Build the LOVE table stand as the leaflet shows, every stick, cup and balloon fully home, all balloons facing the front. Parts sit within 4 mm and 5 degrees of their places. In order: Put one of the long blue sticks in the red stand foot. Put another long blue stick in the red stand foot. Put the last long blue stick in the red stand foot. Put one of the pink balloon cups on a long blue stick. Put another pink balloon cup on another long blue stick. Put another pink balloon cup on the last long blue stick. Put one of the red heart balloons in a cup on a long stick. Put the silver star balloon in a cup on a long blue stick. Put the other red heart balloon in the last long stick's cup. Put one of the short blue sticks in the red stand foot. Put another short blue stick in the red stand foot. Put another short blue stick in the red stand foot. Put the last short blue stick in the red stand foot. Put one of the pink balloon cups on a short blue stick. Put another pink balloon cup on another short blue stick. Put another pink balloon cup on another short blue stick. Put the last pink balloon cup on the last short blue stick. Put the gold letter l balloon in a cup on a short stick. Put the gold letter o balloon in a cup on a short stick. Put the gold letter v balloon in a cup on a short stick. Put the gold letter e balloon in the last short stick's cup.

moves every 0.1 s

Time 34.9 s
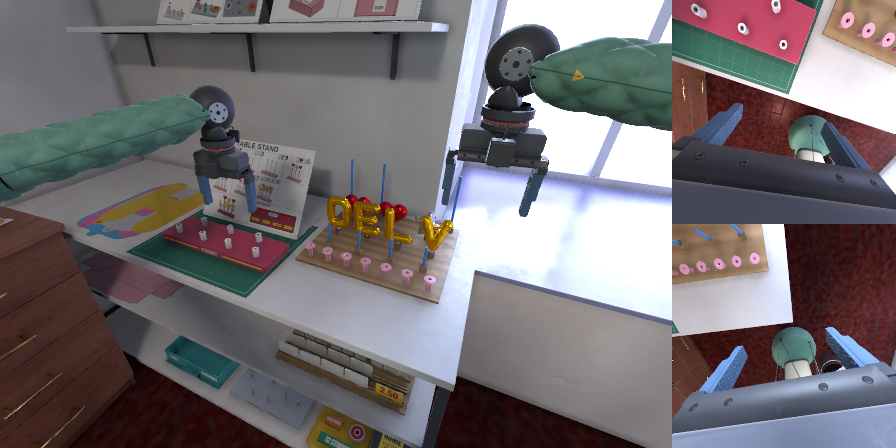C531 R563564369500600500594500466110e662527292 L440588416500600500594500466110e343551336 E520530

R501499498 L501498498
B500501500
B501505500
R500498499 L500498499 B503511499
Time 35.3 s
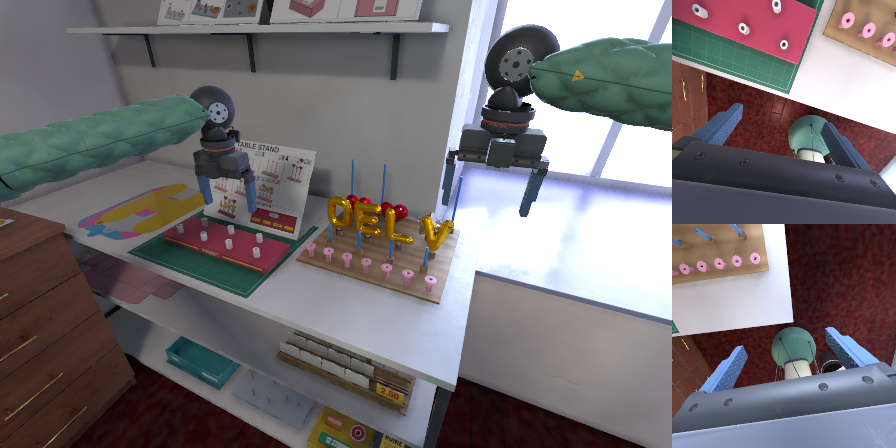C531 R563564369500600500594500466110e662527292 L440588416500600500594500466110e343551336 E520530

B504516499
B505521499
B507526499
B508531498
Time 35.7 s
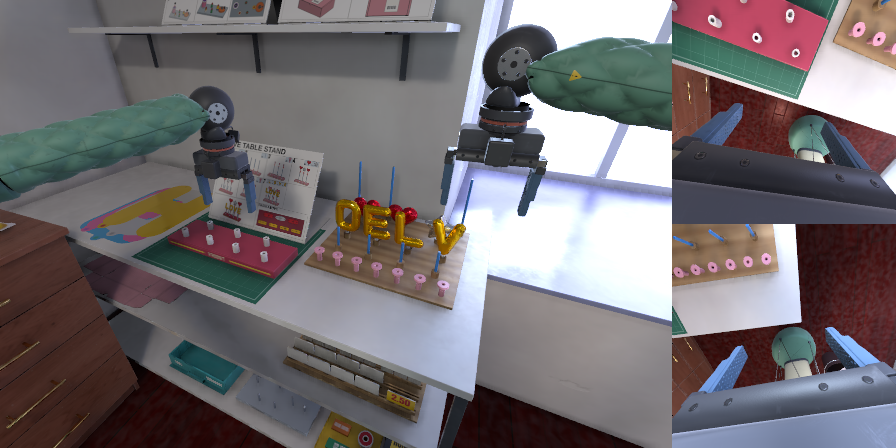C531 R563564369500600500594500466110e663527292 L439588417500600500594500466110e344551335 E520530

B509536498
B510540498
B511544498
B512547498
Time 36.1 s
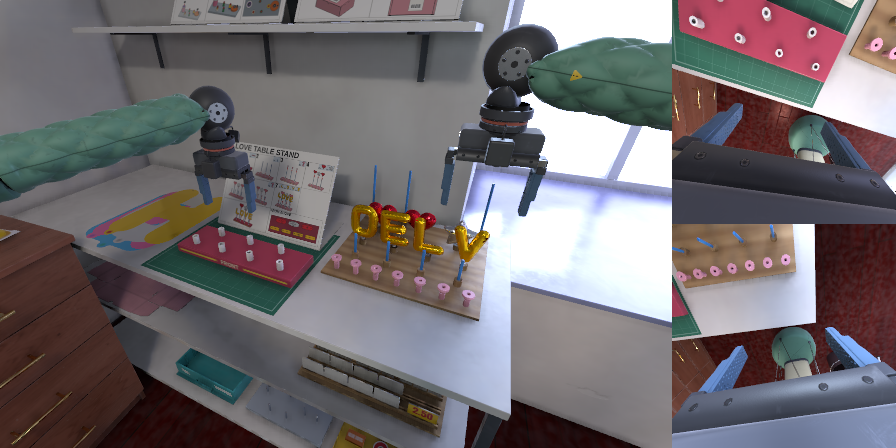C531 R563564369500600500594500466110e664527291 L439588417500600500594500466110e345551335 E520530

B513551497
R500499499 L500499499 B513552497
B514554498
B514555497
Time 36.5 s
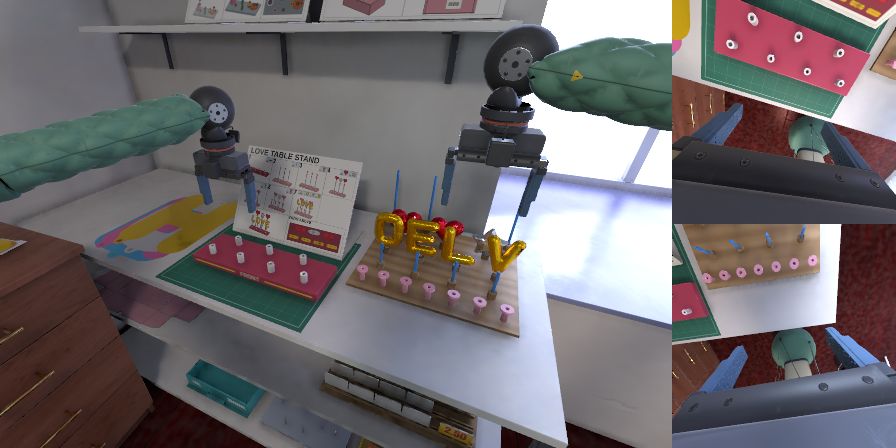C531 R563564369500600500594500466110e664527291 L440588416500600500594500466110e346551334 E520530

B515557497
B515558497
B515558497
B514558497
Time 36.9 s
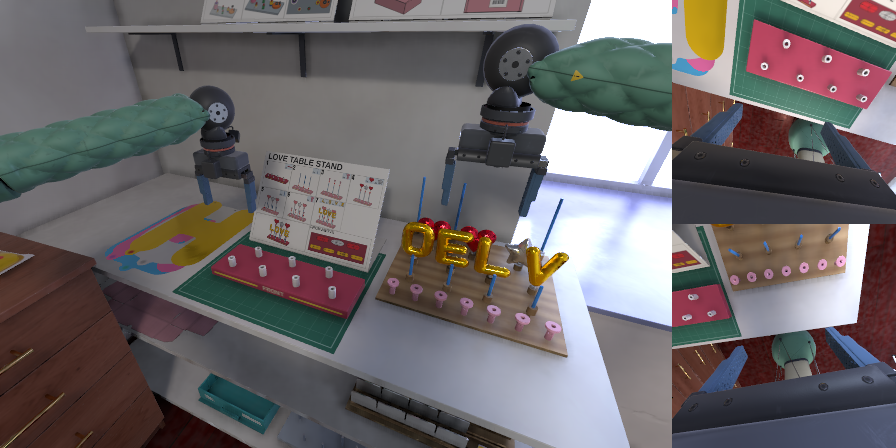C531 R563564369500600500594500466110e664527291 L440588416500600500594500466110e346551334 E520530

B514556497
B514555497
B514553497
B512549498
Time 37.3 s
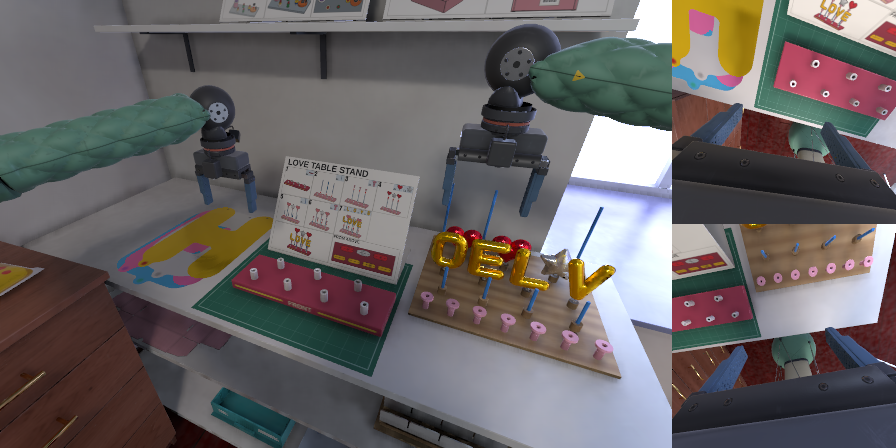C531 R563564369500600500594500466110e665527290 L440588416500600500594500466110e346551335 E520530

B511545498
B511543498
B510540498
B509535498
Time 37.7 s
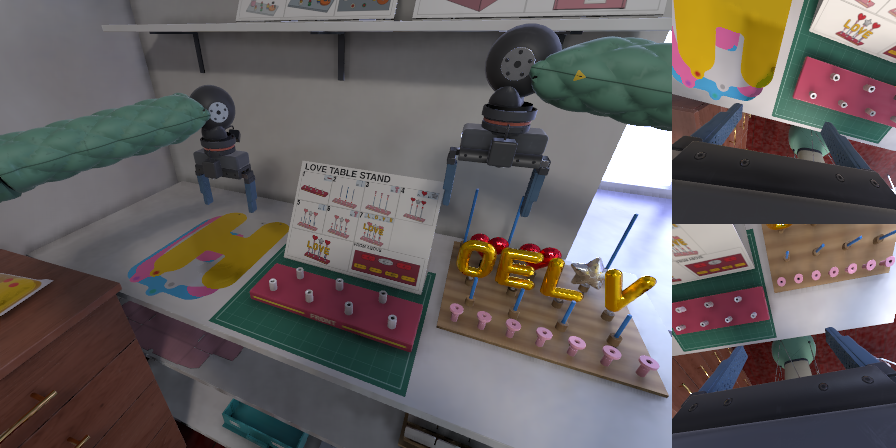C531 R564564369500600500594500466110e664527291 L440588416500600500594500466110e345551335 E520530

B508530498
B506525499
B505521499
B504515499
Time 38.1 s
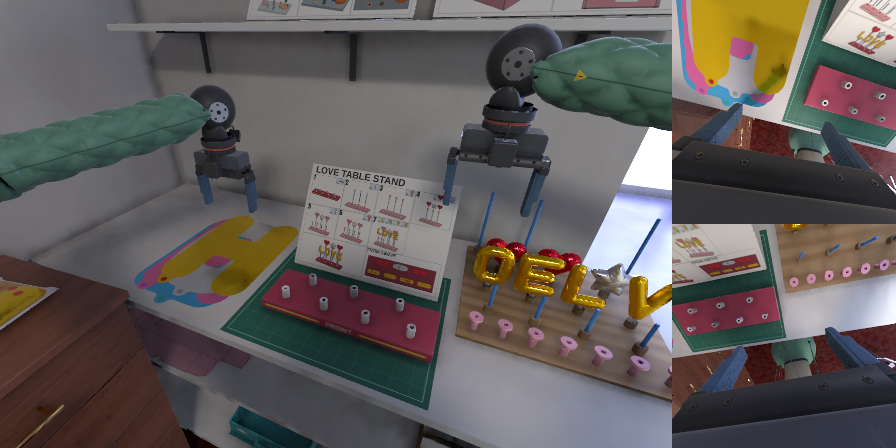C531 R564564369500600500594500466110e664527291 L440588416500600500594500466110e345551335 E520530

B503510499
hold
hold
hold
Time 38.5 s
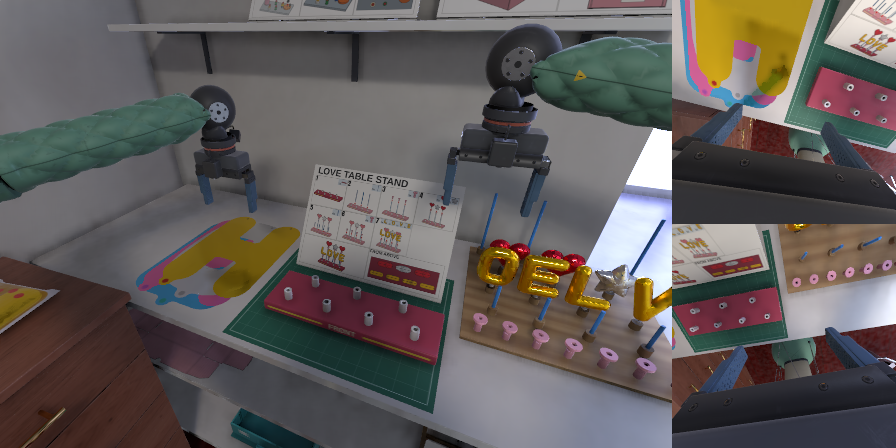C531 R564564369500600500594500466110e663527291 L440588416500600500594500466110e344551336 E520530

hold
hold
E499501
E483509
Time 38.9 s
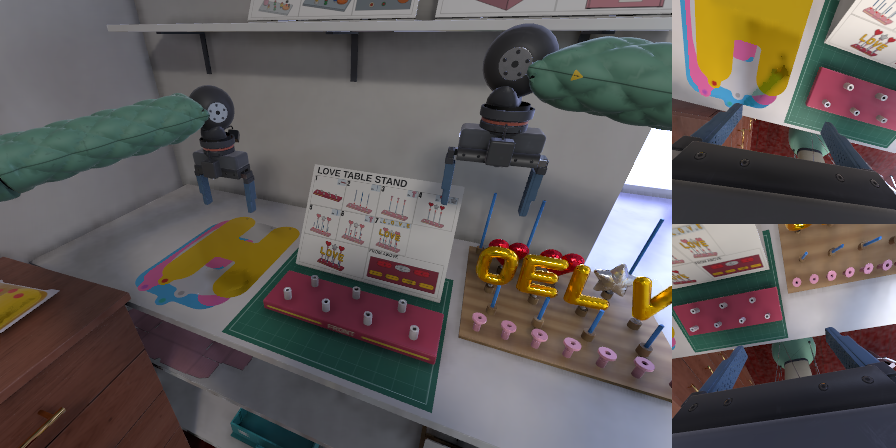C531 R563564369500600500594500467110e662527293 L439588416500600500594500467110e343551336 E520530

E456523
E428537
E416544
E427538
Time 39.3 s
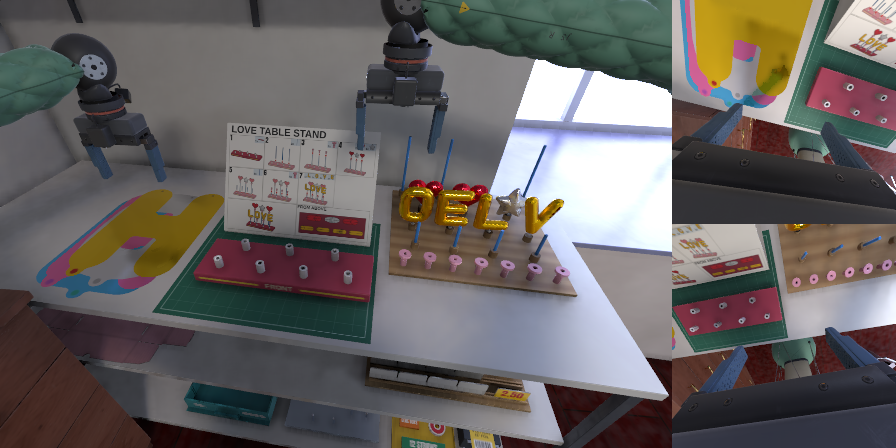C539 R521560381500600500600500494110e637524335 L389585392500600500600500494110e319548288 E503539

hold
hold
hold
hold
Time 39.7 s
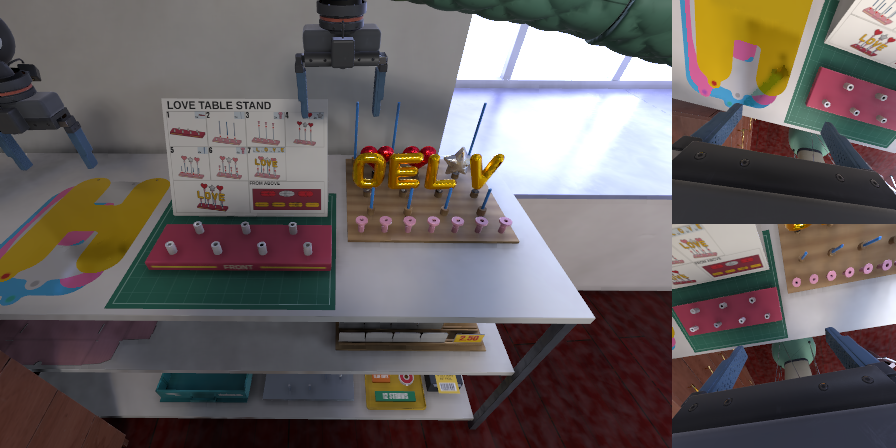C542 R504559383500600500600500505110e625523350 L372584379500600500600500505110e313547268 E497542

hold
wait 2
R502500503 L499498495
R503502510500500500460 L495498489500498500500
R504505519501500500460 L489498481500497500500
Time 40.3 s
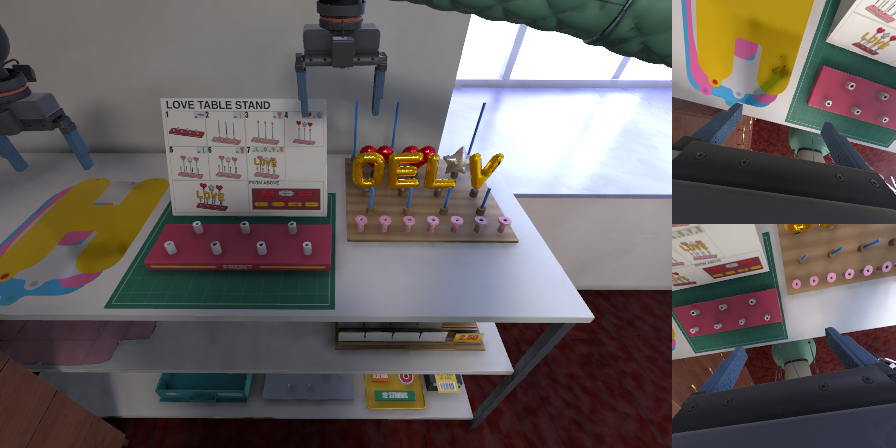C543 R504560385500600500600500505110e624523350 L370584377500600500600500506110e313547266 E497542

R506508529502500500460 L484498473500496500500
R507511538503501500460 L479498465500494500500
R508513546504501500460e491510507 L475498459500493500500
R508514549505501501460e488509508 L473498457500493500500
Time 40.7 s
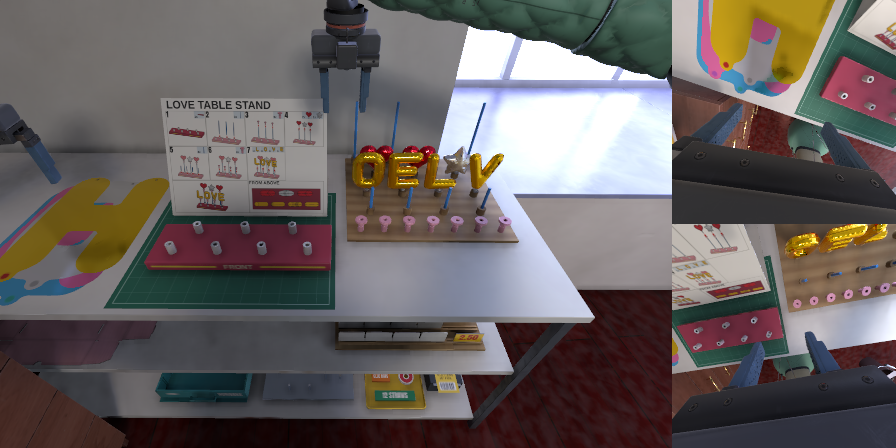C542 R506565402500600503600500504046e623527352 L361584363500600500599500514110e309549250 E497542

R508514549505501500480 L473498456500493500500
R509514549505501500500 L474498456500493500500
R509514551506501500500 L473498457500493500500
R509514551507501500500 L477498463499493500500
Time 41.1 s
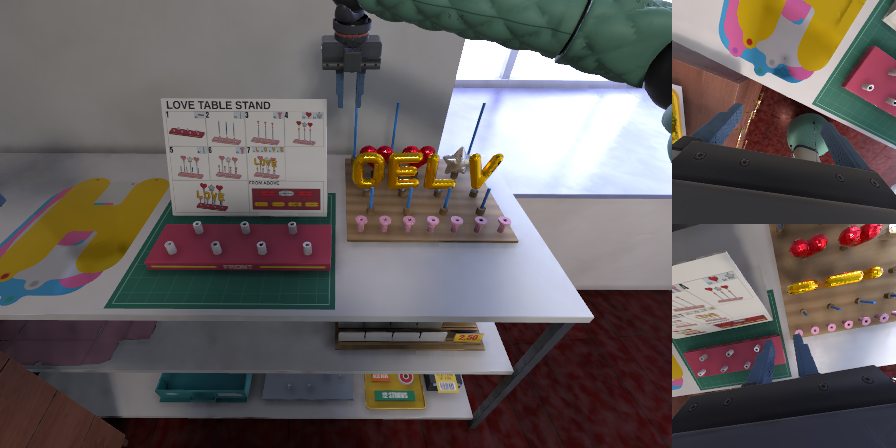C542 R510571423500600510600500503026e619531355 L349584345500600501597500525110e307552228 E497542

R508514550506501501500 L482498469499494500500
R508514549506501501500 L488498479
R508514550506501500500e478508510 L492498486500498500500
R508514550506501500500
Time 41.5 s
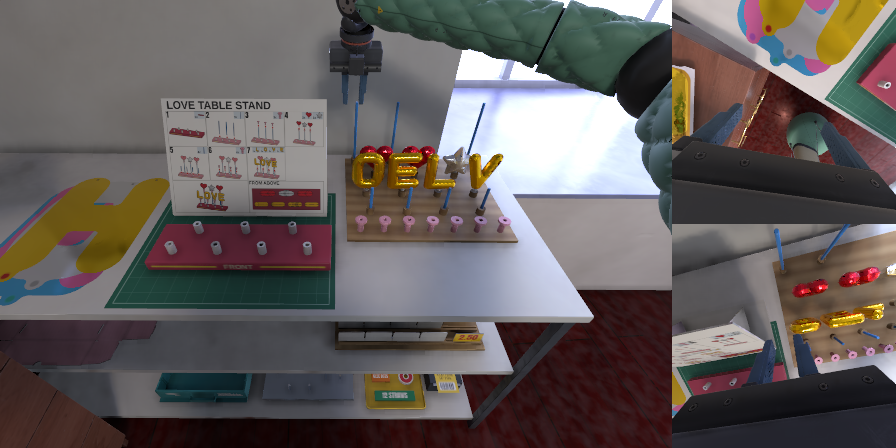C542 R513578445500598517600500501026e613534358 L343583336500600500595500530110e307554217 E497542

R508514550506501500500 L500498497
R508513549505501500500
R508512549505501500500
R507511542
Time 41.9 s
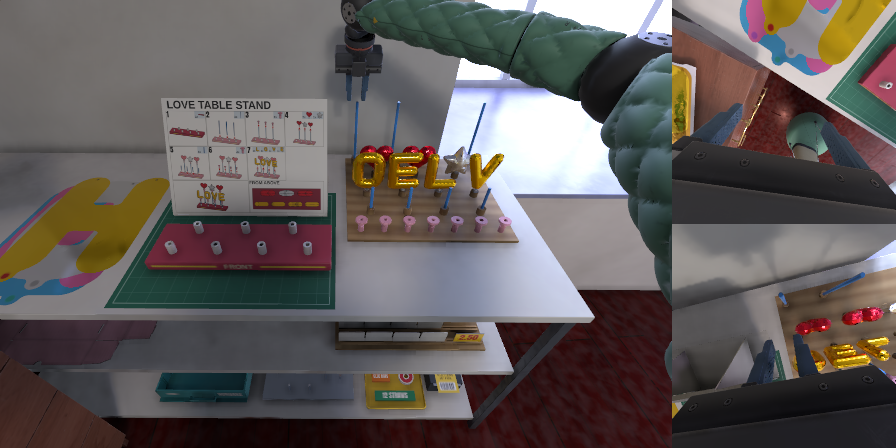C542 R516584467500597524600500500026e604538362 L343583335500600500595500531110e308554216 E497542

R506509533503500500500
R504505523
R503502513
R502499505
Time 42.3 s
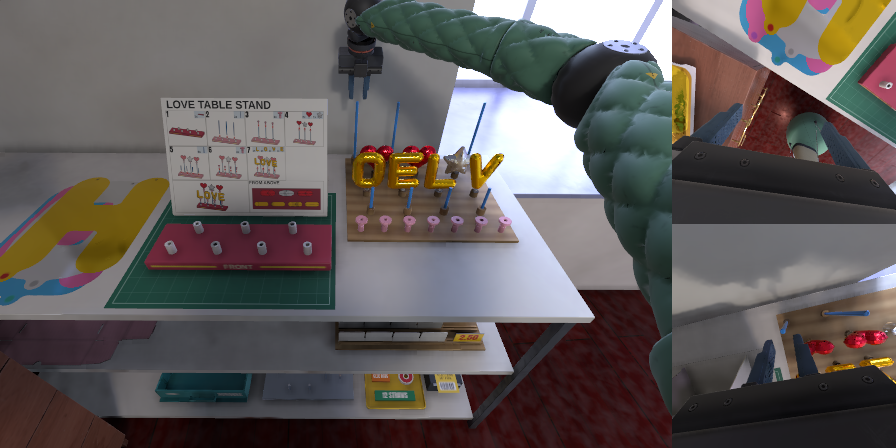C542 R517588478500597525600500500026e597541364 L343583335500600500595500531110e308554216 E497542

hold
R501498499
hold
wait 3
R501497498 L502497498
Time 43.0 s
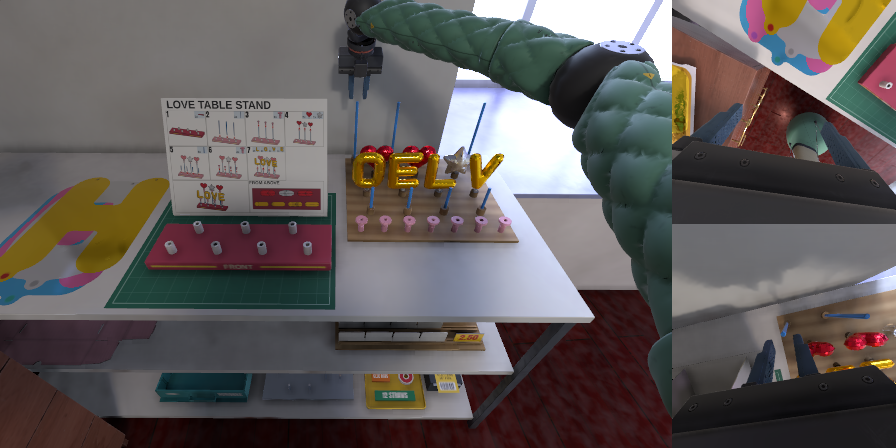C542 R517588479500597526600500500026e597541364 L343583335500600500595500531110e308554216 E497542

hold
hold
hold
R501502500
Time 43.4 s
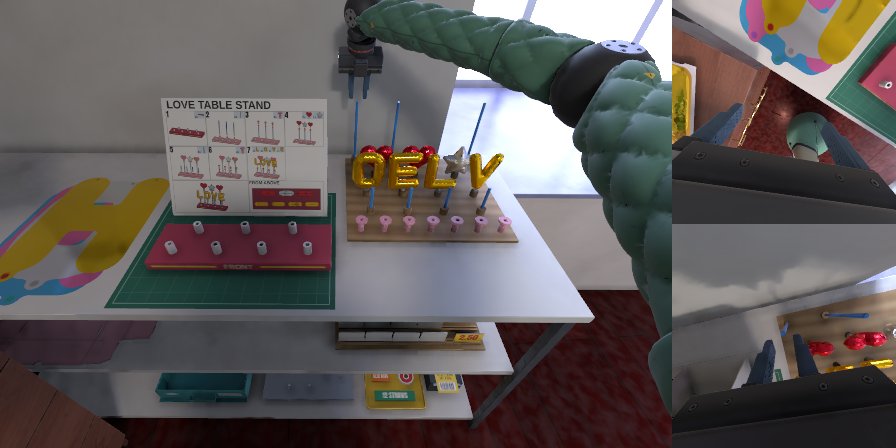C542 R517588478500597526600500500026e597540364 L343583335500600500595500531110e308554216 E497542

R501507501 L501498499
R501514503
R501519505
R501520505
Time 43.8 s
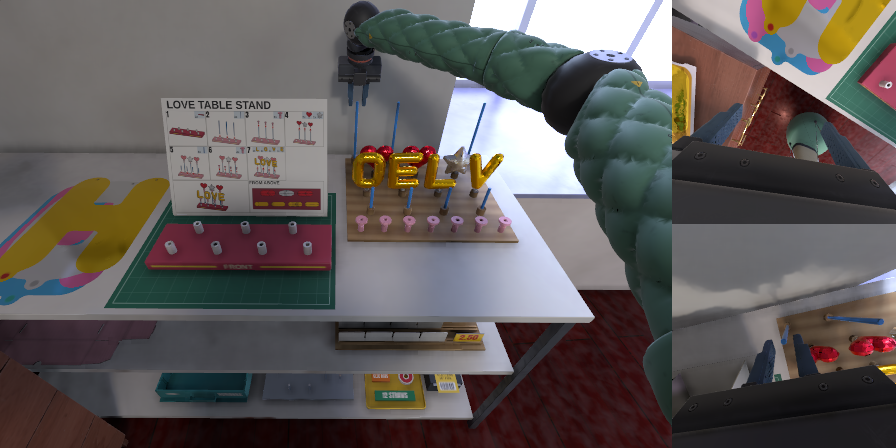C542 R517595481500597526600500500026e595544365 L343583335500600500595500531110e308554216 E497542

R501516504
R501511502
R501507501
hold
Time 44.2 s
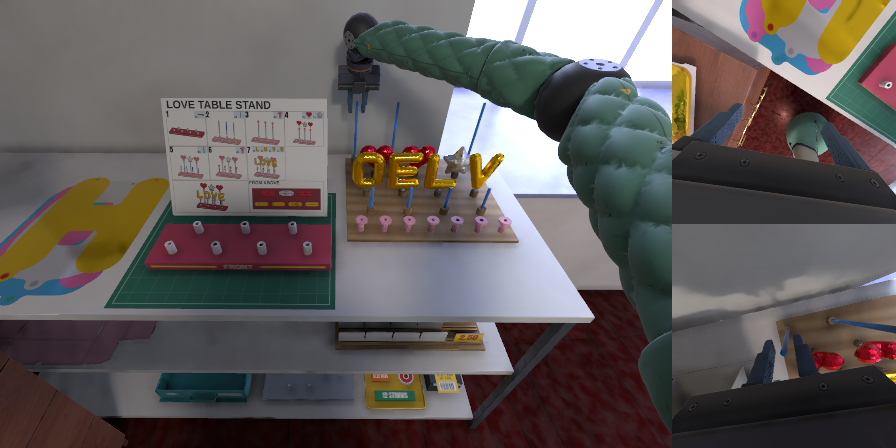C542 R517600482500597526600500500026e594546365 L343583335500600500595500531110e308554216 E497542

R501500499
R501498499500500501473
hold
hold
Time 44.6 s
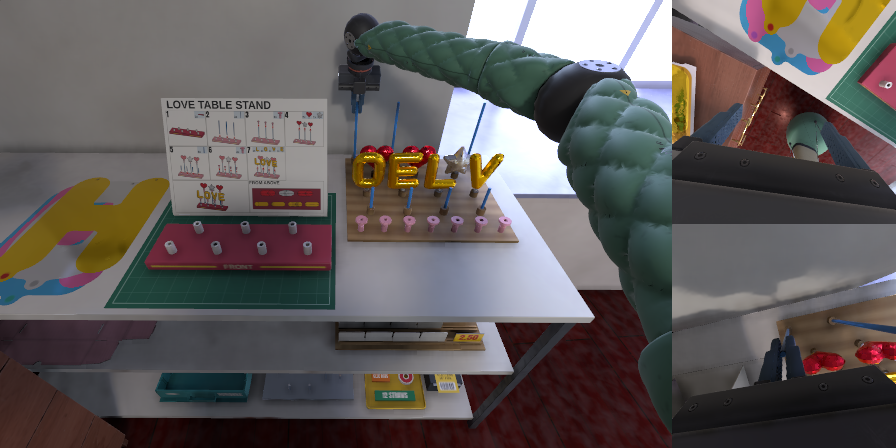C542 R517600482500597526600501500007e594547365 L343583335500600500595500531110e308554216 E497542

R501499498
R501498498
R501493498
R501487499500500500500
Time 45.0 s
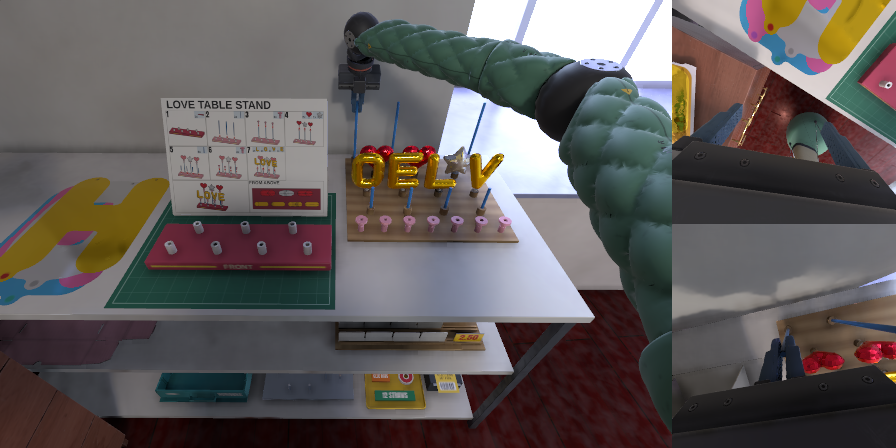C542 R517598482500597526600500500007e594546365 L343583335500600500595500531110e308554216 E497542

R501481499
R501478497
R500474491
R498472483
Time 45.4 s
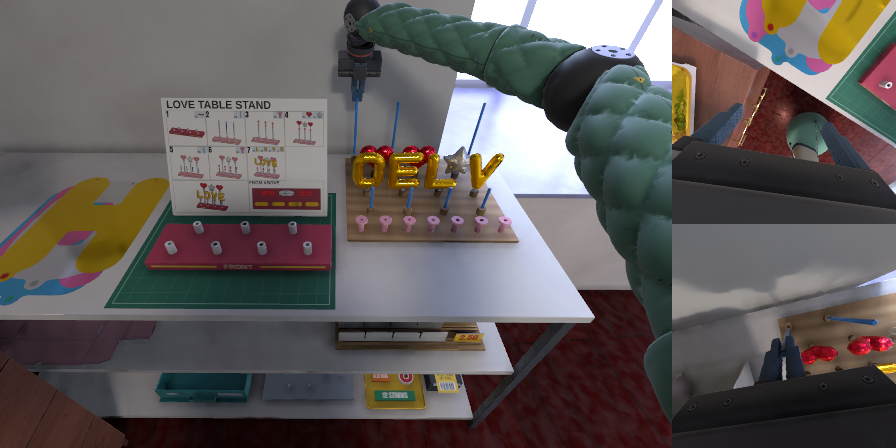C542 R517589480500597526600500500007e595542365 L343583335501600500595500531110e308554216 E497542

R495474470
R492476459
R490480452
R489484449
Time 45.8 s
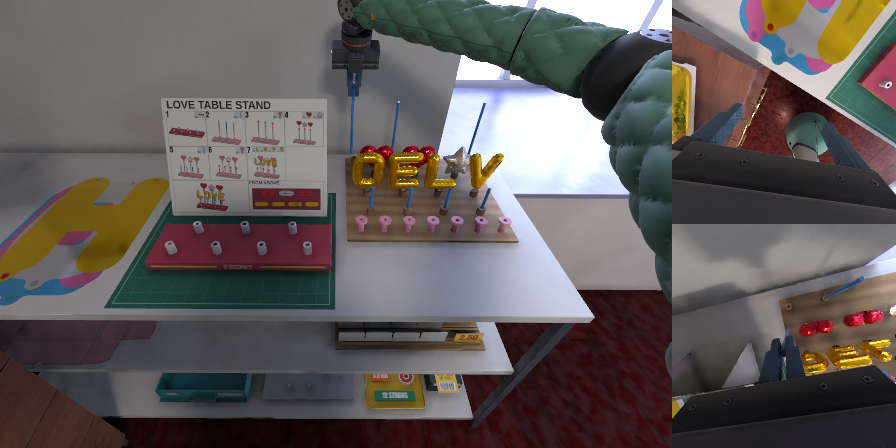C542 R513580462500596527600500500007e605537362 L343583335501600500595500531110e308554216 E497542

R489487449
R488488448e512490494
R487489448e508492496
R486489448e506495497
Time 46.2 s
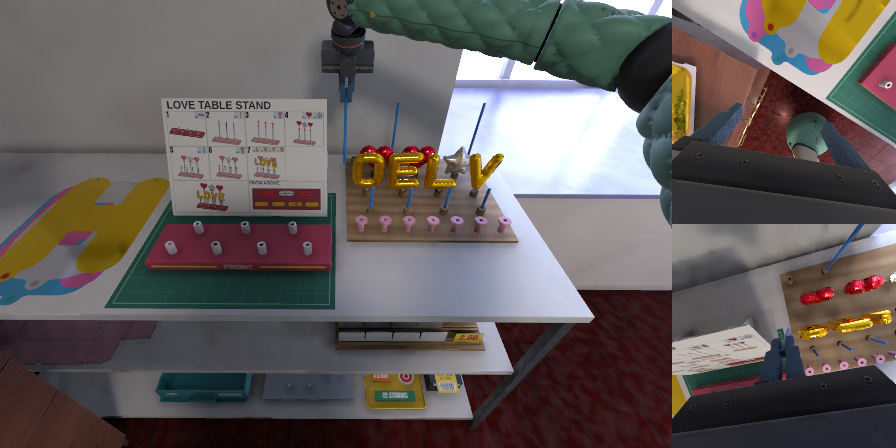C542 R507576441500596527600500500007e614532358 L343583335501600500595499531110e308554216 E497542

R483490448e501496499
R479491451e495495501
R471495457
R463498464
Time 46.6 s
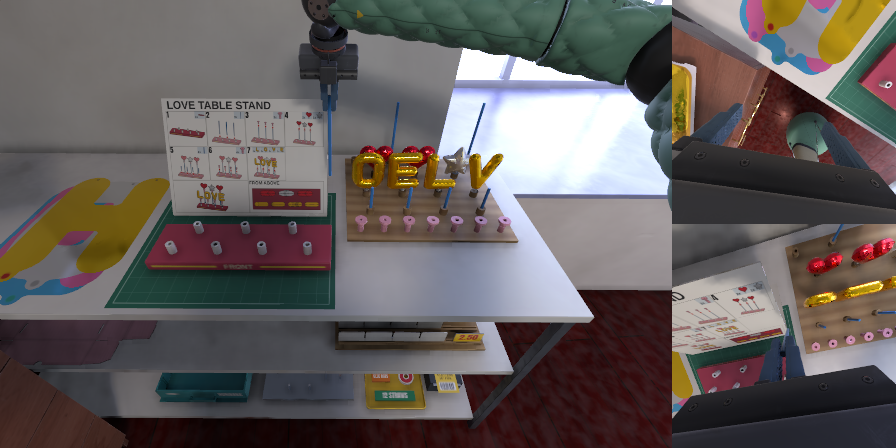C542 R496573422500596526600500500007e614529357 L343583335500600500595500531110e307554217 E497542

R457502472
R454504478
R452506480
R451507481
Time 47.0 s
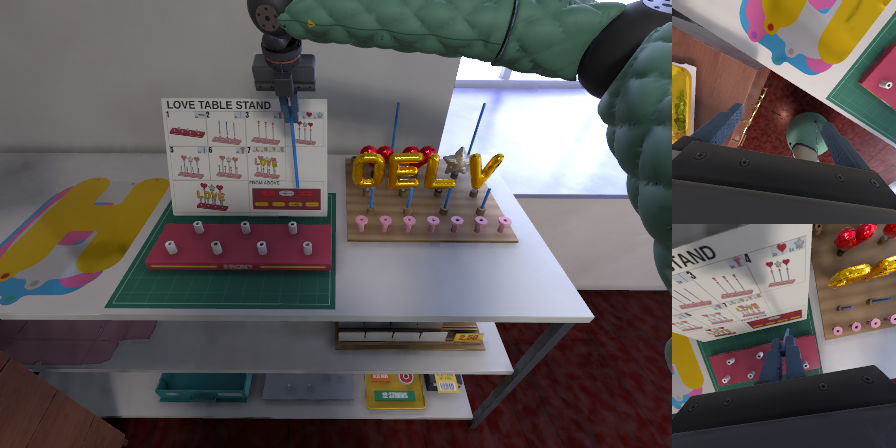C542 R476576412500597526600500500007e600529362 L343583335501600500595500531110e308554216 E497542

R452507482
R451508482
R451508482
R452508482e449503507
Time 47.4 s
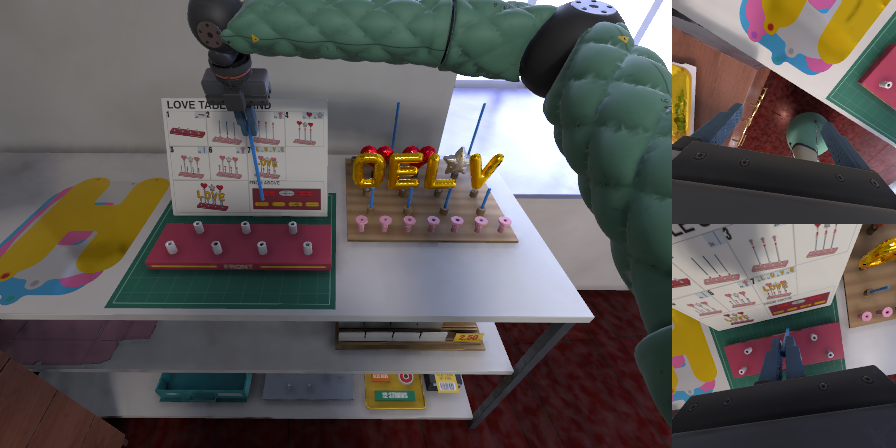C542 R455580405500597526600500500007e582530366 L343583335500600500595500531110e308554217 E497542

R452508482e449502505
R452507482
R452506482
R453505483
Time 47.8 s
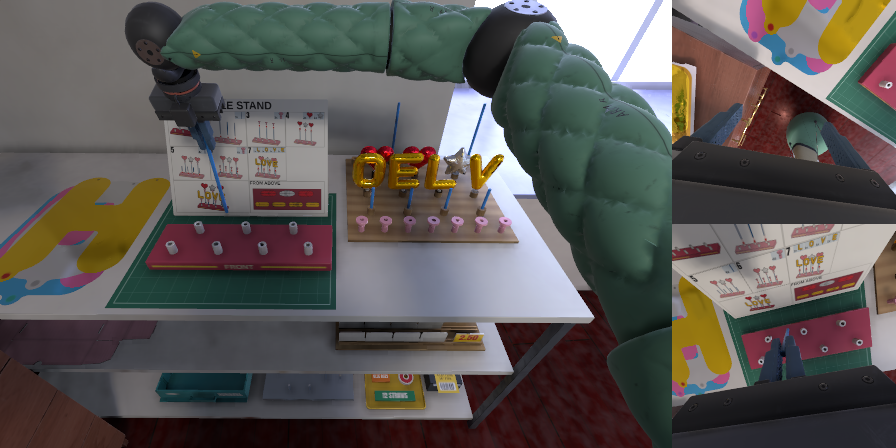C542 R434584398500597526600500499007e562530367 L344583335500600500595500531110e308554217 E497542

R458504486
R465503489
R475501491
R486499494
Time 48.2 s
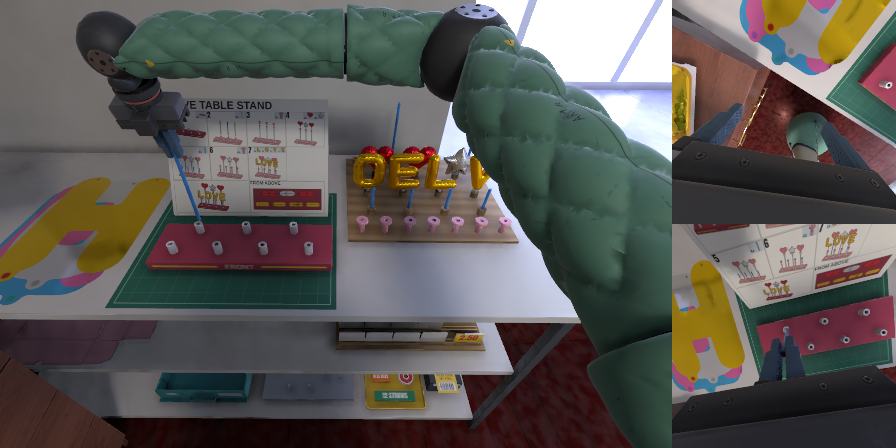C542 R420586394500597526600500500007e548531366 L344583335501600500595500531110e309554217 E497542

R495498497
hold
hold
hold
R501499499
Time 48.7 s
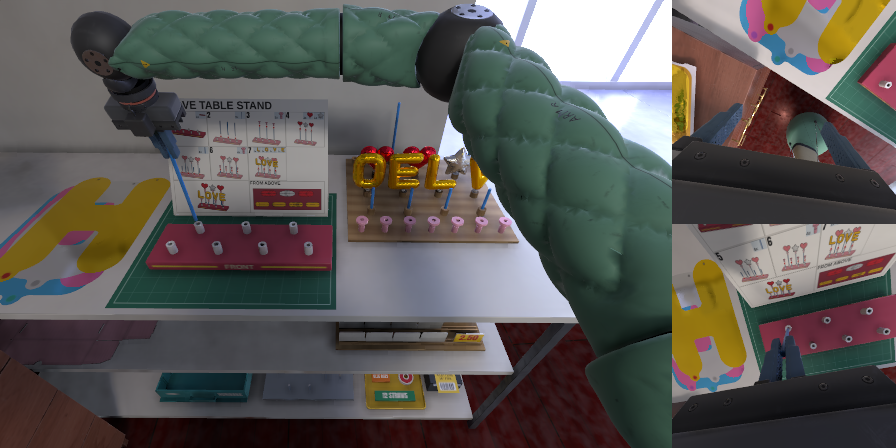C542 R419585394500597526600500500007e546531366 L344583335500600500595500531110e308554217 E497542

R501501499
R502503499
R502504499
R502504500
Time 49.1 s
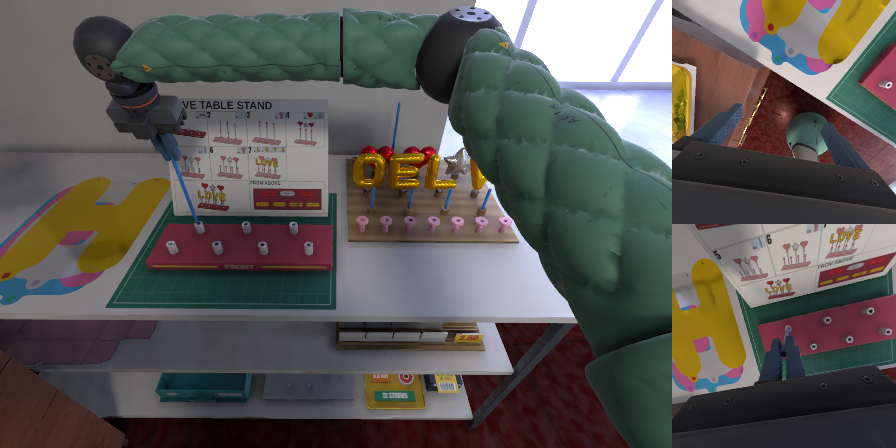C542 R419587394500597526600500500007e546532366 L344583335500600500595500531110e308554217 E497542

R501504499
R501504499
R501505499
R501505499
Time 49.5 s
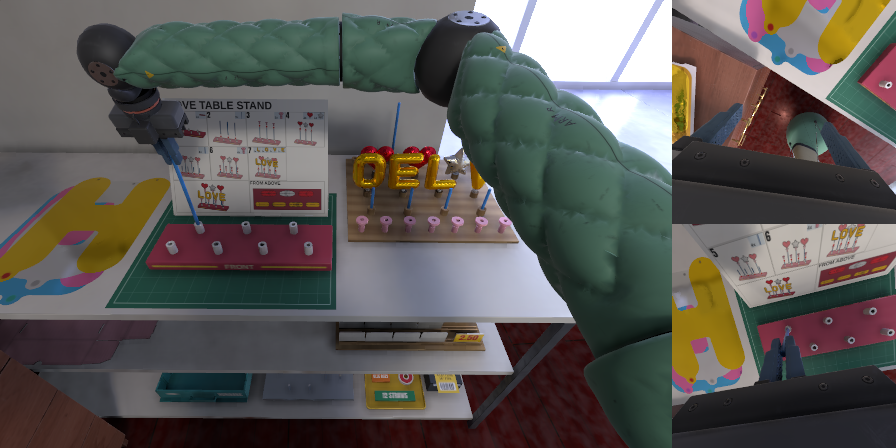C542 R419590394500597526600500500007e546533366 L344583335500600500595500531110e308554217 E497542

R501504499
R501504499
R501504499
R501504499
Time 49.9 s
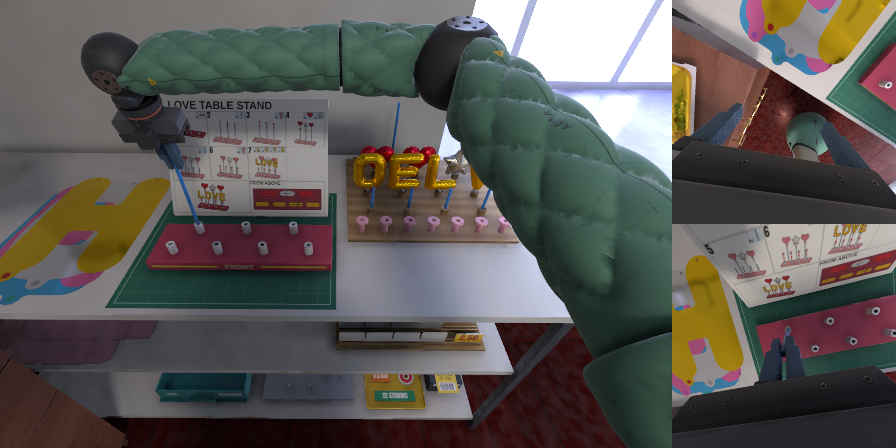C542 R419592394500597526600500500007e546534367 L344583335500600500595500531110e308554217 E497542

R501504499
R501504499
R501503499
R501504499
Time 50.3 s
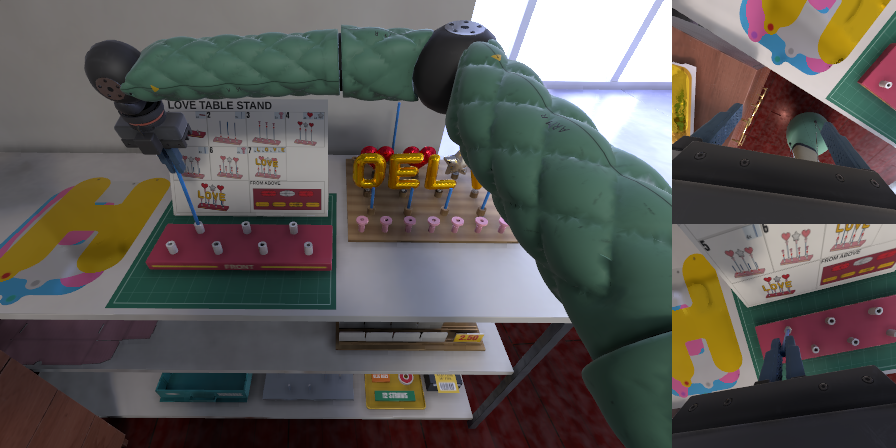C542 R419595394500597526600500500007e546535367 L344583335500600500595500531110e308554217 E497542

R502504499
R501498499
hold
hold
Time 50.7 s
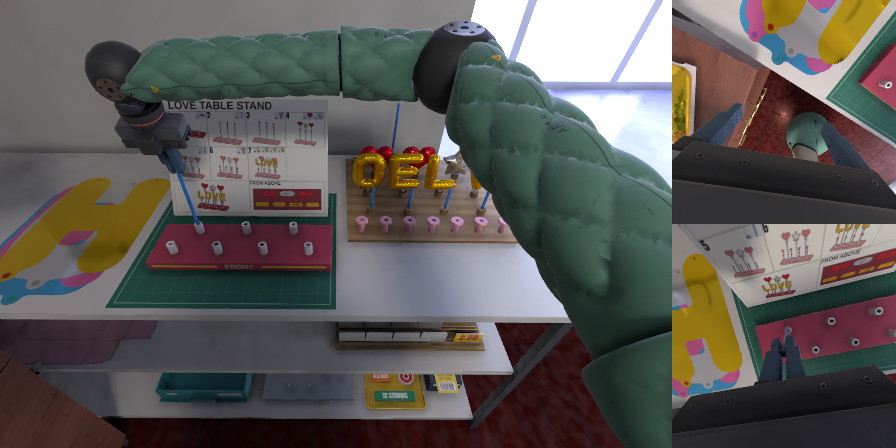C542 R419595394500597526600500500007e546536367 L344583336500600500595500531110e308554217 E497542

hold
hold
hold
R501498499500500500516
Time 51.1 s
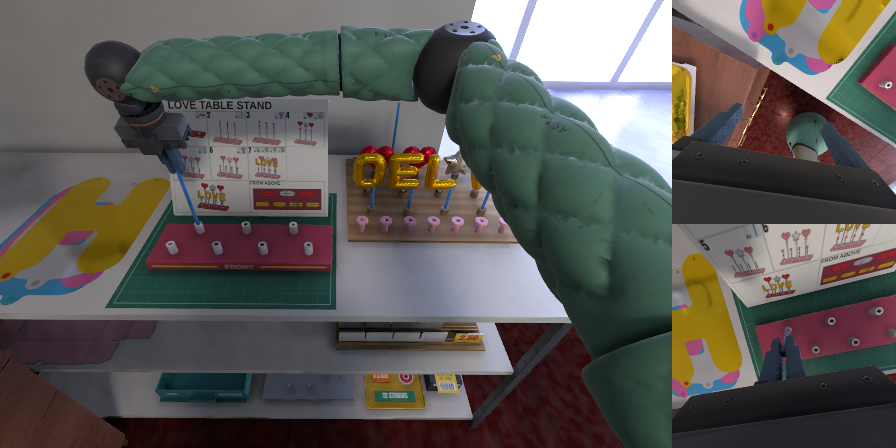C542 R419595394500597526600500500007e546535367 L344583335500600500595500531110e308554217 E497542

hold
hold
hold
hold
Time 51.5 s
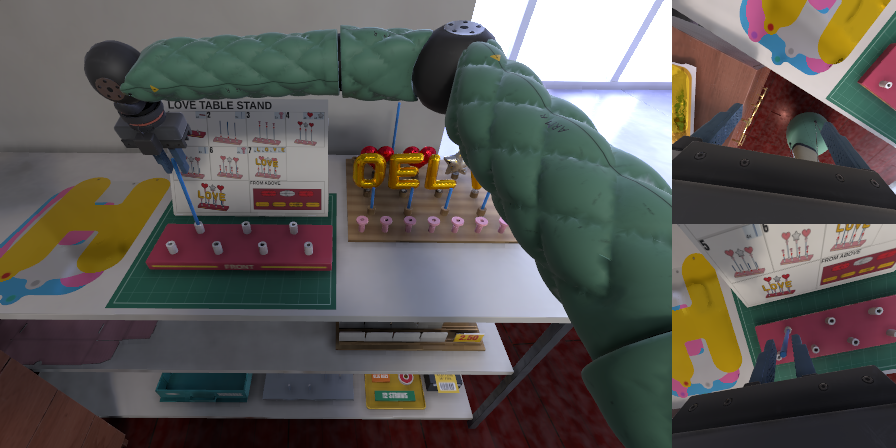C542 R419595394500597526600500500023e546535367 L344583335500600500595500531110e308554217 E497542

R501494498
R501488496
R501479493
R502470492500500500504
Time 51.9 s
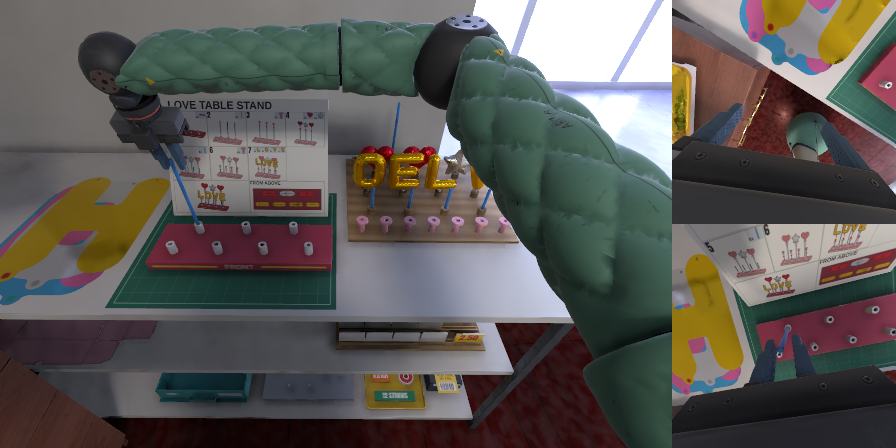C542 R419590392500597526600500500023e546533366 L344583335500600500595500531110e308554217 E497542

R509468496
R517472503
R529478514
R539484522
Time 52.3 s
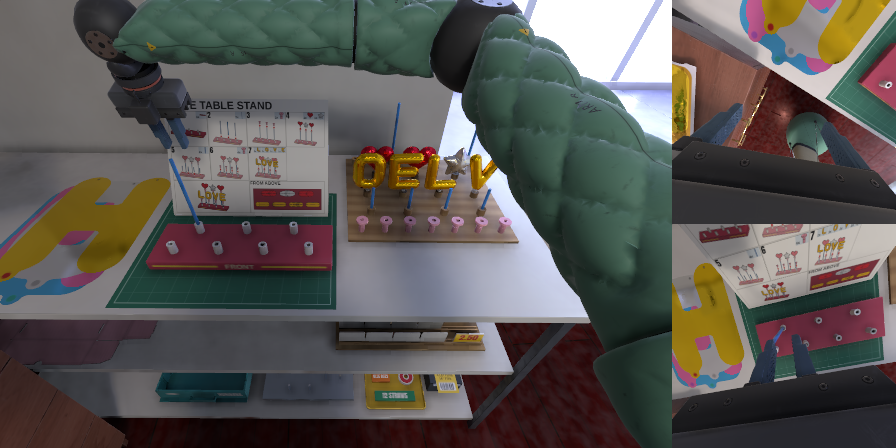C542 R425579394500597526600500500023e552527366 L344583335501600500595499531110e309554217 E497542

R546488529
R546491530
R546493530
R545493529
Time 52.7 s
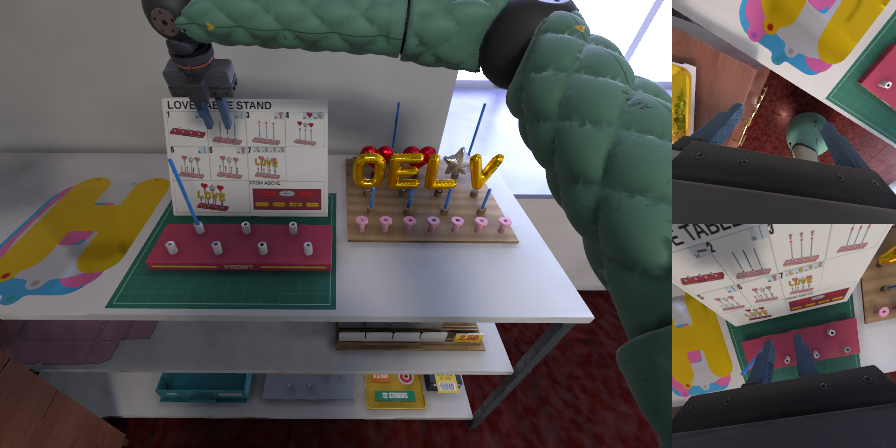C542 R444575407500597526600500500027e569527366 L344583335500600500595500531110e308554217 E497542

R546494530
R547494532
R546494531
R547494532
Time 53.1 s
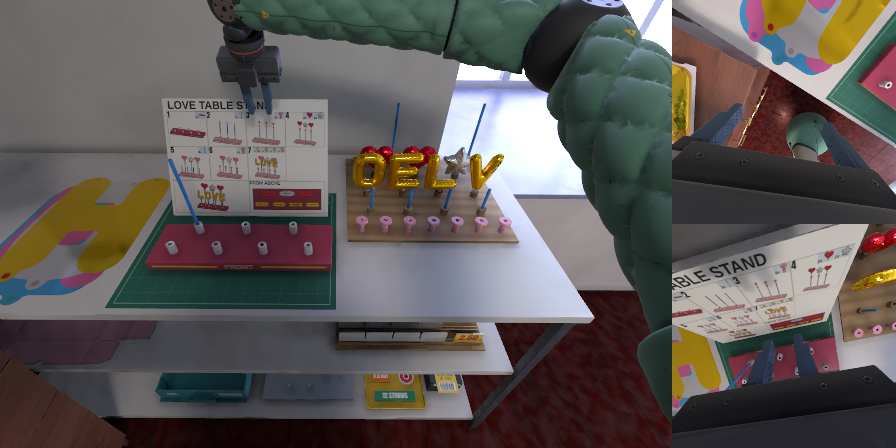C542 R464573421500597526600500500027e584528365 L344583335500600500595500531110e308554216 E497542

R545495531
R545495531
R546496531
R547498532
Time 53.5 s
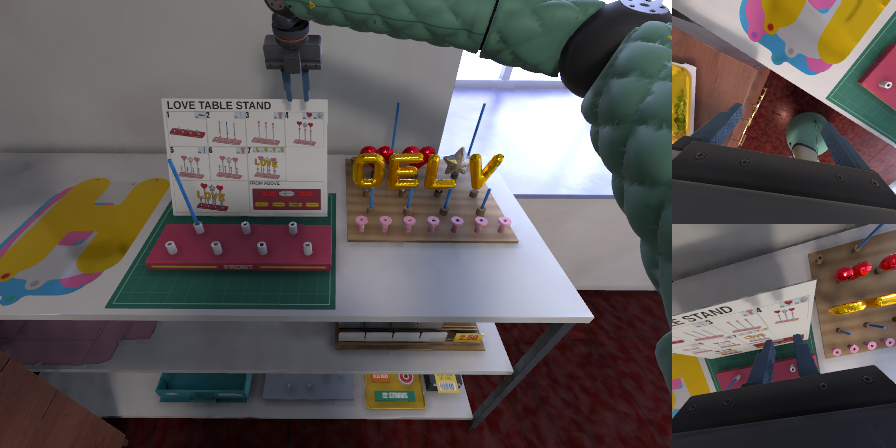C542 R483572435500597526600500500027e596529363 L343583335500600500595500531110e308554216 E497542

R546502531
R547506530
R545510528
R546512529
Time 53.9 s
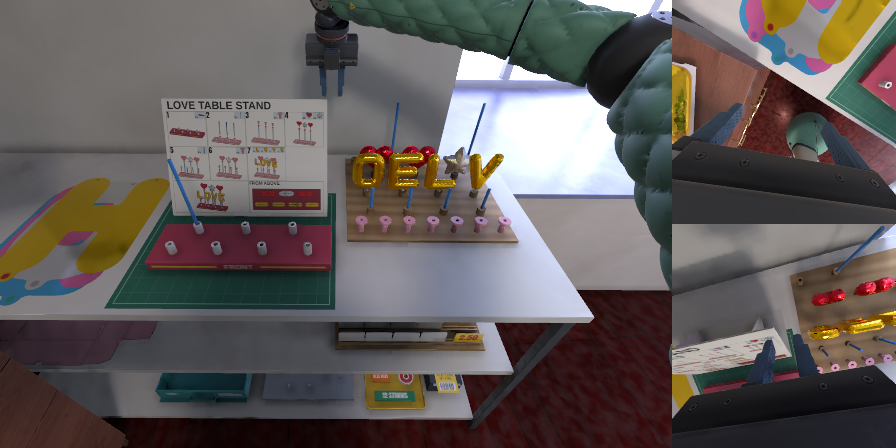C542 R500574447500597525600500500027e606532361 L343583335500600500595500531110e308554216 E497542

R547513529501500500500
R546513528
R545513527
R545514528
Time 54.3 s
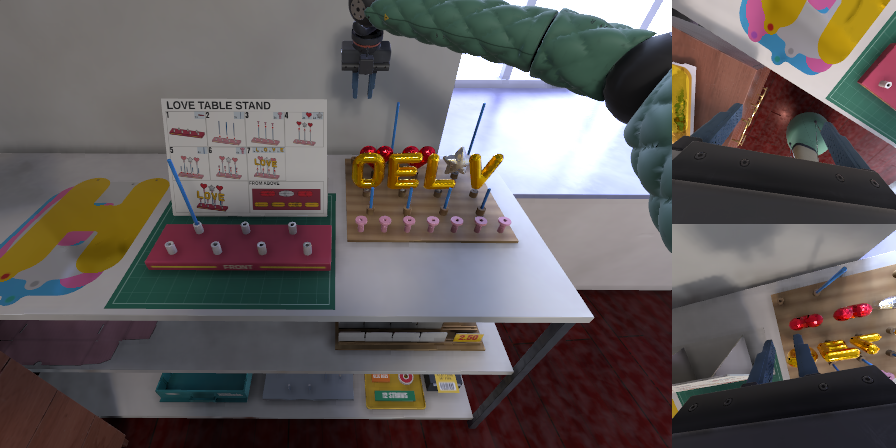C542 R521581461500597526600500500027e613537359 L343583335500600500595500531110e307554216 E497542

R545514528
R546514528e500511502
R541512525e497509503
R535510522e494507503
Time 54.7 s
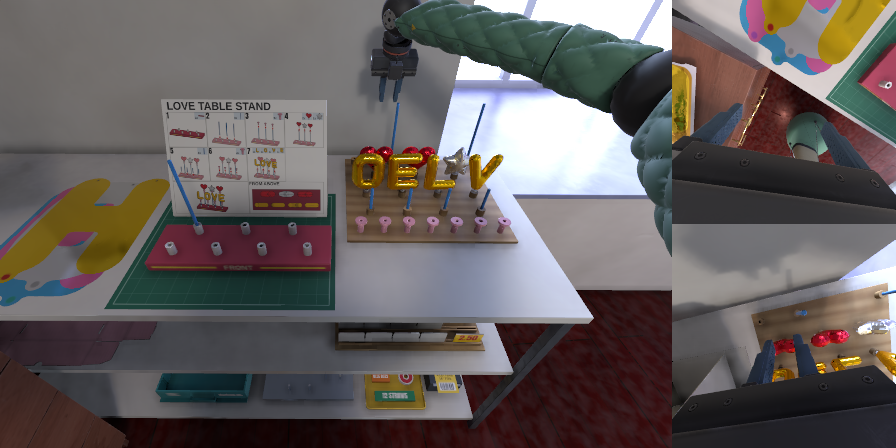C542 R540588474500597526600500500027e617541358 L343584335500600500595500531110e307554216 E497542

R525508516e492509504
R517504510
R508500503
hold
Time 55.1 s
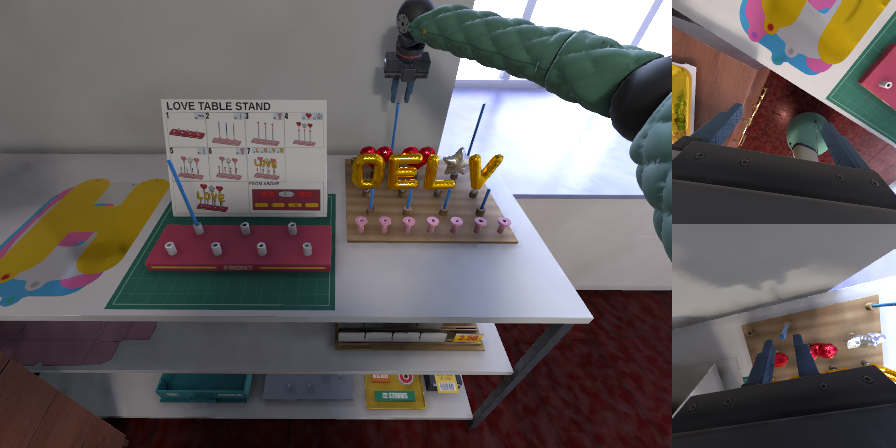C542 R548591479500597526600500500027e617543357 L343584335500600500595500531110e307554216 E497542

R501498499
hold
hold
R500503500
R500508502
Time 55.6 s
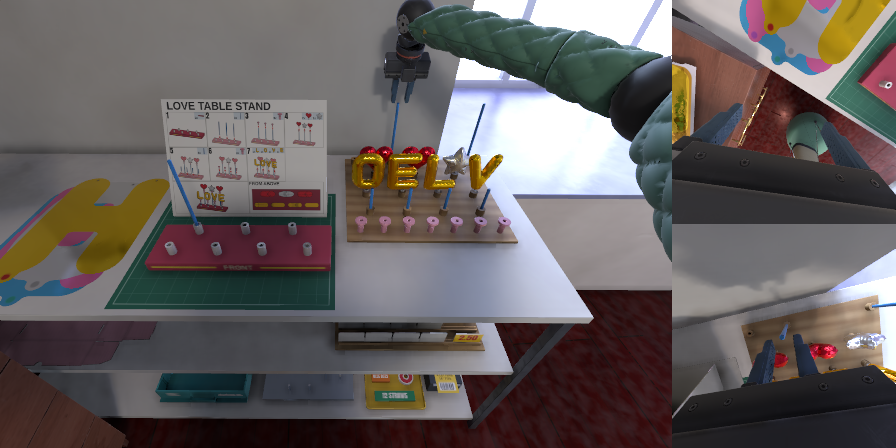C542 R548591479500597526600500500027e617543358 L343584335500600500595500531110e307554216 E497542

R500515503
R501518505
R501517504
R501512502
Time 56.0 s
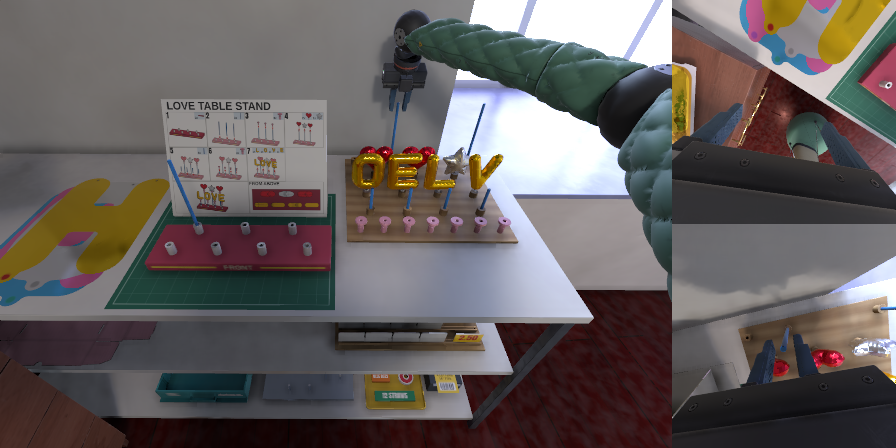C542 R547599481500597526600500500027e615547359 L343584335500600500595500531110e307554216 E497542

R501506500
hold
R501498499
R501498499500501500473
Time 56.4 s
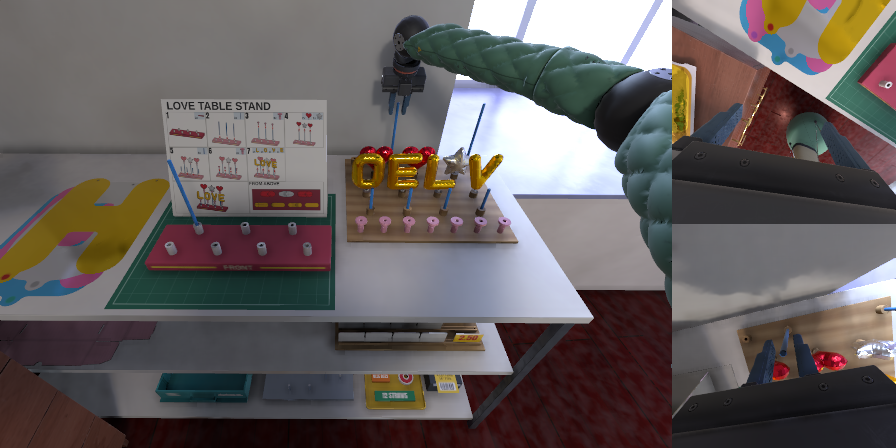C542 R547601482500597526600500500027e615548359 L343584335500600500595500531110e307554216 E497542

hold
hold
hold
hold
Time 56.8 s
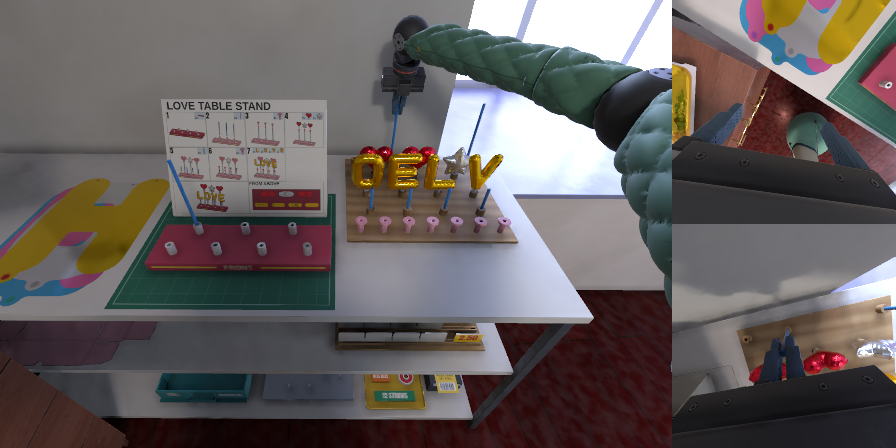C542 R547601482500597526600500499007e614548359 L343584335500600500595500531110e307554216 E497542

hold
R501496499
R501491499
R501486499
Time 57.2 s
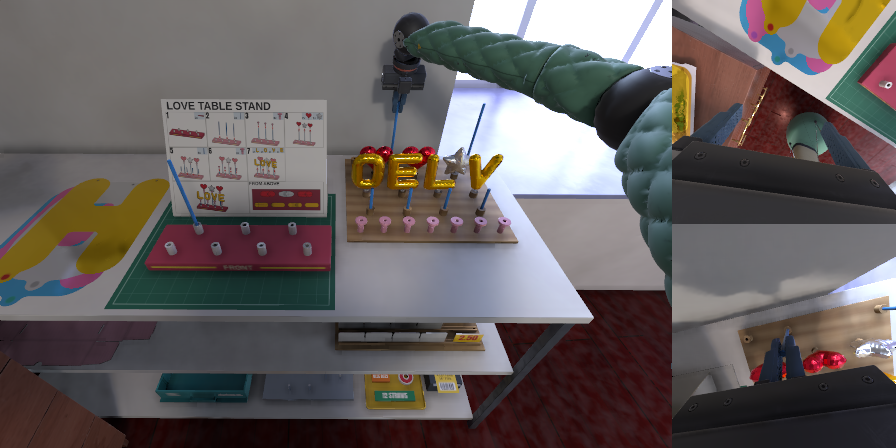C542 R547599482500597526600500499007e614547359 L343584335500600500595500531110e307554216 E497542

R501481499
R500476497
R496470493
R489463488
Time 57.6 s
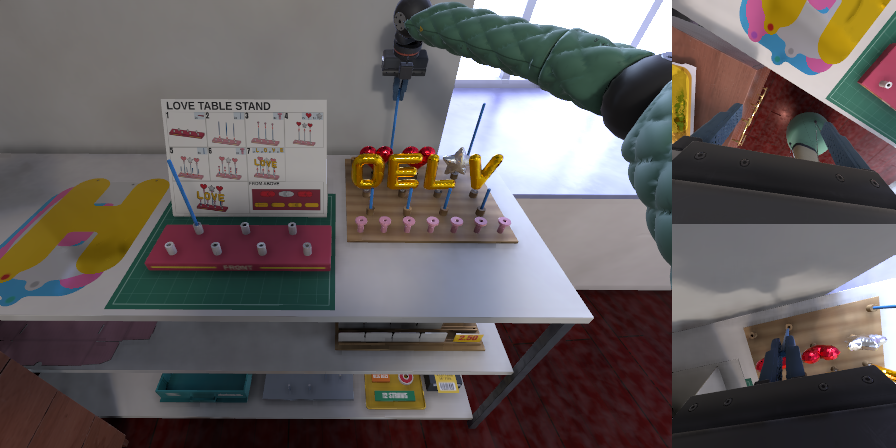C542 R546590481500597526600500499007e614543359 L343584335500600500595500531110e307554216 E497542

R481460480
R474461473
R471464468
R470470464
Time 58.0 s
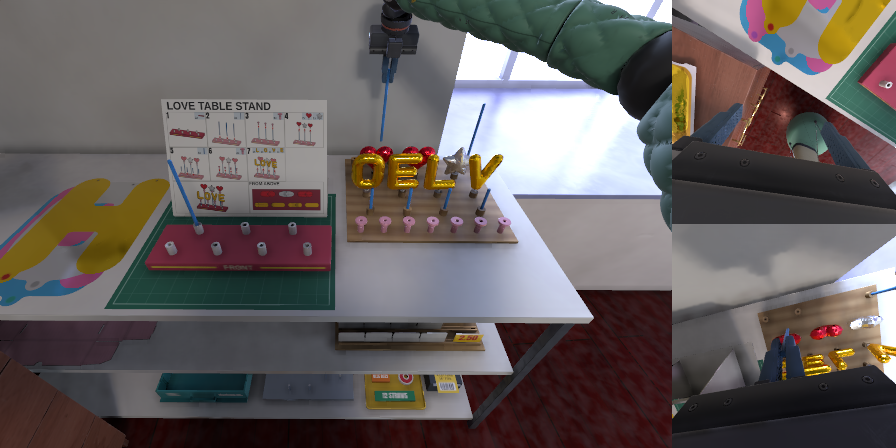C542 R534572469501596527600500499007e615535357 L343584335501600500595500531110e307554216 E497542

R469477461
R468485459
R467489458e495493500
R467492456e495493500
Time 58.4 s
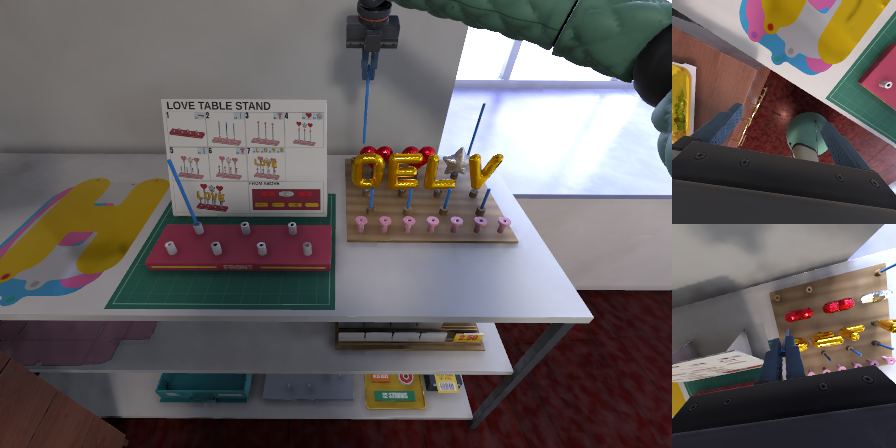C542 R521567454501596527600500499007e616530356 L343584335500600500595500531110e307554216 E497542

R468494455
R468495456
R468498455
R467501455
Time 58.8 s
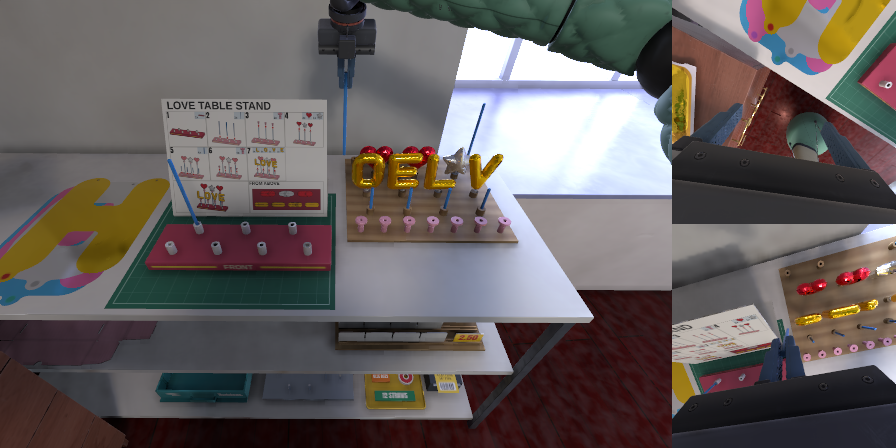C542 R506565433501596527600500499007e616527356 L343583335501600500595500531110e308554216 E497542

R465504457
R462507460
R460511465500499500500
R458514468
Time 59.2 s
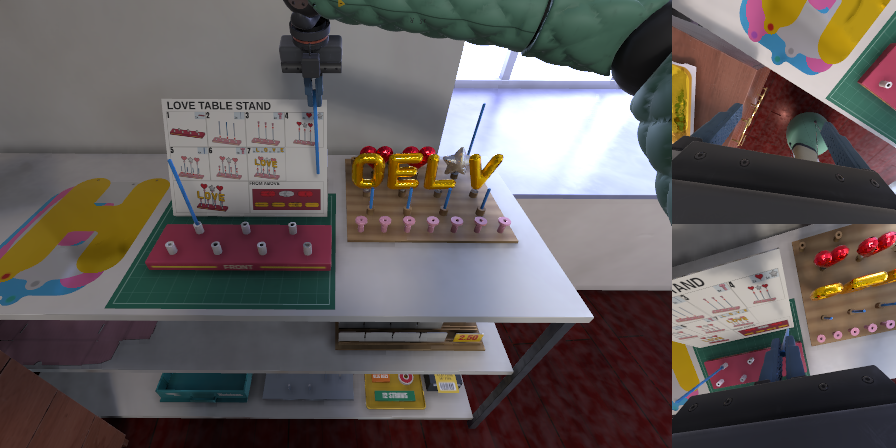C542 R489569417501596527600499499007e609527359 L343583335501600500595500531110e308554216 E497542

R457516472e465504512
R455517472e462504512
R455516473
R457516475
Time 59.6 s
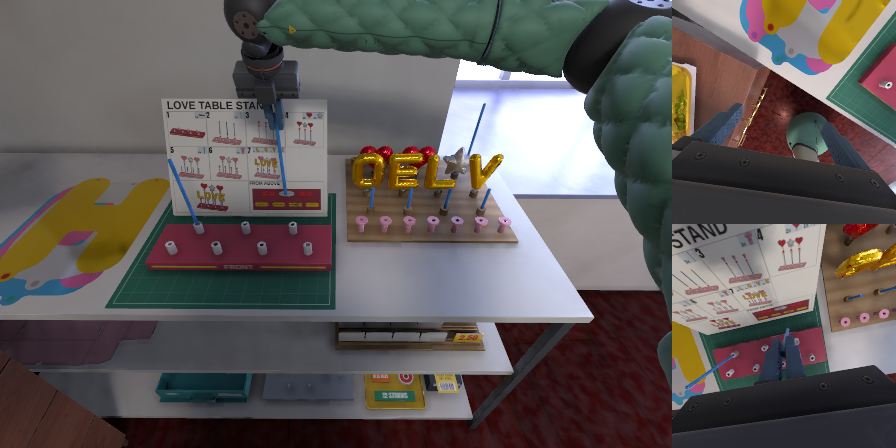C542 R469577406501596526600499499007e595527363 L343583335500600500595500531110e308554216 E497542

R456517475
R458515476
R463513478
R471511482
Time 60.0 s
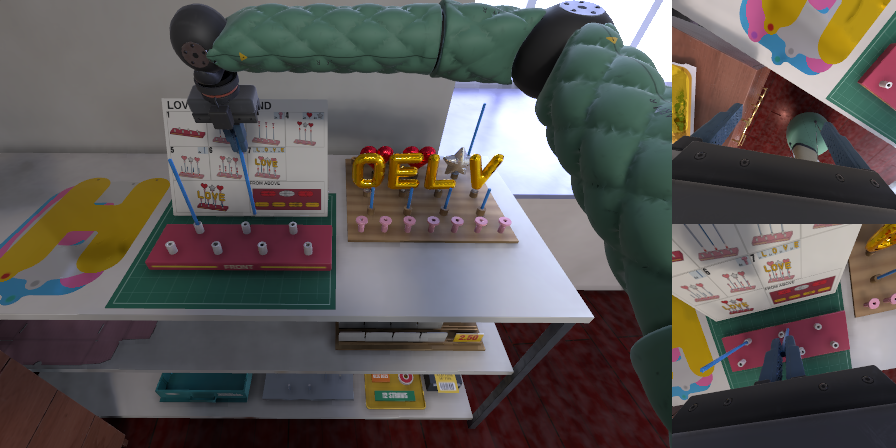C542 R452584396501596526600499499007e579530366 L344583335501600500595500531110e308554217 E497542

R481507488
R490503493
R497500496500500501500
R500498498
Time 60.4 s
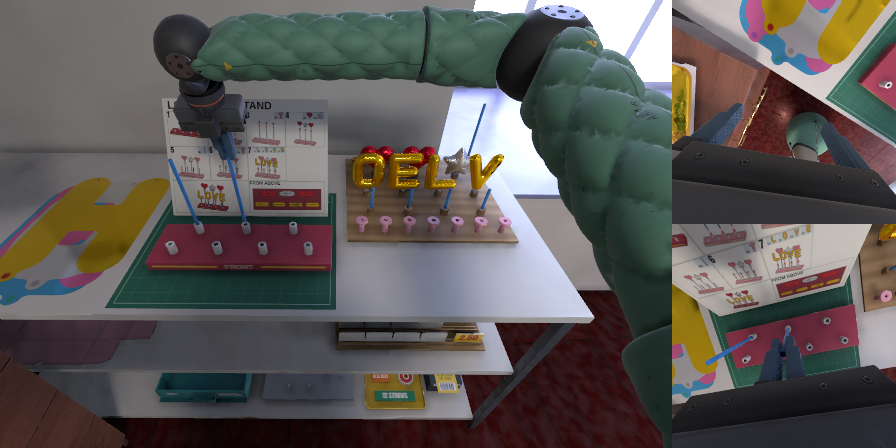C542 R448586394500596526600500499007e574531367 L344583335500600500595500531110e308554217 E497542

hold
hold
R501500499
R501502498
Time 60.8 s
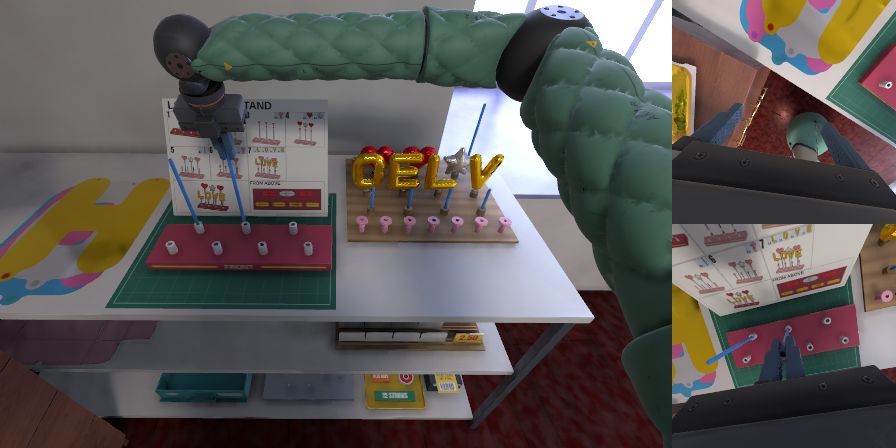C542 R447586394500596526600500499007e574531367 L344583335500600500595500531110e308554217 E497542

R501503498
R501504499
R501504499
R501504499
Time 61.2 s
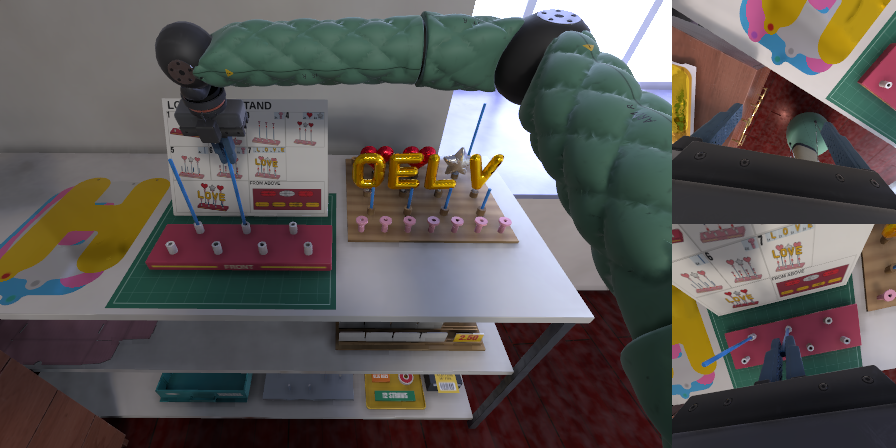C542 R447589394500596526600500500007e574532367 L344583335500600500595500531110e308554217 E497542

R502504499
R501505499
R501505499
R501505499
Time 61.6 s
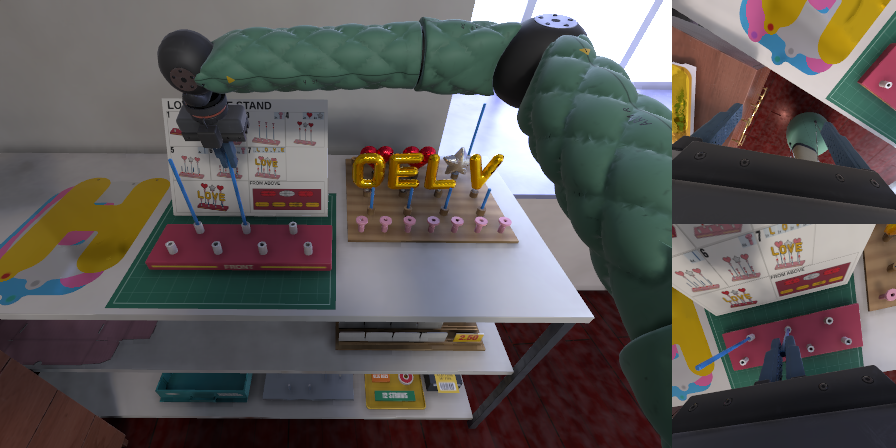C542 R447591394500597526600500500007e574534368 L344583335500600500595500531110e308554217 E497542

R501504499
R501504499
R501504499
R501504499
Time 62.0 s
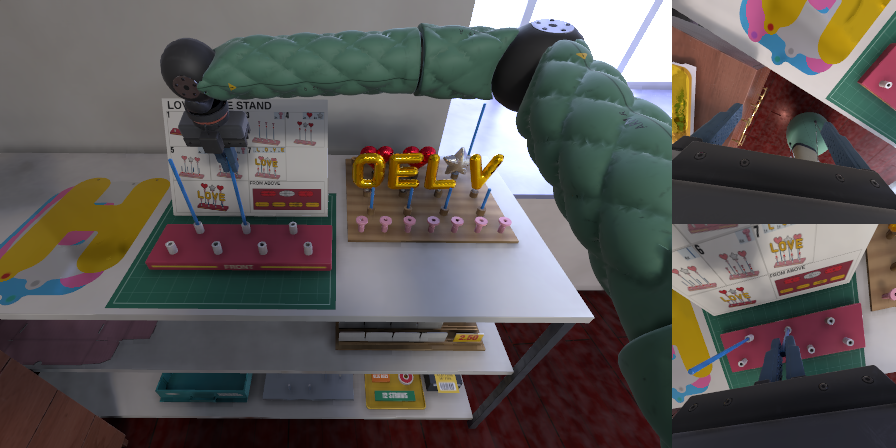C542 R447594394500597526600500500007e574535368 L344583335500600500595500531110e308554217 E497542

R501504499
R501504499
R501504499
R501505499
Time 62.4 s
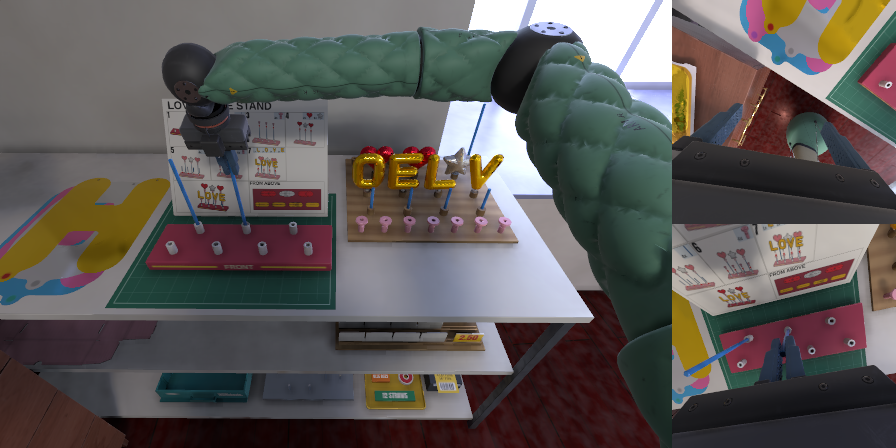C542 R447595394500596526600500500007e574536368 L344583335500600500595500531110e308554217 E497542

R501499499
hold
R501499500
hold
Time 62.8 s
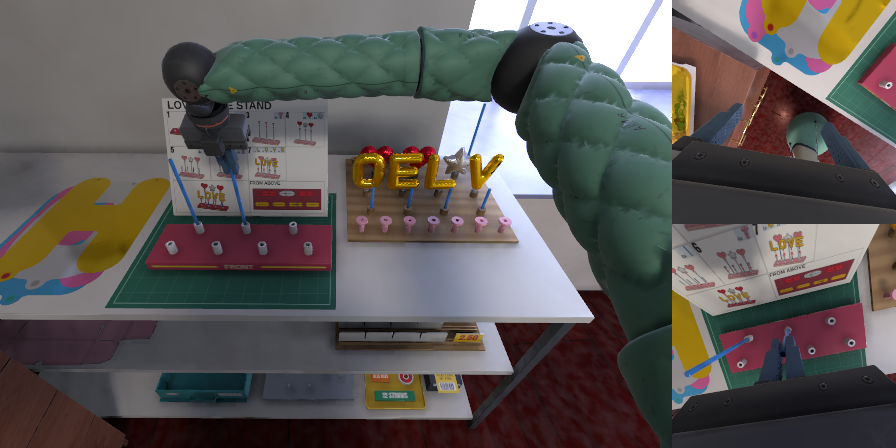C542 R447595394500597526600500500007e574536368 L344583335501600500595500531110e308554217 E497542

hold
hold
R501499499500500500516
hold
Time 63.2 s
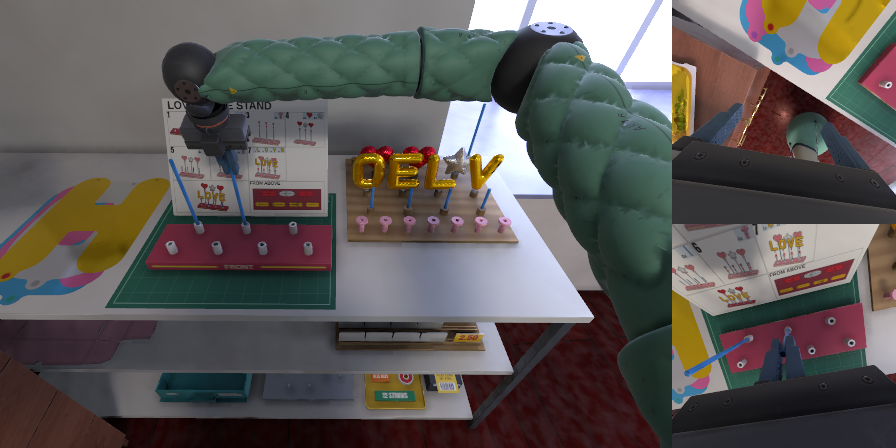C542 R447595394500597526600500500007e574536368 L344583335500600500595500531110e308554217 E497542

hold
hold
hold
hold
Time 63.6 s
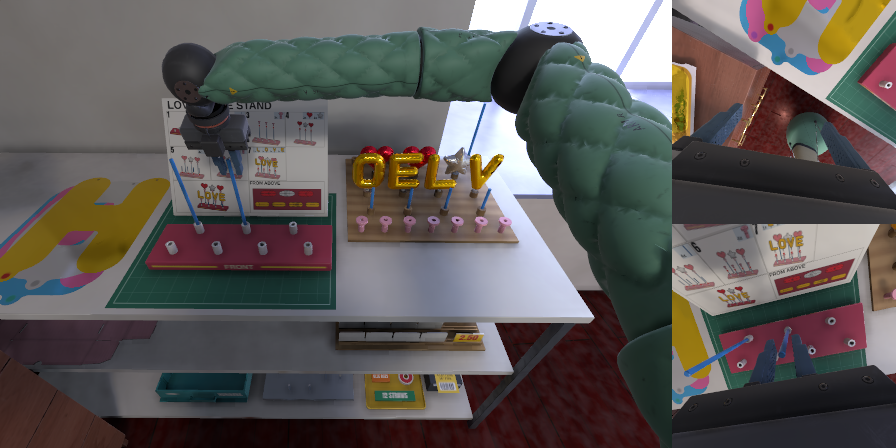C542 R447595394500597526600500500023e574536368 L344583335500600500595500531110e308554217 E497542

R501496499
R501491497
R501484495
R502475493
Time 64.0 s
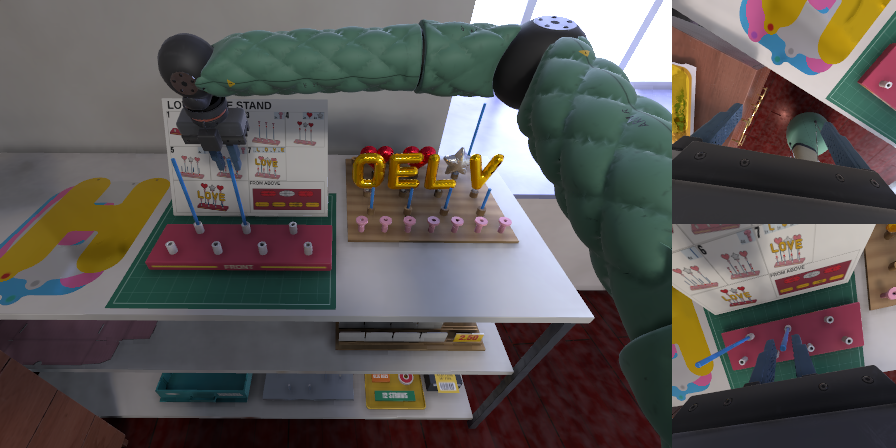C542 R447591393500596526600500500023e574534368 L344583335500600500595500531110e308554217 E497542

R505470493500500500504
R513472498
R523479505
R537486514
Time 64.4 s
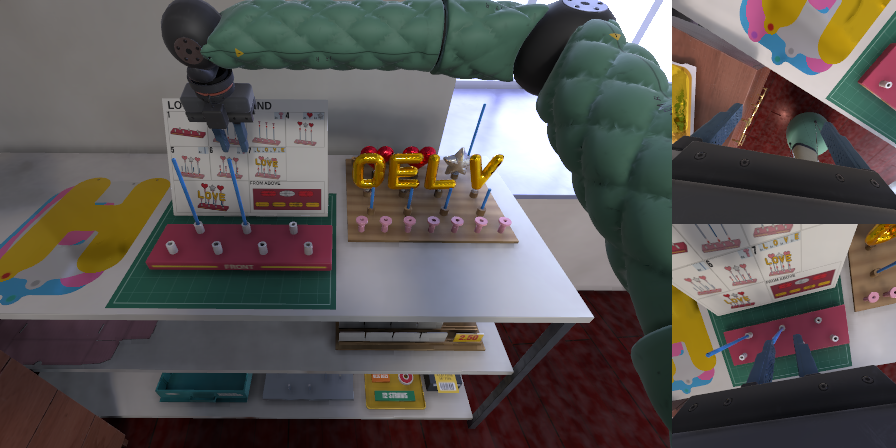C542 R454580393500596526600500500027e579529366 L344583335501600500595499531110e308554217 E497542

R546493521
R551498525
R549500524
R549501525
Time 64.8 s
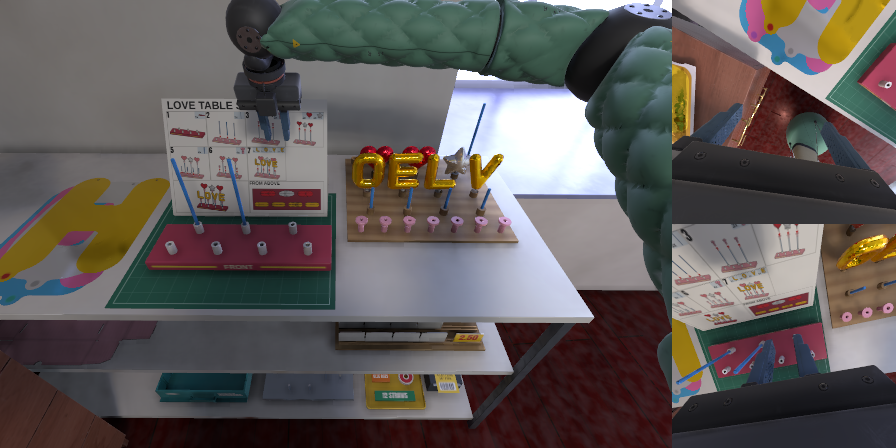C542 R475580404500597526600500500027e596530363 L343583335500600500595500531110e308554217 E497542

R550501526
R551502525
R552502526
R550501526e528506490
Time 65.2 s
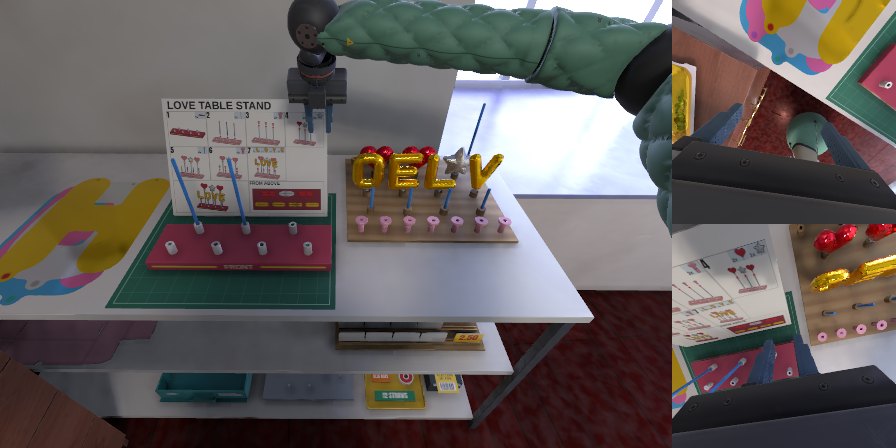C542 R496581416500597526600500500027e613533358 L343583335500600500595500531110e308554216 E497542

R551501526e527504489
R550501525
R549502525
R549502525
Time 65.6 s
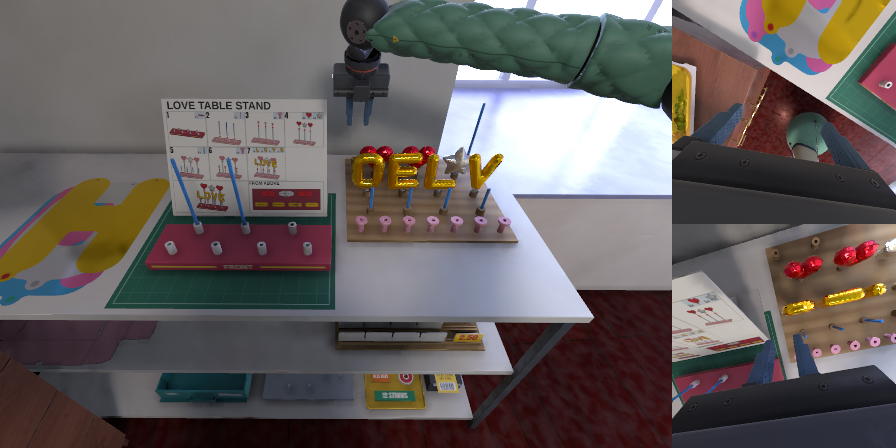C542 R515582426500597526600500500027e627535352 L343583335500600500595500531110e307554216 E497542

R550502525
R551502526
R550502526
R549501525
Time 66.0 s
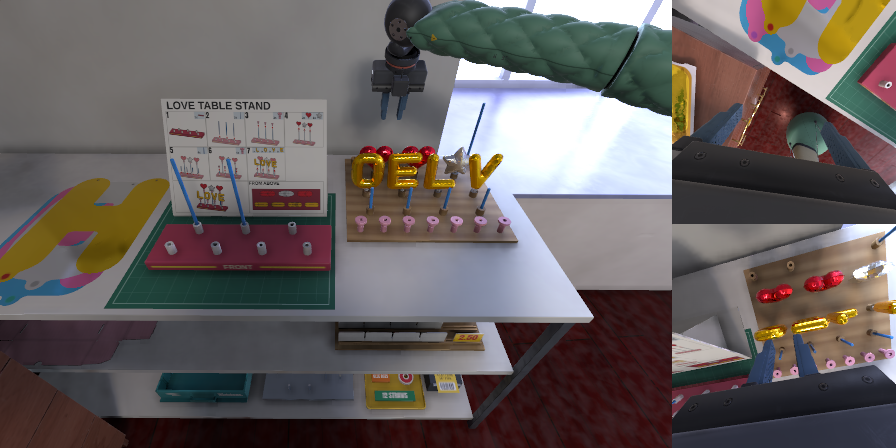C542 R535584437500597526600500500027e637538347 L343583335500600500595500531110e307554216 E497542

R551501526e513505492
R551502525e511504493
R550502525e508505495
R551502526e506505496
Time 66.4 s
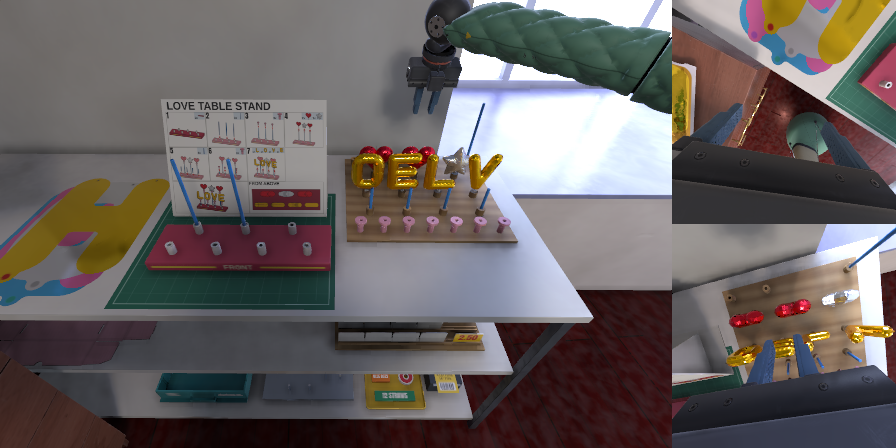C542 R559586450500597526600500500027e644540342 L343583335500600500595500531110e307554216 E497542

R549502525
R551502526
R549502525
R549502525
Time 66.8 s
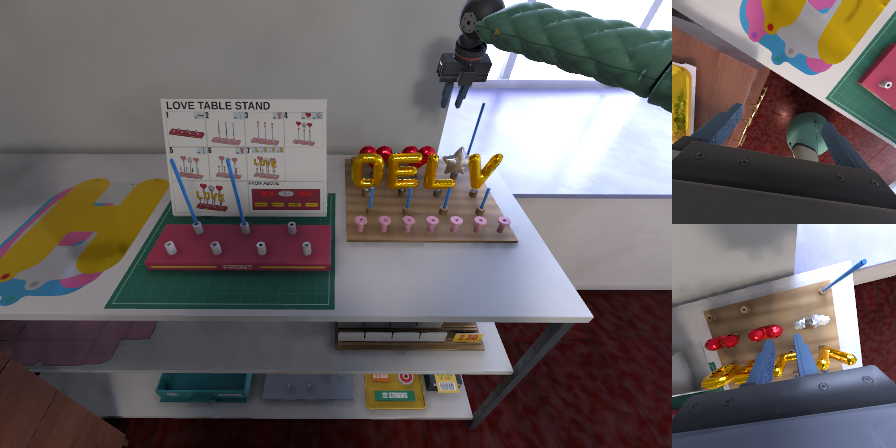C542 R580587462500597526600500500027e647542340 L343583335500600500595500531110e307554216 E497542

R550503526
R550503526
R547503525
R542503523
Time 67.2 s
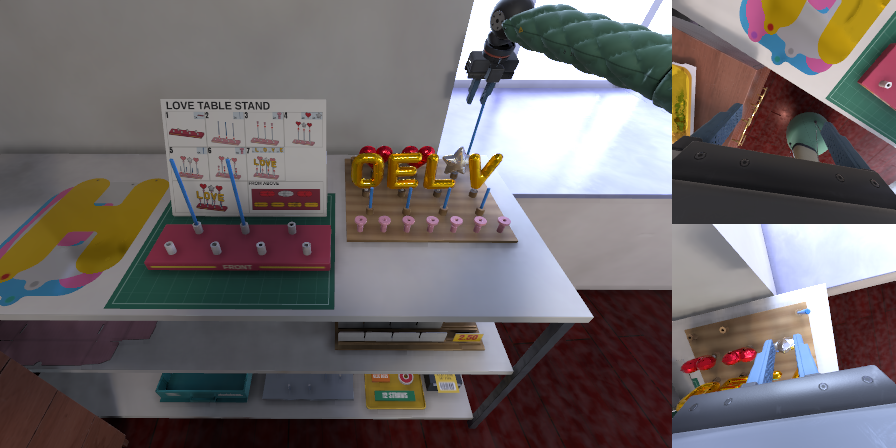C542 R599589472500597526600500500027e646544340 L342583335500600500595500531110e307554216 E497542

R533503519
R523502512
R513501506
R506500502
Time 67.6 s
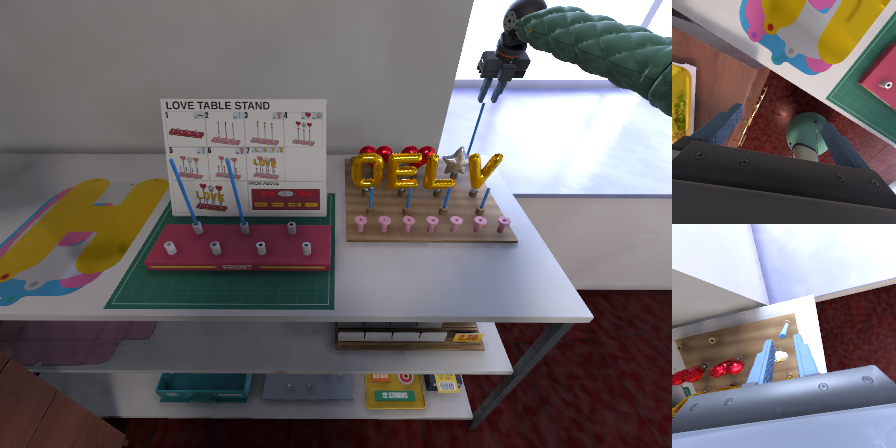C542 R609590478500597526600500500027e644545342 L342583335500600500595500531110e307554216 E497542

R502499500
hold
hold
R500504501
R500509503
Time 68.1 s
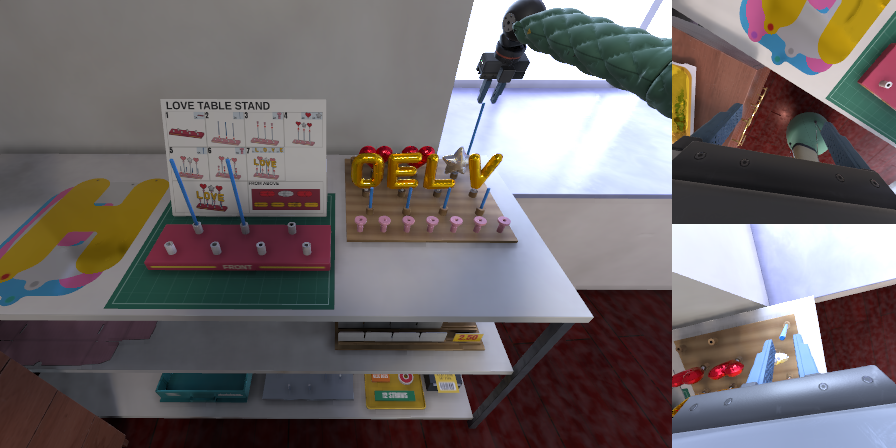C542 R609592479500597526600500500027e644546342 L342583335500600500595500531110e307554216 E497542

R500516504
R500518504
R500517503
R501511502
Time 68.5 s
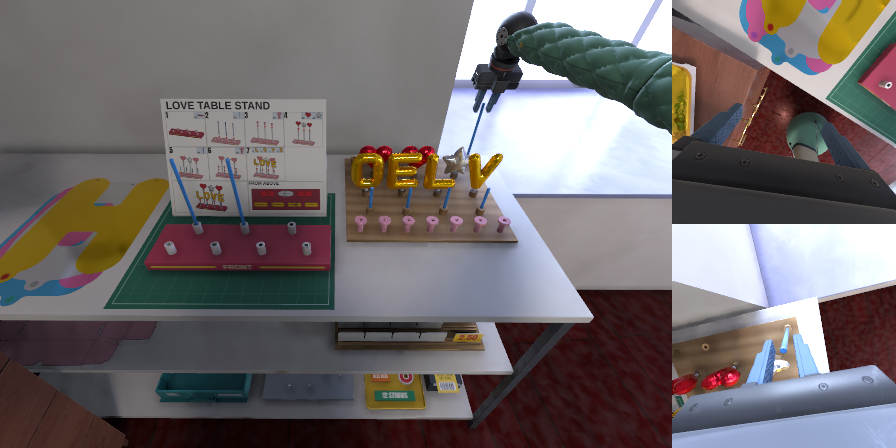C542 R609599481500597526600500500027e642549344 L342583335500600500595500531110e307554216 E497542

R501504500
R501500499
hold
R502499499500500500473
hold
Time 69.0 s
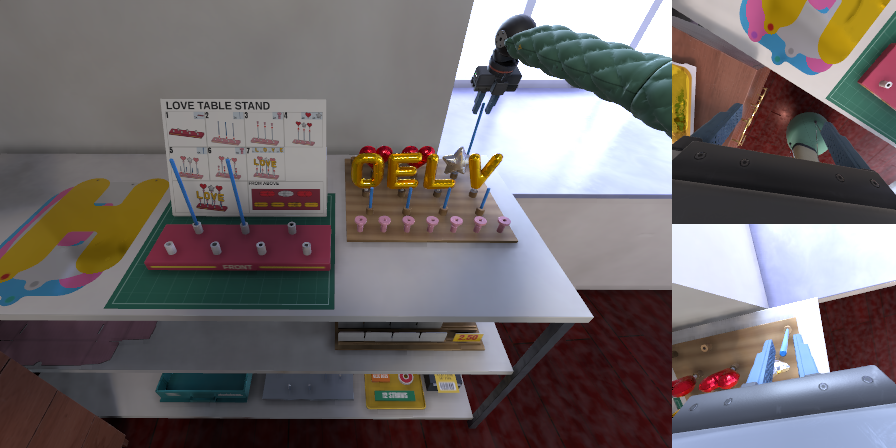C542 R609600482500597526600500500027e642550344 L342583335500600500595500531110e307554216 E497542

R501499499
hold
hold
hold
R501498498
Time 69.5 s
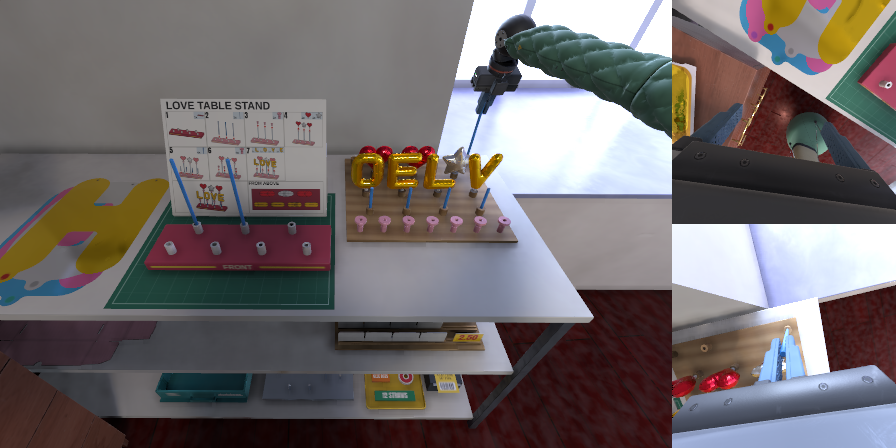C542 R609600482500597526600500500007e642550344 L342583335500600500595500531110e307554216 E497542

R501493499
R501488499
R501482499
R500478498e491489505
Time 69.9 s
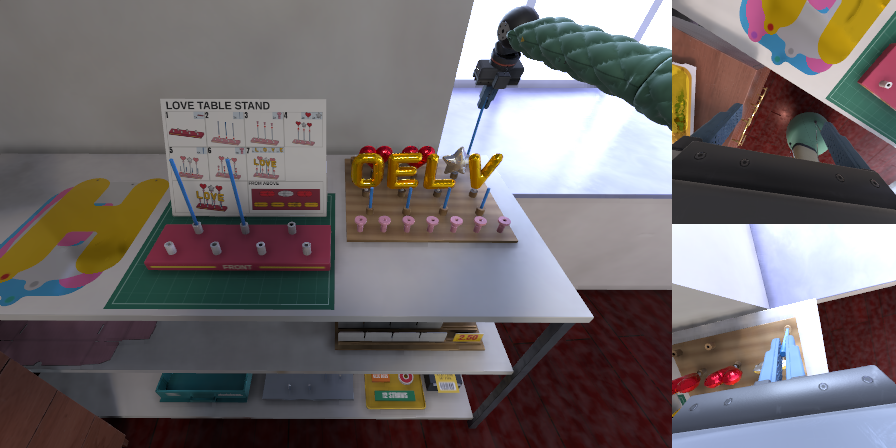C542 R609595482500597526600500500007e641548344 L342583335500600500595500531110e307554216 E497542

R495472495e492486504
R487468490e494488503
R476468483
R466471477
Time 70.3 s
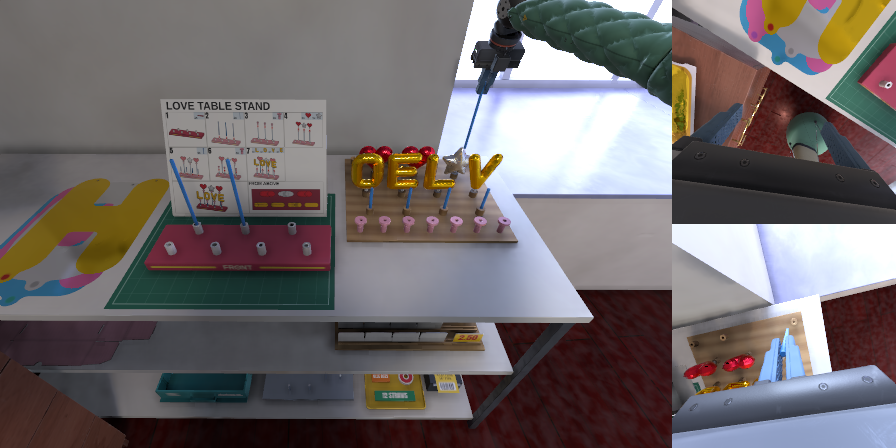C542 R601583477501596526600500499007e643542343 L342583335500600500595500531110e307554216 E497542

R460474473
R457478472
R457480472
R456480472
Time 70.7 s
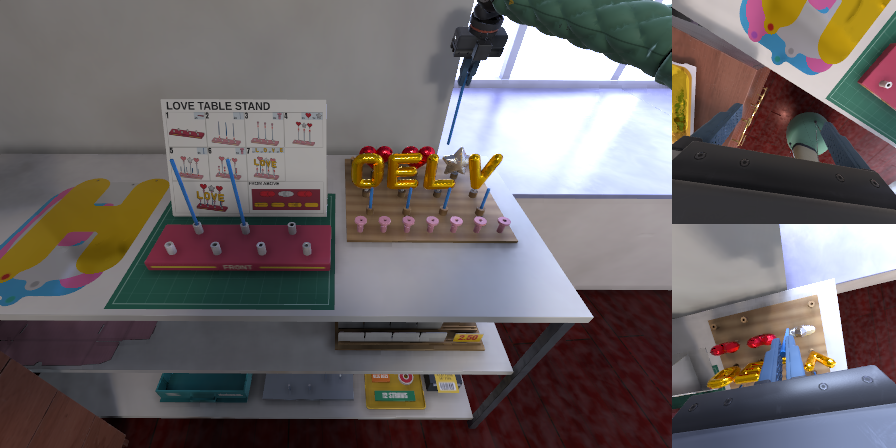C542 R583573465501596527600499499007e645537341 L343584335501600500595500531110e307554216 E497542

R457481472
R456482472
R455482471e488490507
R455483471e486489508
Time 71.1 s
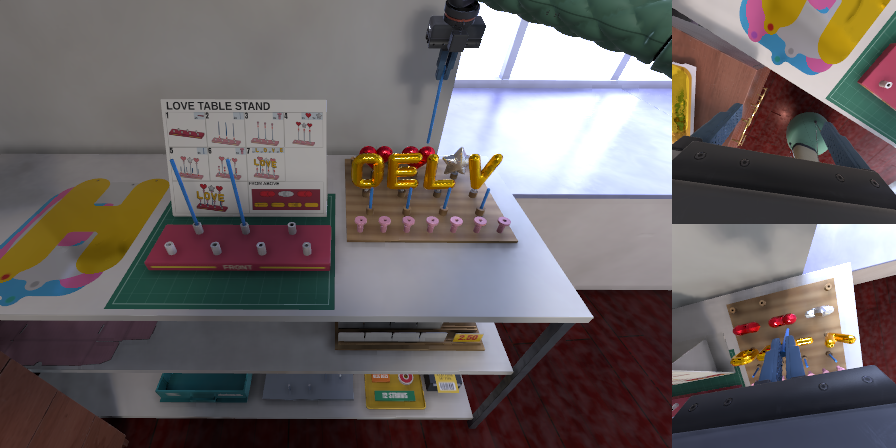C542 R564566454501596526600500499007e643533341 L343584335500600500595500531110e307554216 E497542

R454484471e484489509
R456487472e483492510
R455490471
R456494470
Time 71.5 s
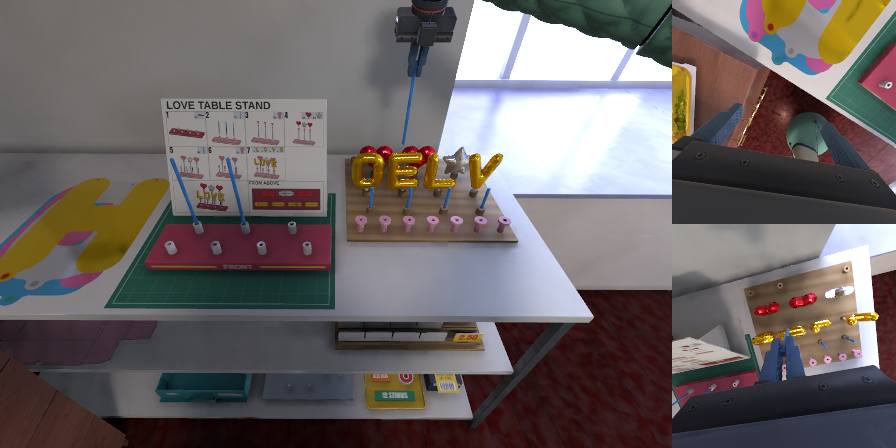C542 R544561442501596526600500500007e639528344 L343583335501600500595500531110e307554216 E497542

R456500469
R456507469
R457512469
R458514469
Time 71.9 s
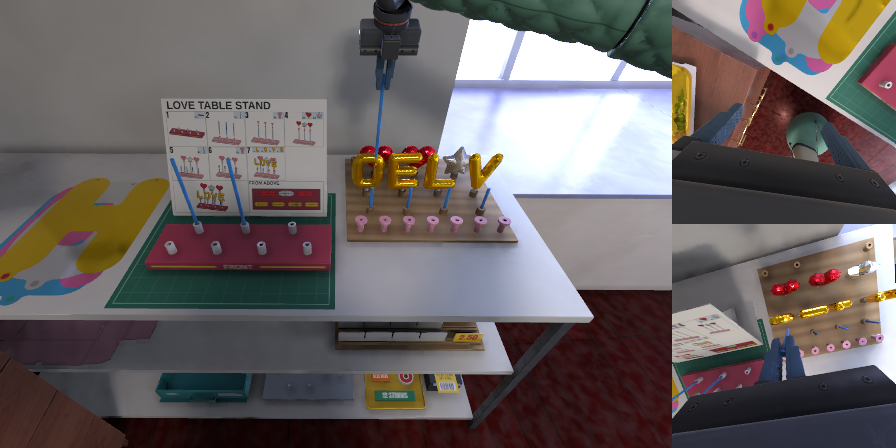C542 R525565429501596526600500499007e633528347 L343583335500600500595500531110e307554216 E497542

R457516469
R458517469e476502514
R458518469
R460516470
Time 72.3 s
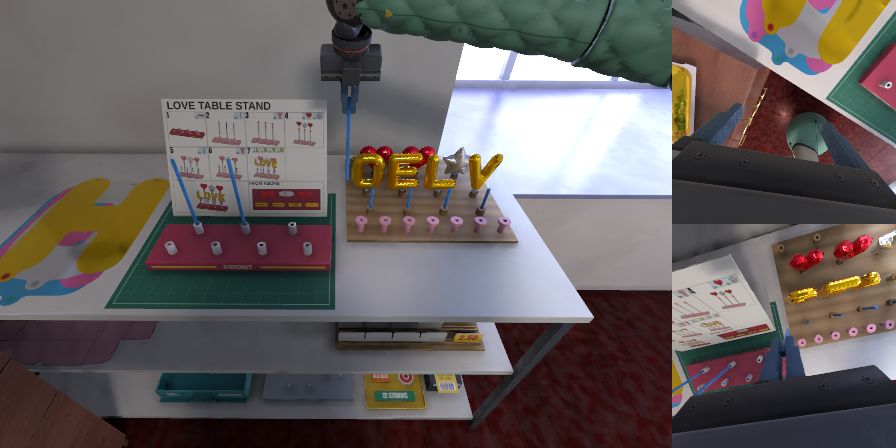C542 R507573416501596526600500499007e625528352 L343583335500600500595500531110e307554216 E497542

R458517469
R458516469
R459516469
R461515470
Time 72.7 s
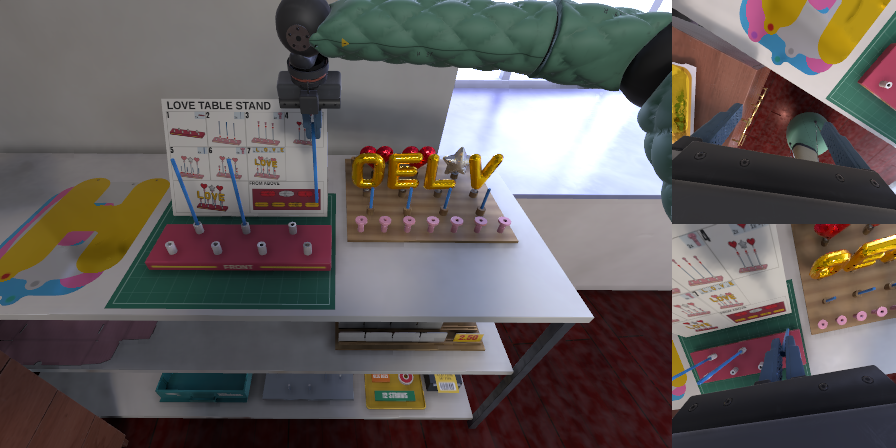C542 R488581403501597526600500499007e613530358 L343583335500600500595500531110e308554216 E497542

R465513473
R469511476
R479508482
R488504489
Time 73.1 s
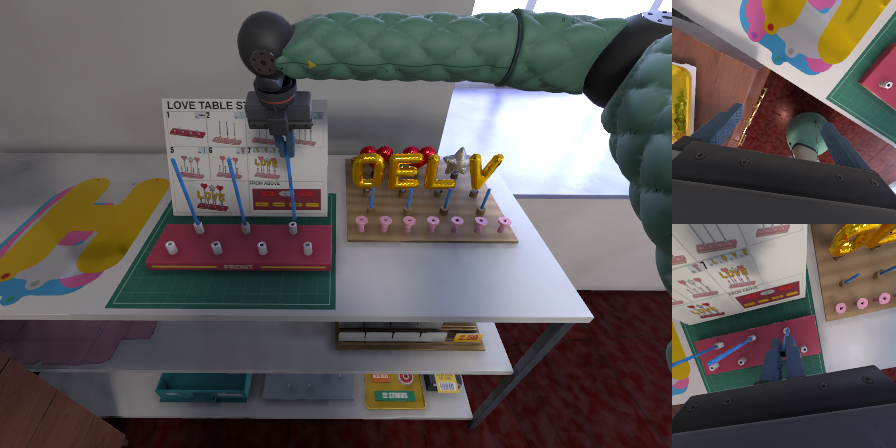C542 R477586394501597526600500500007e603532362 L343583335501600500595500531110e308554217 E497542

hold
R500498498
R501498499
hold
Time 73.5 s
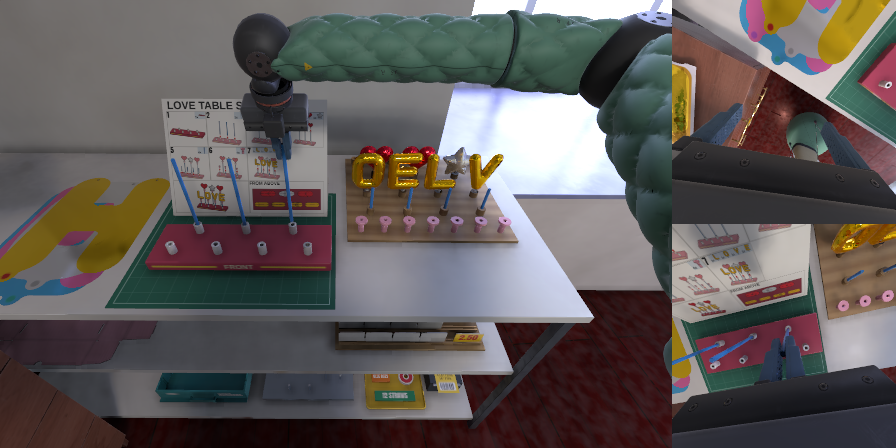C542 R476586394500597526600500500007e601532362 L343583335500600500595500531110e308554217 E497542

R501499499
R501501499e497499501
R502503498e497500501
R502504498e496505502
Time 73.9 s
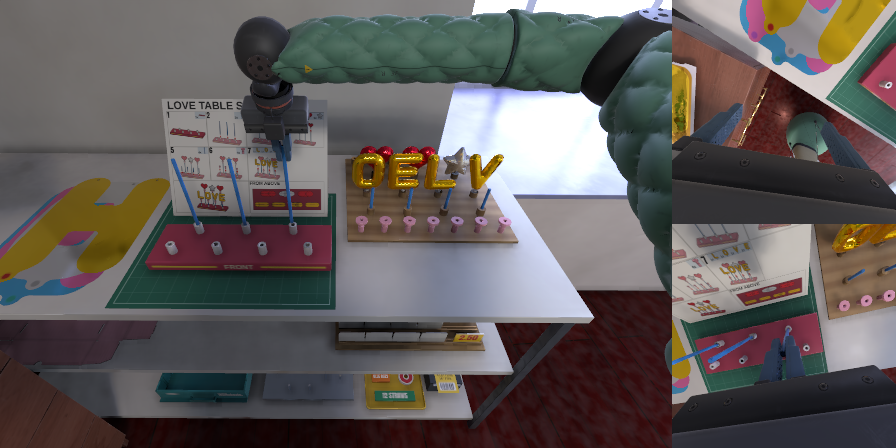C542 R476587394500597526600500500007e602531362 L343583335500600500595500531110e308554217 E497542

R502505498
R501504499
R501504499
R501504499
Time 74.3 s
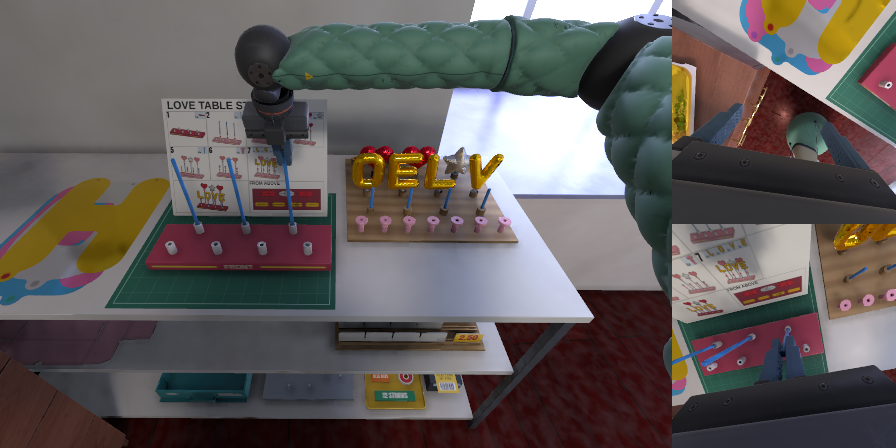C542 R476589394500597526600500500007e601533362 L343583335500600500595500531110e308554217 E497542

R501504499
R501504499
R501505499
R501505499
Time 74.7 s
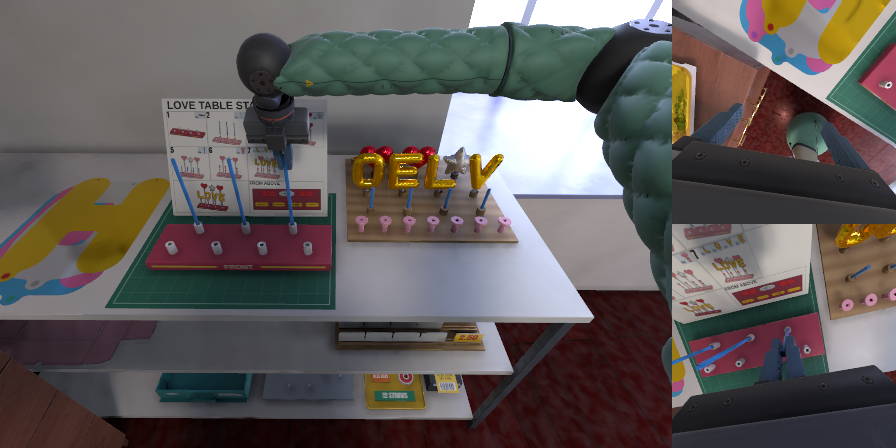C542 R476592394500597526600500500007e601534363 L343583335500600500595500531110e308554217 E497542

R501504499
R501504498
R501504498
R501504499
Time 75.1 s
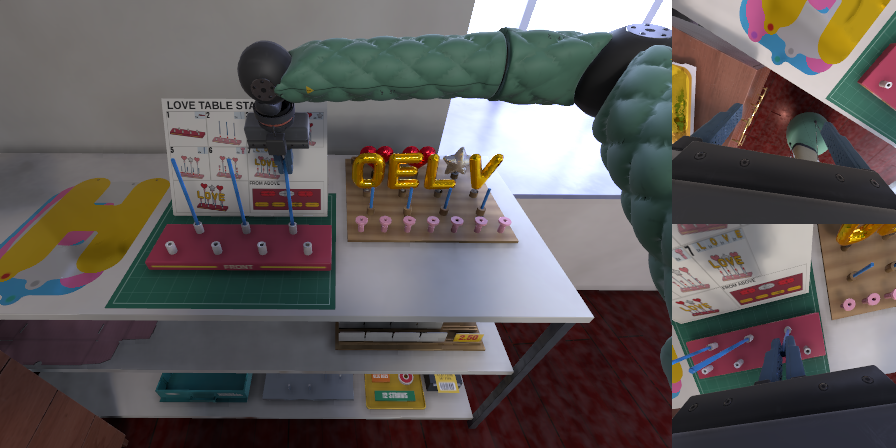C542 R476594394500597526600500500007e601535363 L343583335500600500595500531110e308554217 E497542

R501504499
R501505499
R501499499
hold
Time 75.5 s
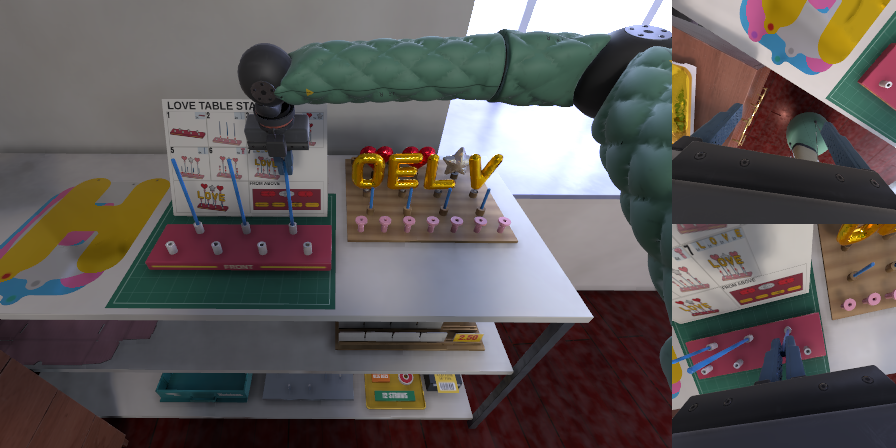C542 R476595394500596526600500500007e601536363 L343583336500600500595500531110e308554217 E497542

hold
hold
hold
hold
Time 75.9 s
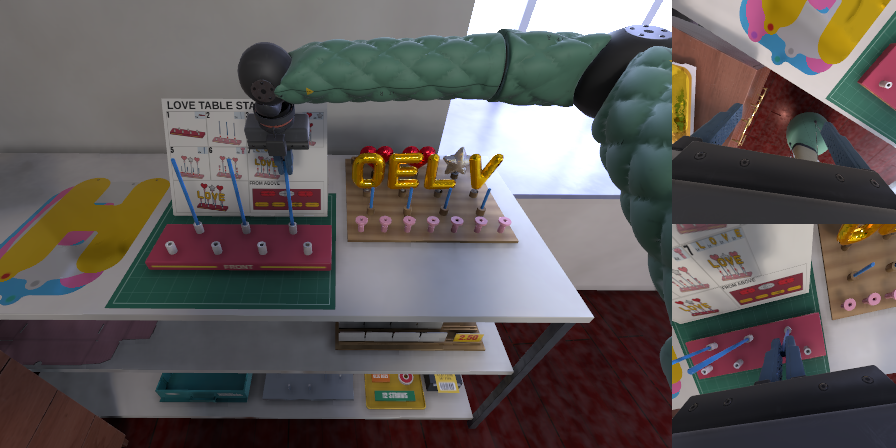C542 R476595394500596526600500500007e601536363 L343583335500600500595500531110e308554217 E497542

R501499499500500500516
hold
hold
hold
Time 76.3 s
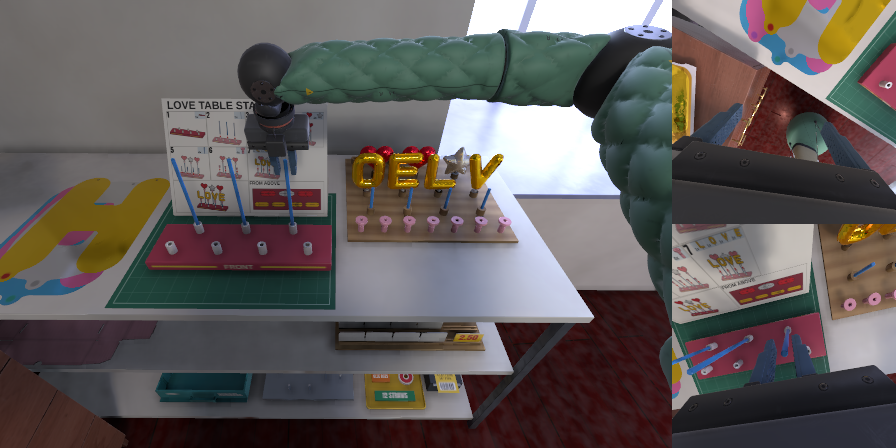C542 R476595394501597526600500500023e601536363 L343583335500600500595500531110e308554217 E497542

hold
R502494498
R501489496
R501481494
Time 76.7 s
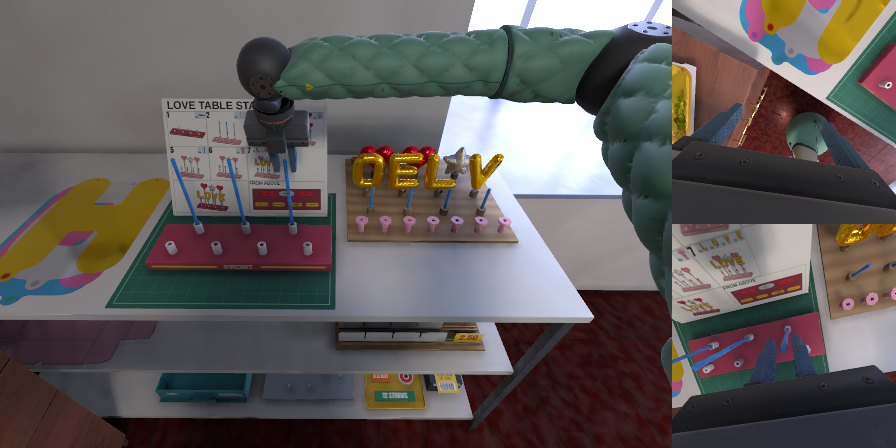C542 R476592393500597526600500500023e601535363 L343583335500600500595500531110e308554217 E497542

R501473492500500501526
R506473490
R513480489
R524492489
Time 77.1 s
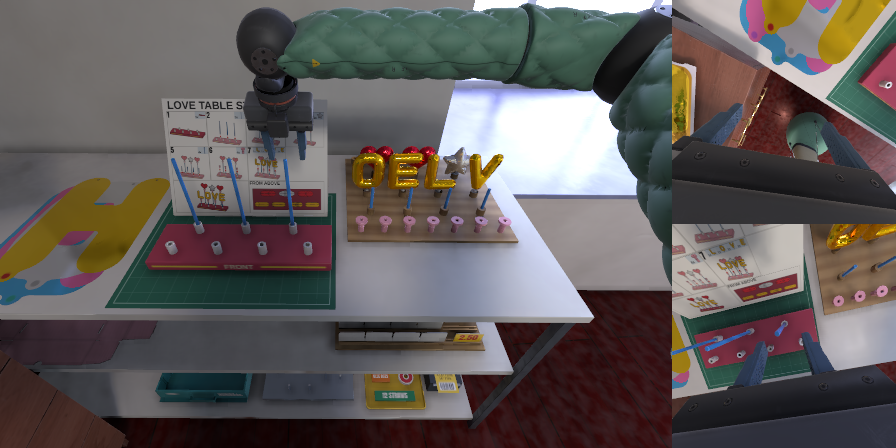C542 R479583389500596526600501500049e605530361 L343583335501600500595499531110e308554217 E497542

R535506490
R539521495
R538532501
R534539506
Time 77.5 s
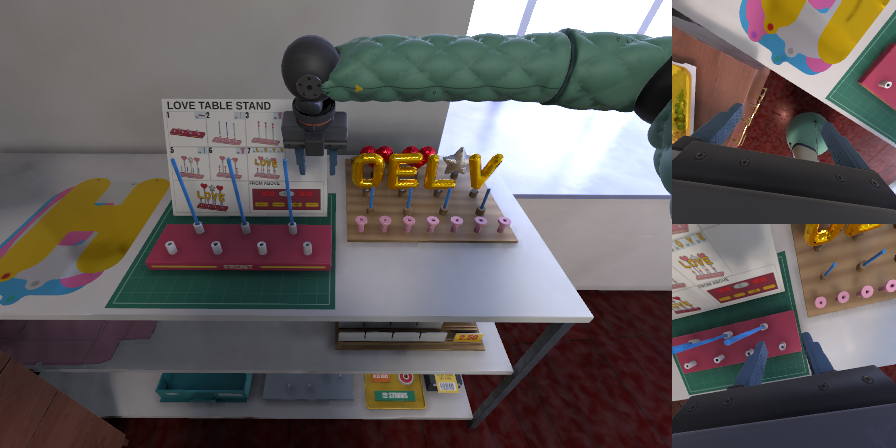C542 R495593388499596526600501500049e619536357 L343583336500600500595500531110e307554217 E497542

R531542509e521524493
R530542511e518523493
R529542511e516522493
R528542511
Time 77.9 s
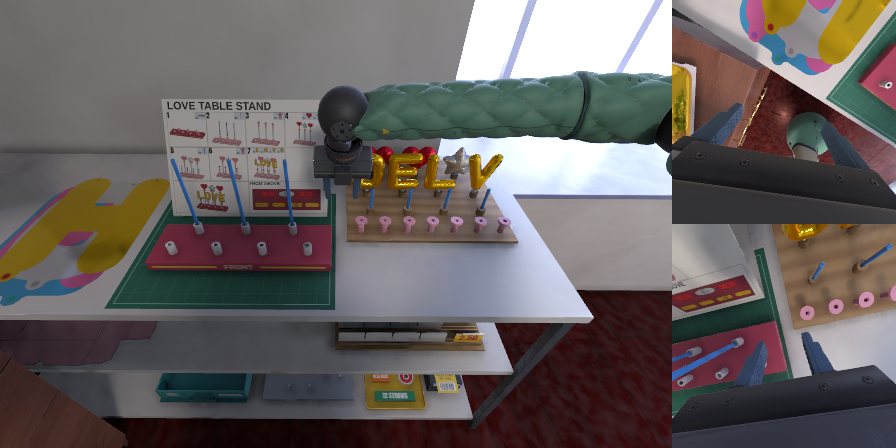C542 R507612393500597526600500500049e629545352 L343583335501600500595499531110e307554217 E497542

R528543512
R525537511
R522533509
R516524507
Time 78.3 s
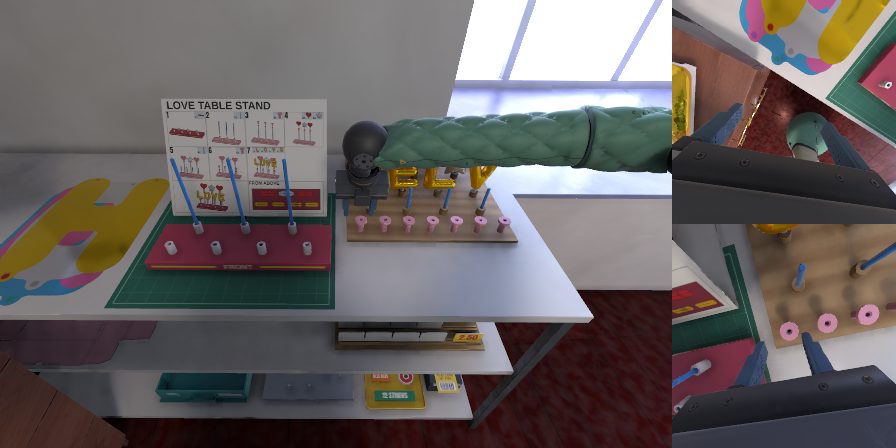C542 R517628398500597526600500499049e636554348 L343583335500600500595500531110e307554217 E497542

R510514504
R506506501
hold
R501499499
hold
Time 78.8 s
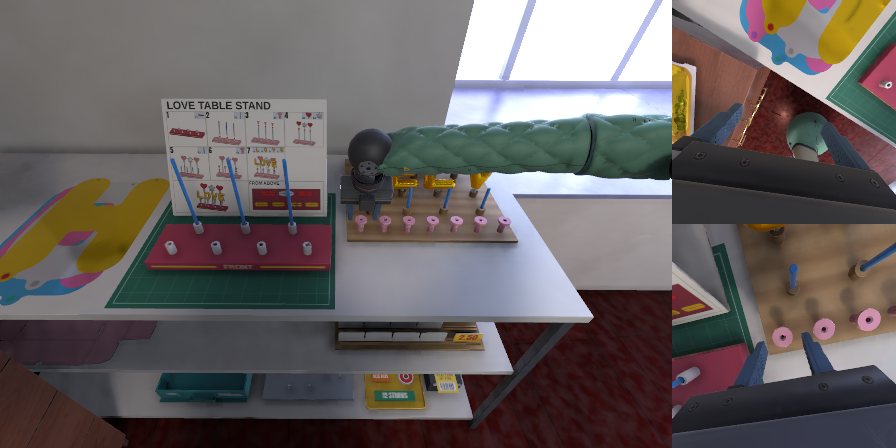C542 R518631399500597526600500500049e638556347 L343583335501600500595500531110e307554217 E497542

hold
R501501500
R500504502
R500509503
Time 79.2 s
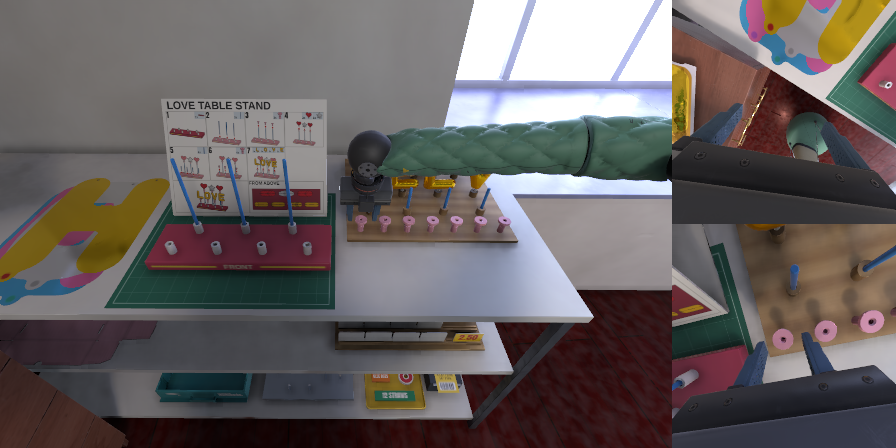C542 R518633400500597526600500500049e637557348 L343583335500600500595500531110e307554217 E497542

R500512503500501499500
R500512503
R500509502500500500500
R501505501
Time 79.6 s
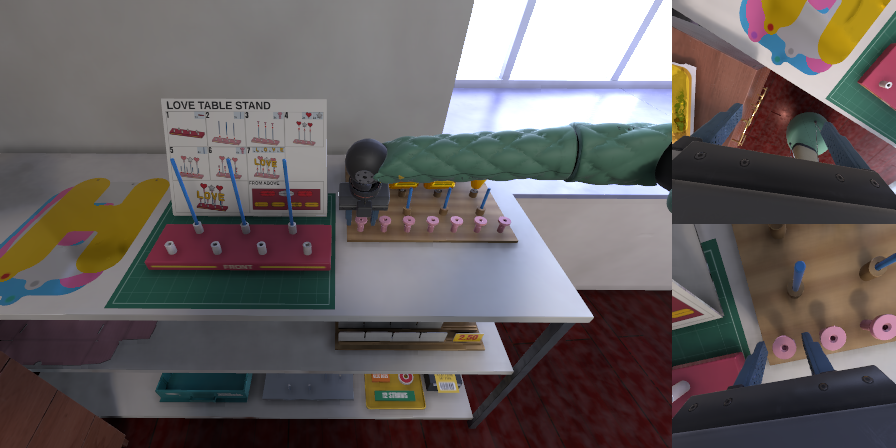C542 R518638401501597526600500499049e636559348 L343583335500600500595500531110e307554217 E497542

hold
hold
R501498499500500500473
hold
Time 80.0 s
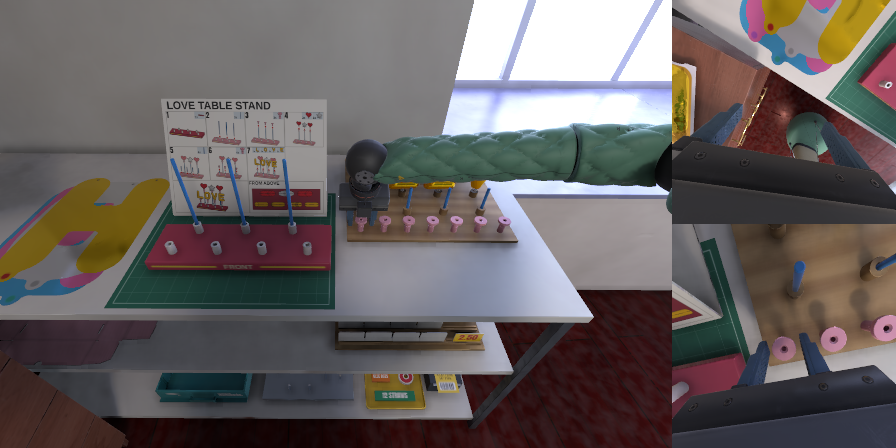C542 R518638401501597526600500499042e636560349 L343583335500600500595500531110e307554217 E497542

R501499499
hold
R501498499
R501494499
R501489499501500500490
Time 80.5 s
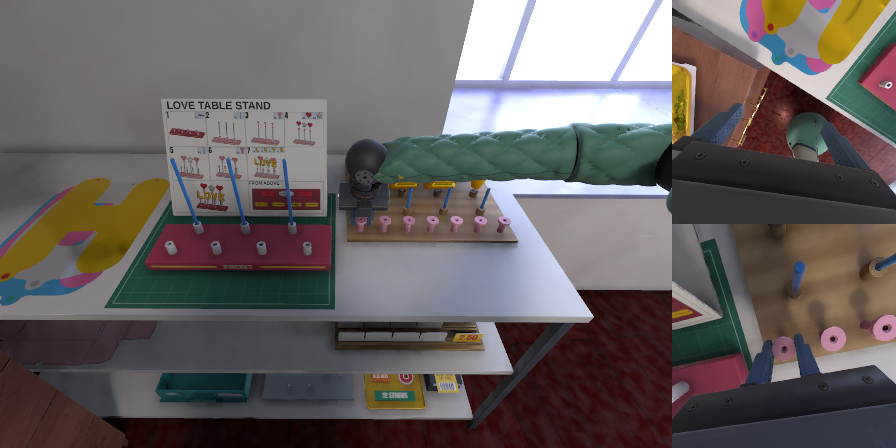C542 R518637401501597526600500499029e636559348 L343583335500600500595500531110e307554217 E497542

R501485499
R499481499
R495473500e493486505
R489467501
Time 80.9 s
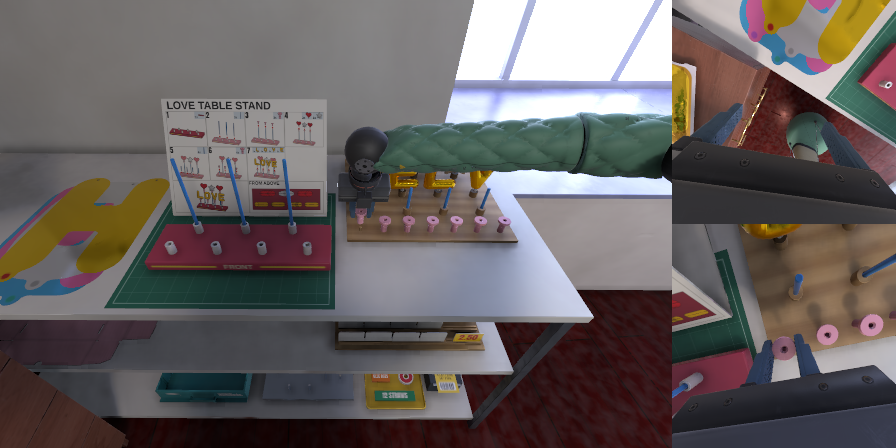C542 R517629401501596526600500499029e636555349 L343583335500600500595500531110e307554217 E497542

R479461502
R471460503
R465459503
R463462503
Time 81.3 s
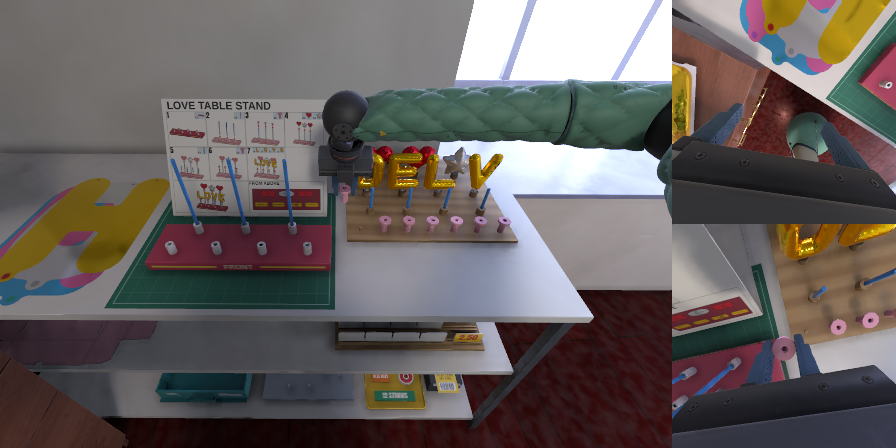C542 R505613403501596526600499499029e626547354 L343583335500600500595500531110e307554217 E497542

R462465503
R460467502
R456470501e456484516
R454474500
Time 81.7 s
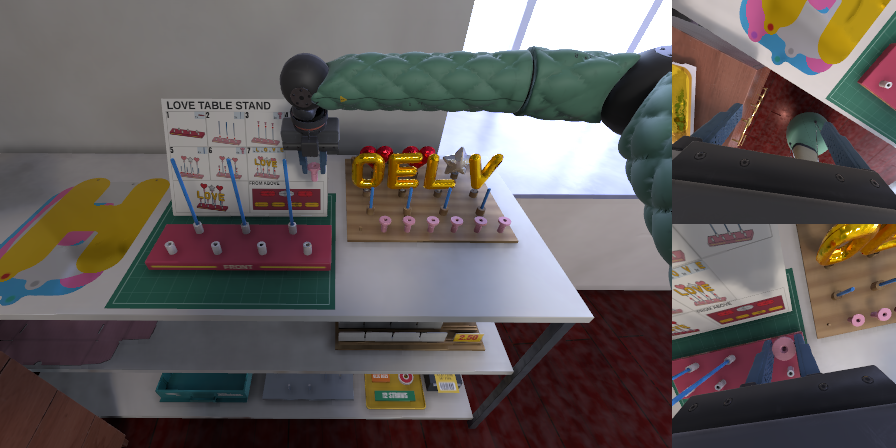C542 R487599404501597526600499499029e610540360 L343583335500600500595500531110e307554217 E497542

R454478499
R453480498
R452481498
R450481496501499501500
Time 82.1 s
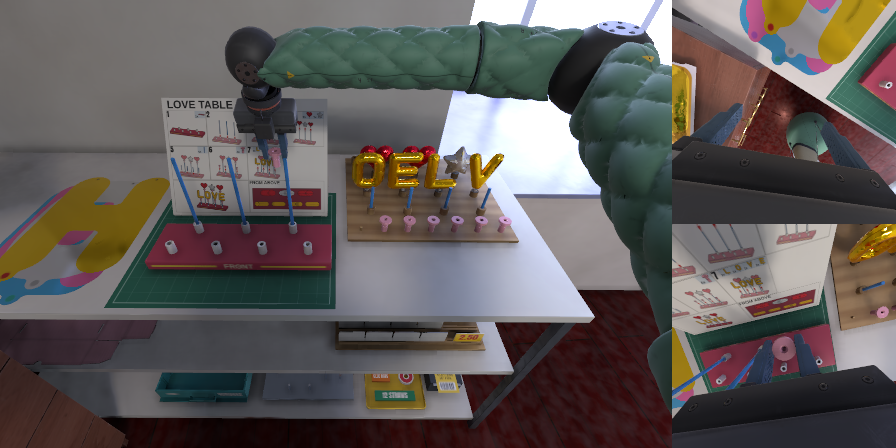C542 R466591404501597526600499499029e591535365 L343583335500600500595500531110e308554217 E497542

R452483495
R451483493
R451484491
R452486489
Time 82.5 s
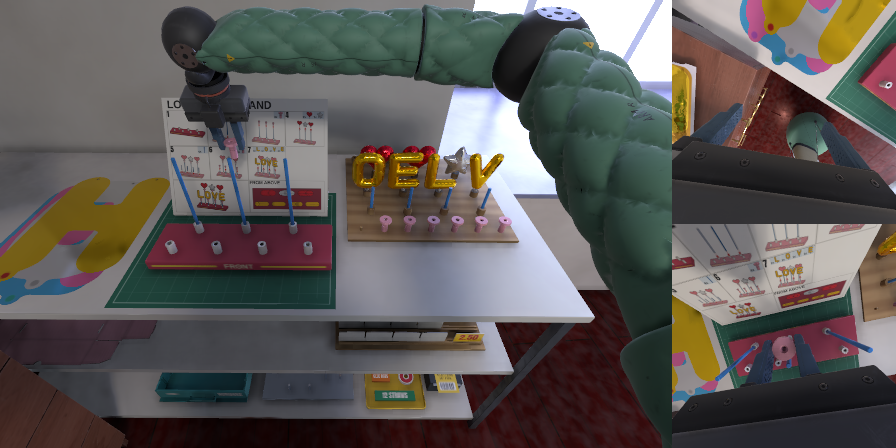C542 R445584401501596527600500499029e571531367 L344583335500600500595500531110e308554217 E497542

R452486487
R454486486
R461488486
R468491488
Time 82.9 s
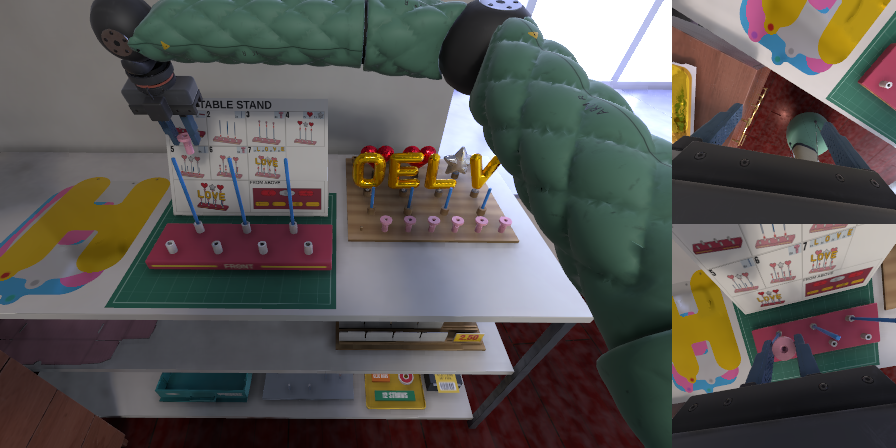C542 R426579396501596527600500499029e552528366 L344583335500600500595500531110e308554217 E497542

R479494492
R488495495
hold
hold
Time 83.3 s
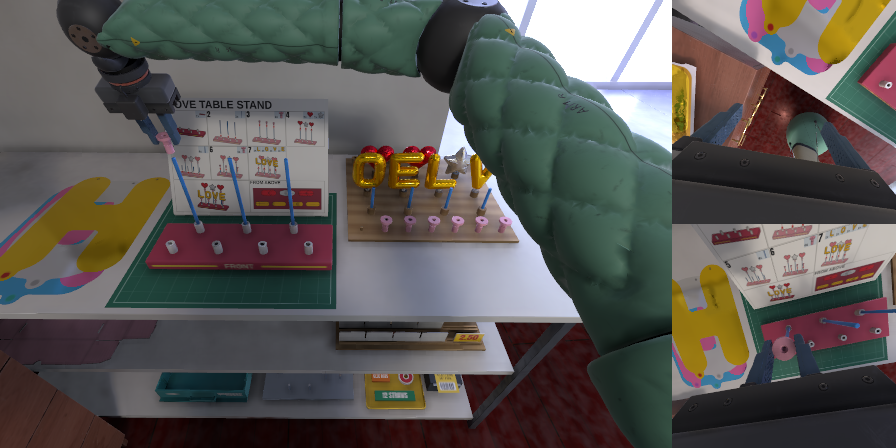C542 R419578394500596527600500500029e546527365 L344583335500600500595500531110e309554217 E497542

hold
hold
R501499499
R501501499
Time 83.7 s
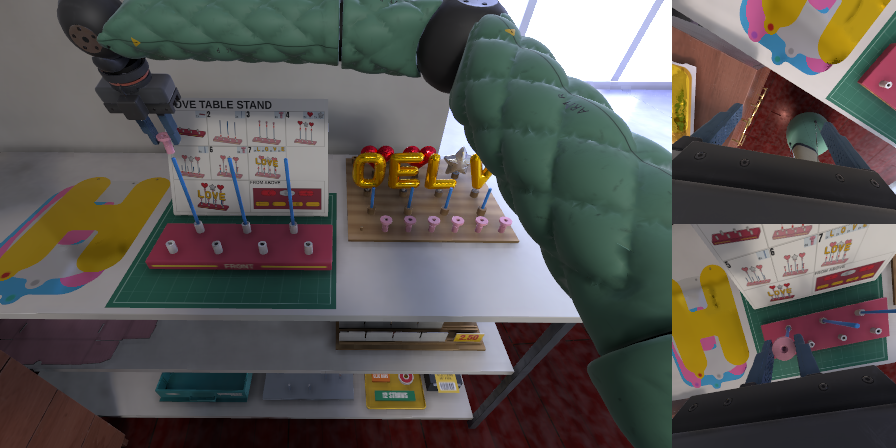C542 R419578394500596527600500500029e546527365 L344583335500600500595500531110e308554217 E497542

R501504498499500500500
R502505498
R502504498
R501504499
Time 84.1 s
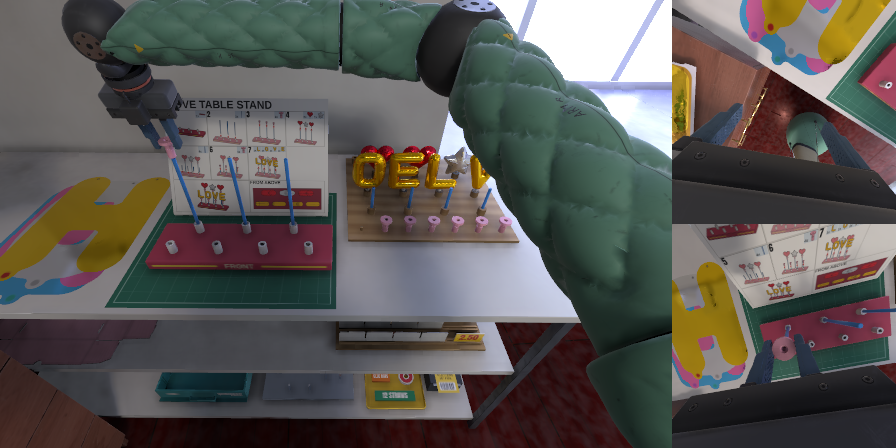C542 R419580394500597526600500500029e546529366 L344583335500600500595500531110e308554217 E497542

R501504499
R501504499
R501504499
R501504499
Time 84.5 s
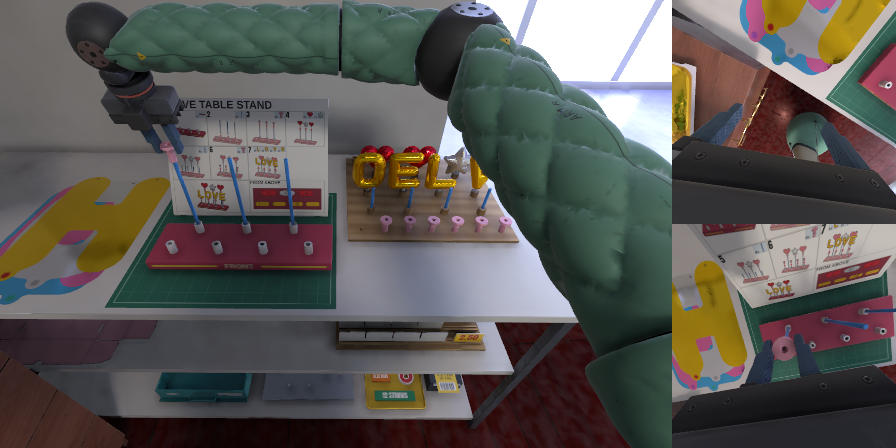C542 R419583394500597526600500500029e546530366 L344583335500600500595500531110e308554217 E497542

R502504498
R502504498
R501504499
R501504499
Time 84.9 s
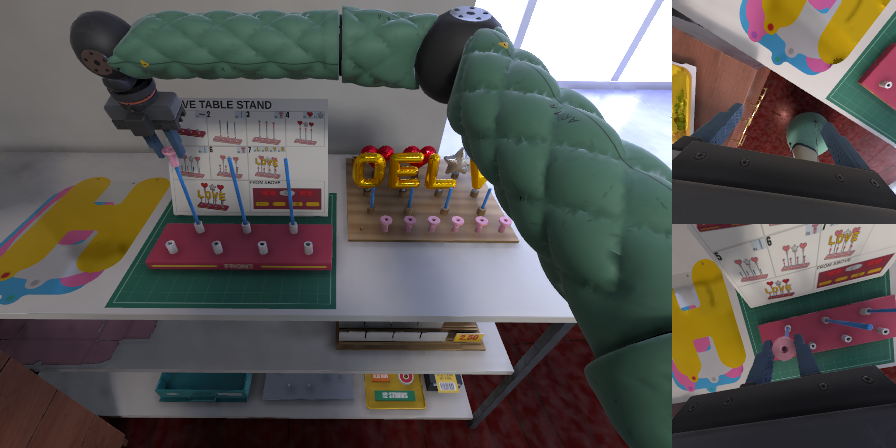C542 R419585394500597526600500500029e546531366 L344583335500600500595500531110e308554217 E497542

R501504499
R501498499
hold
hold
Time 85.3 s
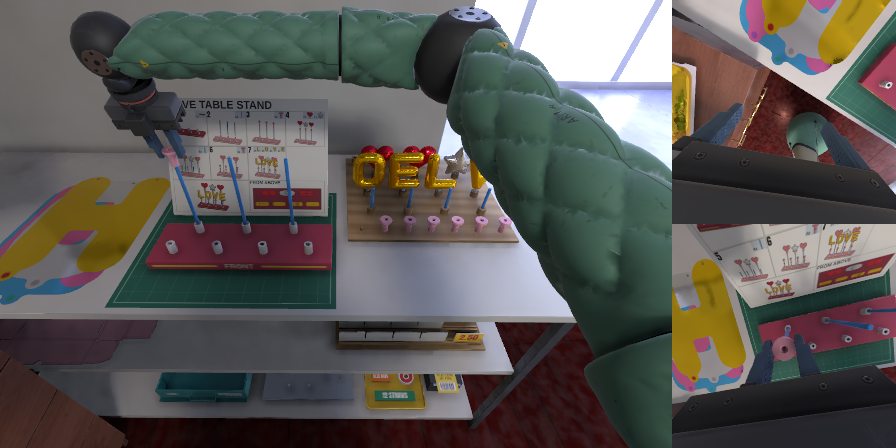C542 R419585394500597526600500500029e546531366 L344583336500600500595500531110e308554217 E497542

hold
hold
hold
R501499499500500500516
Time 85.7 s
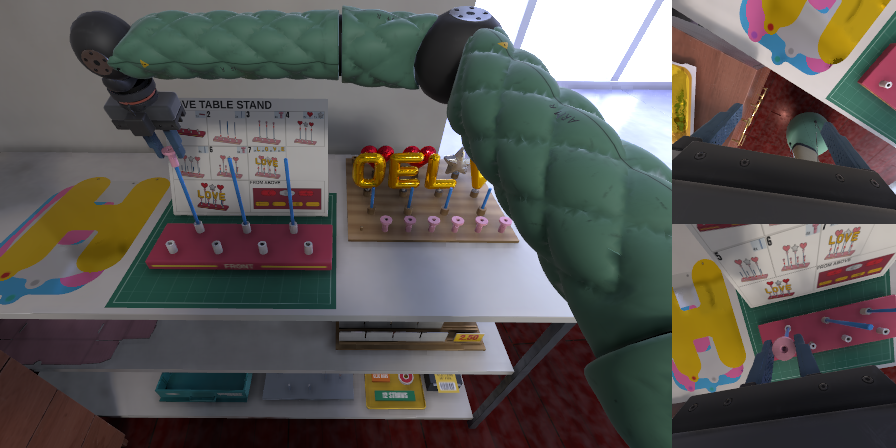C542 R419585394500597526600500500029e546531366 L344583335500600500595500531110e308554217 E497542

hold
hold
hold
R502495498
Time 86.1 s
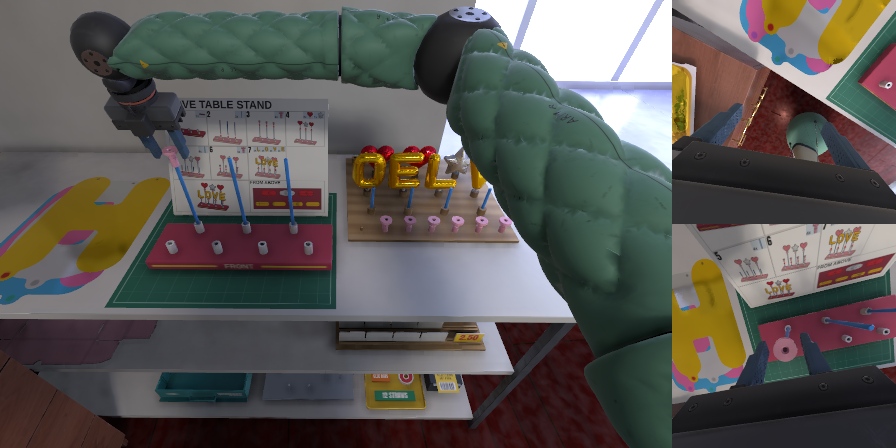C542 R419586394500597526600500500045e546532366 L344583335500600500595500531110e308554217 E497542

R502491497
R502484495
R502477492
R508475491500500500504
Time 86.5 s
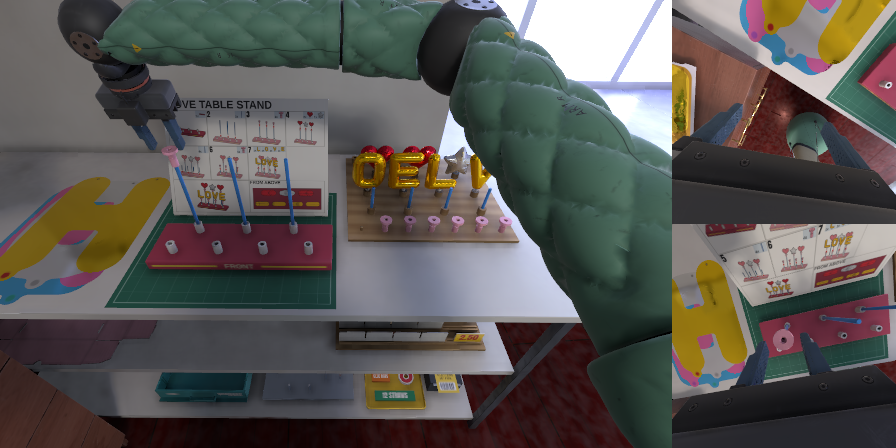C542 R420578391500597526600500500045e546528366 L344583335500600500595500531110e308554217 E497542

R518482490
R530493490
R540504489
R547512489
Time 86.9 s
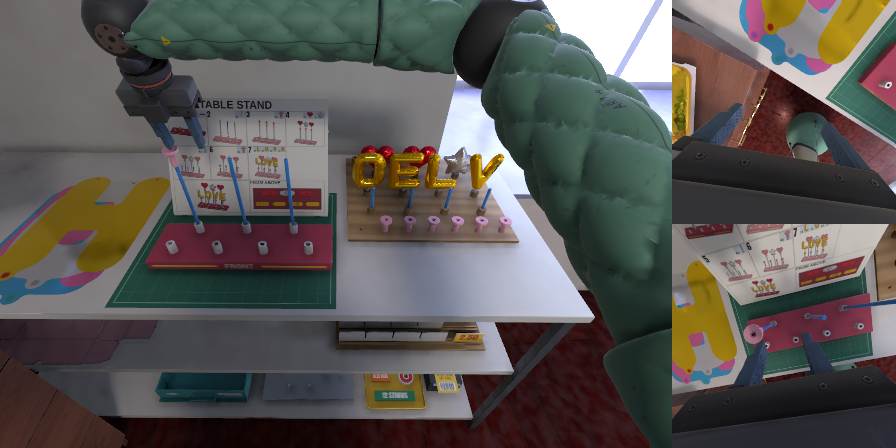C542 R431577388500597526600500500049e558526367 L344583335501600500595499531110e309554217 E497542

R549518490
R548521491
R548522492
R548523493
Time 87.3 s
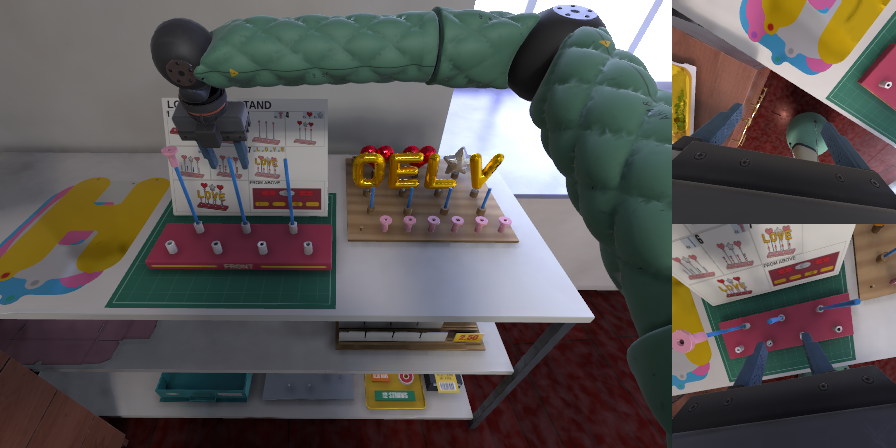C542 R453587384500597526600500500049e578531367 L344583335501600500595499531110e308554217 E497542

R549523495
R548523496
R548524498
R547524499
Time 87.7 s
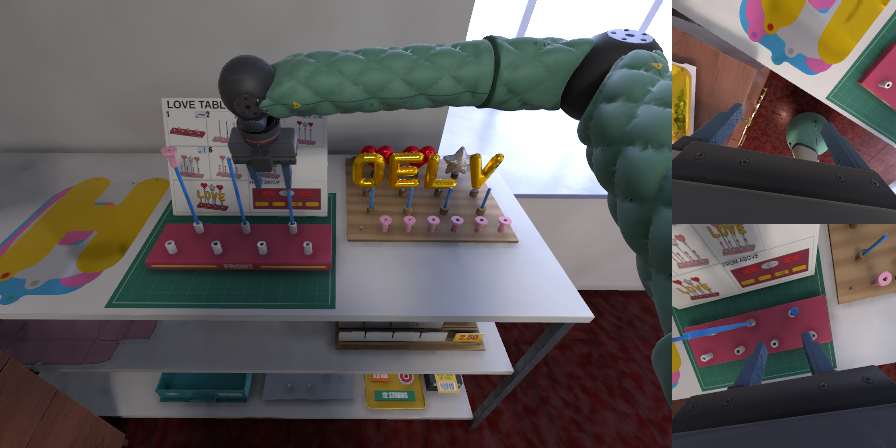C542 R473598383500597526600500500049e597537364 L343583335500600500595500531110e308554217 E497542

R548524501500501500500
R548524504
R548524508
R548524510e538514485
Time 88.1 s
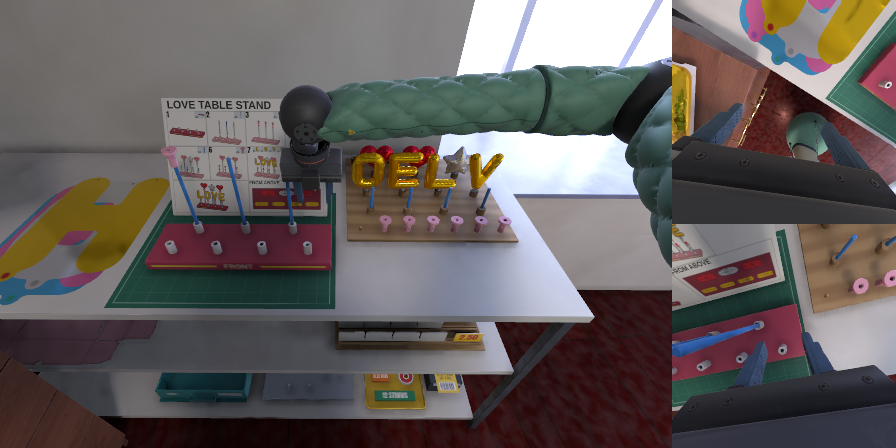C542 R493609386500597526600500499049e616544358 L343583335500600500595500531110e308554217 E497542

R546523511e537512484
R546523512
R545523513
R547524514
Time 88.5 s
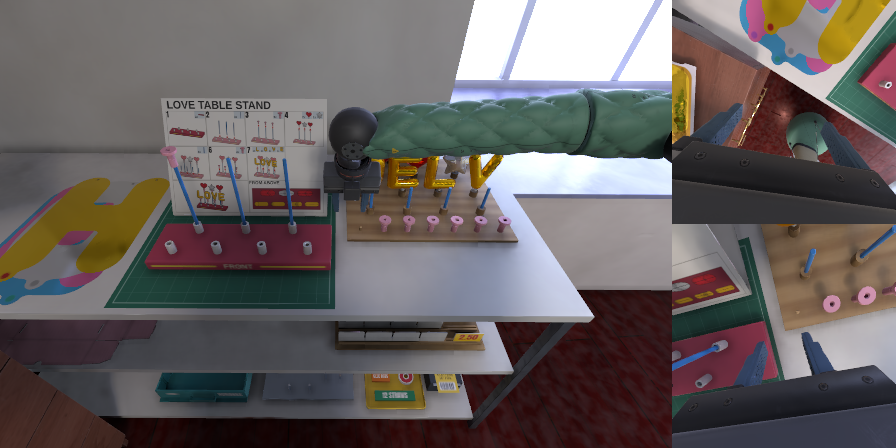C542 R513619392500597526600500499049e633549350 L343583335501600500595499531110e307554217 E497542

R547523514
R542521512
R537519510
R529514508e515505489
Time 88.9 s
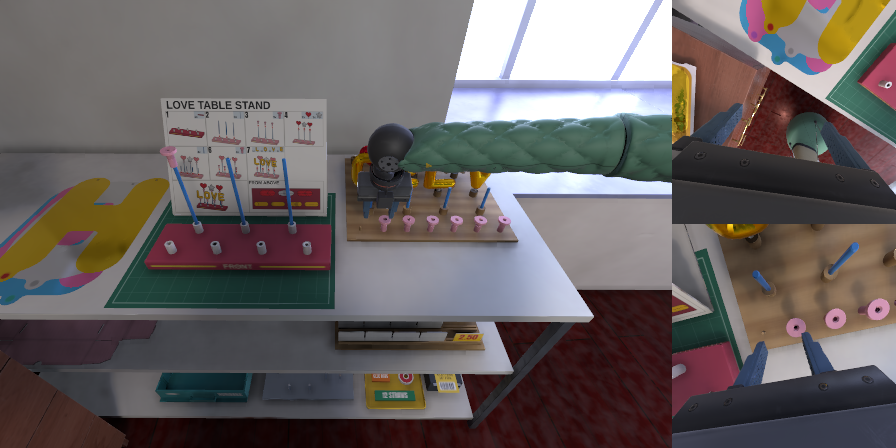C542 R529628397500597526600500499049e646555342 L343583336500600500595500531110e307554217 E497542

R520509506
R510504503
hold
hold
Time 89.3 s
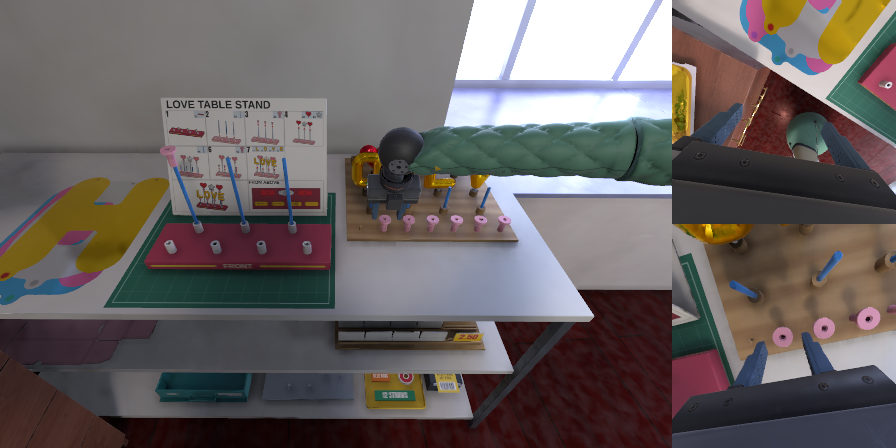C542 R533630399500597526600500499049e649555339 L343583336501600500595500531110e307554217 E497542

hold
R501502500
R501506502
R500511503
R500513503
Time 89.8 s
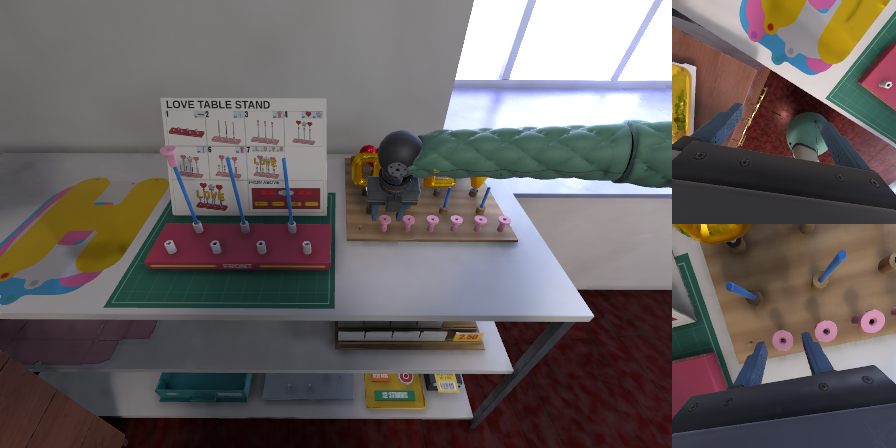C542 R533633400500597526600500499049e648556340 L343583336500600500595500531110e307554217 E497542

R501511502
R501507502
R501503501
hold
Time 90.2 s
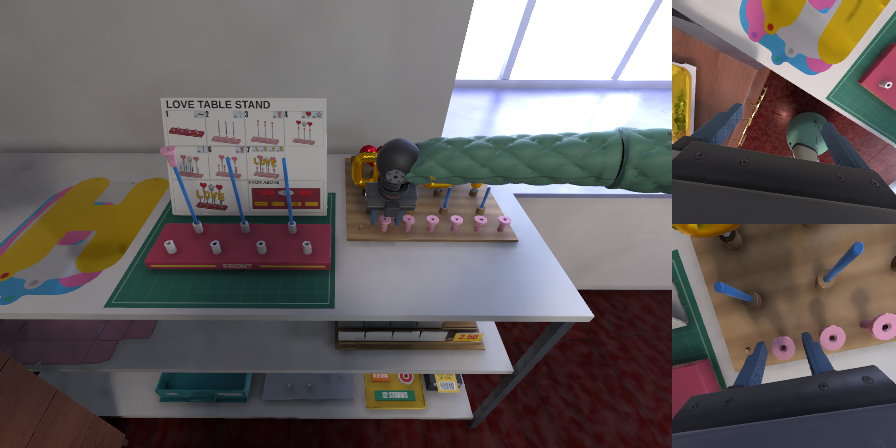C542 R533637401500597526600500499049e648558340 L343583335500600500595500531110e307554217 E497542

R501499499
R501499499500500500473
hold
hold
hold
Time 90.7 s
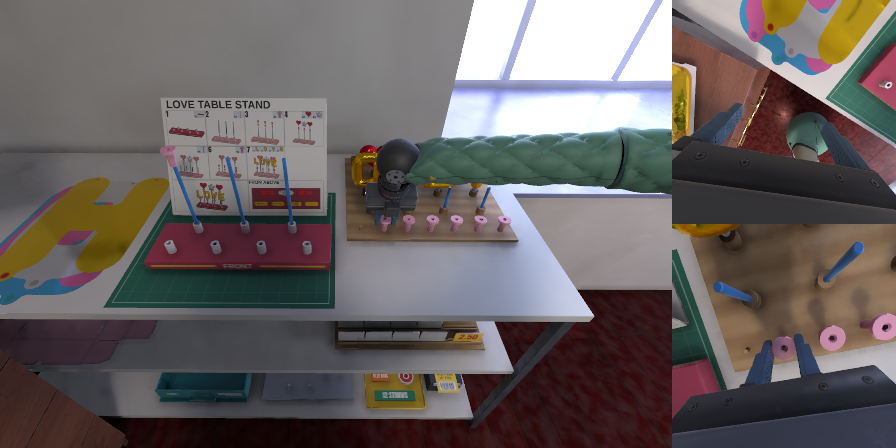C542 R533637401501597526600500499029e648558340 L343583336500600500595500531110e307554217 E497542

hold
hold
R501496499
R501492499501500500490
R501488499
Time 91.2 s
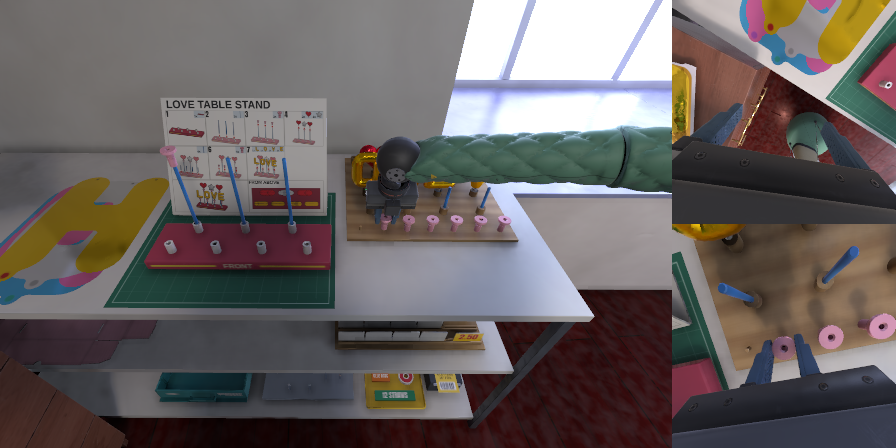C542 R533635401501596526600500499029e648558340 L343583336500600500595500531110e307554217 E497542

R501485499
R497478499
R491471499
R479465500
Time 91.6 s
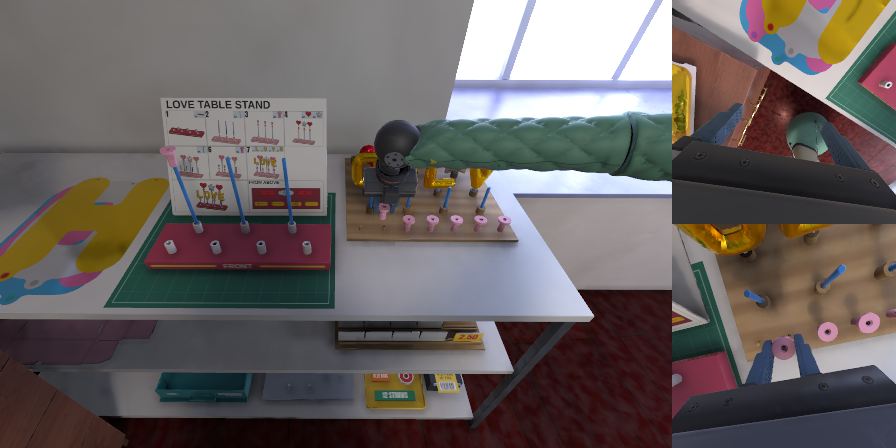C542 R531627401501596527600500499029e647554340 L343583336500600500595500531110e307554217 E497542

R466464502e472483521
R457465502e462483526
R454468503e459484526
R452470503
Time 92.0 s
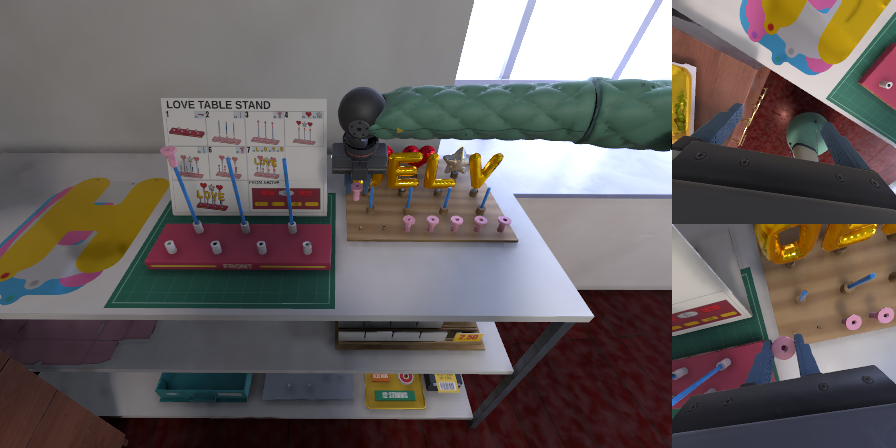C542 R512612402501596526600499499029e634546350 L343583336501600500595500531110e307554217 E497542

R453471503500499501500
R453471502
R453471502
R452472502
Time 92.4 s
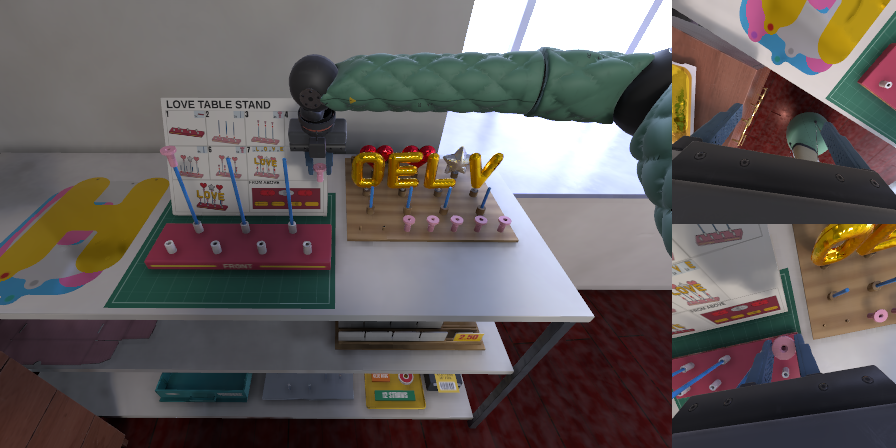C542 R491600404500597526600500500029e616541358 L343583335500600500595500531110e307554217 E497542

R452472501
R451471497500500500500
R453472493
R453471488e450485510
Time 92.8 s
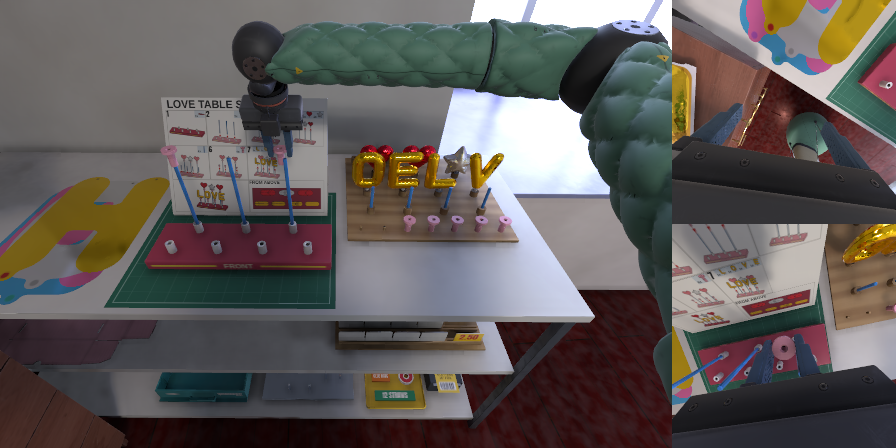C542 R470588402500597526600500500029e597535364 L343583335500600500595500531110e308554217 E497542

R454472483e450485508
R457475481e453488506
R461479482e458490504
R470484486
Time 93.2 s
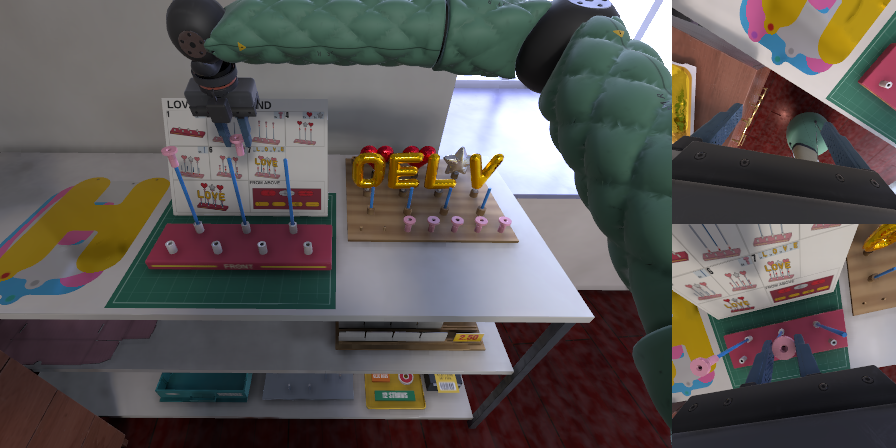C542 R452579395500597526600500500029e580528366 L344583335500600500595500531110e308554217 E497542

R481490491
R491495494
hold
R501498498
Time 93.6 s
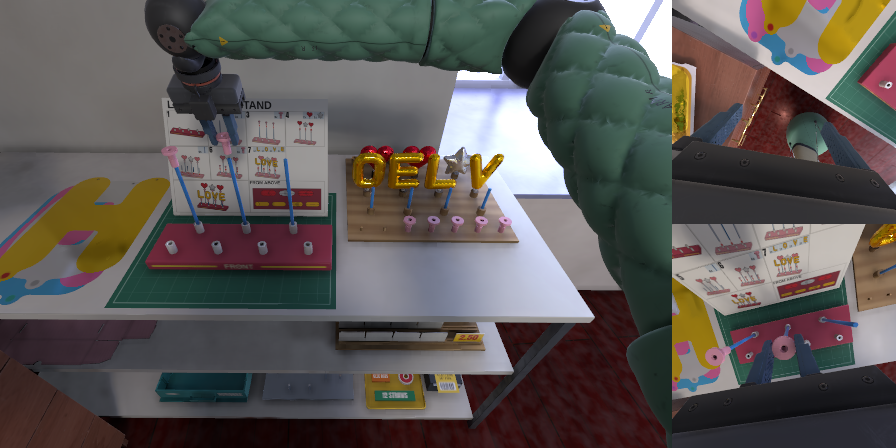C542 R448578393500597526600500500029e574526366 L344583335500600500595500531110e308554217 E497542

hold
hold
R500500499
R500502499
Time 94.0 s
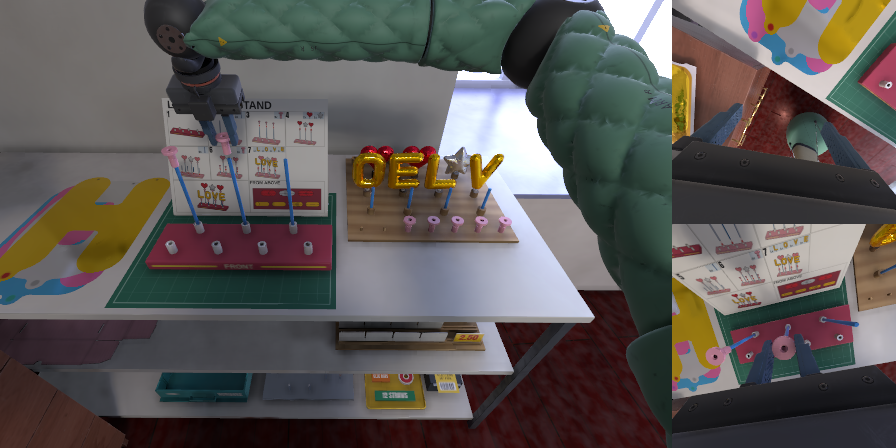C542 R448578393500597526600500500029e574526366 L344583335500600500595500531110e308554217 E497542

R501504499499500500500
R501504499
R501504499
R501504499
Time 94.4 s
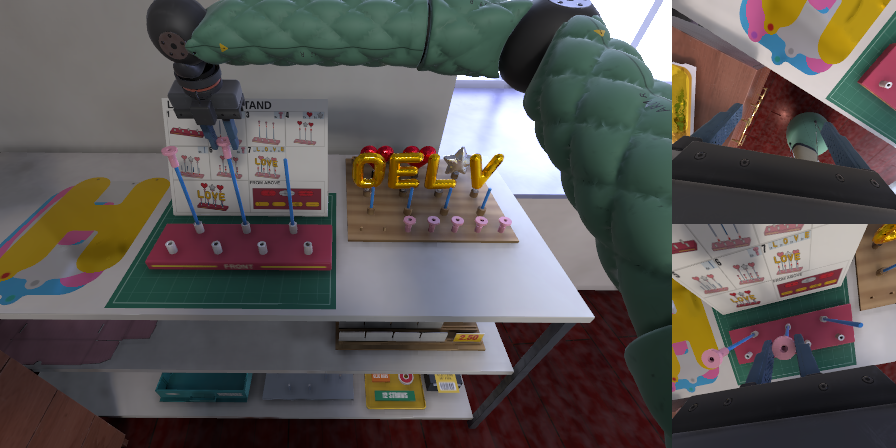C542 R447580393500597525600500500029e574528366 L344583335500600500595500531110e308554217 E497542

R501505498
R501505498
R501504499
R501504499
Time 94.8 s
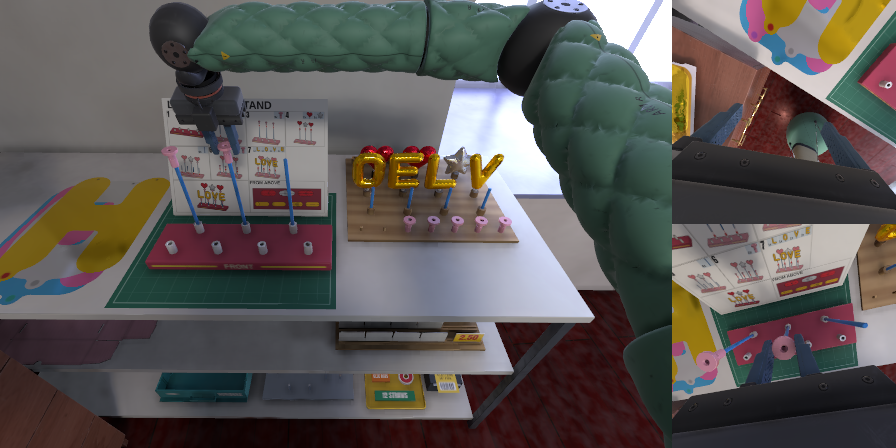C542 R447583393500597525600500500029e574529367 L344583335500600500595500531110e308554217 E497542

R501504499
R501504499
R501504499
R501504499
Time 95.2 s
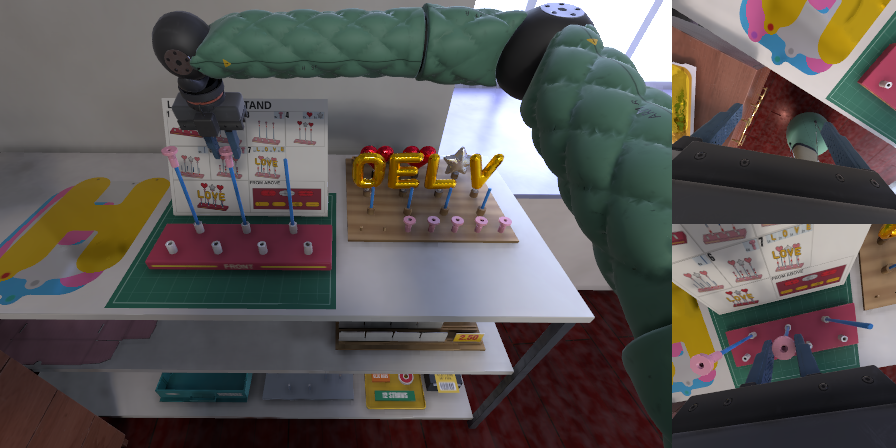C542 R447586393500597525600500500029e574531367 L344583335500600500595500531110e308554217 E497542

R501504499
R501498499
hold
hold
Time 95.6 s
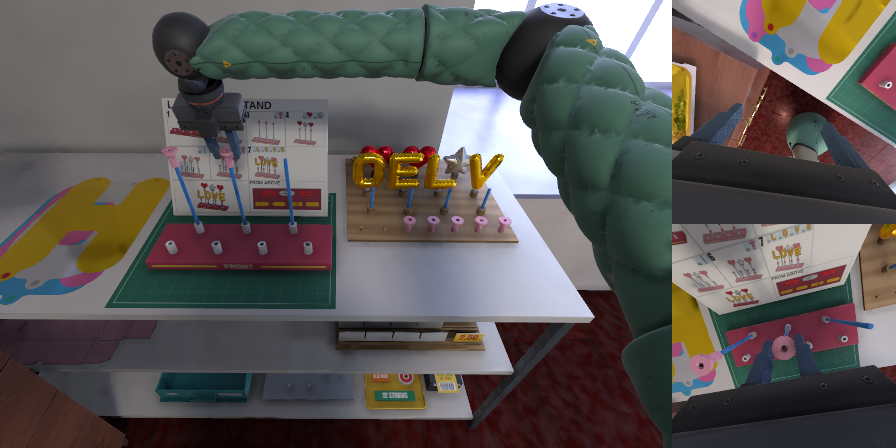C542 R447586394500597525600500500029e574531367 L344583335500600500595500531110e308554217 E497542

hold
hold
hold
R502499499500500500516
hold
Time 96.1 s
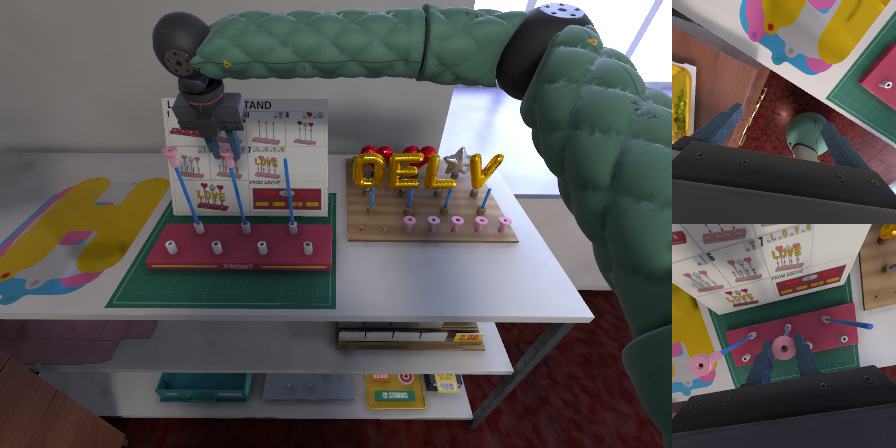C542 R448586393500597525600500500039e574531367 L344583335500600500595500531110e308554217 E497542

hold
R501498499
R501496498
R501492497
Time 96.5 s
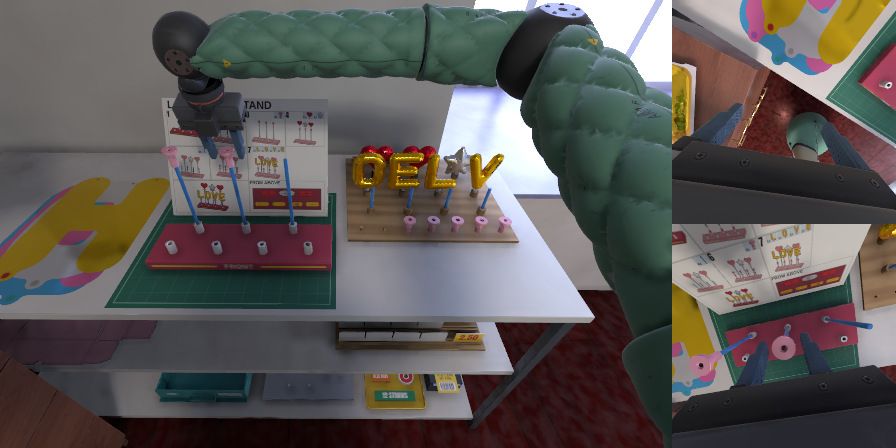C542 R448585393500597525600500500045e574531367 L344583335500600500595500531110e308554217 E497542

R501486495
R502479493
R506476491500500500504
R516481490
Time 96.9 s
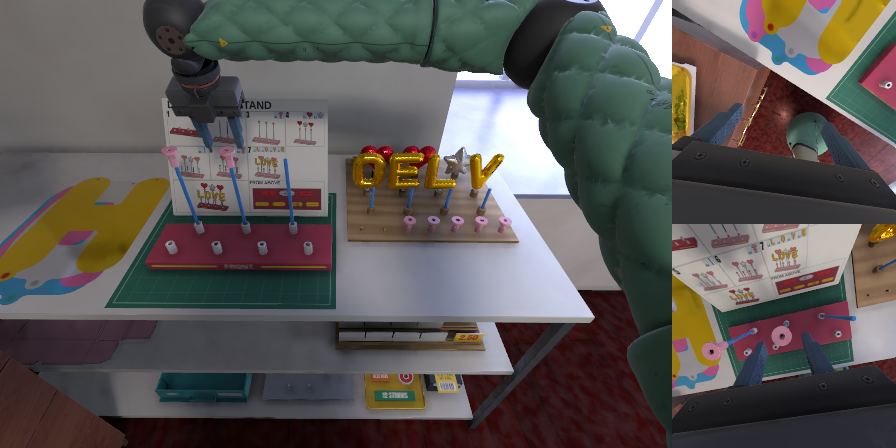C542 R449577390500597525600500500049e575527366 L344583335501600500595499531110e308554217 E497542

R526490489
R538502488
R545512488
R548520490
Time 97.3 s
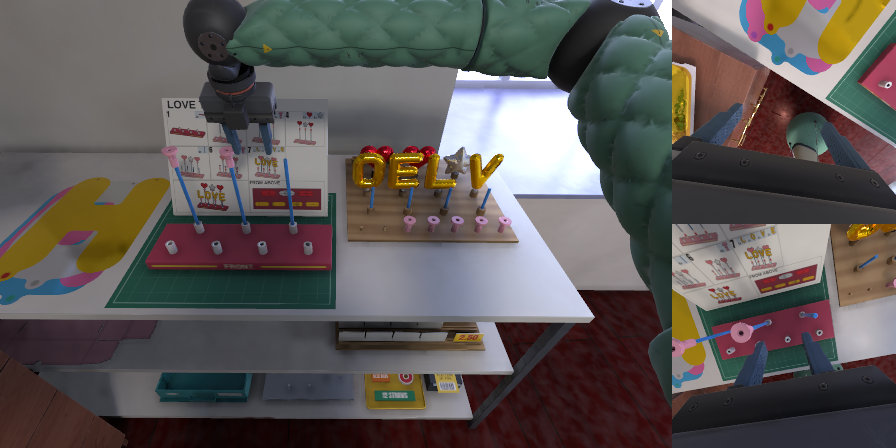C542 R465579386500597525600500500049e589527364 L344583335500600500595500531110e308554217 E497542

R546523492
R547526494
R546526496
R545525500e538515489
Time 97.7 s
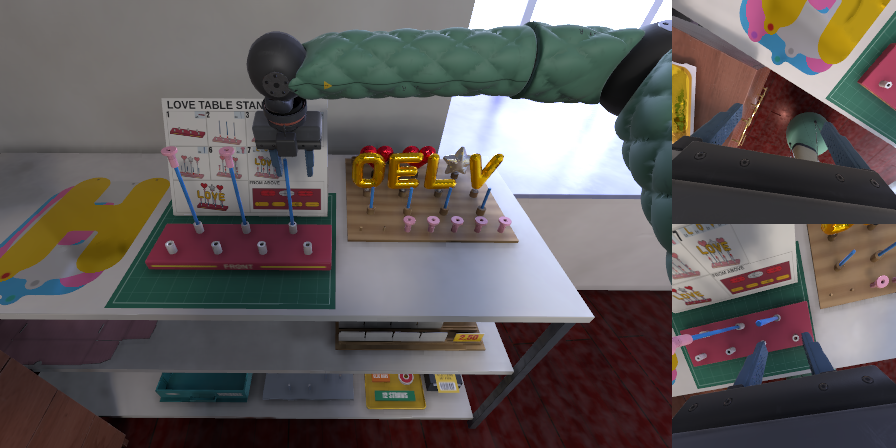C542 R484591384500597525600500500049e608534361 L343583335501600500595499531110e308554217 E497542

R546526503
R546526506
R546526508501500500500
R545526509
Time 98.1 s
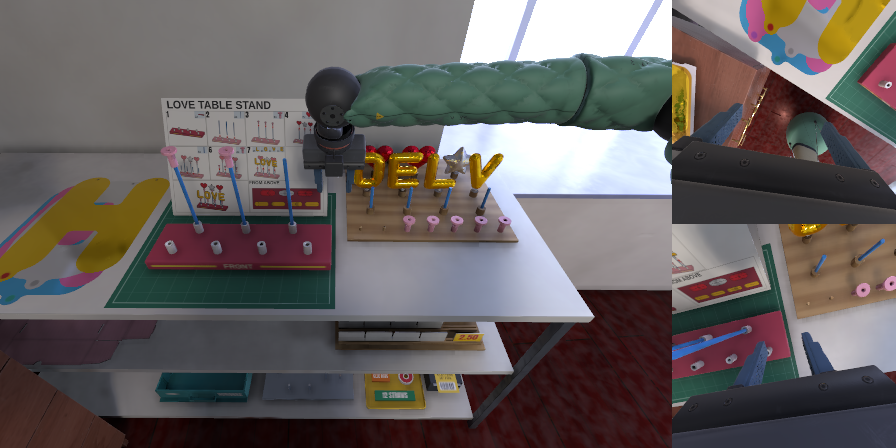C542 R504603388500597526600500500049e626541353 L343583335500600500595500531110e307554217 E497542

R544526509
R545526510
R545526509e530515481
R545526510e529512480
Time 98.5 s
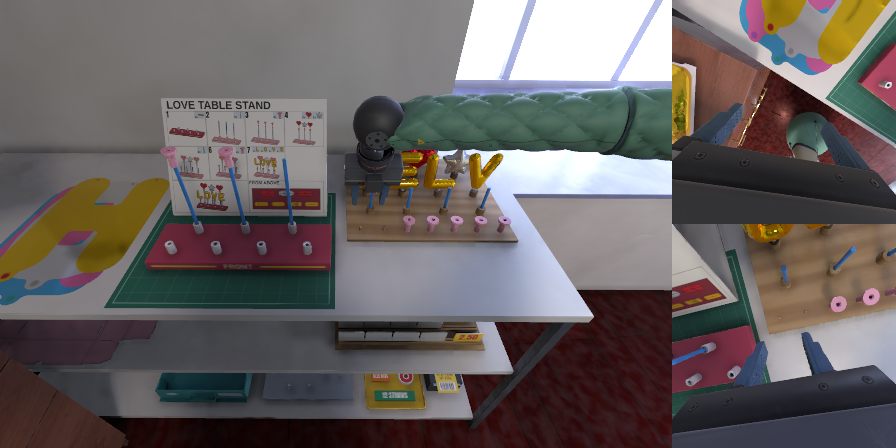C542 R522615392500597526600500500049e642548344 L343583335500600500595500531110e307554217 E497542

R544525510
R545527510
R543525510
R537521508
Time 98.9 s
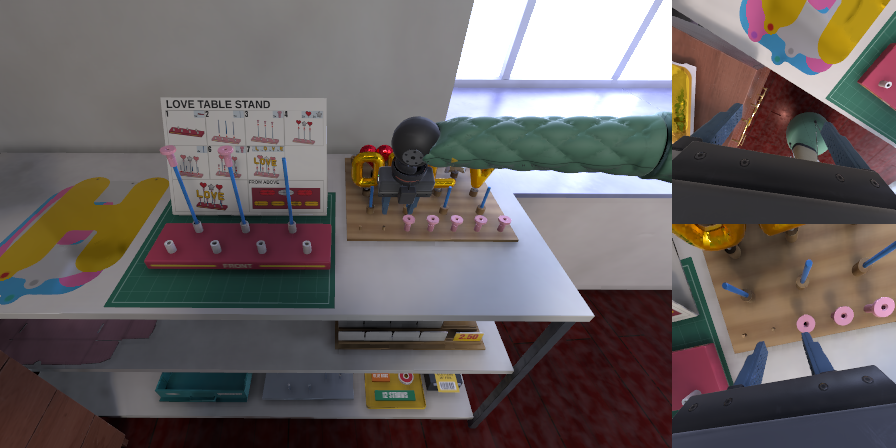C542 R540625397500597526600500500049e654553335 L343582336500600500595500531110e307554217 E497542

R531517506
R521511504
R512506503
R505502501
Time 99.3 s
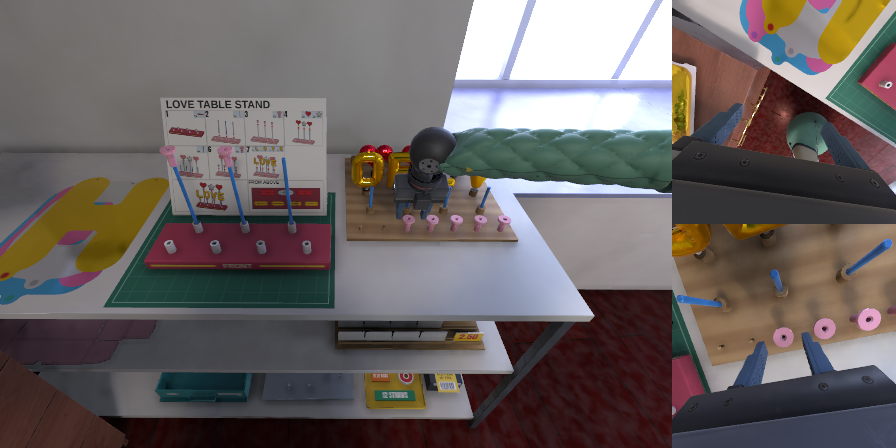C542 R548630399500597526600500500049e660556329 L342582336501600500595500531110e307554217 E497542

hold
hold
R501502500
R500506501e495502505
R500510502500501501500e495503505
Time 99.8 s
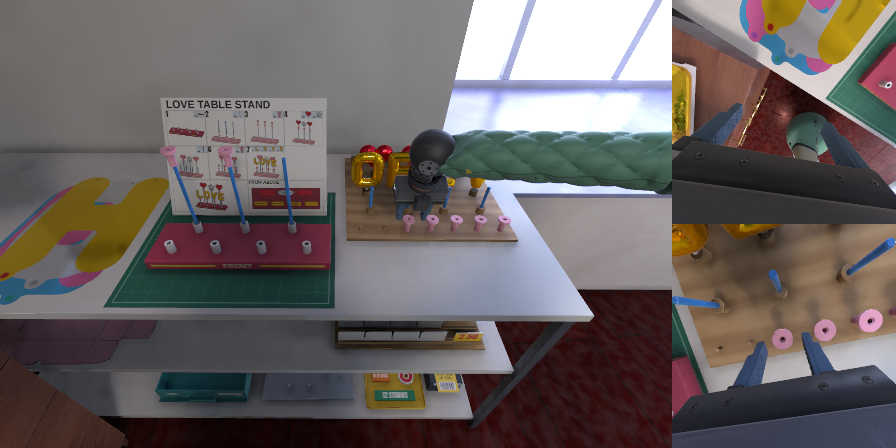C542 R548632399500597526600500500049e659557330 L343583336500600500595500531110e307554217 E497542

R500512503
R501512502
R501507502
R501503500
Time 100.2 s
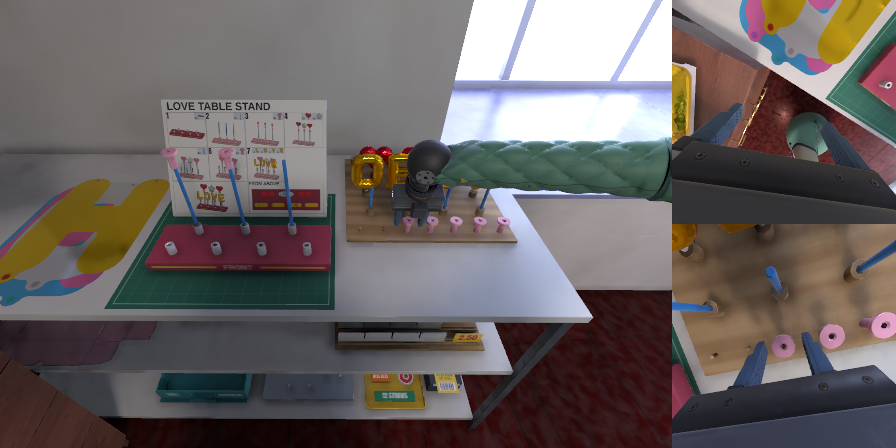C542 R548638401500597526600501499049e659559330 L343584336500600500595500531110e307554217 E497542

hold
R501499499
R501499499500500500473
R501499499
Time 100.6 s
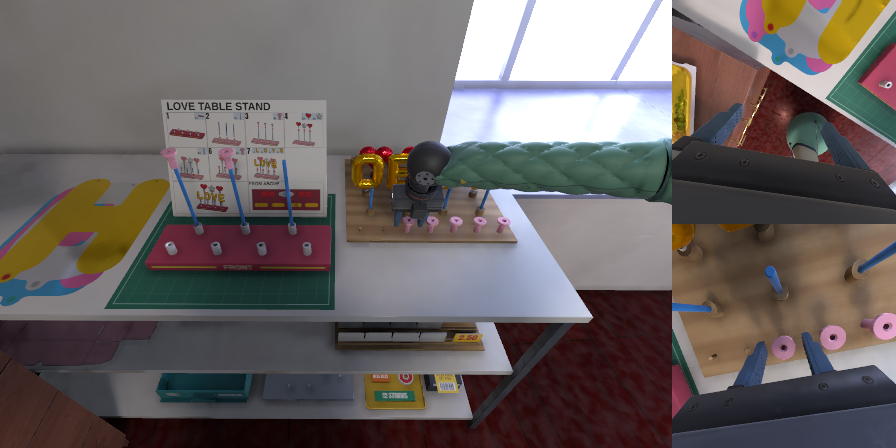C542 R548638401500597526600500499047e658559330 L343584336500600500595500531110e307554217 E497542

hold
hold
R501498499
R501495499
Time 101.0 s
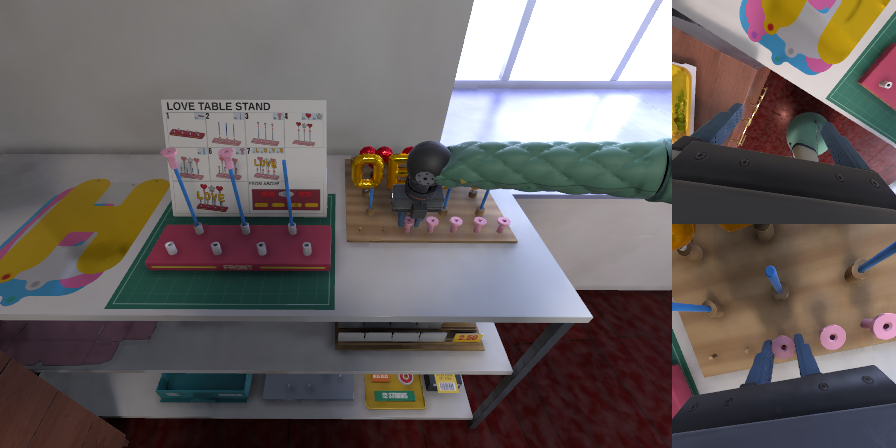C542 R548638401500597526600500499029e658559330 L343584336500600500595500531110e307554217 E497542

R501490499500500500490
R501486499
R500482499
R495474499
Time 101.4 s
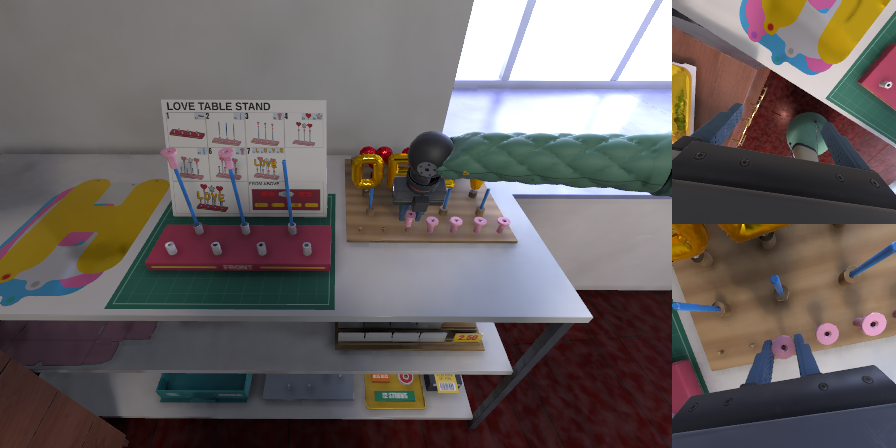C542 R547632401500597526600500499029e659557330 L343584336500600500595500531110e307554217 E497542

R488466498
R476461497e482483517 Le500500506
R465462496e473482524
R458463496e468484527
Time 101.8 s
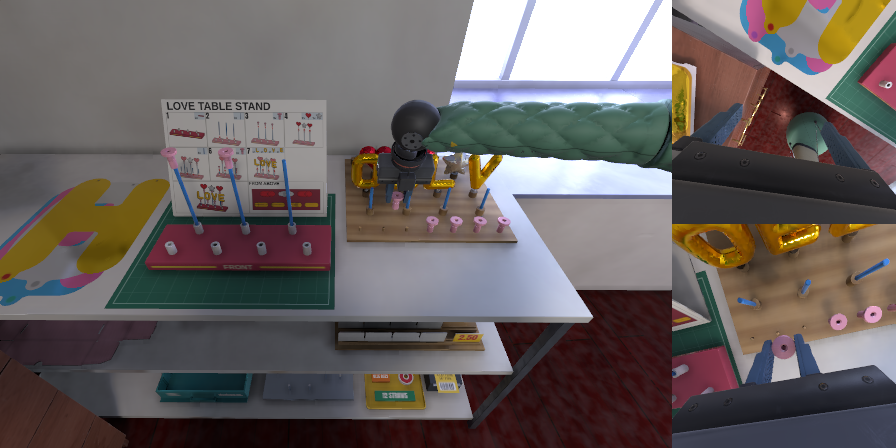C542 R538618400500597526600500499029e653550336 L342583336500600500595500531110e307554217 E497542

R456464495e466484527
R457467494
R456466494
R456467495
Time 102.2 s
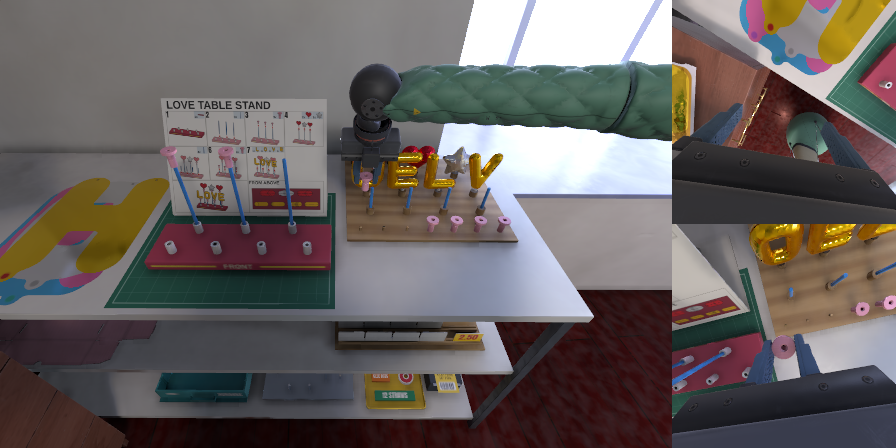C542 R516601397500597526600500499029e639542346 L343583335500600500595500531110e307554217 E497542

R455467495
R454467494
R455469494e457482520
R454469494
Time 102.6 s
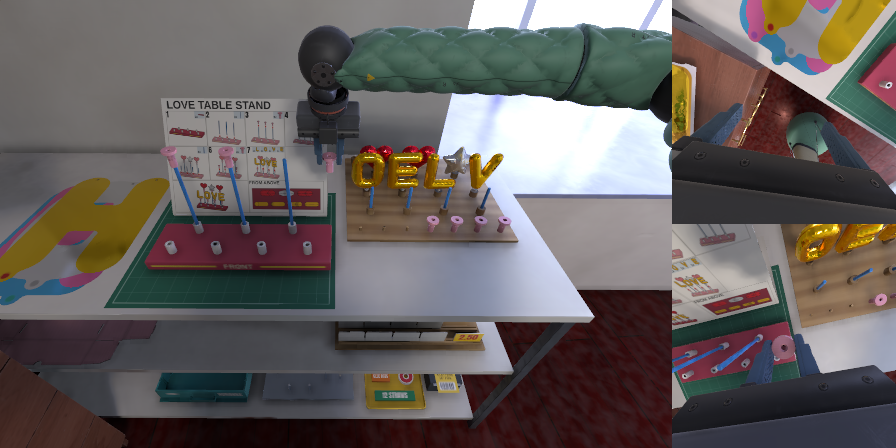C542 R496588395500597526600500499029e622535354 L343583335500600500595500531110e307554217 E497542

R455470495
R459475495
R464480495
R475487496
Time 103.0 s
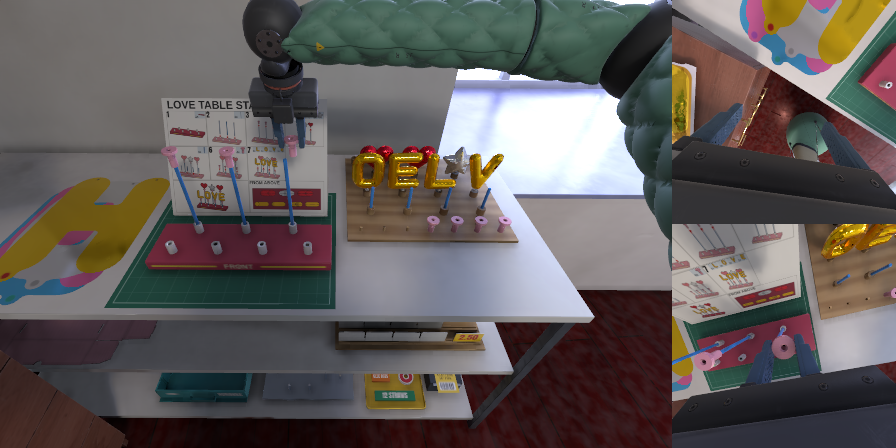C542 R479579394500597526600500499029e606528360 L343583335501600500595500531110e308554217 E497542

R486492497
R495496499
R499497499
hold
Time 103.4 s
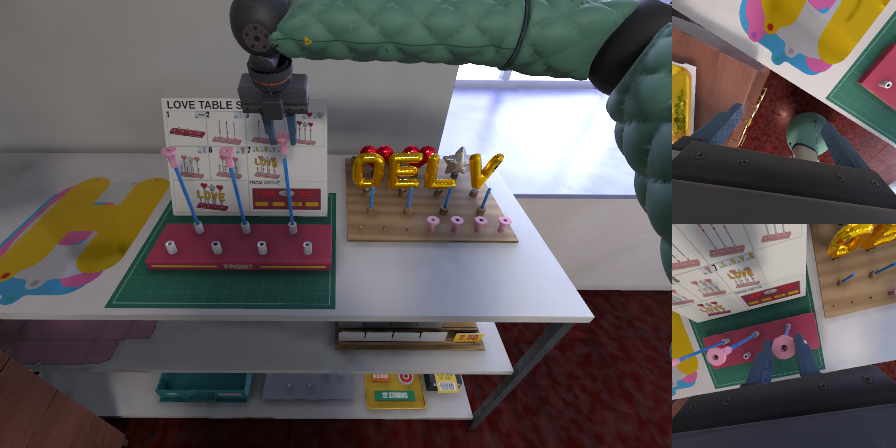C542 R476577393500597526600500499029e602527361 L343583335500600500595500531110e308554217 E497542

hold
R501499499
R501501499
R501504498500499500500
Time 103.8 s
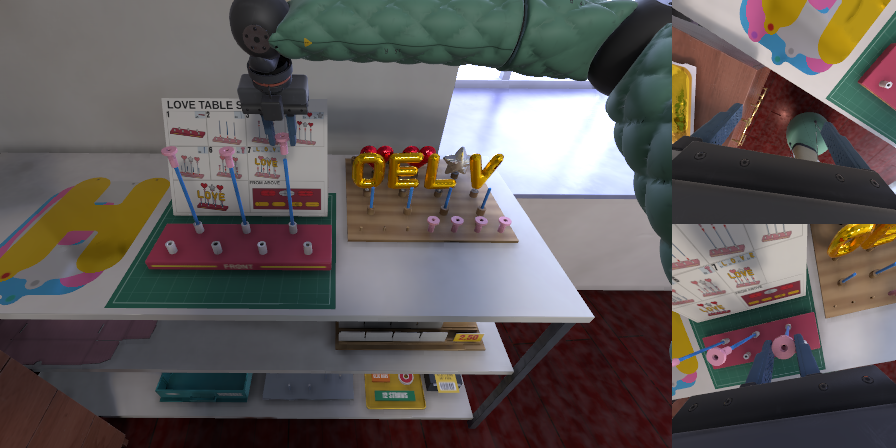C542 R476578393500597526600500499029e602527361 L343583335501600500595500531110e308554217 E497542

R501505498
R501504499
R501504499499500500500
R501504498
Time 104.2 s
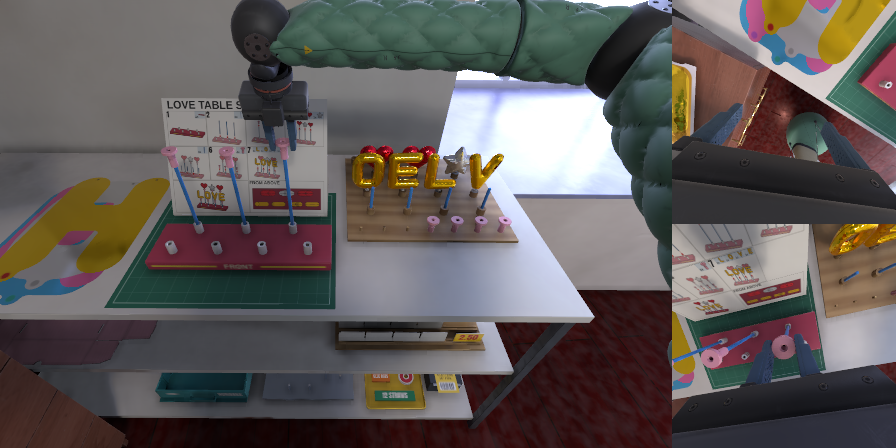C542 R476581393500597525600500500029e602529362 L343583335500600500595500531110e308554217 E497542

R501504499
R501504499
R501505499
R501505499
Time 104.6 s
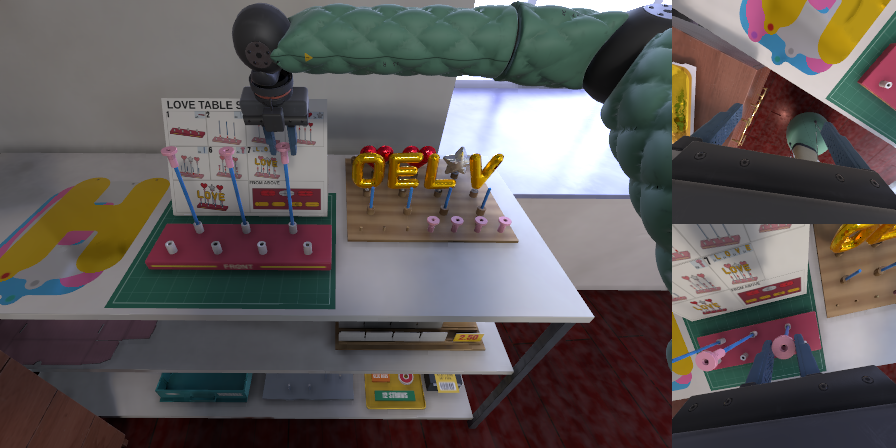C542 R476583393500597525600500500029e602530362 L343583335500600500595500531110e308554217 E497542

R501504499
R501504499
R501504499
R501504499
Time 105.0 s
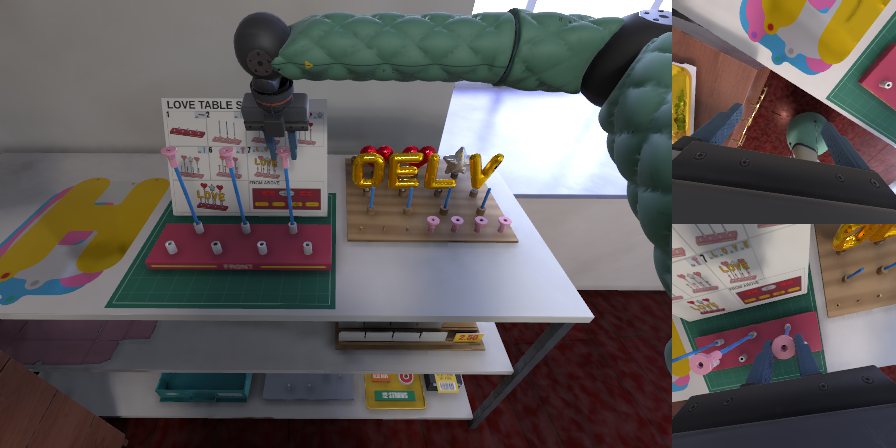C542 R476586393500597525600500500029e602532362 L343583335500600500595500531110e308554217 E497542

R501504499
R501498499
hold
R501499500
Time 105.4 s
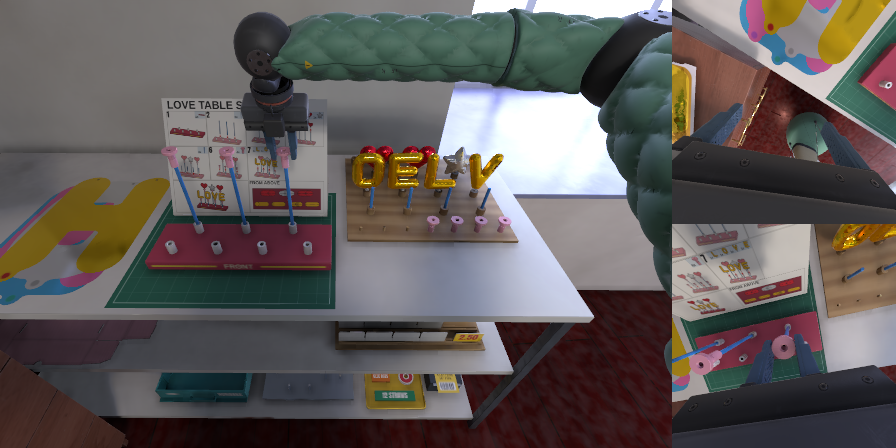C542 R476585393500597525600500500029e602532362 L343583336500600500595500531110e308554217 E497542

hold
hold
hold
R501499499500500500516
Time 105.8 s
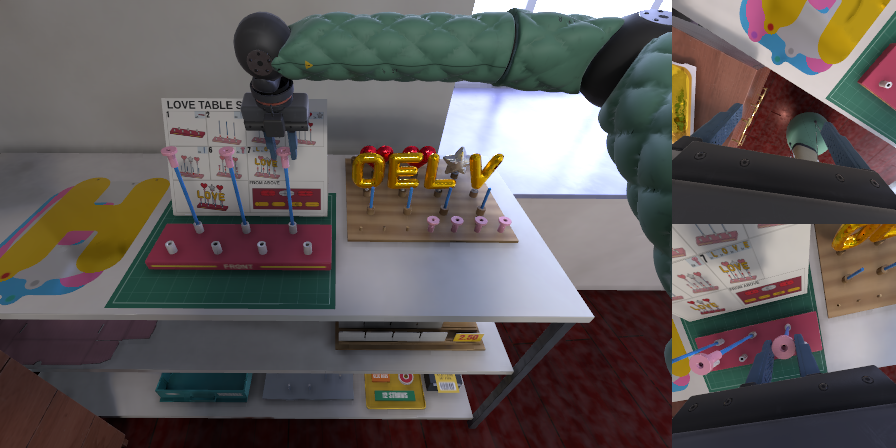C542 R476585393500597525600500500029e602532362 L343583335500600500595500531110e308554217 E497542

hold
hold
hold
R501495498
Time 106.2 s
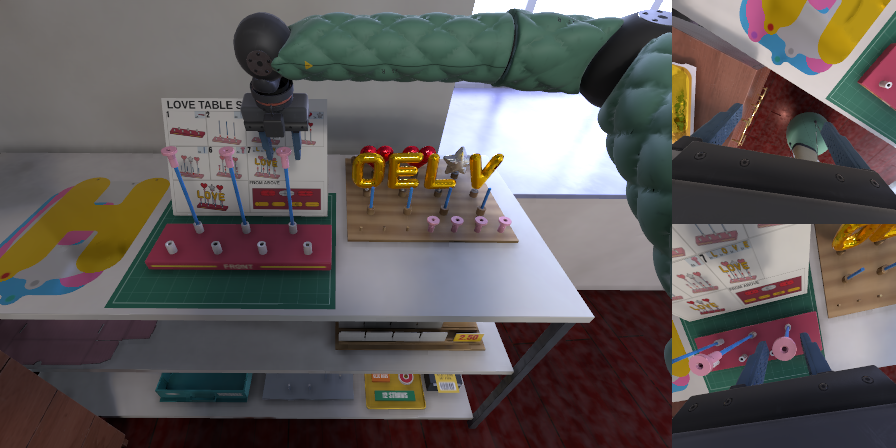C542 R476586393500597525600500500045e602532362 L343583335500600500595500531110e308554217 E497542

R501490496
R502483495
R503477494
R506477497500502501511
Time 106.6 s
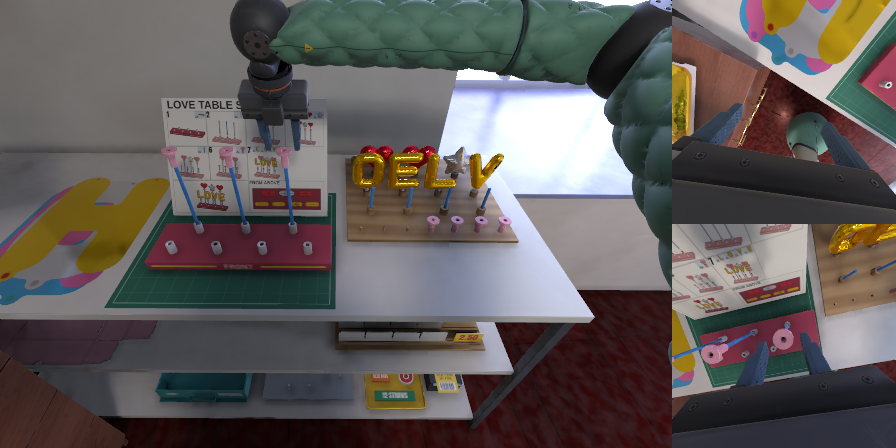C542 R476578392500597525600500500045e602529361 L343583335500600500595500531110e308554217 E497542

R510484504500505501500
R515492511499508501500
R519500516498512501500
R522505520498515502500
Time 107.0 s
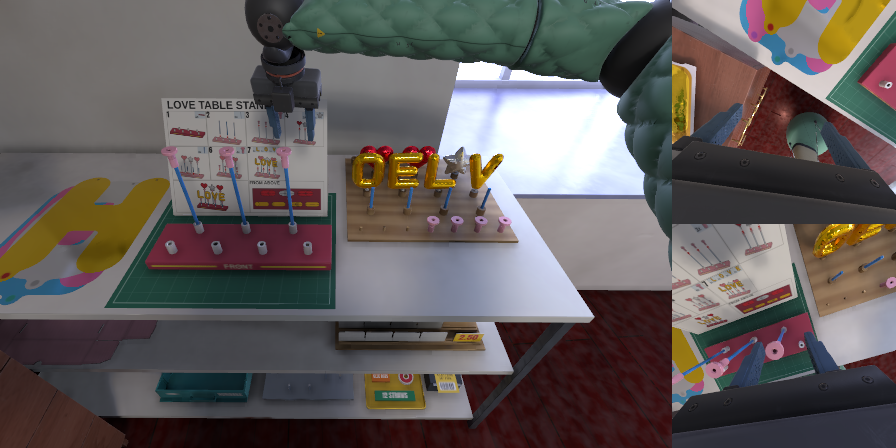C542 R483576397502597523599502485056e606528360 L343583336500600500595500531110e308554217 E497542

R524508522498517502500
R524510523498518502500
R524511523498518502500
R523511522498518502500
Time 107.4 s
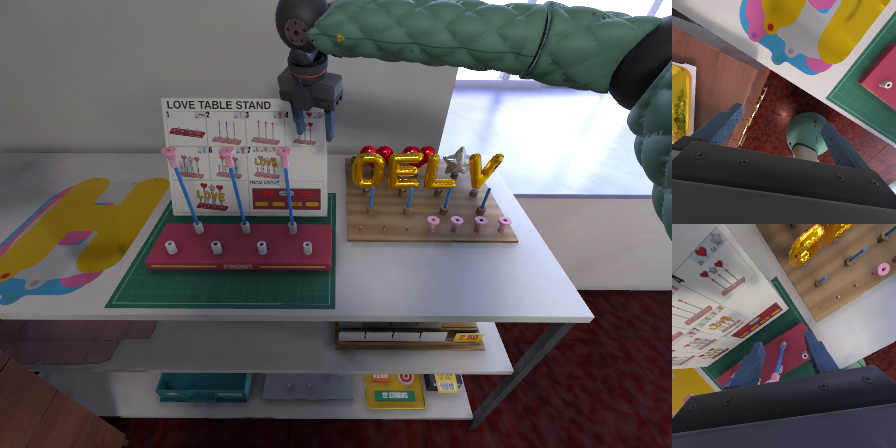C542 R493581408504598519591504459056e611532359 L343583335500600500595500531110e308554217 E497542

R522511522498518503500
R522511522498518503500
R522512522498518502500
R521511521499518502500e500507501
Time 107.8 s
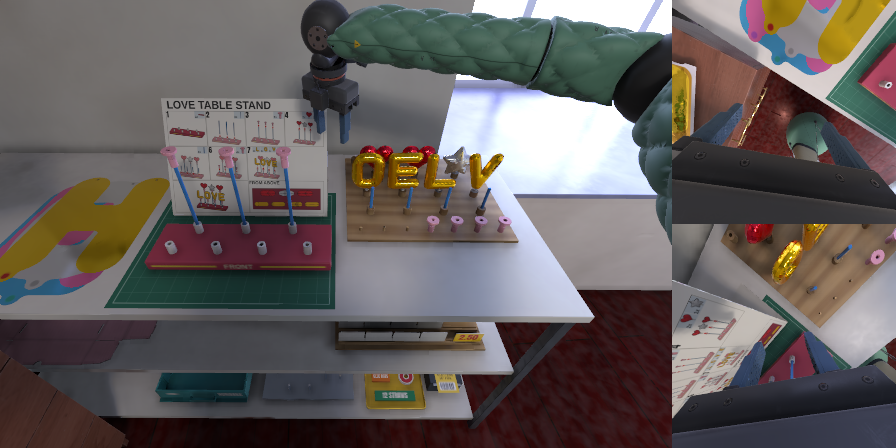C542 R501587418505599514577505436056e614536358 L343583335500600500595500531110e307554216 E497542

R521511523499518502500
R520510523498518502500
R519512523498518502500
R519512524498518503500
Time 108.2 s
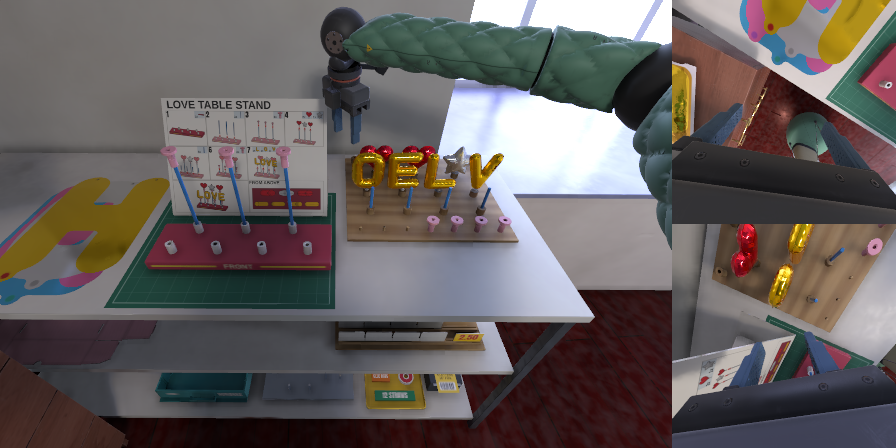C542 R508591427505599510559505420056e616539358 L343583335500600500595500531110e307554216 E497542

R519513526498518503500
R518512526498518502500
R518512526498518502500
R520513527498518502500
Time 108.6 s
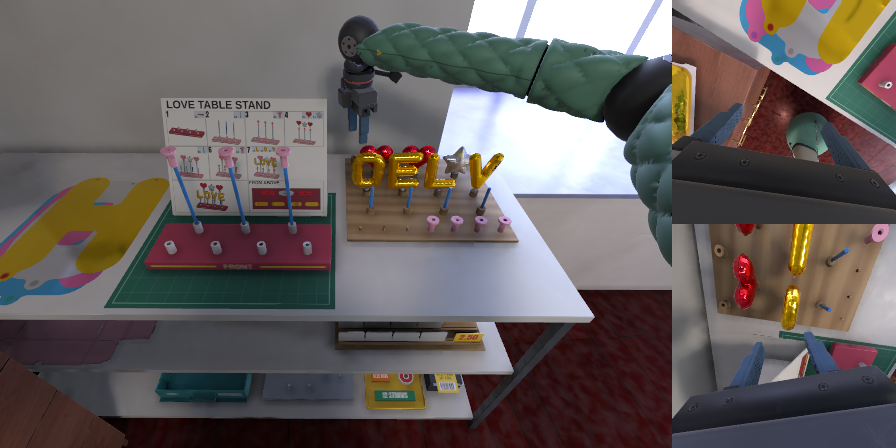C542 R517598440503600504532503405056e615543359 L343583335500600500595500531110e307554216 E497542

R521515529499518502500
R521517530499518502500
R523520531498518503500
R523522529499514502500
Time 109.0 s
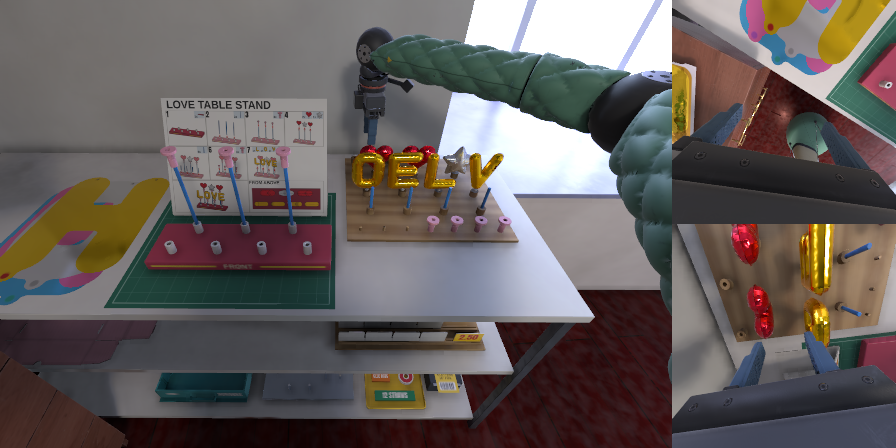C542 R526607454501600500506500400056e613549360 L343583335500600500595500531110e307554216 E497542

R522522525500509501500
R517518517500504501500
R512513511500502500500
R507506505
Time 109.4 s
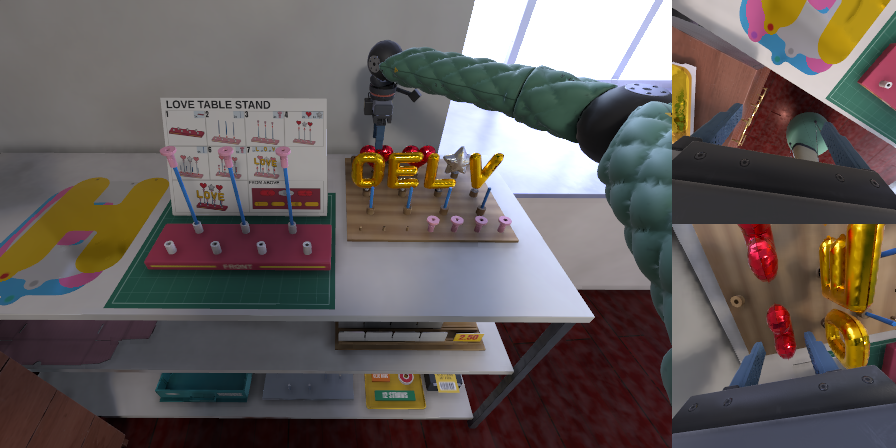C542 R532614461500600500499500400056e611553360 L343583335500600500595500531110e307554216 E497542

R503501501501500500500
hold
hold
R501504499
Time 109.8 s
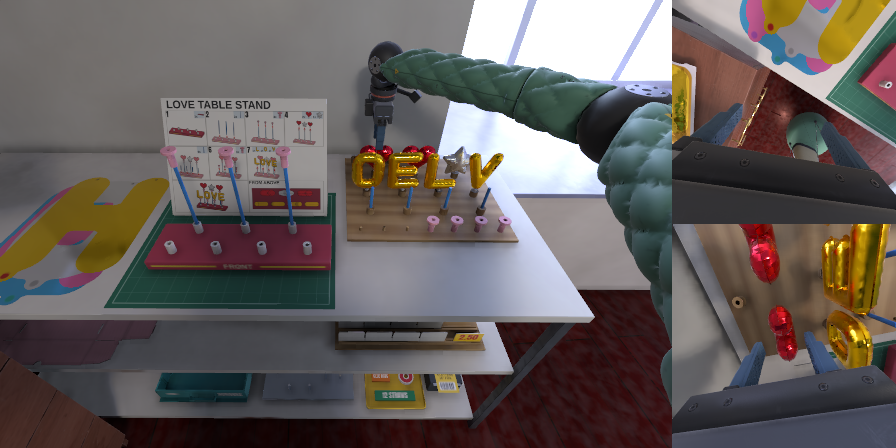C542 R533615461500600501499500400056e612554360 L343583335500600500595500531110e307554216 E497542

R500510499
R500519500
R500524500
R500525499
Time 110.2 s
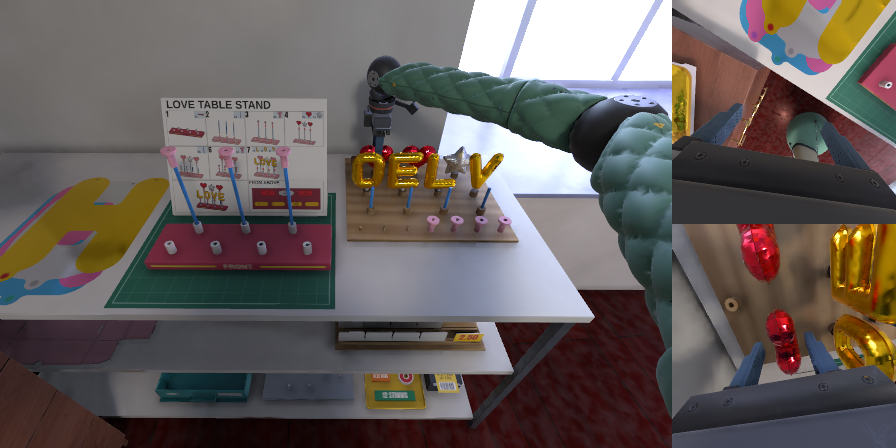C542 R532624461500600500499500400056e611558361 L343583335500600500595500531110e307554216 E497542

R500522498
R500516498
R501510499
R501504499
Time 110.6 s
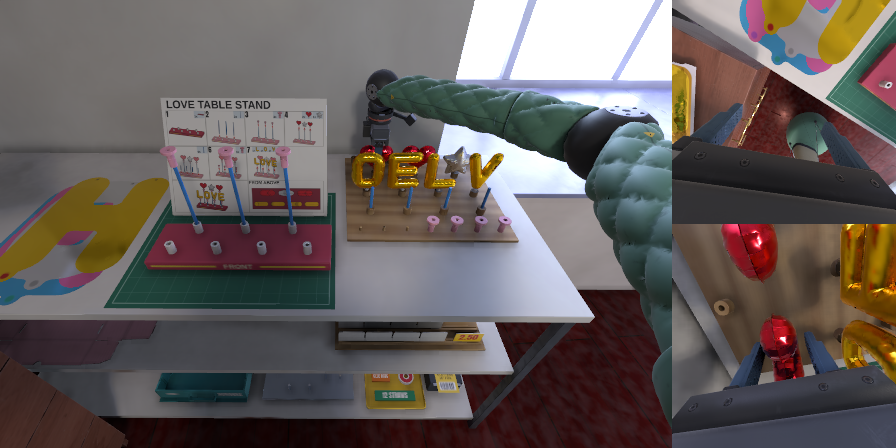C542 R532631461500600500499500400056e610561361 L343583335500600500595500531110e307554216 E497542

hold
hold
R501499499500500500475
hold
hold
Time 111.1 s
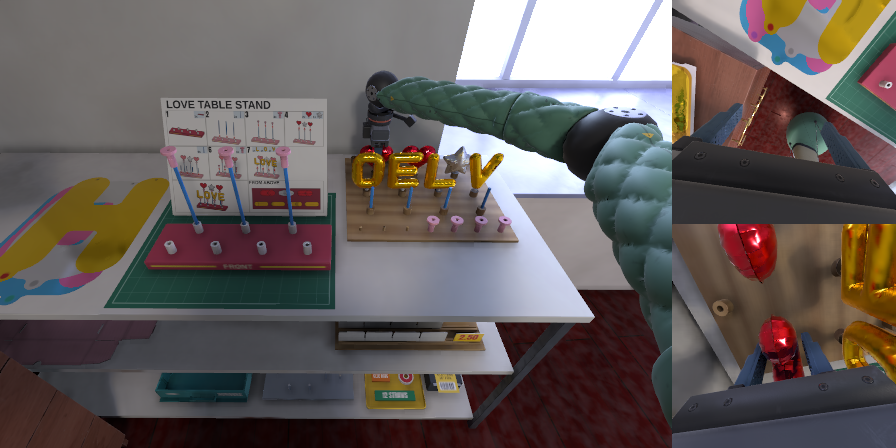C542 R532631461500600500499500400038e610562361 L343583335500600500595500531110e307554216 E497542

R501498499
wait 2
R501498499500500500494
R501493499
R501487499e492494503
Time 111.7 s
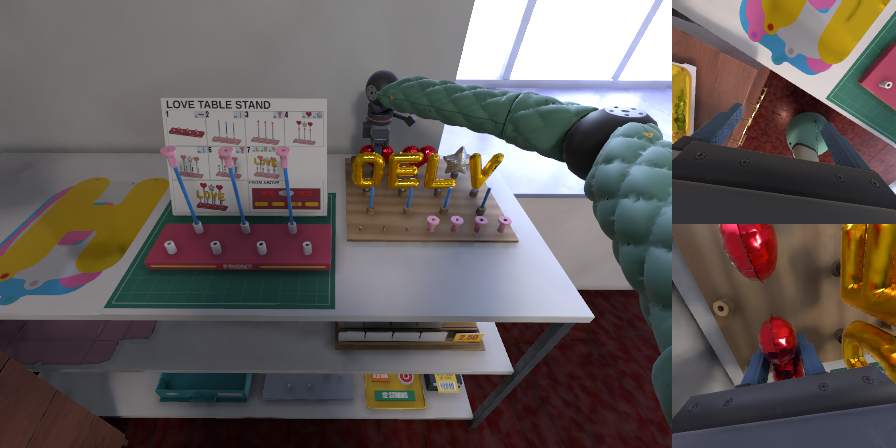C542 R532630461500600500499500400036e610561361 L343583335500600500595500531110e307554216 E497542

R501481499 Le499499507
R500477498
R498471496
R495467492
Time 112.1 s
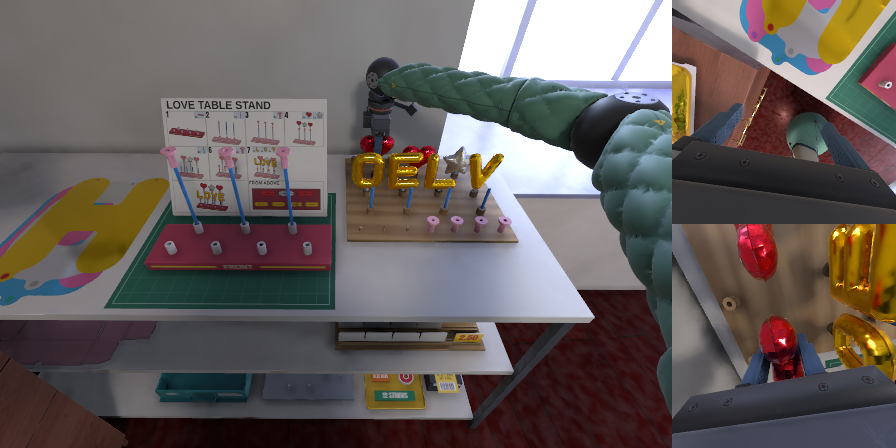C542 R532622460500600500499500400036e611556361 L343583335500600500595500531110e307554216 E497542

R488460486
R481458479
R477458474
R476461470
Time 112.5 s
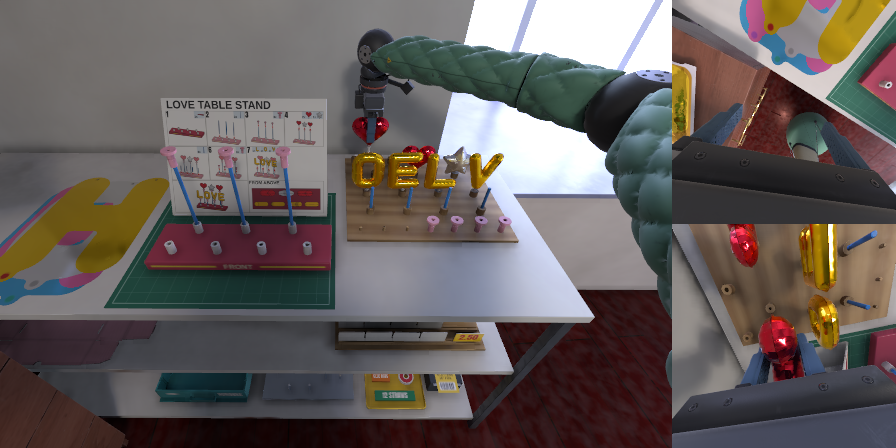C542 R525607454500600501499501400036e612548360 L343583335500600500595500531110e307554216 E497542

R477465465
R478471462
R477474459
R475478458
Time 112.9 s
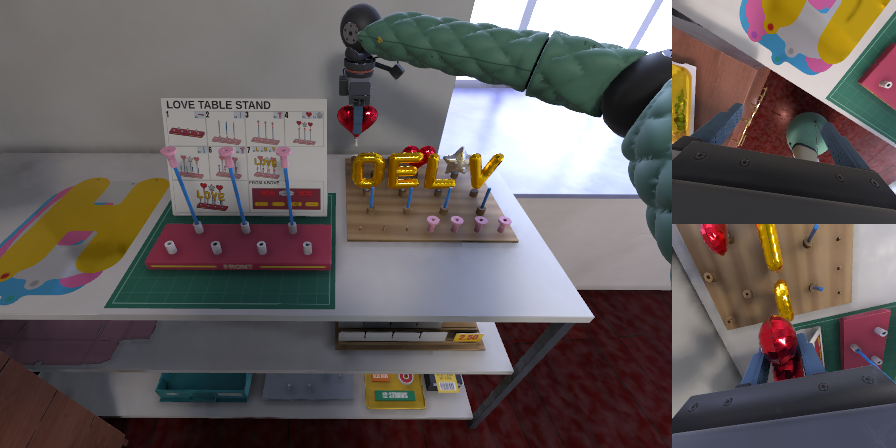C542 R514592437500600501499501400036e614541359 L343583335501600500595500531110e307554216 E497542

R469480461
R462481467
R458483473
R455484477
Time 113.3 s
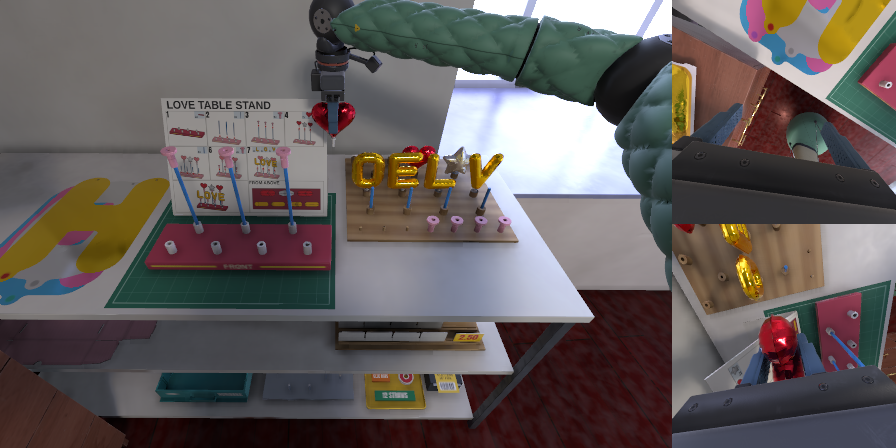C542 R498584423500600501499501400036e609537361 L343583335500600500595500531110e307554216 E497542

R453484479
R452484480e457491511
R454485481e456491510
R453485481e455493509
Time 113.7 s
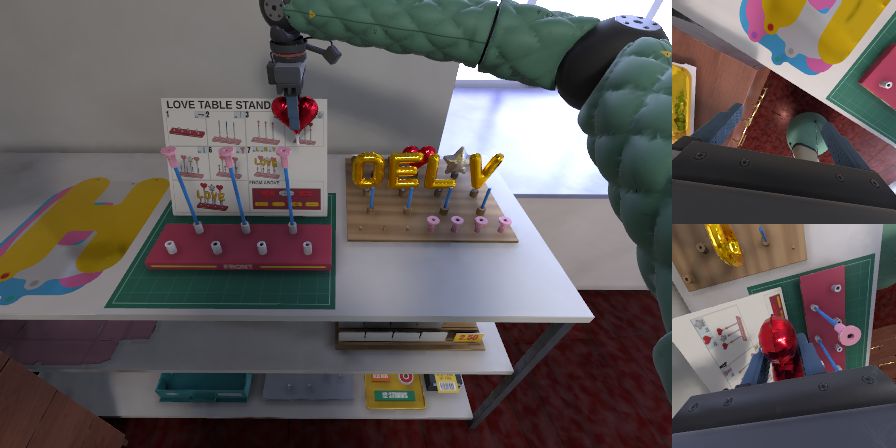C542 R478578415501600500500500400036e594533364 L343583335500600500595500531110e308554216 E497542

R452486481e453495508
R452487481e453494506
R453488481
R453487481
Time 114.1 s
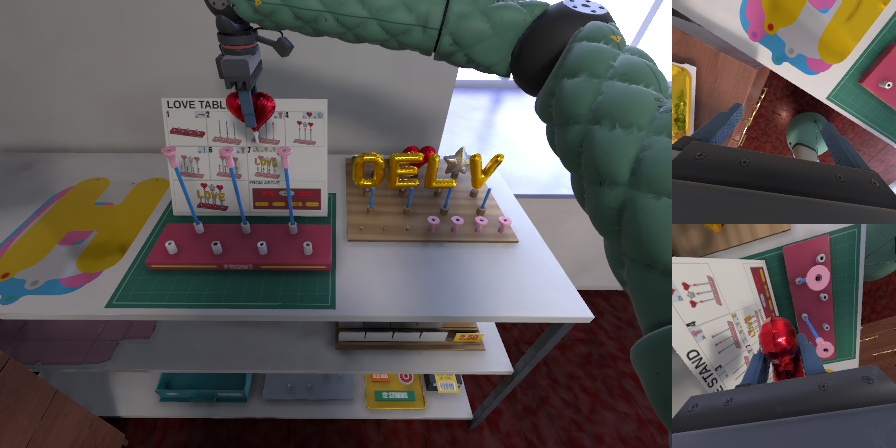C542 R457573407500600500499500400036e577529366 L344583335500600500595500531110e308554216 E497542

R452487480
R453488481
R453489480
R455490481
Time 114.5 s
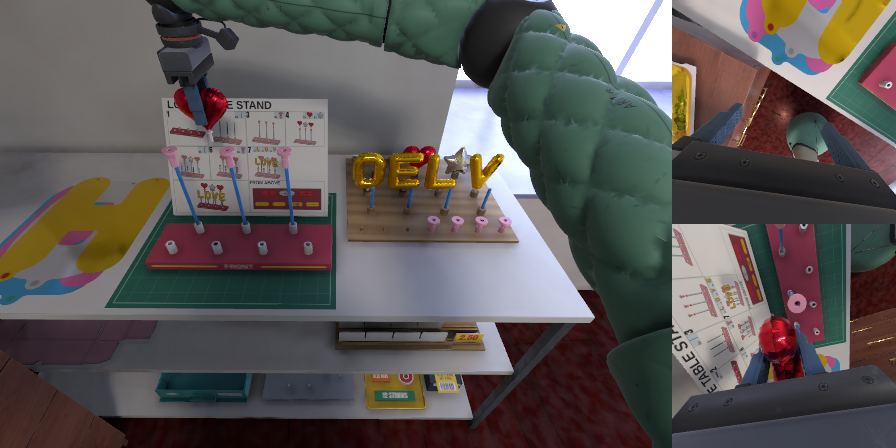C542 R436569399501600500499500400036e558526366 L344583335500600500595500531110e308554217 E497542

R460491483
R465493484
R477496489
R487498493
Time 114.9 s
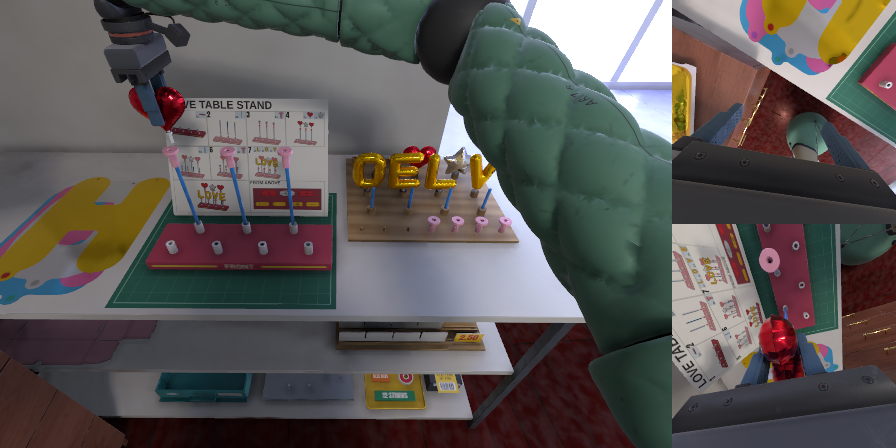C542 R421566393501600500500500400036e545524365 L344583335501600500595500531110e309554217 E497542

R495498496
hold
hold
hold
hold
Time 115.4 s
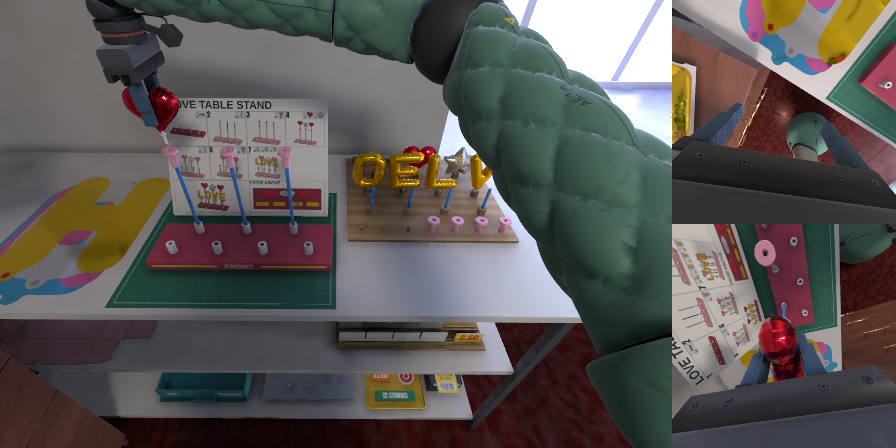C542 R419566392500600500499500400036e543524364 L344583335500600500595500531110e308554217 E497542

hold
R502501499
R502503499
R502504499
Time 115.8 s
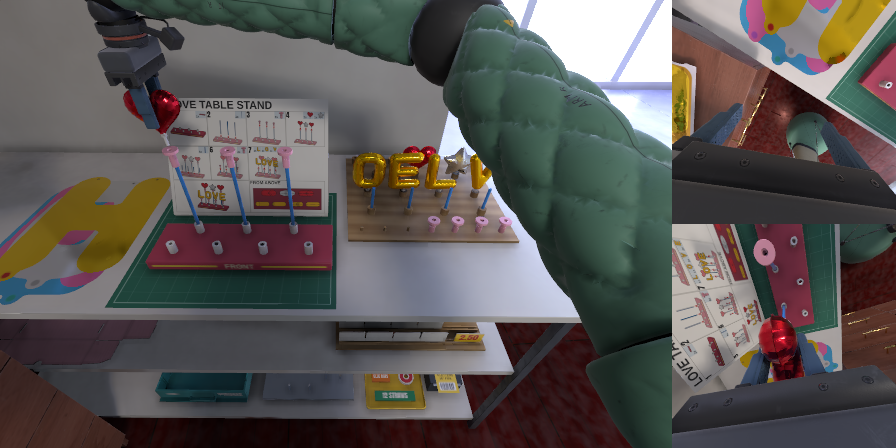C542 R419568393500600500499500400036e543525364 L344583335500600500595500531110e308554217 E497542

R502504499
R502504499
R501504499
R501504499
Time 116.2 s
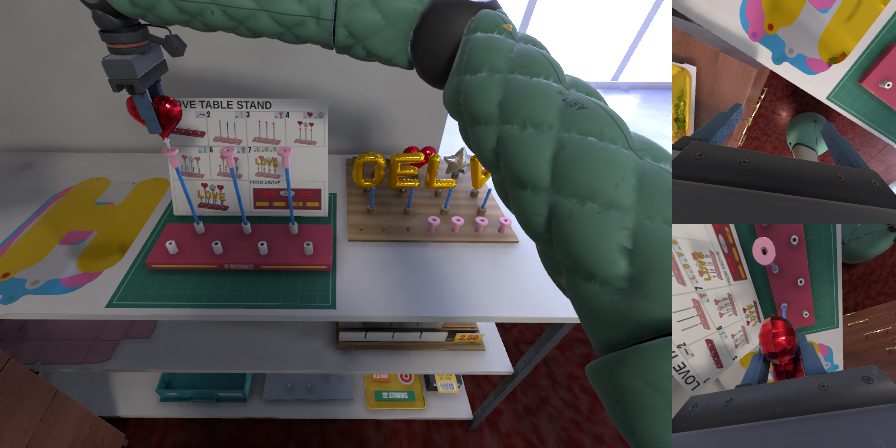C542 R419570393500600500499500400036e543526365 L344583335500600500595500531110e308554217 E497542

R501504499
R501504499
R501504499
R501504499
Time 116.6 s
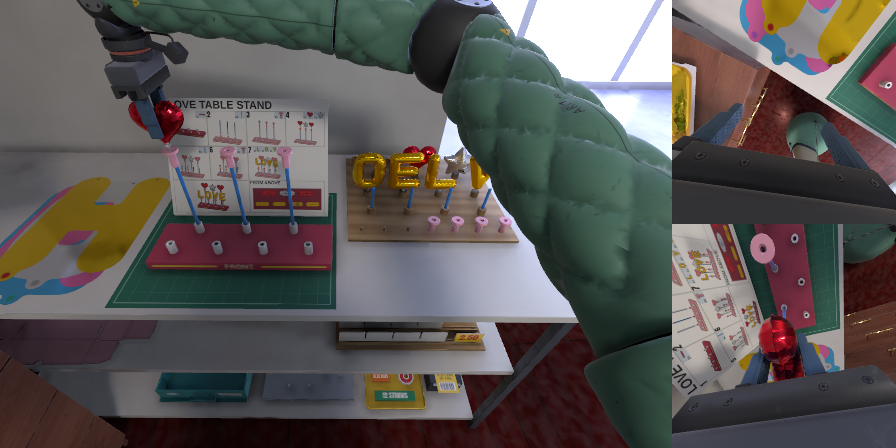C542 R419572393500600500499500400036e543527365 L344583335500600500595500531110e308554217 E497542

R501504499
R501504499
R501504499
R501498499
hold
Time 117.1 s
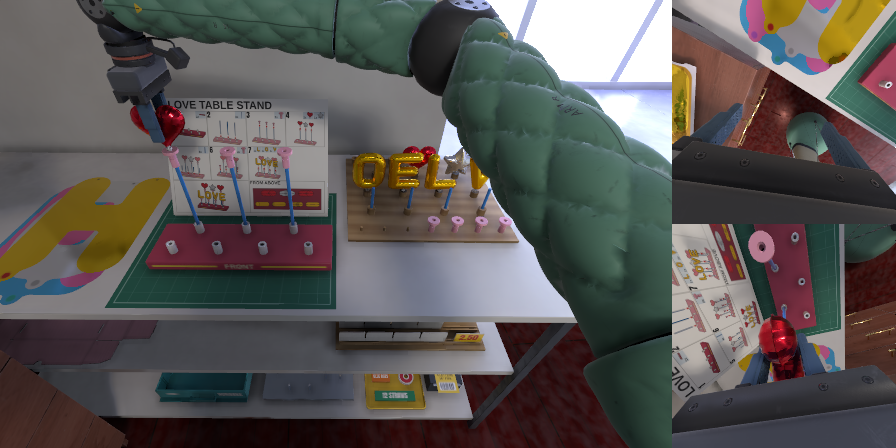C542 R419574393500600500499500400036e543528365 L344583335500600500595500531110e308554217 E497542

hold
hold
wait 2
R502498499500500500516
hold
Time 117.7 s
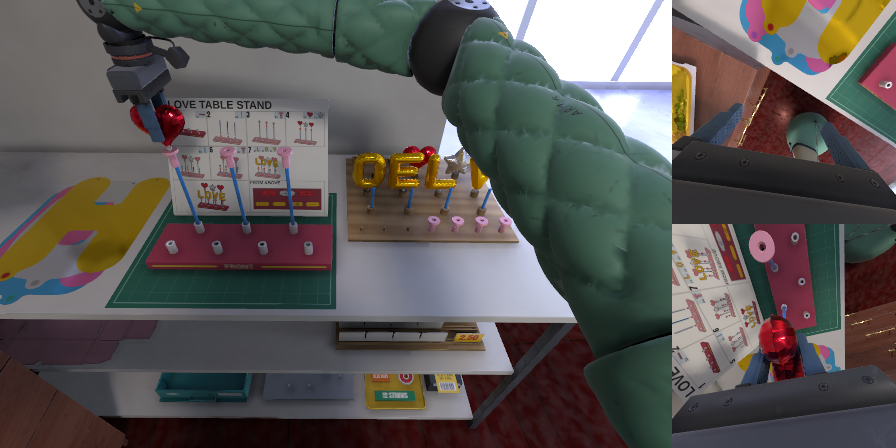C542 R419574393500600500499500400036e543528365 L344583335500600500595500531110e308554217 E497542

hold
hold
hold
R501495498
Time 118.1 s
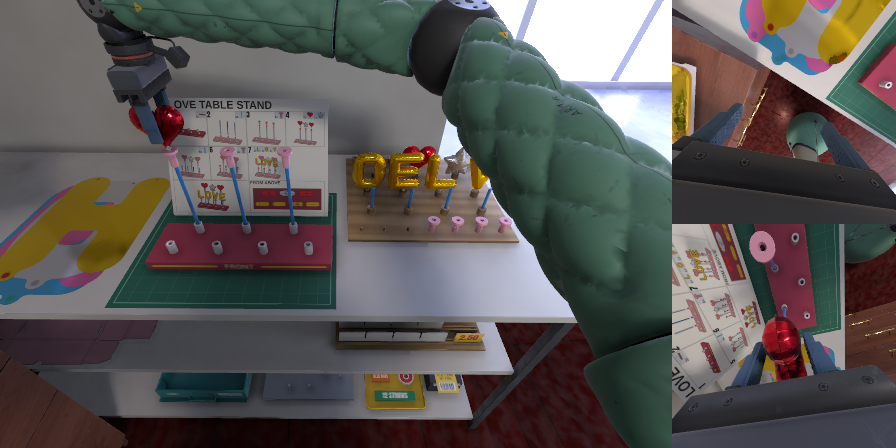C542 R419574393500600500499500400052e543528365 L344583335500600500595500531110e308554217 E497542

R501489498
R501477499
R501466499
R503462499
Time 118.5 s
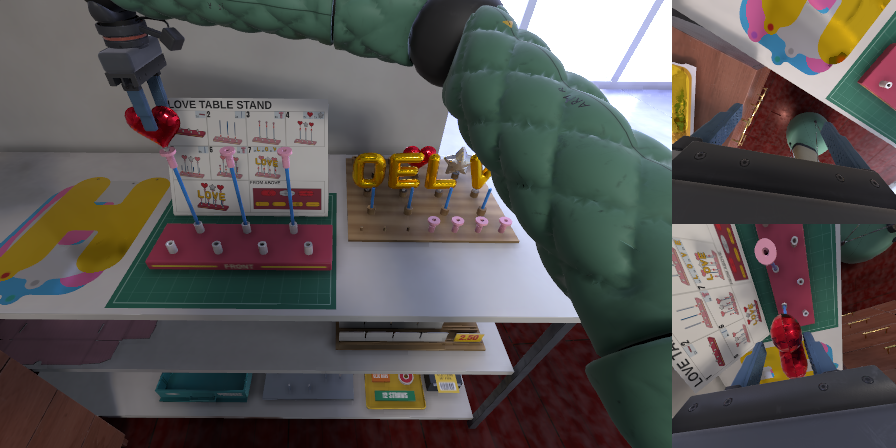C542 R419565393500600500499500400052e543524364 L344583335500600500595500531110e308554217 E497542

R505466499500499500503
R514475504
R525485508
R538498512
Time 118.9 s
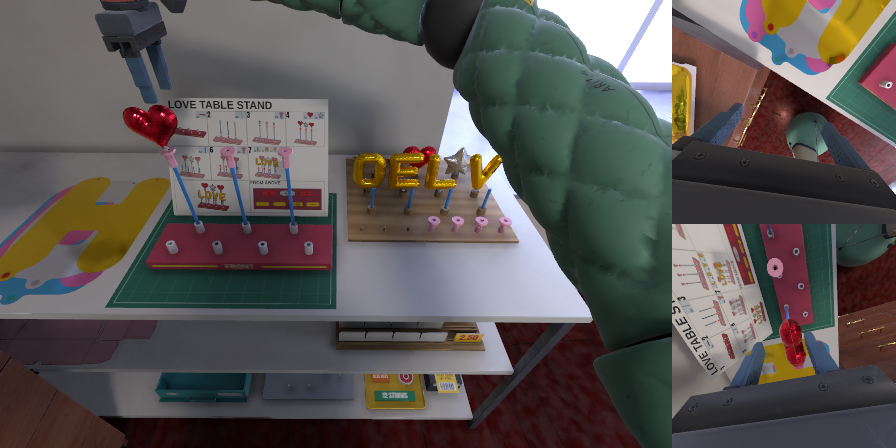C542 R425555395500600500500500400055e547519364 L344583335501600500595499531110e309554217 E497542

R547505515
R552511517
R551514517
R550515517
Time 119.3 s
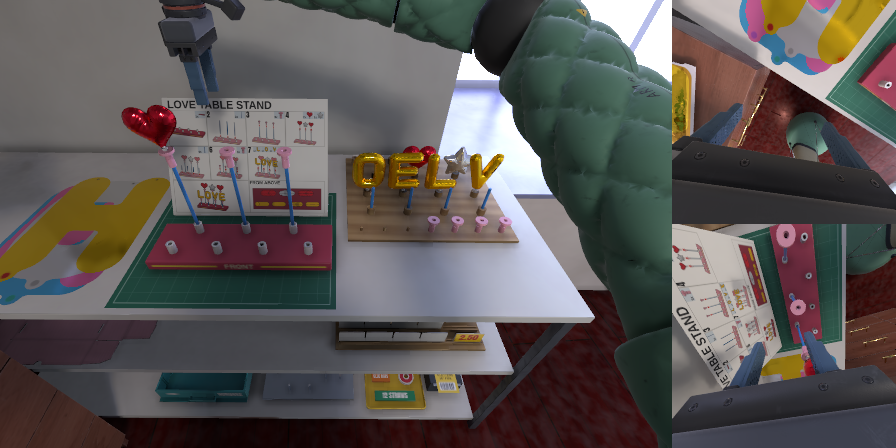C542 R445560402500600500500500400055e565523366 L344583335500600500595500531110e308554217 E497542

R551516517
R551516517
R550515516
R550515517
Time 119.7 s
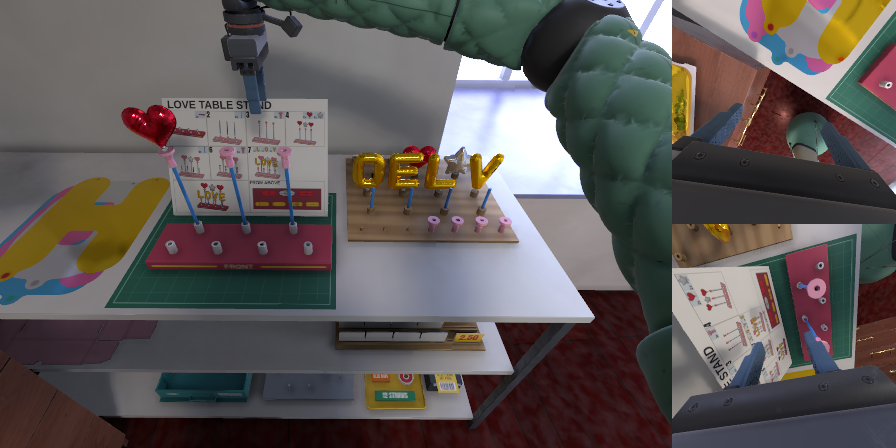C542 R466567410500600500500500400055e584528365 L344583335501600500595500531110e308554216 E497542

R550516517
R551516517
R550516516e531512494
R551517517500501500500e530510493
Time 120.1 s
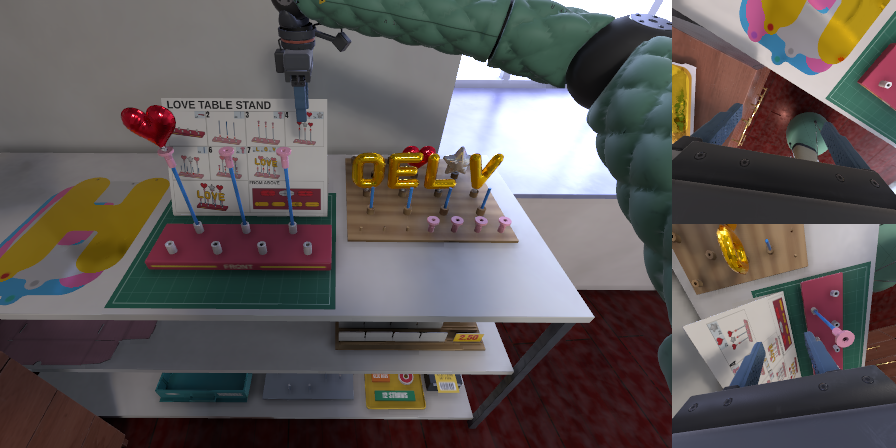C542 R487575418500600500500500400055e601533362 L343583335500600500595500531110e308554216 E497542

R550516517e528513493
R550515518e526515493
R551517519e526515492
R550516518e522513493
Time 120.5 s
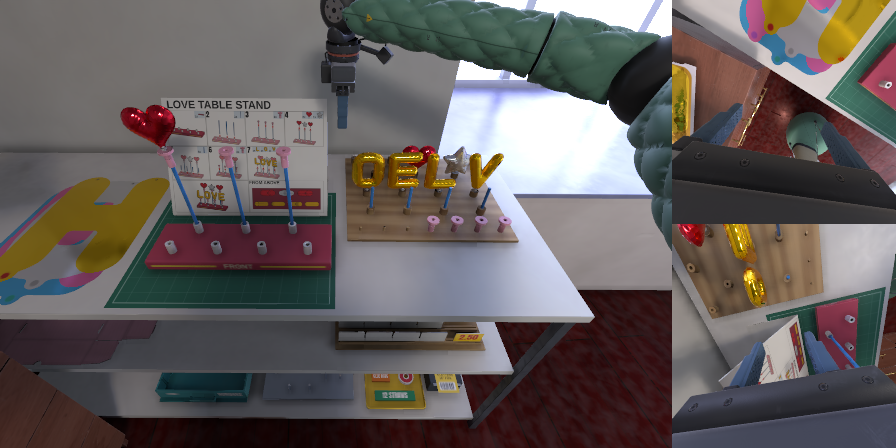C542 R508582426500600500500500400055e616538358 L343583335500600500595500531110e308554216 E497542

R549516518e521511492
R549516518
R550517519
R550517519
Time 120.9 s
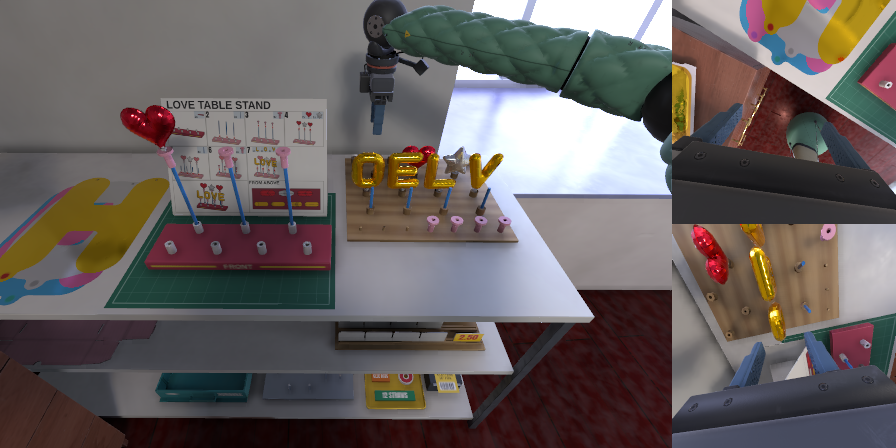C542 R529590434500600500500500400055e627542353 L343583335501600500595500531110e307554216 E497542

R549516519
R551517519
R549516518
R550516518
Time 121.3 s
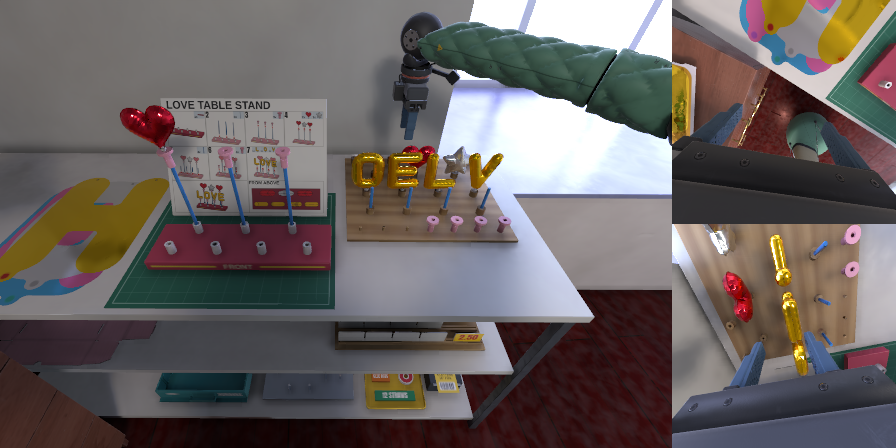C542 R550598443500600500500500400055e635547349 L343583335500600500595500531110e307554216 E497542

R550517518
R549517518e505508498
R549516519 Le499499507
R549517519
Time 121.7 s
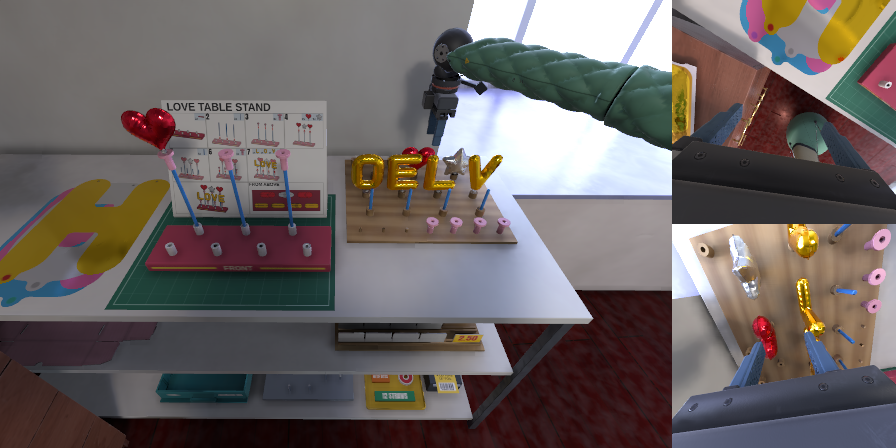C542 R571606451500600500500500400055e641551345 L343584335500600500595500531110e307554216 E497542

R549519518
R545513517e498506501
R541513515e497505502
R528508510
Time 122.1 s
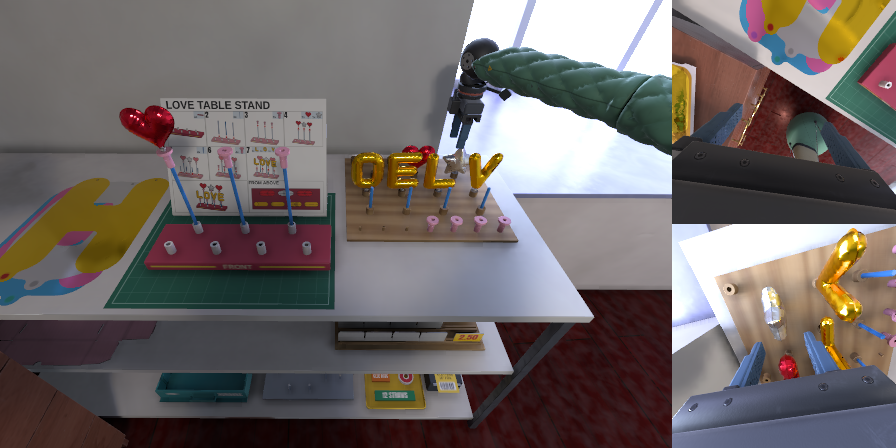C542 R590613459500600500500500400055e643553343 L343583335500600500595500531110e307554216 E497542

R519505506
R510503503
R504501500
hold
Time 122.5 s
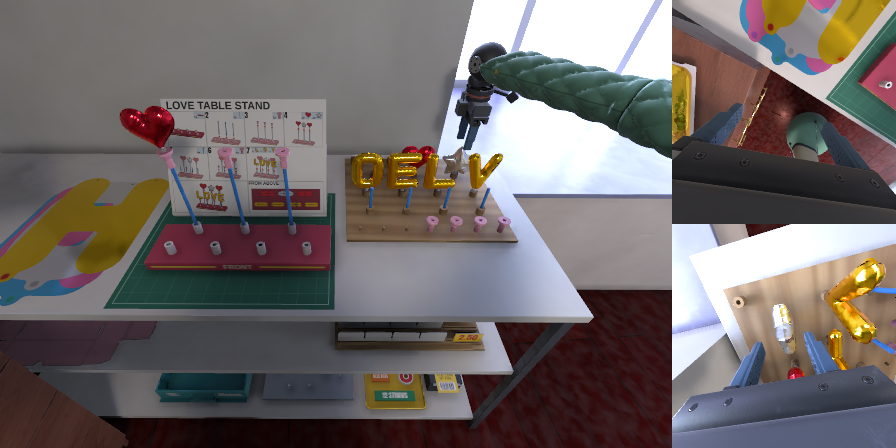C542 R595615461500600500500500400055e643554343 L342583335500600500595500531110e307554216 E497542

hold
R500502499
R500507499
R499515498
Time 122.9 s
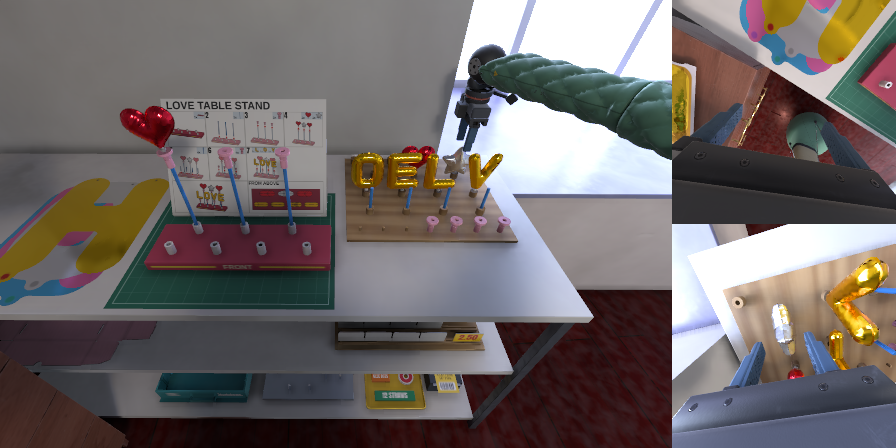C542 R594617461500600500500500400055e643555343 L343583335500600500595500531110e307554216 E497542

R499521498
R500524499
R501524499
R501520498
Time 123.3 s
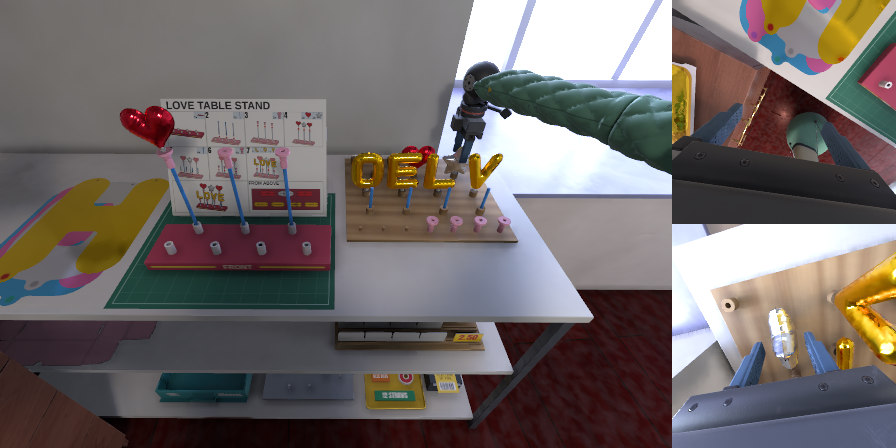C542 R594627461500600500500500400055e642560344 L343583335500600500595500531110e307554216 E497542

R501516499
R501511499
R501509499
R501504499
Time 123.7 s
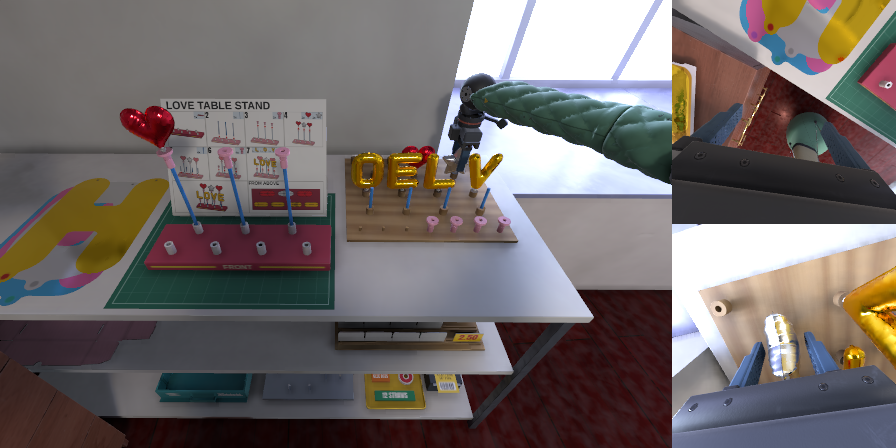C542 R594633461500600500500500400055e642562344 L343583335500600500595500531110e307554216 E497542

hold
hold
R501498499500500500476
hold
hold
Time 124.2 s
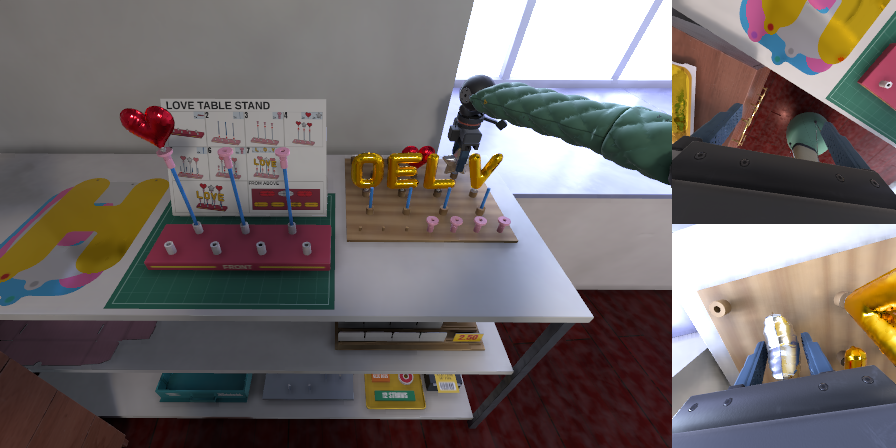C542 R594633461500600500500500400037e642563344 L343583335500600500595500531110e307554216 E497542

hold
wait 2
R501498499500500500493
R501493499500500500504
R501487499
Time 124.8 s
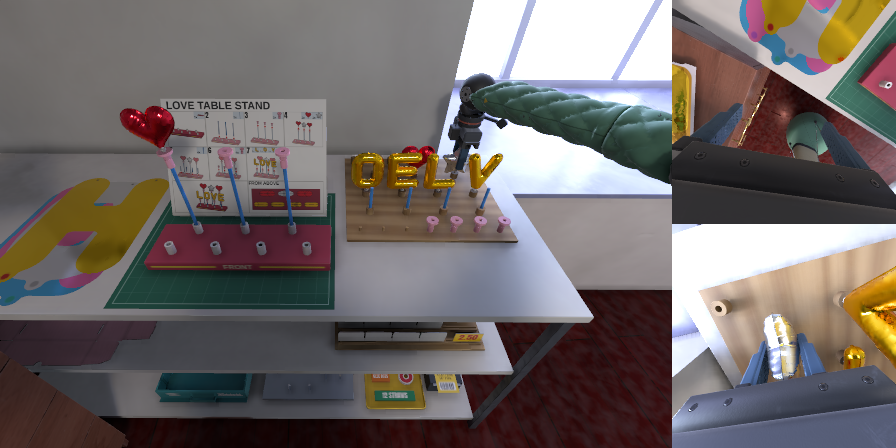C542 R594632461500600500500500400037e642562344 L343583335500600500595500531110e307554216 E497542

R501482499
R500478498
R495472496
R489466493
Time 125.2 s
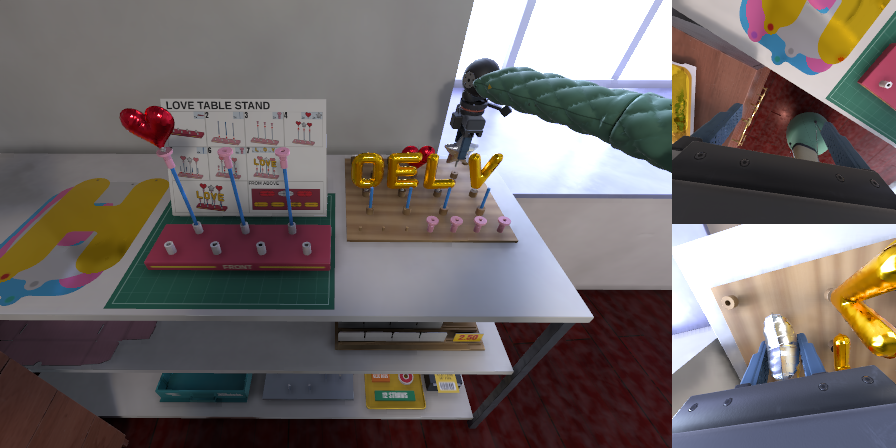C542 R592621460500600500500500400037e643559343 L343583335500600500595500531110e307554216 E497542

R478462487
R468463482
R459465480e491485506
R456470481e486487510
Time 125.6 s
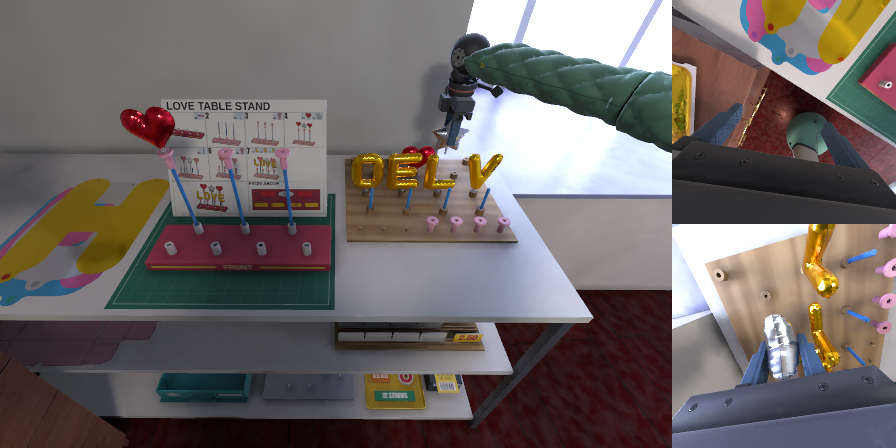C542 R578607453501600500500500400037e643552343 L342584335500600500595500531110e307554216 E497542

R454473482e484489510
R454477482 Le499501508
R452476481500500501500
R453478480
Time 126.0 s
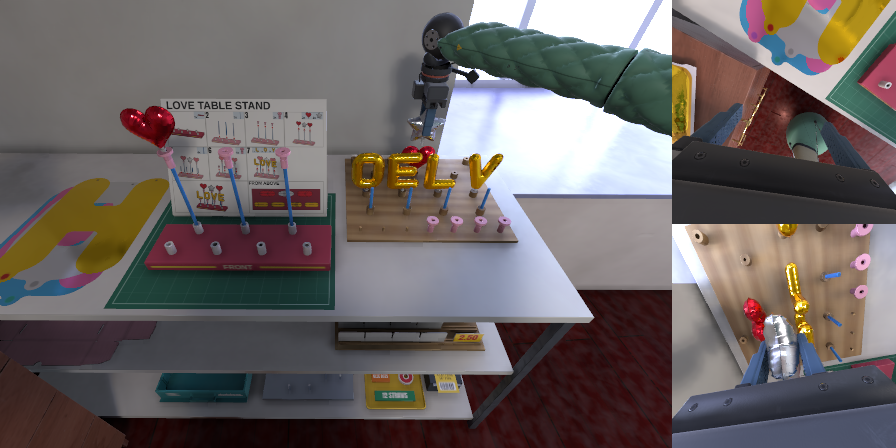C542 R557597445500600500500500400037e638546346 L343583335501600500595500531110e307554216 E497542

R452481478
R452481478
R452484477
R452485476
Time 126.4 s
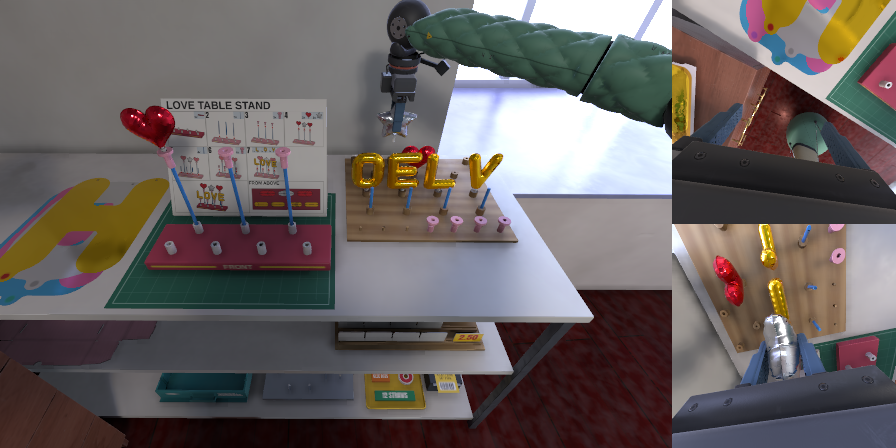C542 R536590436500600500500500400037e631543350 L343583335500600500595500531110e307554216 E497542

R452485476
R453485476
R452484475
R451484475
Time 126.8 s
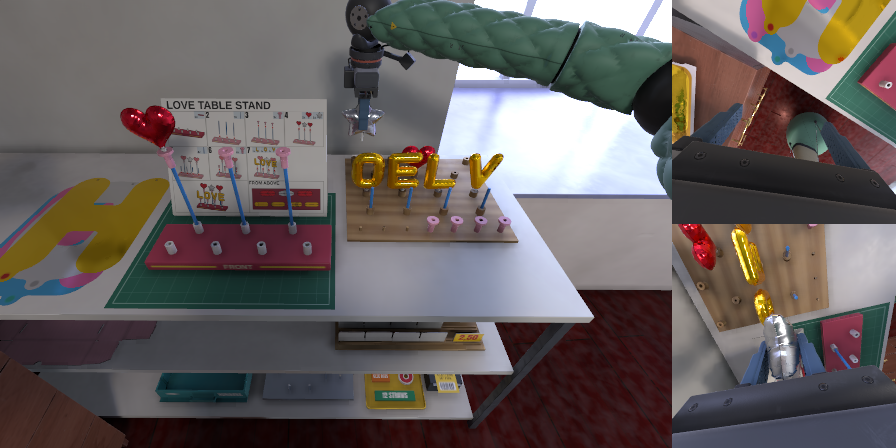C542 R515584426500600500499500400037e622540355 L343583335500600500595500531110e307554216 E497542

R453485476
R452486475e465490513
R452486475e463491513
R451485475e460492513
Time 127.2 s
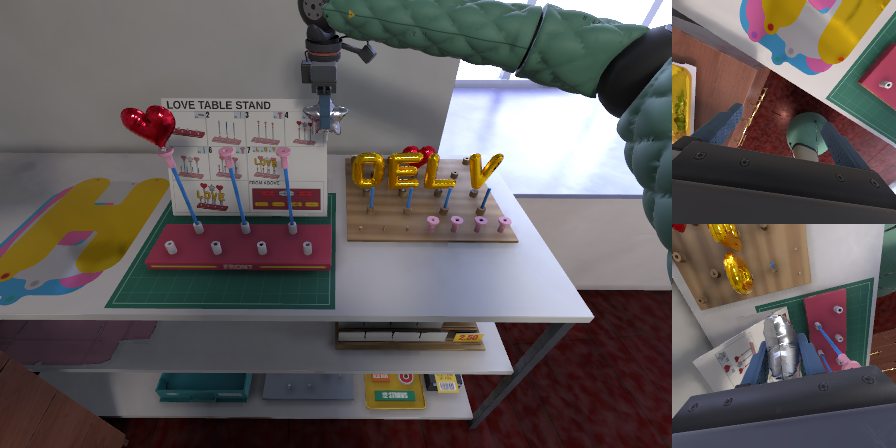C542 R494578416500600500500500400037e610535360 L343583335500600500595500531110e308554216 E497542

R452486476
R452486476
R452487475
R453487475
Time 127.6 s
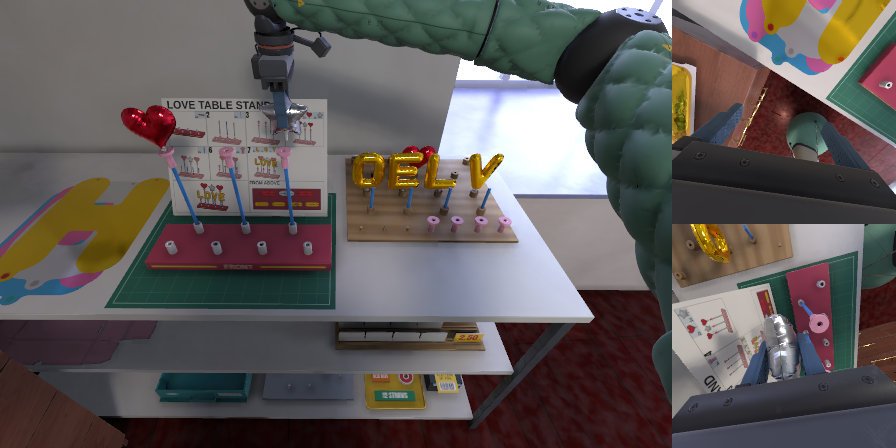C542 R473573406500600500499500400037e594531364 L343583335500600500595500531110e308554216 E497542

R452487474
R452488474
R458491477
R465493480
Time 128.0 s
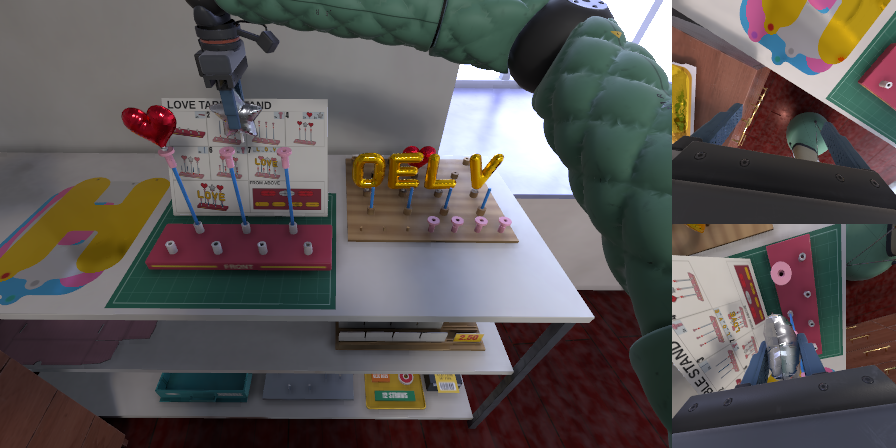C542 R453569396500600500500500400037e578528366 L344583335501600500595500531110e308554217 E497542

R476495486
R486497491
R494498495
hold
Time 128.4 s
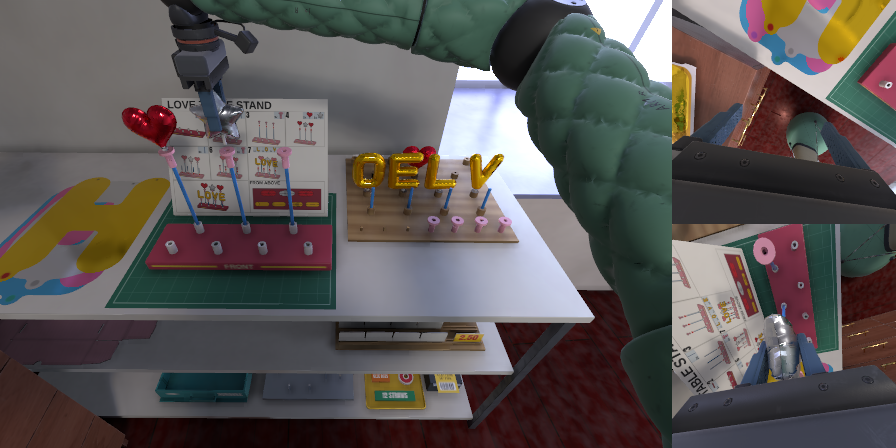C542 R447568393500600500500500400037e571527366 L344583335500600500595500531110e308554217 E497542

hold
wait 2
R502500498
R503502499
R503503499
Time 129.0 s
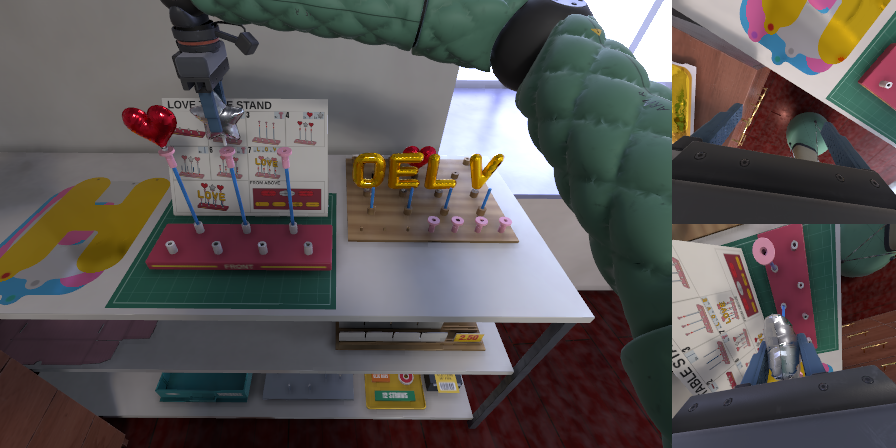C542 R448569393500600500500500400037e572528367 L344583335501600500595500531110e308554217 E497542

R503504499
R503504499
R502504499
R501504499
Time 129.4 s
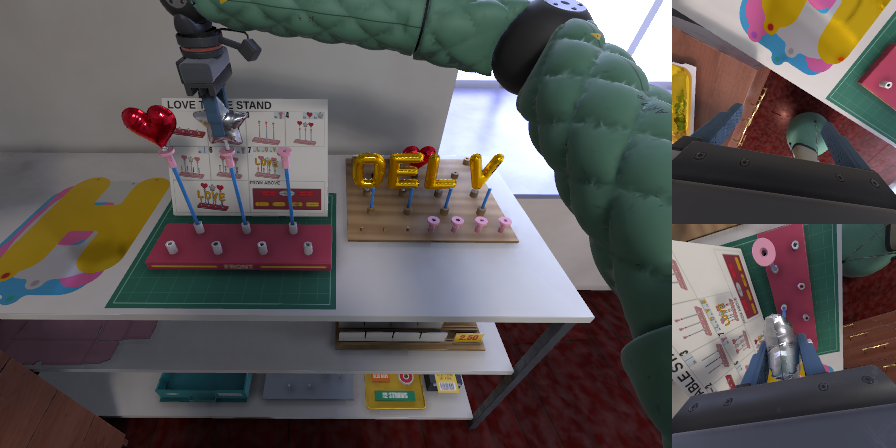C542 R448571393500600500500500400037e572529367 L344583335500600500595500531110e308554217 E497542

R501504499
R501504499
R500504499
R500504499
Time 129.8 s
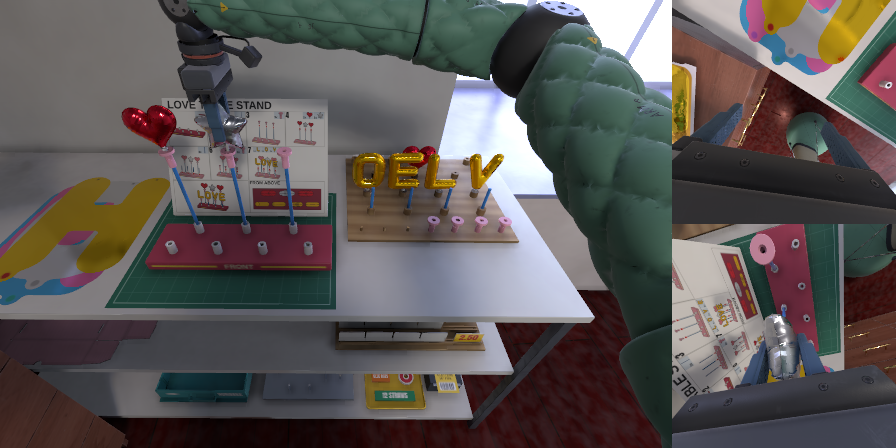C542 R448574393500600500500500400037e572530367 L344583335500600500595500531110e308554217 E497542

R500504498
R500504498
R501504499
R501504499
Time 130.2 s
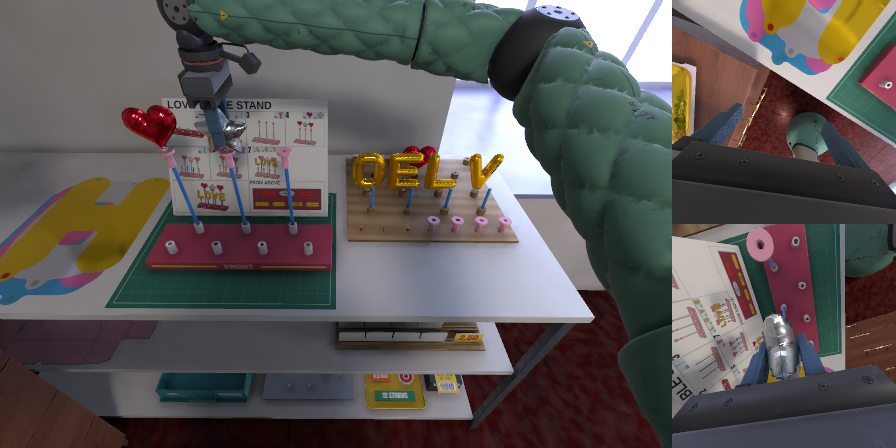C542 R448576393500600500500500400037e572531367 L344583335500600500595500531110e308554217 E497542

R501498499
hold
hold
hold
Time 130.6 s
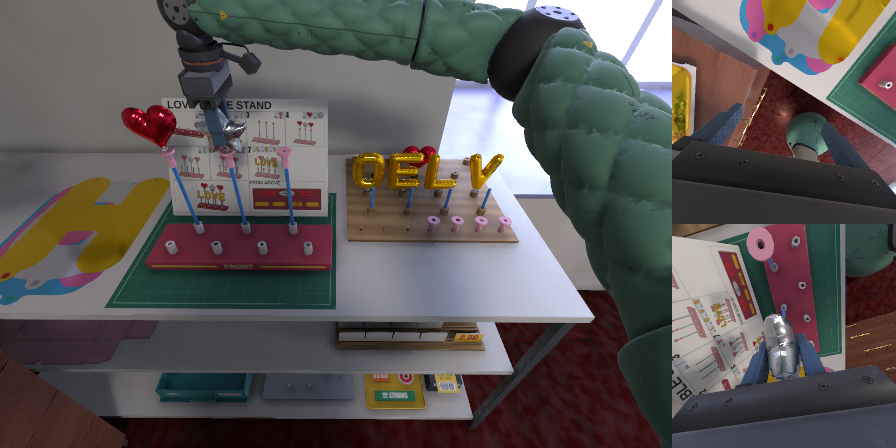C542 R447576393500600500500500400037e572531367 L344583335500600500595500531110e308554217 E497542

hold
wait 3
R501499499500500500515
hold
hold
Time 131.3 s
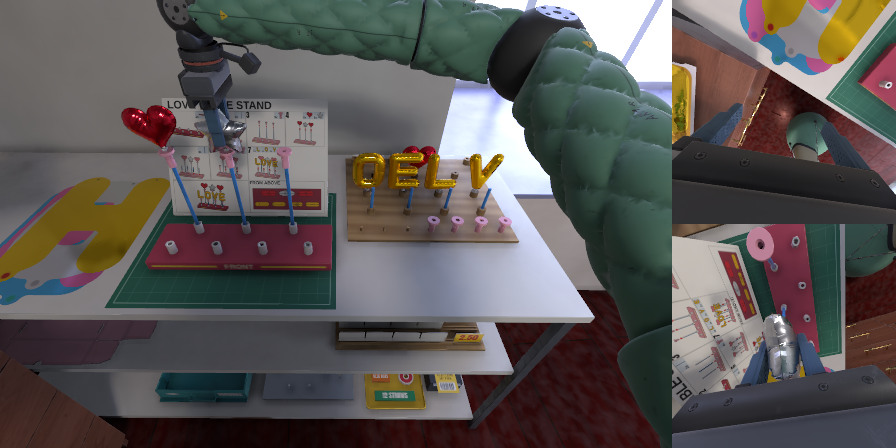C542 R447576393500600500500500400045e572531367 L344583335500600500595500531110e308554217 E497542

hold
R502498499
R502493499
R501487498
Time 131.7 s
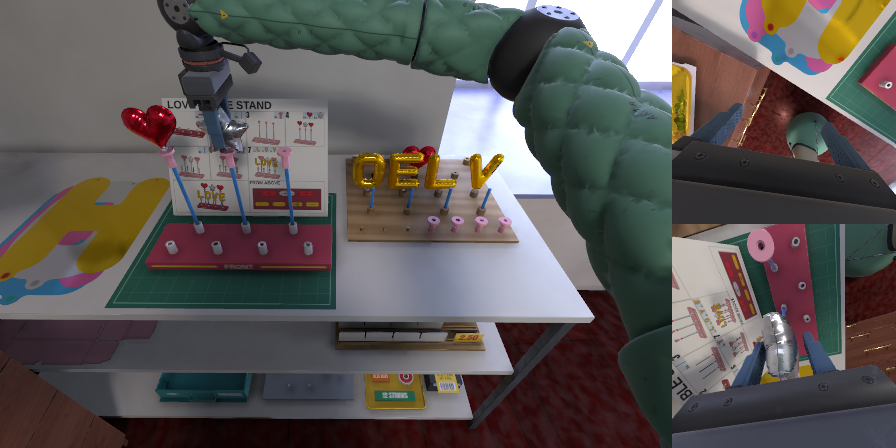C542 R448575393500600500500500400052e572531367 L344583335500600500595500531110e308554217 E497542

R501475498
R501464499
R502458500
R504461500500500500504
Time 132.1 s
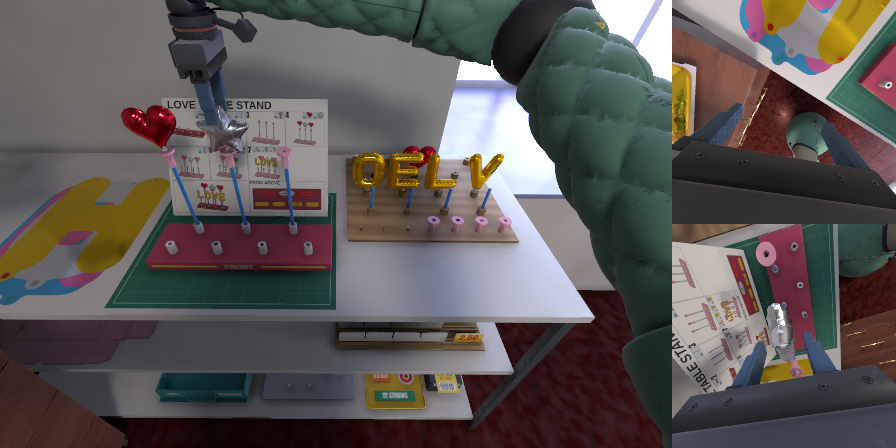C542 R448562393500600500500500400052e571524366 L344583335500600500595500531110e308554217 E497542

R511473504
R520486510
R532500517
R540509521
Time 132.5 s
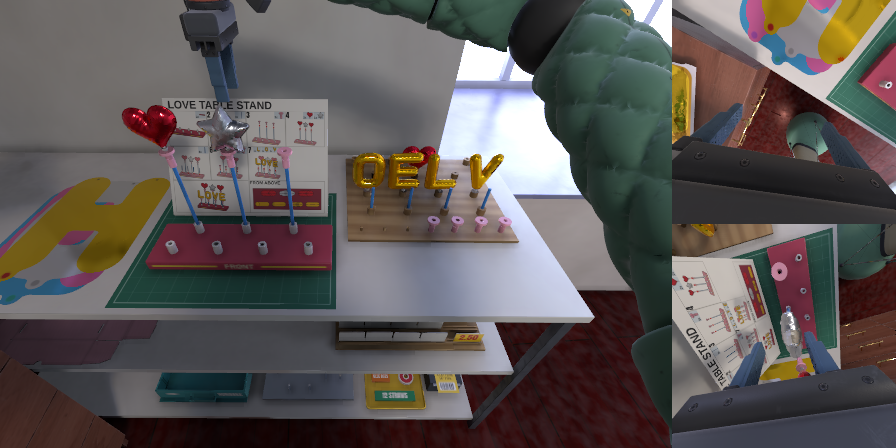C542 R456556397500600500500500400056e577522365 L344583335501600500595500531110e308554217 E497542

R544517523
R545520524
R545521524
R544520524
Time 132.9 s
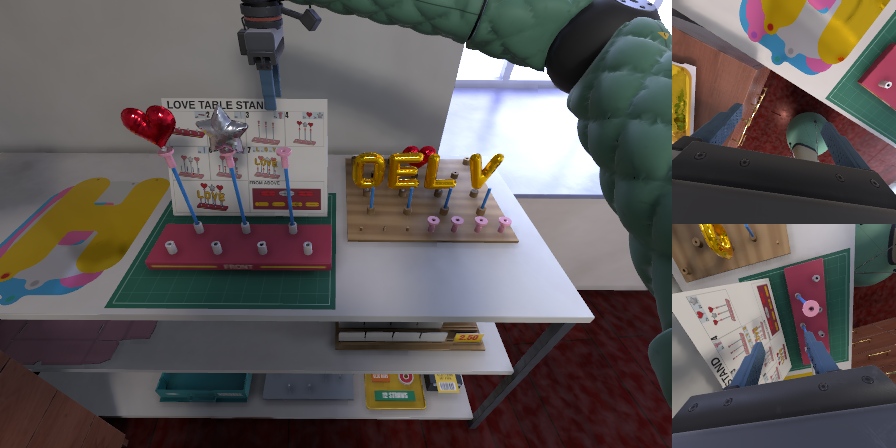C542 R474564408500600500500500400056e592528364 L343583335500600500595500531110e308554216 E497542

R544522524
R544522524
R545522524e524514495
R546523525
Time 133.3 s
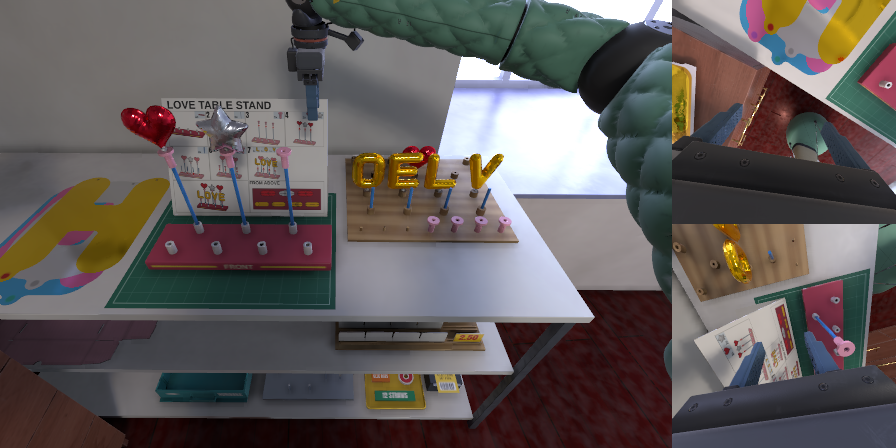C542 R493575419500600500500500400056e605535361 L343583335501600500595500531110e308554216 E497542

R544521524
R544522524
R544522525
R545522525
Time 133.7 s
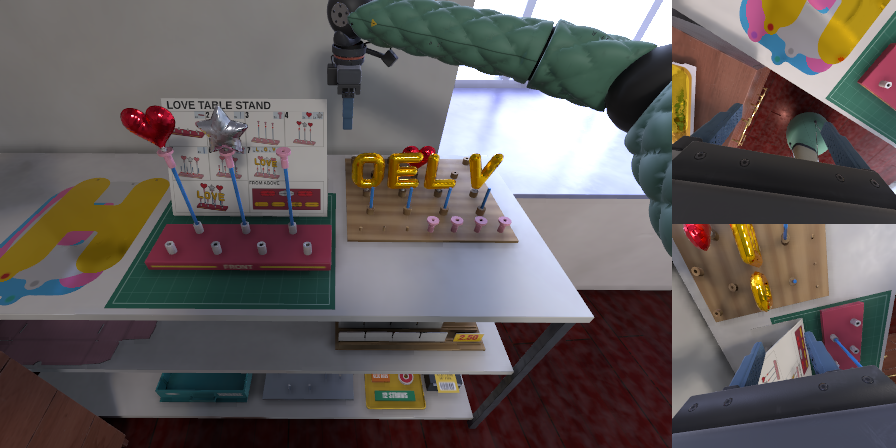C542 R509583428500600500500500400056e616541358 L343583335500600500595500531110e307554216 E497542

R544522525
R544523525
R543522524
R545522525
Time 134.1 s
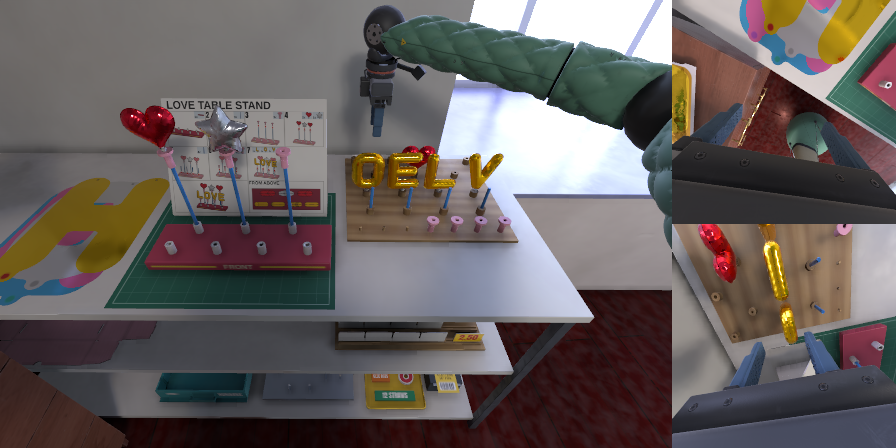C542 R529595441500600500500500400056e623546355 L343583335500600500595500531110e307554216 E497542

R544523525e505511498
R544523525
R544522524
R544524523
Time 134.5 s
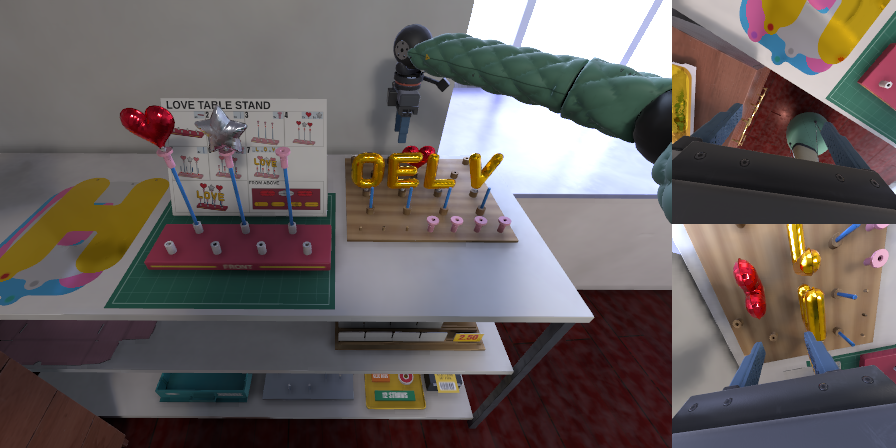C542 R548605452500600500500500400056e628551353 L343583335500600500595500531110e307554216 E497542

R540522521
R533517517
R524512511
R515508506
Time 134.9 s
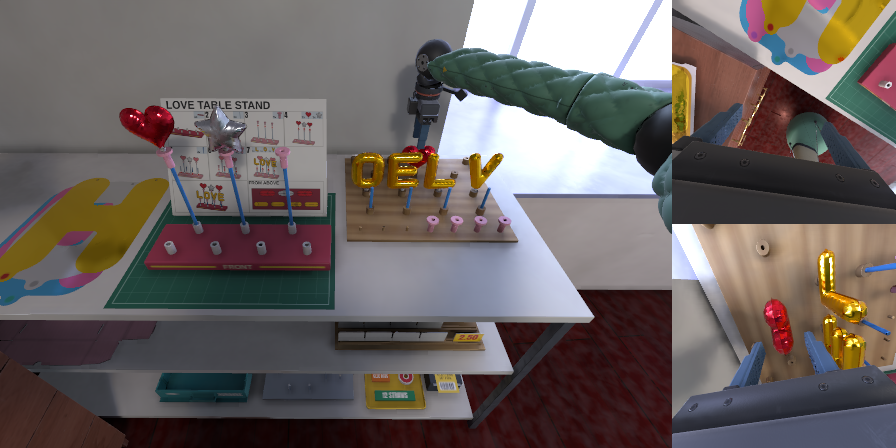C542 R561613460500600500500500400056e629555352 L343583335500600500595500531110e307554216 E497542

R507502503
hold
hold
hold
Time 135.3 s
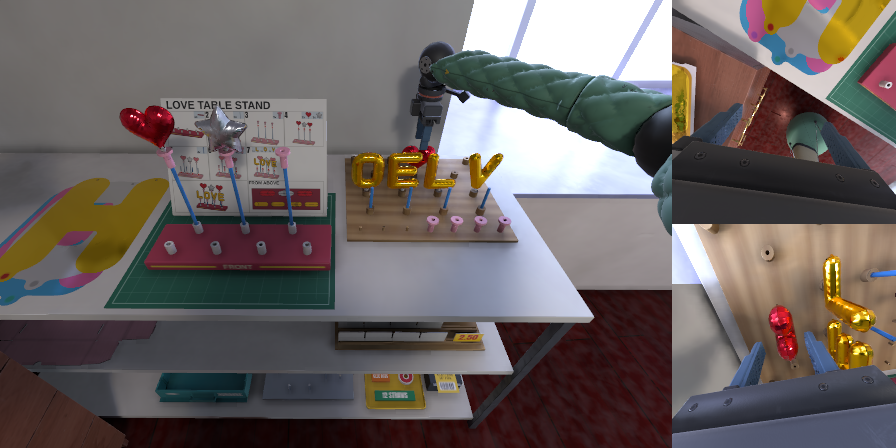C542 R564615461500600500500500400056e630555352 L343583335501600500595500531110e307554216 E497542

R501504499
R500511499
R500519498
R500524498
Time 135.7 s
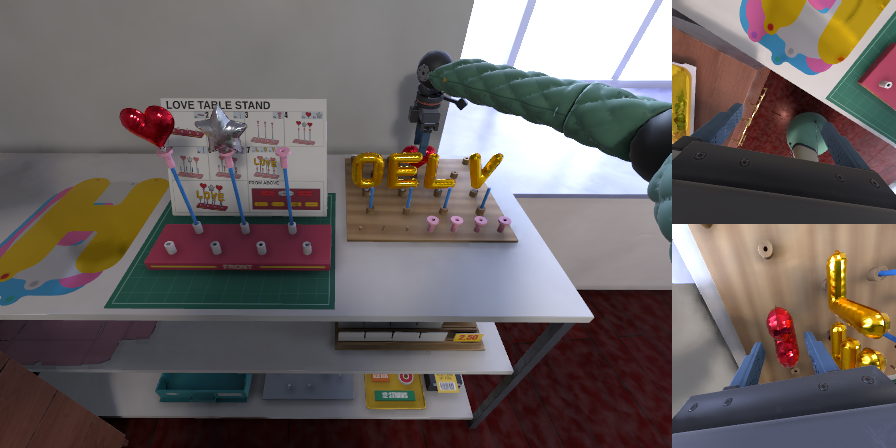C542 R563621461500600500500500400056e629558352 L343583335500600500595500531110e307554216 E497542

R500526499
R500522499
R501517499
R501511499
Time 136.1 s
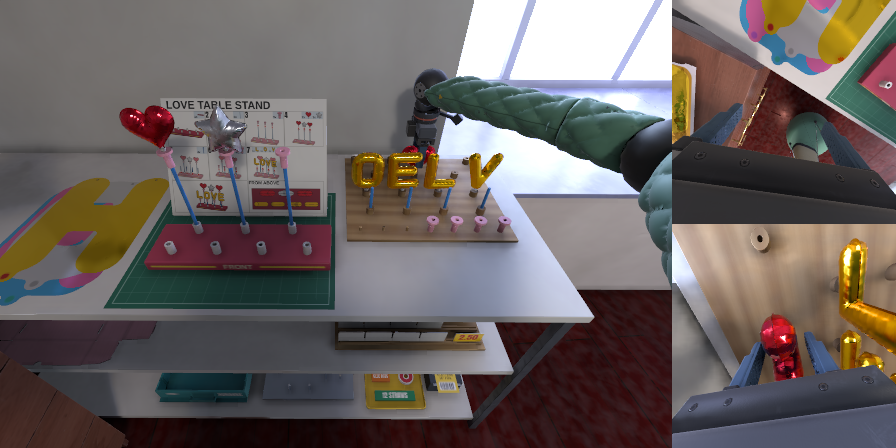C542 R563630461500600500500500400056e629562352 L343583335500600500595500531110e307554216 E497542

R501504499
hold
R501499499500500500475
hold
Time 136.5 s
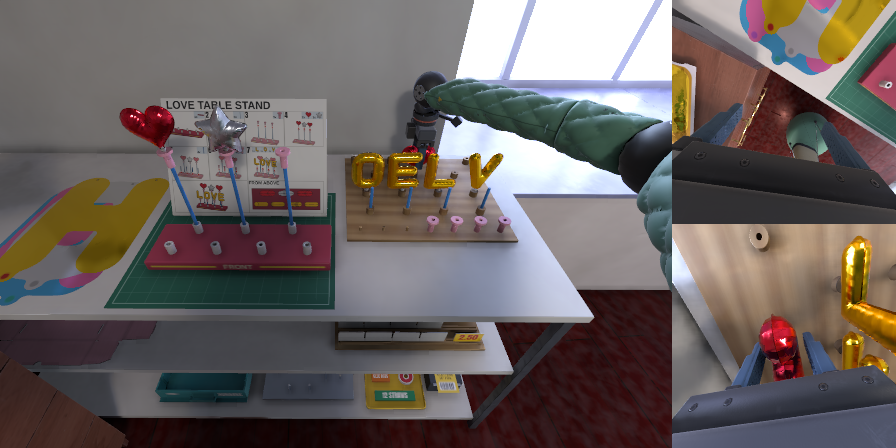C542 R563631461500600500500500400041e628563352 L343583335500600500595500531110e307554216 E497542

hold
hold
R502497499
R502493499500500500494
R501487499
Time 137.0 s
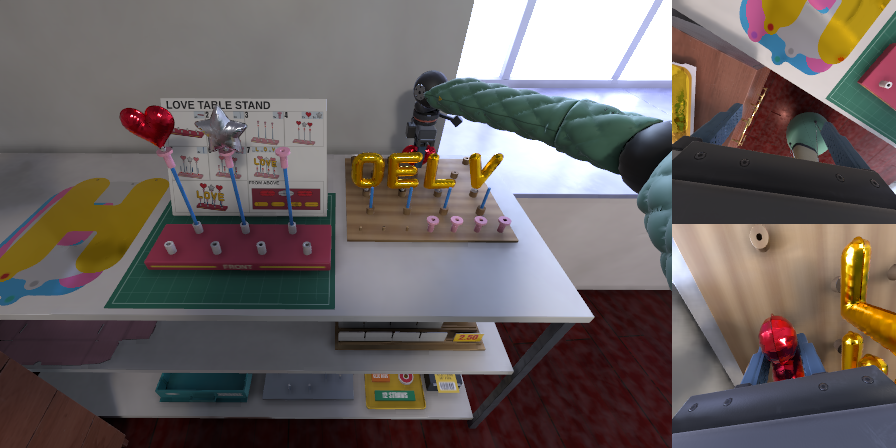C542 R563630461500600500500500400036e629563352 L343583335500600500595500531110e307554216 E497542

R501481499
R500477498
R496471496
R489467492
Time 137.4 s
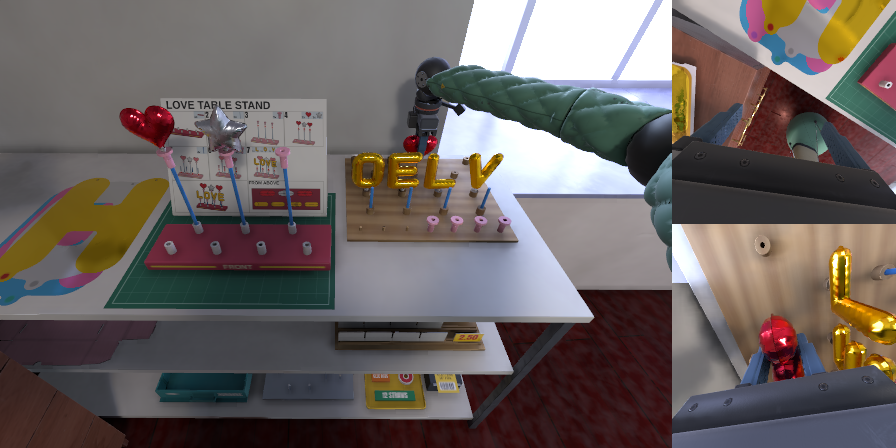C542 R562621460500600500500500400036e629559352 L343583335500600500595500531110e307554216 E497542

R479463486e493483504
R470462480
R464463476
R461466474
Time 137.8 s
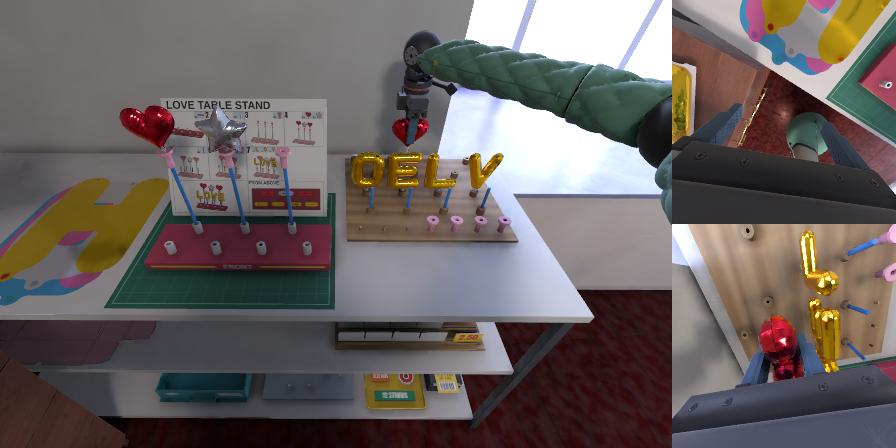C542 R550606453501600500500500400036e629551352 L343583335501600500595500531110e307554216 E497542

R462469473
R462471472
R462472470
R462474468
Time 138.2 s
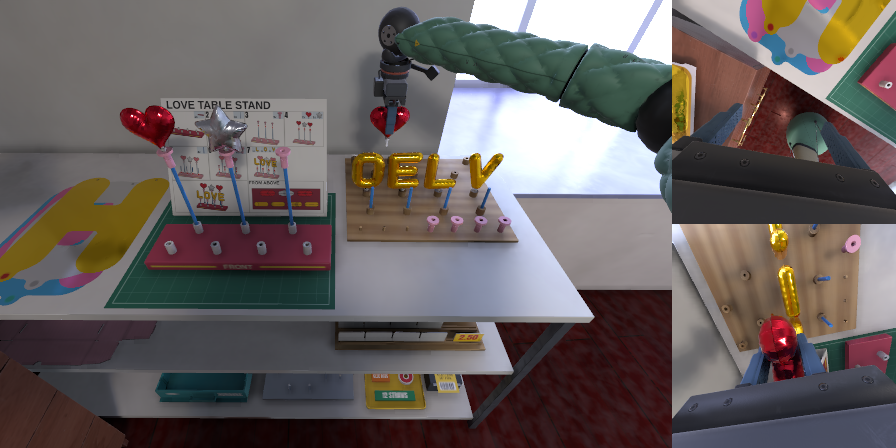C542 R533594441501600500500500400036e626545354 L343583335501600500595500531110e307554216 E497542

R461476465
R462477466
R462477466e481489508
R462478466e481487507
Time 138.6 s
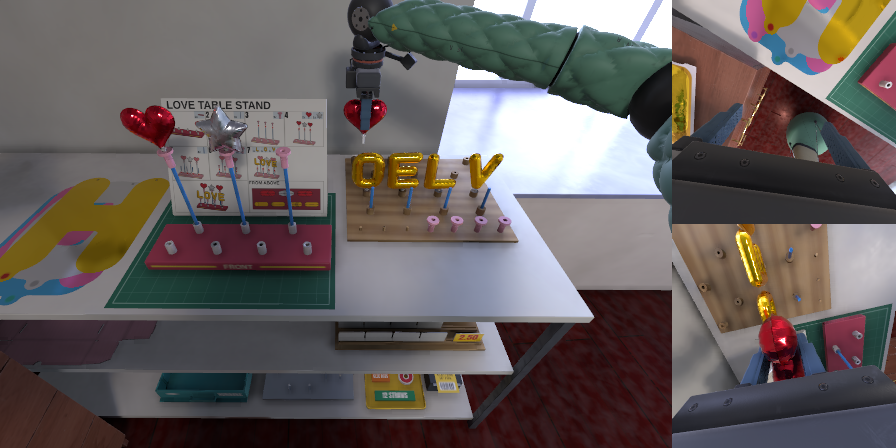C542 R516584427501600500500500400036e621541356 L343583335500600500595500531110e307554216 E497542

R461478465
R462478465
R461478464
R462479464500500500500
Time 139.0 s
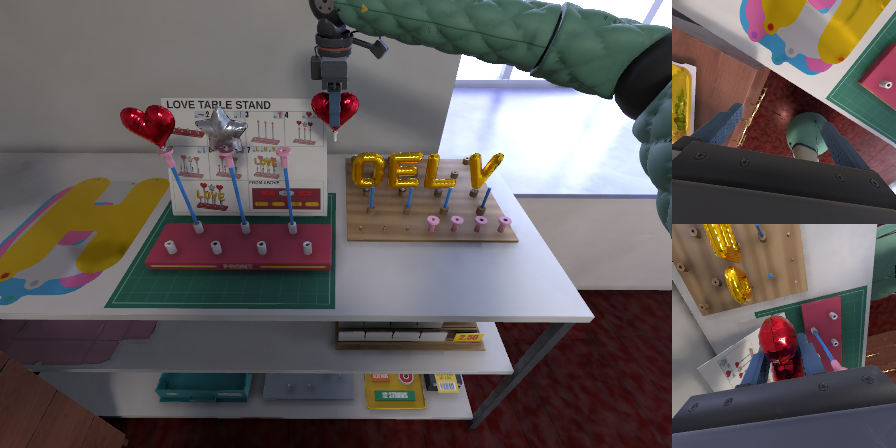C542 R499575412500600500500500400036e613535358 L343583335501600500595500531110e308554216 E497542

R462481465
R461481465
R463484468
R470489474
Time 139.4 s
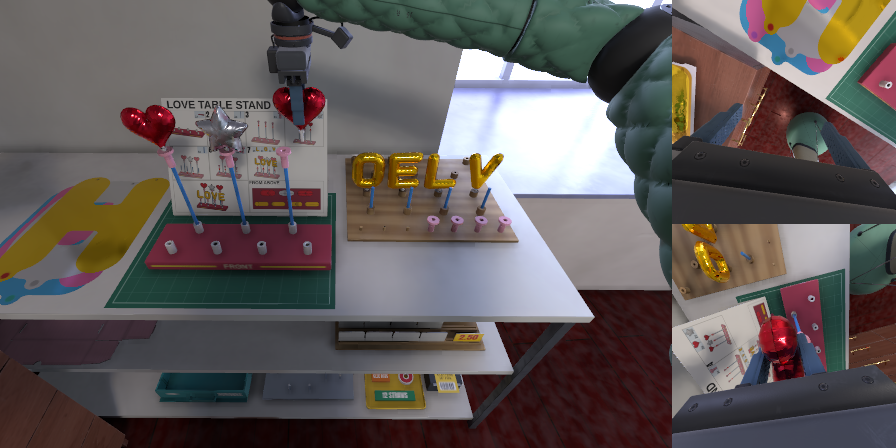C542 R483568398501600500500500400036e603530361 L343583335501600500595500531110e308554217 E497542

R479493480
R488496488
R495497494
hold
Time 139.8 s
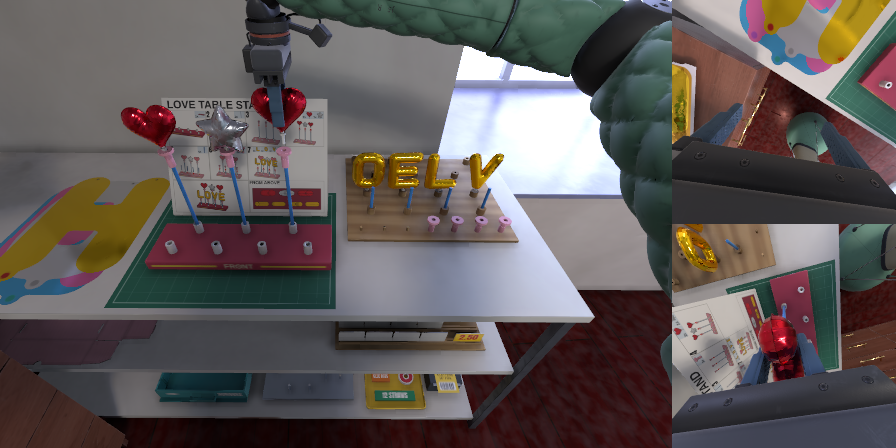C542 R476566393501600500500500400036e598528363 L344583335500600500595500531110e308554217 E497542

hold
R501499499
hold
R501501499
R501503499
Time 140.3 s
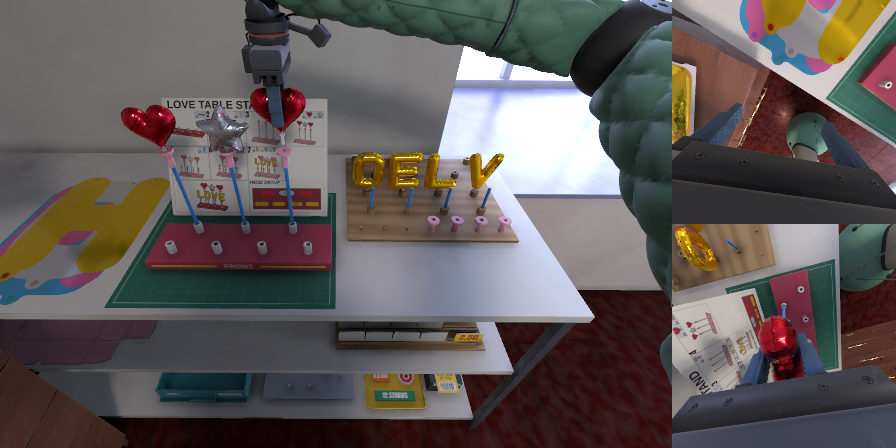C542 R476566393501600500500500400036e598529363 L343583335500600500595500531110e308554217 E497542

R501505499500500501500
R501505499
R501504499
R501504499
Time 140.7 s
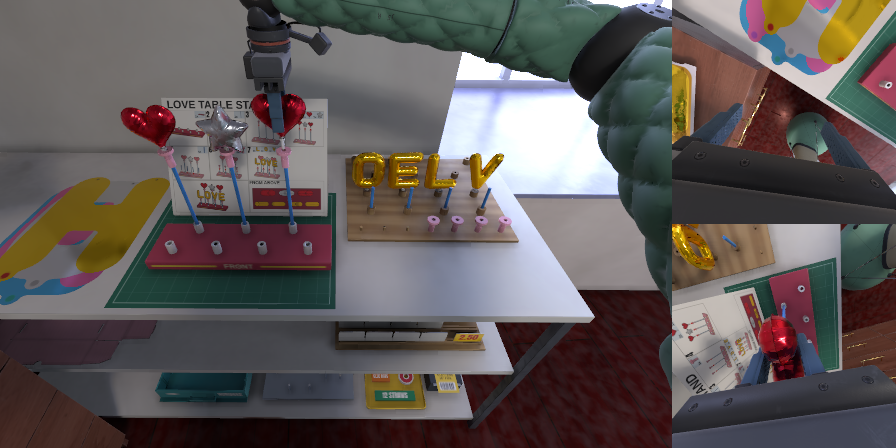C542 R476569393500600500500500400036e598530363 L343583335500600500595500531110e308554217 E497542

R501504498
R501504498
R502504499
R502505499
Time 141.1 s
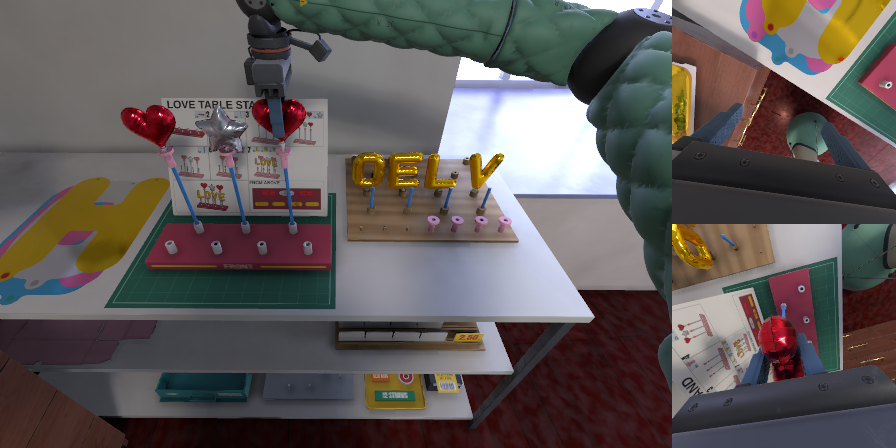C542 R476571393500600500500500400036e598532363 L343583335500600500595500531110e308554217 E497542

R501504499
R501504499
R501504499
R501505499
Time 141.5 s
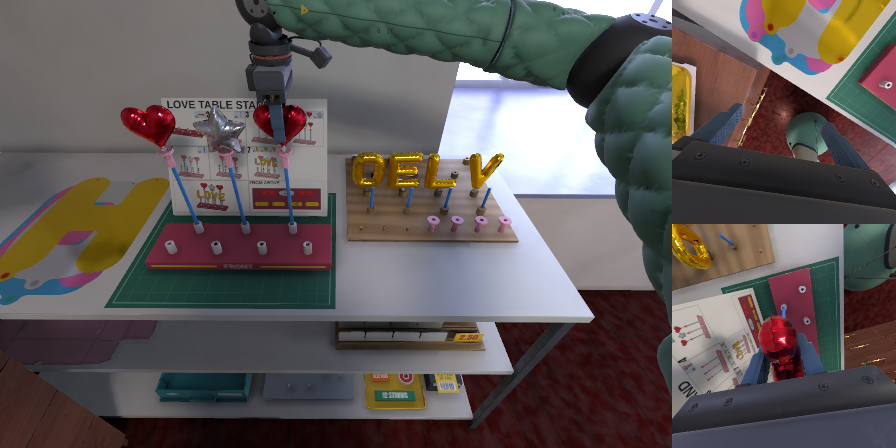C542 R476574393500600500500500400036e599533363 L343583335500600500595500531110e308554217 E497542

R501504499e495503502
R501498499e494503502
hold
hold
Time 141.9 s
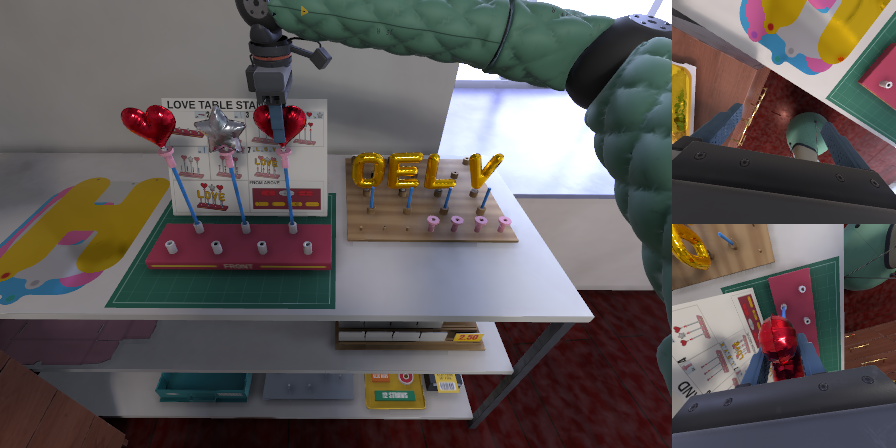C542 R476574393500600500500500400036e598533363 L343583335500600500595500531110e308554217 E497542

hold
hold
hold
hold
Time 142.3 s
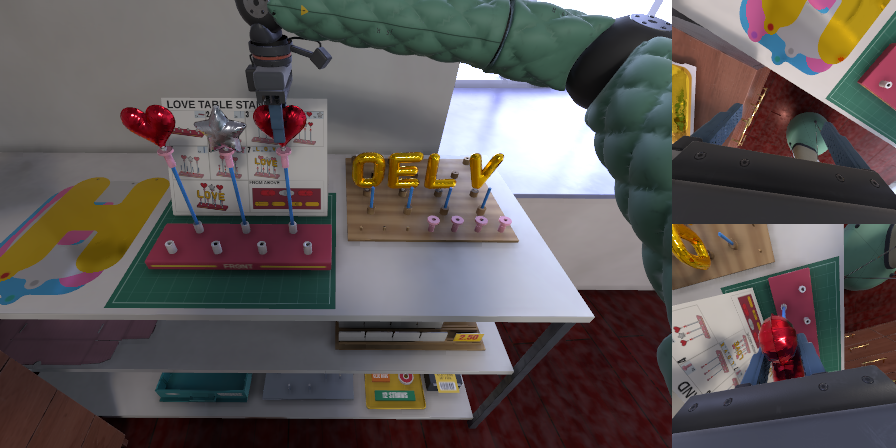C542 R476574393500600500500500400036e599533363 L343583335500600500595500531110e308554217 E497542

hold
hold
hold
R502499499500500500516
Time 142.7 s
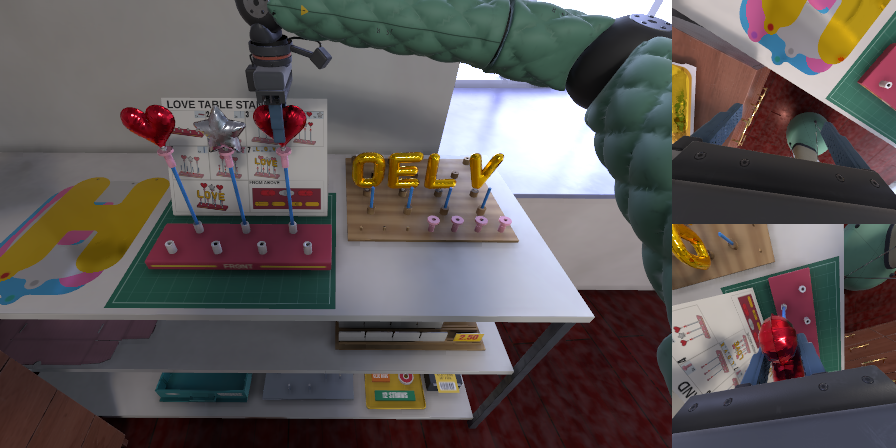C542 R476574393500600500500500400036e599533363 L343583335500600500595500531110e308554217 E497542

hold
hold
hold
R501497499
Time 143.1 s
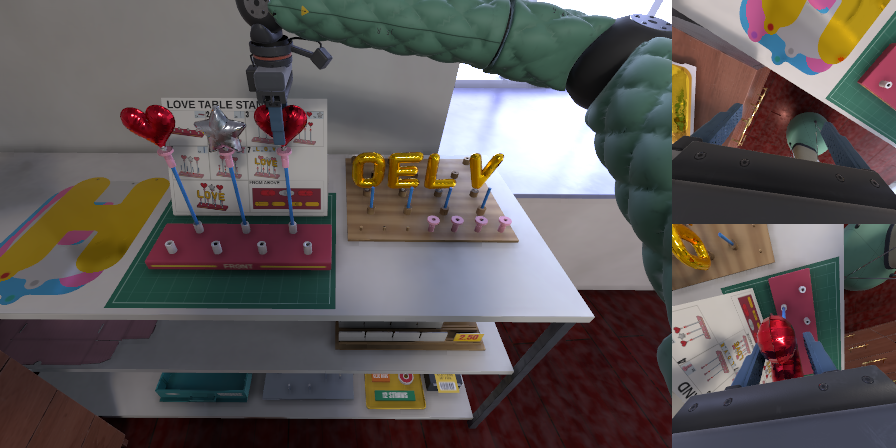C542 R476574393500600500500500400052e599533363 L343583335500600500595500531110e308554217 E497542

R501492499
R501483498
R501472498
R501465499
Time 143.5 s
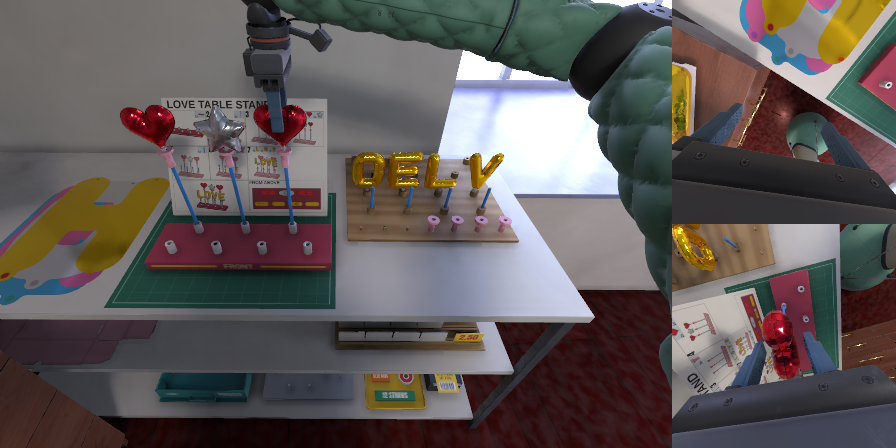C542 R476566392500600500500500400052e598530363 L343583335500600500595500531110e308554216 E497542

R502463499
R506469499500498500474
R513480500501496500500
R518492501501493499500
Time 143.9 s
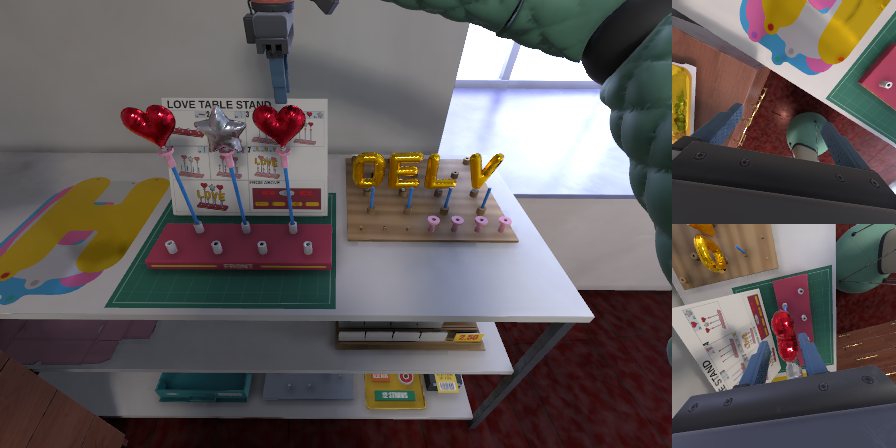C542 R479555393500600501504501400029e599524361 L343583335501600500595500531110e308554217 E497542

R522501500501489498500
R524506501502485498500
R524511503502483498500
R523515504503482498500
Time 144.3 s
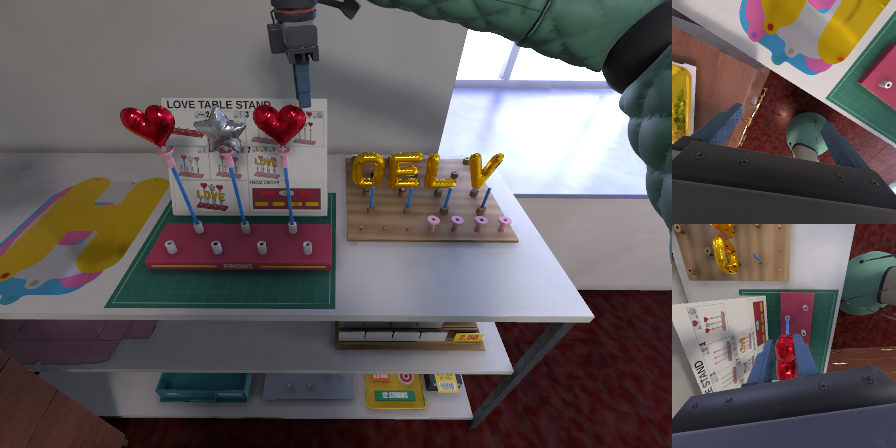C542 R489559394503600504526503404026e606527360 L343583335500600500595500531110e308554217 E497542

R522518505503482498500
R520520506502482497500e511510498
R518521507502482497500
R517522507503482498500
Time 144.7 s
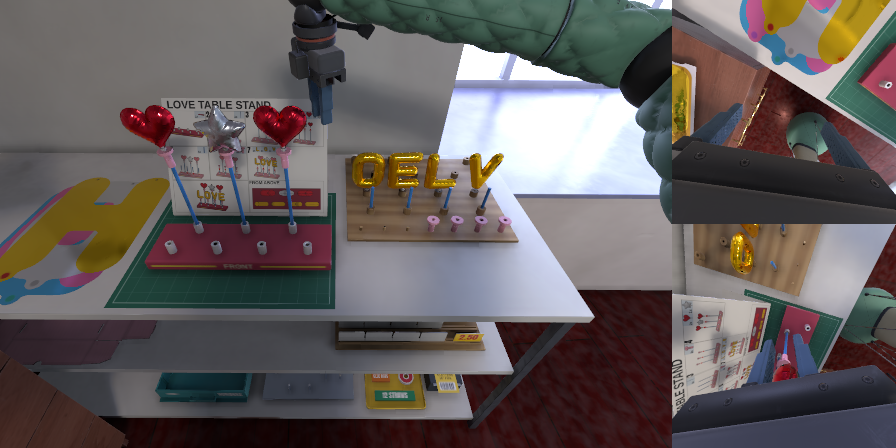C542 R496567397505600508548504413026e613531358 L343583335500600500595500531110e308554217 E497542

R517522507503482498500
R517522507502482498500
R516523507502482497500
R515523508503482497500
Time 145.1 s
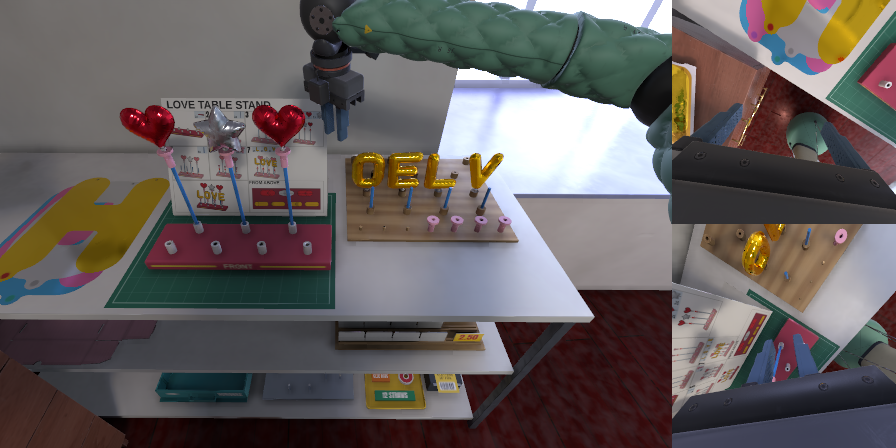C542 R503579401506599513572505431026e619537356 L343583335500600500595500531110e307554217 E497542

R515523508503482498500
R516523508502482498500
R515523508502482498500
R516524508503482498500
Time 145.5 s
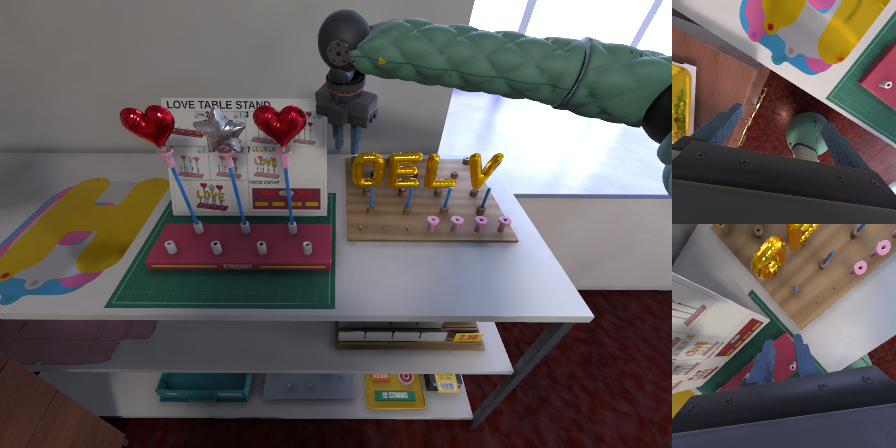C542 R509589405505598518589504454026e625542354 L343583335501600500595500531110e307554217 E497542

R516526508503482498500
R517525509503482497500
R517526509503482497500
R518529510503482498500e511512494
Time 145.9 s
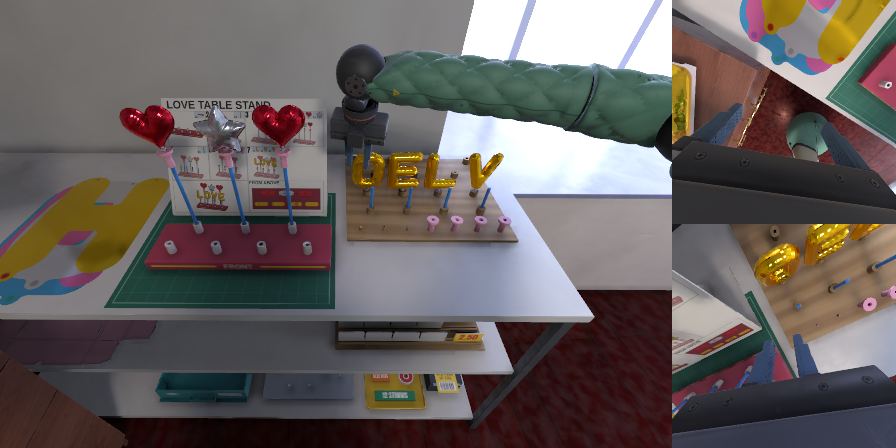C542 R516601409503597523598502479026e631548351 L343583335500600500595500531110e307554217 E497542

R520532511502482498500
R521533511502484498500
R520531510502490499500
R517528508501495500500
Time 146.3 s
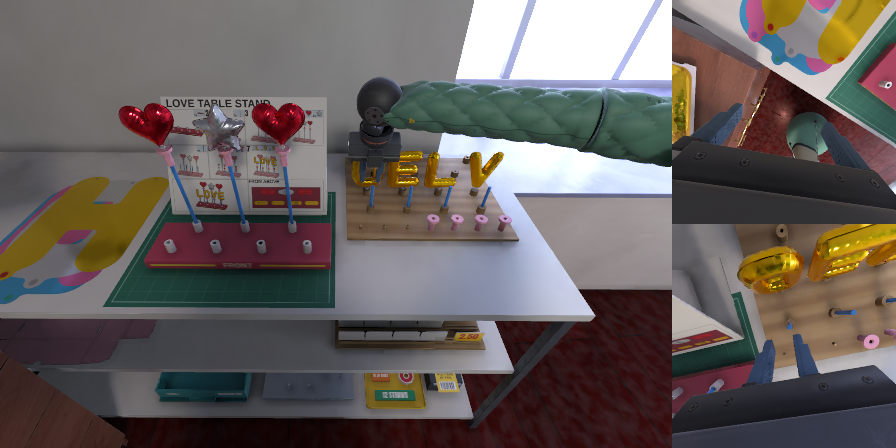C542 R523613414500597526600500498026e638553347 L343582335500600500595500531110e307554217 E497542

R511518506
R507510503
R504503501
hold
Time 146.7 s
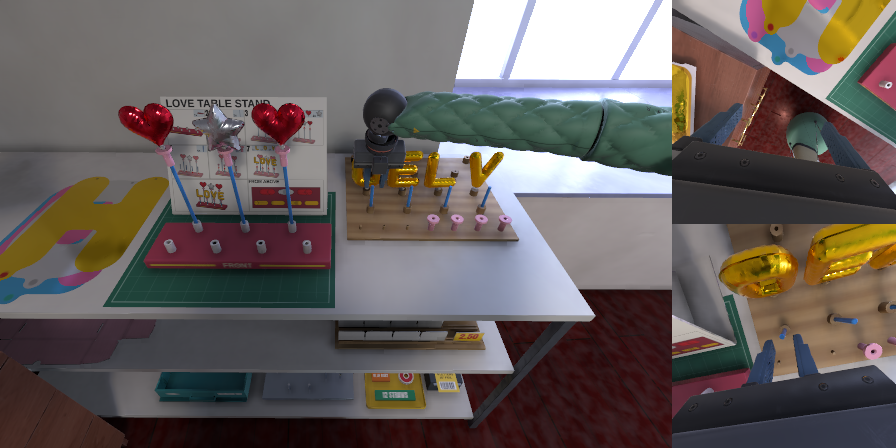C542 R526619416500597526600500499026e640556346 L343582335501600500595500531110e307554217 E497542

hold
R500504500
R500510502500499499500
R500515503
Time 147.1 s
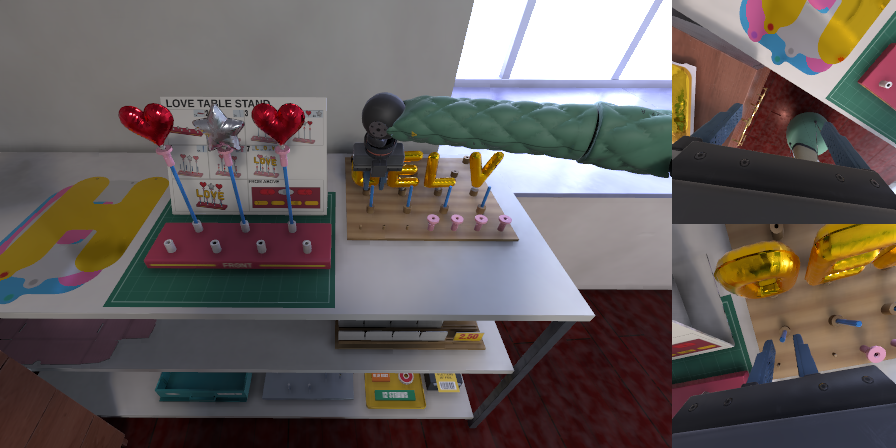C542 R526622417501597526600499500026e639557346 L343582335500600500595500531110e307554217 E497542

R500518504
R501516504
R501511503
hold
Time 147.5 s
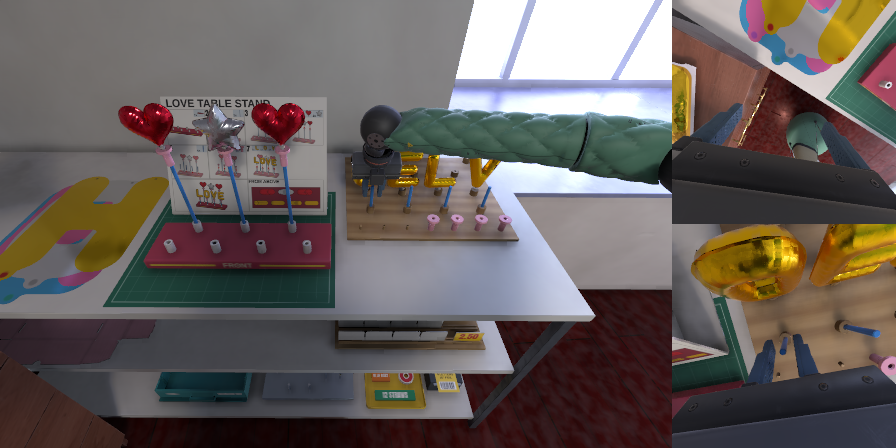C542 R526629418501597526600499500026e638560347 L343582335500600500595500531110e307554217 E497542

hold
R501498499501500501473
R501499499
R501499499500500500500
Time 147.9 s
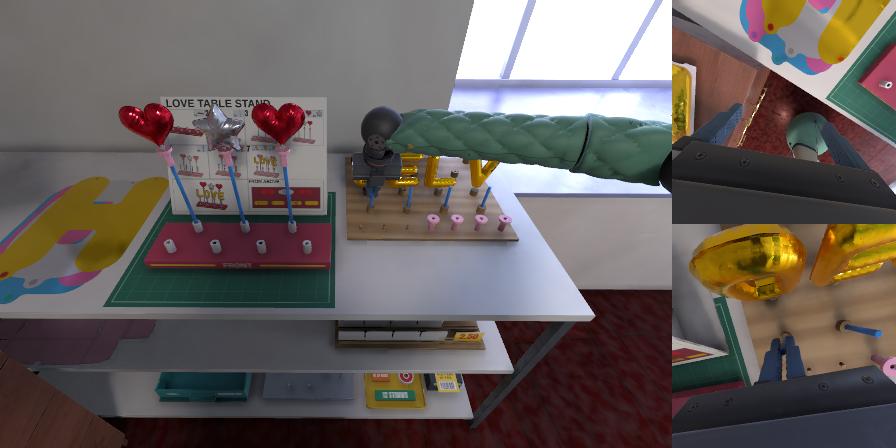C542 R526628418500596526600500500007e638561347 L343582335500600500595500531110e307554217 E497542

hold
R501498499
R501493499
R501488499
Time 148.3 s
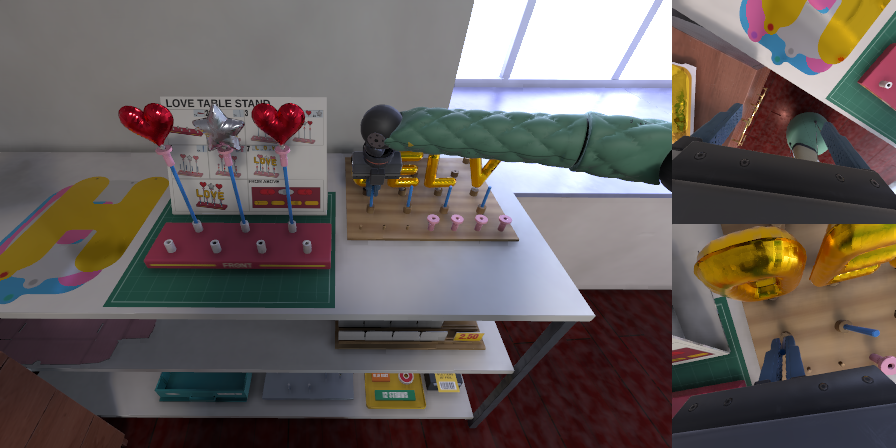C542 R526627418500597526600500500007e638560347 L343582335500600500595500531110e307554217 E497542

R501482499
R500478498
R496475494
R490477488
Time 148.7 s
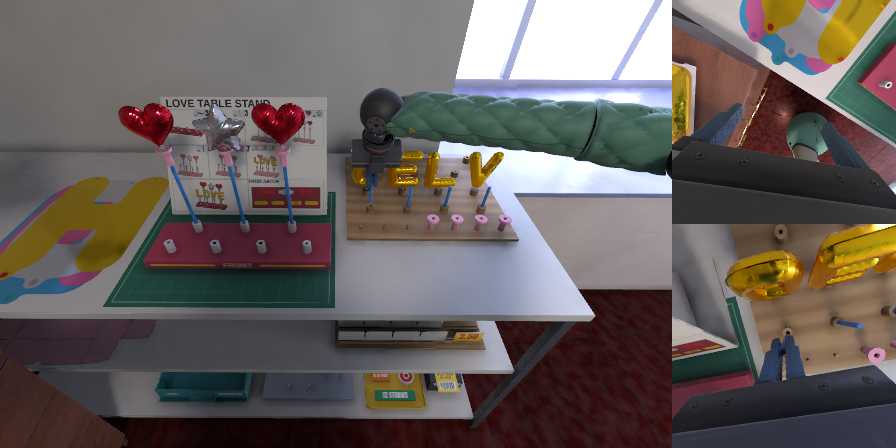C542 R524618417500596526600500500007e638557347 L343582335500600500595500531110e307554217 E497542

R479481477e486490509
R469486467
R464491462
R463496460
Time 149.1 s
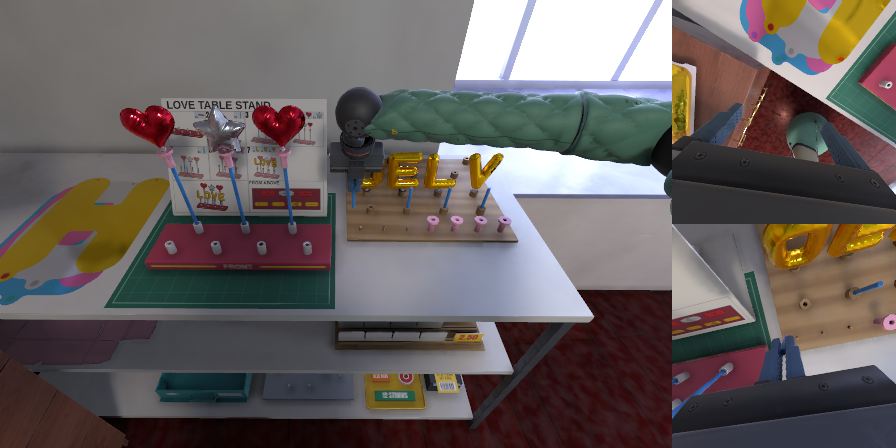C542 R511614403500596526600500500007e633554351 L343583335500600500595500531110e307554217 E497542

R462497460
R462498462
R459498462
R457498465
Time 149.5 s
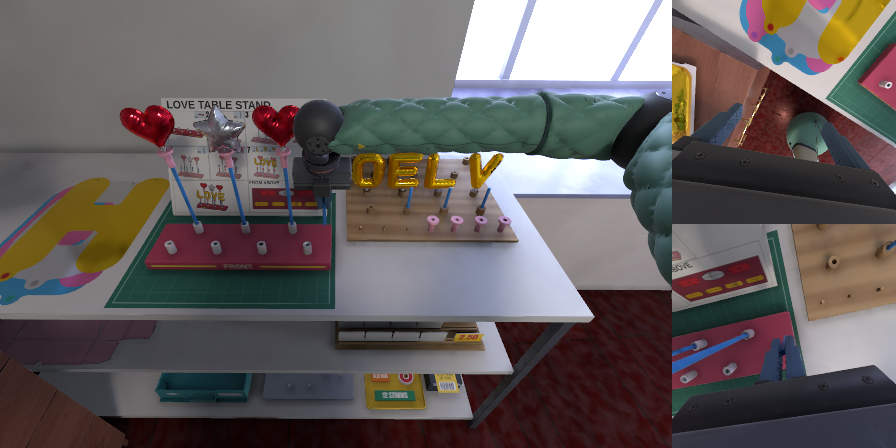C542 R493614387500596526600500500007e620554357 L343583335500600500595500531110e307554217 E497542

R455497470
R451496475
R449495483
R447494489
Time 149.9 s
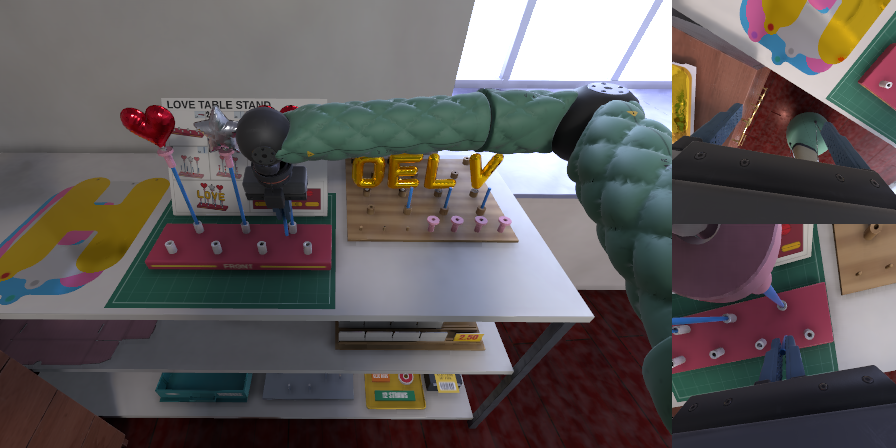C542 R475613379501597526600499500007e601554364 L343583335500600500595500531110e308554217 E497542

R447494493
R446495496
R447496497
R447497498
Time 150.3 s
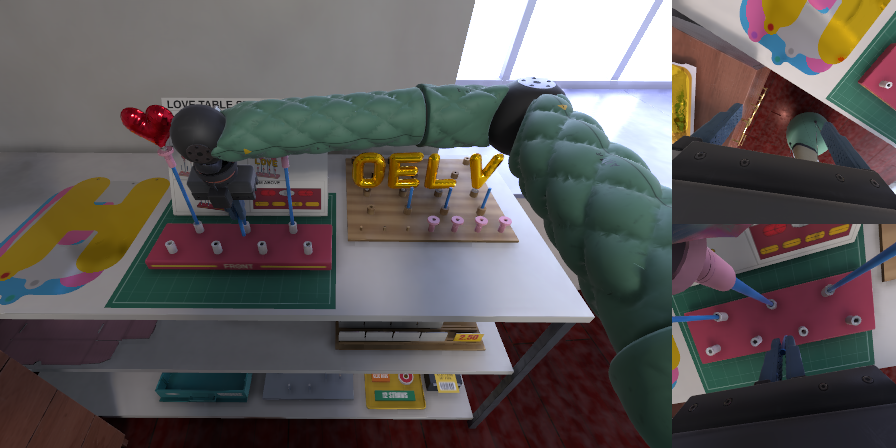C542 R452611377501597526600499500007e578554369 L344583335500600500595500531110e308554217 E497542

R446499498
R446501498
R447503499
R449505499
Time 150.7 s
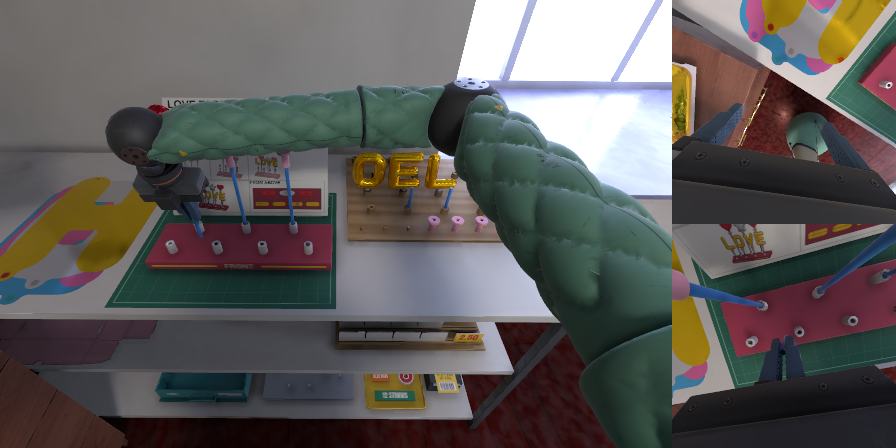C542 R425613376501597526600499500007e554554369 L344583335500600500595500531110e308554217 E497542

R454505499
R462505499
R474503499
R484501499
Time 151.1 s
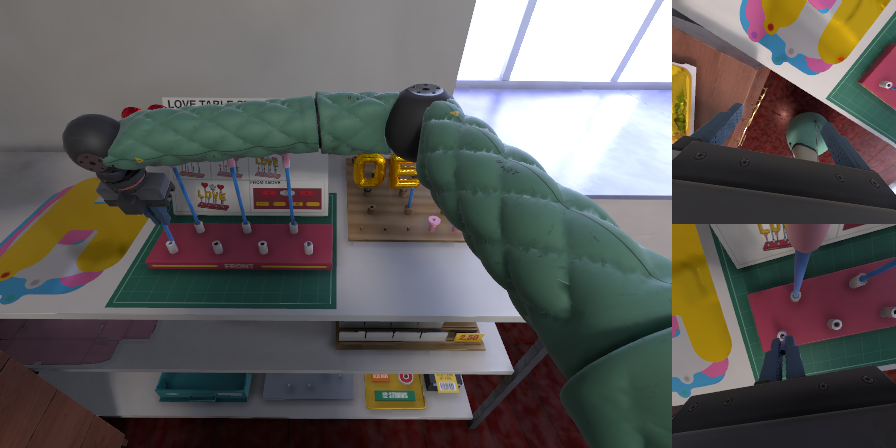C542 R410615376501597526600499500007e538555367 L344583335500600500595500531110e309554217 E497542

R494499499
hold
hold
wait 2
R500499500
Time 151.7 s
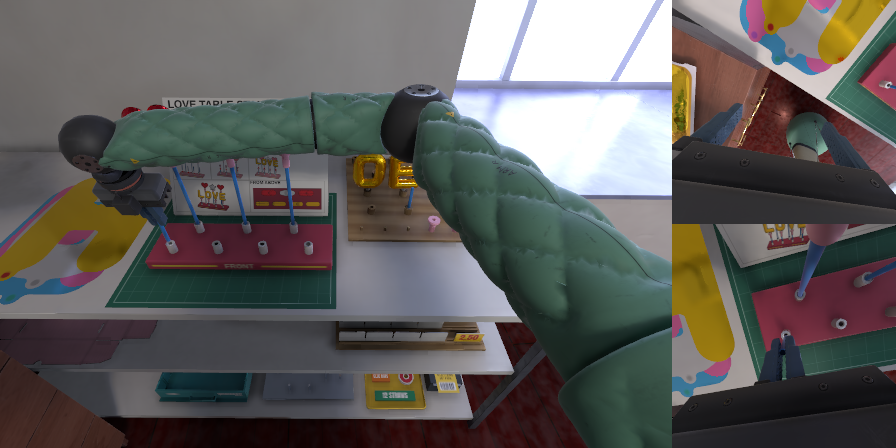C542 R409615376500597526600500500007e536556366 L344583335500600500595500531110e308554217 E497542

R500501501
R501503500
R501504499
R501504499
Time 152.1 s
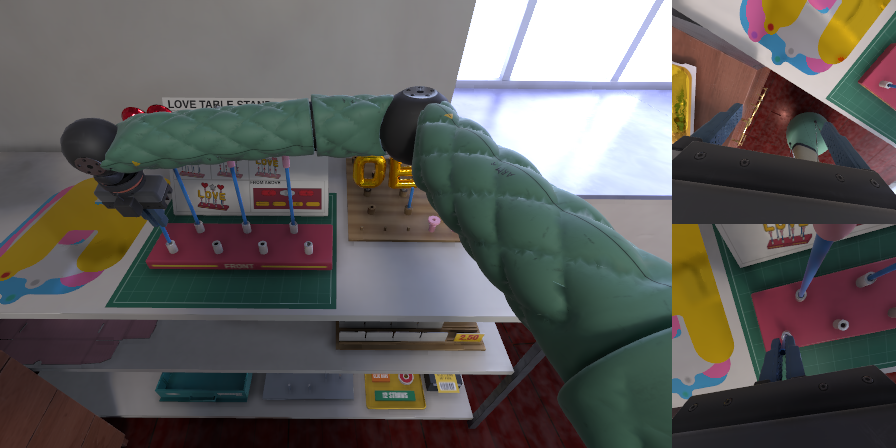C542 R409617377500597526600500500007e536556366 L344583335500600500595500531110e308554217 E497542

R501504499
R501504499
R501505499
R501504499
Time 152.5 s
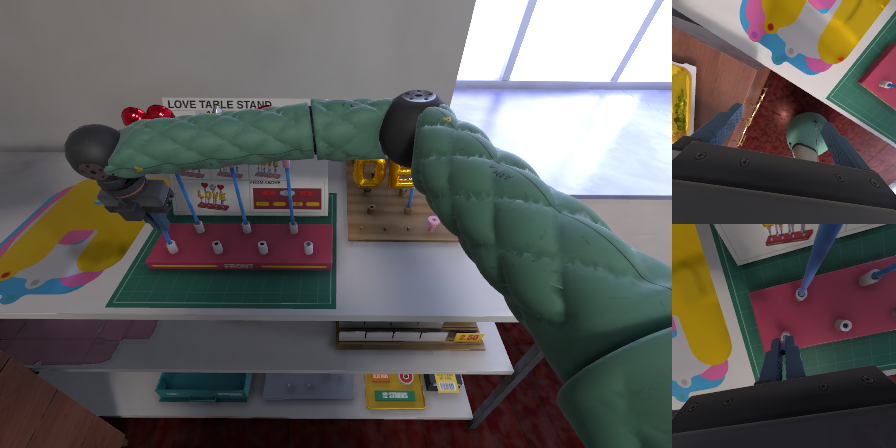C542 R409620377500597526600500500007e535558366 L344583335500600500595500531110e308554217 E497542

R501504499
R501505499
R501504499
R501504499
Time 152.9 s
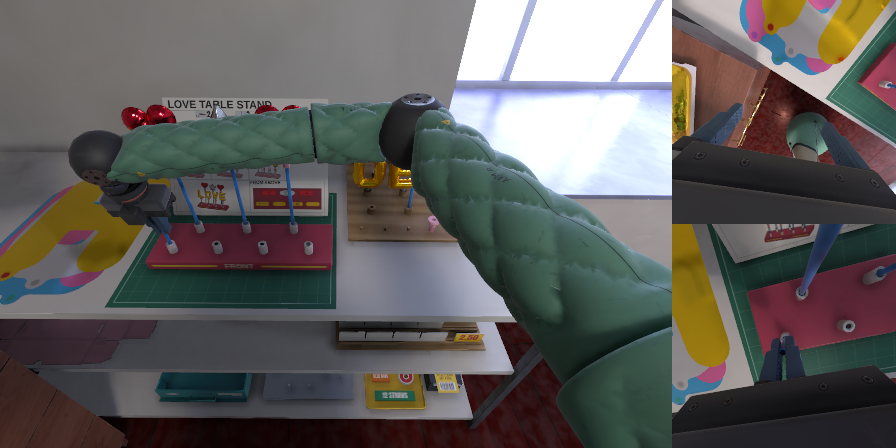C542 R409622377500597526600500500007e535559366 L344583335500600500595500531110e308554217 E497542

R501504499
R501505500
R501504500
R501498499
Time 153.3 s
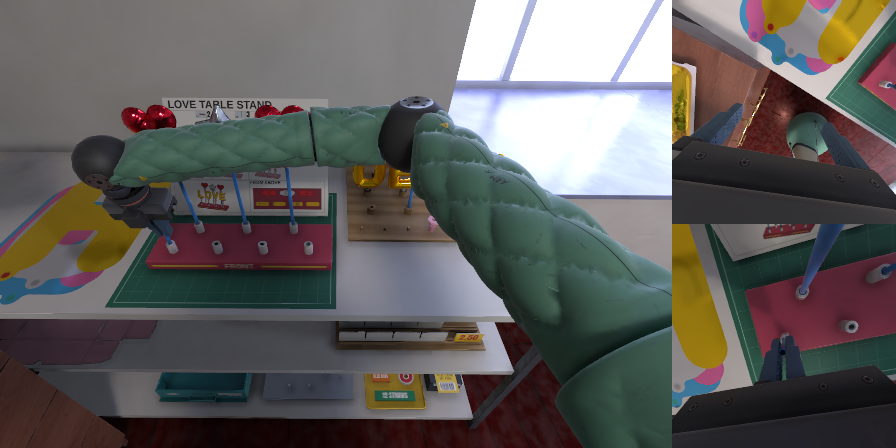C542 R409624377500597526600500500007e535560366 L344583335500600500595500531110e308554217 E497542

hold
hold
hold
hold
hold
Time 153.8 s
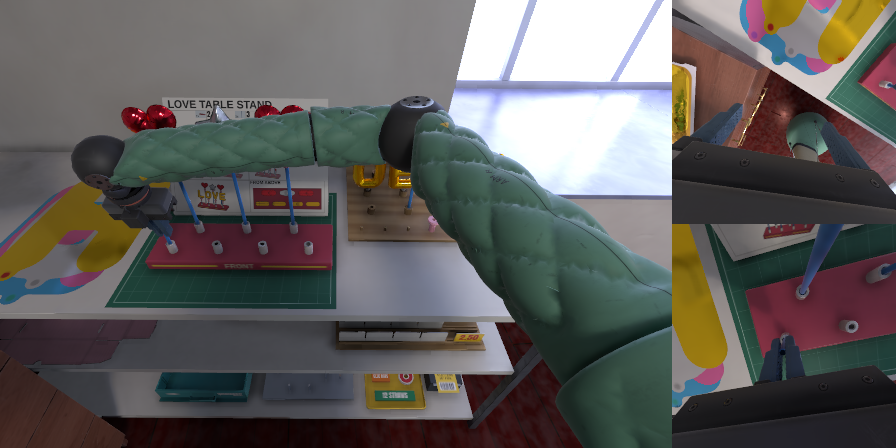C542 R409624377500597526600500500007e535560366 L344583335500600500595500531110e308554217 E497542

R501498499500500500516
hold
hold
hold
hold
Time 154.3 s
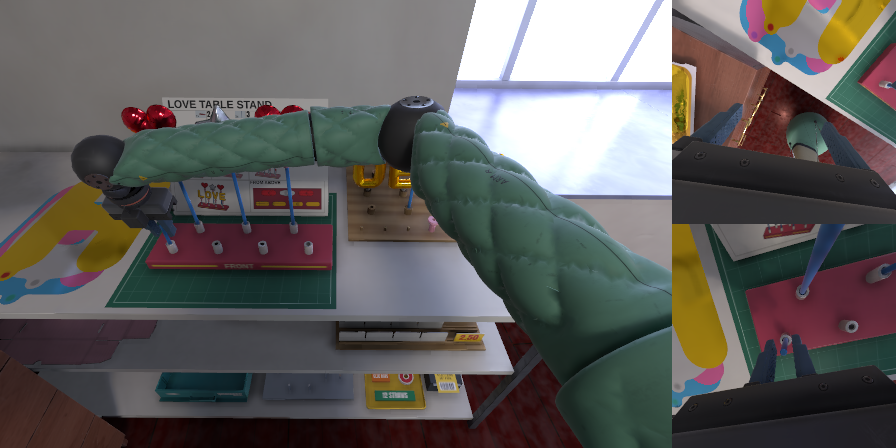C542 R409624377500597526600500500023e535560366 L344583335500600500595500531110e309554217 E497542

R501496499
R501491497
R501482495
R501472492500500501504
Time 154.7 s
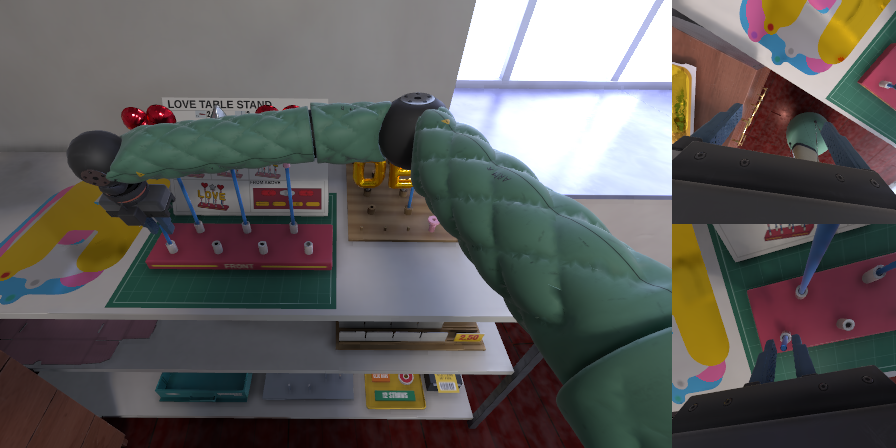C542 R409620376500597526600500500023e535558366 L344583335500600500595500531110e309554217 E497542

R506470491
R515474493
R528481496
R542488499
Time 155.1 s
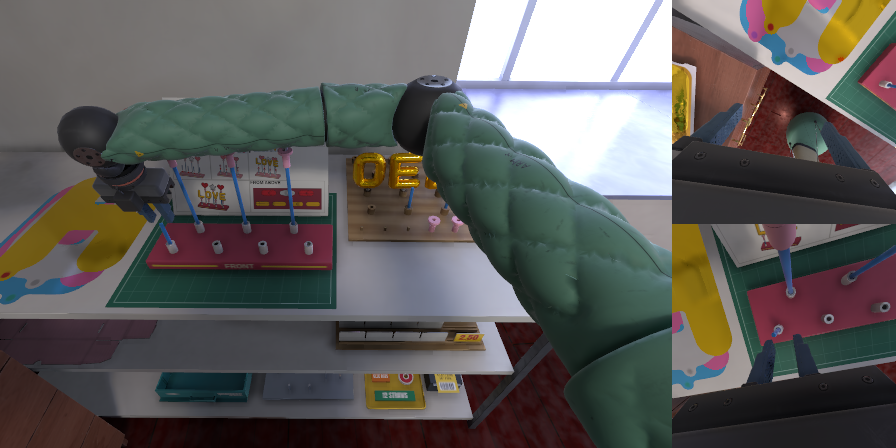C542 R413611373500597526600500500027e542552368 L344583335501600500595499531110e309554217 E497542

R550494500
R554499501
R555502503e546508503
R555503504 Le500500504
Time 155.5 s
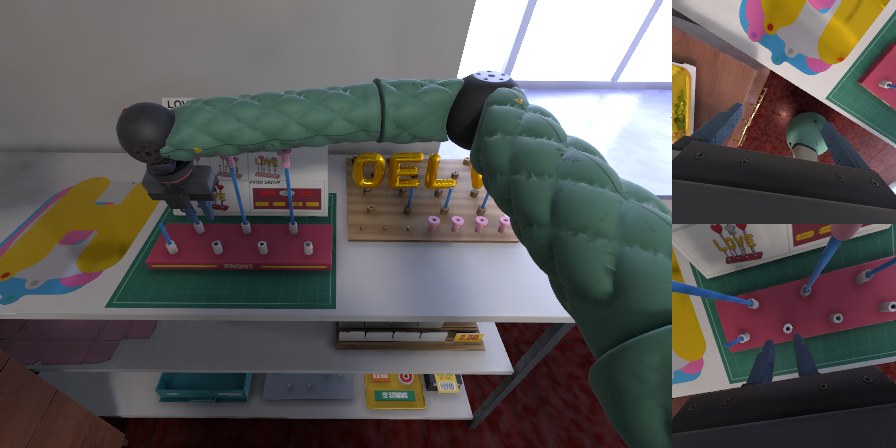C542 R437610374499597526600501500027e563553369 L344583335500600500595500531110e308554217 E497542

R553503503
R554505504
R554503505
R555505505500501499500
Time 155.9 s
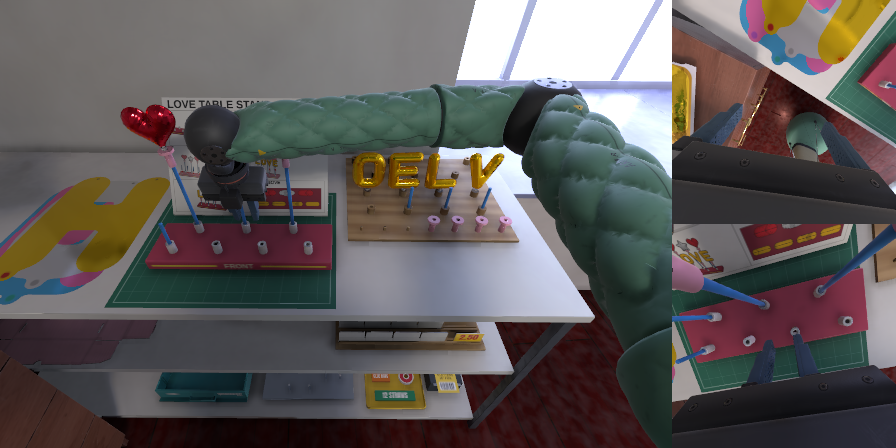C542 R459611376499597526600501500027e586554368 L344583335501600500595499531110e308554217 E497542

R555504507
R553503509
R553503512
R552502515
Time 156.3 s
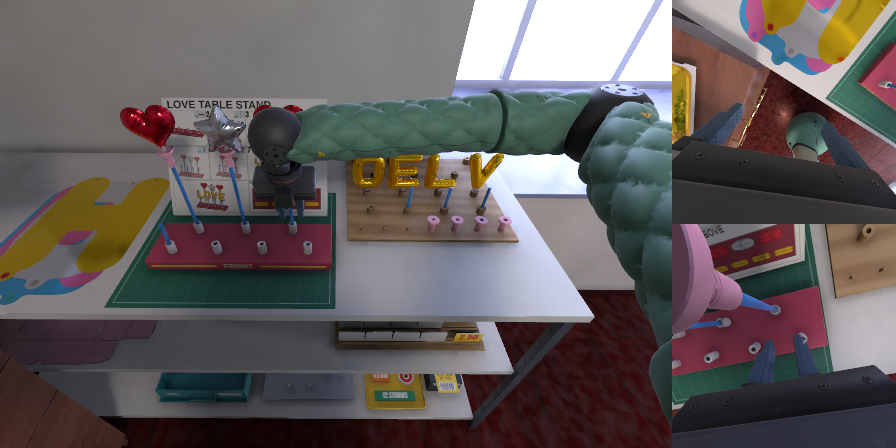C542 R482613381500596526600500499027e608555362 L343583335500600500595500531110e308554217 E497542

R551501518
R550501521
R550501522e538498482
R549500523
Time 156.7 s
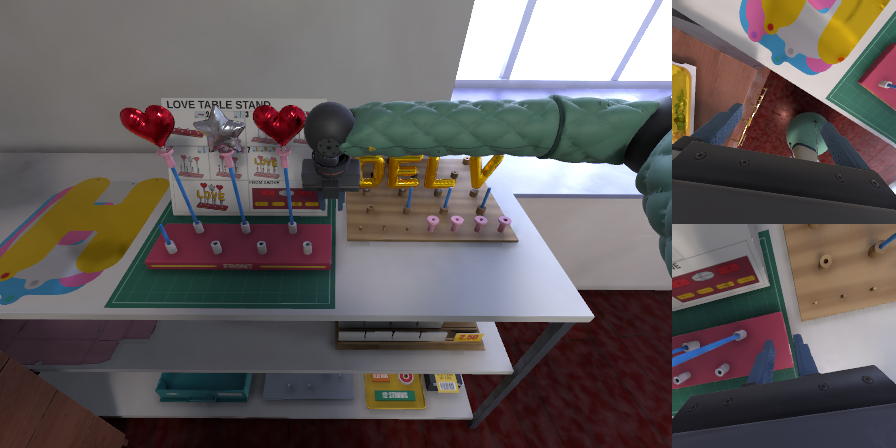C542 R502615389500597526600500499027e627554354 L343583335500600500595500531110e307554217 E497542

R549499524
R548501523
R549501524
R549502524
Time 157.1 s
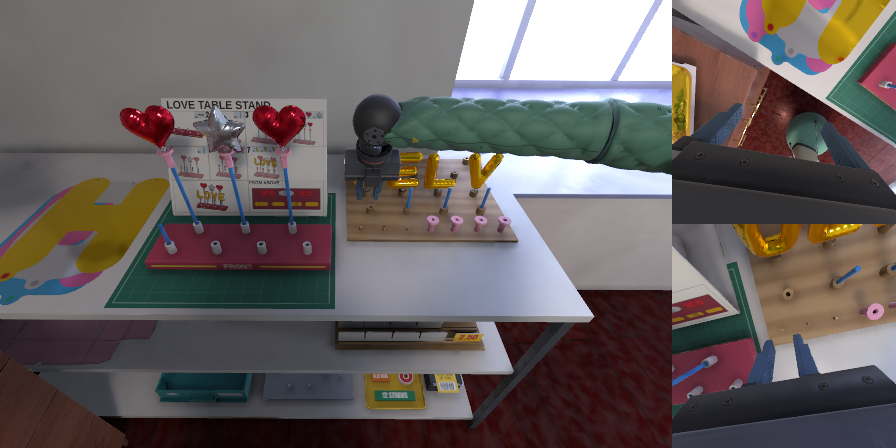C542 R523615400500597526600500499027e642555344 L343583336500600500595500531110e307554217 E497542

R547503523
R547504524
R543504523
R537505521e513500489
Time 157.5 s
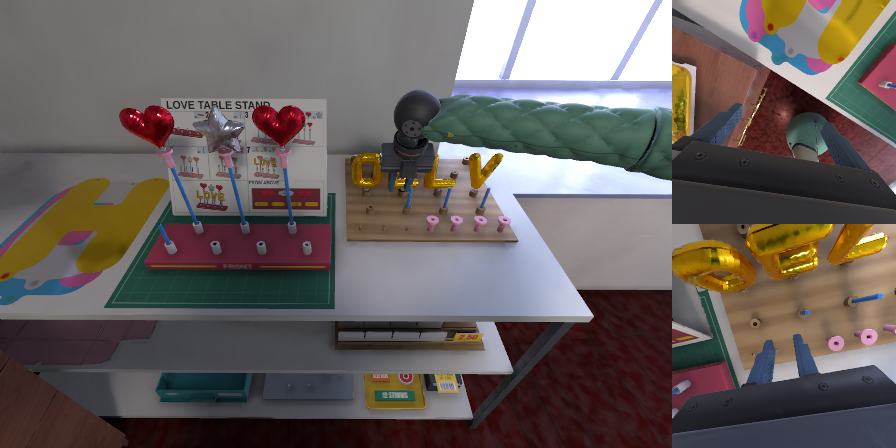C542 R542618411500597526600500499027e653556336 L343583336500600500595500531110e307554217 E497542

R528505515
R518503510
R510501505
hold
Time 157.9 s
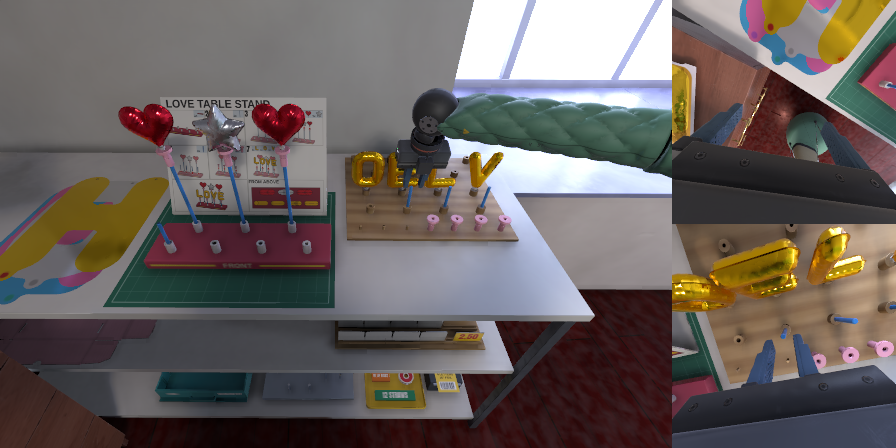C542 R551619416500597526600500499027e656555332 L343582336501600500595500531110e307554217 E497542

hold
R500500499
R500504500
R500510502
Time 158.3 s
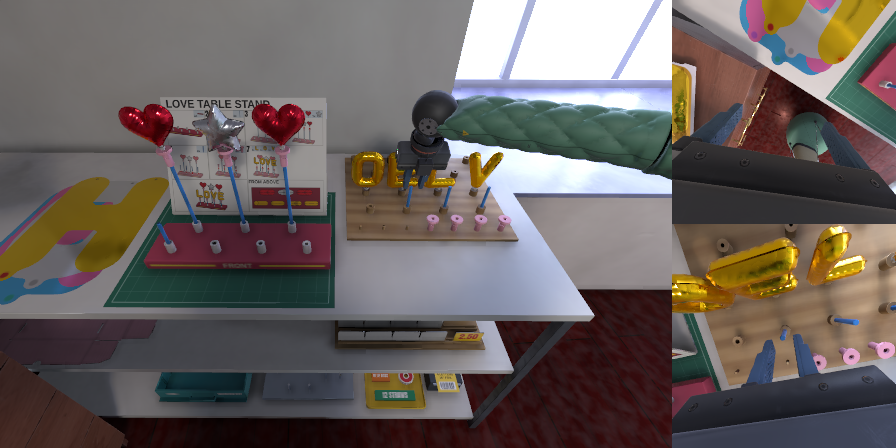C542 R551620416500597526600500499027e656556333 L343582336500600500595500531110e307554217 E497542

R500516503
R500519504
R501516504
R501510502
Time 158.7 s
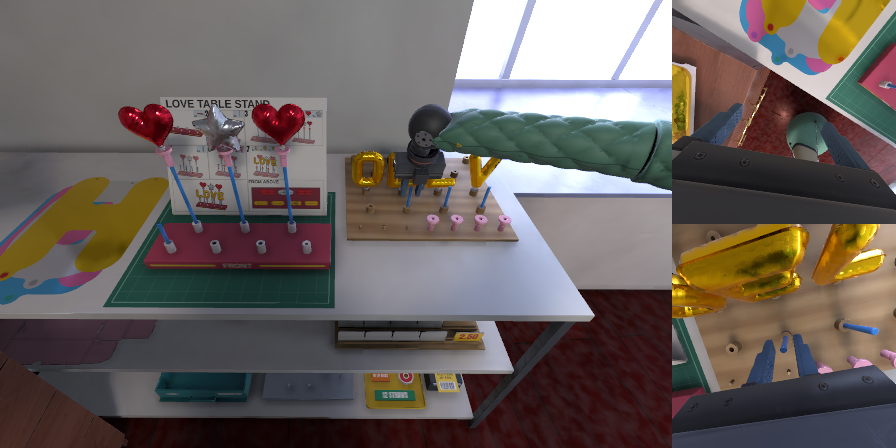C542 R550627418500597526600500499027e655559334 L343582336500600500595500531110e307554217 E497542

R501504501
hold
R501499499
R501499499500500500473
hold
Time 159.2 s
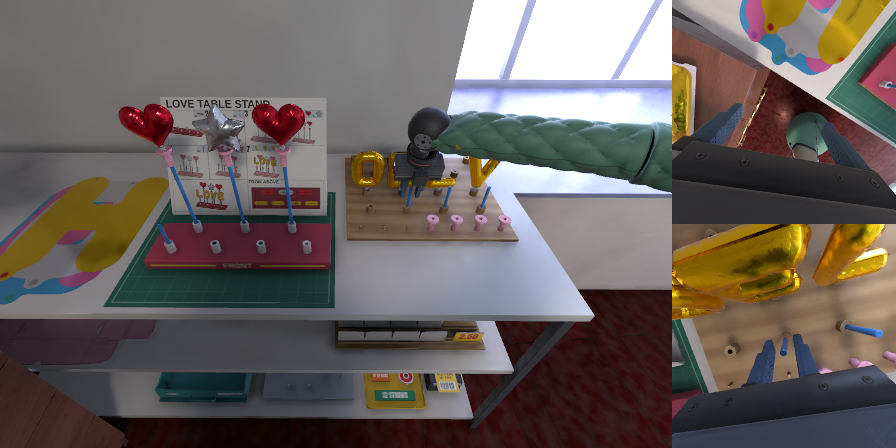C542 R550629419501597526600500499027e655560334 L343582335500600500595500531110e307554217 E497542

R501499499
hold
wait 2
R501498499
R501493499
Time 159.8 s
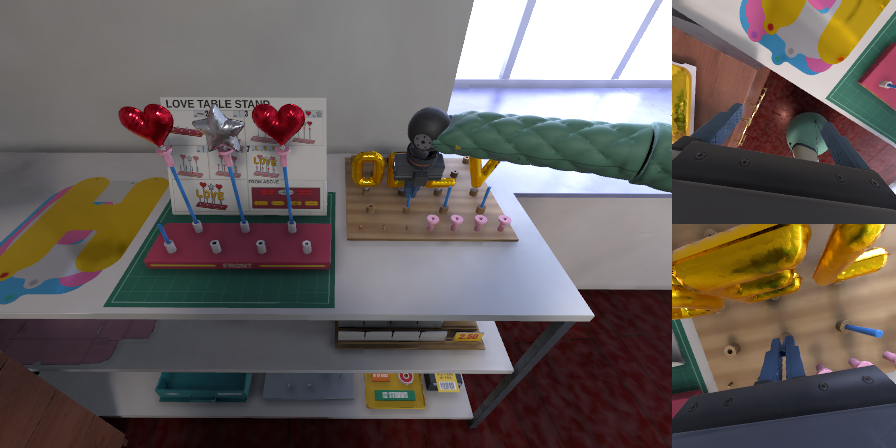C542 R550629419501597526600500499007e655560334 L343582336500600500595500531110e307554217 E497542

R501487499
R501482499
R500478499
R495476496
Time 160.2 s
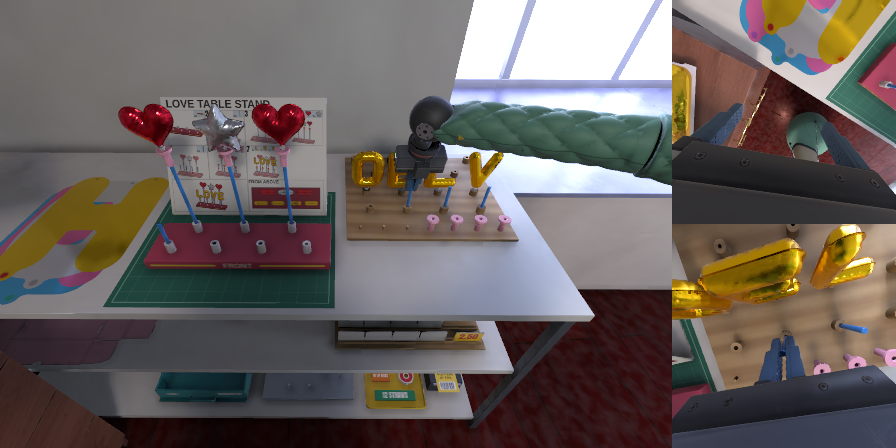C542 R550622418501597526600500499007e655557334 L343582335500600500595500531110e307554217 E497542

R488477491
R476480484
R465484478e482493516
R458490474e477495520
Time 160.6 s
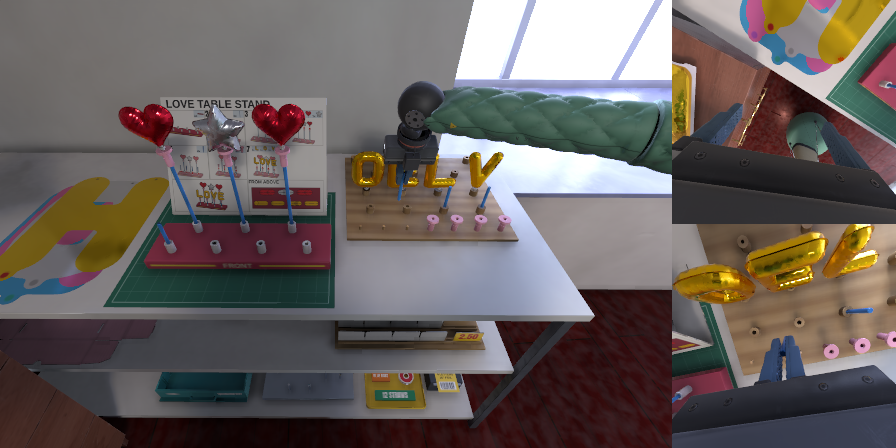C542 R542615414500597526600500499007e651554337 L343582336500600500595500531110e307554217 E497542

R456494473e474498521
R455497472e472502522
R456497472e470502522
R455498472e468502522
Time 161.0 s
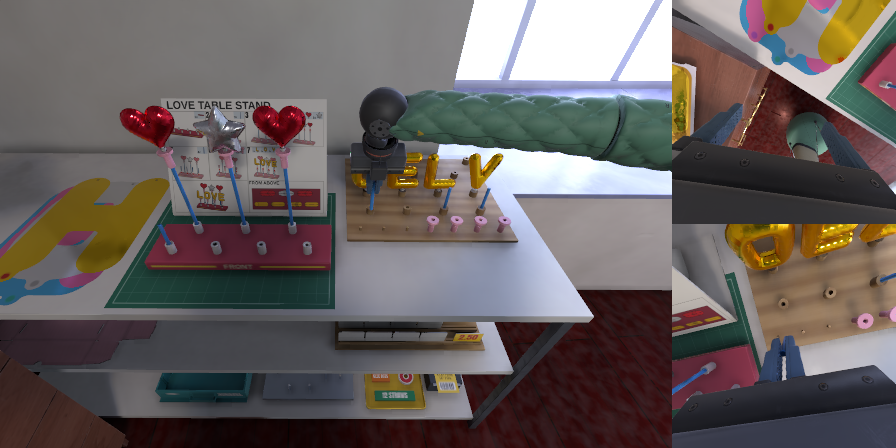C542 R521614401501597526600500499007e641554345 L343583336500600500595500531110e307554217 E497542

R454498472e465502523
R455498472e464501522
R455497473
R455498474
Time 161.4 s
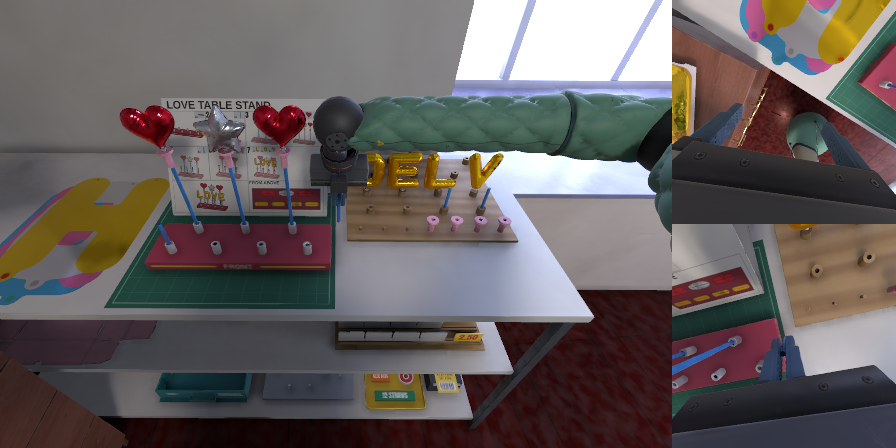C542 R504613391501597526600500499007e626553354 L343583335500600500595500531110e307554217 E497542

R453498475
R453497478500499501500
R451496481
R449496486
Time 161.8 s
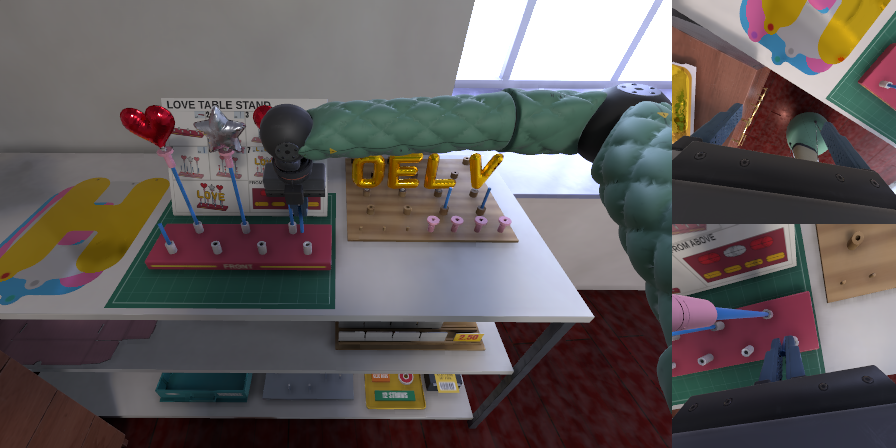C542 R480612380500597526600500500007e607554363 L343583335500600500595500531110e308554217 E497542

R449496491
R449497494
R449499496501500500500
R450502497
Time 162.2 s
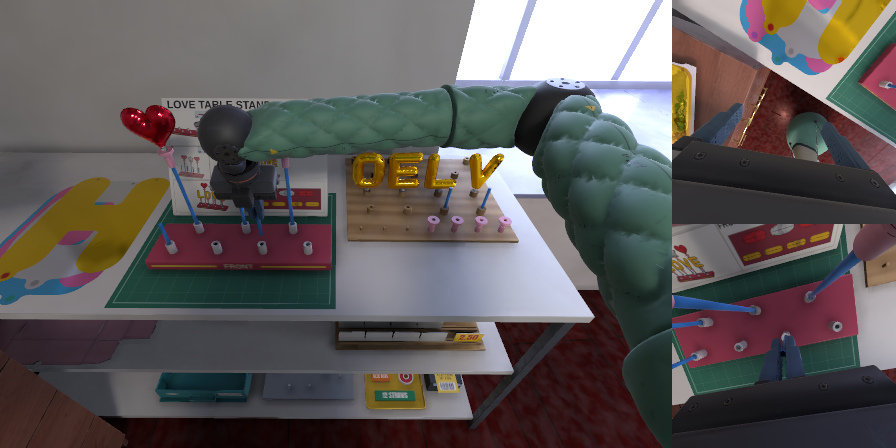C542 R458612378501597526600500500007e584554368 L343583335500600500595500531110e308554217 E497542

R449504497
R455505497
R464505497
R476503498
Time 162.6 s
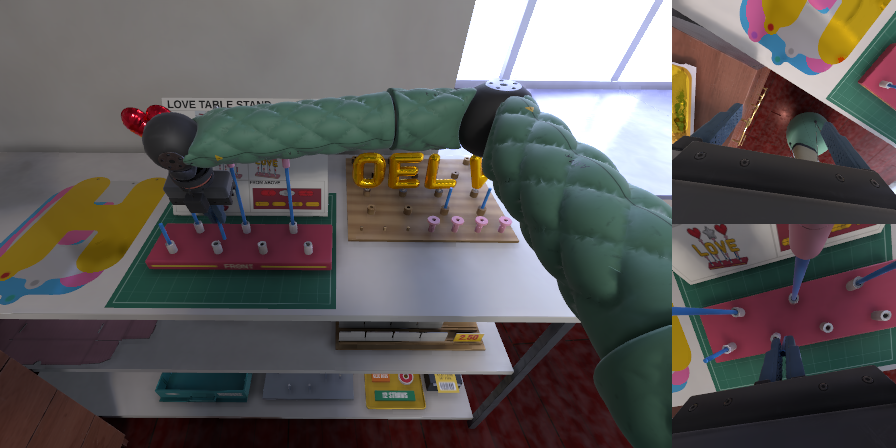C542 R439615377501596526600499500007e565555370 L344583335501600500595500531110e308554217 E497542

R486501498
R495499499
hold
hold
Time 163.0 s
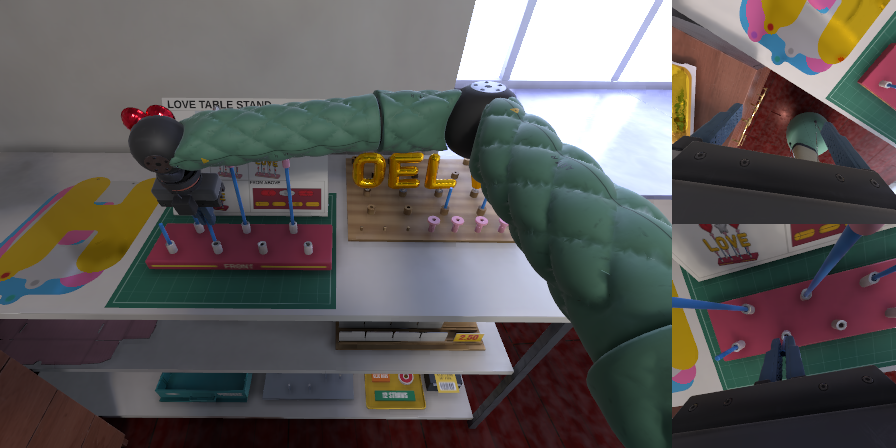C542 R435615377500596527600500500007e561555369 L344583335500600500595500531110e308554217 E497542

R501500499
R500502499
R501503499
R501504499
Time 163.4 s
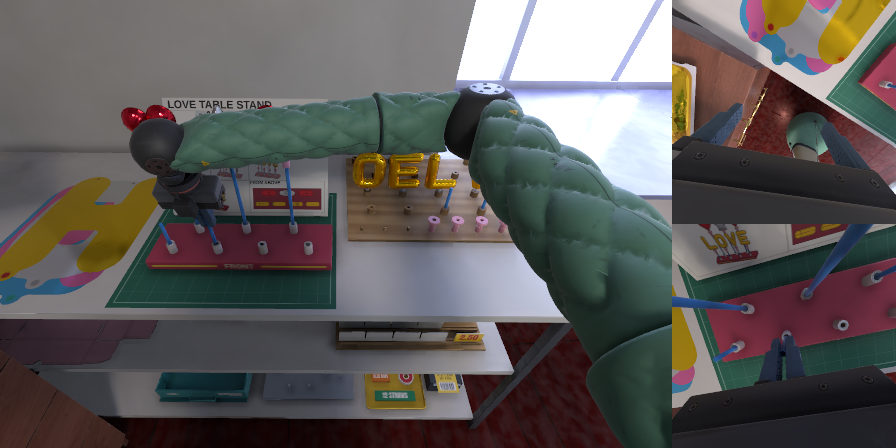C542 R435617377500596526600500500007e561556369 L344583335501600500595500531110e308554217 E497542

R501504499500500501500
R501504499
R501504499
R501504499
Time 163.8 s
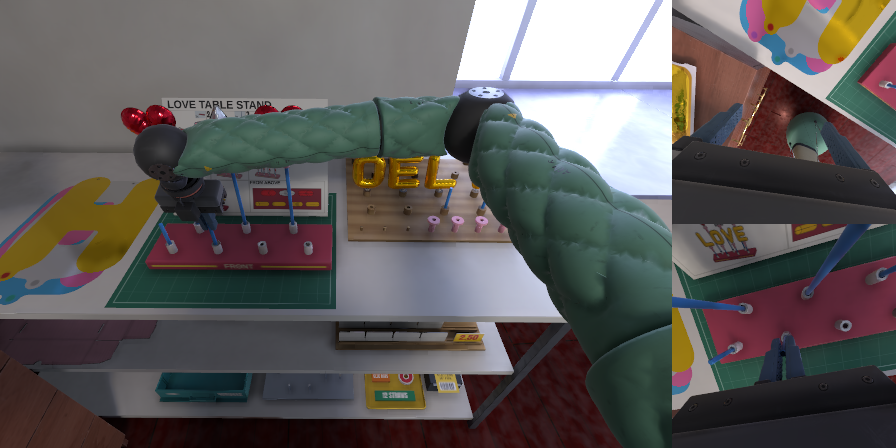C542 R435619377500596526600500500007e561558369 L344583335500600500595500531110e308554217 E497542

R501504499
R501505499
R501505499
R501504499
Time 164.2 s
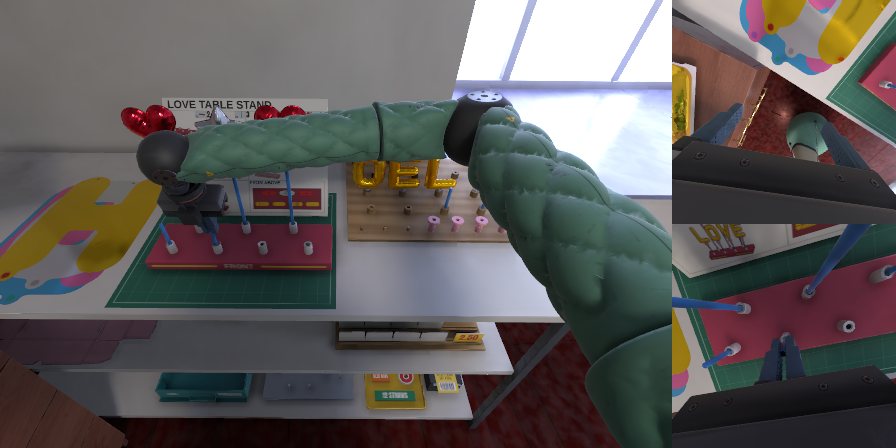C542 R435622377500596526600500500007e561559369 L344583335500600500595500531110e308554217 E497542

R501504499
R501504499
R501504499
R501504499
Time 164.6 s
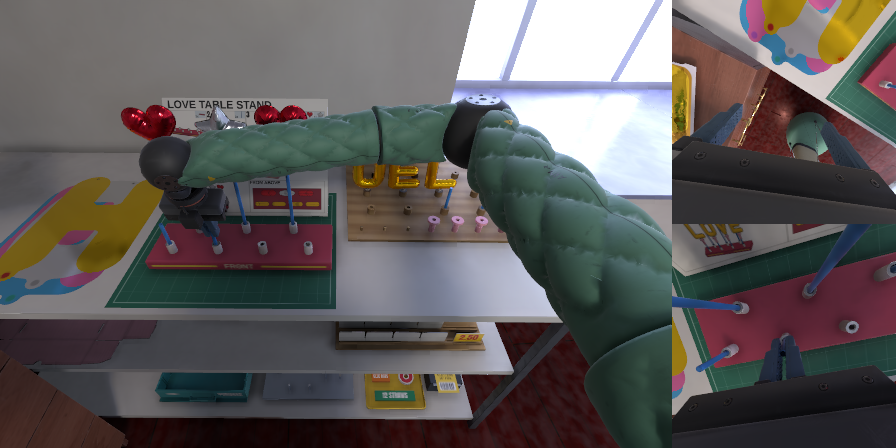C542 R435624377500596526600500500007e561560369 L344583335500600500595500531110e308554217 E497542

R501504499
R501498499
hold
hold
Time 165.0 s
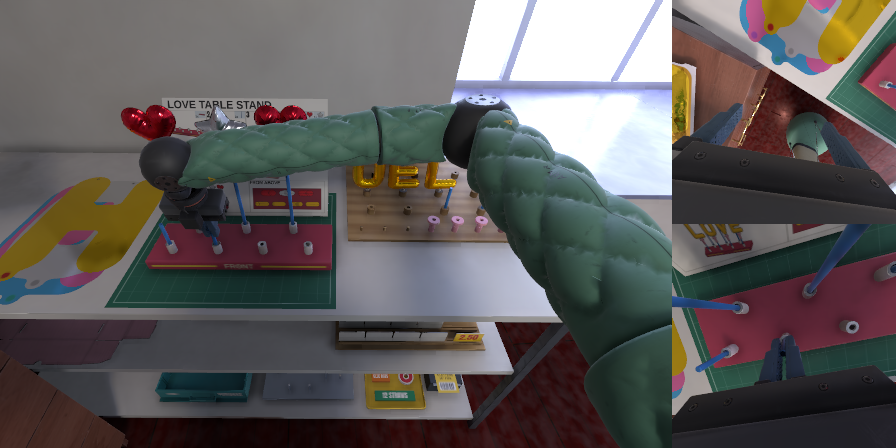C542 R435624377500596526600500500007e561560369 L344583336500600500595500531110e308554217 E497542

hold
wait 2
R501498499500500500516
hold
hold
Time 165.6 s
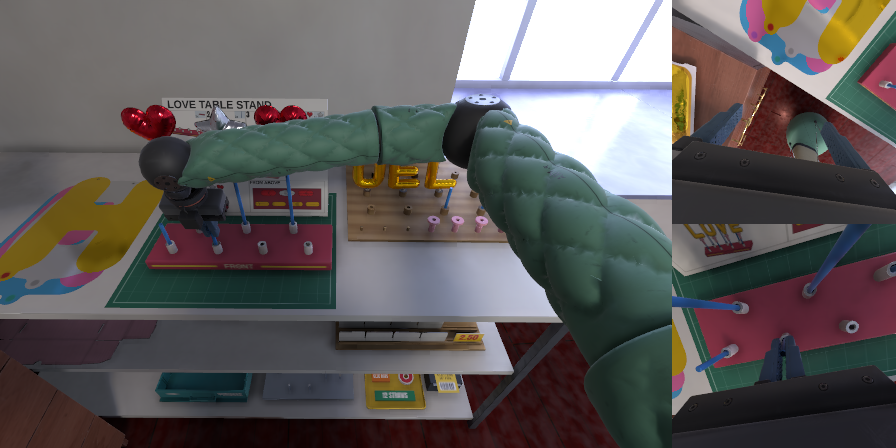C542 R435624377500596526600500500013e561560369 L344583335500600500595500531110e308554217 E497542

hold
R501497498
R501492497
R501485495
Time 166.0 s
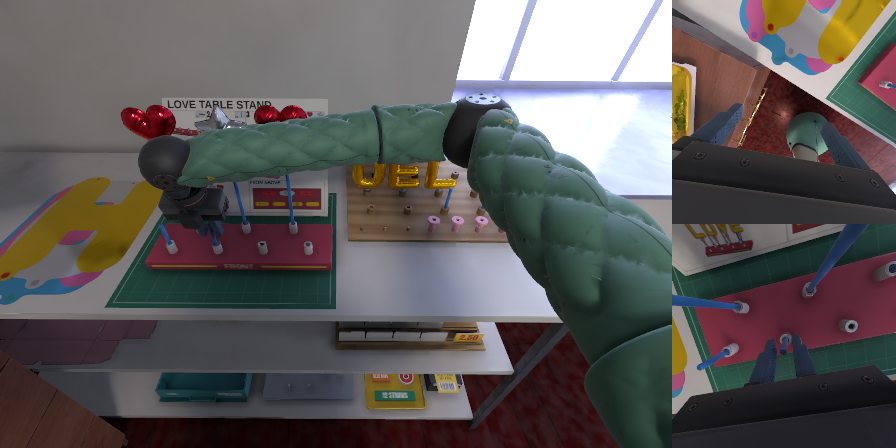C542 R435623376500596526600500500023e561560369 L344583335500600500595500531110e308554217 E497542

R501475493
R505469491500500500504
R514471493
R526477497
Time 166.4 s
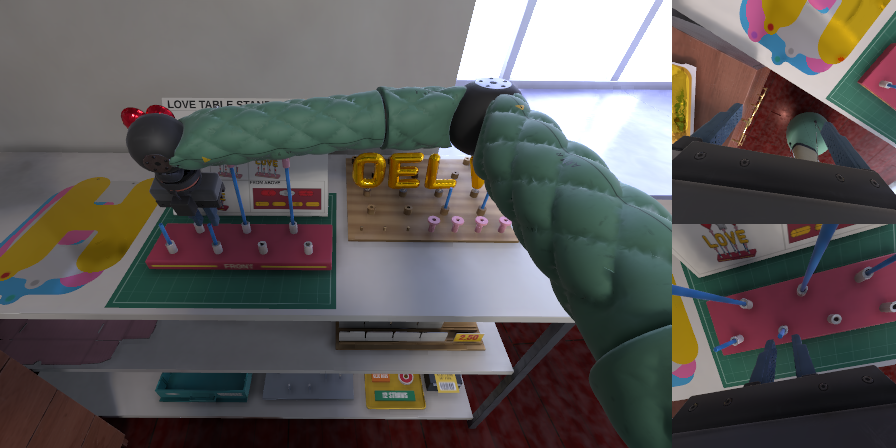C542 R437612373500596527600500500023e564553370 L344583335501600500595499531110e308554217 E497542

R541487502
R551492504
R557497506
R555500506
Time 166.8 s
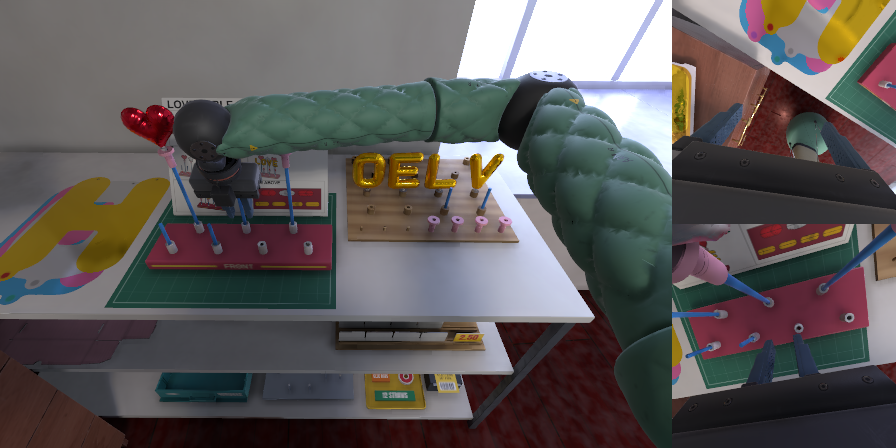C542 R457609375499596527600501500027e583551368 L344583335500600500595500531110e308554217 E497542

R555501507
R555501508
R556502511
R556503513
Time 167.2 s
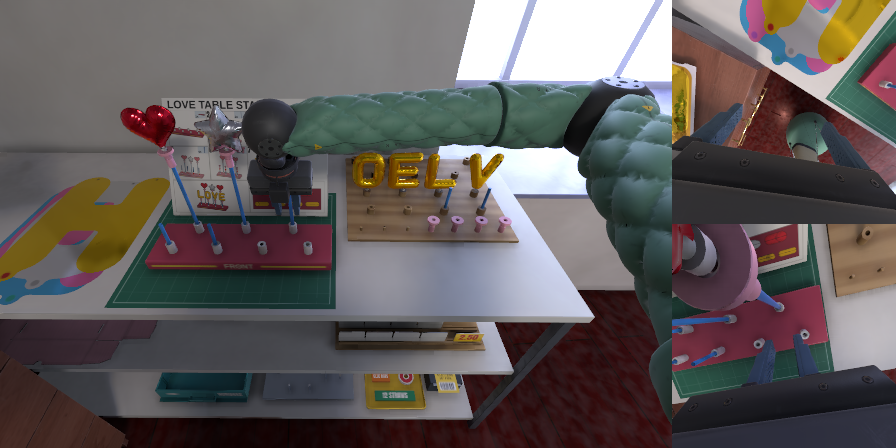C542 R480610379499596527600501500027e607552363 L343583335501600500595499531110e308554217 E497542

R555503515
R554503516
R553502517
R554502518
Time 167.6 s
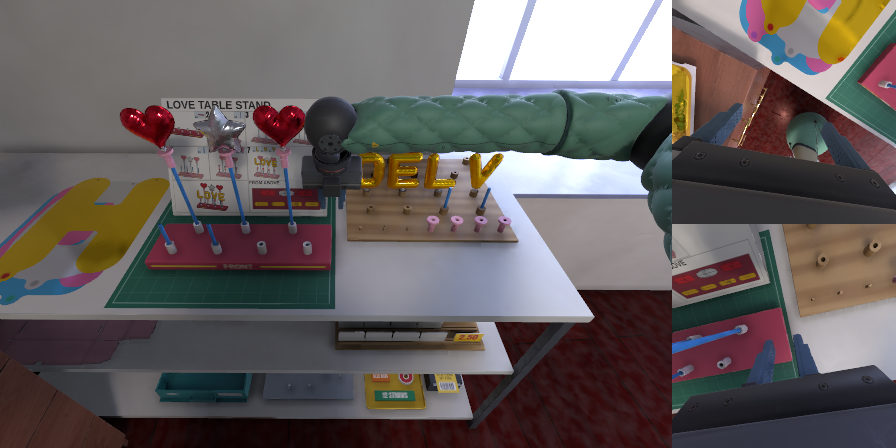C542 R503611387500596526600500500027e628553353 L343583335500600500595500531110e307554217 E497542

R553503518
R553503518
R553503518
R554503519
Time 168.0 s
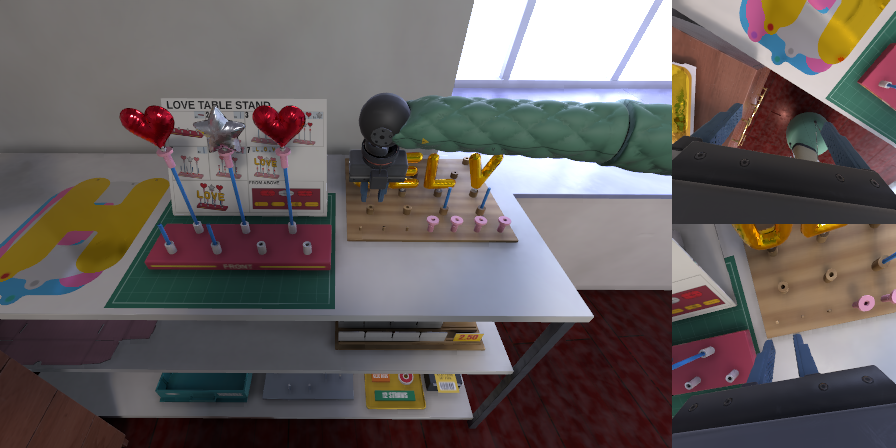C542 R525613395500596526600500500027e646555342 L343583336501600500595500531110e307554217 E497542

R553503519e529500476
R554503519
R553503518
R554504519
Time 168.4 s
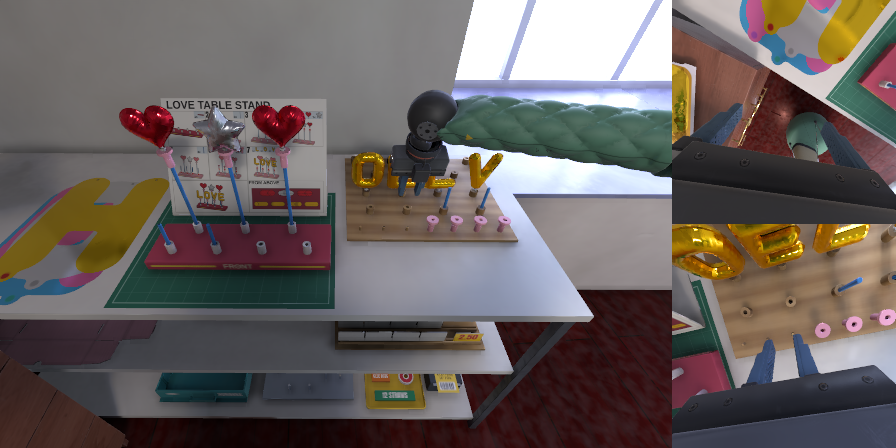C542 R548615403500597526600500500027e660555329 L343583336501600500595499531110e307554217 E497542

R552505520
R551506520
R545507519e513501485
R537507516
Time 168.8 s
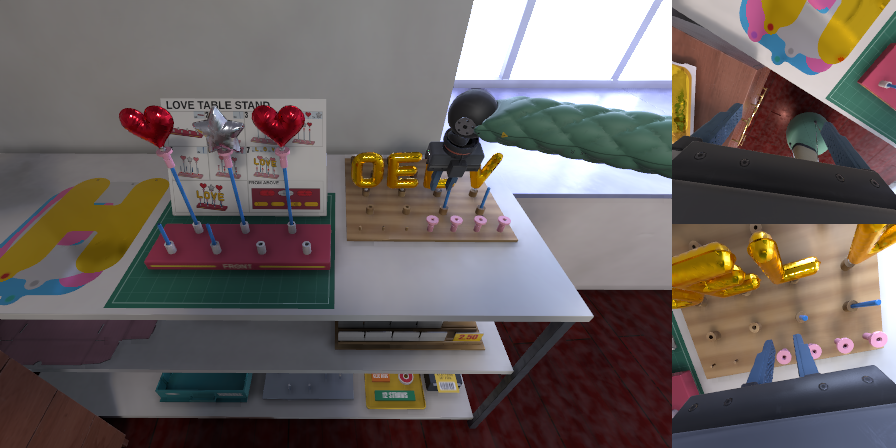C542 R566617411500597526600500500027e668556320 L342583336500600500595500531110e307554217 E497542

R524505510
R515503506
hold
R502499500
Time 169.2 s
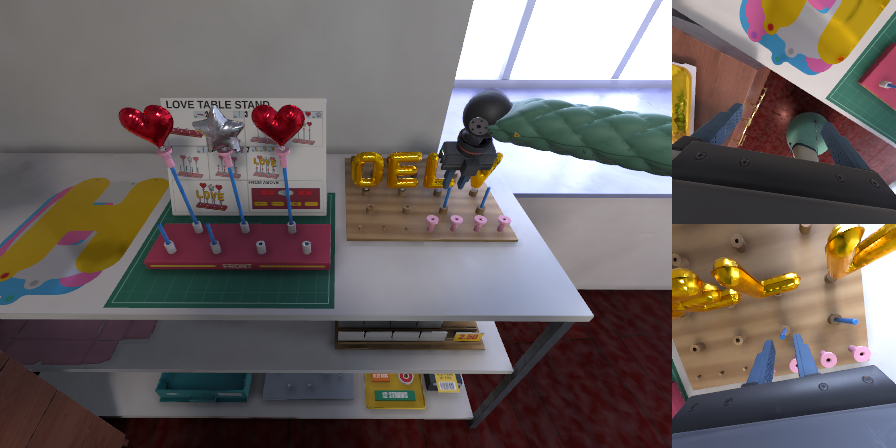C542 R575620416500596526600500500027e670556317 L342583336501600500595500531110e307554217 E497542

hold
hold
R501504500500501500500
R500510502
R500515504
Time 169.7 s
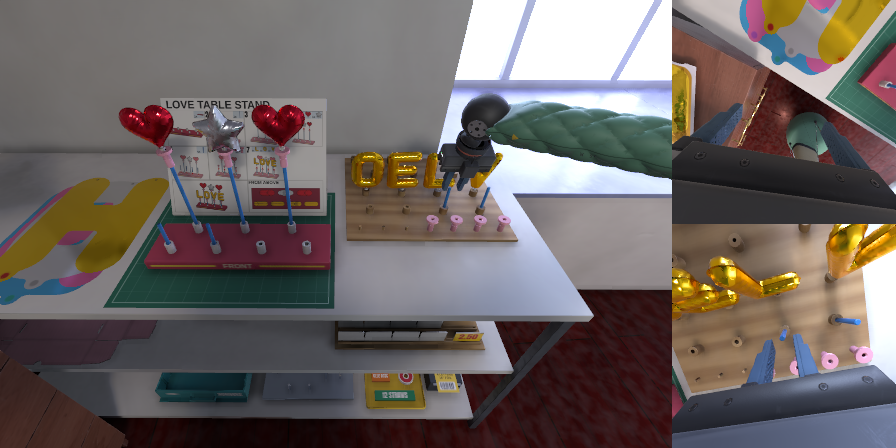C542 R575622416500597526600500499027e670557318 L342583336500600500595500531110e307554217 E497542

R501518505
R501516504
R501511502
R501504500
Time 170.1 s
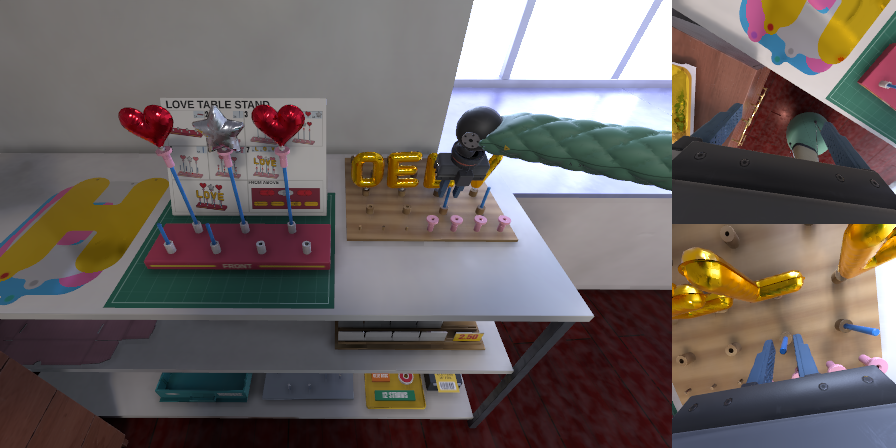C542 R575629418500597526600500499027e668560319 L342583336500600500595500531110e307554217 E497542

hold
hold
R501499500500500500473
hold
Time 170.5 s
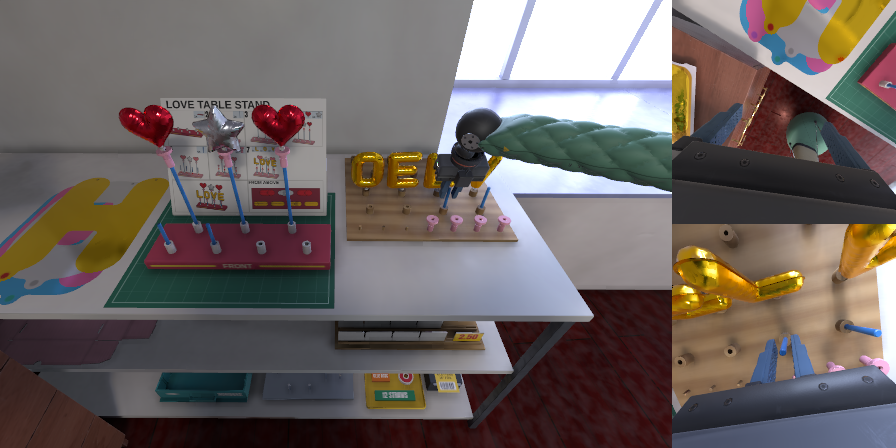C542 R575629419500597526600500499020e668560319 L342583336500600500595500531110e307554217 E497542

hold
hold
R501496499
R501491499
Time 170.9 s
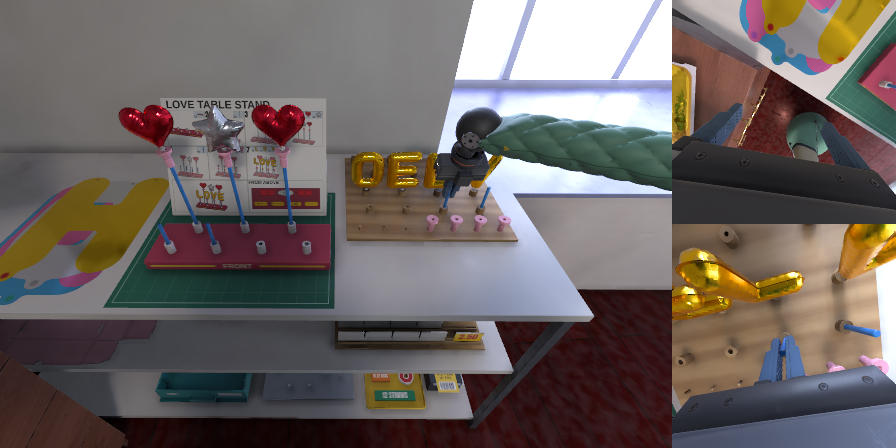C542 R575628419500597526600500499007e668560319 L342583336500600500595500531110e307554217 E497542

R500485499
R500480499
R498477497
R492474495e495489507
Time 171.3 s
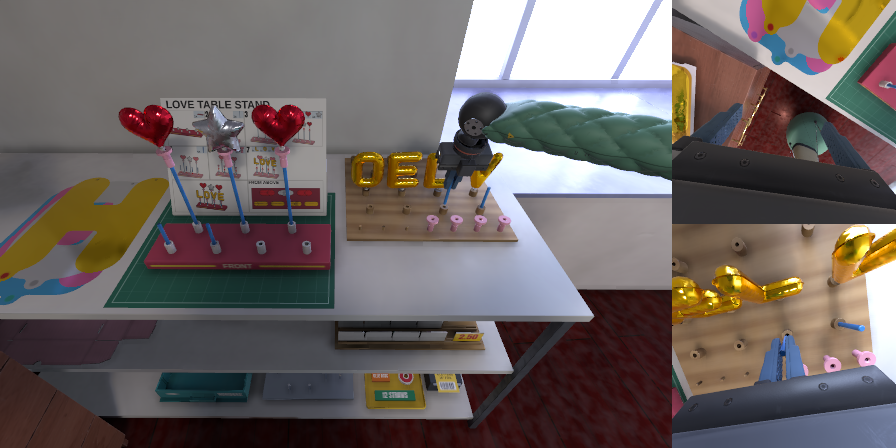C542 R575621418500597526600500499007e668558319 L342583336500600500595500531110e307554217 E497542

R479476491 Le500498506
R465482485
R455488481
R451494478
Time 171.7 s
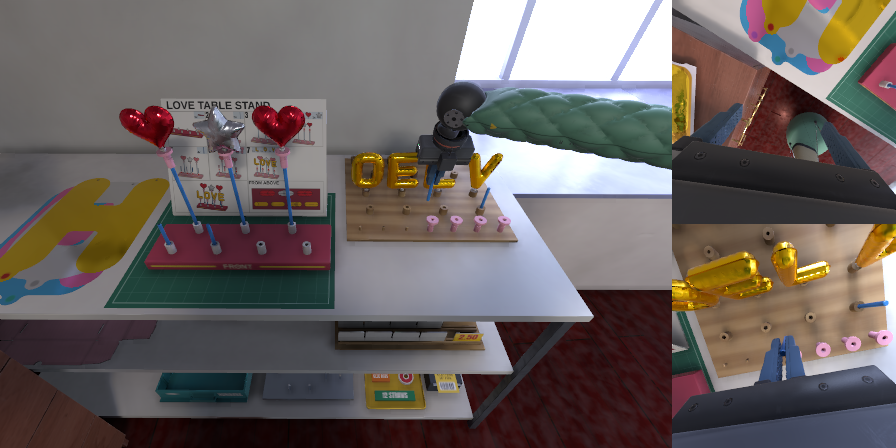C542 R558614412501596526600500499007e664554325 L342583336501600500595500531110e307554217 E497542

R449495478
R449497478
R448497477
R449498477
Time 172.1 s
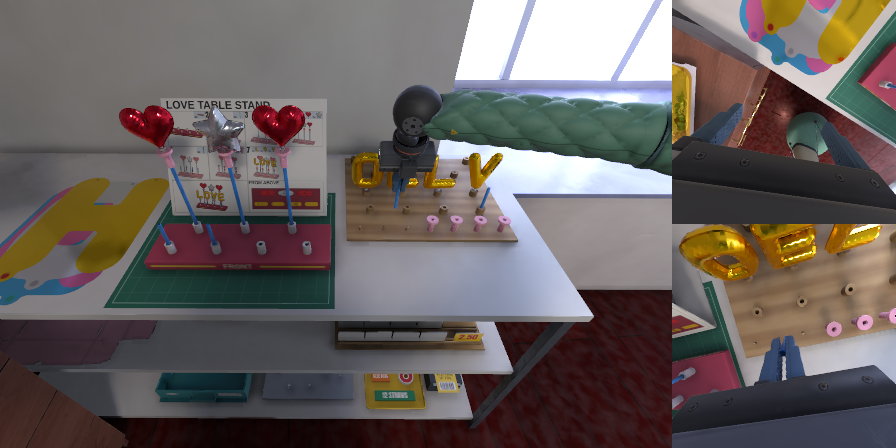C542 R536613402501596526600500499007e653554336 L343583336500600500595500531110e307554217 E497542

R449498478
R449498478e462501529
R448498477e460500529
R448498477e457500528
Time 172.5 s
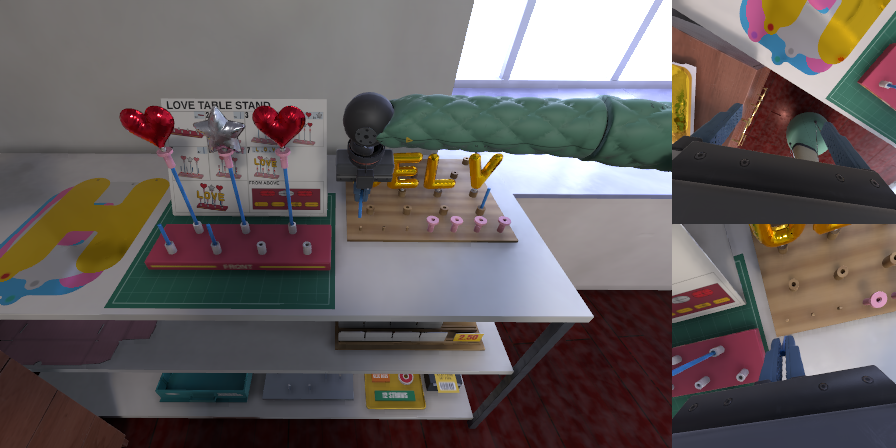C542 R513613393500596526600500499007e638554347 L343583336500600500595500531110e307554217 E497542

R449498478e455501527
R449498479e453502526
R449499479e451503524
R448500479e449504523
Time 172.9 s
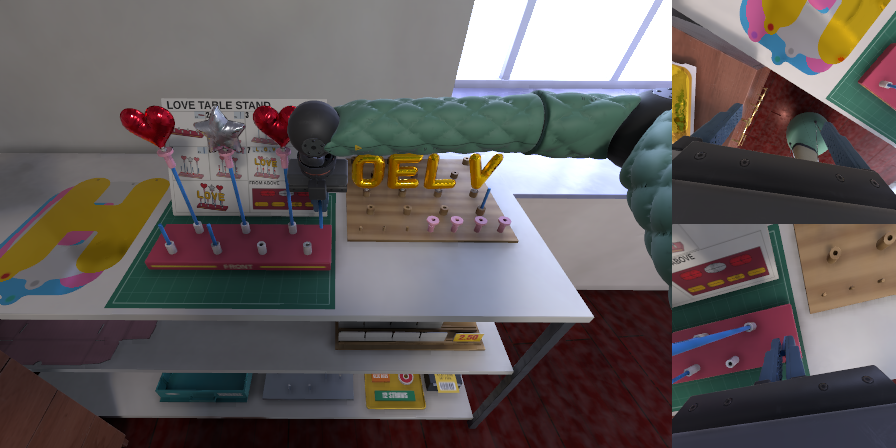C542 R491613384501597526600500499007e619554358 L343583335500600500595500531110e308554217 E497542

R449501482e447503521
R447502484e443505519
R450502488
R456503491
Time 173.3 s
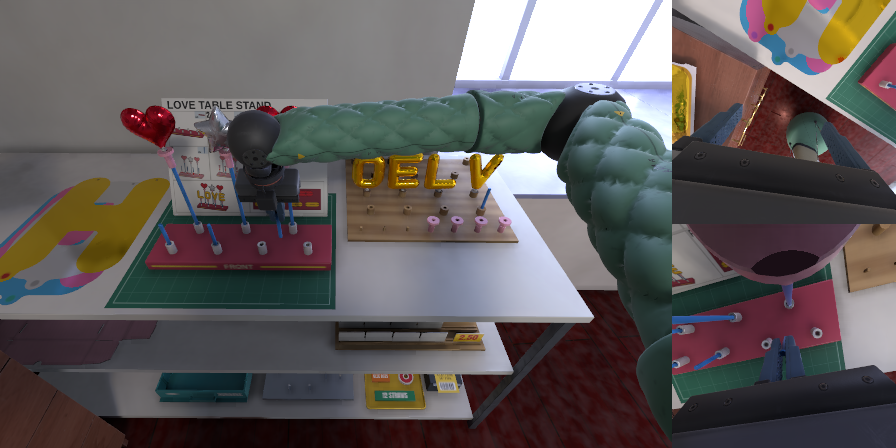C542 R471614379501597526600500499007e597555365 L343583335500600500595500531110e308554217 E497542

R467502494
R478500496
R489499497
hold
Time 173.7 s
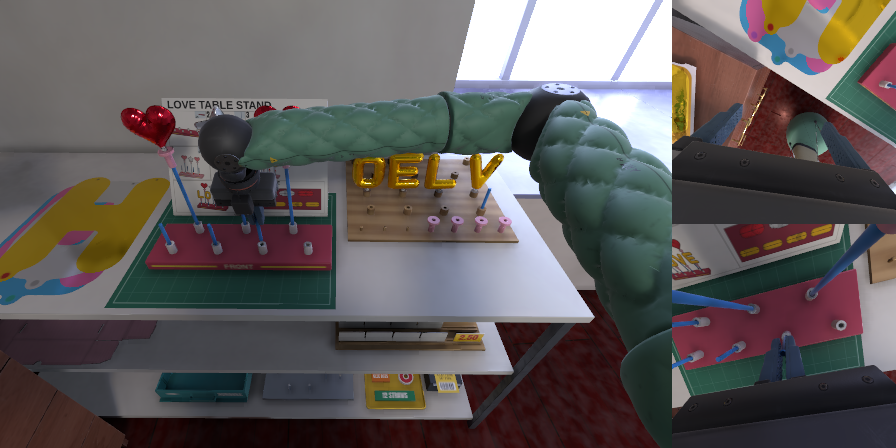C542 R461615377500597526600500499007e587556368 L344583335500600500595500531110e308554217 E497542

hold
hold
hold
R500500499
R501502498
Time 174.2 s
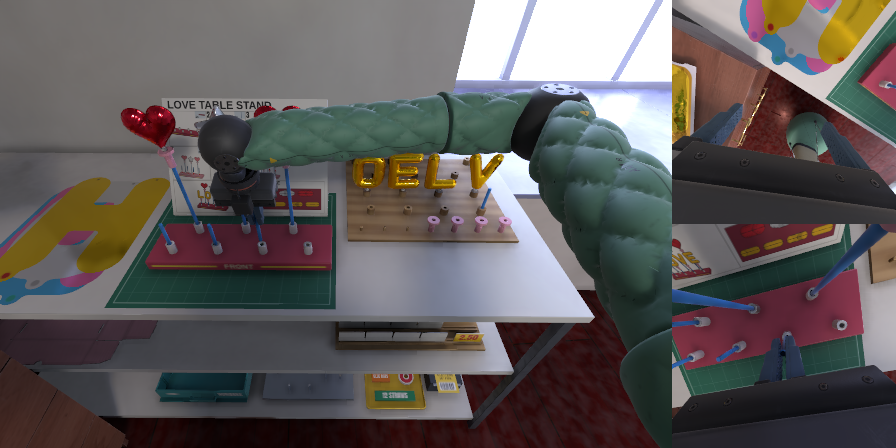C542 R460615377500597526600500499007e586556368 L344583335500600500595500531110e308554217 E497542

R501503498501499500500
R501504498
R501504499
R501504499
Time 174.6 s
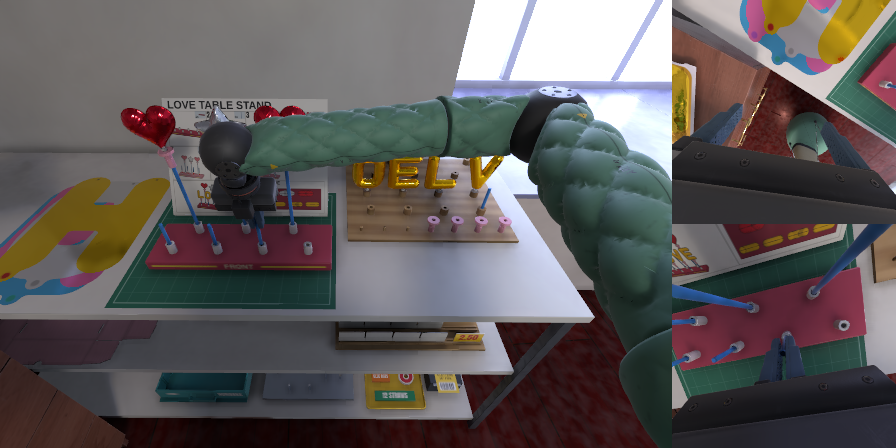C542 R460618377500596527600500500007e586557368 L344583335500600500595500531110e308554217 E497542

R501504499
R501504499
R501505499
R501505499
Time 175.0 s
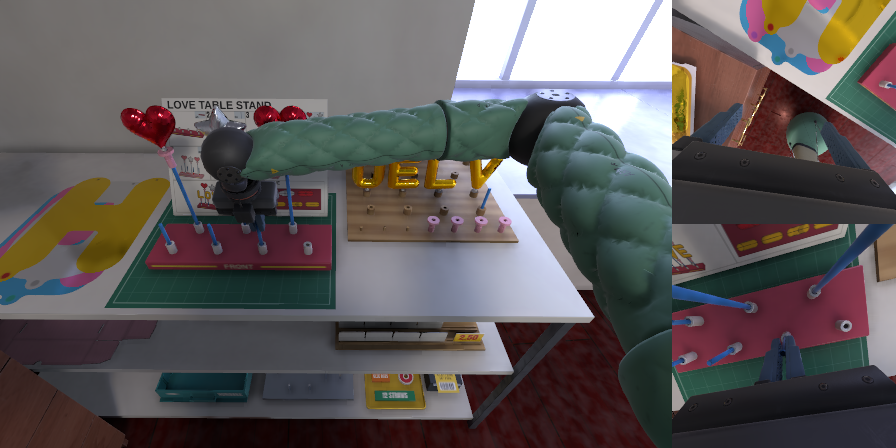C542 R460620377500596527600500500007e586558368 L344583335500600500595500531110e308554217 E497542

R501505499
R501504499
R501504499
R501504499
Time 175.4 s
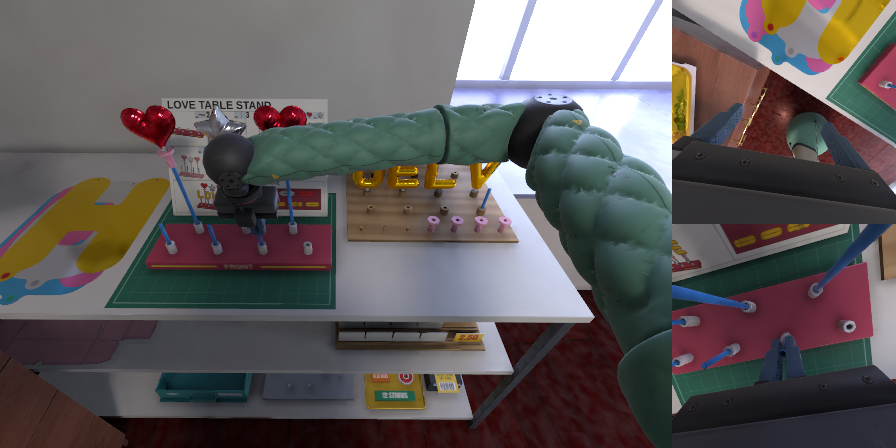C542 R460623377500596527600500500007e586560368 L344583335500600500595500531110e308554217 E497542

R501504499
R501504499
R501504499
R501505499
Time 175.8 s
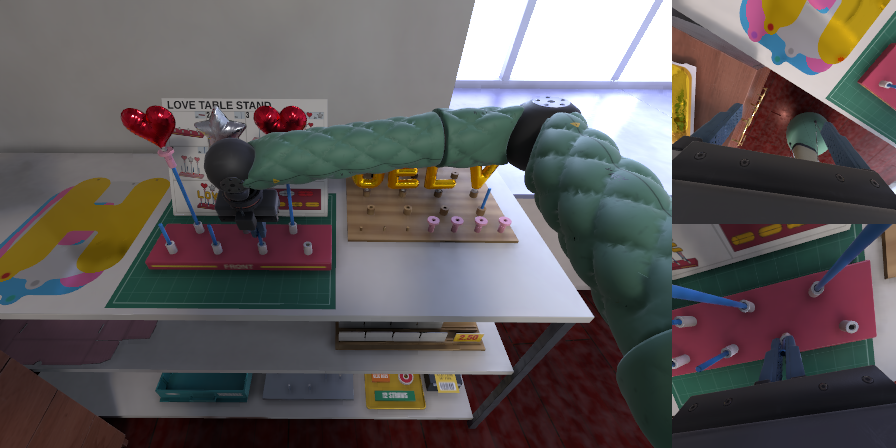C542 R460624377500596527600500500007e586561368 L344583335500600500595500531110e308554217 E497542

R501499499
hold
hold
hold
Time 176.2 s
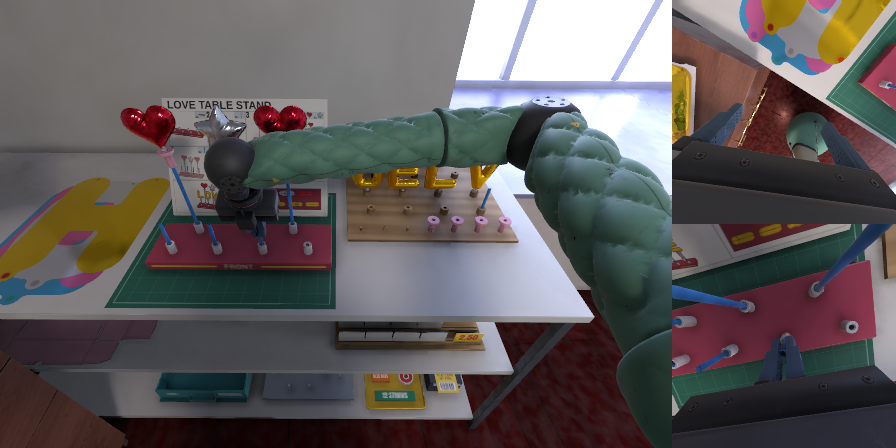C542 R460624377500596527600500500007e586560368 L343583336501600500595500531110e308554217 E497542

hold
hold
R501499499500500500516
hold
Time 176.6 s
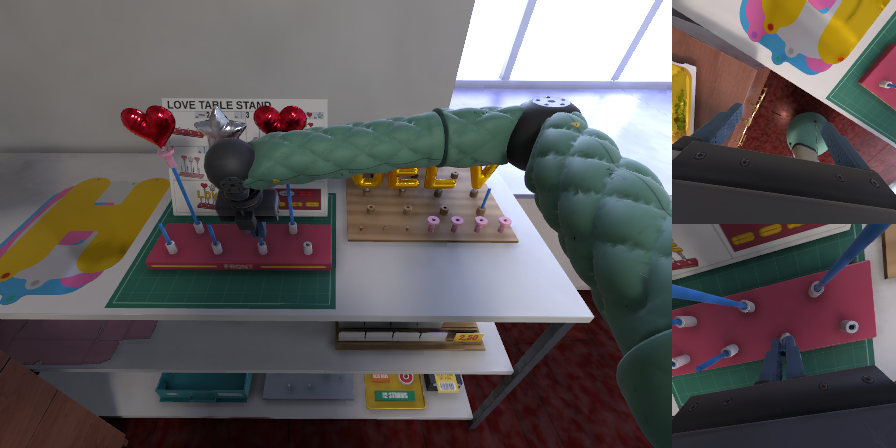C542 R460624377500596527600500500010e586560368 L344583335500600500595500531110e308554217 E497542

hold
hold
R501496499
R501491497
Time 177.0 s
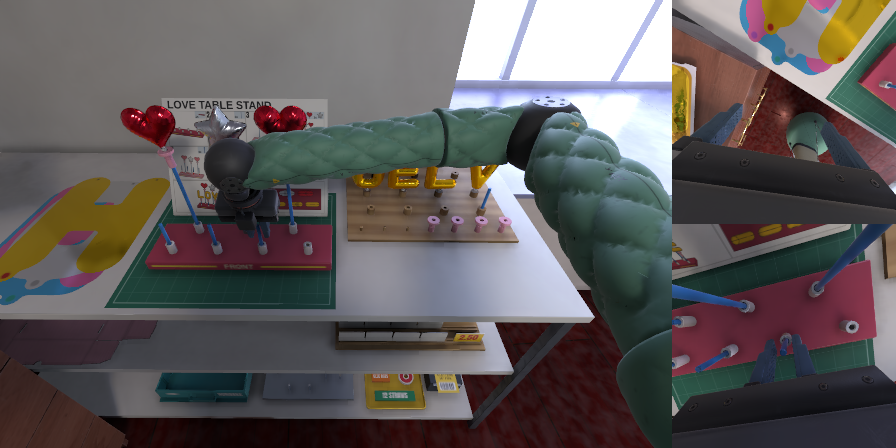C542 R460624377500596527600500500023e586560368 L344583335500600500595500531110e308554217 E497542

R501484495
R501475493
R504470492500500501504
R513471494
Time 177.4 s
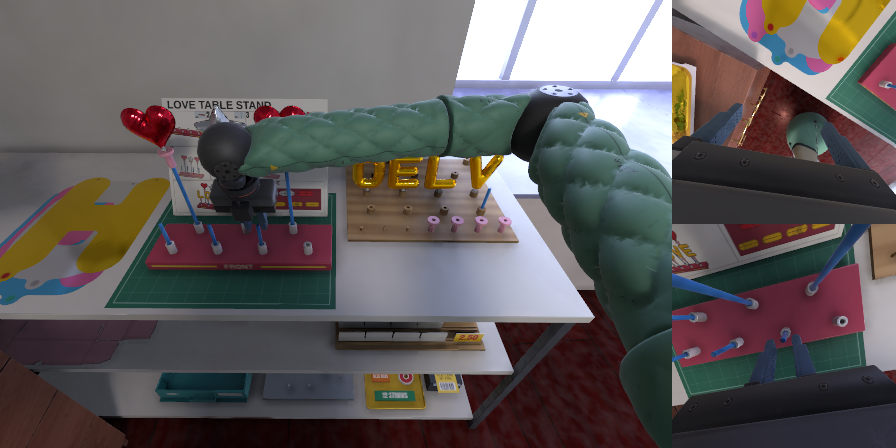C542 R461615374500596527600500500023e587556368 L344583335501600500595500531110e308554217 E497542

R525478500
R539487506
R549493511
R553497514
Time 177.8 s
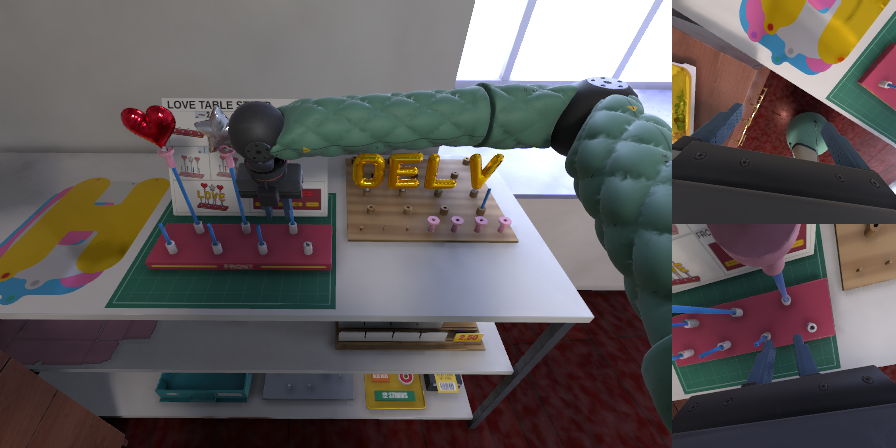C542 R476609377499596527600501500027e603552364 L344583335500600500595500531110e308554217 E497542

R554499515
R553501514
R553502514
R555502515
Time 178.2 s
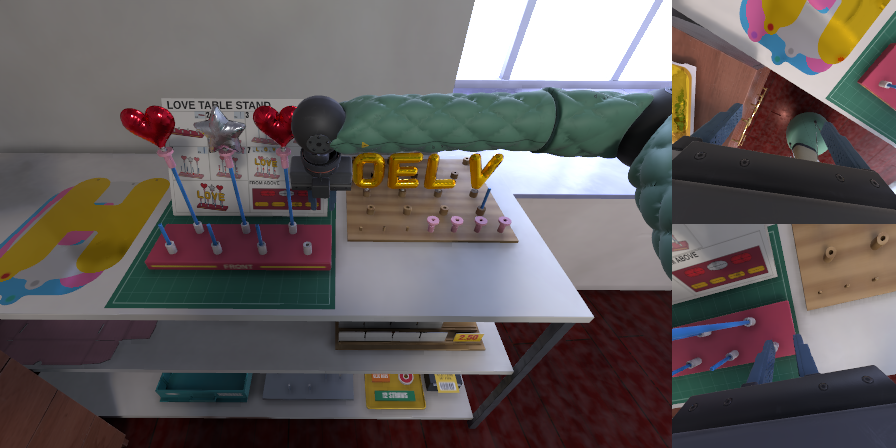C542 R498610383499596527600501500027e624553355 L343583335501600500595499531110e308554217 E497542

R554502515
R554503515
R553503514
R553502514e535501475
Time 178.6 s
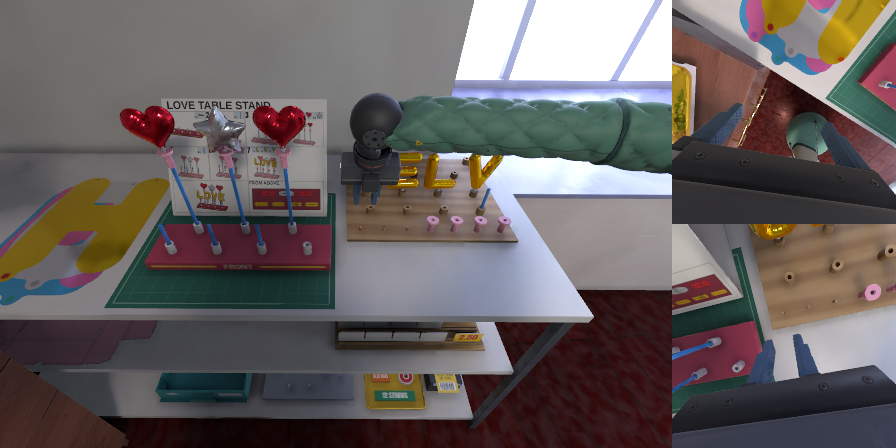C542 R521611390499596527600501500027e644555343 L343583336500600500595500531110e307554217 E497542

R553502514e533499474
R554502515
R554503515
R555503515
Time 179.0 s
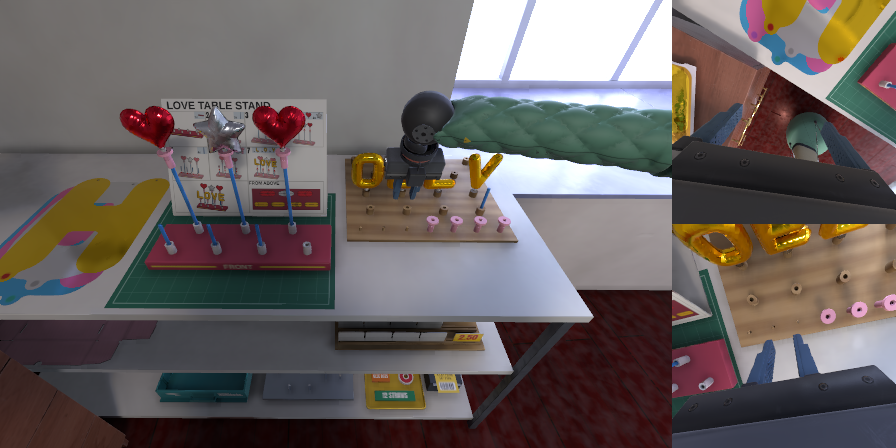C542 R544613397499596527600501500027e659555330 L343583336501600500595499531110e307554217 E497542

R555503515
R553502515e523500474
R554502515e520500475
R553503515e517500478
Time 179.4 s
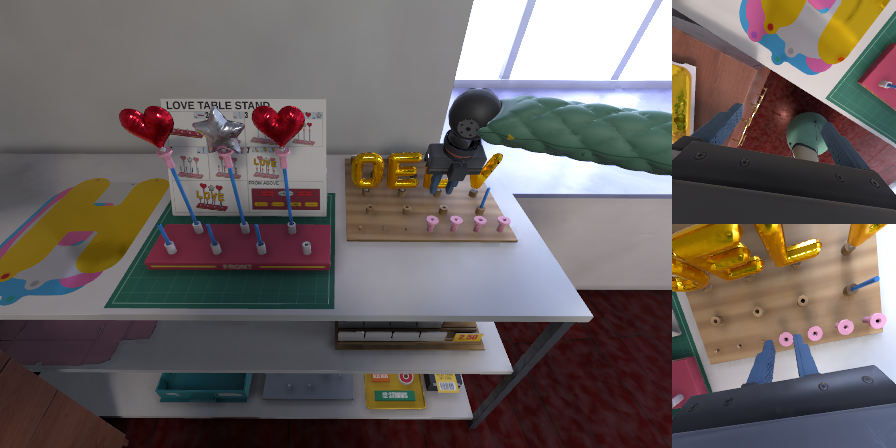C542 R566614404499596527600501500027e670555317 L342583336500600500595500531110e307554217 E497542

R555504516499501499500
R553505515
R551506516500500500500
R546508515
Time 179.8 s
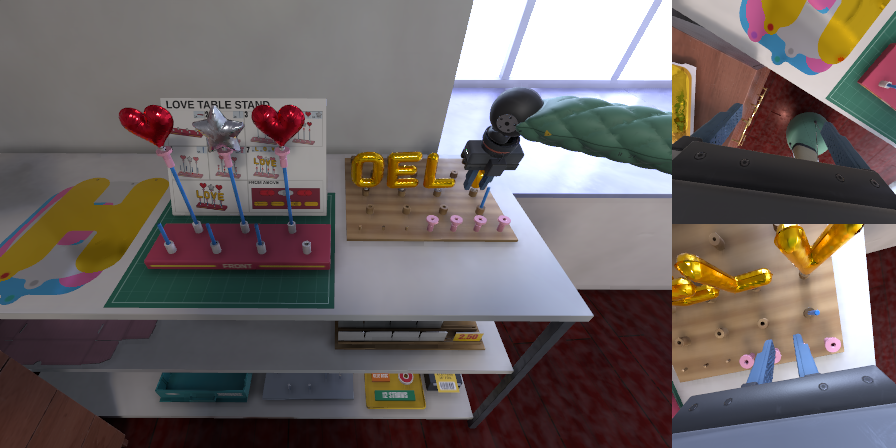C542 R589617411500597526600500500027e677556307 L342583336501600500595500531110e307554217 E497542

R536507513
R525506509
R514504505
R506501501
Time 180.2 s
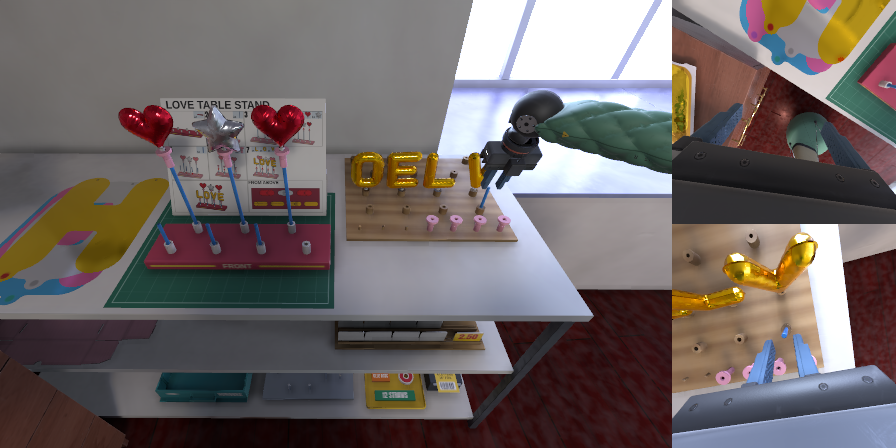C542 R600620416500597526600500500027e679557303 L342583336500600500595500531110e306554217 E497542

hold
hold
hold
R500504501
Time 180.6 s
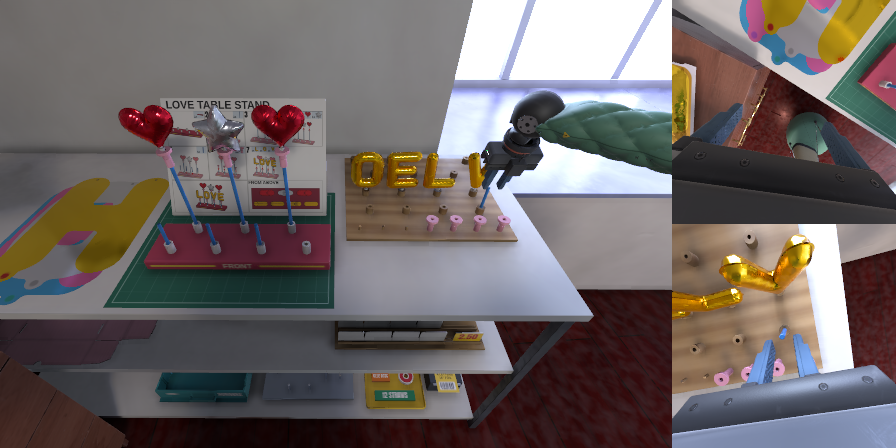C542 R600620416500597526600500500027e680557303 L342583336500600500595500531110e307554217 E497542

R500510503
R500515504
R500517505e495503508
R501516504
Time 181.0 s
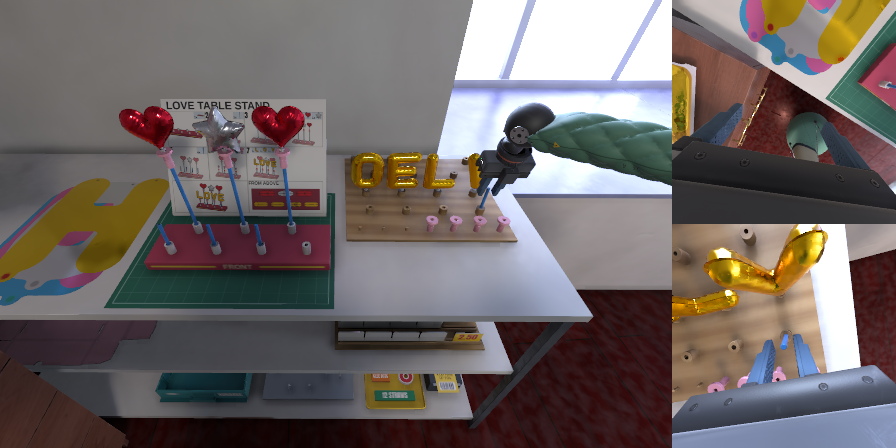C542 R600628418500597526600500500027e678560305 L342584336500600500595500531110e307555217 E497542

R501511502
R501506500
hold
hold
R500499499501500500473
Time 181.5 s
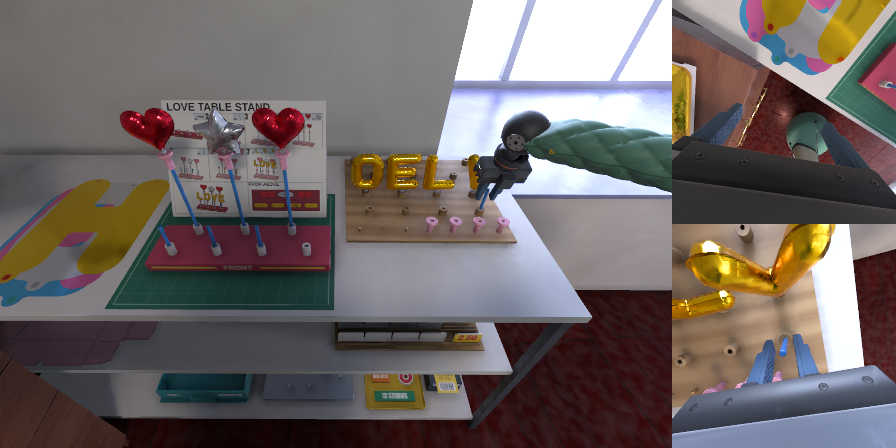C542 R600631419500597526600500500027e678560306 L342584336500600500595500531110e307554217 E497542

hold
R501499499500500500500
hold
hold
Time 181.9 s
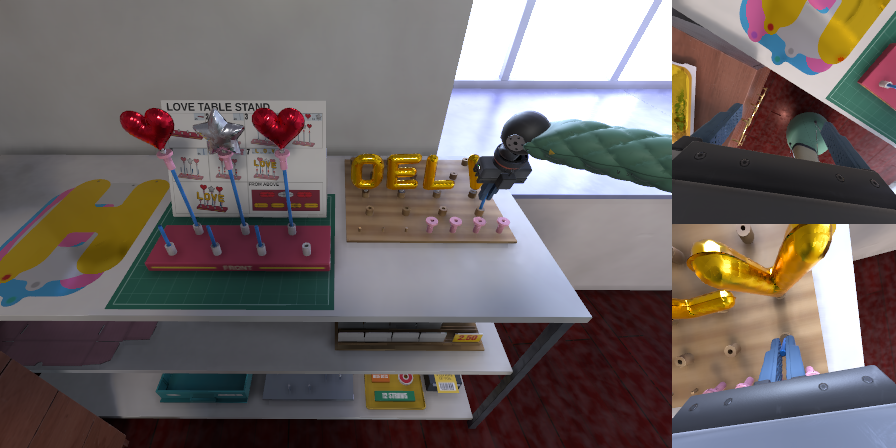C542 R600631419500596526600500500007e678560306 L342584336500600500595500531110e307554217 E497542

hold
R501498499
R501493499
R501488499
R500482499
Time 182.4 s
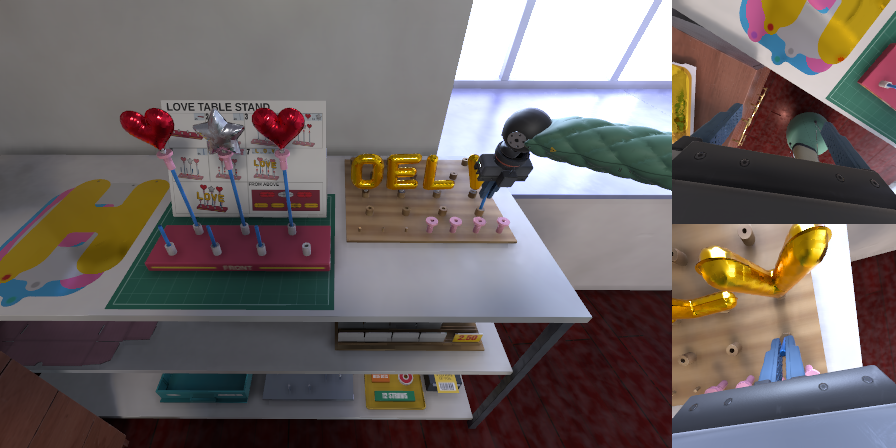C542 R600628419500596526600500500007e678560305 L342584336500600500595500531110e307554217 E497542

R499478499
R494475497
R487476494
R473480489
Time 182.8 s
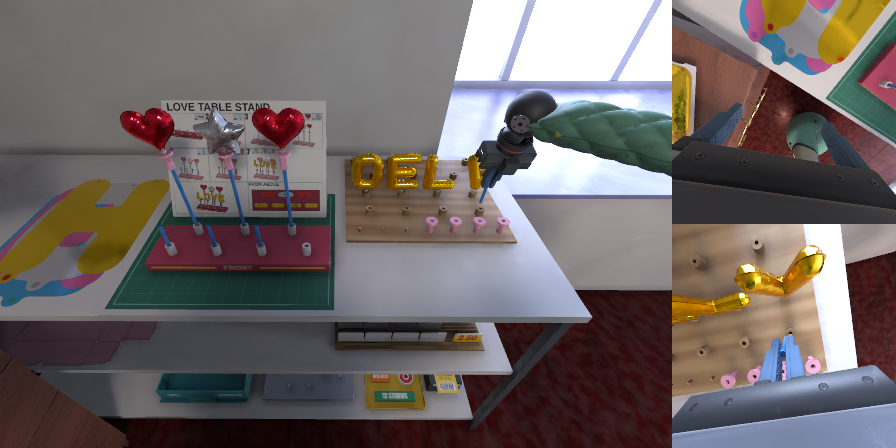C542 R597619418500596526600500500007e678557306 L342584336500600500595500531110e307554217 E497542

R459485484e488495519
R451492482e485496523
R450496481e483498525
R449498481
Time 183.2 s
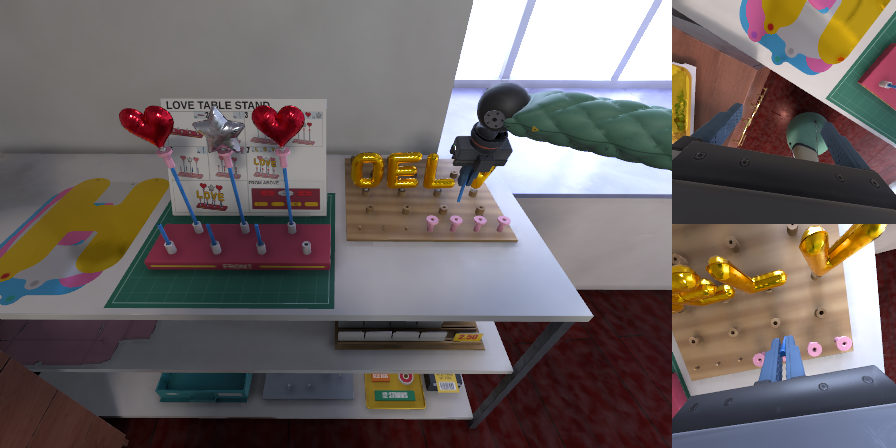C542 R577614410500596527600500500007e673554313 L342583336501600500595499531110e307554217 E497542

R449499480
R448499479
R447500480
R449500480
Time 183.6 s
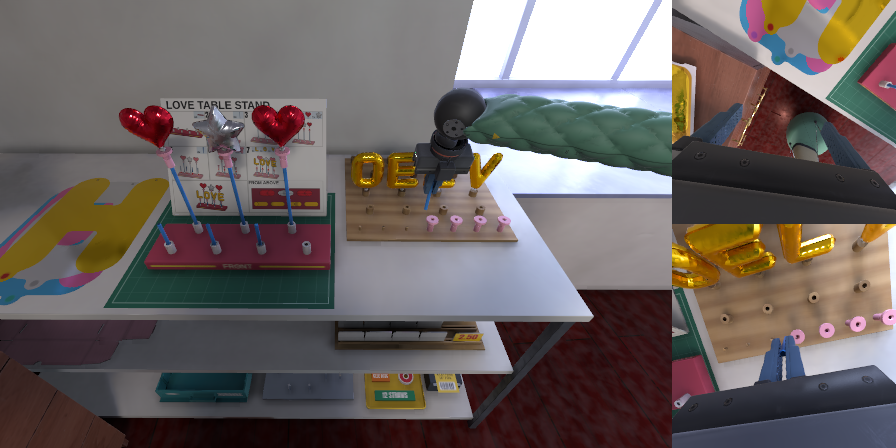C542 R554614402500596526600500499007e664555325 L342583336500600500595500531110e307554217 E497542

R449500480e471499531
R448499480
R450499481
R449499480
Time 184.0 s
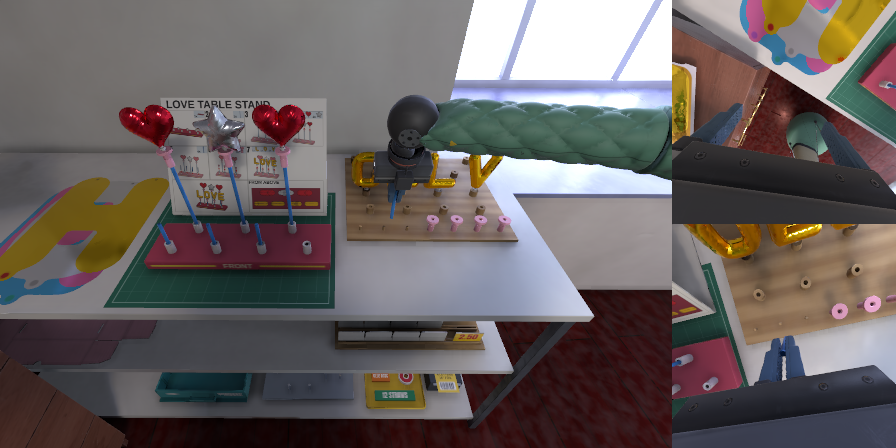C542 R533614394500596526600500499007e652555337 L343583336501600500595500531110e307554217 E497542

R448500480
R450500481
R449499480e454500530
R449499480
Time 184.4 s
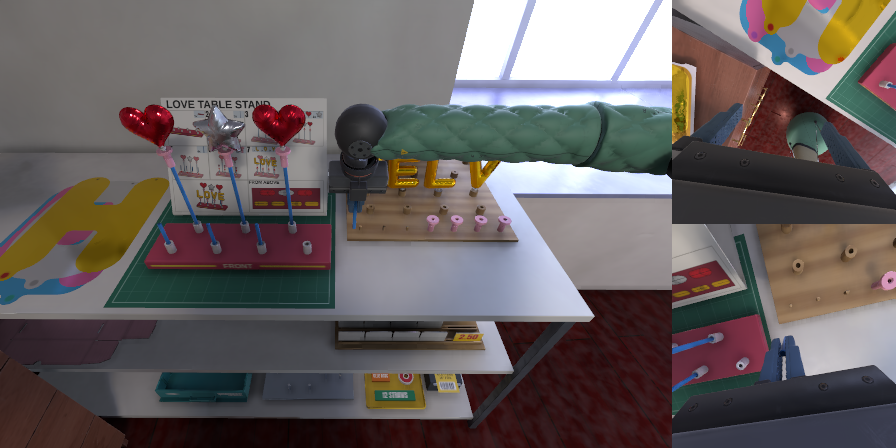C542 R510614386500596526600500499007e634555350 L343583336500600500595500531110e307554217 E497542

R449499480
R455499482
R464499485
R475499489
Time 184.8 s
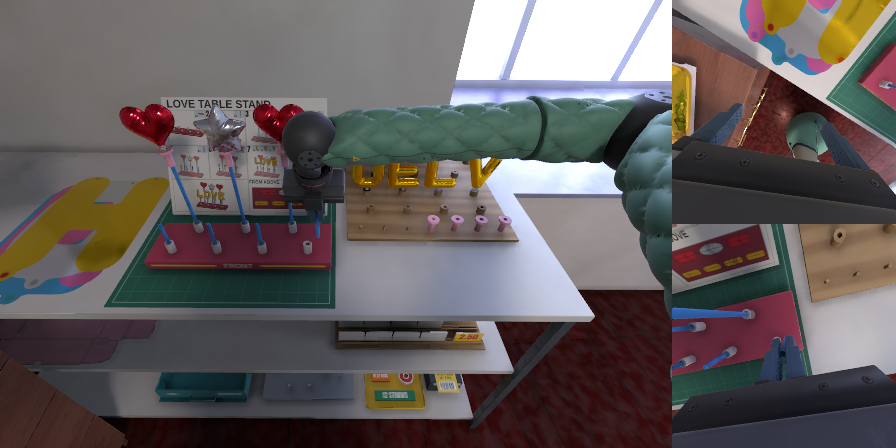C542 R491615378500596526600500499007e617555359 L343583335501600500595500531110e308554217 E497542

R484499493
hold
R499499498
R501498499
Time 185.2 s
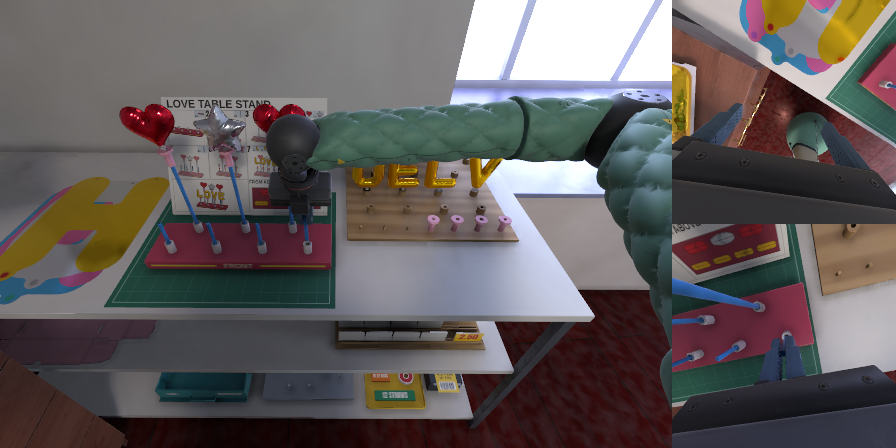C542 R486615377500596526600500500007e612556361 L343582335500600500595500531110e308554217 E497542

hold
hold
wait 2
R502499499
hold
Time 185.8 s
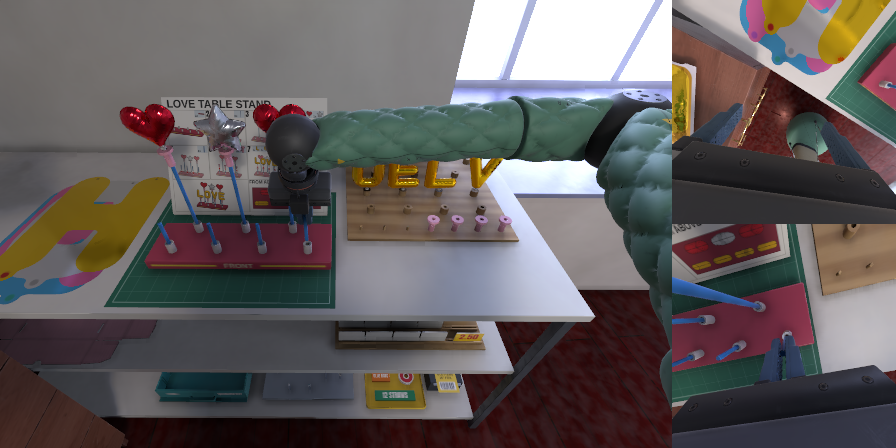C542 R486615377500596526600500500007e612556361 L343582335500600500595500531110e308554217 E497542

hold
hold
R501500499
R501502499501500500500
R501504499
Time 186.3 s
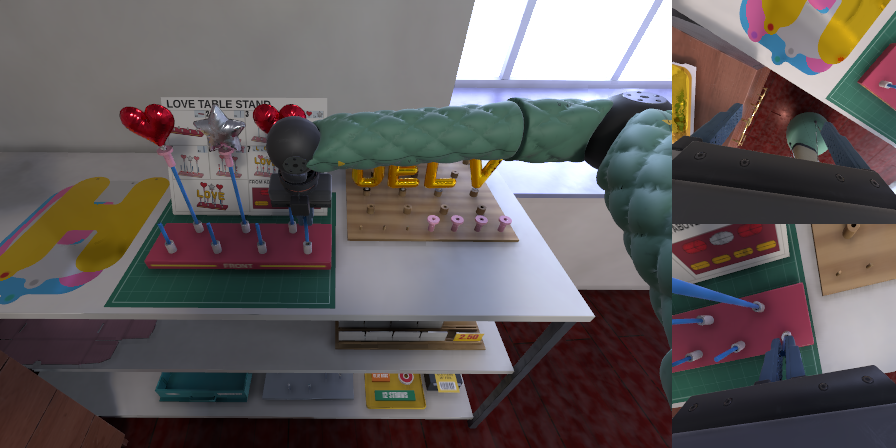C542 R486616377500596527600500500007e612556361 L343582335500600500595500531110e308554217 E497542

R501505499
R501505499
R501504499
R501504499
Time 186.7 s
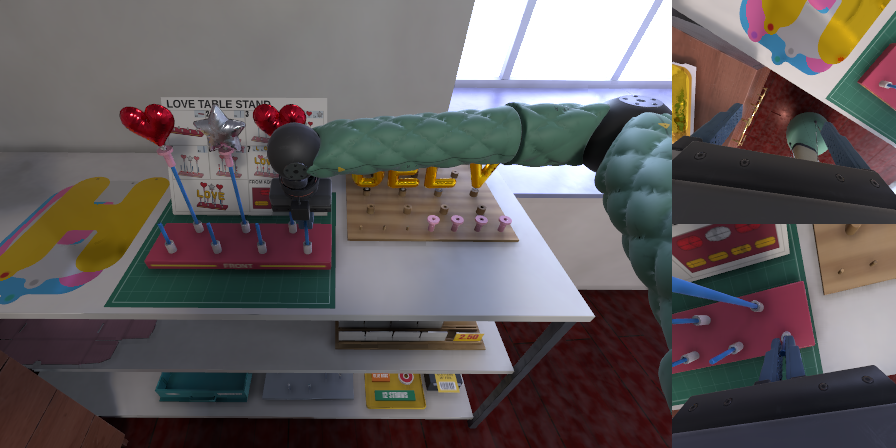C542 R486618377500596527600500500007e612557361 L343582335500600500595500531110e308554217 E497542

R501505499
R501505499
R501504499
R501504499
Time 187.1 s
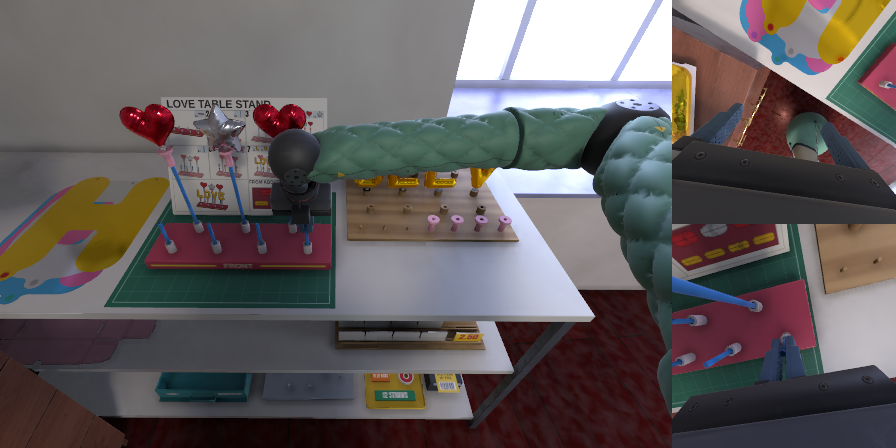C542 R486621377500596527600500500007e612559361 L343582335500600500595500531110e308554217 E497542

R501504499
R501505499
R501505499
R501504499
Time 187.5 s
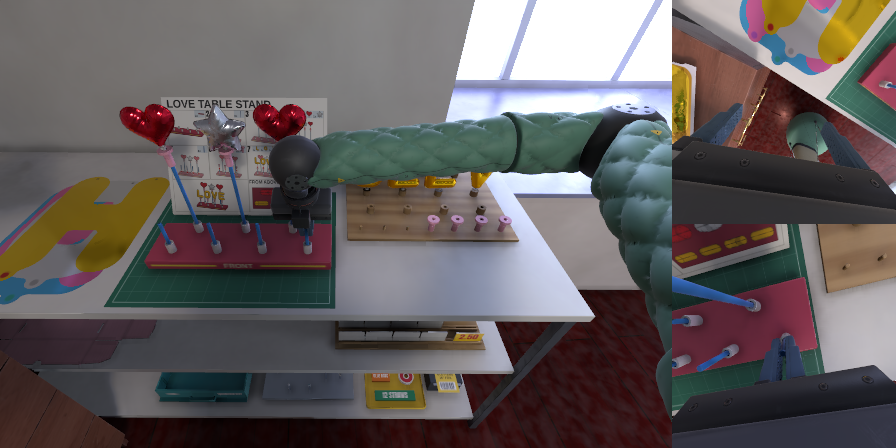C542 R486623377500596527600500500007e612560361 L343582335500600500595500531110e308554217 E497542

R501504499
R501504499
R501499499
hold
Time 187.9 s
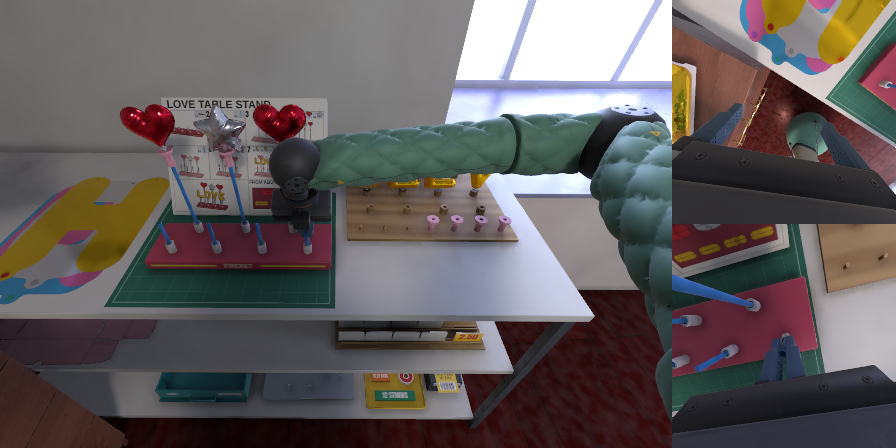C542 R486624377500596527600500500007e612561361 L343582336500600500595500531110e308554217 E497542

hold
hold
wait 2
R501499499500500500516
hold
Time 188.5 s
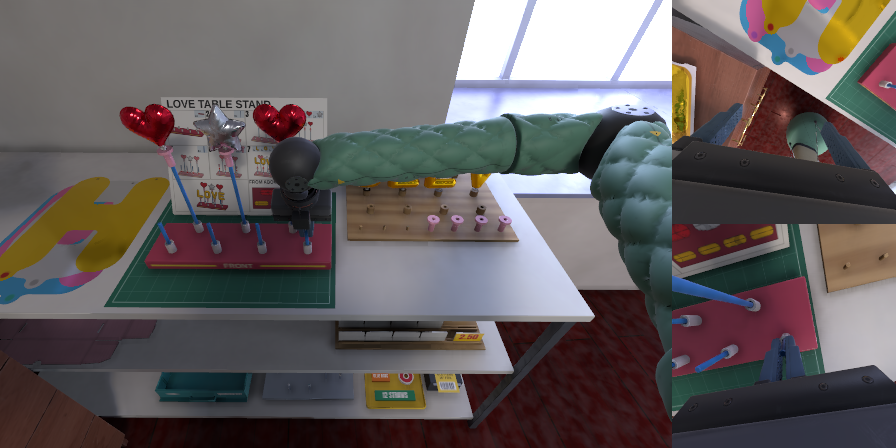C542 R486624377500596527600500500007e612561361 L343582336500600500595500531110e308554217 E497542

hold
hold
hold
R501495498
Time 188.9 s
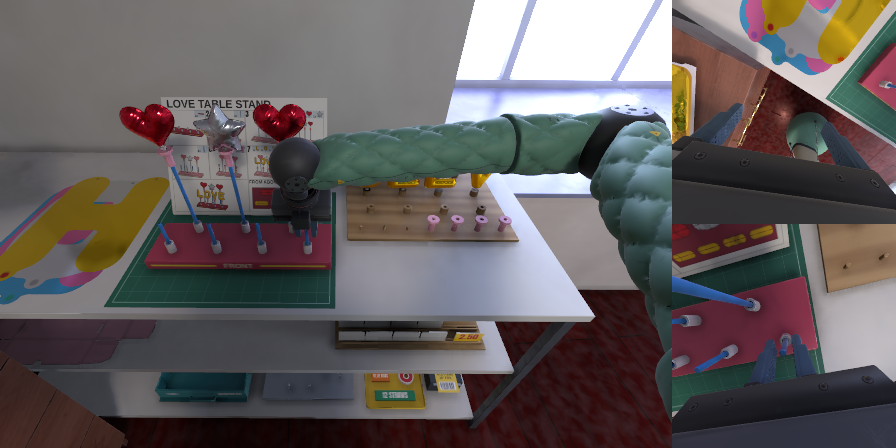C542 R486624377500596527600500500023e612561361 L343582335500600500595500531110e308554217 E497542

R501490497
R501481495
R501472492500500500526
R506471493
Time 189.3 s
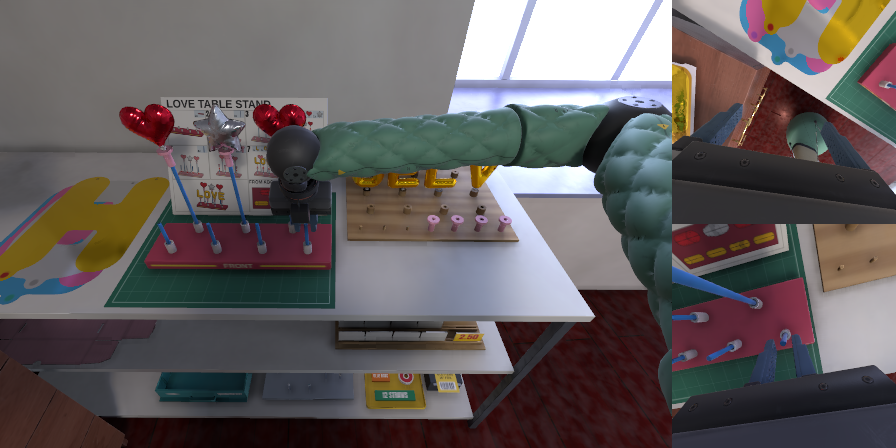C542 R486618375500596527600500500023e612557361 L343582335500600500595500531110e308554217 E497542

R514477496
R526486502
R538496508
R547504512
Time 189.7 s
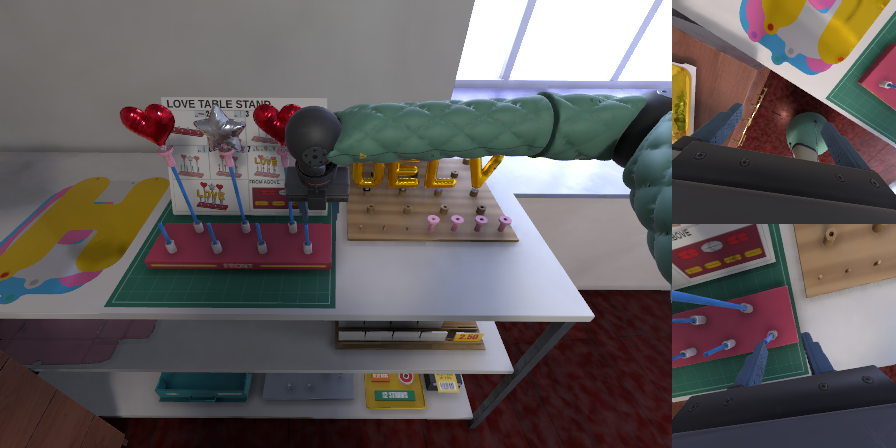C542 R494610375500596527600500500049e623554356 L343582336501600500595499531110e308554217 E497542

R550508514
R551511516
R550512516
R551513516e539504473
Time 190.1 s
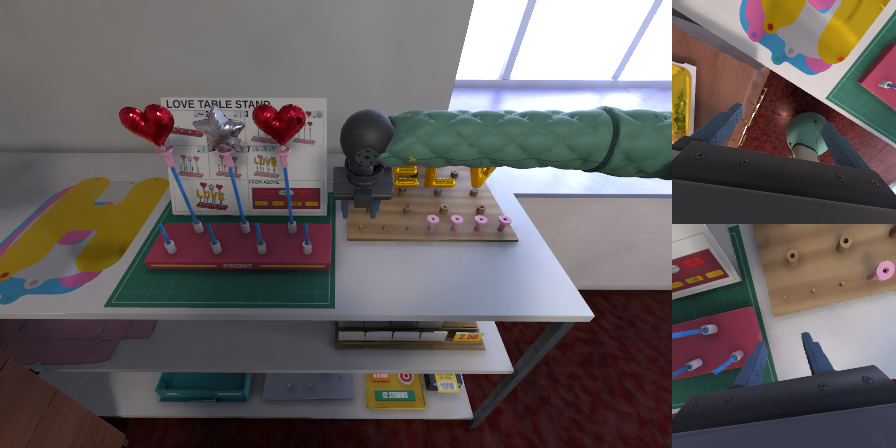C542 R517615383500596527600500500049e642557345 L343582336500600500595500531110e307554217 E497542

R550512516
R550512516
R552513516
R551514516
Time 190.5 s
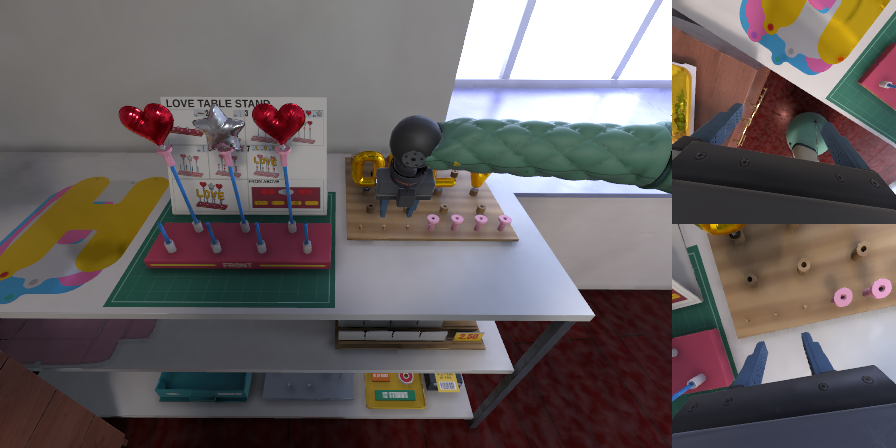C542 R539621390500596527600500500049e657558332 L343582336501600500595499531110e307554217 E497542

R550514516
R545514515e520502478
R540513514
R528509510500500500500
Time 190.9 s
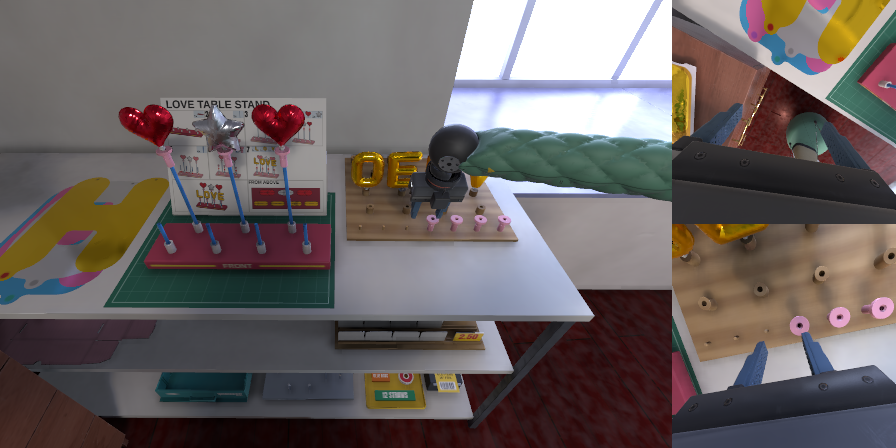C542 R558628397500596527600500500049e667560321 L342582336500600500595500531110e307554217 E497542

R519507506
R510503503
R505500501
hold
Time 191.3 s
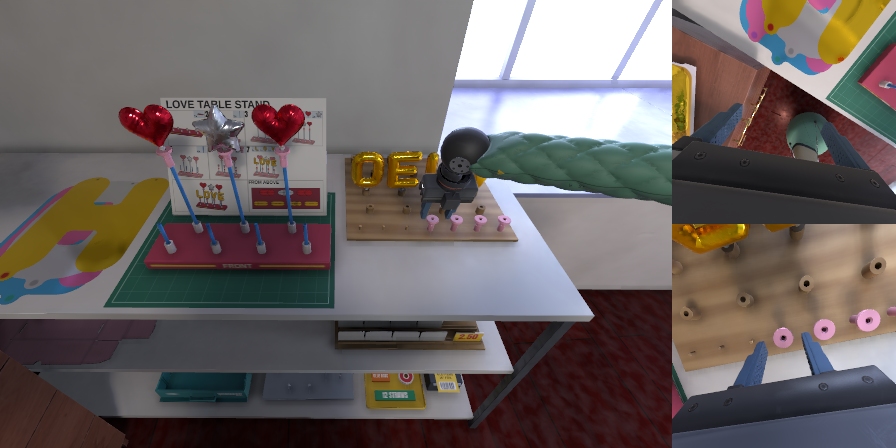C542 R563630399500596526600500500049e669561318 L342582336501600500595500531110e307554217 E497542

hold
R500499499
R500503500
R500507501
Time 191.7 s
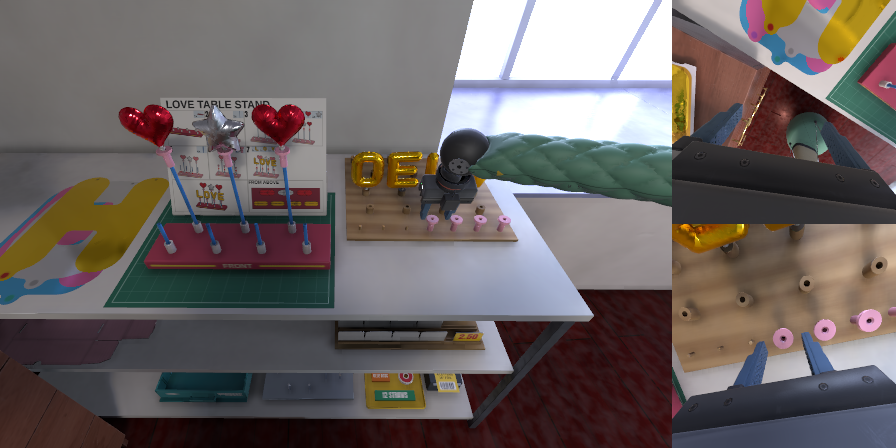C542 R563631399500596526600500500049e669561318 L342582336500600500595500531110e307554217 E497542

R500510502
R500512503
R500512502
R501509501
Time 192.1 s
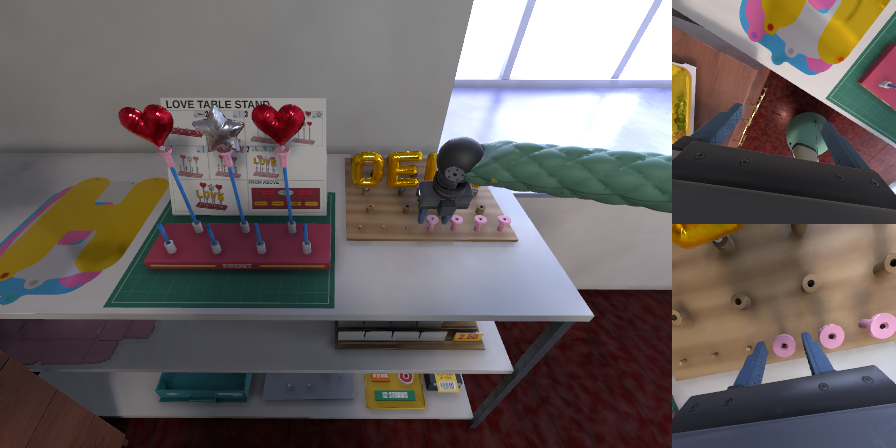C542 R562636401500596526600500500049e668563319 L342582336500600500595500531110e307554217 E497542

R501504500
hold
R500498499500501500473
hold
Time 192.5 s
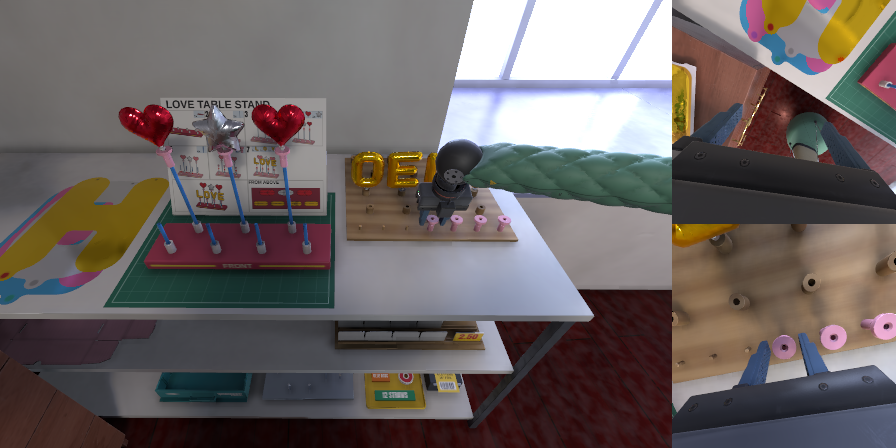C542 R562637401501596526600500499030e668564320 L342582336500600500595500531110e307554217 E497542

R501499500
hold
R501498499
R501495499
R501491499500500501490
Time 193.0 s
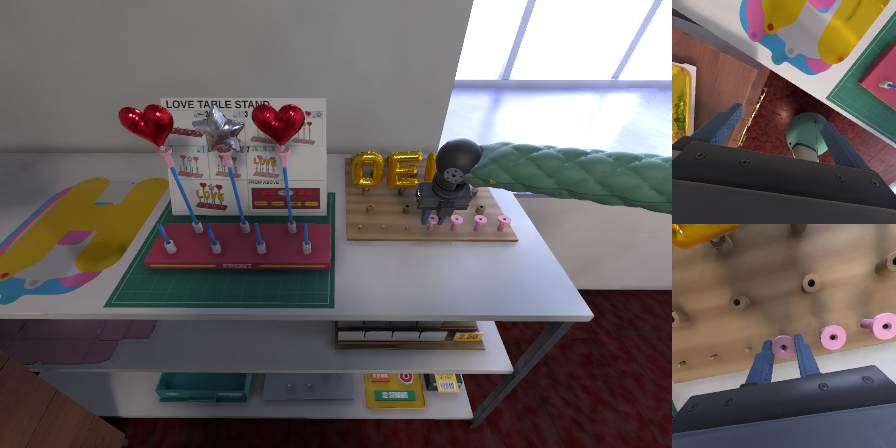C542 R562636401501596526600500499029e668563320 L342582336500600500595500531110e307554217 E497542

R501486499
R500482499
R493477497
R484472495
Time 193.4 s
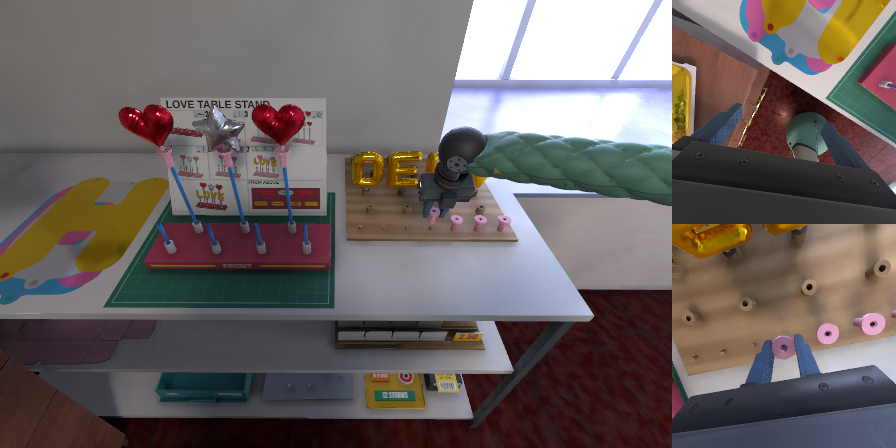C542 R561629401500596526600501499029e668561320 L342582336500600500595500531110e307554217 E497542

R470472491e481489522
R458475488
R451480486
R449484485
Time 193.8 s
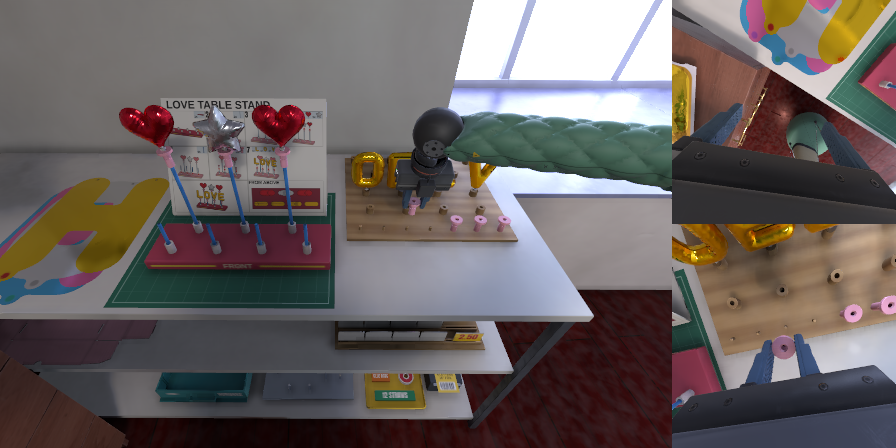C542 R545619396500596526600500499029e659557330 L342583336501600500595500531110e307554217 E497542

R449485485500499500500
R450486485e460493534
R448486485
R447486485
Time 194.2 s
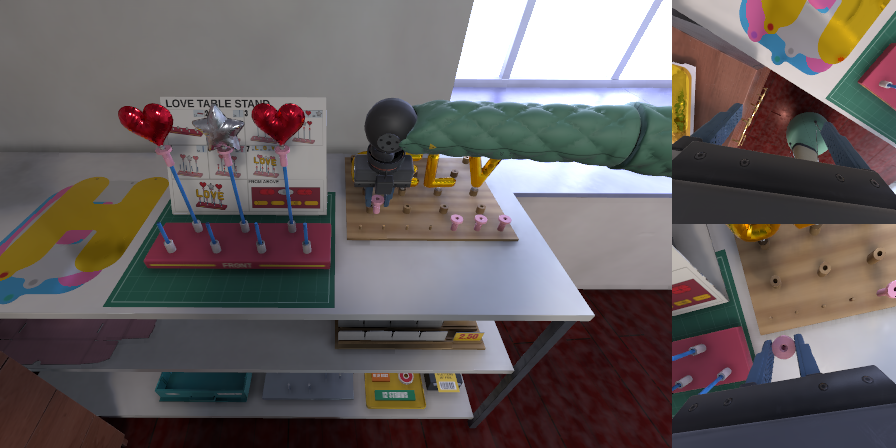C542 R525614391500596526600500499029e644554343 L343582336500600500595500531110e307554217 E497542

R448486485
R449487485
R448487485
R448487486
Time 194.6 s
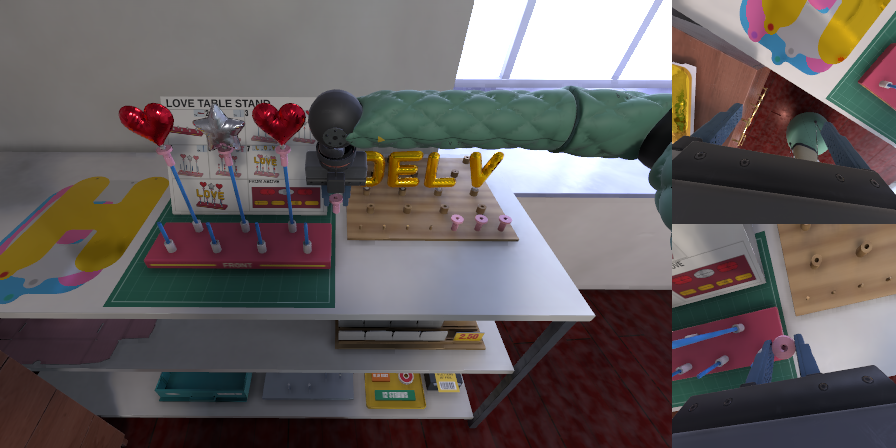C542 R499608384500597526600500499029e625552355 L343582335500600500595500531110e307554217 E497542

R448489486
R448491487e446494521
R446493489
R446495492
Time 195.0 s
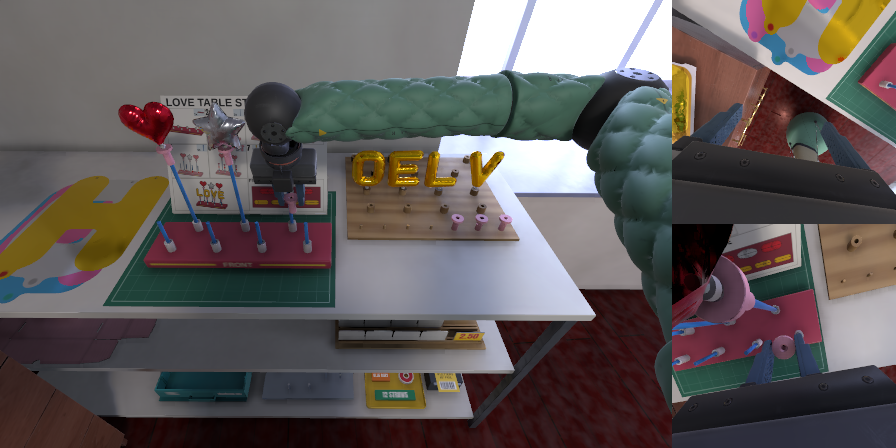C542 R477604379500597526600500499029e603549364 L343581335500600500595500531110e308554217 E497542

R444496494
R445497497
R446498498
R447498498
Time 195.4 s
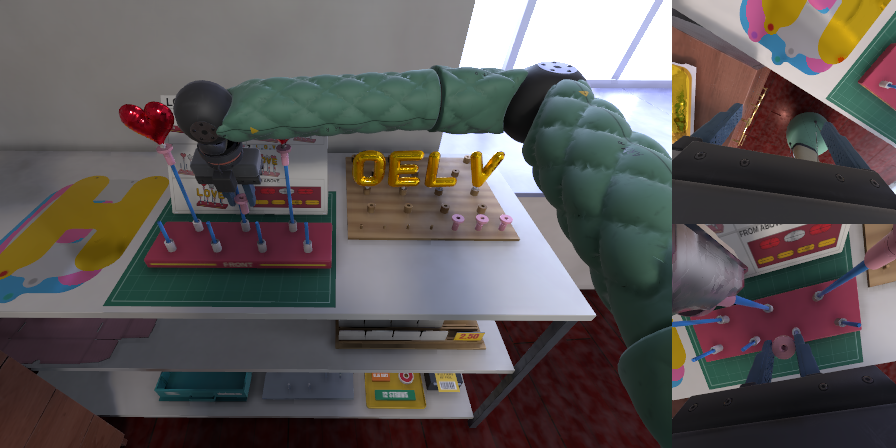C542 R452603378500597526600500499029e578548369 L344581335500600500595500531110e308554217 E497542

R447498498
R446499499
R444501498
R447503498
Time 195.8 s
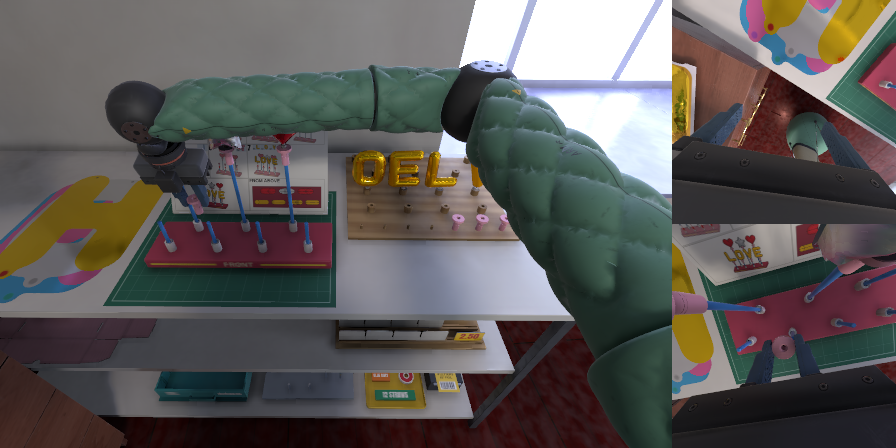C542 R429604377500597526600500499029e555548369 L344581335500600500595500531110e308554217 E497542

R452504499
R460503499
R472502499
R483500499
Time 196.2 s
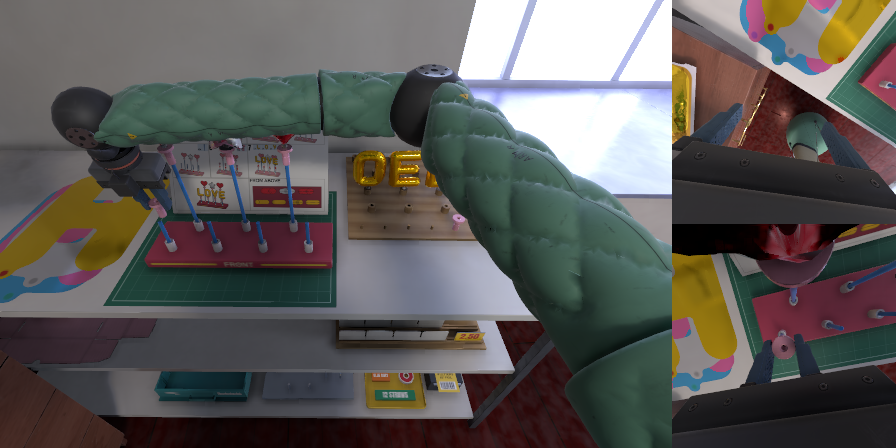C542 R411606377500597526600500499029e538549367 L344582335501600500595500531110e309554217 E497542

R494499499
hold
hold
R501500499
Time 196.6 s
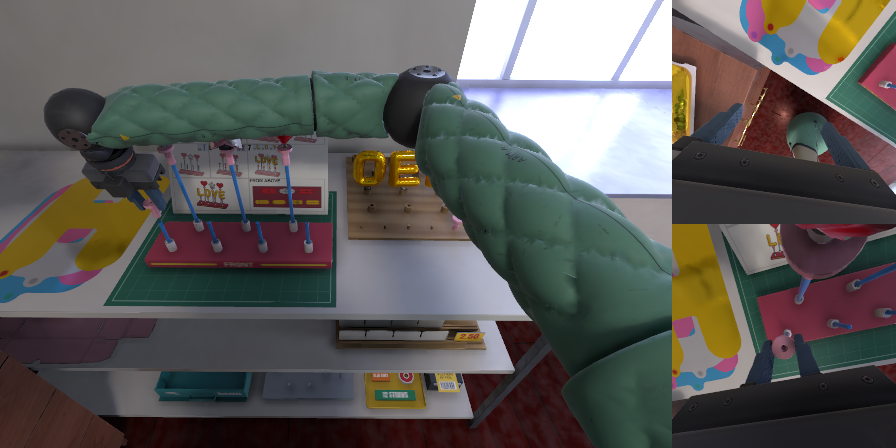C542 R409606377500596526600500500029e536549366 L344581335500600500595500531110e308554218 E497542

R500502499
R501504498499500500500
R501504497
R502504498
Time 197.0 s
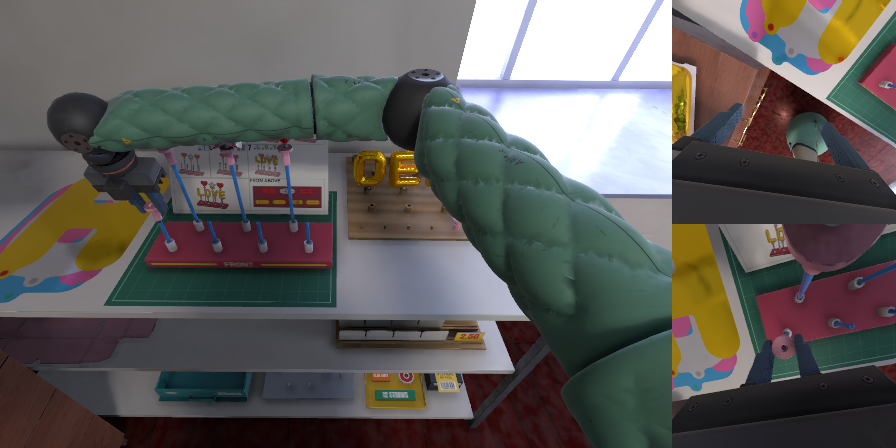C542 R409608377500597525600500499029e536550366 L344581335501600500595500531110e308554217 E497542

R501504498
R501504499
R501504499
R501504499
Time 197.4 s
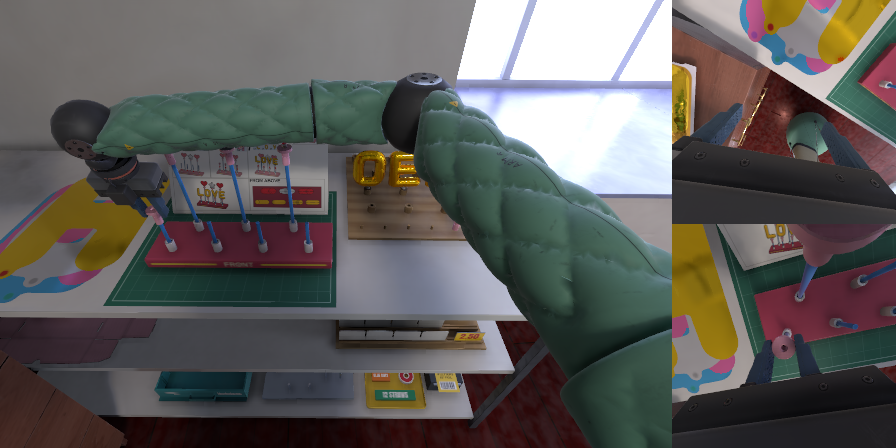C542 R409610376500597525600500500029e536552366 L344581335500600500595500531110e308554217 E497542

R501504499
R502504499
R502504499
R501504499
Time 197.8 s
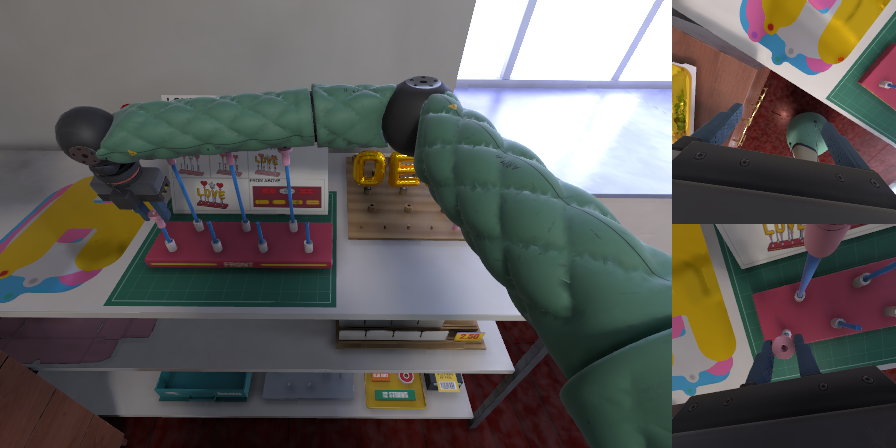C542 R409613377500597525600500500029e536553366 L344581335500600500595500531110e308554217 E497542

R501504499
R501504499
R501498499
hold
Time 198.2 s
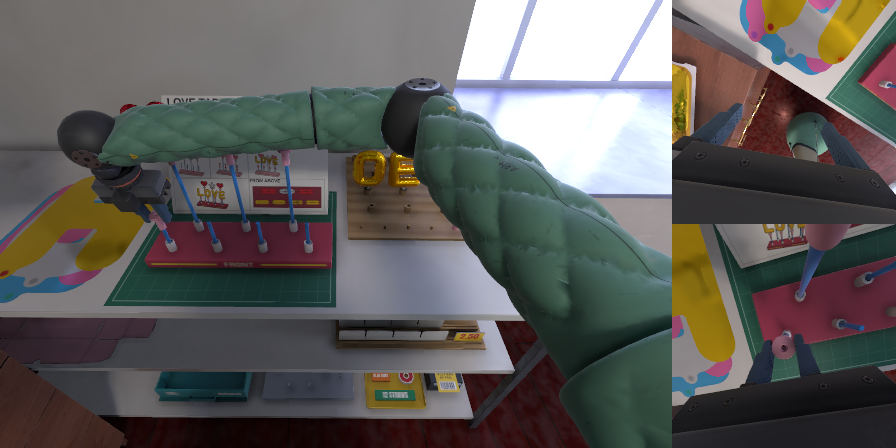C542 R409614377500597526600500500029e536553367 L344581335500600500595500531110e308554218 E497542

hold
hold
hold
hold
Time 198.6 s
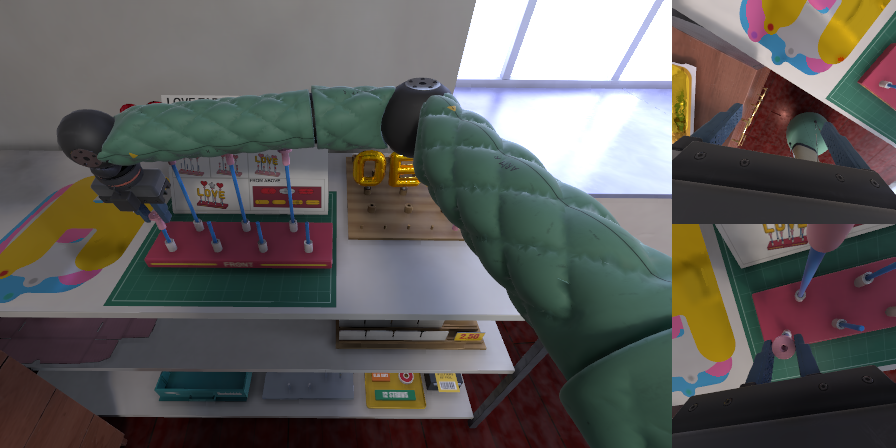C542 R409614377500597525600500500029e536553366 L344581335500600500595500531110e308554217 E497542

R501499499500500500516
hold
hold
R501498499500500501500
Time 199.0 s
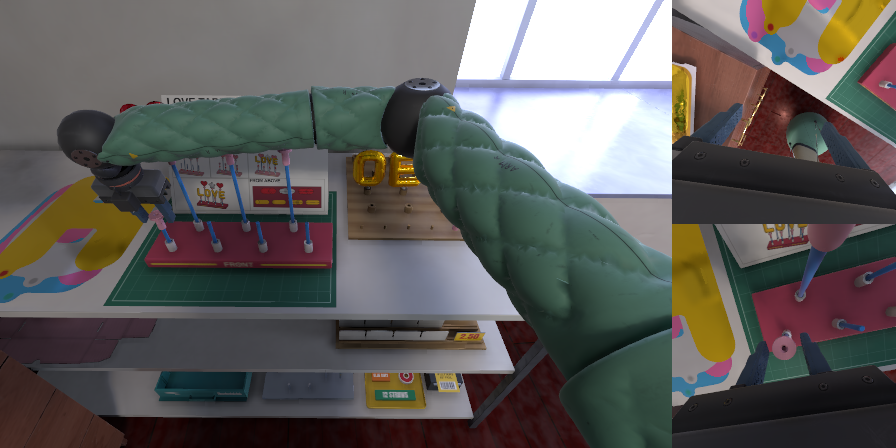C542 R409614377500597525600500500045e536553366 L344581335500600500595500531110e308554217 E497542

R501497499
R501493497
R502487496
R503478494
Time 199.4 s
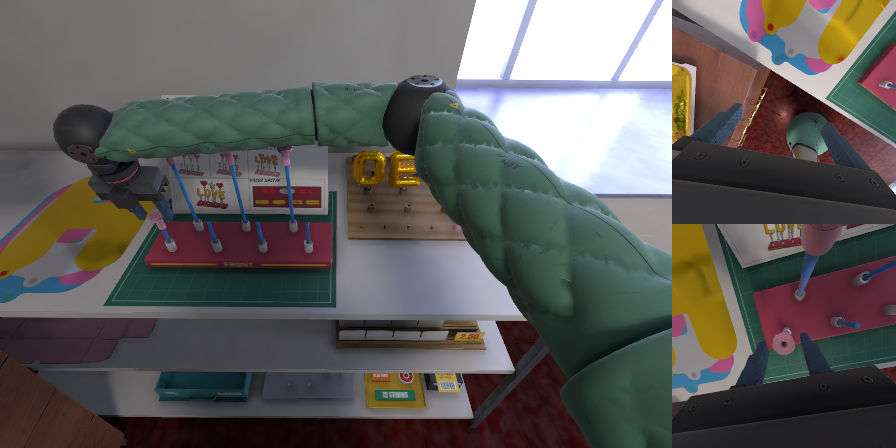C542 R409611376499597525600501500045e536552366 L344581335500600500595500531110e308554217 E497542

R507473493500500500504
R518476494
R532483496
R544492500
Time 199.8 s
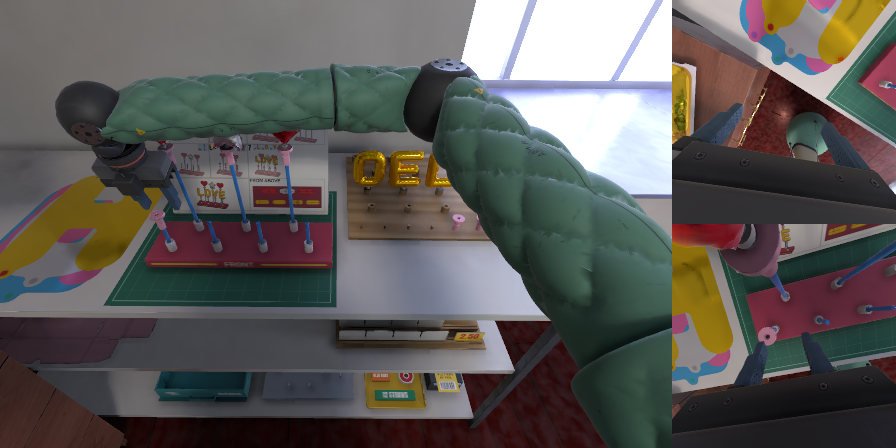C542 R419602374499597525600501500049e544547368 L344581335501600500595499531110e309554218 E497542

R553498502
R557503503
R556504503
R555505503
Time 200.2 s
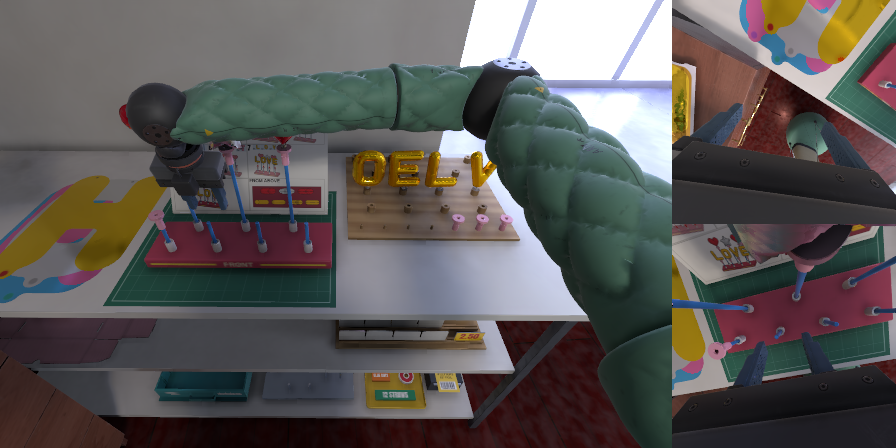C542 R441604375499597525600501500049e566547369 L344581335500600500595500531110e308554217 E497542

R555506503
R556506503
R555506504
R557506505
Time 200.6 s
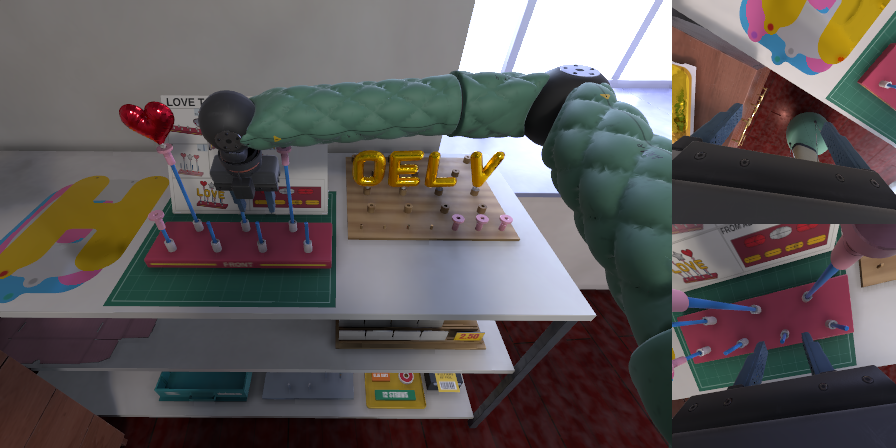C542 R465607377499597525600501500049e589549367 L344581335501600500595500531110e308554217 E497542

R555506505500500499500
R555506506
R555507507
R555507508
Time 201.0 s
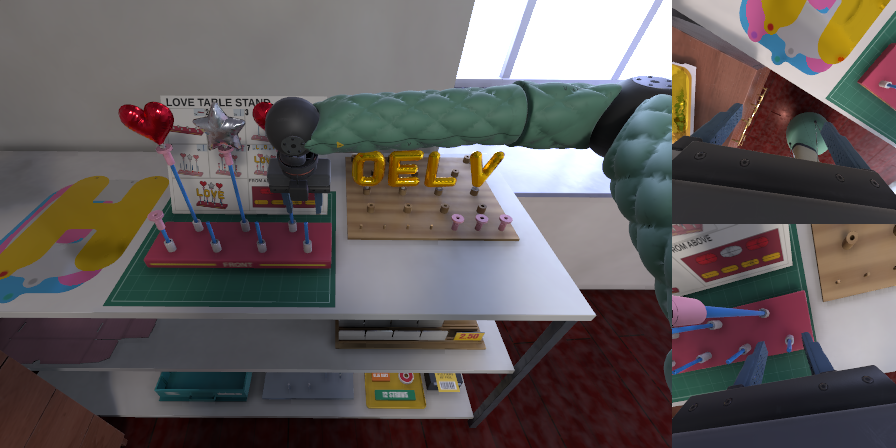C542 R488610381499597525600501500049e612551361 L343581335500600500595500531110e308554217 E497542

R554507509
R555508510
R554508509
R554508509
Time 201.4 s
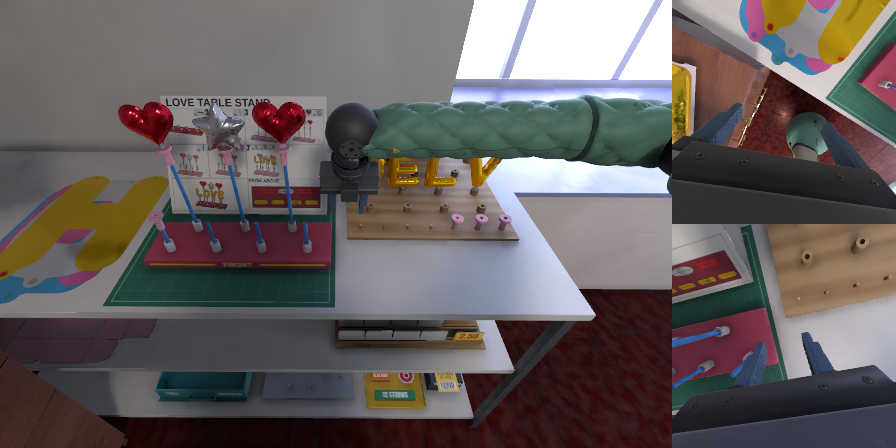C542 R511614385500597525600501500049e633553350 L343581335500600500595500531110e307554217 E497542

R554508509
R554508509
R554509510
R554509510e535502470
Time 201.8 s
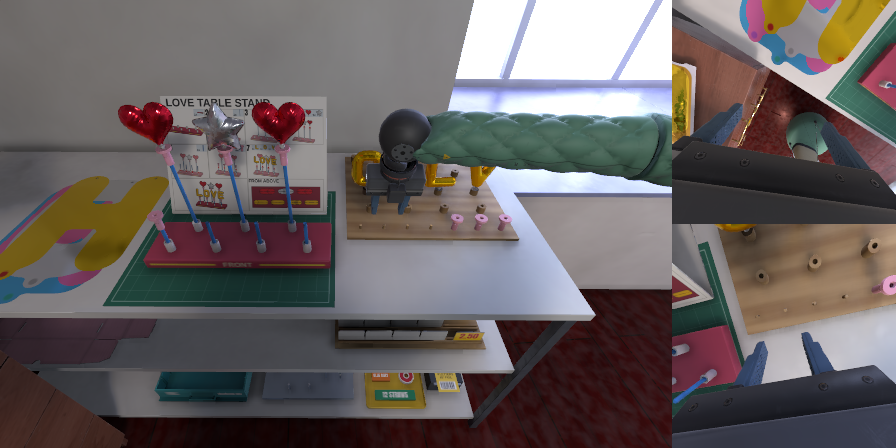C542 R534618390500597525600500500049e652556337 L343581336500600500595500531110e307554217 E497542

R555509510
R555509509501501500500
R553509509
R554510510
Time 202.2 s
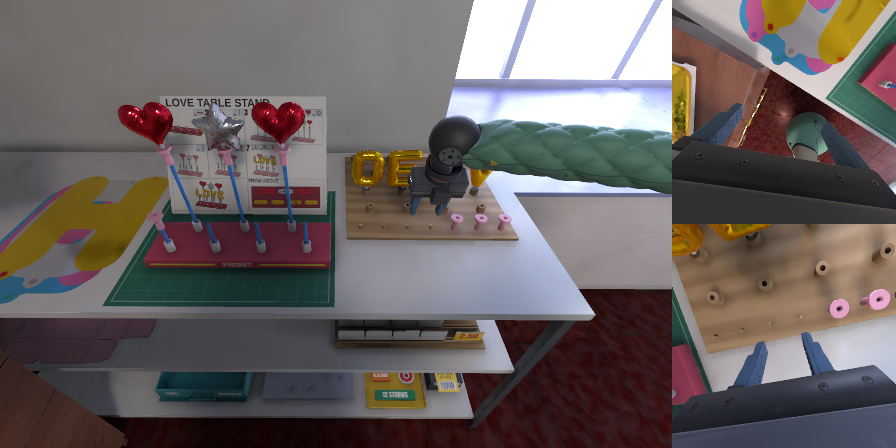C542 R554622394500597526600501499049e667557322 L343581336500600500595500531110e307554217 E497542

R552511509
R546512508e518502476
R538511508e513500482
R527508506
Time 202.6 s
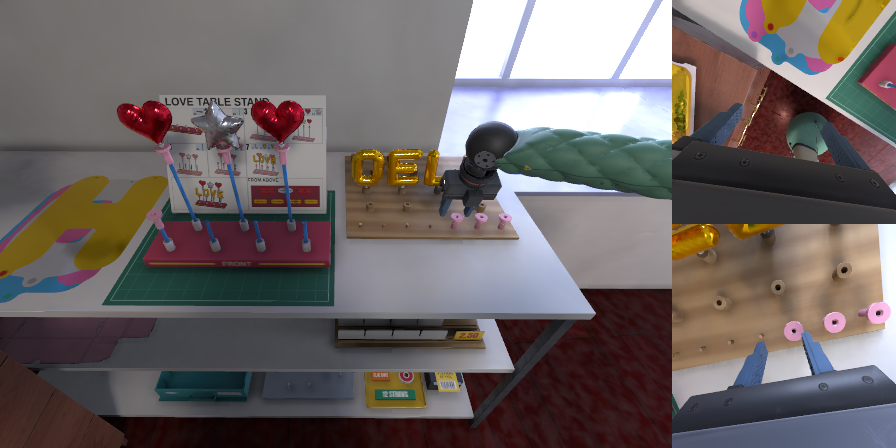C542 R573627398500597526600501499049e675557310 L342581336500600500595500531110e307554218 E497542

R517505503
R508502501
hold
R501499499
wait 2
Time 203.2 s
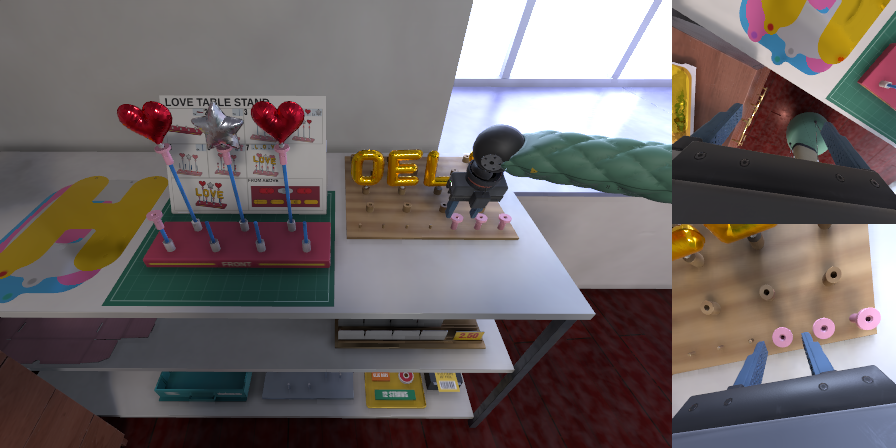C542 R578629399500597526600500499049e677558307 L342581336501600500595500531110e307554217 E497542

R500502501
R500506502
R500510503
R501512503
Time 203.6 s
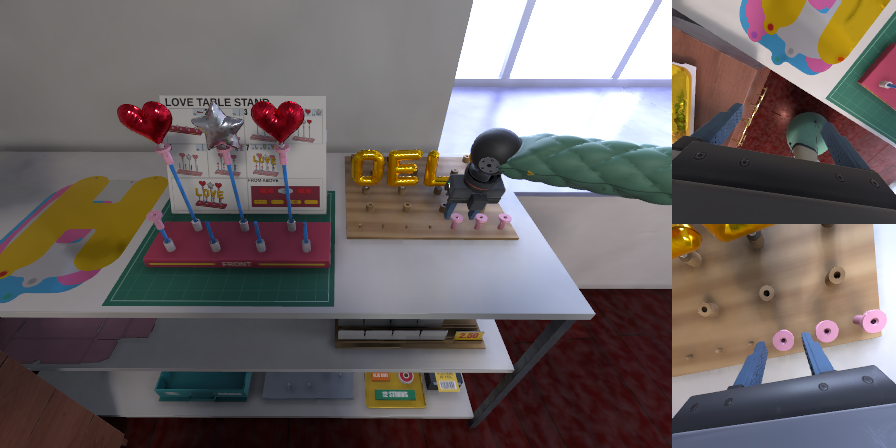C542 R578632400500597526600500499049e676559309 L342581336500600500595500531110e307554218 E497542

R501511502500499499500
R501508501
R501504501
hold
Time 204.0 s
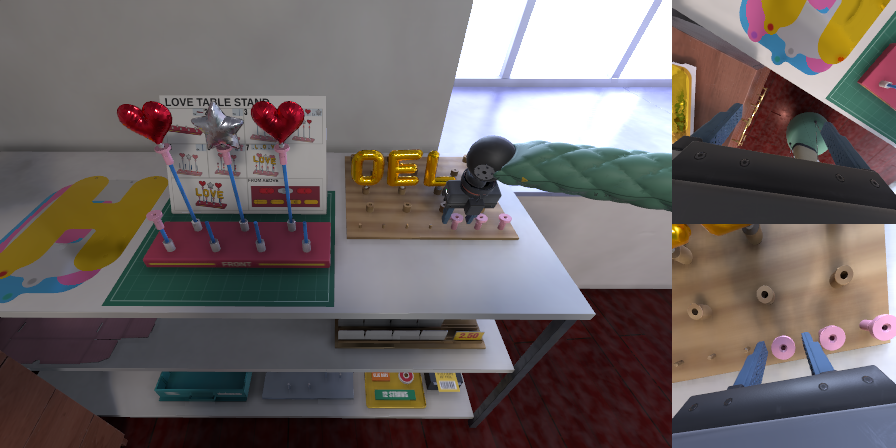C542 R578636401501597526600499500049e675561310 L342581336500600500595500531110e307554217 E497542

R500499499
R500499499500500501473
hold
hold
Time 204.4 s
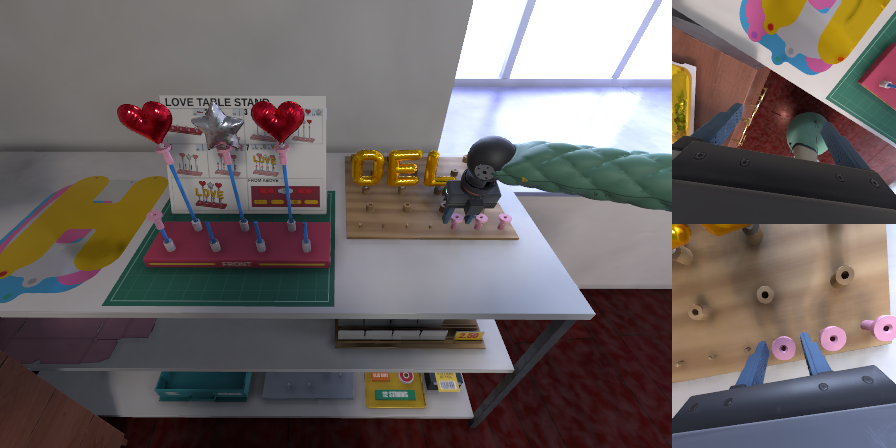C542 R578636401500597526600500500034e675561310 L342581336500600500595500531110e307554217 E497542

hold
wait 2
R501498499
R501495499501500500490
R501490499
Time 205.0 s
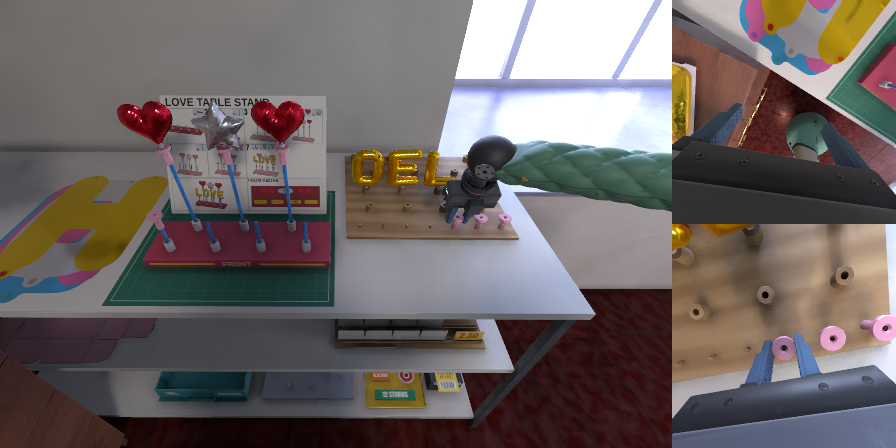C542 R578635401500597526600500500029e676561309 L342581336500600500595500531110e307554217 E497542

R501486499
R500482499
R494477497
R485473495
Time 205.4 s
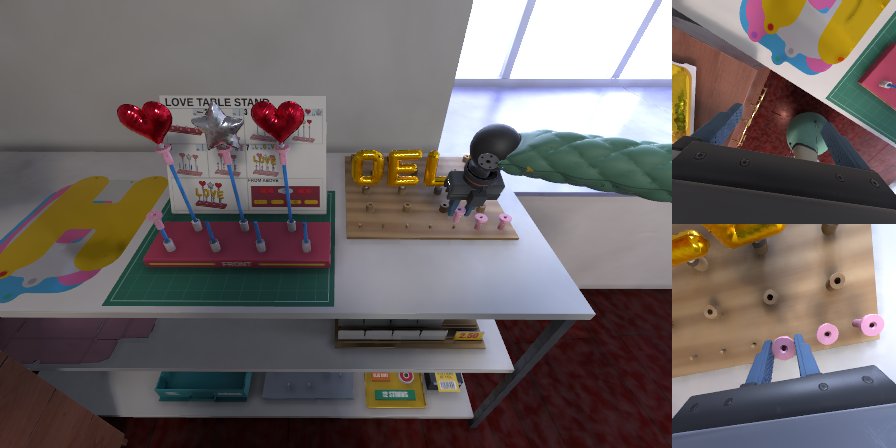C542 R576628401500596527600500500029e676559309 L342581336500600500595500531110e307554217 E497542

R469474492e486490521
R457478490
R450482488
R448485487499500500500
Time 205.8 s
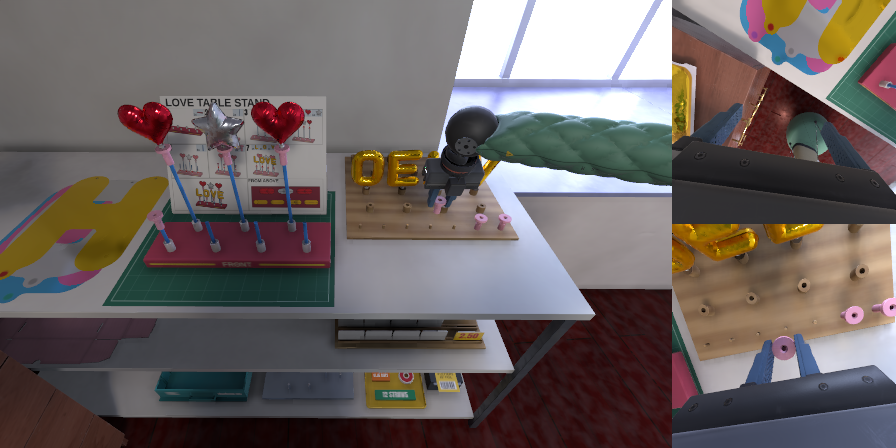C542 R559619397500596527600500500029e669555319 L342581336501600500595500531110e307554218 E497542

R448487487
R447488487e465496538
R447489487e464494536
R447488487e460495536
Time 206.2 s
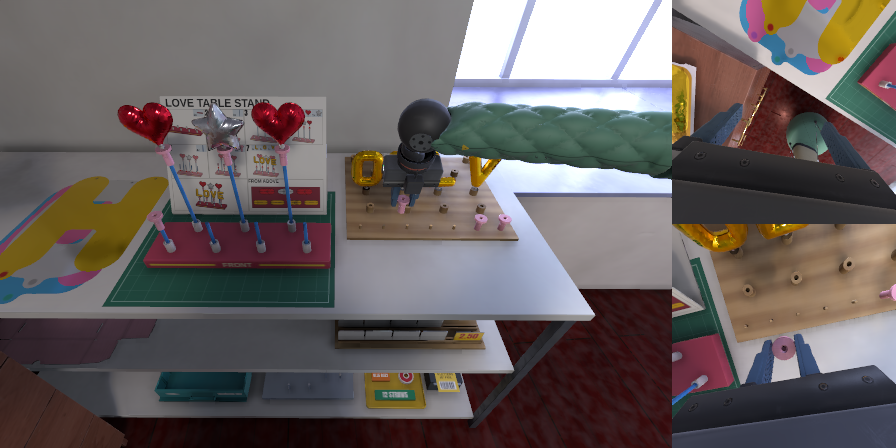C542 R540615392500597526600500500029e655553334 L343582336500600500595500531110e307554217 E497542

R446488486e456495536
R448488487
R448488487
R447488487
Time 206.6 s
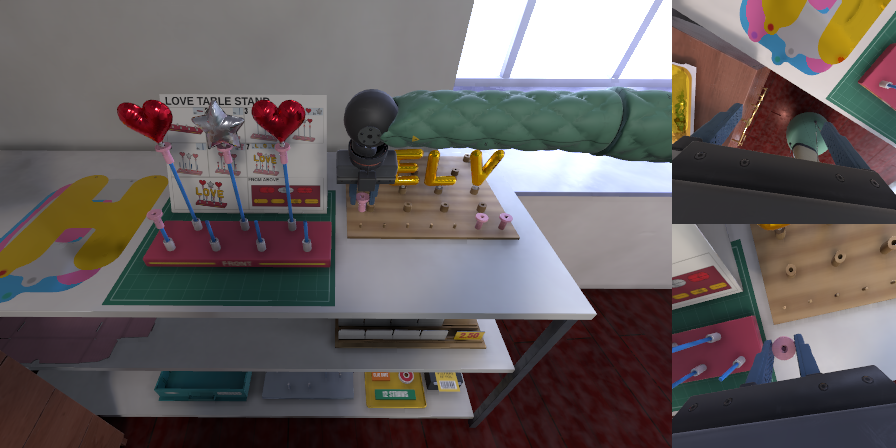C542 R514609386500597526600500500029e637550348 L343581336501600500595500531110e307554217 E497542

R447489487
R448490487
R448491488
R446491488
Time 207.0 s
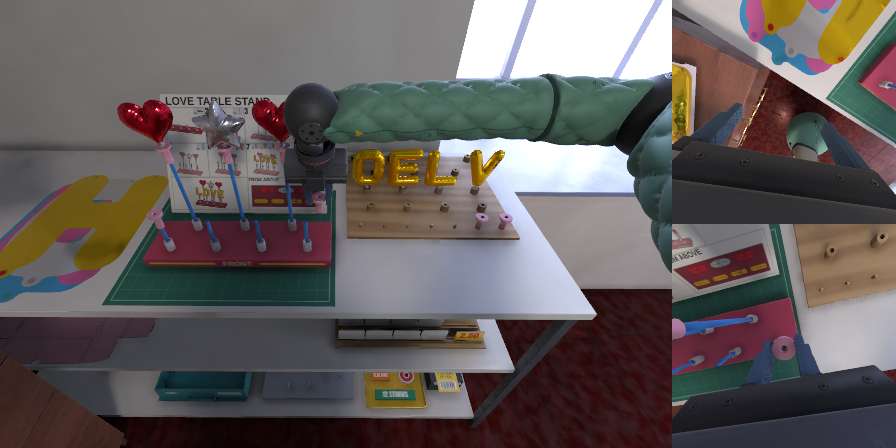C542 R490605381500597526600500500029e616548359 L343581335500600500595500531110e307554217 E497542

R445492490
R446494492e442496518
R446497495 Le500496504
R444498496
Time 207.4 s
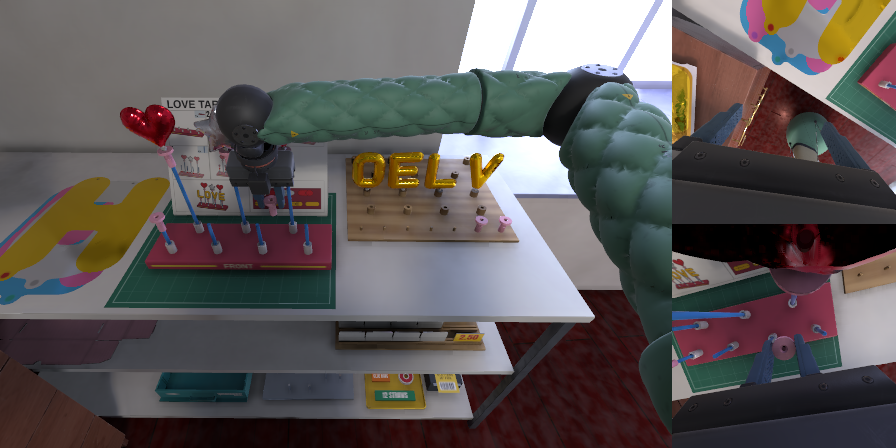C542 R466605378501597526600500500029e592548366 L343582336500600500595500531110e308554217 E497542

R446502496
R446500497
R452504497
R460504497
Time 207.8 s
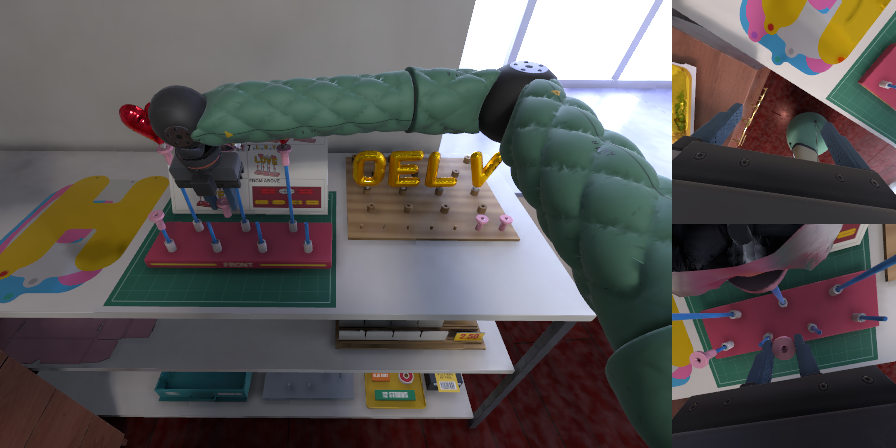C542 R446605377501597525600499500029e570548369 L344582335500600500595500531110e308554217 E497542

R472502498
R484500499
R493499499
hold
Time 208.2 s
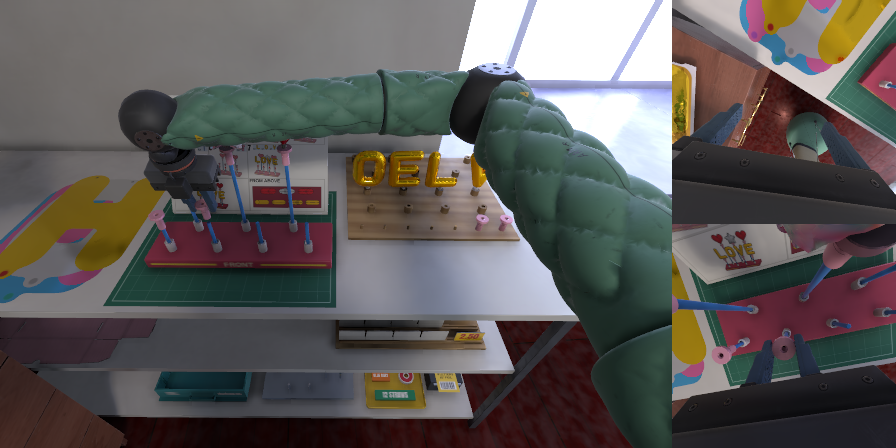C542 R435606377500597526600500500029e561549369 L344581335500600500595500531110e308554217 E497542

hold
hold
R501500499
R501502499
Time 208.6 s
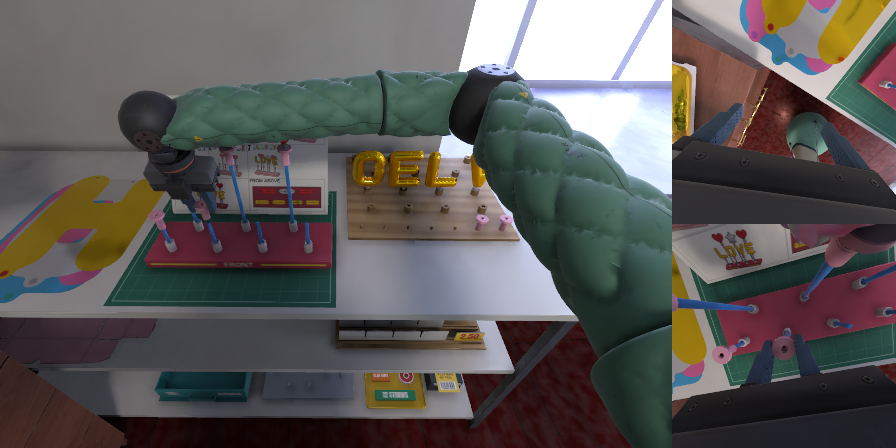C542 R435607377500597526600500500029e561549369 L344581335500600500595500531110e308554217 E497542

R501504499
R501504499
R501504498
R501504498
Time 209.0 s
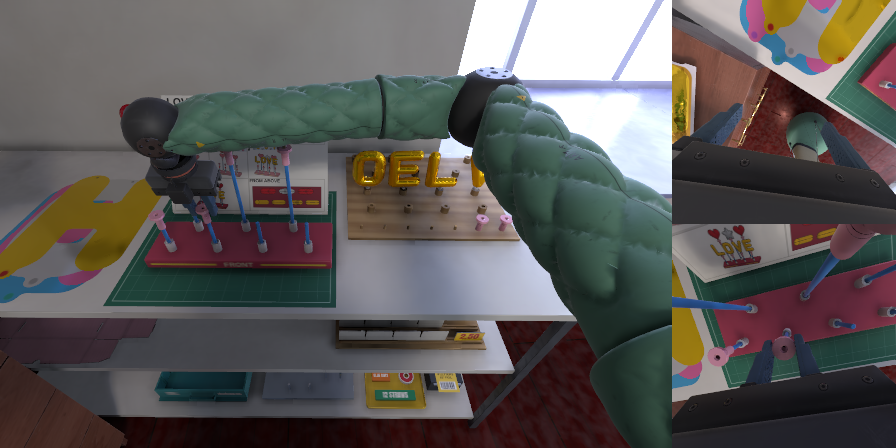C542 R435609376500597526600500500029e561550369 L344581335500600500595500531110e308554217 E497542

R501504499
R501504499
R502504499
R502505499
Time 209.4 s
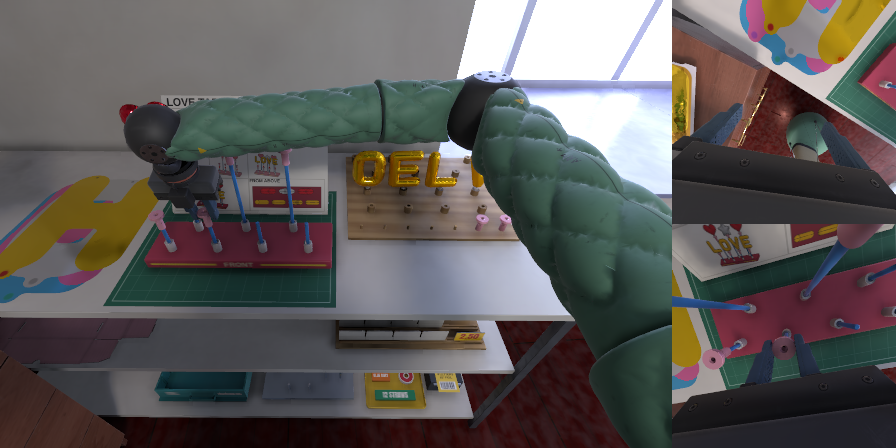C542 R435612376500597526600500500029e561552369 L344582335500600500595500531110e308554217 E497542

R501504500
R501504499
R501504499
R501504499
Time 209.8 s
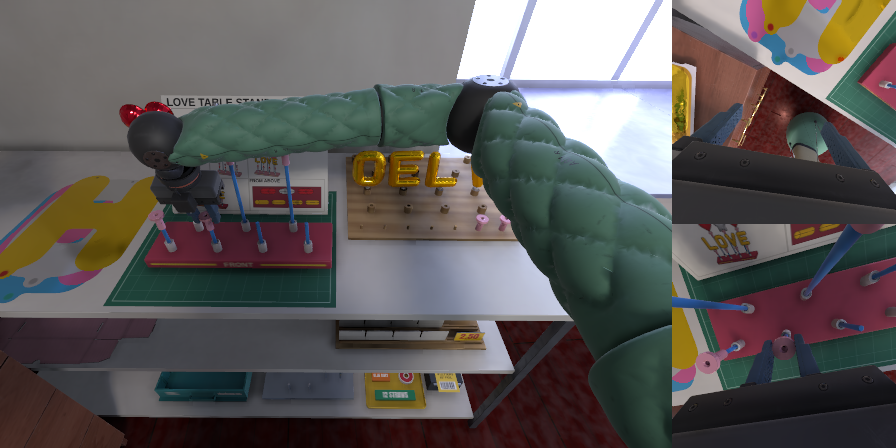C542 R435614377500597526600500500029e561553370 L344581335500600500595500531110e308554217 E497542

R501504499
R501498499
hold
hold
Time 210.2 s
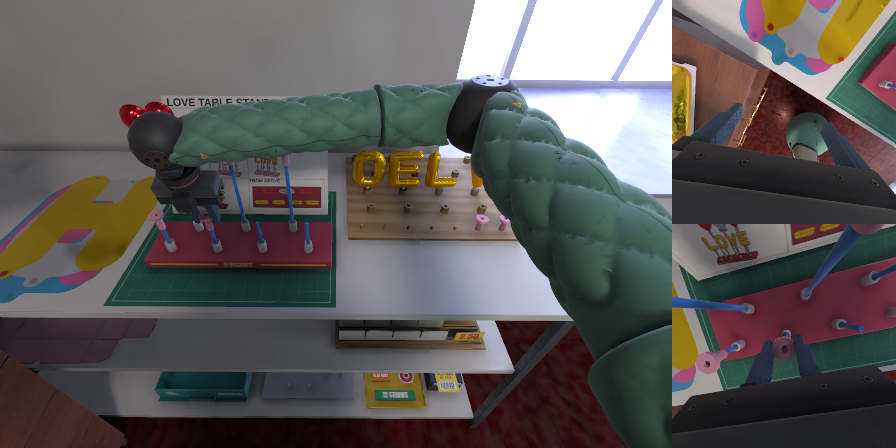C542 R435614377500597526600500500029e561553370 L344582336500600500595500531110e308554218 E497542

hold
hold
hold
R501499499500500500516
hold
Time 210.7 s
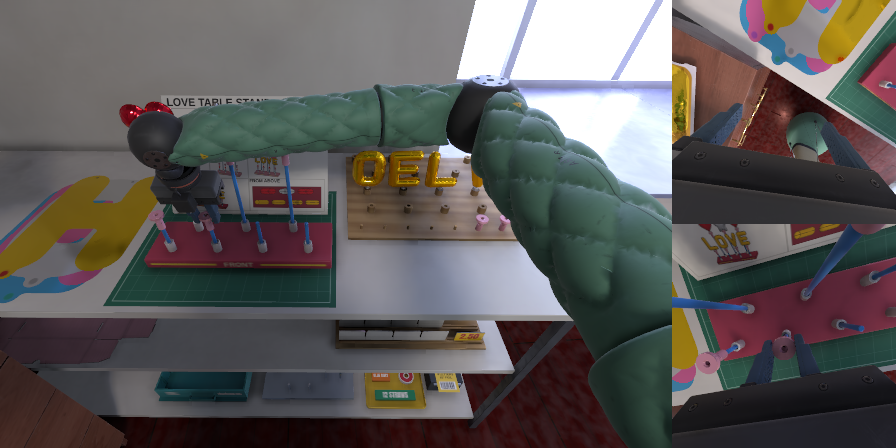C542 R435614377500597526600500500029e561553370 L344581335500600500595500531110e308554217 E497542

hold
hold
hold
hold
R501496498
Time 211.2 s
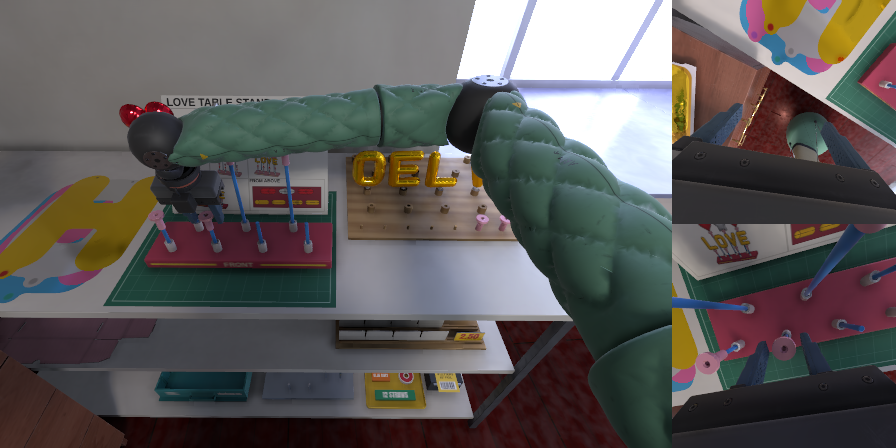C542 R435614376500597526600500500045e561553369 L344581335500600500595500531110e308554217 E497542

R501491497
R502484495
R504476493
R510473493500500500504
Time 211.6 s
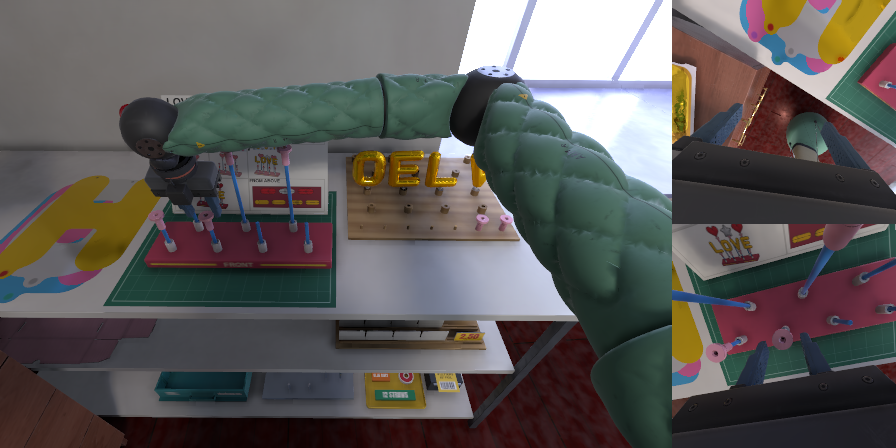C542 R436607374500597526600500500045e562550369 L344582335500600500595500531110e308554217 E497542

R522479496
R535487500
R547495504
R553501505
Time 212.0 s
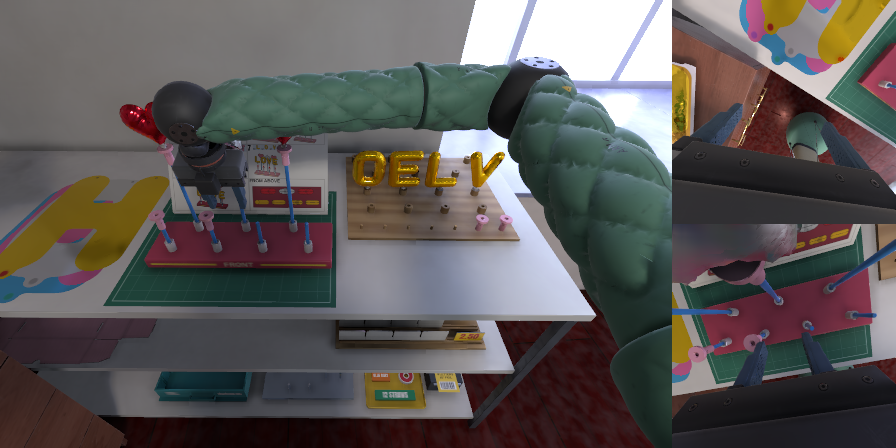C542 R451603375500597526600500500049e575547369 L344581335500600500595500531110e308554217 E497542

R556505506
R557506506
R555507506
R555508507
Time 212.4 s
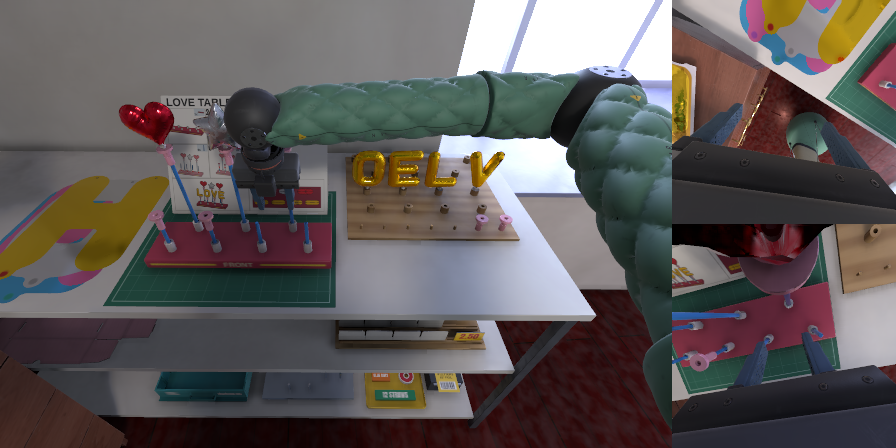C542 R472606378500597526600500500049e598549365 L343581335500600500595500531110e308554217 E497542

R555508507
R555507507
R556508508
R556508507
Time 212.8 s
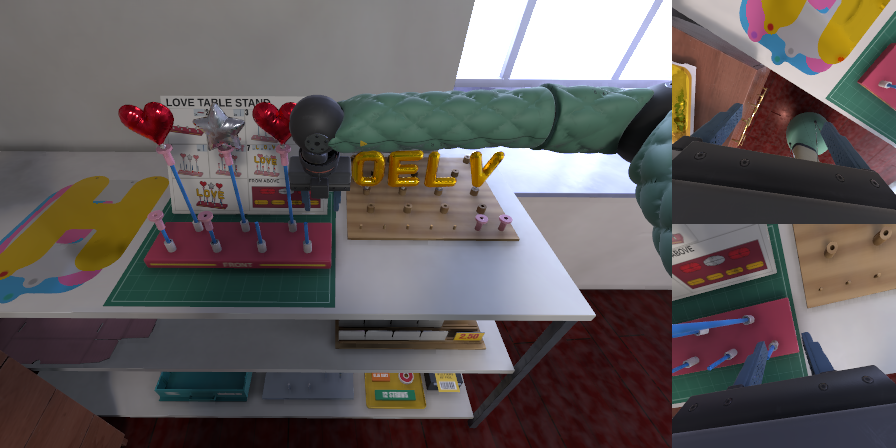C542 R498610382500597526600500500049e621551357 L343581335500600500595500531110e307554217 E497542

R556508507
R556507508
R556508508
R556508508e542504471
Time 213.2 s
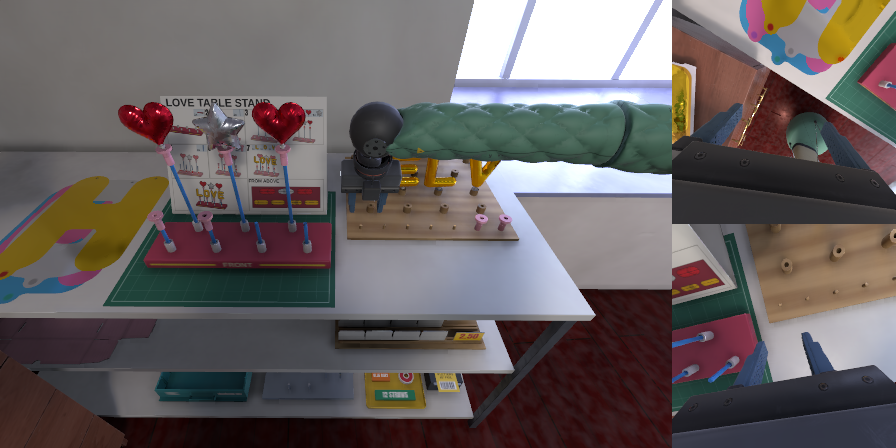C542 R521614386500597526600500500049e642554345 L343581336501600500595500531110e307554217 E497542

R555508508e539502470
R555507508
R555508508
R554507508
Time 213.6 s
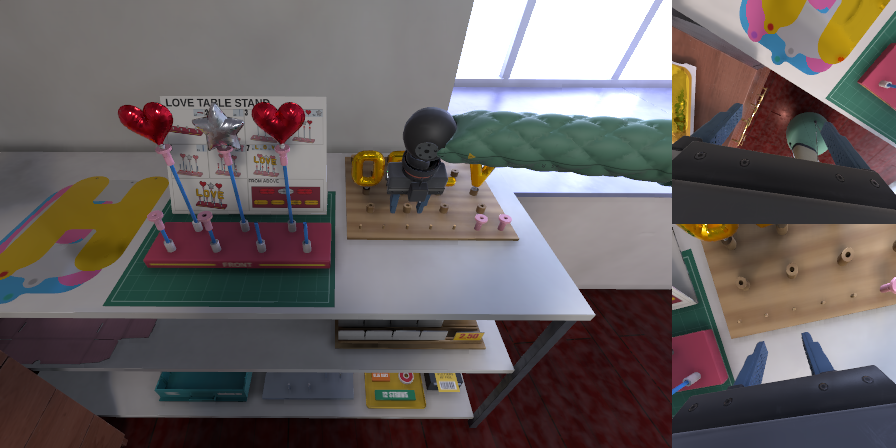C542 R544618390500597525600500500049e659555330 L343581336501600500595500531110e307554217 E497542

R555508508
R555508508501501500500e529502466
R556509509e527501466
R555509509e522502469
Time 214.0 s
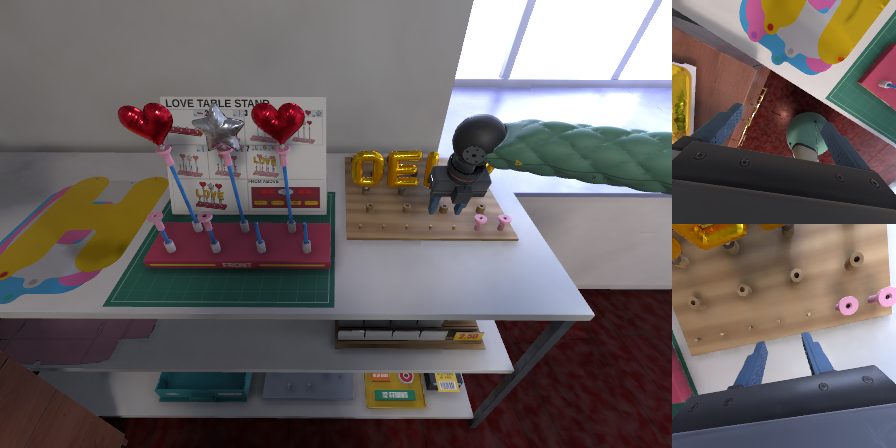C542 R568622394500597526600500499049e673556314 L342582336500600500595500531110e307554217 E497542

R554510509
R552511509
R545512508
R536511507
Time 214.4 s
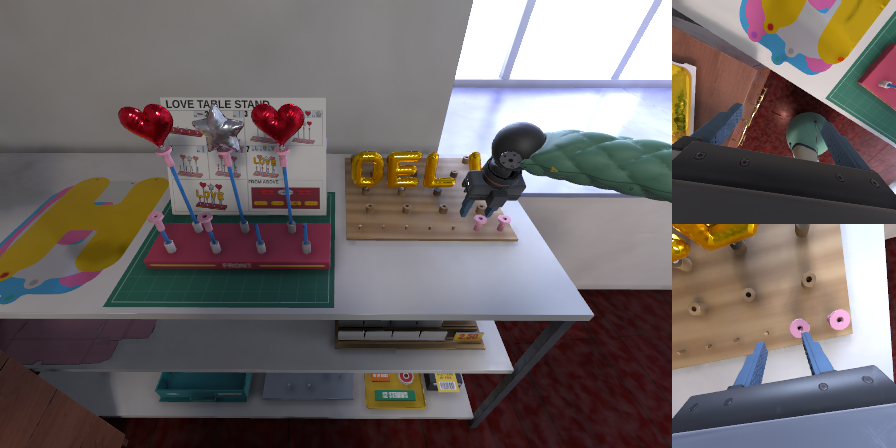C542 R586627397500597526600500499049e681558301 L342582336500600500595500531110e307554217 E497542

R524508505
R513505502
R506501500
hold
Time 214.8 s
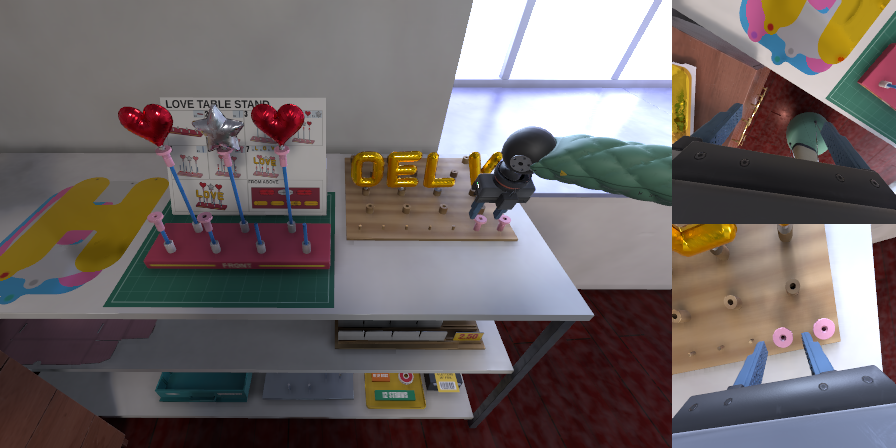C542 R593630399500597526600500499049e683559297 L342582336500600500595500531110e307554217 E497542

hold
hold
R501502501
R500507502
R500511503
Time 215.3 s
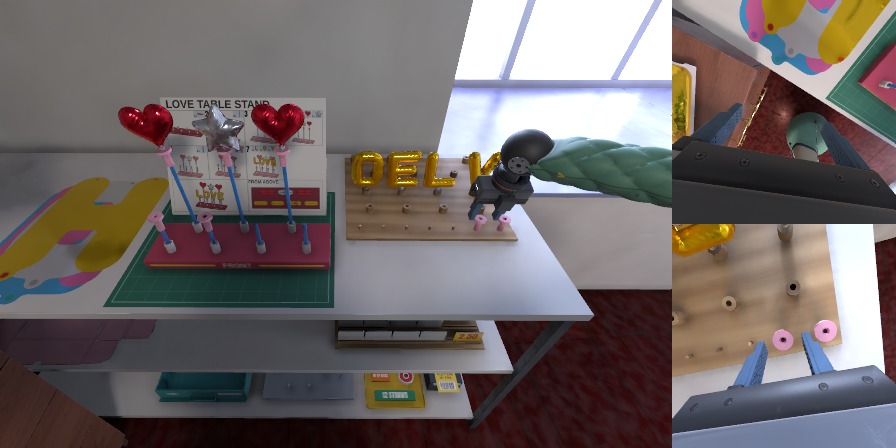C542 R593632400500597526600500499049e682560298 L342582336500600500595500531110e307554217 E497542

R500513503
R500511503
R500508502
R501504500
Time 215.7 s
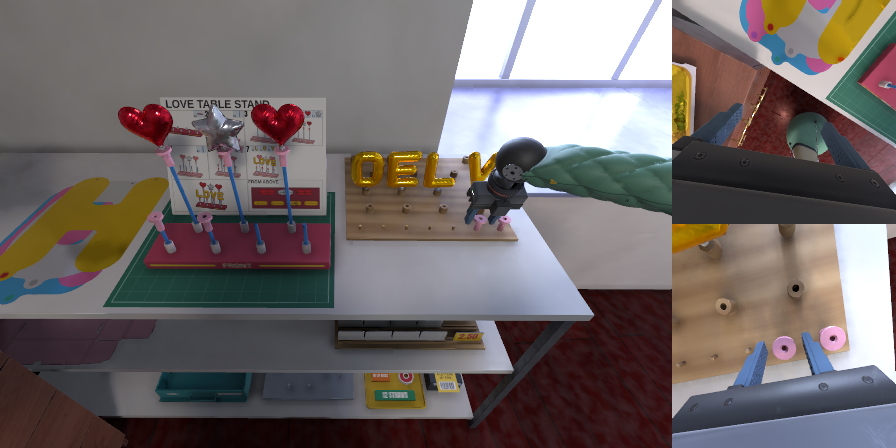C542 R592636401500597526600500499049e681561299 L342582336500600500595500531110e307554217 E497542

hold
hold
R501498499500499500473
hold
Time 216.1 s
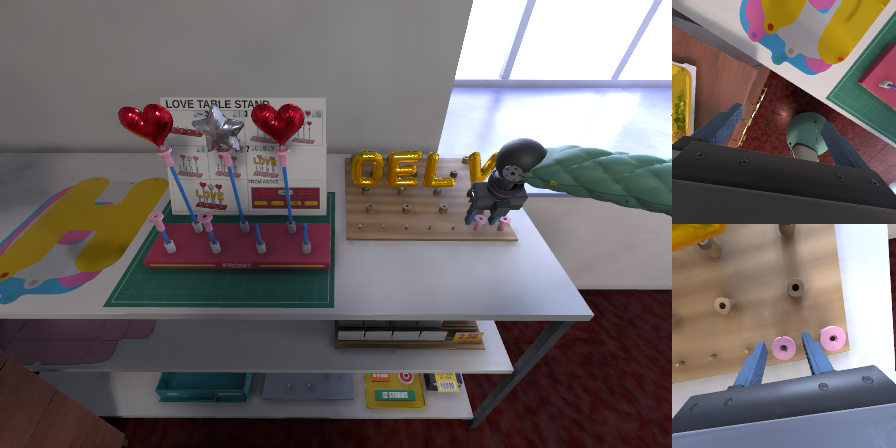C542 R592637401500597526600500500049e681562299 L342582336500600500595500531110e307554217 E497542

hold
hold
hold
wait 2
R500495499500500500490
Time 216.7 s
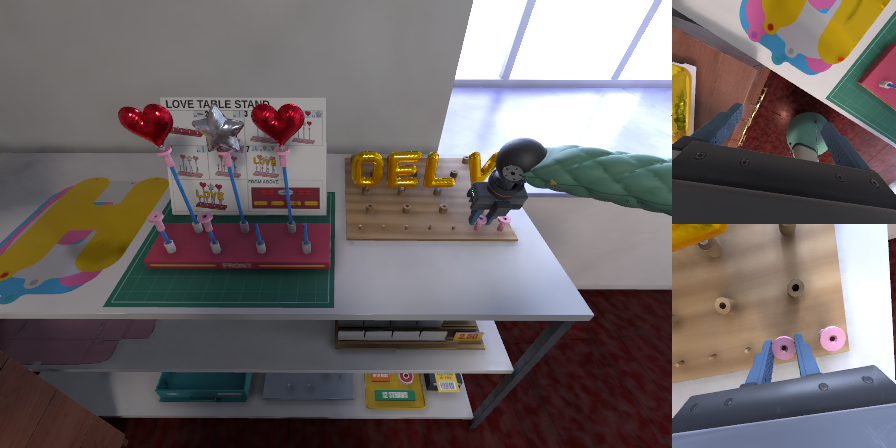C542 R592636401500597526600500500029e681562299 L342582336500600500595500531110e307554217 E497542

R500491499e498496504
R501486500e499494503 Le500501506
R500482499e499494503
R493478497
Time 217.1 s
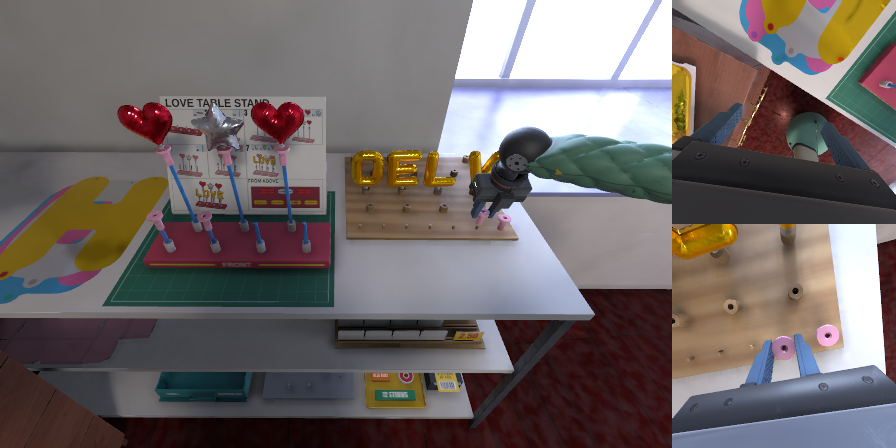C542 R592630401500597526600500500029e682558299 L342581336500600500595500531110e307554217 E497542

R484473496
R469474493
R457479491
R448483489e479495534
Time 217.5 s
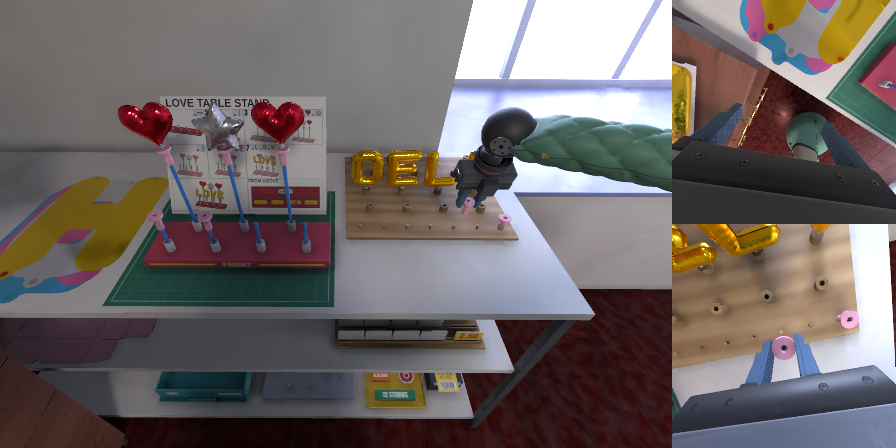C542 R577620398500597526600500500029e678556306 L342581336500600500595500531110e307554218 E497542

R447486489e476495536
R445488488e473496538
R447489488e471498538
R446489489e469498538
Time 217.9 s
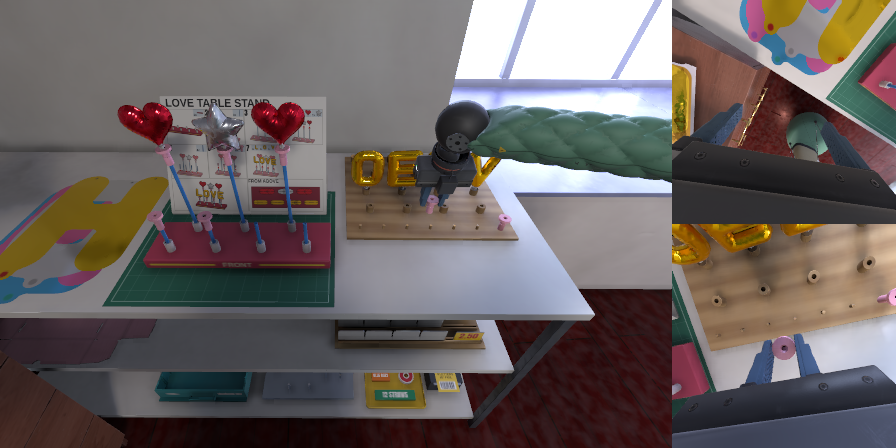C542 R554615393501597526600499500029e668554320 L342582336500600500595500531110e307554217 E497542

R447489489e466497538
R446489489e462496539
R447489489e461496537
R446489488
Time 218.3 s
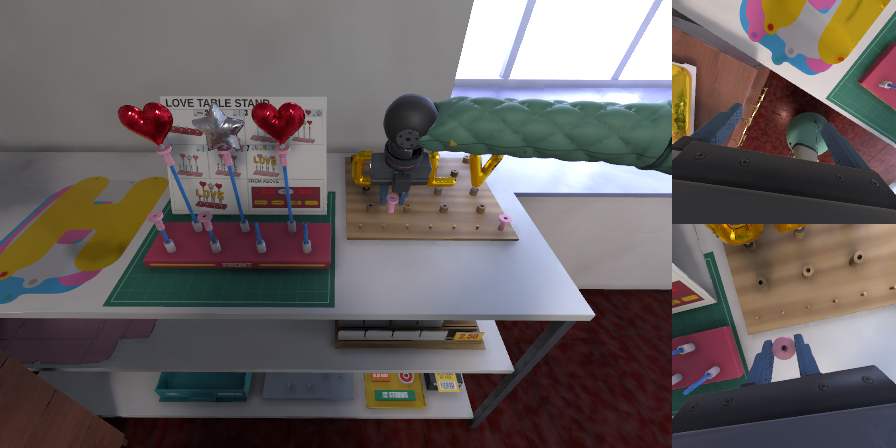C542 R533612390500597526600500500029e653552336 L343582336500600500595500531110e307554217 E497542

R447490488
R447489489500500501500
R446489489
R445490488e448494531
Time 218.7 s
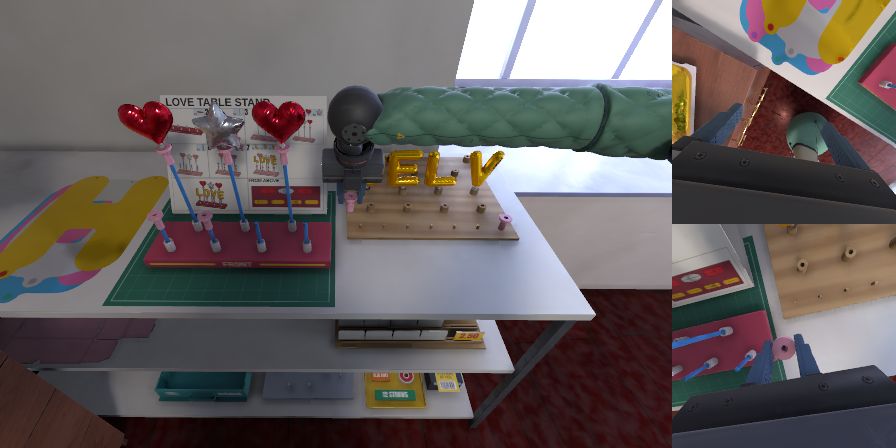C542 R510607385500597526600500500029e634550350 L343581336500600500595500531110e307554217 E497542

R446491488
R447491489
R447493489
R446496489
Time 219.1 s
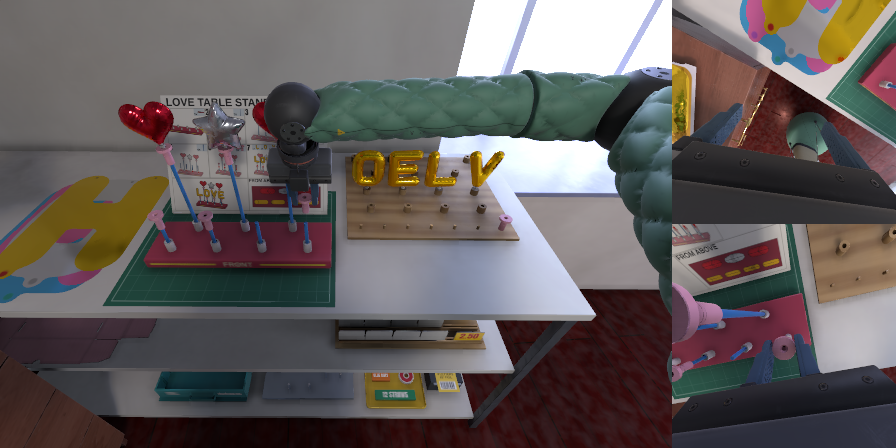C542 R483604380500597526600500500029e613548360 L343581335500600500595500531110e308554217 E497542

R446500490
R450502491
R459502493
R472501496
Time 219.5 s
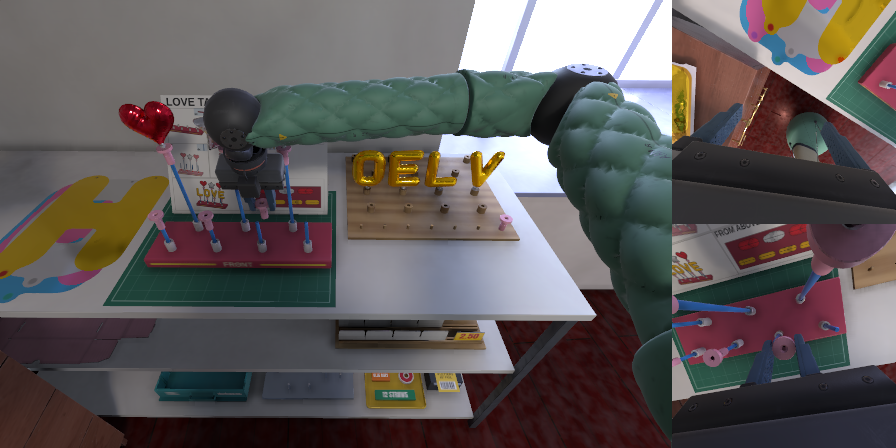C542 R465605377500597526600500500029e592548367 L343581335501600500595500531110e308554217 E497542

R484500497
R493499498
hold
hold
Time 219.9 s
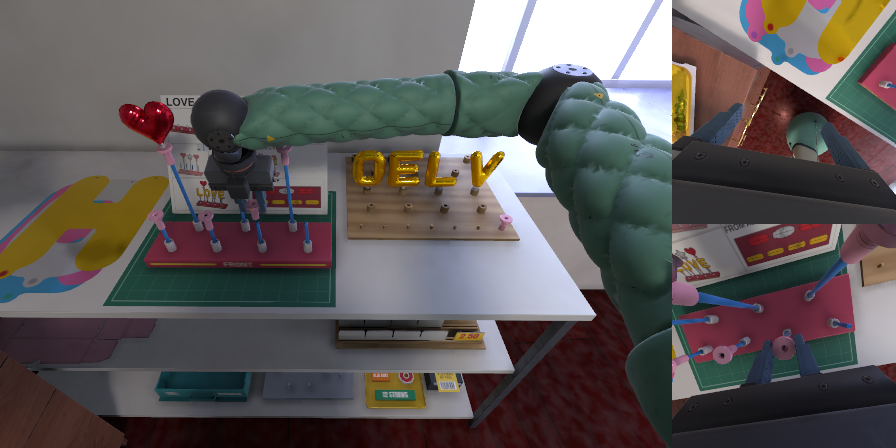C542 R460606377500597526600500500029e587549368 L344581335500600500595500531110e308554217 E497542

hold
R501500499
R501502499
R501503499
R501504499
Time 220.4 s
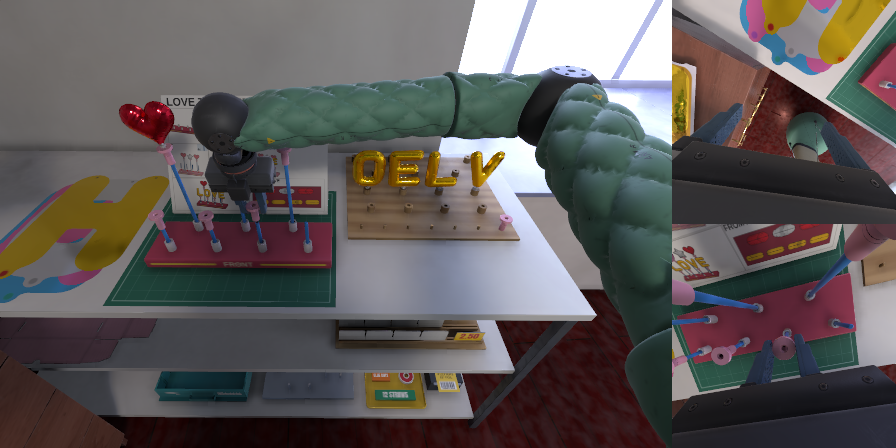C542 R460607377500597526600500500029e587549368 L344581335500600500595500531110e308554217 E497542

R501505499
R501505499
R501504499
R502504499
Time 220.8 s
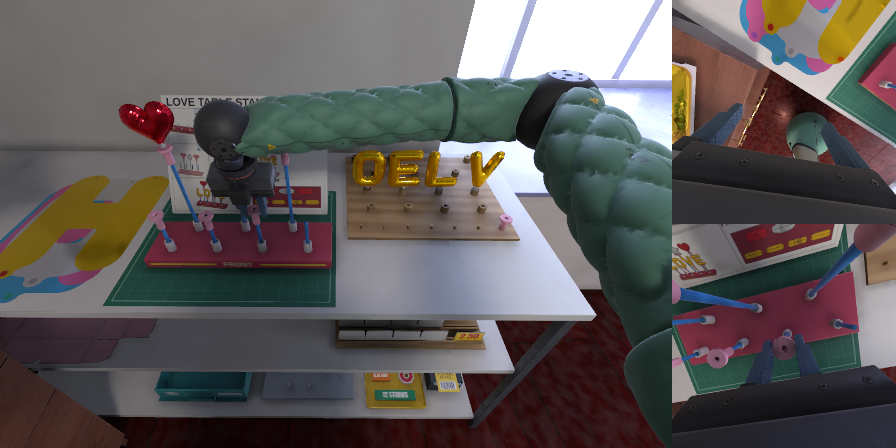C542 R460610377500597526600500500029e587551368 L344581335500600500595500531110e308554217 E497542

R502504499
R501504499
R501504499
R501504499
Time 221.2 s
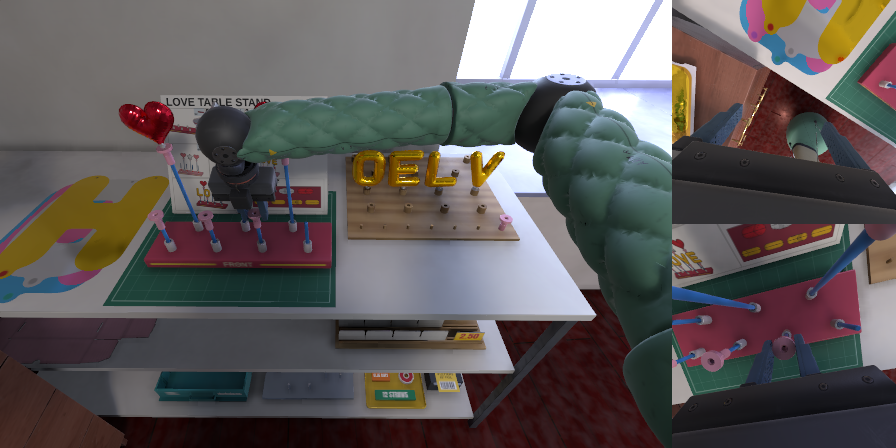C542 R460612377500597526600500500029e587552368 L344581335500600500595500531110e308554217 E497542

R501504499
R501504499500500500500
R501505499
R501498499
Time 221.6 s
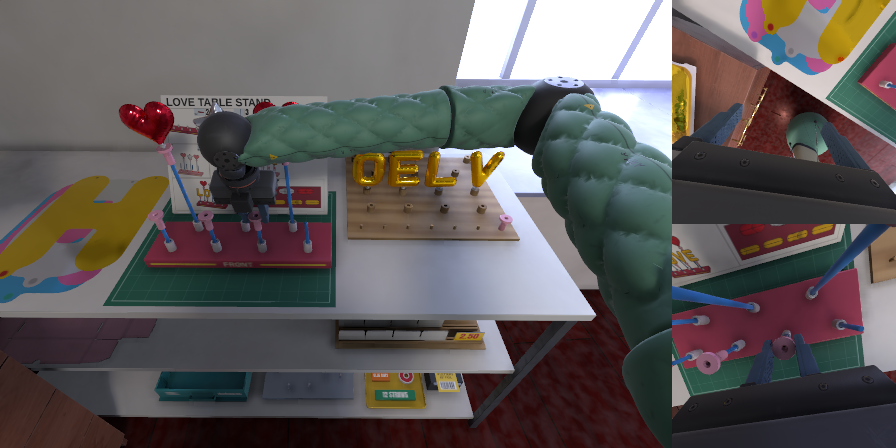C542 R460614377500597526600500500029e587553368 L344581335500600500595500531110e308554217 E497542

hold
hold
hold
hold
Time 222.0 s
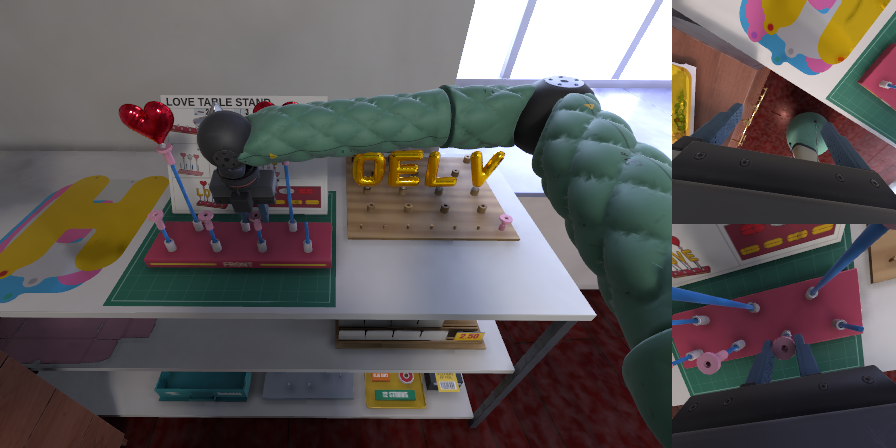C542 R460614377500597526600500500029e587553368 L344581335500600500595500531110e308554217 E497542

hold
R501499499500500500516
hold
hold
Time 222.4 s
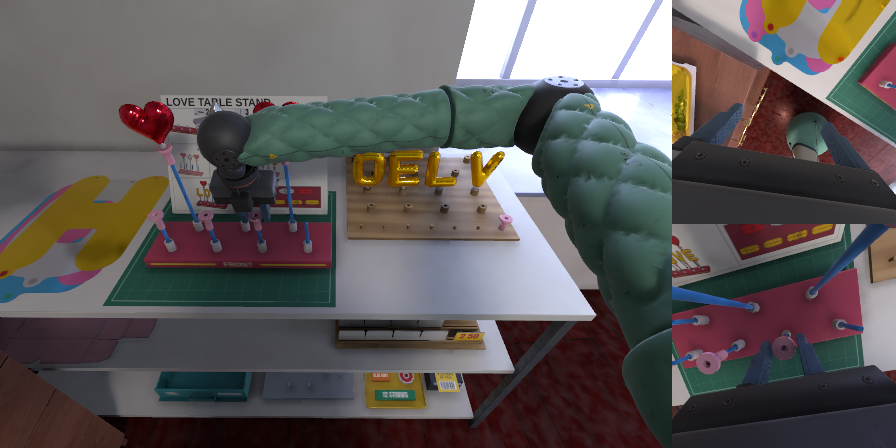C542 R460614377500597526600500500045e587553368 L344581335500600500595500531110e308554217 E497542

hold
R501497499
R501492498
R501486496
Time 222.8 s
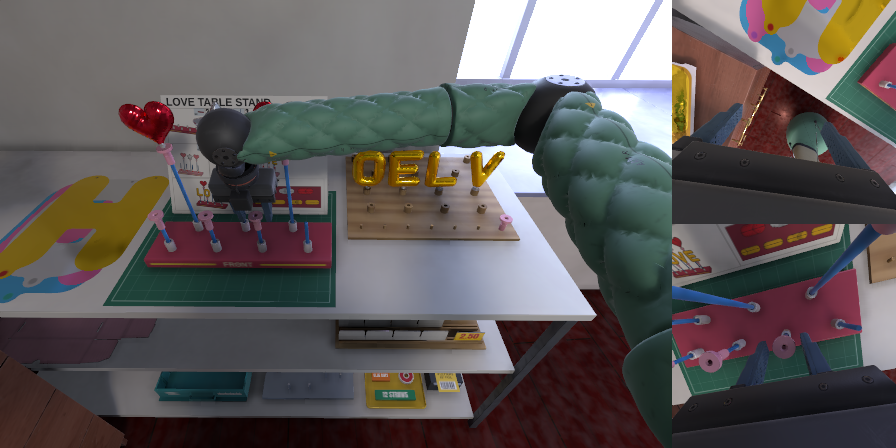C542 R460612376500597526600500500045e587552368 L344581335500600500595500531110e308554217 E497542

R503478494
R508474493500500500504
R519478495
R533485499
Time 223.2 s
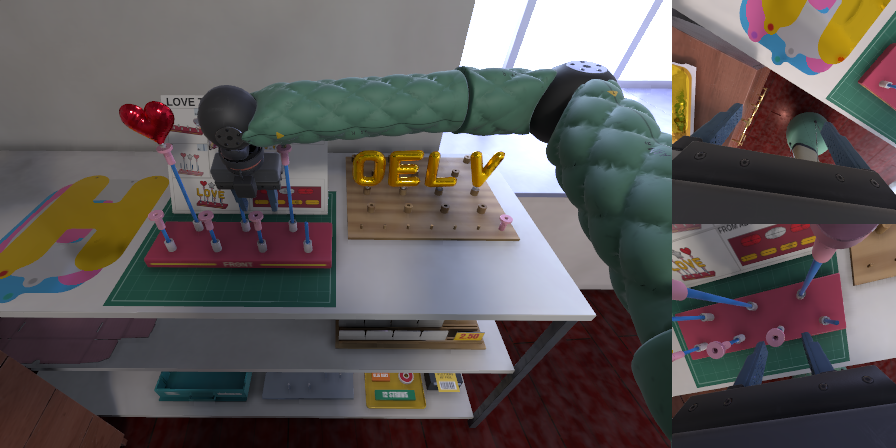C542 R466603375500597526600500500049e591548367 L344581335501600500595499531110e308554217 E497542

R545495504
R553502507
R556506508
R555507507
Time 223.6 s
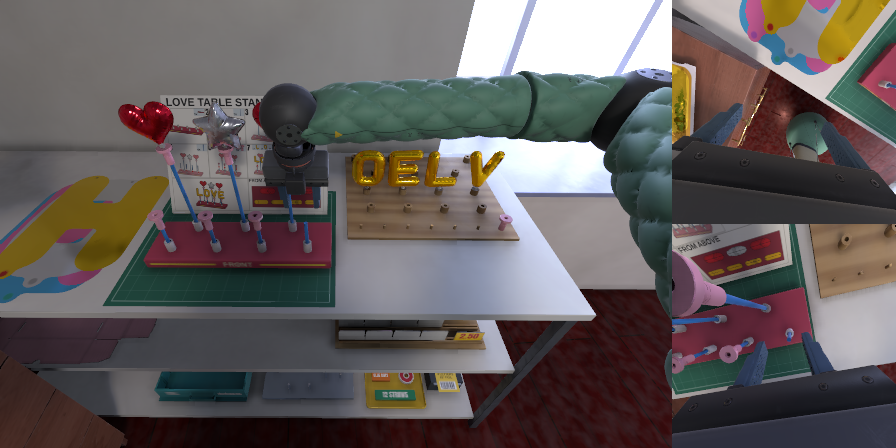C542 R488604378500597526600500500049e611548361 L343581335500600500595500531110e307554217 E497542

R555508508
R555508508
R555508508
R556508508e544504473
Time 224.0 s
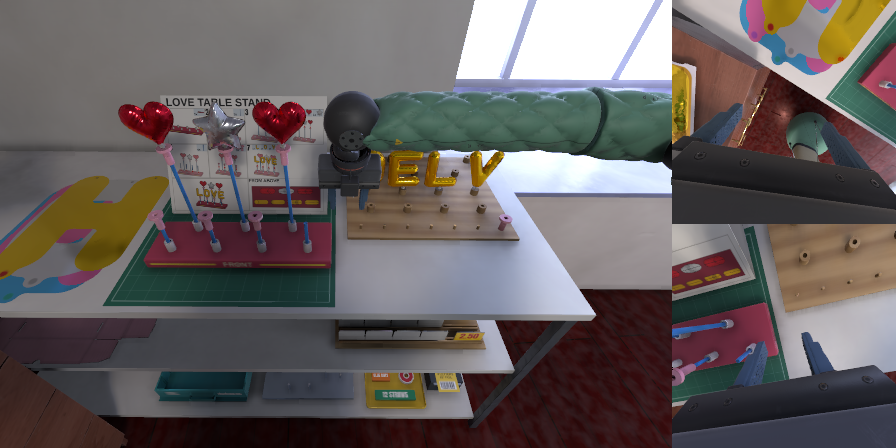C542 R511608382500597526600500500049e634551350 L343581335501600500595499531110e307554217 E497542

R555508508
R555508508
R556509508
R556509509
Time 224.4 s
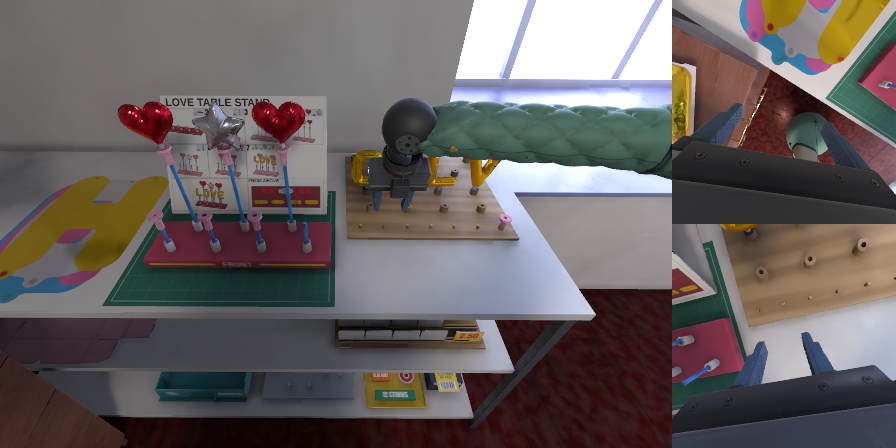C542 R534612386500597526600500500049e653553336 L343581336501600500595500531110e307554217 E497542

R555509509e535504467
R555509508e533502466
R556508508
R557509508
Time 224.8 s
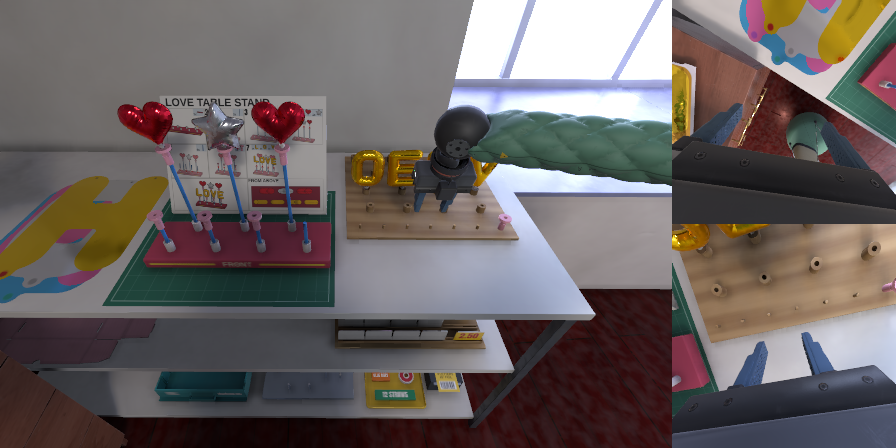C542 R558616390500597526600500500049e668555320 L343581336501600500595499531110e307554217 E497542

R555509509
R554509509
R554509508e521502468
R555509508501501500500e518499470
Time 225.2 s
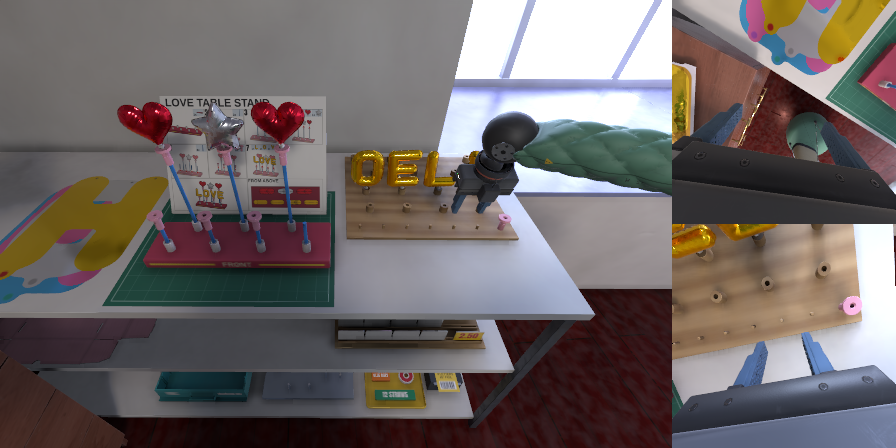C542 R581621394500597526600500500049e679557304 L342581336500600500595500531110e307554217 E497542

R554510508
R553511509
R546512508
R539512508
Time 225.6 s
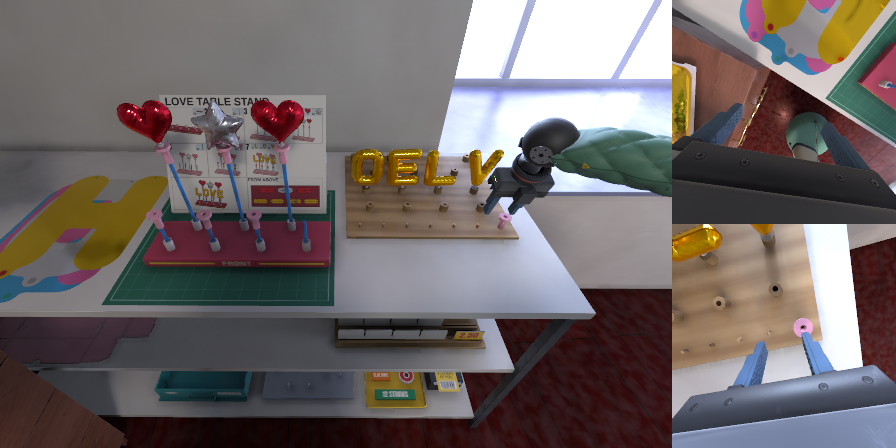C542 R602626398500597526600500499049e686557292 L342580336500600500595500531110e306554218 E497542

R528509505
R516505502
R507502500
hold
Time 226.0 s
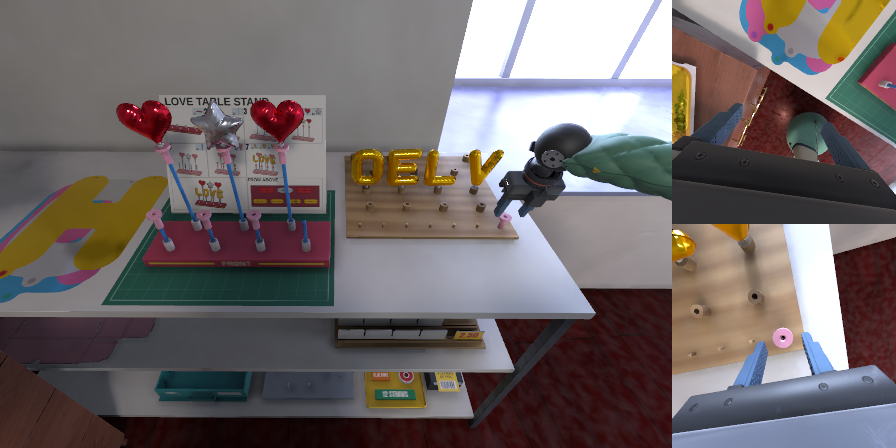C542 R608628399500597526600500499049e687558288 L342580336500600500595500531110e306554218 E497542

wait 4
R500499500
hold
hold
R500499499
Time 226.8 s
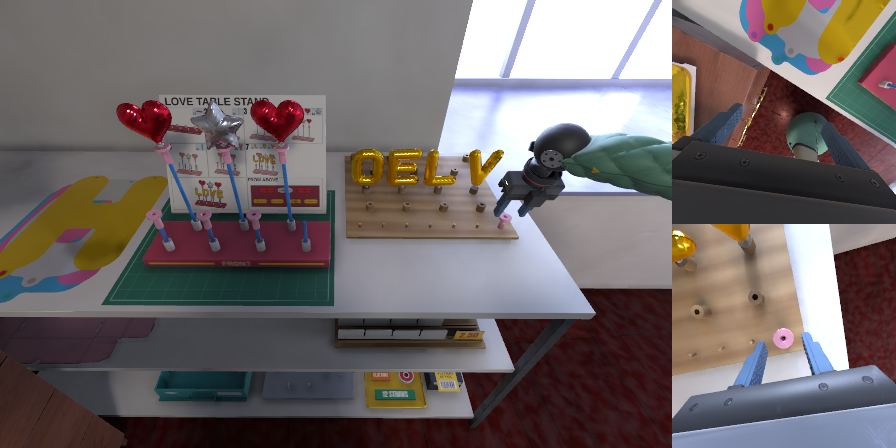C542 R607628399500596526600500499049e687558288 L342580336500600500595500531110e306554218 E497542

R500502499
R500506500
R500511502
R500513503
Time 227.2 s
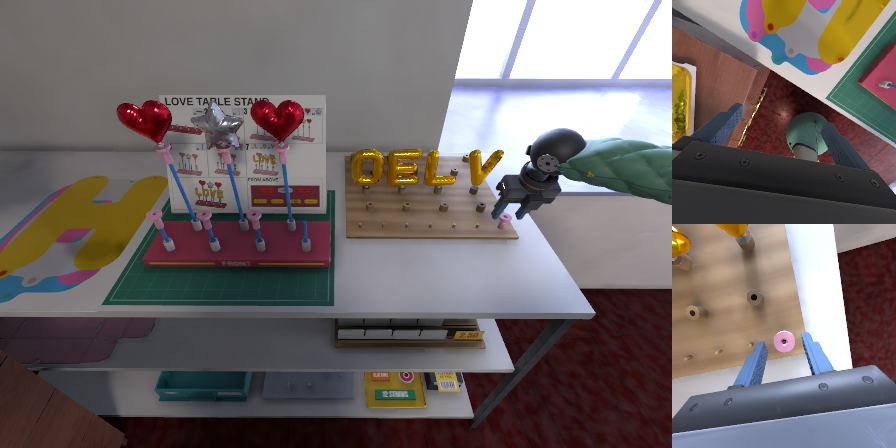C542 R607632400500597526600500499049e687558289 L342580336500600500595500531110e306554218 E497542

R500511502
R501507501
R501503500
hold
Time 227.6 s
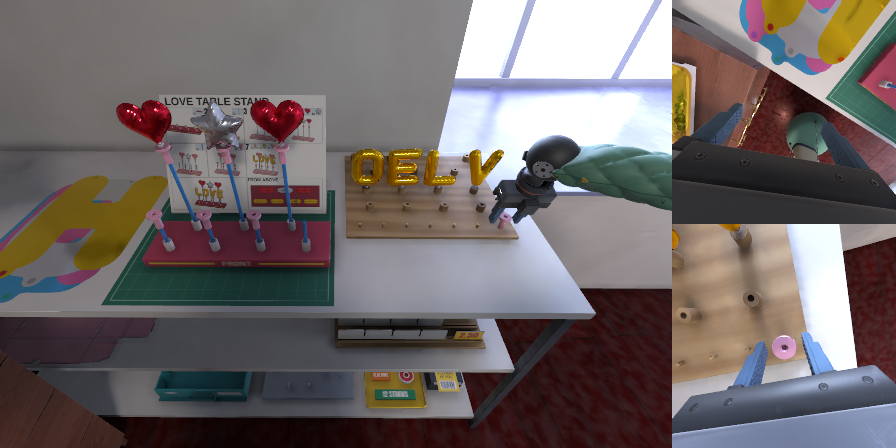C542 R607635401500597526600500499049e686560290 L342580336500600500595500531110e306554218 E497542

hold
R501499499500500500473
hold
hold
hold
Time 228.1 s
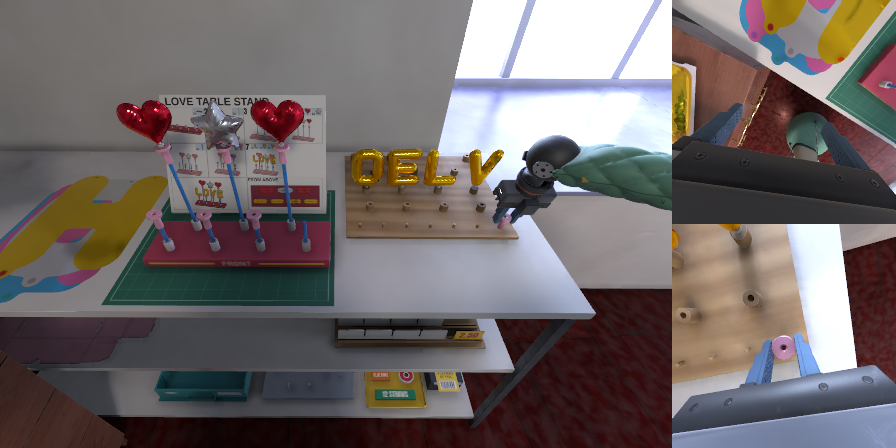C542 R607635401500597526600500499029e686560290 L342580336500600500595500531110e306554218 E497542

hold
hold
R501497500
R501493500500500500490e499496503
R500488499e499494503
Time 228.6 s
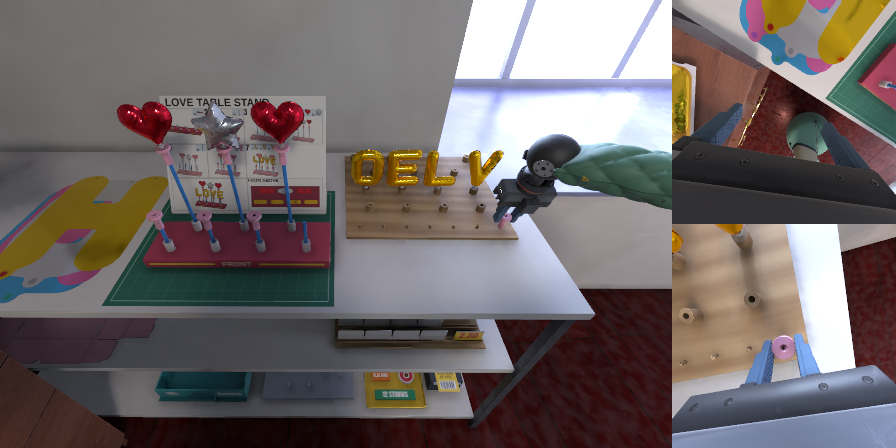C542 R607634401500597526600500499029e686560290 L342581336500600500595500531110e306555218 E497542

R500484499
R497481498
R491475498
R480476495
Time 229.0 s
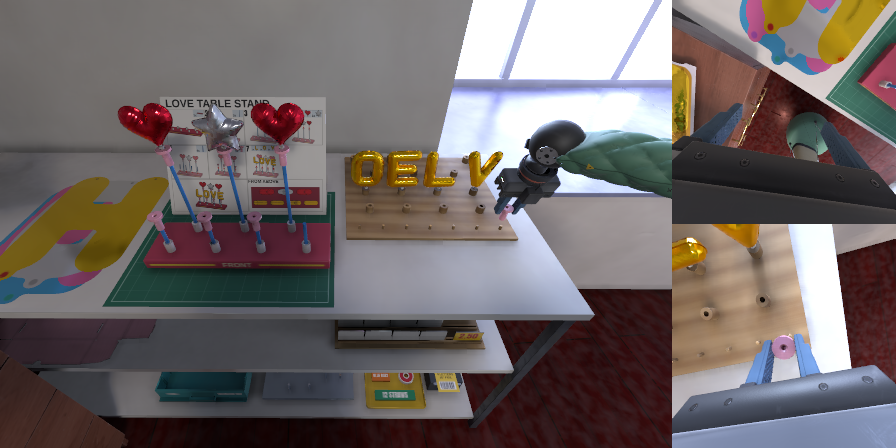C542 R604626401500597526600500499029e686558290 L342582336500600500595500531110e306554218 E497542

R467478492
R457483491
R450486490e485495531
R449489489
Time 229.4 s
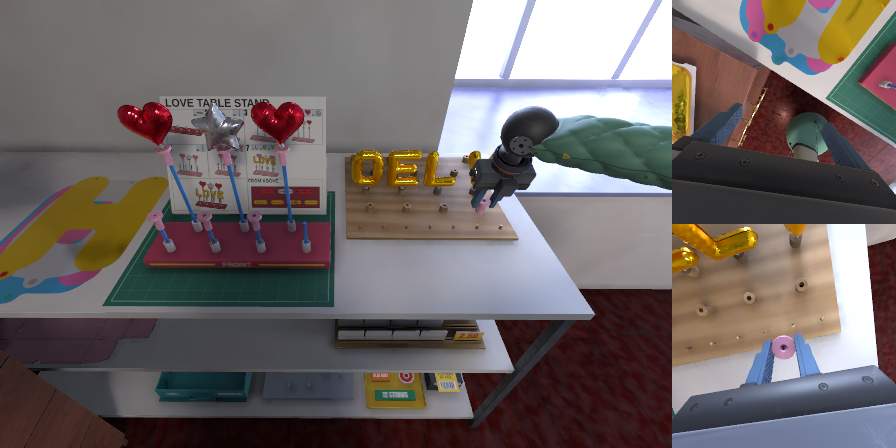C542 R585619397501596526600500499029e682555299 L342581336500600500595500531110e307554218 E497542

R450491489
R450492489
R451493489
R451493488e473497537
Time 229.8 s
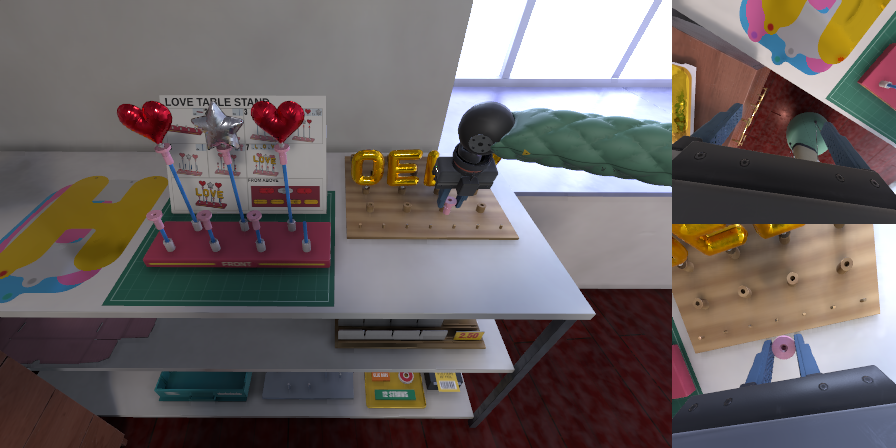C542 R564616392501597526600500499029e674555312 L342581336500600500595500531110e307554218 E497542

R450492489
R449492489500499501500
R450493489
R451492489
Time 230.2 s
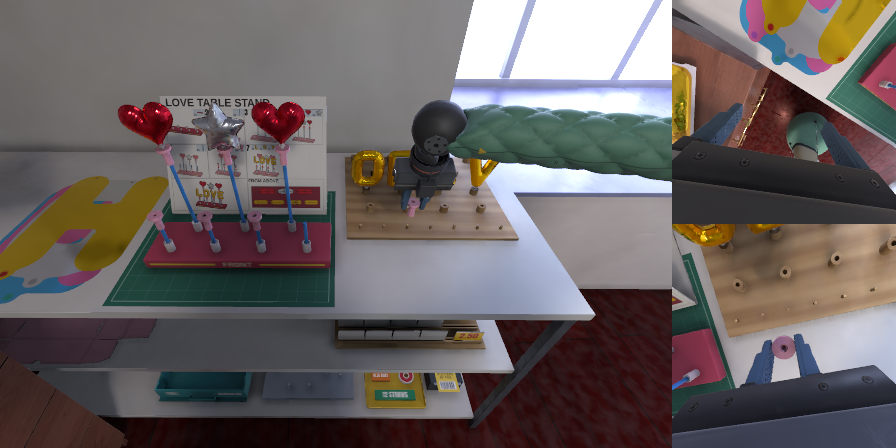C542 R542613388500597526600500500029e662554327 L343581336500600500595500531110e307554217 E497542

R449492489e462496537
R450492489e459494536
R450491489
R450492489
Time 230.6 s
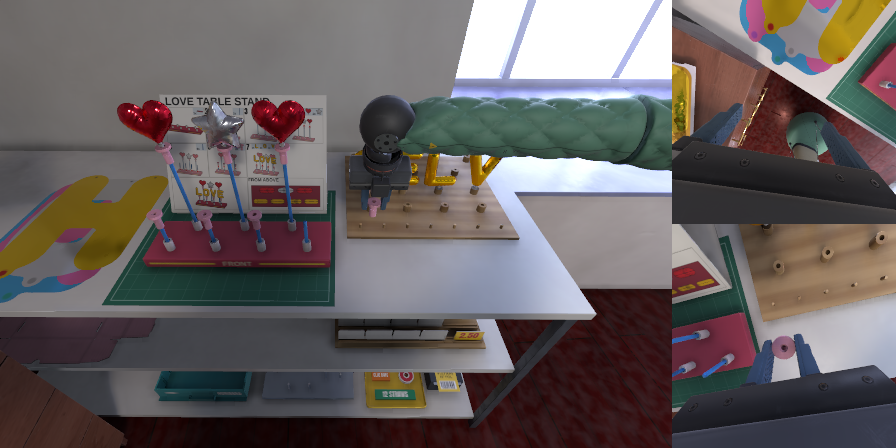C542 R520609383500597526600500500029e646551342 L343581336500600500595500531110e307554217 E497542

R450491489
R450493488
R450492489
R454493489
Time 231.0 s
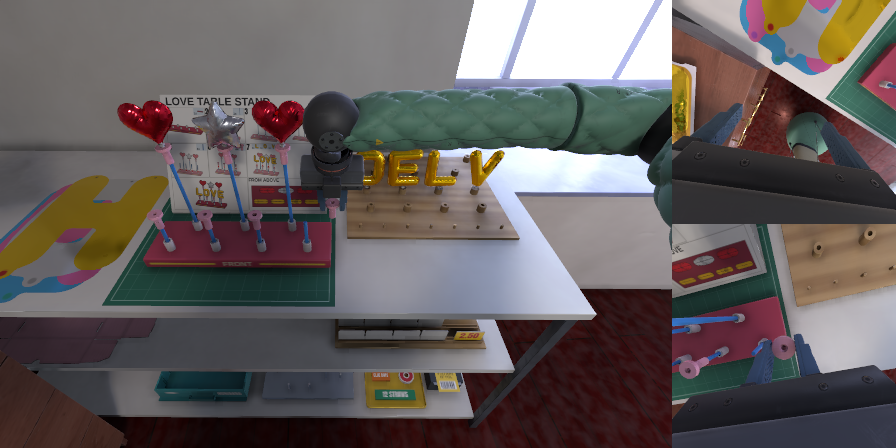C542 R498607379500597526600500500029e626551354 L343581336500600500595500531110e307554217 E497542

R461493491
R470494493e466496515
R482496495 Le500497505
R491497497
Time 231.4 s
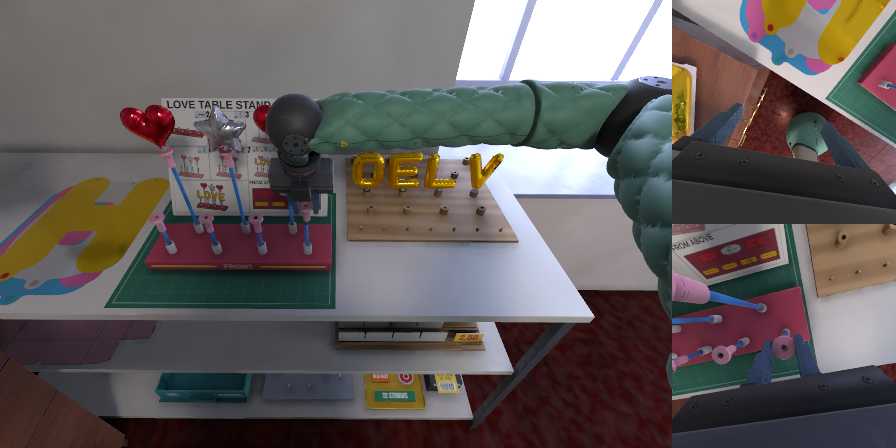C542 R487607377500597526600500500029e614551360 L343582336500600500595500531110e308554217 E497542

hold
hold
hold
hold
hold
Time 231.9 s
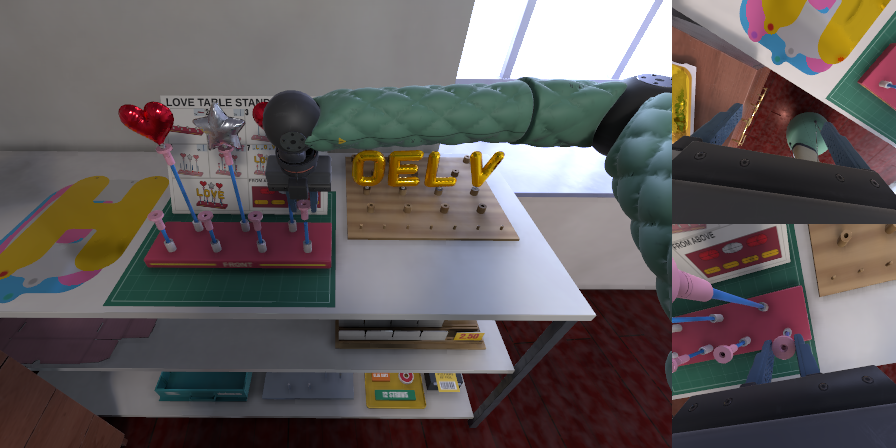C542 R486606376500597526600500500029e613550360 L343581335500600500595500531110e308554217 E497542

hold
hold
R502499499
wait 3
R501500499
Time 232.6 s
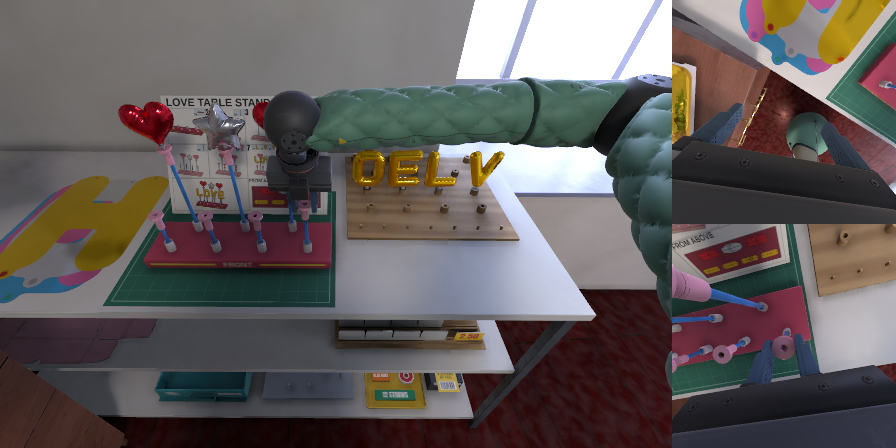C542 R486606376500597526600500500029e613550360 L343581335500600500595500531110e308554217 E497542

R501502499500500499500
R501504499
R500504499499500500500
R501504498
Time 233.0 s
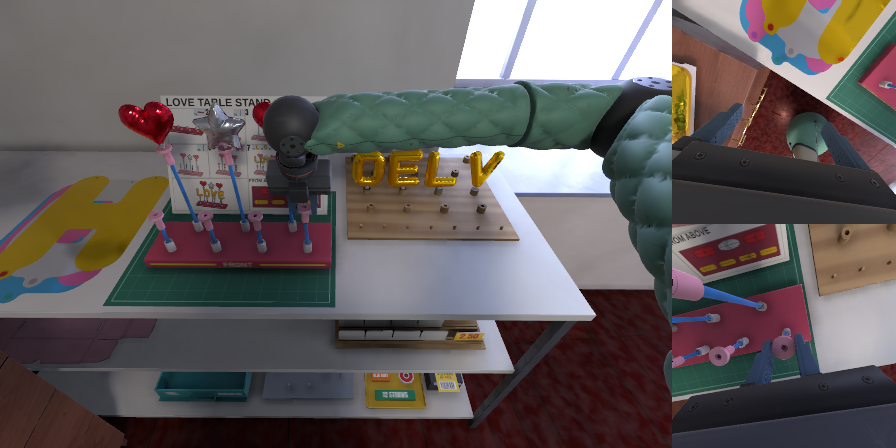C542 R486608376500597525600500500029e612551361 L343581335500600500595500531110e308554217 E497542

R501504498
R501504499
R501504499
R501504499
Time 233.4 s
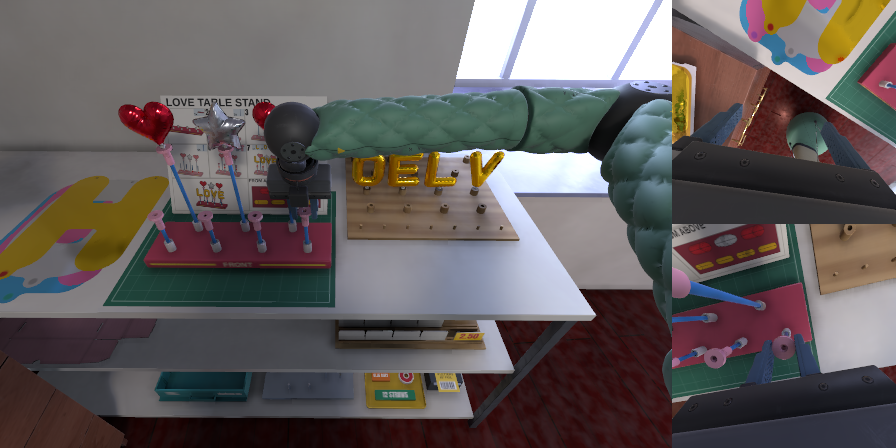C542 R486611376500597525600500500029e612552361 L343581335500600500595500531110e308554217 E497542

R501505499
R501505499
R501505499
R501504499
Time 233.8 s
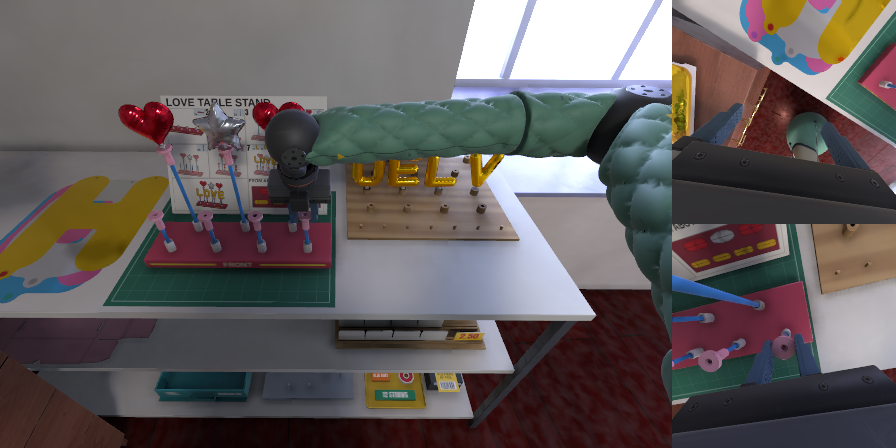C542 R486613376500597525600500500029e612554361 L343581335500600500595500531110e308554217 E497542

R501504499
R501504499
R501499499
hold
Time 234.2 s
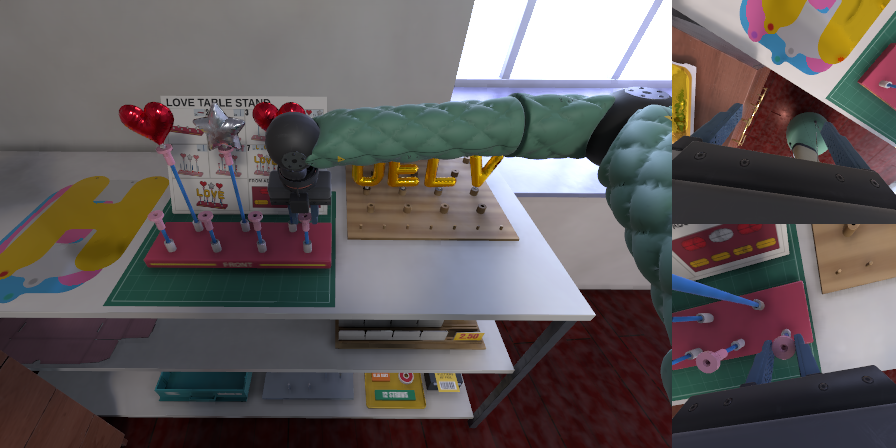C542 R486614376500597525600500500029e612555361 L343581336500600500595500531110e308554217 E497542

hold
hold
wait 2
R501499499500500500516
hold
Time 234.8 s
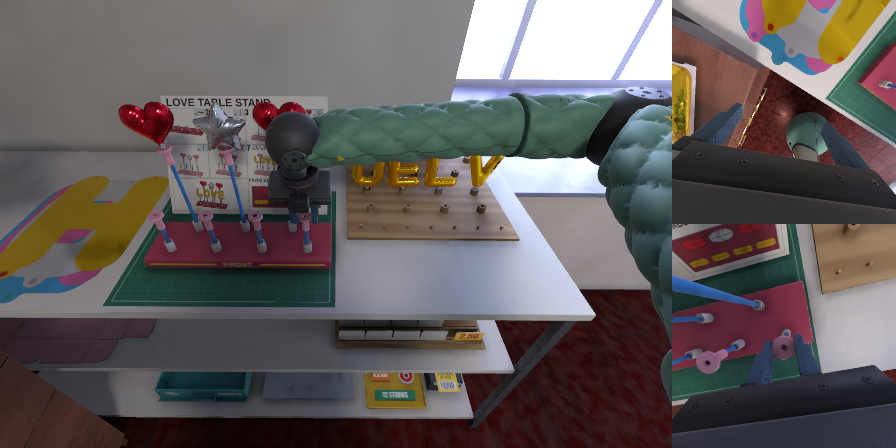C542 R486614376500597525600500500029e612554361 L343581336500600500595500531110e308554217 E497542

hold
hold
R501498499
R501494498
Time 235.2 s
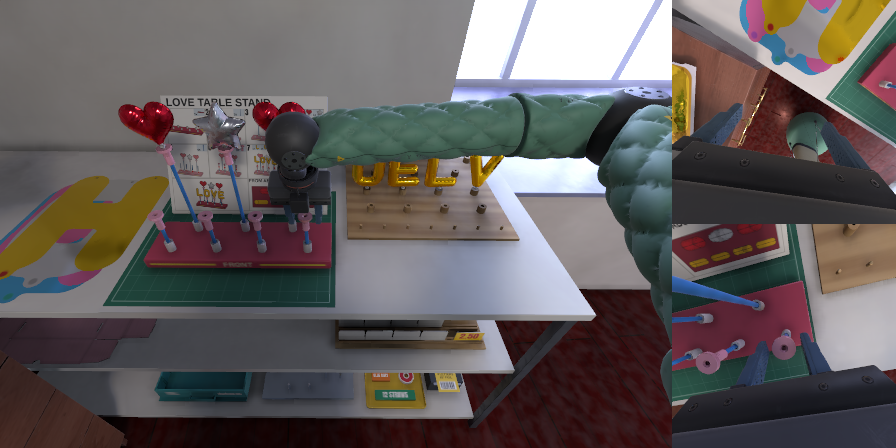C542 R486614376500597525600500500045e612555361 L343581335500600500595500531110e308554217 E497542

R501489496
R502481495
R504474495500501500500
R510473499500504500500
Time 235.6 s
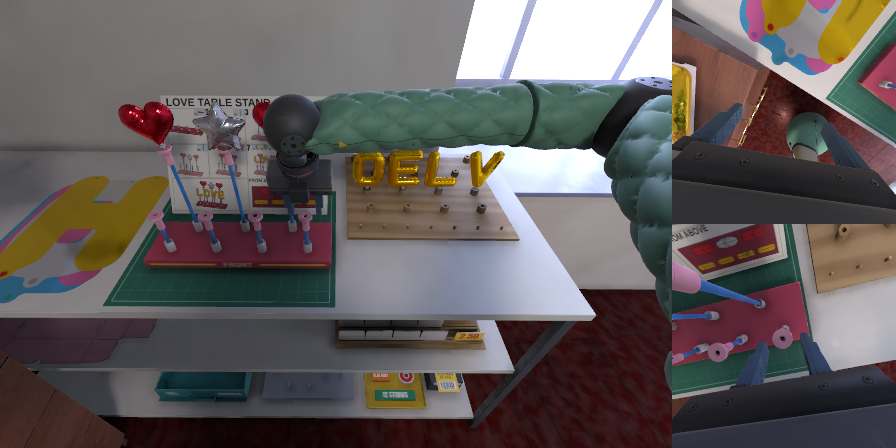C542 R487605375501597525600500499045e613551360 L343581335501600500595500531110e308554217 E497542

R518479505500507500500
R526488512500511500500
R532492518501516500500
R534495521501518500500
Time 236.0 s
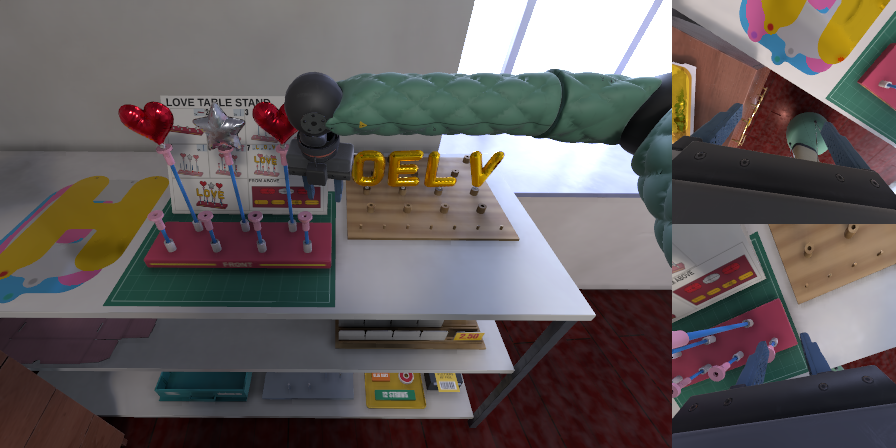C542 R498601381505597525598500480045e620548357 L343581336500600500595500531110e307554217 E497542

R533497522500519500500
R533498523500520500500
R532498523500519500500
R531498523500519500500
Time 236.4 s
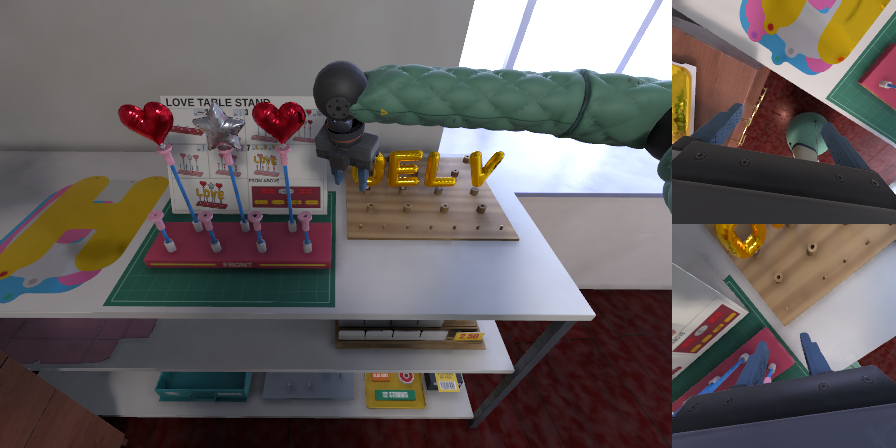C542 R512600391512597522588500453045e628548353 L343581335500600500595500531110e307554217 E497542

R530498523501519500500
R529498523501519499500
R530497523500519499500e505499497
R530497523500520500500e505499497
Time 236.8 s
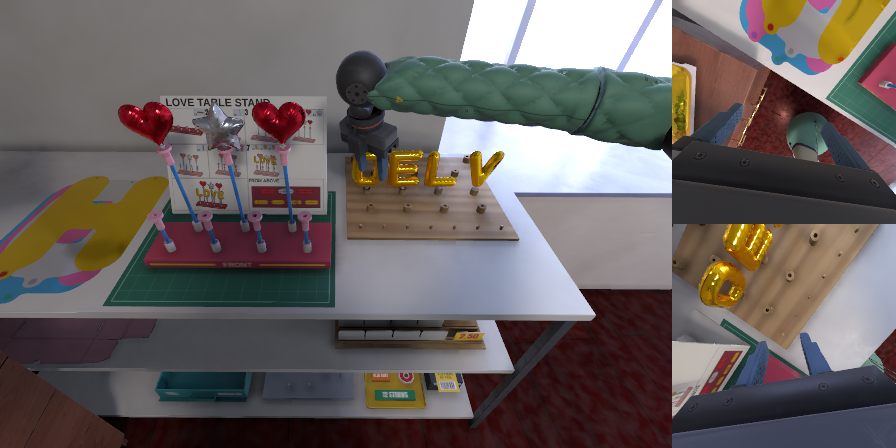C542 R524600402518597518571499430045e633548350 L343581335500600500595500531110e307554217 E497542

R529498523501519500500e505499497
R529499523501519500500e503501498
R529498523500519500500
R530498524500519500500
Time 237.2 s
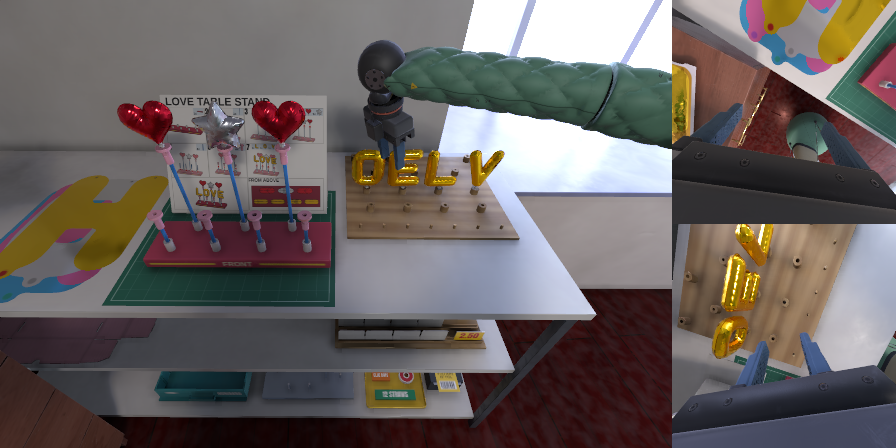C542 R536599412523597512548500412045e637547348 L343581335500600500595500531110e307554217 E497542

R530498524501519500500
R531499525501520500500
R532499526500520500500
R533501527500519500500
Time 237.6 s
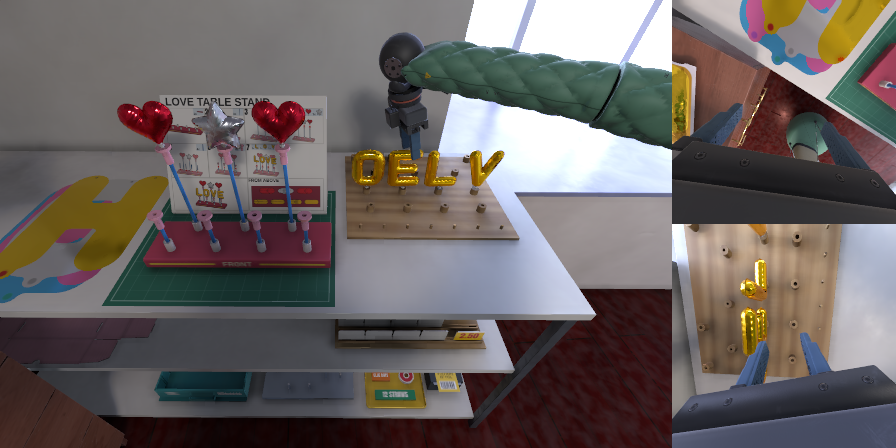C542 R549599424525597505520500402045e638548347 L343581335500600500595500531110e307554217 E497542

R535502528501518499500
R534506527501515499500
R531510525501511500500
R523511518501506500500
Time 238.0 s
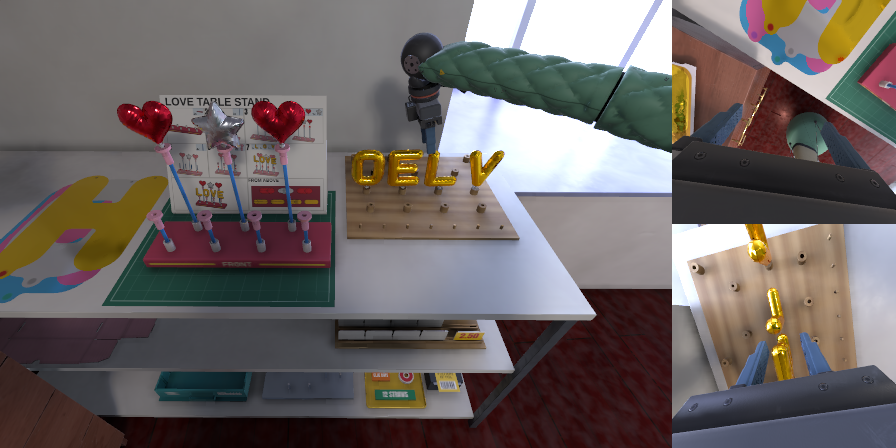C542 R563603435526597500500500400045e639550346 L343581335500600500595500531110e307554217 E497542

R515508511
R507504505
hold
hold
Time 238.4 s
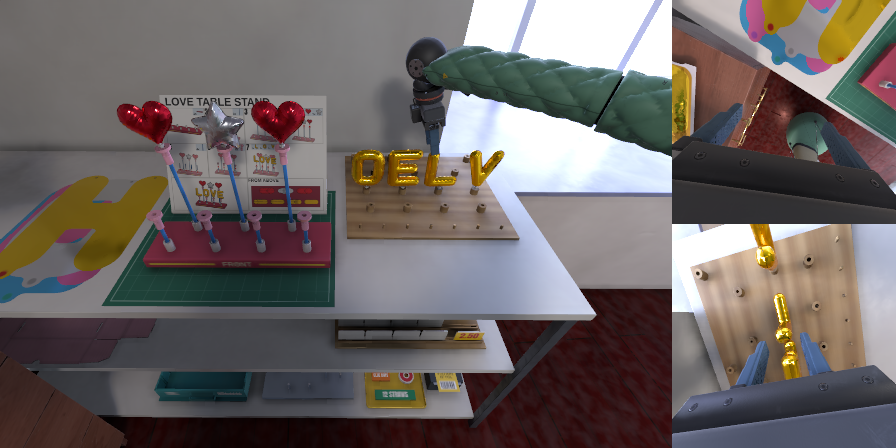C542 R565605437526596500499500400045e639551346 L343581335500600500595500531110e307554217 E497542

hold
R502503499
R503508499
R504515499
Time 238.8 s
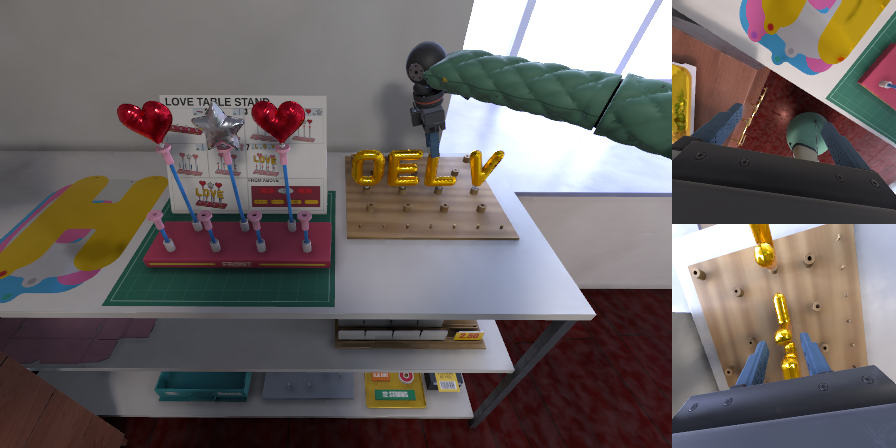C542 R566608437526597500499501400045e640552346 L343581335500600500595500531110e307554217 E497542

R506519499
R506520499
R505516499500500501500
R504512499
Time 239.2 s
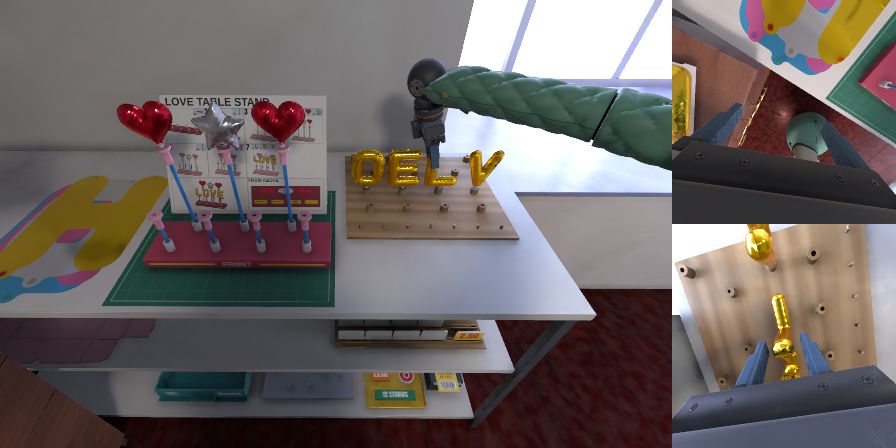C542 R568616437526597500499500400045e641556345 L343581335500600500595500531110e307554217 E497542

R504508499
hold
hold
R501499499500500500476
hold
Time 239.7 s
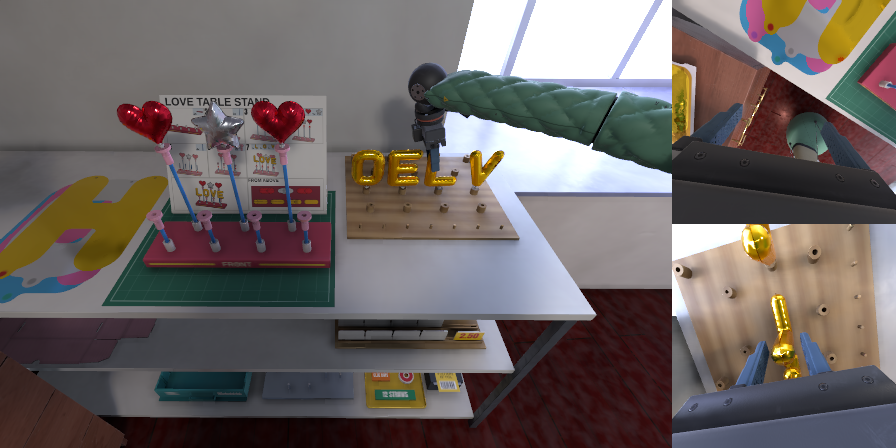C542 R568618437526597500499500400045e641557345 L343581335500600500595500531110e307554217 E497542

hold
hold
hold
hold
R501498499500500500494
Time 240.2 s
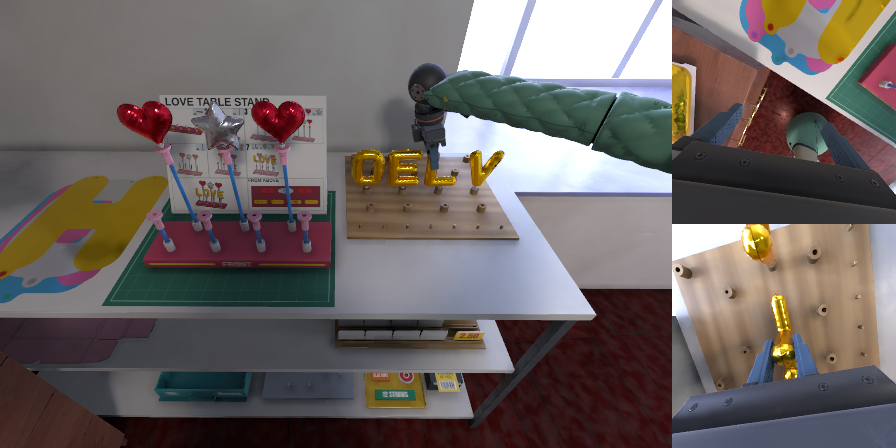C542 R568618437526597500499500400026e641557345 L343581335500600500595500531110e307554217 E497542

R501493499
R500488499
R500482499
R500477498
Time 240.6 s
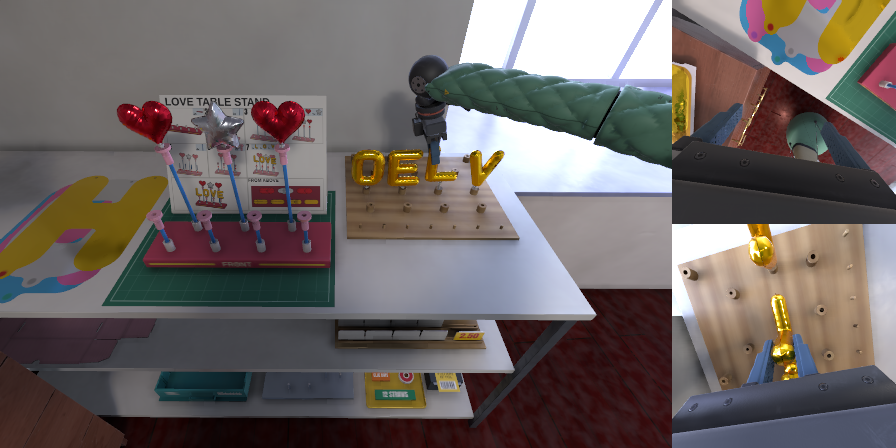C542 R568612437526597500499500400026e641556345 L343581335500600500595500531110e307554217 E497542

R499472491e497487502
R497470482 Le500498506
R489468473
R478471466
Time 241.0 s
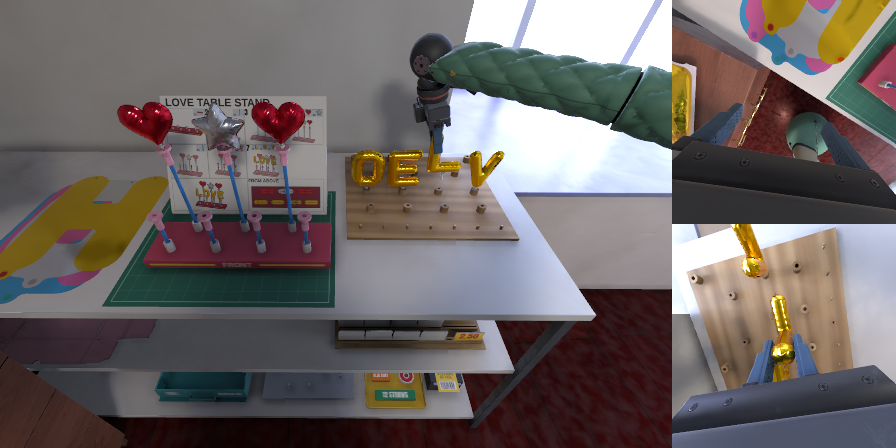C542 R564600429526597501500501400026e644549343 L343581335500600500595500531110e307554217 E497542

R467475464e492487505
R462477466499500501500e485478509
R458479467e483471509
R458480468e480471510
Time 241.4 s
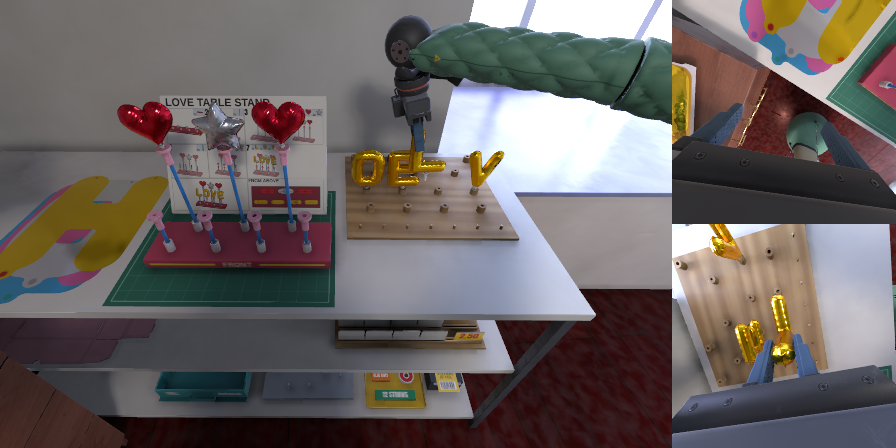C542 R547591415525597500500500400026e641540344 L343581335501600500595500531110e307554217 E497542

R458479468e477478512
R456479468e473476513
R456480469e471471512
R457481470500500501500e471477512
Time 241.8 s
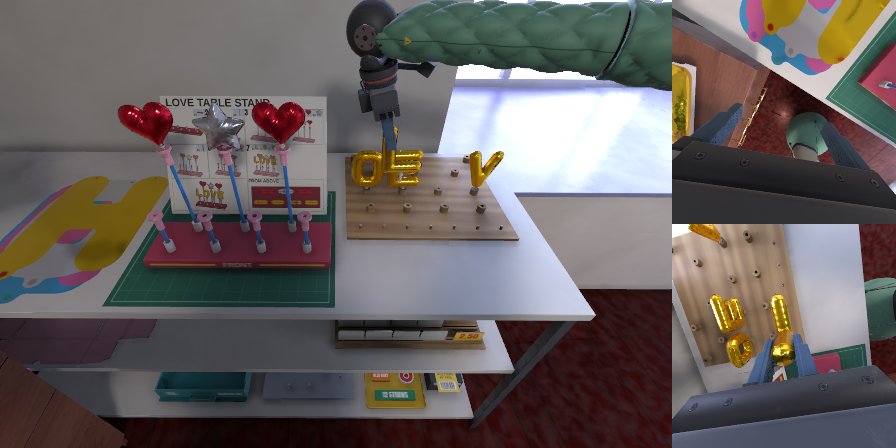C542 R528583401525597500500500400026e632528348 L343581335500600500595500531110e307554217 E497542

R456481469e469487514
R457483469e468490514
R457483470499500501500e466486513
R455483468e462473510
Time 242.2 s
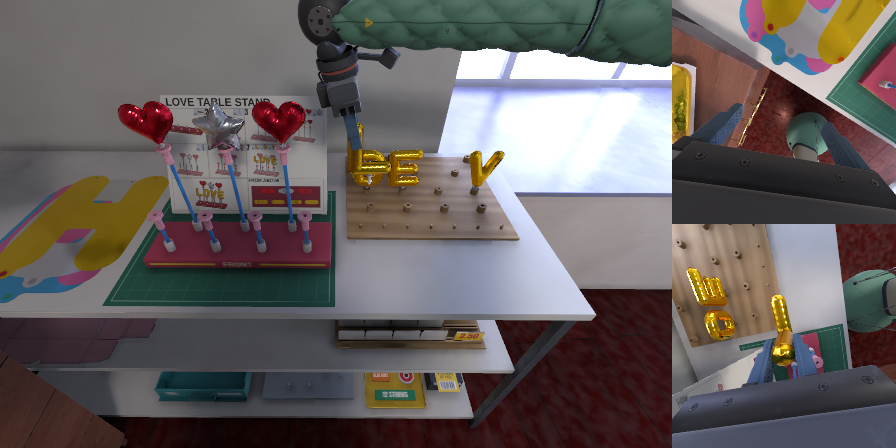C542 R512577390524597500500500400026e620520353 L343581335500600500595500531110e307554217 E497542

R454485468500500501500e459472509
R453487469e457481511
R452492473e455492513
R450495478e452496514
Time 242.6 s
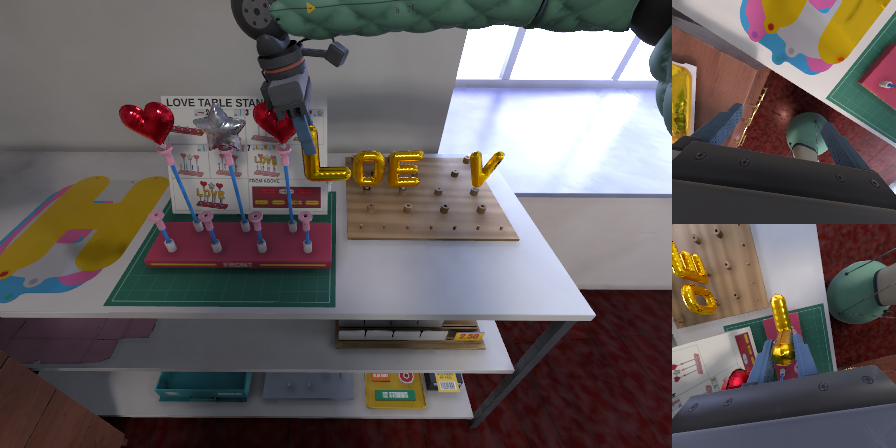C542 R489572377524597500500500400026e603511356 L343581336500600500595500531110e308554217 E497542

R449498484499500501500e449501514
R448499489500500502500e446501512
R446501492e443503511
R445502495e441504509
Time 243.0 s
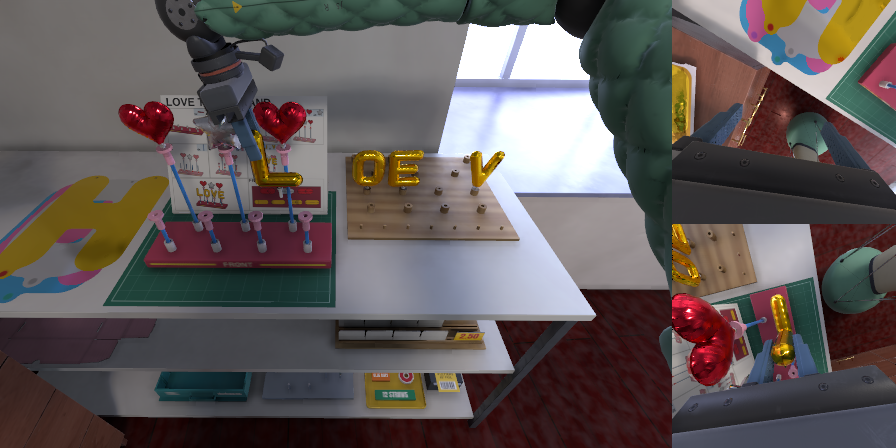C542 R465572373523597500500500400026e582510361 L343581335500600500595500531110e308554217 E497542

R444503496
R445503497
R446502498
R446503498500500502500
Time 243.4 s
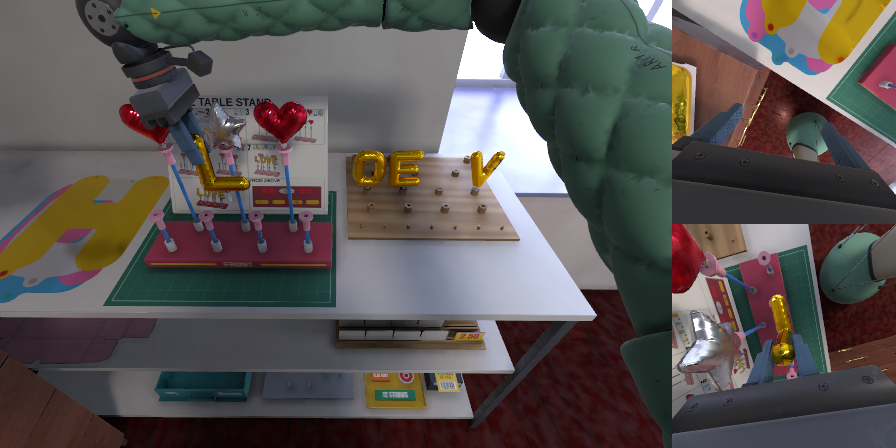C542 R441574372523597499500500400026e558511362 L344581335500600500595500531110e308554217 E497542

R446504498
R446505499
R445506500
R448508502e440512489
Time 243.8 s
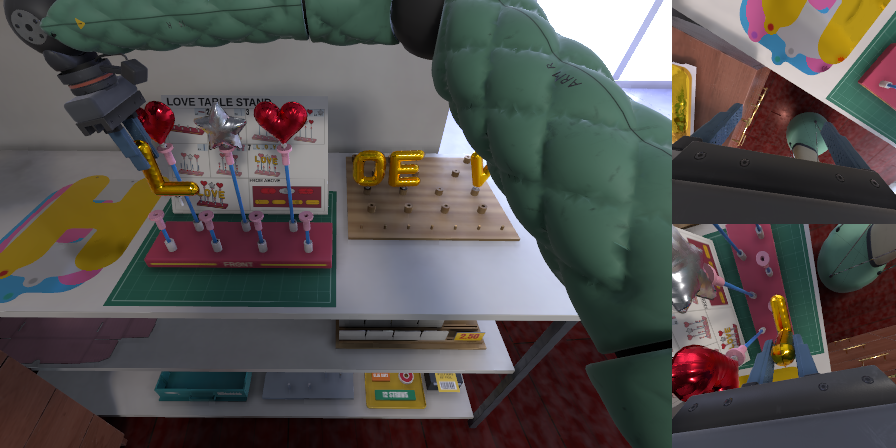C542 R420577372522598499499499400026e535515360 L344581335500600500595500531110e308554217 E497542

R455511506
R465512510
R478510509
R487506506501500501500
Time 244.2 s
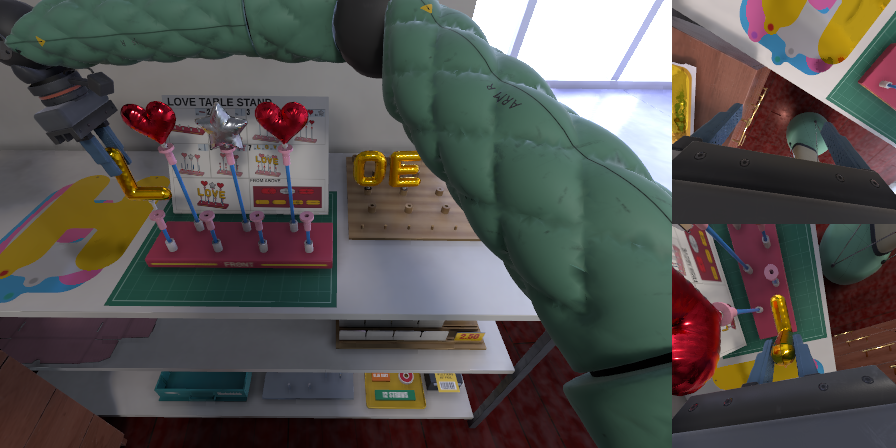C542 R403583375522598499500499400026e519520356 L344582335500600500595500531110e309554218 E497542

R495502503
hold
R502498499
hold
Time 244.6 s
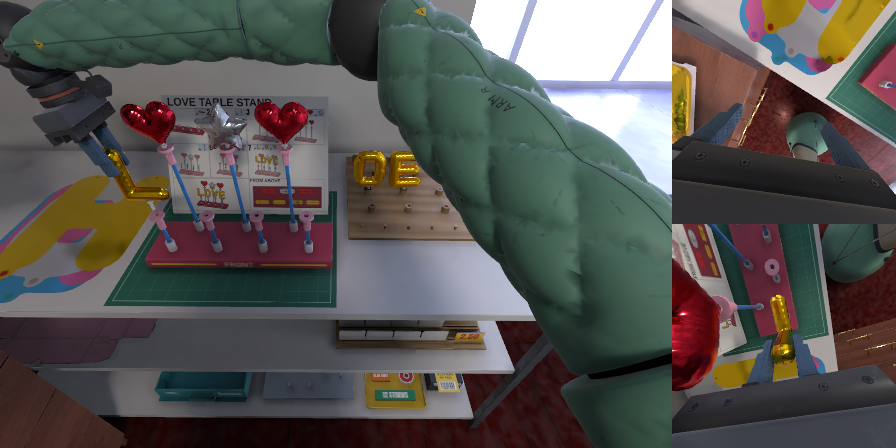C542 R402583376521598500500500400026e517520356 L344581335500600500595500531110e309554218 E497542

hold
R501501499
R502503499
R502504499
R502504499
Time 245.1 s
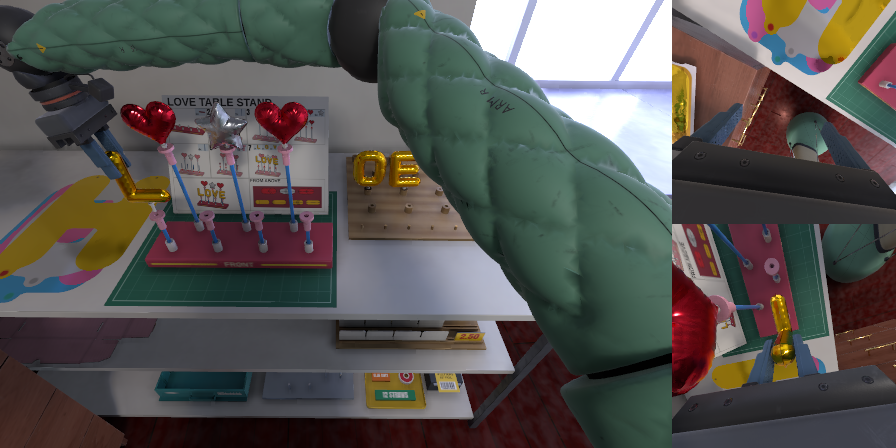C542 R402585376521598500500500400026e517521356 L344582335500600500595500531110e309554218 E497542

R502505499
R501504499
R501504499
R501504498
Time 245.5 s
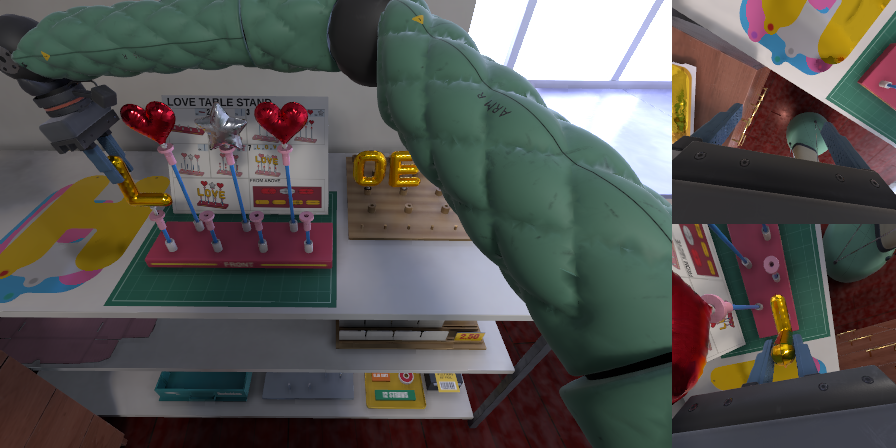C542 R402587376521598500500500400026e517522357 L344581335500600500595500531110e309554218 E497542

R501505498
R501504499
R501504499
R501504499
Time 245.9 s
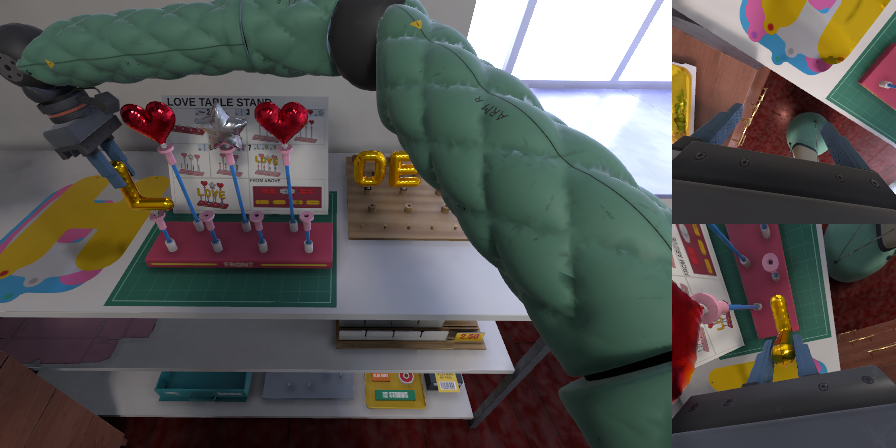C542 R402590376521598500499500400026e517524357 L344581335500600500595500531110e309554218 E497542

R502505499
R502504499
R501498499
hold
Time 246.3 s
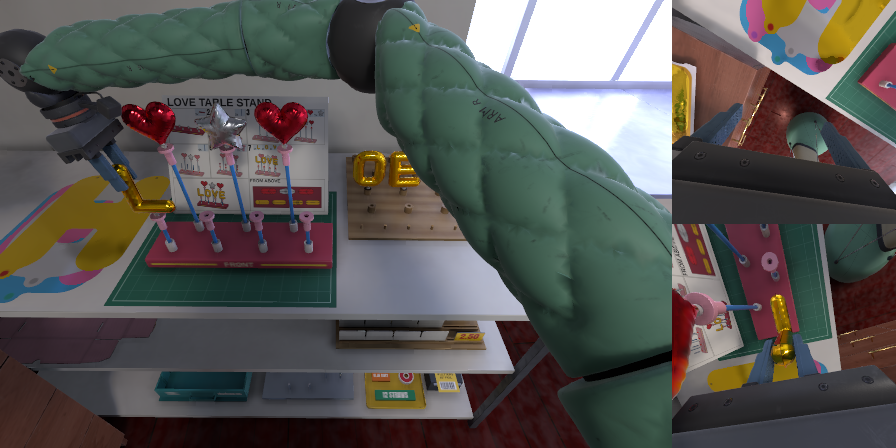C542 R402591376521598500500500400026e516524357 L344581335500600500595500531110e309554218 E497542

hold
hold
hold
hold
R502498499500500500516
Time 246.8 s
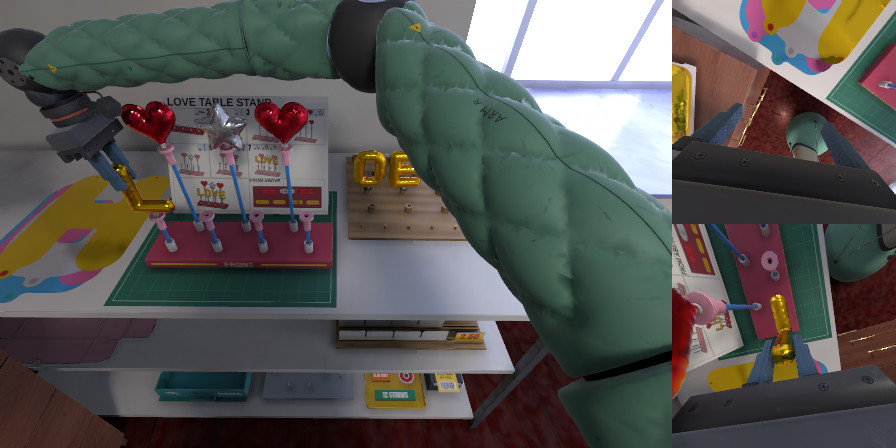C542 R402591376521598500500500400026e517524357 L344581335500600500595500531110e309554218 E497542

hold
hold
hold
hold
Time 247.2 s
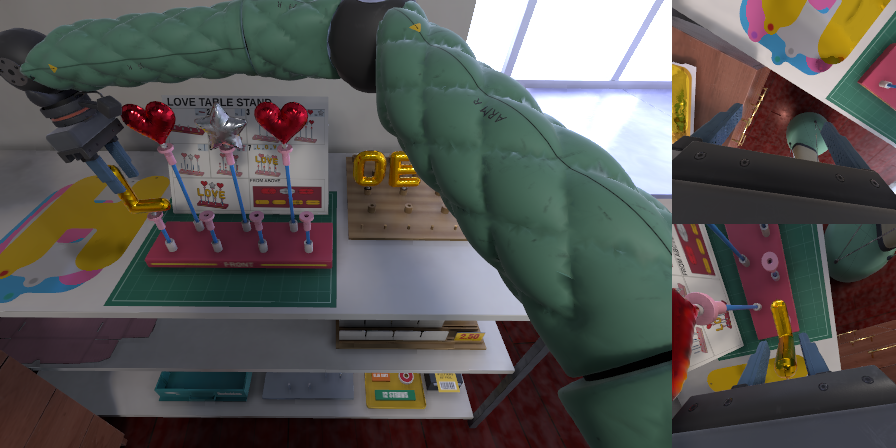C542 R403591376521598500500500400042e517524357 L344581335500600500595500531110e309554217 E497542

R500495499
R499489499
R497479498
R495469498
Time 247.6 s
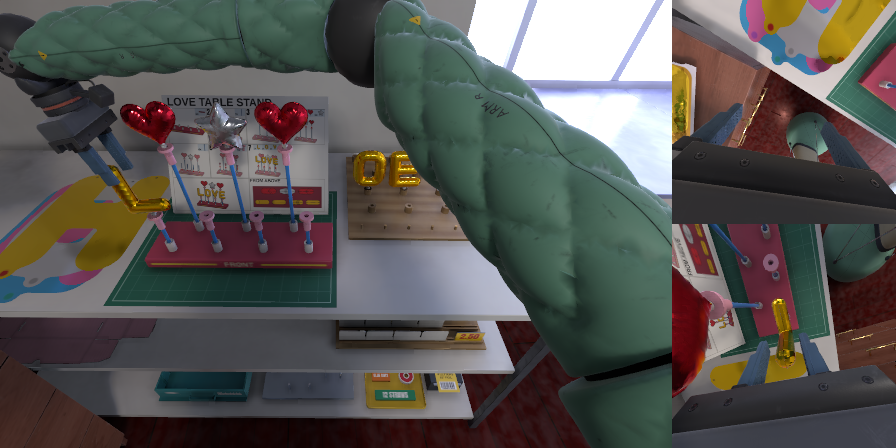C542 R401585376521598500500500400042e516522356 L344581335500600500595500531110e309554217 E497542

R498463498
R504461497501500501504
R517461496
R530461496501500501500
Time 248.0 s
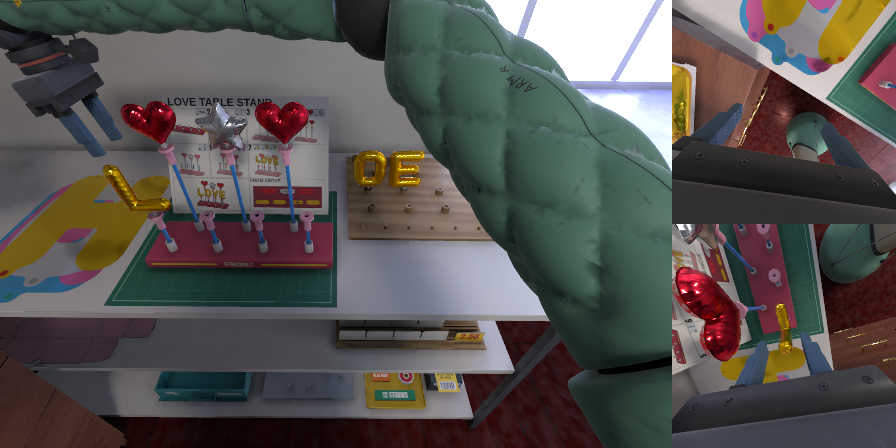C542 R405569375520598501500501400046e519514355 L345582335501600500595499531110e309554218 E497542

R540464500502500502500
R544467504503499502500
R546471510502499502500
R547476517502500502500
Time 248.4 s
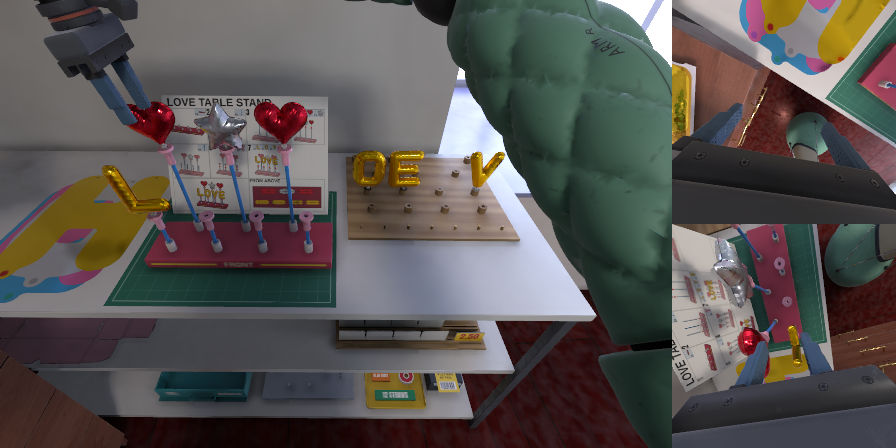C542 R423556378517598505501505400046e538505358 L344581335500600500595500531110e308554218 E497542

R546483523502500502500
R546488527503500502500
R545493529503500502500
R546495531503500502500e534502503
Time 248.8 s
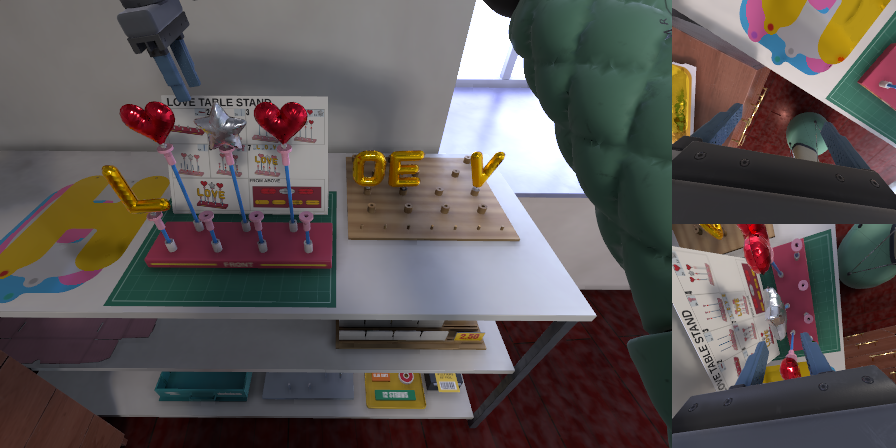C542 R440552389514599508500508400046e557504360 L344581335501600500595500531110e308554217 E497542

R545499532503500502500
R543504532503500502500
R542511533503500502500
R541517531503500502500
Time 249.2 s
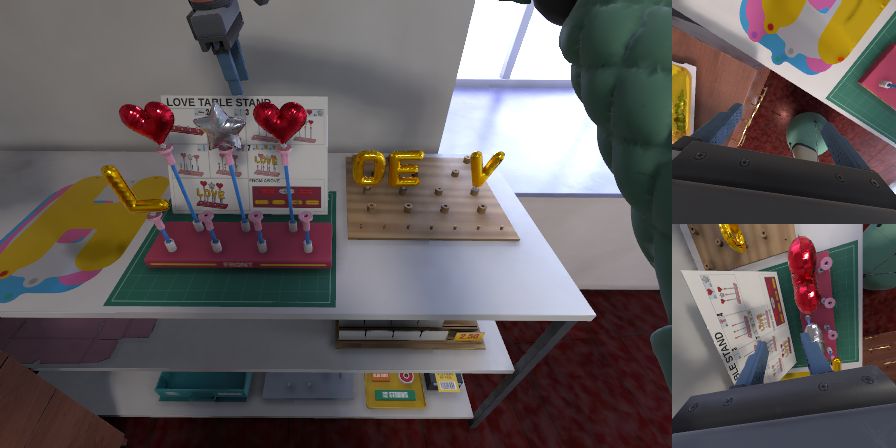C542 R460555405510599513500513401046e574506360 L344581335500600500595500531110e308554217 E497542

R541522527503499502500
R542525524503499502500
R542527520503500503500
R543528517503500503500
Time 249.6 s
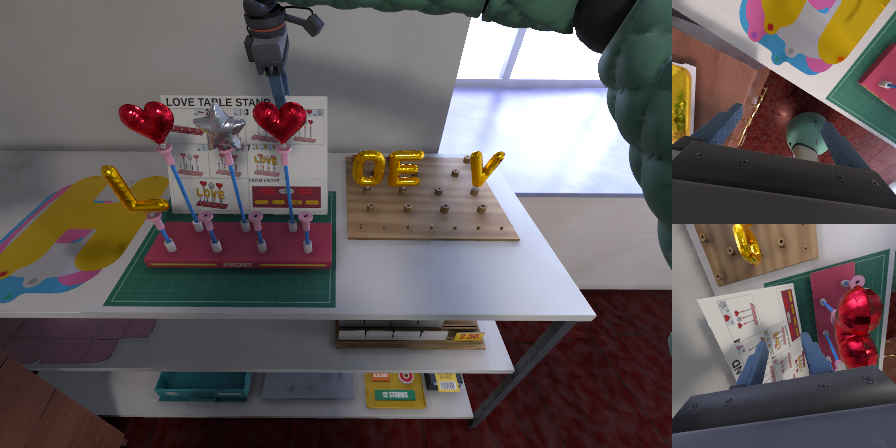C542 R477567415506598517500517401046e591514360 L344581335500600500595500531110e308554217 E497542

R543528515503500502500e532519498
R542529515503500502500e530518497
R541529515503500502500e530520496
R541529515503500502500e528522496
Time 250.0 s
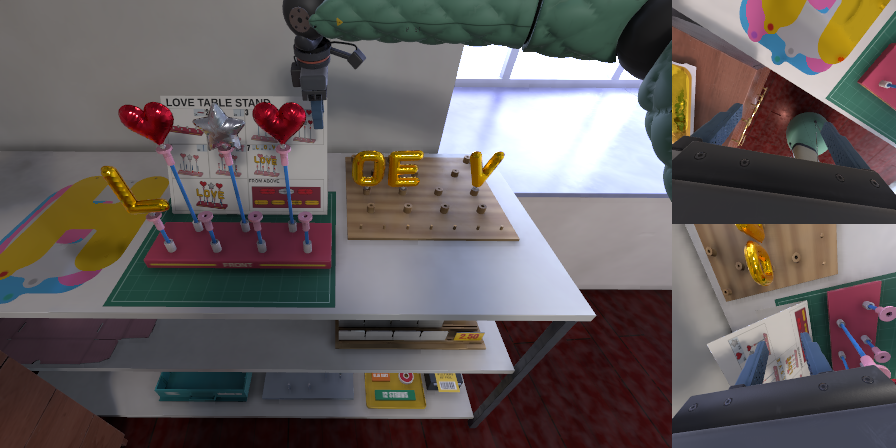C542 R495580422504598521500521402046e607521358 L343581335500600500595500531110e308554217 E497542

R542530516503500502500e528523495
R542530517e525522495 L501498499
R542532517502499502500e523523495
R539530517
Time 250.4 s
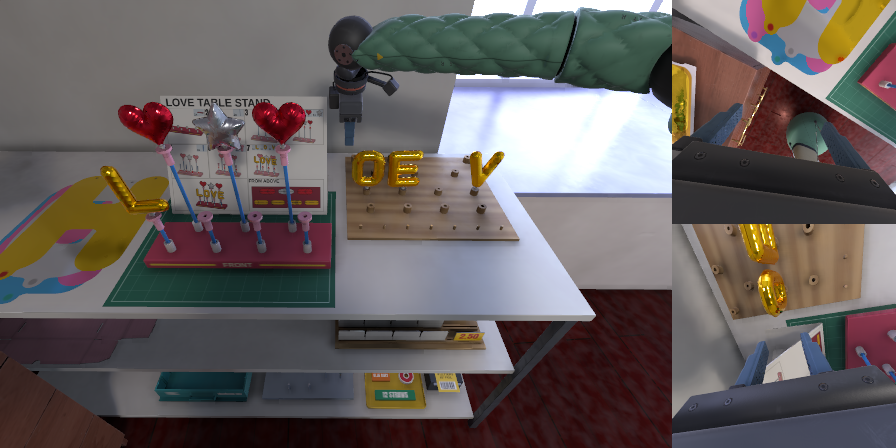C542 R512594430501597525500525403046e620529354 L343581335500600500595500531110e307554217 E497542

R536529516502500501500
R530525514
R523518509
R516511506
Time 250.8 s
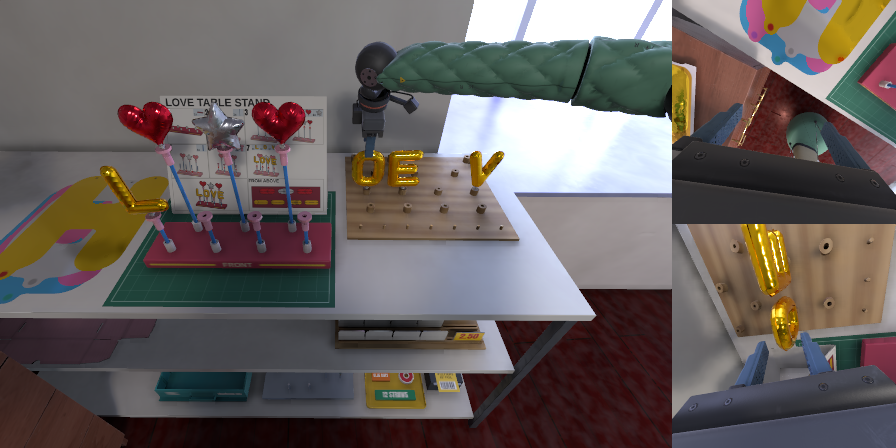C542 R523604435500597526500526403046e628536351 L343581335500600500595500531110e307554217 E497542

R508504503
hold
hold
R500503500
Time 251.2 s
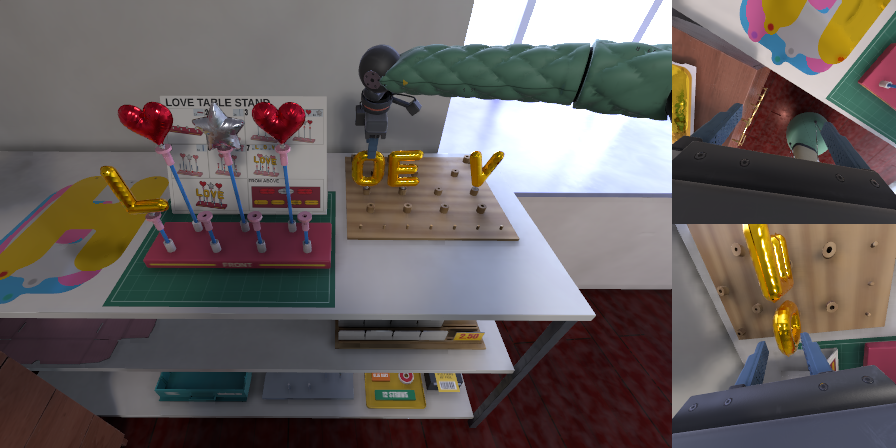C542 R525605436500597526500526403046e629537351 L343581335501600500595500531110e307554217 E497542

R500508502
R500514503
R500515504
R500513503
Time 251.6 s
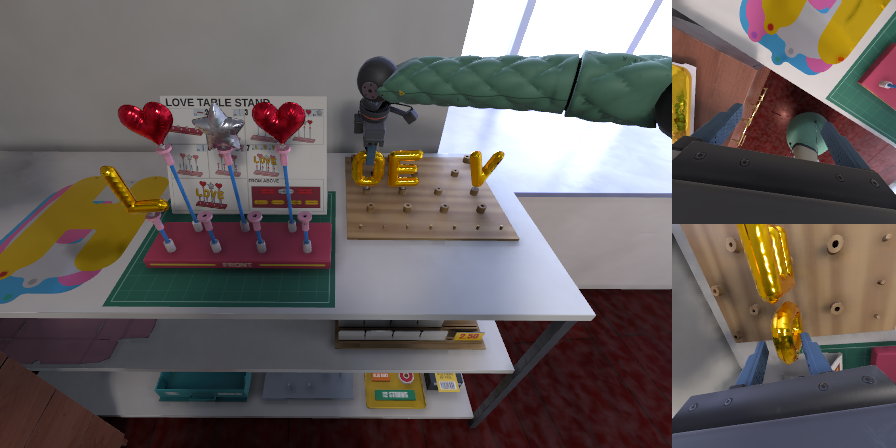C542 R524611438500597526500526403046e628540352 L343581335500600500595500531110e307554217 E497542

R501509502
R501504500
R501500499
hold
R501499499500500501475
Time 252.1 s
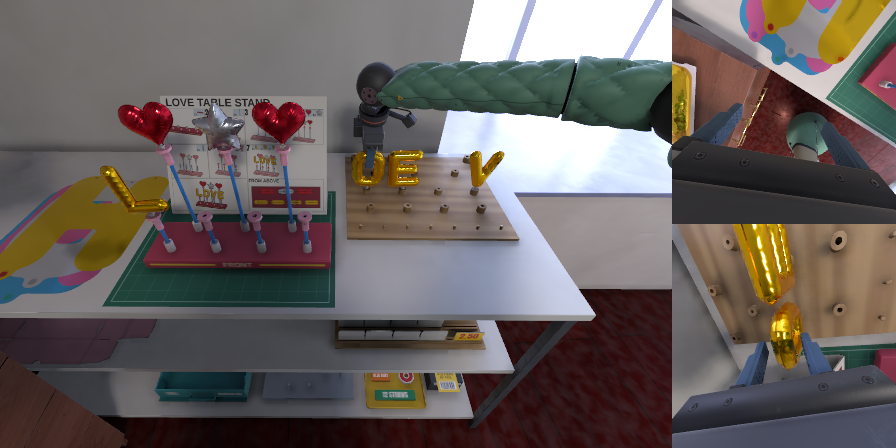C542 R524614438500597526500526403046e627542353 L343581335500600500595500531110e307554217 E497542

hold
hold
hold
hold
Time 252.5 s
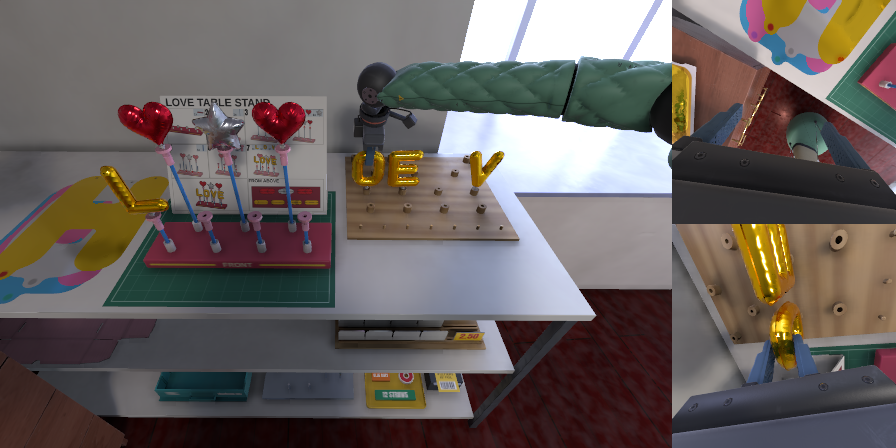C542 R524614438500597526500526403026e628542353 L343581335500600500595500531110e307554217 E497542

hold
R501495499501500500494
R501490499
R501484499
R501480499e494490502
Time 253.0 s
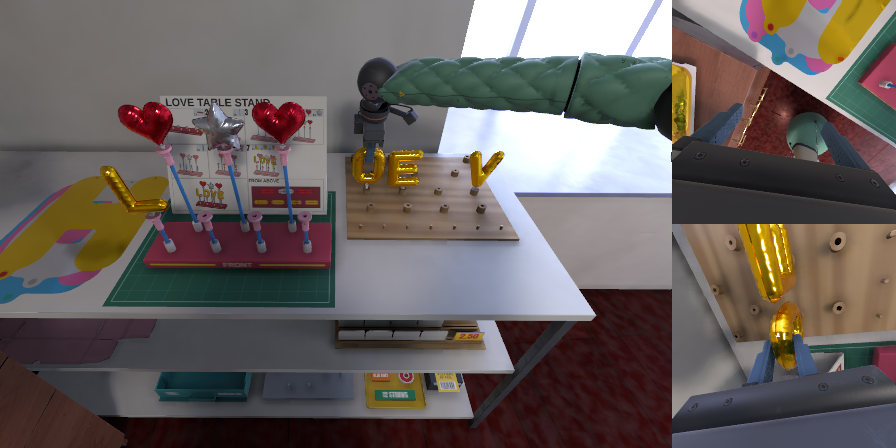C542 R524611438500596526500526404026e628541352 L343581335500600500595500531110e307554217 E497542

R499476496
R496470489
R492470479
R486470468
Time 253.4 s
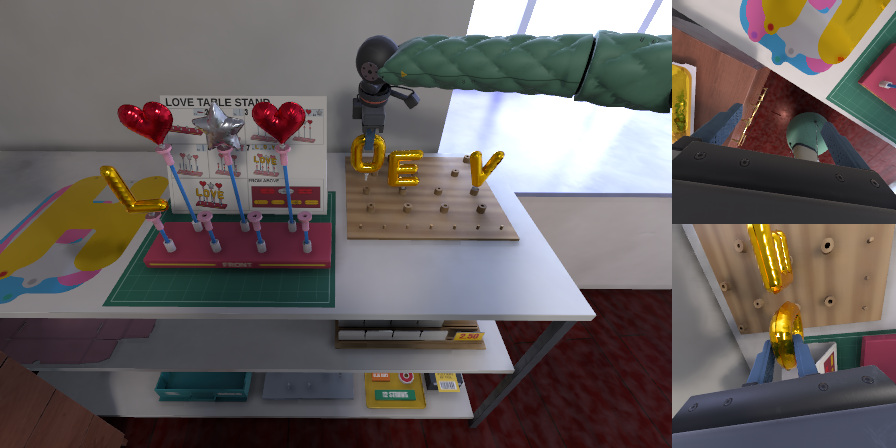C542 R522599434500596527500527404026e629534351 L343581335501600500595500531110e307554217 E497542

R481473460
R479475456
R479479455e492488502
R478480454499500500500e491486502
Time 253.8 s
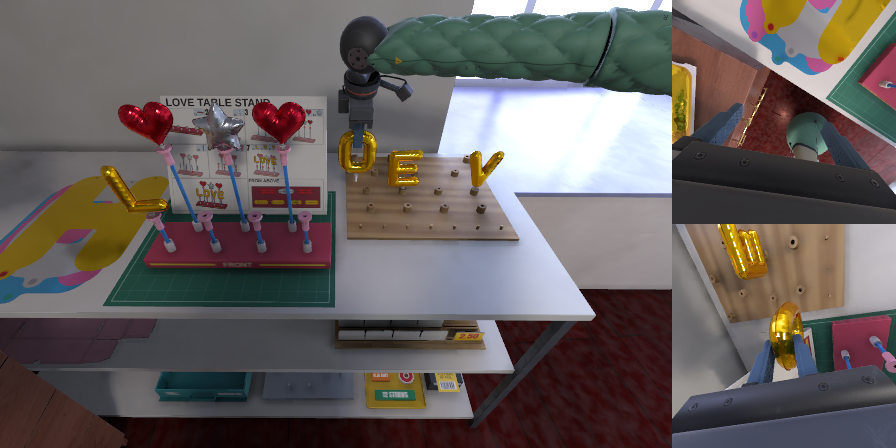C542 R513589416500596527500527404026e629528350 L343581335501600500595500531110e307554217 E497542

R478480454e488486503
R477482454e487488504
R476483454e485488505
R475485455
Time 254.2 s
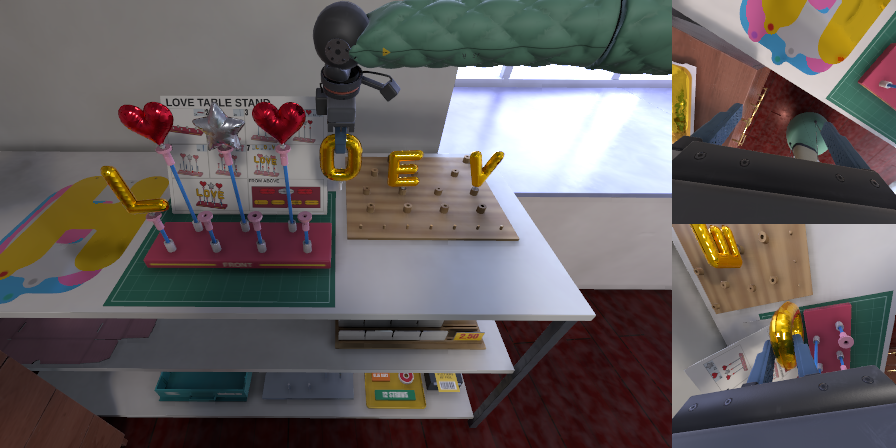C542 R504583400500596527500527404026e625521350 L343581335501600500595500531110e307554217 E497542

R471487455
R468488459
R462489466
R456490475e456489515
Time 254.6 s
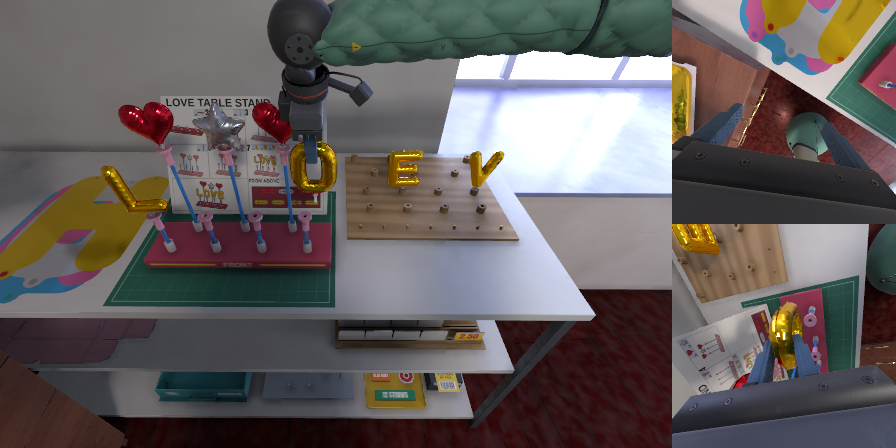C542 R489577381500596526500526404026e614516354 L343581336500600500595500531110e307554217 E497542

R451493483e449491516
R448496491e445495516
R448499496500500501500e445500515
R448500498
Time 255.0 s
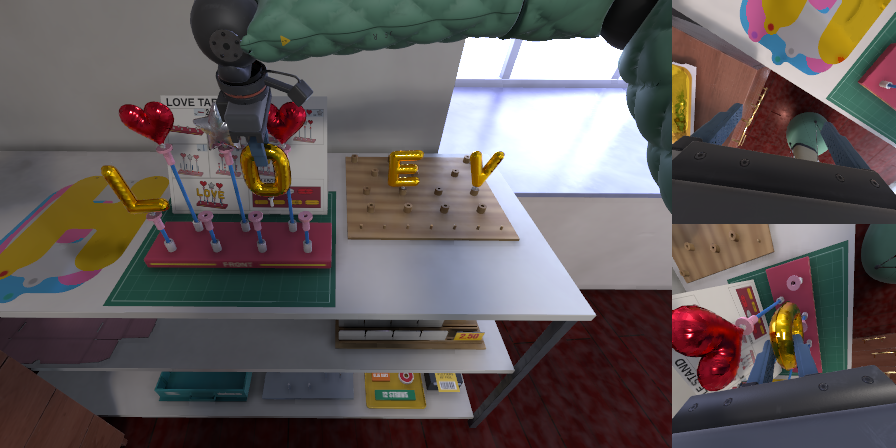C542 R467576376500597526499526403026e593512360 L343582336500600500595500531110e308554217 E497542

R450501499
R450503500
R453503501
R459504500
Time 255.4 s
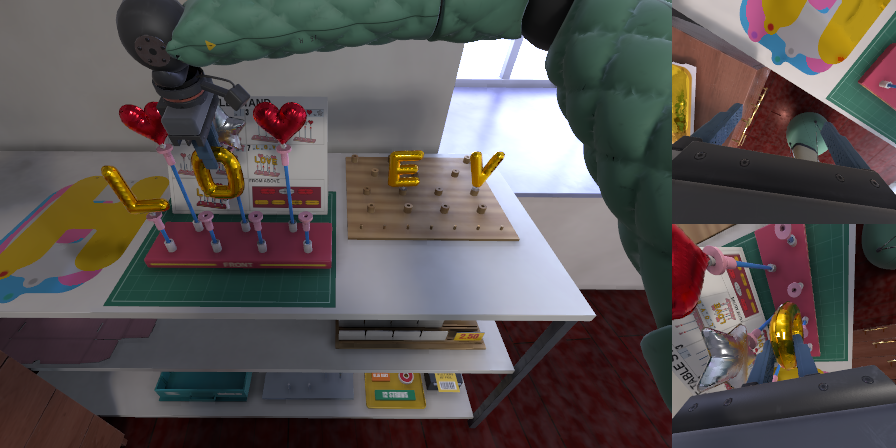C542 R447577376500597526499526403026e571514363 L344582335500600500595500531110e308554217 E497542

R469503500
R481501500
R490499500
hold
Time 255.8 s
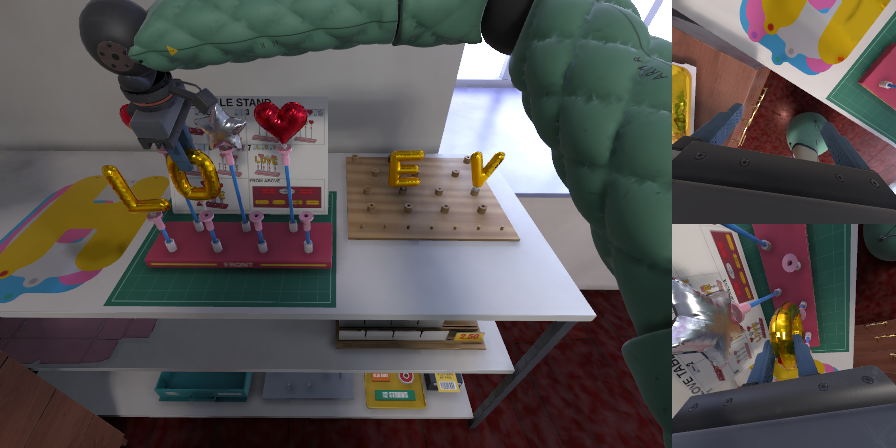C542 R435579377500597526499526403026e562515364 L344582335500600500595500531110e308554217 E497542

hold
hold
hold
R501500498
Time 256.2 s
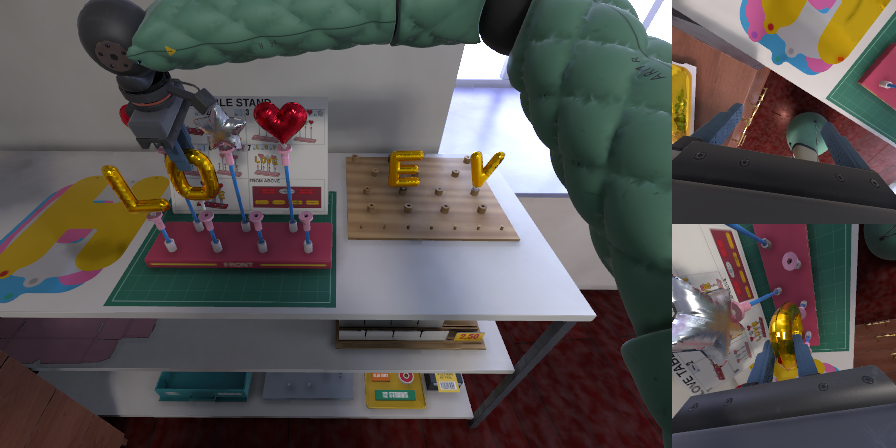C542 R435579377499597526499526403026e562515364 L344582335500600500595500531110e308554217 E497542

R501502498
R501504498
R500504499500499501500
R500504499
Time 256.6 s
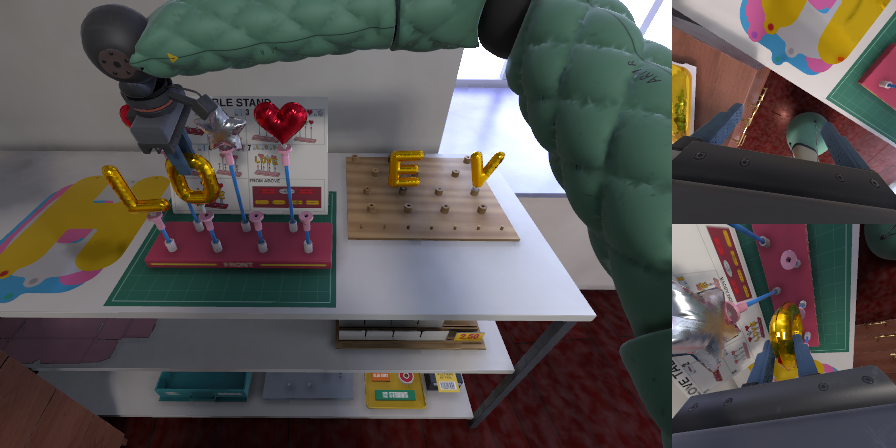C542 R434581377499597526500526403026e562516364 L344582335500600500595500531110e308554217 E497542

R501504499e493504501
R502505498
R501504498
R501504499
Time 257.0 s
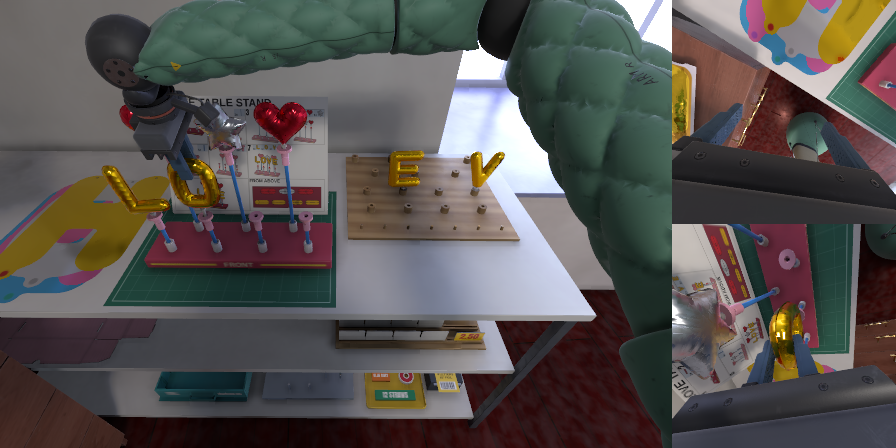C542 R434584376498597526500526403026e562516364 L344582335500600500595500531110e308554217 E497542

R501504500
R502505499
R501505499
R501504499
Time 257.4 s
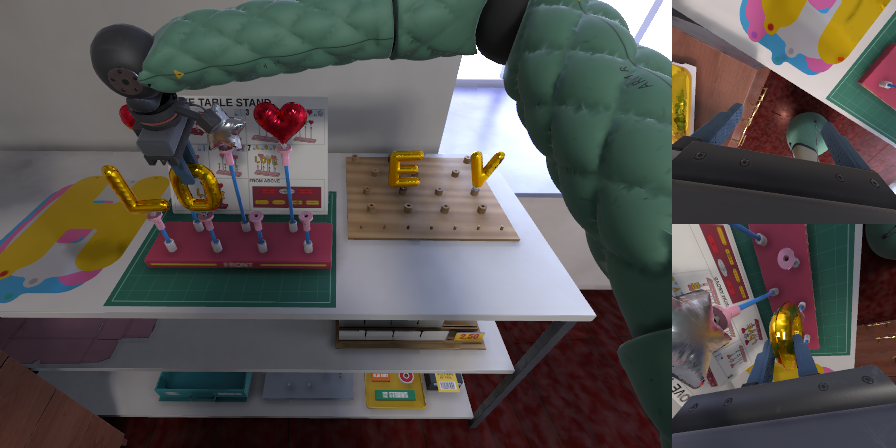C542 R434586377499597526500526403026e561518365 L344582335500600500595500531110e308554217 E497542

R501504499
R501504499
R501498499
hold
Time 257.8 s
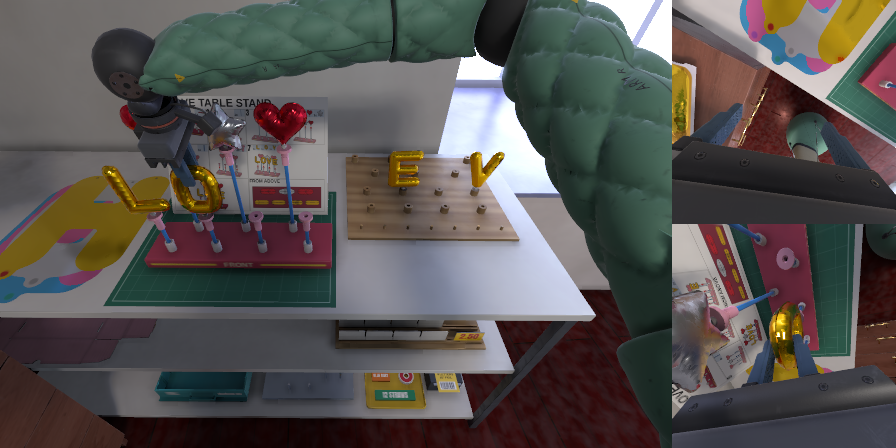C542 R434587377499597526500526403026e561518365 L344582336500600500595500531110e308554217 E497542

hold
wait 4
R501499499500500500516
hold
hold
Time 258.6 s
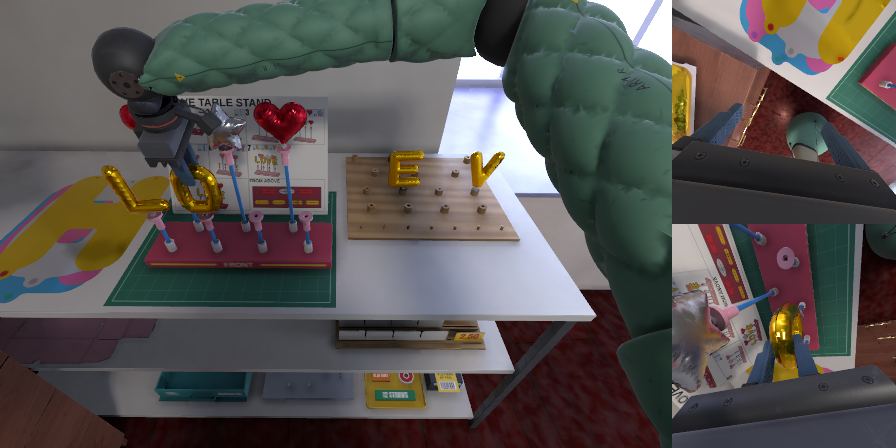C542 R434587377499597526500526403026e561518365 L344582335500600500595500531110e308554217 E497542

hold
hold
hold
hold
R501498499
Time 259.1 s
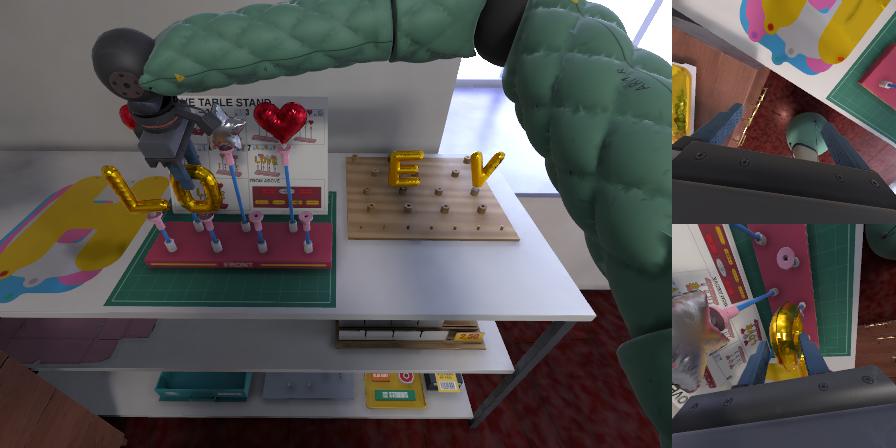C542 R434587377499597526500526403042e561519365 L344582335500600500595500531110e308554217 E497542

hold
R502493497
R502488496
R502479494
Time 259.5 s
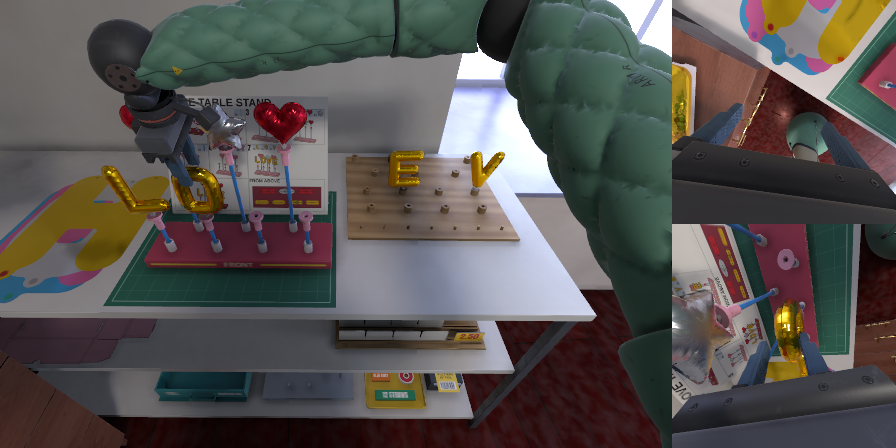C542 R435584376498597526500526403042e562517364 L344582335500600500595500531110e308554217 E497542

R503473492500500500504
R511473492
R521479493500499500500
R536489496500498499500
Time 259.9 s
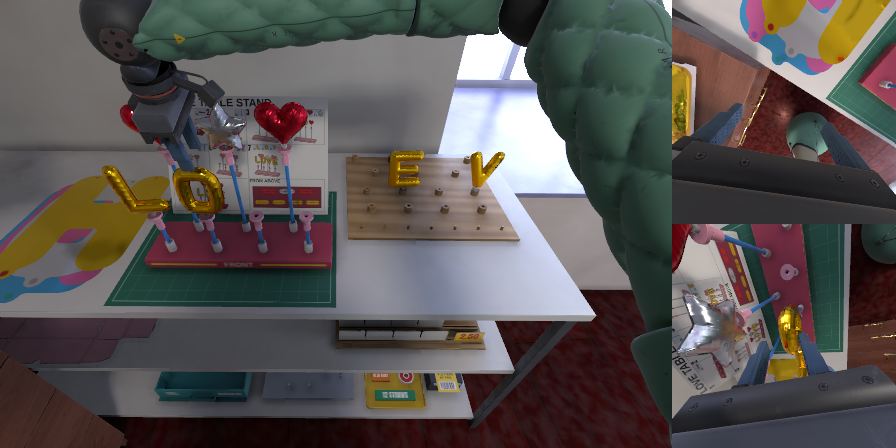C542 R441574373498597526501526403042e567512363 L344582335501600500595499531110e308554217 E497542

R548497498500496499500
R553502500500496499500
R554506500500495498500e545506496
R555508501500495498500e546508494
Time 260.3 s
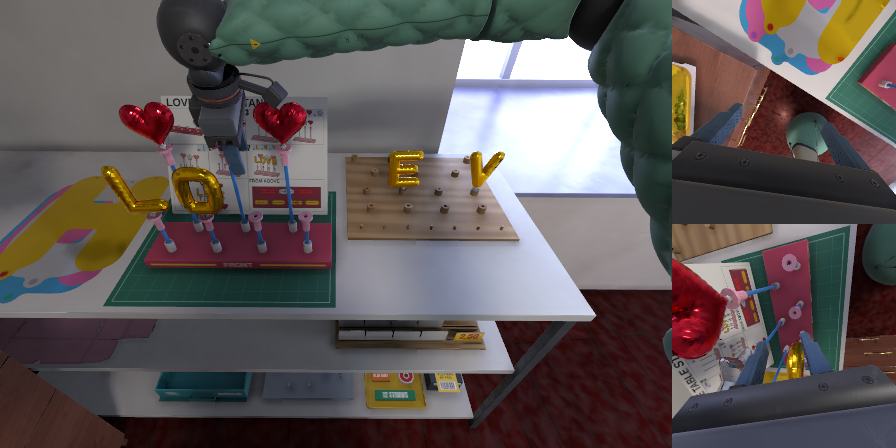C542 R463576373499596526508526404046e587513361 L344582335500600500595500531110e308554217 E497542

R552508502500495498500e545508492
R554508504500495498500
R554508507500495498500
R554508511499495498500
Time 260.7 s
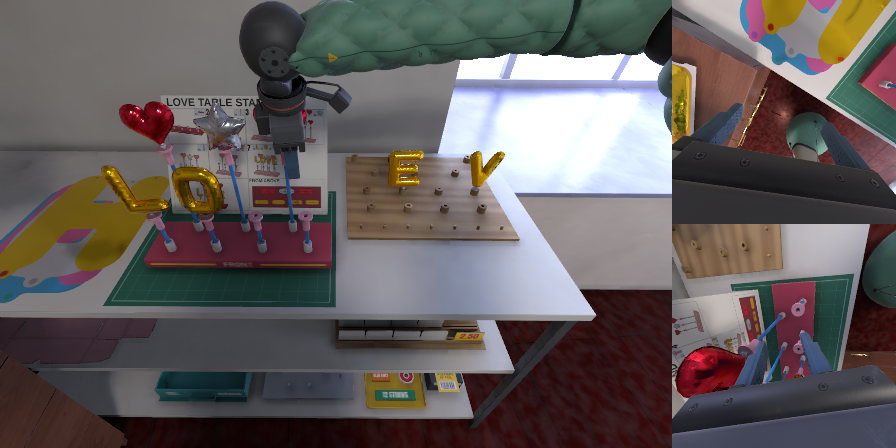C542 R485580376499596526516526405046e609516356 L343581335501600500595499531110e308554217 E497542

R552508514499495498500
R551507518500494498500e541511484
R549507519500494498500
R549507521500494498500
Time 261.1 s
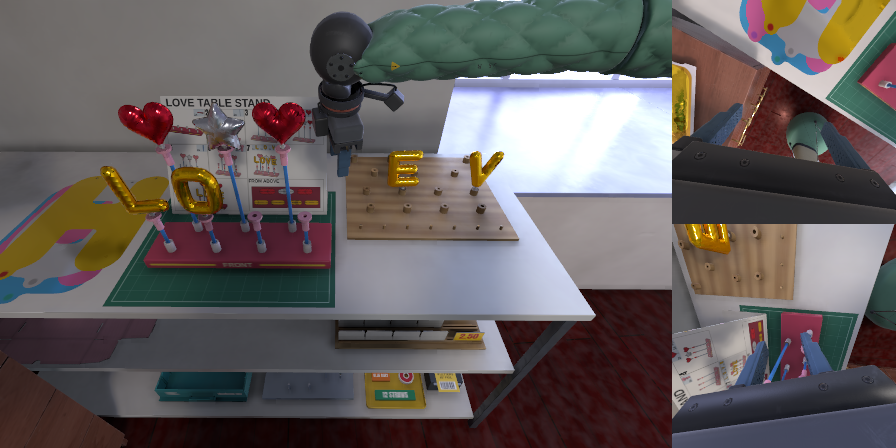C542 R504583383499597526524525406046e629521348 L343581335500600500595500531110e307554217 E497542

R550508522500494498500
R549508523500494498500e532512482
R549508523501495498500e531511481
R549507523501495498500e529512481
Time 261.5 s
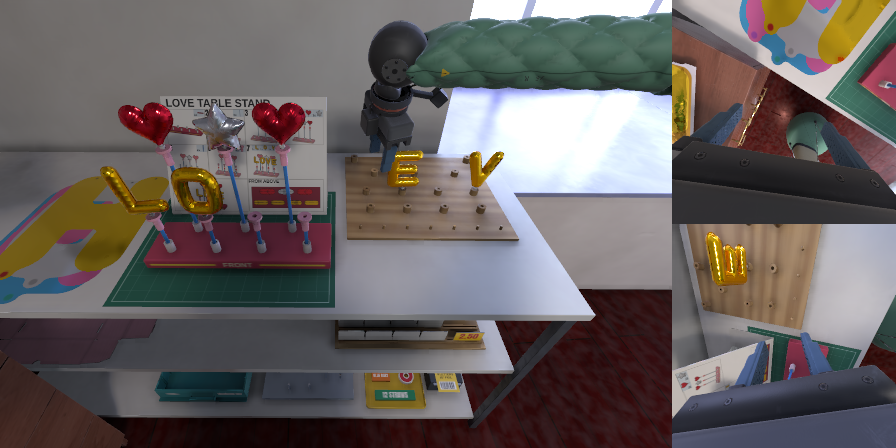C542 R527588395499597526534525409046e645527339 L343582336500600500595500531110e307554217 E497542

R548508522500494498500e526513482
R548508523500494498500e524511482
R548507523500495498500
R550507524500495498500
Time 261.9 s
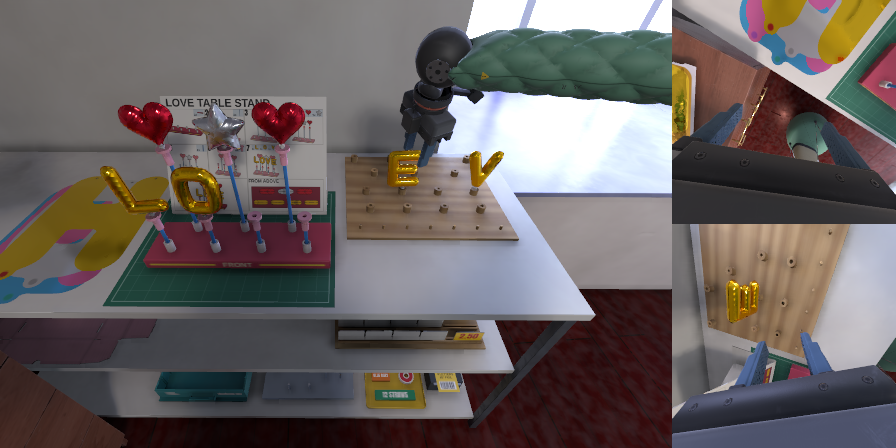C542 R547592405500597525542523412046e657531330 L343581336500600500595500531110e307554217 E497542

R548508522500495499500
R550509523501495499500e517510484
R548508522501495498500e514507486
R549508522500495498500e512508488
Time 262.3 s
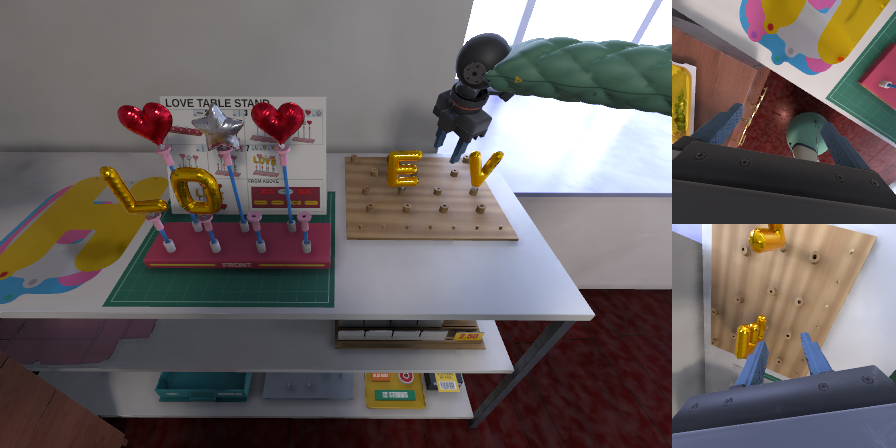C542 R565595414500597526549523416046e665536321 L342581336500600500595500531110e307554217 E497542

R549508522500495499500e511511489
R549508523501495499500e509508490
R548509522501496498500
R548509522500496498500
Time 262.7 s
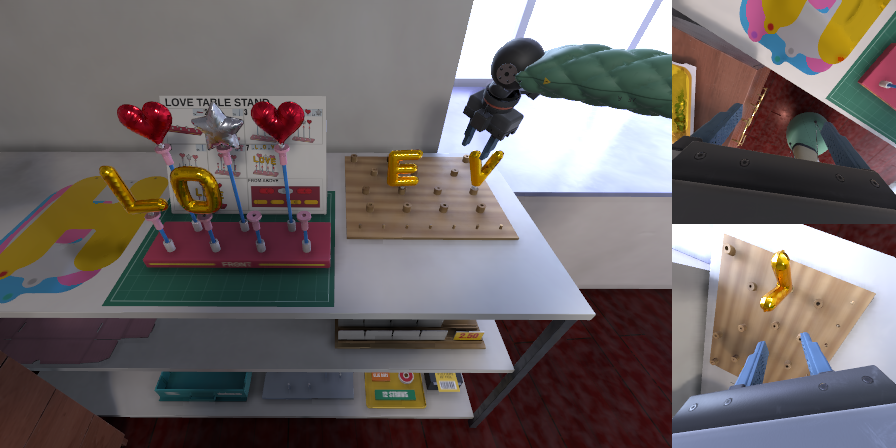C542 R589600426500597526556521420046e670539315 L342581336500600500595500531110e307554217 E497542

R547509521500497499500
R543509519501498500500
R538509517501499500500
R526506511e499502502
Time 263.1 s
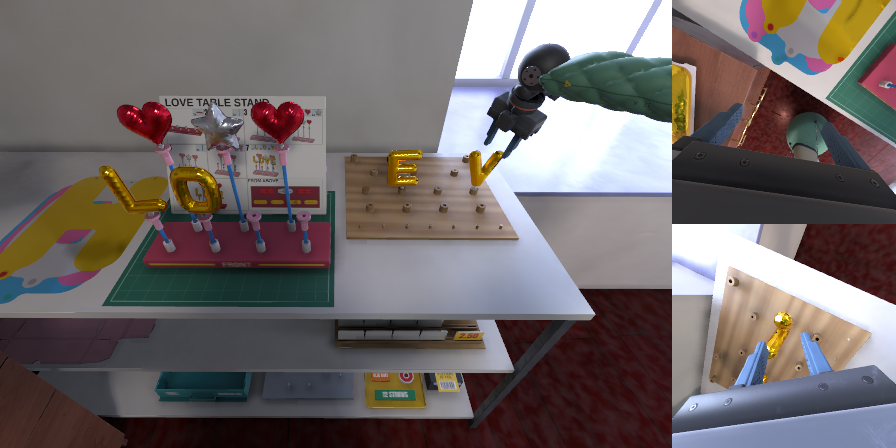C542 R605604434499597526558521422046e673543312 L342581336500600500595500531110e306554217 E497542

R516504507
R507501503
hold
hold
R501498499
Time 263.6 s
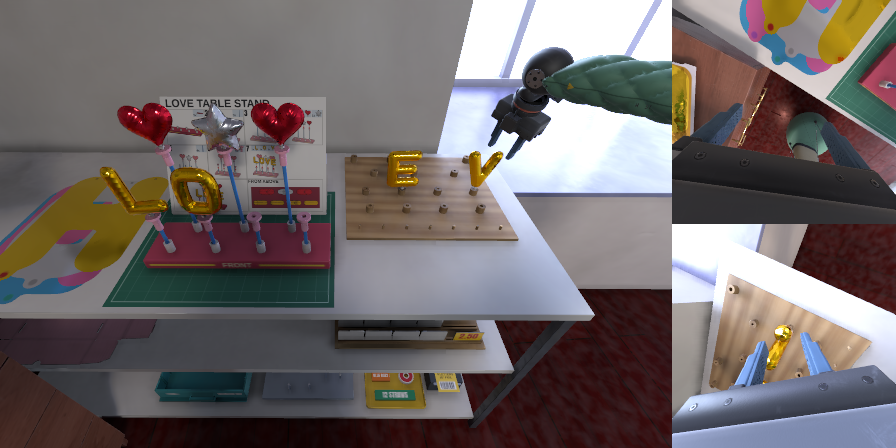C542 R608606435500597526558521422046e673543312 L342582336500600500595500531110e307554217 E497542

hold
R501500499
R500504500
R500510502
R500517504500500499500
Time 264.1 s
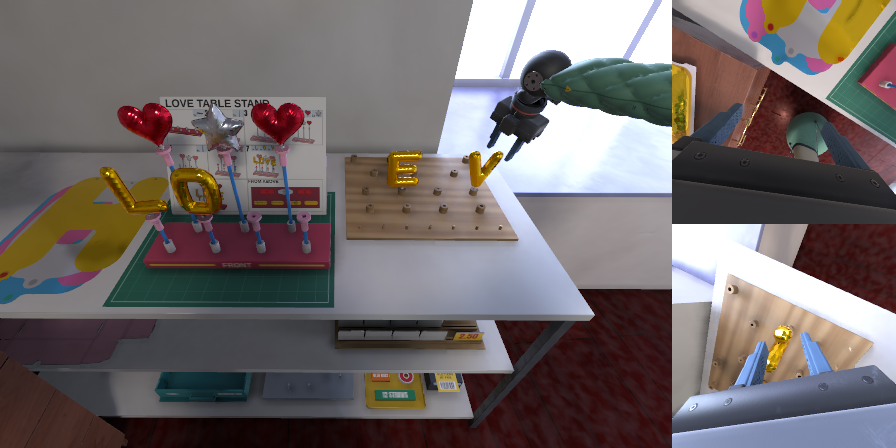C542 R608608436500597526558521421046e673544313 L342582336500600500595500531110e307554217 E497542

R501520504
R501518504
R502514503
R501509502
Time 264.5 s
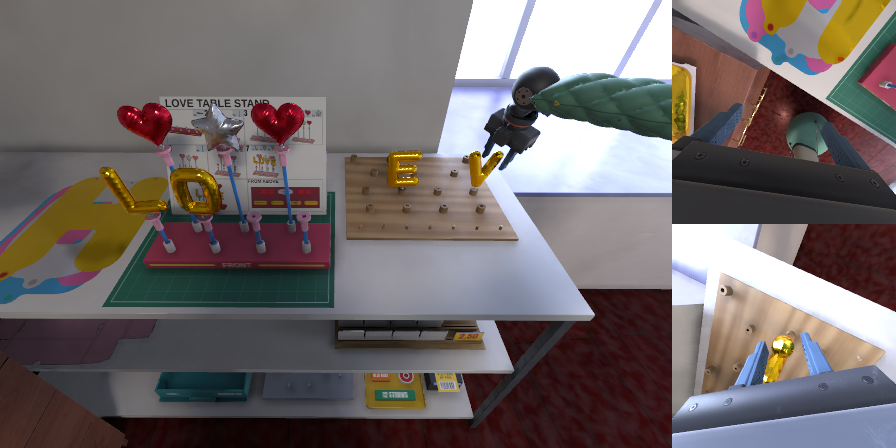C542 R608616438501597526558521421046e671546315 L342582336500600500595500531110e307554217 E497542

R501506500
hold
hold
R501499499500500500475
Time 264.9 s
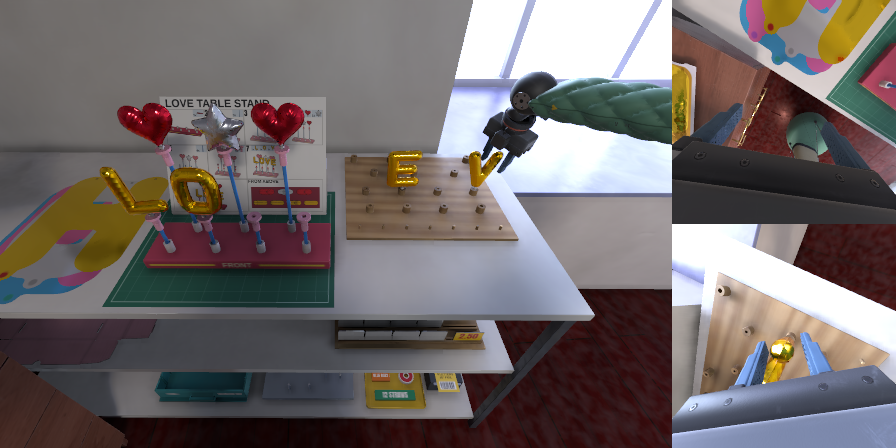C542 R608618438501597526558521422046e671547315 L342582335500600500595500531110e307554217 E497542

hold
hold
hold
R501498499
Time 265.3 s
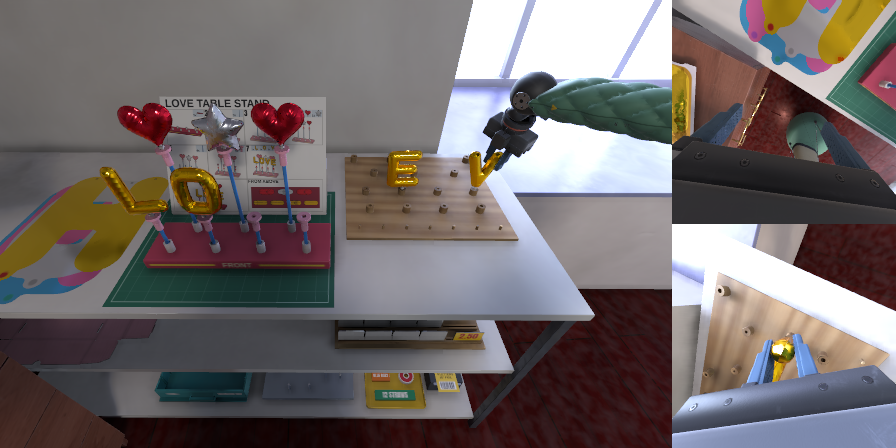C542 R608618438501597526558521421026e671547315 L342582336500600500595500531110e307554217 E497542

R501494499
R500488499500500501494
R500482499
R500478499500500500500e496490504
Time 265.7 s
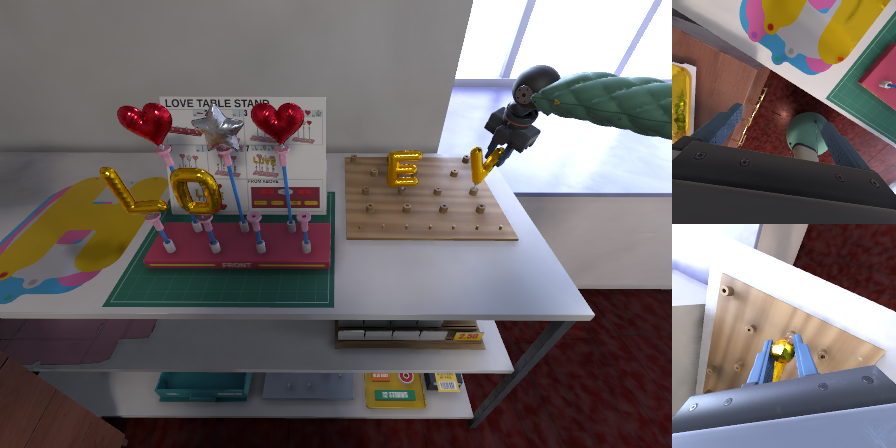C542 R608614438500597526558521421026e671546315 L342582335500600500595500531110e307554217 E497542

R495474496e496489504
R487471492
R475474485
R463478479
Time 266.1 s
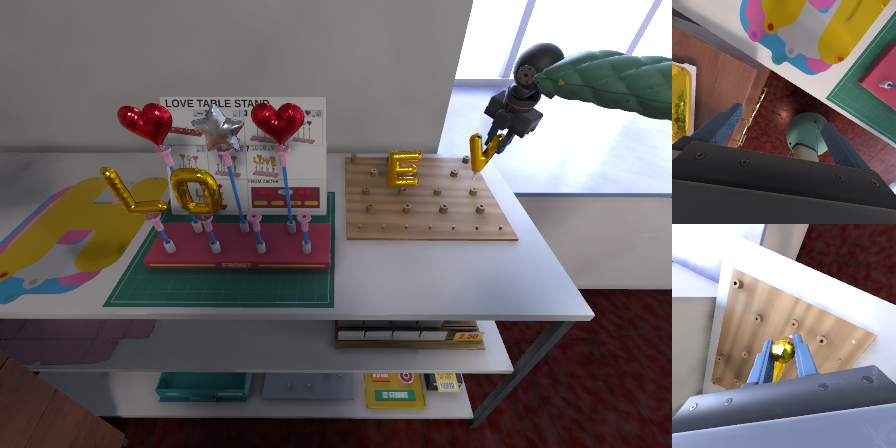C542 R602603435500597526558521421026e671542315 L342582336500600500595500531110e307554217 E497542

R456483476
R453486475e489490512
R451488474
R452489474
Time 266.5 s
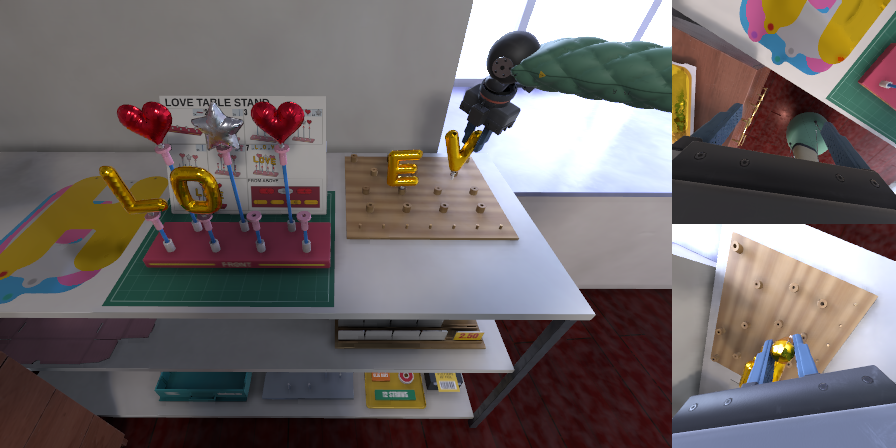C542 R582596425501597526558521421026e668537318 L342581336501600500595500531110e307554217 E497542

R452489474
R453490474e484493518
R452489473e481491520
R451489473e479489521
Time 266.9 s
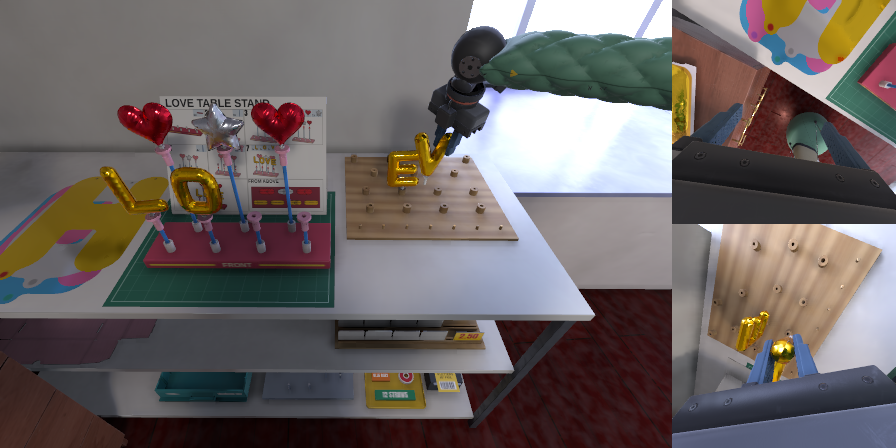C542 R561593414501597526558521421026e662534324 L342582336500600500595500531110e307554217 E497542

R452490474e477491522
R452489474e475491523
R452489474e472490524
R453490474e470489524
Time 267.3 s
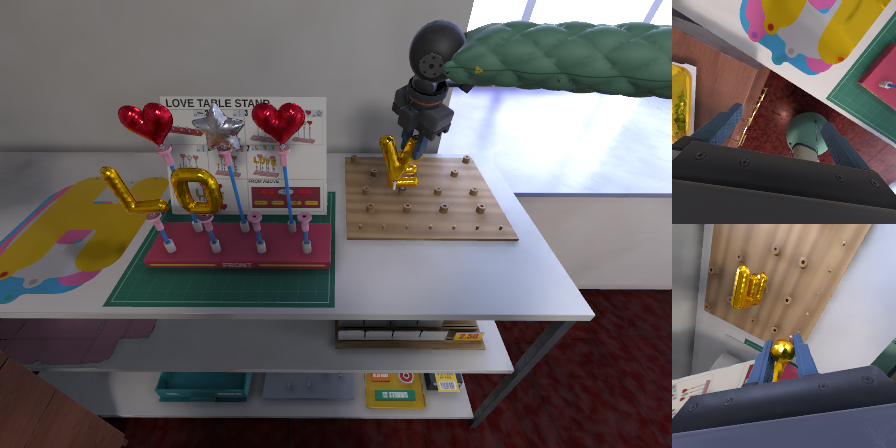C542 R540589403501597526558521421026e653529332 L343582336500600500595500531110e307554217 E497542

R452490474e469489524
R452489474
R452489474
R452489474
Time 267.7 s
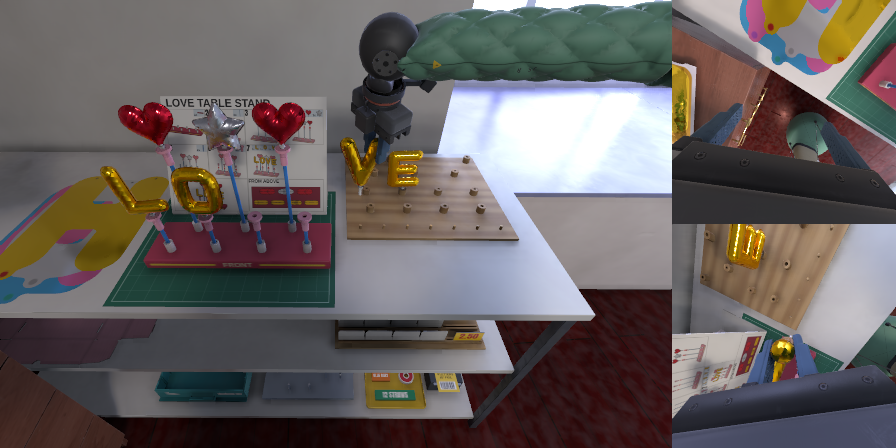C542 R519585392501597526558521421026e640524342 L343582336500600500595500531110e307554217 E497542

R452490475e459487523
R452490476
R451491478
R450494481
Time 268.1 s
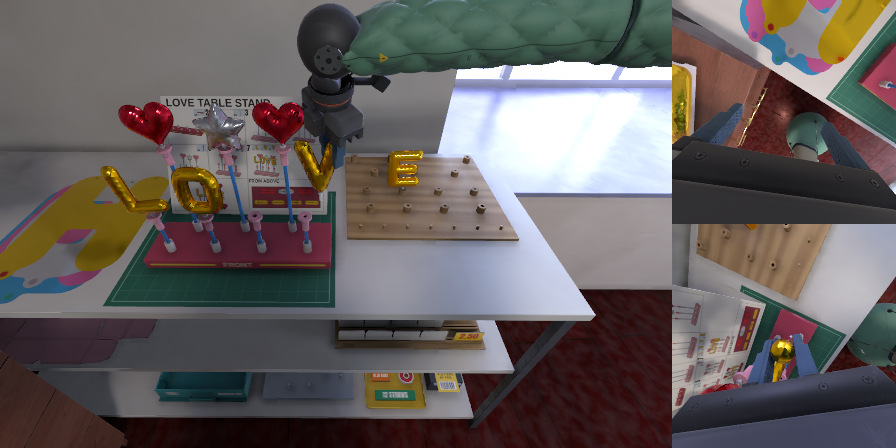C542 R498581382501597526558521421026e622518351 L343582335500600500595500531110e307554217 E497542

R448498485e447495522
R447501489e445495520
R452503492
R459504494
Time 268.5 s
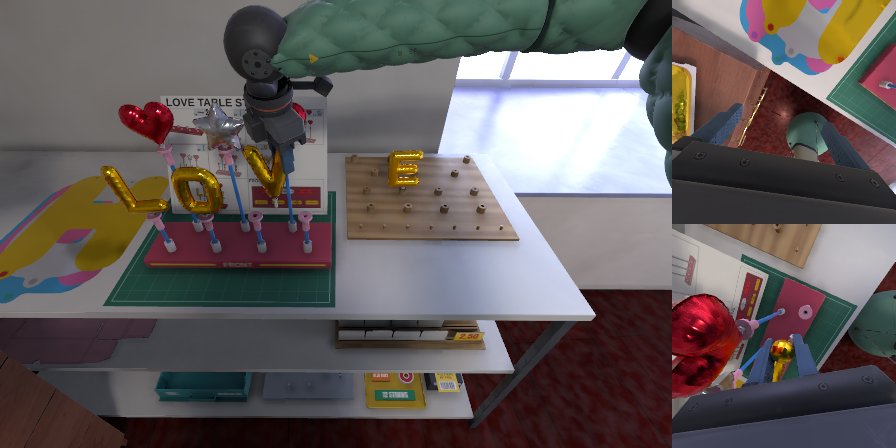C542 R476581377501597526558520421026e601515358 L343582335500600500595500531110e308554217 E497542

R472503497
R484502498
R493500498
hold
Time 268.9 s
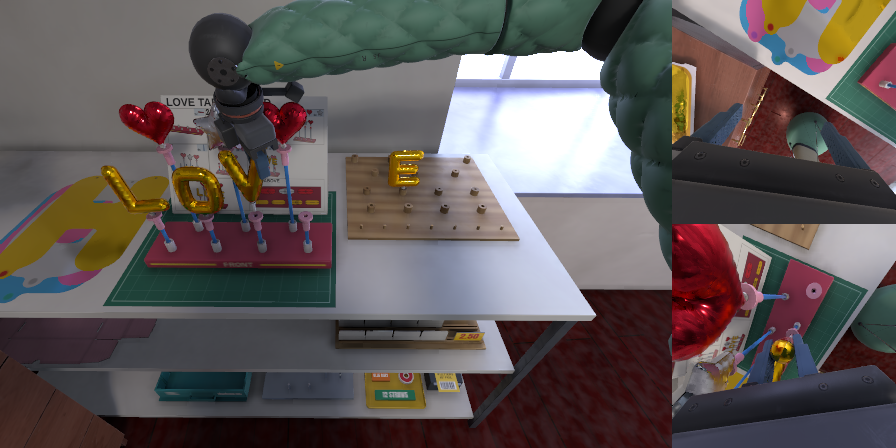C542 R467583377501597526558521421026e593516361 L344581335500600500595500531110e308554217 E497542

hold
hold
R501499500
R501502500
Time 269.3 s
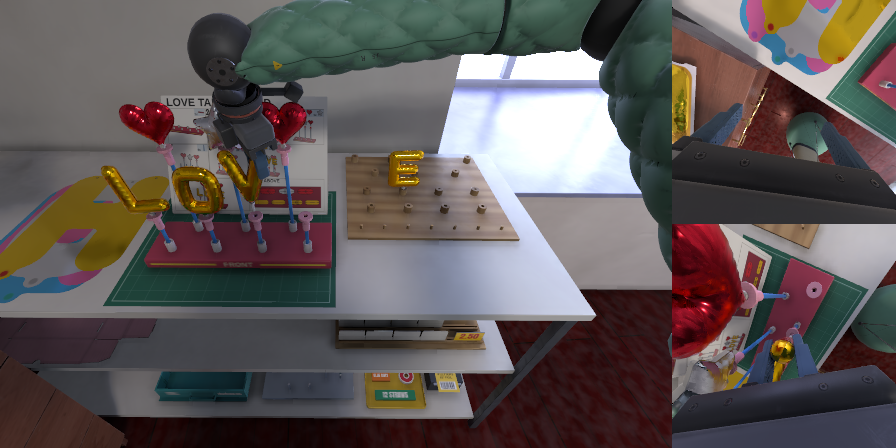C542 R466583377500597526558521421026e592516361 L343581335500600500595500531110e308554217 E497542

R502504499500499500500
R502504499
R502504499
R501504499
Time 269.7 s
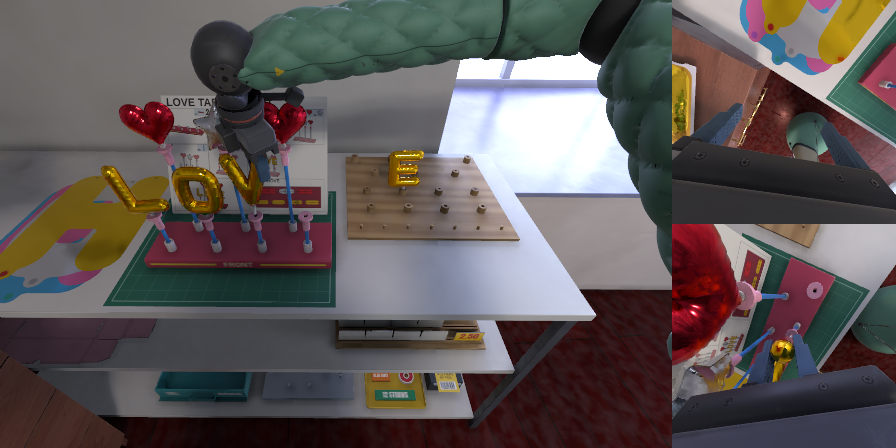C542 R467585377500597526559521422026e593517361 L343581335500600500595500531110e308554217 E497542

R501504499
R501505499
R501505499
R501505499
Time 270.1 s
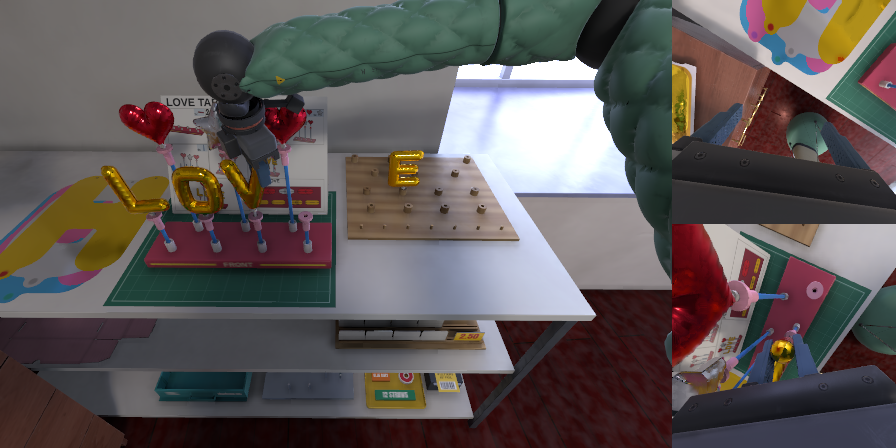C542 R467588377500597526559521422026e592519362 L343581335500600500595500531110e308554217 E497542

R501504499
R501504499
R501504499
R501505499
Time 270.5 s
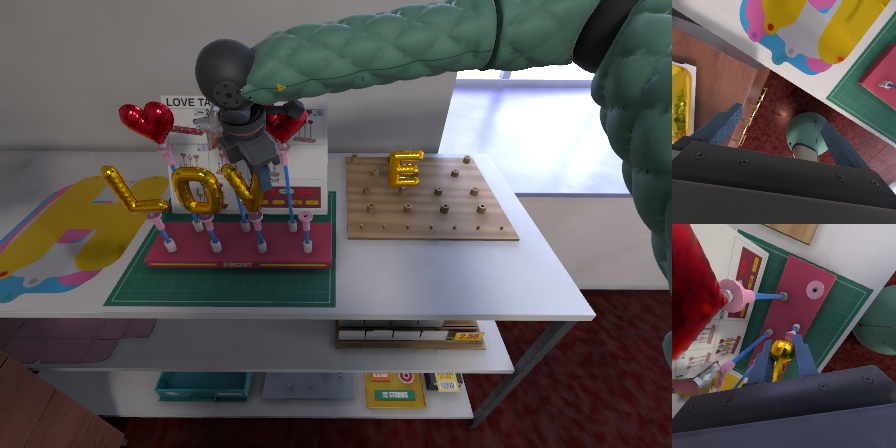C542 R467590377500597526559520422026e592520362 L343581335500600500595500531110e308554217 E497542

R501504499
R502498499
hold
hold
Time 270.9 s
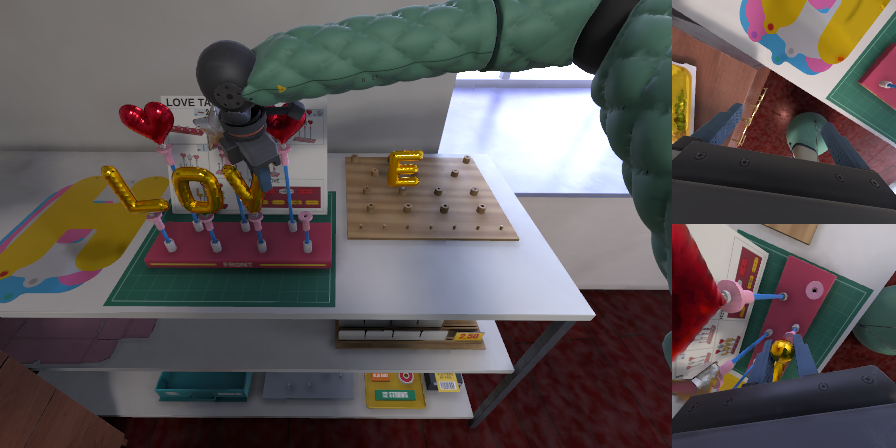C542 R467590377500597526559521422026e592520362 L343582336500600500595500531110e308554218 E497542

hold
hold
hold
R501499499500500500516
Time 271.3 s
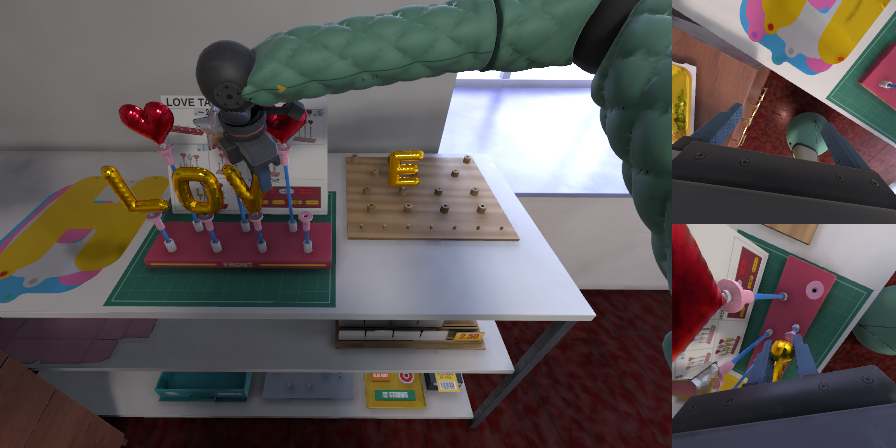C542 R467590377500597526559521422026e592520362 L343581335500600500595500531110e308554217 E497542

hold
hold
hold
R501498499
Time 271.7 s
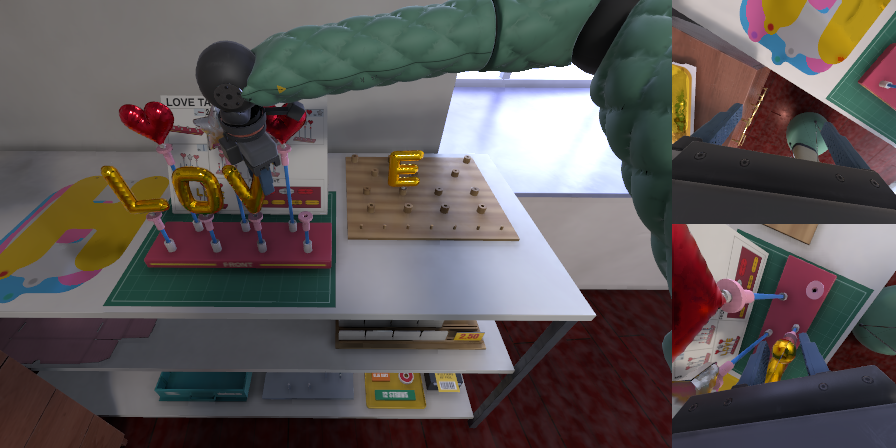C542 R467591377500597525559520422042e592520362 L343581335500600500595500531110e308554217 E497542

hold
R501496498
R501491497
R501483495
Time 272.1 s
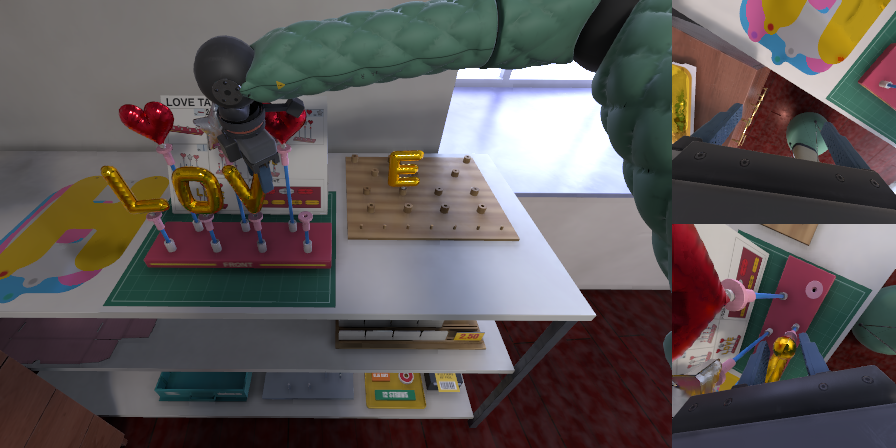C542 R467588376500597526559520422042e592520362 L343581335500600500595500531110e308554217 E497542

R501474492
R503469491
R506470492
R515478495500502501504
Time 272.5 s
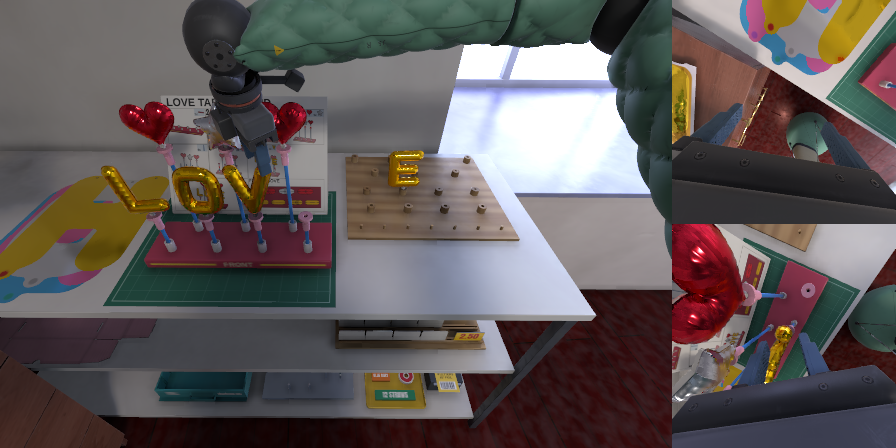C542 R468577373500597526559521422042e594514360 L343581335501600500595499531110e308554217 E497542

R527488499500504501500
R539498503500506501500e530502492
R547506507500508501500e538506490
R550510512501509502500e540512489
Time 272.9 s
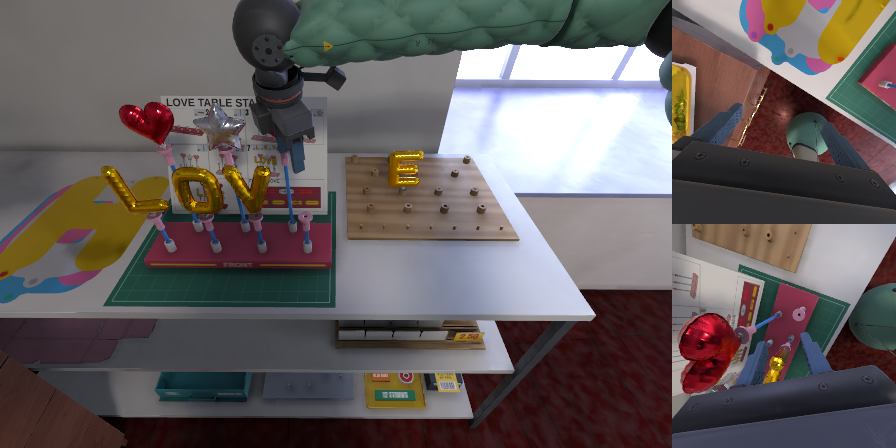C542 R485577376501597526550522416046e608514356 L343581336500600500595500531110e308554217 E497542

R549512517501509502500e538516489
R547513522500509501500e535516489
R543513527500510501500e530515490
R541513531500510502500e527516490
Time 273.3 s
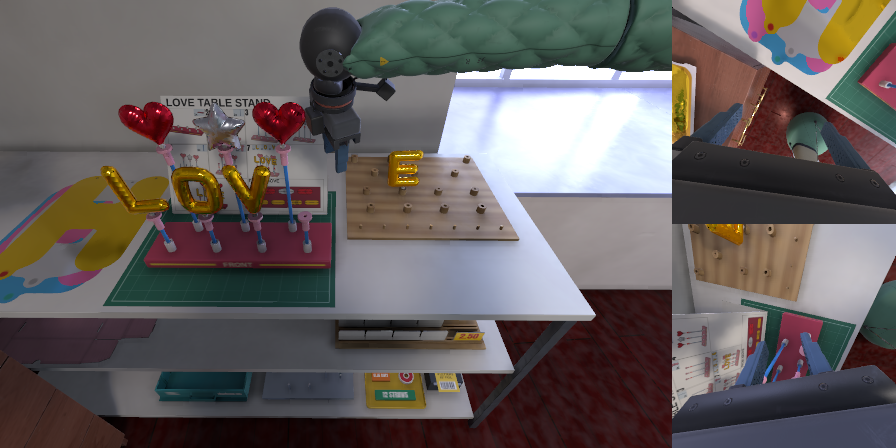C542 R504583387502596526537524410046e625520350 L343581336500600500595500531110e307554217 E497542

R539513532500510502500e524515491
R540513534501510502500
R538513536501510502500
R536515536501510501500
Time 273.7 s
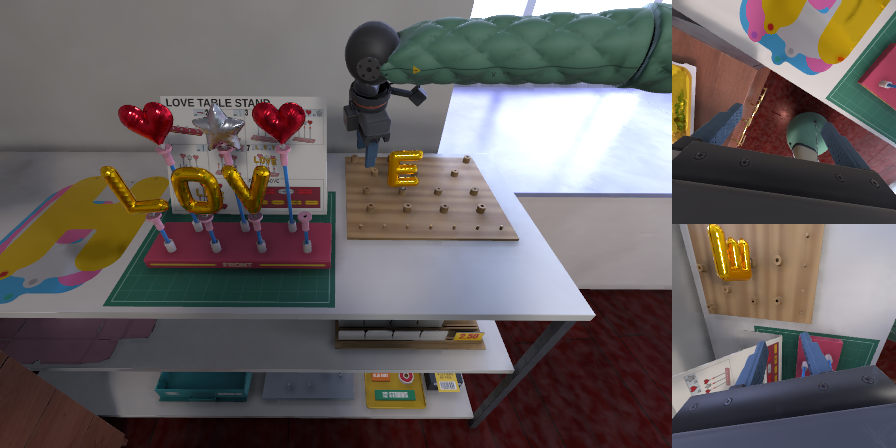C542 R520590402503597526523525406046e636526345 L343581335500600500595500531110e307554217 E497542

R535515538501510501500
R535516538501510502500
R534516536501509502500e505513499
R534516537501508501500e503511500
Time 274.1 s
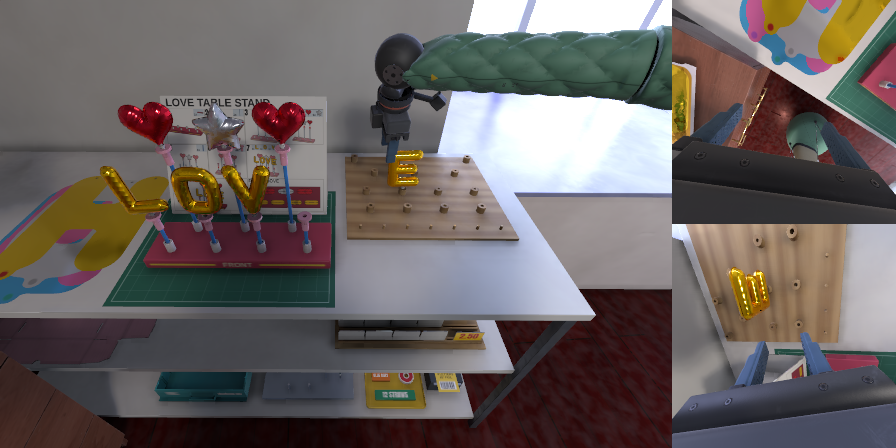C542 R534597418505596526509526404046e642532342 L343581335500600500595500531110e307554217 E497542

R534515537501507501500e502512501
R532515535500506501500e502513501
R528513530500504501500
R522510523
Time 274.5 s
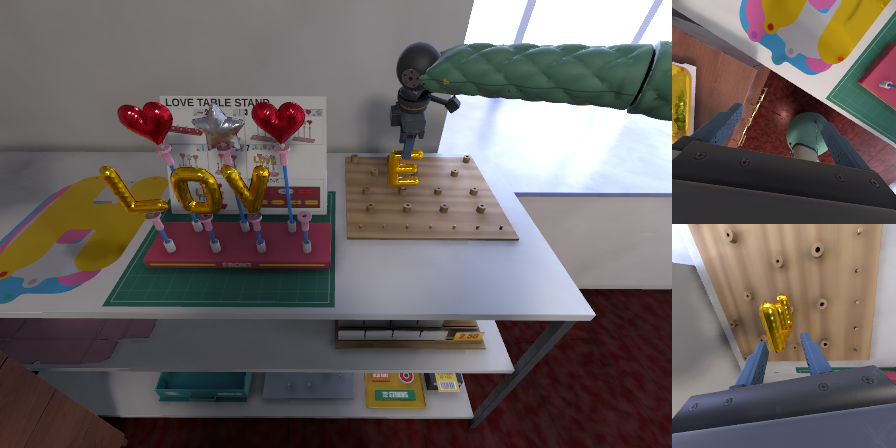C542 R547604433505597525501525403046e644536341 L343581335500600500595500531110e307554217 E497542

R514505515
R508502508501500500500
hold
hold
hold
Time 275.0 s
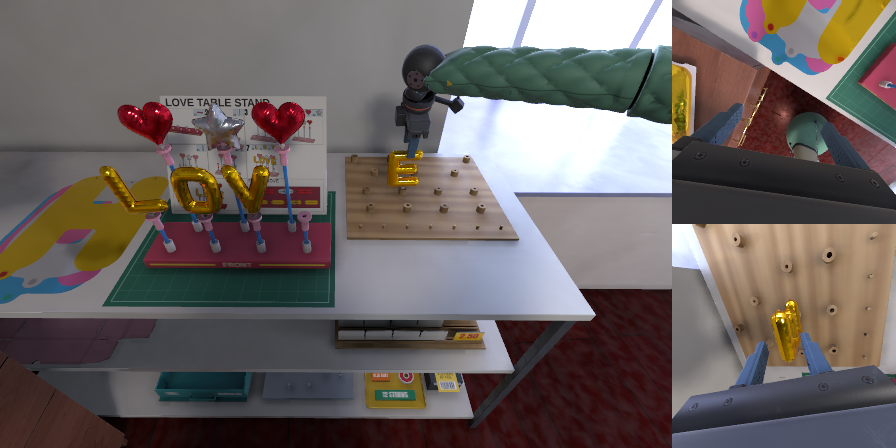C542 R549605436505596526501526403046e644538342 L343581335501600500595500531110e307554217 E497542

hold
R501504501
R502509503500501501500
R502514504
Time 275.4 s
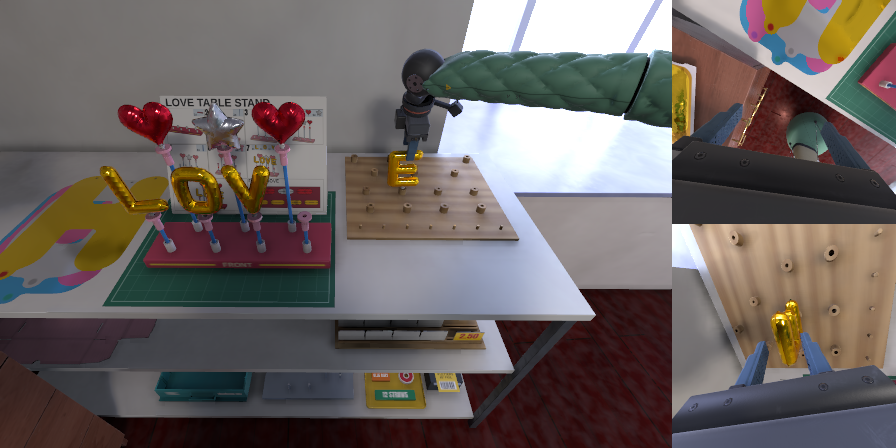C542 R550608437505597526500526403046e644539342 L343581335500600500595500531110e307554217 E497542

R502516504
R501516503
R501511502
R501504500
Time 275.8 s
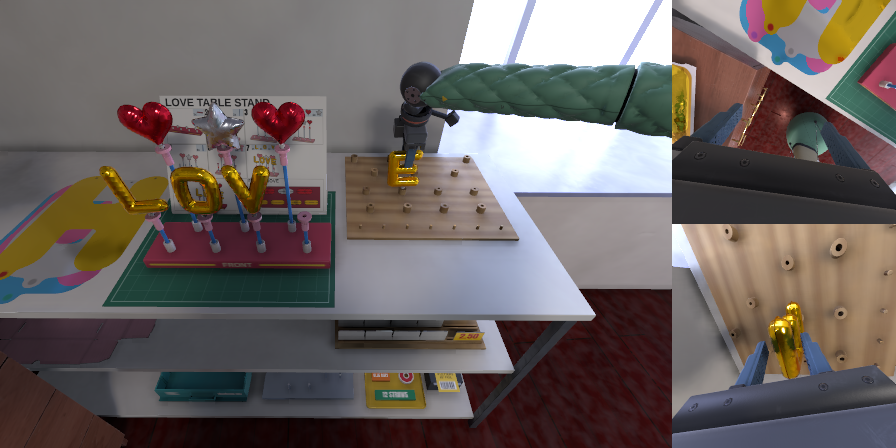C542 R550614439505597526500526403046e643542343 L343581335500600500595500531110e307554217 E497542

hold
R501498499500500500475
hold
R501499499
hold
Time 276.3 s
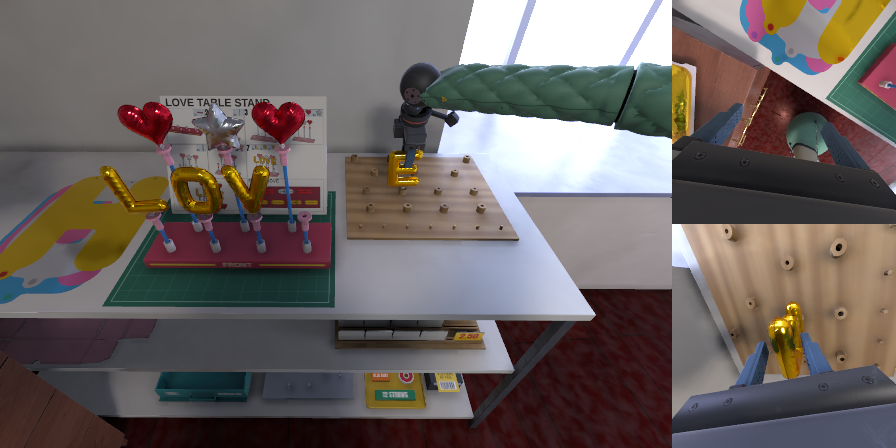C542 R550614439505597526500526403042e643542343 L343581335500600500595500531110e307554217 E497542

hold
hold
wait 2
R501498499500500500494
R501493499
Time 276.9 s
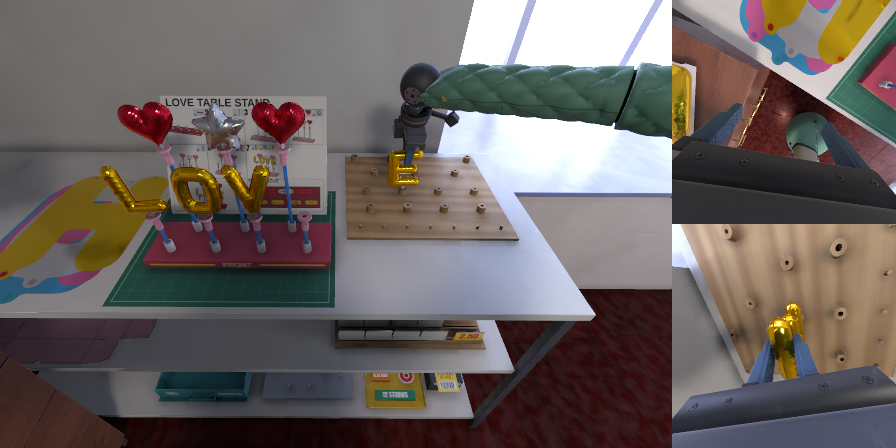C542 R550614439505597525500525403026e643542343 L343581335500600500595500531110e307554217 E497542

R501487499
R500482499
R499478498e494490503
R495474495
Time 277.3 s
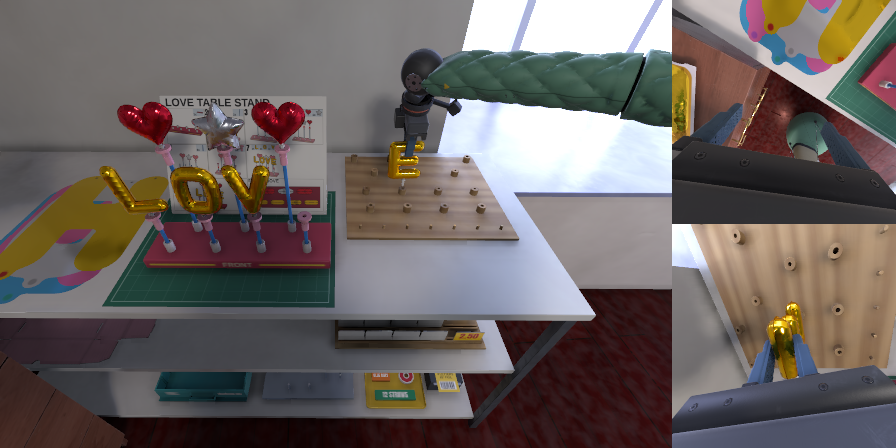C542 R549607439505597525500526403026e643539343 L343581335500600500595500531110e307554217 E497542

R490471489
R481473479
R473475471500500501500
R468479466
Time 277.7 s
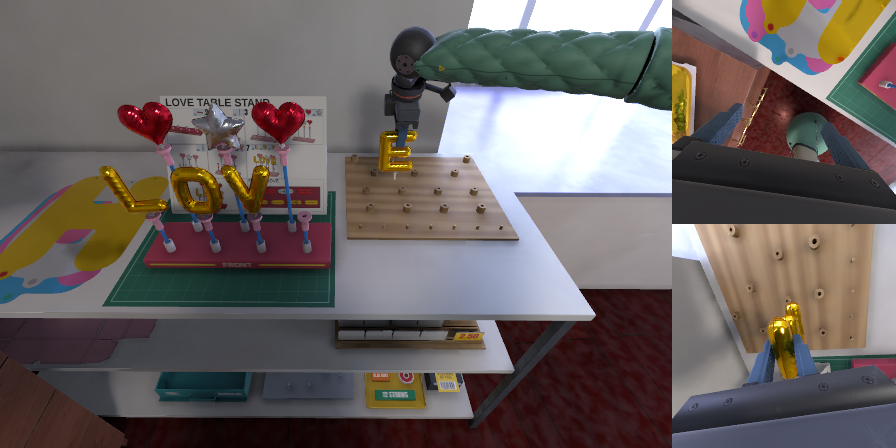C542 R539595429504596526500526403026e642534343 L343581335501600500595500531110e307554217 E497542

R468483465500500501500e489490506
R466485463e487490507
R466485463500500501500e486492508
R466486464500500502500e484493509
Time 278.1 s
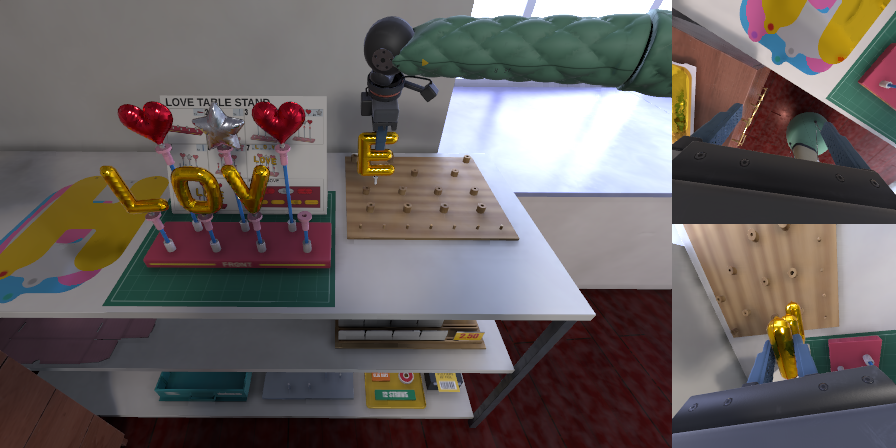C542 R527590416504596526500526404026e638529344 L343581335501600500595500531110e307554217 E497542

R465486463e482491510
R466487463499499501500e480492511
R466486463e479491511
R465487463500500501500e476491512
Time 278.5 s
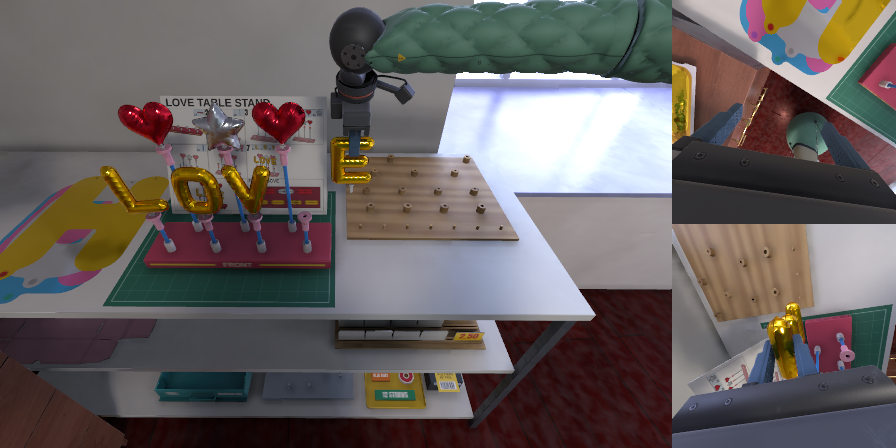C542 R509584398502596526500526403026e631524348 L343582335500600500595500531110e307554217 E497542

R465487464e475490512
R465488463500500501500
R466490465
R470493470499500501500
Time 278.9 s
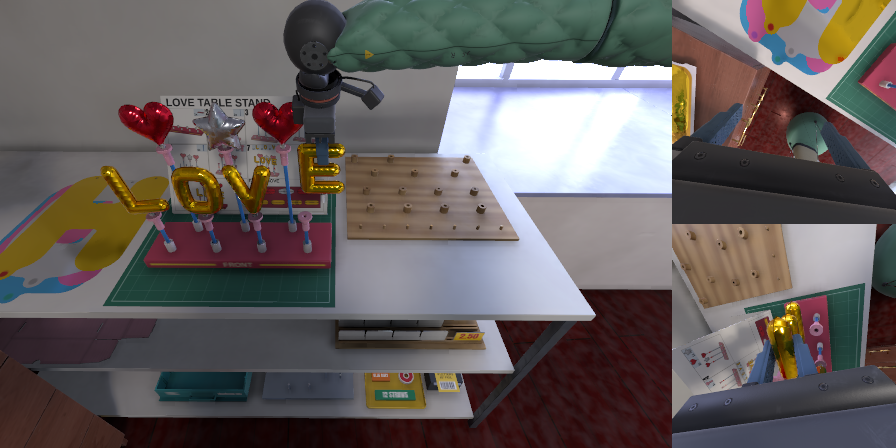C542 R494580383501596526500526404026e621519352 L343582335500600500595500531110e307554217 E497542

R474495476
R482497483
R490498489
hold
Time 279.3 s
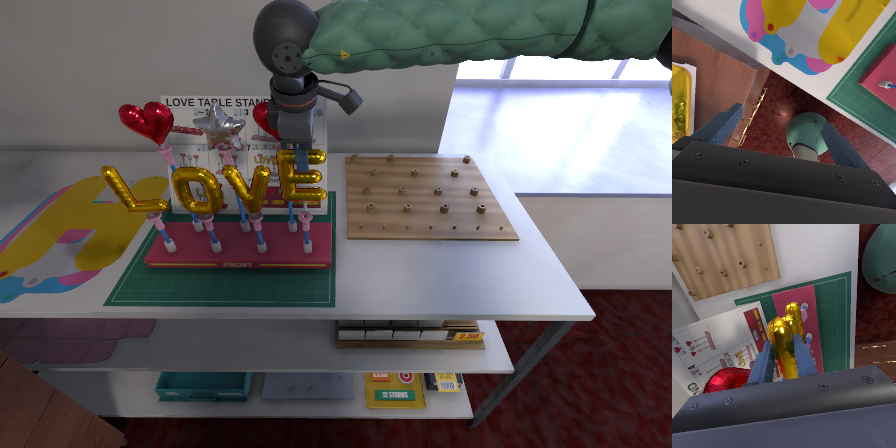C542 R487579377500597526500526403026e613518355 L343582335500600500595500531110e308554217 E497542

R500499497
hold
R501499499
hold
R501501499
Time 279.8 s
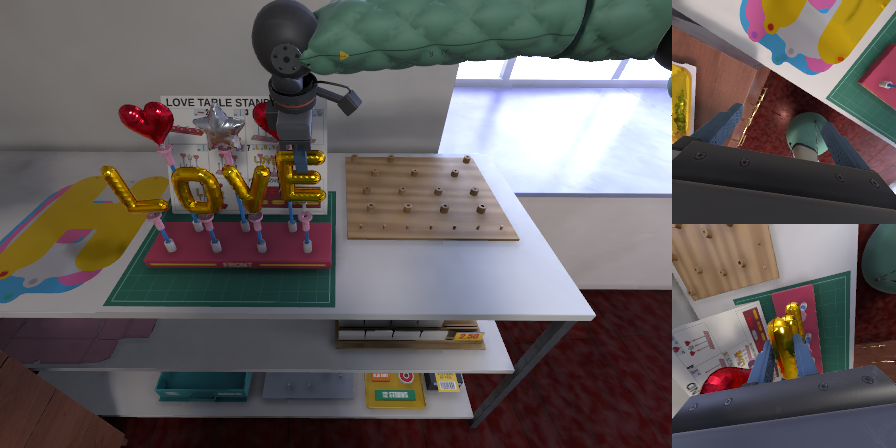C542 R487579377500597526500526403026e613518355 L343581335500600500595500531110e308554217 E497542

R501503499
R501504499
R501504499e495501502
R501505499
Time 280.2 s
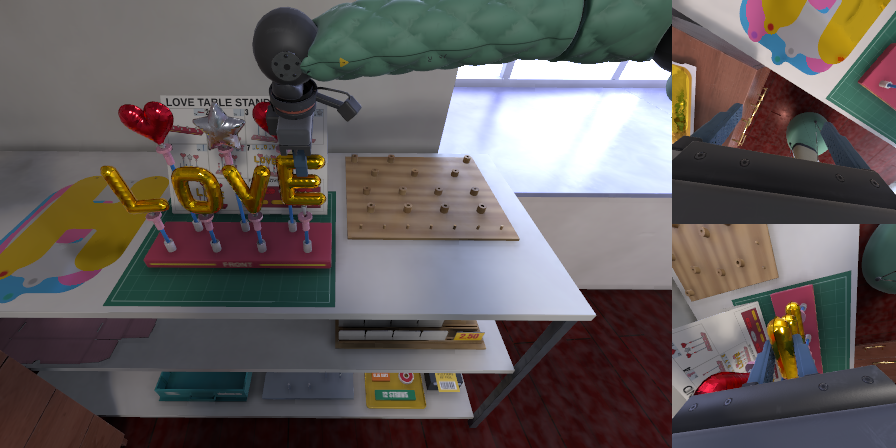C542 R487582377500597526500526403026e613518355 L343581335500600500595500531110e308554217 E497542

R501504499501500500500
R501504499
R501504499
R501505499
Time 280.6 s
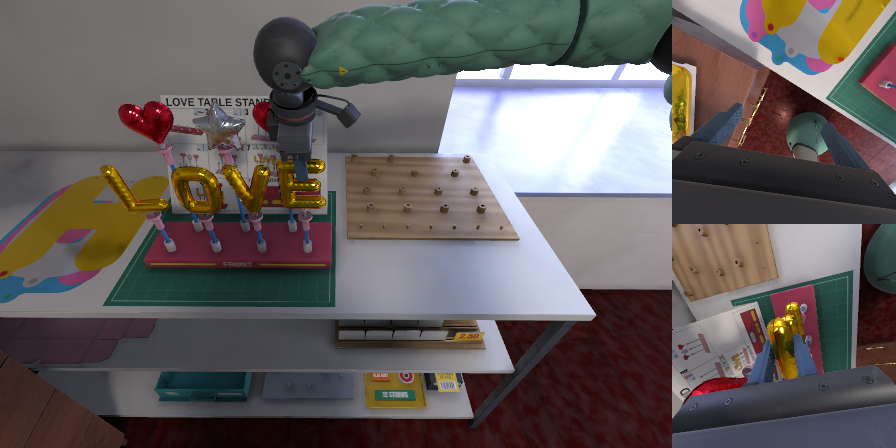C542 R487584377500596526500526404026e613519355 L343581335500600500595500531110e308554217 E497542

R501504499
R501504499
R502504499
R502505499
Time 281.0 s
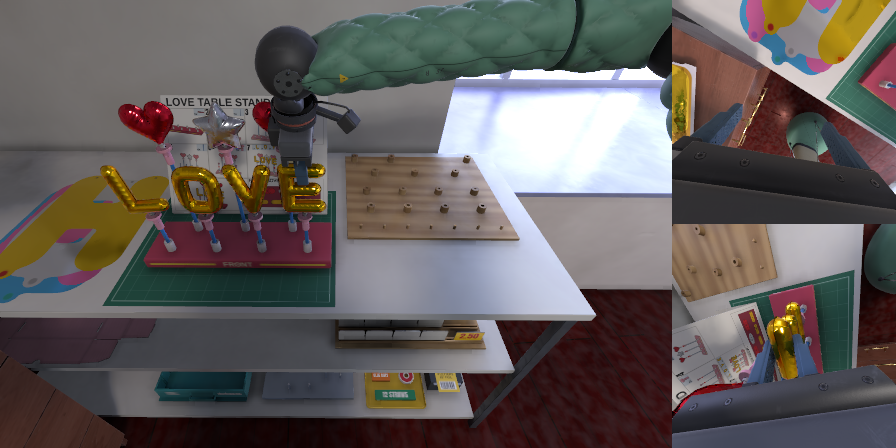C542 R487586377500596526500526404026e612520356 L343581335500600500595500531110e308554217 E497542

R501505499
R501505499
R501499499
hold
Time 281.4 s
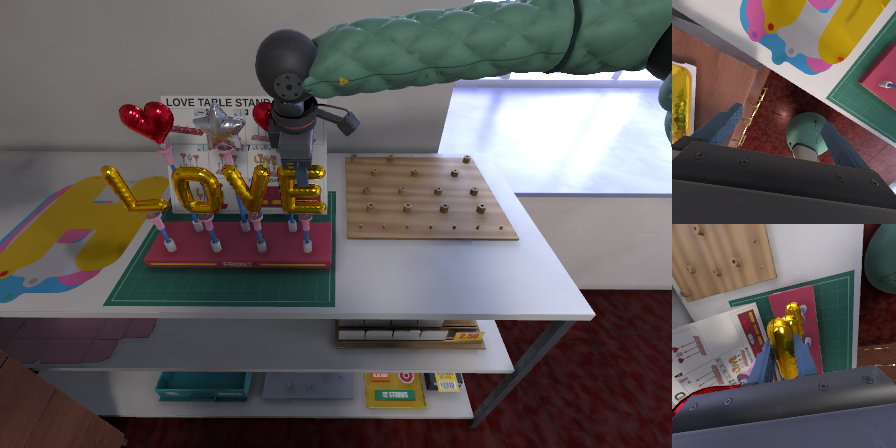C542 R487587377500596526500526404026e612521356 L343581336500600500595500531110e308554218 E497542

hold
hold
hold
hold
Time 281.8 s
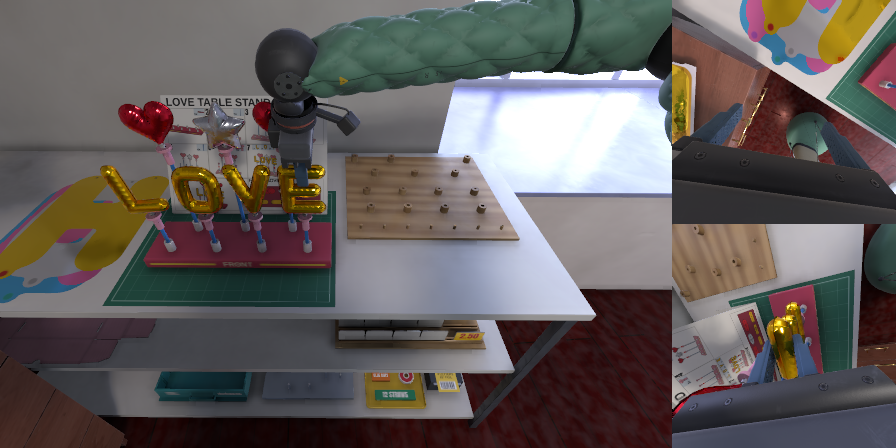C542 R487587377500596526500526404026e612521356 L343581335500600500595500531110e308554217 E497542

R502499499500500500516
hold
R501499499
hold
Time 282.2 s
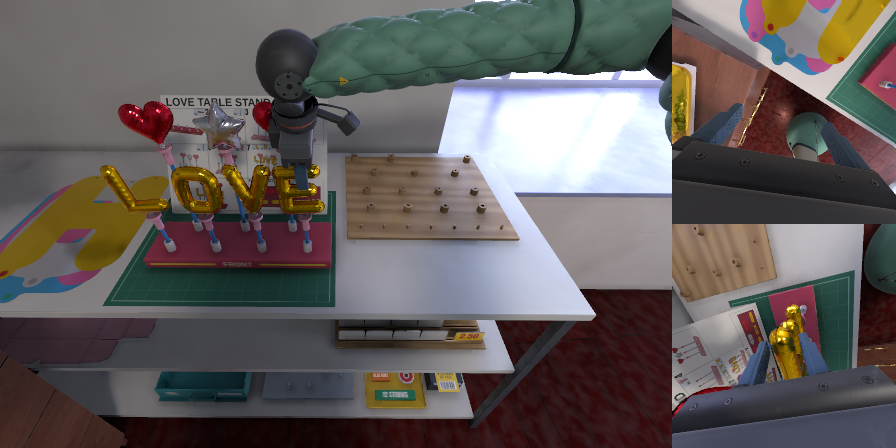C542 R487587377500597526500526403042e612521356 L343581336500600500595500531110e308554217 E497542

R501496498
R501491497
R501483495
R501472492
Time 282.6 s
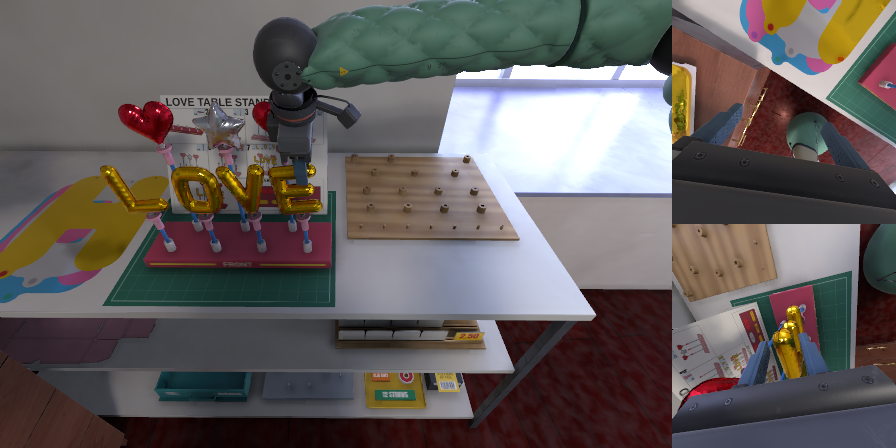C542 R487582376501596526500526404042e613519355 L343581335500600500595500531110e308554217 E497542

R503463487
R508459483
R517461478e512481488
R527467473e521483484
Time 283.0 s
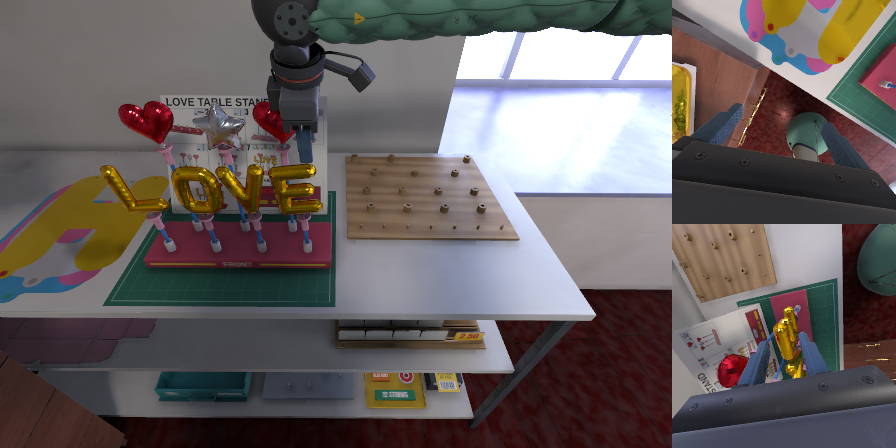C542 R492566368500596527500527404042e617511351 L343581335501600500595499531110e308554217 E497542

R534471468500500500540e529487481
R536475468499500500540
R534476470499500500540
R530479473500500500540
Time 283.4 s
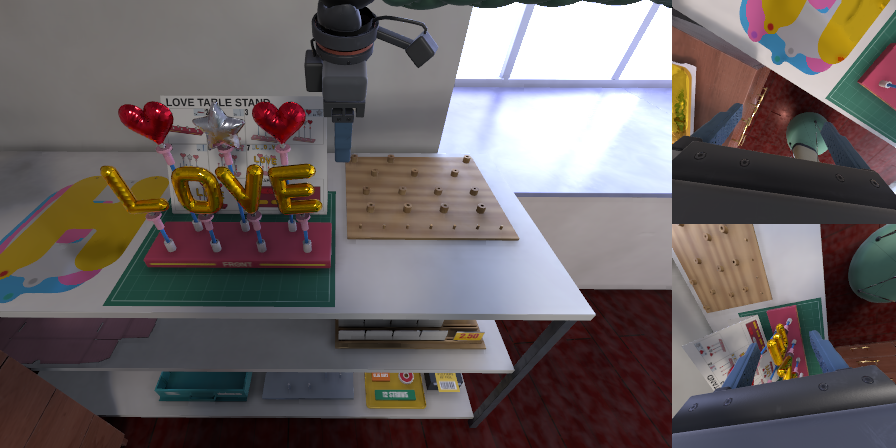C542 R506556355500596526500526404080e631506342 L343581336500600500595500531110e307554218 E497542

R523484479500500500540
R516489486
R509494492
R504497496
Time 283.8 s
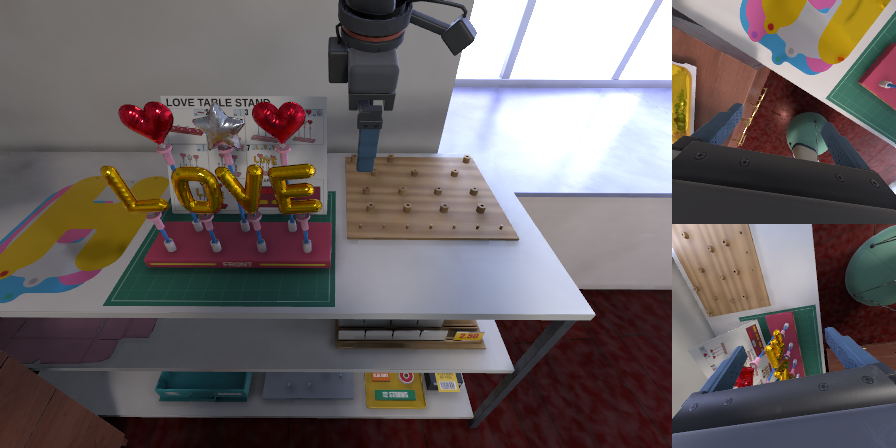C542 R511552351500596527500527404109e637505337 L343581336501600500595500531110e307554218 E497542

hold
hold
hold
hold
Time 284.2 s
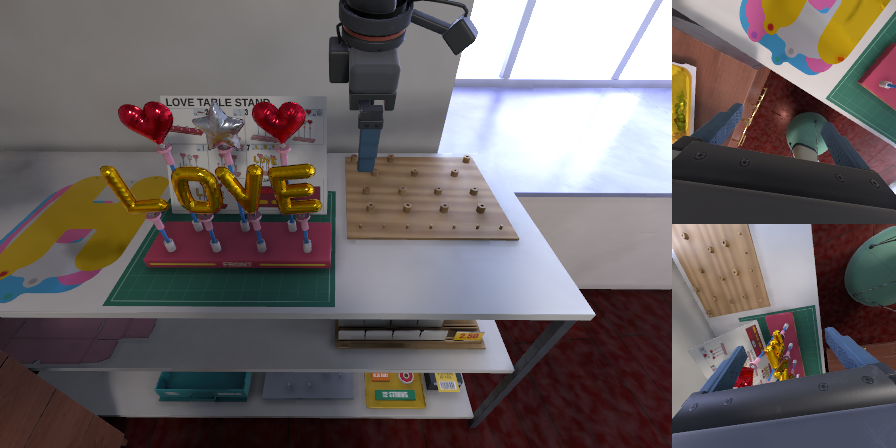C542 R511552350500596526500526404109e637505336 L343581336500600500595500531110e307554218 E497542

hold
hold
hold
hold
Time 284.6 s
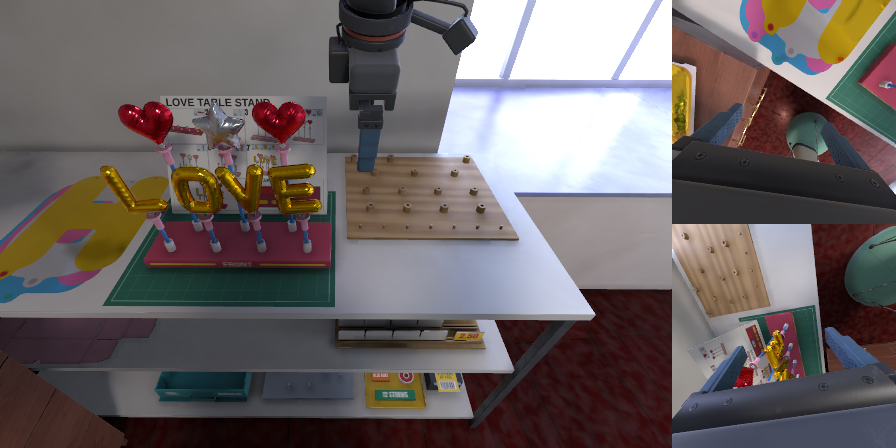C542 R511552350500596526500526404109e637505337 L343581336500600500595500531110e307554218 E497542

done
